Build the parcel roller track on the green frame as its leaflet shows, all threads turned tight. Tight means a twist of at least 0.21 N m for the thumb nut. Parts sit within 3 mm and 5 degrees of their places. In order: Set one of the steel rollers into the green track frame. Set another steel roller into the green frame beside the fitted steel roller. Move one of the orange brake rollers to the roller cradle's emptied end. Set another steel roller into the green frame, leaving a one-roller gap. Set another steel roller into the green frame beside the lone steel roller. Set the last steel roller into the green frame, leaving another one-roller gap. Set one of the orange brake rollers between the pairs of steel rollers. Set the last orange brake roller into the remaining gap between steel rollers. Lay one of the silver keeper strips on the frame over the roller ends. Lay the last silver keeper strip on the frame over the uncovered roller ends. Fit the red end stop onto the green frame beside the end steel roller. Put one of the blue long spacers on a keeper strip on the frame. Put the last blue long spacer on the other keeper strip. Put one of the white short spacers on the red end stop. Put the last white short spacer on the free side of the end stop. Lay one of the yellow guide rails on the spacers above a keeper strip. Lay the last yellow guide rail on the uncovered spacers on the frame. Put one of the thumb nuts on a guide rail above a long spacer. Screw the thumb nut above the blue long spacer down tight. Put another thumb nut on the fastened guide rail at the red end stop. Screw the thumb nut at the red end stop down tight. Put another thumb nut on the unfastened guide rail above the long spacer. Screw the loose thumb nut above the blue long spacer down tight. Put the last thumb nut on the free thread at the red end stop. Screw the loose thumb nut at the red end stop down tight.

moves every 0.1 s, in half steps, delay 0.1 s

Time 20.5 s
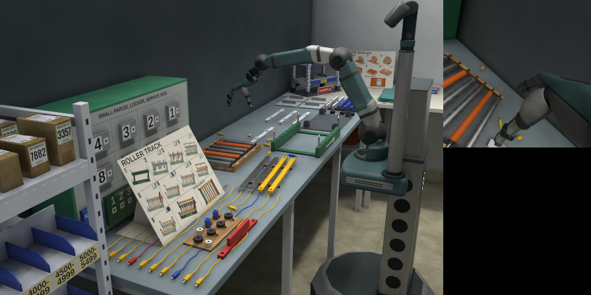C519 R522630779500600501412500548096t515488623i521606624m504606625e626570725

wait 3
Re500492500
hold
R500502500e497484501
Re497482501
Re497478501
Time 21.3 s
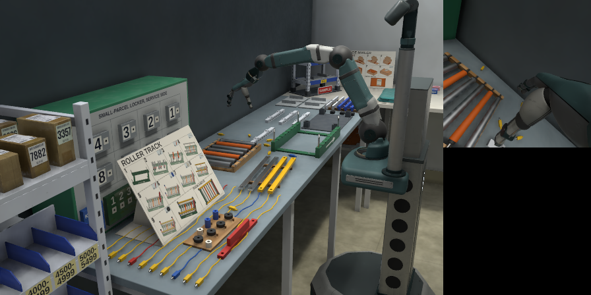C519 R522630779500600501412500548096t515488623i521606624m504606625e626569725

Re497478501
Re497474503
Re495470502
Re495468502
Re494468504
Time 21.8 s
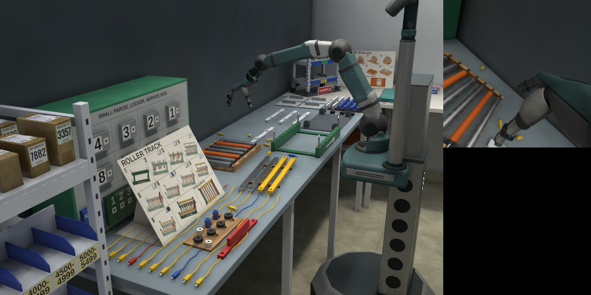C519 R522630779500600501412500548096t515488623i521606624m504606625e625562725

Re494466504
Re491464505
Re491464505
Re491464505
Re489464506
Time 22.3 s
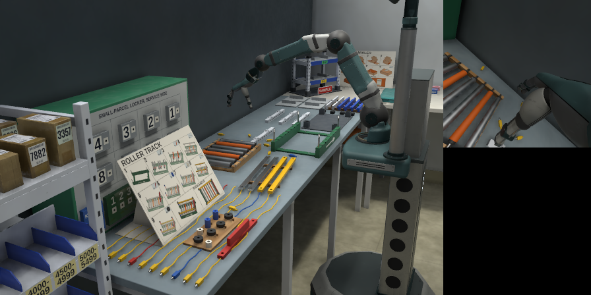C519 R522631779500600501412500548096t515488623i521606624m504606625e623553726

Re489464506
R500502500e489466506
Re489468506
Re489468506
Re488468508
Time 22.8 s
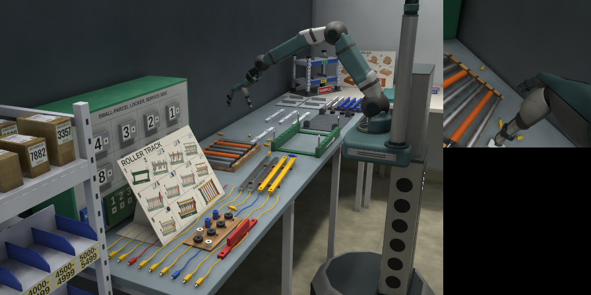C519 R522631779500600501412500548096t515488623i521606624m504606625e620544728

Re486468507
Re486468507
Re486468507
Re485470509
Re485470509
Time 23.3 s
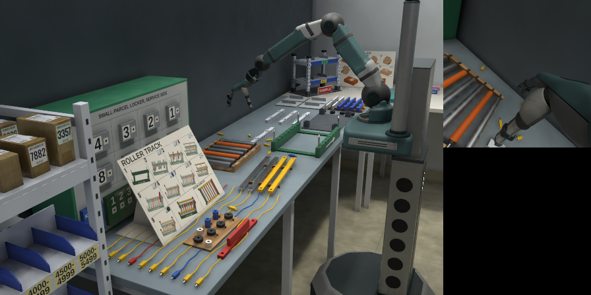C519 R522631779500600501412500548096t515488623i521606624m504606625e616536730

Re485470509
Re485470509
Re484472508
Re485472509
R502500501e484474508
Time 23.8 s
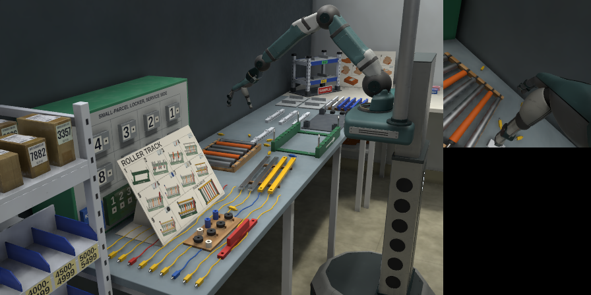C519 R522631779500600501412500548096t515488623i521606624m504606625e611527733

R500498500e486476507
Re489480506
Re490484504
Re491486505
Re494488504
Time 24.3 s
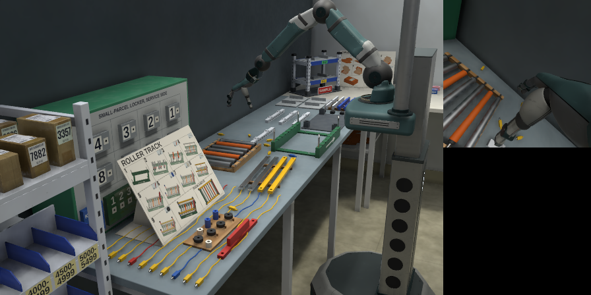C519 R522631779500600501412500548096t515488623i521606624m504606625e608522735

R502498501
Re497492503
hold
hold
hold
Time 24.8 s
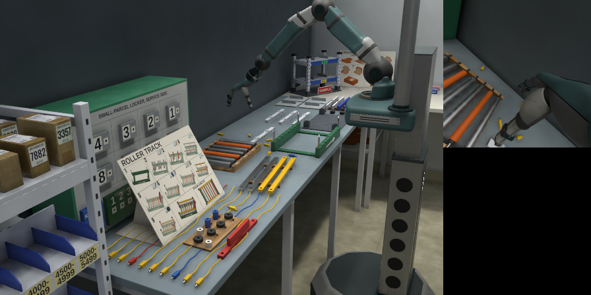C519 R522630779500600501412500548096t515488623i521606624m504606625e607520735

hold
B501500499
B506500490
B514500473
R498502504 B524499454
R498502506 B531498441
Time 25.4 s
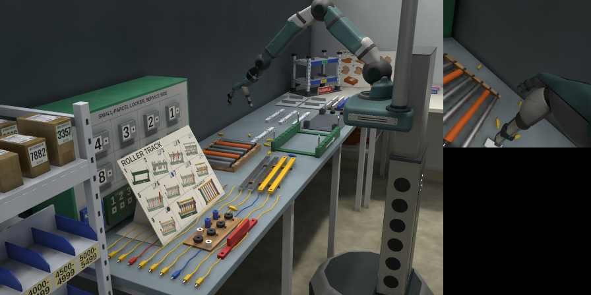C519 R523630787500600501415500552096t515488623i521606624m504606625e605520742

B534498437
R499500502 B531498443
B525499455
B515499471
R502498496
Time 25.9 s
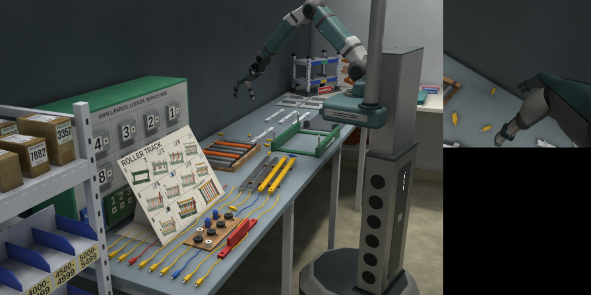C519 R530631823501600501426500567096t515488623i521606624m504606625e603520760

R500496494
hold
hold
hold
hold
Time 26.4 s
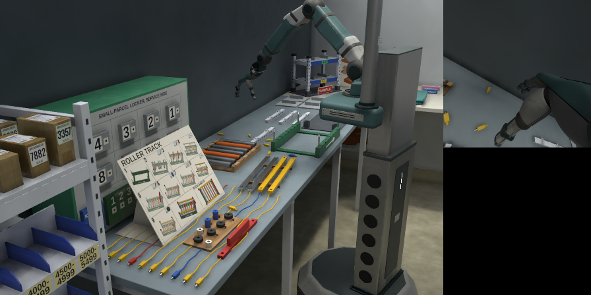C519 R531630825501600501427500569096t515488623i521606624m504606625e603520762

hold
R495504487501494498500t500509501i500491501m500491500
R488510471502486494500t500512501i500488501m500488500
R479516450504478491500t500513501i500487501m500488500
R472520432503472486500t500512500i500489500m500488500
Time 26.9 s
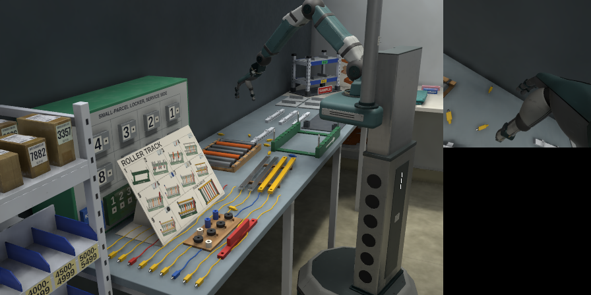C519 R530632822503600502423501564083t515498624i521595626m504597625e601520760

R469522422504466484500t500512500i500489500m500488500
R466524419506464485500t500512500i500490500m500488500
R466524419505464487500t500512500i500489500m500488500
R466524419505464487500t500511500i500488500m500488500
R466524419505464487500t500509500i500494500m500495500
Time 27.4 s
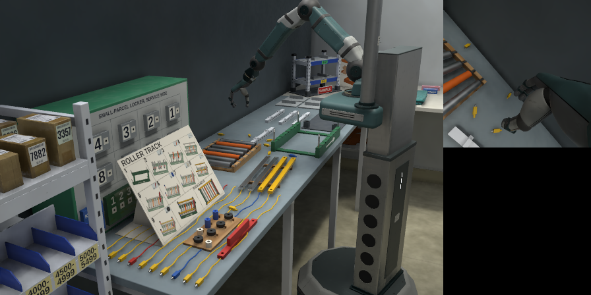C519 R522638802514599509408510537048t515515625i521579626m504579625e595522754

R466524419505462487500t500502500i500494500m500495500
R466524419505462487500t500502500m500497500
R466524419505462487500t500502499i500496499m500498499
R468524420506464490500t501511498i500492498m500496499
R471524419506464490500t500503500i500498500m500499500
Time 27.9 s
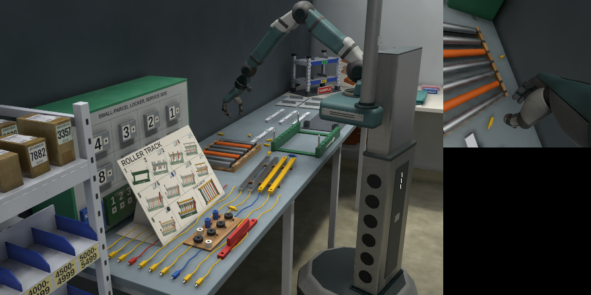C519 R514644782521596521402520505034t515522624i521570625m504572625e587525746

R469522418506462490500t500507499i500496499m500497500
R468522420506462490500t499496501i500505501m500501501
R470524421506464490500
R470524421506464490500
R471524419506462490500
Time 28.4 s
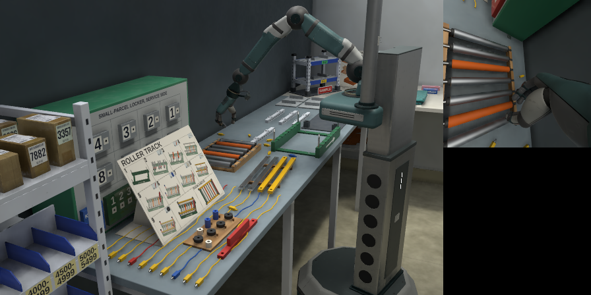C519 R507649764520592532407529477030t515525624i521570625m504570625e581529740

R471524419506462492500
R471524419508462492500
R473524419508462492500
R473524419506462492500
R473526419506462492500
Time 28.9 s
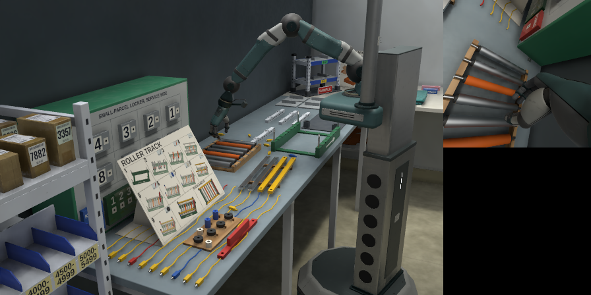C519 R499656744515588544423538449033t515523624i521571625m504571626e574536730

R471526419506462492500
R471526419506462492500
R472528421507464494500
R475532425507464494500
R477532434505470493500
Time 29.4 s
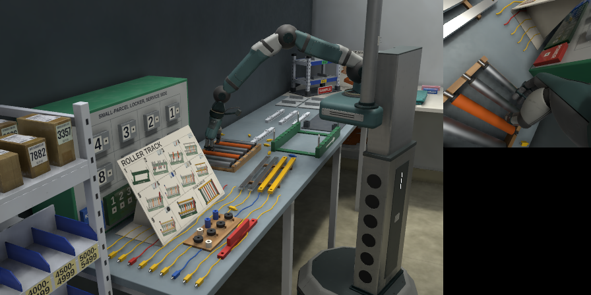C519 R490663722503584554450548428033t515523624i521571625m504571626e567549717

R481530447504476495500
R488526465503484499500
R495522481501490498500
R497514492500496500500
hold
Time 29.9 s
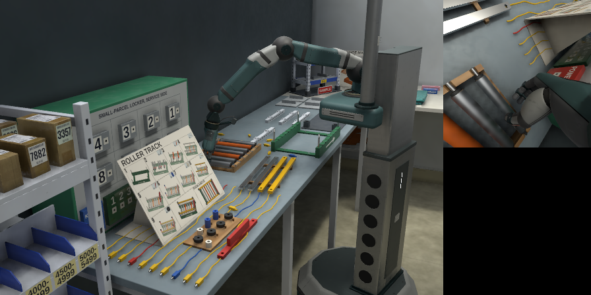C519 R486670712497583556465552422033t515523624i521571625m504571626e564558713

hold
hold
hold
hold
R504510506500502500500
R508520512
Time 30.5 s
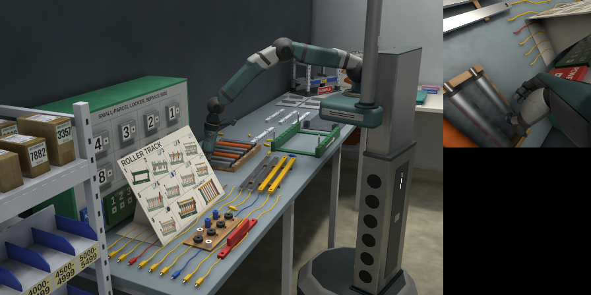C519 R486671712497583556464552422033t515523624i521571625m504571626e564558713

R509526515500502500500
R507524514500502500500
R508520512
R507516509500502500500
R504510506
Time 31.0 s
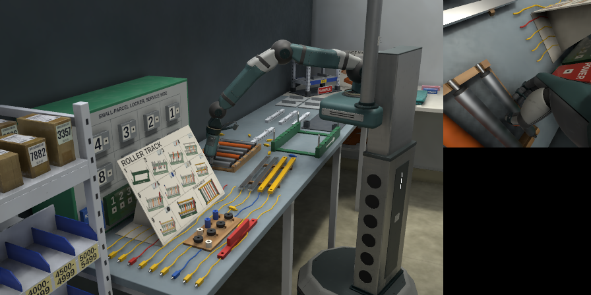C519 R488677716498583556463552423033t515523624i521571625m504571626e563560714

R501504503
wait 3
Rt500506500i500496500m500494500
hold
Ri500496500m500494499
Rt500505500i500501500m500494499
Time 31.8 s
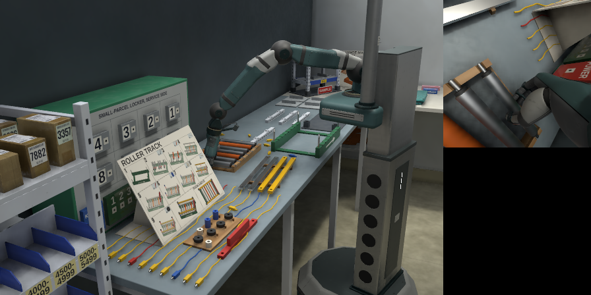C519 R488678716498583556463552423025t515527624i521567625m504567626e563561714

Rt500501500i501500500m500499500
Rt501509498i500495499m500497499
Rt502517494i500488497m500494497
Rt502522492i499485496m500492497
Rm500492497
Rt502522492i499486495m500491497
R500492500i499485495
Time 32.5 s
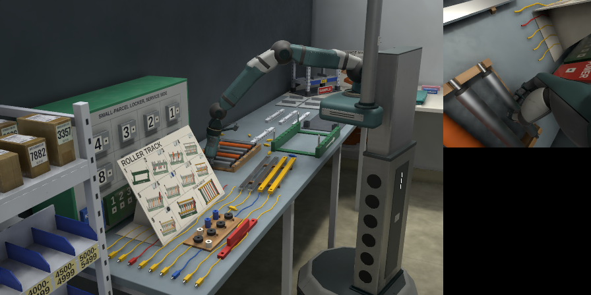C519 R488678716498583556463552423019t515531624i521565625m504565625e563561714

R500476500
R504456502498504499500
R510438506499510497500
R523434514497518497500
R537444520495528496500
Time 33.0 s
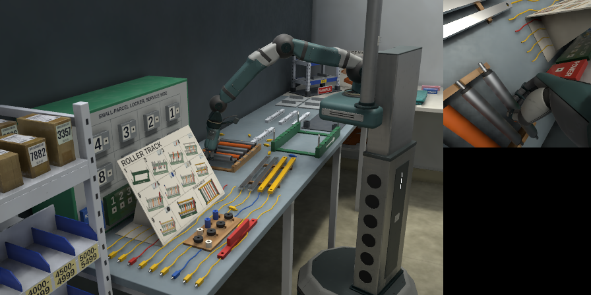C519 R490668717502583555460551424019t515531624i520565625m503564625e565554715

R546458525494536493500
R547468528493540491500
R547474528493540491500
R549478527494540493500
R549478529494540493500
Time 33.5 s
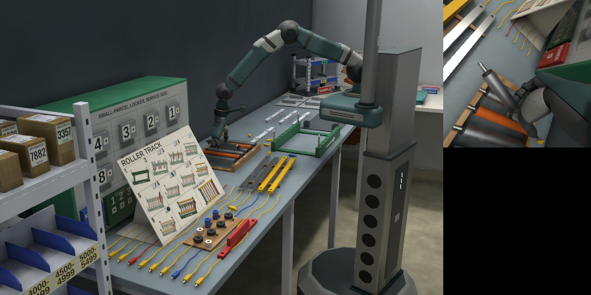C519 R504658723526585545438550440019t515531624i520565625m503564625e572539720

R547480528494540493500
R545480527494540493500
R547480528496540494500
R547480528496538494500
R547482528497538492500
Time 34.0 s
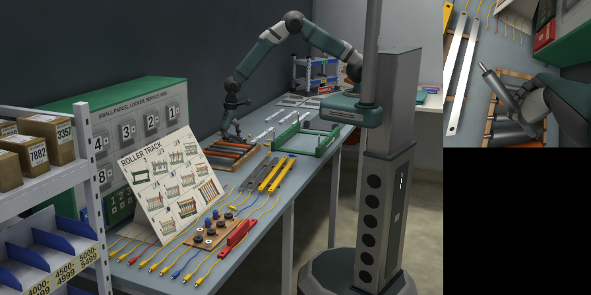C519 R517653730544585529423552463019t515531624i520565625m503564625e577531725

R545482527497540492500
R545482527496540494500
R548482526496540494500
R547482528496540494500
R545482527499540493500
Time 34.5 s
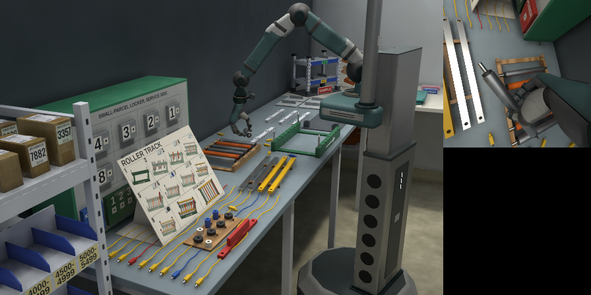C519 R530649736555583508417556491019t515531624i520565625m503564625e583524729

R545482527499538493500
R544482525498538495500
R546482525498540495500
R546484525499540493500
R545484527499540493500
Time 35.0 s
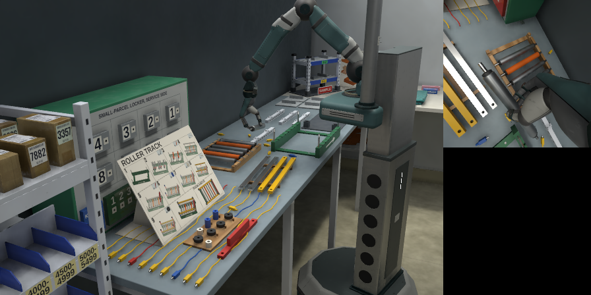C519 R541645741558580488421559517019t515531624i520565625m503564625e589519733

R545484527499540493500
R544482525499538493500
R545482523500538496500
R545484523500540496500t501521493
R545484523499540493500
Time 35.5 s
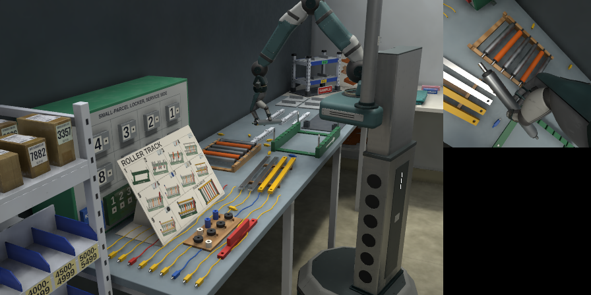C519 R552641747554577466435563542019t515531624i520565625m503564625e597514737

R544484525499538493500
R542486524500540494500
R543484522500540494500
R544484520500540494500
R544484520500538494500
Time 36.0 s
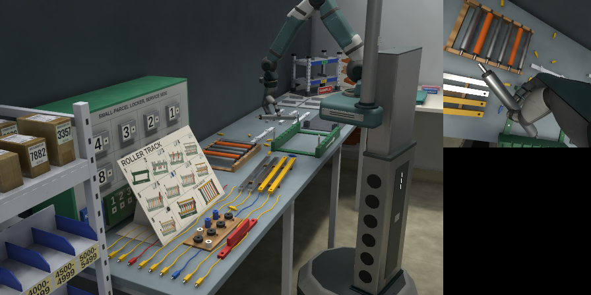C519 R565637753540574447461567563019t514531624i520564625m503564625e606508740

R544486520500538494500
R542486519500538494500
R542486519500540494500
R542488519499540493500
R540494519499538493500
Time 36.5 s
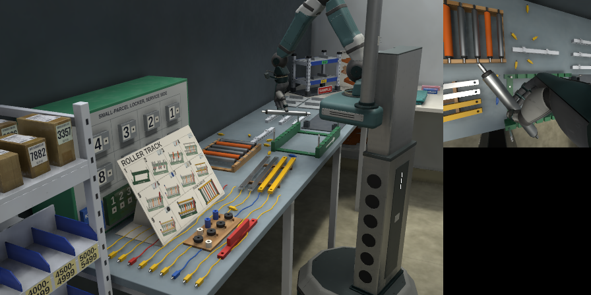C519 R575633758523573435490568573019t514531624i520564625m503564625e615505742

R541500517500538494500
R539508516500540494500
R539516516500540494500
R537532515499536493500
R535548514500534494500
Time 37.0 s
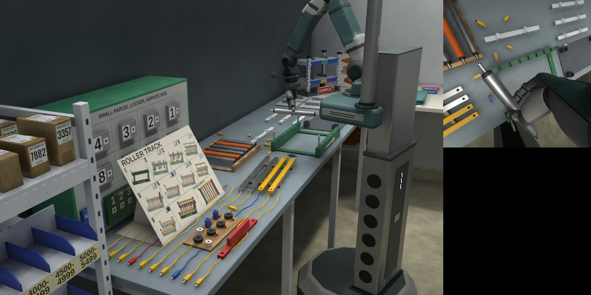C519 R586637763503572431519568571019t514531624i520564625m503564625e618505746

R530564510500530494500
R523578507500524496500
R514582503501516498500
R506576502501510498500
R501562498
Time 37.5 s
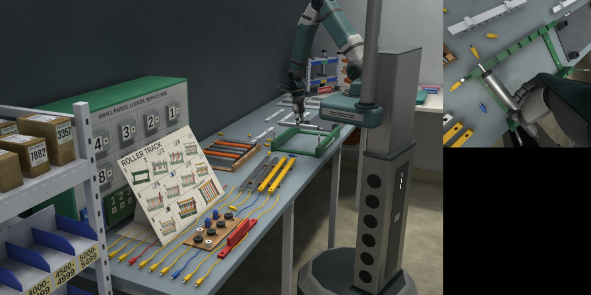C519 R591656765492572431535567565019t514531624i520564625m503564625e609515760

R499544497
R499524497
hold
R500500500
hold
hold
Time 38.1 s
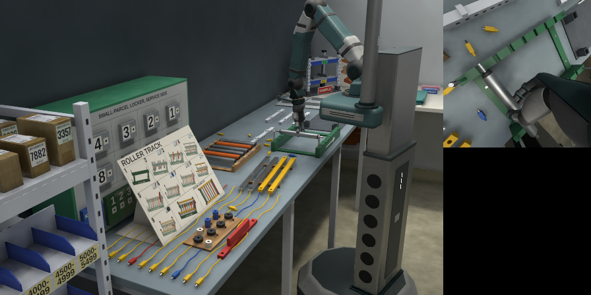C519 R591663765492572431535567565019t514531624i520564625m503564625e605520763

hold
R497516497
R493532495
R493538495499498497500
R497534497
R499528497
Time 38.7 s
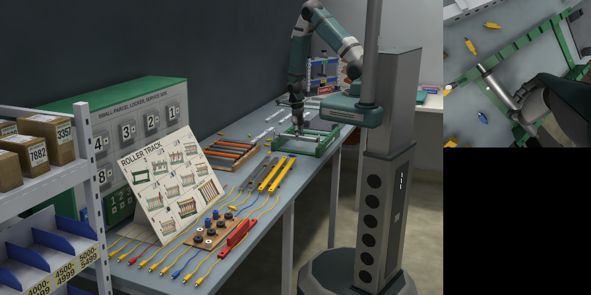C519 R590668764493572431536567565019t514531624i520564625m503564625e602524766

R501522498
R500512500
R500504500
hold
hold
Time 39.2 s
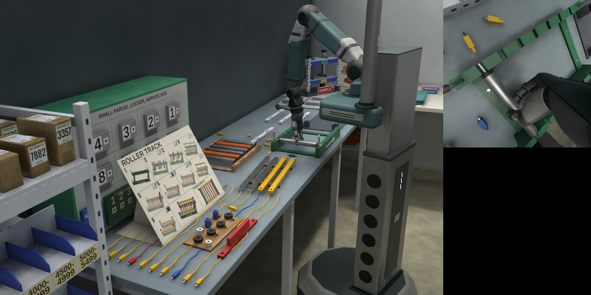C519 R590673764493572431536567565019t514531624i520564625m503564625e599529768

hold
Rt501511497i500492498m501495498
Rt501500500i500499500m500499500
Rt500498500i500502500m500502500
Rt500496500i500504500m500504500
Ri500504500m500504500
Rt500497500m500503500
Rt500498500i500501500
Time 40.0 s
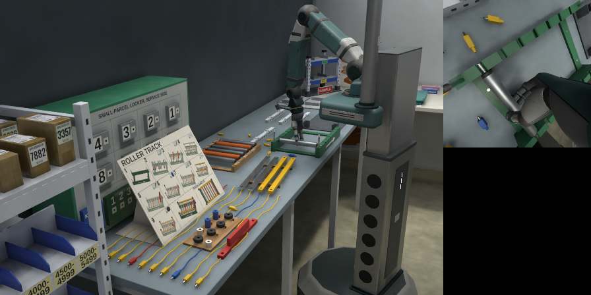C519 R590673764493572431536567565027t514527624i521568625m504568626e599529768

Rt501498500
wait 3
R506488511500504500500t500498500i500501500m500501500
R511472520500508500500
R514452523500510500500
R511434520500508500500
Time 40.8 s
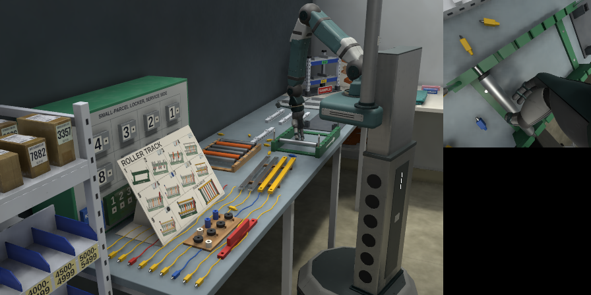C519 R591670766491572431537567564032t515523624i521570625m504570626e602526768

R498414510499496502500
R482404497499482502500
R470420488498472504500
R463444485500464506500
R459466483500460506500
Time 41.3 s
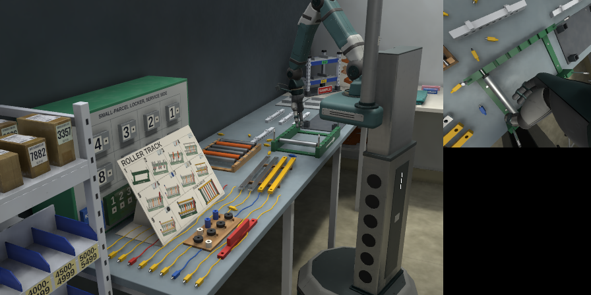C519 R588648766497572430528568568033t515523624i521570625m504571626e612511754

R459478485498460506500
R460488486498460506500
R460494486498460506500
R461498484500460506500
R461502484500460506500
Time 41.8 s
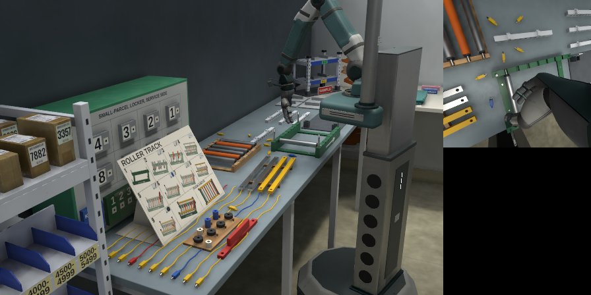C519 R578644762519571432498569572033t515523624i521570625m504571626e608510749

R459504483500460506500
R459506483500460506500
R457506482500460506500
R458506481500460506500
R457504482500462506500
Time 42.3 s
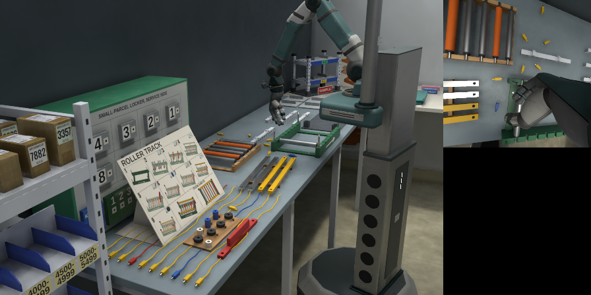C519 R567645757538572442469569565033t515523624i521570625m504571626e601513746

R457506482500462506500
R458506481498460504500
R456506480500460504500
R456506480500462506500
R459504479500460506500
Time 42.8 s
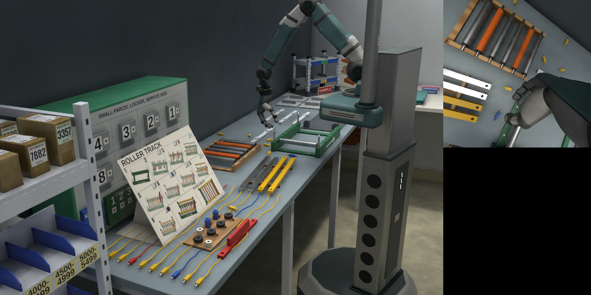C519 R558647753552574456447568551033t515523624i521570625m504571626e595516743

R459506479500460506500
R455506477500460506500
R455506477500462504500
R457506478500462504500
R457506478500460504500
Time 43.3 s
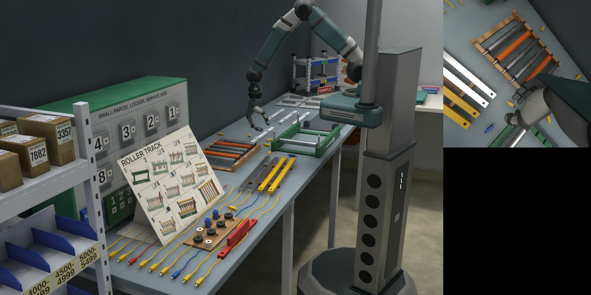C519 R545648747561576479428564525033t515523624i521570625m504571626e588521738

R455506477500460506500
R454506475500460506500
R456506475500460504500
R456506475500460504500
R456506475501462507500
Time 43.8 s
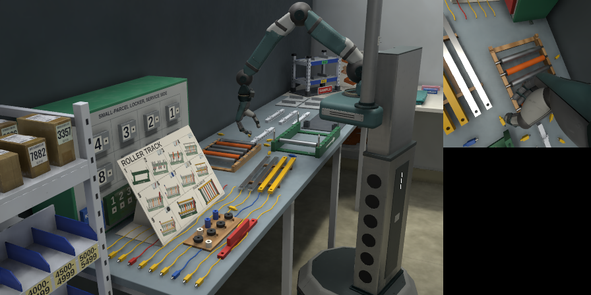C519 R533650742561579502421561497033t515523624i521570625m504571626e582526733

R456506475501462507500
R456506475502460505500
R454506475502460505500
R454508475502460505500
R454508475502460505500
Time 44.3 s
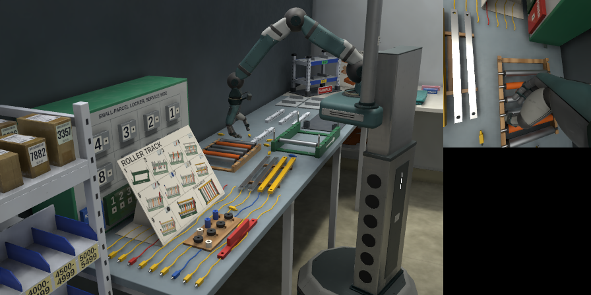C519 R521652736552582524424558469033t515523624i521570625m504571626e577532728

R456508475502460505500
R454506475502460505500
R454506475502460505500
R454508475504462506500
R454510475503462508500
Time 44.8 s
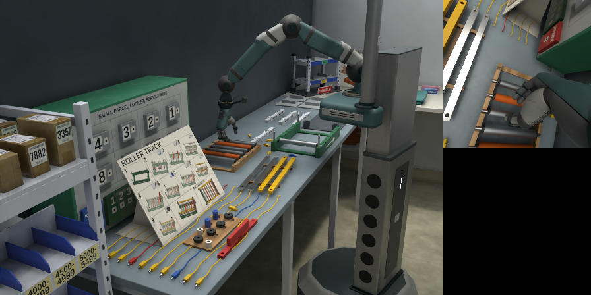C519 R510654731539583541436556447033t515523624i521570625m504571626e573537724

R454516475504460506500
R454520475504460506500
R455530477504462506500
R459538479504466506500
R466548482502472505500
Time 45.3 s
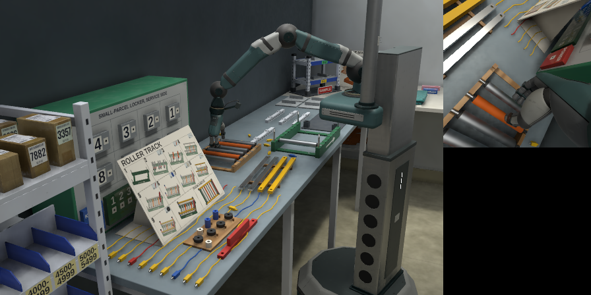C519 R496660724516583554458555428033t515523624i521570625m504571626e567549719

R475554487503480503500
R487548495501488503500
R494534498
R498516499
hold
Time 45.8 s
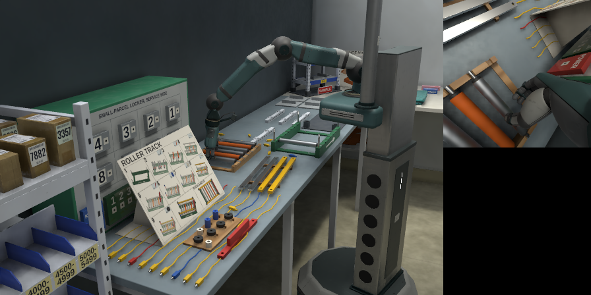C519 R490671722507582557466555424033t515523624i521570625m504571626e564558718

hold
hold
hold
R506510507
R510522513500502500500
R510528517
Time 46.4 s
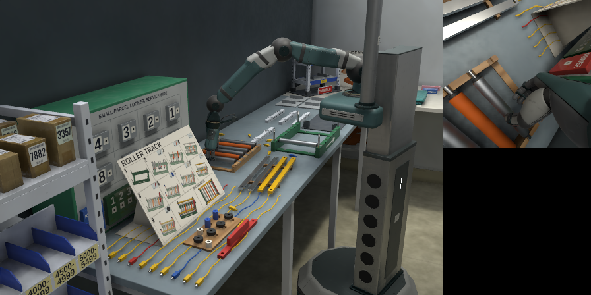C519 R492673723507582557466555424033t515523624i521570625m504571626e564559718

R508526516500504500500
R509522515
R508518512
hold
R501502503
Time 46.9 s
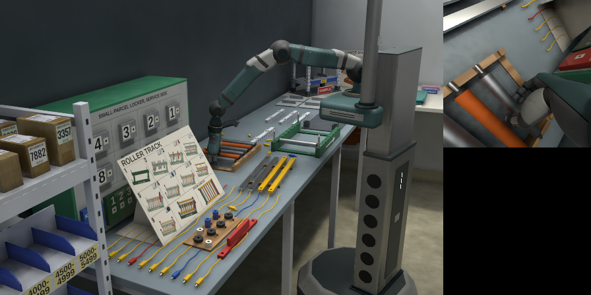C519 R493678727508582557464555425033t515523624i521570625m504571626e563561720

hold
hold
R500500500
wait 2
Rt500505500i500495500m500494499
hold
Ri500495500m500494500
Rt500504500i500495500m500495500
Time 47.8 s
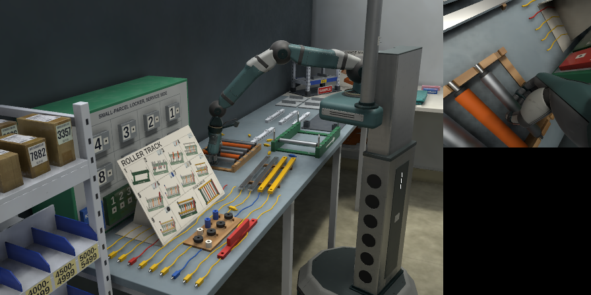C519 R493678727508582557464555425025t515527624i521566625m504566625e563561720

Rt500504500i500495500m500501500
Rt501500500i500499500m501499500
Rt501508498i500495498m501496499
Rt502517495i500489496m501493498
Rt502523492i500485494m500492496
Rm500492497
Rt502523492i499485495m500491497
hold
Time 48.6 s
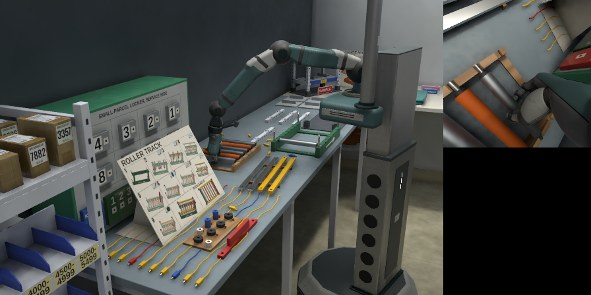C519 R493678727508582557464555425019t516529624i521563625m504564625e563561720

R500490500
R500478500
R503458503500504500500
R508442508500508500500
R514438519498518499500
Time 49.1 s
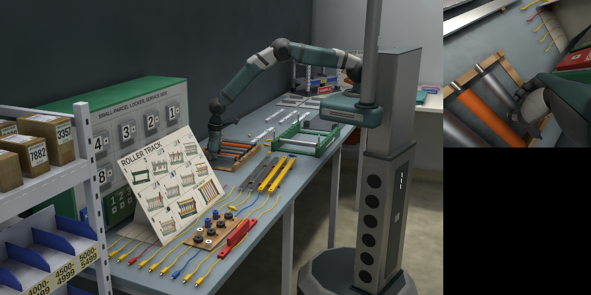C519 R494674727509582557464555425019t515529624i521563625m504564626e564558720

R524450531497530497500
R530466543495536496500
R531476545495538496500
R532482543495540496500
R532484543495540496500
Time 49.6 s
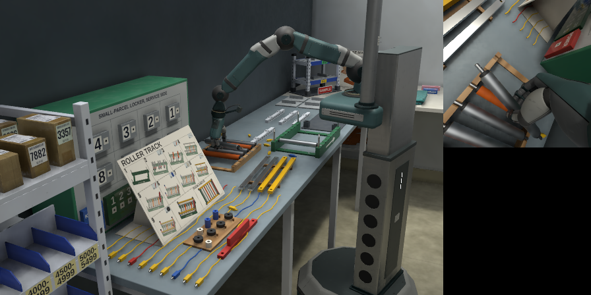C519 R501663736526583549445554437019t515529624i521563625m504564626e569546726

R532486543497540497500
R532488543497538497500
R532488543497538497500
R532488543497540497500
R532488543497540497500
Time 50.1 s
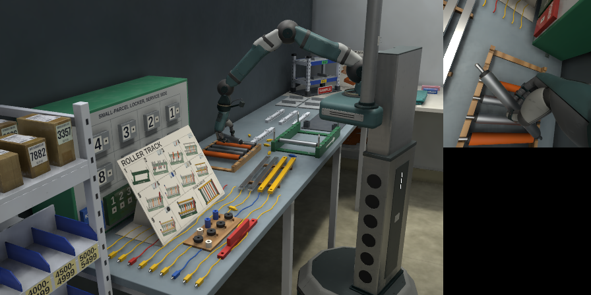C519 R510660746543584533427554458019t515529624i521563625m504564626e572541734

R532488543497538497500
R532488543497538497500
R532488543497538497500
R533488542497540497500
R535490540497540497500
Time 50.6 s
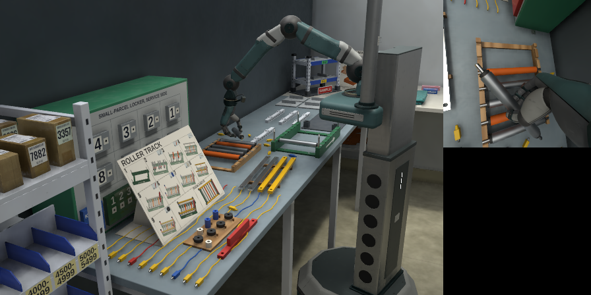C519 R519657757554583514418556485019t515529624i521563625m504564626e576537741

R537488537497538497500
R538488535497538497500
R538488533497538497500
R541488532497538497500
R544490529497540497500
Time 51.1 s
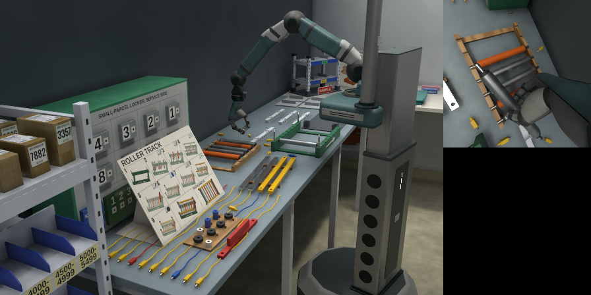C519 R529654765558581492420558513019t515530624i521563625m504564626e582532747

R546490525497540497500
R547488524498538495500
R547488522498538495500
R549490518499538497500
R550490514499540497500
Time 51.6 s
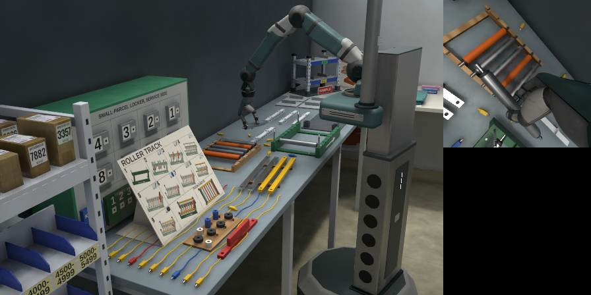C519 R541652771554579470431561539019t515530624i521563625m504564626e588526751

R554488511500540496500
R554488509498538495500
R557488508500538496500
R558490507500538496500
R558488502500538496500t501521493m500490496
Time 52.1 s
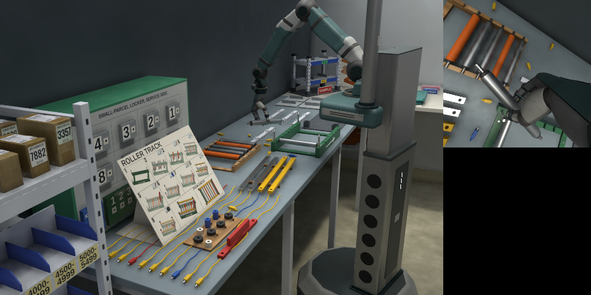C519 R555649773542577452451563560019t515530624i521563625m504564626e597520753

R558490502500538496500
R558490502500538496500
R558490502498540495500
R558488502498540495500
R556490501500538496500
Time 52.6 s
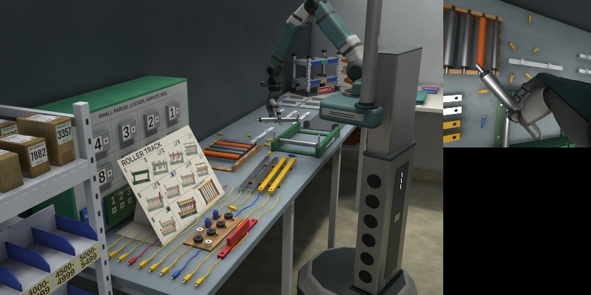C519 R568647773527576440474565571019t515529624i521563625m504564626e604515754

R554492501500538496500
R554496501500538496500
R554500501498538495500
R552506500498538495500
R550514499500538496500
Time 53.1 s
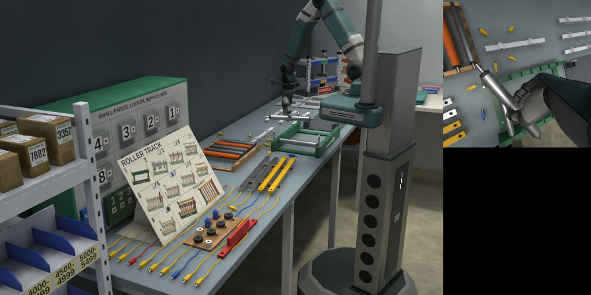C519 R583645773505575434506566575019t515529624i521563625m504563626e614510755

R548522500500536496500
R544536499500534496500
R539554499500532496500
R530566500500524496500
R518568499499516497500
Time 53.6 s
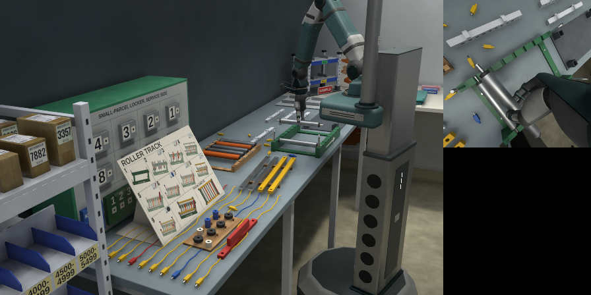C519 R594653773488574434530566569019t515529624i521563625m504563626e615513761

R507558499
R501540498
R501522498
hold
R498502499
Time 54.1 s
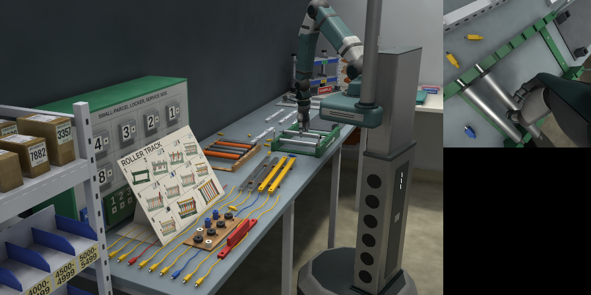C519 R597667773484574435535566566019t515529624i521563625m504563626e610522770

R498500499
R500500500500502500500
hold
R500498500
hold
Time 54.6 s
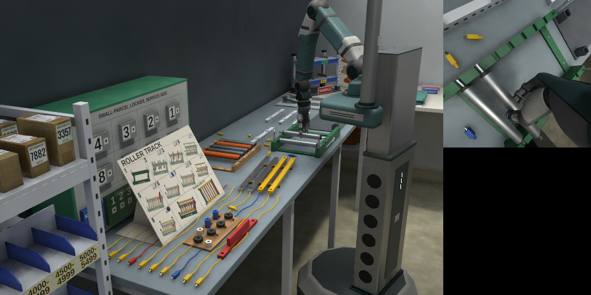C519 R597667773484574435536566566019t515529624i521563625m504563626e610523770

hold
R499508502500498500500
R498518504500496500500
R498522504500496500500
R499520502
R501518498500498500500
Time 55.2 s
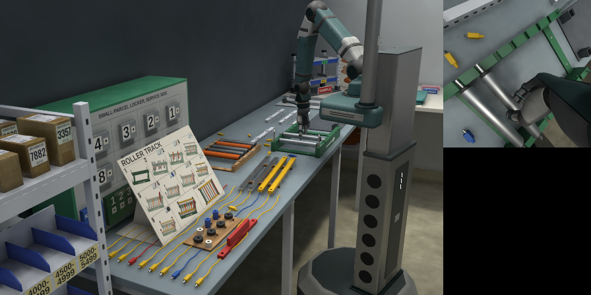C519 R596671774485574435534566567019t515529624i521563625m504563626e608526773

R498514499
hold
hold
hold
R502500501
hold
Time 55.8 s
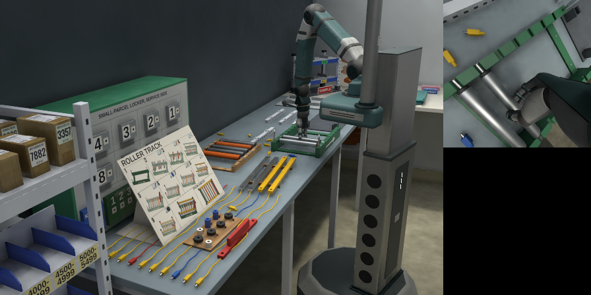C519 R596673773485574434534566567019t515529624i521563625m504563626e607528774

hold
R500498500
hold
Rt500516495i500489496m501492496
R500500500t500506499i500496499m500497499
Rt500499500i500501500m500501500
Rt500497500i500503500m500503500
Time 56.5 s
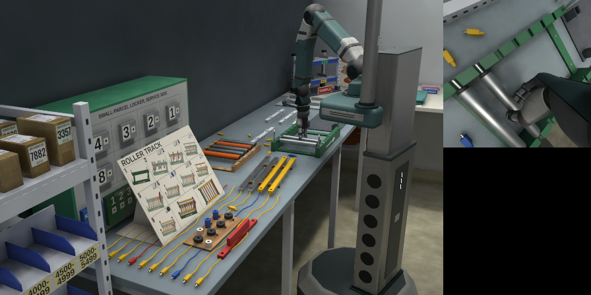C519 R596673774485574434534566567021t515528624i521564625m504564626e607528774

Rt500496500i500505500m500505500
hold
Rm500504500
Rm500502500
hold
Rm500499500
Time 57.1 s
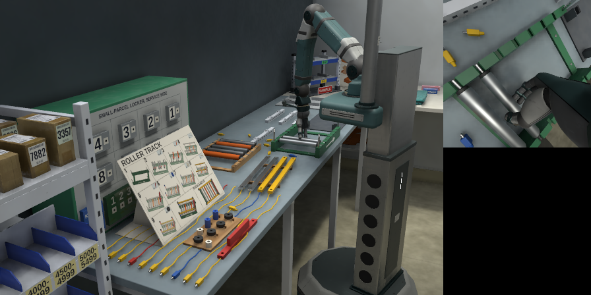C519 R596673774485574434534566567030t515524624i521569625m504570626e607528774

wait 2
R505488509500504500500t500499500i500502500m500502500
R512472518500508500500
R514452523500508500500
R509442521t500499500
R486446514501490503500
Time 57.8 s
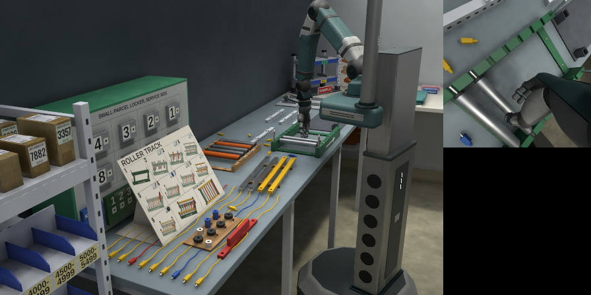C519 R598666777482574435537566566033t515523624i521571625m504571626e611524773

R463458506501472503500
R450474501500462504500
R447486502500460504500
R450492501500460504500
R450496501500462504500
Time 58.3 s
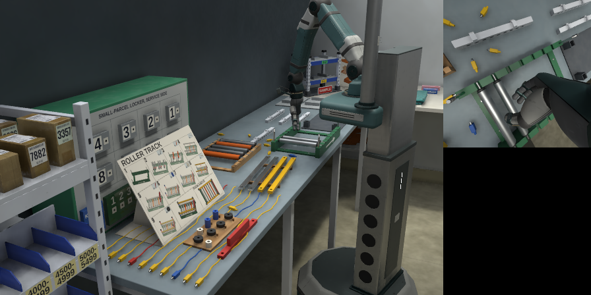C519 R587658778500574433512566574033t515523624i521571625m504571626e609518765

R450500501500462504500
R449502503500462504500
R448502500500460504500
R446502499502460505500
R446504499502462505500
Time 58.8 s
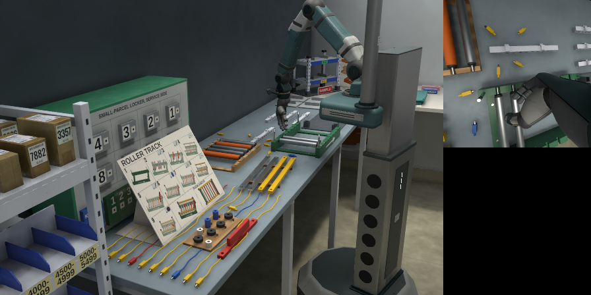C519 R574658778521575437483566573033t515523624i521571625m504571626e602522762

R446504499500462504500
R446504499500460504500
R446502499502462505500
R444502499502462505500
R444504499500462504500
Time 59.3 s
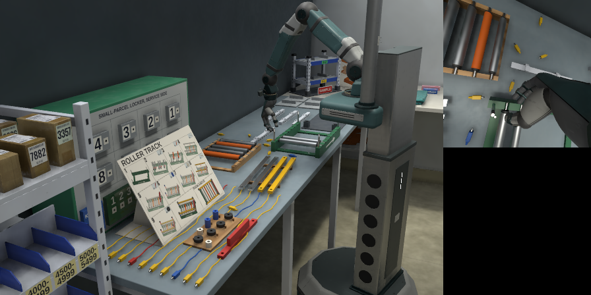C519 R560659779538577449456564563033t515523624i521571625m504571626e594526760

R443504496501462503500
R447504493502462505500
R447502491502460505500
R448502489502460505500
R450504486501462503500
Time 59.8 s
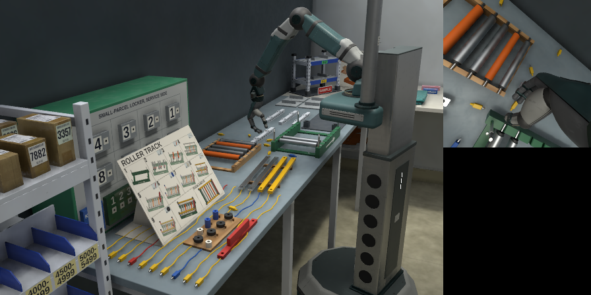C519 R547660778550579464436562546033t515523624i521571625m504571626e588531757

R451504482503462503500
R454502481502462505500
R456502480503460503500
R456504475503460503500
R458504472503462503500
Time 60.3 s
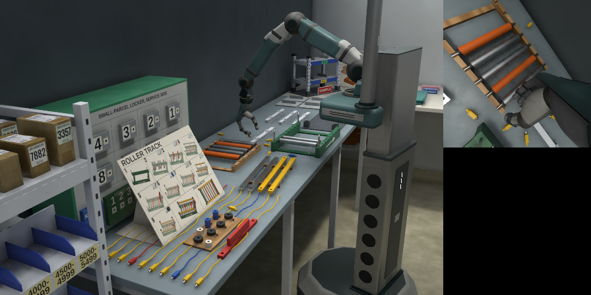C519 R535661774557581485422559521033t515523624i521571625m504571626e582535753

R460504471503462503500
R464502468503462503500
R464504466503460503500
R465504464503460503500
R467504460503462503500
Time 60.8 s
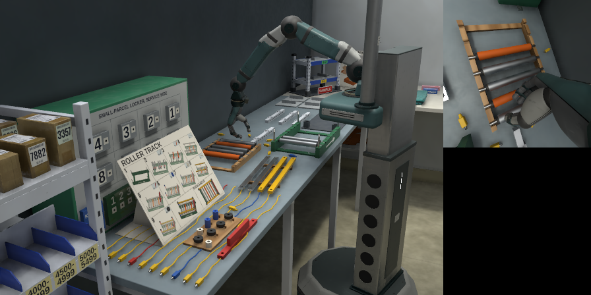C519 R525662766556583507418556493033t515523624i521571625m504571626e577538747

R468502461503462503500
R469504459503460503500
R470504457503460503500
R470504457503462503500
R470502457503462503500
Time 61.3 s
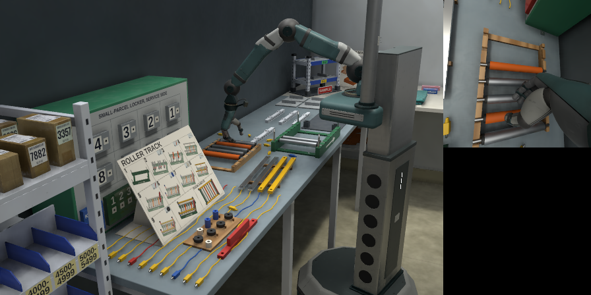C519 R516663756547583528423555466033t515523624i521571625m504571626e573541740

R470504457503462503500
R470504457503462503500
R470504457503462503500
R470504457505460504500
R470506457505460504500
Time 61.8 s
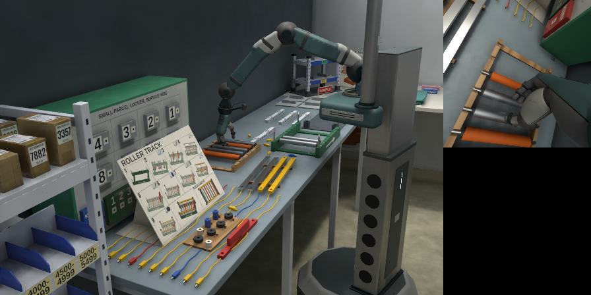C519 R507664746532583545438554443033t515523624i521571625m504571626e570544732

R472508458505462504500
R471510460505462504500
R473512461505464504500
R475514466503470503500
R481516473504476502500
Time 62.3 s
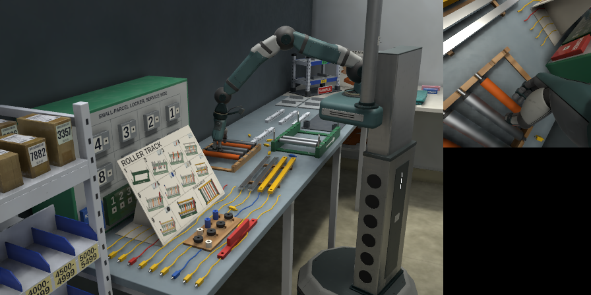C519 R499667735510582556460555427033t515523624i521571625m504571626e567549725

R486518481502484501500
R492518488502490501500
R495512496
hold
hold
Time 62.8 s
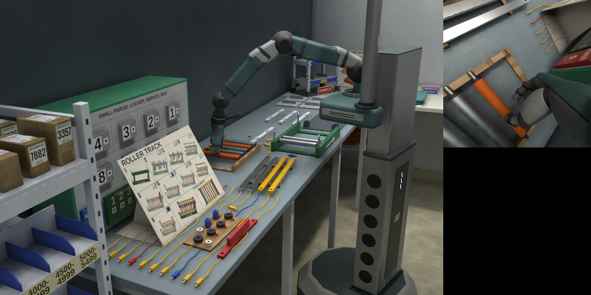C519 R496670733505581558466556424033t515523624i521571625m504571626e566552723

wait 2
R505512509
R508522516500502500500
R509528519500504500500
R508526518
R507522514499502502500
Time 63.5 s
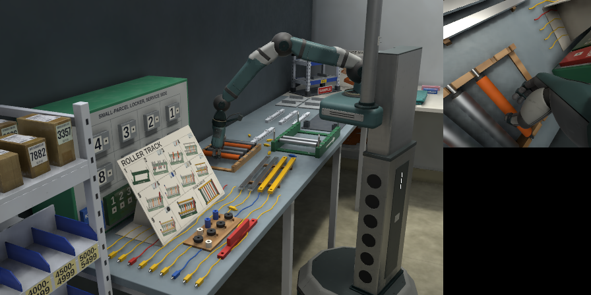C519 R498675736506581558465556425033t515523624i521571625m504571626e565555725

R506518511500502500500
R503510508
hold
hold
hold
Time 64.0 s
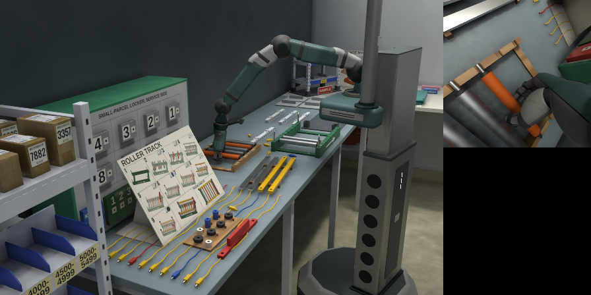C519 R499678738506581558464556425033t515523624i521571625m504571626e565556726

hold
Rt500505500i500495500m500494500
hold
Ri500495500m500494500
Rt500504500i500494500m500499499
Rt500504500i500494500
Rt500499500i500499500m500499500
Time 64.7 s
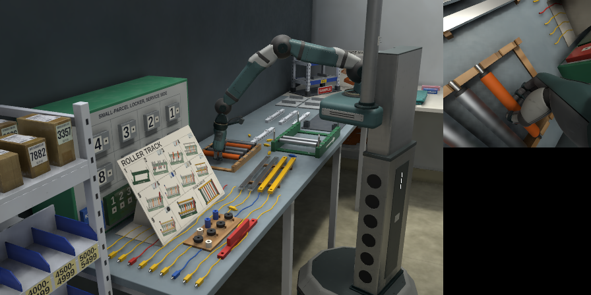C519 R499678738506581558464556425023t515528624i521566626m504566626e565556726

Rt501508498i500494498m500495499
Rt502516495i499488496m500493498
Rt502523492i499484494m500491497
hold
Ri499484495m501491497
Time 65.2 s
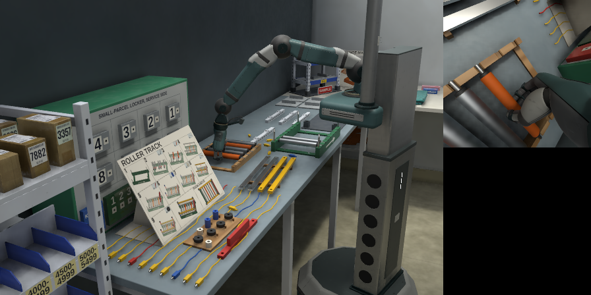C519 R499678738506581558464556425019t515530624i521564625m504564625e565556726

hold
R500492500
R500480500i500484494
R501464498
R500448496
R491444479
R476454449499500502500
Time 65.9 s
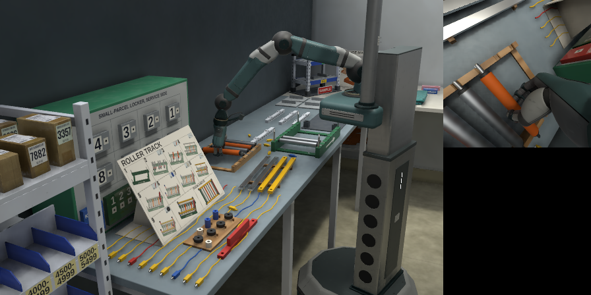C519 R499671737506581558464556425019t515530624i522564625m504564625e566551725

R465474427497500501500
R463496422497500501500
R468512431
R475520446497502501500
R483522463
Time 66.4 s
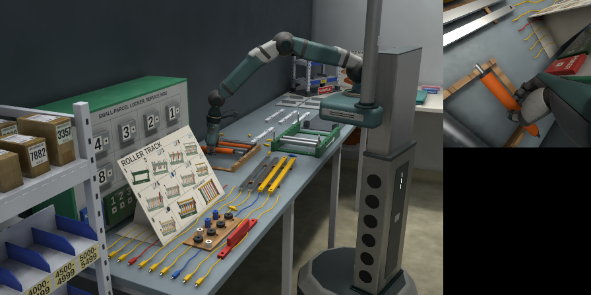C519 R491666721506582556464554424019t515530624i522563625m504564625e565554717

R491522481499500502500
R497516492
hold
R501500498
Rt504522493
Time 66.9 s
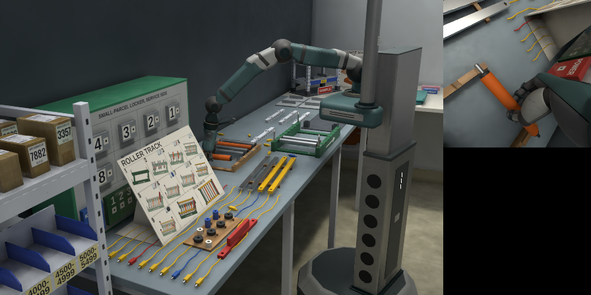C519 R488671716505583556463553424019t515530624i522563625m504564625e564559715

hold
hold
R502508501500500504500
R502516501500500506500
R502520501500498504500
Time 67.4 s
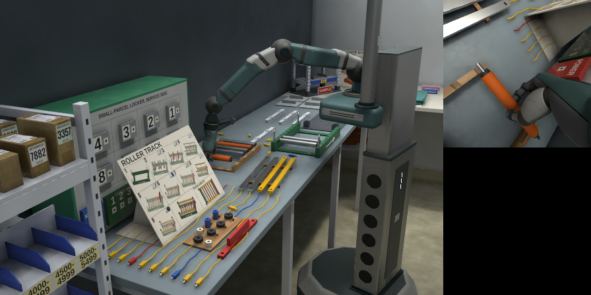C519 R488672716504583556462553424019t516530624i522563625m504564625e564559714

R502520501
R500518500499500502500
R500514500
hold
hold
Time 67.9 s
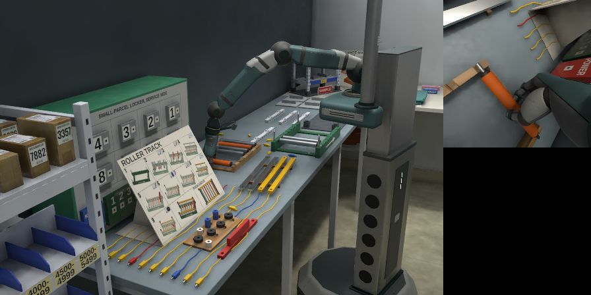C519 R488677716502583556461552424019t516529624i522563625m504564625e563562714

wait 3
R500500500t501512497i499492498m500496499
Rt499500500i500499500m500499500
Rt500498500i500502500m500502500
Rt500496500i500504500m500504500
Rt500496500i500504500m500504500
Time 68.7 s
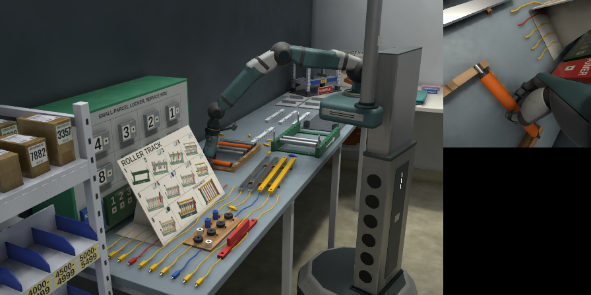C519 R488678716502583556461552424023t515527625i522565626m504566626e563562714

Rt500497500m500503500
hold
Ri500502500
hold
hold
Ri500502500
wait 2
R499488493500498500500t500499500i500504500m500502500
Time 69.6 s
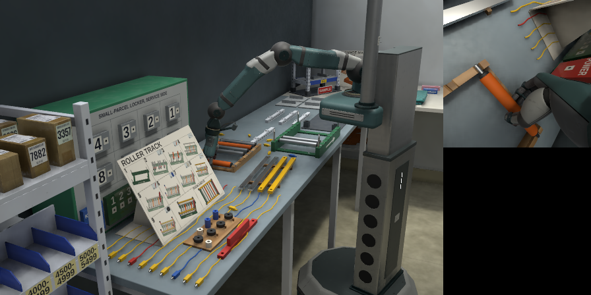C519 R488677716502583556461552424030t515524624i521569625m504569626e563562714

R495474485
R491458481500496500500i500502500
R493448486t500499500i500499500
R509452521502498496500
R528464559502500494500
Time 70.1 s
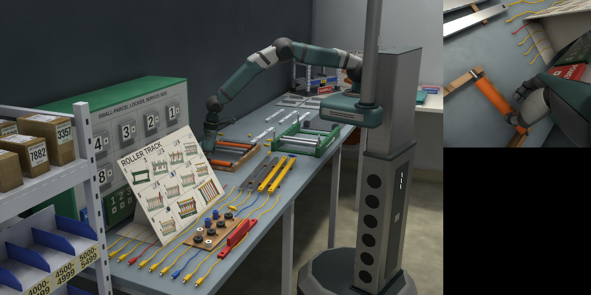C519 R487668713501583556463552423033t515523624i521572625m504571626e564558713

R537482584503502493500
R540496592502504490500
R540506588502504490500
R537510582502504490500
R530516569501502492500
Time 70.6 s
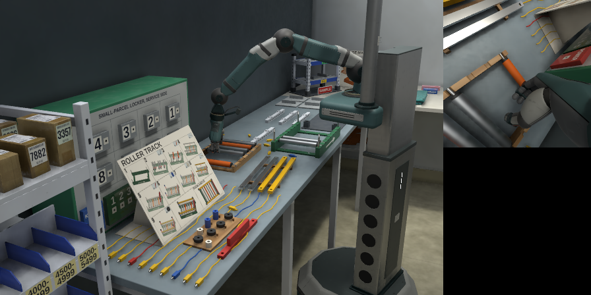C519 R498666736509581558466557425033t515523624i521571625m504571626e567549725

R524522553500502494500
R515522532
R507520516
R501512507
R501504503
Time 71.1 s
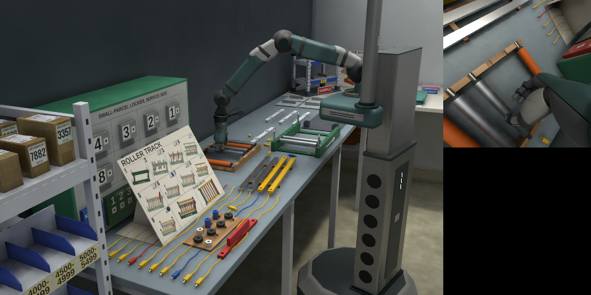C519 R501671744512581558467558425033t515523624i521571625m504571626e567552729

hold
hold
hold
R501510507501502498500
R505522513501504498500
R508528516500504500500
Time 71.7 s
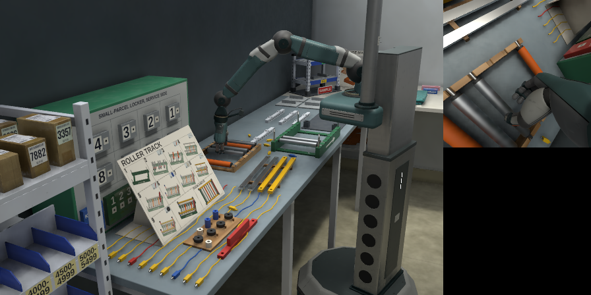C519 R502672744512581558467558426033t515523624i521571625m504571626e566553729

R508524516500504500500
R507520514
R506518511500502500500
R503510508
hold
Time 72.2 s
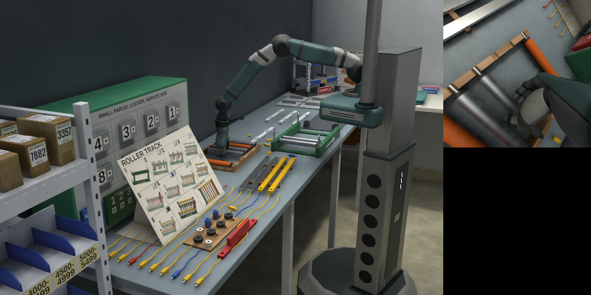C519 R504678748514581557465558427033t515523624i521571625m504571626e565557732

hold
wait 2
Rt500505500i500495500m500494500
hold
Rt500505500i500495500m500494500
Rt500505500i500495500
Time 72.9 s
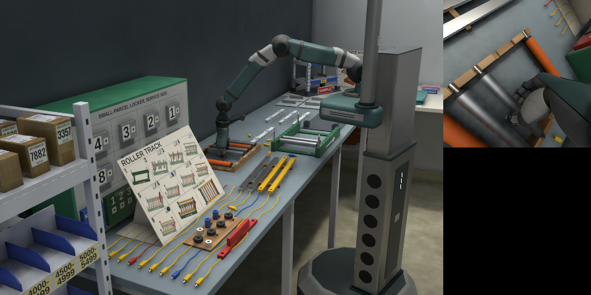C519 R504678749514581557465558427025t515527624i521567625m504566626e565557732

Rt500504500i500495500m500500499
Rt500503499i500498499m500497499
Rt501512497i499493498m500494498
Rt502520493i499488495m500491497
Rt502523492i499486495m500491497
Rt502523492i499485495m500490497
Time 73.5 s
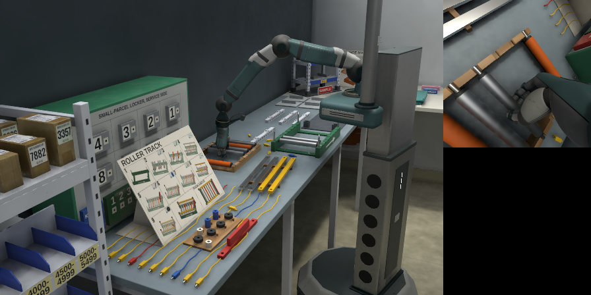C519 R504678749514581557465558427019t515530624i521564625m504564625e565557732

R500492500
R500478500
R503458503500504500500
R510440506498510499500
R524440516498518499500
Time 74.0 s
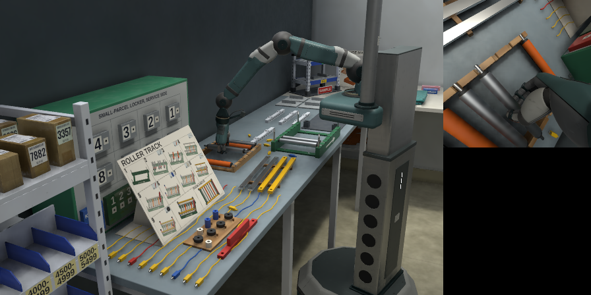C519 R504671749516581556462558428019t515530624i521564625m504564626e567551732

R536456528496528498500
R546474536497538497500
R547484539497540497500
R548488537497540497500
R548490537497540497500
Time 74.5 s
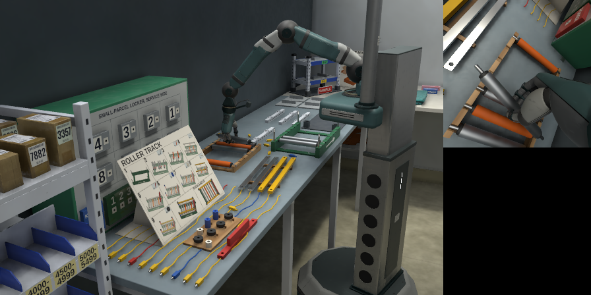C519 R515664756532582548445557439019t515530624i521564625m504564626e572542736

R548492537497540497500
R546494536497540497500
R545494538498540499500
R545494538498540499500
R546496536499540497500
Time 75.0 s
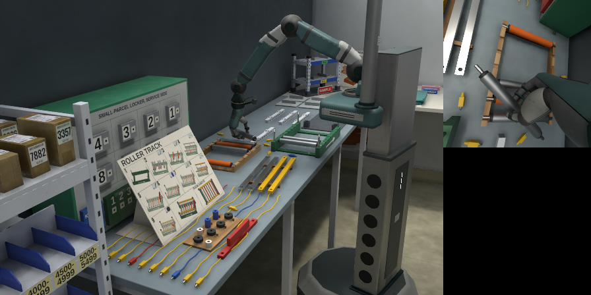C519 R528662765548582531427557462019t515530624i521564625m504564626e577537743

R546496536497538497500
R546494536497538497500
R546494536499540497500
R545494534498540499500
R545496534499540497500
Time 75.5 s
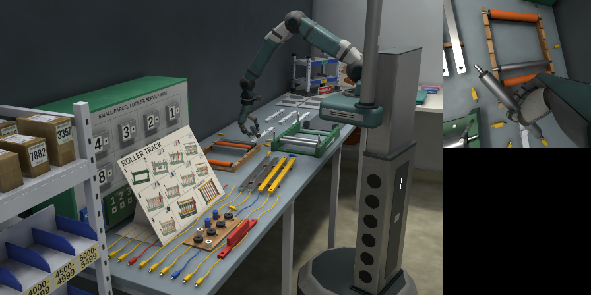C519 R540661774557581510420558489019t515530624i521564625m504564626e582534750

R543496531499540497500
R544496529499540497500
R545494527499538497500
R546494525499538497500
R546494525499540497500
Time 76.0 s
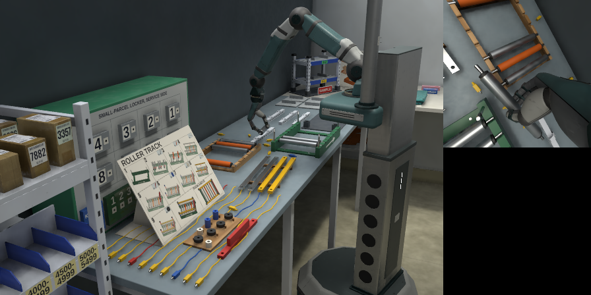C519 R552661781559580488422560517019t515530624i521564625m504564626e588530757

R546496525499540497500
R545496523499540497500t501522492
R545496521499538497500
R544494518499538497500
R545494516499540497500
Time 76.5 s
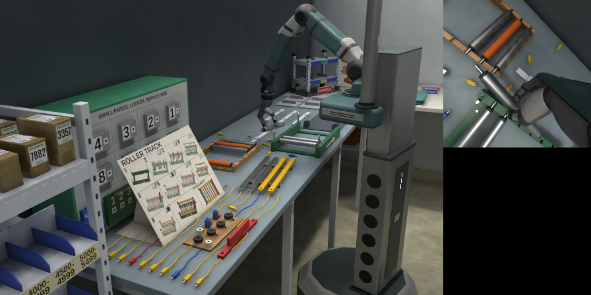C519 R564660786552579466434562542019t515530624i521564625m504564626e595527762

R546496515499540497500
R547496513499538497500
R545496512499538497500
R546496510499540497500
R546494510499540497500
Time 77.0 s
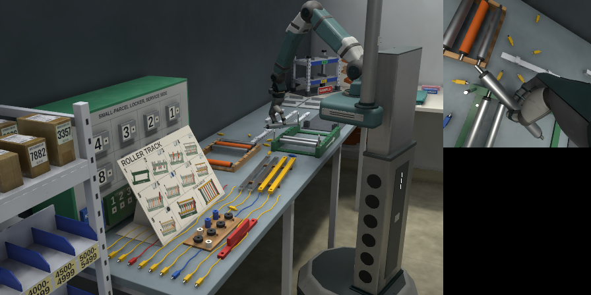C519 R576659789536577448457563564019t515530624i521564625m504564626e603524767

R546494508499540497500
R544496508499538497500
R544496508497538497500
R544496508497540497500
R544496508499540497500
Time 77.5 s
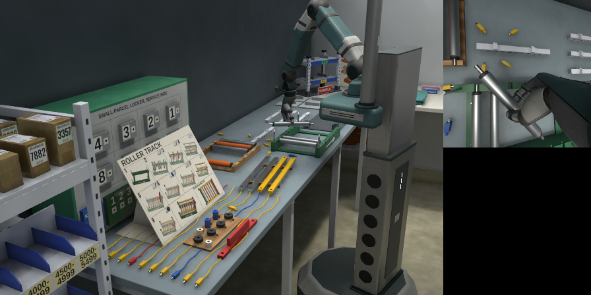C519 R587658790519576438481565573019t515530624i521564625m504564626e610521769

R543498505499538497500
R543498505499538497500
R543500507499540497500
R544504508499540497500
R543508507497538497500
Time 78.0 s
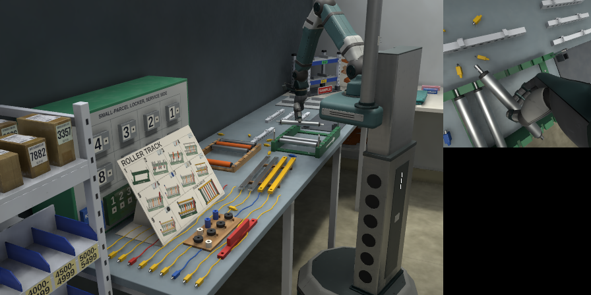C519 R599658792495575434513566574019t515530624i521564625m504564626e619519772

R539512505497536497500
R533518503499532497500
R528526501499526497500
R521530502501520498500t500521493m501490495
R510528502
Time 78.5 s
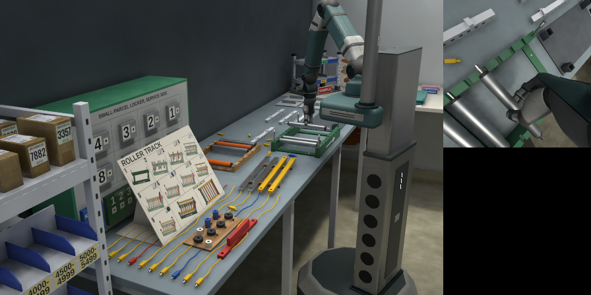C519 R607663793480575437534566567019t515530624i521564625m504564626e623522777

R504520502500504500500
R501510498
hold
hold
hold
hold
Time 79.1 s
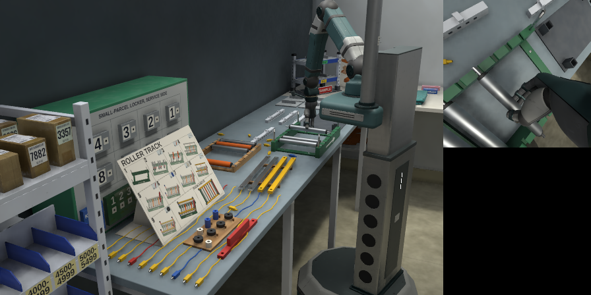C519 R607666793479575437535566566019t514530624i521564625m504564625e622524779

R497510501498500499500
R497520501496502498500
R497524501496502498500t502522492
R497522501
R500518500498500499500
R500514500
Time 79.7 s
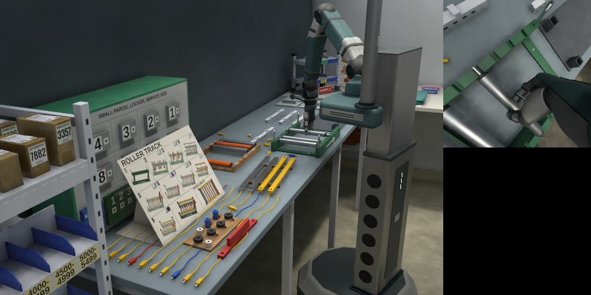C519 R607671794479574436537567565019t514530624i521564625m504564625e621529783

R500508500
hold
R500500500
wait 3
Rt501511497i500493498m500495498
Rt499500500i500499500m500499500
Rt500498500i500502500m500502500
Rt500496500i500504500m500504500
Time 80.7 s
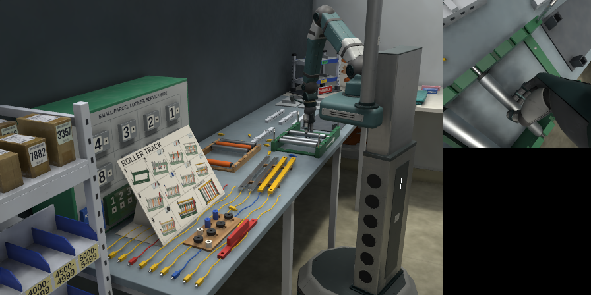C519 R607673794479573435537567564021t514529624i521564625m504565626e620530784

hold
Rt500497500i500502500m500502500
hold
Rt501499500
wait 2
R505488509500504500500t501498500i500502500m500502499
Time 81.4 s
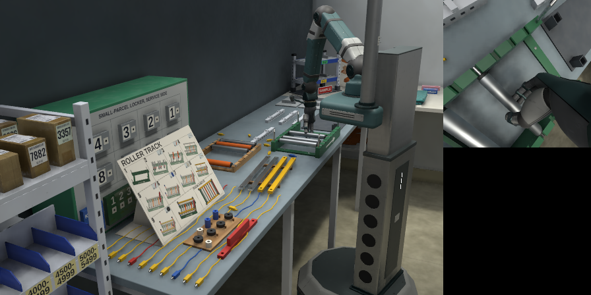C519 R607673794479573435537567564029t515525624i521569625m504569626e620530784

R511474520500506500500
R514454523500506500500
R509442521m500501500
R489446506501488503500
R468458493501470503500
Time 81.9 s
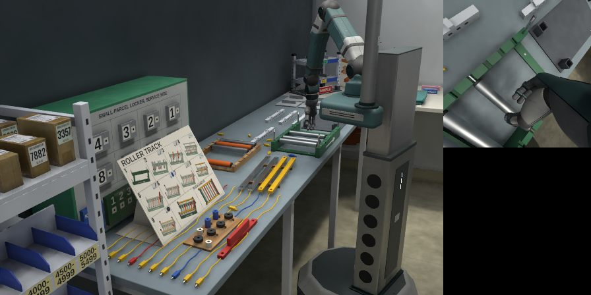C519 R608662798478574436537567564033t515523624i521571625m504571625e625523778

R459474485501462503500
R457486484500460504500
R459494483500460504500
R459498485500460504500
R459500485501462503500
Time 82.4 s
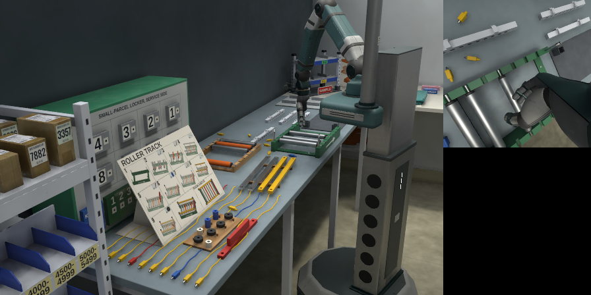C519 R599658794497574432512567573033t515523624i521571625m504571625e619520774

R461500484501462503500
R461502484501462503500
R459502483501462503500
R457504482501460503500
R457504482501460503500
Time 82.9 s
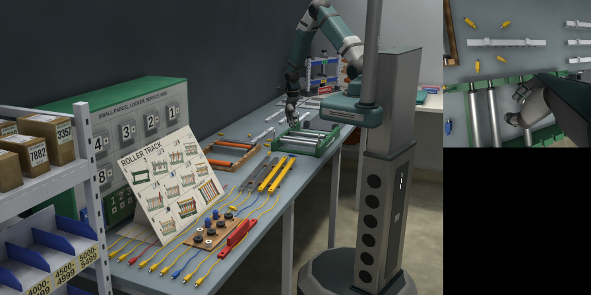C519 R588658790519574436484567573033t515523624i521571625m504571625e611522770

R459504483501462503500
R459504483501462503500
R460504481501462503500
R458502481501460503500
R457502482501460503500
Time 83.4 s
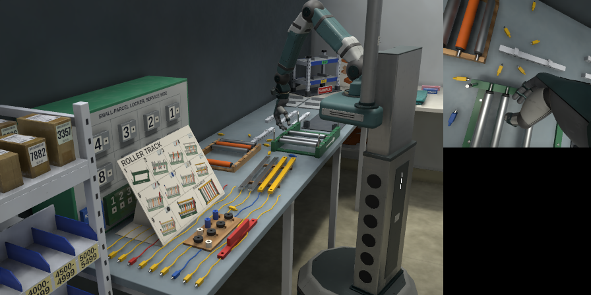C519 R578660785538575446458566562033t515523624i521571625m504571625e603524767

R458504481501462503500
R458504481501462503500
R458504481501460503500
R456504480501460503500
R456504480501462503500
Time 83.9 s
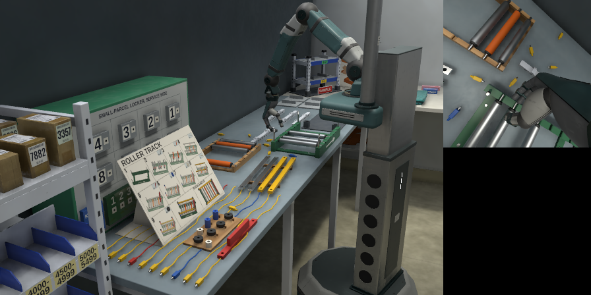C519 R566661780554577465435564541033t515523624i521571625m504571625e595527761

R458504481501462503500
R459504479501462503500
R457502478501462503500
R457502478501460503500
R457504478501460503500
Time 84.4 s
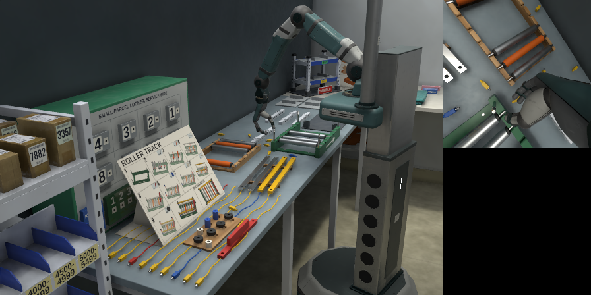C519 R555662775561578487423562516033t515523624i521571625m504571625e588529756

R457504478501462503500
R457504478501462503500
R457504478501460503500
R457504478501460503500
R455504477501462503500
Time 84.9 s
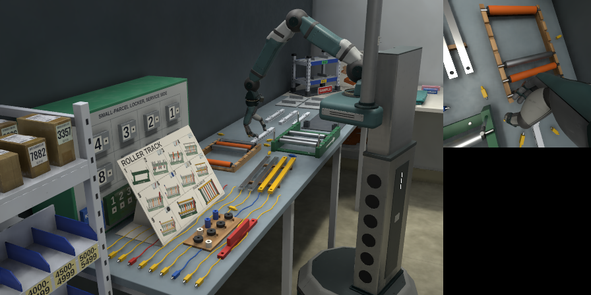C519 R543663771560580509421561488033t515523624i521571625m504571625e582533750

R455504477503462503500
R458504476503462503500
R456504475501460503500
R455506477501460503500
R455506477503460503500
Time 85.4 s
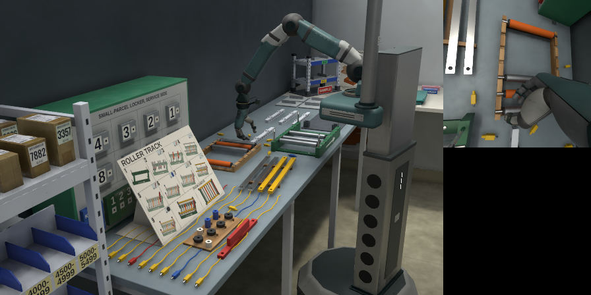C519 R533664766552581528428559464033t515523624i521571625m504571625e578536746

R455504477503462503500
R455504477503462503500
R455504477503462503500
R456508475503460503500
R454508475503460503500
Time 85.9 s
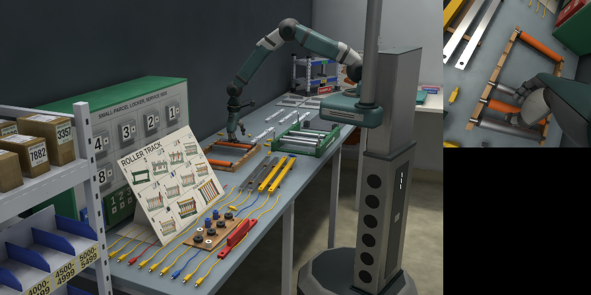C519 R520665760537581546443558442033t515523624i521571625m504571625e574541740

R455510477503462503500
R457512478502464501500
R464516483502470501500
R469518485501476503500
R480518490501484503500
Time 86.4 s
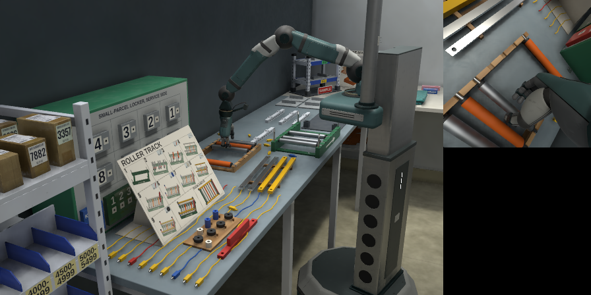C519 R508669755519581556463559428033t515523624i521571625m504571625e569548736

R489516495501490503500
R496512498
R498504499500498500500
hold
hold
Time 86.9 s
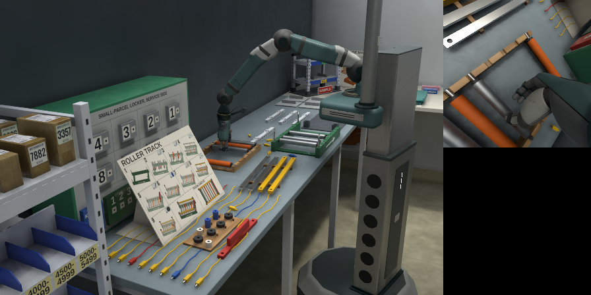C519 R506671754514580558468559426033t515523624i521571625m504571625e568551735

hold
R505510509
R509520515499502502500
R510526517
R508524516499504502500
R507520516
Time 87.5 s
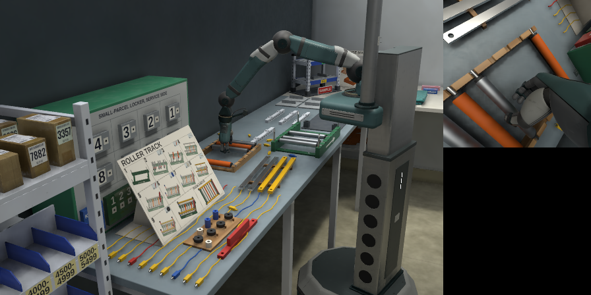C519 R508675757515580558467559426033t515523624i521571625m504571625e567553736

R505516513500502500500
R503510508
hold
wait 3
Rt500504500i500495500m500496500
hold
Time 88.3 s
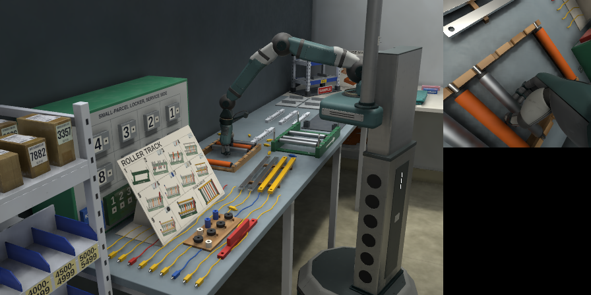C519 R508678759515580558465559427033t515523624i521570625m504571625e567555738

Rt500504500i500495500m500496500
Rt500503500i500495500m500496500
Rt500503500i500494500m500496500
Rt499500500i500499499m500496500
Rt500499500i500500499m500495500
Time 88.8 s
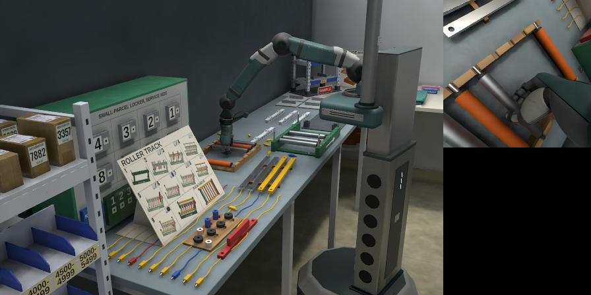C519 R508678759515580558465559427023t516527624i521564626m504565625e567555738

R500500500t500505499i500494499m500499500
Rt501515496i500488497m500497498
Rt502523493i499484495m500495497
Rt502524492i499484494m500494497
Rm500493497
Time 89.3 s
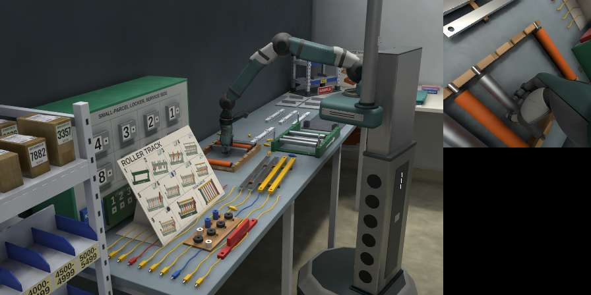C519 R508678759515580557465559427019t515529624i521562625m504563625e567555738

R500492500
R500478500
R504458502500504500500i499483494
R512440507500508500500
R524440516498518499500
R537456526498530499500
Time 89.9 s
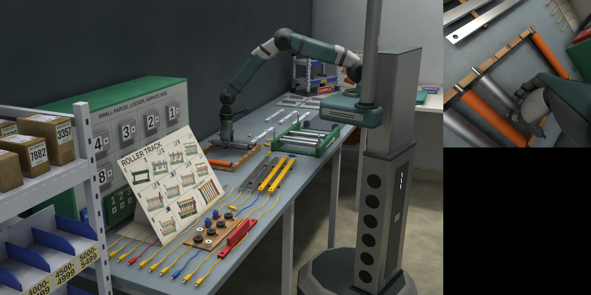C519 R509671760517580557463559428019t515529624i521562626m504563625e569549738

R546476534497538497500
R550484536497540497500
R550488536497540497500
R549490533496540498500
R548492535498540499500
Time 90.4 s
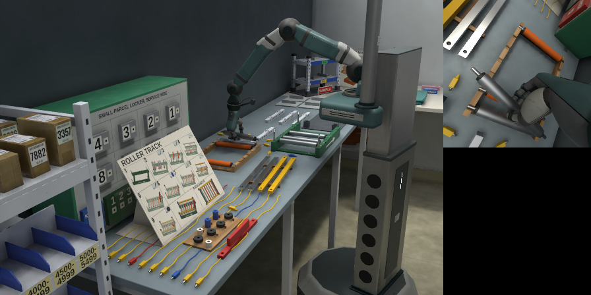C519 R523664768537581545441558443019t515529624i521563626m504563625e576539745

R548494535497540497500
R546496534497540497500
R546496534499540497500
R546494534498540499500
R546494534499540497500
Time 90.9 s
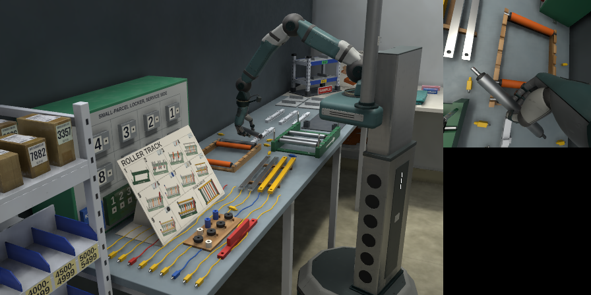C519 R535663776550581529427558464019t515529624i521563626m504563625e580536750

R546496534499538497500
R547496532499538497500
R545494532499540497500
R545496532499540497500
R546496530499540497500
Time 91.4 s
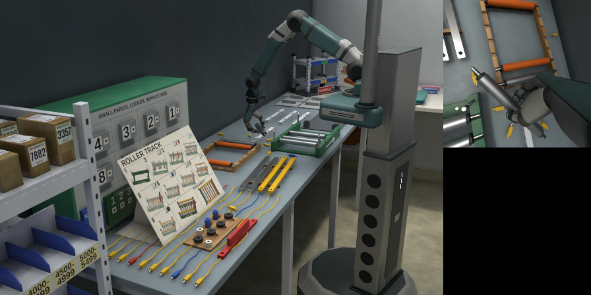C519 R549661784559581505420559494019t515529624i521563626m504563625e587532758

R547496528499540497500
R545494527499540497500
R546494525499538497500
R546496525499538497500
R545496523499540497500t504523492
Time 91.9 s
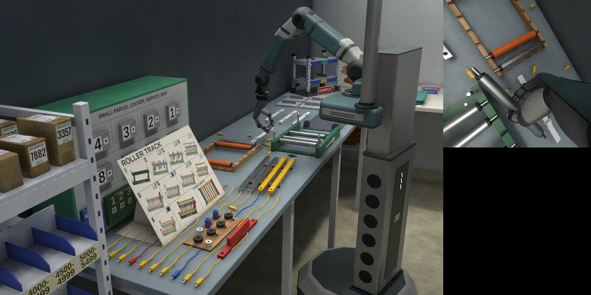C519 R559661790559580485423561519019t515529624i521563626m504563625e593530763

R545494521499540497500
R546494519499538497500
R546496519499540497500
R544496518499540497500
R543496516499540497500
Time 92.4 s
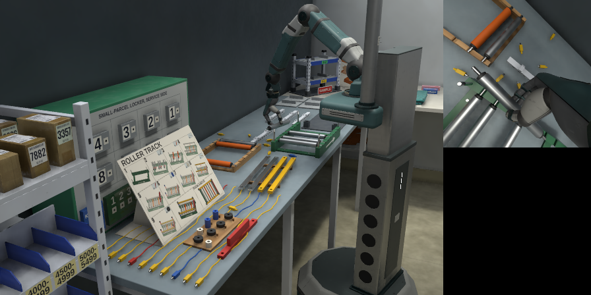C519 R573660795550578462438563547019t516529624i521563626m504563625e601527769

R544496514499538497500
R544496514499538497500
R544494514499540497500
R545494512499540497500
R546496510499540497500
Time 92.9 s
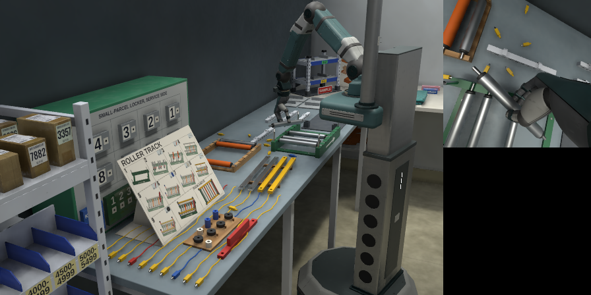C519 R584659798534577446460564565019t516529624i521563626m504563625e609525772

R544496508499538497500
R544496509499538497500
R544496509499540497500
R544496509499540497500
R544498508497540497500
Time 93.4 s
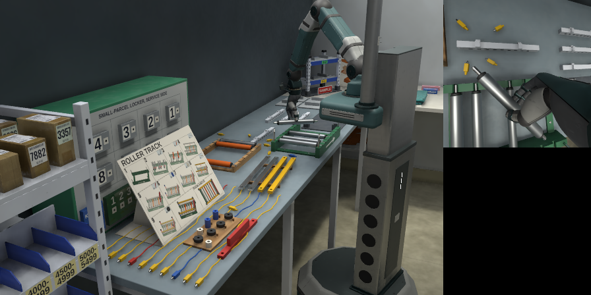C519 R595658800514576436487566574019t516529624i521563626m504563625e617522775

R542500509497538497500
R542502509499538497500
R543504507499540497500
R543506507499538497500
R539510505499536497500
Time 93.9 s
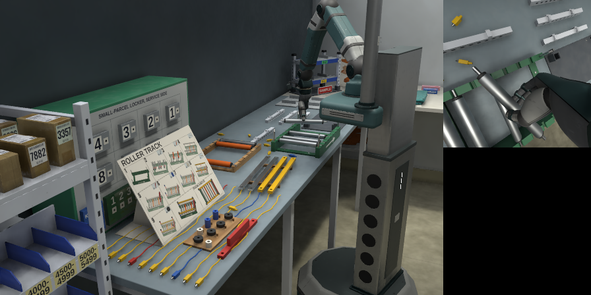C519 R606659802492574434516567573019t516529624i521563626m504563625e624522777

R534518506499532497500
R528526505499528497500
R520530504499520497500
R510528502499510497500t502522492
R504522500500504500500
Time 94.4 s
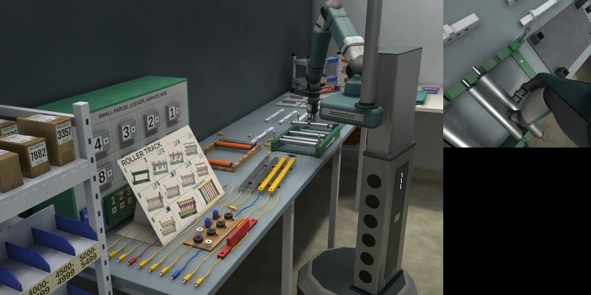C519 R613664804479574436534567566019t516529624i521563626m504563625e628525782

hold
hold
hold
hold
hold
R500508500502500501500
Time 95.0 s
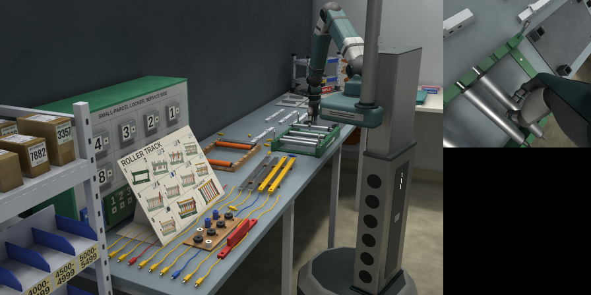C519 R613667804477574437535567566019t516529624i521563626m504563625e628527783

R498518499504500502500
R497522501
R499520502502500501500
R500518500
R500514500
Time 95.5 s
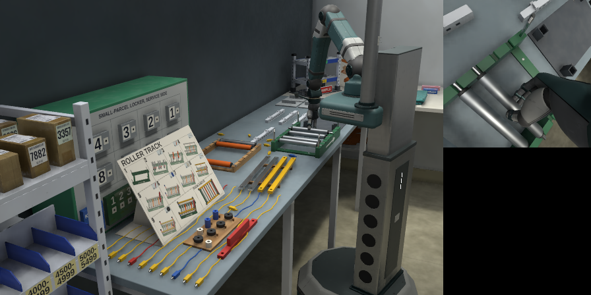C519 R613672804477575438535566567019t516529624i521563626m504563625e627530786

hold
R500502500
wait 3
Rt501511497i499491497m500496498
Rt500499500i500499500m500499500
Rt500498500i500502500m500502500
Rt500496500i500504500m500504500
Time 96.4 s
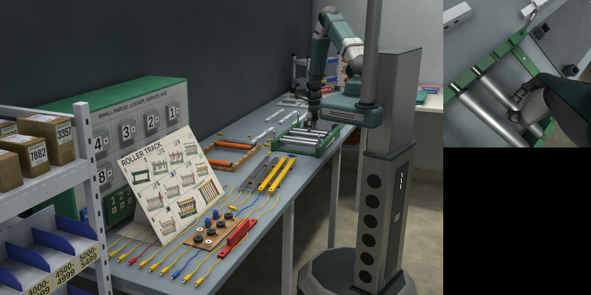C519 R613673804477575438535565567022t515528624i521564626m504564625e626531786

Rt500496500i500504500m500504500
Rt500498500
Rt500499500i500502500m500501500
Rm500501500
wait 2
R505488509500502500500
R510474517500504500500
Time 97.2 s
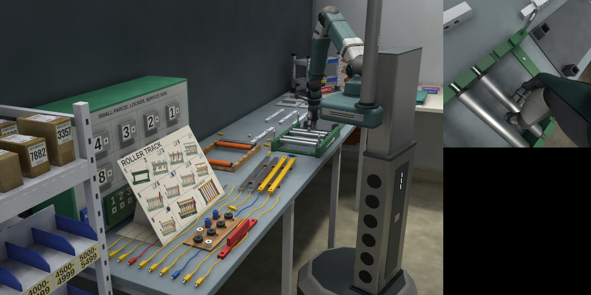C519 R613673804477575438535566567030t515524624i521569626m504569625e627531786

R512456522500506500500
R512438522500506500500
R509420515
R504410506
R500416500
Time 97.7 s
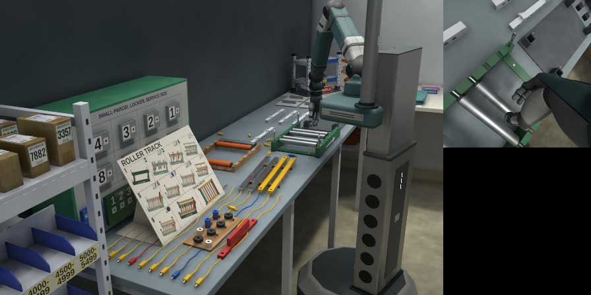C519 R615657809474576440537565566030t515524624i521569626m504569625e632519777

R500432500
R499452502
R500468500
R500484500
hold
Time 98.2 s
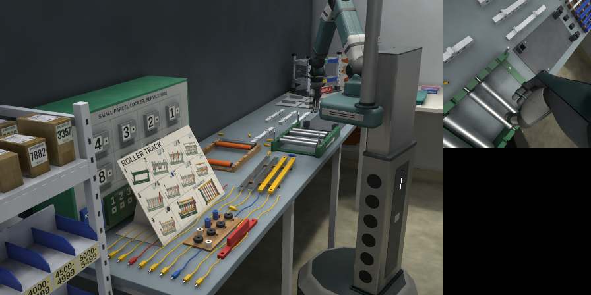C519 R615643808474575440537565566030t515524624i521569626m504569625e634513769

hold
hold
B500500497
B500500488
B500500474
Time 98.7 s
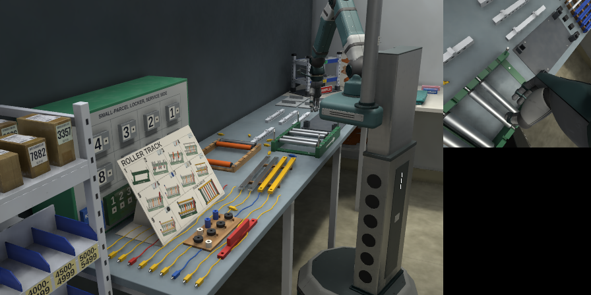C519 R615643809475575439538565566030t515524624i521569626m504569625e634513770

R502500501 B500500460
B500500449
R502500501 B500500439
R502500501500502500500 B500500431
B499500425
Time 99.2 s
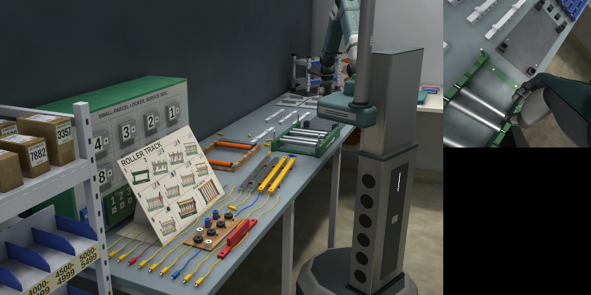C519 R633643814464575445548565558030t515524624i521569626m504569625e646513773

R502500501 B499500422
B499500421
B500500424
B499500429
B499500436
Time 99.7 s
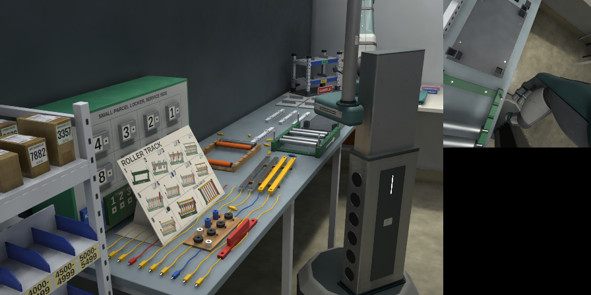C519 R664643817450575457563566542030t515524624i521569626m504569625e664513774

B499500445
B499500456
R497500501 B499500469
B499500482
B497500493
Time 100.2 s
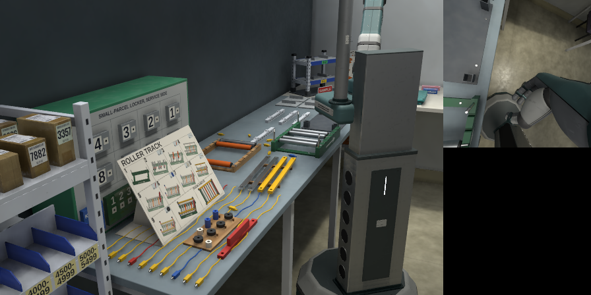C519 R681643814444575466569566531030t515524624i521569626m504569625e673513772

R497500501500498500500 B489500497
B476500494
R500498496 B462500488
B451501481
B443501479
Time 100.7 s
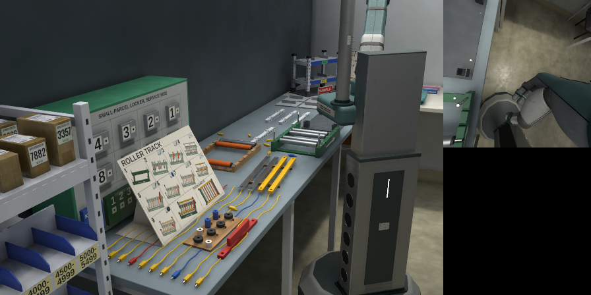C519 R684643803444575466569566531030t515524624i521569626m504569625e677513758

B437502478
B435502479
B436502479
B439502482
B446502484
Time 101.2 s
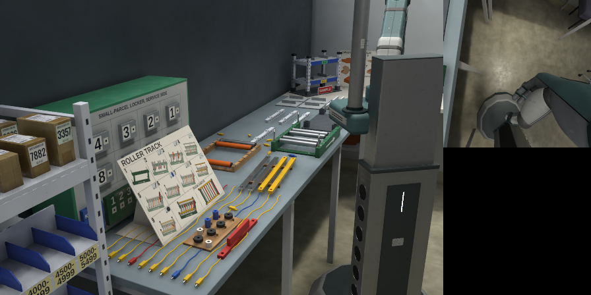C519 R695643772442575470571566527030t515524624i521569626m504569625e684513731

B455502487
B468502491
B481501496
B493501503
B499501511
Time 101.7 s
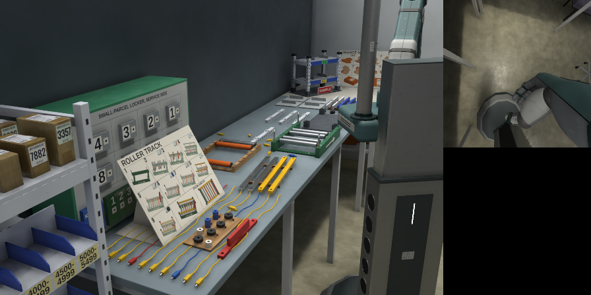C519 R702643749440575472572565523030t515524624i521569626m504569625e689513708

B501501522
B500501535
R498500499 B500501546
R497500501 B500501556
R497500501 B500501565
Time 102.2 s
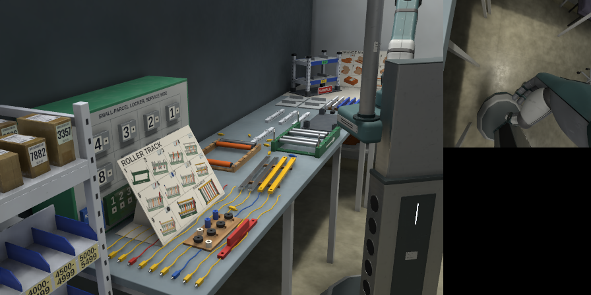C519 R692643752443575467569566530030t515524624i521569626m504569625e684513710

B500501572
B500501576
B500501579
B500501580
B500501580
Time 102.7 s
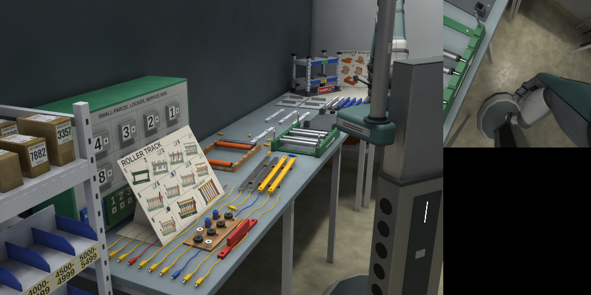C519 R664643756454575453559566547030t515524624i521569626m504569625e667513713

B500501577
B500501572
B500501565
B499501555
B499501545
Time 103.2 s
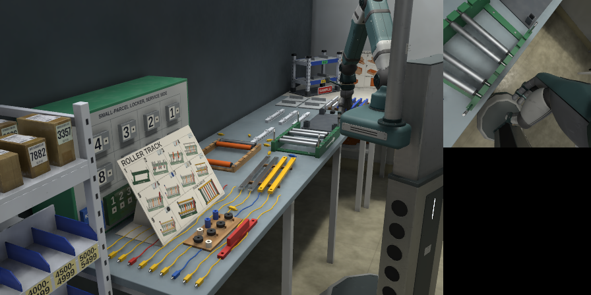C519 R635643752468575443545566561030t515524624i521569626m504569625e649513711

B500501535
R502500501 B500501523
B500501510
R504500502
hold
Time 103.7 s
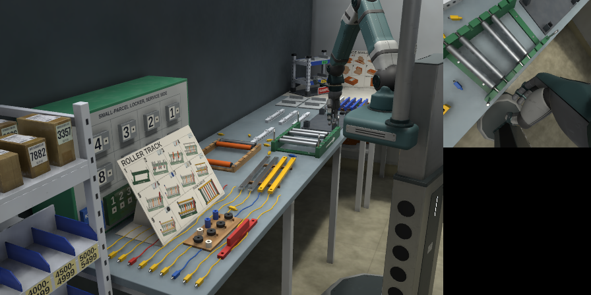C519 R624643748475575439538565566030t515524624i521569626m504569625e642513709

hold
hold
R484502507502500501500t500498500i500502499m500502500 B500500500
R466506514504500500500
R441510523508498501500
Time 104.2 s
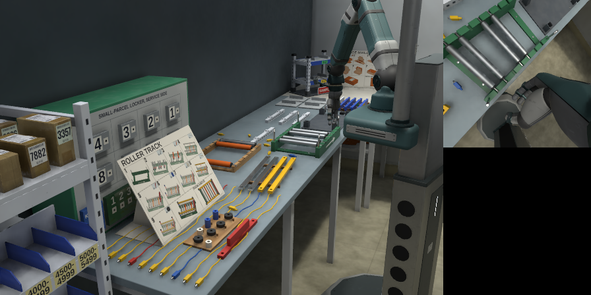C519 R624643748474576440538565566030t515524624i521569626m504570625e642513709

R423512529510498502500
R409512536512500503500
R404514538511502505500
R402516539511502505500
R402516538512504507500
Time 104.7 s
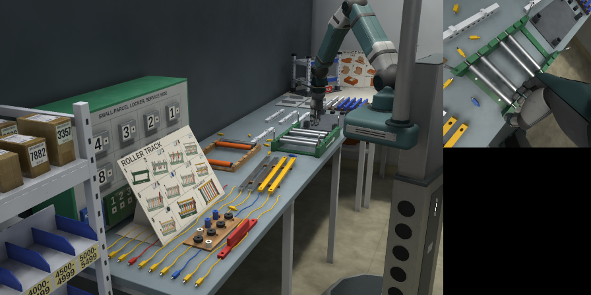C519 R603647757473580446536560571034t515523624i521571625m504571625e632518712

R402516538512506507500
R402514538511506509500
R402516538511508509500
R402516538510508508500
R402516538509510510500
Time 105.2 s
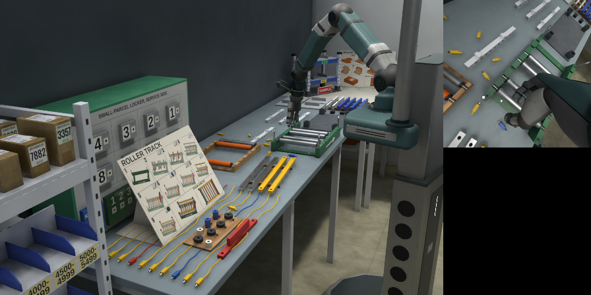C519 R577651767466583455536555575034t515523624i521571625m504571625e620527716

R402516538509510510500
R402516538510510513500
R404516538510512513500
R404518538508512512500
R404520538506512511500
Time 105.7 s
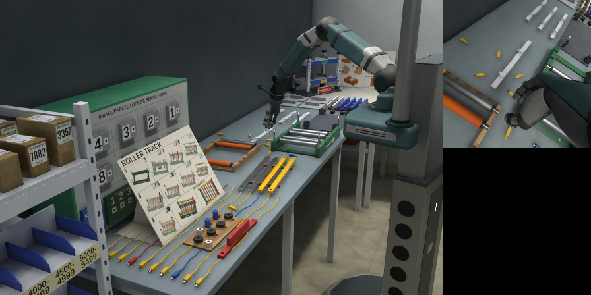C519 R551655778455582465537553576034t515523624i521571625m504571625e609541719

R407522537505512513500
R415522534505512513500
R429524529506510511500
R445524523504508510500
R465524516
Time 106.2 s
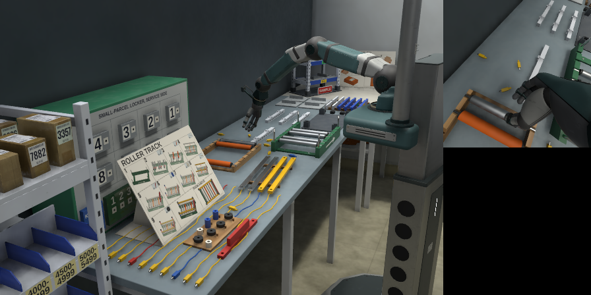C519 R528661787444578473539554575034t515523624i521571625m504571625e600560721

R482520508
R494512504501502503500
R499504502
hold
hold
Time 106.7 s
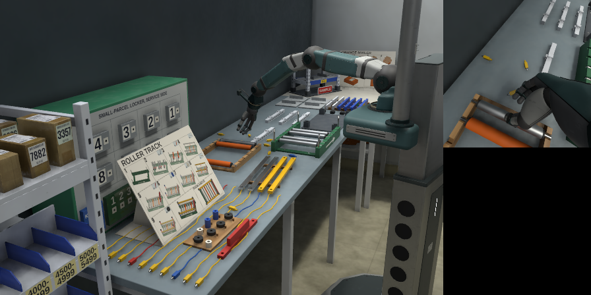C519 R523665789441577476540554574034t515523624i521571625m504571625e598568721

hold
R497512492500498500500
R493526486
R489540480500496500500
R488542478500496500500
R489538478500496500500
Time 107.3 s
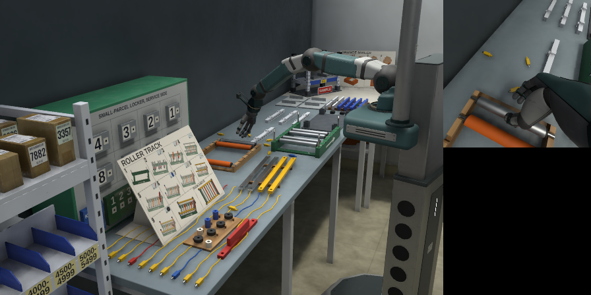C519 R522669787441577475538554575034t515523624i521571625m504571625e597571720

R492528484
R494524489500498500500
R495518491
R496510494
Rt500500501
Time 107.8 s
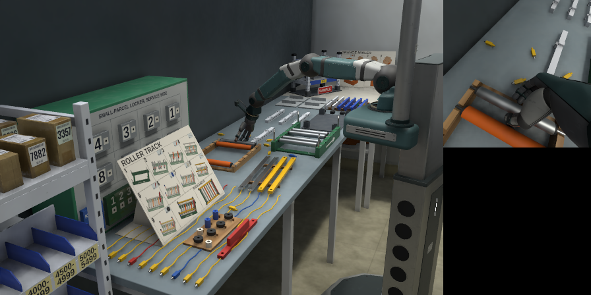C519 R520677783442577474537554576033t515523624i521571625m504570624e595575720

hold
R498506495m500502501
Rm500502502
hold
Rm500503502
hold
Rt500506500i500496501m500497501
Rm500496501
Rt500506499i500496500m499495500
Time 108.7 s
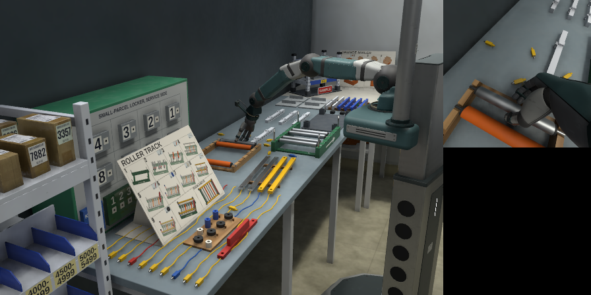C519 R520677783442577474536554576029t515525625i521570626m505568625e595575720

Rt500506500i500493500m499495500
Ri500493500m500501500
Rt500499500
Rt500505498i500496498m500498499
Rt501514496i499491497m500494499
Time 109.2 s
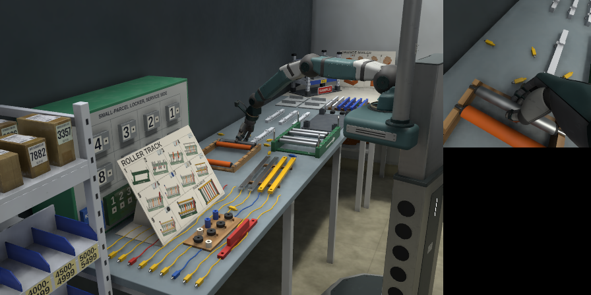C519 R519677783442577474537554576021t515528625i521564626m504565625e595576719

Rt502523492i499486495m500492498
Rt502525491i499485495m500492497
Rm500491497
hold
R501500498t502523492
R501488498
R502472501
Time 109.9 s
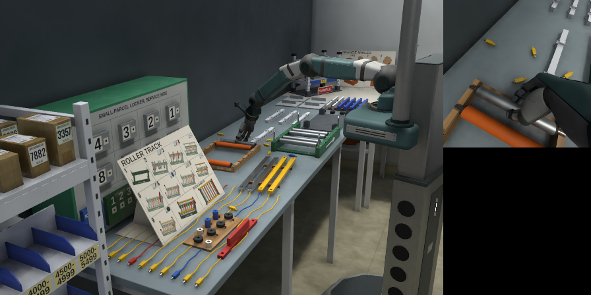C519 R519677782442577473537554576018t515530624i521562625m504564626e595575719

R508448506
R524436510502500501500
R555444523506498500500
R586460533509498499500
R601474539509500499500
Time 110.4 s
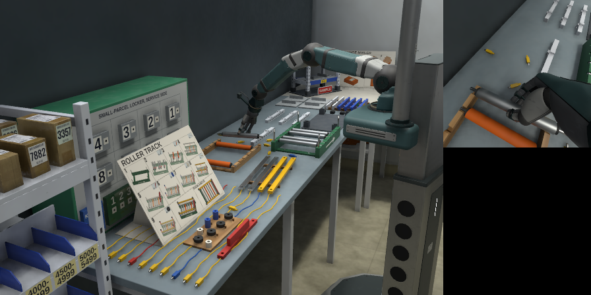C519 R525666785442577475536552577017t515531624i521562625m504564626e598562720

R602482540509500499500
R602488540510500498500
R604490541508500497500
R606490542508502497500
R606490542510502498500
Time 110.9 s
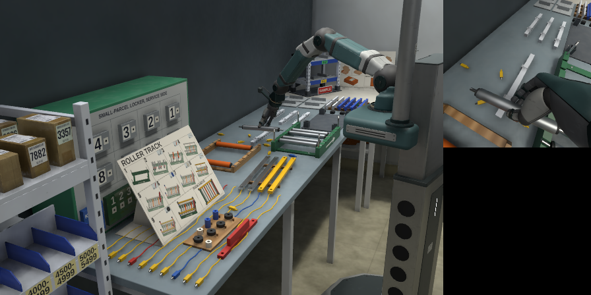C519 R554661796443580482537544582017t515531624i521561625m504564626e613548725

R606490542510502496500
R605492539509502495500
R604492541509502495500
R604492541511502494500
R604490541511502494500m501490495
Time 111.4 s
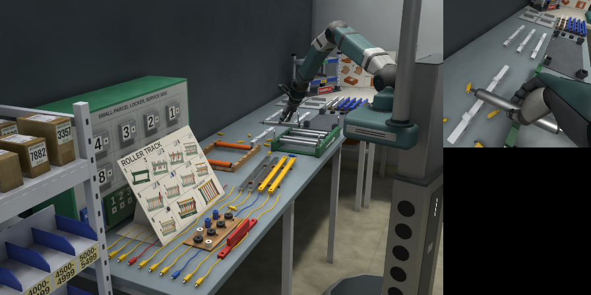C519 R579660806446583490540536584017t515531624i521561625m504564626e623543729

R607492540509502493500
R607496540509504493500
R604498541509504493500
R601504539508502492500
R595510537508502492500
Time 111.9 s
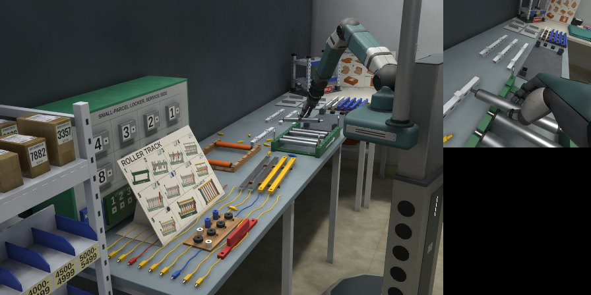C519 R606659816451587499544526586017t515531624i521561625m504564625e636542732

R578520530507502494500
R558528522504502495500
R536528513503502497500
R517524505
R508514501
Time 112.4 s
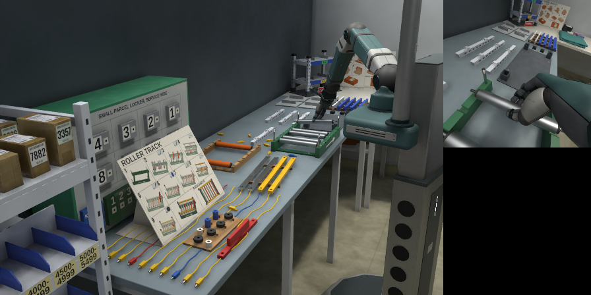C519 R623664823455589504547520586017t515531624i521561625m504564625e644547737

hold
hold
hold
hold
R501500498504500500500
R500502496510500502500
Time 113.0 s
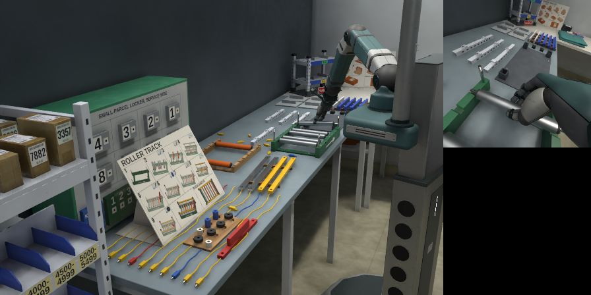C519 R624666824455589505547518587017t515531624i521561625m504564625e644548737

R500504494516502502500
R500506496518502503500
R500510496516502502500
R500514496512500503500
R499518497
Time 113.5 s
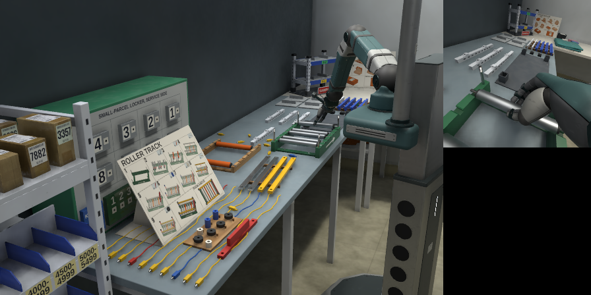C519 R624668823453587517547508588017t515531624i521561625m504564625e644549737

R499518497502500501500
R500510500
hold
hold
hold
hold
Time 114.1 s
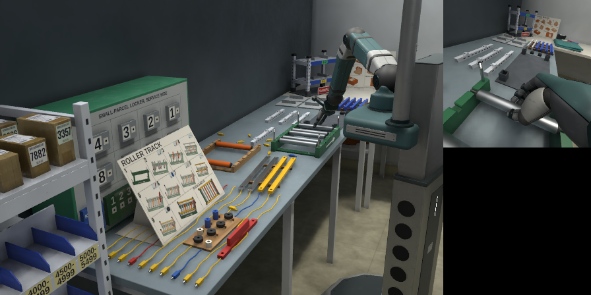C519 R624671823453586519547507588017t515531624i521561625m504564625e644552739

R500500500t501511497i500494498m500495498
Rt499500500i500499500m500499500
Rt500498500i500502500m500502500
Rt500496500i500505500m500504500
Rt500495500i500508500m500506500
hold
Rm500501500
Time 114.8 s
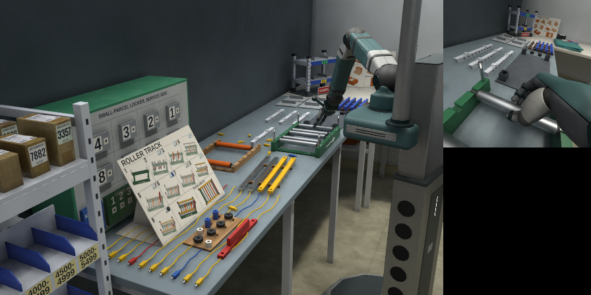C519 R624671823453586519547507588025t515527624i521566625m504568625e644552739

hold
hold
hold
R500484500t501498500i500501500m500502500
R500464500
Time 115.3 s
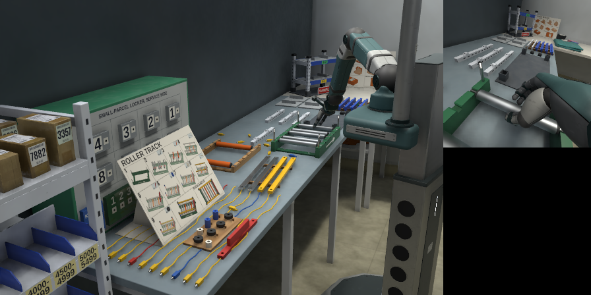C519 R624670823453586519547507588031t515524624i521570625m504570625e644551738

R496444500i500501500
R485436494497500501500
R450452479493498506500
R416476463488496508500
R396496457485496509500
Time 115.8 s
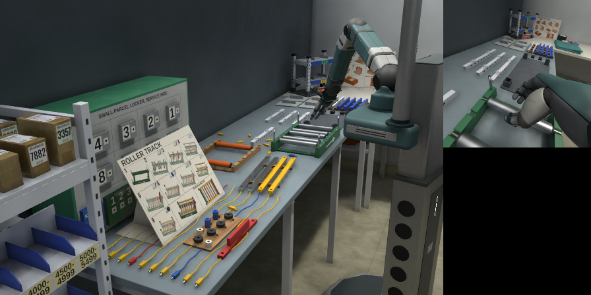C519 R617658820450585516546511588033t515523624i521571625m504571626e643542734

R394502454485496509500
R394506454484496508500
R394508454484496507500
R392508453484496507500
R392508453484496507500
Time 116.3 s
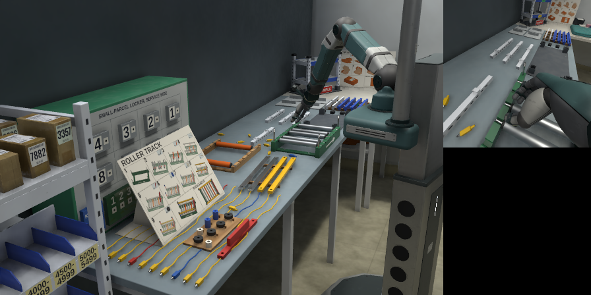C519 R590659808444583502542526587033t515523624i521571625m504571626e630540730

R392508453485496505500
R394510454485496505500
R394508454484496502500
R392508453484496502500
R392508453485496500500
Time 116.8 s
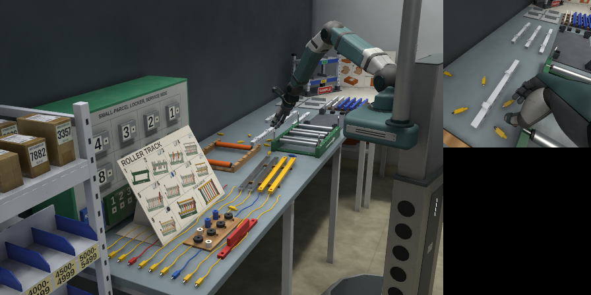C519 R560662795441580487537541583033t515523624i521571625m504571626e614545725

R392510453485498500500
R394510454485498500500
R394510452487500499500
R396512453487500499500
R401516457488500497500
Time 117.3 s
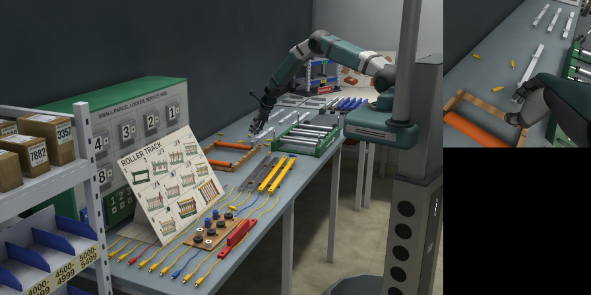C519 R532665782442578476537552578033t515523624i521571625m504571626e601555719

R416520463490500498500
R434520471492500499500
R456520480494500498500
R477518488
R490512494
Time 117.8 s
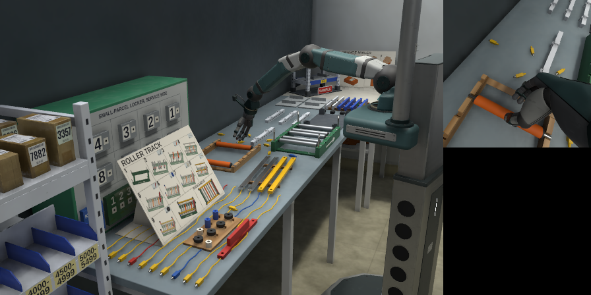C519 R517669776443577471538556574033t515523624i521571625m504571626e594566717

hold
hold
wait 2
R496512494
R492522488
R490528483500500500500
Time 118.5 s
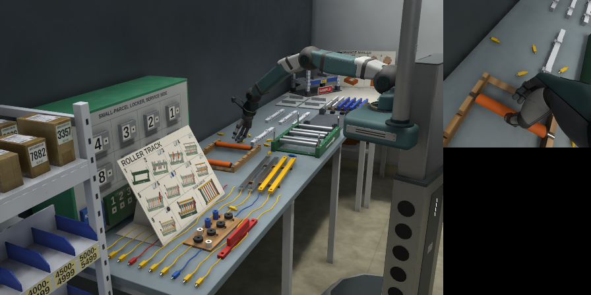C519 R516671775443577471537556574033t515523624i521571625m504571626e593568716

R491524485
R493522486500498500500
R494518489
R496510494
hold
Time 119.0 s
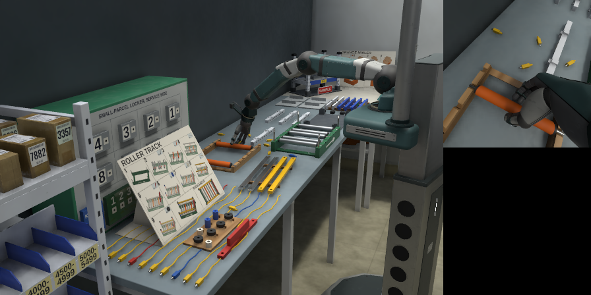C519 R514678771443577470536556574033t515523624i521571625m504571626e591573715

hold
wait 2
Rt500506500i500495500m500494500
hold
Ri500495500m500494500
Rt500505500i500495500m500494500
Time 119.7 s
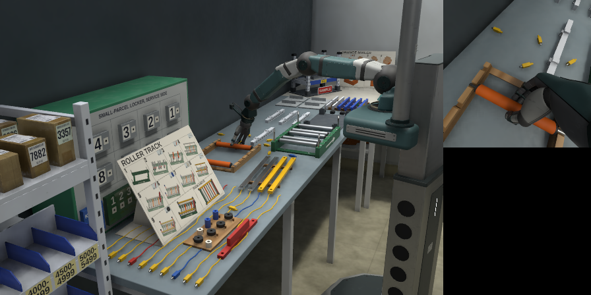C519 R514678771443577470536556574024t515527624i521566625m504567626e591573715

Ri500495500m500499500
Rt500504499i500497499m500498499
Rt501513496i500493497m501495497
Rt502521492i499487495m501492496
Rt502522492i499486495m500491497
Rt502522492i499485495m500491497
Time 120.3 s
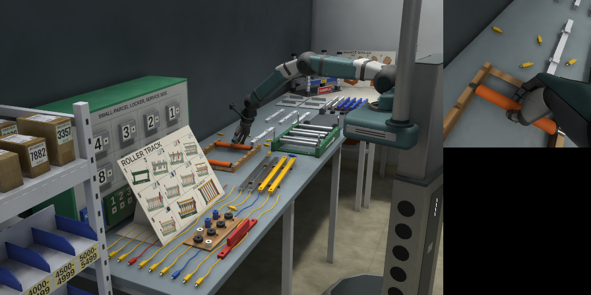C519 R514678771443577470536556574019t516530624i521564625m504565625e591573715

R500492500
R500476500
R500452500
R500428500
R503410499
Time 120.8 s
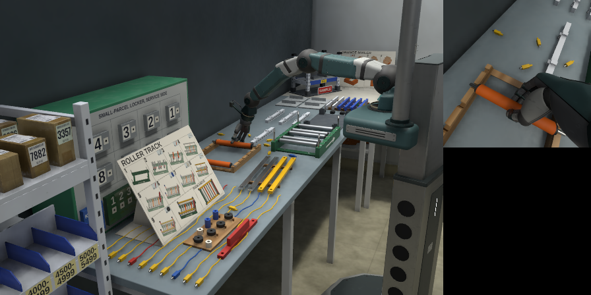C519 R514671771443577470536556574019t516531624i521564625m504565626e592566714

R502398501
R500398500
R501412498
R498434499
R500456500
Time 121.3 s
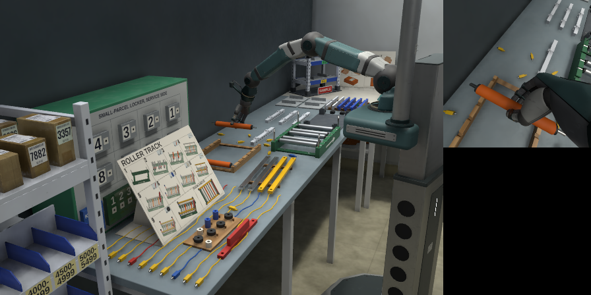C519 R514647771443577470536556574019t516531624i521564625m504565626e595550711

R500474500
R501488498
hold
hold
hold
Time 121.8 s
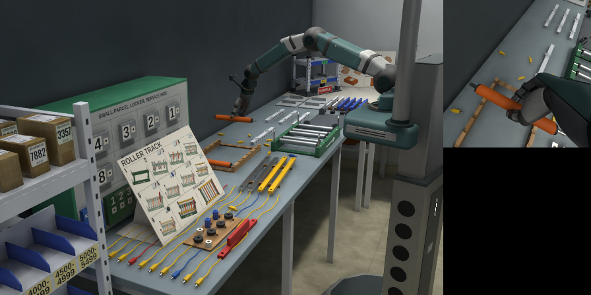C519 R514643771443577470536556574019t516531624i521564625m504565626e596548711

hold
B500500498
B500500492
B500500482
B500500471
R503498503 B500500462
B500500453
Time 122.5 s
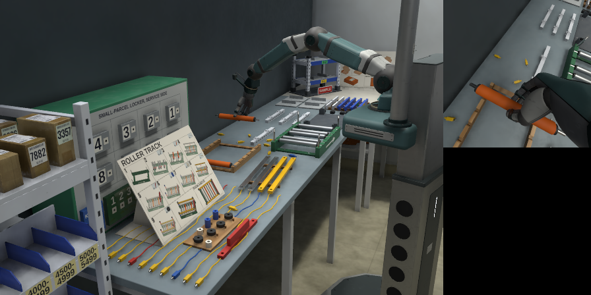C519 R522643780442577473541556572019t516531624i521564625m504565626e601548716

B500500445
B500500438
R502498501 B500500432
B500500427
R502498501 B500500422
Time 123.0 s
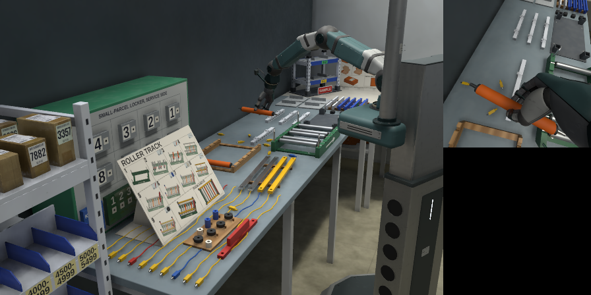C519 R549643805438577485554556563019t516531624i521564625m504565626e613548726

R502500501 B500500419
Rt501521493m501490496 B500500416
R502498501 B500500415
B500500415
B500500417
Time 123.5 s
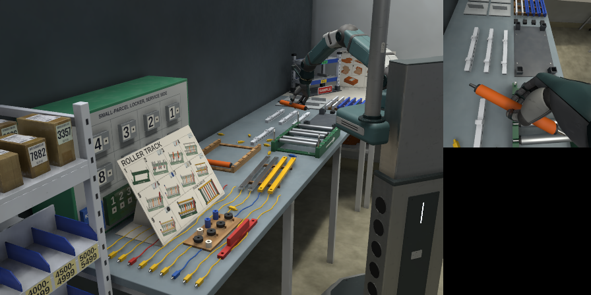C519 R606643834436577506571556542019t515531624i521564625m504565626e644548740

B500500419
B500500423
B500500428
B500500434
R498498499 B500500440
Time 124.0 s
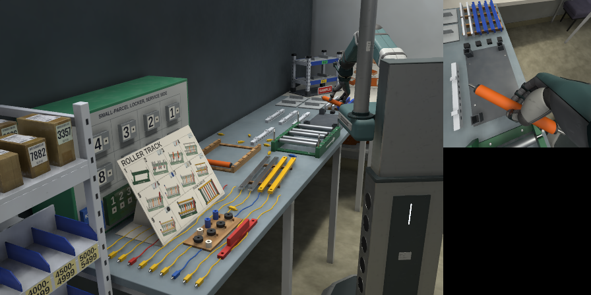C519 R655643843440577522580556523019t515530624i521564625m505565626e665548743

B500500447
B500500455
B500500465
R498498499 B500500475
B500500484
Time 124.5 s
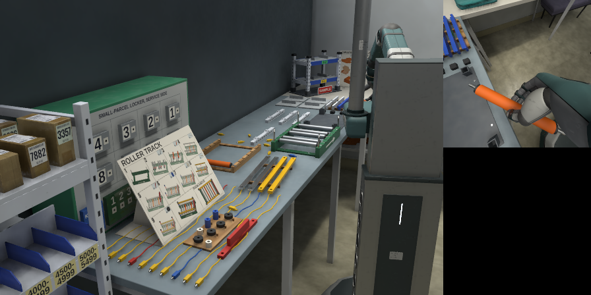C519 R691643842445577532582556508019t515530624i521564625m505565626e682548741

R496498498 B500500492
R498500499 B496500493
B487500486
B477501474
R504494495 B468501463
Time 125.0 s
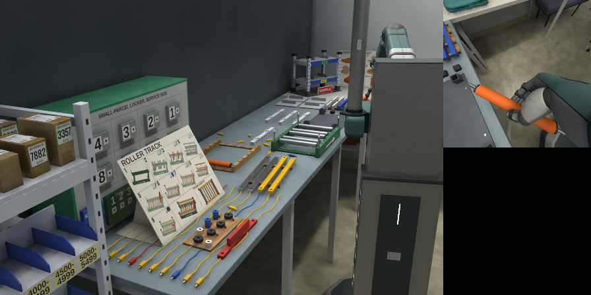C519 R700644838446577535583556503019t515530624i521564625m505565626e687548735

B460502454
R501498498 B453502445
B446503436
R502496496 B440504431
B436504425
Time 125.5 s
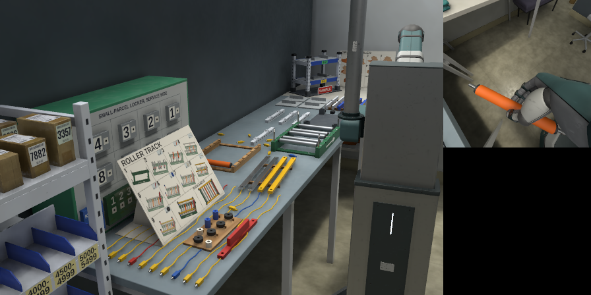C519 R726643809453577544582556489019t515530624i521564625m505565626e695548713

B433505422
B431505419
R501498498 B429506418
B430505419
B432505422
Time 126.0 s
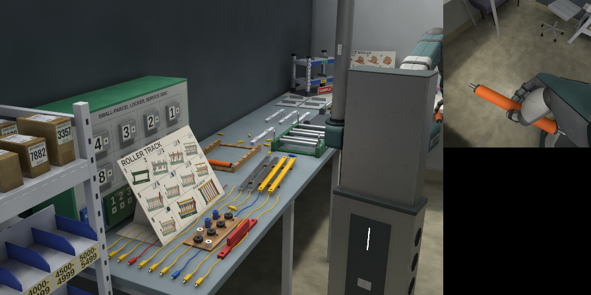C519 R757643752468577555575556466019t515530624i521564625m505565626e699548669

B436505426
B440505430
B446504438
R499500502t503521493m500490496 B452503446
R498500504 B460502455
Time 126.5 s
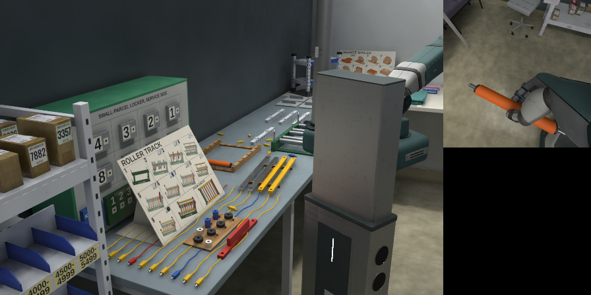C519 R769643693484577562564556447019t515530624i521564625m505565626e692548628

B468502464
R501500503 B476501473
B486501484
R498500504 B495501495
B500501503
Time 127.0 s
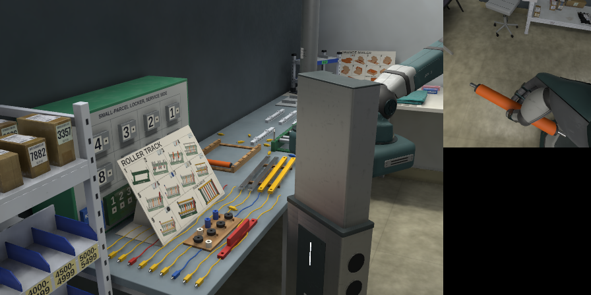C519 R768643666491577564557556440019t516530624i521564625m504564625e684548611

B501501510
B500501518
B500501527
R499498502 B500501536
R498498504 B500501543
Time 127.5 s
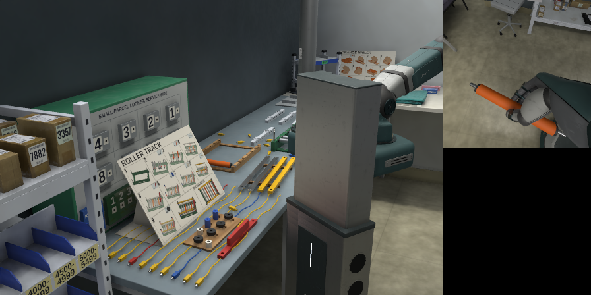C519 R761643677487577563561556444019t516530624i521564625m504564625e680548618

B500501550
B500501557
B500501563
B500501568
R497498501 B499501573
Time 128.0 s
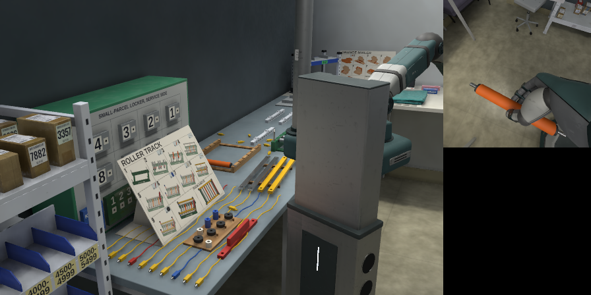C519 R736643708475577559571556457019t516530624i521564625m504564625e668548633

B499501577
B499501581
B500501584
B500501585
B499501585
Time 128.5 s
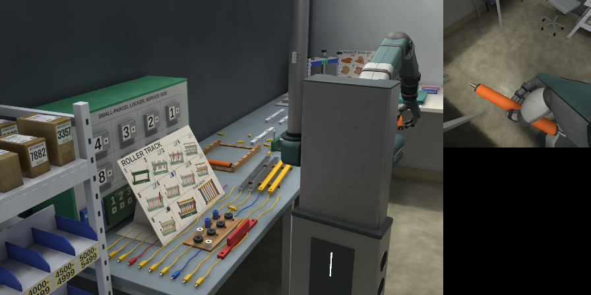C519 R695643738460577551579556477019t516530624i521564625m504564625e650548647

B499501586
Rt501522493i500486496 B499501587
B499501586
B499501583
B499502581
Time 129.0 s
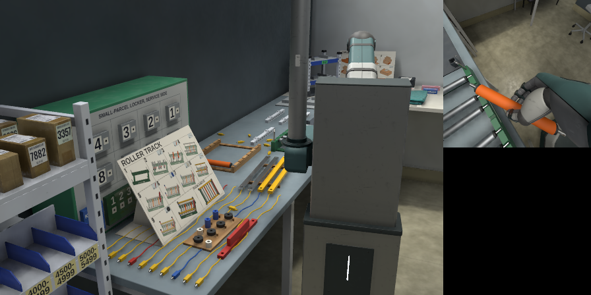C519 R638643759447577536583556502019t516530624i522564625m504564625e623548658

B499502578
B499502573
B499502569
B499502563
B499502558
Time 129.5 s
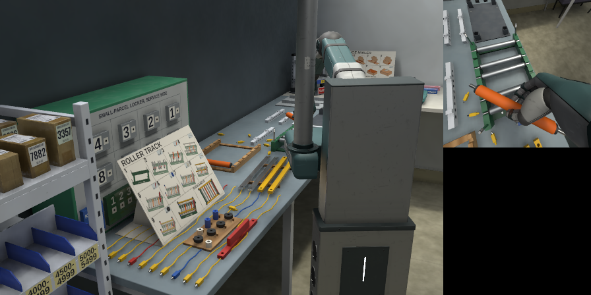C519 R584643761439577520579556525019t516530624i522564625m504564625e598548661

R502498501 B499502551
B499502544
R503500499 B500502537
B500502529
R502498501 B500502521
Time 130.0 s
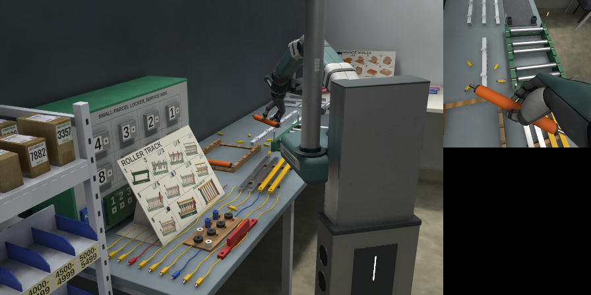C519 R550643755436577509573556539019t516530624i522564625m504564625e581548659

B499502513
R504498500
hold
R500498500
hold
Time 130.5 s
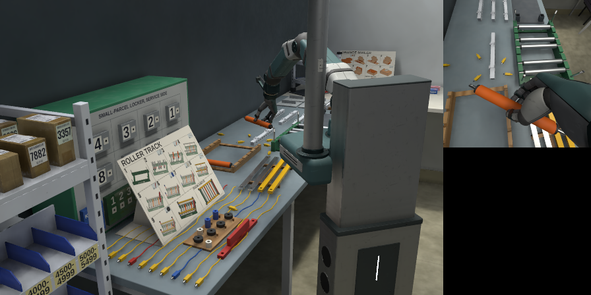C519 R543643753436577506571556542019t516530624i522564625m504564625e577548658

hold
hold
R517500507504496500500 B500500500
R533502516510492498500
R556502527515486495500
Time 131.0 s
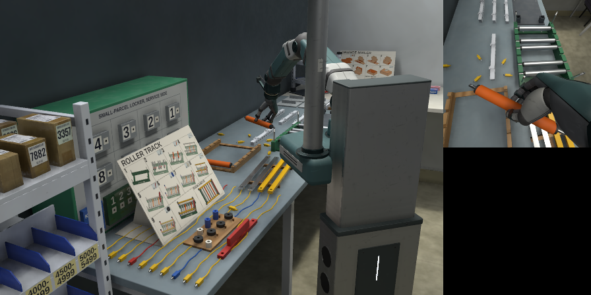C519 R546643754436577507571554545019t516530624i522563625m504564625e579548658

R574504537521480491500
R586508542524478488500
R590508544525478487500
R588506543526478485500
R588506543525478482500
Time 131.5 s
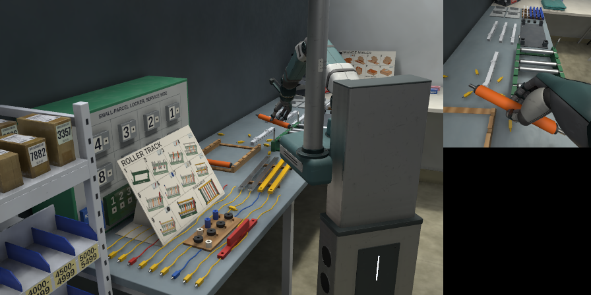C519 R564645764443581511565538566019t516530624i522563625m504564625e586549660

R588508543524480479500
R586508542524480479500
R584512539523482477500
R582516538523482477500
R576528536521484476500
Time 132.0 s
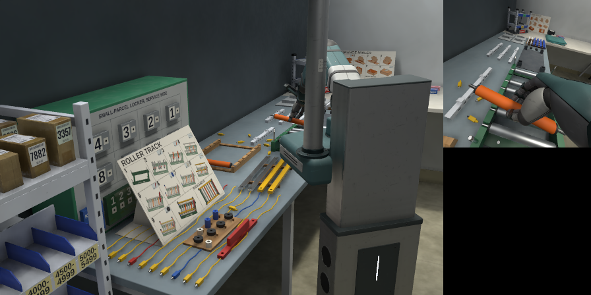C519 R589649776458589520555507583019t516530624i522563625m504564625e598557664

R569536533518486477500
R552546526514490482500
R533548516509494489500
R517540507
R508528501
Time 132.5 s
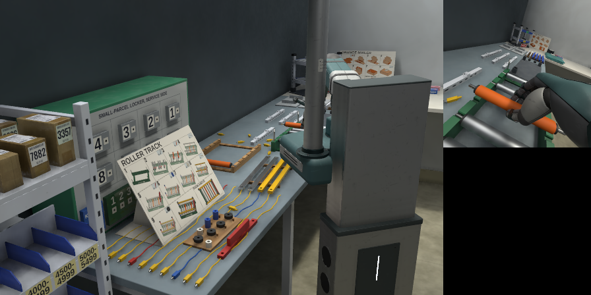C519 R601659782469591526548492587019t516530624i522563625m504564625e602568666

R503514499501500498500
hold
hold
hold
Rt503522492m500491496
hold
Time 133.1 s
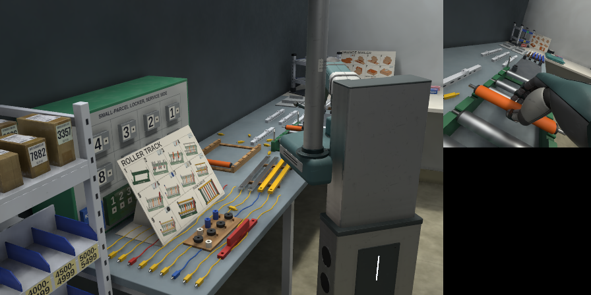C519 R601662782469591526548491587019t516530624i522563625m504564625e603572666

hold
R500514500
R502530501
R502538501502502501500
R502532501
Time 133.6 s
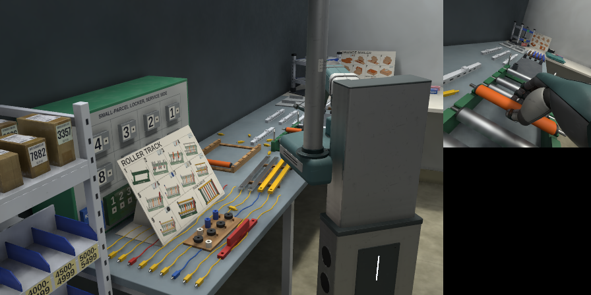C519 R601666782469591526548491587019t516530624i522563625m504564625e603575667

R501526498
R501520498
R500512500
hold
hold
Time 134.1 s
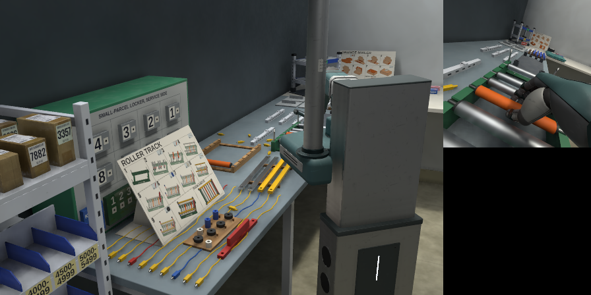C519 R601672782469591527548490587019t516530624i522563625m504564625e603581667

hold
hold
Rt501511497i499493498m500496499
Rt499500500i500499500m500499500
Rt500498500i500502500m500502500
Rt500496500i500504500m500504500
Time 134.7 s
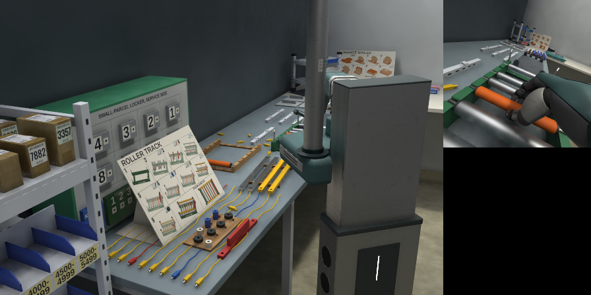C519 R602672782469591527548490587022t516528625i522564626m504565626e603581667

Rt501496500i500505500m500505500
Rm500505500
Rm500505500
hold
Rm500506501
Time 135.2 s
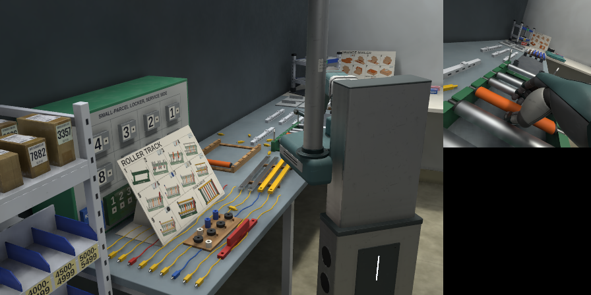C519 R602672782469591527548490587029t516524625i522569626m504567624e603581667

Rm499506501
hold
Rm499506502
hold
Rm499507502
hold
R500496500t499499500i500502500m499508501
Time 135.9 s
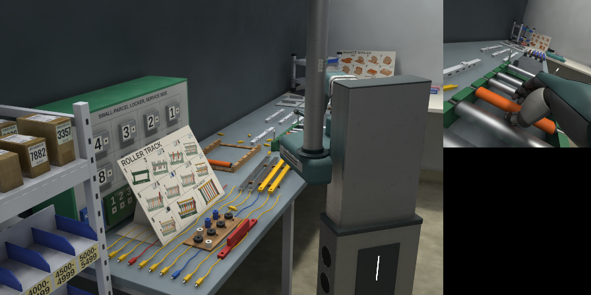C519 R602671782469591528548490587030t516524625i522569626m504569625e603580667

R498480499m500509501
R498456499
R497432497m501499500
R486416492497500501500i499500500m500495500
R470408483496500505500m500495499
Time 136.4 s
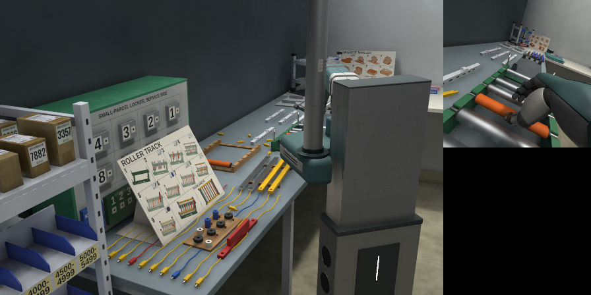C519 R602661781469591527548490587035t516523625i522571626m504576626e603568666

R447416472492498508500m500497499
R424438458492498510500
R408466449488498513500m500499500
R400488448488500514500
R397500447486498514500
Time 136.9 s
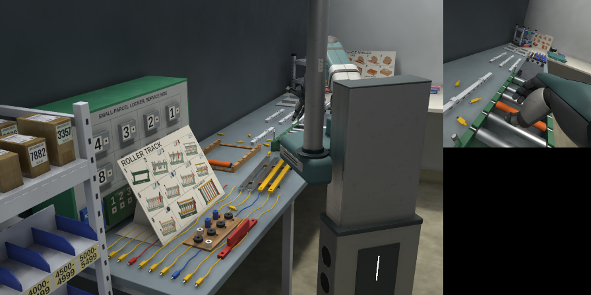C519 R584645772461590521548501588033t516523625i521571626m504571625e594549660

R397508447487498512500
R397512447487498512500
R398514447487498512500
R398514447485498509500
R397514445485498509500
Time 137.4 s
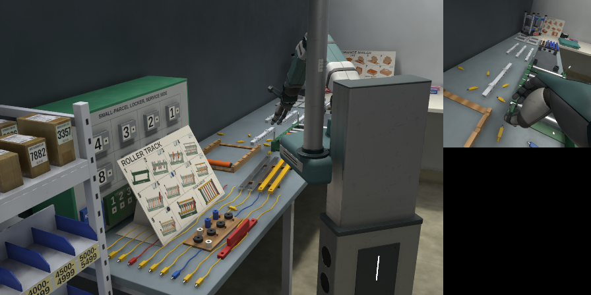C519 R560647759452587511547514587033t516523625i521571626m504571625e586544658

R397512445485498509500
R397514445486498507500
R397514447486498507500
R397514447484498507500
R397514447485498505500
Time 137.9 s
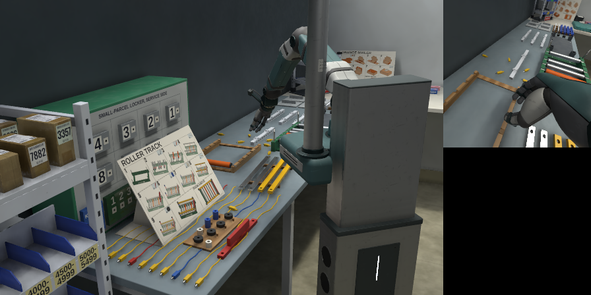C519 R534651744446584500543529585033t516523625i521571626m504571625e574543654

R397514447485498505500
R399518445486498503500
R399524445486498503500
R404530450488498502500
R411536453488498502500
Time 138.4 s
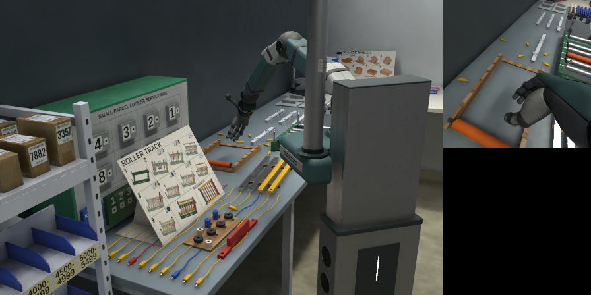C519 R507655730443581488541541581033t516523625i521571626m504571625e561547650

R427544461491500501500
R445550471493500501500
R465548481496500500500
R482538491
R495524496
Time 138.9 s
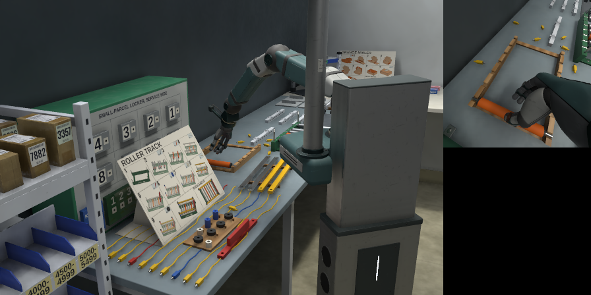C519 R490666721442579481540548578033t516523625i521571626m504571625e551558649

hold
hold
R500500500
hold
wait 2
R499512493500498500500
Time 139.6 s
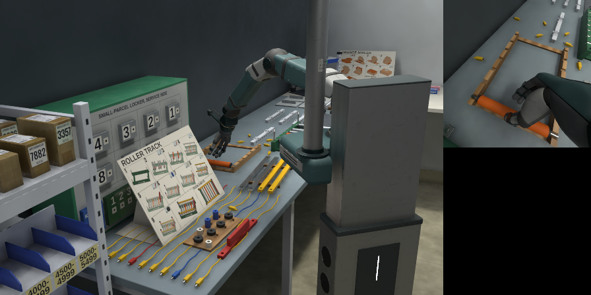C519 R489670721442579481540548578033t516523625i521571626m504571625e550560649

R496524488
R495530485500498500500
R495526487500498500500
R496524488
R495518491500498500500
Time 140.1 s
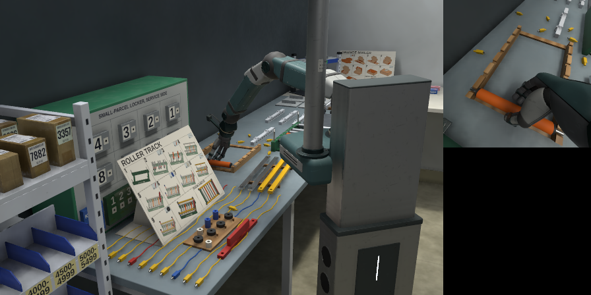C519 R488676717443579480538548579033t516523625i521571626m504571625e549564649

R498512495
hold
hold
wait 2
Rt499505500i500493500m500495500
hold
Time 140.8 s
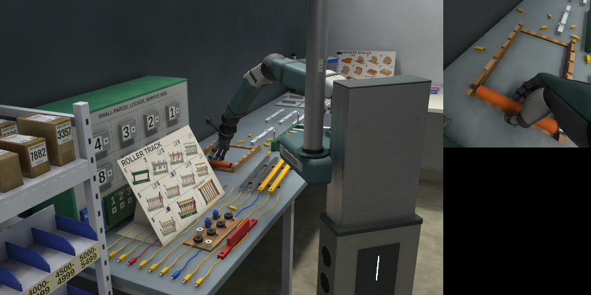C519 R488678717443579479538548579033t516523625i521571626m504571625e549565649

Rt500505500i500493500m500495500
Rt500505500i500498500m500495500
Rt500505500i500499499m500495500
Rt500500499m500497500
Rt501509498i500491498m500497499
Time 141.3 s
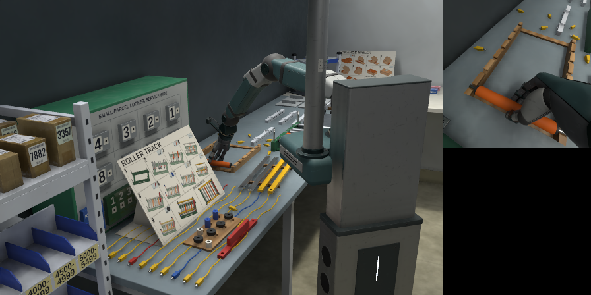C519 R488678717443579479538548579022t515528625i521565626m504564626e549565649

Rt502518494i500486496m500495497
Rt502525492i499483495m501492496
hold
Rt502524492
Rm500492497
R500492500
R500476500
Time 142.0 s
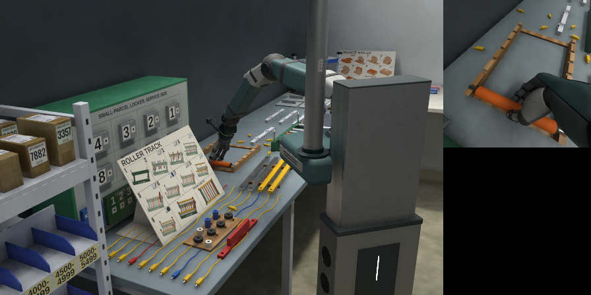C519 R488678717443579479538548579019t515530624i520563626m504564625e549565649

R500454500
R500430500
R500412500
R499398502
R500400500
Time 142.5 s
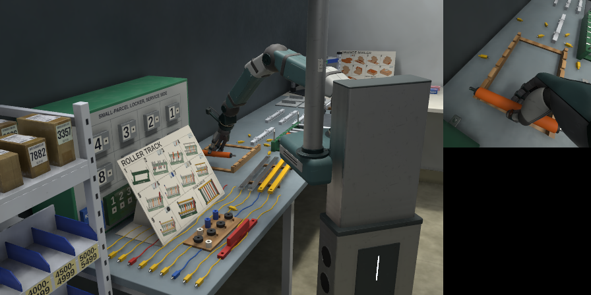C519 R488664717443579480538548579019t515530624i520563626m504564625e550555647

R500414500
R498436499
R498456499
R499474497
R500488500
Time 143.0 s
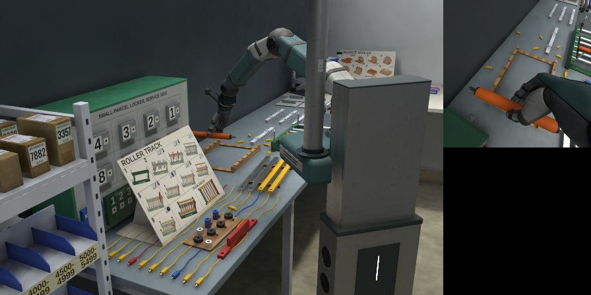C519 R488645717443579479538548579019t515530624i520563626m504564625e553542643

R500496500
hold
hold
hold
B500500498
B500500493
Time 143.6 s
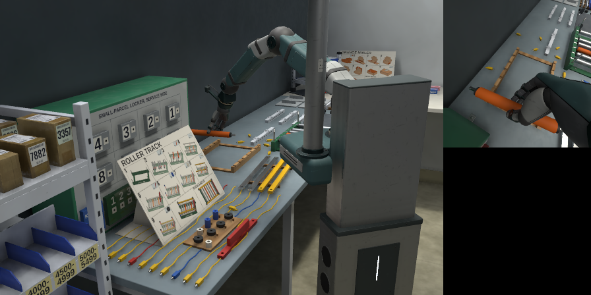C519 R488644717443579479538548579019t515530624i520563626m504564625e553541643

B500500485
B500500476
R502498501 B500500467
R502498501 B500500460
R502498501 B500500453
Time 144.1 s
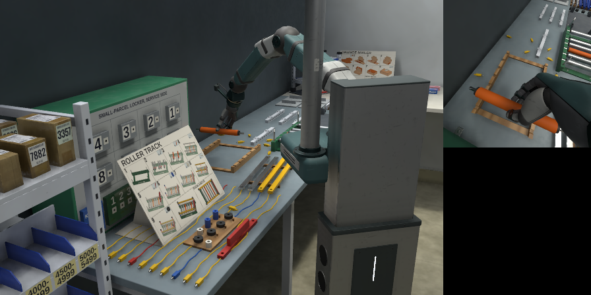C519 R503644727441579485545548575019t515530624i520563626m504564625e561541647

R502498501 B500500446
B500500439
R504500502 B500500434
B500500429
B500500425
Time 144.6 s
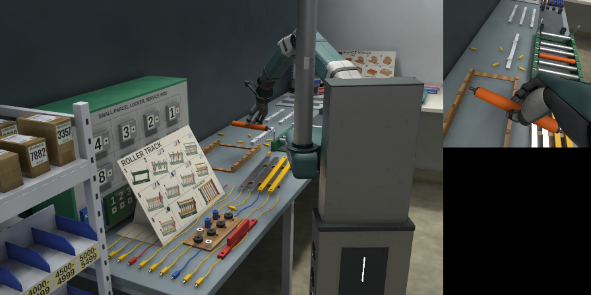C519 R541644745439580498561548563019t515530624i520563626m504564625e580542654

B500500420
B500500418
R503498499 B500500416
B500500414
B500500413
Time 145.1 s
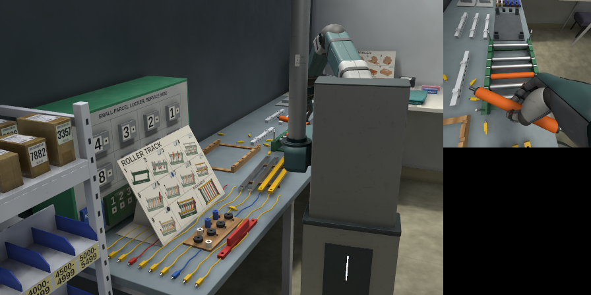C519 R597644755442580516577548542019t515530624i520563626m504564625e607542656

B500500413
B500500415
B500500416
B500500419
B500500423
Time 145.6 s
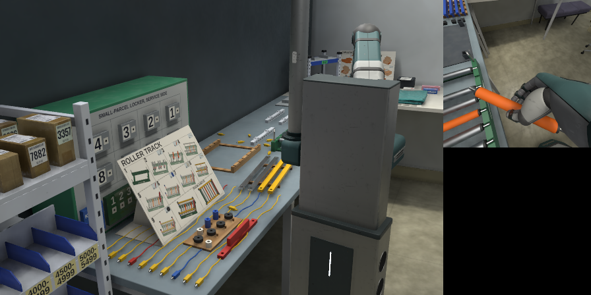C519 R649644749448580532586548519019t515530624i520563626m504564625e629542652

B500500427
B500500432
R500498500 B500500438
B501500444
R498498499 B501500450
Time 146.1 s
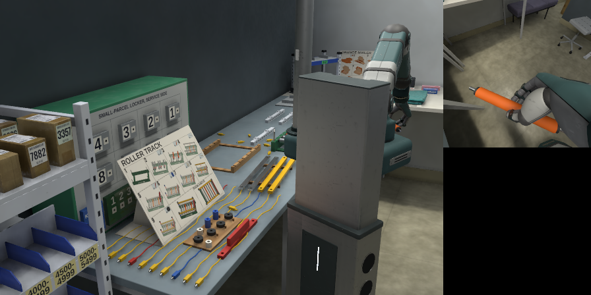C519 R693644732458579544588548497019t515530624i520563626m504564625e650542643

B500500457
R498498499 B499500465
B500500473
R497498501 B500500482
B500500490
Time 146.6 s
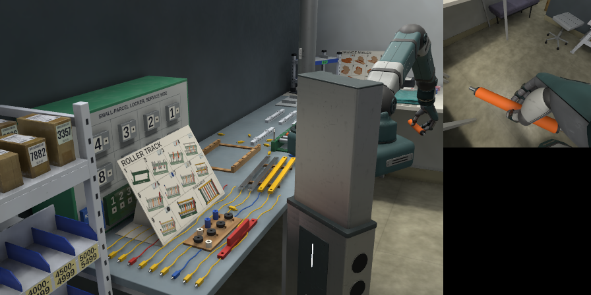C519 R714644717464579549586548485019t515530624i520563626m504564625e661541634

B503500498
B514500507
B530501517
R505502504 B545501525
R502504505 B553502528
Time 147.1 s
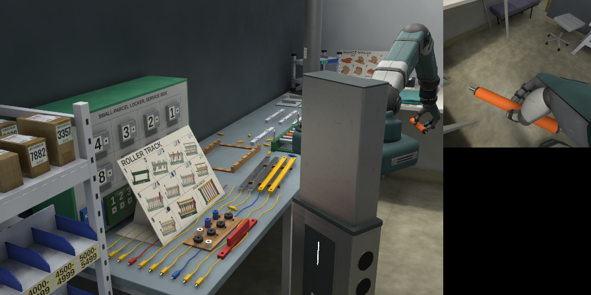C519 R718643727463579548587548488019t515530624i520563626m504564625e668541642

R499500502 B556502529
B552501527
B542501520
R501498498 B527501515
hold
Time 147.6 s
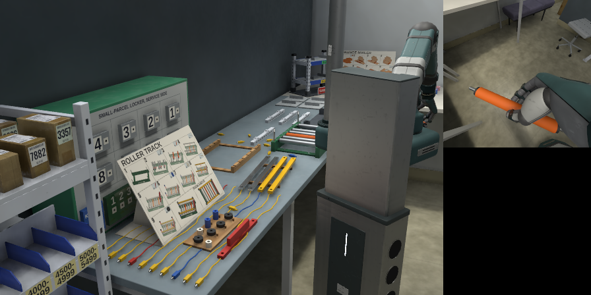C519 R724644750458579544587548496019t515530624i520563626m504564625e681542660

R498494495 B502500505
B499500511
B501500522
R498500504 B502500530
R496498500 B503500538
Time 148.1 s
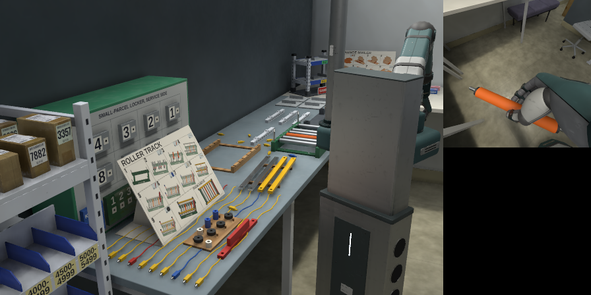C519 R718644753457579543588548500019t515530624i520563626m504564625e679542661

R498498499 B503500544
B503500551
B503501557
R498498499 B503501564
R498498499 B504501569
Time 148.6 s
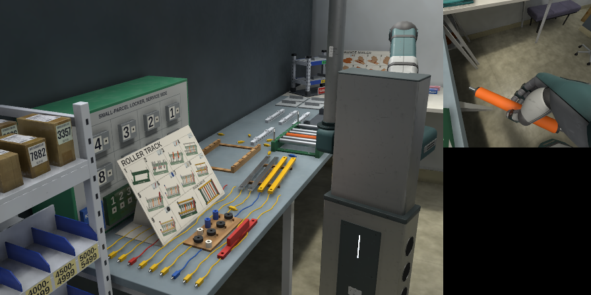C519 R682644769449579533586548518019t515530624i520563626m504564625e663541671

R498498499500498500500 B504501573
B505501577
B505501581
R498498499 B505501583
Rt504523492m500491496 B505501584
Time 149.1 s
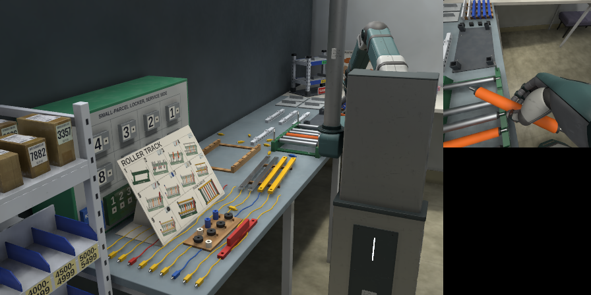C519 R636644777442580518579548539019t515530624i520563626m504564625e645542678

B505501586
B505501587
B504501586
B504501584
B504501582
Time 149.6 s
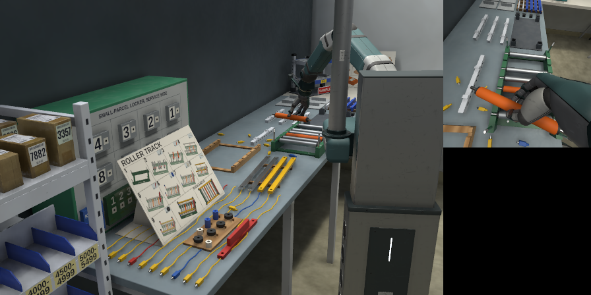C519 R579644771439580500563548562018t515530624i520563626m503563625e618542680

B505501579
B504501575
B504501570
B503501565
B503501559
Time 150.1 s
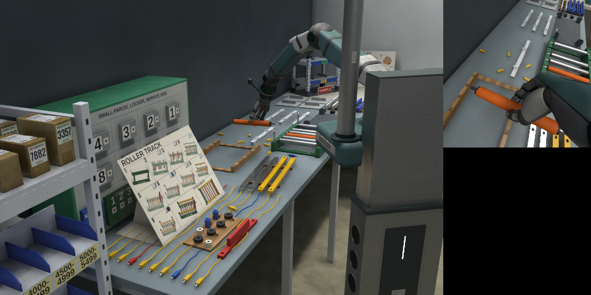C519 R531644752442580483543548576018t515530624i520563626m503563625e594542674

R502498501 B503501553
R502498501t502523491 B503501547
B502501539
R502498501 B501501531
B501501523
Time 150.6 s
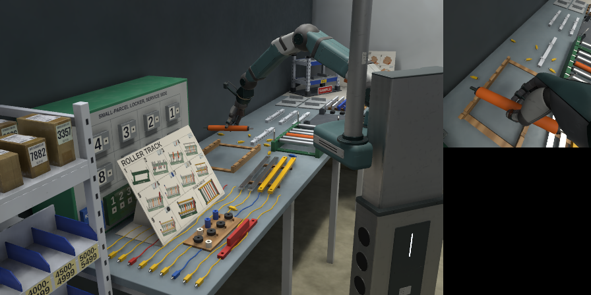C519 R504644732446580473529548583018t515530624i520563626m503564625e578542666

R502498501 B500501516
R503500503 B500501508
hold
hold
hold
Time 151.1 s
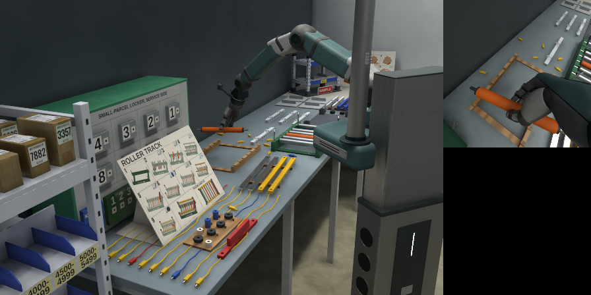C519 R501644729447580471526548584018t515530624i520563626m503564625e576542664

hold
R515498511502500501500t501522492 B500500500
R534500523504502502500
R556500538507504503500
R573502549510504502500
R584502558512504503500
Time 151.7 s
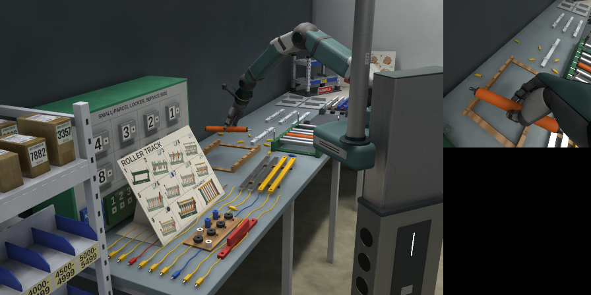C519 R507644733446580475527545585018t514530624i520563626m503564625e579540666

R590502561513504501500
R591502562513504501500
R593502564513506499500
R593504564513506499500
R593504564513506499500
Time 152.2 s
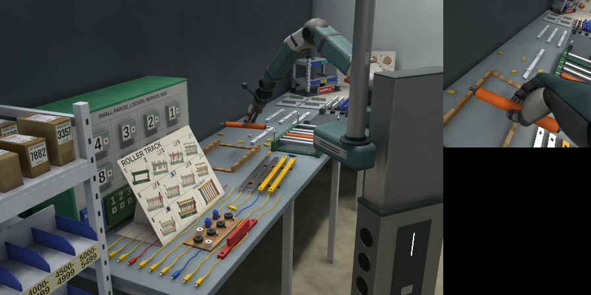C519 R532645751444582487531535589018t514530624i520563626m503564625e591537673

R593502564515506500500
R593502564514506497500
R593502562514506497500
R593504562515506495500
R593502562515506495500
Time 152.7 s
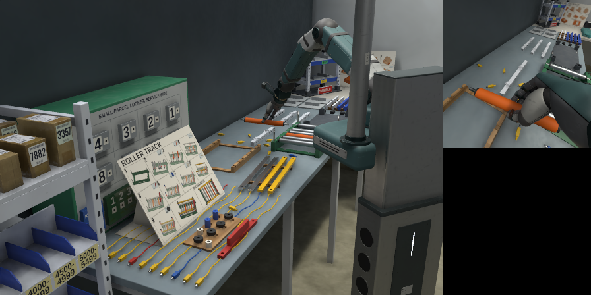C519 R555646768445584501536523590018t514530624i520563626m503564625e602539679

R593502564513506495500
R593502564514506493500
R591504562514504493500
R593502564514504493500
R593502564514506493500
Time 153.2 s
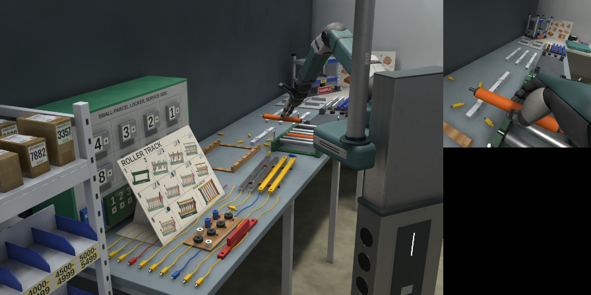C519 R579647784450586513541510591018t514530624i520563626m503564625e612544685

R593502564514506493500
R591506562515504491500
R590512561513504490500
R588516560513504490500
R583522556513504490500
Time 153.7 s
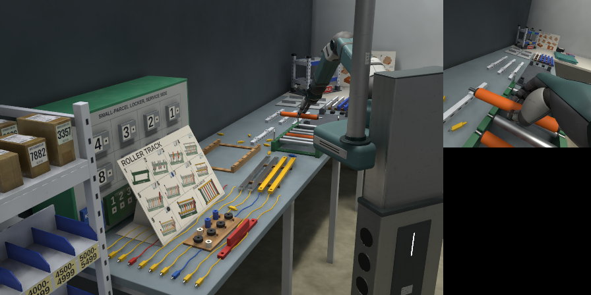C519 R602650801458587525544496590018t514530624i520563626m503564625e622555691

R574532550512504492500
R558540539509502493500
R539544527506502496500
R523538514503502497500
R511528505
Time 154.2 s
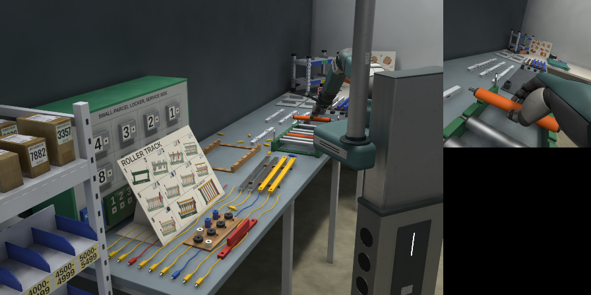C519 R617659812464587532546487588018t514530624i520563626m503564625e627571695

R504514500
hold
hold
hold
hold
R500514500498502504500t503523493m501491496
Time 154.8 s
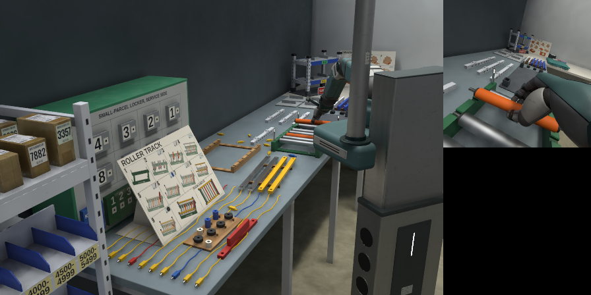C519 R618662812464587533546486588018t514530624i520563626m503564625e627573695

R502530501496504505500
R502538501496504505500
R502532501498504504500
R501526498
R501520498499502502500
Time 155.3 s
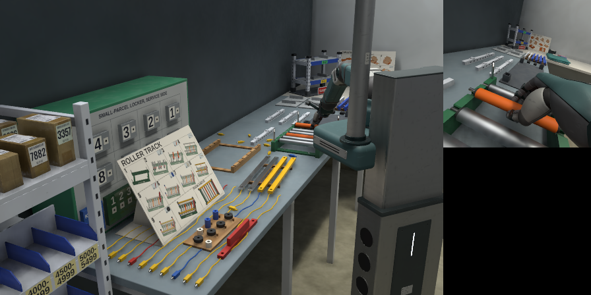C519 R618669813462587532549490587019t514529624i520562626m504563625e628580695

R500512500
hold
hold
hold
hold
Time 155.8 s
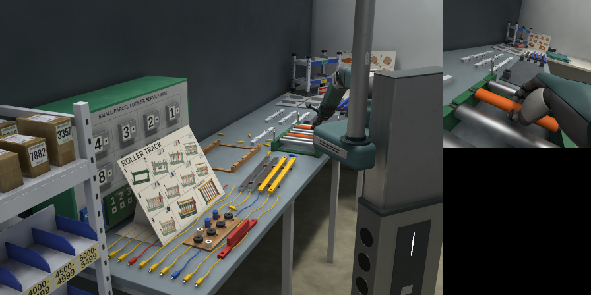C519 R618672812462587532549490586018t514529624i520562626m504563625e628583695

Rt502512497i500492498m500495498
Rt500501500i500500501m499500500
Rt500498500i500502500m500502500
Rt500496500i500504500m500504500
R500502500t500495500i500507499m500507500
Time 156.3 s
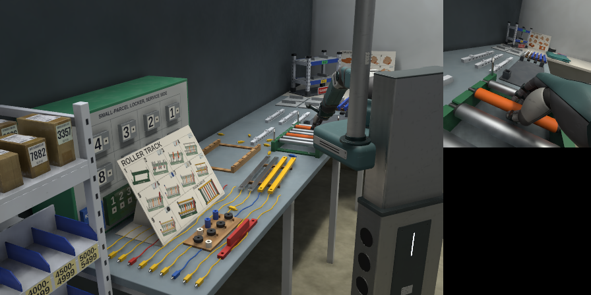C519 R618672812462587532549490586021t514528625i520564626m504564625e628583695

Rt501496500m500507500
Rt501498499i500503499m500508500
Rt501500500m500509501
Rm500509501
hold
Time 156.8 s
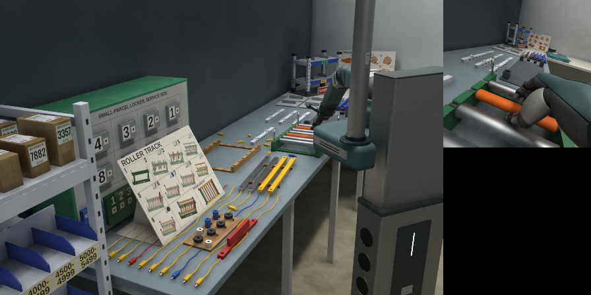C519 R618672812462587532549490586030t515524624i520570625m505567624e628582695

Rm499509502
Rm499509503
Rm499510503
hold
hold
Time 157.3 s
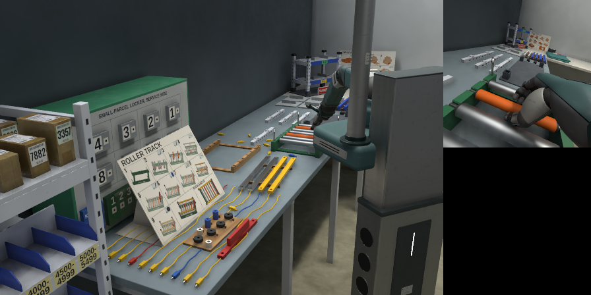C519 R618671812462587532549490586031t515524625i520570625m505569625e628582695

Rm498510502
hold
hold
Rm498511503
hold
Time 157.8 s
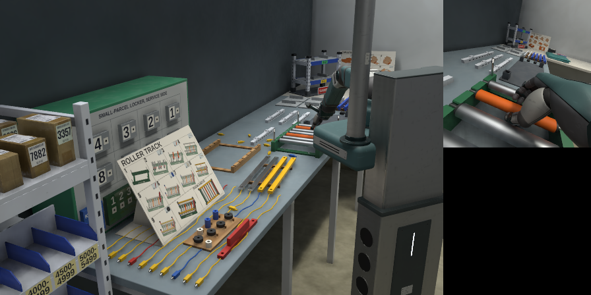C519 R618671812462587532549490586031t515524625i520570625m504569625e628582695

R499504502
R499494502
R497480501
R494462498m499506500
R494446498m500503500
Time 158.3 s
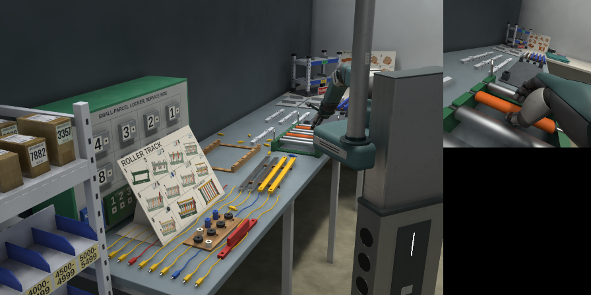C519 R619669812462587532549490586034t515524625i520570625m503576627e628580695

R497432497m501493499
R498428499m501491498
R498432499m501492498
R498444499m501496499
R498460499
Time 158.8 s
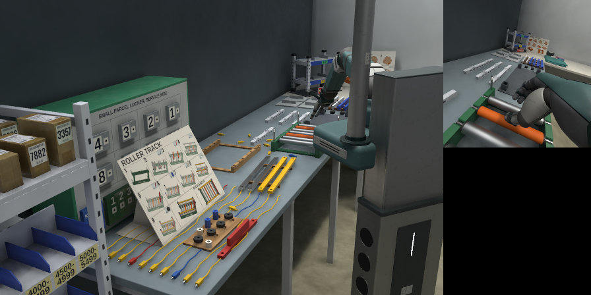C519 R618653812462587532550490586032t515524625i520570625m504571625e628565694

R500474500
hold
R500494500
hold
hold
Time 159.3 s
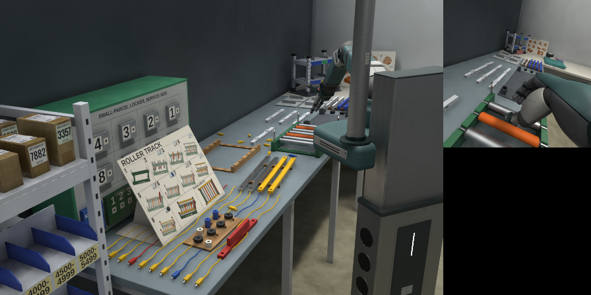C519 R618647811462587532549490586031t515524625i520570625m504570625e628560693

hold
hold
B498500494
B494500483
R500500500 B488500469
R504500500 B484501457
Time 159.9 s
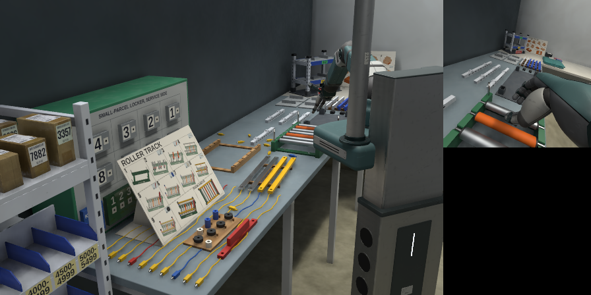C519 R622647811462587532551490585031t515524625i520570625m504570625e630560692

B480501446
R503498499 B477501438
B474502432
R503498499 B472502425
B470502422
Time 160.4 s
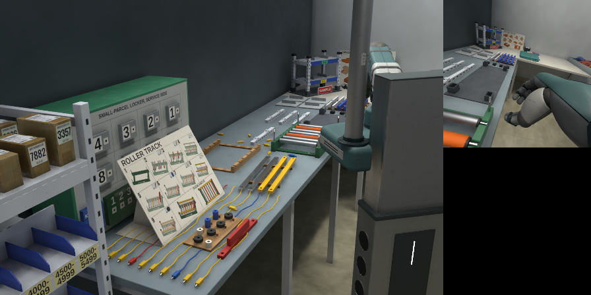C519 R676647796471587540569490571031t515524625i520570625m504570625e658560676

B470502422
B471502422
B472502425
B474502431
B477502438
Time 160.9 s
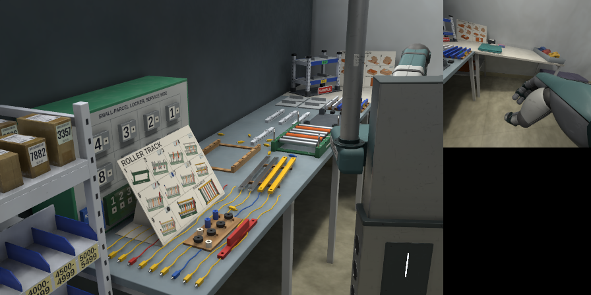C519 R728647765482587546585490551031t515524625i520570625m504570625e679561657

R498498499 B481501447
B484501458
R499500502 B489501470
R499502502 B493500482
B500500493
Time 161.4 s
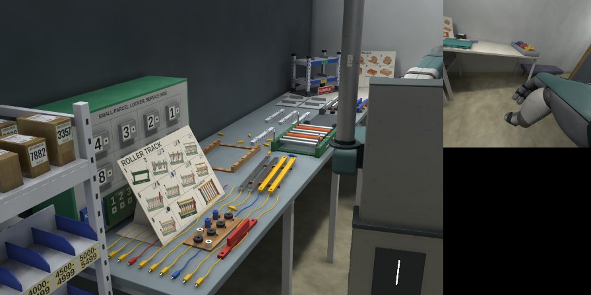C519 R759646736490587549593490535031t515524625i520570625m504570625e692560639

R497502503 B509500498
B521500499
B534500498
B545500497
B554500498
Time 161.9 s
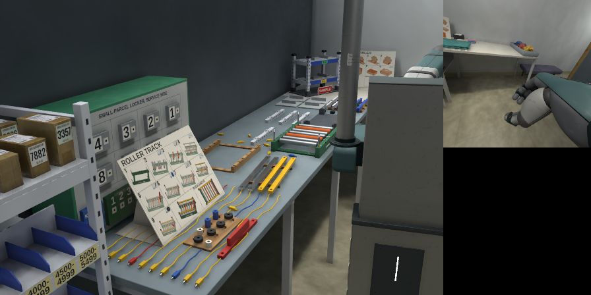C519 R763646745491587549593490535031t515524625i520570625m504570625e696560650

B561500498
B566500499
B568500499
B567500499
B563500499
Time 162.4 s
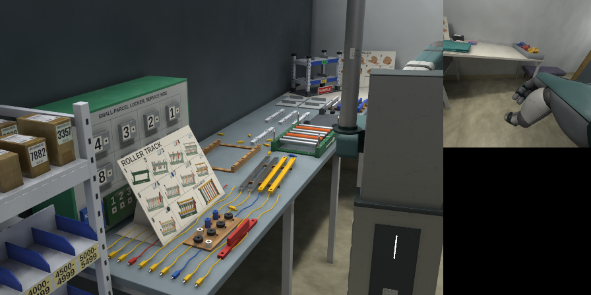C519 R773647773491587549593490535031t515524625i520570625m504570625e705560675

B557500500
B550500500
B541500500
B529500500
B516500500
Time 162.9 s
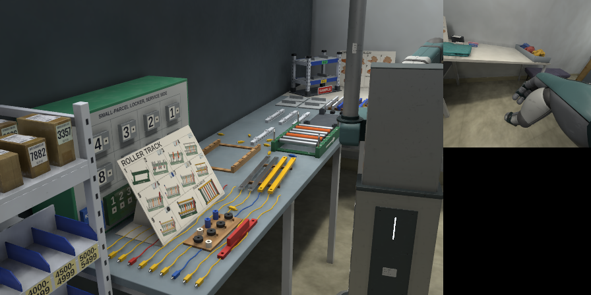C519 R783647801491587549593491534031t515524625i520570625m504570625e715560705

hold
hold
hold
hold
hold
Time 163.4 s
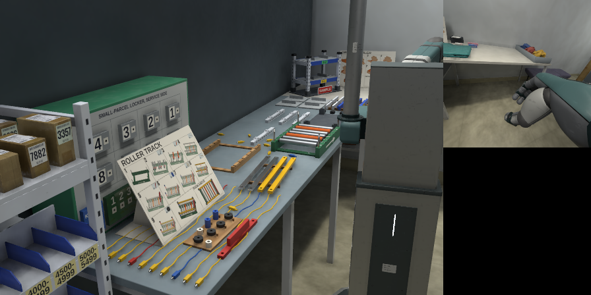C519 R784647803491587549593490534031t515524625i520570625m504570625e715560706

hold
hold
hold
hold
R484500491500498500500
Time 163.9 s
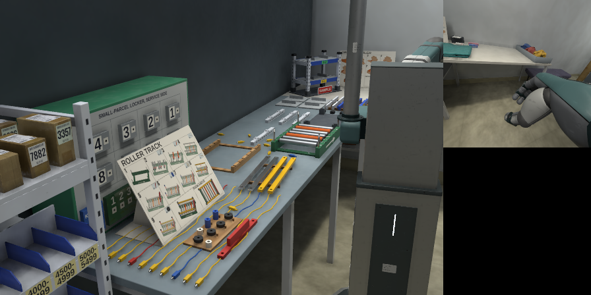C519 R784647803491587549593490534031t515524625i520570625m504570625e715560706

R463500480498496499500
R436498467498494499500
R418498458496492498500
R406500450496490498500
R400502448494488498500
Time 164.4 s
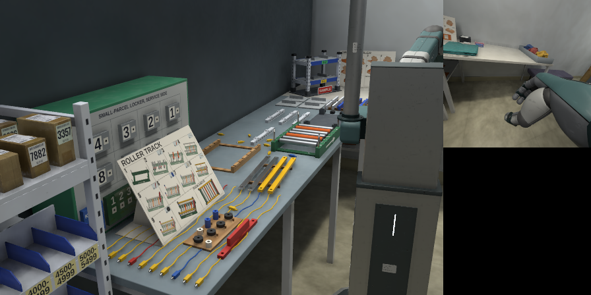C519 R767647794489588547591490540031t515524625i520570625m504570625e709545704

R396500448494488498500
R396500448496488498500
R394500448496488498500
R396502448494486500500
R395502450494484500500
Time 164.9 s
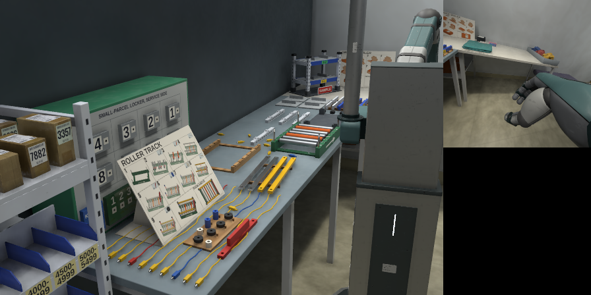C519 R744647781487589543587489549031t515524625i520570625m504570625e702533701

R395502450496484498500
R393500449496484498500
R395500450496484498500
R395500450496482498500
R394500452494480498500
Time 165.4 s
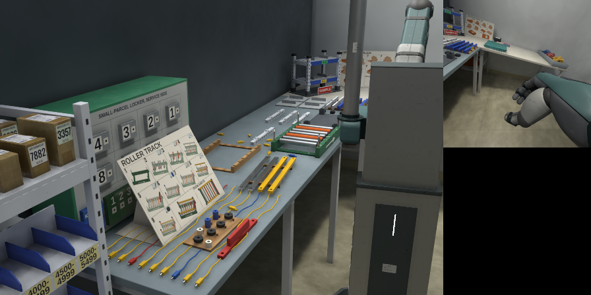C519 R714647766483591538577489562031t515524625i520570625m504570625e689522697

R391502455494478498500
R390502457494476498500
R389500461495474496500
R387500464497472497500
R387502469497470497500
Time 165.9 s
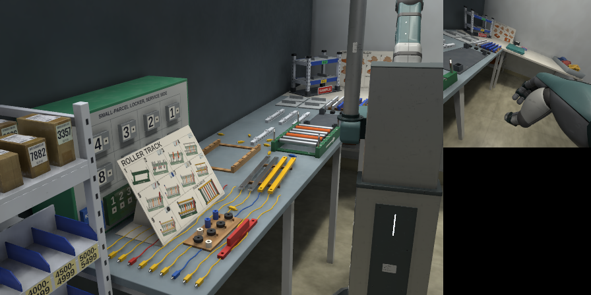C519 R687647754479593530562489578031t515524625i520570625m504570625e678516696

R385502474495468496500
R382500482495464496500
R381500485496462494500
R379500489494460493500
R380500492494460493500
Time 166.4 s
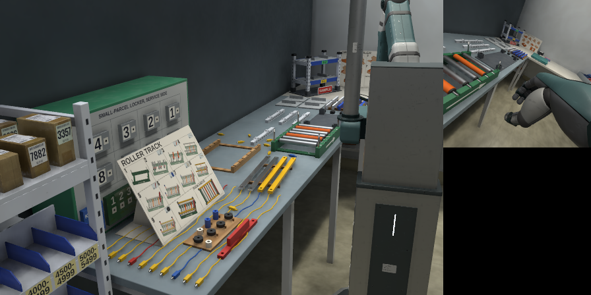C519 R658647749476595519533490594031t515524625i520570625m504570625e664514695

R381500490497460492500
R382502486499460493500
R384500478499462493500
R385500470497460492500
R387500464497460492500
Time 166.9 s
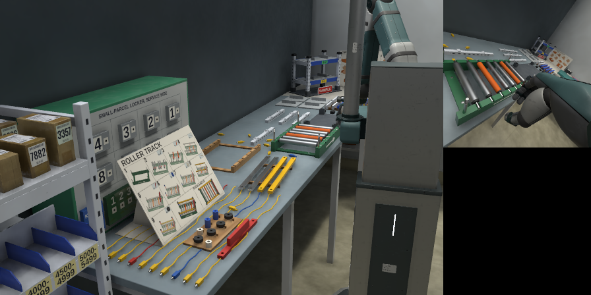C519 R632647744479597509502491600031t515524625i520570625m504570625e652514693

R388502458499460493500
R390502452499460493500
R391500449500460494500
R393500445500460494500
R394500443500460494500
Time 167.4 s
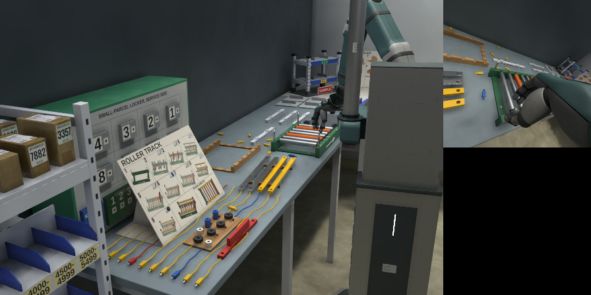C519 R605648733485599502466493594031t515524625i520570625m504570625e639513688

R392500442500460494500
R389500443500462494500
R390502442500462494500
R391502440500464494500
R391500440502464494500
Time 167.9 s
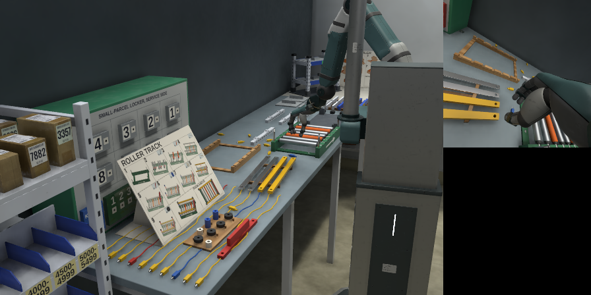C519 R576648717492600498433496574031t515524625i520570625m504570625e624514678

R391500440502466494500
R391502440502466494500
R393506441502468494500
R394516441503470497500
R403530443503472497500
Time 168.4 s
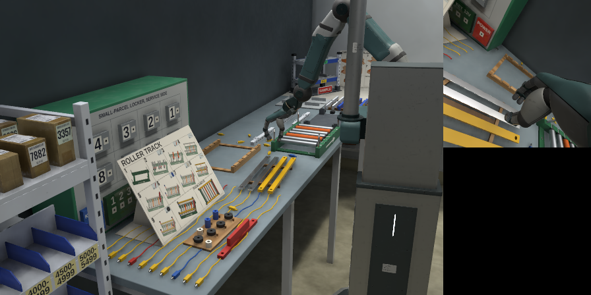C519 R550650703498600500414499551031t515524625i520570625m504570625e612519671

R415546450503476497500
R430556460502482496500
R453564472501488498500
R475562483
R489550491
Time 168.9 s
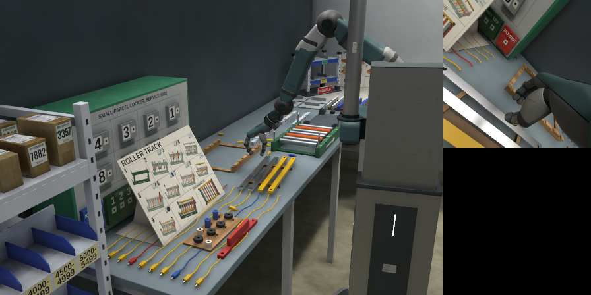C519 R534664694501600501408501538031t515524625i520570625m504570625e598533670

R494534498
R498516499
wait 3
R500500500
hold
hold
R500514500
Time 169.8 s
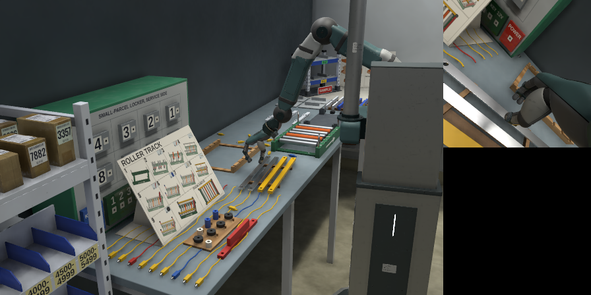C519 R534669694500600501408500538031t515524625i520570625m504570625e596537671

R500528500
R502536501
R502536501
R500532500
R500526500
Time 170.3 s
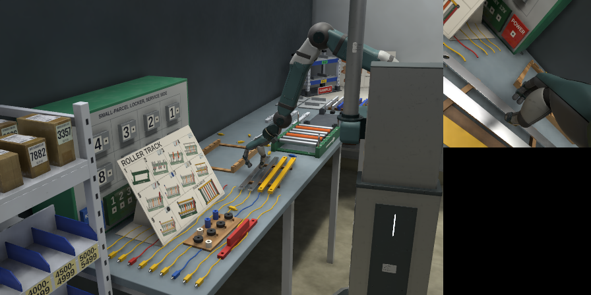C519 R534676694501600501408500538031t515524625i520570625m504570625e593542672

R500522500
R500516500
R500510500
hold
hold
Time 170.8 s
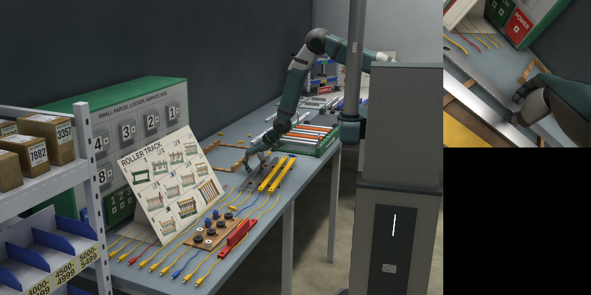C519 R534681694501600501408500538031t515524625i520570625m504570625e591546673

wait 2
Rt500506500i501496501m500495500
hold
Rt500506500i500496500m500495500
Rt500506500i500493500m500495500
Rt500506500i500493500m500495500
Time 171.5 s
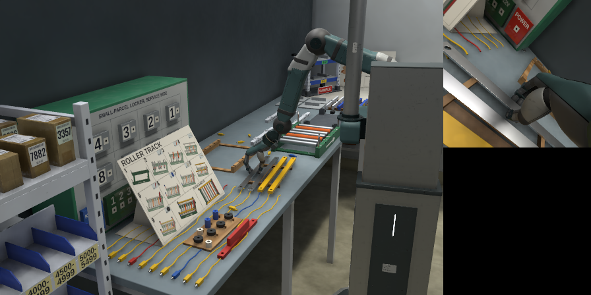C519 R534681694500600501408500538019t515530625i521565626m504564626e591546673

Rt500501500i500494500m500497500
Rt500505498i500497499m500499499
Rt501512496i499494497m500497498
Rt502518494i499491496m500496498
Rt502518494m500495498
Ri500490497
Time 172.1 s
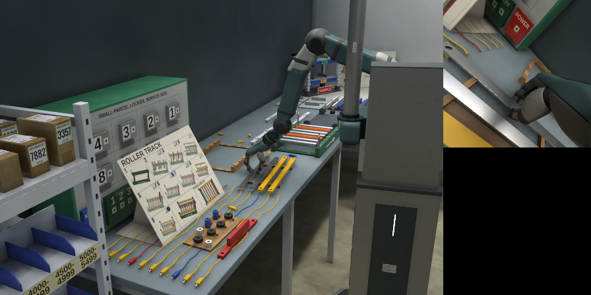C519 R534681694500600501408500538015t515532624i521562625m504563625e591546673

Rt501516495m500494498
R500490500
R500476500
R502454501
R502432501
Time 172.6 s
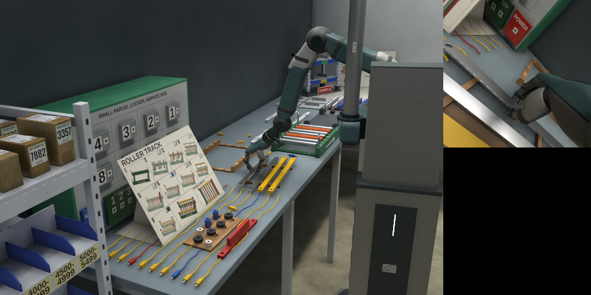C519 R534678694500600501408500538015t515532624i521562625m504563625e592545673

R500414500
R501402498
R501404498
R501416498
R500436500
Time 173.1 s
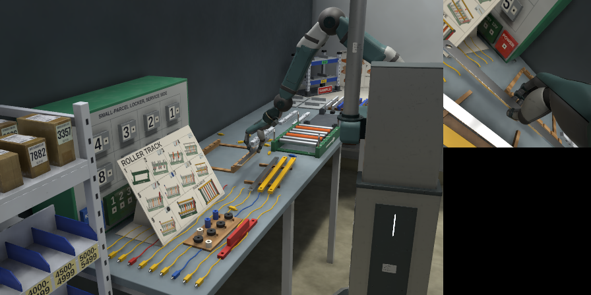C519 R534653694500600501408500538015t515532624i521562625m504563625e603525667

R500456500
R500474500
hold
hold
hold
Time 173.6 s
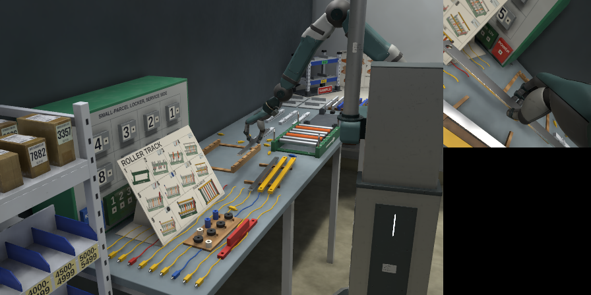C519 R534647694500600501408500538015t515532624i521562625m504563625e607521666

hold
hold
B502500499
B509500498
B519500496
B530500493
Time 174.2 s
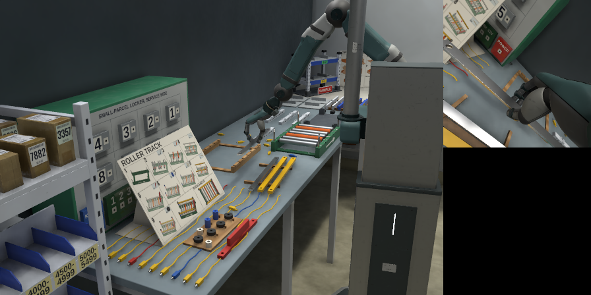C519 R535647697501600501408500539015t515532624i521562625m504563625e608521670

B540500490
B549499488
B556499487
B561499487
B566499487
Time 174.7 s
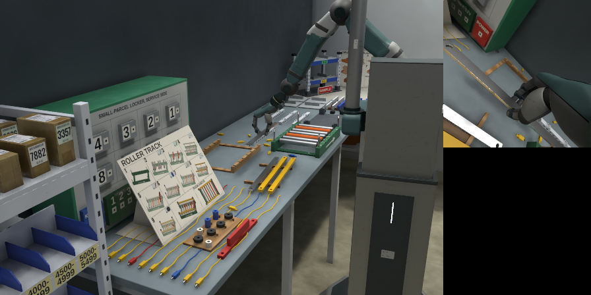C519 R546647723501600501409500542015t515532624i521562625m504563625e616521690

B569499485
B571499485
B570499485
B569499485
B566499486
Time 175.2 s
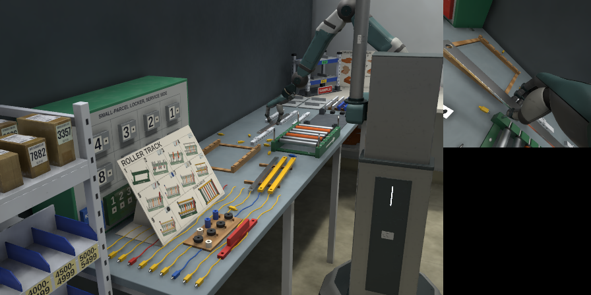C519 R565647767501600501412500548015t515532624i521562625m504563625e635521732

B561499487
B555499488
B547500490
B538500493
B529500494
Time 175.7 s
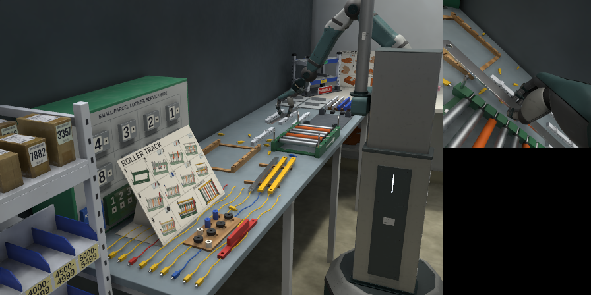C519 R580647795501600501414500551015t515532624i521562625m504563625e647521755

B518500494
B508500497
hold
hold
R503500508503498499500 B500500500
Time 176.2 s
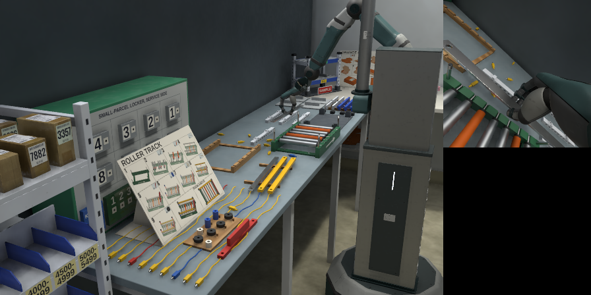C519 R583647802501600501414500552015t515532624i521562625m504563625e651521764

R508504518505496498500
R508514523506494496500
R507522520506494496500
R505522513
R504516506
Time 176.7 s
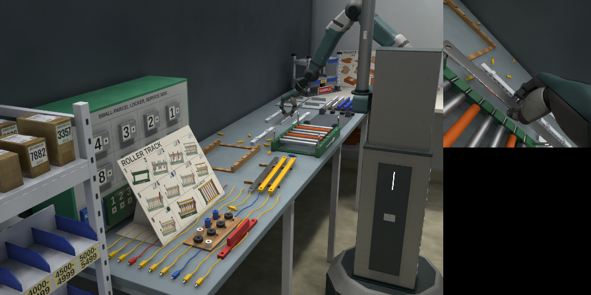C519 R585651806503600505412500548015t515532624i521562625m504563625e651523766

R502508501502500501500
hold
hold
hold
hold
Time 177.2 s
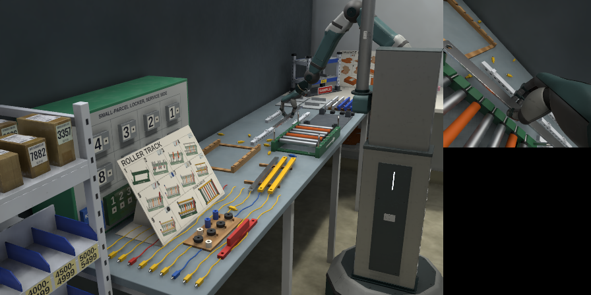C519 R585652807503600506412500548015t515532624i521562625m504563625e650525767

hold
hold
R495502496500500500500
R491506490498498499500t502515495i499489496m501493497
R489506489
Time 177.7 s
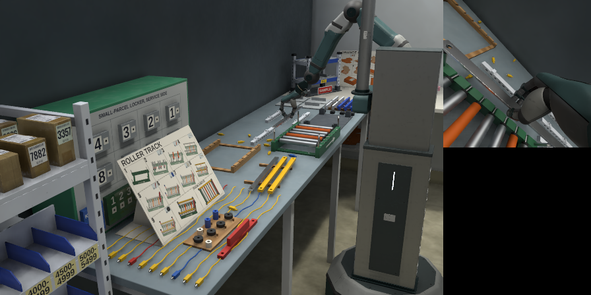C519 R585653806503600506412500548015t515532624i521562625m504563625e650525767

R492504494
R494502498
R496504498
R498506499
R501508498
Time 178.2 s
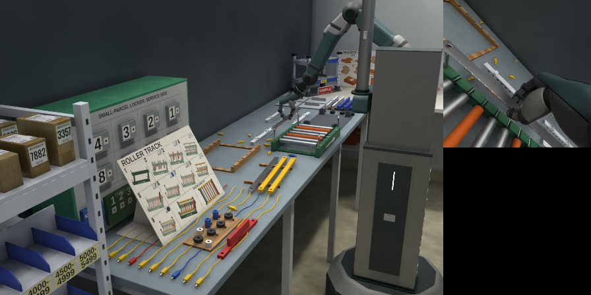C519 R583654805503600505412500547015t515532624i521562625m505562625e648527767

R503508499
R502508501
hold
R500500500
hold
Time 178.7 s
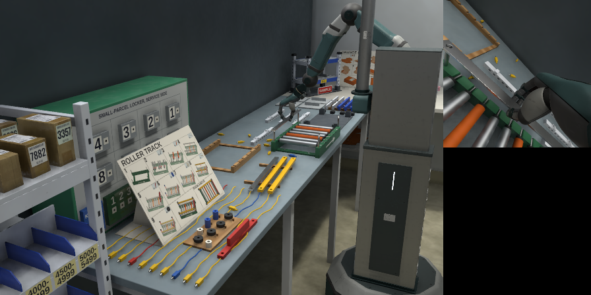C519 R583656805503600505412500547015t515532624i521562625m505562625e647528767

hold
hold
R500500500
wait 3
R500502500502498501500
R500504500
R500504500
R500506500
R500508500
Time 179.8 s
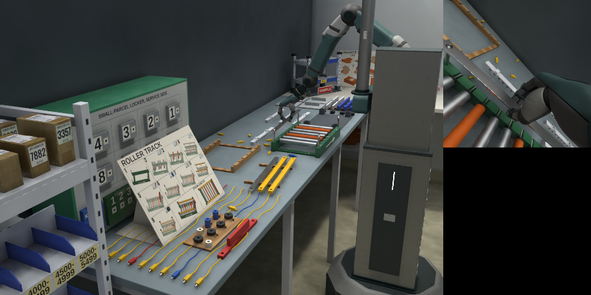C519 R583657805503600506411500547015t515532624i521562625m505562625e647529768

R500508500
hold
R502500501
hold
hold
hold
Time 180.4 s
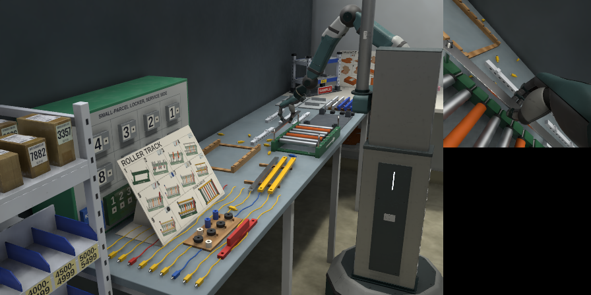C519 R583659805503600506412500547015t515532624i521562625m505562625e646530768

hold
hold
R500504500
R500510500
hold
hold
R502500501
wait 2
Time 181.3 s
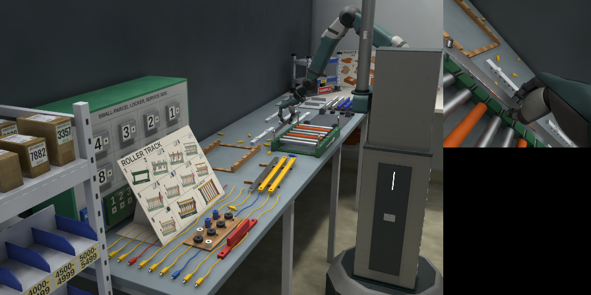C519 R583660805503600506412500547015t516532624i521562625m505562625e645531769

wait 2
R500504500
R500510500
hold
R502502501
hold
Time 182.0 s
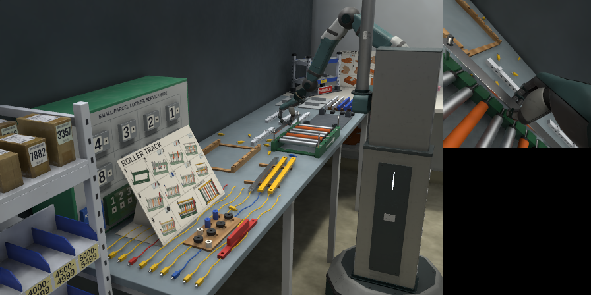C519 R583662805503600506412500547015t516532624i521562625m505562625e645532769

hold
hold
hold
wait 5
R500502500
R500508500
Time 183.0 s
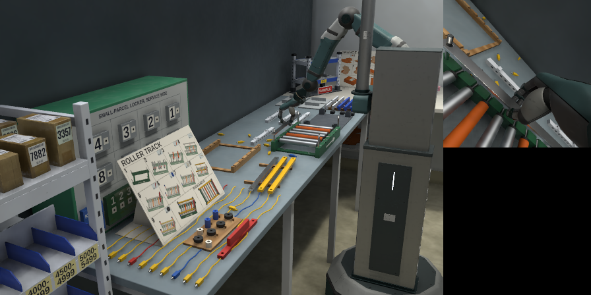C519 R583662805503600506412500547015t516532624i521562625m505562625e644532769

R501510498
R501510498
hold
hold
Rt500516495i500491497
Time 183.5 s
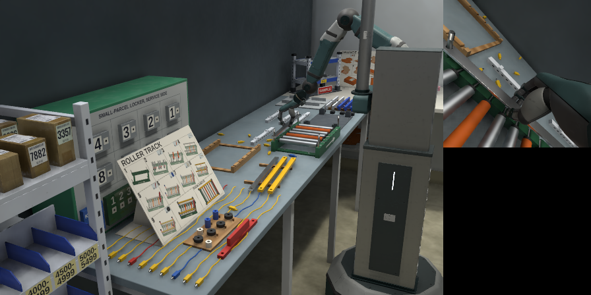C519 R583664805503600506412500547015t516532624i521562625m505562625e644534770

hold
hold
R501504503
R501508503
R501510503
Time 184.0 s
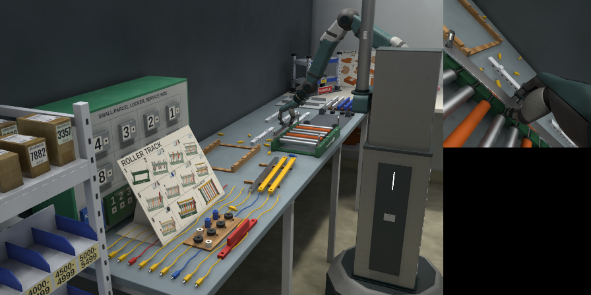C519 R583664805503600506412500547015t515532624i522562625m505562625e643534770

R501508503
hold
hold
hold
hold
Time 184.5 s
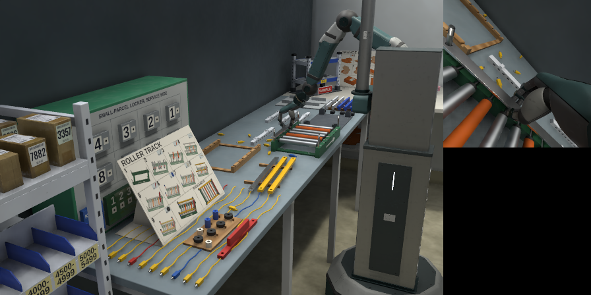C519 R583666805503600506412500547015t515532624i522562625m505562625e643535770

hold
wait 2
R500504500
R500510500
R500512500
R500512500
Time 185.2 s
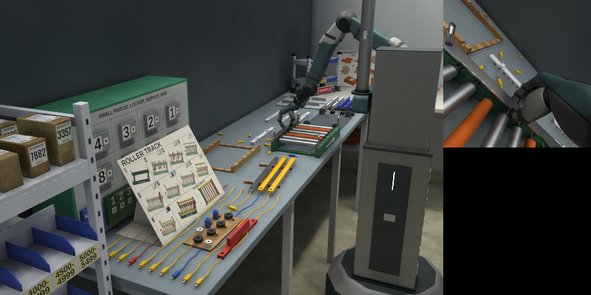C519 R583668805503600506412500547015t515532624i522562625m505562625e642536771

hold
hold
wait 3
R500500500
hold
hold
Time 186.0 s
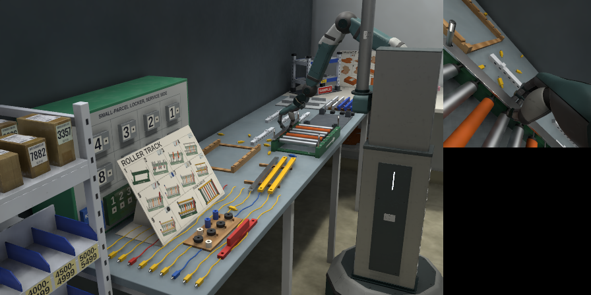C519 R583668805503600506412500547015t515532624i522562625m505562625e642537771

hold
Rt501510497i499494498m500496498
Rt500502500i500499500m500499500
Rt500498500i500502500m500502500
Rt500496500i500504500m500504500
Rt500493500i500507500m500507500
Rt500493500
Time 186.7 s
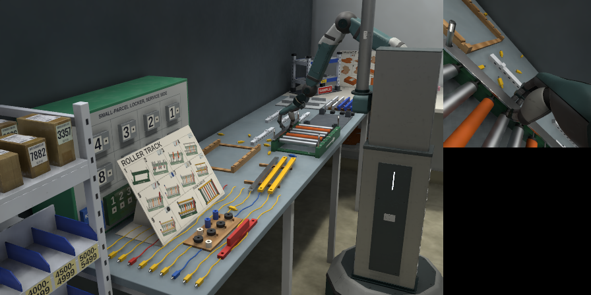C519 R583668805503600506412500547020t516530624i522565625m505565625e642537771

Rt499492500m499503500
Rt499492500
Rt499492501
Rt499492501
Rt499492501
Rt499491501i499500500
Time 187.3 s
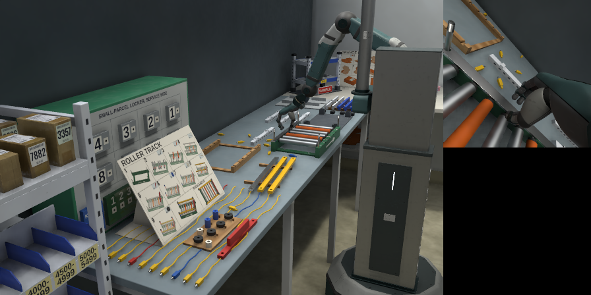C519 R582668806503600506412500547028t516526623i521570625m504569625e642537771

hold
R504496500t498491502
R505484498t498491502
R503464497t498493501
R500442500t500503500
R500430500t501506499
R500428500
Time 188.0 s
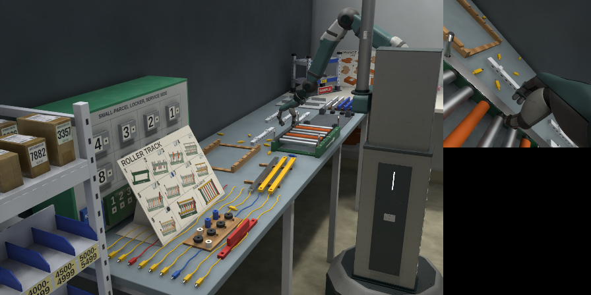C519 R583659805503600506412500547035t514519625i521570625m504569625e646529768

R500438500
R500456500
R500472500t500501500
hold
hold
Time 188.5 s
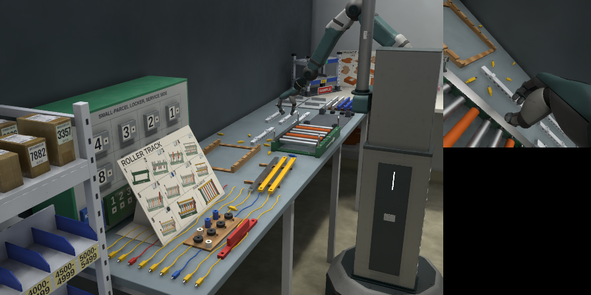C519 R583647805503600506412500547031t515523624i521570625m504569625e651522765

hold
hold
hold
B498500503
B491500513
B480499530
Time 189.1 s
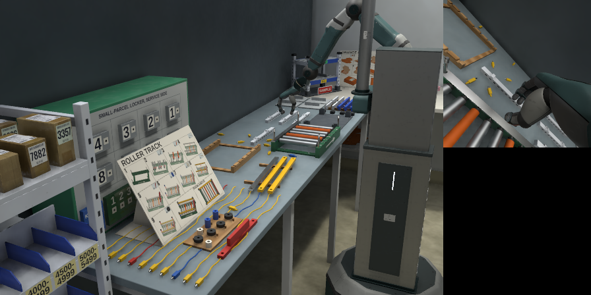C519 R582647804503600506411500546031t515524624i521570625m504569625e651522764

R498498495 B469499548
R497498492 B460498560
B456497567
B455497569
B458497563
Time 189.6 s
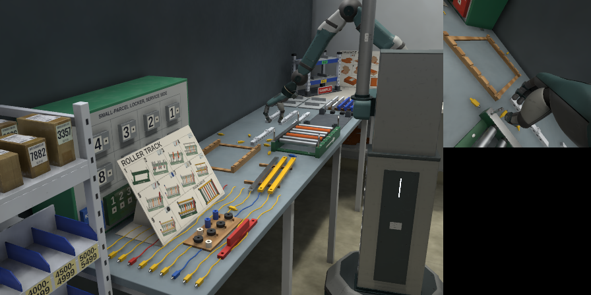C519 R558647757501600506403500525031t515524624i521570625m504569625e634522733

B465498552
B475499537
R502500505 B486499519
B492500504
R500500504 B487500495
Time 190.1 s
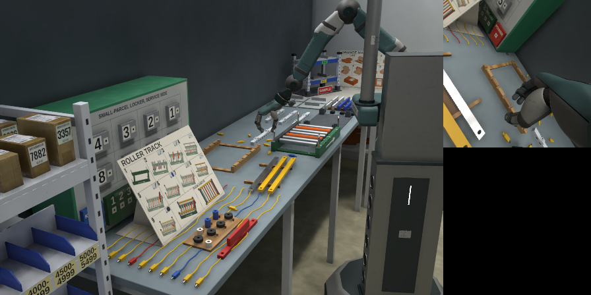C519 R550647730501600506401500514031t515524624i521570625m504569625e628522715

R500500500 B474500489
B460500484
B449501479
B441501475
R501500503 B436501474
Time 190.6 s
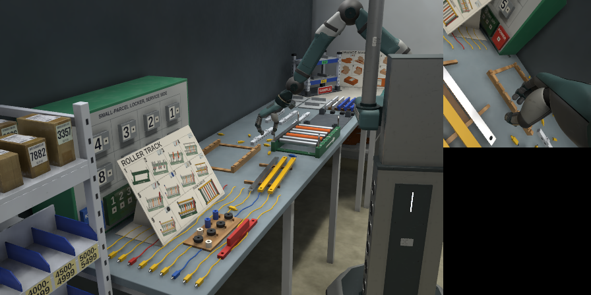C519 R550647719501600506402500519031t515524624i521570625m504569625e627522703

B435501475
B438501475
B443501477
B451501480
B462501485
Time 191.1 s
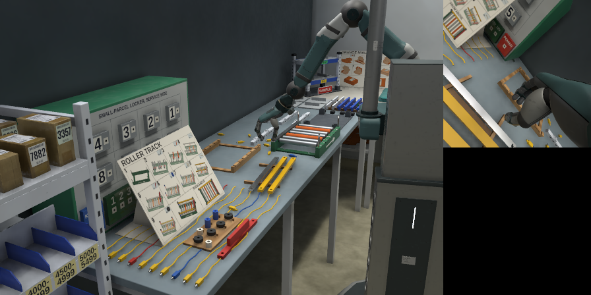C519 R547647699502600506404500527031t515524624i521570625m504569625e623522676

R500500500 B475500490
B488500496
R501500503
hold
hold
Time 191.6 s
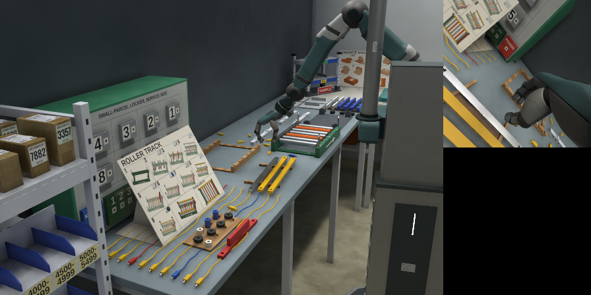C519 R547647695502600506405500530031t515524624i521570625m504569625e621522667

hold
hold
hold
hold
R496512494497502501500
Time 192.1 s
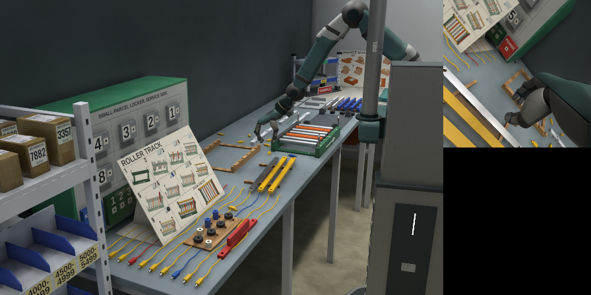C519 R546647694502600506405500530031t515524624i521570625m504569625e621522667

R494528489495506502500
R491548485492510503500
R489564485490510502500
R490574487492508503500
R491572490495506502500
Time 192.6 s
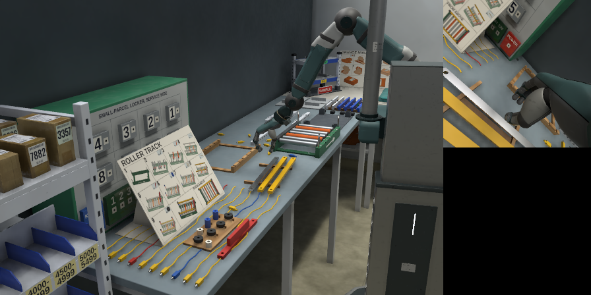C519 R544660691500600500407500536031t515524624i521570625m504569625e613531668

R497564492
R498552495497502501500
R501538498
R500524500
R502512501
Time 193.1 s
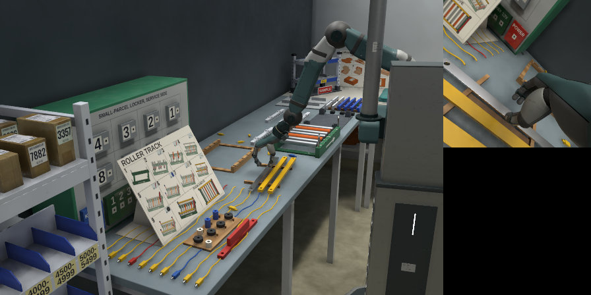C519 R543672689499600498408500538031t515524624i521570625m504569625e608540669

R500504500
hold
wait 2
R502510501
R501522503
R499528502
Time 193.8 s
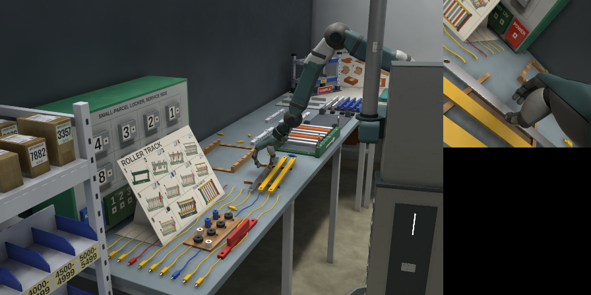C519 R543674689499600498408500538031t515524624i521570625m504569625e607542670

R499524502
R502522501
R502518501
R500510500
hold
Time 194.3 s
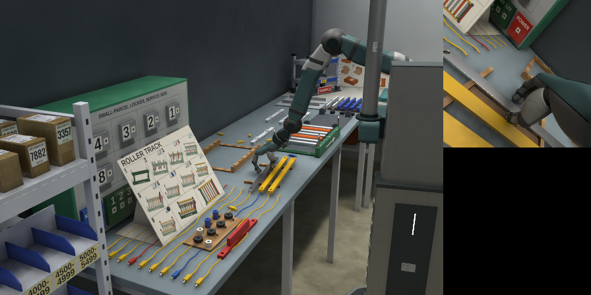C519 R543681690499600498408500538030t515524624i521570625m504569625e605547671

hold
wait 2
Rt500505500i500495500m500495500
hold
Rt500505500i500495500m500495500
Rt500502500i500494500m500495500
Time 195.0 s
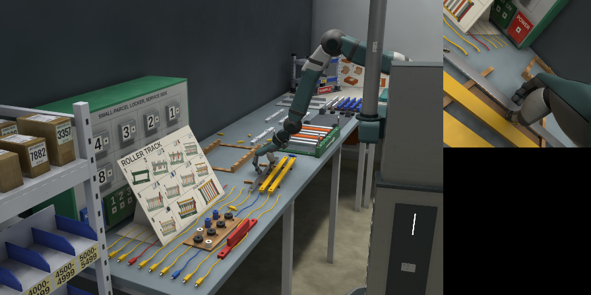C519 R543681690499600498408500538021t515528624i521565626m504564625e605547671

Rt500499500i500495500m500495500
Rt500498500i500494500m500495500
Rt500501500i500499500m500499500
Rt501509498i500497499m500500499
Rt501516496i500494497m500499498
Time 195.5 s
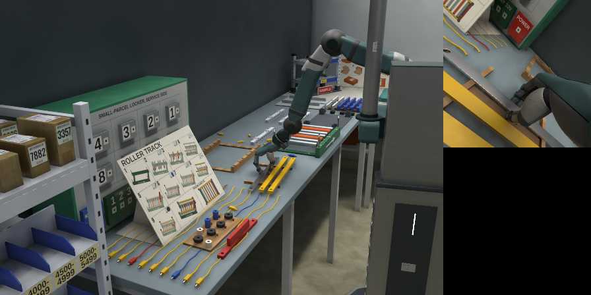C519 R543681690499600498408500538018t515527625i521560626m504560626e605547671

Rt501518495i500491496m500496498
Rt501515495i500490496m500495498
Rm500494498
R500492500t501514496
R500478500
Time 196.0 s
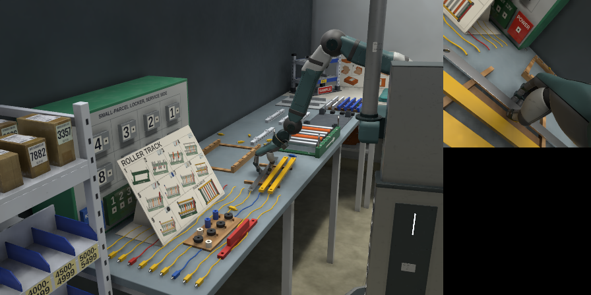C519 R543680690499600498408500538015t515531624i522560625m504561625e605547671

R500456500
R503432499
R503414499500500500500
R500402500
R500404500
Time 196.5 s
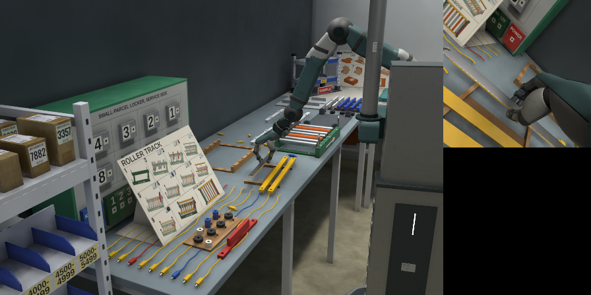C519 R543662690499600498408500538015t515530624i522560625m504561625e612533668

R503418499
R503438499
R500456500
R500474500
R500488500
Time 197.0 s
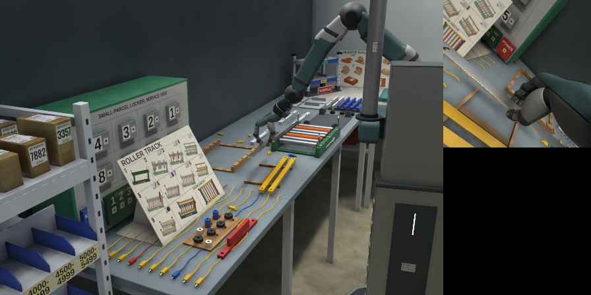C519 R543648690499600498408500538015t515530624i522560625m504561625e619524666

hold
R500500500
hold
hold
hold
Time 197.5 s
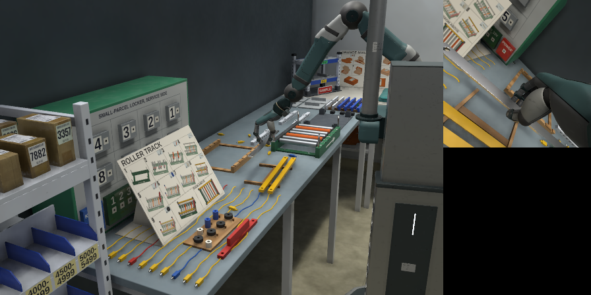C519 R543647690499600498408500538015t515530624i522560625m504561625e620523665

B502500498
B509500495
B520500489
B531500484
B541499479
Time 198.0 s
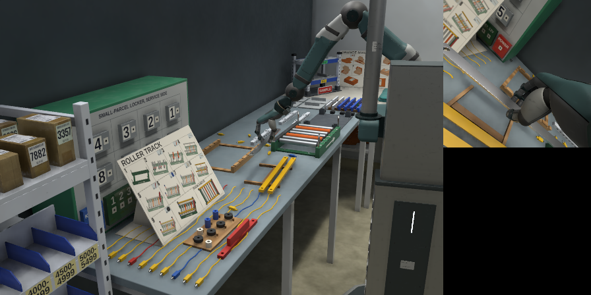C519 R546647697499600498408500540015t515530624i522560625m504561625e621523670

Rt502515495i499490497 B549499475
B556499472
R501498503 B563498469
B567498464
B569498464
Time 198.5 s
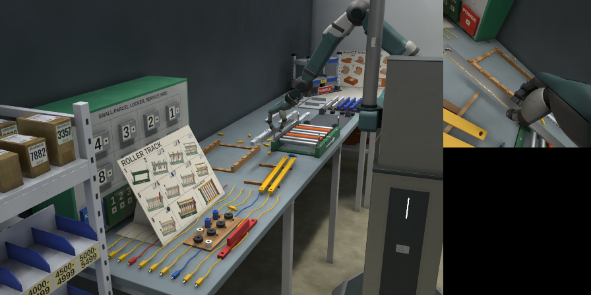C519 R566647742499600498414500551015t516531624i521560625m504561625e639523707

B570498464
B570498463
B568498464
B563498467
B557498470
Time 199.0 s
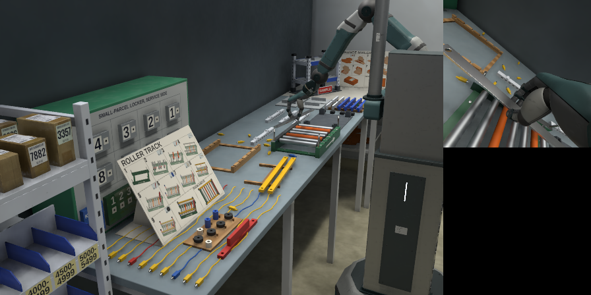C519 R592647785499600498420500560015t516531624i521560625m504561625e657523738

B551498474
B543499479
R501500498 B533499485
B522499489
B511500494
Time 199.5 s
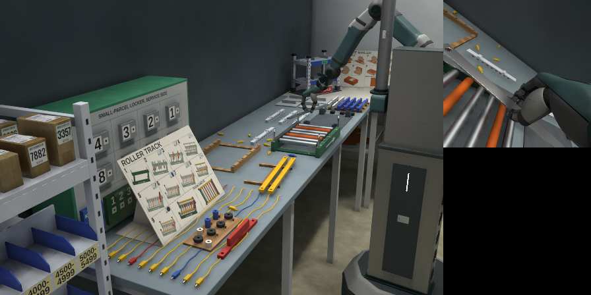C519 R613647813498600498426500567015t516531624i521560625m504561625e677523765

hold
hold
hold
hold
hold
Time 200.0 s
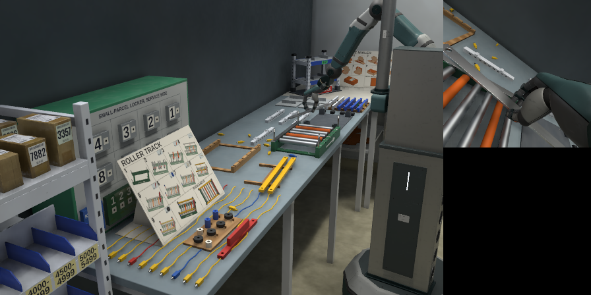C519 R614647814498600498426500567015t516531624i521560625m504561625e677523765

hold
hold
B504500505
B514500515
B523500524
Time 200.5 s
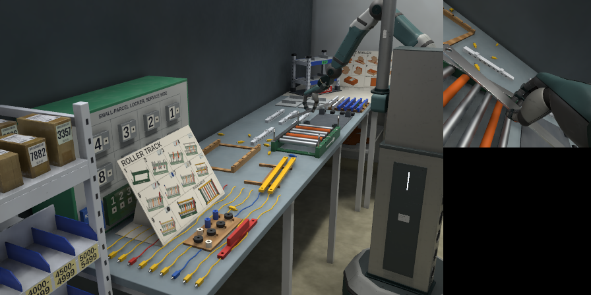C519 R613647814499600498425500566015t516531624i521560625m504561625e678523766

B522500524
hold
hold
hold
hold
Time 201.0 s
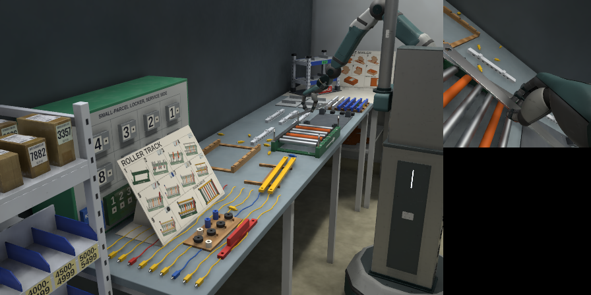C519 R612647814499600498422500563015t516531624i521560625m504561625e679523769

hold
hold
Rt500514496m501494498
hold
hold
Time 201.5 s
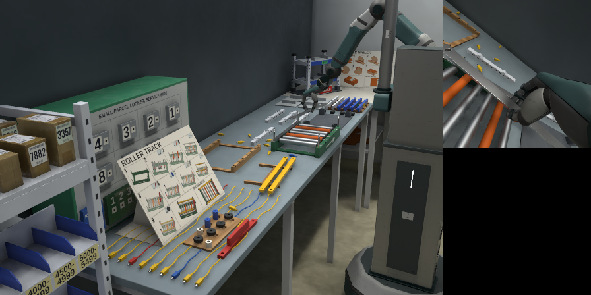C519 R613647814499600498422500563015t515530624i521560625m504561625e679523769

hold
R509498484500498500500
R520498467500496500500
R531500446501492498500
R541502428501490498500
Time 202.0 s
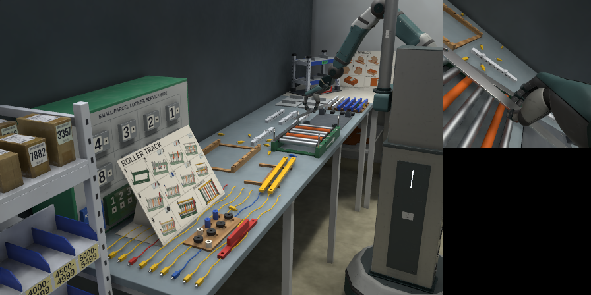C519 R615647810499600498421500561015t515530624i521560625m504561625e680522768

R548502416503488499500
R549502412502488501500t502515496
R544506419501488498500
R538508429501488498500
R531512439501490498500
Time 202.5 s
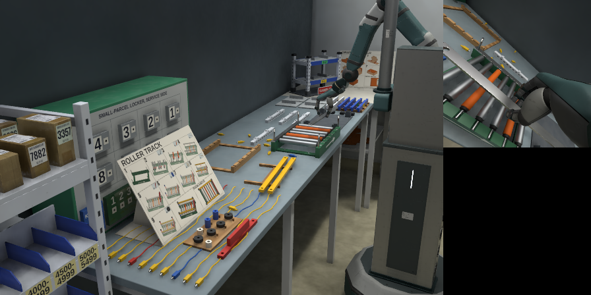C519 R628649788500600500414500552015t515530624i521560625m504560625e683515759

R528514449500492500500
R519514465500494500500
R508514480
R502510490498498499500
hold
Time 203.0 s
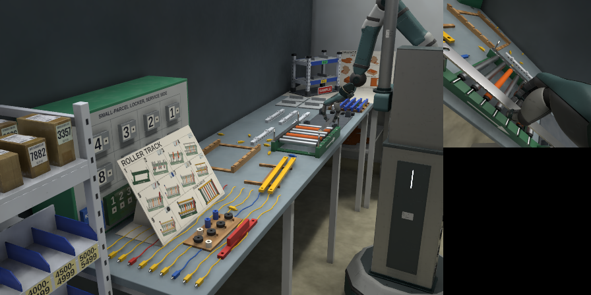C519 R632652780500600501412499548015t515530624i521560625m504560625e682515757

hold
hold
R500500500500500500500
hold
hold
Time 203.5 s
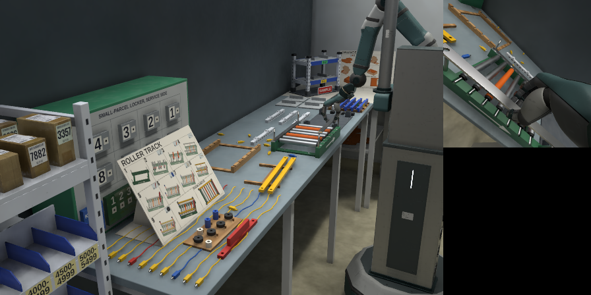C519 R632653780500600500412500547015t515530624i521560625m504560625e681515757

hold
R494504498
R490508494497500501500
R491508496
R496506500
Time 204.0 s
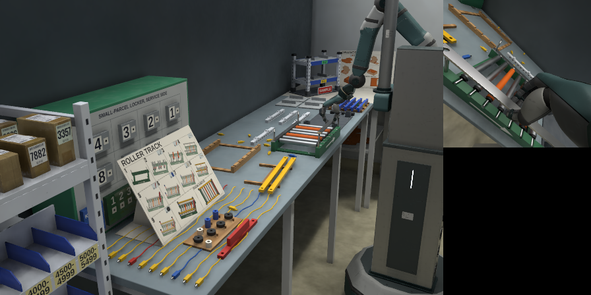C519 R631654779500600499412500548015t515530624i521560625m504560625e680516758

R501504503500502500500
R503504503
R502506501
R500508500
hold
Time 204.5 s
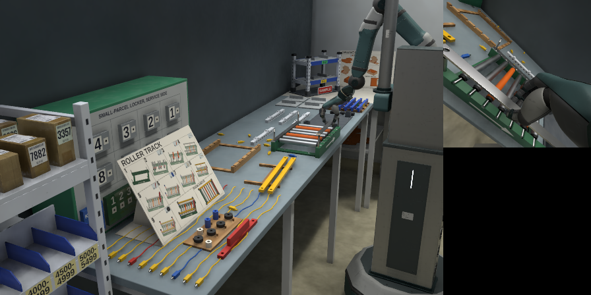C519 R631656779500600499412500548015t515530624i521560625m504560625e678518759

hold
hold
hold
hold
R501500498
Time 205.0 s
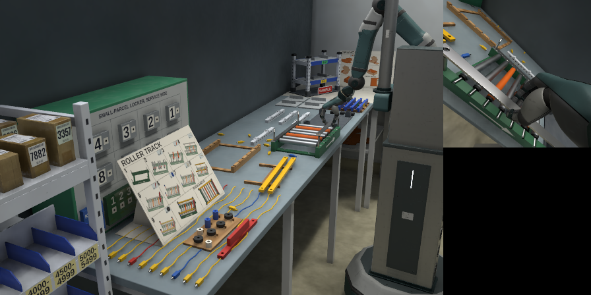C519 R631656779500600499412500548015t515530624i521560625m504560625e678518759

hold
hold
hold
hold
R500500500t503516496
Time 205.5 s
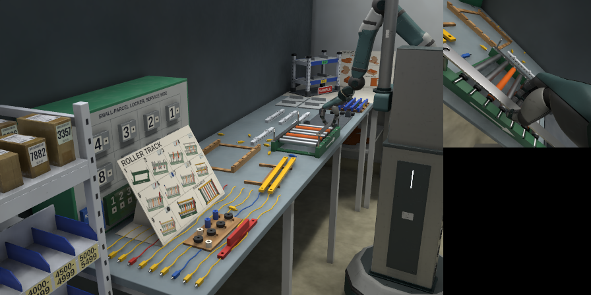C519 R631656779500600499412500548015t515530624i521560625m504560625e678518759

R500502500
R500504500
R500504500
hold
hold
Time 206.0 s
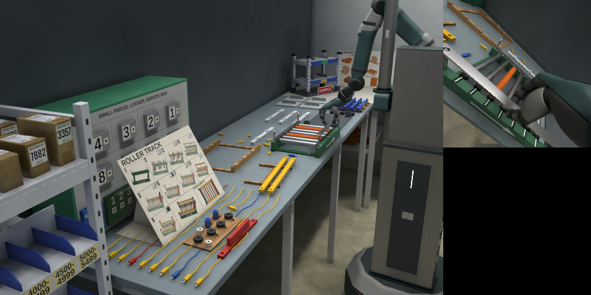C519 R631657779500600499412500548015t516530625i521560625m504560625e677519759

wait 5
R500506500
R500512500
R500514500
R500512500
hold
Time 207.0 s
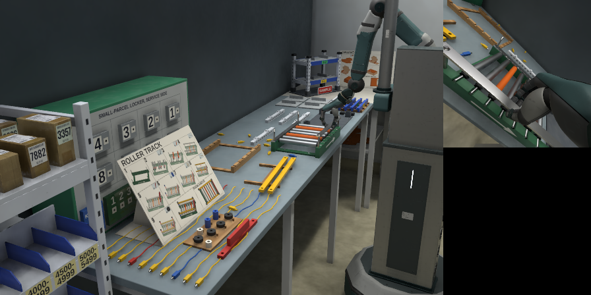C519 R631659779500600499412500548015t516530625i521560625m504561625e675521760

hold
hold
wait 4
R501500498
R501500498500498500500t501516495
hold
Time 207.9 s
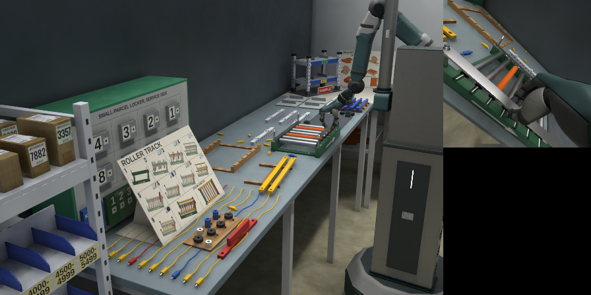C519 R631660779500600499412500548015t516530625i521560625m504561625e675521760

R502500501500500500500
R502502501
hold
hold
R500500500
R500504500
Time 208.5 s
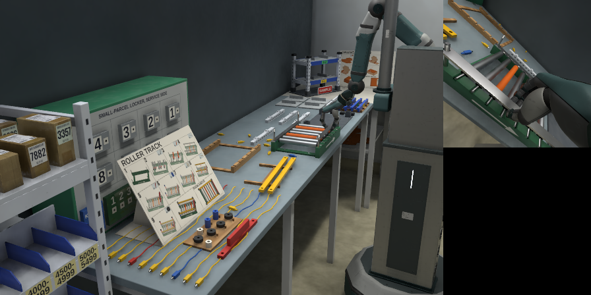C519 R631661779500600499412500548015t515530625i521560625m504561625e675522760

R500508500
hold
hold
hold
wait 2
R502504501
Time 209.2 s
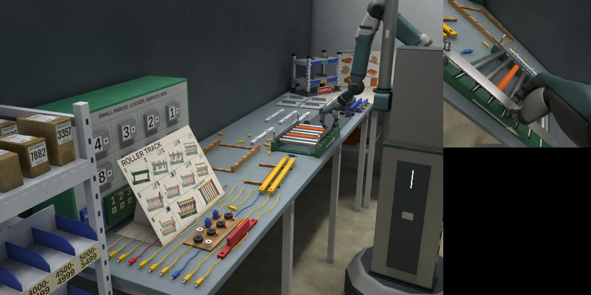C519 R631662779500600499412500548015t515530625i521560625m504561625e674523761

R502508501
R502510501
R500508500
hold
hold
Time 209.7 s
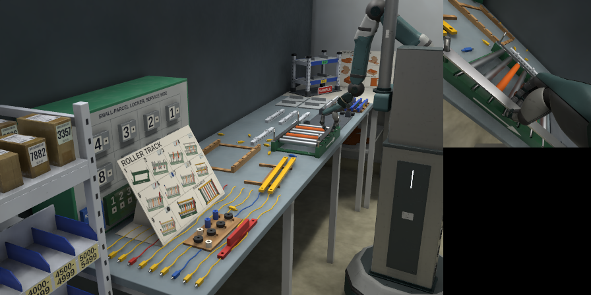C519 R631664779500600499412500548015t515530625i521560625m504561625e673524761

hold
hold
hold
R500512500
R500522500
R500524500
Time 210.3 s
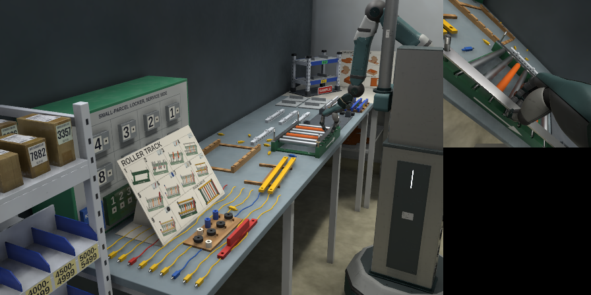C519 R631666779500600499412500548015t515530624i521560625m504561625e671527762

R500518500
R503510499
hold
hold
hold
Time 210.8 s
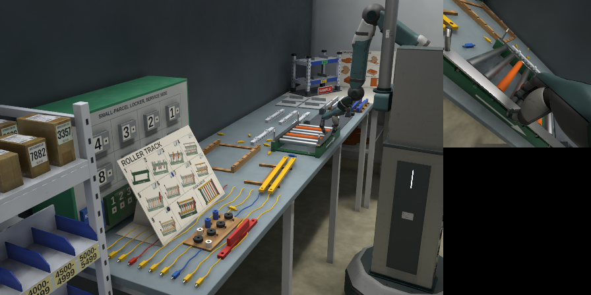C519 R631669779500600499412500548015t515530625i521560625m504560625e669529763

hold
Rt501508498i499495499m500497499
Rt500499500i500499500m500499500
R500502500t500498500i500502500m500502500
Rt500496500i500504500m500504500
Rt500494500i500509500m500509500
Ri500510500m500510500
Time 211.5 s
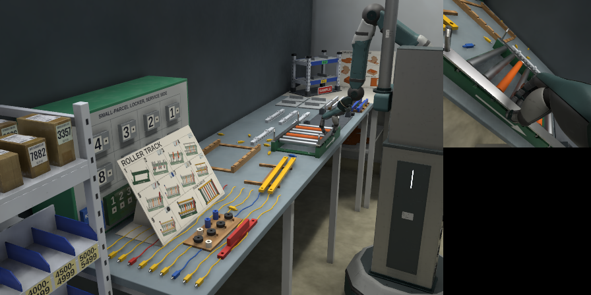C519 R631669779500600499412500548020t515527625i521562625m504562625e669529763

Rt500498500i500510500m500510500
Ri500509501m500508501
Ri500509501
Rt500501500i500509501m500506502
Ri500509501
Ri500509502
Ri500509502m500504503
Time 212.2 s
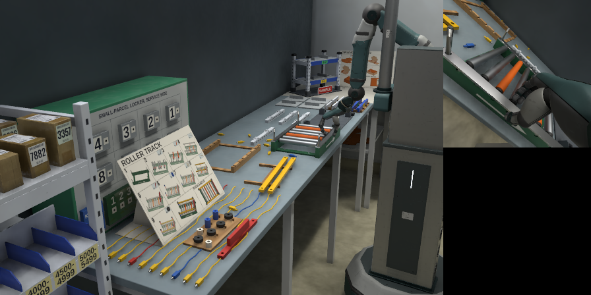C519 R632668779500600499412500548030t515524625i521568624m504570624e669529763

hold
R497494503i501510502
R497480503
R497460501i500503501m500502501
R498436499i500494500m500497499
R501428498i500493499
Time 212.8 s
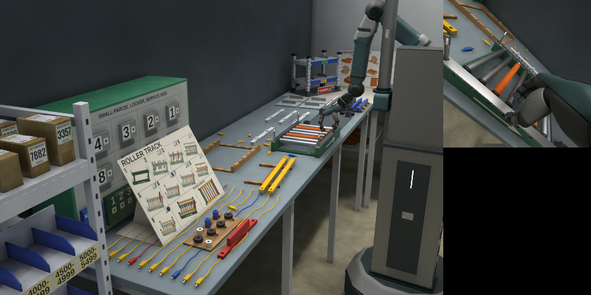C519 R631663779500600499412500548036t515524625i521577627m504574627e672525762

R500432500i500494499m500496499
R500444500m500498499
R500460500
R500476500
R500490500
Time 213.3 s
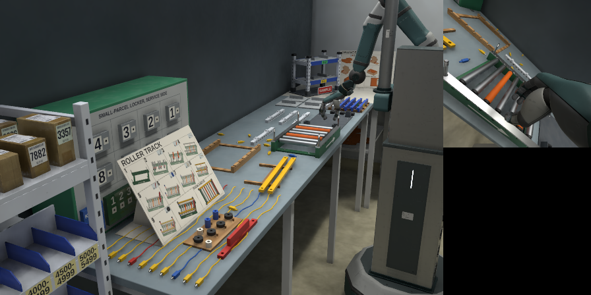C519 R631648779500600499412500548030t515524625i521569626m504569625e684513755

hold
R500500500
hold
hold
hold
R498500499
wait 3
B498500501
B494500503
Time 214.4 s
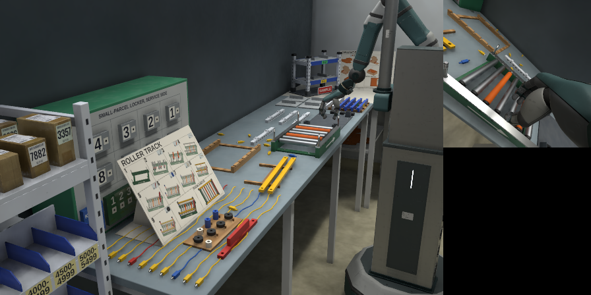C519 R631647779500600499412500548030t515524625i521569626m504569625e685512755

B487500505
B480500506
B473500507
B467500508
B460500511
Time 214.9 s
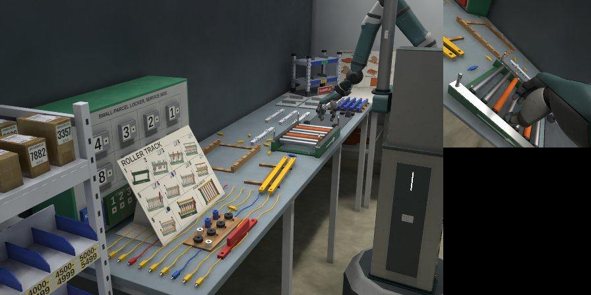C519 R625647769500600499411500545030t515524625i521569626m504569625e679512747

B454500514
B449500518
B444500521
B440500523
B436499526
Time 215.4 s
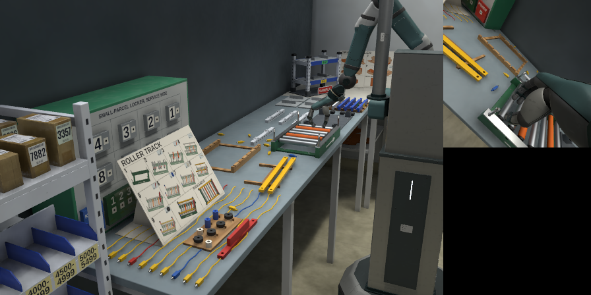C519 R607647738500600499407500538030t515524625i521569626m504569625e661512717

B433499529
B429499531
B426499531
R499500497502498501500 B426498533
B425498534
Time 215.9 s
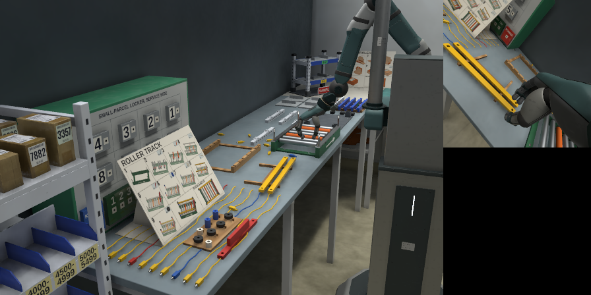C519 R587647694500600499404500528030t515524625i521569626m504569625e643512678

R502500501500500500500 B425498534
B425498532
B426498532
B427498532
B430498531
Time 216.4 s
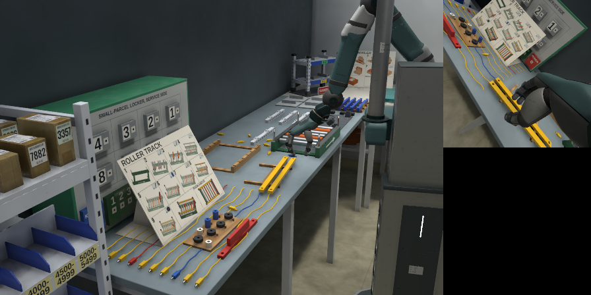C519 R571647645500600500401500516030t515524625i521569626m504569625e629512635

B434498529
B437498527
B441499525
B446499522
B452499521
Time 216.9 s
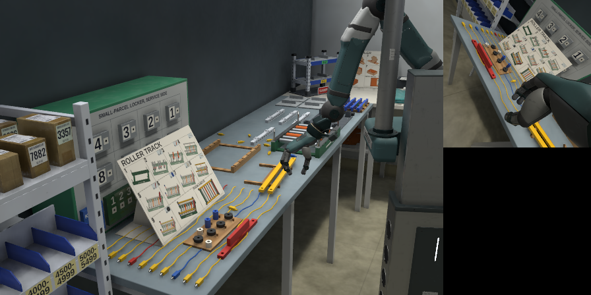C519 R563647605500600500400500506030t515524625i521569626m504569625e622512605

B457499520
B463499516
B469499513
B476500510
B483500506
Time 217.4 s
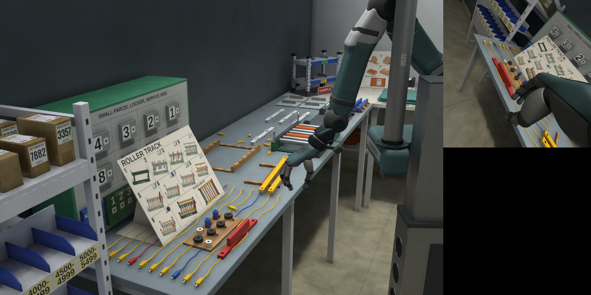C519 R559647574500600500400500499030t515524625i521569626m504569625e618512578

B490500505
hold
hold
hold
hold
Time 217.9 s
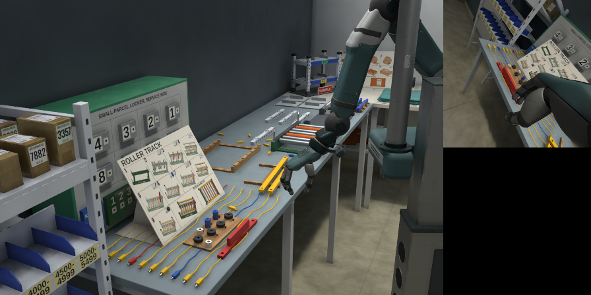C519 R559647570500600500400500498030t515524625i521569626m504569625e618512575

hold
hold
hold
R486504498497504501500
R469510496492510503500
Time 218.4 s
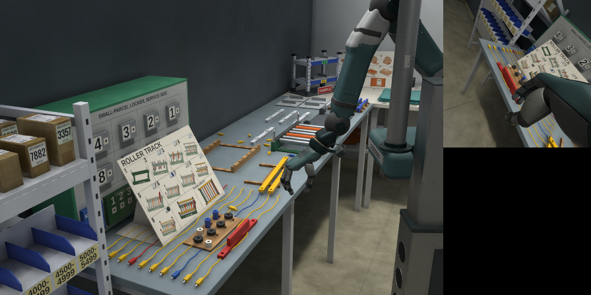C519 R559647570500600500400500498030t515524625i521569626m504569625e618512575

R447516493486518503500
R428522490481524505500
R416526489478526506500
R411528489475528507500
R409528489475528507500
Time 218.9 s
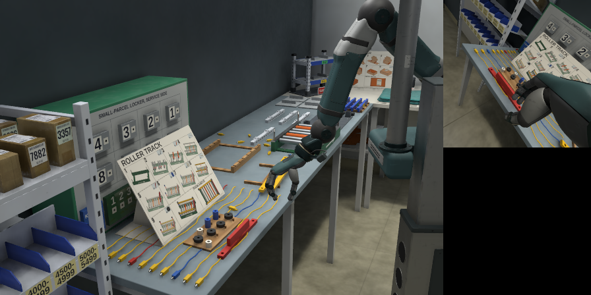C519 R544652567496599487401498515030t515524625i521569626m504569625e609520574

R409530489475528507500
R413532490475528507500
R420534491475526507500
R431534493480522507500
R446532495484516507500
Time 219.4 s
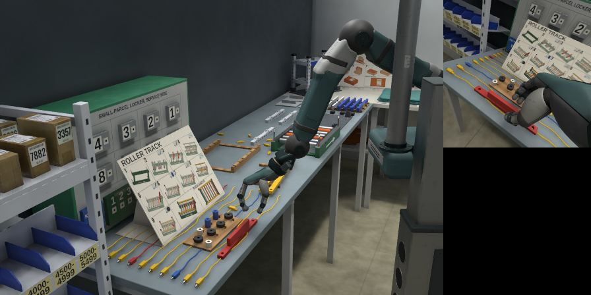C519 R520660563485593468408499539030t515524625i521569626m504569625e596534574

R467528497490510504500
R481522499495506502500
R493512501
hold
hold
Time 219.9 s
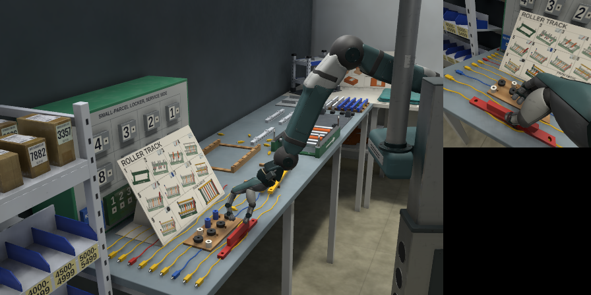C519 R512667562480590461412500547030t515524625i521569626m504569625e591543573

hold
hold
R500514500
R499530502
R499538502
R501536503
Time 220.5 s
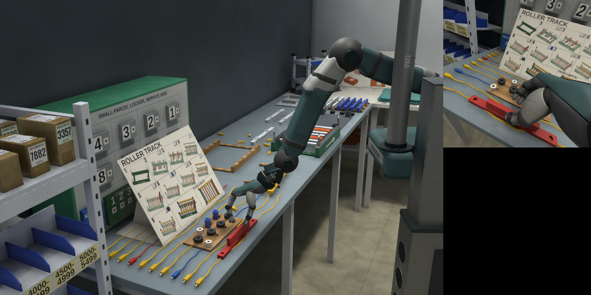C519 R512671562479590462412500547030t515524625i521569626m504569625e589547573

R501532503
R502524501
R502516501
R500504500
hold
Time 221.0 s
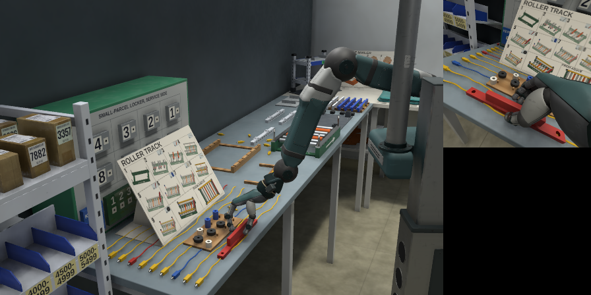C519 R512677563479590462412500547030t515524625i521569626m504569625e588552573

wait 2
Rt500506500i500494500m500495500
hold
Rt500506500i500494500m500495500
Rt500505500i500494500m500495500
Rt500505500i500494500m500495500
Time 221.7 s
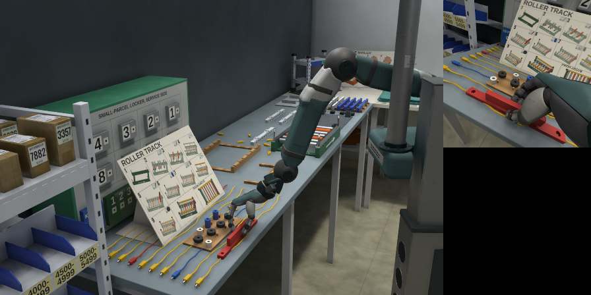C519 R512677563479590462412500547020t515530625i521564626m504565625e588552573

Rt500505500i500494500m500495500
Rt500505500i500493500m500495500
Rt500501500i500498500m500495500
R500500500t500502499i500497499m500499500
Rt500510497i499493497m500499499
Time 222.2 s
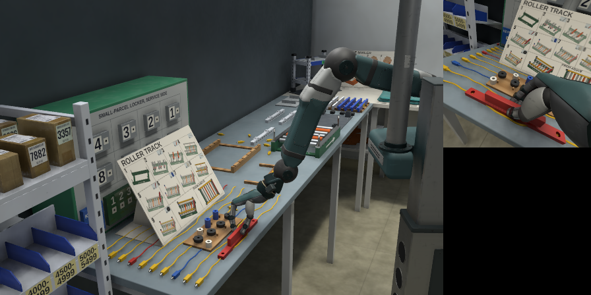C519 R512677563479590462412500547009t515533625i522557626m504558626e588552573

Rt501517494i499489496m500497498
Rt502522492i499486495m500495497
hold
Rt502520493
R500492500
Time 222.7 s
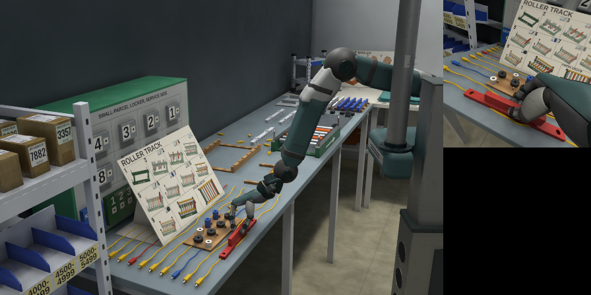C519 R512677563479590462412500547007t515535624i522556626m504558625e588552573

R500482500m500494498
R500464500
R500448500
R502432501
R502416501
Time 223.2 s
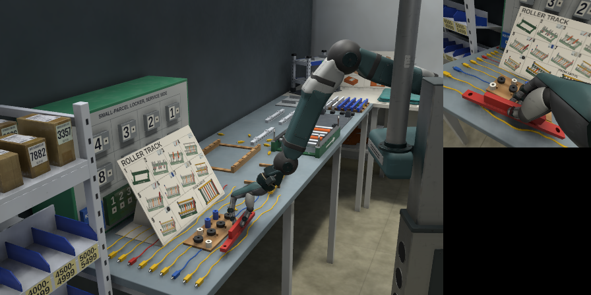C519 R511667563479590462412500547007t515535625i522556626m504558626e591543574

R503408499
R501412498
R501424498
R500436500
R500452500
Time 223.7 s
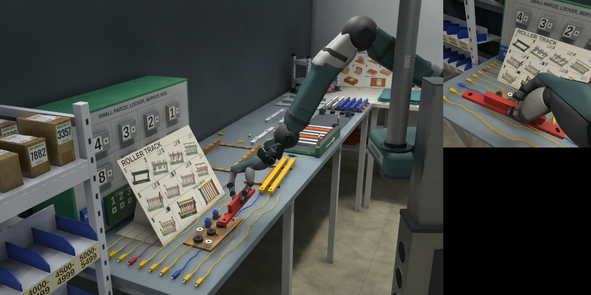C519 R512647563479590462412500547007t515535625i522556626m504558626e599530574

R501466498
R499480497
hold
R500498500
Rt504519493i498486494m501494496
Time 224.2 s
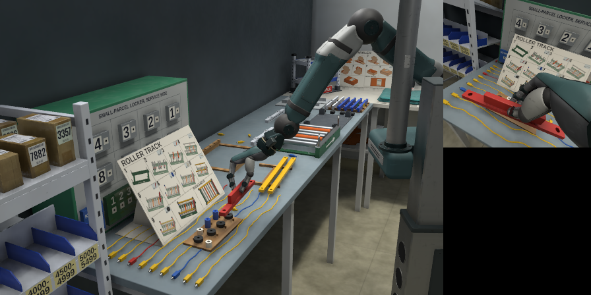C519 R512641563479590462412500547007t515535625i522556626m504558626e603525574

hold
hold
B501500502
B505500510
B510500522
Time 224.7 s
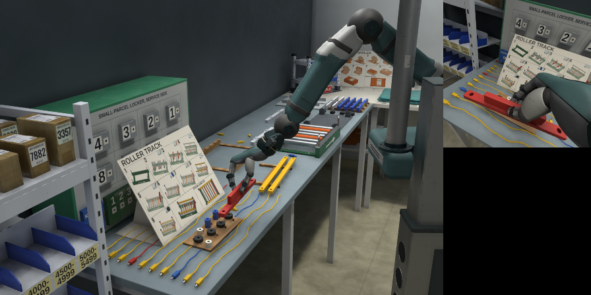C519 R512641562479590462412500547007t515535625i522556626m505558624e603525574

R500498500 B516500534
B521501545
R501498498 B526501555
B530502563
B533502569
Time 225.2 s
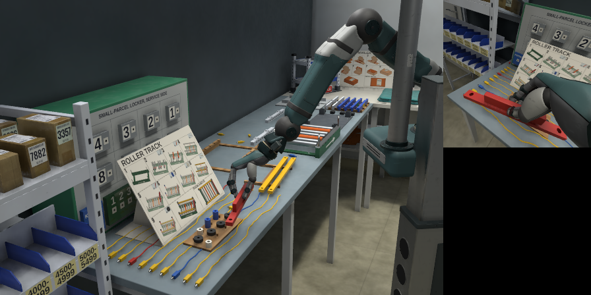C519 R513641549485590459406500533007t515535625i522556626m505558624e602525574

R500500500 B535502575
B537503578
R501500498 B539503582
B539503582
B538503580
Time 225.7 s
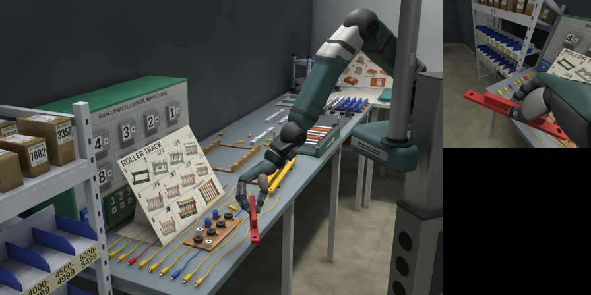C519 R522641526498590456400500505007t515535625i522556626m505558624e600525575

B537503578
B535503572
B532502566
B528502558
R500498500t504520493m500495498 B524502550
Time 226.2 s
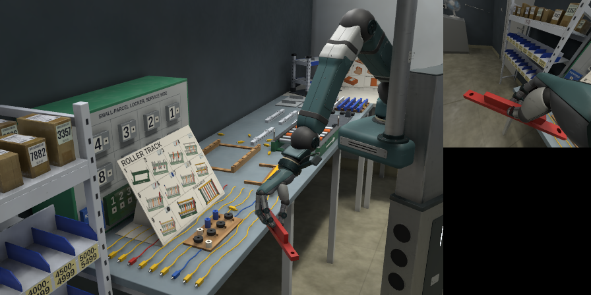C519 R535641507509590457402500479007t515535625i522556626m505558624e597525575

B520501540
R499498502 B514501528
B509501518
hold
R500500500
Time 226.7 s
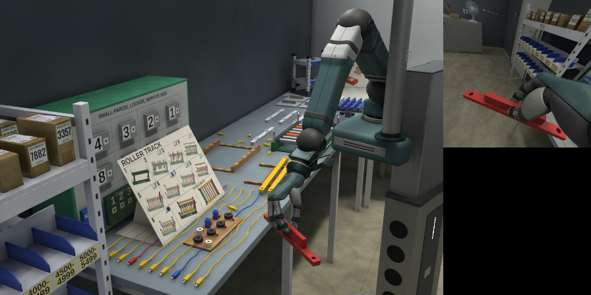C519 R542641500514590459405500468007t516535625i522556626m505558625e596525575

R499500502
hold
hold
R500498504 B500500500
R499498519500502500500
R495500539500506500500
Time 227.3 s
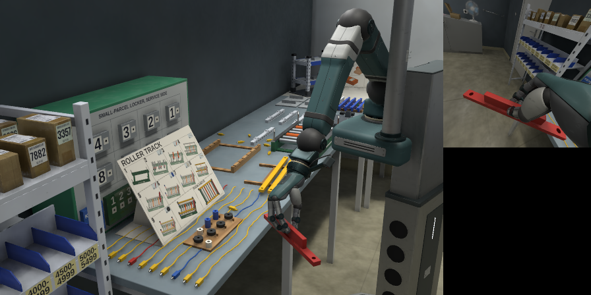C519 R541641502514590459405500468007t516535625i522556626m505558625e596525576

R491500570500510500500
R488498592500514500500
R486498607500518500500
R486500613500520500500
R485500615500520500500
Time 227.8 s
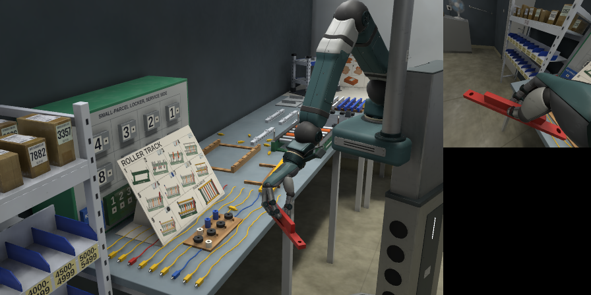C519 R538641525508590457402500481007t516535625i522556626m505558625e595519585

R484500617500520500500
R484500617500522500500
R484500617501524498500
R482500616501524498500
R482500616502524501500
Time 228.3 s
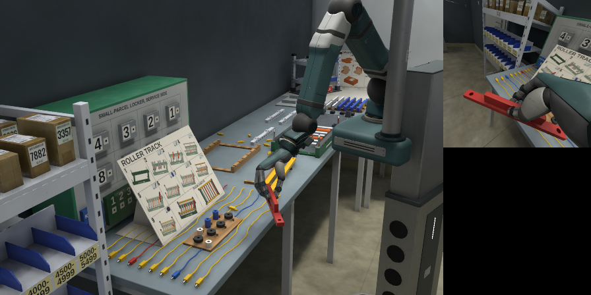C519 R535641551500589455400500499007t516535625i522556626m505558625e593515595

R482500618502526501500
R482500618500528500500
R480498617500528500500
R480498617502528501500
R480500617502528501500
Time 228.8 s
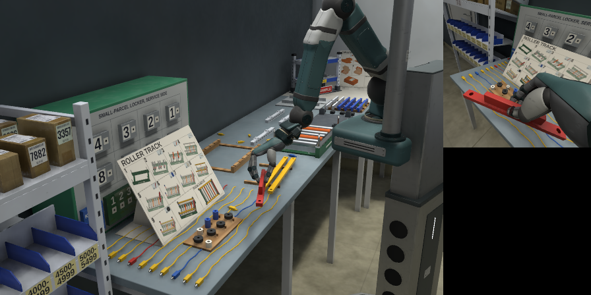C519 R530641584489589457403500525007t516535625i522556626m505558625e591511610

R480500617500530500500
R481500620500530500500
R481500620502530501500
R485500619502530501500
R490498619500530500500
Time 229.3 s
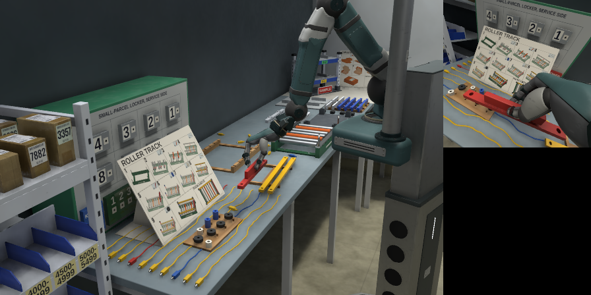C519 R526641610479589460412500547007t516535625i522556626m505558625e590511620

R495498621500530500500
R502498622502530501500
R509500620502530501500
R516500619502530501500
R523500618500530500500
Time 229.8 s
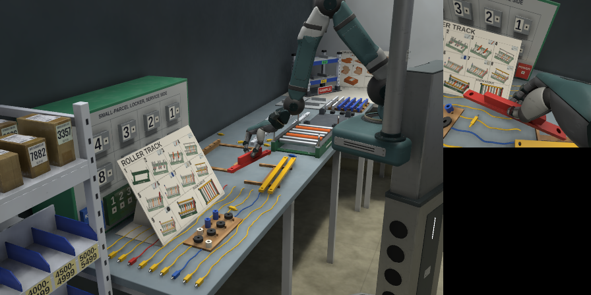C519 R526641643468589468429500571007t516535625i522556626m505558625e591511635

R529498618500530500500
R534498616502530501500
R540498614502528501500
R547500612501530498500
R552500610500530500500
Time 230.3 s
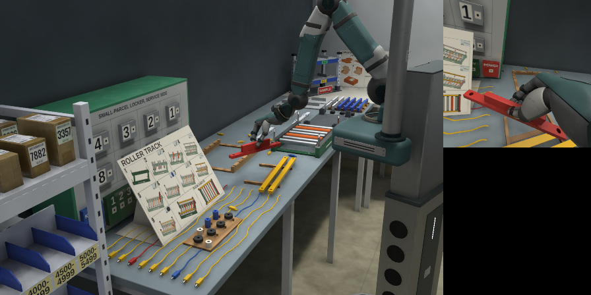C519 R535640671461589477450500587007t516535625i522556626m505558625e596511647

R558500606502530501500
R561500603502530501500
R567498599500530500500
R573498595500530500500
R579498591501530498500
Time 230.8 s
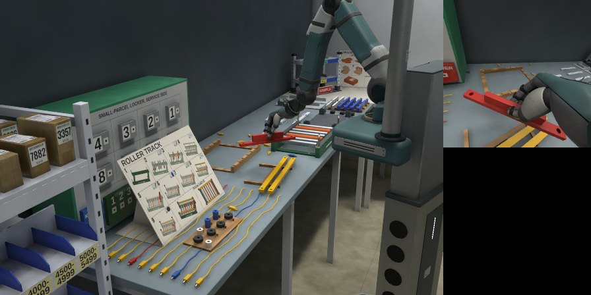C519 R551640696455589488475500597007t516535625i522556626m505558625e603511657

R582500590501530498500
R580500589502528501500
R579500591502528501500
R575500596500528500500
R573500597500526500500
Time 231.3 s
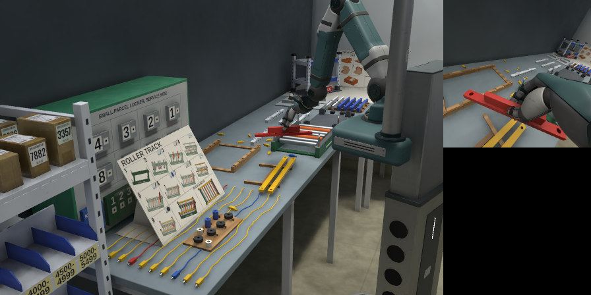C519 R571640719454589500501500600007t516535625i522556626m505558625e613512666

R569500600500524500500
R567500601501524498500
R563498604502522501500
R561498603502520501500
R559498604500518500500
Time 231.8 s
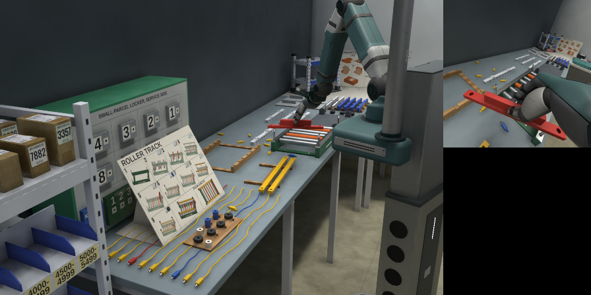C519 R586640745454588510521500598007t516535625i522556626m505558625e620516675

R556500605500518500500t505520493m500495499
R553500606500516500500
R553498606503514499500
R552498606503514499500
R552498604500514500500
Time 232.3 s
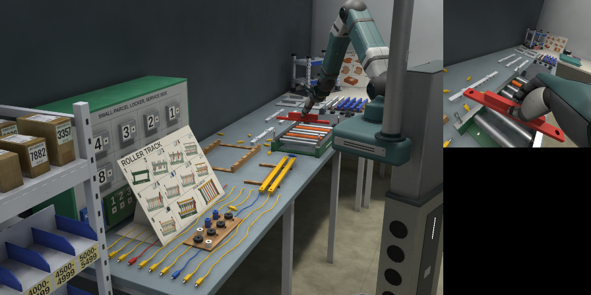C519 R599640772456589516534500594007t516535625i522556626m505558626e626524685

R552500604500512500500
R551500603502512501500
R550500605502510501500
R550498605503510499500
R552500604503510499500
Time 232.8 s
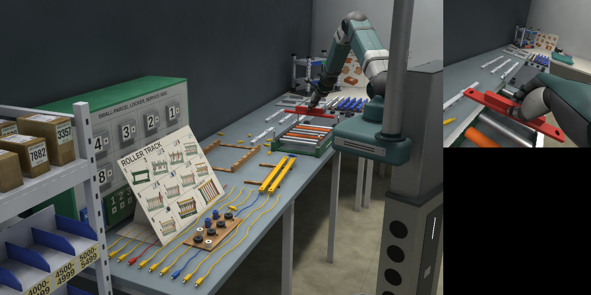C519 R612640799458589520544500590007t516535625i522556626m505558626e631537696

R549502600502510501500
R544506592500508500500
R539508579500506500500
R533510568503504499500
R527512556503504499500
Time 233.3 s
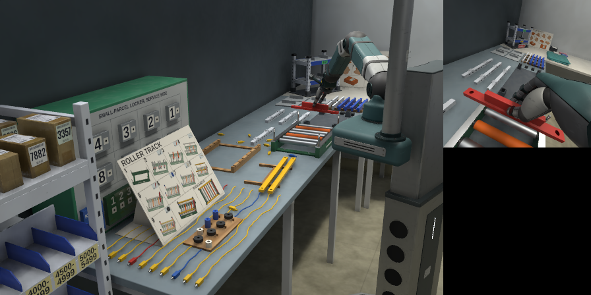C519 R623642822460589522549501587007t516535625i522557626m505558626e636556705

R520516541502504501500
R512516524
R504510510
hold
hold
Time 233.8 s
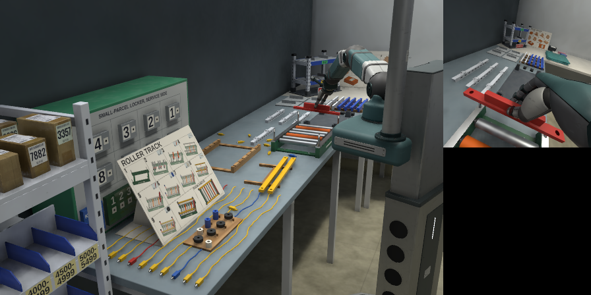C519 R626645828460588523551500586007t516535625i522557626m505558626e637566708

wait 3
Rt503519493i498485494m500495497
hold
hold
R506502507499498497500
R510506513
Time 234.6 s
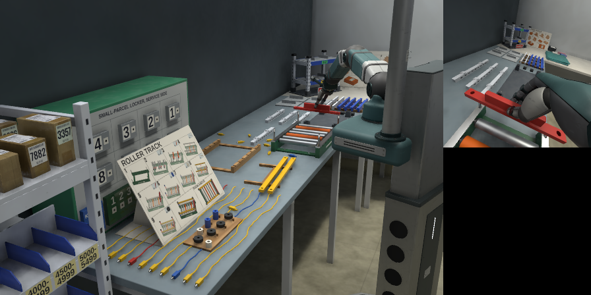C519 R626645828460588524551500586007t516535625i521557626m504558625e637566708

R510508513499498497500
R507506509499498497500
R505502504499498497500
hold
hold
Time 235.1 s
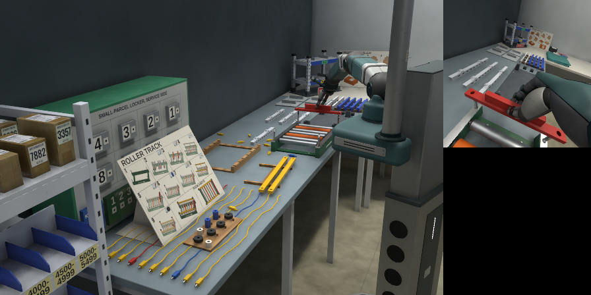C519 R628647830462590522549500587007t516535625i521557626m504558625e637573709

R500500500
hold
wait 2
R502502501498500499500
R505504504499498497500
R504504506
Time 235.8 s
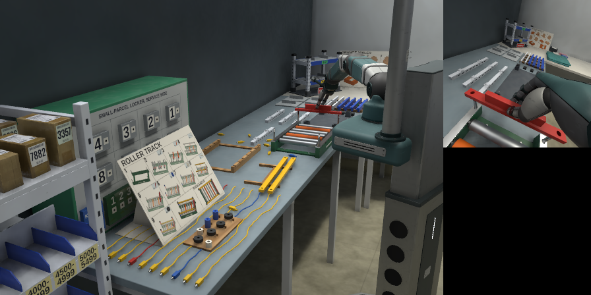C519 R628647831462590521549500587007t516535625i521557626m504558625e638575709

R500504504
R499508502
R500508500
hold
R501502498
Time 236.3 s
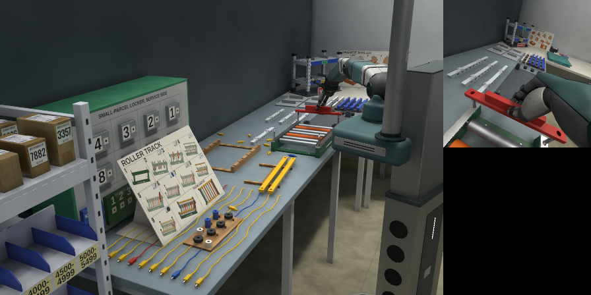C519 R628649832463590521548500587007t516535625i521557626m504558625e638578709

hold
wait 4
R498500499t502519493
R498504499
R500506500
R500506500
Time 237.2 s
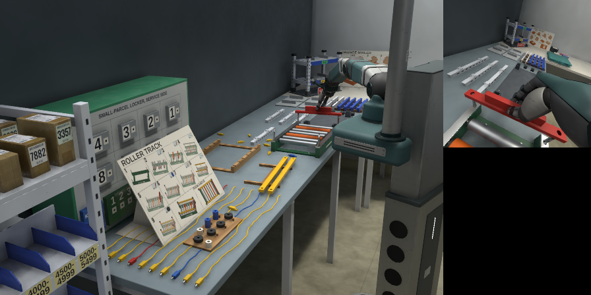C519 R628650831463590521548500588007t516535625i521557626m504558625e638578709

hold
hold
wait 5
R501504498
R501510498
R500514500
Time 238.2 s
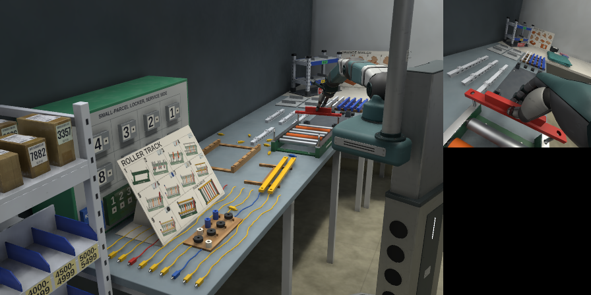C519 R628651831463590521548500587007t516535625i521557626m504558625e638579709

R500514500
hold
hold
hold
hold
hold
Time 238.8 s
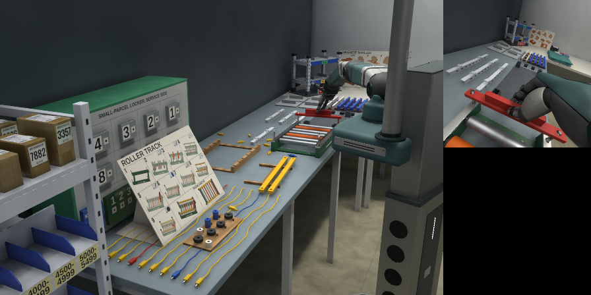C519 R628653831463590521548500587007t516535625i521557626m504558625e638581709

R500504500499502502500
R500508500
hold
hold
hold
hold
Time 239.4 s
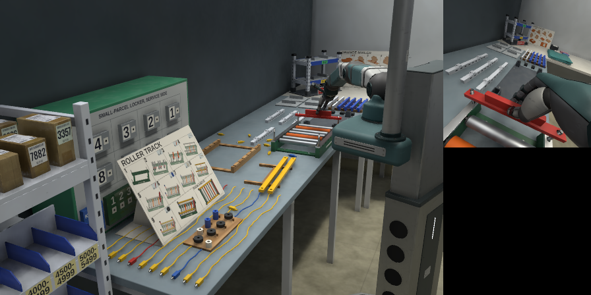C519 R628655831462590521549500587007t515535625i521557626m504558625e638583709

R498500499
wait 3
R503508499
R503520499
R500530500
R500532500
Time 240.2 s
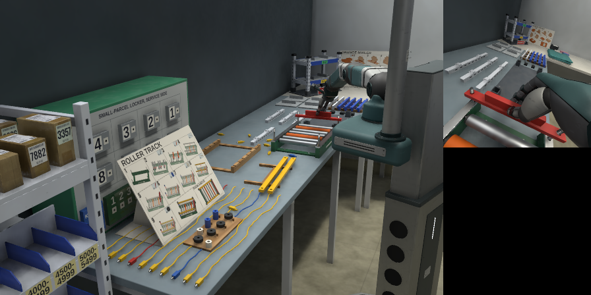C519 R628657831462590521549500587007t515535625i521557626m504558625e638586709

R500528500
R501520498
hold
R500502500
R500500500
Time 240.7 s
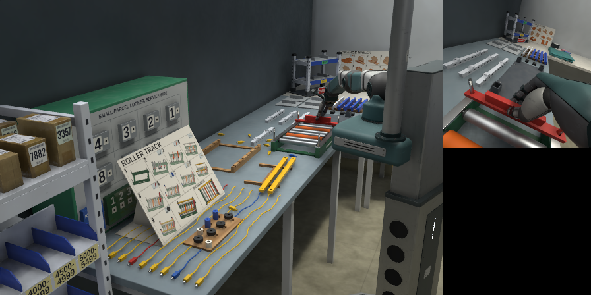C519 R628663831462590521549500587007t515535625i521557626m504558625e638592708

hold
hold
hold
Rt502515495i499489496m500496499
Rt501505499i500496499m500499500
Rt500499500i500501500m500501500
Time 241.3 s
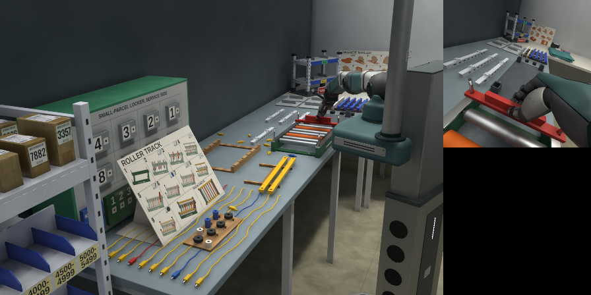C519 R628663831462590521549500587007t515535625i521557626m504558625e638592708

Rt500497500i500503500m500503500
Rt500495499i500505499m500505499
Rt500489499i500514499m500512500
Rt500491500i500511500m500509500
Rt500495500i500507500
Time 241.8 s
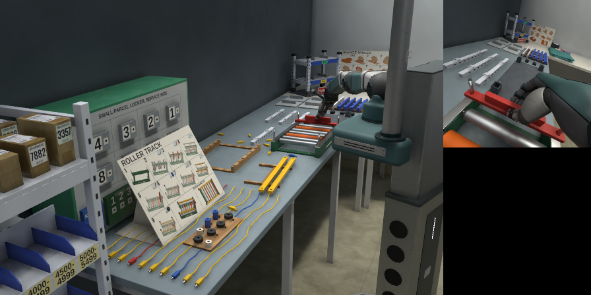C519 R628663831462590521549500587025t515527624i521566625m504567625e638592708

Ri500501500m500501500
hold
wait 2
R500484500i500499500
R499466497
R491448485
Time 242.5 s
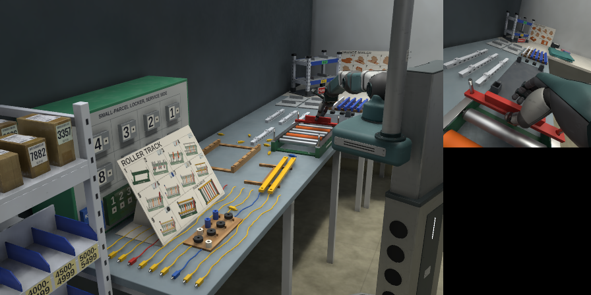C519 R628661831462590521549500587030t515524624i521570626m504570625e638587709

R481442468501496498500
R465452438500490496500
R452472413498486495500
R444488399496486494500
R442496398496484494500
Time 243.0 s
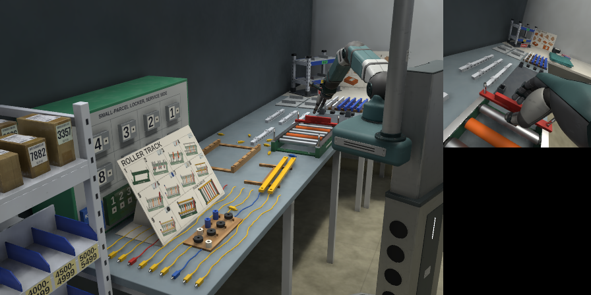C519 R621650817463591519543499590030t515524624i521569626m504570625e634554704

R442500398496484494500
R442502398496482494500
R441502398498482495500
R440502399498482495500
R440504399496480494500
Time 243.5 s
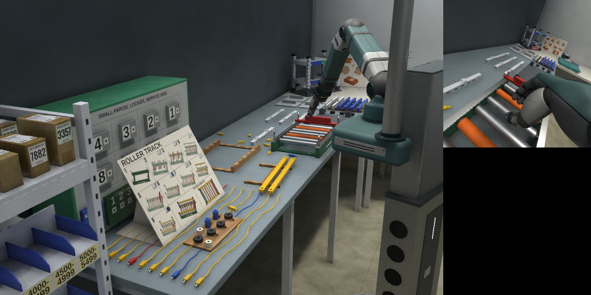C519 R606649790466593513529498596030t515524624i521569626m504570625e627536695

R438504399496480494500
R438504399499478493500
R440502399499478493500
R440502399498478495500
R438502399498478495500
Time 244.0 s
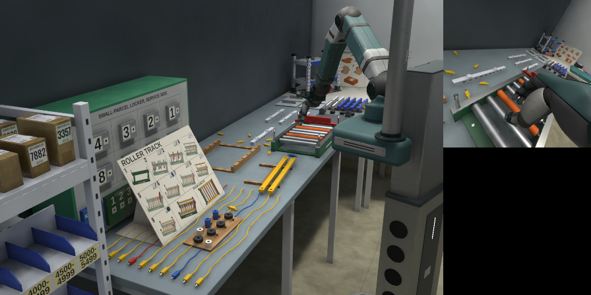C519 R592649764469595506511497599030t515524624i521569626m504570625e620526686

R438504399500476494500
R438502399500474494500
R438502399500474494500
R438502399498472495500
R438502399500472496500
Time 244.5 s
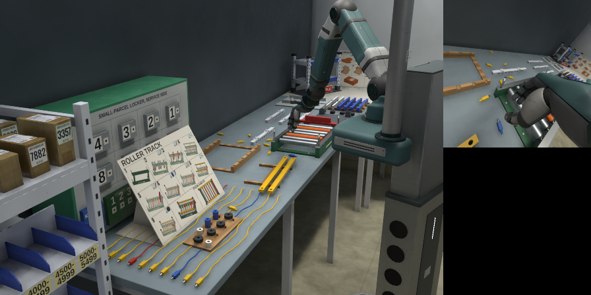C519 R578650740473596501490496599030t515524624i521569626m504570625e614521679

R438500399500470496500
R439500397500470494500
R439502397500468494500
R439502397502468496500
R439502397502466496500
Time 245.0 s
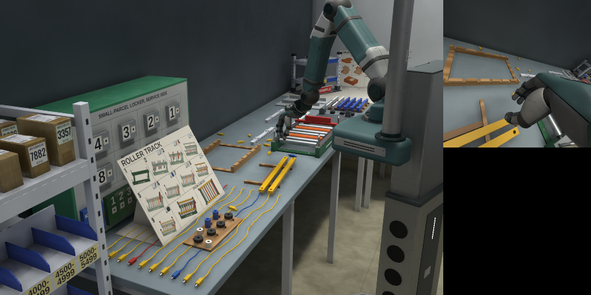C519 R562650712480598495461497592030t515524624i521569626m504570625e603516667

R439500397502464494500
R439500397502464496500
R438500394502464496500
R438502394502464496500
R438502394502462496500
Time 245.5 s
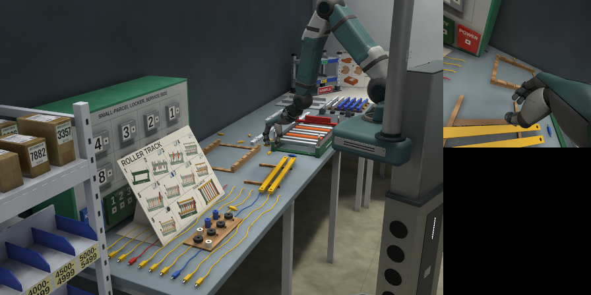C519 R549650688485599492437497577030t515524624i521569626m504570625e596515658

R438502394503462497500
R438500394503462497500
R440500393503464497500
R440502393503464497500
R438502392503464497500
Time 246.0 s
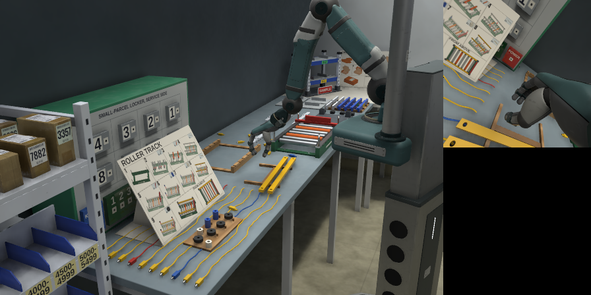C519 R534651662492599492414497552030t515524624i521569626m504570625e589515645

R438502392503464497500
R440500393503466497500
R441500391503466497500
R441500391504468500500
R440502393504468500500
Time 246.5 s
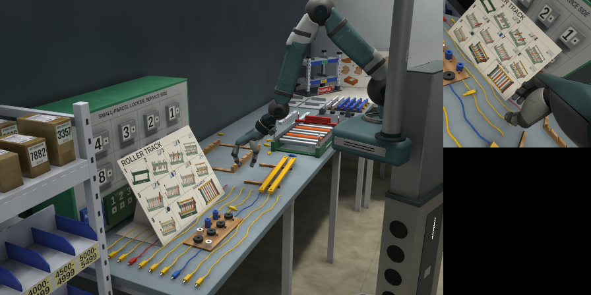C519 R518651633498600495402499519030t515524624i521569626m504570625e581518629

R442504394504470500500
R444506395504472500500
R448508401504474500500
R455512414504478500500
R465516432503482499500
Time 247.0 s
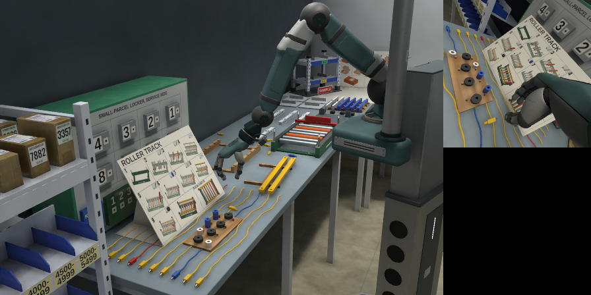C519 R505652610500600498400499495030t515524624i521569626m504570625e576523619

R476518453502490501500
R487516473499494502500
R496510488
R500504496
R501500498500500500500
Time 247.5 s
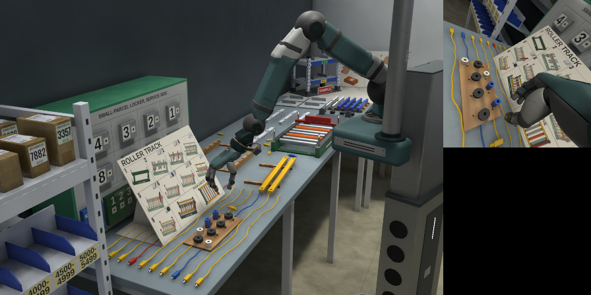C519 R499656599500600500401500486030t515524624i521569626m504570625e572528614

hold
hold
hold
R489514495502498501500
R476530490502496501500
R469544487503496499500
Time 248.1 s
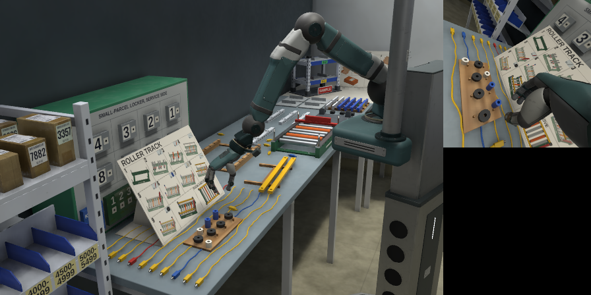C519 R498658598500600500401500484030t515524624i521569626m504570625e572529613

R469550487503496499500
R480544492502496501500
R491532496
R498516499
hold
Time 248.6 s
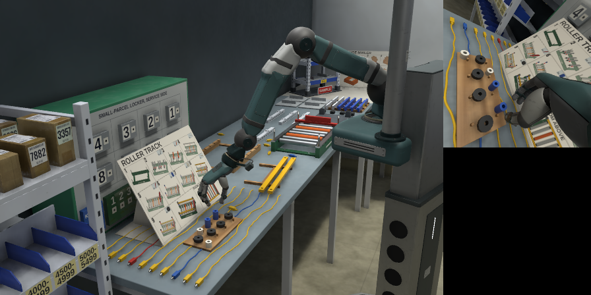C519 R492669596500600502402500482030t515524624i521569626m504570625e565540612

hold
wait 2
R500510494500498500500
R501520487
R502528486500498500500
R503528488500498500500
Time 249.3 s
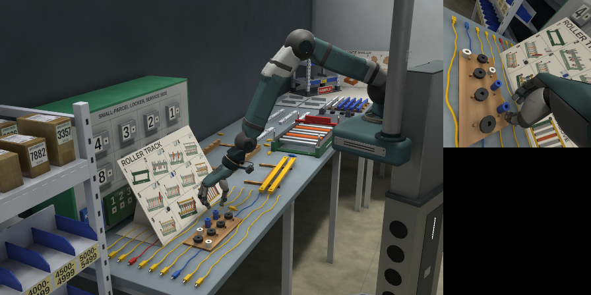C519 R492671595500600502402500481030t515524624i521569626m504570625e564542611

R503526493
R502518496
R500510500
hold
R502500501
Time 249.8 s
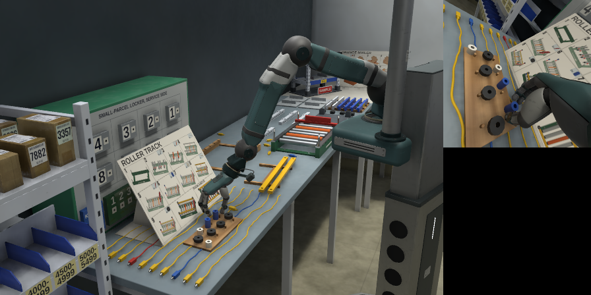C519 R493677593500600502402500480030t515524624i521569626m504570625e562546610

hold
hold
hold
Rt500505500i500494500m500495500
hold
Ri500494500m500495500
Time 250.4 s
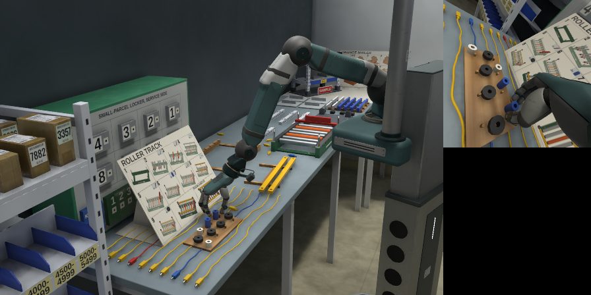C519 R493677593500600502402500480025t515526624i521566626m504567625e562546610

Rt500504500i500494500m500495500
Rt500504500i500494500m500495500
Ri500494500m500495500
Rt500499500i500499499m500495500
Rm500495500
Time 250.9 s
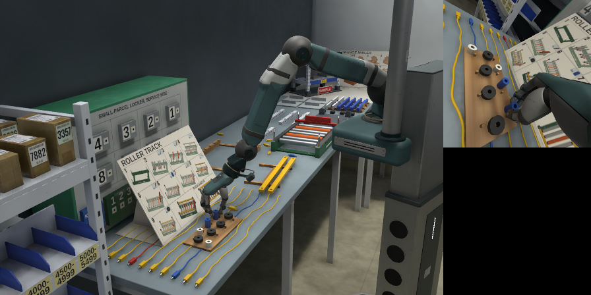C519 R493677593500600502402500480015t515530625i522559626m504560625e562546610

Rm500495500
Rt500506499i499496499m500500499
Rt501511498i499493499m500500499
Rt500510498i500494499
Rm500498499
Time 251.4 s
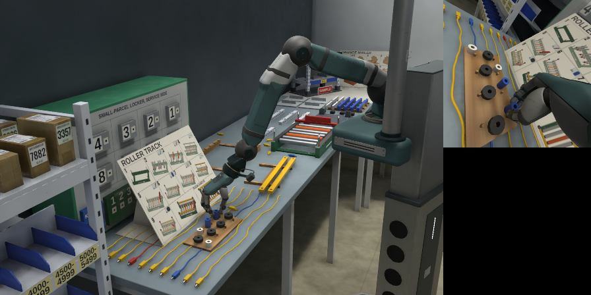C519 R493677593500600502402500480013t515530625i521559626m504558625e562546610

Rt501509498i500493498m500497499
R500492500
R500476500
R502456505
R507438516500502500500
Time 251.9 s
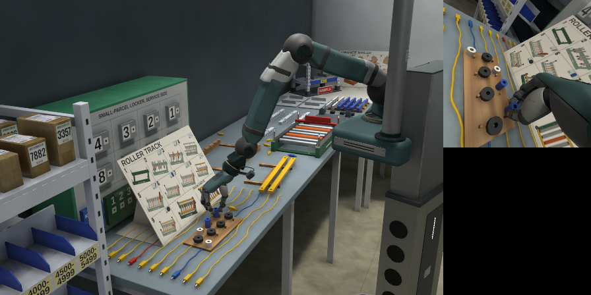C519 R493673593500600502402500480012t515531625i522558626m504558626e563545610

R516436541500508500500
R528450574500514500500
R538466598500518500500
R541478606500520500500t502510497i499493497m500496498
R541482606500522500500t502512497i499492497
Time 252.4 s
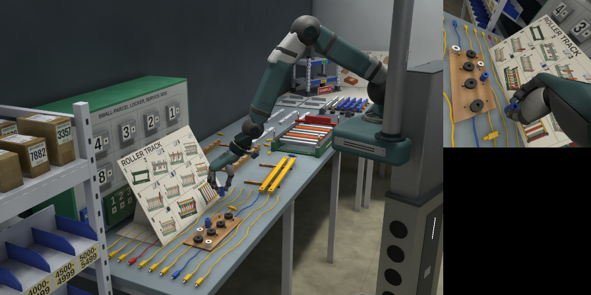C519 R499661610499600502400499490012t515531625i522558626m504558626e569532617

R542486608501522498500t502512496
R543488611501522498500
R541488610500524500500
R541488610500524500500t502512497i499492497
R541490610501524498500
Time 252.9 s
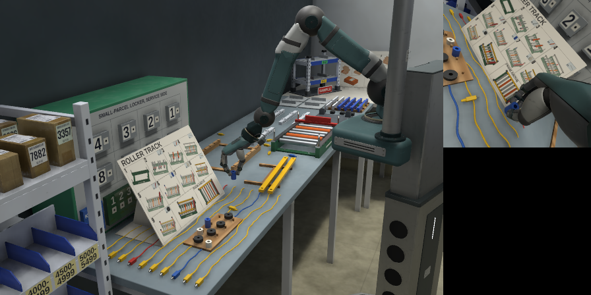C519 R510657637500600501401500511012t515531624i522557625m504558625e575525630

R541490610500524500500
R543490611500526500500
R543490611500526500500
R543488611501526498500
R543488611501526498500
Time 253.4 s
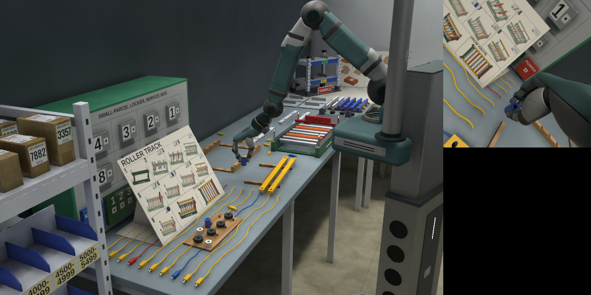C519 R522654667500600501407500536012t515531624i521557625m504558625e583521646

R543490611502526501500
R543490611502526501500
R545488612500526500500
R545488612501524498500
R545488612501524498500
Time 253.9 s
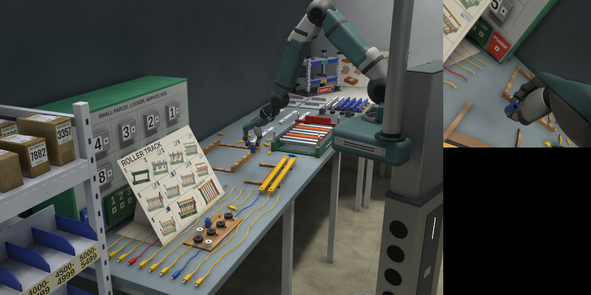C519 R533651694501600501418500557012t515531624i521557625m504558625e590520658

R546490610502524501500
R544490609502524501500
R544488609500522500500
R546488610500522500500
R546490608500520500500
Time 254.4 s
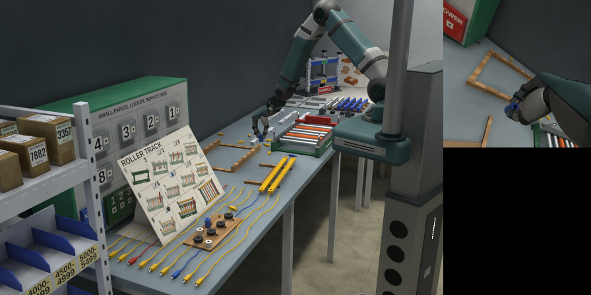C519 R544648722501600501431500573012t515531624i521557625m504558625e598521668

R546490608500520500500
R545490607502520501500
R545492607502518501500
R542494602500516500500
R539498590500514500500t502511497m501497499
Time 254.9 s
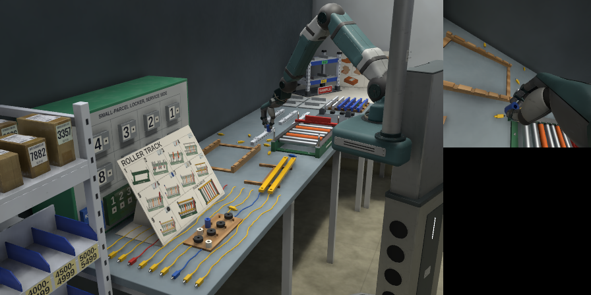C519 R555646749501600500445500584012t515531624i521557625m504558625e604526679

R535502577502512501500t501509498m501498499
R530506569502510501500i499493498
R522510552500508500500t501508498
R514514534t502509498i499494498
R508512516
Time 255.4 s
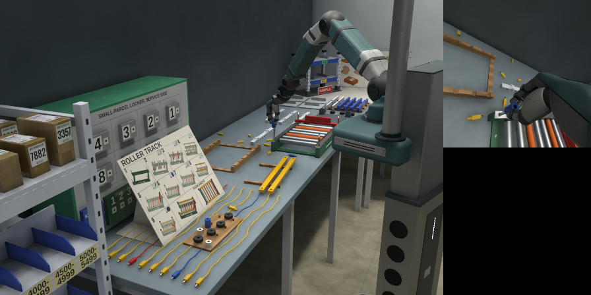C519 R561648765501600500452501588012t514530625i521557626m504558625e606533686

R506506507
R504502502502500501500
hold
hold
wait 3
R500500500499502502500
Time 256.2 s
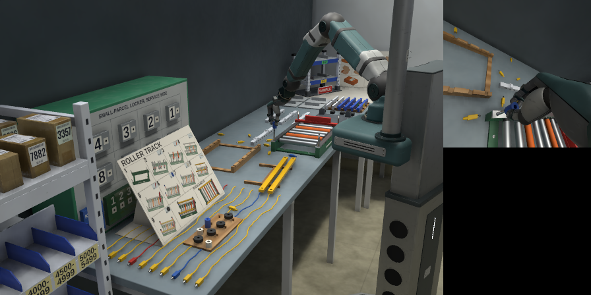C519 R562649766501600501452500588012t515530625i521557625m504558625e606533687

R499500502498504504500
R500500504498506504500
R500500504498508506500
R500502504500508506500
R500502504
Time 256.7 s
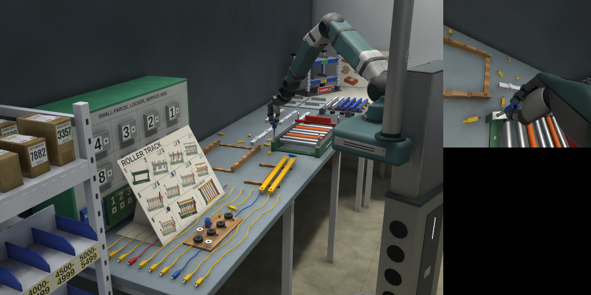C519 R562649766497600500458499591012t515530625i521557625m504558625e606534687

R500504504499502502500
R500504504
R501506503
R500506500
R500508500
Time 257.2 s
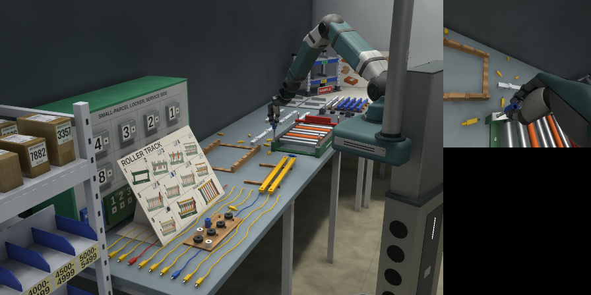C519 R562651767497600500459499591012t515530625i521557625m504558625e606535688

R500510500
R500508500
Rm500499500
hold
hold
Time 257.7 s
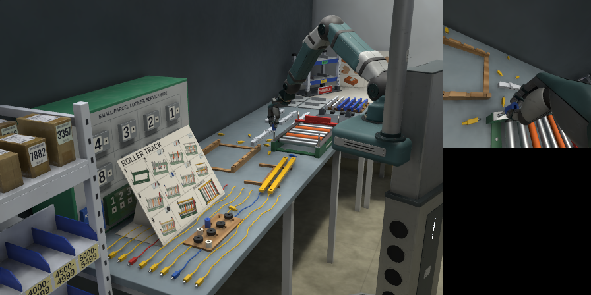C519 R562652767497600500459499591013t515530625i521557625m504558626e606536688

hold
hold
R500518500
R500536500
R500548500
R500548500
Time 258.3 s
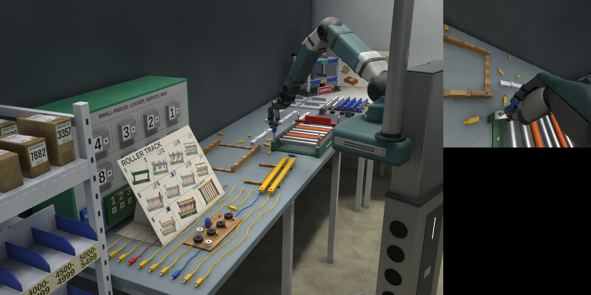C519 R562657767497600500459499591012t515531625i521557625m504559626e605540690

R500540500
R500526500
R500514500
hold
hold
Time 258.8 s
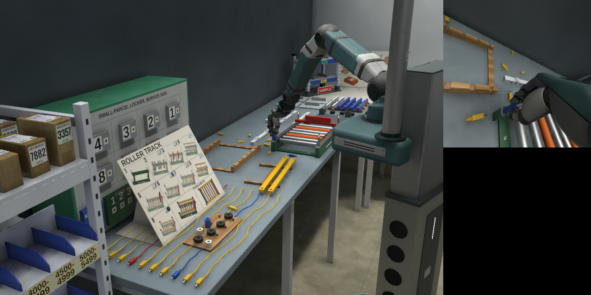C519 R562664767497600500459499591012t515531625i521557625m504559626e604544692

hold
Rt501504499i500497499
Rt500501500i500499500m500499500
Rt500498500i500502500m500502500
Rt500496500i500504500m500505500
Rt500491499i500512499m500512499
Rt500493500m500510500
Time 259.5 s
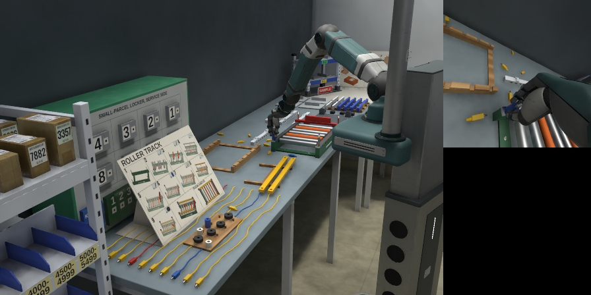C519 R561664767497600500459499591017t515528625i521560626m504561626e604544692

Rt500498500i500507500m500506500
Rm500501500
hold
hold
R503482499
R501464498
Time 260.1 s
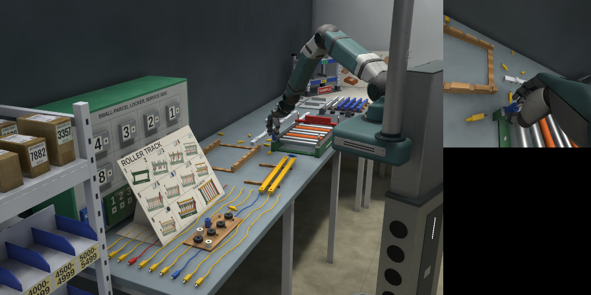C519 R562664767497600500459499591031t515524625i521570625m504570625e604543692

R499444493
R492438482500498500500
R478450448500492500500
R464470414500486500500
R458488396501482498500
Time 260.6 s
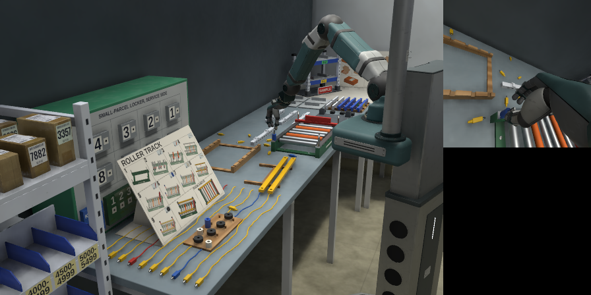C519 R559651760497600500455498589031t515524625i521570625m504570625e604531684

R455498393501480498500
R455504395498480499500
R454506392498480499500
R454508392498480499500
R454508392500478500500
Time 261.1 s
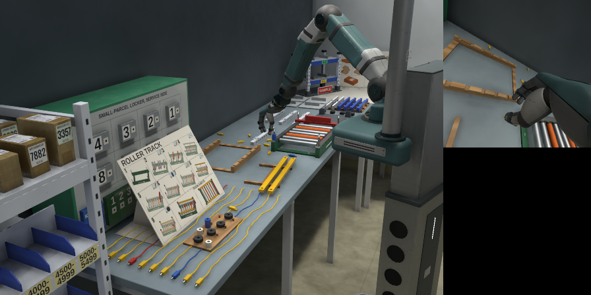C519 R548651732498600500440498580031t515524625i521570625m504570625e598525673

R454510392500478500500
R454510392498478499500
R454508392498476499500
R454508390500474500500
R454508390500474500500
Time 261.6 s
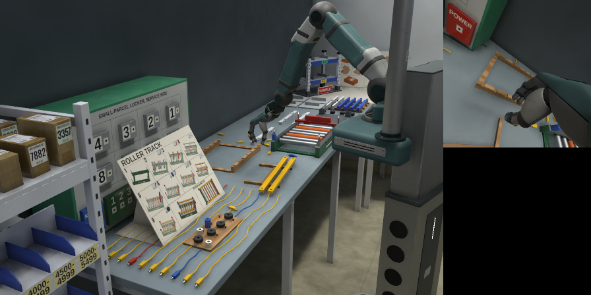C519 R536654705498600500425499566031t515524625i521570625m504570625e590522663

R454508390500474500500
R454510390500474500500
R454510390500474500500
R454508390498474499500
R454508390498474499500
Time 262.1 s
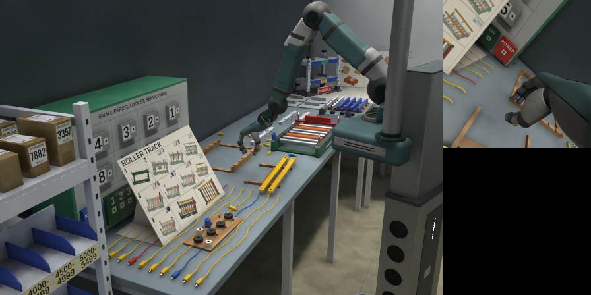C519 R525656677499600500411499546031t515524625i521570625m504570625e583523651

R454508390500472500500
R457510389500472500500
R455508388500474500500
R455508388500474500500
R457508389500474500500
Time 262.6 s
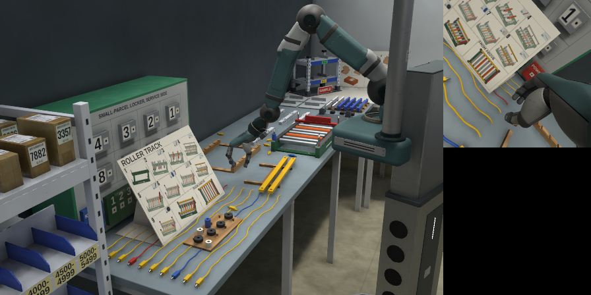C519 R515658653499600500403499526031t515524625i521570625m504570625e577524640

R457508389500474500500
R456508391500476500500
R456508391500476500500
R457508389500476500500
R457508389500478500500
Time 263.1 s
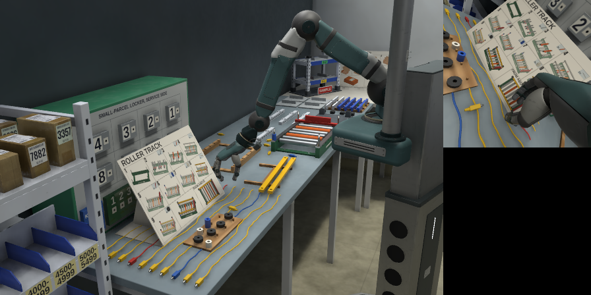C519 R503660625500600501400500503031t515524625i521570625m504570625e571529626

R459510390499478502500
R459512390499480502500
R459514394500480500500
R461516400500482500500
R468518415500486500500
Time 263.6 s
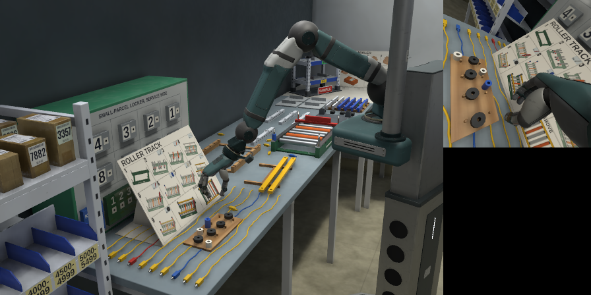C519 R492663598500600501401500483031t515524625i521570625m504570625e567536613

R476518432499488502500
R484520455499492502500
R492518473
R498512488
hold
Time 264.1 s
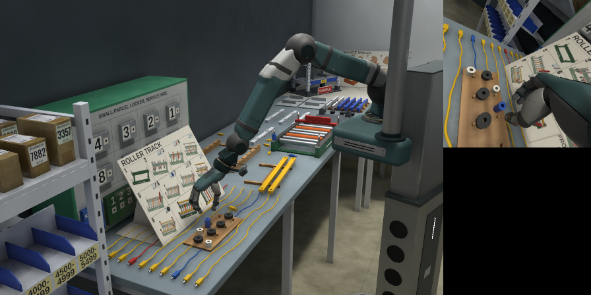C519 R486668582500600502403500474031t515524625i521570625m504570625e564545605

hold
R500498500
hold
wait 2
R502510494500498500500
R503520488502496501500
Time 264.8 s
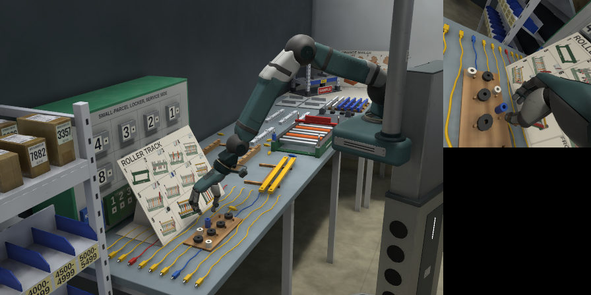C519 R486669582499600501403500474031t515524625i521570625m504570625e564545605

R503528486
R502528490500498500500
R504526495
R501518498
R500510500
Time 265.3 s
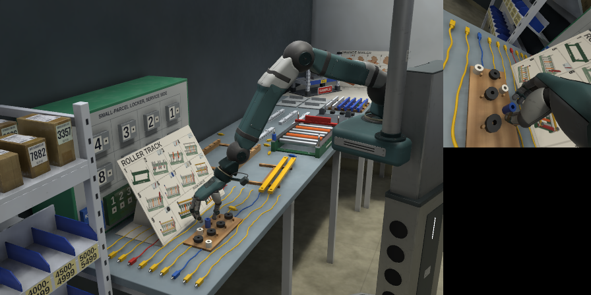C519 R487675579499600502404500472031t515524625i521570625m504570625e562550603

hold
hold
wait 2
Rt500506500i500495500m500495500
hold
Rt500506500i500495500m500495500
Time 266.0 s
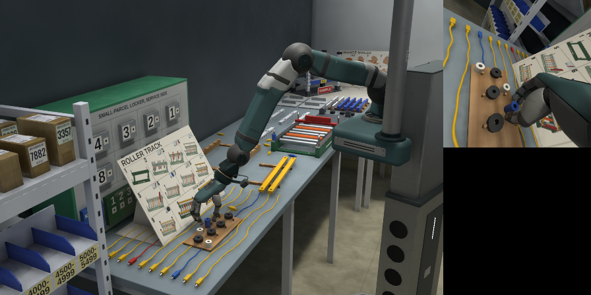C519 R486676579499600502404500472023t515528625i521566625m504566625e561551603

Rt500505500i500495500m500495500
Rt500505500i500495500m500495500
Rt500505500i500495500m500495500
Rt500500499i500499500m500495500
Rm500495500
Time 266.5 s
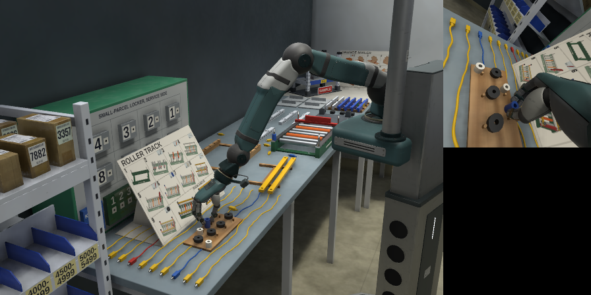C519 R486676579499600502404500472014t515532625i521562626m504560626e561551603

Rt501504499i500497499m500499499
Rt501510498i500494498m500500499
Rt501513497i500493498m500499499
Rt501511497m500498499
Ri499493498m500497499
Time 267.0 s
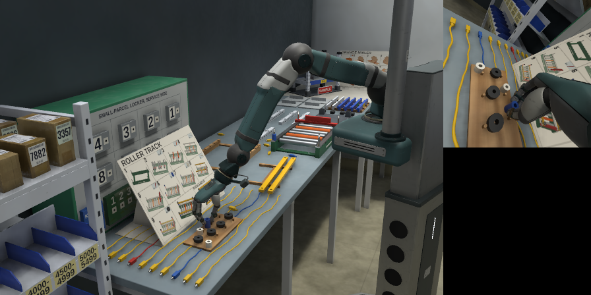C519 R487676579499600502404500472012t515533624i522561626m504559625e561551603

Ri499492498
R500492500t501509498
R500476500
R504454506
R512436518500502500500
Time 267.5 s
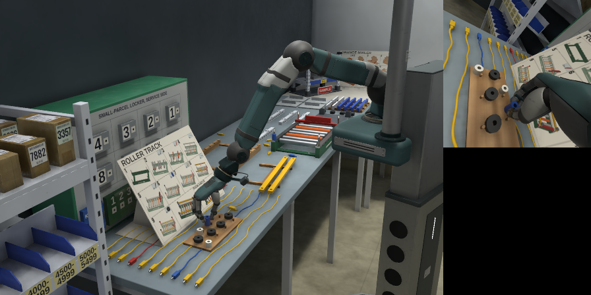C519 R487672580499600502404500472012t515533625i521561626m504559625e563547604

R526436541501506498500
R545452570501510498500t501511497
R556470590500514500500t501512496i500492497
R559480598500516500500t501513496i500491497m500497498
R562484601501518498500i499490497
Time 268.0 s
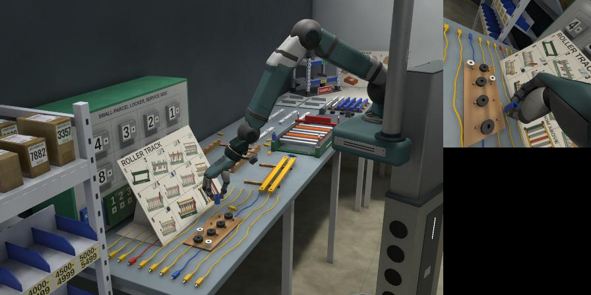C519 R497661595499600502402499480011t514533624i521561626m504559625e569534610

R562488601501520498500m500496498
R561490603500520500500t502513496
R561492603500520500500
R561492603501522498500
R561492603501524498500
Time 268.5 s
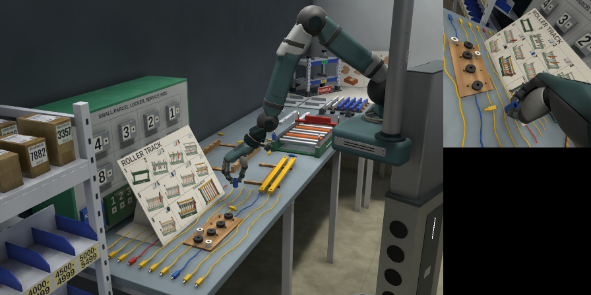C519 R514657623500600502400500500011t514534624i521561626m504558625e576523625

R561490605501524498500
R561490605500526500500
R561490605500526500500
R561490605502528501500
R560490607501528498500
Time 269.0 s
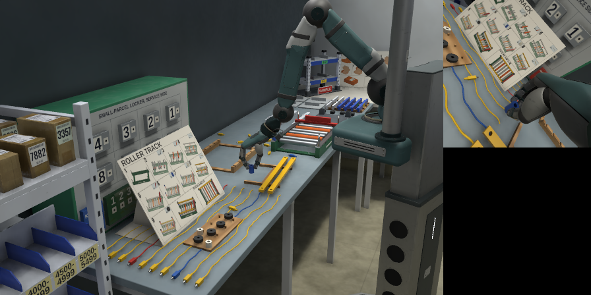C519 R529655646500600502402500521011t514533624i521561626m504558625e582519636

R560490607501530498500
R560490607501530498500
R562488608502530501500
R562488608502532501500
R562488606500532500500
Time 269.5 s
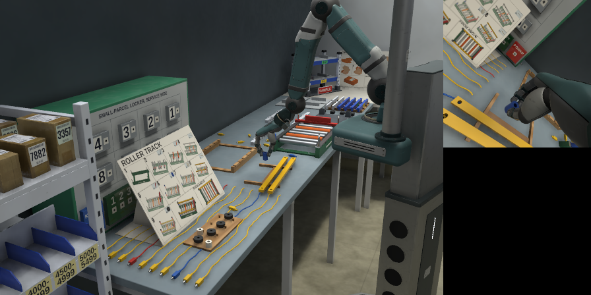C519 R544652672500600502412499547011t514533624i521561626m504558625e591515648

R562488606501532498500
R568488604501530498500
R571488601503530499500
R576486598502532501500
R580486594500532500500
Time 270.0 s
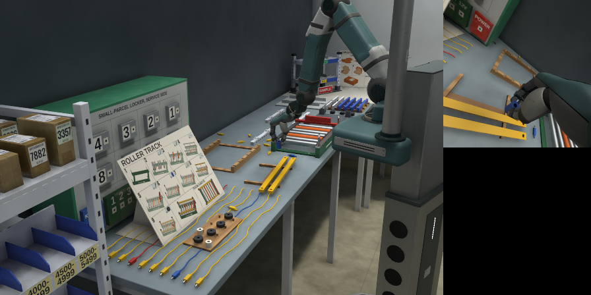C519 R563649699501600501430499572011t514534624i521561626m504558625e604513661

R584488591501530498500
R588488586503530499500
R591488583503530499500
R595488580500530500500
R596488581500530500500t501513496m501497499
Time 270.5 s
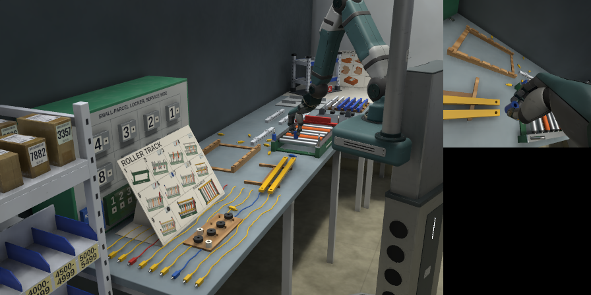C519 R582646718501600501450499587011t515534624i521561626m504558625e614511666

R594490576501528498500
R589494572501526498500
R580500563501522498500
R569504554503518499500
R553512539501514498500
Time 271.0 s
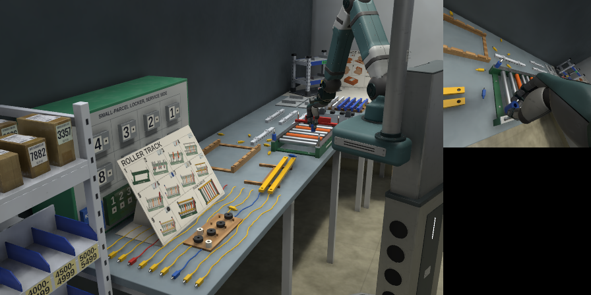C519 R604645735501600501471500596011t514534624i521561626m505559625e624512672

R533516524500508500500
R519514512500504500500
hold
hold
hold
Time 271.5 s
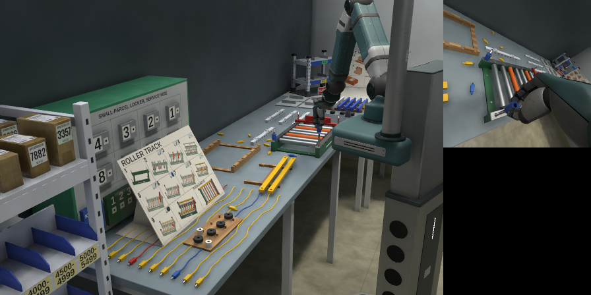C519 R610647740502600501477499597011t514534624i521561626m505559625e627515676

hold
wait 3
R500502500502502501500
R500504500503504503500
R502506501502506505500
R502506501502506505500
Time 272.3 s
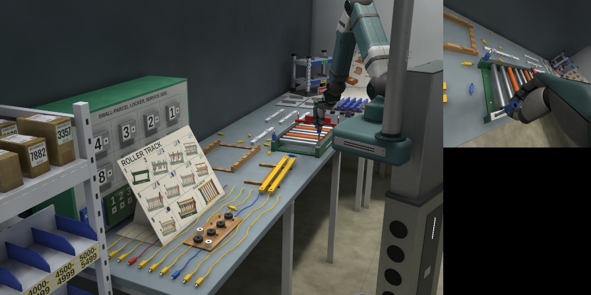C519 R610648740500600502479498598011t514534624i521561626m505559625e627515677

R502506501502506505500
R502506501504506506500
R502506501
R504506502501502503500
R503506503
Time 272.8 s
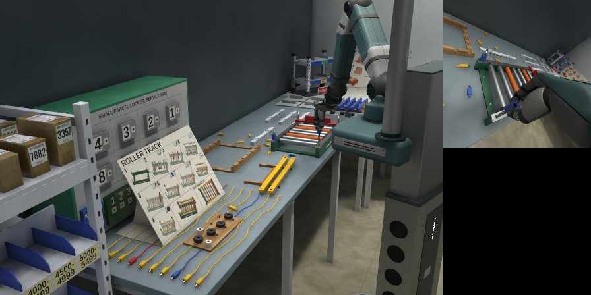C519 R610649740496600505483495598011t514534624i521561626m505559625e627517678

R501506503
R501506503500500500500
R500506500
R500506500
R500508500
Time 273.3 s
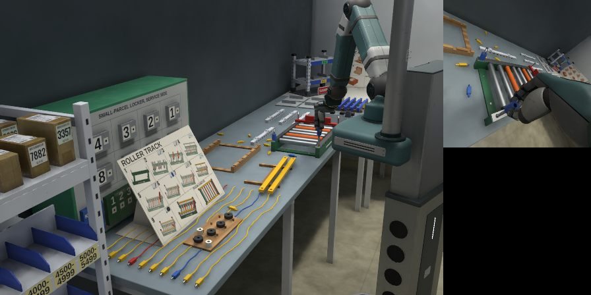C519 R611651741496600505484495599011t514534624i521561626m505559625e627518680

R500508500t502512497i500489496m500497499
hold
hold
Rt502511497i499491497m500498499
Rt502510498i499493498m500499500
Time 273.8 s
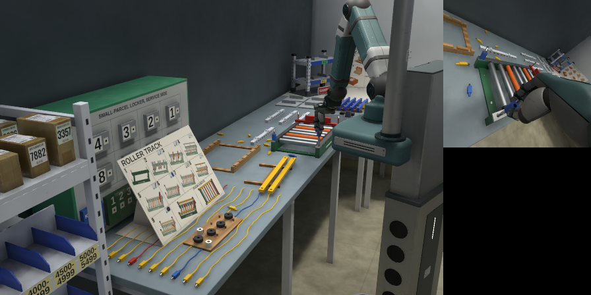C519 R611652741496600505484495599011t514533625i522560626m504559625e627519681

Rt502510497
hold
Ri499492497m500498499
hold
R500510500
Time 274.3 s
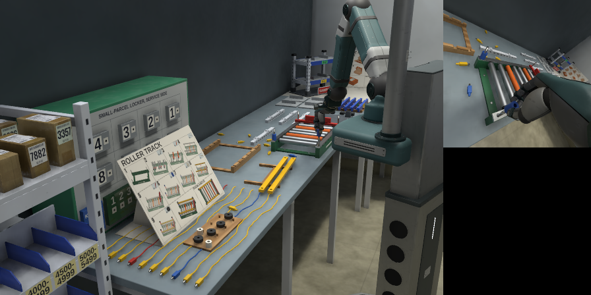C519 R611652741496600505484495599012t514533625i522561626m504559625e627519681

R500526500
R500540500
R500548500
R500544500
R500532500
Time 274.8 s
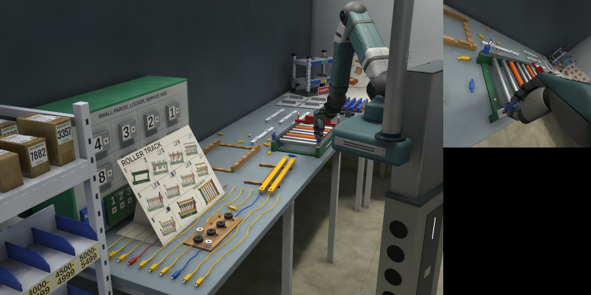C519 R611662741496600504484495599012t514533625i521561626m504559625e626526688

R500518500
R500508500
hold
hold
Rt502507498i499494498
Rt501502500i500498500m500499500
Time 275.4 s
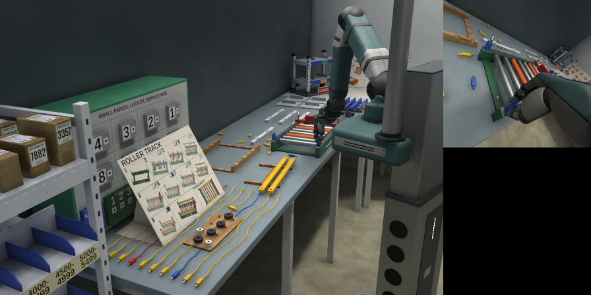C519 R611664741496600505484495599012t514533625i521561626m504559625e625528689

Rt500499500i500501500m500501500
Rt500497500i500503500m500504500
Rt500495500i500505500m500506500
Rt500491499i500509499m500510500
Rt500494500i500506500m500507500
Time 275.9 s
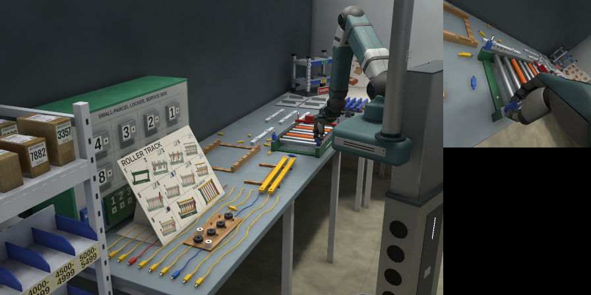C519 R611664741496600505484495599021t515529625i521565626m504563625e625528689

Ri500503500
Rt501500500
hold
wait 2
R500484500
R500464500
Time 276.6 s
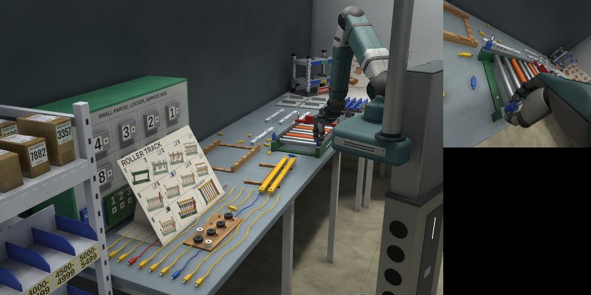C519 R611664741496600504484495599030t515524624i521570626m504569625e625528689

R497444497
R487436490500496500500
R458448470500488500500
R431468448498480499500
R415486434498474499500
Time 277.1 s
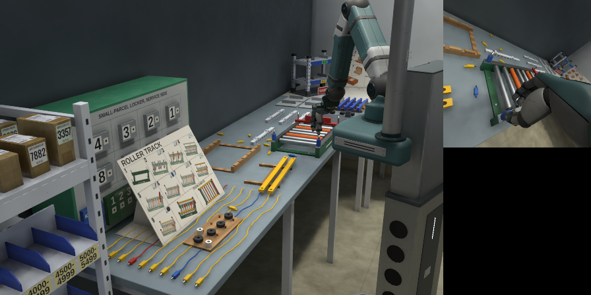C519 R605651736496600504478495597030t515524624i521570626m504569625e625518679

R409498432500472500500
R407506431500472500500
R408510430498472499500
R408510425498470499500
R411510422498470499500
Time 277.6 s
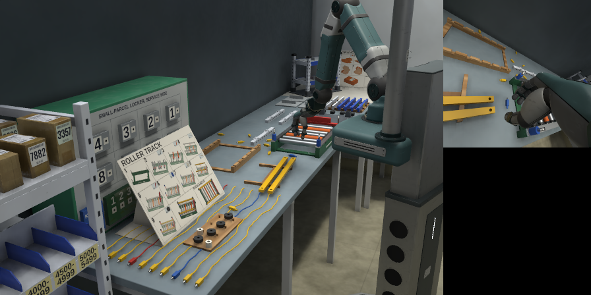C519 R583651719496600503455496589030t515524624i521570626m504569625e614515672

R412510420500470500500
R414510419500470500500
R416508416498470499500
R420508411498470499500
R423510410500470500500
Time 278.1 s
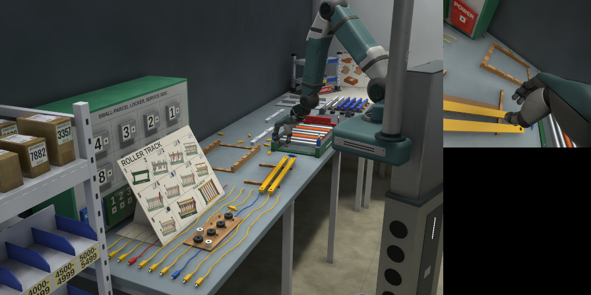C519 R560654697497600502430497571030t515524624i521570626m504569625e599517663

R426510407500468500500
R429510404498468499500
R435510400498470499500
R441510398500470500500
R446510395500468500500
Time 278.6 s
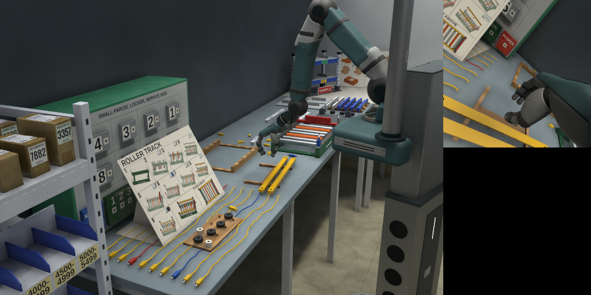C519 R543656673498600501413497549030t515524624i521570626m504569625e588518652

R453510390500468500500
R460510388500470500500
R464508388498470499500
R467508387498470499500
R467508387500468500500
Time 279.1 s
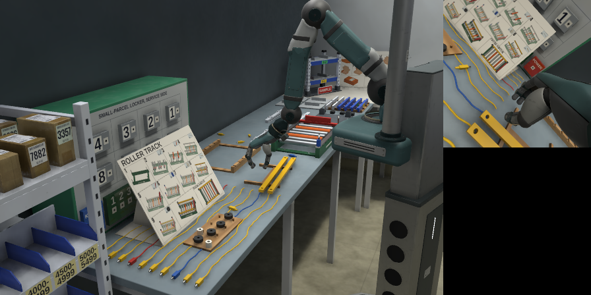C519 R534658648499600501403498526030t515524624i521570626m504569625e582520641

R465508386500468500500
R460508388500470500500
R457508389498472499500
R454508390498474499500
R452508391498474499500
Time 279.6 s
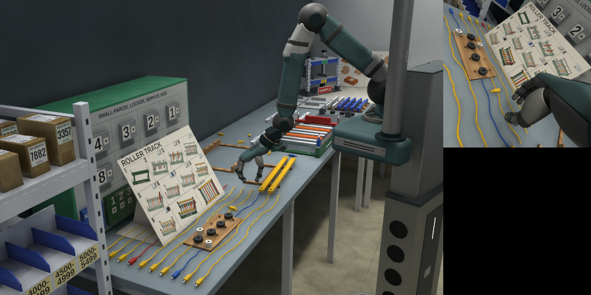C519 R524660621499600501400499499030t515524624i521570626m504569625e576523626

R450506395500476500500
R449504397500478500500
R448504396500480500500
R445506397500480500500
R445506397499482502500
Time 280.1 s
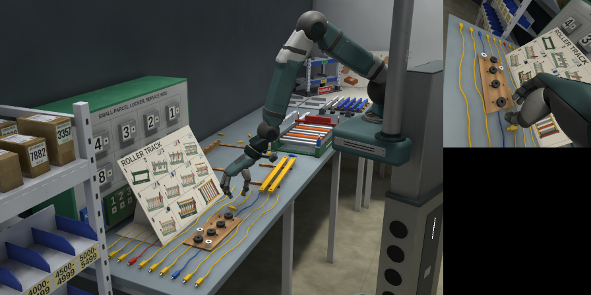C519 R508662592500600501403500477030t515524624i521570626m504569625e572530609

R447506398499484502500
R446506400500484500500
R445508402500486500500
R446510404500486500500
R450512410499488502500
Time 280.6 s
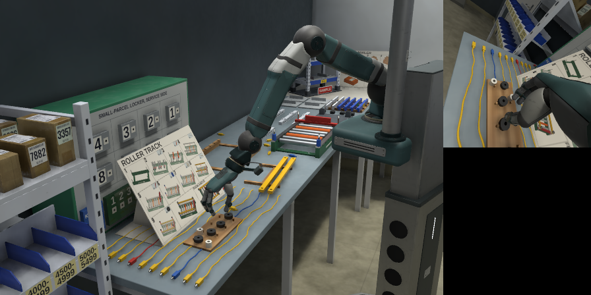C519 R495664569500600502406501465030t515524624i521570626m504569625e569538600

R460514425499490502500
R469518440499492502500
R480518459
R488518476500498500500
R495510491
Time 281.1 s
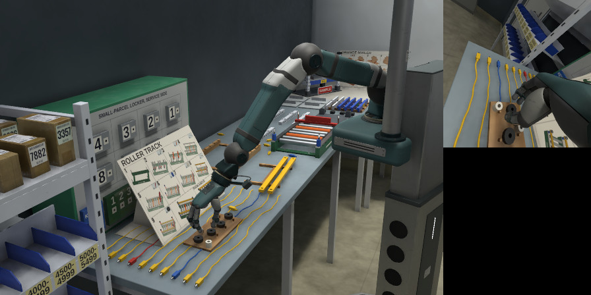C519 R486668553500600502409500458030t515524624i521570626m504569625e566550592

hold
hold
hold
hold
R508512490499498502500
R514524482499496502500
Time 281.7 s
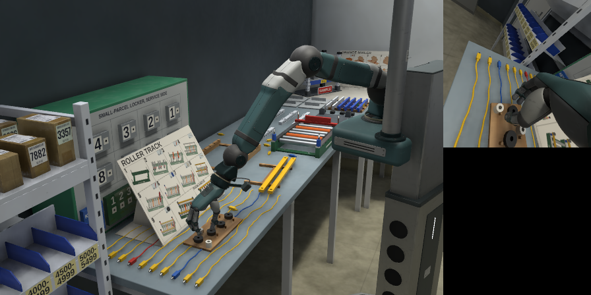C519 R486669552500600502409501458030t515524624i521570626m504569625e565552591

R513534484
R506536490500498500500
R504534495
R503526499
R500514500
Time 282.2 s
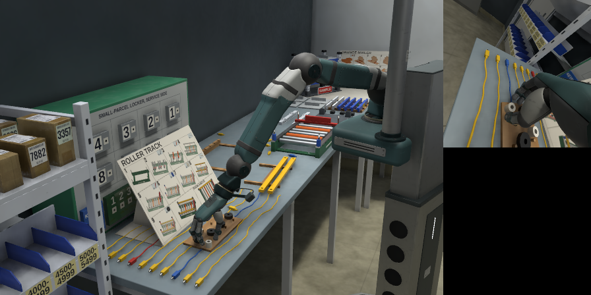C519 R488677549499600501410500456030t515524624i521570626m504569625e564557589

hold
hold
R502500501
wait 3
Rt500505500i500494500m500495500
hold
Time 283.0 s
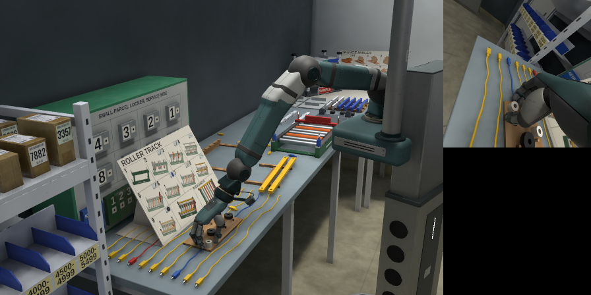C519 R488679549499600501410500456028t515525624i521568626m504568625e564559589

Rt500505500i500494500m500495500
Rt500505500i500494500m500495500
Ri500494500m500495500
Rt500504500i500493500m500495500
Rt500499500i500498499m500495500
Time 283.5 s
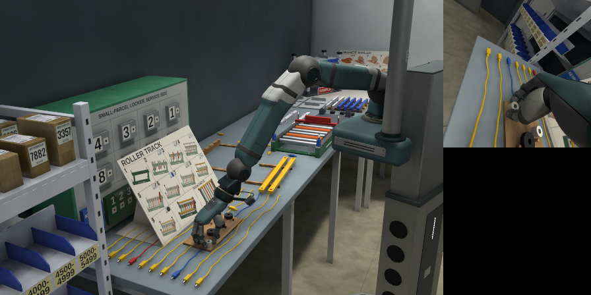C519 R488679549499600501410500456014t515531625i522560626m504561625e564559589

Rm500494500
Rt500505499i499495499m500499500
Rt500511498i499493499m500500499
Rt501513497i499492498
Ri500492497m500498498
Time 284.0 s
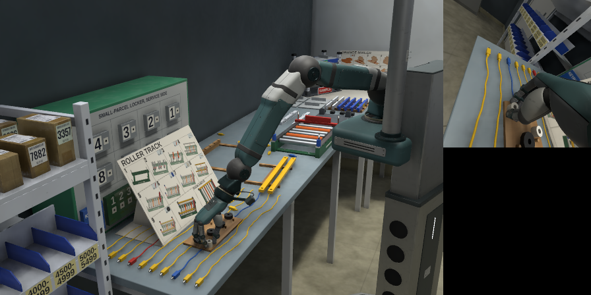C519 R488679549499600501410500456012t515531625i521558626m504559626e564559589

Rm500497498
hold
R500492500
R500476500
R500452500
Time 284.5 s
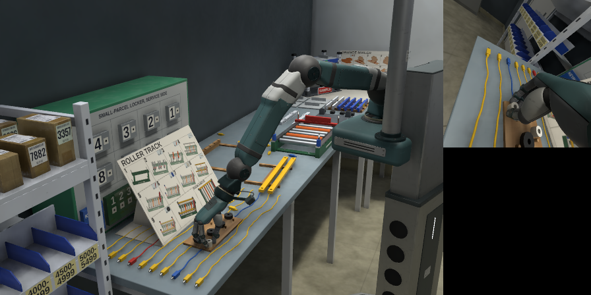C519 R488678549499600501410500456011t515532625i522557626m504558625e564558589

R500430500i499491497
R500414500t501512496
R500402500
R500406500
R502418501i498490497
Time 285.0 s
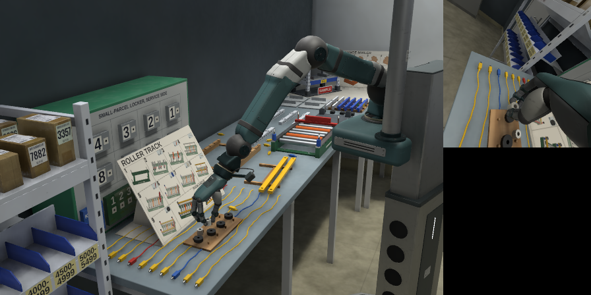C519 R488658549499600501410499456011t515532624i522557626m504558625e569545591

R502440501t502512497m500496499
R500458500
R498476499t502513497i499489496
Rt502514496m501497499
R500498500
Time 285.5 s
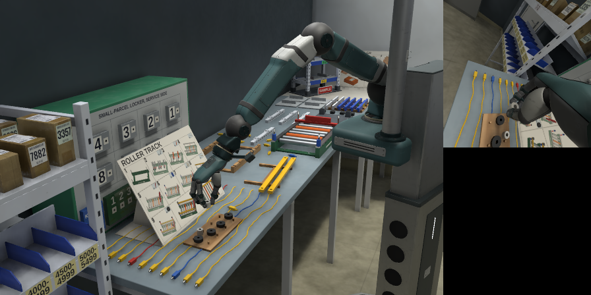C519 R488646549499600501410500456011t515532625i521557626m504558625e573535593

hold
hold
hold
B498500497
B493500488
R502500501 B485500475
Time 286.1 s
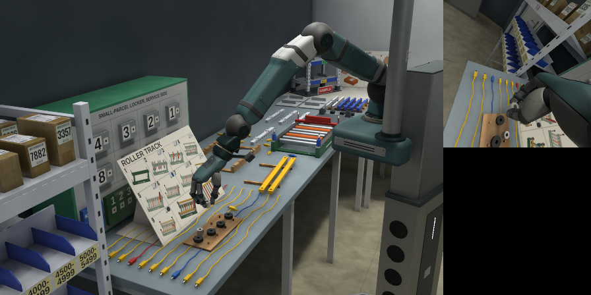C519 R488646549499600501410500456011t515532625i521557626m504558625e573535593

R502500501 B478501462
R501498503 B471501450
B464502440
B459502432
B456503426
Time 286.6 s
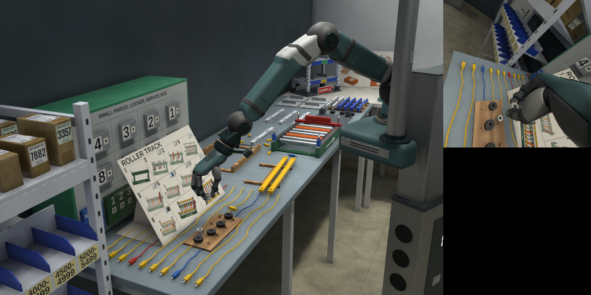C519 R488646564499600501405500469011t515532625i521557626m504558625e579535595

R500500500 B454503422
B453504421
B453504422
B455503426
B458503433
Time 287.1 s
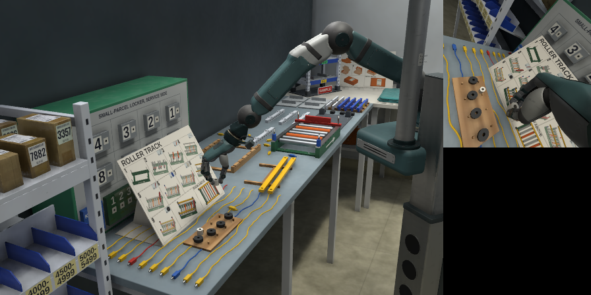C519 R495646592500600502400500498011t515532625i521557626m504558625e591535595

B463502439
B469502448
B476501459
R500500500 B483501471
B490501485
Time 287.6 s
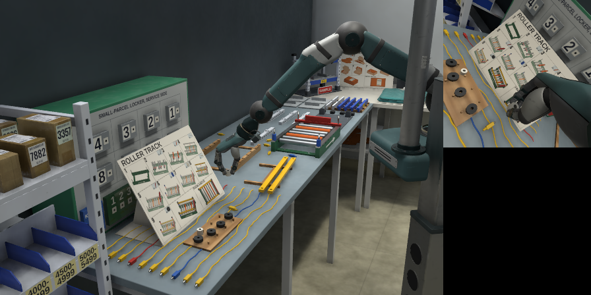C519 R505645609500600502402500518011t515532625i521557626m504558625e599535593

R499500497 B499501493
B509501494
B519500487
B528500478
R502500505t503513496i499488495m500498499 B537499471
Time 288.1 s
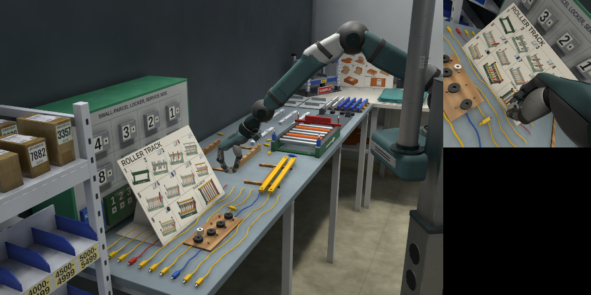C519 R506646616500600502402500522011t515532625i521557626m504558625e600535597

B545499466
B553498461
R501500503 B559498457
B564497454
B568497452
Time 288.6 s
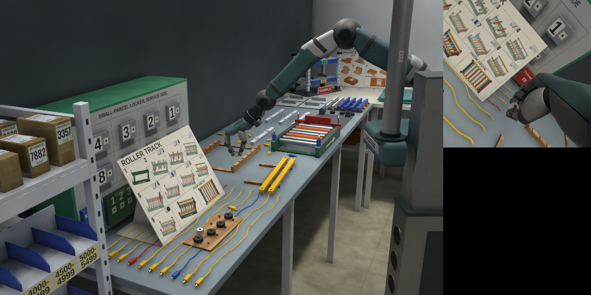C519 R514646660500600502406500534011t515532625i521557626m504558625e605535630

B571497450
B572496449
B572496449
B570496452
B568497455
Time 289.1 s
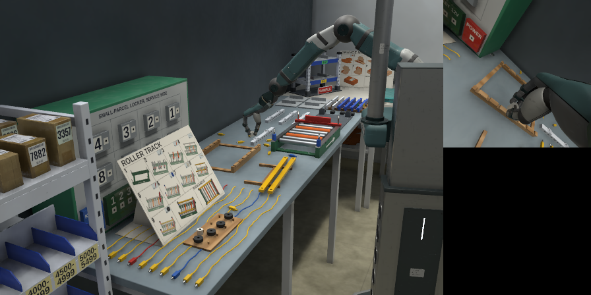C519 R538646730501600501414500552011t515532625i521557626m504558625e622535686

B563497457
B558497461
B551498465
B544498472
B535499477
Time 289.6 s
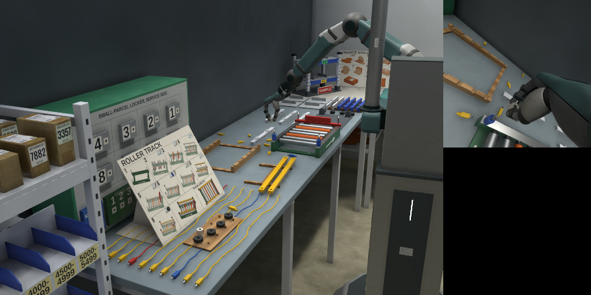C519 R562646775501600501422500563011t515532625i521557626m504558625e637535716

B526499483
R499498497 B516499490
hold
hold
R499500497
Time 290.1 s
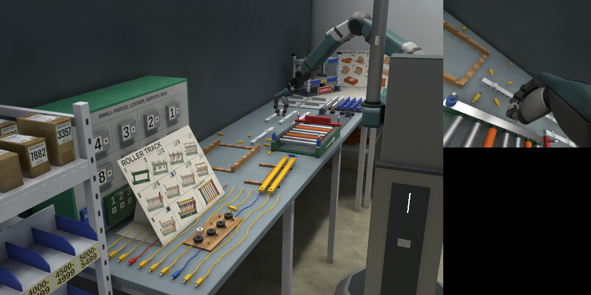C519 R573646793501600501426500567011t515532625i521557626m504558625e645535730

hold
hold
hold
hold
R511500515500504500500 B500500500
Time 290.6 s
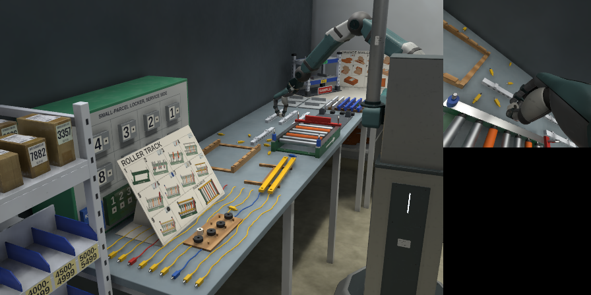C519 R573646792501600501426500567011t515532625i521557626m504558625e645535729

R522500537500508500500
R537500563499512502500
R549500581499516502500
R556500595499520502500
R559502598501520503500
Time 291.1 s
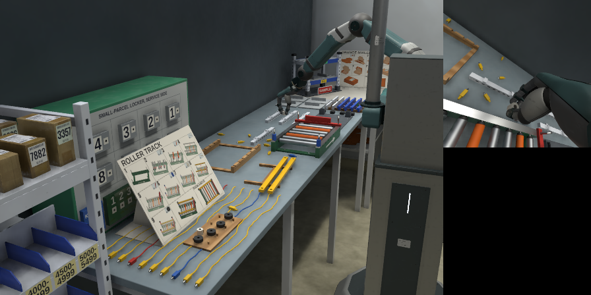C519 R580646804500600501432500573011t515532625i521557626m504558625e648537734

R560504601501520503500
R561506599502518501500
R556506590502516501500t501513496m500499500
R550508579502514501500
R542512567500512500500
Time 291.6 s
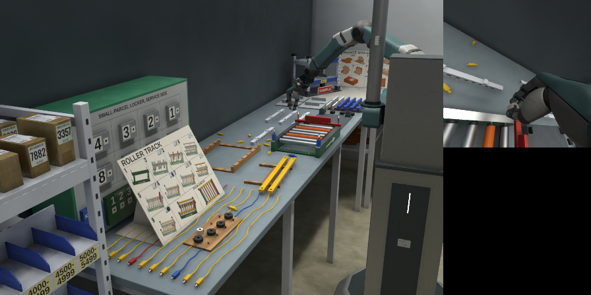C519 R594647829499600501445499583011t515532625i521557626m504558625e654546745

R537514558500510500500
R526516541502508501500
R516516524
R507512509
hold
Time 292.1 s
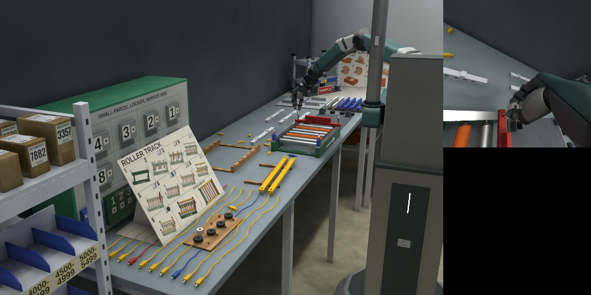C519 R602651842499600501452498588011t514532625i521557626m504559626e658555751

hold
hold
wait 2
Rt503513497
hold
hold
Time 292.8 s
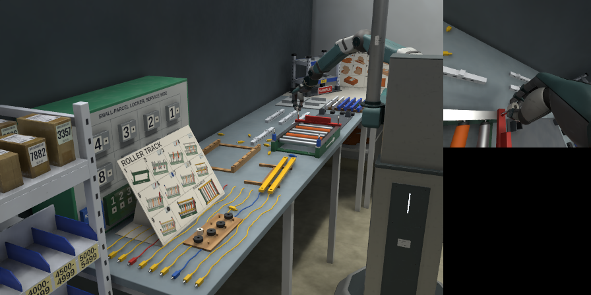C519 R602651842499600502452498588011t514532625i521557626m504559626e658555751

R502500501
R502502505499498497500
R503504508
R503506508
R502504505
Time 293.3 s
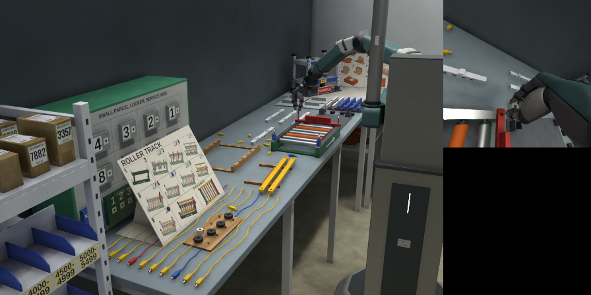C519 R603652843500600501451499587011t515532625i521557626m504558626e658557752

R501504503
R502506501
R500506500
R500506500
R500508500
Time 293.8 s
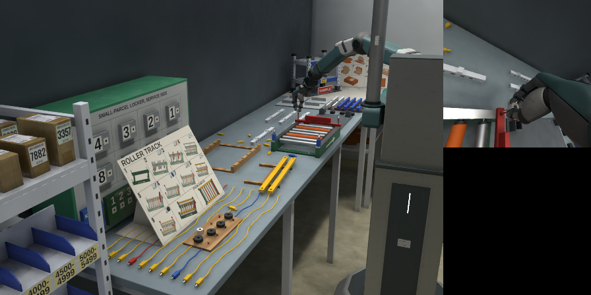C519 R603654844500600501451499587011t515532625i521557626m504558626e658559752

R500508500
hold
hold
R501500498
hold
Rt504514496
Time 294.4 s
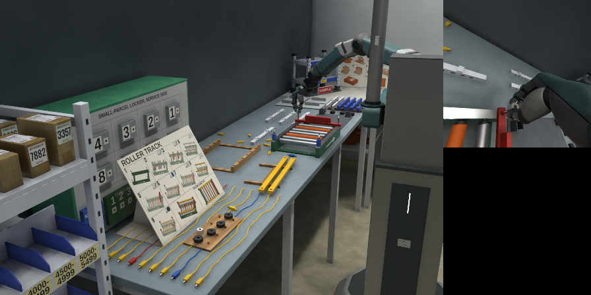C519 R603655844500600501451499587011t515532625i521557626m504559626e658559752

hold
hold
R500514500
R500528500
R500538500
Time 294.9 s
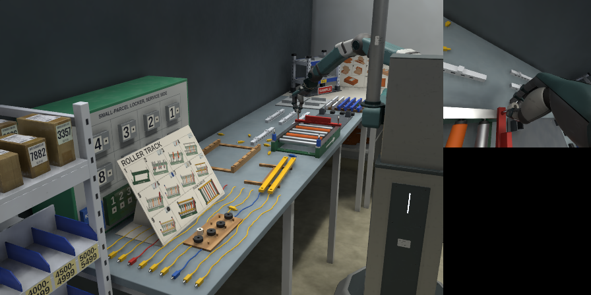C519 R603657844500600501451499587011t515532625i521557626m504558626e657561753

R501536498
R501528498
R500518500
R501510498
R501504498
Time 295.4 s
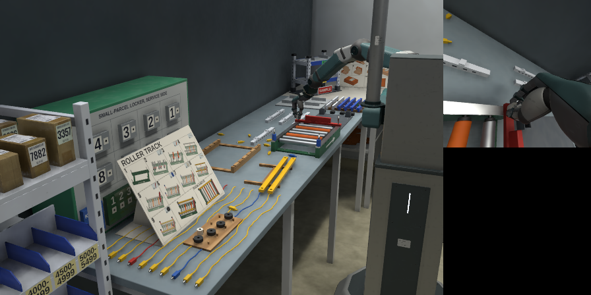C519 R603664844500600501451499587011t515532625i521557626m504559626e657566754

hold
hold
Rt501507498i500494498
Rt500499500i500499500m500499500
Rt500498500i500502500m500502500
Rt501496500i499504500m500505500
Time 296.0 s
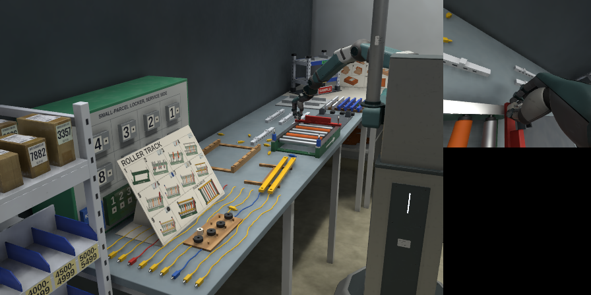C519 R603664844500600501451499587013t515531625i522558626m504559626e657566754

Rt501491499i500512499m500511499
Rt500493500i500513499m500512499
Rt500497500i500508500m500506500
Ri500502500
Ri500499500
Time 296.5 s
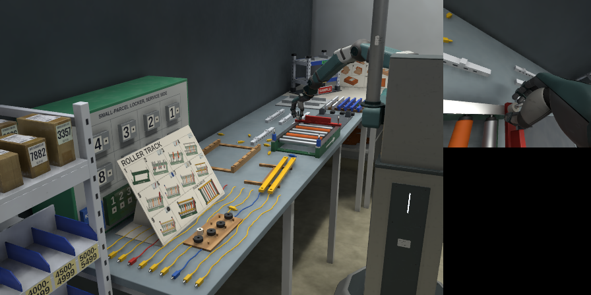C519 R603664844500600501451499587030t515524625i521569625m504570626e657566754

Rm500499500
Ri500499500
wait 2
R500486500
R500472500
R500456500
R500448500
R500446500
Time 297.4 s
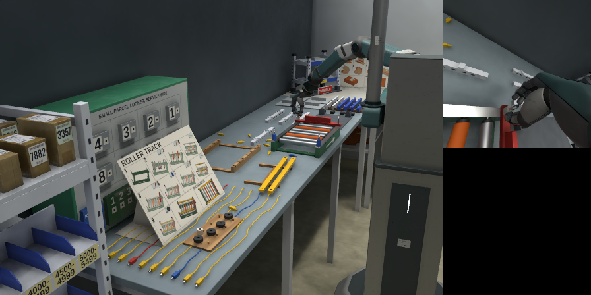C519 R603656844500600501451499587030t515524625i521569625m504570626e657560753

R500450500
R500460500
R501474498
R500488500
hold
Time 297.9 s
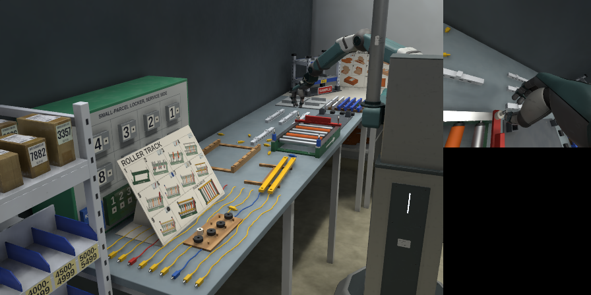C519 R603647844500600501451499587030t515524625i521569625m504570626e658554751

R502500501
hold
hold
B495500501
B485500504
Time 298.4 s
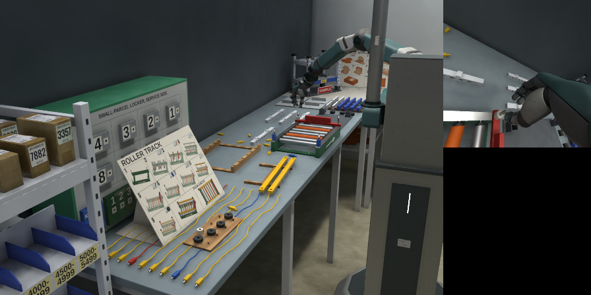C519 R603648843500600501451499587030t515524625i521569625m504570626e658554751

B473500507
B463500509
B454500511
B446499514
B440499516
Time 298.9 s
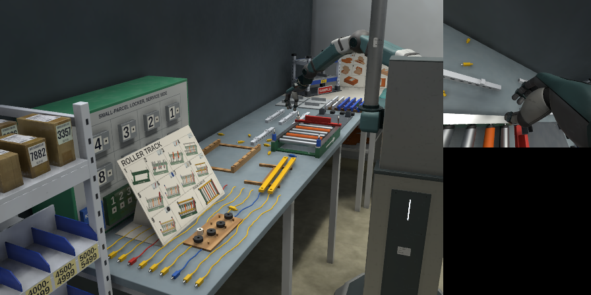C519 R590648825500600501449499586030t515524625i521569625m504570626e650554737

B435499516
B432499516
B430499518
B430499517
B432499517
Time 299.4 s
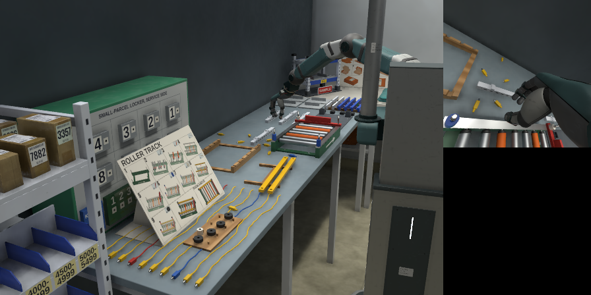C519 R564647782500600501443499582030t515524625i521569625m504570626e628554696

B437499516
B443499515
B449499512
B458500510
B468500507
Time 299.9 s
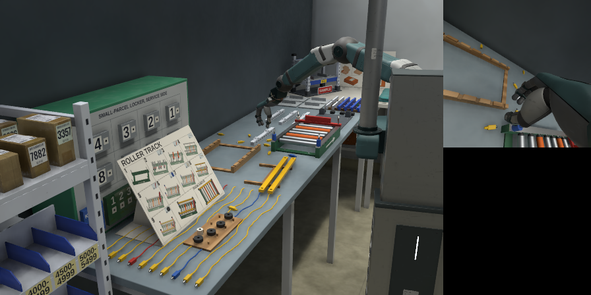C519 R547647749500600501439499579030t515524625i521569625m504570626e615554666

B479500506
B489500504
B497500507
B500500520
R498500499 B501500538
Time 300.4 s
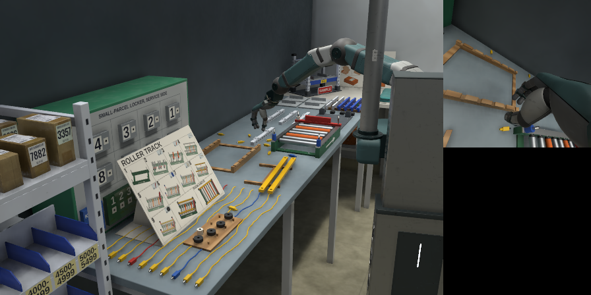C519 R542647741500600501437499578030t515524625i521569625m504570626e612554660

R495498496 B500500554
R497498497 B500500564
R501500498 B500500569
B500500568
R500500500 B500500562
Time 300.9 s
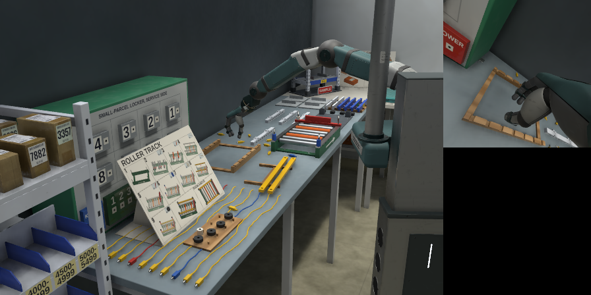C519 R507648709499600501421499561030t515524625i521569625m504570626e595554646

B500500551
B500500536
R503500503 B500500518
hold
R503500503500500500500
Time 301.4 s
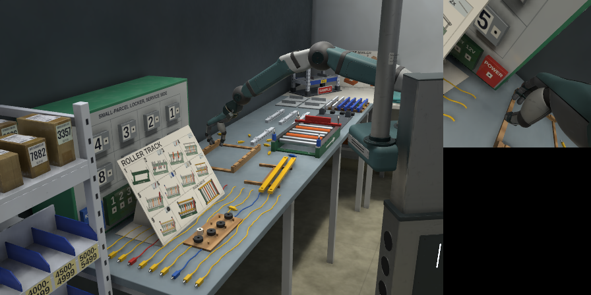C519 R494647692499600501414499551030t515524625i521569625m504570626e588554639

hold
hold
hold
R511500485500498500500
R520502467500496500500
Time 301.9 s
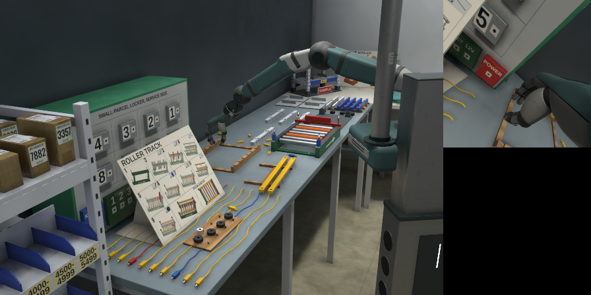C519 R495648691500600501414499551030t515524625i521569625m504570626e588553639

R533504442503492499500
R542506424503488499500
R550508410503486497500
R552508405503486497500
R553508403503484497500
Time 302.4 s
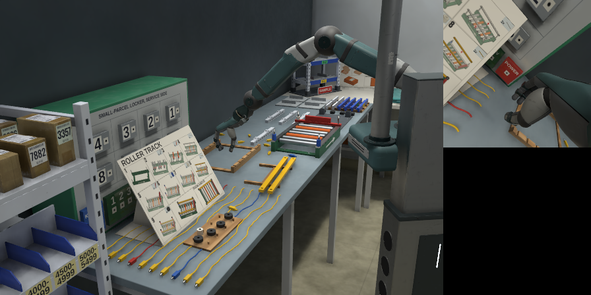C519 R505649674500600504410498543030t515524625i521569625m504570626e591541633

R553508403503484497500
R551510402503484497500
R549510401503482499500
R544510399503480497500
R537510394503478497500
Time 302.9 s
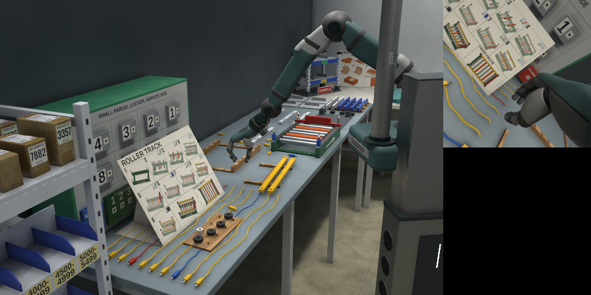C519 R518652649500600507404498529030t515524625i521569625m504570626e595529623

R527510392503476497500
R515510389503474499500
R500510390503472499500
R487512389504472500500
R471514391504472500500
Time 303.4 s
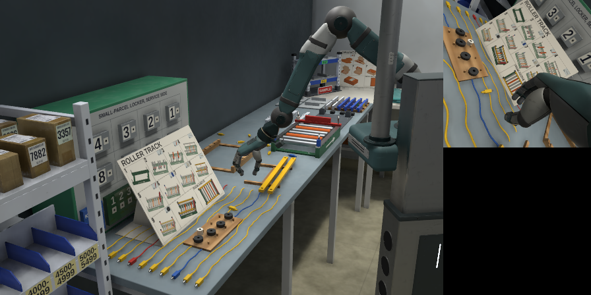C519 R522655619499599512400499503030t515524625i521569625m504570626e594525608

R457512396504472500500
R443510403504474500500
R434510408504476500500
R427510416504478500500
R422510420504480502500
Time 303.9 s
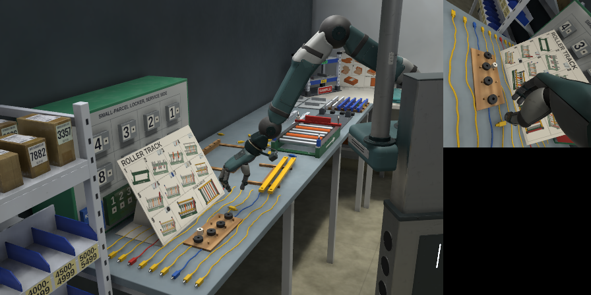C519 R509657598497599515402500482030t515524625i521569625m504570626e588531599

R422510422504482502500
R422512422504482502500
R425514426504484502500
R429516430504486502500
R440518441501488503500
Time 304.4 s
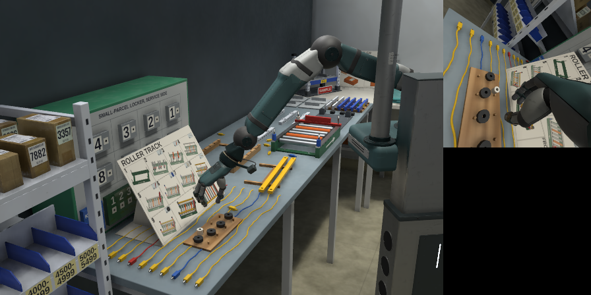C519 R488661579494598518406501466030t515524625i521569625m504570626e580545590

R454520455501492503500
R471520471501494503500
R485518483
R494510493
R499504497
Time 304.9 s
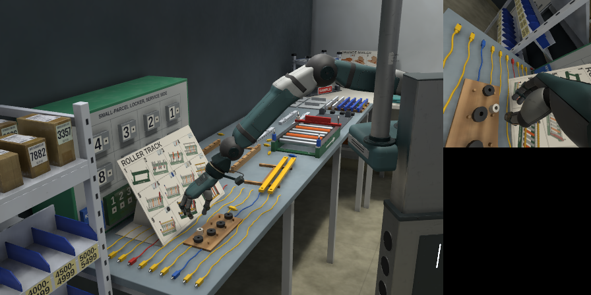C519 R479666570492598519408500460030t515524625i521569625m504570626e576558585

hold
hold
hold
R503512497
R507526494500498500500
R509536493
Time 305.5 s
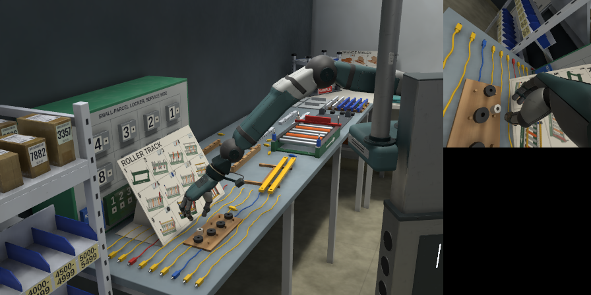C519 R479668569492598518408500460030t515524625i521569625m504570626e576559585

R509540493500498500500
R509538495
R505532498
R503526499
R501520498
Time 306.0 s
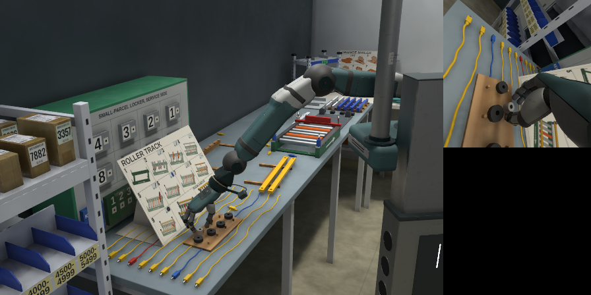C519 R481677568492598519409500459030t515524625i521569625m504570626e575565584

R501512498
hold
hold
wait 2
Rt500506500i500495500m500494500
hold
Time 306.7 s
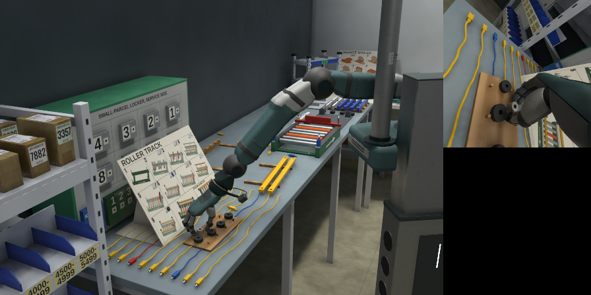C519 R481679568492598519409500459030t515524625i521569625m504569626e574567584

Rt500506500i500495500m500494500
Rt500505500i500495500m500494500
Rt500505500i500495500m500494500
Rt499505500i500495500m500494500
Rt500502499i500499499m500499499
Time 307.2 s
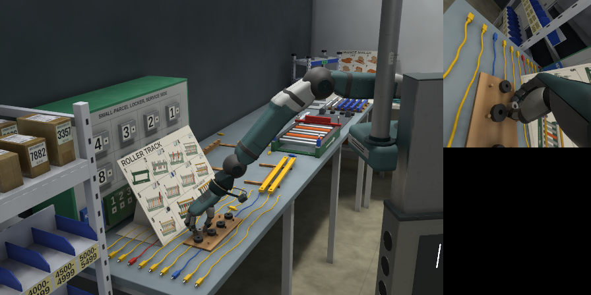C519 R481679568492598518409500459014t515532625i521561626m504560626e574567584

Rt500507498i500497499m501498499
Rt501512496i499494498m501497498
Rt501513496i499492498m500496498
Rm500495498
Rt501512496
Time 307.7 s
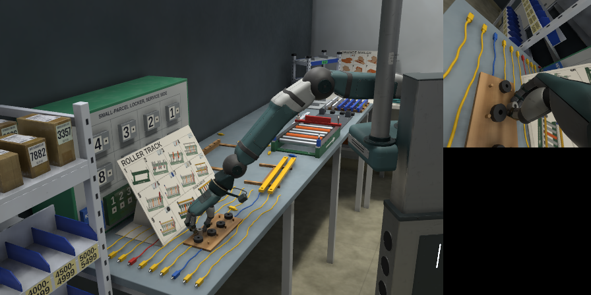C519 R481679568492598519409500459012t516533624i521561625m504560626e574567584

R500492500t500508497i500494498
R500476500t500508498
R500452500
R500430500i500495499m500496499
R500414500
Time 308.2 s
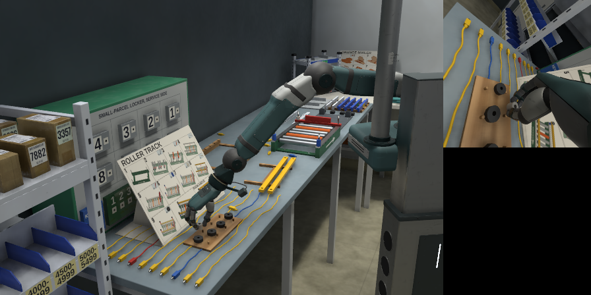C519 R481672568491598518409500459012t515532625i521560625m504559626e575563584

R500404500
R500406500
R502418501
R502440501t501510497i499495498m501496498
R500458500
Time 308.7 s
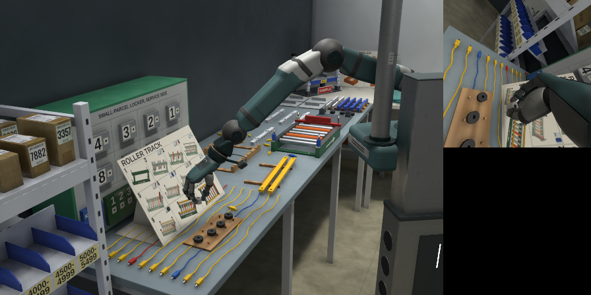C519 R481649568491598518409500459012t515533625i522560626m504560626e581545585

R500476500
R500490500
hold
hold
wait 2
R518498503
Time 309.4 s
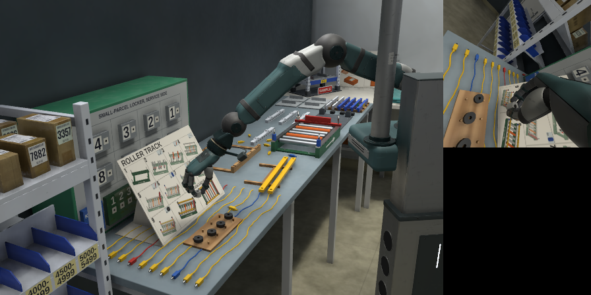C519 R481645568492598518409500459012t515533624i521560625m504560626e582543585

R538498507
R565498511
R585500514
R599500517
R607500518t502510497m500495498
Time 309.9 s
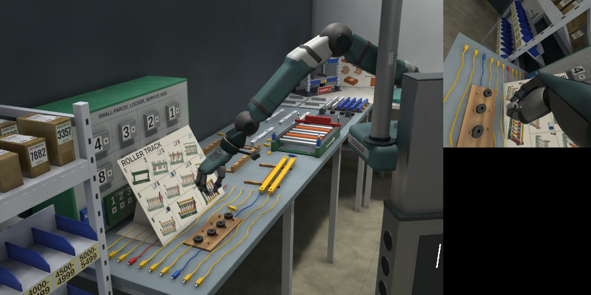C519 R493645570491598518409499459012t515533624i521560625m504560626e587534586

R609498519t502511497i500494498
R609500519t502513496i500493497
R606500520
R606500520i499493498
R603500519
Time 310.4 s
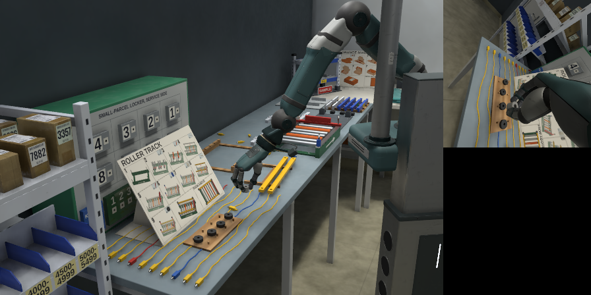C519 R524645575491598518409499459012t516533624i522560625m504560626e601518588

R597500516501500498500
R583500515
R568500513
R548500509t501510497i500494498
R530500506t500508498i500495498
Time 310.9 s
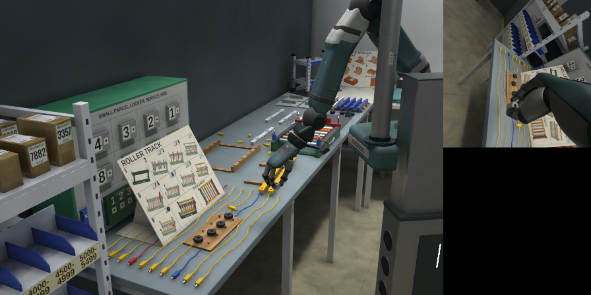C519 R546645579491598519409500459012t516533624i521560625m504560626e609511589

R514500503
Rm500496498
hold
R500500500
hold
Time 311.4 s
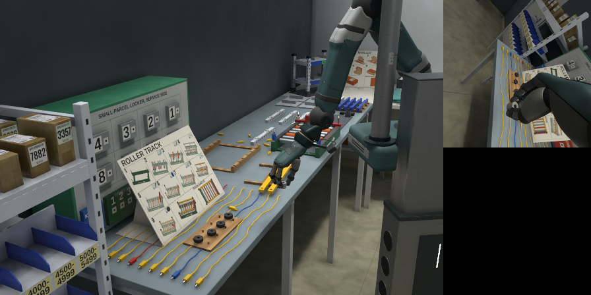C519 R549645579492598519409500459012t516533625i522560625m504559625e609511589

B504500493
B511500481
B520499465
B527499452
R501500503 B533498441
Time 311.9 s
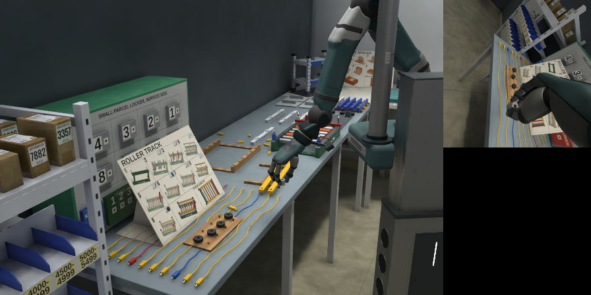C519 R548645589493598519407500464012t516533625i522560625m504559625e610511596

R501500503 B538498433
B541497427
B543497424
B543497424
B542497428
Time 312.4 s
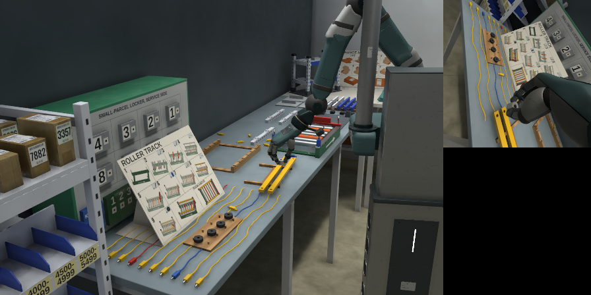C519 R556645641498598521400500491012t516533625i522560625m504559625e618511634

B538497433
B533498441
R501498498 B527498453
B520499466
R499500497 B513499479
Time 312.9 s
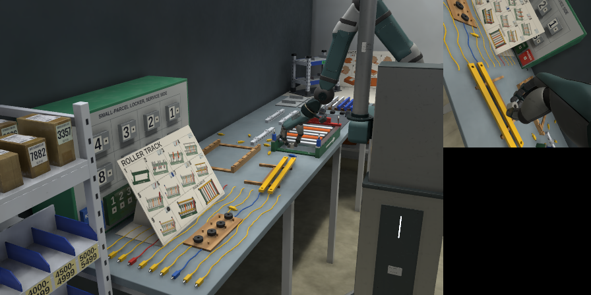C519 R572645679503598520401500512012t516533625i522560625m504559625e630511657

R499500497
R499500497
hold
hold
hold
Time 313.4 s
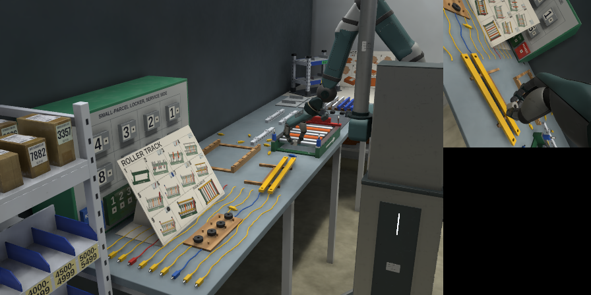C519 R574645683503598520401500514012t516533625i522560625m504559625e631511659

R510500517500504500500 B500500500
R520500534500510500500
R535500562500520500500
R546500582500526500500
R554500596500528500500
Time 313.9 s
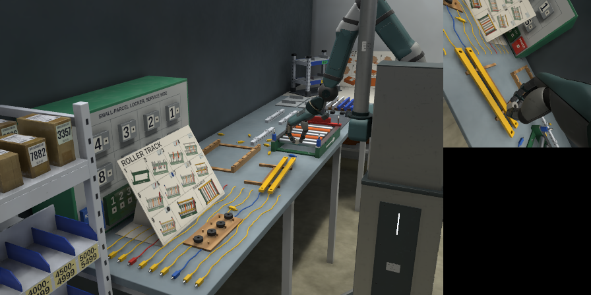C519 R579645692505598520403500524012t516533625i522560625m504559625e633511664

R558500602500530500500t501511497i499495499
R559500604500530500500t501512496m500496498
R561500605500530500500t501513496i499493498m500495498
R560500607500530500500
R562500608500528500500
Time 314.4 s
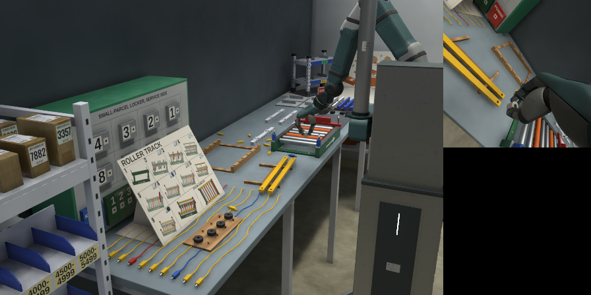C519 R593646717510598517413500549012t516534624i521561625m503560625e640512675

R562500606503528499500
R562500606502526501500
R562500606500526500500
R562500606500524500500
R562500606502524501500
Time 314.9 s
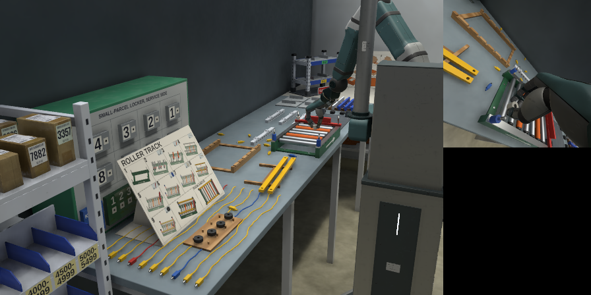C519 R607646741513598514426500567011t516534624i521560625m503560625e646514684

R563500604502522501500
R561500603500520500500
R561500603500520500500
R561500603502518501500
R560500601502518501500
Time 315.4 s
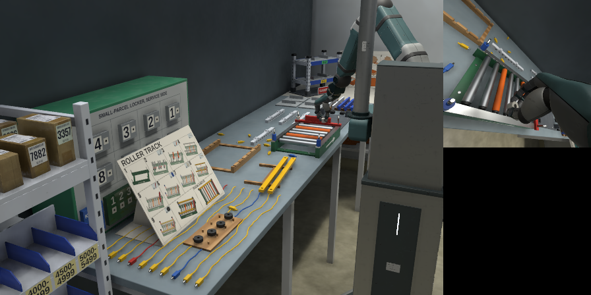C519 R622646767516598511441500580011t516534624i521560625m503560625e652520695

R560500601500516500500
R560502601500516500500
R560504601502516501500
R559504598502514501500
R554504589503512499500
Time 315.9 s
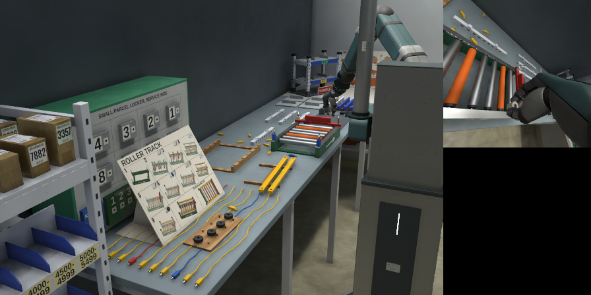C519 R637646793517598508454500589011t516534624i521560625m503560625e659530706

R546506577503510499500
R538510565502508501500
R534514555500506500500
R525518539500504500500
R514516523
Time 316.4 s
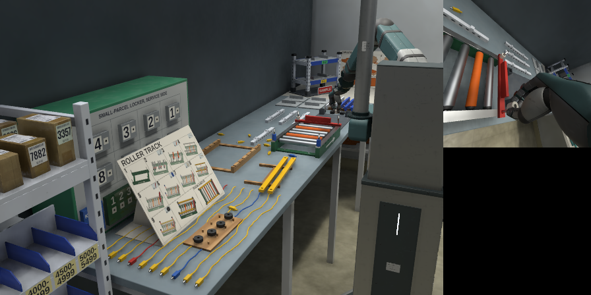C519 R648649813518598507462500592011t516534624i521560625m503560625e664542715

R507510509502502501500t500512497
hold
hold
hold
hold
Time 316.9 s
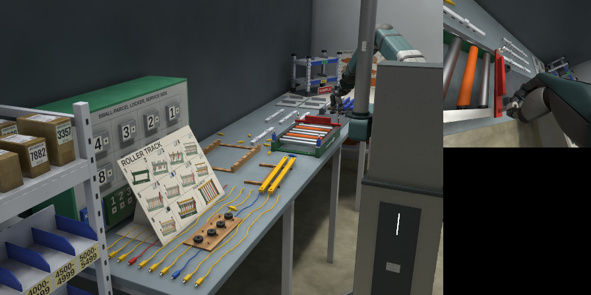C519 R650651816517598507463500593012t516533625i521560625m503560625e665546717

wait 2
R502500501
R505504504499502502500
R506506507499504502500
R506506507499504502500
R504506506
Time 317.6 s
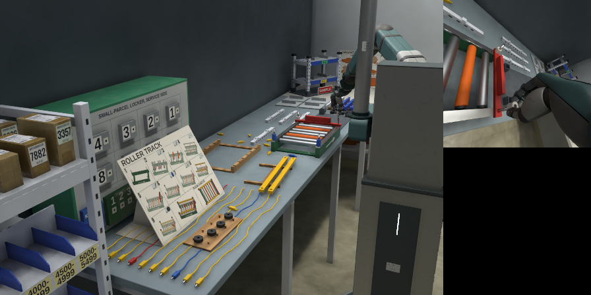C519 R651652817517598507465500594012t516533625i521560625m503560625e665547717

hold
R501504503
R499506502
R500508500
R500508500
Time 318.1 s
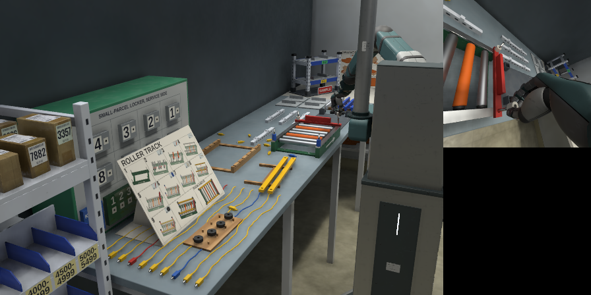C519 R651654818517598506465500594012t516533625i521560625m503560625e665549718

R501508498
hold
hold
R500500500
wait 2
R500514500
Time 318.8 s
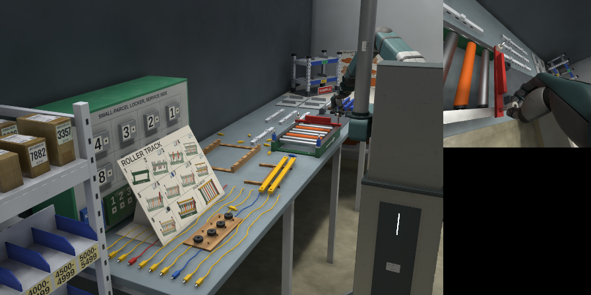C519 R651655818517598506465500594012t515533625i521560625m503560625e665550718

R500528500
R500536500
R500536500
R500528500
R500518500
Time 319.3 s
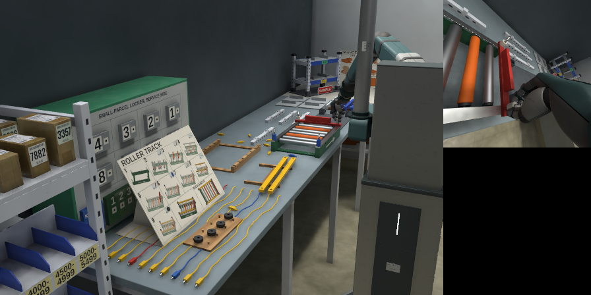C519 R651662818517598506465500594012t515533625i521560625m503560625e665554720

R501510498
hold
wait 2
Rt500509497i500495498m501496498
Rt500503499i500498499m500499499
Rt500499500i500501500m500501500
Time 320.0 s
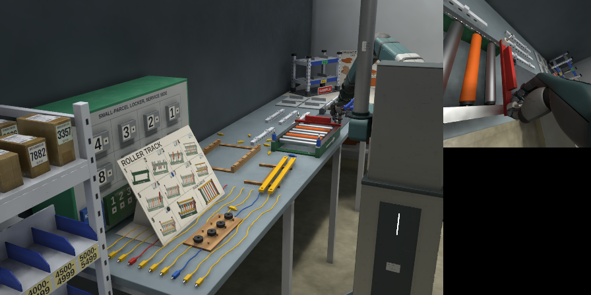C519 R651664817517598506465500594012t515533625i521560625m504560625e665556720

Rt500497500i500503500m500503500
Rt500495500i500505500m500505500
Rt500491500i500510500m500510500
Rt500493500i500506500m500507500
Rt500497500
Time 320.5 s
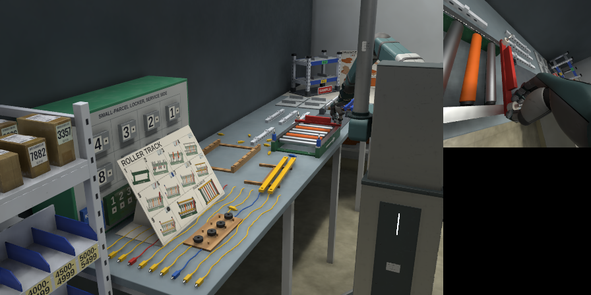C519 R652664817517598506465500594027t515526625i521568625m503568625e665556721

Rm501500500
hold
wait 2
R500482500t500498500i500502500m500502500
R498462499
R492444494
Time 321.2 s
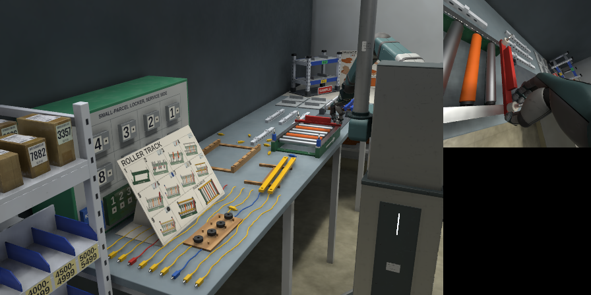C519 R651663817517598506465500594030t515524625i521569625m504570625e665555720

R482438482499498502500
R455454458497494501500
R429476436497490501500
R416494426498488504500
R413500423498488504500
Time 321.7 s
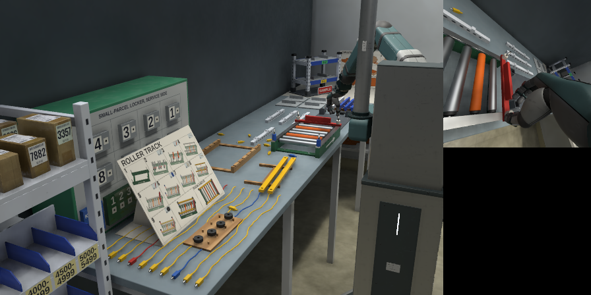C519 R640651808515599507460500592034t515523625i521571625m504571625e659540713

R411506422498488504500
R411508422498486504500
R411510422497486503500
R411510422497486503500
R411512422498484504500
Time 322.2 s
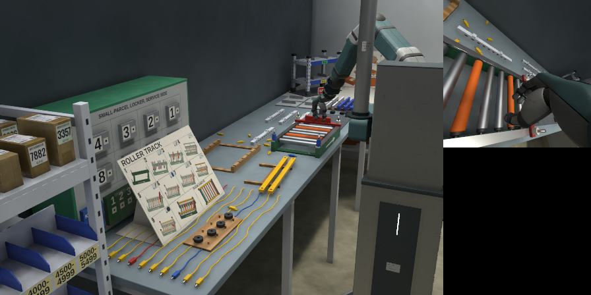C519 R620653790511599507451499587034t515523625i521571625m504571625e651535707

R414512421498484504500
R417512418497484503500
R419512413497484503500
R423512410497484503500
R429512406497484503500
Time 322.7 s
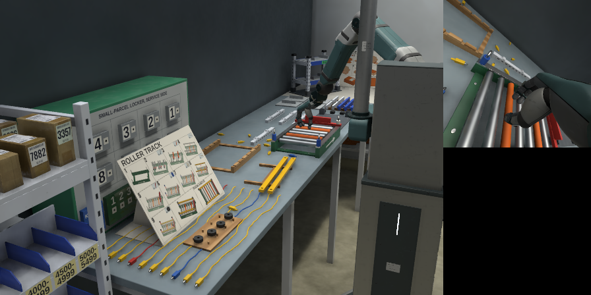C519 R596656767508599507438500578034t515523625i521571625m504571625e638531698

R433512401497484503500
R438512399497484503500
R443512397497484503500
R447512394497484503500
R453514390497484503500
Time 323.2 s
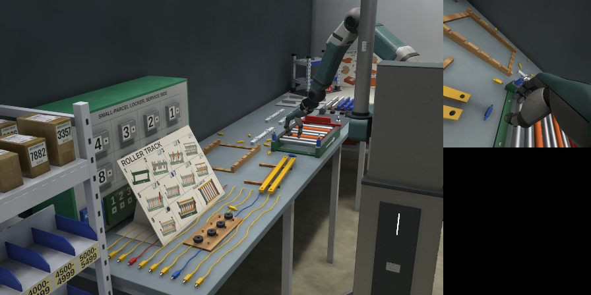C519 R582659744505600505428500569034t515523625i521571625m504571625e631530691

R460514388497484503500
R464514388497482503500
R467514385497482503500
R469514386495482502500
R469516386495482502500
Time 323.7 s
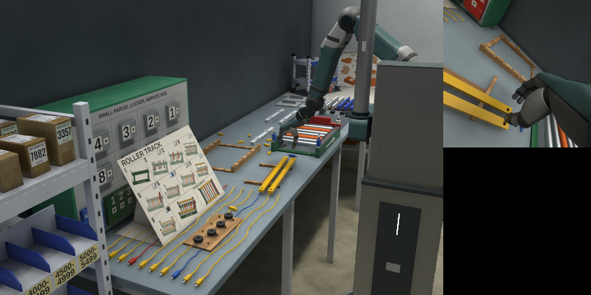C519 R571663713501600503417499556034t515523625i521571625m504571625e620528678

R470518388497480503500
R473522392497480501500
R477522408496484500500
R480522427496488500500
R486522451497492501500
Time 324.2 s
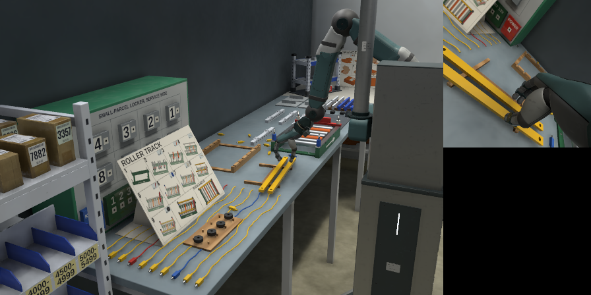C519 R564668687500600500409500542034t515523625i521571625m504571625e612531668

R493520471499494502500
R495512485
hold
R501500498
hold
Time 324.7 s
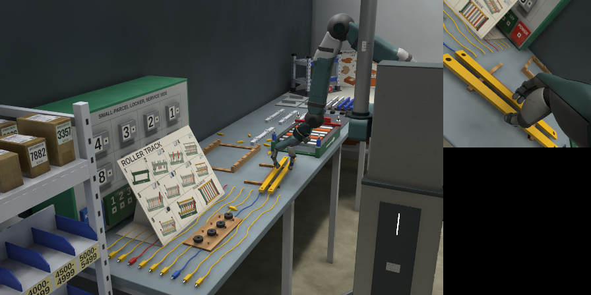C519 R563672682499600500408500539034t515523625i521571625m504571625e610533666

hold
R500500500
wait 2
R502510501
R503520499501500498500
R503524499
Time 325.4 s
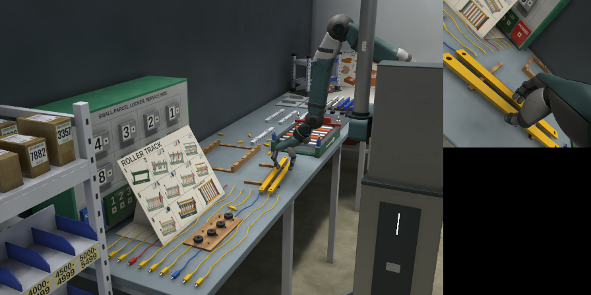C519 R563674682500600500408500539034t515523625i521571625m504571625e609535667

R503522499
R503520499500500500500
R504518500
R508512497
R510508496
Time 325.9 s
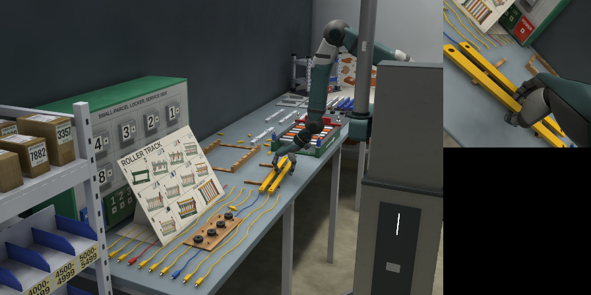C519 R564678681500600500408500539033t515523625i521571625m504570625e606539668

R513508495
R513506495
hold
hold
hold
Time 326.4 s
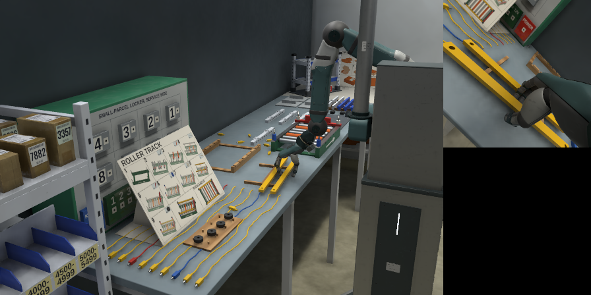C519 R566680680500600500408500539034t515523625i521571625m504571625e606540668

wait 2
Rt500507500i500496500m500495500
hold
Rt500507500i500496500m500495500
Rt500506500i500496500m500495500
Rt500505500i500496500m500495500
Rt500505500i500496500m500495500
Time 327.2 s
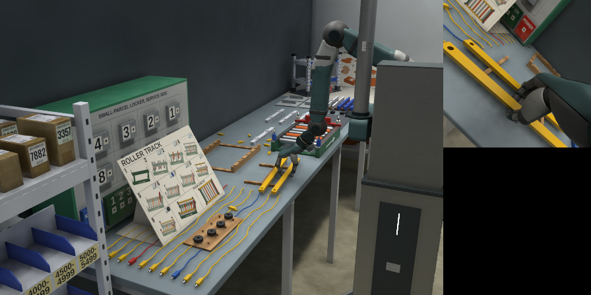C519 R566680680500600500408500539021t515530625i521567625m504566625e606540668

Rt500501499i500495500m500500499
Rt501506498i500498499m500498499
Rt501513496i499495498m500496498
Rt502520494i499491497m500493498
R500500500t502519493i499489496
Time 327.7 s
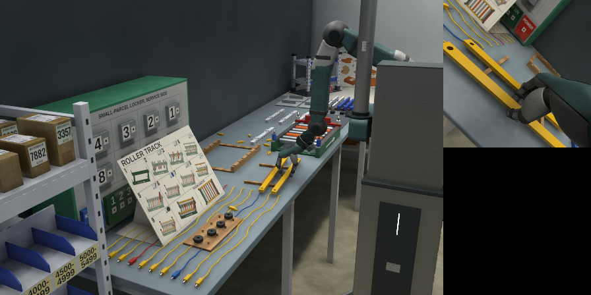C519 R566680680500600500408500539016t515533624i521564625m504564625e606540668

Rt502518494
R500492500m500492497
R500478500t501517494
R500458500
R500434500
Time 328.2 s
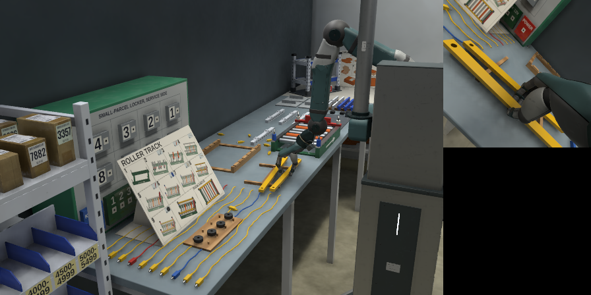C519 R566678680500600500408500539015t515534624i521564625m504564626e607538668

R500416500
R500404500
R500406500
R501418498
R500438500
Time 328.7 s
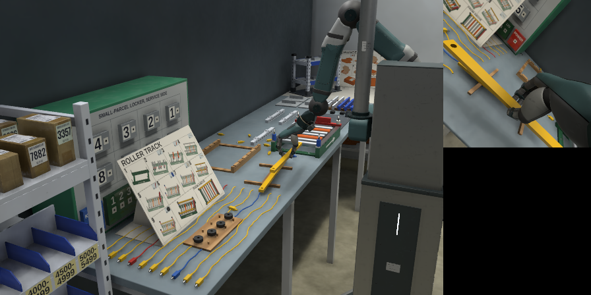C519 R566657680500600500408500539015t515534624i521564625m504564626e619520662

R500458500
R500476500
R500490500
hold
hold
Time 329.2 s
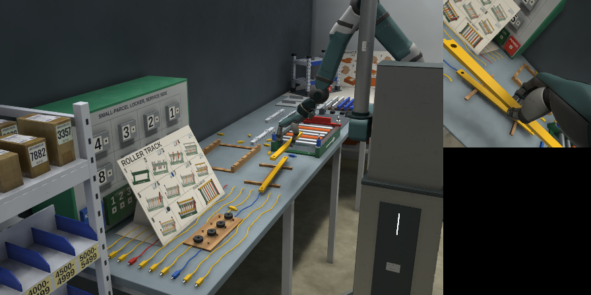C519 R566647680500600500408500539015t515534624i521564625m504564626e627513659

hold
hold
B502500500
B509500499
B519500498
B530500496
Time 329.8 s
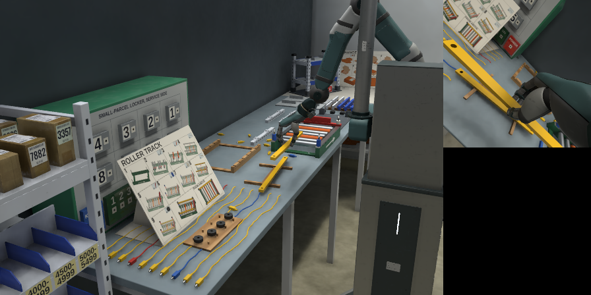C519 R568647683500600500408500539015t515534624i521564625m504564626e629513663

B539500495
B548500494
B555500493
B561500492
Rt500517494i500489497 B566499492
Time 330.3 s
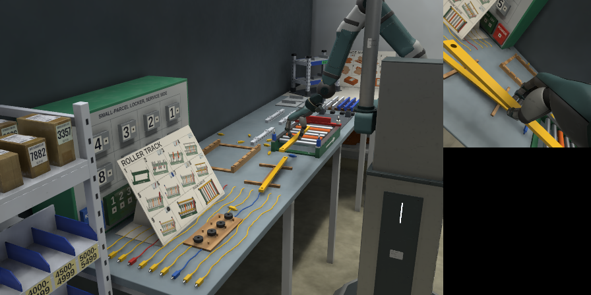C519 R582647708500600500409500541015t515534624i521564625m504564626e642513686

B569499491
B570499492
B571500493
B569500493
B567499492
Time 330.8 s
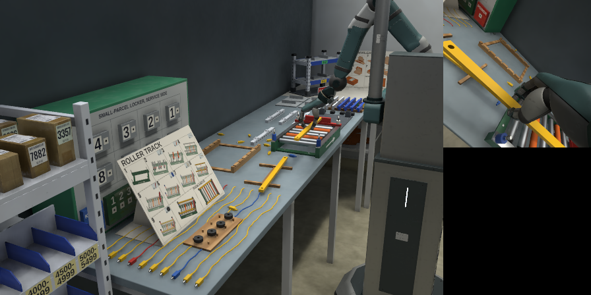C519 R602647742500600500410500543015t515534624i521564625m504564626e661513718

B562499491
B557500494
B550500496
B541500495
B532500495
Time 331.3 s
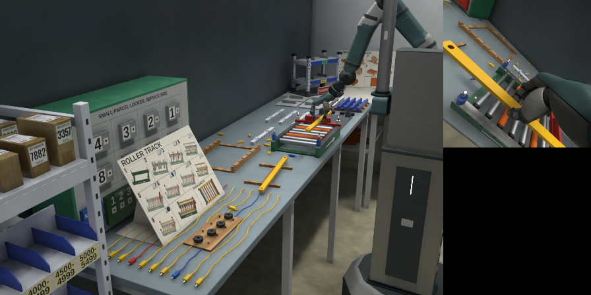C519 R617647767500600499411500545015t514534624i521564625m504564626e675513740

B522500497
B512500498
hold
hold
hold
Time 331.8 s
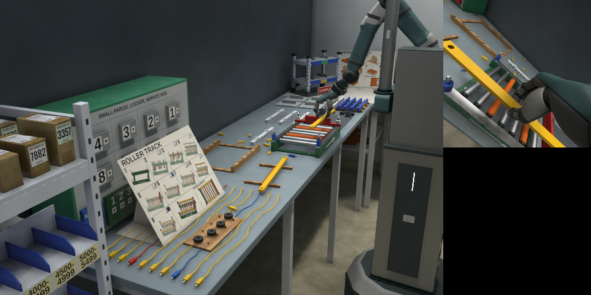C519 R622647774500600500411500546015t514534624i521564625m504564626e681513749

hold
hold
hold
hold
R489498511
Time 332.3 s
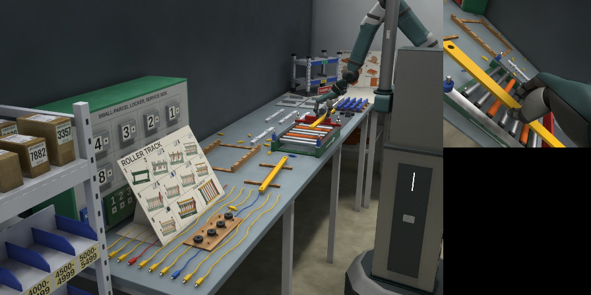C519 R622647774500600500411500546015t514534624i521564625m504564626e681513749

R474498522
R454500537
R438500550503500499500
R428500559
R423500561
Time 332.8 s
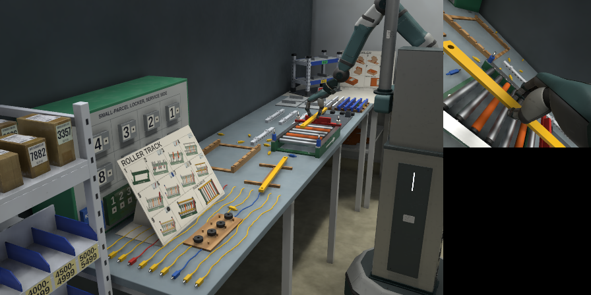C519 R610647785501600501411501546015t514534624i521564625m504564626e676519753

R422500563502500501500
R427502563502500501500
R436504556502500501500
R444506546502500501500
R452508538
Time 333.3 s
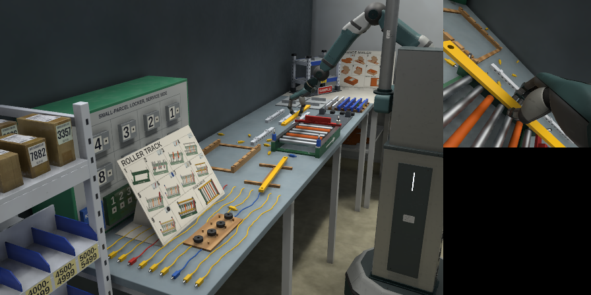C519 R593648799502600502412501547015t514534624i521564625m504564626e670527758

R460512533502500501500
R473514523
R486514514
R494508504
hold
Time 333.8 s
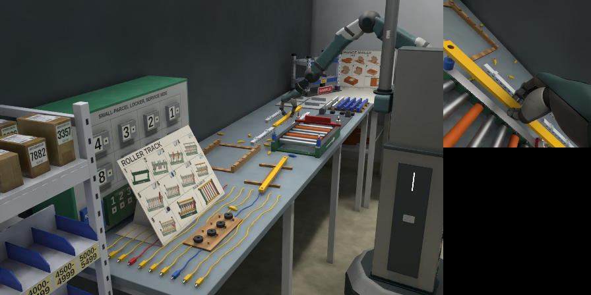C519 R585651805502600503412501547015t514534624i521564625m504564626e665536762

R500498500
R502498501502500501500
hold
hold
R500500500500500500500
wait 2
R501498498
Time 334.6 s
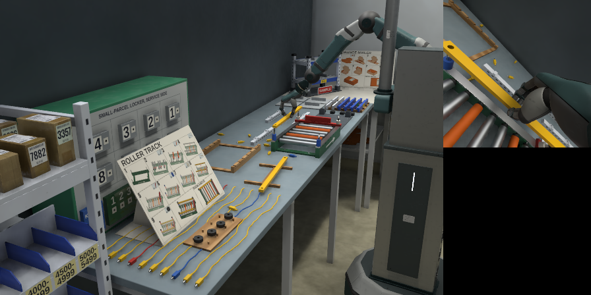C519 R585652805502600503411500547015t514534624i521564625m504564626e665536762

hold
R496502498t501516494i499489496m501491496
R493506497
R493506497
R494504498500498500500
R496504498
R499506497
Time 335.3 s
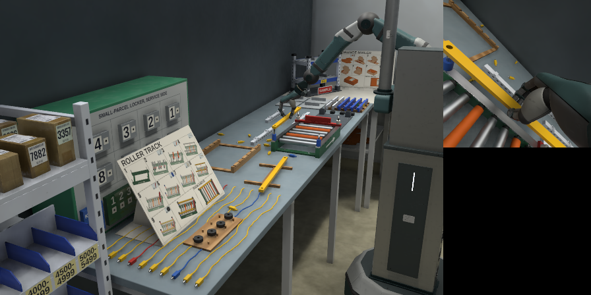C519 R583653805502600503411500546015t514533624i521563625m505563625e664538762

R499508497
R500508500
R502504501
hold
hold
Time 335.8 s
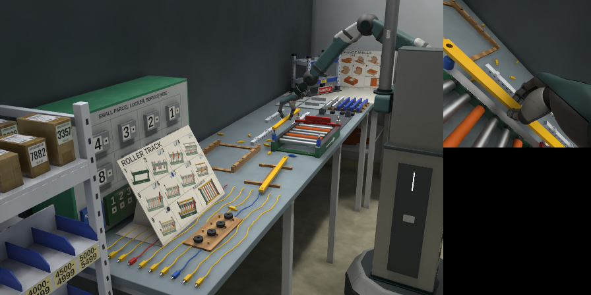C519 R583654805502600503411500546015t514533624i521563624m505563625e663539762

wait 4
R503502499
R504504500
R502502501500500500500
R500502500t502517495m500493497
hold
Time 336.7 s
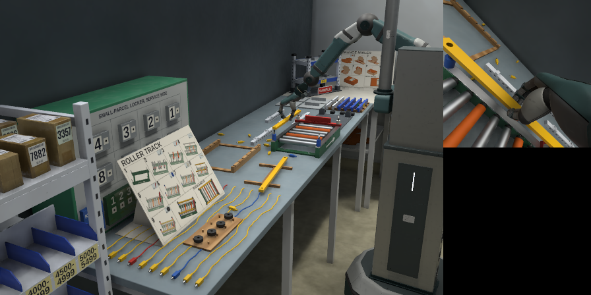C519 R584655804502600503411500546015t514533624i521563624m505563625e663539762

hold
hold
hold
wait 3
R499500502
R497502503
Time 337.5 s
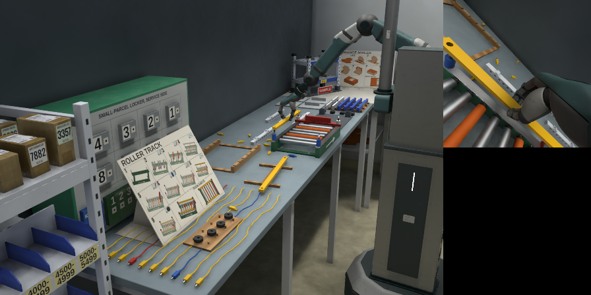C519 R583655804502600503411500546015t515533624i521563624m505563625e663539762

R498506504
R499506502
R502504501
hold
hold
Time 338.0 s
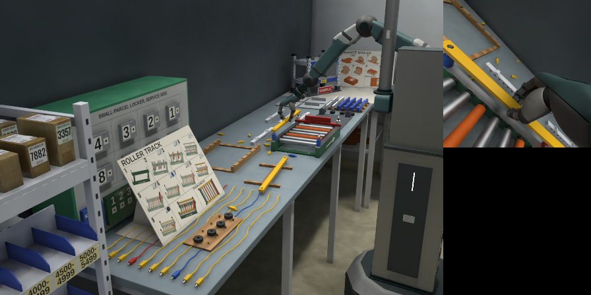C519 R583657805502600503411500546015t515533624i521563624m505563625e662540763

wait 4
R500502500
R499506497
R499510497
R500508500
R500504500
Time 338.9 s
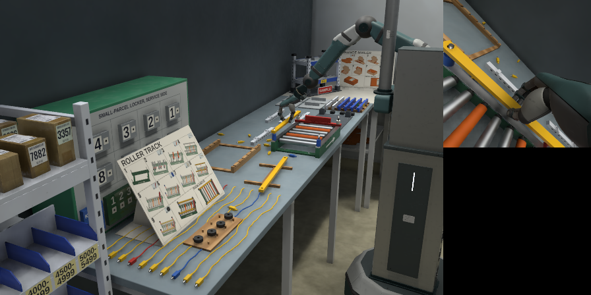C519 R583658805502600503411500546015t515533624i521563624m505563625e662542763

hold
hold
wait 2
R503504499
R503508499
R503512499
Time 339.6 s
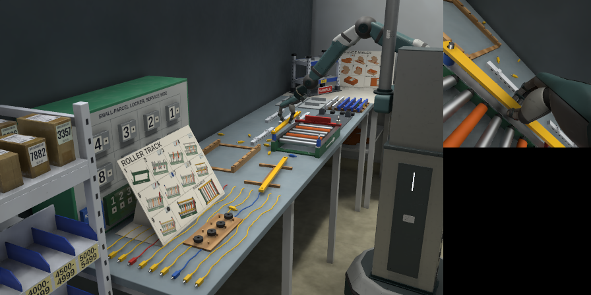C519 R583659805502600503411500546015t515533624i521563625m505563625e662542763

R500510500
R500506500
hold
hold
hold
hold
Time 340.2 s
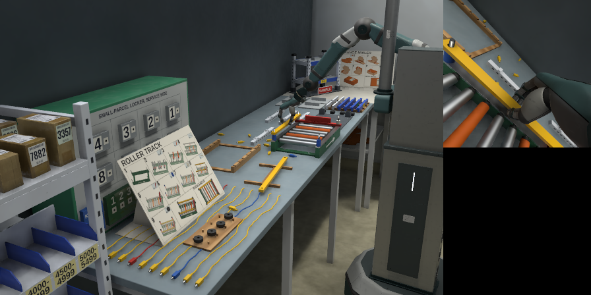C519 R583661805502600503411500546015t515533624i521563625m505563625e661543763

Rt501509498i500495499m500496499
Rt500501500i500499500m500499500
Rt500498500i500502500m500502500
Rt500496500i500504500m500504500
Rt500492500i500507500m500507500
Rm500505500
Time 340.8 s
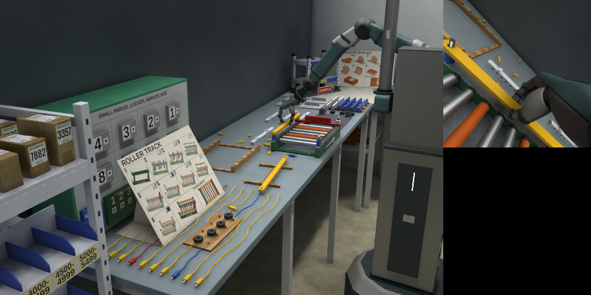C519 R583661805502600503411500546022t515530625i521566625m505566625e661543763

Rt500496500i500502501m500502500
hold
Ri500499500
hold
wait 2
R501484498
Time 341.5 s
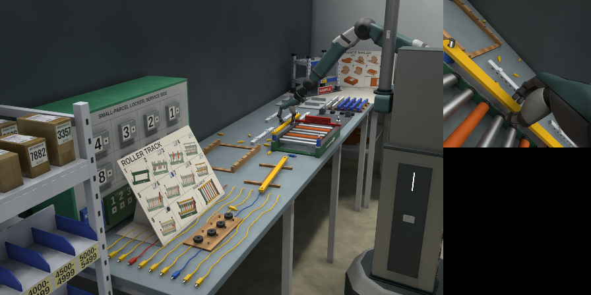C519 R583661805502600503411500546030t515524625i521569625m505569625e661543763

R501466498
R503450499
R502444501
R500452500
R500466500
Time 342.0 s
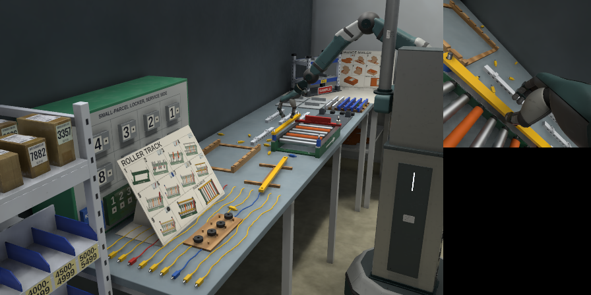C519 R583650805501600503411500546030t515524625i521569625m505569625e664537762

R500482500
hold
hold
hold
B495500501
B486500504
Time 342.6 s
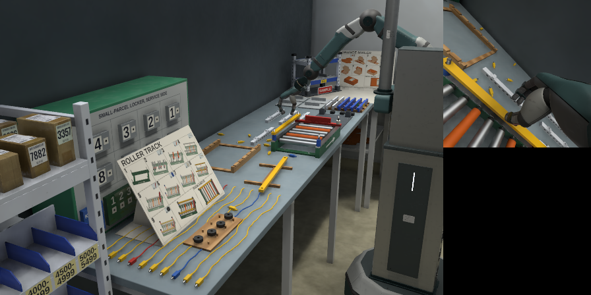C519 R583647805502600503411500546030t515524625i521569625m505569625e665534761

B475500507
B465500510
B455499513
B447499516
B441499516
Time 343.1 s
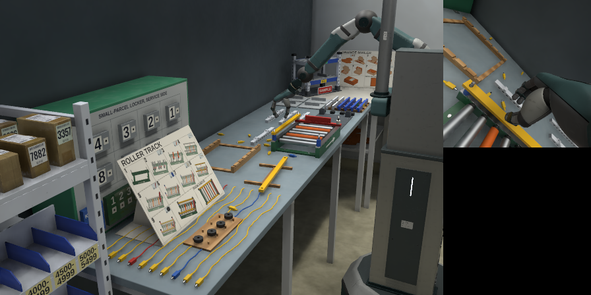C519 R569647782501600503409500542030t515524625i521569625m505569625e653534742

B436499516
B432499519
B430499520
R499500497 B429499520
B431499519
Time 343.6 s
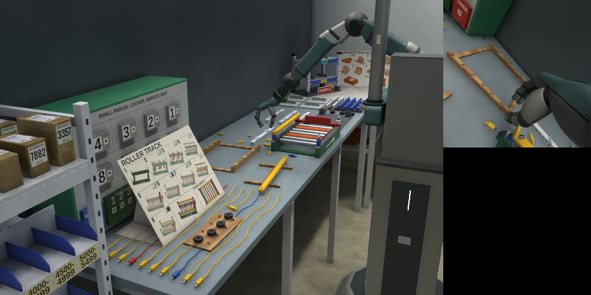C519 R548647746501600503407500537030t515524625i521569625m505569625e637534714

B433499519
B438499517
B444499516
B451499513
B460499511
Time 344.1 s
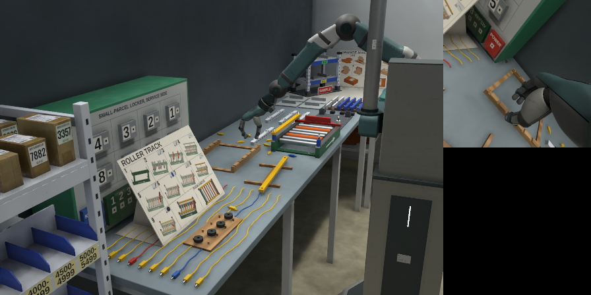C519 R529647707501600504405500531030t515524625i521569625m505569625e619535680

B469499508
B479500505
B489500501
hold
hold
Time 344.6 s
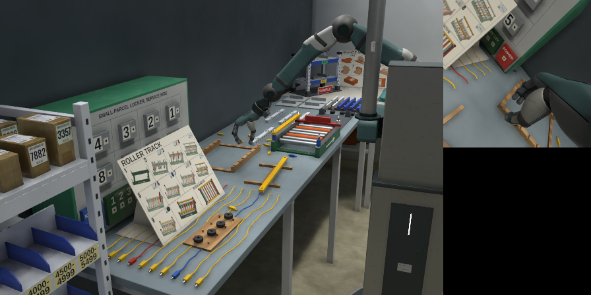C519 R523647693501600504404500529030t515524625i521569625m505569625e612535665

hold
hold
hold
hold
R514508497t501498500i500502500m500502500
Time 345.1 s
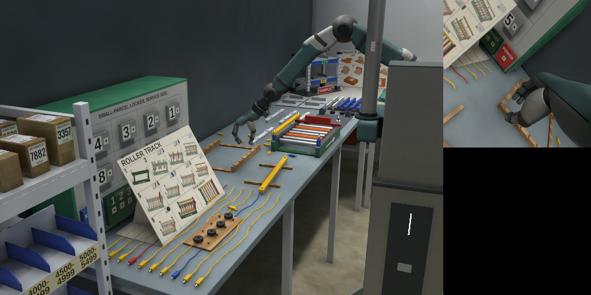C519 R523647693501600503404500529030t515524625i521569625m505569625e612535665

R529518493500502500500
R546530489497504501500
R560540486497506501500
R574550483496508500500
R579554481496508500500
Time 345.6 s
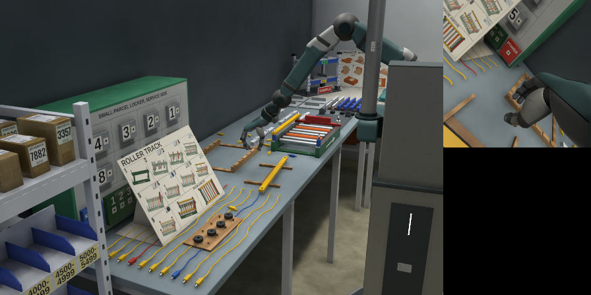C519 R536656690500600501405500532034t515522625i521571625m505571625e614533665

R575556481497506501500
R567554484497506501500
R555548488497506501500
R541540491498504499500
R526532494498502499500
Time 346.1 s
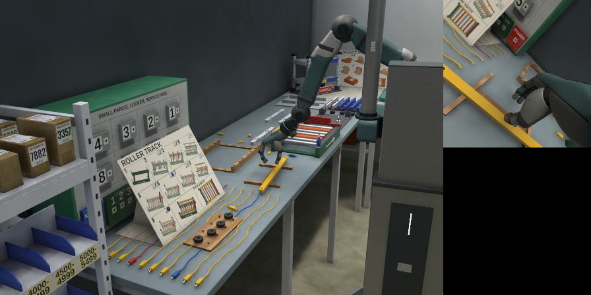C519 R552669686499600499407500537034t515522625i521571625m505571625e612535667

R514524497
R504512500
hold
hold
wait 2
R500512500
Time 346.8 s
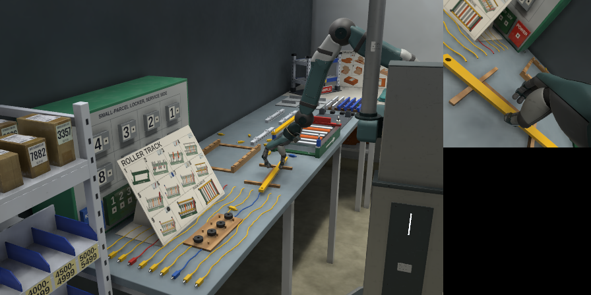C519 R553672685499600499407500538034t515522625i521571625m505571625e611537667

R502522501
R502528501
R499524502
R500522500
R500518500
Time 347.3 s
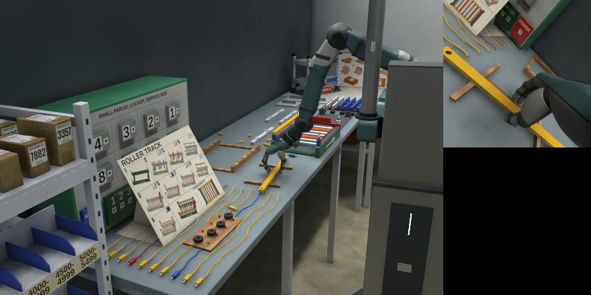C519 R553678686499600499407500538034t515522625i521571625m505571625e609542668

hold
hold
hold
R500500500
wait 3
Rt500507500i500496500m500495500
hold
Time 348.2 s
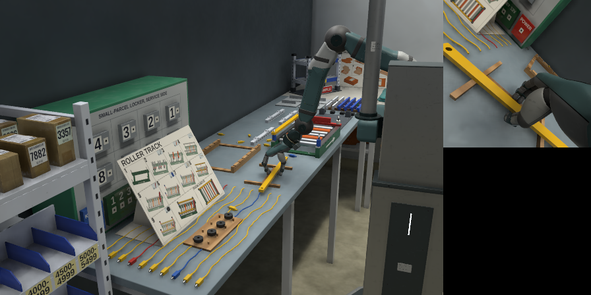C519 R553680685499600499407500538034t515522625i521571625m505571625e608544669

Rt500507500i500495500m500495500
Rt500506500i500495500m500495500
Rt500505500i500495500m500495500
Rt500505500i500495500m500495500
Rt500501499i500495500m499500500
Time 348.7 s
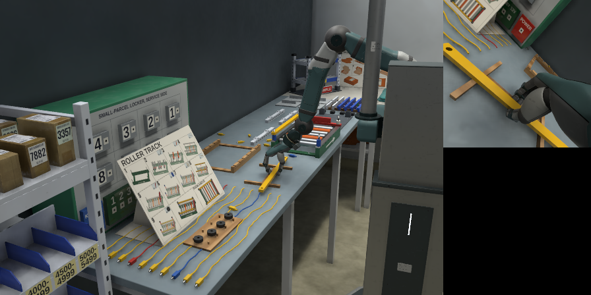C519 R553680685499600499407500538018t516531625i521564625m505564626e608544669

Rt500508498i500497499m500498499
Rt501515495i500493497m500496498
Rt502521493i499490496m500494497
Rm500493497
Ri499489496
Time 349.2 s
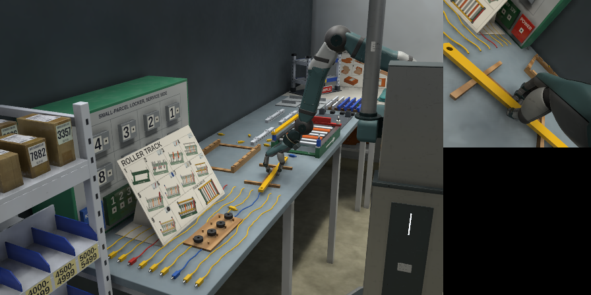C519 R553680685499600499407500538015t516533624i521563625m504563625e608544669

R500490500t501518494
R500476500
R502456501
R502436501
R500416500
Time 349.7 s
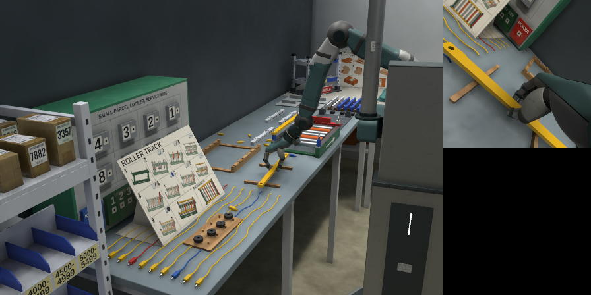C519 R554674686499600499407500538015t515533624i521563625m504563625e610540668

R500402500
R500404500
R500418500
R502440501
R500456500
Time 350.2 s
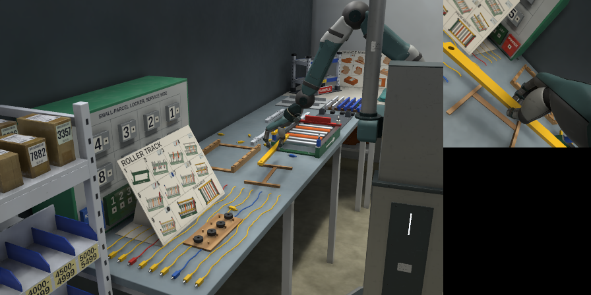C519 R554650686499600499407500538015t515533624i521563625m504563625e623521663

R500474500
hold
hold
hold
hold
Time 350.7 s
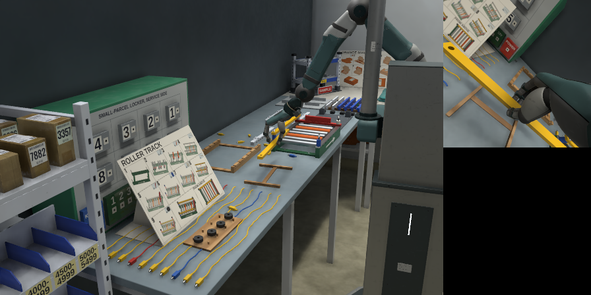C519 R553647686499600499407500538015t515533624i521563625m504563625e625519662

hold
B502500499
B509500497
B519500494
B529500491
B538500488
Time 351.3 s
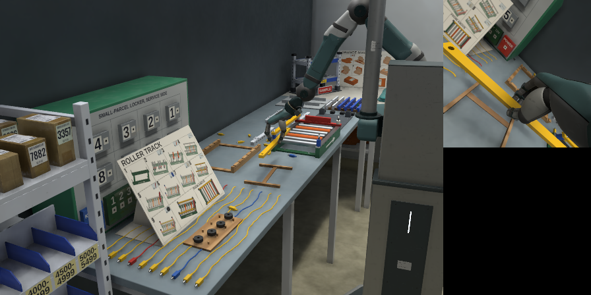C519 R557647694500600499408500539015t515533624i521563625m504563625e628519669

B547499485
B555499483
B561499482
B565499482
B568499480
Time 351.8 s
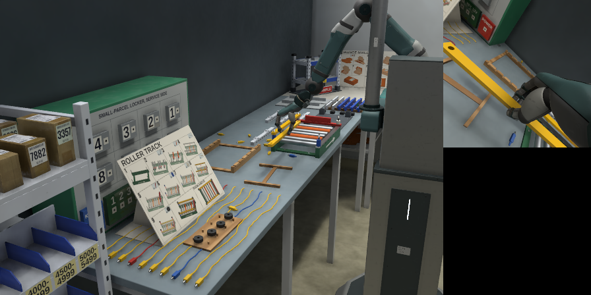C519 R573647727499600499410500545015t515533624i521563625m504563625e643519698

B571499479
B571499478
R502498501500502500500 B570498478
B568499480
R502498501500500500500 B563499483
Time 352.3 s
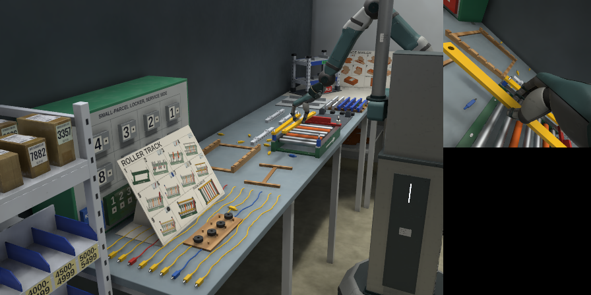C519 R594647765499600498414500551015t515533624i521563625m504563625e660519727

R499500497 B558499484
B551499483
B544499487
B535499490
B525500494
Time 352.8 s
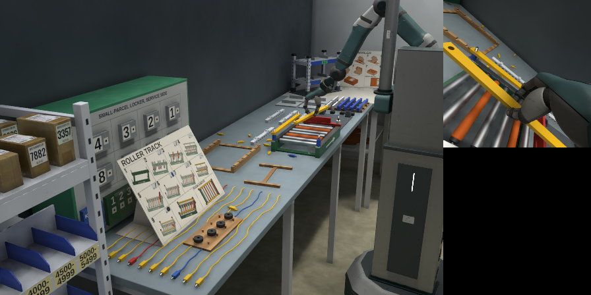C519 R613647794499600498417500556015t515533624i521563625m504563625e678519755

B515500497
hold
hold
Rt500518494
hold
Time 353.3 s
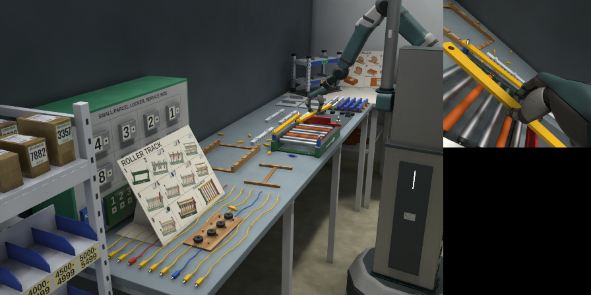C519 R617647799499600499418500557015t515533624i521563625m504563625e682519761

hold
R509500489500498500500
R520500473501496498500
R533500457503494499500
R544502447503492499500
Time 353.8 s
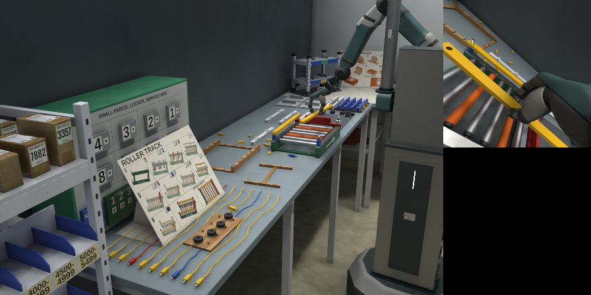C519 R621647794500600499416500554015t515533624i521563625m504563625e683517759

R547504439503490499500
R544508440503490499500
R538512451501490498500
R529516460501492498500
R520518473
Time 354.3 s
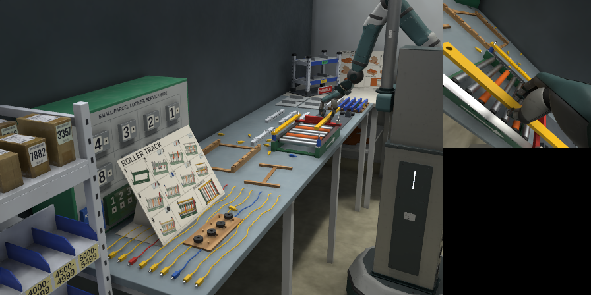C519 R631649781501600501412500547015t515533624i521563625m504563625e685514755

R511516485
R502510494
hold
R500500500
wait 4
R497504501
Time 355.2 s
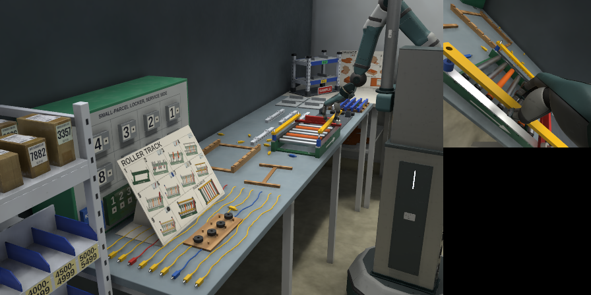C519 R633652779501600501411500547015t515533624i521563625m504563625e683515755

R496510500499502502500
R494510500
R494506498
R496502498
R498504499
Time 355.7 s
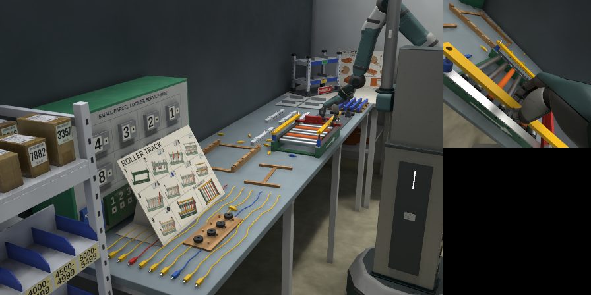C519 R631654779500600500412500547015t515533624i521563625m504563625e682517756

R500506500
R501508498
hold
hold
hold
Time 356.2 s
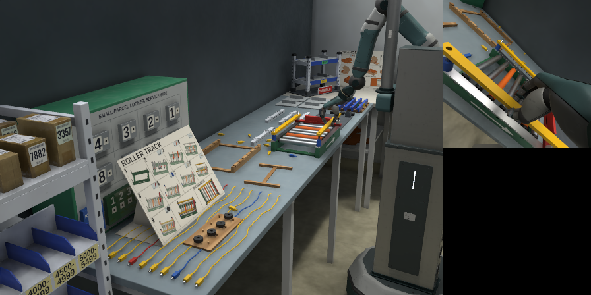C519 R631655779500600500412500547015t515533624i521563625m504563625e680518756

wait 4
R502500501
R502502501t502518494i500489497
R502504501
R500506500
hold
hold
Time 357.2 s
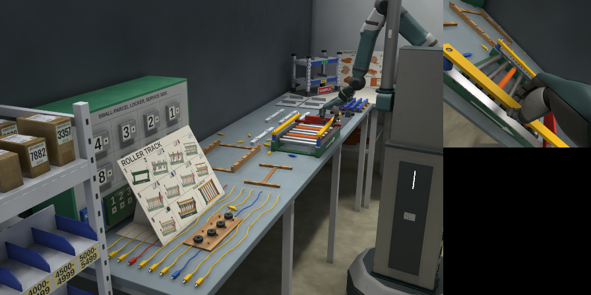C519 R631656779500600500412500547015t515533624i521563625m504563625e680519757

hold
hold
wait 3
R500504500
R500510500
R500512500
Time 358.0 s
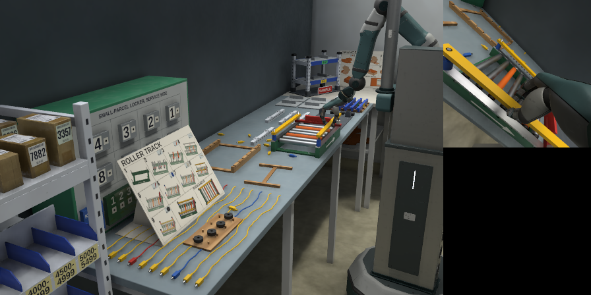C519 R631657779500600500412500547015t515533624i521563625m504563625e680519757

R500508500
R501504498500500500500
hold
R500500500
hold
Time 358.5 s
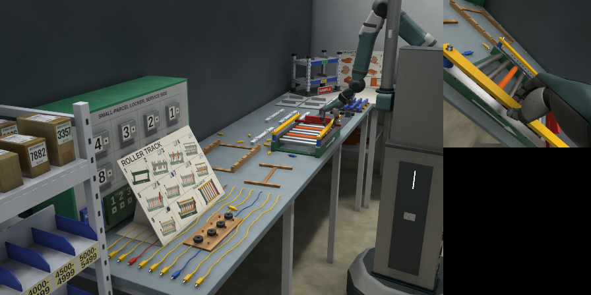C519 R631659779500600500412500547015t515533624i521563625m504563625e678521758

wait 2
R500504500
R500508500
R500510500
R500510500
hold
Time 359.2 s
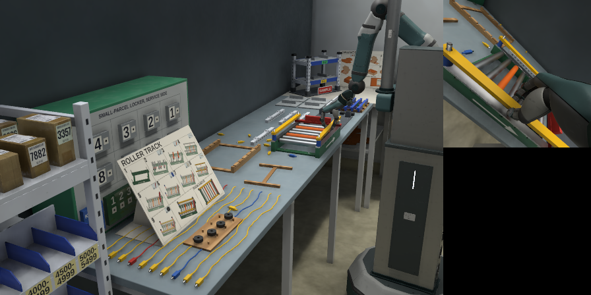C519 R631661779500600500412500547015t515533624i521563625m504563625e677523758

hold
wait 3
Rt501509497i500494498m500496498
Rt501500500i500499500m500499500
Rt500498500i500502500m500502500
Rt500497500i500505500m500505500
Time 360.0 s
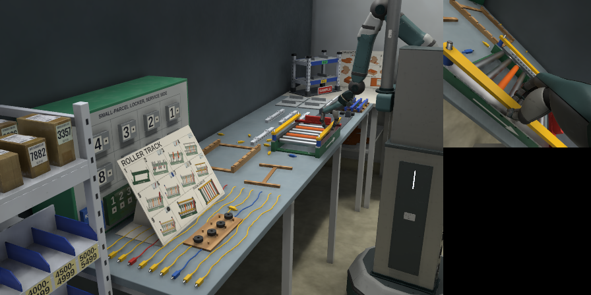C519 R631661779500600500412500547018t515531625i521563625m504564625e676523759

Rt500493500i500508500m500508500
Rt500493500i500506500m500505500
Rt500495500i500502500m500502500
hold
hold
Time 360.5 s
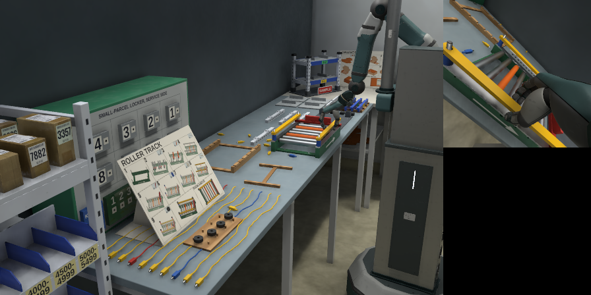C519 R631661779500600500412500547031t515524625i521570625m504570625e677523759

hold
R501484498
R501466498
R500450500
R500444500
R500452500
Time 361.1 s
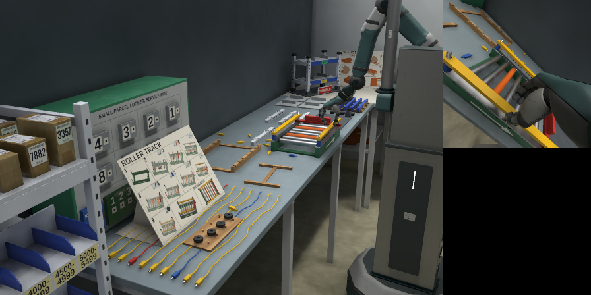C519 R631652779500600500412500547031t515524625i521570625m504570625e683516755

R501466498
R500482500
hold
hold
hold
B498500501
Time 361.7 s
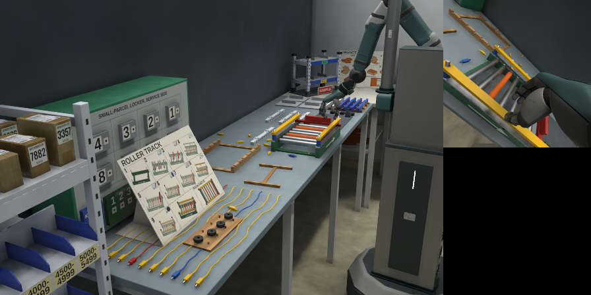C519 R631647779500600500412500547031t515524625i521569625m504570625e686513753

B493500502
B485500503
B477500505
B469500507
B462500509
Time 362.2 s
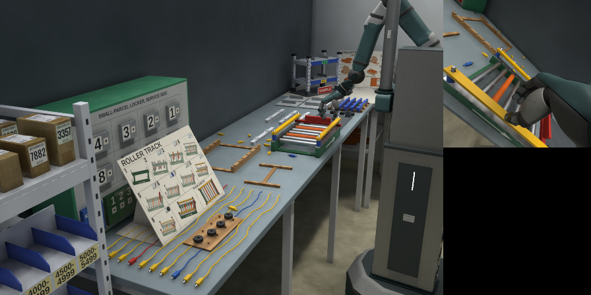C519 R628647774500600500412500547031t515524625i521569625m504570625e683513748

B456499511
B449499512
B443499512
B438499511
B434499514
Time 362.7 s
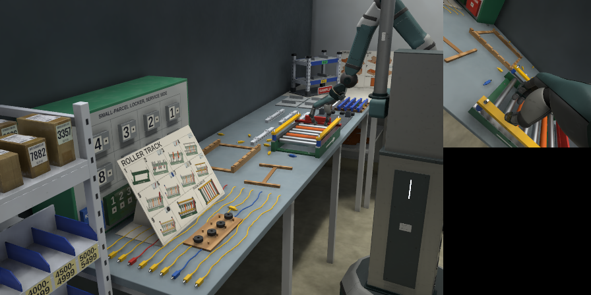C519 R612647750500600500410500543031t515524625i521569625m504570625e668513727

B431499514
B428499515
B427499515
B426499516
B426499516
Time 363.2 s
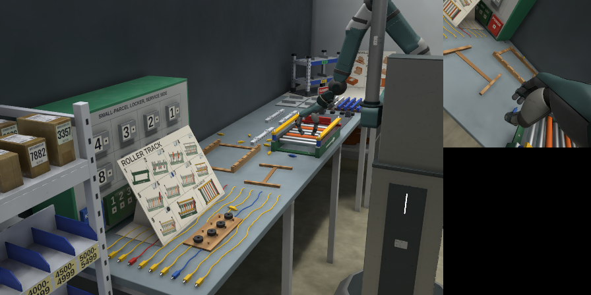C519 R588647709500600500407500538031t515524625i521569625m504570625e644513686

B427499516
B428499515
B431499515
B434499514
B439499513
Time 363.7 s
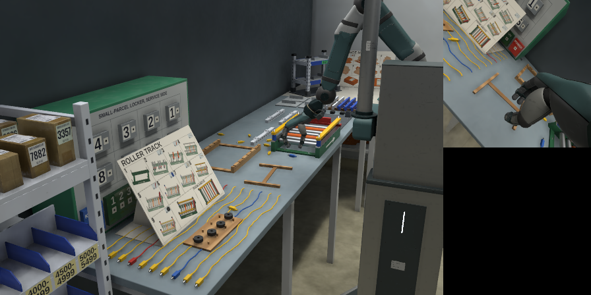C519 R570647674500600500406500533031t515524625i521570625m504570625e629513657

B444499511
B449499510
B455500509
B462500507
B470500507
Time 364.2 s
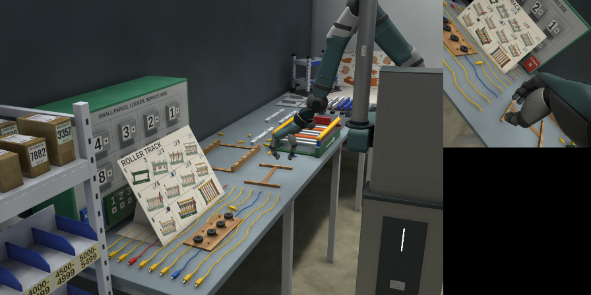C519 R556647641500600500404500529031t515524625i521569625m504570625e614513626

B478500506
B485500504
B493500502
B498500507
B500500519
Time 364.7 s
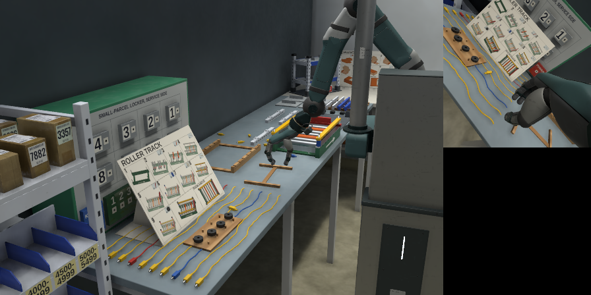C519 R552647632500600500404500527031t515524625i521569625m504570625e611513619

B500500535
R500500496 B500500550
B500500561
R501498498500498500500 B500500569
B500500574
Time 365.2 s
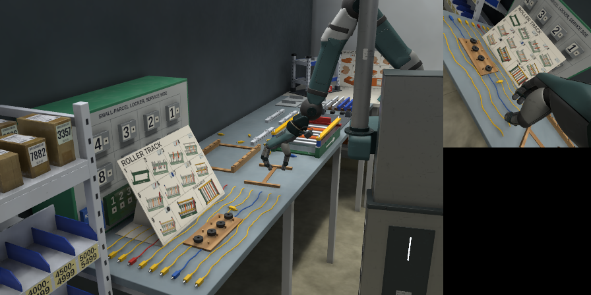C519 R547647617500600500401500514031t515524625i521569625m504570625e608513613

B500500575
R500500500 B500500571
B500500563
B500500553
R500500500500500500500 B500500540
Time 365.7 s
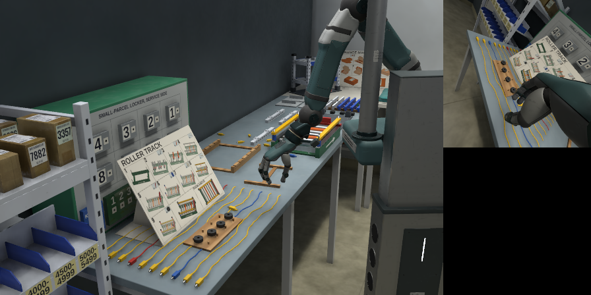C519 R544647587500600501401500486031t515524625i521569625m504570625e603513598

B500500524
R501500503
hold
hold
R500500500
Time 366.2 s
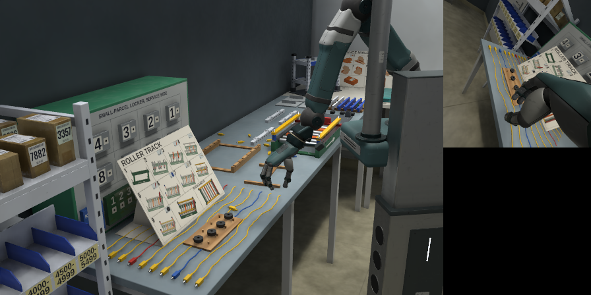C519 R544647580500600501402500480031t515524625i521569625m504570625e603513596

hold
hold
Ri500501500
Rt500495501i500507502m500503501
Rt500483502i501517502m501513502
Rt500472500i502528500m502526501
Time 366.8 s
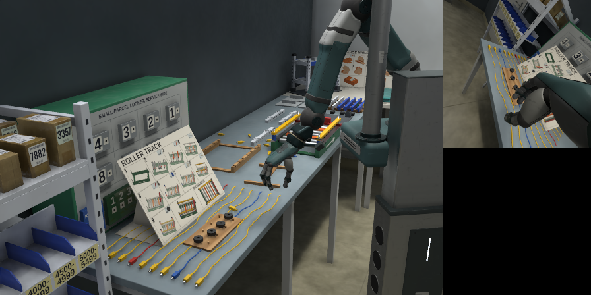C519 R544647581500600501402500480042t515518626i521577627m504574626e603513596

Rt500470497i502527497m502531499
Ri502517498m502524498
Ri501509498
Rt500496499
hold
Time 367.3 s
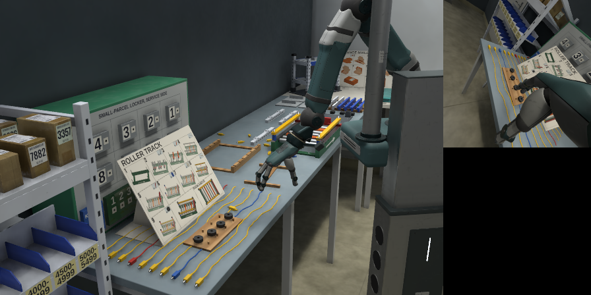C519 R544647581500600501402500480096t515488623i524606624m507606625e603513596

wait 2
R498500499t500502501i500498501m500499500
R485504500t500517501i500485501m500488500
R470512500502498501500t500516501i500486501
R445520501504496502500t501512501i500489500m500488500
R424526501506494502500i500491499m500488500
R410532502507494503500t500501499i500489500m500488500
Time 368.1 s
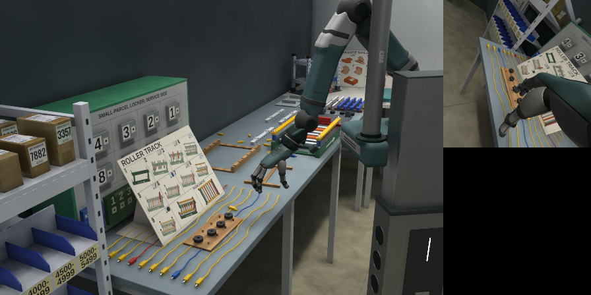C519 R536650581499600503402500478073t515504627i524591626m507593625e596518595

R407534500507492503500t500500498i500489500m500488500
R405536500507492503500t500506499i500489500m500488500
R406536502507492503500t500508499i500495500m500495500
R410538502507494503500t500509500i500496500m500495500
R419538501506494502500t500511500i500498500m500497500
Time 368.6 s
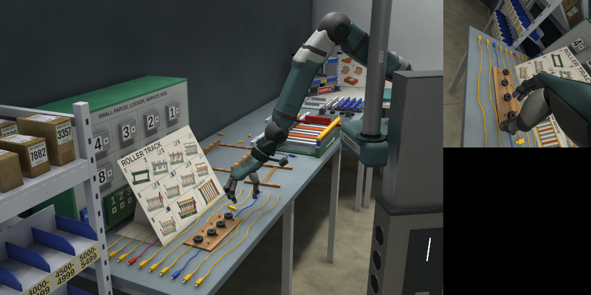C519 R513659581498600509404500472053t515509625i524576625m506577625e585530595

R433536500506494502500t500502500i500497500
R448532500t500503500i500499500
R467526502503498503500t500502500i500498500m500498500
R482520501501498503500t500509499i500496499m500496499
Rt500503500i500499500m500499500
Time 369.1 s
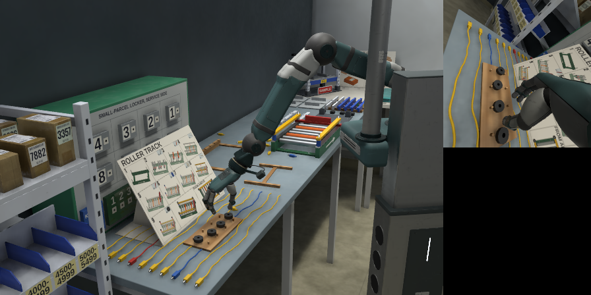C519 R497668582496599513405500468041t515517625i524573625m506573625e576545595

Ri500502500m500501500
hold
hold
R500500500
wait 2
R504514491500498500500
R507528483500496500500
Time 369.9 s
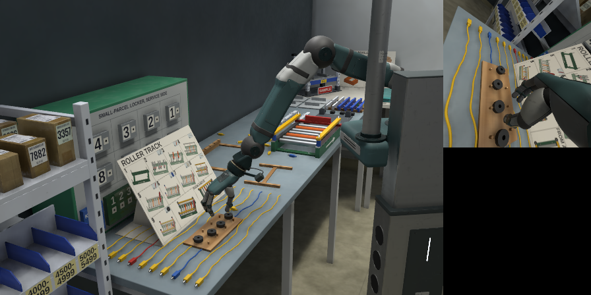C519 R496669582495599513405500468039t515520625i524574625m506573625e576546594

R506536485
R504536491
R502534496
R501528498
R500516500
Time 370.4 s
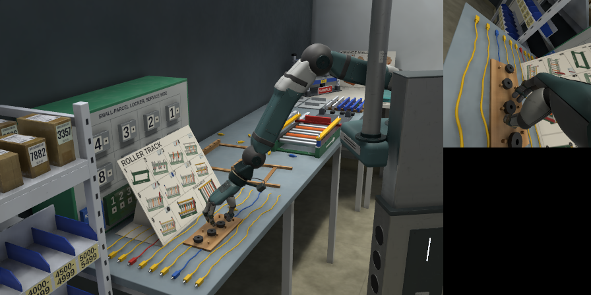C519 R497678579495599513406500466039t515520625i524574625m506573625e574553593

hold
hold
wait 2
Rt500506500i500495500m500495500
hold
Ri500495500m500495500
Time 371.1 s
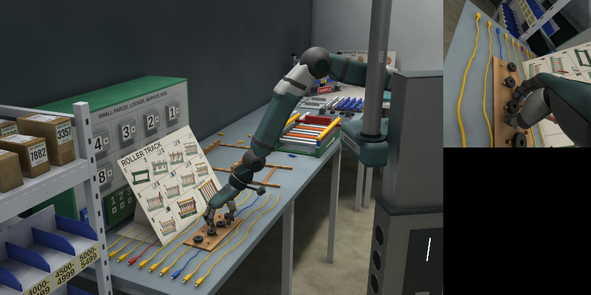C519 R497680579495599513406500466034t515522625i524571625m506571625e573553593

Rt500505500i500495500m500495500
Rt500505500i500495500m500495500
Rt500505500i500495500m500495500
Rt500503499i500499499m500499499
Rt500509497i499497499m500497498
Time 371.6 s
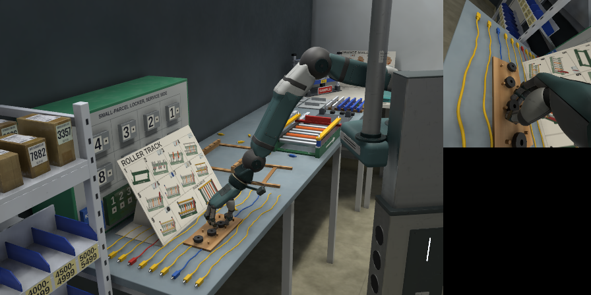C519 R497680579495599513406500466024t515527625i524565626m506566626e573553593

Rt501515495i499495498m500494497
Rt501516495i499493498m500493497
Ri499492498m499492497
Rt501514496
R501490498
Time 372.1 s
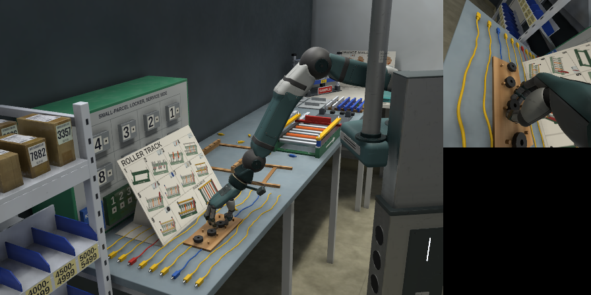C519 R497680579495599513406500466022t516529624i524566625m506566625e573553593

R501476498
R504456506
R508438518500502500500
R515434543500508500500
R525450575500514500500
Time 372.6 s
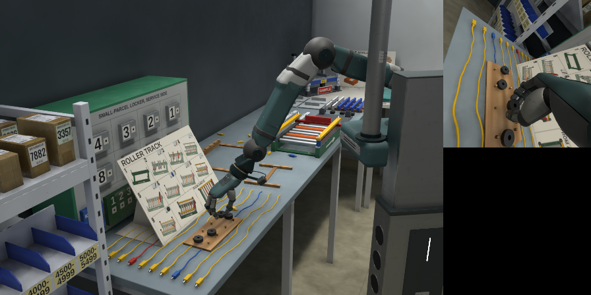C519 R498669581495599513405500467021t516529624i524565625m506566625e576546594

R533468598501518498500
R536478608501518498500
R535482610500520500500
R537484610500522500500
R537486610500522500500
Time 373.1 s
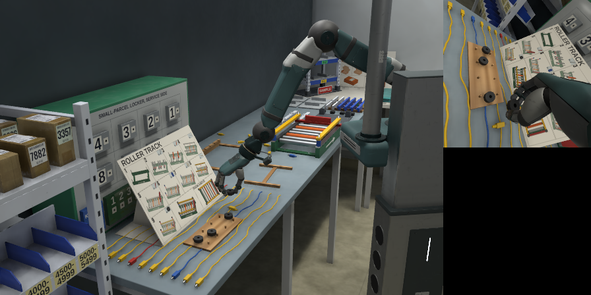C519 R507662606497599514401500484021t516529624i524565625m506566625e581535605

R536488612501522498500
R536490612501522498500
R538490613500522500500
R539490611502522501500
R538488613500524500500
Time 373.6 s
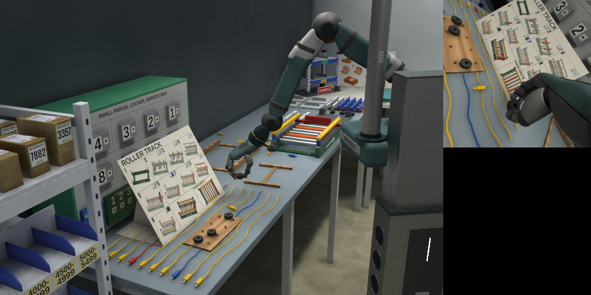C519 R517659634500599514400500504021t516529624i524565625m506566625e586530619

R538488613500524500500
R538490613500524500500
R540490614503522499500
R538488613501522498500
R539488611500524500500
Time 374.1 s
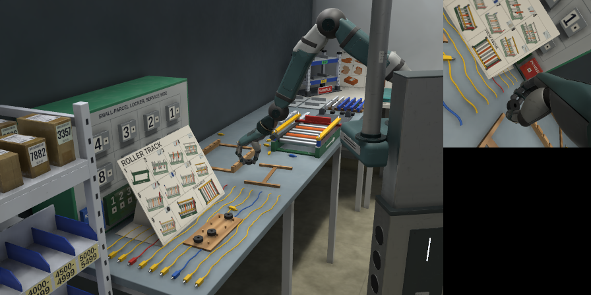C519 R528656665504599513404500527021t516529624i524565625m506566625e594527635

R539488611500524500500
R540490612502522501500t500514496
R540490612502522501500
R540490612500522500500
R539488611500520500500
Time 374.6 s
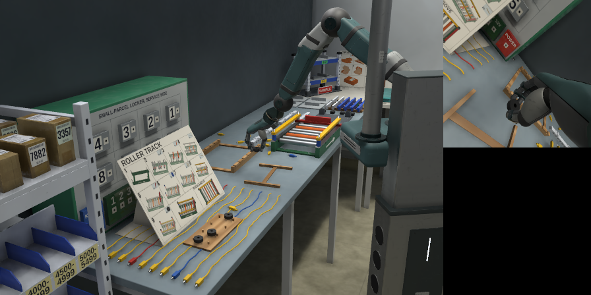C519 R536654691506599512410500545021t515529624i524565625m506566625e599527644

R539488611502520501500
R540488612502520501500
R540488612500520500500
R539488611500518500500
R539490609500518500500
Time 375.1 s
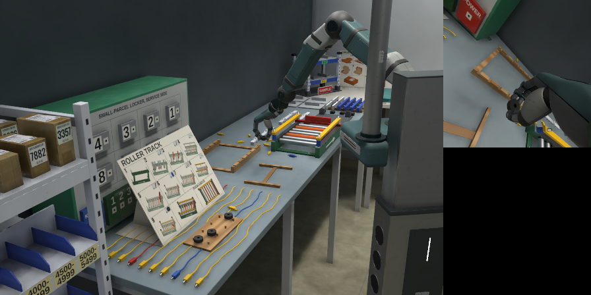C519 R547650722508599511421500561021t515529624i524565625m506566625e607532658

R541490610502516501500
R541490610502516501500
R539492609500516500500
R536494601500514500500
R534498592502512501500
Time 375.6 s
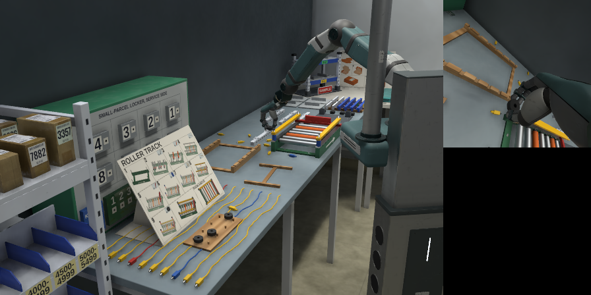C519 R557648750510599509431501572021t515529624i524565625m506566625e612541669

R530500579502510501500
R526504569502508501500
R519510553502506501500
R514516534500504500500
R508512518
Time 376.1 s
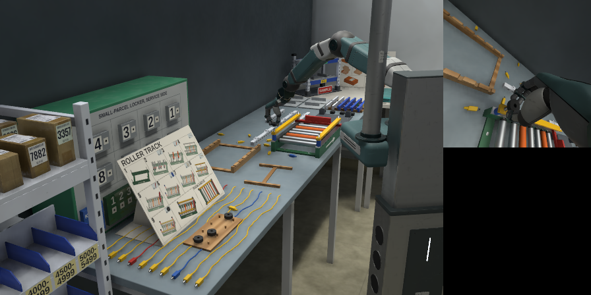C519 R562650765511599509436500577021t515529624i524565625m506566625e614549675

hold
R502500501502500501500
hold
hold
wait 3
R500502500499502502500
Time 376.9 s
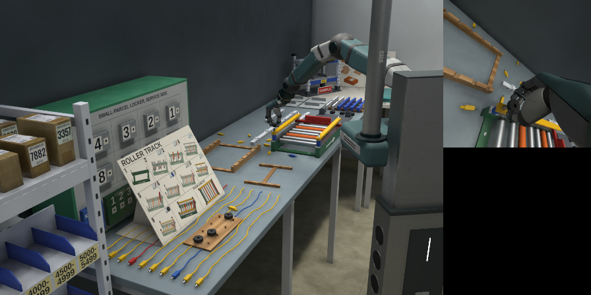C519 R563651766511599509436500577021t515529624i524565625m506566625e614552676

R498506499499504502500
R498510499498504504500
R498510499
R499508502499502502500
R499506502
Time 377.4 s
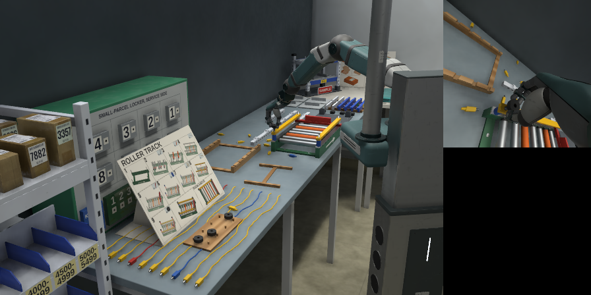C519 R562653766509599508438499579021t515529624i524565625m506566625e614553676

R500506504
R499504502
R500506500
R501508498
R500510500
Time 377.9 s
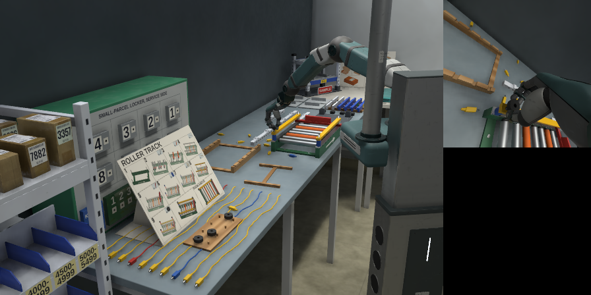C519 R562655767509599508439499579021t515529624i524565625m506566625e614554677

R500510500i498492498m501493498
R500510500
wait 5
Rt501508498i499495499m500495499
Rt500501500i500499500m500499500
Rt500498500i500502500m500502500
Rt500497500i500504500m500504500
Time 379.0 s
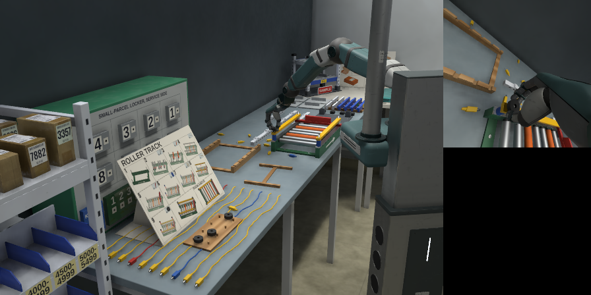C519 R562656767509599508439499579024t515527624i523566625m507567625e614556677

Rt500496500i500505500m500505500
hold
Rt500497500
hold
R498500490i500501500
R490500468498496499500
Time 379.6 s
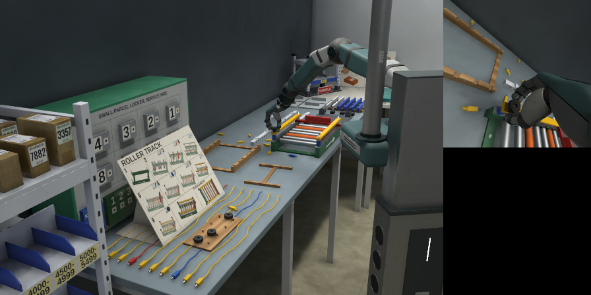C519 R562657766509599508439499579034t514523624i523571625m507572625e614555677

R490498461
R508500492498500499500
R526502521498506499500
R537502530498508499500m499493498
R541500521498506499500m499492498
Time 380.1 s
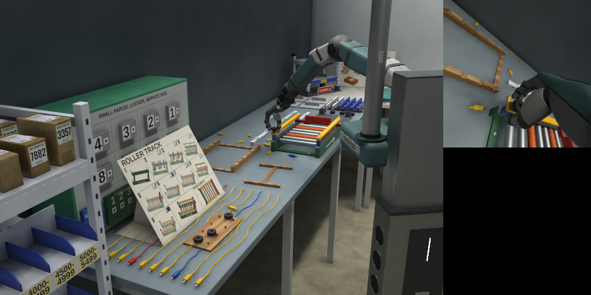C519 R562657764509599507439500579037t514522624i523572625m508577626e614553676

R550500505500506500500m499494498
R534502506i499494499m499500500
R484502528500500500500i499490499m500502501
R442502537498494499500i500491499
R439502507500492500500i500497500
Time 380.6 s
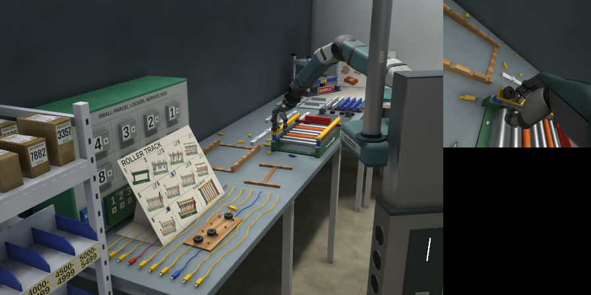C519 R568656769509599507442500581034t514522624i523572625m506570625e616555678

R452500480500492500500i500501500
R452496485502492501500t505503500i500503500
R460498488t508507500
R499500461t506511500
R539500447500502500500t503510499
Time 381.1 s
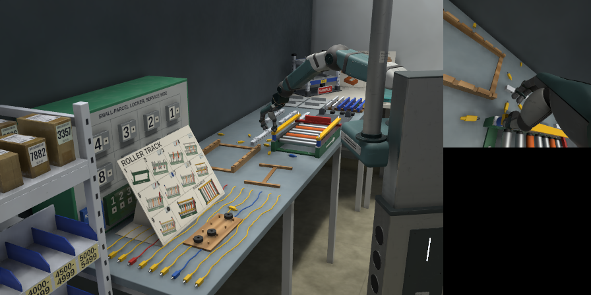C519 R555657768509599507436500577040t515516625i524571625m506571625e611562677

R551496480500506500500t500502500
R541500521500508500500t498499500
R537504537498508499500t498497500
R544502525498508499500m499494498
R553498507500508500500m499495498
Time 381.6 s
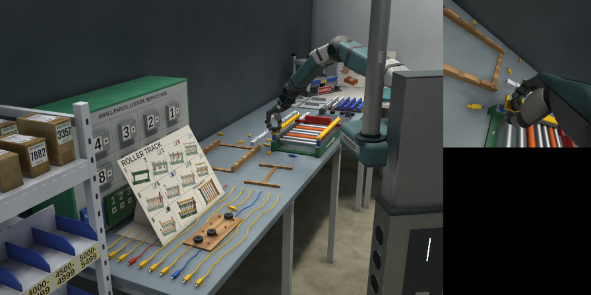C519 R565657766509599507440500580036t515523624i524575625m507573626e615554677

R534502506i499494500m500499500
R482502527500498500500i499491499
R440502536500494500500i500492499m500501501
R437502506500492500500i500498500m500501500
R452500480500492500500i500501500
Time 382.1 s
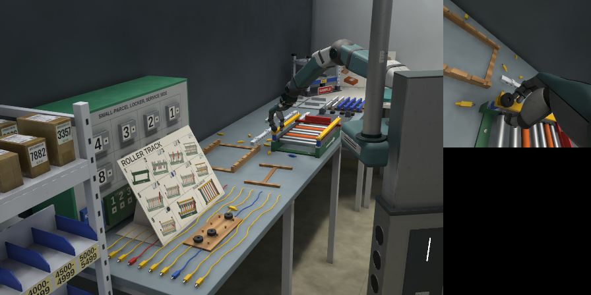C519 R563657771509599506440500580035t514520624i524570625m506571625e614561679

R452496485500492500500
R460498488500494500500t506507500
R499500461t505511499i500501500
R541500448502502501500t503509499
R551496482502506501500t500502500
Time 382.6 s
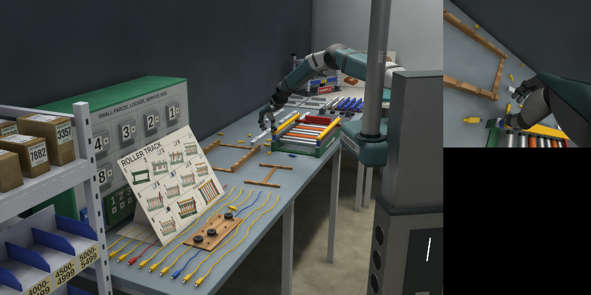C519 R557657763510599507436501577034t516523624i524571625m506572625e612554676

R541500521500508500500t499498500
R538504535498508499500m499495499
R542502524498508499500t499498500m499494499
R552498506500508500500m499495499
R534500506i499494500m500499500
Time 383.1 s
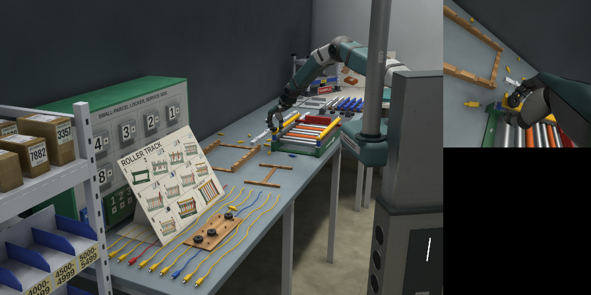C519 R567657766509599507441500581038t516522624i525578626m506571625e616553677

R482502527498498499500i499490499m500501500
R440502536498494499500i499492499
R439502507500492500500i500498499
R454500481502492501500i500501500
R452496485502492501500t504504500
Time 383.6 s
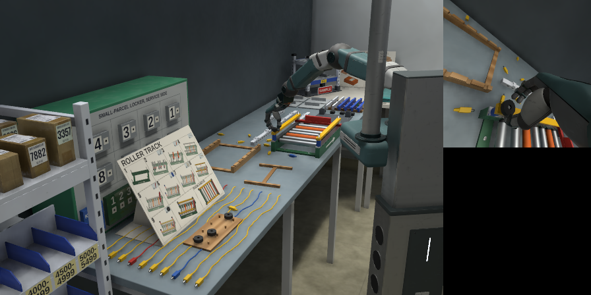C519 R562657771510599506440501580037t511518624i523569625m506572625e614561679

R460500488t506507500i500502501
R499500461t505510499
R539500447t502509499
R551496482500504500500t500502500
R541500521500508500500t499499500
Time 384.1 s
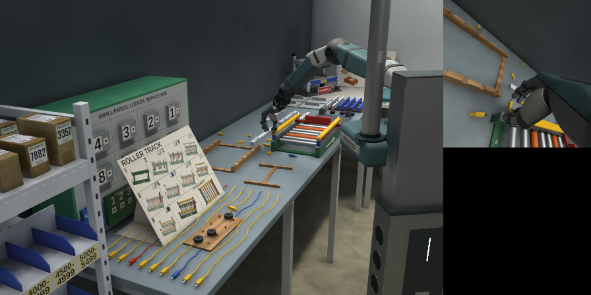C519 R559657762509599507437500577034t517523624i524572626m506572625e612554676

R538504535498508499500
R543502522498508499500t499498500m499494499
R552498506500508500500m499495499
R534500506i499493499m500499500
R482502527500498500500i499490498
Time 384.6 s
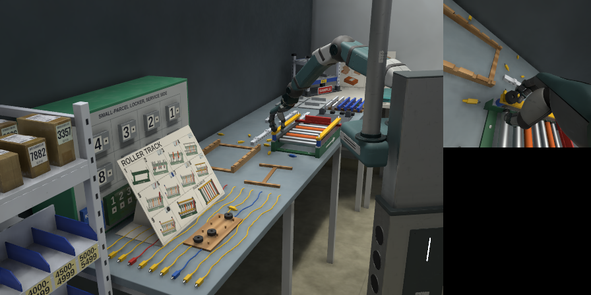C519 R570657766509599507442500582038t516522624i524579626m506571625e617553678

R440502536500494500500i500491498
R438502509500492500500i500497499
R453498483500492500500i500501500
R452496485500492500500t504504500i500503501
R459500485t506507500
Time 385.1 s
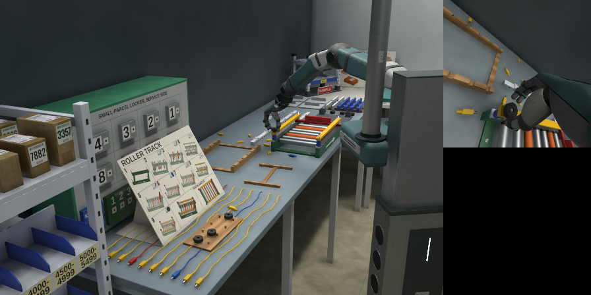C519 R560657769510599507438501579039t510516624i524569624m506571625e613561678

R497500460t505511500
R540500450t502509499
R553496481502504501500t500502500
R541500521500508500500t499499500
R538504535498508499500t498497500
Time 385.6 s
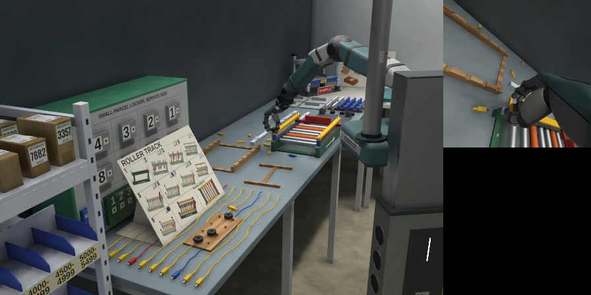C519 R561657762509599508437500578034t517525624i524572625m507576626e613553676

R542502524498508499500t499498500m499494499
R552498506500508500500m499496499
R534500506i499494499m500499500
R482502527500498500500i499490499
R440502536500494500500i499492499m500501500
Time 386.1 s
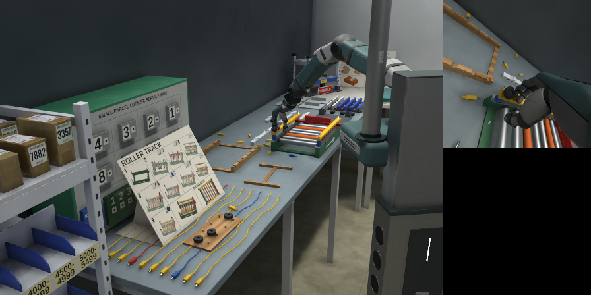C519 R570657767509599507442500582037t515522624i524576626m506571625e617553678

R439502507500492500500i500498500
R452500480500492500500i500501500
R451496482500492500500i500502500
R462498497t506507500
R510500496502502501500t505510499
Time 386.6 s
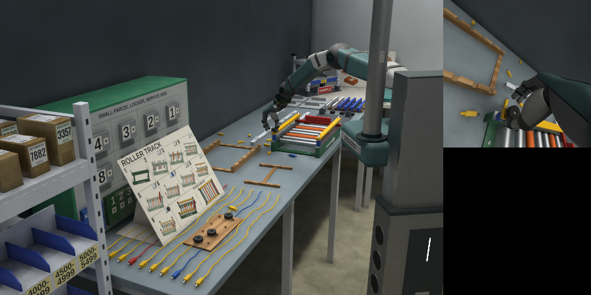C519 R558657768510599507437501578042t512514625i524571625m506572625e612562678

R550500488502506501500t502510499
R545498490t500507499
R516498498500502500500t497504499
Rt498499500
Rt498497500
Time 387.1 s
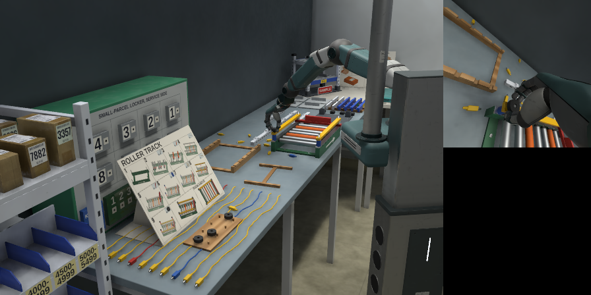C519 R562657767509599507439500579031t517526624i523571625m506572625e613557677

Rt498496501
hold
hold
hold
R494500474500498500500
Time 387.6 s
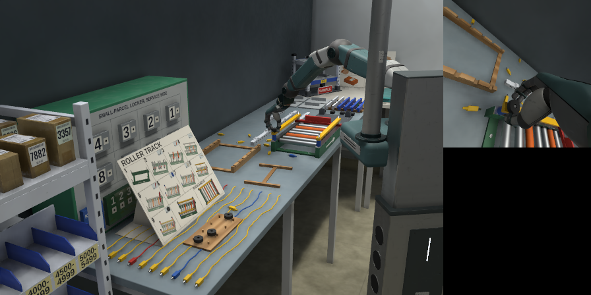C519 R562657767510599507439500579035t515522625i524571625m506572625e614557677

R487500453500496500500
R500498478500498500500
R522500515500504500500t501500500
R535502532498508499500m500494499
R541502528498508499500m500493499
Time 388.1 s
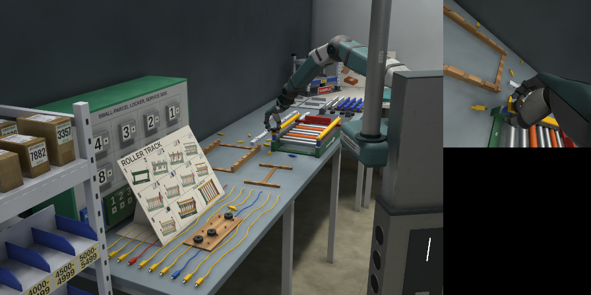C519 R562657763509599507438500579037t515522625i523571625m507577626e613554676

R547500511500506500500m500494499
R547500502500506500500m500499500
R501500520500502500500i499492500m500501500
R448500537500496500500i499491499m500502500
R434502518500492500500i500497500
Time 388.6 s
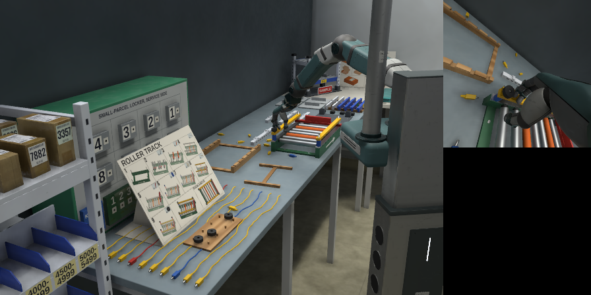C519 R570657768509599507442500582035t515522625i524573625m507570625e617554678

R450502486500492500500i500501500
R456498482500492500500t503503500
R453498489502494501500t506507500
R484500470502496501500t505510499
R531500446500500500500t503510499
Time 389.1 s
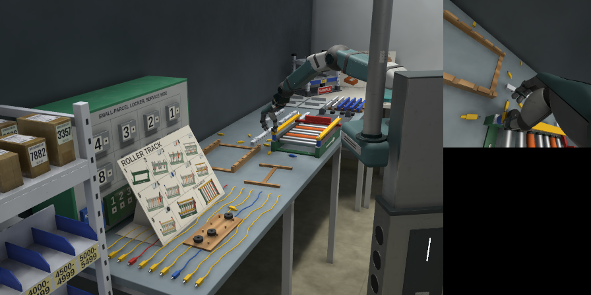C519 R554657767509599507436500577038t515518625i523571625m507572625e611560677

R554496468500504500500t500503499
R545498512500508500500t499499500
R536504534498508499500
R540504529498508499500m498494499
R549500512500508500500t499499500m499494499
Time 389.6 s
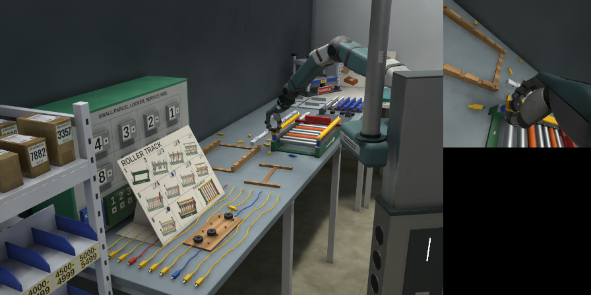C519 R563657765510599507439500579036t516523624i524572625m507576626e614554677

R547500502500506500500m500498500
R501502520500500500500i499492499
R450502538500496500500i499490499m500501500
R434502518500492500500i500495499
R450500486500492500500i501500500
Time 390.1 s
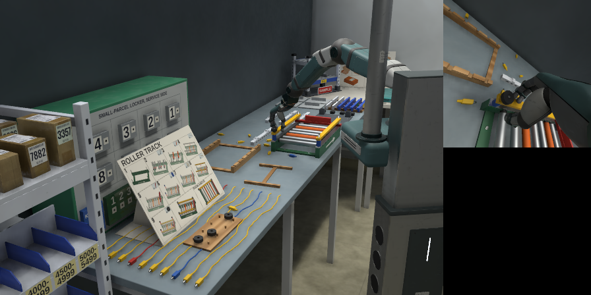C519 R564658771509599507441500580033t515522624i523570625m506571625e614561679

R454496481500492500500
R453498489500494500500t508505500
R483500469t509509500i500501500
R525500445t511515500
R550498469502504501500t502506500
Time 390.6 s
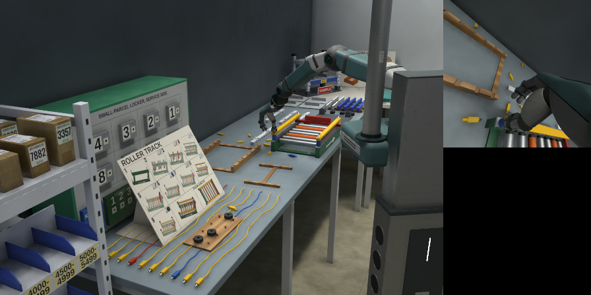C519 R556658764510599507436501577036t516520624i524571625m506571625e611556676

R547496513500508500500t499501500
R538502535498508499500t497498500
R545502534498508499500
R555500514500508500500m499495499
R550500504500508500500i498496500
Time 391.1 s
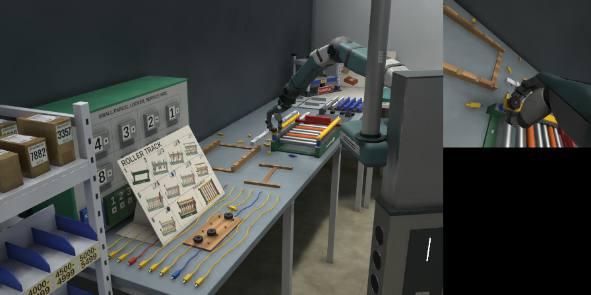C519 R565657766510599507440501580037t515522624i526576626m506573625e615555677

R501502520500502500500i498491499m500499500
R447502539500496500500i498490499m500501500
R434502518500492500500i499496499
R450502484500492500500i500501500
R455496479500492500500t503502500
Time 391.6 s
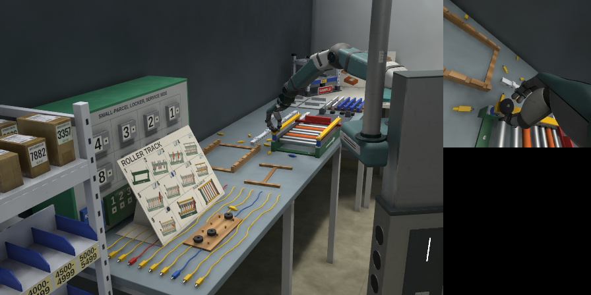C519 R562658771510599506440501580036t512520624i523569625m506572625e614561679

R451498488500494500500t508505500
R481500468t511509500
R525500445t509514499
R550496469502504501500t502505499
R547496513500508500500t498500500
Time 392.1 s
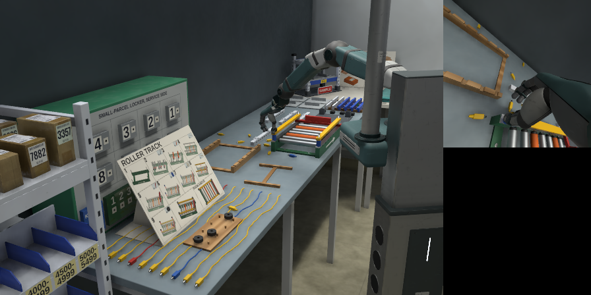C519 R557658763509599507436501577034t517522624i524572625m506572625e611556676

R538502535498508499500
R543504531498508499500m498495499
R553500513500508500500t499499500m499495499
R550500504500506500500i499495500
R499500519500500500500i498491499m500500501
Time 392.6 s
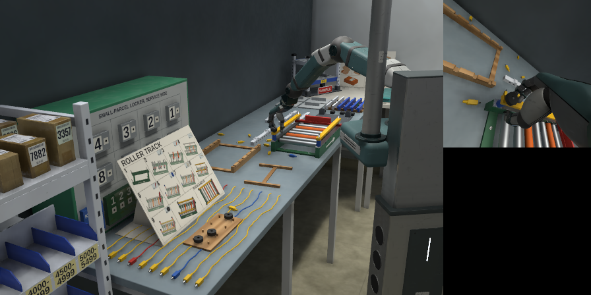C519 R568657766509599507441500581038t515523624i525579626m506572625e616554678

R445502538498496499500i499491499
R434504518498492499500i500496499
R450502486500492500500i501500500
R455496479502492501500i500502500
R453498494502494501500t508505500
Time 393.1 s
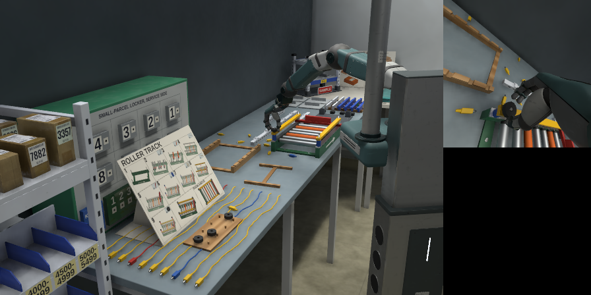C519 R561658770510599506439501579038t508518624i524570625m506572626e613561678

R490498494502500501500t513509500
R532496485502504501500t518517501
R540498486504496495500t516519499
R522502494508484490500t506509499
R507504499512478487500t498500500
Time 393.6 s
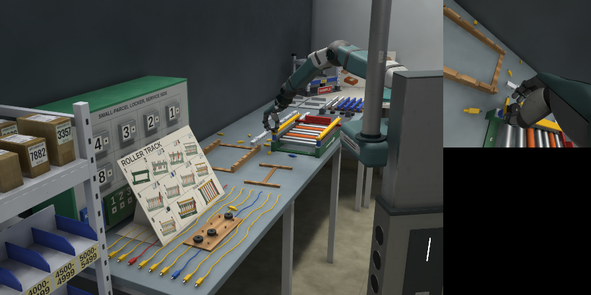C519 R561658766511599509436500577033t519524624i524572625m506572626e613557677

R501502498514476486500t494496501
R502500496514474486500t495495501
R503500497514476486500t497497500
R498500499510484491500
R498500499
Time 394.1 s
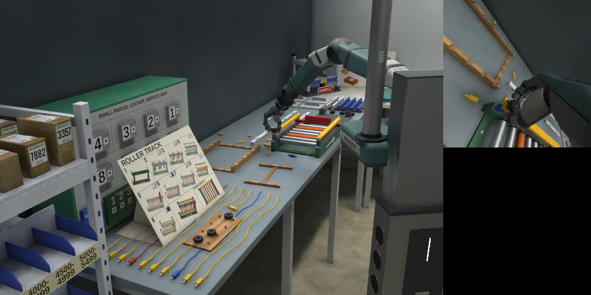C519 R562658766520595525420501560035t516522624i524572625m506572626e613556676

hold
hold
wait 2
Rt500505500i500496500m500494499
hold
Rm500494499
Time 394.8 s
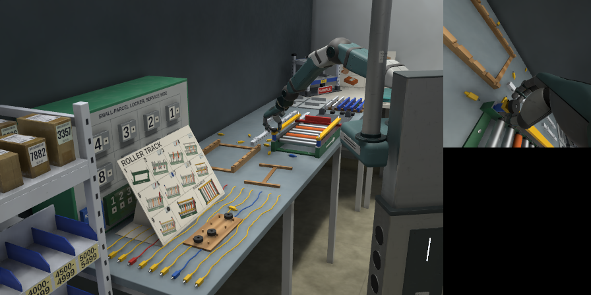C519 R562658766520595526420501560030t515524624i524570625m506569625e613556676

Rt500504500i500496500m500495500
Rt500504500
Rt500499500i500496500m500501500
Rt500507498i500498499m500497498
Rt502523492i499491497m500489495
Rt504536485i498484494m499482492
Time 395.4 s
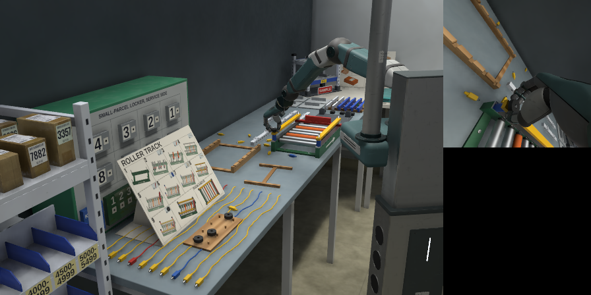C519 R562658767520595526420501560023t515527624i524566625m506565625e613556676

Rt503528489i498487496m500486494
R498498499499502502500t503527490m500487495
R500498500497506503500
R500498500493510506500t504531487i498485495m499485493
R499498502492514508500t504533486m499484493
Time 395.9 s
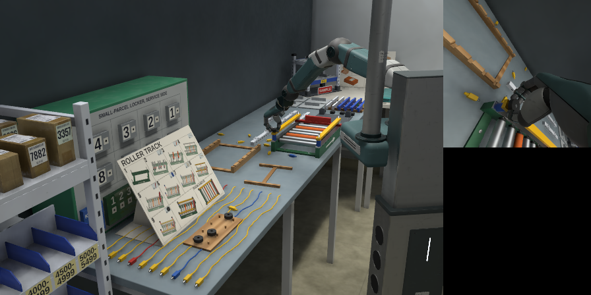C519 R562658767519595524421501562020t515529624i524565625m507564625e613556677

R501498503489520511500t505535484i497484494m499483492
R501498503486526514500t507538482i497482494m499481492
R502498505485530515500
R502498505484530517500
R505498504486532518500t511539481
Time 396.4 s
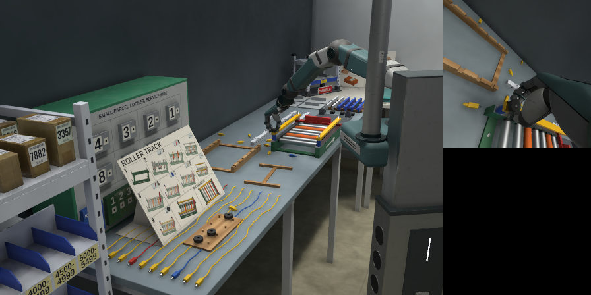C519 R562658767511599509436500576019t511529624i524563625m506564624e613557677

R505498504488532519500
R505498504488532519500
R505498504488532519500
R506498502490532520500t514539481m499481491
R506500502491532522500
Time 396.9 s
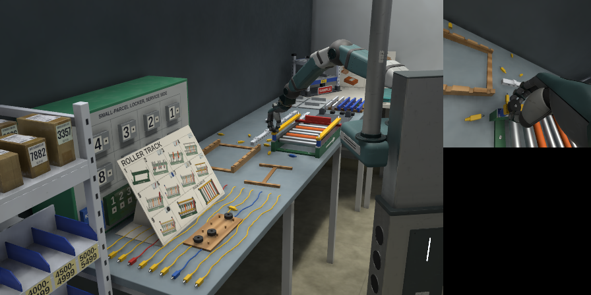C519 R562658767495600498459500591019t509529623i525562625m506564624e614557678

R506500502493532523500t516539481
R506500500493530521500
R506502500494526519500t518539480i496485493m499481492
R506502500495524517500
R504502500495518513500
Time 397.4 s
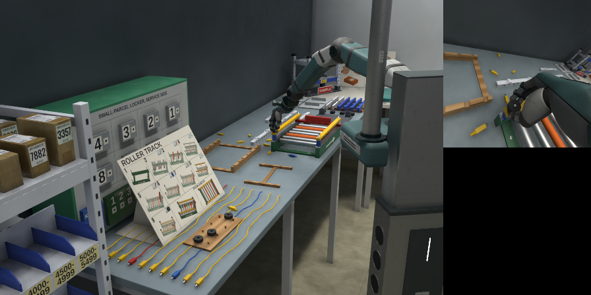C519 R562658767477597497483499598019t509529623i524562625m507564624e616555678

R504502502496512509500t519540480i497483493
R504502502498508506500
R502502501498506504500
R502502501
Rt520540479
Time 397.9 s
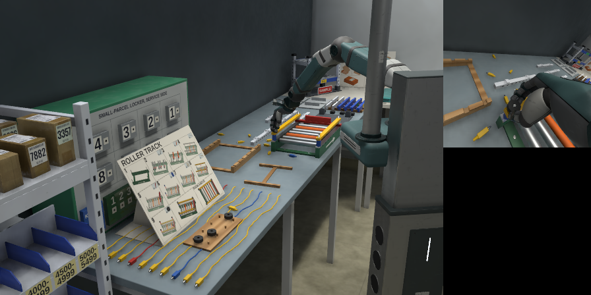C519 R562658767471596498490499599019t509529623i523563625m507564623e616555678

hold
hold
hold
Rt511522493i499491497m499491497
Rt499500500i500499500m500499500
Rt500498500i500502500m500502500
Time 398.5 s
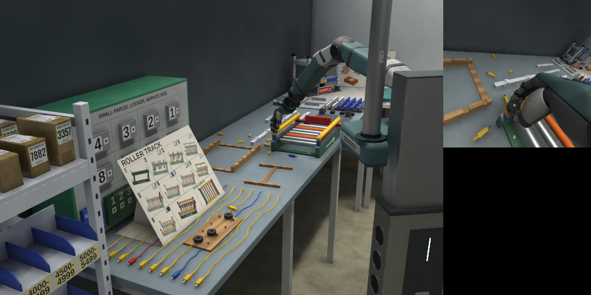C519 R563658767471596497490500599020t511528624i523564625m507564623e616555678

Rt500496500i499504500m500504501
Rt503492500i500508500m500509501
Rt505493500i500509500m500511502
Rt504496500i501504500m500512502
Rt503501500m499510502
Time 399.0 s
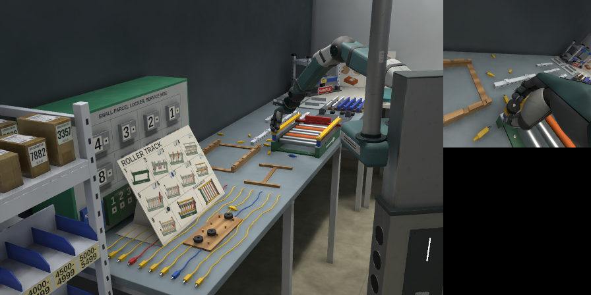C519 R563657767470595497491500600037t513520624i523573625m507571623e616555678

Rm499509502
Rm499507502
Rm500506503
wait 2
R498506499500496496500
R496506498501490492500m500504502
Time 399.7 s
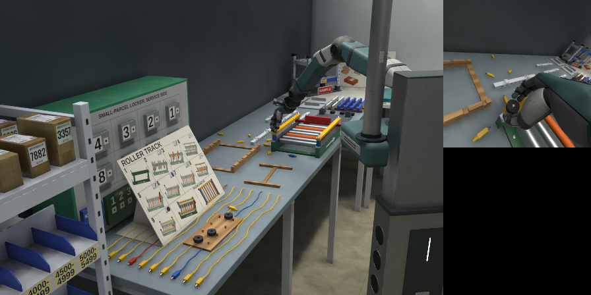C519 R563657767470595498491500600038t515522624i524572625m506576625e616554678

R496506500505482487500
R494506500509476482500
R493506497510472480500m500504502
R493504497509470478500
R492500499511468479500m500496499
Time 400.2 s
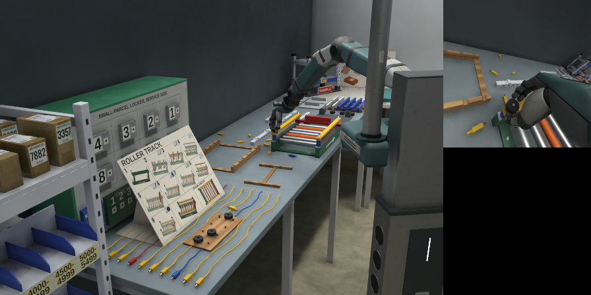C519 R563658767482598499474496597039t515522624i524572625m506579627e616555678

R494498498511470479500m500493498
R494498498511470479500m500493498
R494498498511470479500
R497500497511470479500
R497500497511470479500
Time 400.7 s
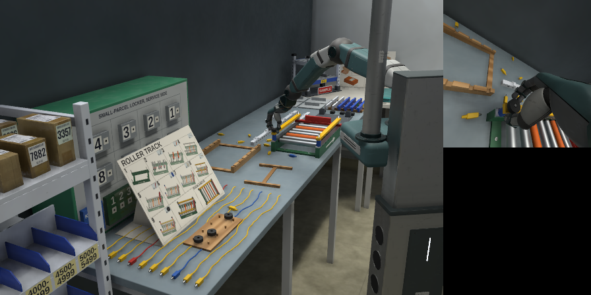C519 R562658767503600508445495584036t515522624i524572625m506572625e614556677

R497500497512470481500
R497500497511472483500
R499500497509476484500
R499500497505482487500
R498502499504486491500
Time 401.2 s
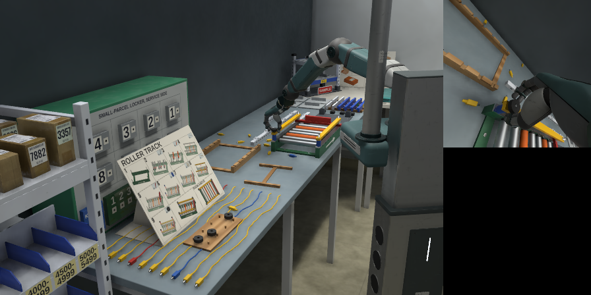C519 R562658767515597518427498569035t515522624i524572625m506572625e613556677

R498500499504492495500
R500500500503496497500
hold
hold
hold
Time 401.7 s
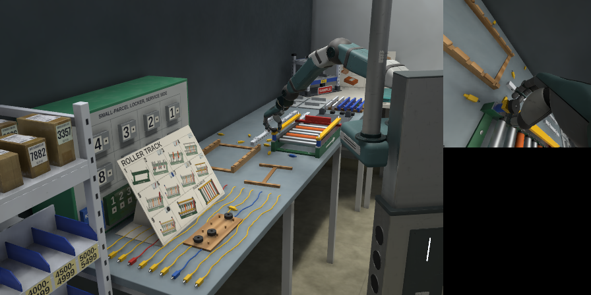C519 R562658767519596522423500563035t515522624i524572625m506572625e613556677

Rt500503500i500496500m500495500
hold
Rt500503500i500496500
Rt500503500i500496500m500495500
Rt500503500i500496500
Rt500503500i500496500m500495500
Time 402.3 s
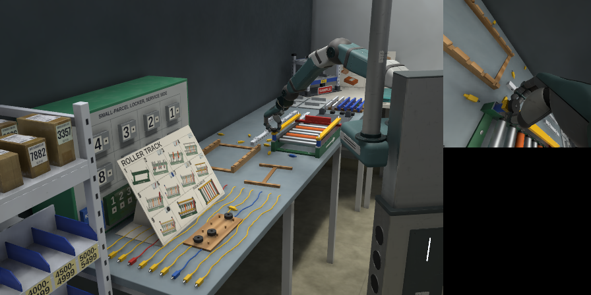C519 R562658767519596522423500563026t515525624i524567625m506566625e613556677

Rt500499500i500501500m500499500
Rt501514496i499494498m500493497
R501500498t503529489i498486495m499486493
Rt504539482i497480493m499480490
R500498500497502501500t504534485i498483494m499482491
R500498500497504503500t502527490i498486495m499485493
R502498501494510504500t502525491i498487496m499485494
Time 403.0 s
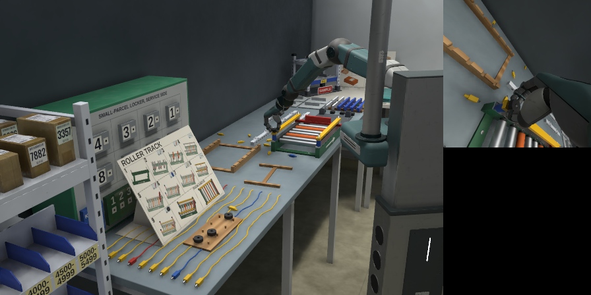C519 R562658766518596521423501564020t516529623i524564625m506564625e613556677

R501498503492514508500
R503498503489520511500t503528489i498486495m500484493
R503498503485526515500t504532487i498485495m499483492
R505498504484530517500t505536484i497483494m499481491
R505498504486532518500t507537483m499480491
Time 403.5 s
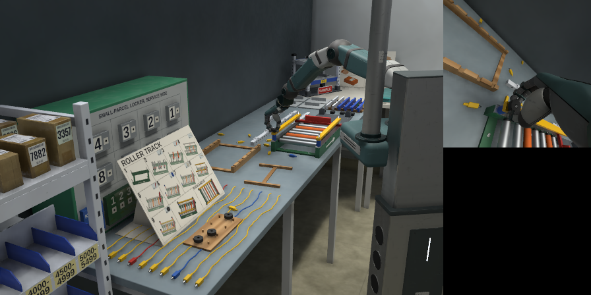C519 R562658767510599508437501578020t512529623i524562625m506565625e613557677

R507498505488532519500
R507498503488532519500m498479490
R509498504487534521500t511538482
R509498504489534521500
R512498503492532520500t515538483
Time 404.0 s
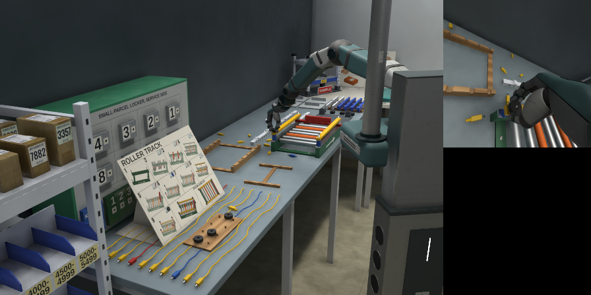C519 R561658767493600497462500592019t506529623i523560624m508566625e614557678

R512500503493532521500
R512500503494528519500t519537483m497476489
R512500503493524517500
R512500503495520513500t522537482m496475488
R512500503496514509500
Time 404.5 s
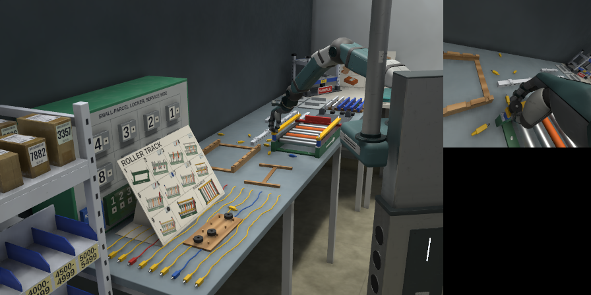C519 R561658767478597496481500598018t505530622i524560625m510566625e615556678

R510500502498510506500
R510500502498506504500t523537482i496485493m493474488
hold
Rt524537481m495474487
Ri498486494m498476488
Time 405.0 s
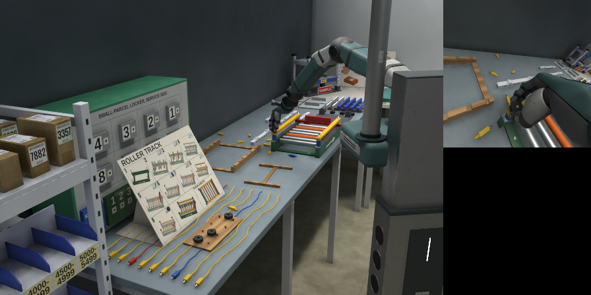C519 R560657766474596497485499599015t516533623i522558623m505568626e615555678

Rt504533483m501477489
R523502497t493512494
Rt491509497i499488496m499479491
Rt491510496i499486495
Rt491511495i499485494m495479491
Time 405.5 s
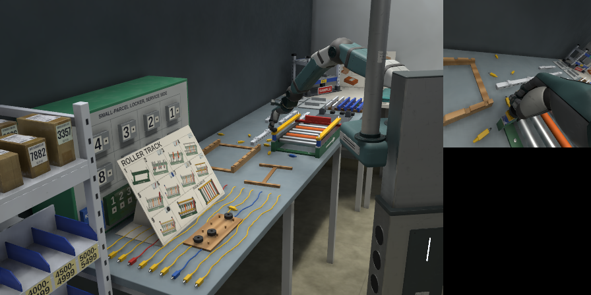C519 R561658768474596497486500599000t530555614i521554623m511560625e615556678

Rt491513493i499484493m494478490
R503496497500500500500t491514493
Ri497484493m494477489
Rt489515491i494485494m495477488
Rt488516489i493486495m497478488
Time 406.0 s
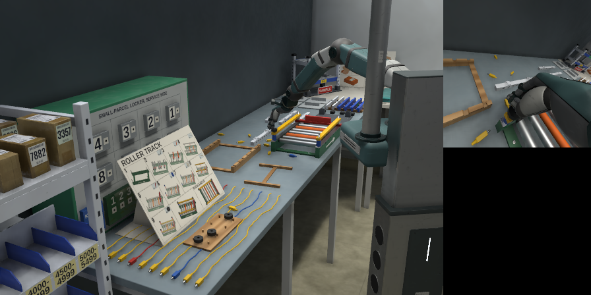C519 R560657769473596497486499599000t532555615i523553624m507557626e615556678

R506500492i495485494
Rt493511491i500485494
Rt494504496i503489497m499483491
Rt493498499i503493499m500487493
R502496496500500500500t493492502i503497501m499490495
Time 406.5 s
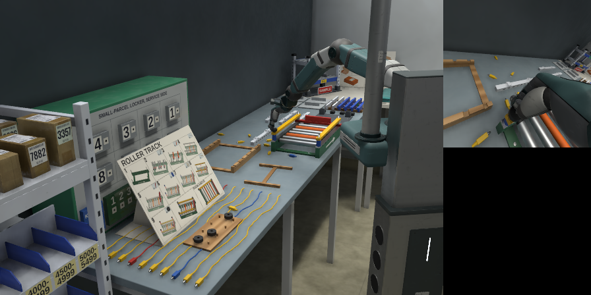C519 R560657769473596497486499599000t527555614i518553624m507556626e615556678

Rt491487504i502502502m498494497
Rt490483505i502506502m499497498
hold
hold
Rt495493504i501500501m500496499
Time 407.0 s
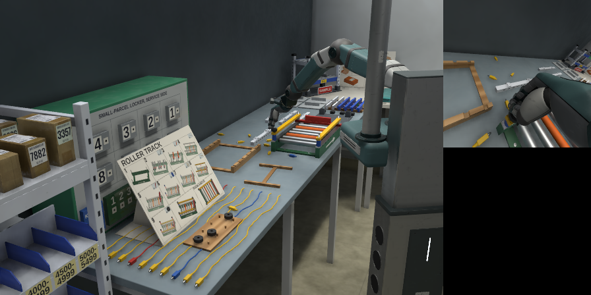C519 R559656769472596498487499599000t522542617i521558627m507556626e615557678

Ri501499500
R501500498500500500500t495494504i501498499
Rt495495504i501498499
R501502498t495495503
Rt495496503i501499499
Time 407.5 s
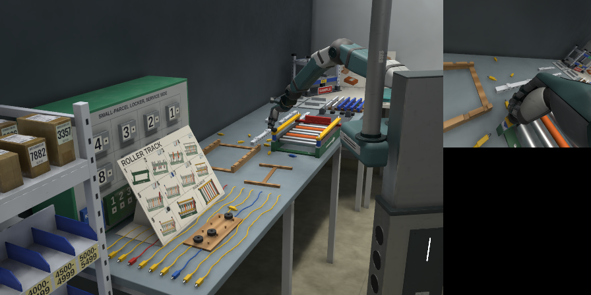C519 R559655769472596498487498599000t521542620i522555626m507555626e615556678

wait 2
Rt495497503m499498499
Rt495493503i501504500m500503499
Rt495486503i501511500m500511499
Rt495480503i501515500m500515500
Rt494479503i500513500m500514500
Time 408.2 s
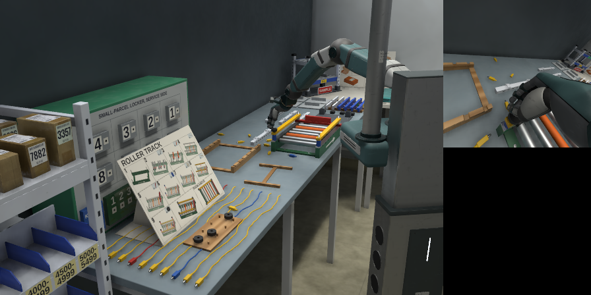C519 R559655770472596498487498599005t520541622i524561625m507561625e615556678

Rt493477503m500508500
Rt492479501
Rt493484500
Rt495492500
Rt501504500
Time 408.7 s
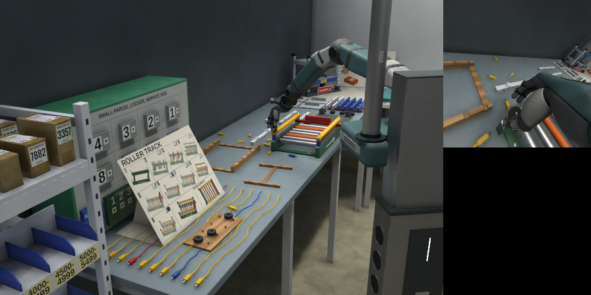C519 R559656769472596497487499599043t513514624i524572625m507572625e615557678

Rt502508500
Rt503508500
hold
Rt501503500
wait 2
R506496496502496496500t501503500
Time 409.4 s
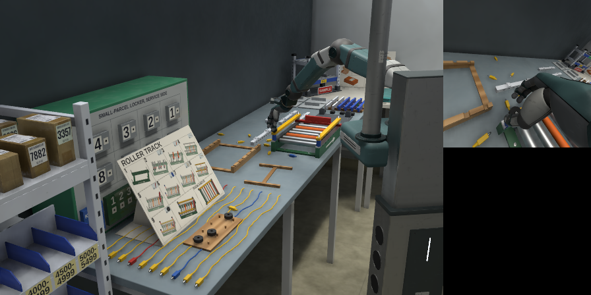C519 R559656769472596497487499599036t515520624i524572625m507572625e615557678

R513494490501492492500
R510494491505486489500
R504496495506480485500
R500496496509474482500t499500500
R500496496510472480500t499499500
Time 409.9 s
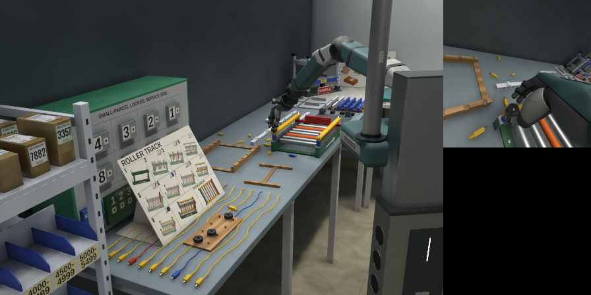C519 R561655767480598498477497597034t516523625i524572625m507572625e615554677

R500498496511470479500
R500498496511470479500
R498498495511470479500
R500498496510472480500
R500498496510472480500
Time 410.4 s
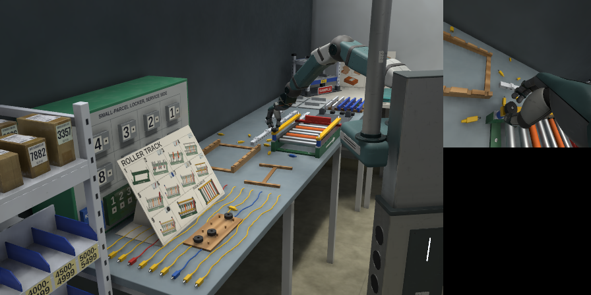C519 R562655767499600505451495587035t515522625i524572625m507572625e615553677

R500498496510470480500
R500498494510472480500
R500500494511474483500
R502500496509476484500
R502500496508480486500
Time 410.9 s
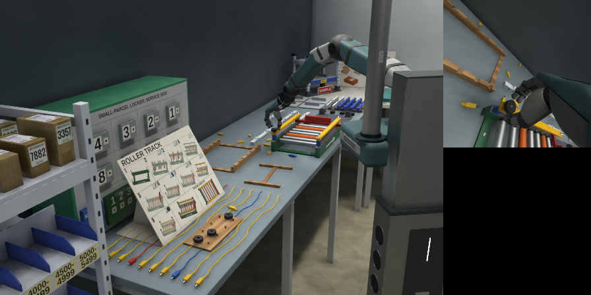C519 R563654766514597518429498570035t515522625i524572625m507572625e614552676

R501500498506486492500
R499500497502492494500
hold
hold
hold
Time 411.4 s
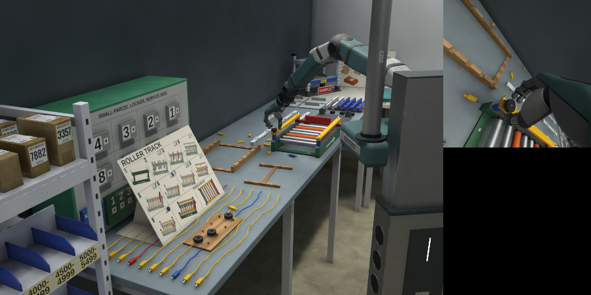C519 R563654765519596522422501563035t515522625i524572625m507572625e613552676

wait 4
R499508502
R498516504502500501500
R498520506
R498516506
hold
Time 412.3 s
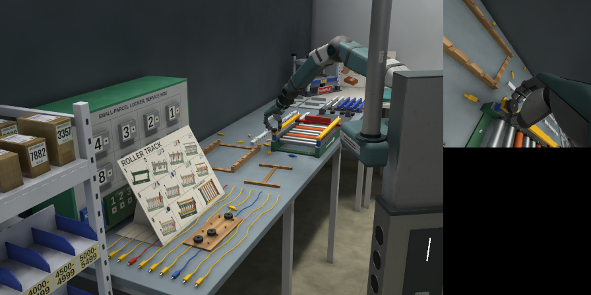C519 R562657766518596523422500563035t515522625i524572625m507572625e613555676

hold
R500500500
hold
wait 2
Rt500505500i500495500m500495500
hold
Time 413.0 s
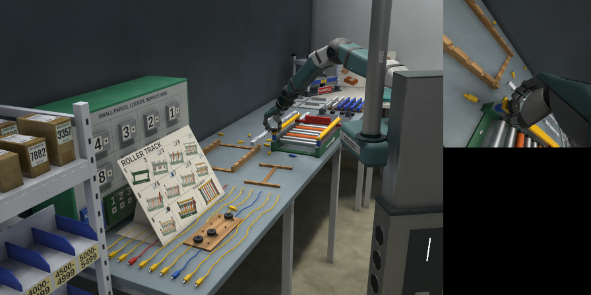C519 R562658767518596523422500563033t515523625i524571625m507571625e613556677

Rt500505500i500495500m500495500
Rt500505500i500495500m500495500
Rt500500499i500495500m500495500
Rt500501500i500499500m500499500
Rt501517495i499493497m499494497
Rt503533488i498486495m499487494
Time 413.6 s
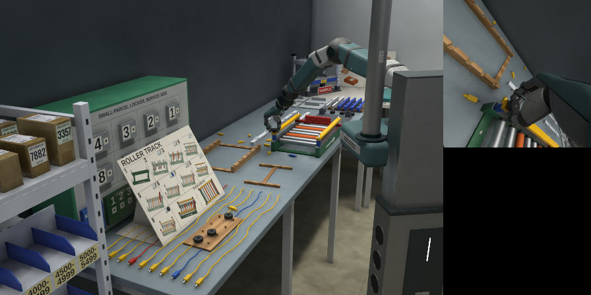C519 R562658767518596523422500563025t515526625i524565626m507565626e613556677

Rt505542480i497480492m499482491
Rt506540481
R500498500499502502500i497479492m499481491
R499496502497506503500
R499496502493510506500i496479492
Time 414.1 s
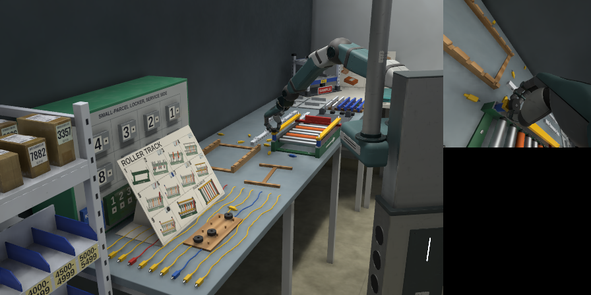C519 R562658767518596522423500564019t514530624i525564625m506564624e613556677

R499496502490516509500
R501496503488524513500
R502496505487528516500
R504496506486530518500t511540481
R505496504486532518500
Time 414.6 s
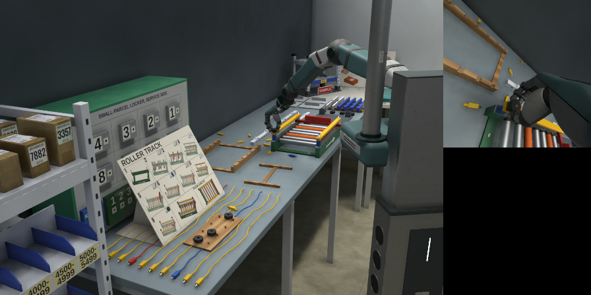C519 R562658767511599510436500577019t509529624i524562625m505564624e613557677

R507496505488532519500
R507496505488532519500t516540480i497482493
R508498506490532520500
R508498506489532521500
R509498504491532522500
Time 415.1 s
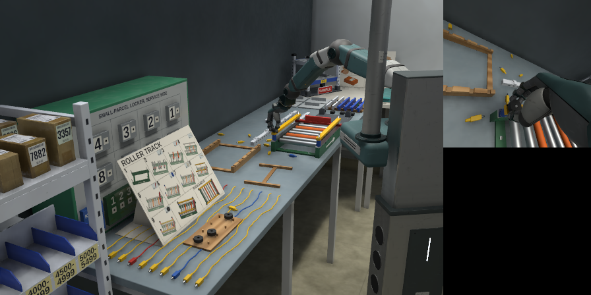C519 R562658767493600498462499592018t511529624i525560625m506565624e614557678

R509500504493532523500
R509500504494528519500
R512502503493524517500t517540480i496485493m499478491
R510502502495518513500
R510502502496514509500
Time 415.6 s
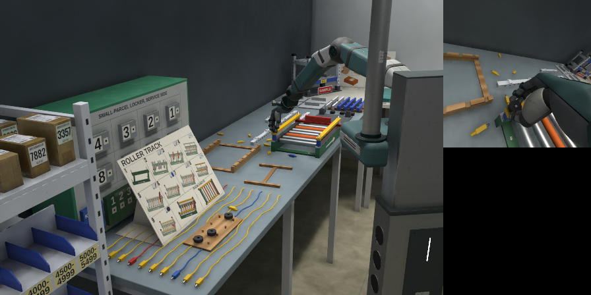C519 R562658767477597497481499598018t508530623i525559624m507566624e615555678

R510502502498510506500t519541479
hold
R507502503497504501500t520541479
hold
Rt521541479i496484493
hold
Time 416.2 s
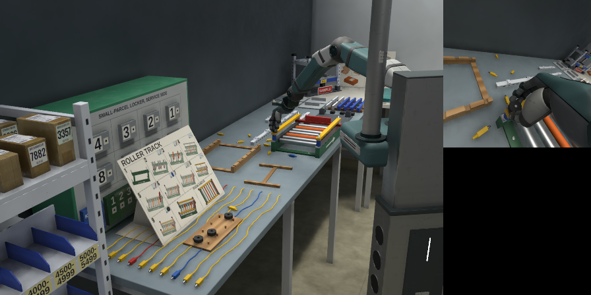C519 R562657767474597497485499599018t508530624i525559624m507566624e616555678

Rt522541478
hold
hold
R502500501500500500500
hold
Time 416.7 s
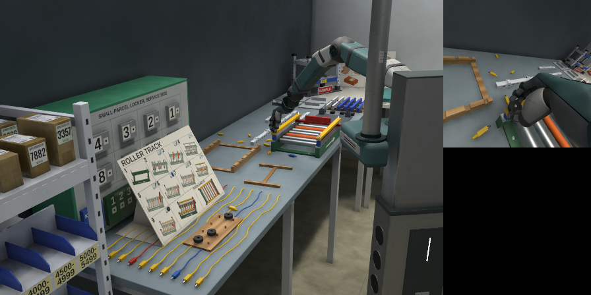C519 R562657767475597497484499599018t511530624i525560625m507566624e616555678

hold
Rt520541478i495483492
R500500500500500500500
hold
hold
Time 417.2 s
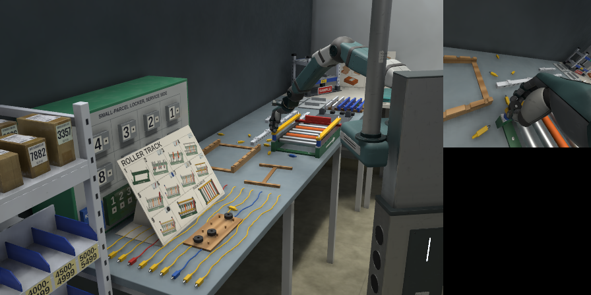C519 R561657767475597498483498598019t514529624i523561625m506566624e615555678

hold
Rt513531487i498487495m499484494
Rt504509498i500496499m500495499
Rt500499500i500501500m500501500
Rt501497500i500503500m500503500
Rt501494500i499506500m500505500
Rt502492500i500510500m500509501
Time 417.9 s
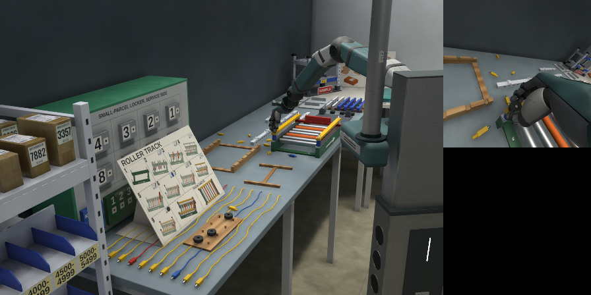C519 R561657767475597498483498599024t513527624i523563625m506568625e615555678

Rt501494500m501509501
R504500502t501498500i501505500m501508501
R502500501t500501500i501501500m500499500
Rm500494500
hold
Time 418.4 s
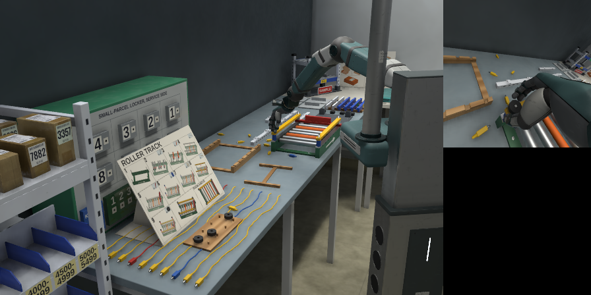C519 R562657767475597497484498599039t515521624i523572625m507578625e616555678

hold
hold
R506486502497504503500t500498500i500502500m500502500
R507470499
R499454482498500499500
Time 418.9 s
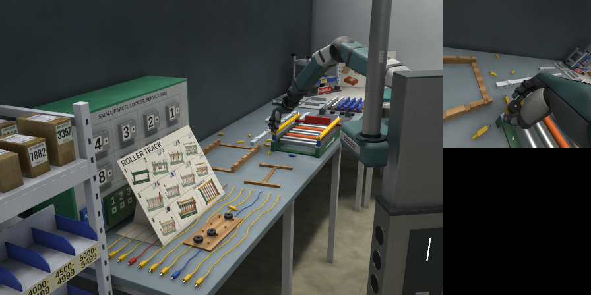C519 R562657767474597497485499599036t515521624i524572625m507573626e616554678

R483450458501492498500
R469464429502486496500
R461484406502480494500
R458496396502478494500
R455502393502476494500
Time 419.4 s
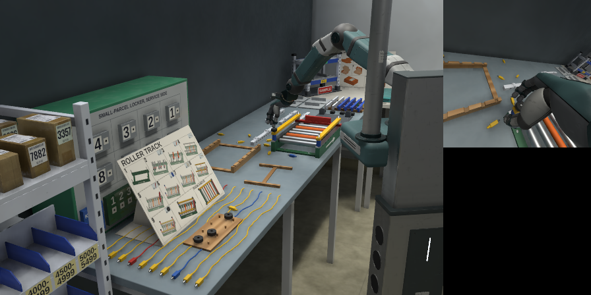C519 R557647753476597496477499597039t515520624i524574625m507574626e614541670

R455506393502476494500
R455508393502476494500
R455510395502476494500
R454510392502474494500
R454510392502474494500
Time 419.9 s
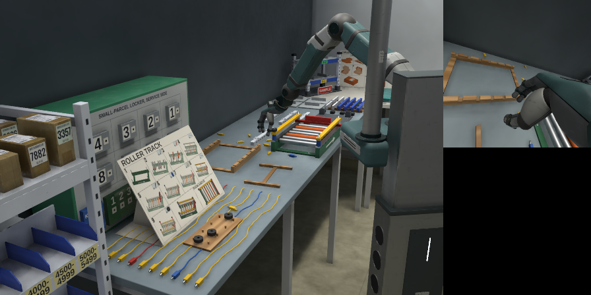C519 R545649723483598494454497589039t515520624i524574625m507574626e607531658

R454508392502474494500
R454510392504472495500
R454510392504472495500
R456510391504472495500
R456508391503472497500
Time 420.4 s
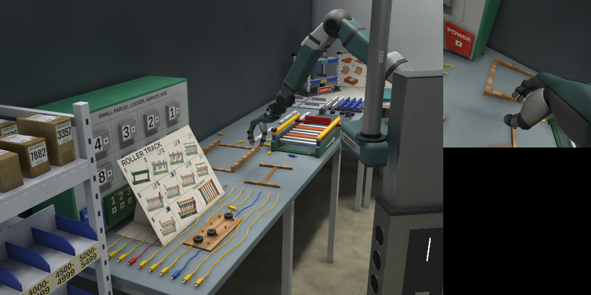C519 R535652699488599494435497576039t515520624i524574625m507574626e602529649

R454508390503472497500
R454510392503470497500
R455510393504470495500
R456510391504470495500
R457508389503470497500
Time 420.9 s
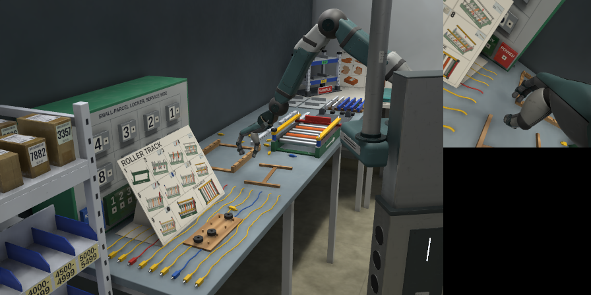C519 R524654672493600496417497556039t515520624i524574625m507574626e595528638

R457510389505470498500
R456510391505470498500
R456510391505470498500
R457510389505470498500
R457508389504472500500
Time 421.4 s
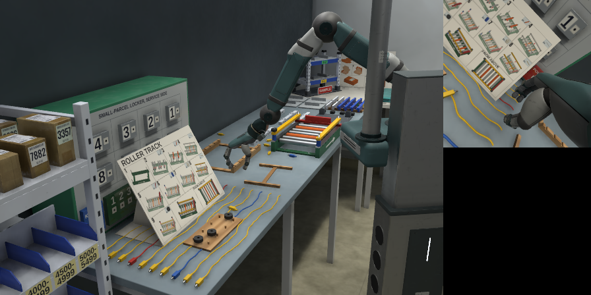C519 R513657644497600499405497531039t515520624i524574625m507574626e588530626

R457508389504472500500
R459508390504472500500
R459510390505472498500
R459510390505472498500
R459508390506472500500
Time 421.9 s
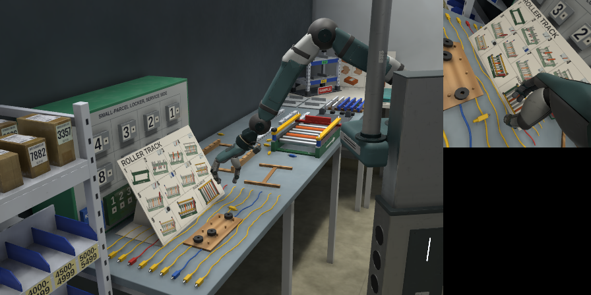C519 R502659617498600503400498506039t515520624i524574625m507574626e582534613

R459510390506472500500
R459510390504474500500
R459510390504474500500
R461510391506474502500
R461512391506476502500
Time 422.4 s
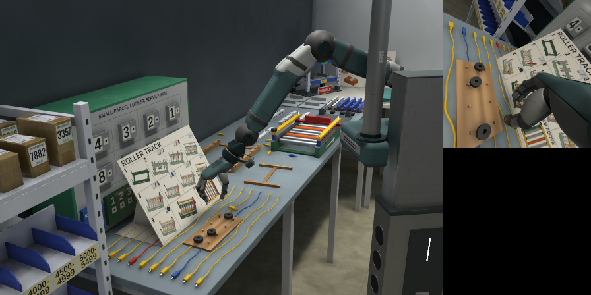C519 R490662586498600509402500478039t515520624i524574625m507574626e576545596

R463514396504478502500
R465516401504478502500
R470518416504482502500
R476520432504486502500
R486520455502490501500
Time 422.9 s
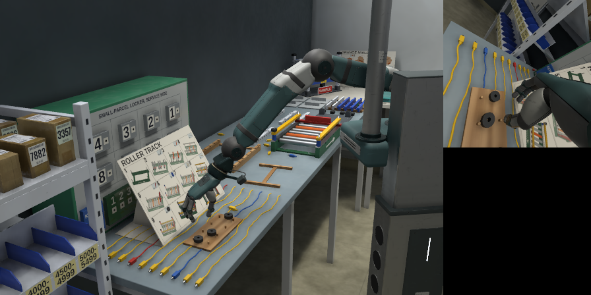C519 R481666564495599512408500461039t515520624i524574625m507574626e574555587

R493520475
R498512490
R500504496499500502500
hold
hold
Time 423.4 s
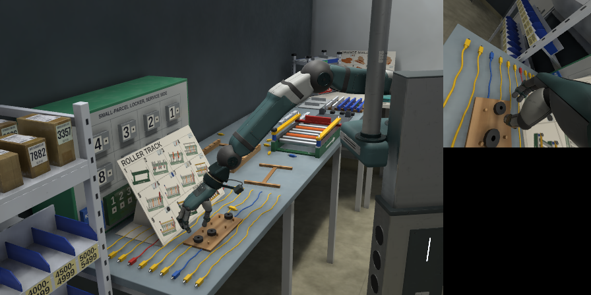C519 R479670557494599513410500457039t515520624i524574625m507574626e573562584

hold
R504512495
R508526490500498500500
R508534490
R504534495
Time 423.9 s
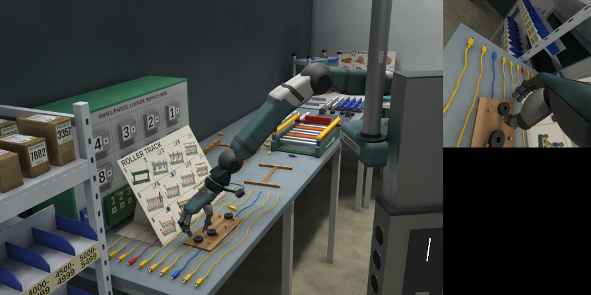C519 R480674556494599513410500456039t515520624i524574625m507574626e572565583

R503532499
R502526501
R500514500
hold
hold
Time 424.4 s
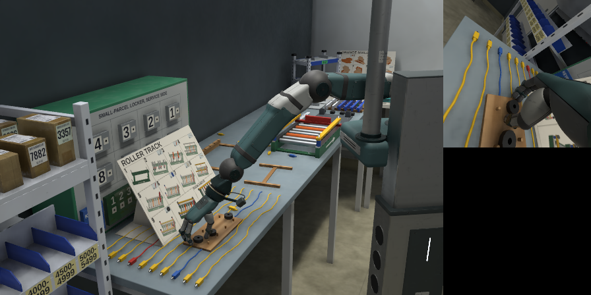C519 R480680556494599513410500456039t515520624i524574625m507574626e572569583

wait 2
Rt500505500i500495500m500494500
hold
Rt500505500i500495500m500494500
Rt500504500i500495500m500494500
Rt500504500i500495500m500494500
Rt500504500i500495500m500494500
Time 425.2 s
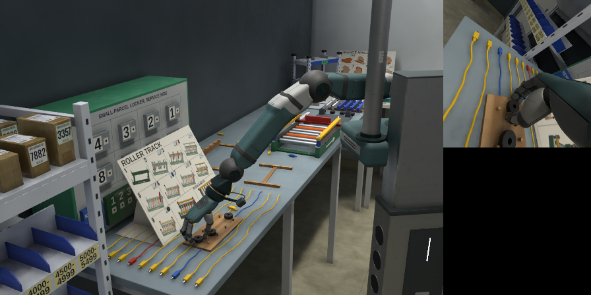C519 R480679556494599513410500456027t515525624i524568625m507567626e572569583

Rt500499500i500495500m500500499
Ri500495500
Rt500507498i500498499m500496498
Rt501514497i499497499m499492498
Rt501512498i499499499m499494499
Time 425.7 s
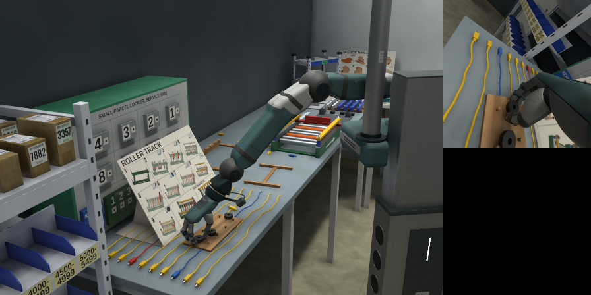C519 R480679556494599513410500456024t515525624i524563626m507565625e572569583

Rt501512498i499497499
Ri499496499m500493498
Rt501512497
R500492500i499495498
R500478500
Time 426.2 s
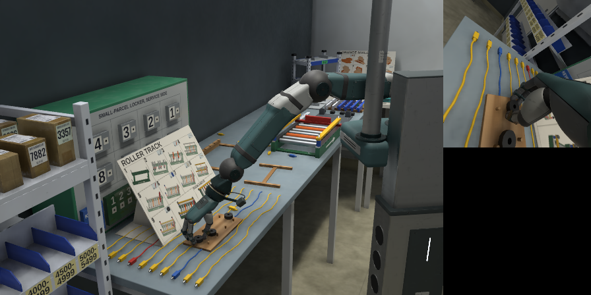C519 R480679556494599513410500456022t515527624i523564625m506564626e572569583

R501454498m500492497
R503430499t501513497
R500412500
R500402500t500513497
R500406500
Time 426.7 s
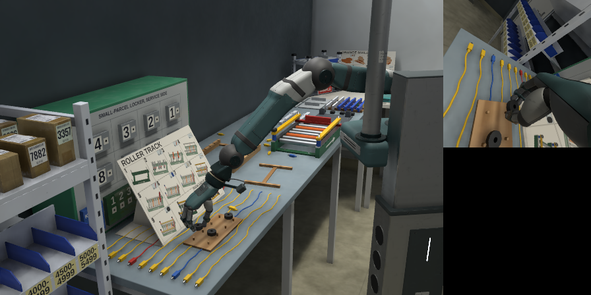C519 R480666556494599512410500456022t515527625i523564625m507564626e574558584

R500418500
R500438500
R500458500
R500476500t500514496m499491496
hold
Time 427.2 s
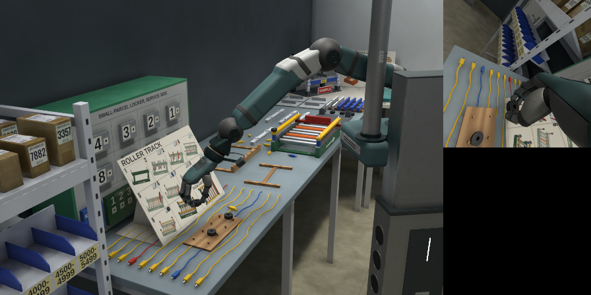C519 R480646556494599512410500456022t515527625i523564625m507564626e578545585

R502498501
Rt501515496i500495499
hold
hold
R512500513t500516495i499494498m500491496
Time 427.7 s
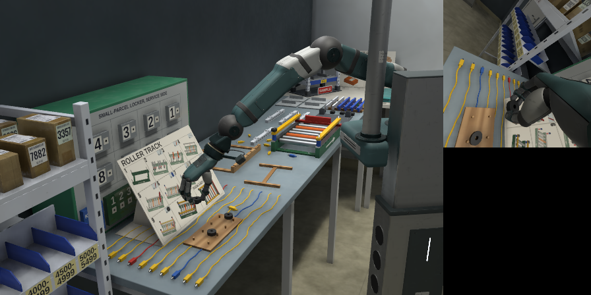C519 R480646556494599512410500456021t515527624i524563625m506563625e579545585

R526500532500504500500
R544498555500506500500
R559498572500510500500
R567498584500512500500
R569498589501512498500
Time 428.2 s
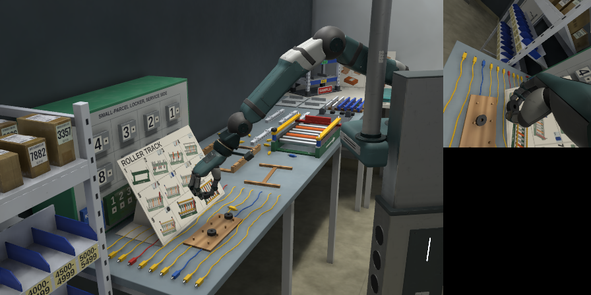C519 R488646566494599513408500460021t515527624i524563625m506564625e582536589

R570498592501514498500
R572500593501514498500
R572500593500514500500
R570500592500516500500
R570500592501518498500
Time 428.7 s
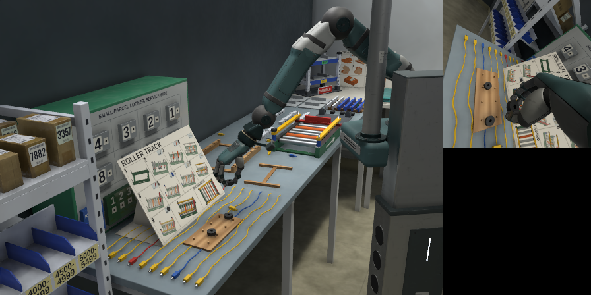C519 R507646589495599513404499472021t515527624i524563625m506564625e590524599

R570500592501518498500
R571498594501518498500
R571498594501520498500
R571500594500522500500
R571500594500522500500
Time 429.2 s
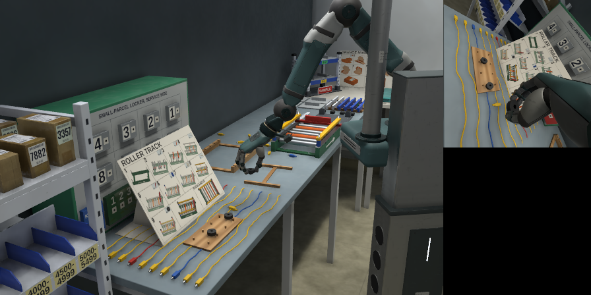C519 R526645612498599514401500488021t515527624i524563625m506563625e598516609

R570500592501522498500
R566498588501522498500
R558500576500520500500
R548500563500518500500
R535500547501512498500
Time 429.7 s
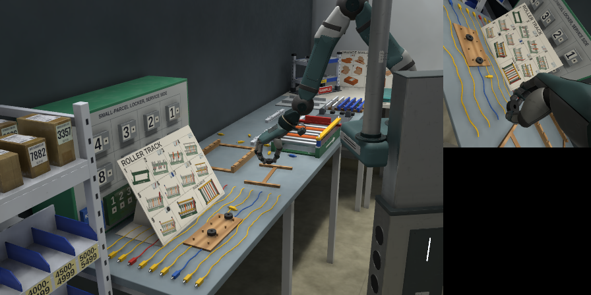C519 R543645633501599514400499508021t515527624i524563625m506564625e605512618

R523500533501508498500
R512500518
hold
hold
hold
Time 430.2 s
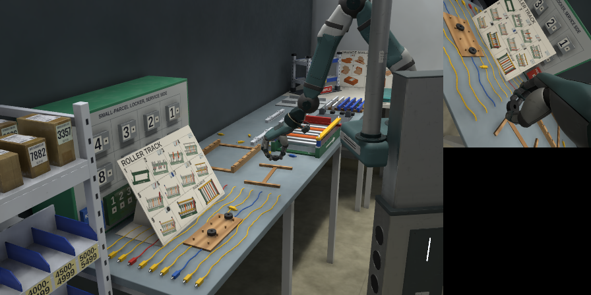C519 R549645640502599514401500515021t515527624i524563625m506563625e607511622

Rt501516496i499495499m499490496
B500500498
B503500490
B507500475
R500500504 B513500458
B517499443
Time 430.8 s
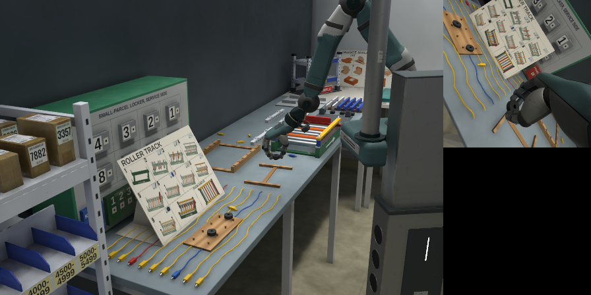C519 R550645644503599514402500518021t515527624i524563625m506563625e608511624

R501500503 B519499434
R502500501499500502500 B520499430
B520499433
B518499440
R500500500500500500500 B514499453
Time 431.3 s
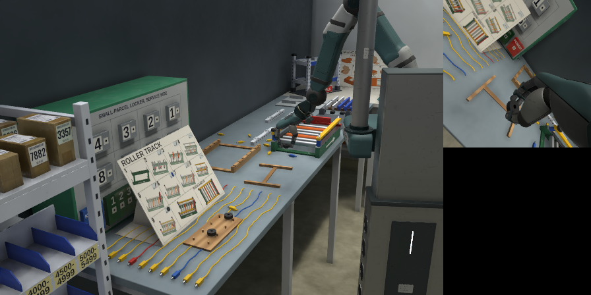C519 R567645680506599513409500542021t515527624i524563625m506563625e619511647

B509500469
R499498497 B505500486
R499498497 B508500498
B519500503
B534500505
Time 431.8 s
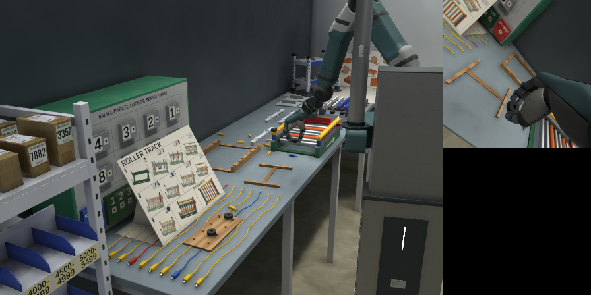C519 R574645691507599513413500549021t515527624i524563625m506563625e623511654

B546500505
B556500506
B561500506
B563500507
B562500506
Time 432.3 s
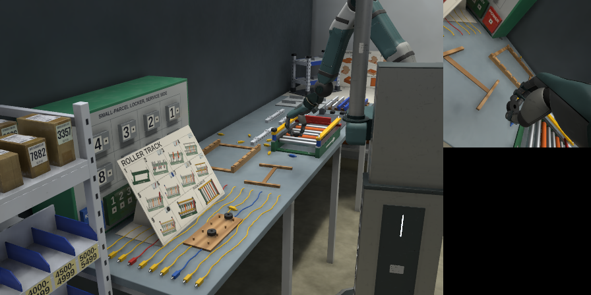C519 R580645712506599513412500548021t515527624i524563625m506563625e629511675

Rt500515496m500489495 B557500506
B547500505
B536500504
B522500502
hold
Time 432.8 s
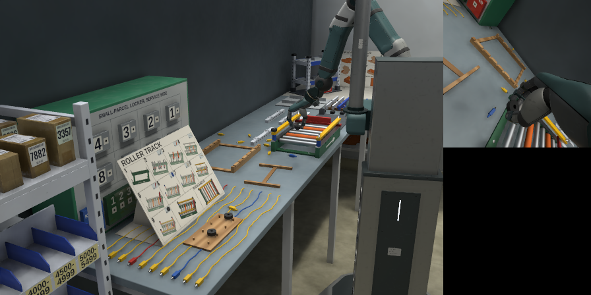C519 R585645738506599512411500546021t515527624i524563625m506563625e635511703

hold
hold
hold
hold
hold
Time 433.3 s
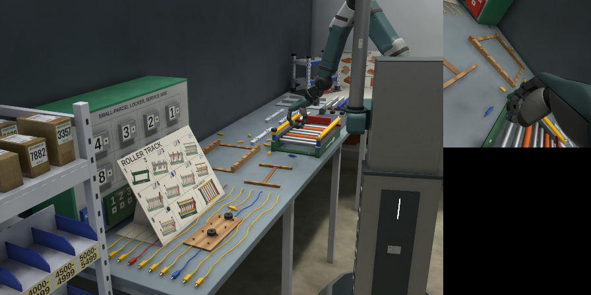C519 R585645739506599513411500546021t515527624i524563625m506563625e635511703

hold
R503500519500504500500
R508500542500510500500
R512502570500516500500
R516502593500518500500
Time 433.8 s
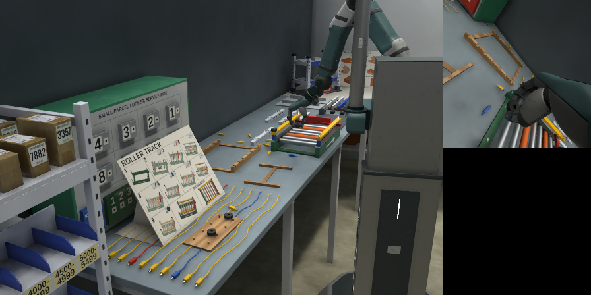C519 R586645745507599512413500550021t515527624i524563625m506563625e636512706

R519502607501520498500
R522502615501520498500
R523502618502520501500
R523500618502520501500
R523500618502518501500
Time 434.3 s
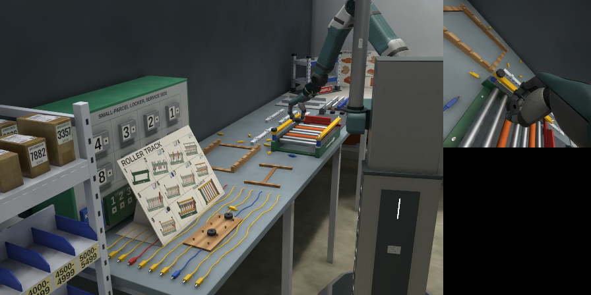C519 R590646770509599511423500563021t515527624i524563625m506563625e638516716

R524502616503516499500
R524502616503516499500
R524502616500514500500
R522502615501514498500
R522502615503512499500
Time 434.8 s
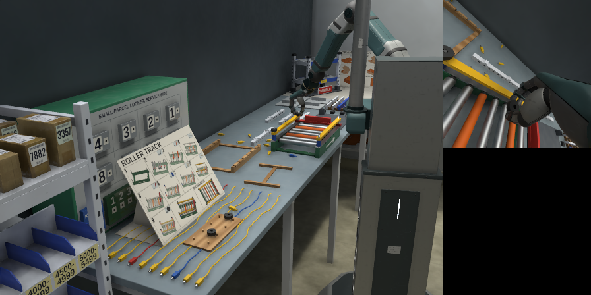C519 R596647803511599509434501575021t515527624i524563625m506563625e641527731

R522504615502512501500
R523506613502512501500
R519508601502510501500
R517508589503506499500
R514510575503506499500
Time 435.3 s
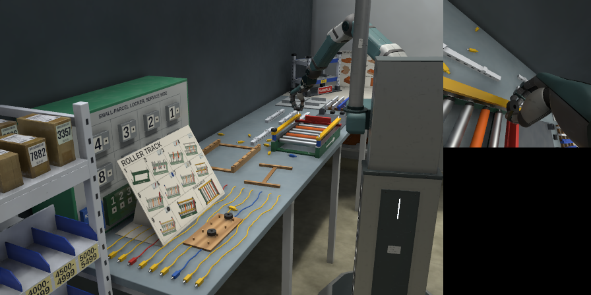C519 R601648828512599508441501581021t515527624i524563625m506563625e642539741

R511514563
R508518544502504501500
R506518526
R504510510
R501502503t499515496
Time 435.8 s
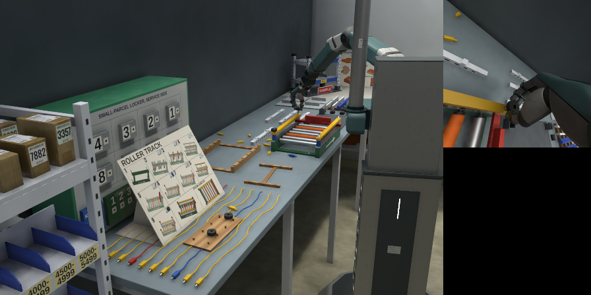C519 R603652843513599508445500583021t515527624i524563625m506563625e643552747

hold
hold
hold
hold
hold
R499502502
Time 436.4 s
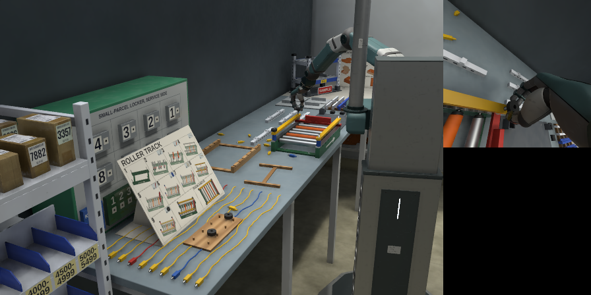C519 R604652843513599509445500583021t514527624i524563625m506563625e643552748

R498504504499502502500
R498506504
R498506504
R500506504
R499506502
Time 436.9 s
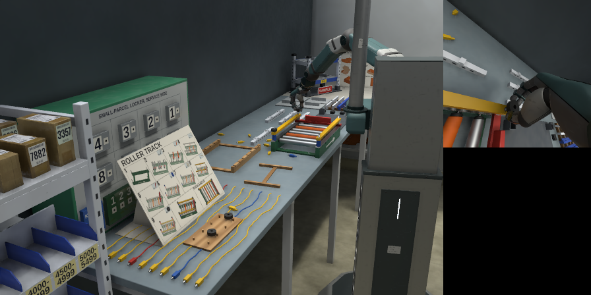C519 R603654844513599509445500584021t514527624i524563625m506563625e643554748

R500506500
R500510500
R500512500
R500510500
R500506500
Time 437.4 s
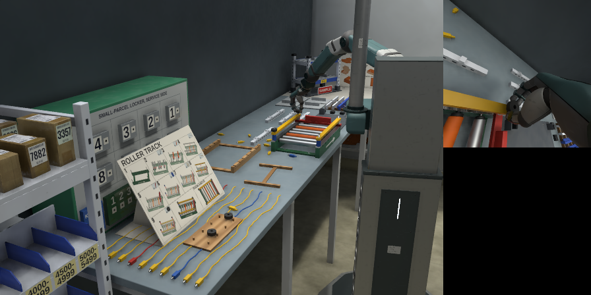C519 R603656844513599509445500584021t514526624i524562625m506563625e643556749

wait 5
R500500500
hold
hold
hold
R500500500t501516496i499496499
hold
hold
hold
Rt501511497i499497499m500493497
Rt500503500i500499500m500498500
Rt500499500i500501500m500501500
Rt500497500i500504500m500503500
Rt500495500i500507500m500506500
Rt501495500i500508500m500508500
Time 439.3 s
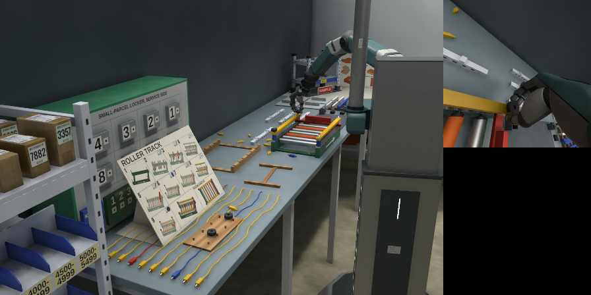C519 R603656844513599509445500584027t514524625i523565625m506565625e643556749

Rt501498500m500506500
Rt501500500m500503500
R499500493t500501500
R491504470500496500500t500501500
R488508456
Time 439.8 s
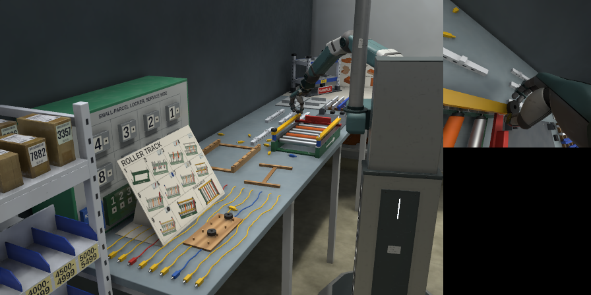C519 R603656843512599509445500584036t515521625i523572625m506572625e643554748

R505506483498500499500
R525504517498504499500m500496500
R540502529498508499500
R545502523500508500500m499493499
R550500505500508500500i500498500
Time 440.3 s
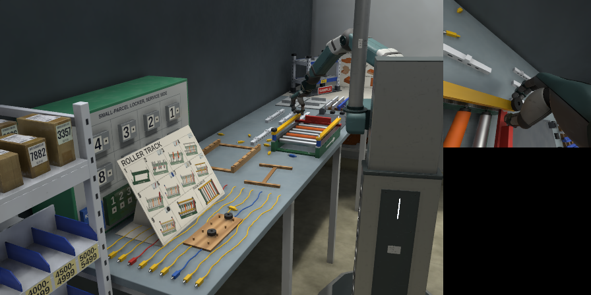C519 R606657842513599508446500584038t515521625i524575626m506573626e644554749

R543500500500506500500i499494500m500499500
R497500523500500500500i499491499m500501500
R448500541500494500500i499491499
R436500519500492500500i500497499m500501500
R449500488500492500500i500501500
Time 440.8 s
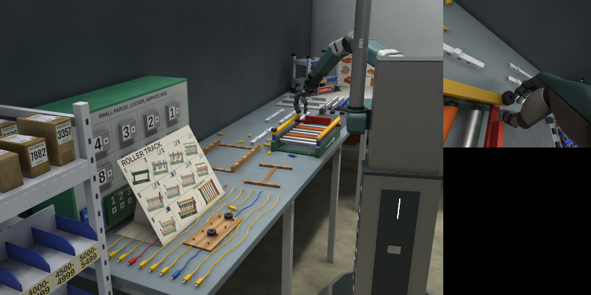C519 R607657847513599508447500585034t515521625i523570625m506571625e645558750

R454496485502492501500
R456498492t507507499
R489502469500498500500t506510499
R532502444500502500500t503510499
R550498467500504500500t501503500
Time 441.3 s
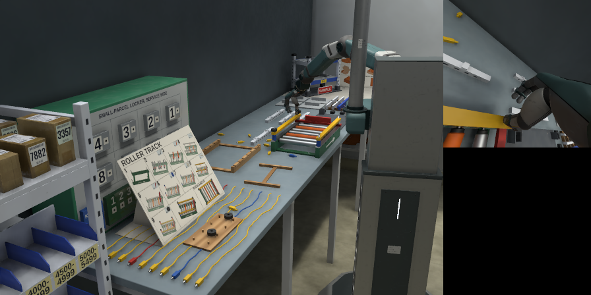C519 R596658844513599508443500582035t516521624i523571625m506571625e640559748

R543498511500506500500t499500500
R538504533498508499500t498498500
R544502525500508500500m499494498
R552498504500508500500m500495499
R546498499500506500500m500499500
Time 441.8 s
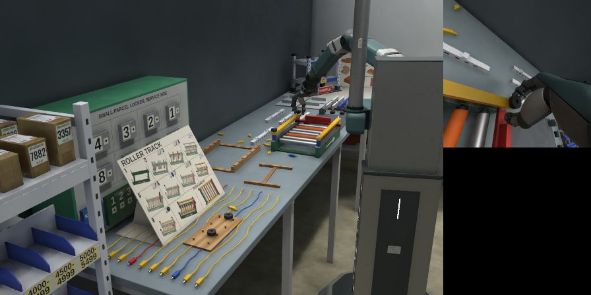C519 R607658843513599508447500584036t515523624i524575626m506572625e644554749

R496498524500500500500i499491499
R448498543500494500500i500491499
R436502519500492500500i500497499m500501500
R449502488500492500500i500501500
R452498485500494500500
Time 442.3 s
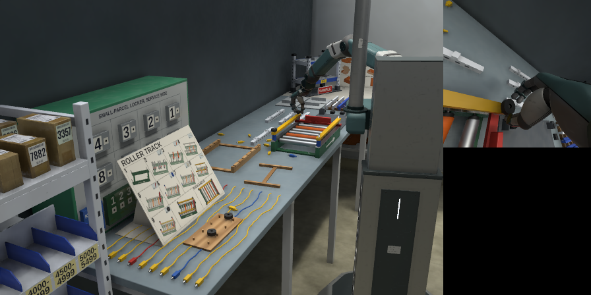C519 R603658847513599508445501584037t509518624i524570625m506571625e642560750

R456500492500494500500t507506500
R487502469t507510500
R527500444502502501500t504510500
R549498466501506503500t503506500
R546500510500508500500t501501500
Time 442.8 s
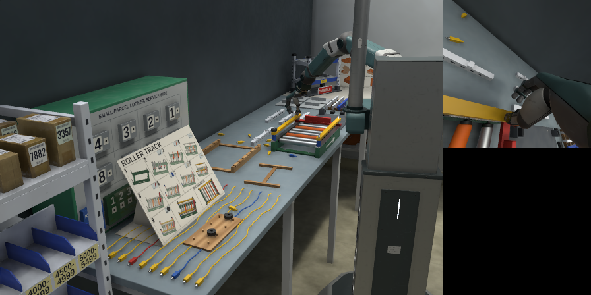C519 R600657838512599509443500582032t517524624i524571625m506572625e642553747

R541504532498508499500t498498500
R544502525498508499500t498496500m499494499
R552498506500508500500t498497500m499494499
R545498501i499495500m500498500
R497500523500500500500i499491499m500501500
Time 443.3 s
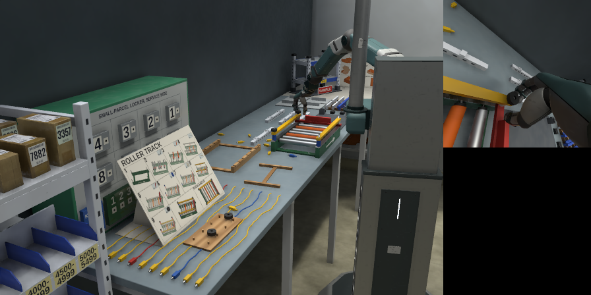C519 R611658843513599508449500586037t516522624i525579626m506571625e646553749

R448498541500494500500i499491499
R436500519500492500500i500496499m500501500
R449500488500492500500i500501500
R452498485502492501500
R456500492502494501500t506506500
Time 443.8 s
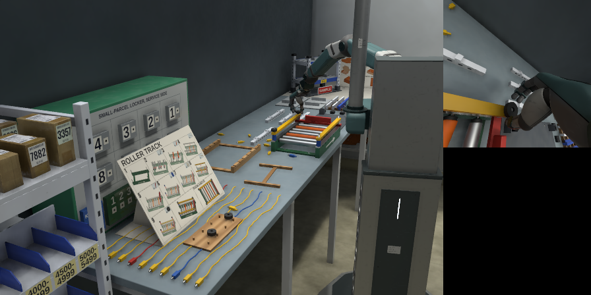C519 R602658846513599508445501584039t510516624i524570625m506572625e642560750

R489502469t505510499
R529500445t503510499
R549500466500504500500t503506499
R546500510500508500500t501501500
R541504532498508499500t499498500
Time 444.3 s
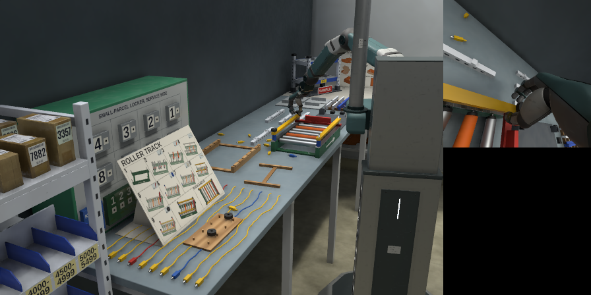C519 R602657839513599509444500583033t517525624i524571625m507576626e643553748

R544502525498508499500t498497501m499494499
R552498504500508500500m499495499
R546498499500508500500m500499500
R495500522500500500500t500499500i498491499
R446500541500494500500i499491499
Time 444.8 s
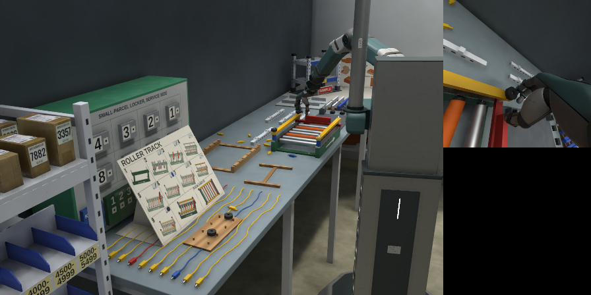C519 R612658843513599507449500586036t515522625i524576626m506571625e646555750

R438502520500492500500i500496500
R451500488500492500500i500501500
R454496485502492501500
R456498492502494501500t506507500i500502500
R487502469t505510499
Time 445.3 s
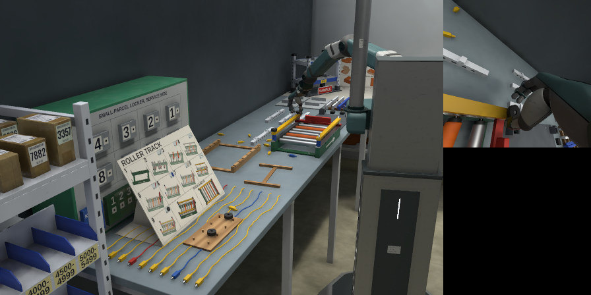C519 R600658846513599508444500583042t512514625i523571625m506571625e641561749

R527500444499502502500t505513499
R546498467499506502500t506511499
R546498510500508500500t502503500
R541502532500508500500t499498500
R546502525498508499500t498496500
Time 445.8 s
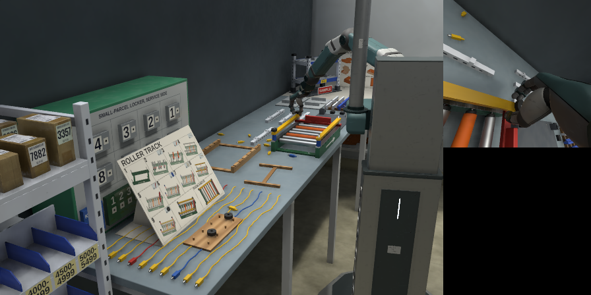C519 R602658840512599509445500583033t517526624i524572625m508576626e642553748

R552500504500508500500m499495499
R546500499500506500500i499496500m500498500
R497502523498500499500i499491500m500500499
R448500541498494499500i499491499m500501500
R436500519500492500500i500496499
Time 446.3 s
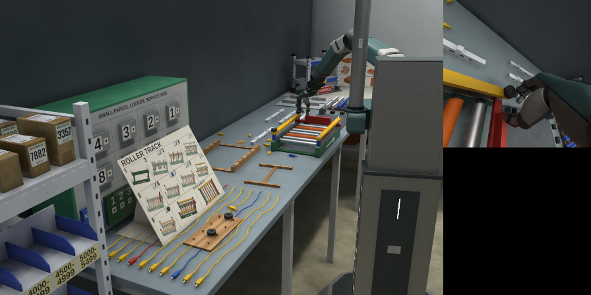C519 R611658845513599507449500586035t516522624i524573626m506571625e646555750

R449500488502492501500i500501500
R454496485502492501500
R458498498t506507500
R500500496500500500500t505510500
R543500485502506501500t505513500
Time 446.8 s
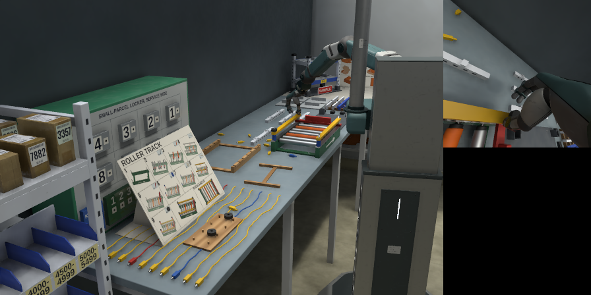C519 R597658846513599508443501582044t512513625i524571626m506572625e640562749

R545498486t504513499
R522500494t501507499
Rt499500500
Rt498496500
Rt497495500
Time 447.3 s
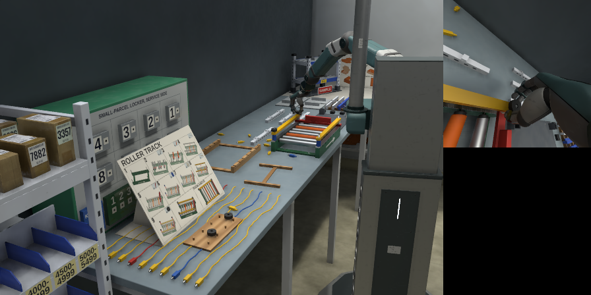C519 R603658844513599509445500584030t517526624i524571626m506572625e643556749

hold
hold
hold
R491498475500498500500
R483496456500496500500
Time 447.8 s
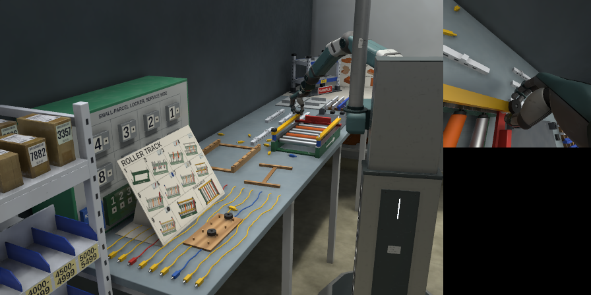C519 R603658843513599508445500584035t515521624i524571626m506572625e643555748

R499494480500498500500
R524498514498504499500m500496499
R538500529498508499500m500495499
R544500525500508500500m499493498
R549500507500508500500m499494498
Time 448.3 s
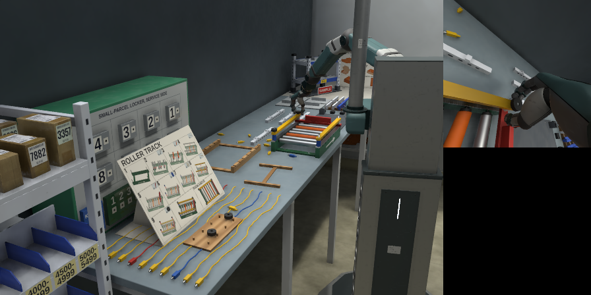C519 R606657842513599508446500584038t515521624i524575626m507574626e644554749

R546500499i499495499m500498499
R502500520500500500500i499491499m500501501
R452500543500494500500i499491498
R436502523500492500500i500496499
R449502488500492500500i500501500m500501500
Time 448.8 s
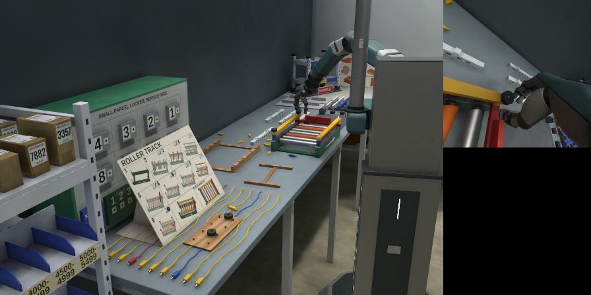C519 R605657848513599508447500585034t514521624i523570625m506571625e643560750

R455496484500492500500t504503500
R455498494t507506500
R484502472502498501500t507510500
R525500443t504511499
R548498462500504500500t503506500
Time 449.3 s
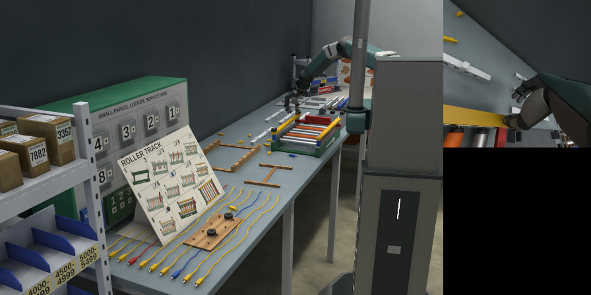C519 R596658844513599508443500582036t515520624i524571625m506572625e640559749

R546500508500508500500t500501500
R541504532498508499500t498498500
R543502526498508499500t498497500m499494499
R552498506500508500500t498497500m499495499
R548500498500508500500m500499500
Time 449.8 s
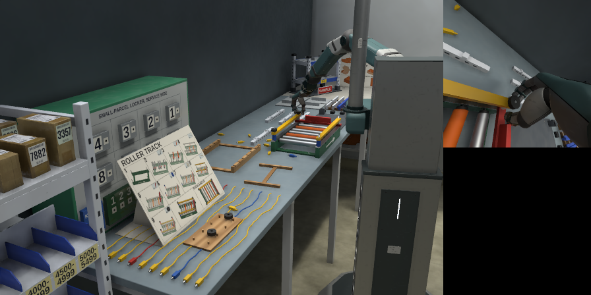C519 R606657843513599508446500584035t516524624i525575626m506573625e644554749

R501502520500502500500i499492499
R450500542500494500500i499491499
R437500522500492500500
R450500490500492500500i500500501
R455496484500492500500i500502500
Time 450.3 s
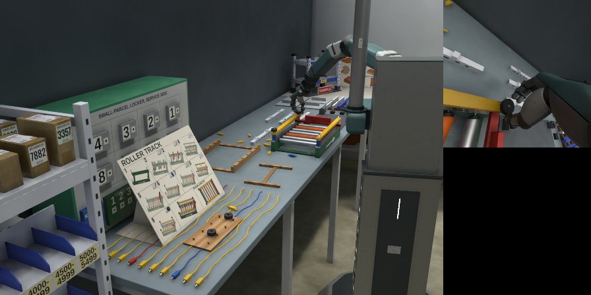C519 R604658848513599508446501584036t512520624i523570625m506571625e643560750

R453498494500494500500t507506500
R482500471t509510500
R521500444t509515499
R548498463502504501500
R548500509500508500500t501502500
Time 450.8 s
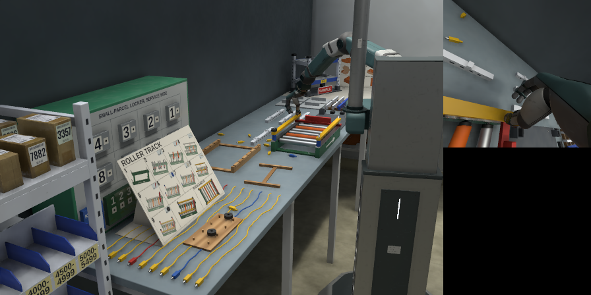C519 R599658840513599508443501582033t516523624i523572625m506572625e641555747

R541502532500508500500t498498500
R547502528500508500500t497497501m498495499
R553498509500508500500m499495499
R552500500498508499500t499498500i499495500
R502502520498502499500i499491500m500500499
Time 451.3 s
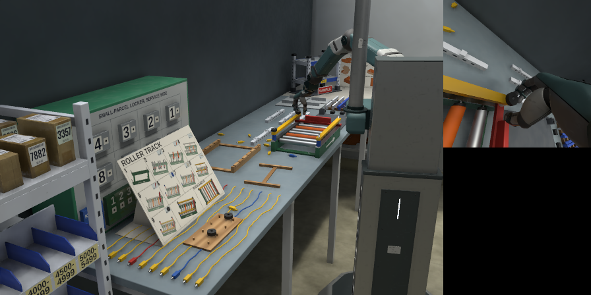C519 R609657843513599508448500585038t516523624i525579626m506572625e645553749

R448500541500494500500i499491500m500501500
R434500523500492500500i500497499
R448500489500492500500i500501500
R454496485502492501500
R451498493502494501500t508505500
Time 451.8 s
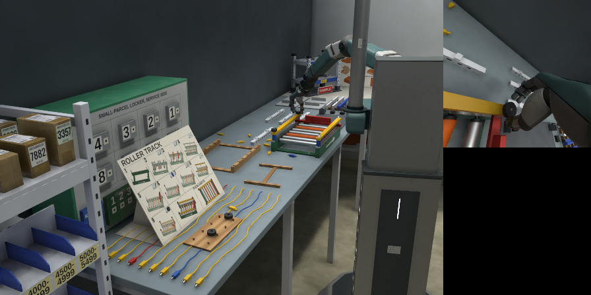C519 R602658846513599508444501583040t507516624i524570625m506572625e642561750

R481500468t512510500
R518498440t516517501
R543496464500504500500
R550498510500508500500t500502500
R543502533498510499500t497498500
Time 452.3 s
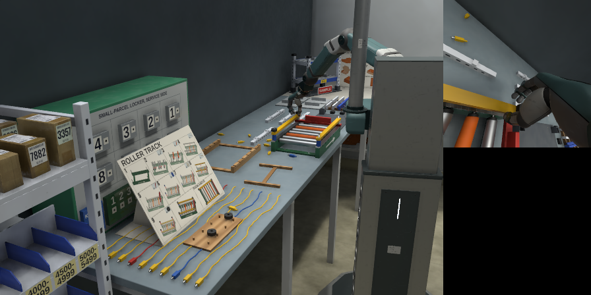C519 R601657838513599509443500582033t519525624i524571626m508574626e642553747

R552502532500510500500
R556500510500508500500t498498500m499495499
R550500499500508500500i499496499
R501502518498502499500i499492499
R448500541498494499500i499492499m500501500
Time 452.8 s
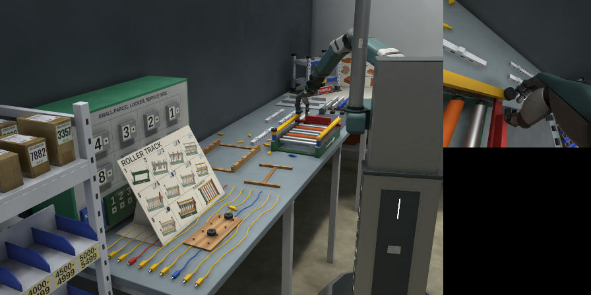C519 R612658843513599508449500586035t515522624i524574626m506571625e646554749

R434500523500492500500i500498500m500501500
R448500489502492501500i500501500
R455498484502492501500
R452498495500494500500t508506500
R493500497500500500500t509510499
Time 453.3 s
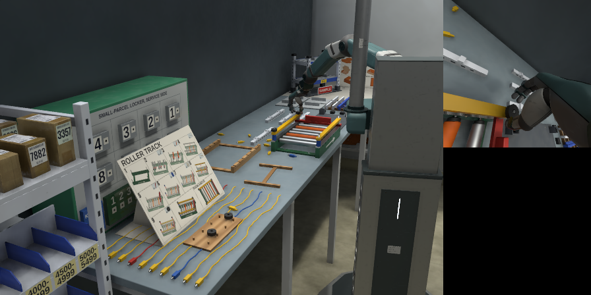C519 R599658846513599508443501582045t507512624i524571625m506572625e641562749

R538500487502504501500t508514499
R545502484504498495500t505513498
R525504491508488490500t501508499
R503504497510480487500t498499500
R499502497510480487500t496496501
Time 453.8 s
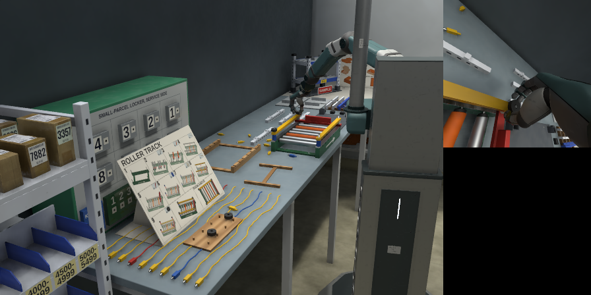C519 R603658844516598513439500579030t519527623i524572625m506572625e642556749

R501500498512480487500t496495501
R501500498511480489500
R499500497508488492500t499499500
hold
hold
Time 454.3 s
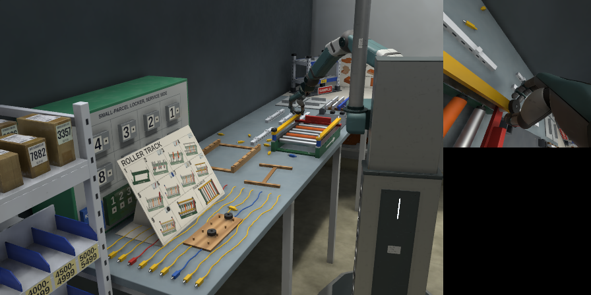C519 R603658844523595523428500570035t515522624i524572625m506572625e642555748

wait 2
Rt500505500i500495500m500495500
hold
Ri500495500m500495500
Rt500504500i500495500m500495500
Rt500504500i500499500m500495500
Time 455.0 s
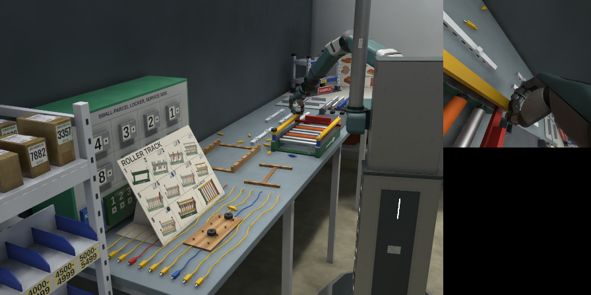C519 R603658844523595524428500569026t515526624i524567625m506567625e642555748

Rt500506499i500497499m500497499
Rt502521493i499489497m499491496
Rt504534485i498482494m499484492
Rt503527489i498486495m499487494
R500498500497502501500t503528489i497484495m500485494
R499496502496506505500t504531487i496483494m500483493
R499496502494512508500t505535484i496481493m500481492
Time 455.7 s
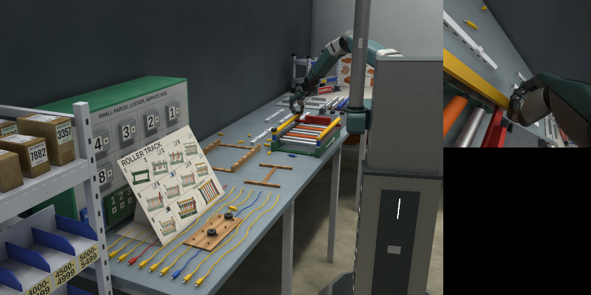C519 R604658843523595523428500570020t515530624i525564625m505565625e642555748

R501496503492516510500t506538482i496480492m499480491
R500496504489522515500
R502496505489528517500
R504496506488530519500t509539481
R506496507487532521500
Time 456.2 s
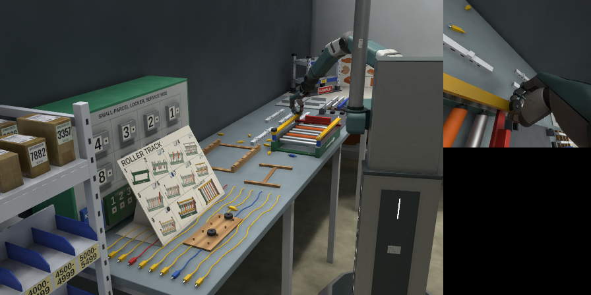C519 R603658843516598512441500580019t511530624i524563625m504564624e643556749

R507496505489534521500
R507496505489532521500
R508498506492532520500
R509498504493532521500t512539481m502482493
R509498504493534523500
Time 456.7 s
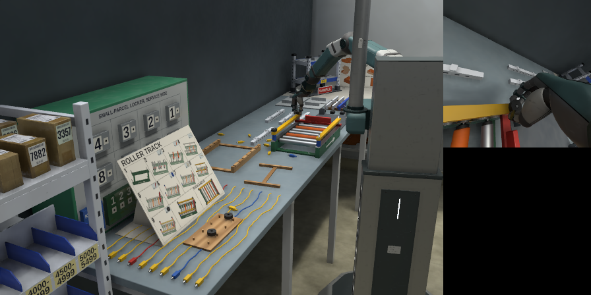C519 R603658844499600500465500594018t509529624i524562625m504564624e644557749

R510498502493534523500
R506500500495532524500t513540480
R506500500497530523500
R507500499499524519500t515540480
R504502500498520516500
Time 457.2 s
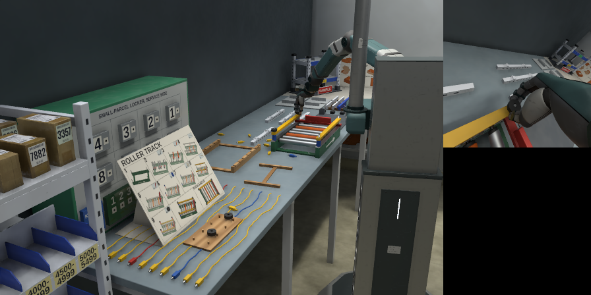C519 R604658844479598499492499600019t508530623i524562625m508564624e645555749

R504502500497514512500t517540480i497481492m497481492
R504502500497510507500
R503502499498506504500t519540480
hold
hold
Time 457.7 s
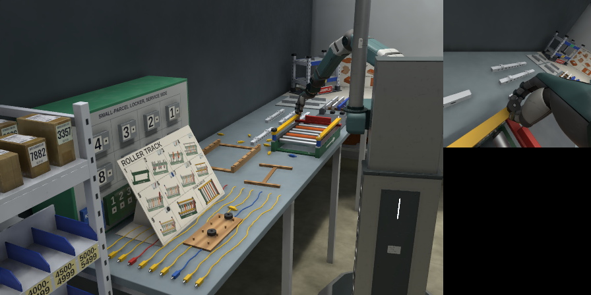C519 R604658844471596501503499600018t508530623i525562625m509564624e646554749

Rt519540479i496480492
hold
hold
Rt511522493i497489497m498490497
Rt499500500i499500500m500499500
Rt499498500i499502500m500502500
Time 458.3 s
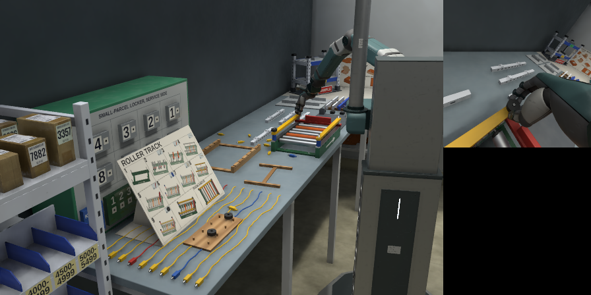C519 R604658844471596501502499600019t510530624i526563626m508565624e646554749

Rt500496500i499504499m501504500
Rt502491500i500508499m500509500
Rt505492500i499509499m499510500
Rt505495500i499505500m498504500
Rt504500501m498499501
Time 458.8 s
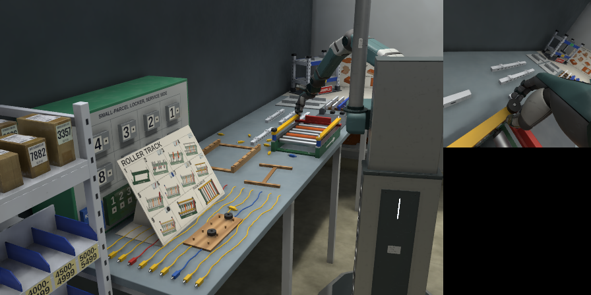C519 R604658844470595501503500600039t513520624i525573625m508575624e646554749

Ri499499501m499497501
hold
Rt501502500
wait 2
R499500502502496496500
R499500502503490493500
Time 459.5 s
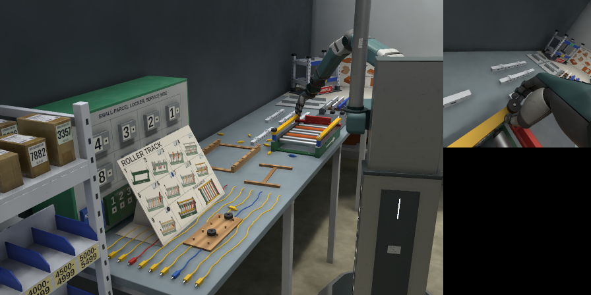C519 R604658844470596501503500600035t515522625i524572626m507572625e646554749

R498500499505482487500
R496500498508476482500
R496500498507472479500
R496500500507470477500
R496498498509470478500
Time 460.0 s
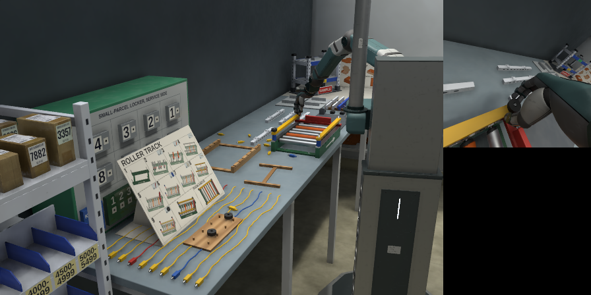C519 R604658844487599502480496598035t516522625i524572626m507572625e645555749

R496500498509470478500
R496500498509470478500
R496500498509470478500
R496498498508470480500
R497500497508472480500
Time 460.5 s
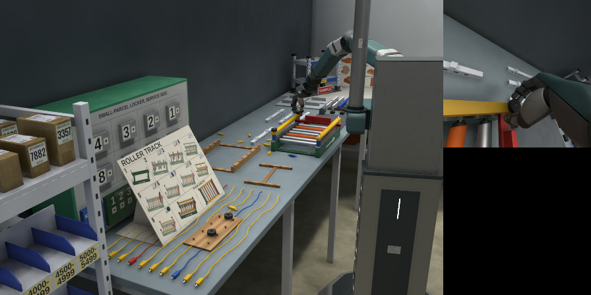C519 R604658844506599509453495588035t516522625i524572626m507572625e644555749

R497500497508472480500
R496500498508472480500
R496500498507476483500
R499500497503482486500
R499500497504486491500
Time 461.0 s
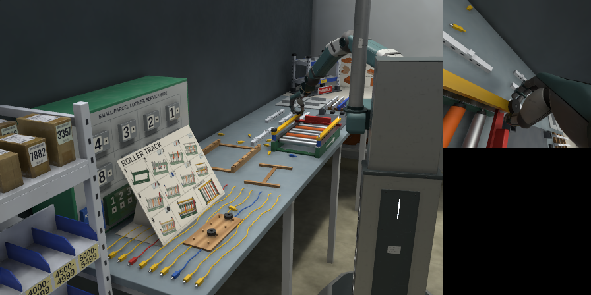C519 R603658844518597517435498576035t516522625i524572626m507572625e643555748

R500500500503490493500
R500500500
hold
hold
Rt500505500i500494500m500495500
hold
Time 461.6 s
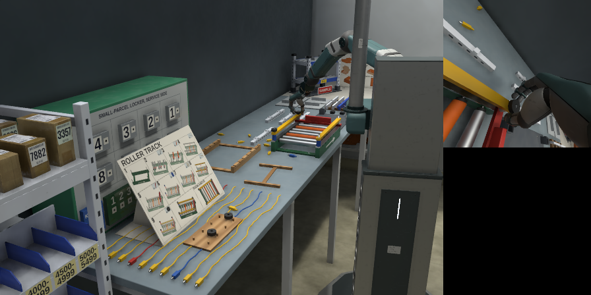C519 R603658844521596520431500572033t516523625i524571626m507571625e642555748

Rt500505500i500494500m500495500
Rt500505500i500494500m500495500
Rt499500500i500494500m500495500
Rt499501499i500498499m500499499
Rt501517495i499491497m499493497
Rt503533487i497485494m499487493
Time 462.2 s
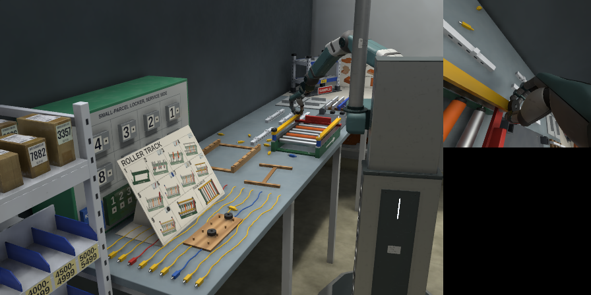C519 R603658844521596520431500572024t515526625i524564626m507565625e642556748

Rt505542481i497479492m499481491
Rt504539481
R500498500499502502500i496479491m499481491
R499498502498506506500
R499498502494512508500
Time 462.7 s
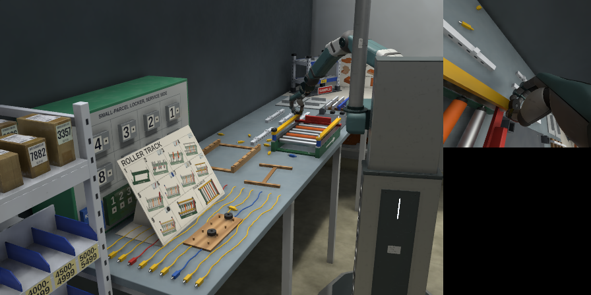C519 R604658843521596519432500573019t516530624i524563625m507565625e642556748

R501496503490520513500
R502496505487526516500
R504496506488528519500
R507496505490530520500
R507498505490532520500t509540481i498481492
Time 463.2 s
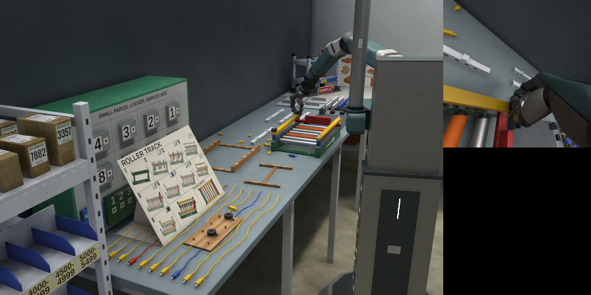C519 R603658843510599506450500587019t511529624i523562625m507565624e643557749

R508498506490532520500
R509498504490532520500
R509498504492532520500t513540481i496483493
R509498504493534523500
R512498503495532524500t516540480m498479491
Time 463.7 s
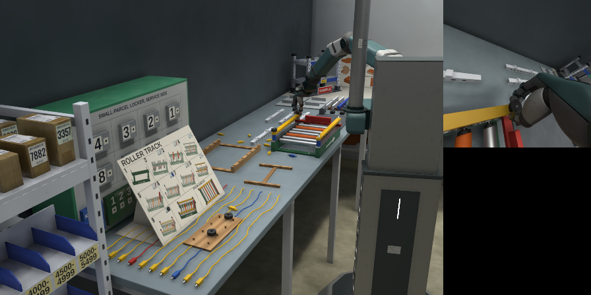C519 R603658844492600498475499597019t508530623i523560625m507566624e644556749

R512500503495530522500
R512500503494528519500
R511500500495524517500
R511500500497518514500t518540480i497482492
R508502501498514510500
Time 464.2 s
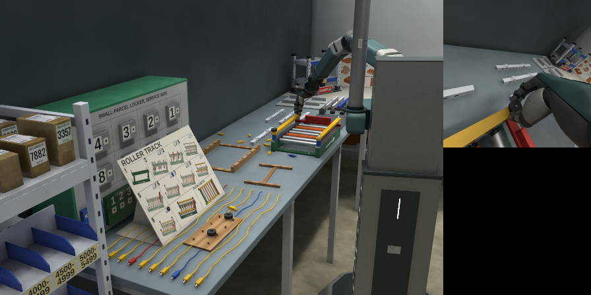C519 R603658844477597499494499600019t508530623i523561625m509566624e645555749

R508502501
R508502501498506504500t520540479m496478491
hold
hold
Rt522541479
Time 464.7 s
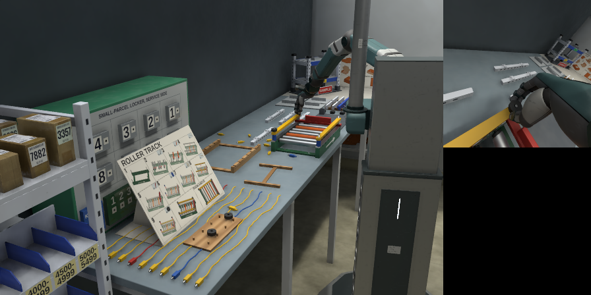C519 R603658844474597500497499600019t508530623i523561625m508566624e645555749

hold
hold
Rt523541478
R502500501500500500500
hold
R502500501
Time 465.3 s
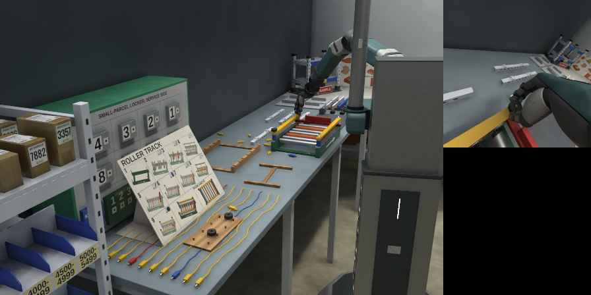C519 R603658844475597500496499600019t508530623i523561625m507566624e645555749

hold
Rt515527491i498488496m498486496
Rt503505499i500498499m500497499
Rt500498500i500502500m500501500
Rt500497500i500504500m501504500
Rt502491500i500509500m500508500
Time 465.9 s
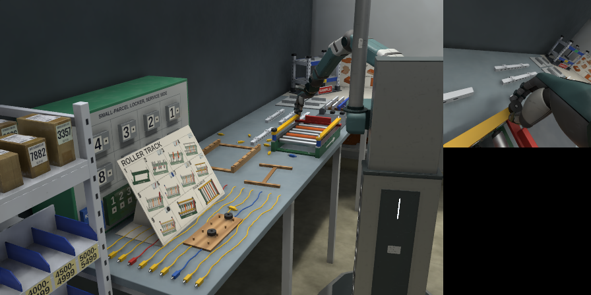C519 R603658844475597500496499600024t507527624i523563625m507568624e645555749

Rt505492500i500510500m499510501
Rt506495501m499504501
Rt505500501i500502500m499498501
hold
Rt502502500m500497500
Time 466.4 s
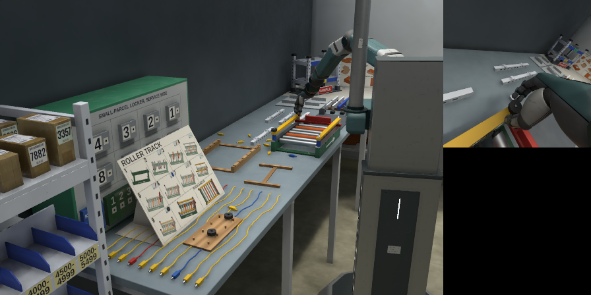C519 R603658844475597500497499600037t514520625i523572625m506573625e645555749

hold
Rt501502500
Ri501500500
Rt501501500
R504500500502496496500t501501500
R504502500501490492500
R502500501504482484500
R498500499508474482500
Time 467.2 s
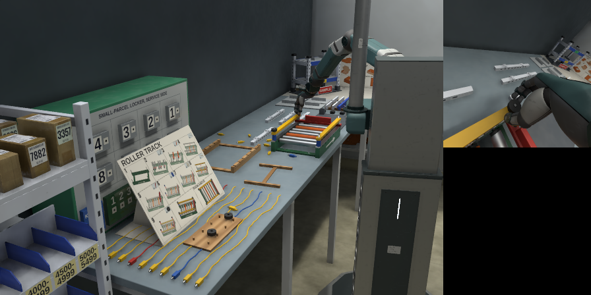C519 R604658844477597500494499600034t516522625i524572625m507572625e645555749

R496500498509470478500t499500500
R496500498510468476500t499499500
R496500498510468476500
R496500498509468478500
R496498498509468478500
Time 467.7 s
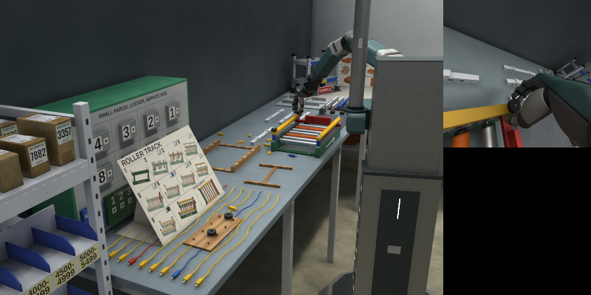C519 R604658844498600505464495593035t515522624i524572625m507572625e644555749

R496498498509468478500
R497500497509468478500
R497502497508472480500
R497500497507476483500
R496500498506480485500
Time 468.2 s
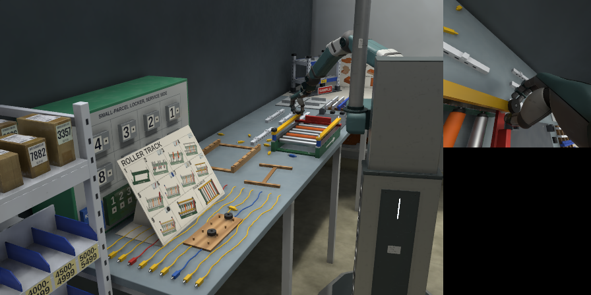C519 R604658844516598515439498580035t515522624i524572625m507572625e643555748

R498500499504486491500
R499500497502492494500
R501500498
hold
hold
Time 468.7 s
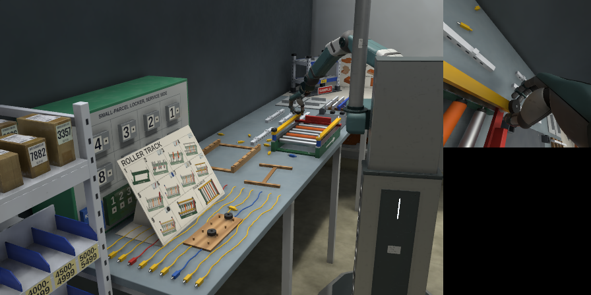C519 R603658843520596519432500574035t515522624i524572625m507572625e642555748

Rt500504500i500497500m500496500
Rt500505500i500496500m500495500
Rt500505500i500496500m500495500
Rt500505500i500495500m500495500
Rt500505500i500495500m500495500
Rt500499500i500495500m500500499
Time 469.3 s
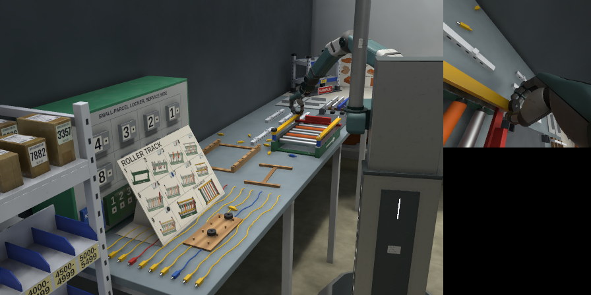C519 R603658843520596519432500574025t515527625i524567625m507567625e642555748

R500500500t501512497i499495499m500494498
Rt503528490i498488496m499487494
Rt504535485i497485494m499483493
R500498500497504501500t503529488i498487495m499487494
R499498502496508505500t504529488i498486495m499486494
R501496503492516510500t505533486i497484494m499484493
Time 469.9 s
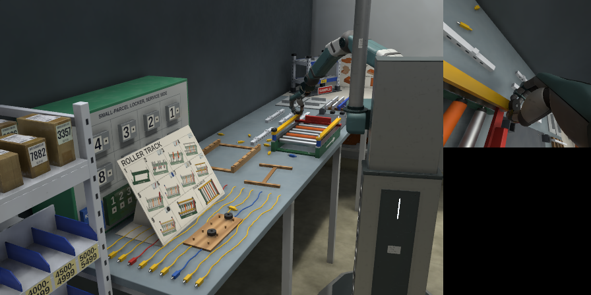C519 R604658843520597517434500575020t514529624i524565625m506565625e642556749

R501496503489524515500t506537484i497482494m499482493
R503496503488530519500t507540481i496480493m500480492
R505496504487532521500i497481493
R505498504487534521500t510541480m499481491
R506498502489534521500
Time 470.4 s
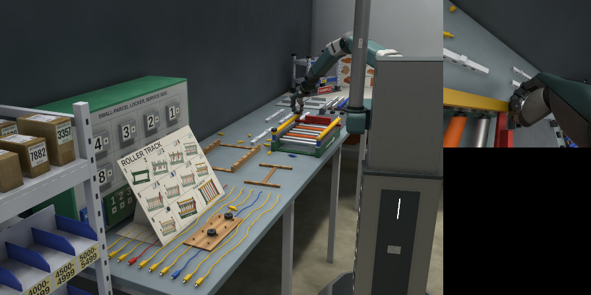C519 R603658844508600504453500588019t510529624i524562625m508564625e643557749

R507498503491534522500
R509498504493534523500t516541480i497484493
R510498502493534523500
R510500502493532523500t520541480
R510500502496528520500
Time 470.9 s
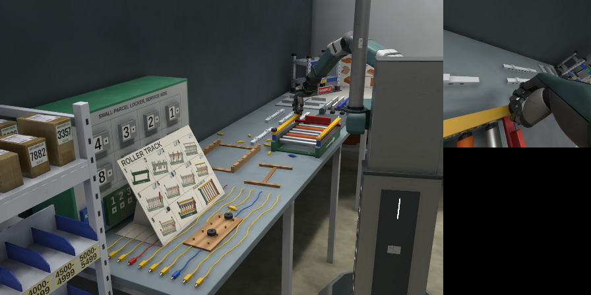C519 R603658844490599498478499597018t505529623i525560624m505565624e644556749

R510502502497524518500
R510502502497518514500
R510502502496514509500
hold
Rt516541479m500478491
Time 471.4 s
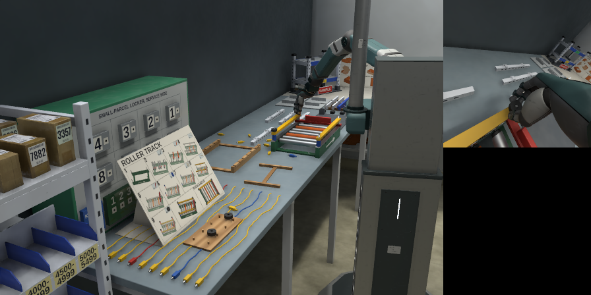C519 R603658844476597500496499600018t510530624i524559624m505566624e645555749

hold
hold
hold
R502500501500500500500
hold
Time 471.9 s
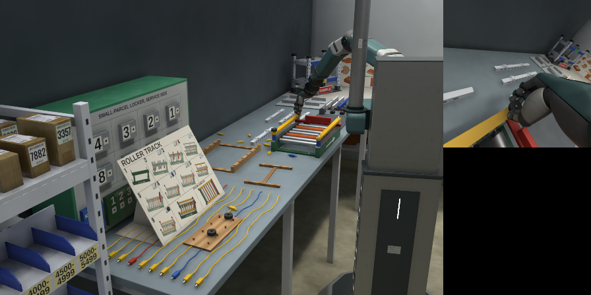C519 R603658844476597500496499600018t512530624i525559624m505566624e645555749

hold
hold
R500500500500500500500
hold
Rt515541478i496485493
hold
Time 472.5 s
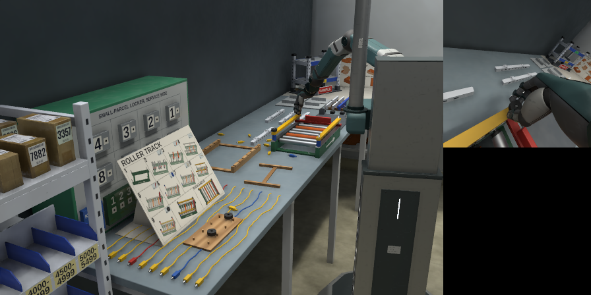C519 R603658844476597500494498600018t515530624i524560624m505566624e645555749

Rt512534485i497488495m501483494
R502500501t503514496i499495498m501493498
Rt498499500i501500500m500501500
Rt498497500i501502500m499503500
Rt499496500i501504500m499504500
Rt501492499i500510500m500508500
Rt502493500
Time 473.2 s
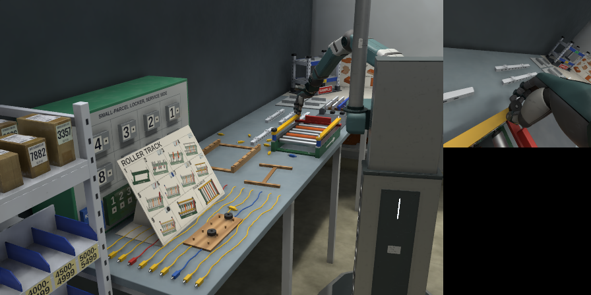C519 R603658844476597500495499600026t513526624i525563624m505570624e645555749

Rt502497501i499506501m501501501
Rt501500501
hold
Rt500501500
hold
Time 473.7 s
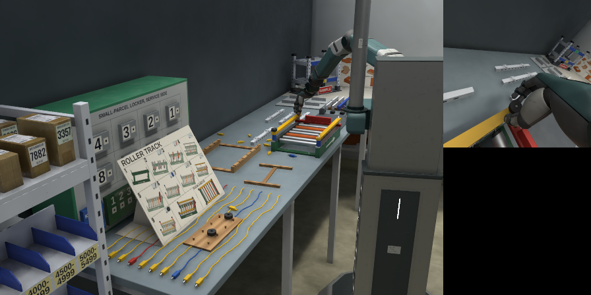C519 R603658844476597500495499600036t515521625i524571625m506572625e645555749

hold
hold
hold
R502500501497504501500
hold
hold
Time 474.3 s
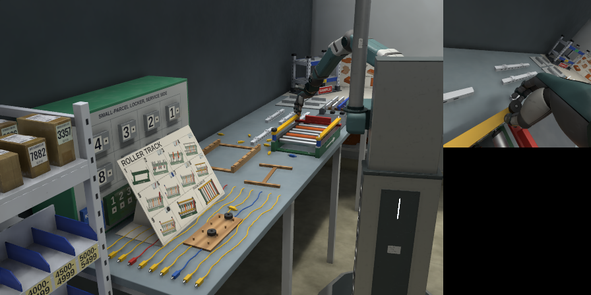C519 R603658844475597499497500600035t515522625i524571625m506572626e645555749

hold
R504484500
R510466498
R515452480
R520448456
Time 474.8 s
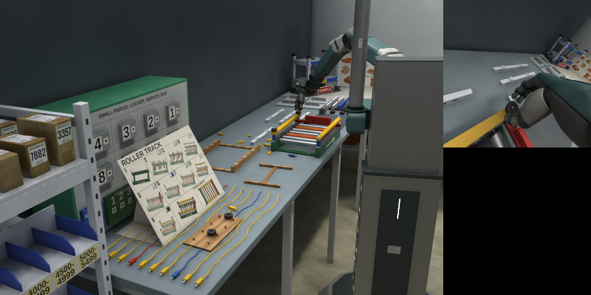C519 R604653843475597499497500600035t515522625i524571625m506572626e646552749

R529460430
R538476408
R543490396498502499500
R544496393
R544500393
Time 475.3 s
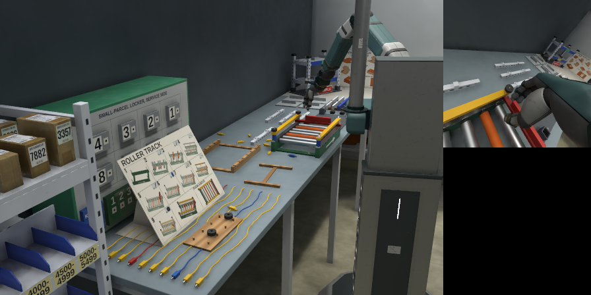C519 R613646822475597500498500600035t515522625i524571625m506572626e650532739

R544502393
R543502395498502499500
R542504394
R541504396
R540504402
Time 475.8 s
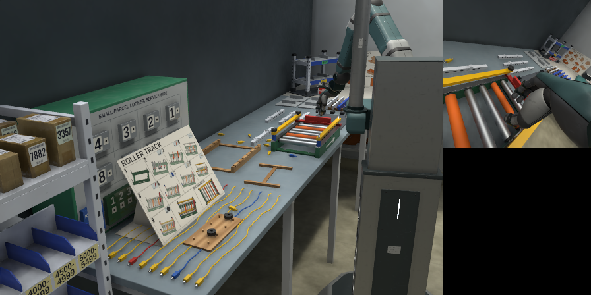C519 R624646794475597500499500600035t515522625i524571625m506572626e654519728

R534502417500502500500
R528502432
R518502451
R511502468498500499500
R506502485
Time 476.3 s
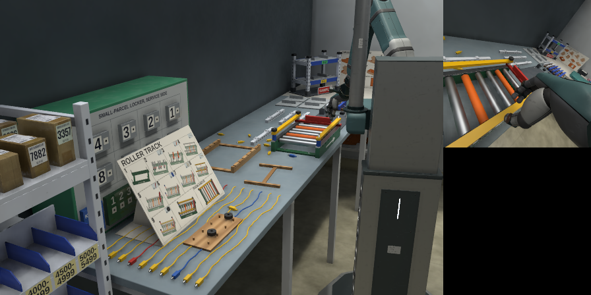C519 R632647775475597500500500600035t515522625i524571625m506572626e657513722

R502500496
hold
hold
B498500504
B490500516
B480499533
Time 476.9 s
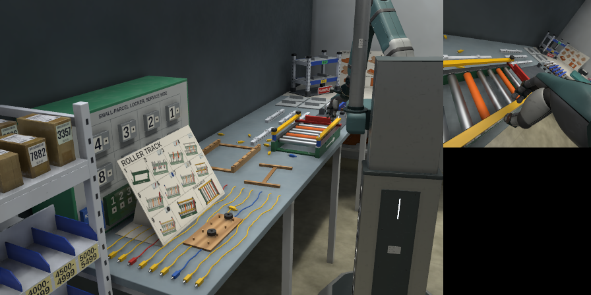C519 R631647774475597500499500600035t515522625i524571625m506572626e657513721

R498498495 B470499549
R498498495 B464498560
B459498567
B458497569
R501498498 B460498565
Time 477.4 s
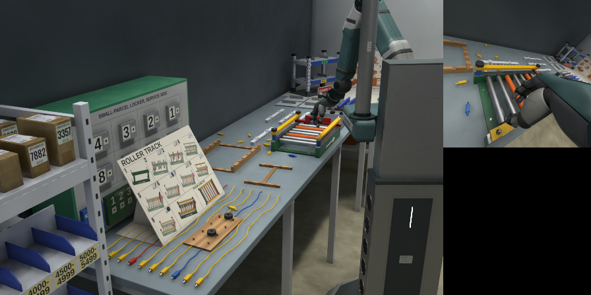C519 R606647747476597494479500598035t515522625i524571625m506572626e643513703

B466498557
B473499545
B483499528
B493500512
R500502504 B499500508
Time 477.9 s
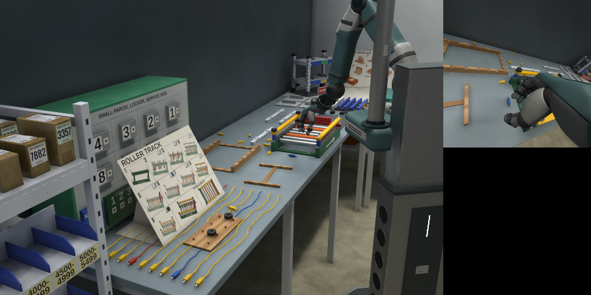C519 R590647720477597491463500593035t515522625i524571625m506572626e633513680

R500502504 B501500516
B501500530
B500500541
B500500551
R500500500 B500500560
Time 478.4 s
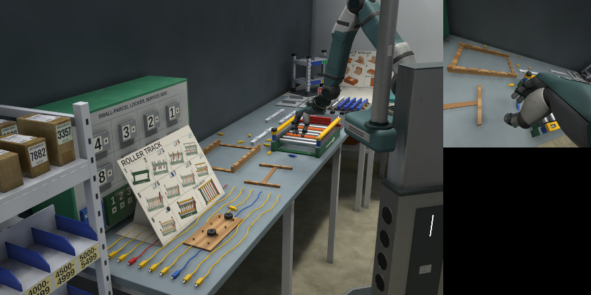C519 R582647714478597489455500589035t515522625i524571625m506572626e629513678

B500500567
R499500497 B500500573
B500500578
B500500581
B500500581
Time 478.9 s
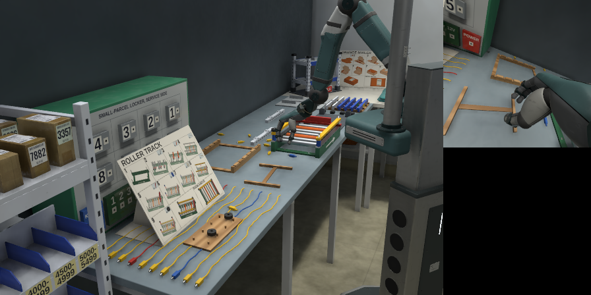C519 R562647688481597483433500575035t515522625i524571625m506572626e618513667

B500500581
B500500579
B500500576
B500500570
B500500562
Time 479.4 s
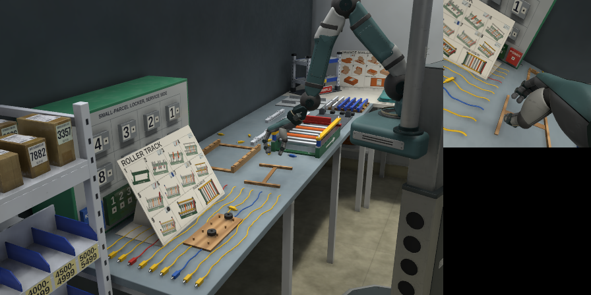C519 R548647653488597478414500550035t515522625i524571625m506572626e607513648

B500500554
B500500545
B500500534
R499498502 B500500523
B500500511
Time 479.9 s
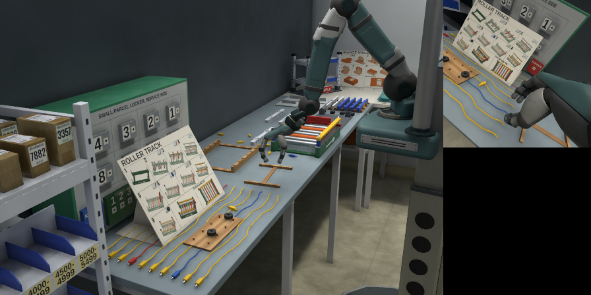C519 R546647635491597477407500538035t515522625i524571625m506572626e605513639

R501500503
hold
R500500500
hold
hold
R489504491503494499500t500498500i500502500m501502500
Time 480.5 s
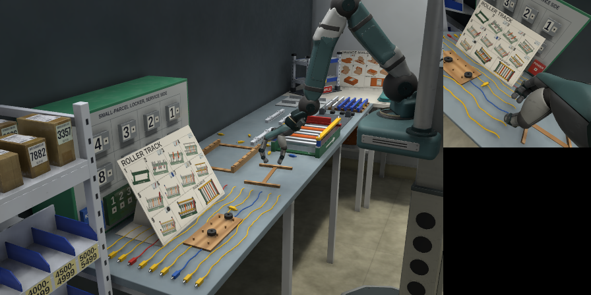C519 R546647634491597477407500537035t515522625i524571625m506572626e605513638

R476508479506486500500
R461512464511478500500i500502500
R449516451513470499500
R439518443516466498500
R435520437517464501500
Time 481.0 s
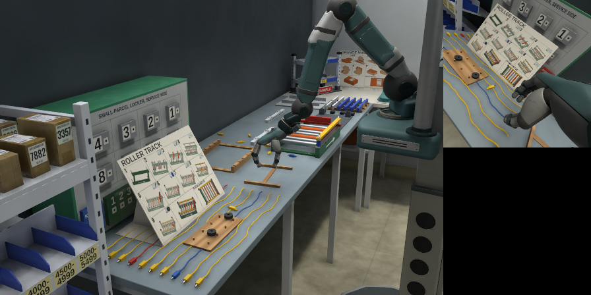C519 R537650627495599484402499519039t515520625i524573625m507574626e599517633

R433522436517464501500
R434522434517464501500
R431522432517464501500
R431524432518464503500
R431528432518464503500
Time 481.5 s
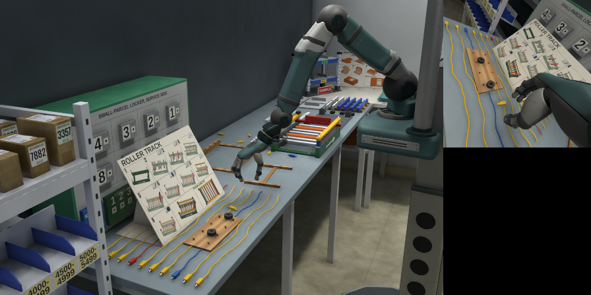C519 R521655612499600498401498489039t515520625i524573625m507574626e591526626

R434530434516466502500
R444530442514472503500
R456530454511478505500
R471528471507486503500
R483522482504492502500
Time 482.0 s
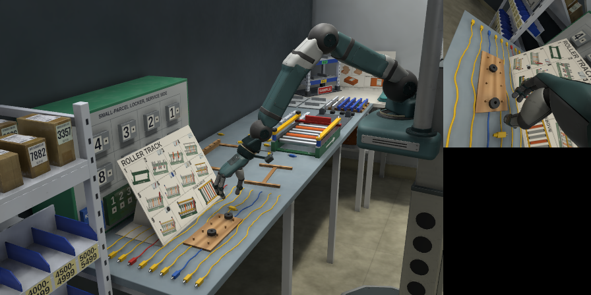C519 R504664597495599512408500461039t515520625i524573625m507574626e582541618

R494512493
R499504497
hold
hold
hold
R504514495500498500500
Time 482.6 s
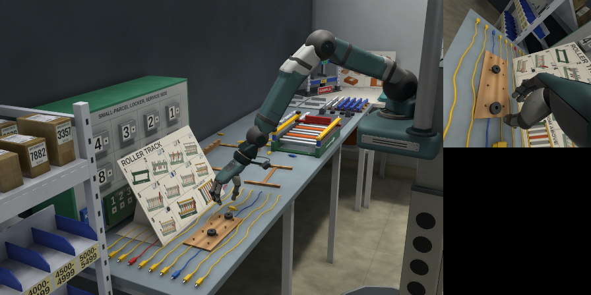C519 R502666596494599513409500459039t515520625i524573625m507574626e582543617

R506528490
R507538488500498500500
R509540489500498500500
R506536492
R504532495
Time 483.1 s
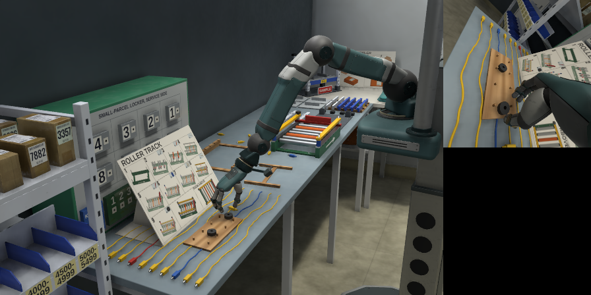C519 R504673593494599513410500457039t515520625i524573625m507574626e580548615

R501528498
R500522500
R500512500
hold
hold
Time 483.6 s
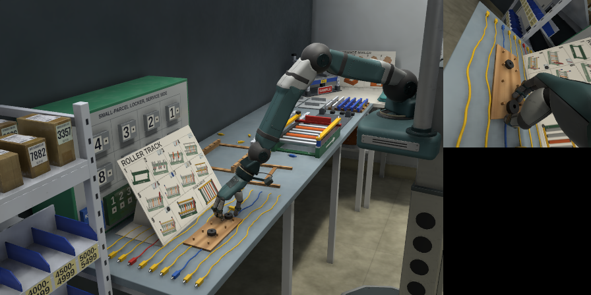C519 R504680593494599513410500457039t515520625i524573625m507574626e578553614

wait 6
Rt500506500i500495500m500494500
hold
Rt500506500i500495500m500494500
Rt500505500i500495500m500494500
Rt500505500i500495500m500494500
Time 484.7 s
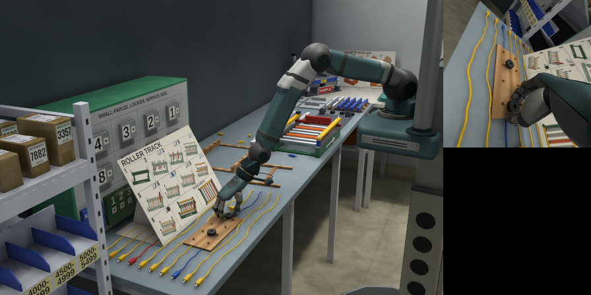C519 R504680593494599513410500457028t515525625i524569626m507568626e578553614

Rt500500499i500494500m500499500
Ri500497500
Rt501508498i500498499m499496498
Rt501515497i499496498m499493497
Rt501512498i499497499m500494498
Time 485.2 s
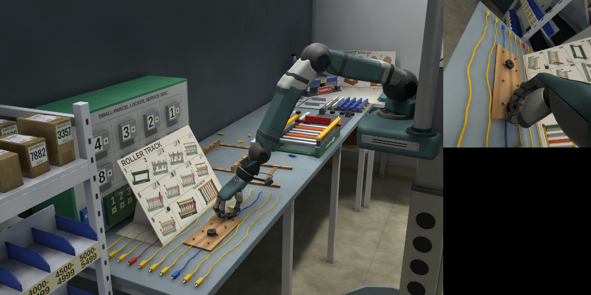C519 R504680593494599513410500457023t515527624i524565626m506565625e578553614

Rt501511498i499495499m500494498
Rm500493498
R500490500t500511497i499494498
R500476500
R503458503
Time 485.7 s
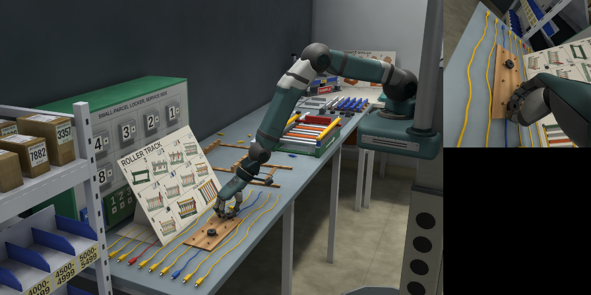C519 R504679593494599513410500457022t515528624i524564625m506565626e578552614

R509440510
R524436531500504500500
R544448561500510500500t500513497
R557466582500512500500
R563476589500514500500t501514496m500493497
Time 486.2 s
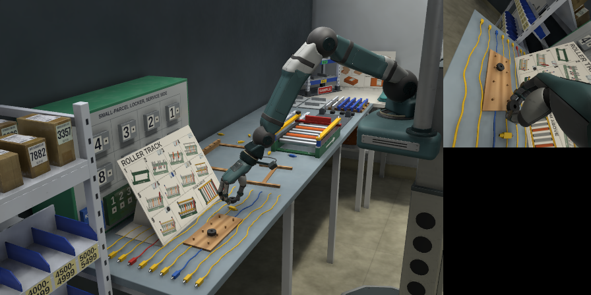C519 R509666599494599513408500460022t515527624i524564625m506565626e583539618

R564482591500516500500t501516496i499494498m500492497
R563486593501516498500i499493498
R563488593501518498500m499491497
R563488593501518498500
R563488593500520500500
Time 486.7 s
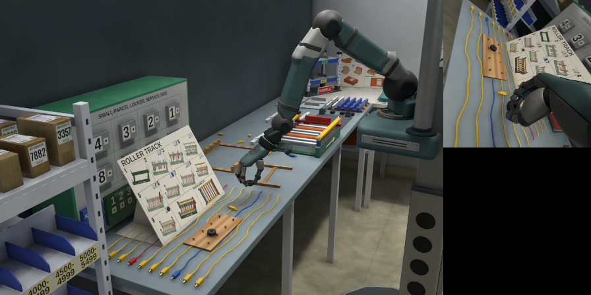C519 R528661624496599513403499475022t515528624i524564625m506565626e591526632

R563490593500522500500
R564490596501522498500
R564490596501522498500
R565490594501524498500
R565488594500526500500
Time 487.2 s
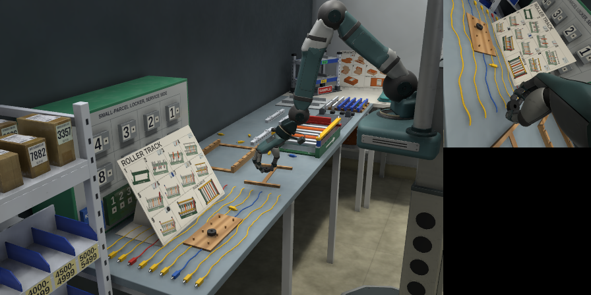C519 R545658648499599514400500495021t515528624i524564625m506565626e597520644

R564488596500528500500
R564490596500528500500
R564490596501528498500
R566490597501530498500
R565488598502532501500
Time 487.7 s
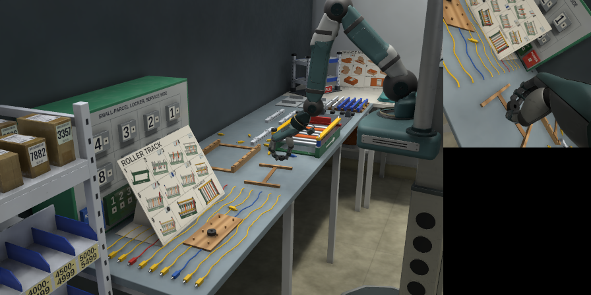C519 R560655668502599513402500517021t515528624i524564625m506565626e604516654

R565488598502532501500
R566490597501532498500
R566490597501532498500
R566488597501532498500
R568488597501532498500
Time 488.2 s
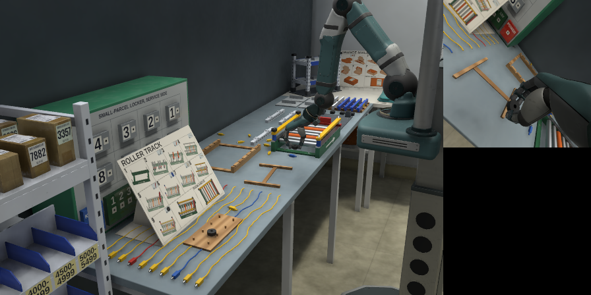C519 R576652692506599512411500545021t515528624i524564625m506565626e614513666

R568490597502532501500
R568490597502532501500
R568490597501530498500
R568492597501530498500
R564494591500528500500
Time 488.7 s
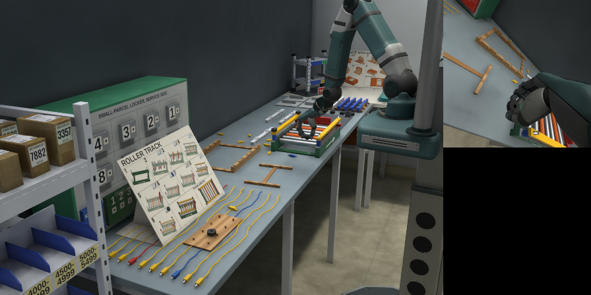C519 R593650715509599510427500568021t515528624i524564625m506565626e626512675

R558498580500524500500
R551502571501518498500
R544506561503514499500
R535510547503512499500
R523514529500508500500
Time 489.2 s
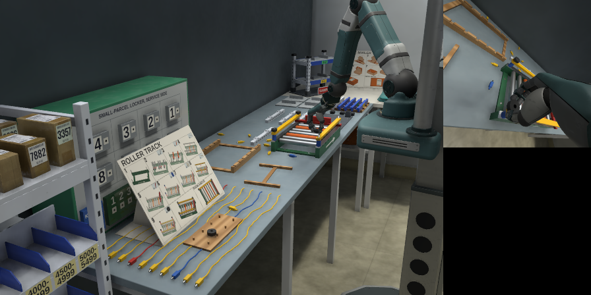C519 R608650736511599508443500582021t515528624i524564625m506565626e634514684

R513512516500504500500
R506506507t500516495m501491496
hold
hold
hold
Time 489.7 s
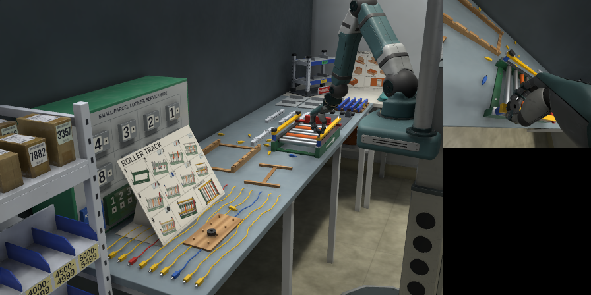C519 R610652739511599508445500584022t515528624i524564625m507565625e634516686

hold
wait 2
R501500503
R500504506500502500500
R501506509499504502500
R501506509
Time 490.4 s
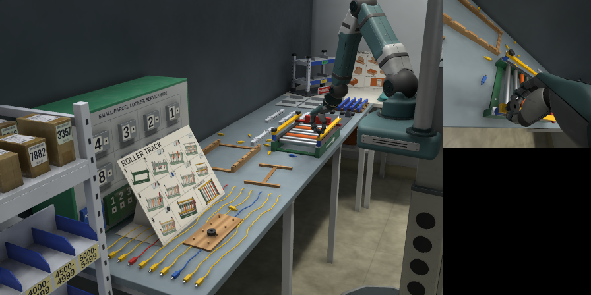C519 R610652740511599507446500584022t515528624i524564625m507565625e634517687

R501504507
R501504503
R501504503
R499506502
R500506500
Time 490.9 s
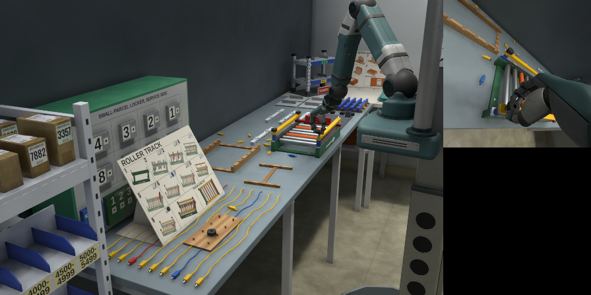C519 R610654741511599507447500585022t515528624i524564625m507565625e634518688

R501506498
R501508498
R500510500
R500510500
R500506500
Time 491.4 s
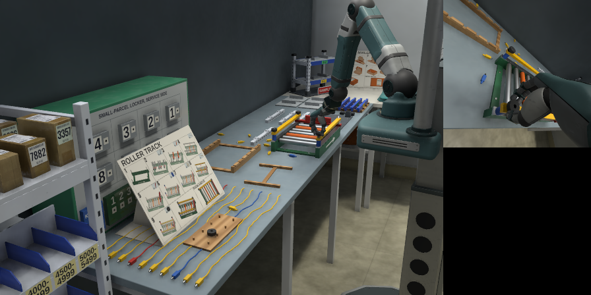C519 R610656741511599507447500585022t515528624i524564625m507565625e633519689

R500502500t502516496
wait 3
Rt501510498i499495499m499494498
Rt500502500i500499500m500498500
Rt500498500i500502500m500502500
Rt500497500i500504500m501504500
Rt500495500i500506500m500506500
Ri500506500m500506500
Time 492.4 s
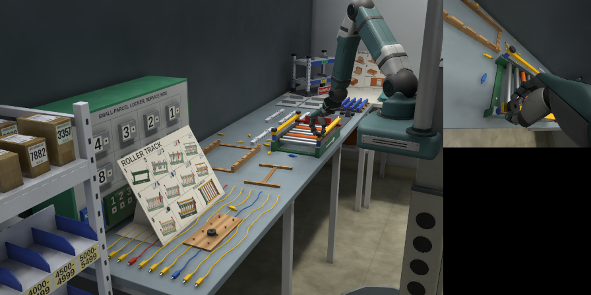C519 R610656741511599507447500585029t514524625i524568625m507569626e633520690

Rm499503500
Rt501499500
R497500492
R486500471500494500500
R486502460498492499500
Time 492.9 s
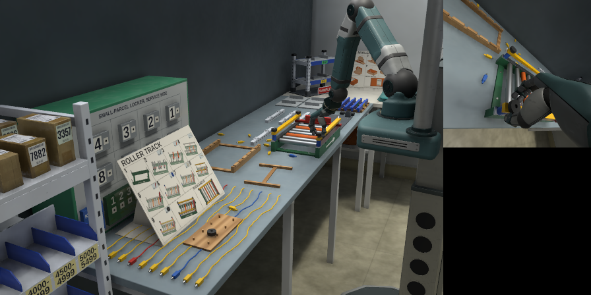C519 R610656739511599507446500584035t515522625i524572625m506572626e633520690

R505502487498500499500
R527502518500508500500m500495499
R539502527500512500500
R543502518498512499500m499492498
R547500502498512499500i499497500
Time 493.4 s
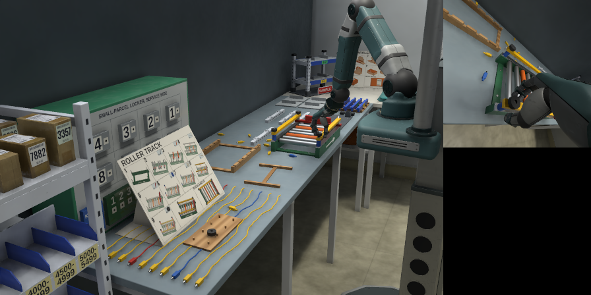C519 R614656740511599507449500586037t515522625i525576626m506571625e635519690

R539502501m500499500
R492502525500500500500i498491500m500502501
R448502541500490500500i499491499
R439500518500488500500i499497499
R449500488500488500500i500501500
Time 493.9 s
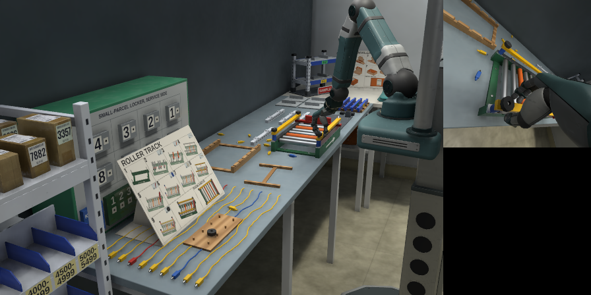C519 R611657745511599506449500586035t514520625i523569625m506571626e635520691

R453498487500488500500
R460500492500490500500t506508499
R493500465t505510499
R531500446502502501500t502510499
R546500472502508501500t500503500
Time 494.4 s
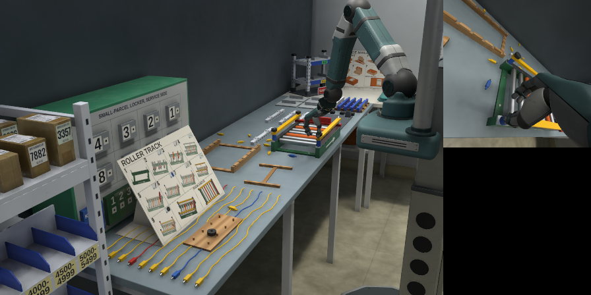C519 R605657738511599507442501582034t516522624i523571626m506572626e630520689

R541500515500512500500t499499500
R540504529498512499500m499496499
R544502520498512499500t499498500m499494498
R549500503500512500500
R539502501500510500500i499495499m500499500
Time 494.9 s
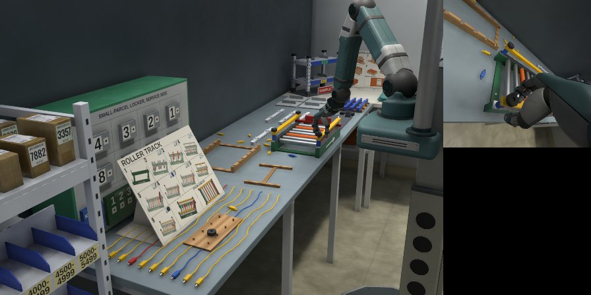C519 R615656740511599507450500587037t516523624i525577626m506572625e635519690

R492502525498500499500i499492498
R448502541498490499500i500493498m500501500
R439500518501486498500i500497500
R449500488500488500500i500501501
R451498488502490501500
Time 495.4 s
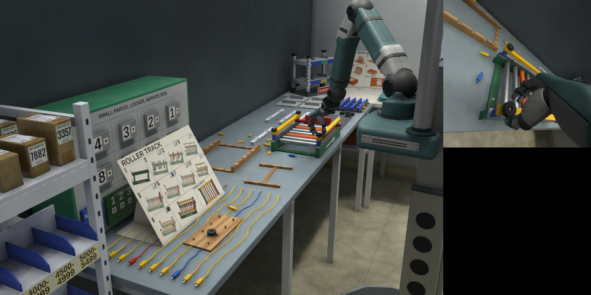C519 R609657743511599506446501584040t510516624i524570625m506572625e632521691

R457500493502492501500t506507500
R493500465t505510499
R532500444500502500500t502510499
R546500472500508500500t500503500
R541500515500512500500t499499500
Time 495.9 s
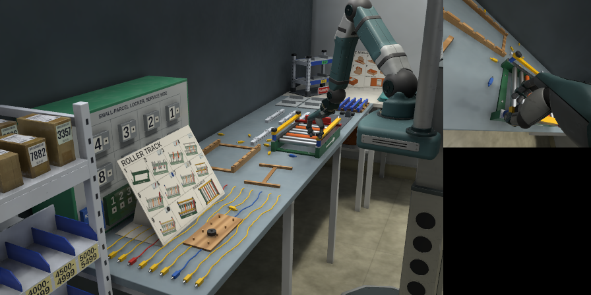C519 R609657736511599508444499583034t517524624i524571625m507576626e632519689

R539502531498512499500m499495500
R544502520498512499500t499498500
R549500503500512500500m500496499
R539502501i499495499m500499499
R491502527500498500500i499492499m500501500
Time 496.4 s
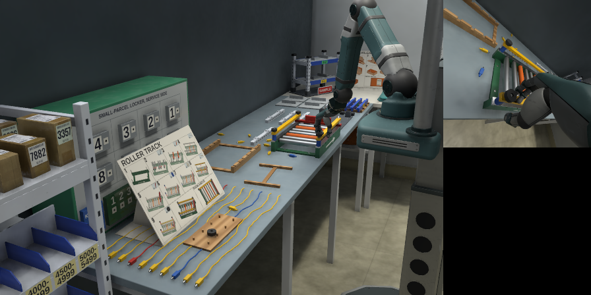C519 R618657740511599506452500588037t516522624i524578626m506571625e636519691

R448500541500490500500i499493499
R439500518500488500500i500498499
R450500486500488500500i500501500
R451498488500488500500
R457500493500490500500t506507500
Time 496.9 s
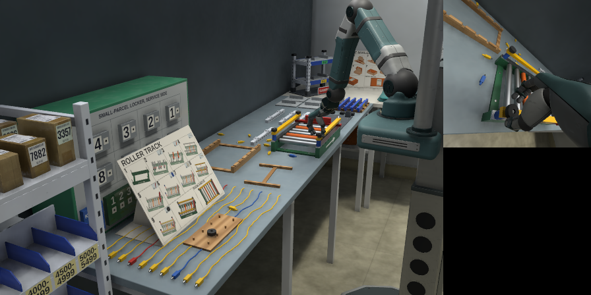C519 R608657742511599507445500584041t511515624i524571625m506572625e632521691

R492502466t505510500
R532500444500502500500t503510499
R546498472502508501500t501504500
R541500515500512500500t499499500
R539504531498512499500m499495499
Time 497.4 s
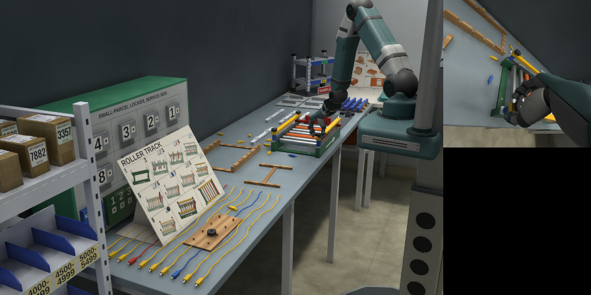C519 R610657737511599507446500584035t517524624i524571625m507577626e633520690

R544502520500512500500
R549500501500512500500t499499500m500496499
R539500501i499495500m500499500
R489500526498500499500i499491499
R446500543500490500500i500492499m500501500
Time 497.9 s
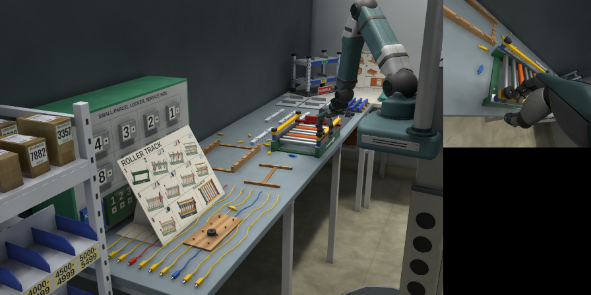C519 R618657740512599506452500588035t515522624i524574626m506571625e637519691

R439502518500488500500i500497500
R451502486500488500500i500501500
R453498489502488501500i500502500
R457500493502490501500t507507500i500502500
R490500466t506510499
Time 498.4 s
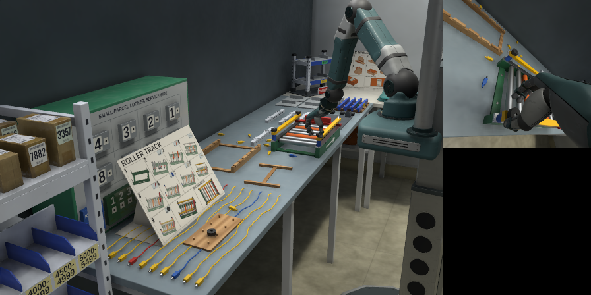C519 R604657742511599508443500582041t515516625i524571625m506572625e630522691

R531500446500502500500t503510499
R546500472500508500500t500503499
R542500513500512500500t498499500
R540502529498512499500
R544502520498512499500m499494499
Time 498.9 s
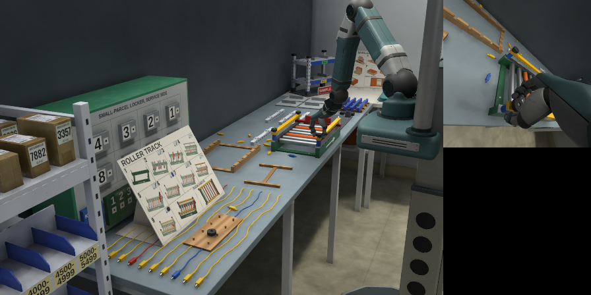C519 R612657739511599507448500585036t516523624i524574626m507574626e634520690

R549500503500512500500m500496499
R539502501500510500500i499495499m500499500
R491502527500500500500i499492499
R448502541498490499500i499492499
R439502518499486497500m500501500
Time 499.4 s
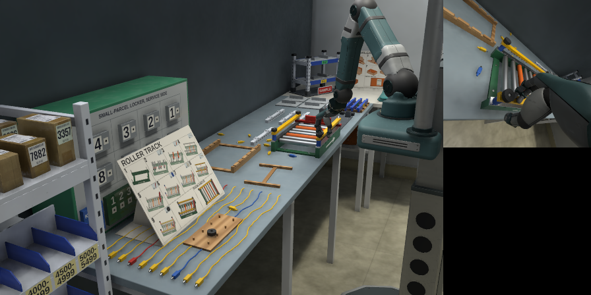C519 R613658744511599506450500587034t515522624i523571625m506571625e635521692

R449500488500486500500i500501500
R453498489502488501500
R461498501t507507500
R505498498502502501500t506510499
R545498486500510500500t503511499
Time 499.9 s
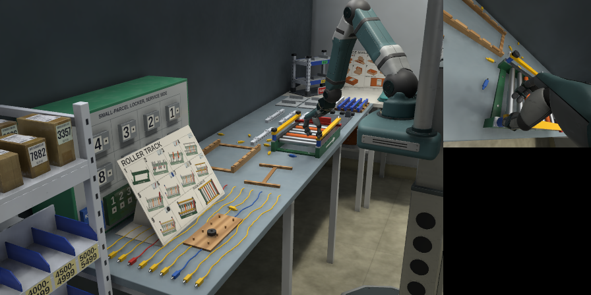C519 R605658742511599507444500583038t518519625i524572625m506572625e631521691

R540498486t499508499
R518500494500504500500
Rt497500500
Rt498497500
Rt498496500
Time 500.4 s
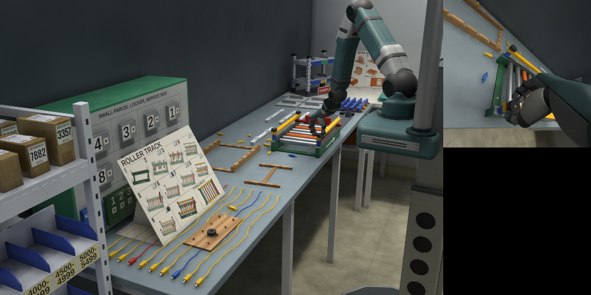C519 R610658741511599507447500585032t516525624i524572625m506572625e633521691

hold
hold
R487498475500494500500
R482498456500492500500
R498498478500498500500
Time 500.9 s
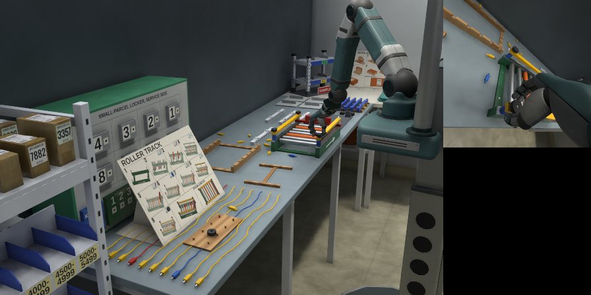C519 R609657737511599507444500583036t515522624i524572625m506575626e632520689

R523500514500506500500m500497499
R536502528500512500500m500495499
R542502524500512500500m499493499
R547500506500512500500m499494499
R545500497500510500500i499496500m500499500
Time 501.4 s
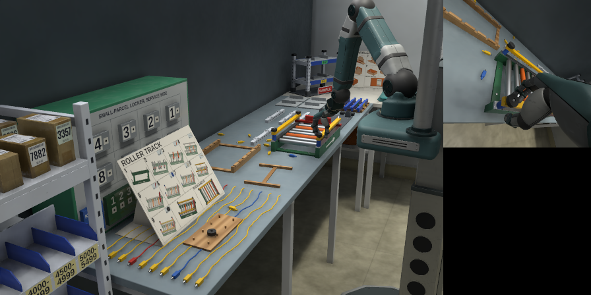C519 R615657740511599507450500586037t515522624i524576625m506571625e634520691

R502500520500502500500i499493500
R454500544498492499500i500492500m500502501
R437500526498488499500
R448500489500488500500i500500499m500501500
R454498485502488501500t504503501i500502500
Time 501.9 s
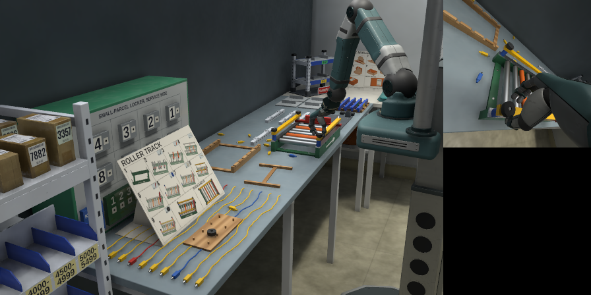C519 R610657744511599506447501585038t510517624i524570626m506571626e634521692

R454500496502490501500t507507501
R483500473t506510500
R525500445t504511499
R546498463500506500500t501505499
R543500507500512500500t499500500
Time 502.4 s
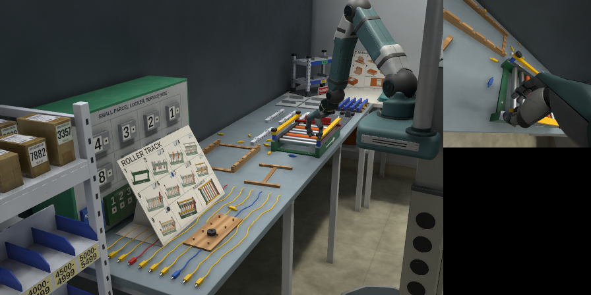C519 R607657736511599507443500582033t517524624i524572626m506572625e630520689

R537502530500512500500t498498500
R542502524500512500500m499494499
R549500507500512500500m499495499
R546500498498510499500i499496499m500499500
R501502520498502499500i499493499
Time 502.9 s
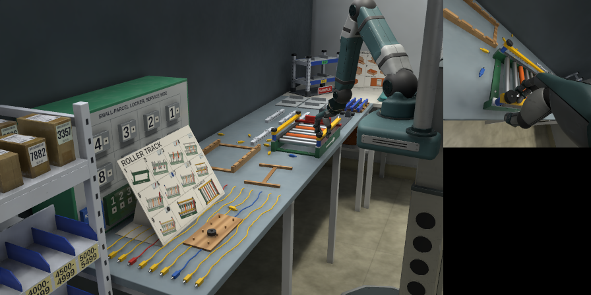C519 R618657740511599506452500588037t516522624i525578626m506571625e637519691

R454502544500492500500i499491499
R437502526501486498500i499495499
R448500489500486500500i500499500
R454498485500490500500i500502500
R454498496502492501500t508506500
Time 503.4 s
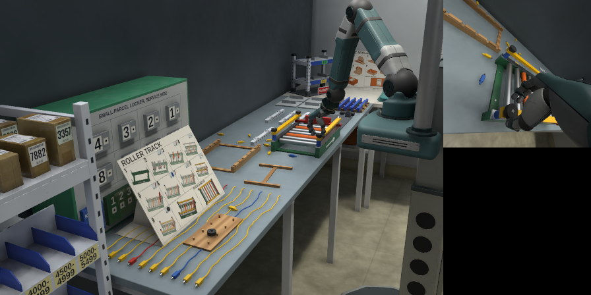C519 R607658743511599507444501583042t508514624i524570625m506571625e631522691

R481500473t510510500
R520500446t511516499
R543500464500506500500t503507499
R544500508500512500500t499500500
R539500531498514499500t497497500
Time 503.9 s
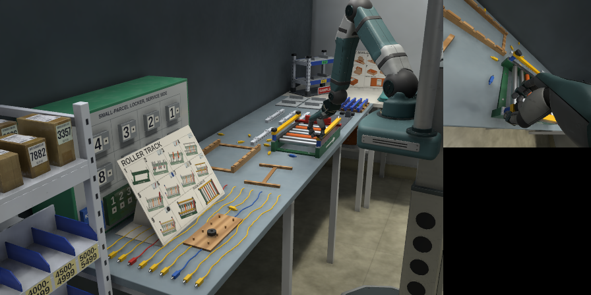C519 R609657736511599508444500583033t518525624i524571625m508575626e631520689

R545502527498512499500
R551500508500512500500m498495499
R546500498500510500500m499499500
R501500520500502500500i499493500
R455502542498492499500i499491500m501501500
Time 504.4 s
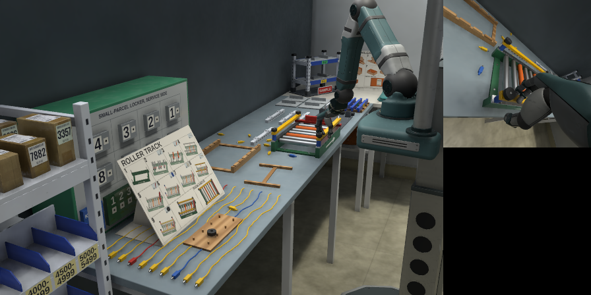C519 R617657741511599506452500588035t516522624i524573625m506571625e636520692

R439502527498488499500i500495500
R450502490500488500500i500499500
R451498486502488501500i500502500
R453498498502490501500t509506501
R494498498502500501500t510511501
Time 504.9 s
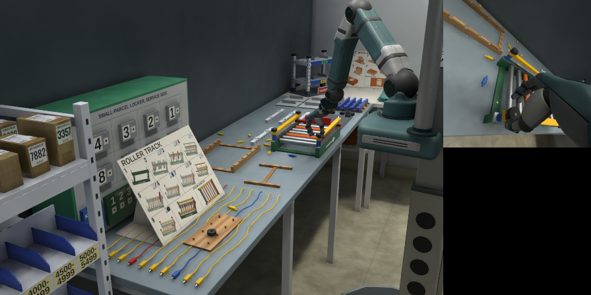C519 R606658743511599507444501583044t510512624i524570626m507572625e631522691

R539500488502508501500t508515500
R545500486504500495500t503511499
R521502491506486490500t498506499
R502504496510478487500t497501500
R497504497512476486500t496497500
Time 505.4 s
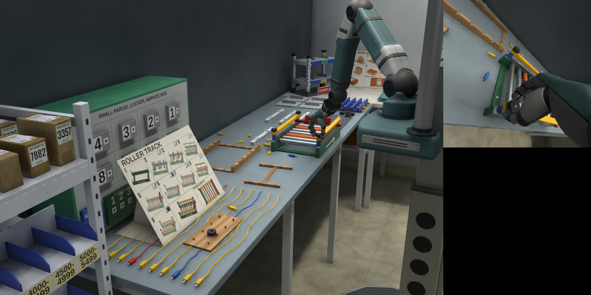C519 R610658741515598511440500580030t519527624i524571626m507572625e632521691

R499500497512476486500t496496500
R499500497512478487500t496496500
R499500497508486492500t499498500
R498500499503494497500
R500500500
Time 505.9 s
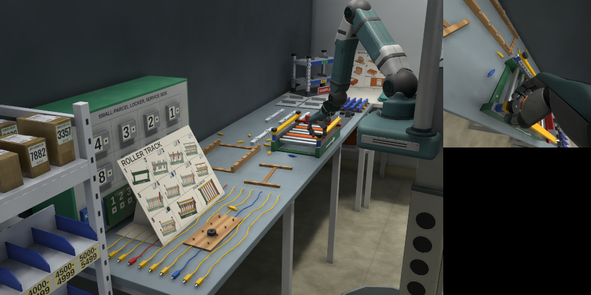C519 R610658741522595523427500568034t515522624i524571626m507572625e631522691

hold
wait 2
Rt500505500i500494500m500495500
hold
Rt500505500i500494500m500495500
Rt500500499i500494500m500495500
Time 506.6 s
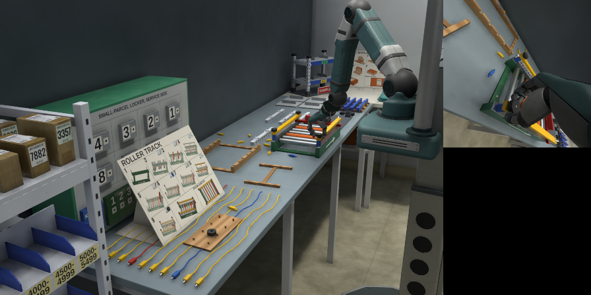C519 R610658741522595524427500568028t515525625i524567626m507568625e631522691

Rt500499500i500494500m500495500
Ri500499500m500495500
Rt501510498i499495498m499497498
Rt502526492i498488495m499491495
Rt503532489i498485495m499488494
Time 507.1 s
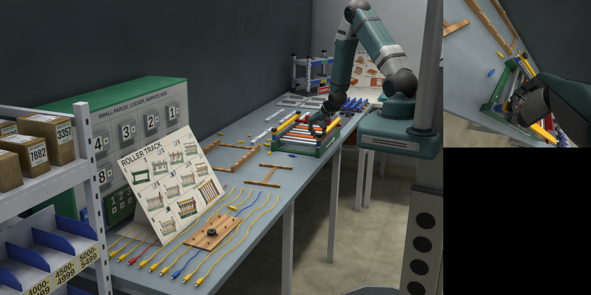C519 R610658741522595524427500568023t515525624i524563626m506564625e631522691

hold
R500498500499502502500t503530489i497484494m499487494
R500496500497506503500m499486494
R501496503493510506500t503531488i497483494
R501496503492516510500t503532487i497482493m500484493
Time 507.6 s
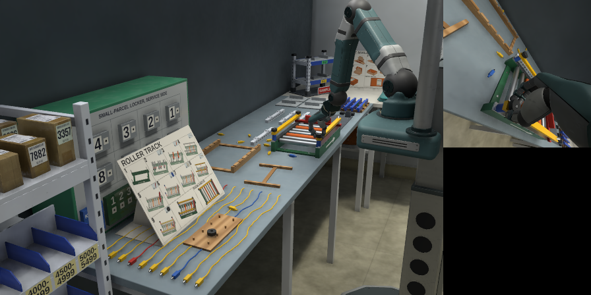C519 R610658740521595521429500570020t516528624i524563626m505564625e631522691

R503496503490522513500t503536484i497480492m500483492
R503496503489526517500t505539482i496479491m500481491
R503496503488530519500
R505496504488532519500
R505496504488530519500t508539481
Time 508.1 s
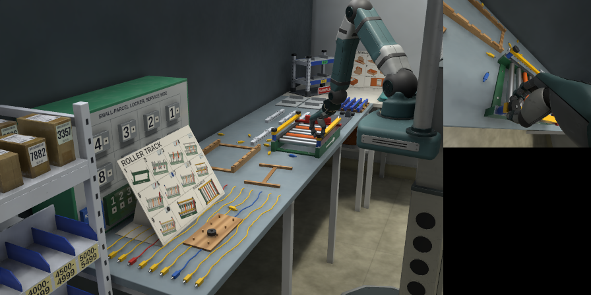C519 R610658741511599508446500584019t512528624i524561625m508564625e632521691

R507496503491530518500
R507496503490532520500
R507496503492532520500
R507498503493532521500
R508498501493532521500t511539481
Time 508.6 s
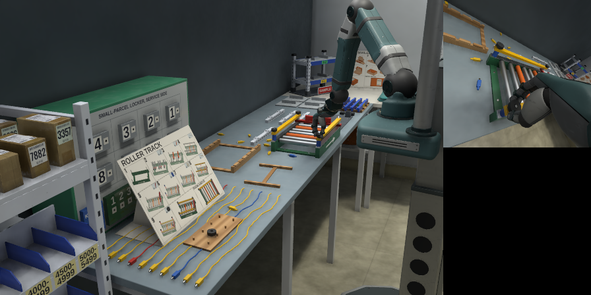C519 R610658741495600499470500595019t511528624i524560625m509564624e634521692

R508498501493530521500
R508498501496530520500
R507500499497526518500
R507500499498522516500t512540481
R507500499497518514500
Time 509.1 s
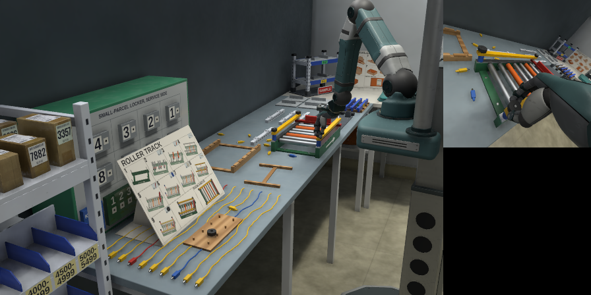C519 R610658741478597499494499600019t511528624i524560625m509564624e635522693

R507500499498514510500
R504500500498508506500t514540481m496480492
hold
hold
hold
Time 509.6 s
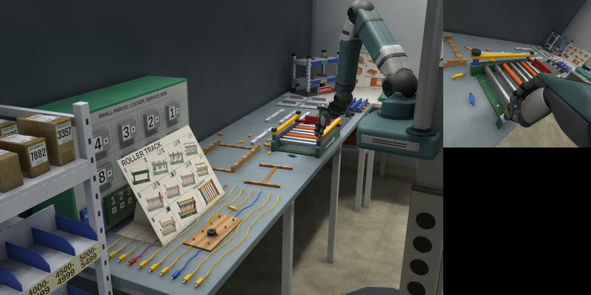C519 R610658741472596501501499600019t514528624i524560625m507564624e635522693

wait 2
R502500501500500500500
hold
Rt511541480m499482493
hold
R500500500500500500500
hold
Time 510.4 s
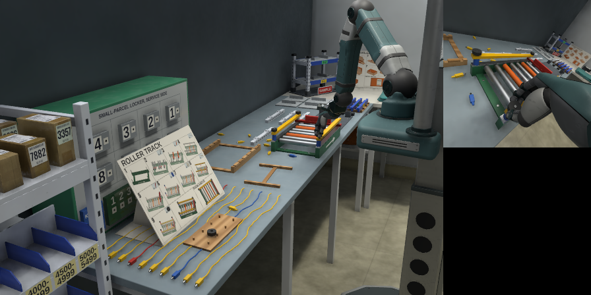C519 R610658741473596501500499600019t515528624i523560625m506563623e635522693

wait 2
Rt508530488i498487495m499487496
Rt502509498i499496499m500496499
Rt500499500i500501500m500501500
Rt500497500i500503500m500503500
Rt501495499i500507499m500505500
Rt501494500i500511500m500510501
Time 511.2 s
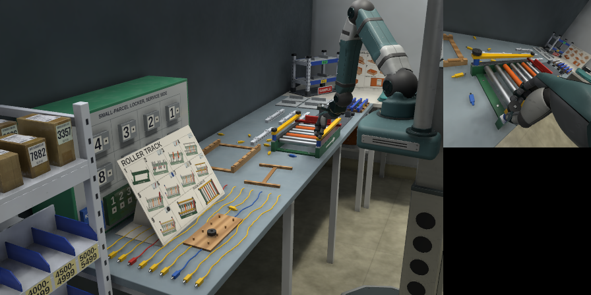C519 R610658741473596501499499600024t514525624i524563625m506566623e635522693

Rt501496500i500509500m500512502
Rt500499501i500504501m500511502
Rt500501500m500509502
hold
hold
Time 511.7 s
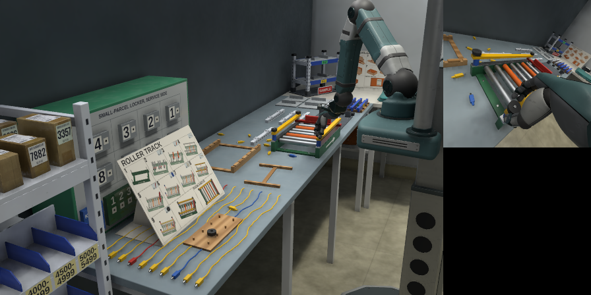C519 R610657741473596501500499600038t515521624i524571626m506577625e635522693

hold
R500504500499498497500
R503504499500494494500m500503502
R501504498503486488500
R499502497505478483500m499502502
R494502498506472481500m499501501
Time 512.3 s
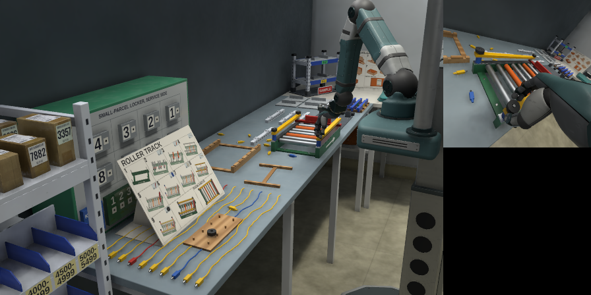C519 R611657741480598501490497599038t515522624i524571626m507578626e635522693

R494502500507470479500
R494502500507470477500m500500501
R494502498507468477500m500496499
R494500498509468478500m500493499
R494500498508470480500
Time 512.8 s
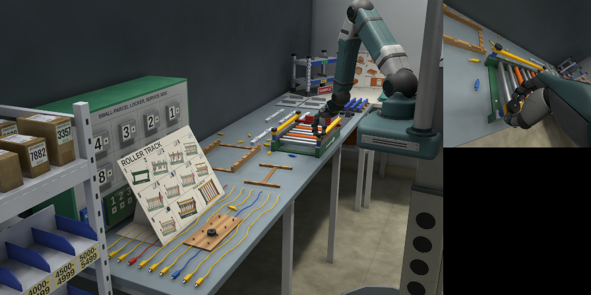C519 R611658741499600505462495592037t515522624i524571626m506575626e633521692

R496500498508470480500
R497500497508470480500
R497500497508470480500
R497500497508472482500
R496500498507476483500
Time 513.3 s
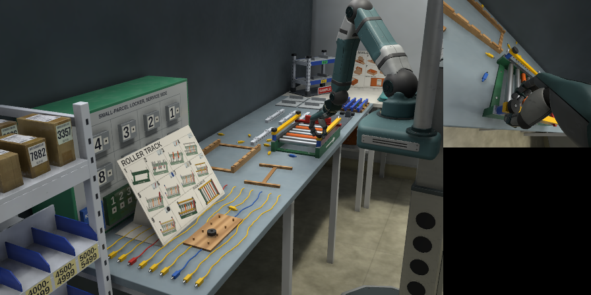C519 R611658741515598515438497579035t515522624i524571626m506572626e632521691

R496502498505482487500
R498502499504488491500
R499500497502492494500
hold
hold
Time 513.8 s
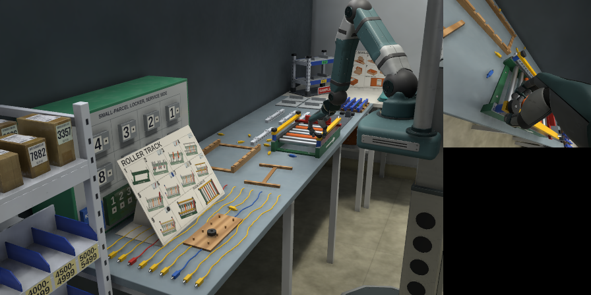C519 R610658740520596520430500572035t515522624i524571626m506572626e631521691

hold
Rt500504500i500494500m501495500
hold
Rt500504500i500493499m500494499
Rt500504500i500493499m500494499
Rt500504500i500498500m500497500
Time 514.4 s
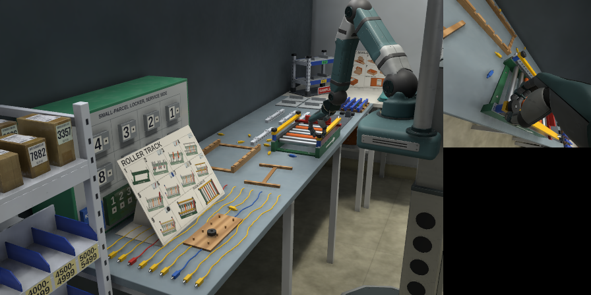C519 R610658740520596520430500572026t515525624i524565626m507567625e631521691

Rt500499500m500499500
Rt501514496i499493498m499493497
Rt503529489i498485494m499486493
Rt505539482i497479491m499480490
hold
Rm499480491
R502498501497504501500i496481493
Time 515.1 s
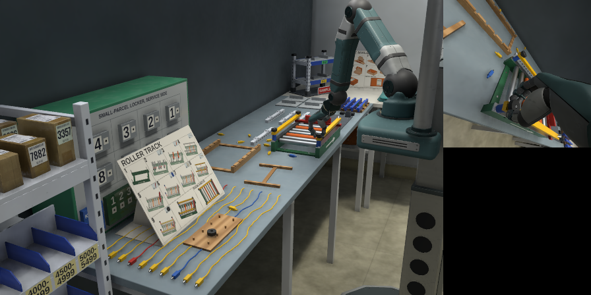C519 R610658740520596520430500572019t516529624i525562625m507565625e631521691

R501498503496510505500
R501500503492516510500
R503498503490520513500
R503498503489526515500
R505498504489530517500
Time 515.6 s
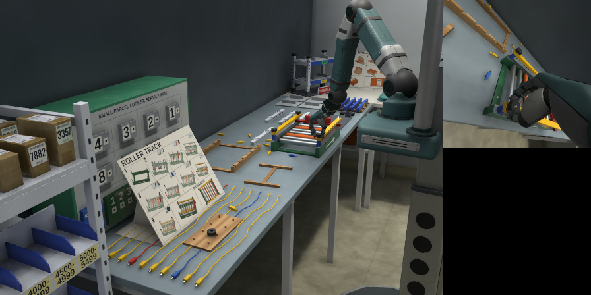C519 R610658740514598510442500581019t513529624i525561625m508565625e632521691

R505498504488532519500t508538482
R505498504488532519500
R505498504490532520500
R507498503492532520500t512538482m497479490
R507498503493534521500
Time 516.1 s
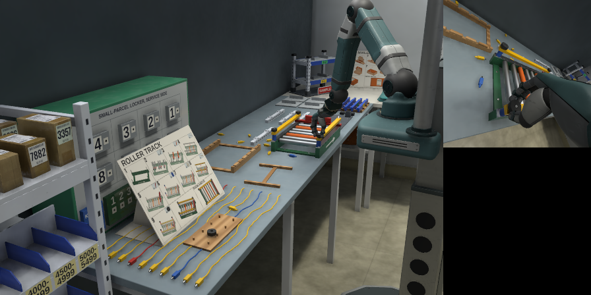C519 R610658741500600500464500593018t509530623i526560625m508565625e633521691

R507498503493532521500t515538482
R509498504495532522500
R509498504496528520500t517538482i495483492m501480492
R507500503498524516500
R508500501498518514500
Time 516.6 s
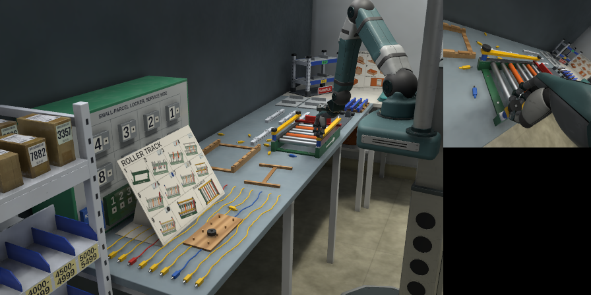C519 R610658741480598498490500600017t508530623i526560625m504564624e635522693

R506500500498514510500t518539481i495482491m501481492
R506500502498510506500
R504500502498506504500
R504500502
Rt518539480i493481491m501482493
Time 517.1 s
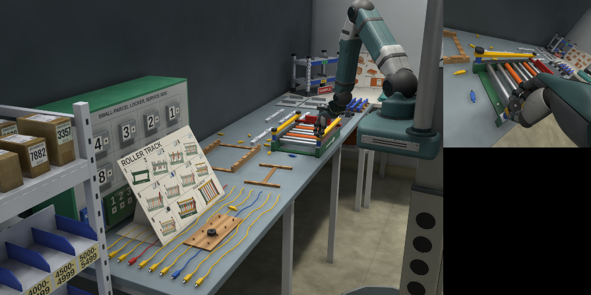C519 R610658741476597499496500600017t510529623i527559625m505564623e635522693

hold
hold
R500500500500500500500
hold
hold
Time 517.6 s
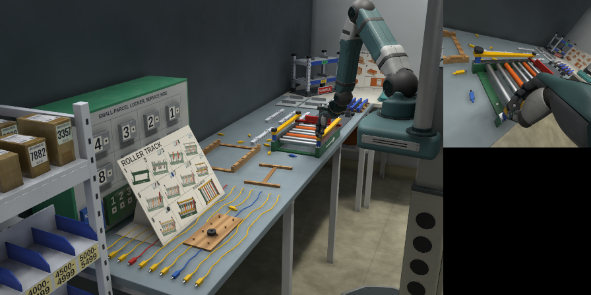C519 R611658741476597499496500600020t513528624i521563625m507563623e635522693

hold
Rt513535484i500481492m499486495
Rt506516496i500492498m499494499
Rt500499500i499501500m500501500
Rt500497500i499503500m500503500
Rt500496500i499504500m501505500
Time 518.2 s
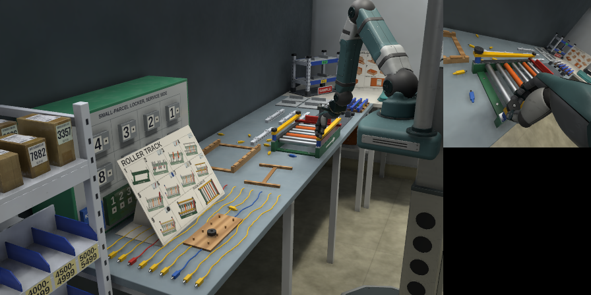C519 R611658741476597500496500600023t513527624i521565626m506564624e635522693

Rt502493500i500508500m501509501
Ri501506500m500510502
Rt502498500i502503500m500510502
Ri502500500m500509502
Rm500508502
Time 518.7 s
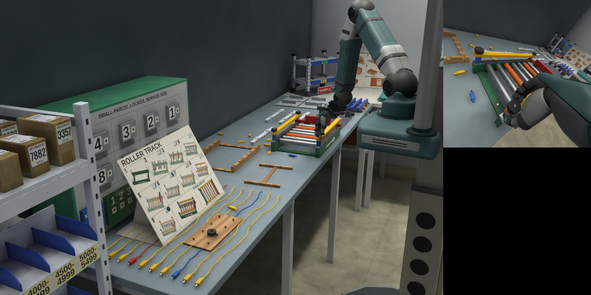C519 R611657741476597499497500600037t515520624i522572626m507572624e635522693

Ri501500500
hold
hold
R500502500502496496500m499504502
R500502500501490492500
R498504499503482486500
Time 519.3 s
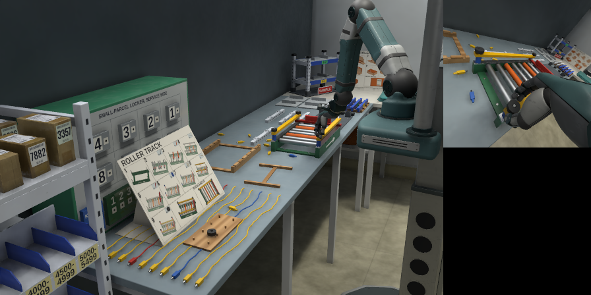C519 R611657741478598500493499600038t515521624i524572626m506577625e635521693

R496504500505474483500m500502501
R494504500508470480500
R493502497509468478500m500501501
R494502498509466478500m500498500
R494500498509468478500m500494499
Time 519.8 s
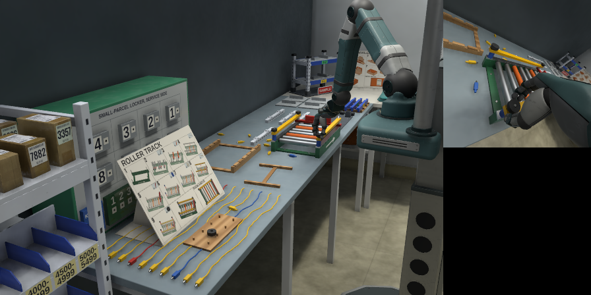C519 R611658741496600504467495594038t515521624i524572626m506578626e634521692

R494500498509468478500
R495500496509468478500
R497500497509468478500
R497500497508470480500m500499500
R496500498508474482500
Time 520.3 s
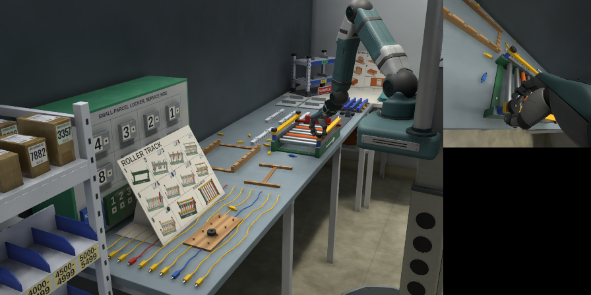C519 R611658741512599512443497582036t515521624i524572626m506572625e633521691

R496500498506480485500
R498500499504486491500
R499500497503490493500
hold
hold
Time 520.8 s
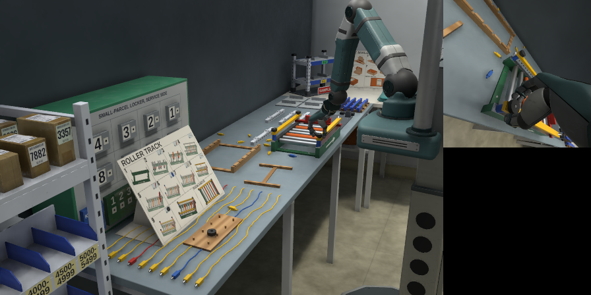C519 R610658740520596519431500572036t515521624i524572626m506572625e632521691

hold
Rt500504501i500494500m500495500
hold
Rt500505500i500493500m500495500
Rt500506500i500493500m500495500
Rt500506500i500493500m500495500
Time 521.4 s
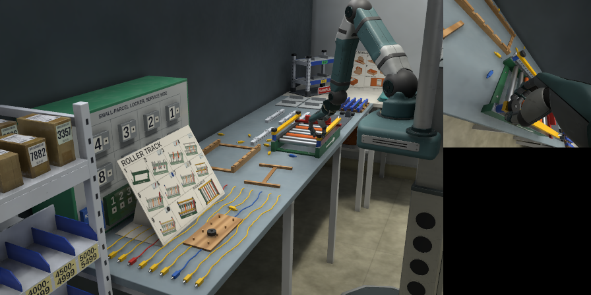C519 R610658740520596519431500573025t515526625i524565626m506566626e632521691

Rt500502499i500497499m500499499
Rt501517495i499491497m500493497
Rt503532487i497483493m499486493
R500500500t505541481i496478491m499481491
Ri496478491
R500498500499502502500t506538483
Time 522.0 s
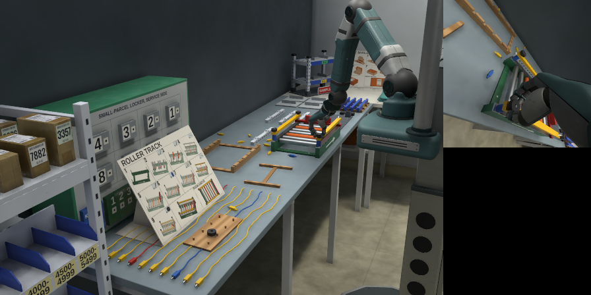C519 R610658740520596519431500573020t514529624i523564626m505564625e631521691

R501498503497504503500t505531487i498482493m500486494
R501498503496508505500t506535485i498480492m500484493
R501498503494512508500t507539482i497478491m500482492
R503498503491518511500t508541480i496478491m500481491
R503498503489524515500
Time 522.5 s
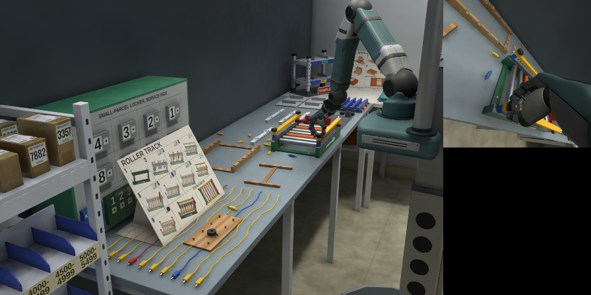C519 R610658740517598514437500577020t513528624i525563625m506564625e632521691

R503498503489528517500
R503498503488530519500t510541480
R505498504488532519500
R506498502490532520500
R506498502492532520500t511541480
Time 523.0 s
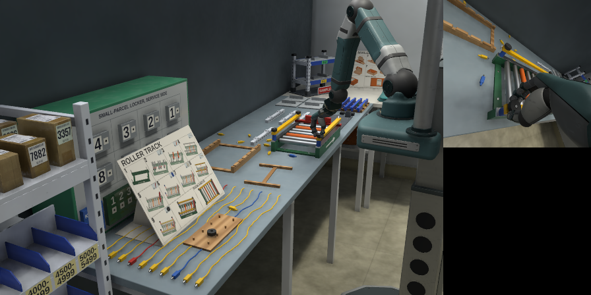C519 R610658741503600501459500591019t512529624i525561625m508565625e633521691

R507498503493532521500
R507500503493532521500
R508500501496530520500t514540480m496479490
R508500501497526518500
R508500501496522516500
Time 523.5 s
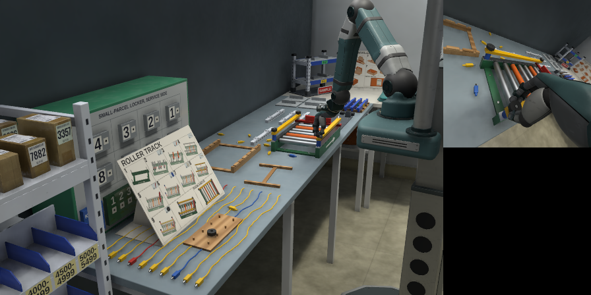C519 R610658741485599498484499599018t509529624i524559625m506566624e634521692

R510500502497518512500t517541479i496483492m500479491
R511502500498514510500
R508502501498510506500
hold
hold
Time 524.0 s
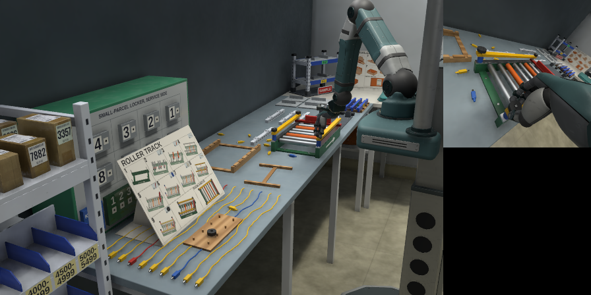C519 R610658741478597499494500600018t510530624i524560625m503565624e635522693

R506502500499504502500
hold
hold
R502500501500500500500t517541479i496480491m502480493
hold
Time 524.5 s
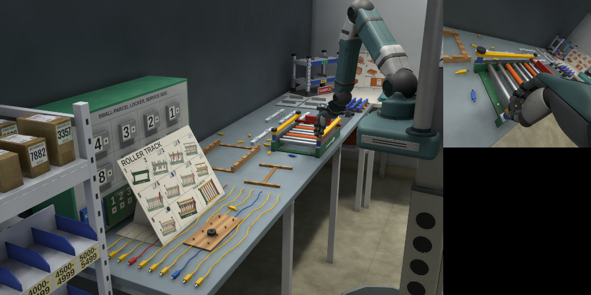C519 R610658741477597499494499600018t511530624i524560625m503565624e635522693

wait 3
Rt511528489i497486494m500487496
Rt503507498i499497499m500497499
Rt500499500i500502500m500501500
Rt500497500i500504500m500503500
Rt501493500i500508500m500506501
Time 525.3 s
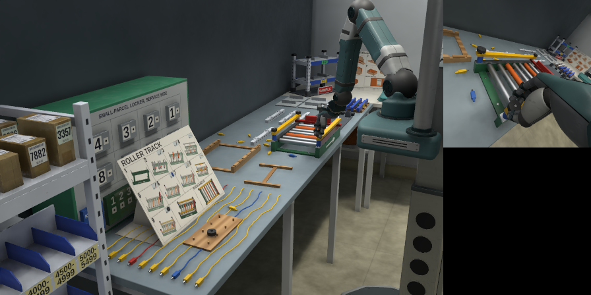C519 R610658741477597500494499600022t512527624i525562626m505566624e635522693

Rt502492500i500511500m501511501
Rt502495500i499508500m502512501
Rt502499500i499503500m502511501
Rm502508501
Rt501501500
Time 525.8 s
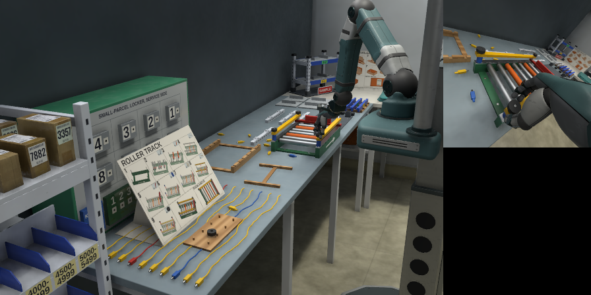C519 R610657741477597500494499600039t514520624i524573626m506577624e635522693

Rm501504501
Rm499495501
Rt500501500m499490500
hold
R500496500t500498500i500502500m500496499
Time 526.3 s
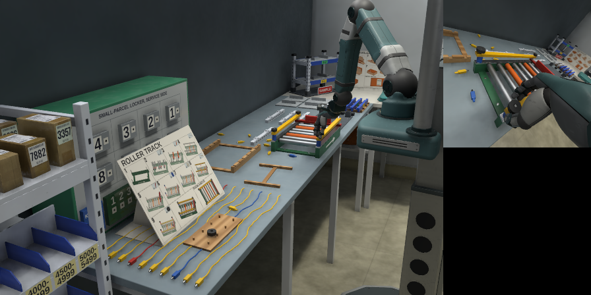C519 R610658741477597500494499600038t515522624i524572626m507577626e635522693

R504482500497502501500
R502464494m499497499
R485450483500494500500m499499500
R462452465502484496500
R438468446502472494500m500501500
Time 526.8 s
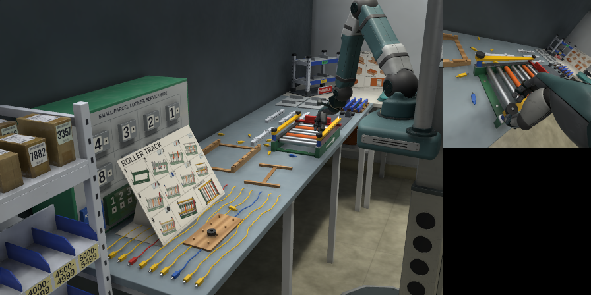C519 R608650739477597499492500600039t515520624i524574626m506573625e636515685

R421490429502466494500
R413502423502462494500
R412508420502460494500
R412510420502460494500
R415512417502460494500
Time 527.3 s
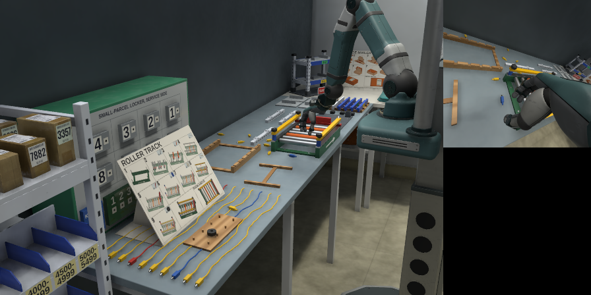C519 R591648723483599495465498593039t515520624i524574626m506574625e628513678

R418514414504460495500
R422514412504460495500
R426514407504460495500
R431512405503462497500
R437512401503462497500
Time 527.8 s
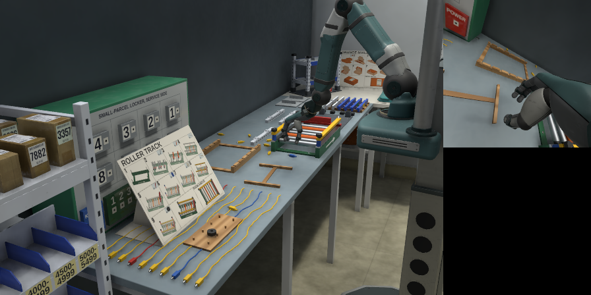C519 R570651699492600495431498573039t515520624i524574626m506574625e613515668

R442514398505460498500
R446514395506460496500
R448514394505460498500
R449512392505460498500
R450512391505460498500
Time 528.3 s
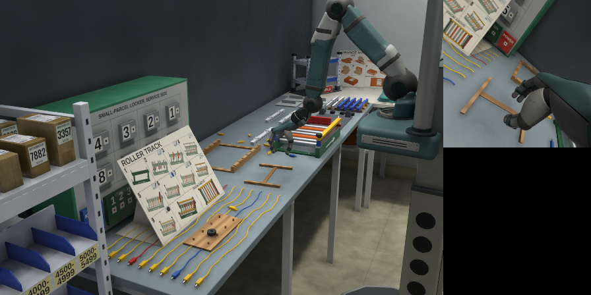C519 R558654677496600497412498547039t515520624i524574626m506574625e605517659

R447512392505462498500
R445512391504462500500
R443510392504464500500
R440510393504466500500
R439510395504468500500
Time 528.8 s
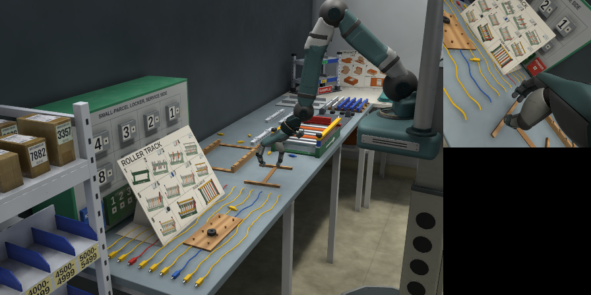C519 R543657648498600502401498512039t515520624i524574626m506574625e596521642

R439510395504468500500
R437508396504470500500
R436508398503472499500
R435508400502474501500
R436506402504476502500
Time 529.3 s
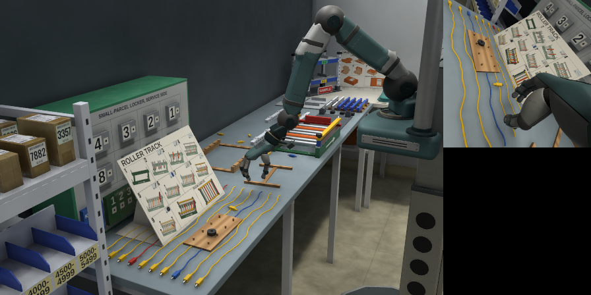C519 R528660625498600506401499487039t515520624i524574626m506574625e591526631

R436506402504478502500
R435506402504478502500
R435508402504480502500
R436508404504480502500
R437508405503482503500
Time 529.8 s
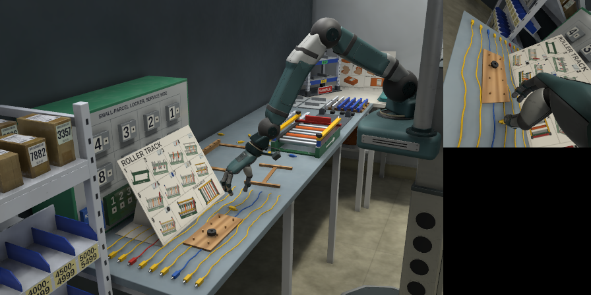C519 R511661600497600509406500466039t515520624i524574626m506574625e586535619

R437508405503482503500
R439512408503484503500
R443516414504484502500
R452518428502488501500
R464518446501492503500
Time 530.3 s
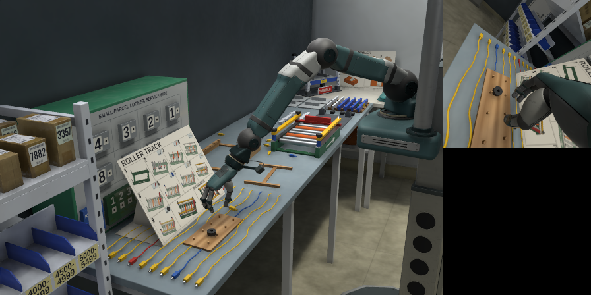C519 R494664577494599511413500452039t515520624i524574626m506574625e581550609

R478518465501494503500
R488518482
hold
R501504498
hold
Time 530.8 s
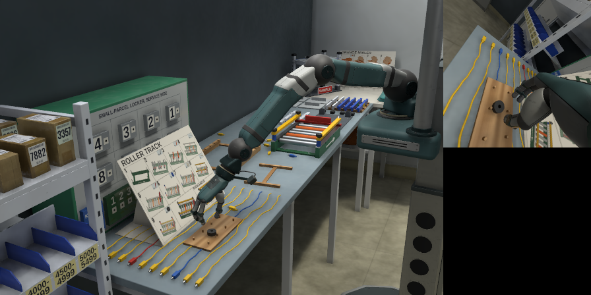C519 R488669568493599512415501447039t515519624i524574626m506574625e578560605

hold
hold
R504508495500500500500
R506518490500498500500
R507528488
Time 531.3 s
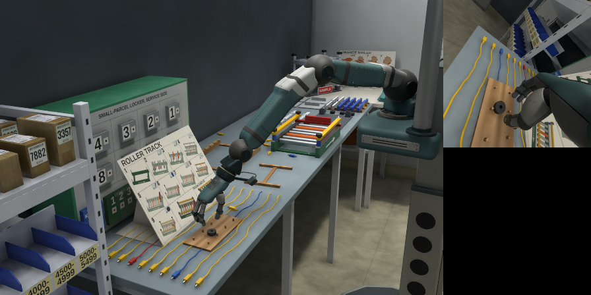C519 R489670568493599512415500447039t515519624i524574626m506574625e579561605

R506530490499498502500
R507530494
R503528497
R500524500
R500518500
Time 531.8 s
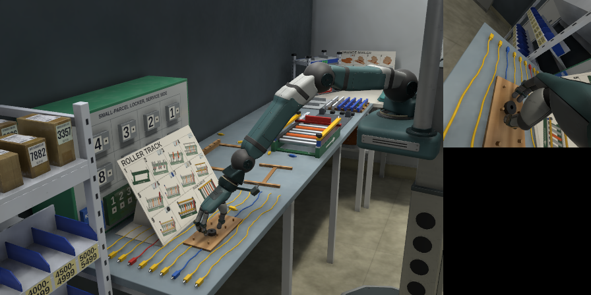C519 R490678566492599512416500446039t515519624i524574626m506574625e578566603

R500510500
hold
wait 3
Rt500504500i500494500m500495500
hold
Rt500504500i500494500
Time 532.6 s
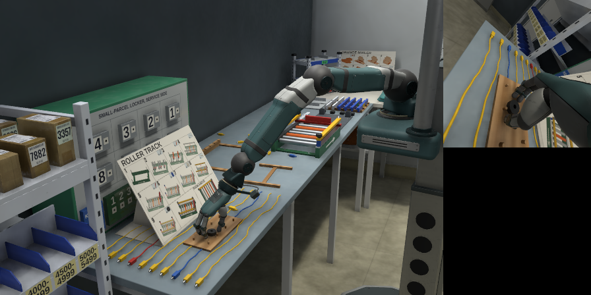C519 R490680566492599511416499446035t515521624i524571626m506572625e578568603

Rt500504500i500494500m500495500
Ri500494500
Rt500503500i500494500m500495500
Rt500499500i500498499m500495500
Rm500495500
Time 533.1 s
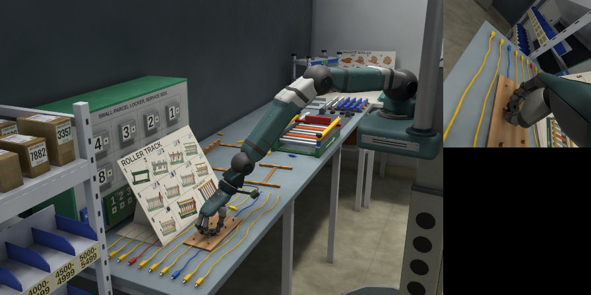C519 R490680566492599511416499446025t515524624i524563626m506565625e578568603

Rt500503499i499497499m500500499
Rt501511498i499494499m500499499
hold
Rt501511498i499494499m500496499
Rt501511498m500495498
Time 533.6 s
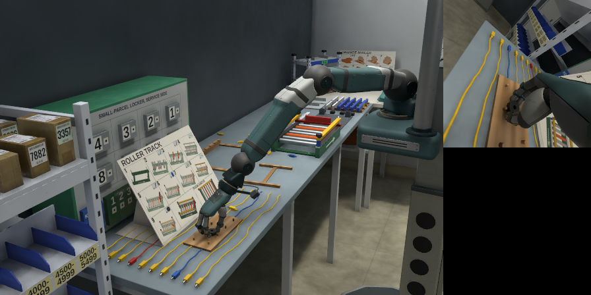C519 R490680566492599511416499446023t515525624i524562625m506564625e578568603

Ri499493498
R500492500t501512498m500495498
R500476500t501512497
R504456506i498493498
R511438515m500495498
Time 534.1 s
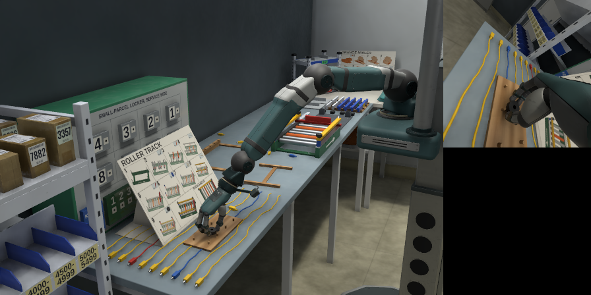C519 R490676566492599511416499446022t515526624i525561626m506564625e578564604

R523436538500504500500t501513497i498492498
R540450566501508498500t501514497m500494498
R553468587501510498500t501515496i499491497
R559478593501512498500m500493498
R560484596500512500500i498491497
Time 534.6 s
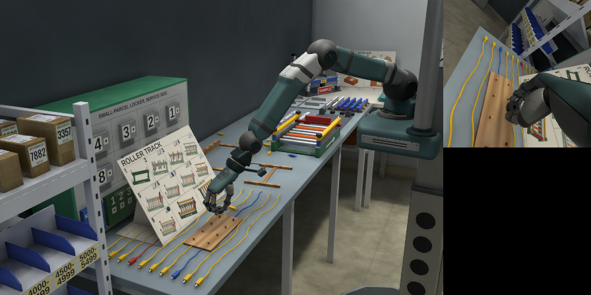C519 R500664580492599512413499451021t515526624i524561626m506564625e583544611

R559488598501514498500
R560490601501514498500
R559490598501516498500
R559490598500516500500
R559490598501516498500
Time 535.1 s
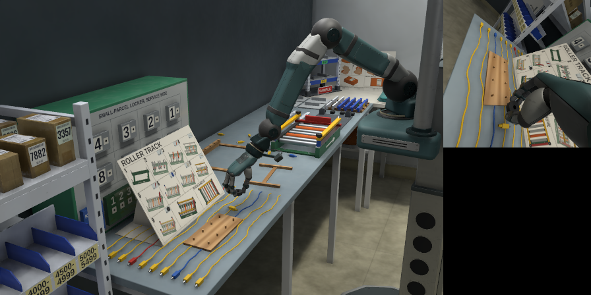C519 R514661602494599513408499461021t515526624i524561626m507564625e587533620

R559492598501518498500
R558492600501520498500
R558492600500520500500
R558490600500520500500
R560490601501522498500
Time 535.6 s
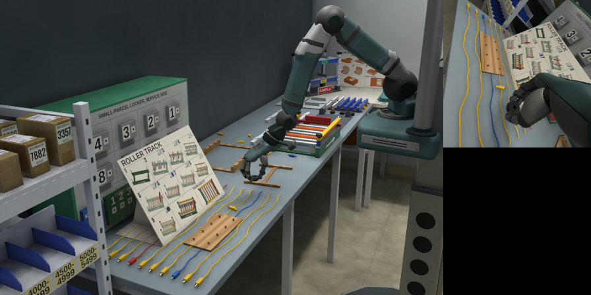C519 R531658629496599513402499479021t515526624i524561626m507564625e593523634

R560490601501524498500
R560492601500524500500
R560492601502526501500
R559490602501526498500
R560490601501528498500
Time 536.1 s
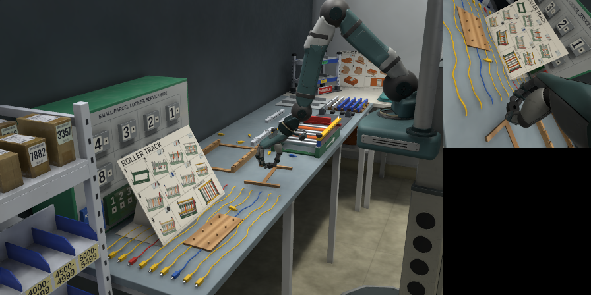C519 R547656654499599514400499501021t515526624i524561626m507564625e600518647

R560492601500530500500
R561492603502530501500
R561490603503530499500
R561490603501530498500
R560492601501532498500
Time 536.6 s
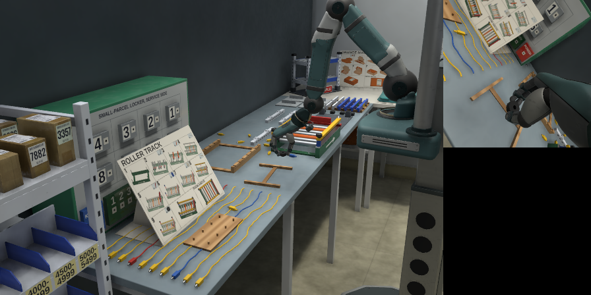C519 R561654676503599514403499525021t515526624i524561626m507564625e606515658

R562492601500532500500
R563490604502532501500
R563490604503532499500
R564490602501532498500
R564490602501530498500
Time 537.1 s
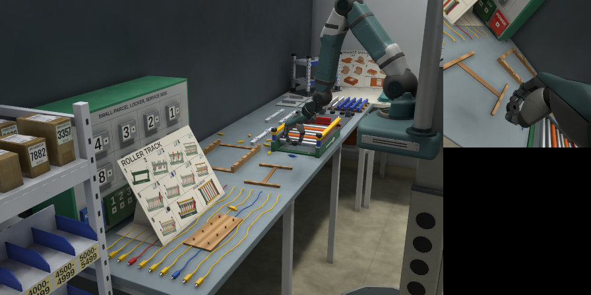C519 R579651704507599512416499554021t515526624i524561626m507564625e619513671

R564490602501530498500
R563490604502530501500
R564492602502528501500t503515496i499491497m499494497
R564492602501526498500
R564490602501524498500
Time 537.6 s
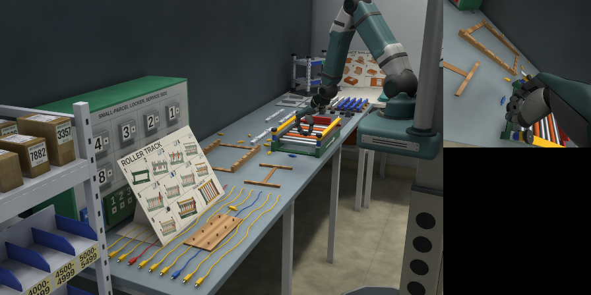C519 R593649726509599510431499572021t515526624i524561626m506564625e627513678

R564490602502524501500
R565490600502524501500
R565490600500522500500
R565490598501520498500
R564490598501518498500t500515496m500495498
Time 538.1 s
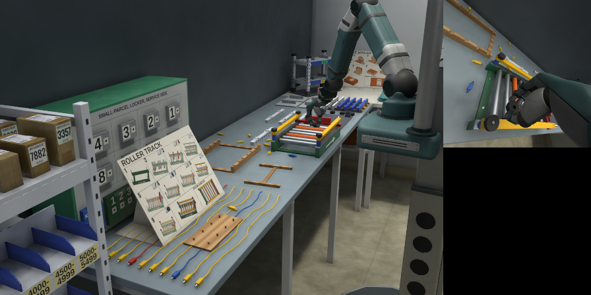C519 R610646754511599507450500586021t516526624i525561626m506563625e637517688

R564490596502518501500
R564490596502518501500
R564490598500516500500
R564490598500516500500
R564492596502514501500
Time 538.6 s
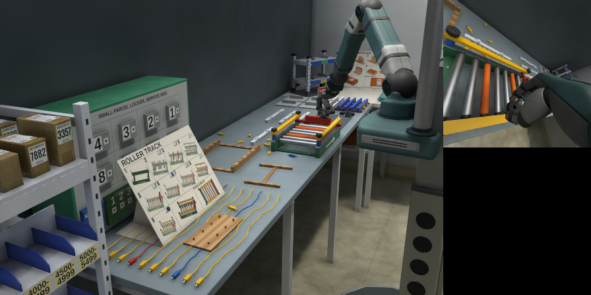C519 R626644779513599505464500593021t515526624i525561626m506564625e645524697

R564494596503514499500
R563496595503512499500
R560500592500512500500
R554504583500510500500
R548510572503508499500
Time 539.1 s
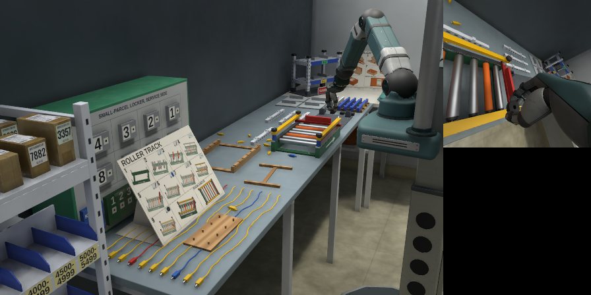C519 R642643803513599503476500597021t515526624i525561626m506564625e651536707

R538518559503506499500
R534526549502506501500
R524530536
R513528521
R506520507t502515496i498490496
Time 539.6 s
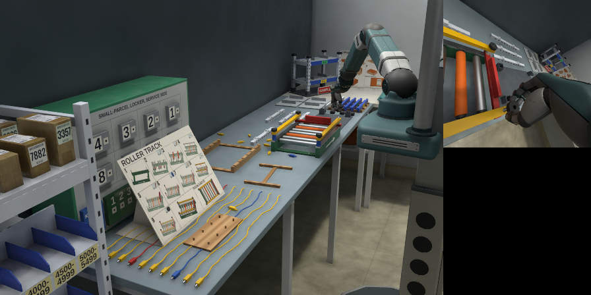C519 R651649817513599503480499598021t515526624i525561626m506564625e654548714

hold
hold
R500500500500500500500
hold
hold
hold
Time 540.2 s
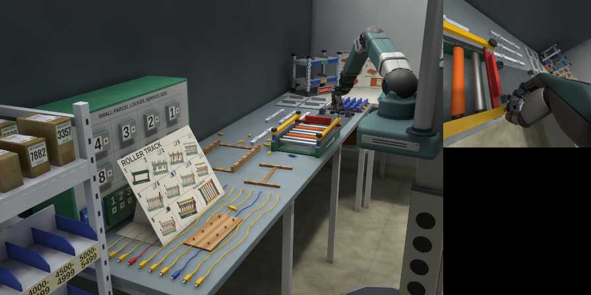C519 R651651817514599504480499598021t515526624i525561625m506563625e654549714

hold
R500502500
R499506502499502502500
R500510504
R502510505499502502500
R502506505
R501504503
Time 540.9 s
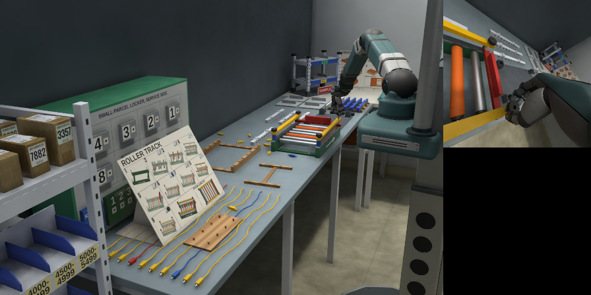C519 R651653818513599503482499598021t515526624i525561625m506563625e655552715

R501504503
R501506503
R500506500
R501506498
R500508500
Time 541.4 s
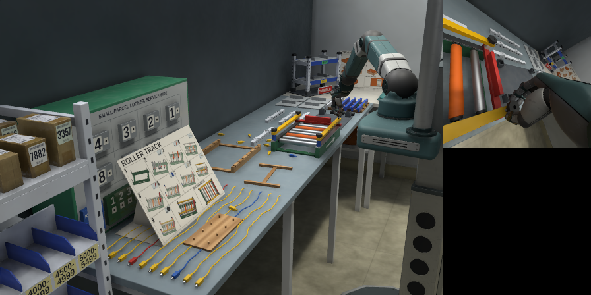C519 R651654818513599503482500598021t515526624i525561625m506563625e655553716

R500510500m500495499
R500510500
R500508500
hold
hold
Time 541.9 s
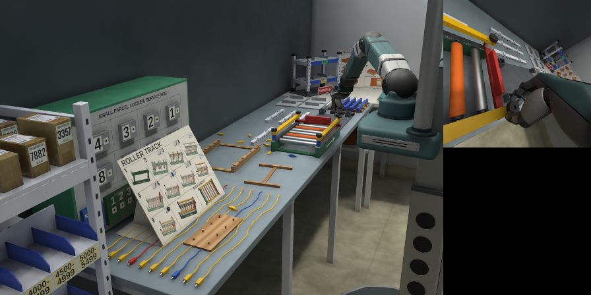C519 R651656818513599503482499598021t515526624i525560625m506563625e655554716

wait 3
Rt502510498i498494498m500497499
Rt500502500i500499500m500499500
Rt500498500i500502500m500502500
Rt500497500i500504500m500504500
Rt500495500i500510500m500508500
Rt501495500i500511500m500507500
Rt501499500i500507500
Rt501502500
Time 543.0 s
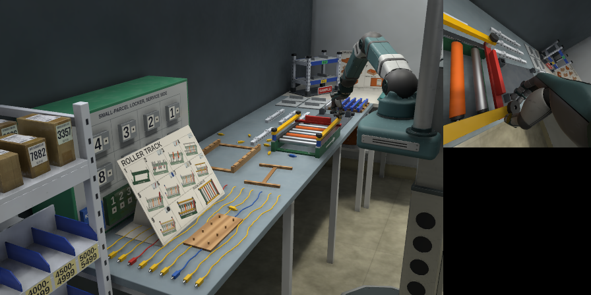C519 R651656819513599503482499598035t515520624i525569625m506570625e655554716

R493500491i499500500
R475502470498496499500
R473502465
R503500486498500499500
R534502507498506499500m501495499
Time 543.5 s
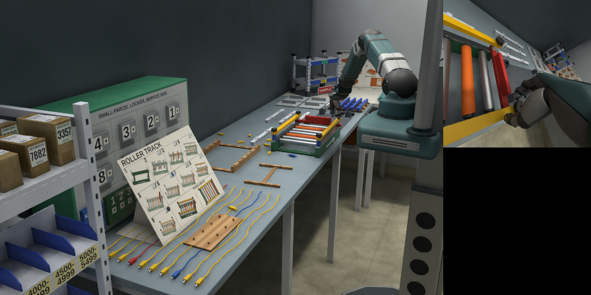C519 R648657814513599503480500598038t515522624i524572625m506577626e653551715

R547502511500508500500m500493499
R548500500500508500500m500492498
R546500482500508500500m500494499
R535502488i499493500m500499500
R500502532498500499500i499489499m500502500
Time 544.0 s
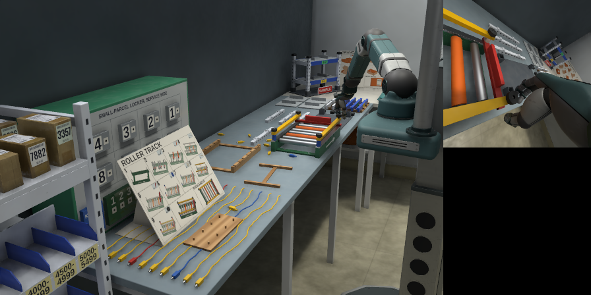C519 R657657815513599502485500599038t515522624i525580626m507570625e657551715

R463500558498494499500i499490499
R446502536500492500500i500497499m500502500
R450500505500492500500i500501500
R451498508502492501500i500503501
R460500507t506507500
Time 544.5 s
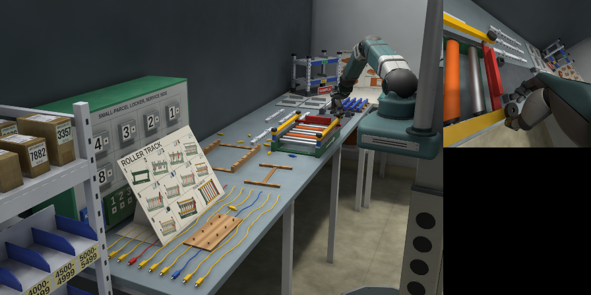C519 R650657821513599501481501598040t512516625i524570625m507572625e653559718

R481500466t504510499i500501500
R511500435t502508499
R536496459500504500500t500502500
R546500499500508500500t499499500
R549504514498508499500t499498500m499495499
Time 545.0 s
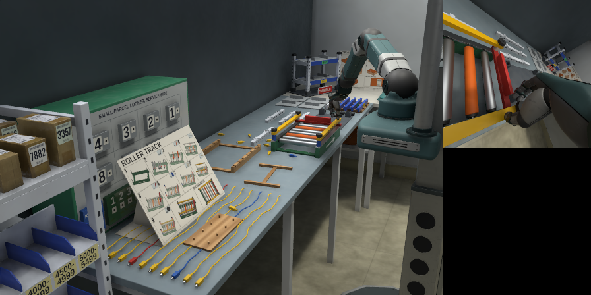C519 R648657814513599503480500598034t517524624i523571625m508576626e653551715

R549502501498508499500t499498500m498493499
R548500483500508500500m499495499
R534502490m500499500
R498502532498500499500i499489499m500501500
R463500558498494499500i499491499
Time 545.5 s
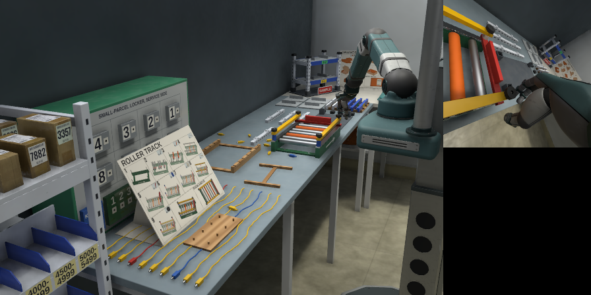C519 R659657814513599502486500599037t516522624i524577626m506570625e658551715

R447502534500492500500i500497500
R450500505500492500500i500501500
R451498508502492501500t504504500i500503500
R458500507502494501500t506507500
R481502466t504510499i500501500
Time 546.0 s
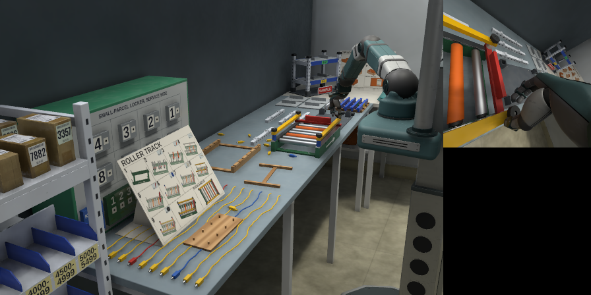C519 R647657822513599502480501598041t514515625i523571625m506572625e652559718

R511500435500502500500t502509499
R536496459500506500500t500501499
R546500499500508500500t499498500
R549504514498508499500
R551502502500508500500m499493499
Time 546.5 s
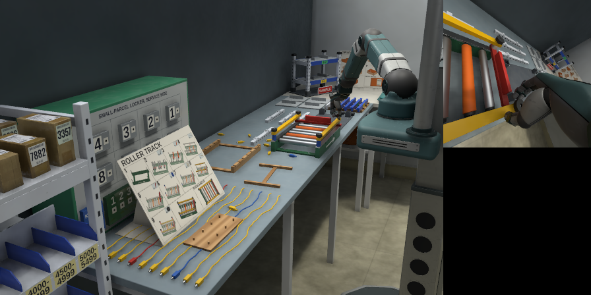C519 R650657815513599502481500598035t516524624i523572625m507577626e654552715

R549500481500508500500
R533502488i499494500m500499500
R497502533498498499500i499490499
R462500560498494499500i500491499
R447502534500492500500i500497499m500501500
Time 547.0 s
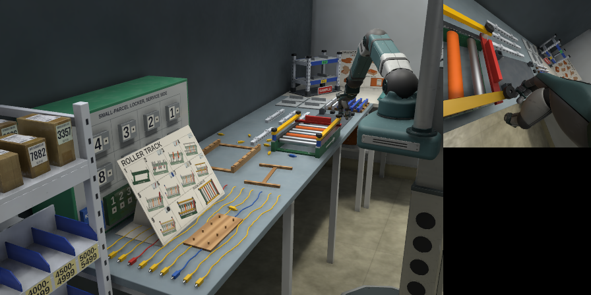C519 R658657816513599502486500599034t516522624i524573626m506571625e658554716

R450500505502492501500i500501500
R451498508502492501500
R458500507500494500500t506507500
R481502466t505510500
R511500435502502501500t502508499
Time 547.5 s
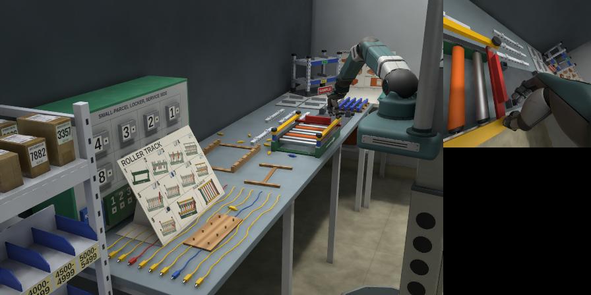C519 R646657822513599502479501598039t515517625i524571625m506572625e652559718

R536498459502506501500t500501500
R546500499500508500500t499498500
R549504514498508499500
R549502501498508499500t499498500m499493499
R549500481500508500500
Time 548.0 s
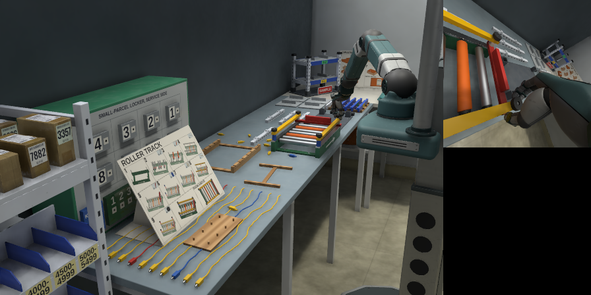C519 R653658816513599502483500599036t516523624i524573625m506574626e655552715

R535502488m500499500
R498502532498498499500i499490499
R462500560498494499500i499491499m500501500
R447502534500492500500i500497500
R450500505502492501500i500501500
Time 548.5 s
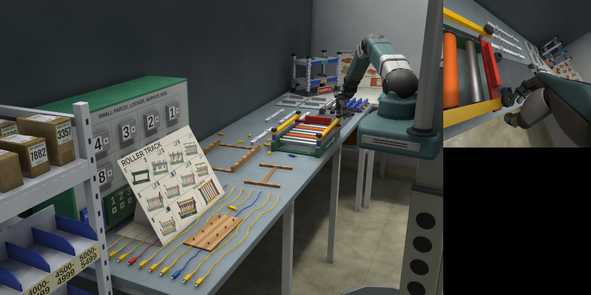C519 R656658820513599501484501599033t516522624i524570625m506571625e656558717

R451496508502492501500
R458500507500494500500t506507500
R481502466t505510499
R511500435500502500500t502509499
R537500457502506501500
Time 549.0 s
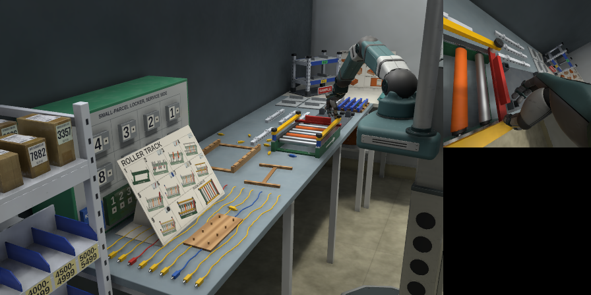C519 R646658820513599502479501598033t516523624i524571625m506571625e652557717

R546500499500508500500t500500501
R549504514498508499500t499497501
R549502501500508500500t498497501m499494499
R549500481500508500500m500496499
R535500488m500499500
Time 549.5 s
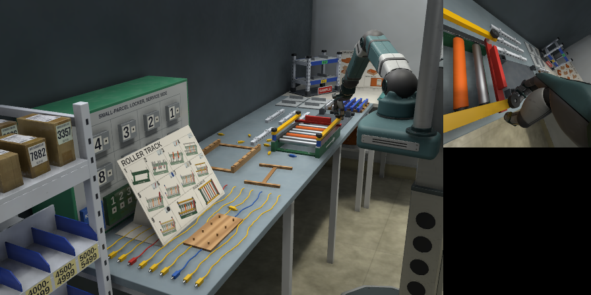C519 R656658815513599502485500599037t516523625i525578626m506572625e657552715

R498502532498500499500i499490499m500501500
R463500558500494500500i499492499
R447502534500492500500i500498500
R450500505500492500500i500501500
R451498508502492501500t505503499
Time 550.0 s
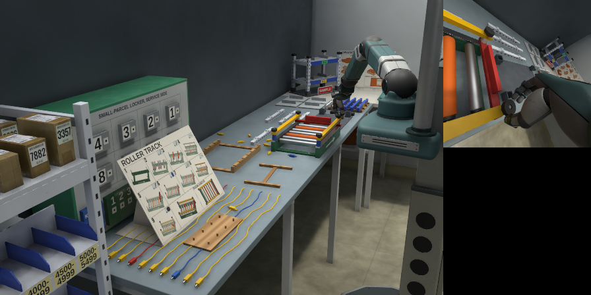C519 R653658821513599501483501599037t511519625i523569625m506572625e656559718

R466498514t507506499
R506498492502502501500t507511499
R532496470500506500500t511517499
R527498472t510517498
R513500490t504508499
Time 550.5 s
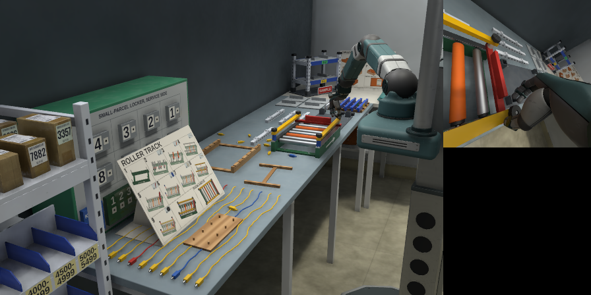C519 R651658818513599502481501598034t517523624i523571625m506572625e654555716

Rt499499500
Rt497495501
R503500499t496495501
Rt497496501
Rt499499500
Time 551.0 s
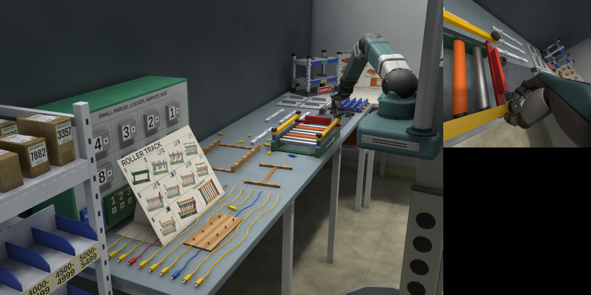C519 R652658818513599502482501598034t516523624i523571625m506572625e655555716

hold
R492498492
R474496474500496500500
R472496469
R503498488500500500500
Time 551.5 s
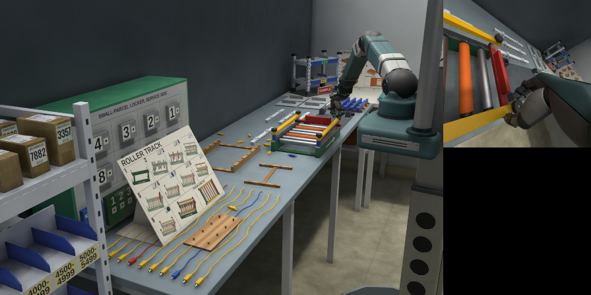C519 R648657814513599502480501598036t515522624i523571625m506576626e653551715

R534500507500506500500m500495499
R547500513500508500500m500493499
R549500503500508500500m500492499
R548500483500508500500
R535502488i499494500m500499500
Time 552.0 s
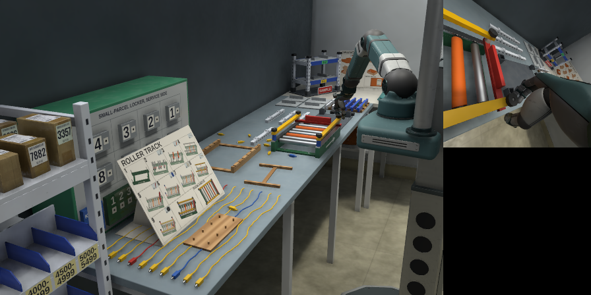C519 R656657815513599502485500599037t515522624i525578626m507570625e656552715

R498502532498500499500i499491499m500502500
R463500558498494499500i500493499
R449502535500492500500i500498500
R450500505502492501500i500501500
R449496507502492501500
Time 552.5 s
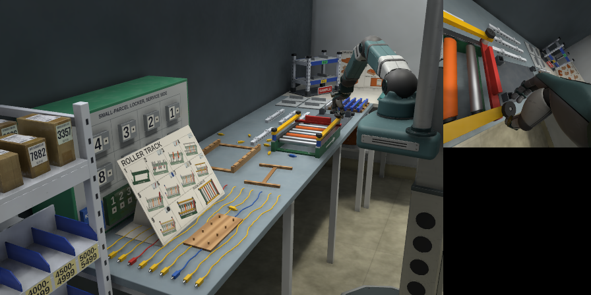C519 R651657821513599501482501598040t510516624i524570625m507572625e654558717

R458500507t506507500
R483502467t505510500
R513500436t503509500
R536496459500504500500t501502500
R544500499500508500500t499499500
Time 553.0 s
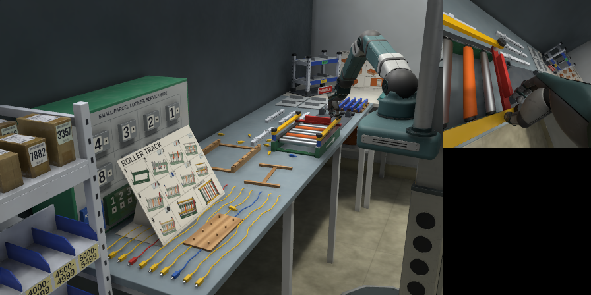C519 R648657814513599503480500598034t517525624i524571625m508576626e653551715

R549504514500508500500t498497500
R549502501500508500500m498494499
R549500481500508500500m499496499
R535500488i499494500m500499500
R497502533498498499500i499490499
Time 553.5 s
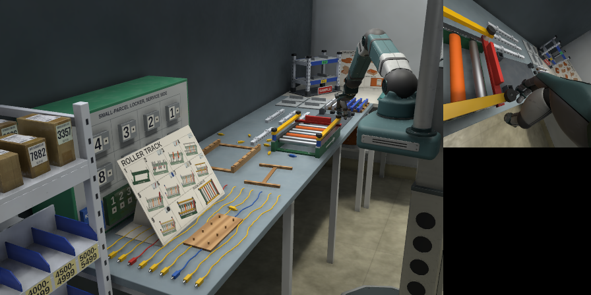C519 R659657814513599502486500599037t515522624i524576626m506571625e658551715

R462500560498494499500i499492499
R447502534498492499500i500498500
R450500505500492500500i500501500
R451496508502492501500
R458498507t506507500i500502500
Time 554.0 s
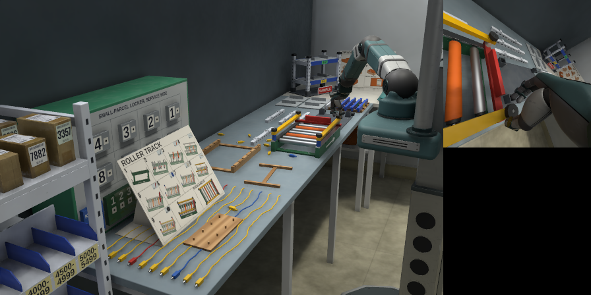C519 R650657821513599501481501598040t510515625i524570625m507571625e654558717

R480500466502498501500t506511499
R509500437t504512499
R536498459500506500500t501503500
R548500500500508500500t499499500
R550504514498508499500
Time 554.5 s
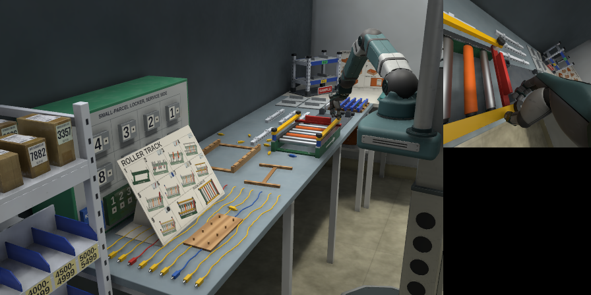C519 R649657814513599503481500598035t517525624i524572625m508577626e653551715

R551502502500508500500t499498500m498493498
R549498481500508500500i500498500m499496499
R535500488i499494500m500499500
R499502534498500499500i498489499m500501500
R463502558498494499500i499490499
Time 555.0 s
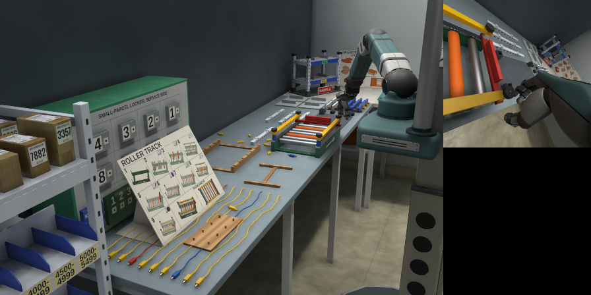C519 R659657817513599501486500599034t516522624i524573626m506571625e658554716

R447502534500492500500i500497499m500501500
R450500505502492501500i500501500
R451496508502492501500i500503500
R456498506t508506500
R478500465t510511500
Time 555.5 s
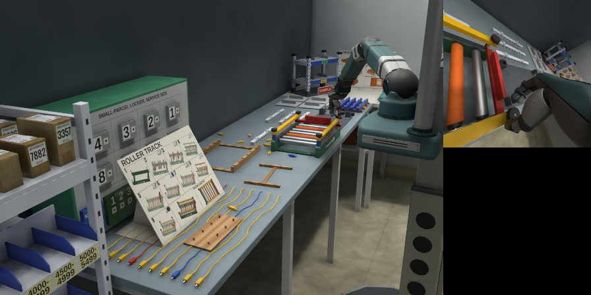C519 R648658822513599502479501598046t508511624i524571625m506572625e654559718

R506500438t509514499
R536500459500506500500t504506499
R549500501500508500500t501502500
R552502515498508499500t497498500
R559502503500508500500m498495499
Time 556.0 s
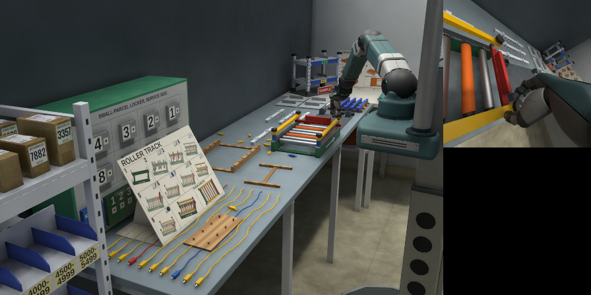C519 R652658816513599502482500598034t518525624i524573625m507575626e655553716

R553500483500508500500t497497500m499495499
R535500488i499494500m500499500
R495500533498500499500i499491499
R460500559500494500500i499493499
R447502534500492500500i500499500
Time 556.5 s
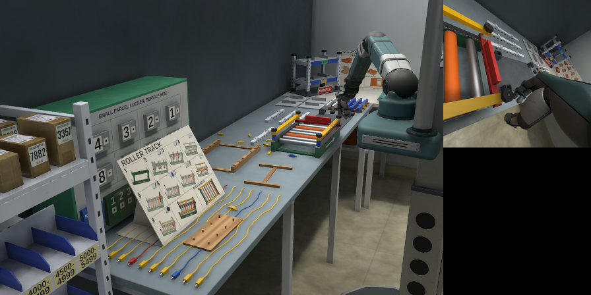C519 R656658820513599501484501599033t515522624i523570625m506571625e657558717

R450500505500492500500
R449496507502494501500i501502500
R455498505502494501500t510505501
R474498463t516510501i500501500
R500498437500502500500t521517501
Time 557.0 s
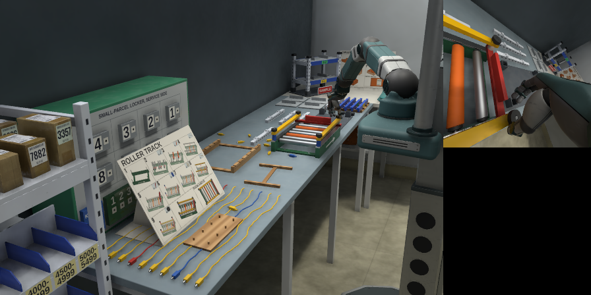C519 R646658819513599502478500598039t512517625i524571625m506571625e652556717

R536500461500506500500t511511499
R552502500499508502500t506506499
R553504513497508501500t497499500
R554502501500508500500t494496500m498494499
R553500483500508500500t493495501
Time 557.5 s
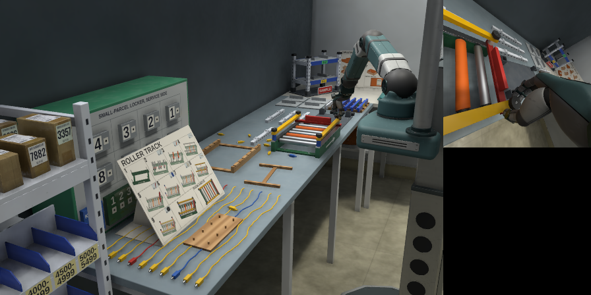C519 R655658816513599502484500599035t519525624i526577626m506572625e656553716

R539500490i498493500
R500502532500500500500i498490499m500501500
R460500559500494500500i499493499
R444502535500492500500i500499500
R450500505500492500500i500502500
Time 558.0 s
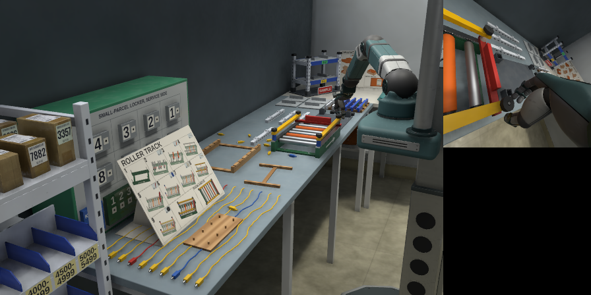C519 R654658822513599501483501599037t510518625i523569625m506572625e656559718

R451496508502492501500
R464498513t507507499
R502498490502502501500t511512499
R528498468501502498500t515519499
R526500474503492493500t511517498
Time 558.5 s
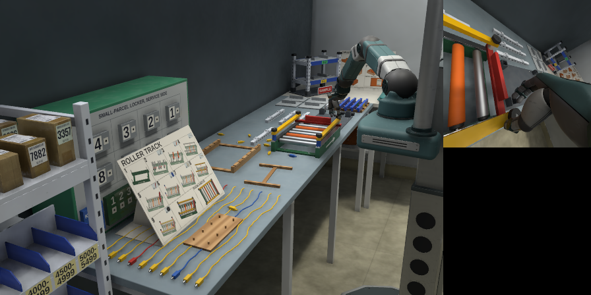C519 R650658819513599502480501598037t514520624i523572625m506572625e654556717

R511502489503482486500t507510498
R503502497505478483500t501502500
R501502498505478483500
R499500497507478483500t497498501
R499502497506480485500t496498501
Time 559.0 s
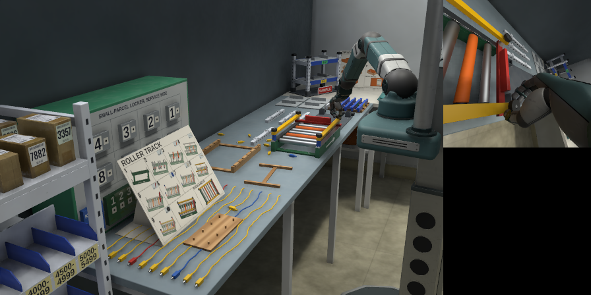C519 R652658818526596510463500593031t519526624i523572625m506572625e654554716

R500500500504488491500t496497501
R500500500
Rt499498500
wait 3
Rt500505500i500496500m500495500
hold
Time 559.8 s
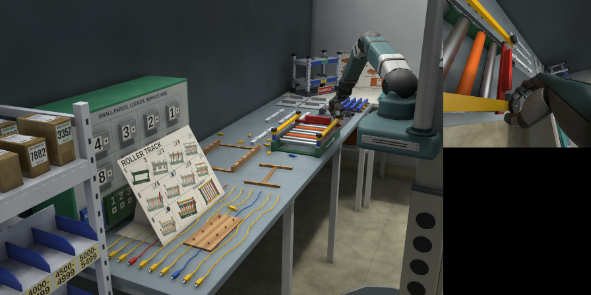C519 R652658818530595513458501591035t515522624i523572625m506572625e654554716

Ri500496500m500495500
Rt500504500i500496500m500495500
Rt500504500i500496500m500495500
Rt499500500i501500500m501500500
Rt501512497i500495499m500495498
Rt503528490i498487496m500488494
Rt505540481i497480493m499480491
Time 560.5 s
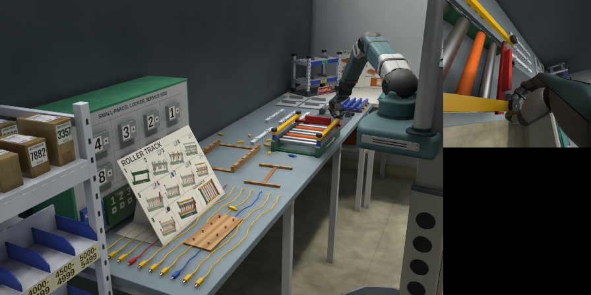C519 R652658818530595513458501591022t516528624i524566625m506565625e654554716

hold
R498498499499502502500t505539481i497479492m499480491
R497496501498506504500
R497496501497510507500t504538481
R497496501497516514500
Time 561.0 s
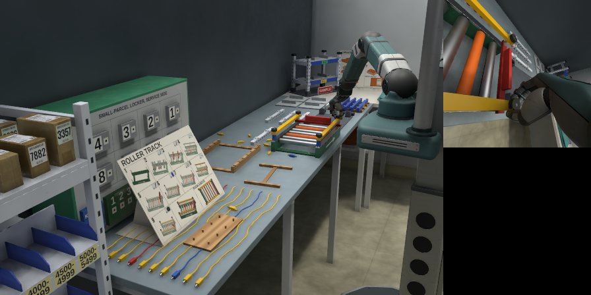C519 R652658818529595512459501591019t516531624i524565625m507564625e654554716

R499496502495522517500
R501496503494526519500
R501496503493528521500
R501496503495530522500t508539481
R504496502497532523500
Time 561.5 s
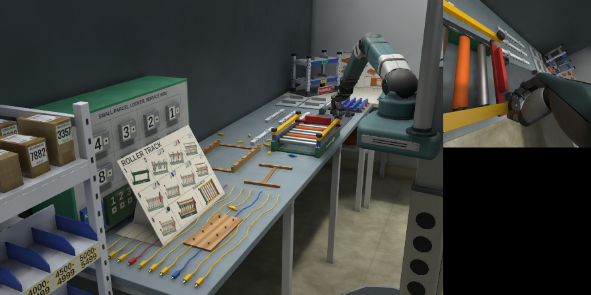C519 R652658818516599503478501598019t512530624i524564625m508564624e655555716

R504496502497532523500t511540480i497482493
R504498502498530521500
R504498500500530522500
R504498500502530522500
R504498500502532522500t513540480i497482493
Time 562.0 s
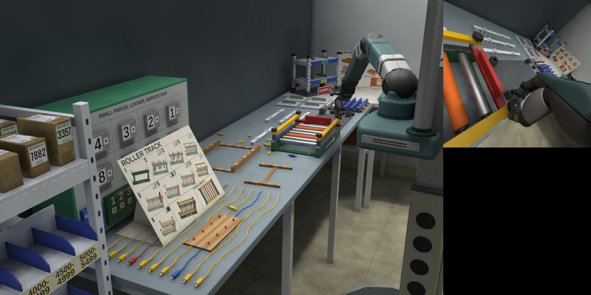C519 R652658818497600500505500600019t511530624i524563625m508564624e656555716

R504498500502530522500
R505500498504530521500t517540480
R503500497505526519500t519543478i496481492m496477491
R503500497504522517500
R503502497503518514500t523543478i496480492
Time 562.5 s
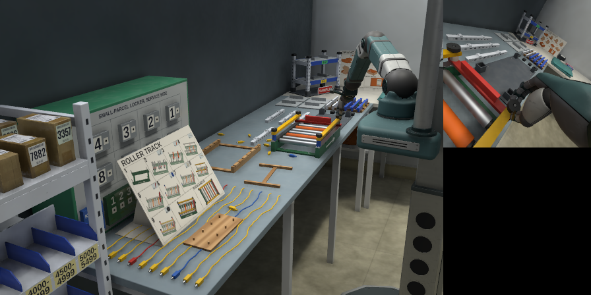C519 R652658818478597508531500595017t505531623i524562625m504564625e657553716

R503502499502514512500m504480492
R501502498501510509500
Rt524541478i495478491m504480491
Ri494476489m500478489
R491502501
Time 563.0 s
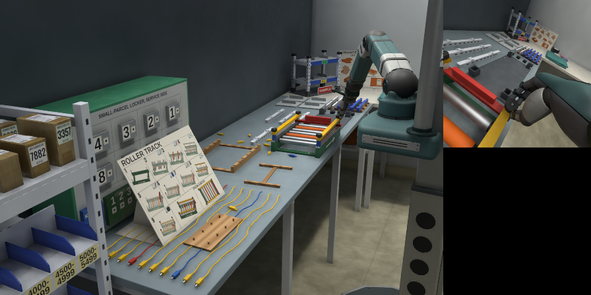C519 R654658818473596511539500592016t507532623i526564626m506564625e658553716

R493502501t523542477
R495502502
hold
hold
R499500502500500500500
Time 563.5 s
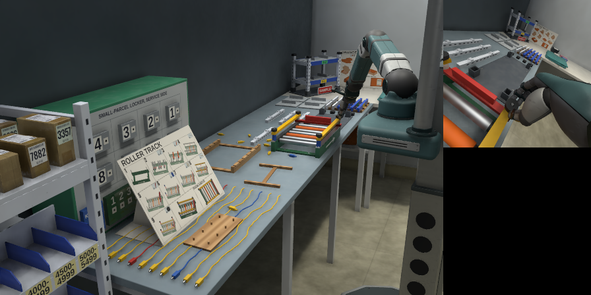C519 R654658817473596512539500592018t511531624i523564626m505564626e658553716

hold
R497500501
hold
Rt515532487i498482494m500484493
Rt505510498i499495499m500495499
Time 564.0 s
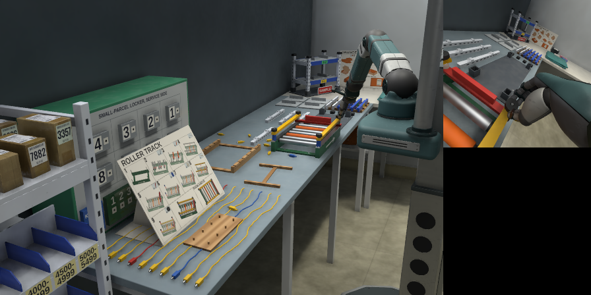C519 R654658817473596512539500592019t512530624i524565626m506564626e658552715

Rt500499500i500501500m500501500
Rt500497500i499503500m500504500
Rt501494500i499505500m500506500
Rt504490499i500510499m500510499
R500502500t505491499i500506499m500505499
Rt505493500i501501500
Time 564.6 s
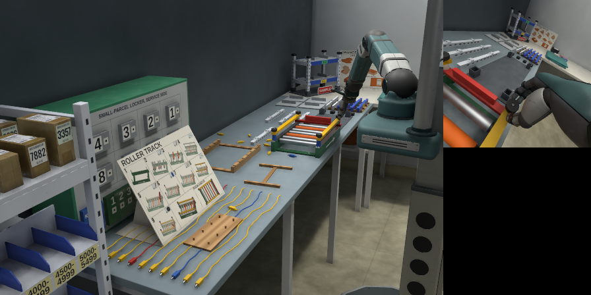C519 R653658818473596512539500592035t513522624i523573626m506571625e658552716

Rt504496500
Rt501500500m501499500
Rt499503501
Rt498504501
hold
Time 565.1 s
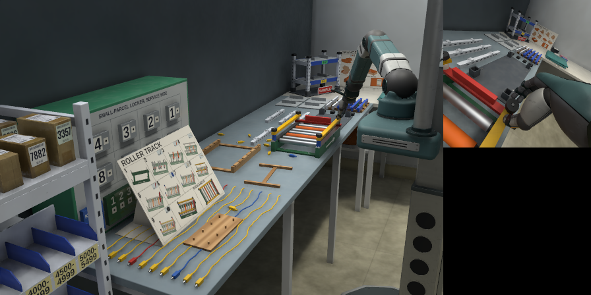C519 R653658818473596512539500592037t516519625i524572626m507572625e658552716

Rt499503500
hold
R497502501499496497500t499502499
R493502501500492496500t499502499
R492502503500486489500
R493502501501478483500
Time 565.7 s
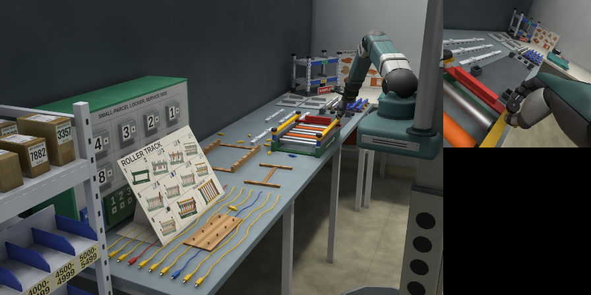C519 R653658818475596510536499593034t515522624i524572626m507571625e657553716

R496502500500472478500t500501500
R497502501499470476500
R497502501499470476500
R496502500500468474500
R496502498502468475500t498499501
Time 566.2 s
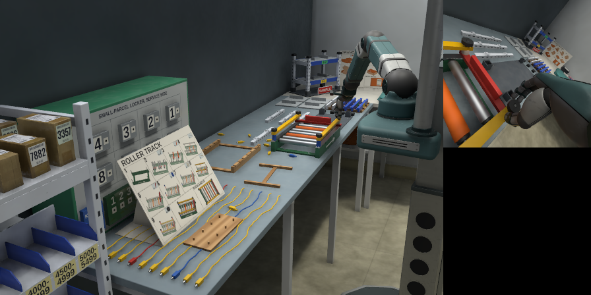C519 R652658818493600505510495599033t516523624i524572626m507571625e656553716

R496504498502468475500
R496504498500468474500t498498501
R496506498499468476500
R496502500501470477500
R496500498501470477500t501499500
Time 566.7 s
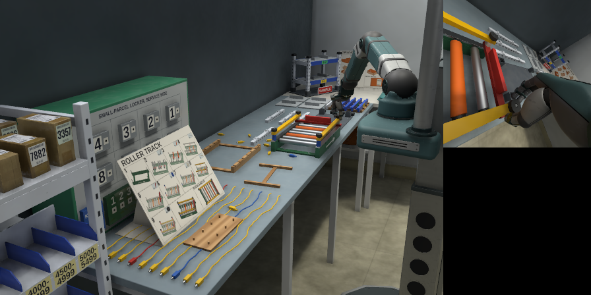C519 R652658818514599506481496598034t514522625i524572626m507571625e655554716

R496498498502474479500
R496500498501478483500
R498500499501484487500
R498500499499488491500
R498500499500494496500
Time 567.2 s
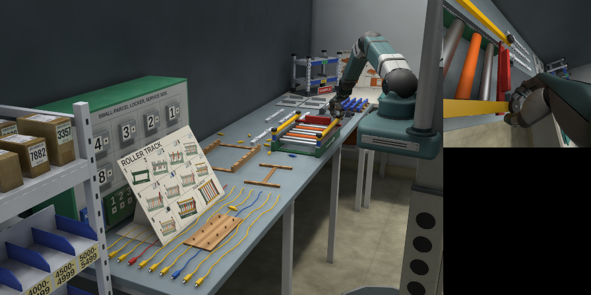C519 R652658818527596512461500592035t515522625i524572626m507571625e654554716

R500500500501498498500
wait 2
Rt500503499i500497499
Rt500507499i500493499m500496500
Rt500506500i500494500
Ri500496500m500496500
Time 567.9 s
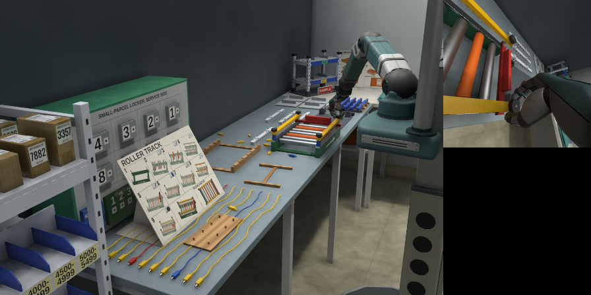C519 R652658818528595512460500591026t515526624i524566625m507569625e654554716

Rt500498500i500496500m500496500
Ri500499500m500496501
Rm500496501
Rt501512498i499495499m499497499
Rt502528492i498487496m499490495
Rt504537485i497482493m499485492
Rt502529489i498486495m500487494
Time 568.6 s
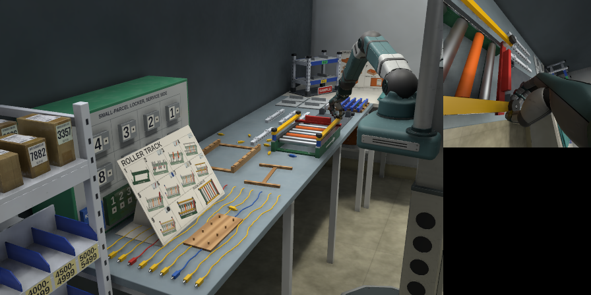C519 R652658817528595512460500591020t516529624i524564625m506565625e654554716

R499500502499502502500t502529489i498484495m500486494
R499498502498506504500t502530488i498483494m499485493
R501500503496512509500t503534485i497482493m499483492
R501500503495518513500t503538482i496480492m499482491
R503498503495524517500t504540481i496480492m499481491
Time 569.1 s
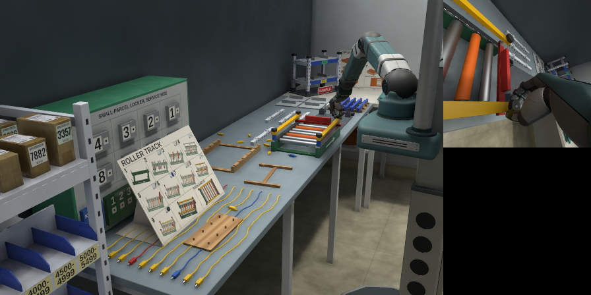C519 R652658818523597508467501594019t515529624i525563625m507565625e654554716

R503498503495528522500
R506498502495532522500t505536483i496483493m499483492
R506498502495534524500t507540480i496482492m499481491
R507498503496534524500t509540480
R508498501499534523500
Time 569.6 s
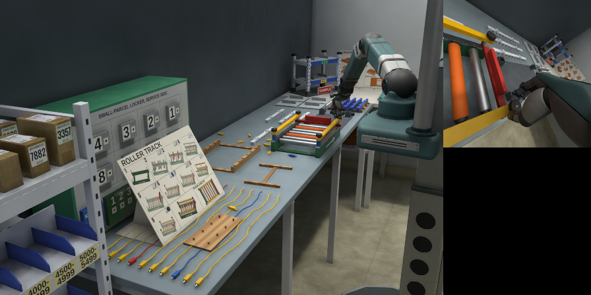C519 R651658818504600499494501600018t510530624i525561625m507565624e655555717

R510498502501534524500t511540481i496483493
R511498500503536525500
R511500500503536525500t514540480m498479491
R512500498503534523500
R512500498504530521500t519540480
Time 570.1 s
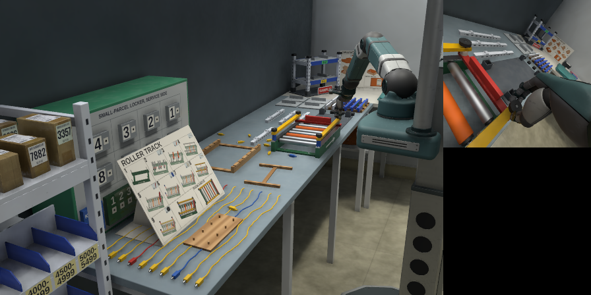C519 R651658818486599503520500598017t504530623i525559624m507567624e656554716

R512500498505526519500
R509500499505522515500t523539480i495483492
R509502499504516512500t524541479i494480491m499475490
Rt526541480i494479491
R509502499500508504500t527541479
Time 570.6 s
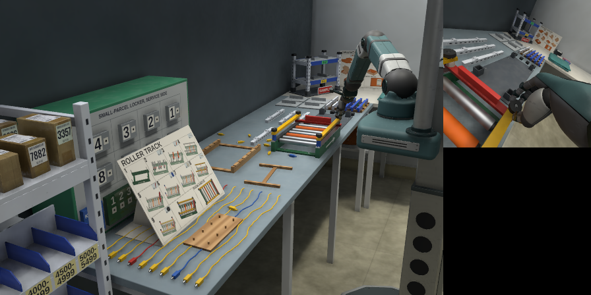C519 R651658818475596510535500594016t500532622i524559625m501565624e657553716

Rt530543478m506479493
hold
R510502498498506504500t530544477i496477489m505477491
Ri495475488m501474488
R504502500i493473487m498472487
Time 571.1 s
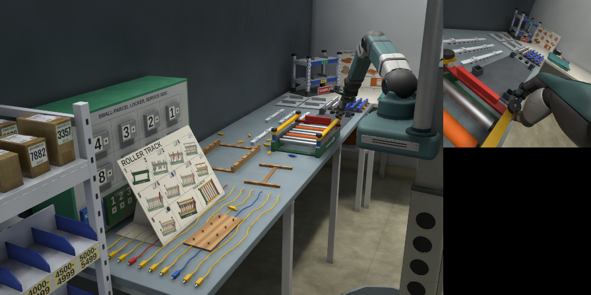C519 R652658818475596509536501593016t504532623i529559626m509566626e657553716

Rt526544477i490472486m496471486
R500500500500500500500t527545476m501474488
hold
hold
hold
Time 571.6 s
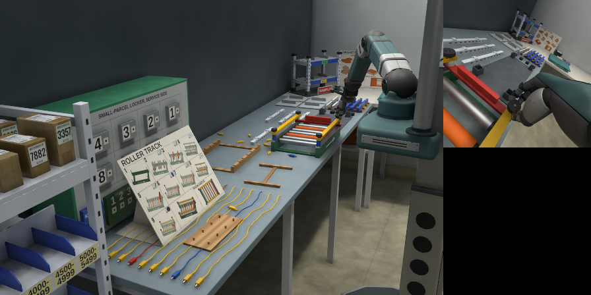C519 R652658818476597509534500594016t504532623i527560626m504565626e657553716

hold
Rt517527491i495483493m501485494
Rt502503500i499498500m500498500
Rt500498500i500502500m500502500
Rt500496500i500504500m499504500
Rt503491500i499511499m500510500
Rt509489500i499514498m501512499
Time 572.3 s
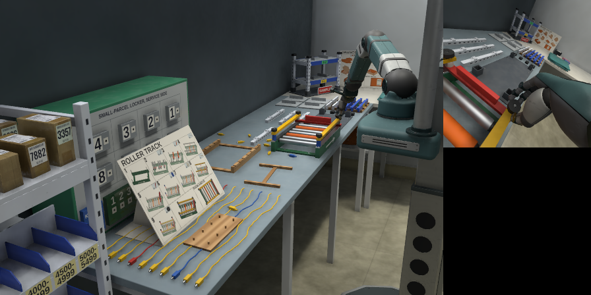C519 R652658818475596509536500593025t503527623i528565626m504569626e657553716

Rt512490501i497510499m502505500
Rt514493501i497503500m502498500
Rt507500501m501496500
Rt501503500i499497500
Rt498504500
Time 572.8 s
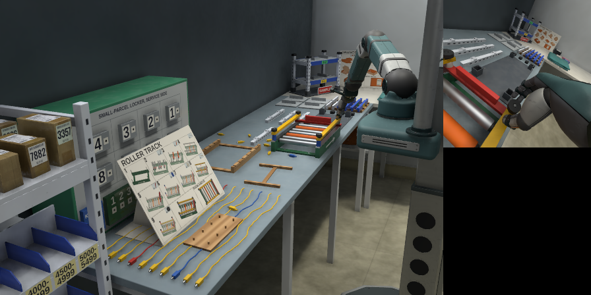C519 R652658818474596510536500593040t517518624i524573625m506573626e657553716

hold
hold
R502500501501498498500
R502502501500494494500
R500502500500486489500
R496502498499478482500
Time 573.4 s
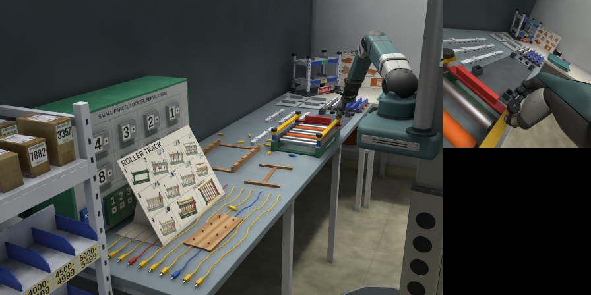C519 R652658818477597509533499594036t516521624i524572625m506572626e657553716

R496502500500472478500
R496502500501470477500
R497502501501470477500
R497502501499470476500t498500501m500499500
R496502500499470476500
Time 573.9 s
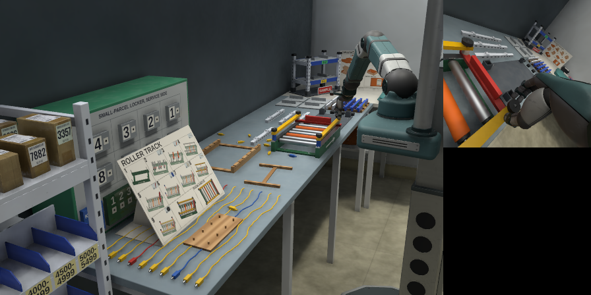C519 R652658818494600505508495600035t516522624i524572625m506572626e656553716

R494504498501470477500
R496504498501470477500t497499500
R496504500501470477500t498499500
R496500500501470477500t500500499
R494500498500472478500
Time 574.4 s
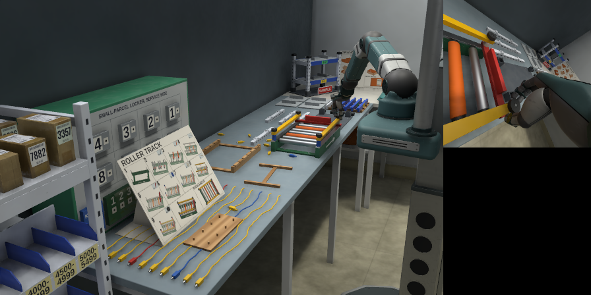C519 R652658818514599506480497598035t514522625i524572625m506572626e655554716

R496500498501476483500t501500500
R498500499502482486500
R498500499500486489500
R498500499500492494500
R500500500499496497500
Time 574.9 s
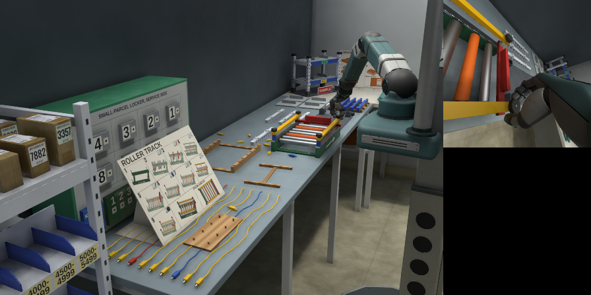C519 R652658818526596510463500593035t515522625i524572625m506572626e654554716

hold
R500500500500500500500
hold
hold
Rt500506500i500495500m500494500
hold
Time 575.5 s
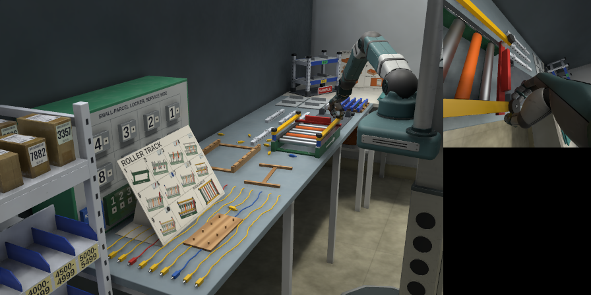C519 R652658818527596511462500592033t515523625i524571625m506570626e654554716

Rt500506500i500495500m500494500
Rt500501500i500495500m500494500
Ri500495500m500499499
Rt500502499i499500500m500498499
Rt502518495i499494498m500492496
Rt503532488i498487495m499485494
Ri498486495
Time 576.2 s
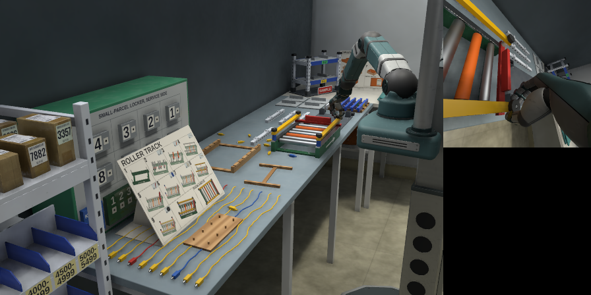C519 R652658818527596510462500592023t515527624i524565625m506565625e654554716

R500498500498504504500m499485494
R501496503497510507500
R503496503497516512500
R503496503496522516500t504531487i498486495m500484493
R505498504494528519500t505535485i498484494m500483492
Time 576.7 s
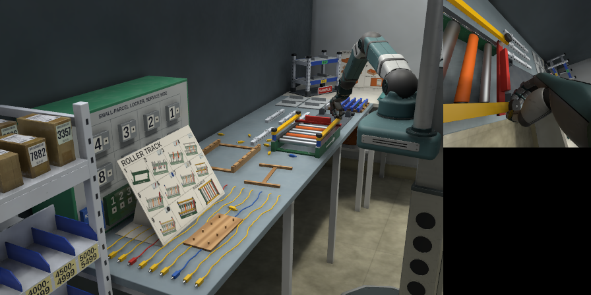C519 R652658818521597506470500595021t514528624i524564625m505564625e654555716

R506498502495530522500t505538482i497483494m500481491
R506498502497530523500t506540481m499480491
R506498500497532523500i497484494
R508498501498532521500t509540481
R508498501500532522500
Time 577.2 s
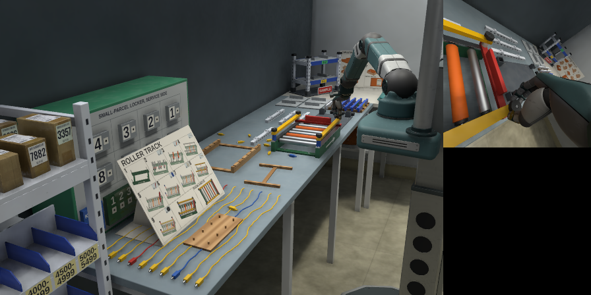C519 R651658818505600500493500600019t510529624i524561625m506565625e655555717

R509498499502532522500t512541480
R512500498502532522500
R512500498502530522500t516541480i497487494m500479491
R512500496502530520500
R512500496503526519500t520541480m499478490
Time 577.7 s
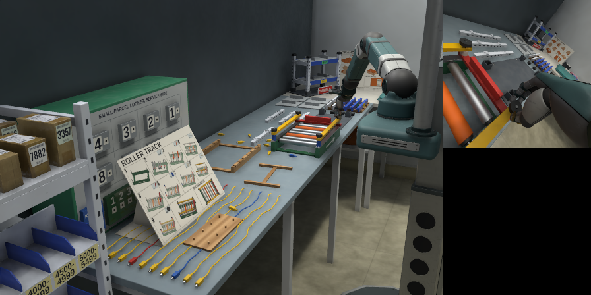C519 R651658818485599504521500598018t504529623i524560624m507566625e656554716

R508500497502522516500
R507500499502516512500t523540480i496486493m496476489
R507502499501512509500
Rt526540480i496485493m494475488
hold
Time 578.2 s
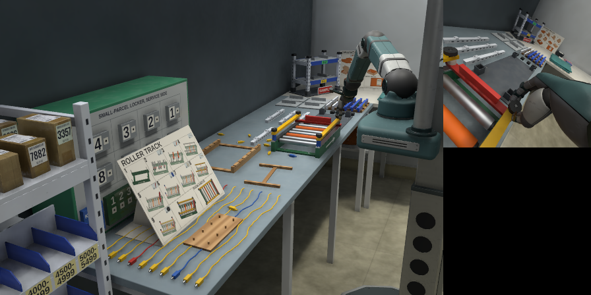C519 R652658818476597507533501594018t502531622i524561624m512566625e657553716

Rt528540479
Ri497484493m501478490
R508502497501504503500m503480491
hold
Rt528540479i496482492m503479491
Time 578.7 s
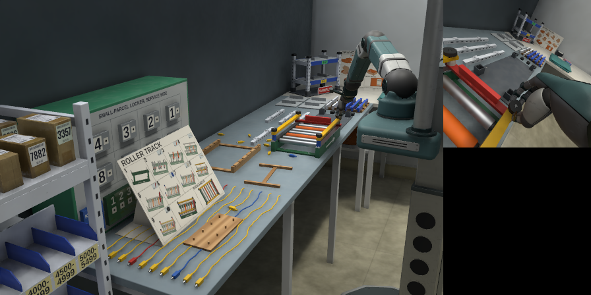C519 R652658818476597508533500594017t502531622i524561624m502565625e657553716

hold
Rt518532488i496485494m501483493
R502500501t507511498i498494498m499494498
Rt499499500i499500500m499501500
Rt499497500i499503500m499503500
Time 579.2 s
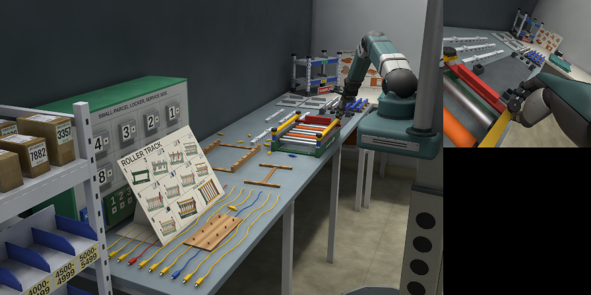C519 R652658818476597508534500594018t504531623i526562625m505566625e657553716

Rt500495500i499505500m499506500
Rt506490501i499509500m500510500
Rt509492501i499509500m501505500
Rt509496501i499504500m502500500
Rt510499501
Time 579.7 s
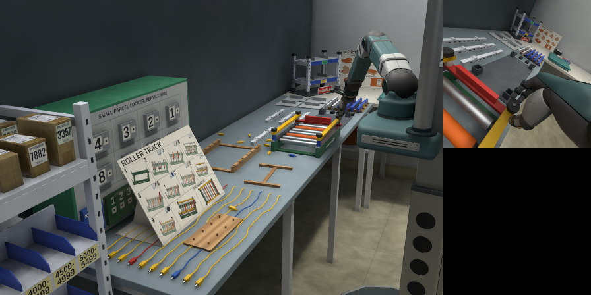C519 R653658818475597509535501594037t506521623i525573625m505574625e657553716

Rt511500501
Rt512500501
Rt514501501
Rt515501501
Rt516501501
R492500503501496498500t517501501
R492500503501490492500t518501501
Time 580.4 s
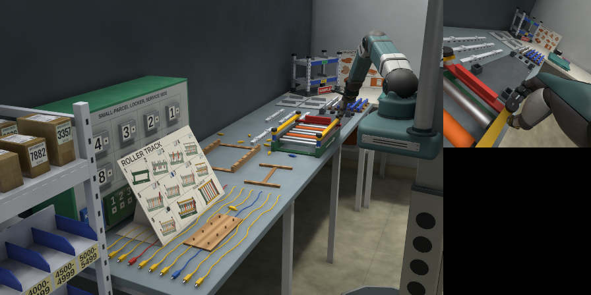C519 R653658817476597508535501594036t509521624i524572625m506572625e658553716

R490500502500482485500t519502500
R490500502499474480500t520502500
R490500502500470478500
R490500502501470477500t519502499
R488502502501468477500
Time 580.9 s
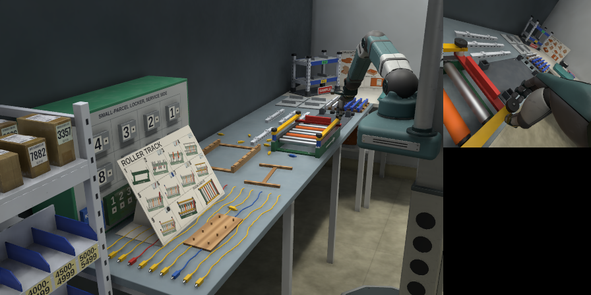C519 R653658818490599505514497599036t515521625i524572625m506572625e656553716

R489502500501468477500
R489502500501468477500
R491500501501468477500t511504499
R491502501501468477500t508504499
R492502499501470477500
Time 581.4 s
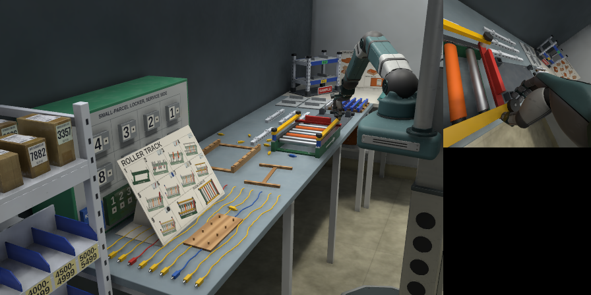C519 R652658818511599505484497599037t524520625i524572625m506572625e655554716

R494502500499474480500
R498502499501478483500t503503499
R500502500501484487500t497503500
R500502500501490492500t495503500
Rt493501500
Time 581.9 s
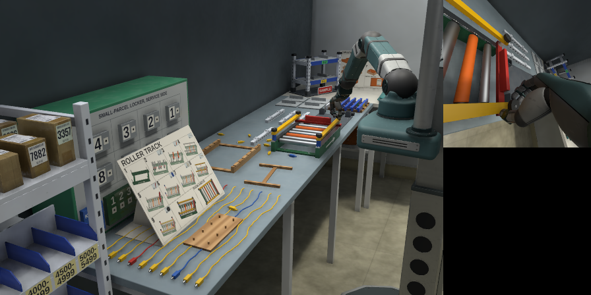C519 R652658817524597509465500594034t527523624i524572625m506572625e654554716

R500502500t495500500
Rt493498500
hold
R498500499
hold
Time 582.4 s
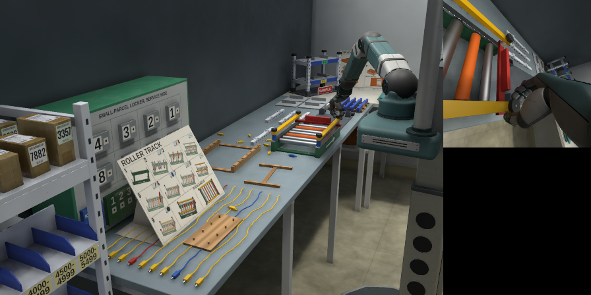C519 R652658818526596510464500593034t516523624i524572625m506572625e654554716

Rt499503500i500496500m501495500
hold
Rt499503500i500496500m500495500
Rt500503500i500496500m500495500
Ri500496500m500495500
Rt500498500i500496500m500501500
R500500500i499495500m500501499
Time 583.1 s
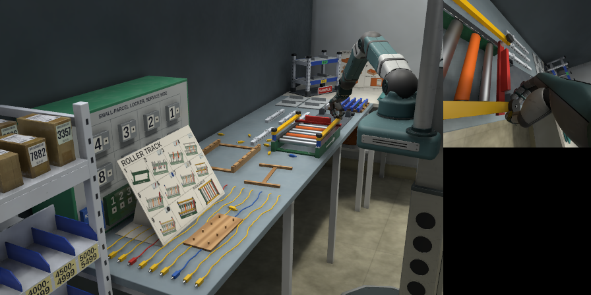C519 R652658818526596510464500593026t515525624i524565625m507567626e654554716

Rt501514497i499494499m499492497
Rt503529491i498487496m499484494
Rt503532488i497485494m499483493
Rt503527490i498487495m500486494
R500498500498504504500t504528490i497485495m500485494
R502498501497512507500
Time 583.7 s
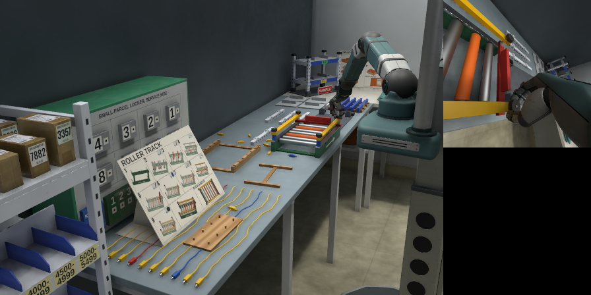C519 R652658818525596509464500593021t514528624i524564625m506564625e654554716

R502498501496520516500t505532487i497484494m499483493
R504498502494526519500t505534485i498483493m498482492
R504498502495530522500t507538483i497481493m498480491
R506498502495532522500t509539481i497481492m498479490
R506498500497532523500
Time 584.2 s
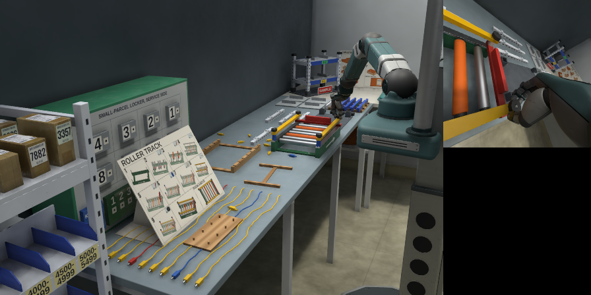C519 R651658818511599502484500599020t511528624i524562625m506564625e655555716

R508498501499534523500t510540481i497483493
R508498501499534523500
R509498499501534524500
R512498498503534525500t514540481
R513500499503534523500
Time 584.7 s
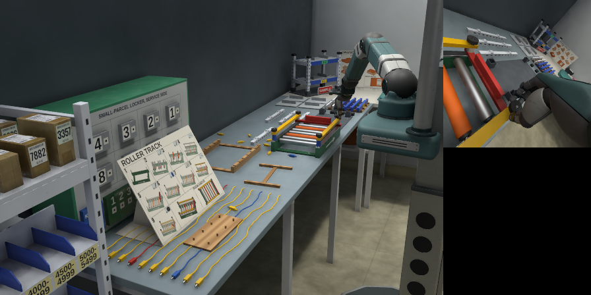C519 R651658818489599502515500599018t508529623i524559624m504565625e656554716

R514500497502528520500
R512500496502524516500
R510502498501518513500
R510502498501512509500t514539481m501478490
R510502498500508504500
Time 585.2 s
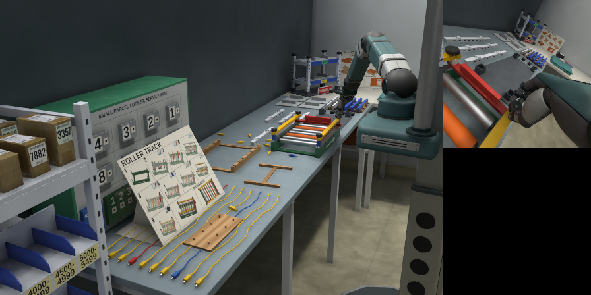C519 R651658818477597507531500595018t510529624i524560624m504565625e657554716

R508502497
hold
hold
Rt513540480
hold
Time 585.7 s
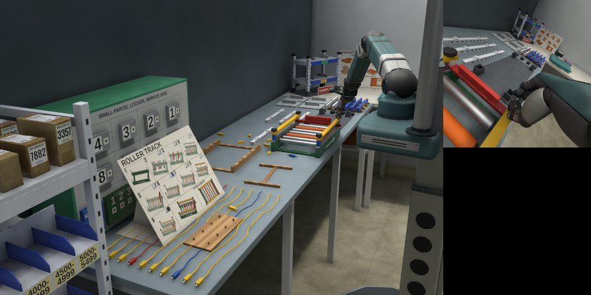C519 R652658818477597508533500594019t512529624i524560625m506565625e657553716

hold
hold
hold
R500500500500500500500
hold
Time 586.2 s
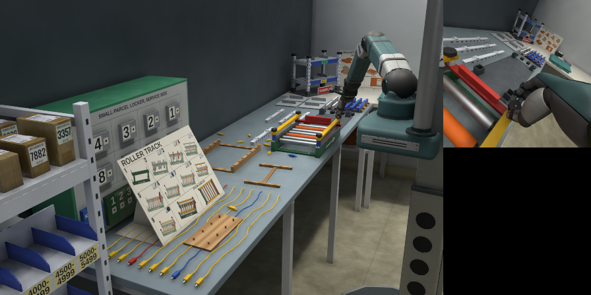C519 R652658818477597508533500595019t514529624i524560625m506565625e657553716

hold
hold
R500500500500500500500
hold
hold
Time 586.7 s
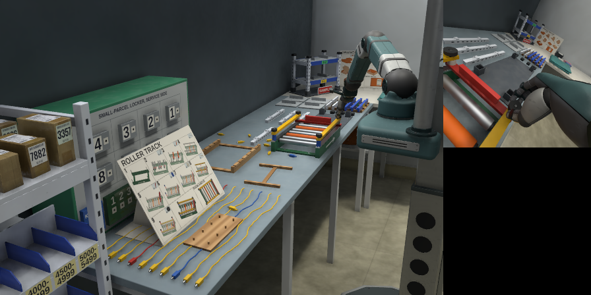C519 R652658818477597509532499595018t515529624i524560625m506565625e657553716

hold
Rt508529489i498489496m500484494
Rt502509498i499497499m500495499
Rt500499500i500501500m500501500
Rt500497500i500503500m499503500
Rt500494500i500505500m500505500
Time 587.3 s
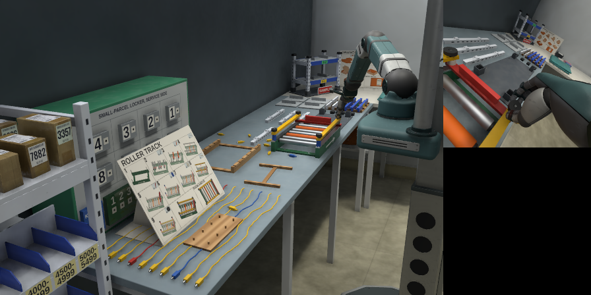C519 R652658818477597508532499595022t514527624i524562625m506566625e657553716

Rt501492500i500509500m500509500
Rm501507500
Rm500502500
hold
hold
Rt500500501
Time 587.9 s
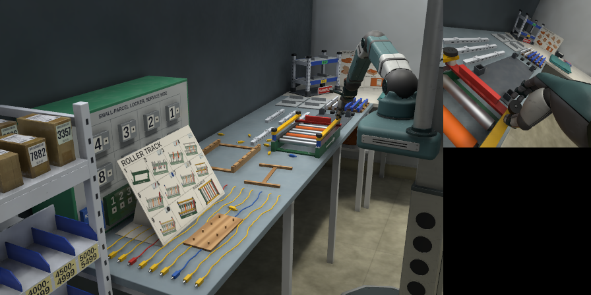C519 R652658818477597508532500595038t515519624i524572625m506572625e657553716

hold
Rt500501500
Rt500501500
R503500499499496497500t500501500
R505498498499492493500t500502500
R503498499500486489500
R498498499500480485500
R496500500499474480500
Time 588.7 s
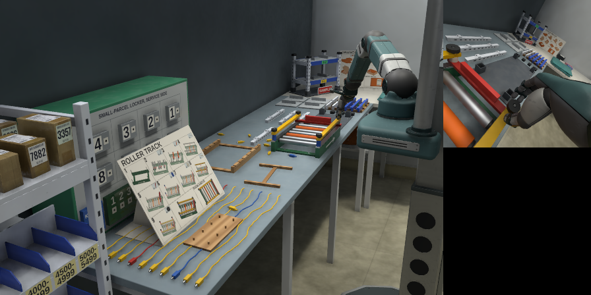C519 R652657818481598507527499596036t515521625i524572625m506572625e657553716

R496500500500472478500
R496500500500472478500
R496500500501472477500
R496500500501470477500
R496500498501470477500
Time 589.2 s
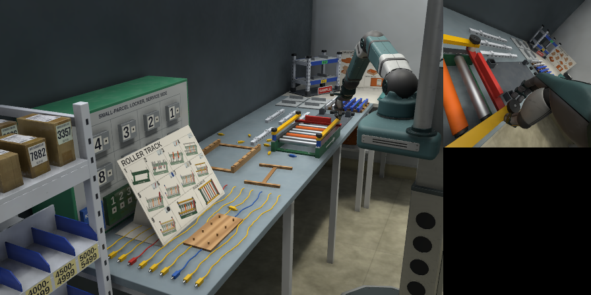C519 R652657818501600504499496600035t516522625i524572625m506572625e656554716

R496500500501472477500
R494500500502472479500
R494500498502472479500
R496500498501474481500
R498500499501478483500
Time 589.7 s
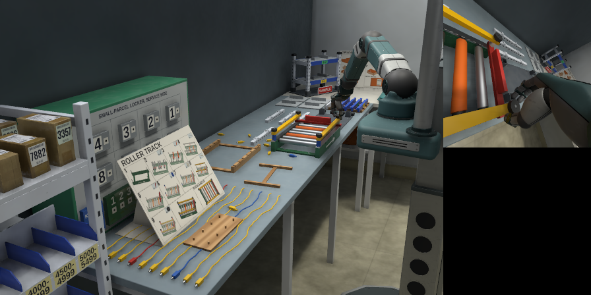C519 R652657818519598508473497596035t515522625i524572625m506572625e654553716

R498502499499484487500
R498502499499488491500
R498500499500492494500
hold
hold
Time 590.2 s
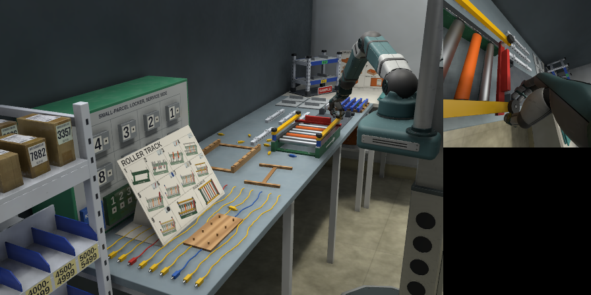C519 R652658818527596511461501592035t515522625i524572625m506572625e654554716

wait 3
Rt500505500i499496501m501496501
hold
Rt500505500i500495500m500496500
Rt500505500i500493500m500494500
Rt499505500i500493500m500494500
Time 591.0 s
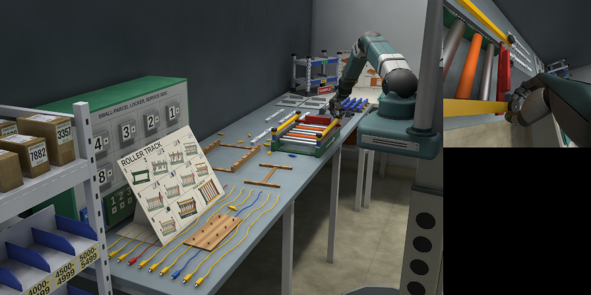C519 R651658818527596511461501592026t516526625i524567626m506568625e654554716

Rt499500500i500494500m500495500
Rt500508498i499496498m500497498
Rt502521493i498491496m499492495
Rt503531488i498487495m499487494
Rt503531488i498486495m499486494
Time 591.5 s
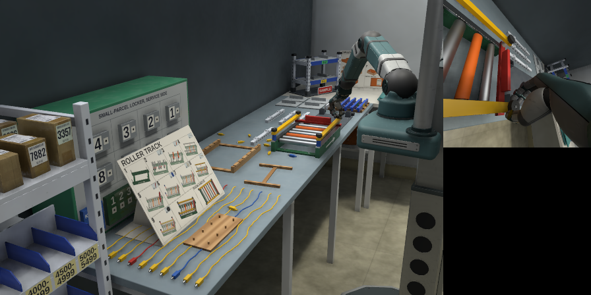C519 R651658818527596511461501592021t515529624i524563625m506565625e654554716

Ri498485495m499485494
hold
hold
Rt503530488
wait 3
R502498501499504502500
R504498502500508506500
R504498502498514510500
R506498502497518514500
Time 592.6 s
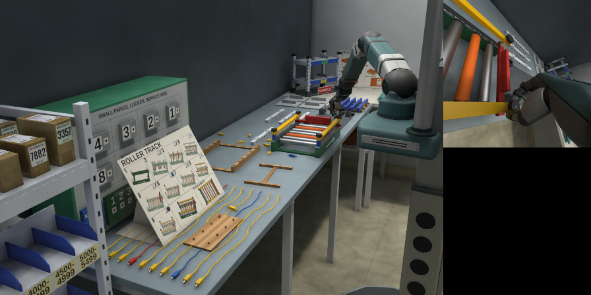C519 R651658818524597509466500594020t515529624i524563625m506565625e654554716

R506498502495522517500
R506498502494526519500
R506498502496528520500t506531488
R506498502497526518500
R506498502498524516500
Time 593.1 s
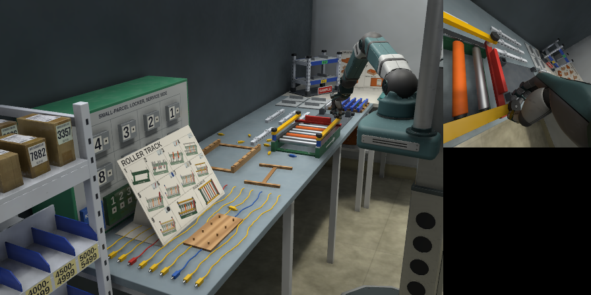C519 R651658818510599502485500599019t511529624i525562625m505565625e655555716

R506498502499520513500t510531488
R506498500499514508500
R506498500500510506500
Rt513531488i496487495
hold
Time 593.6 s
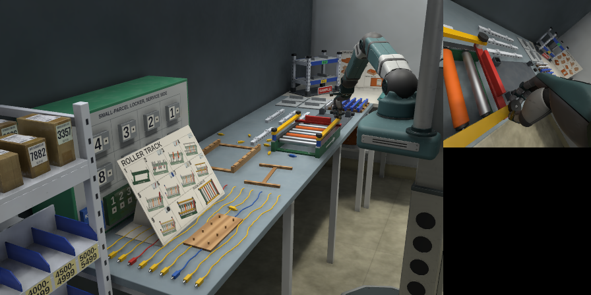C519 R651658818501600500498500600019t509530624i525561625m505565625e655555716

hold
Rt515531487
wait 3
Rt512523492i497490496m500489496
Rt504507499i499497499m500497499
Rt500499500i500501500m500501500
R506498500t500497500i500503500m500503500
Rt501494500i500506500m500505500
Rt504493500i500509500m500508500
Rt505495500i499508500m501503500
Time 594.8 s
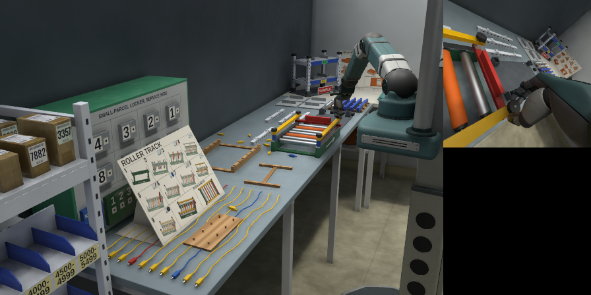C519 R652657818501600500498500600026t509525624i525565625m506568625e656555716

Rt504498500i499504500
Rt502501500
Rt501501500i500499500
Rt501501500
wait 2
R500484500t501492500i500508500m500508500
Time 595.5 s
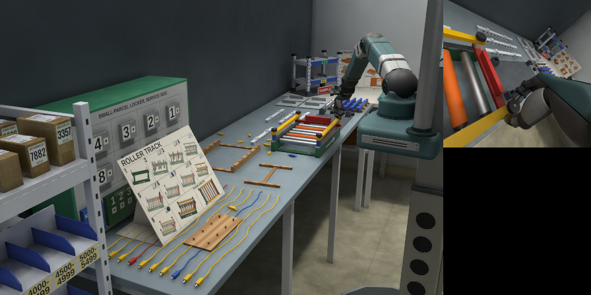C519 R652658818501600500498500600035t515522624i524572625m506572625e656555716

R500466500t500484500i500516500m500517500
R500444500t500485500i500515500
R500426500m500509500
R500412500
R500408500
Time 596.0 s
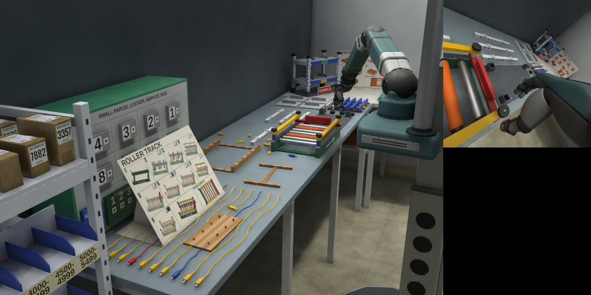C519 R652642818501600500498500600067t515506624i524588625m507588625e656545713

R500418500
R500434500
R499452502
R499468502
R500484500
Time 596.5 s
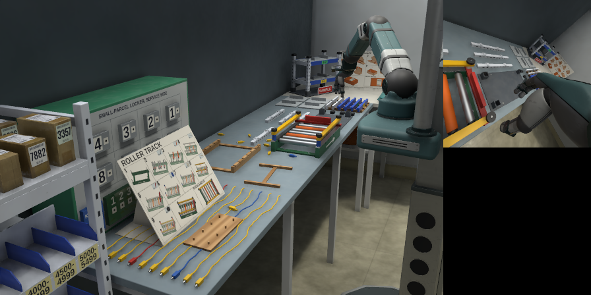C519 R652627818501600500498500600067t515506624i524588625m507588625e656538709

hold
hold
hold
hold
hold
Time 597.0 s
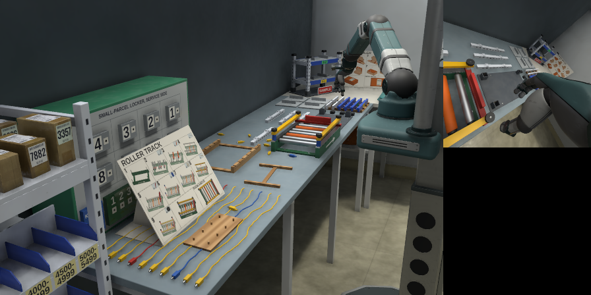C519 R652626818501600500498500600067t515506624i524588625m507588625e656537708

hold
hold
hold
hold
hold
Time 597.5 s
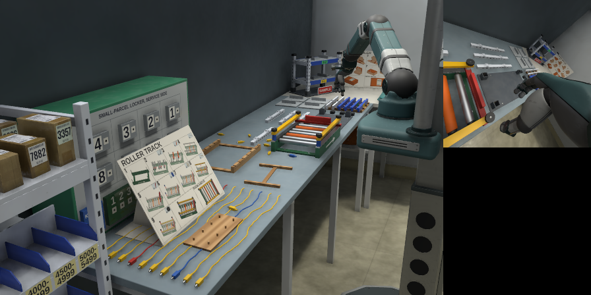C519 R652626818501600500498500600067t515506624i524588625m507588625e656537708

done
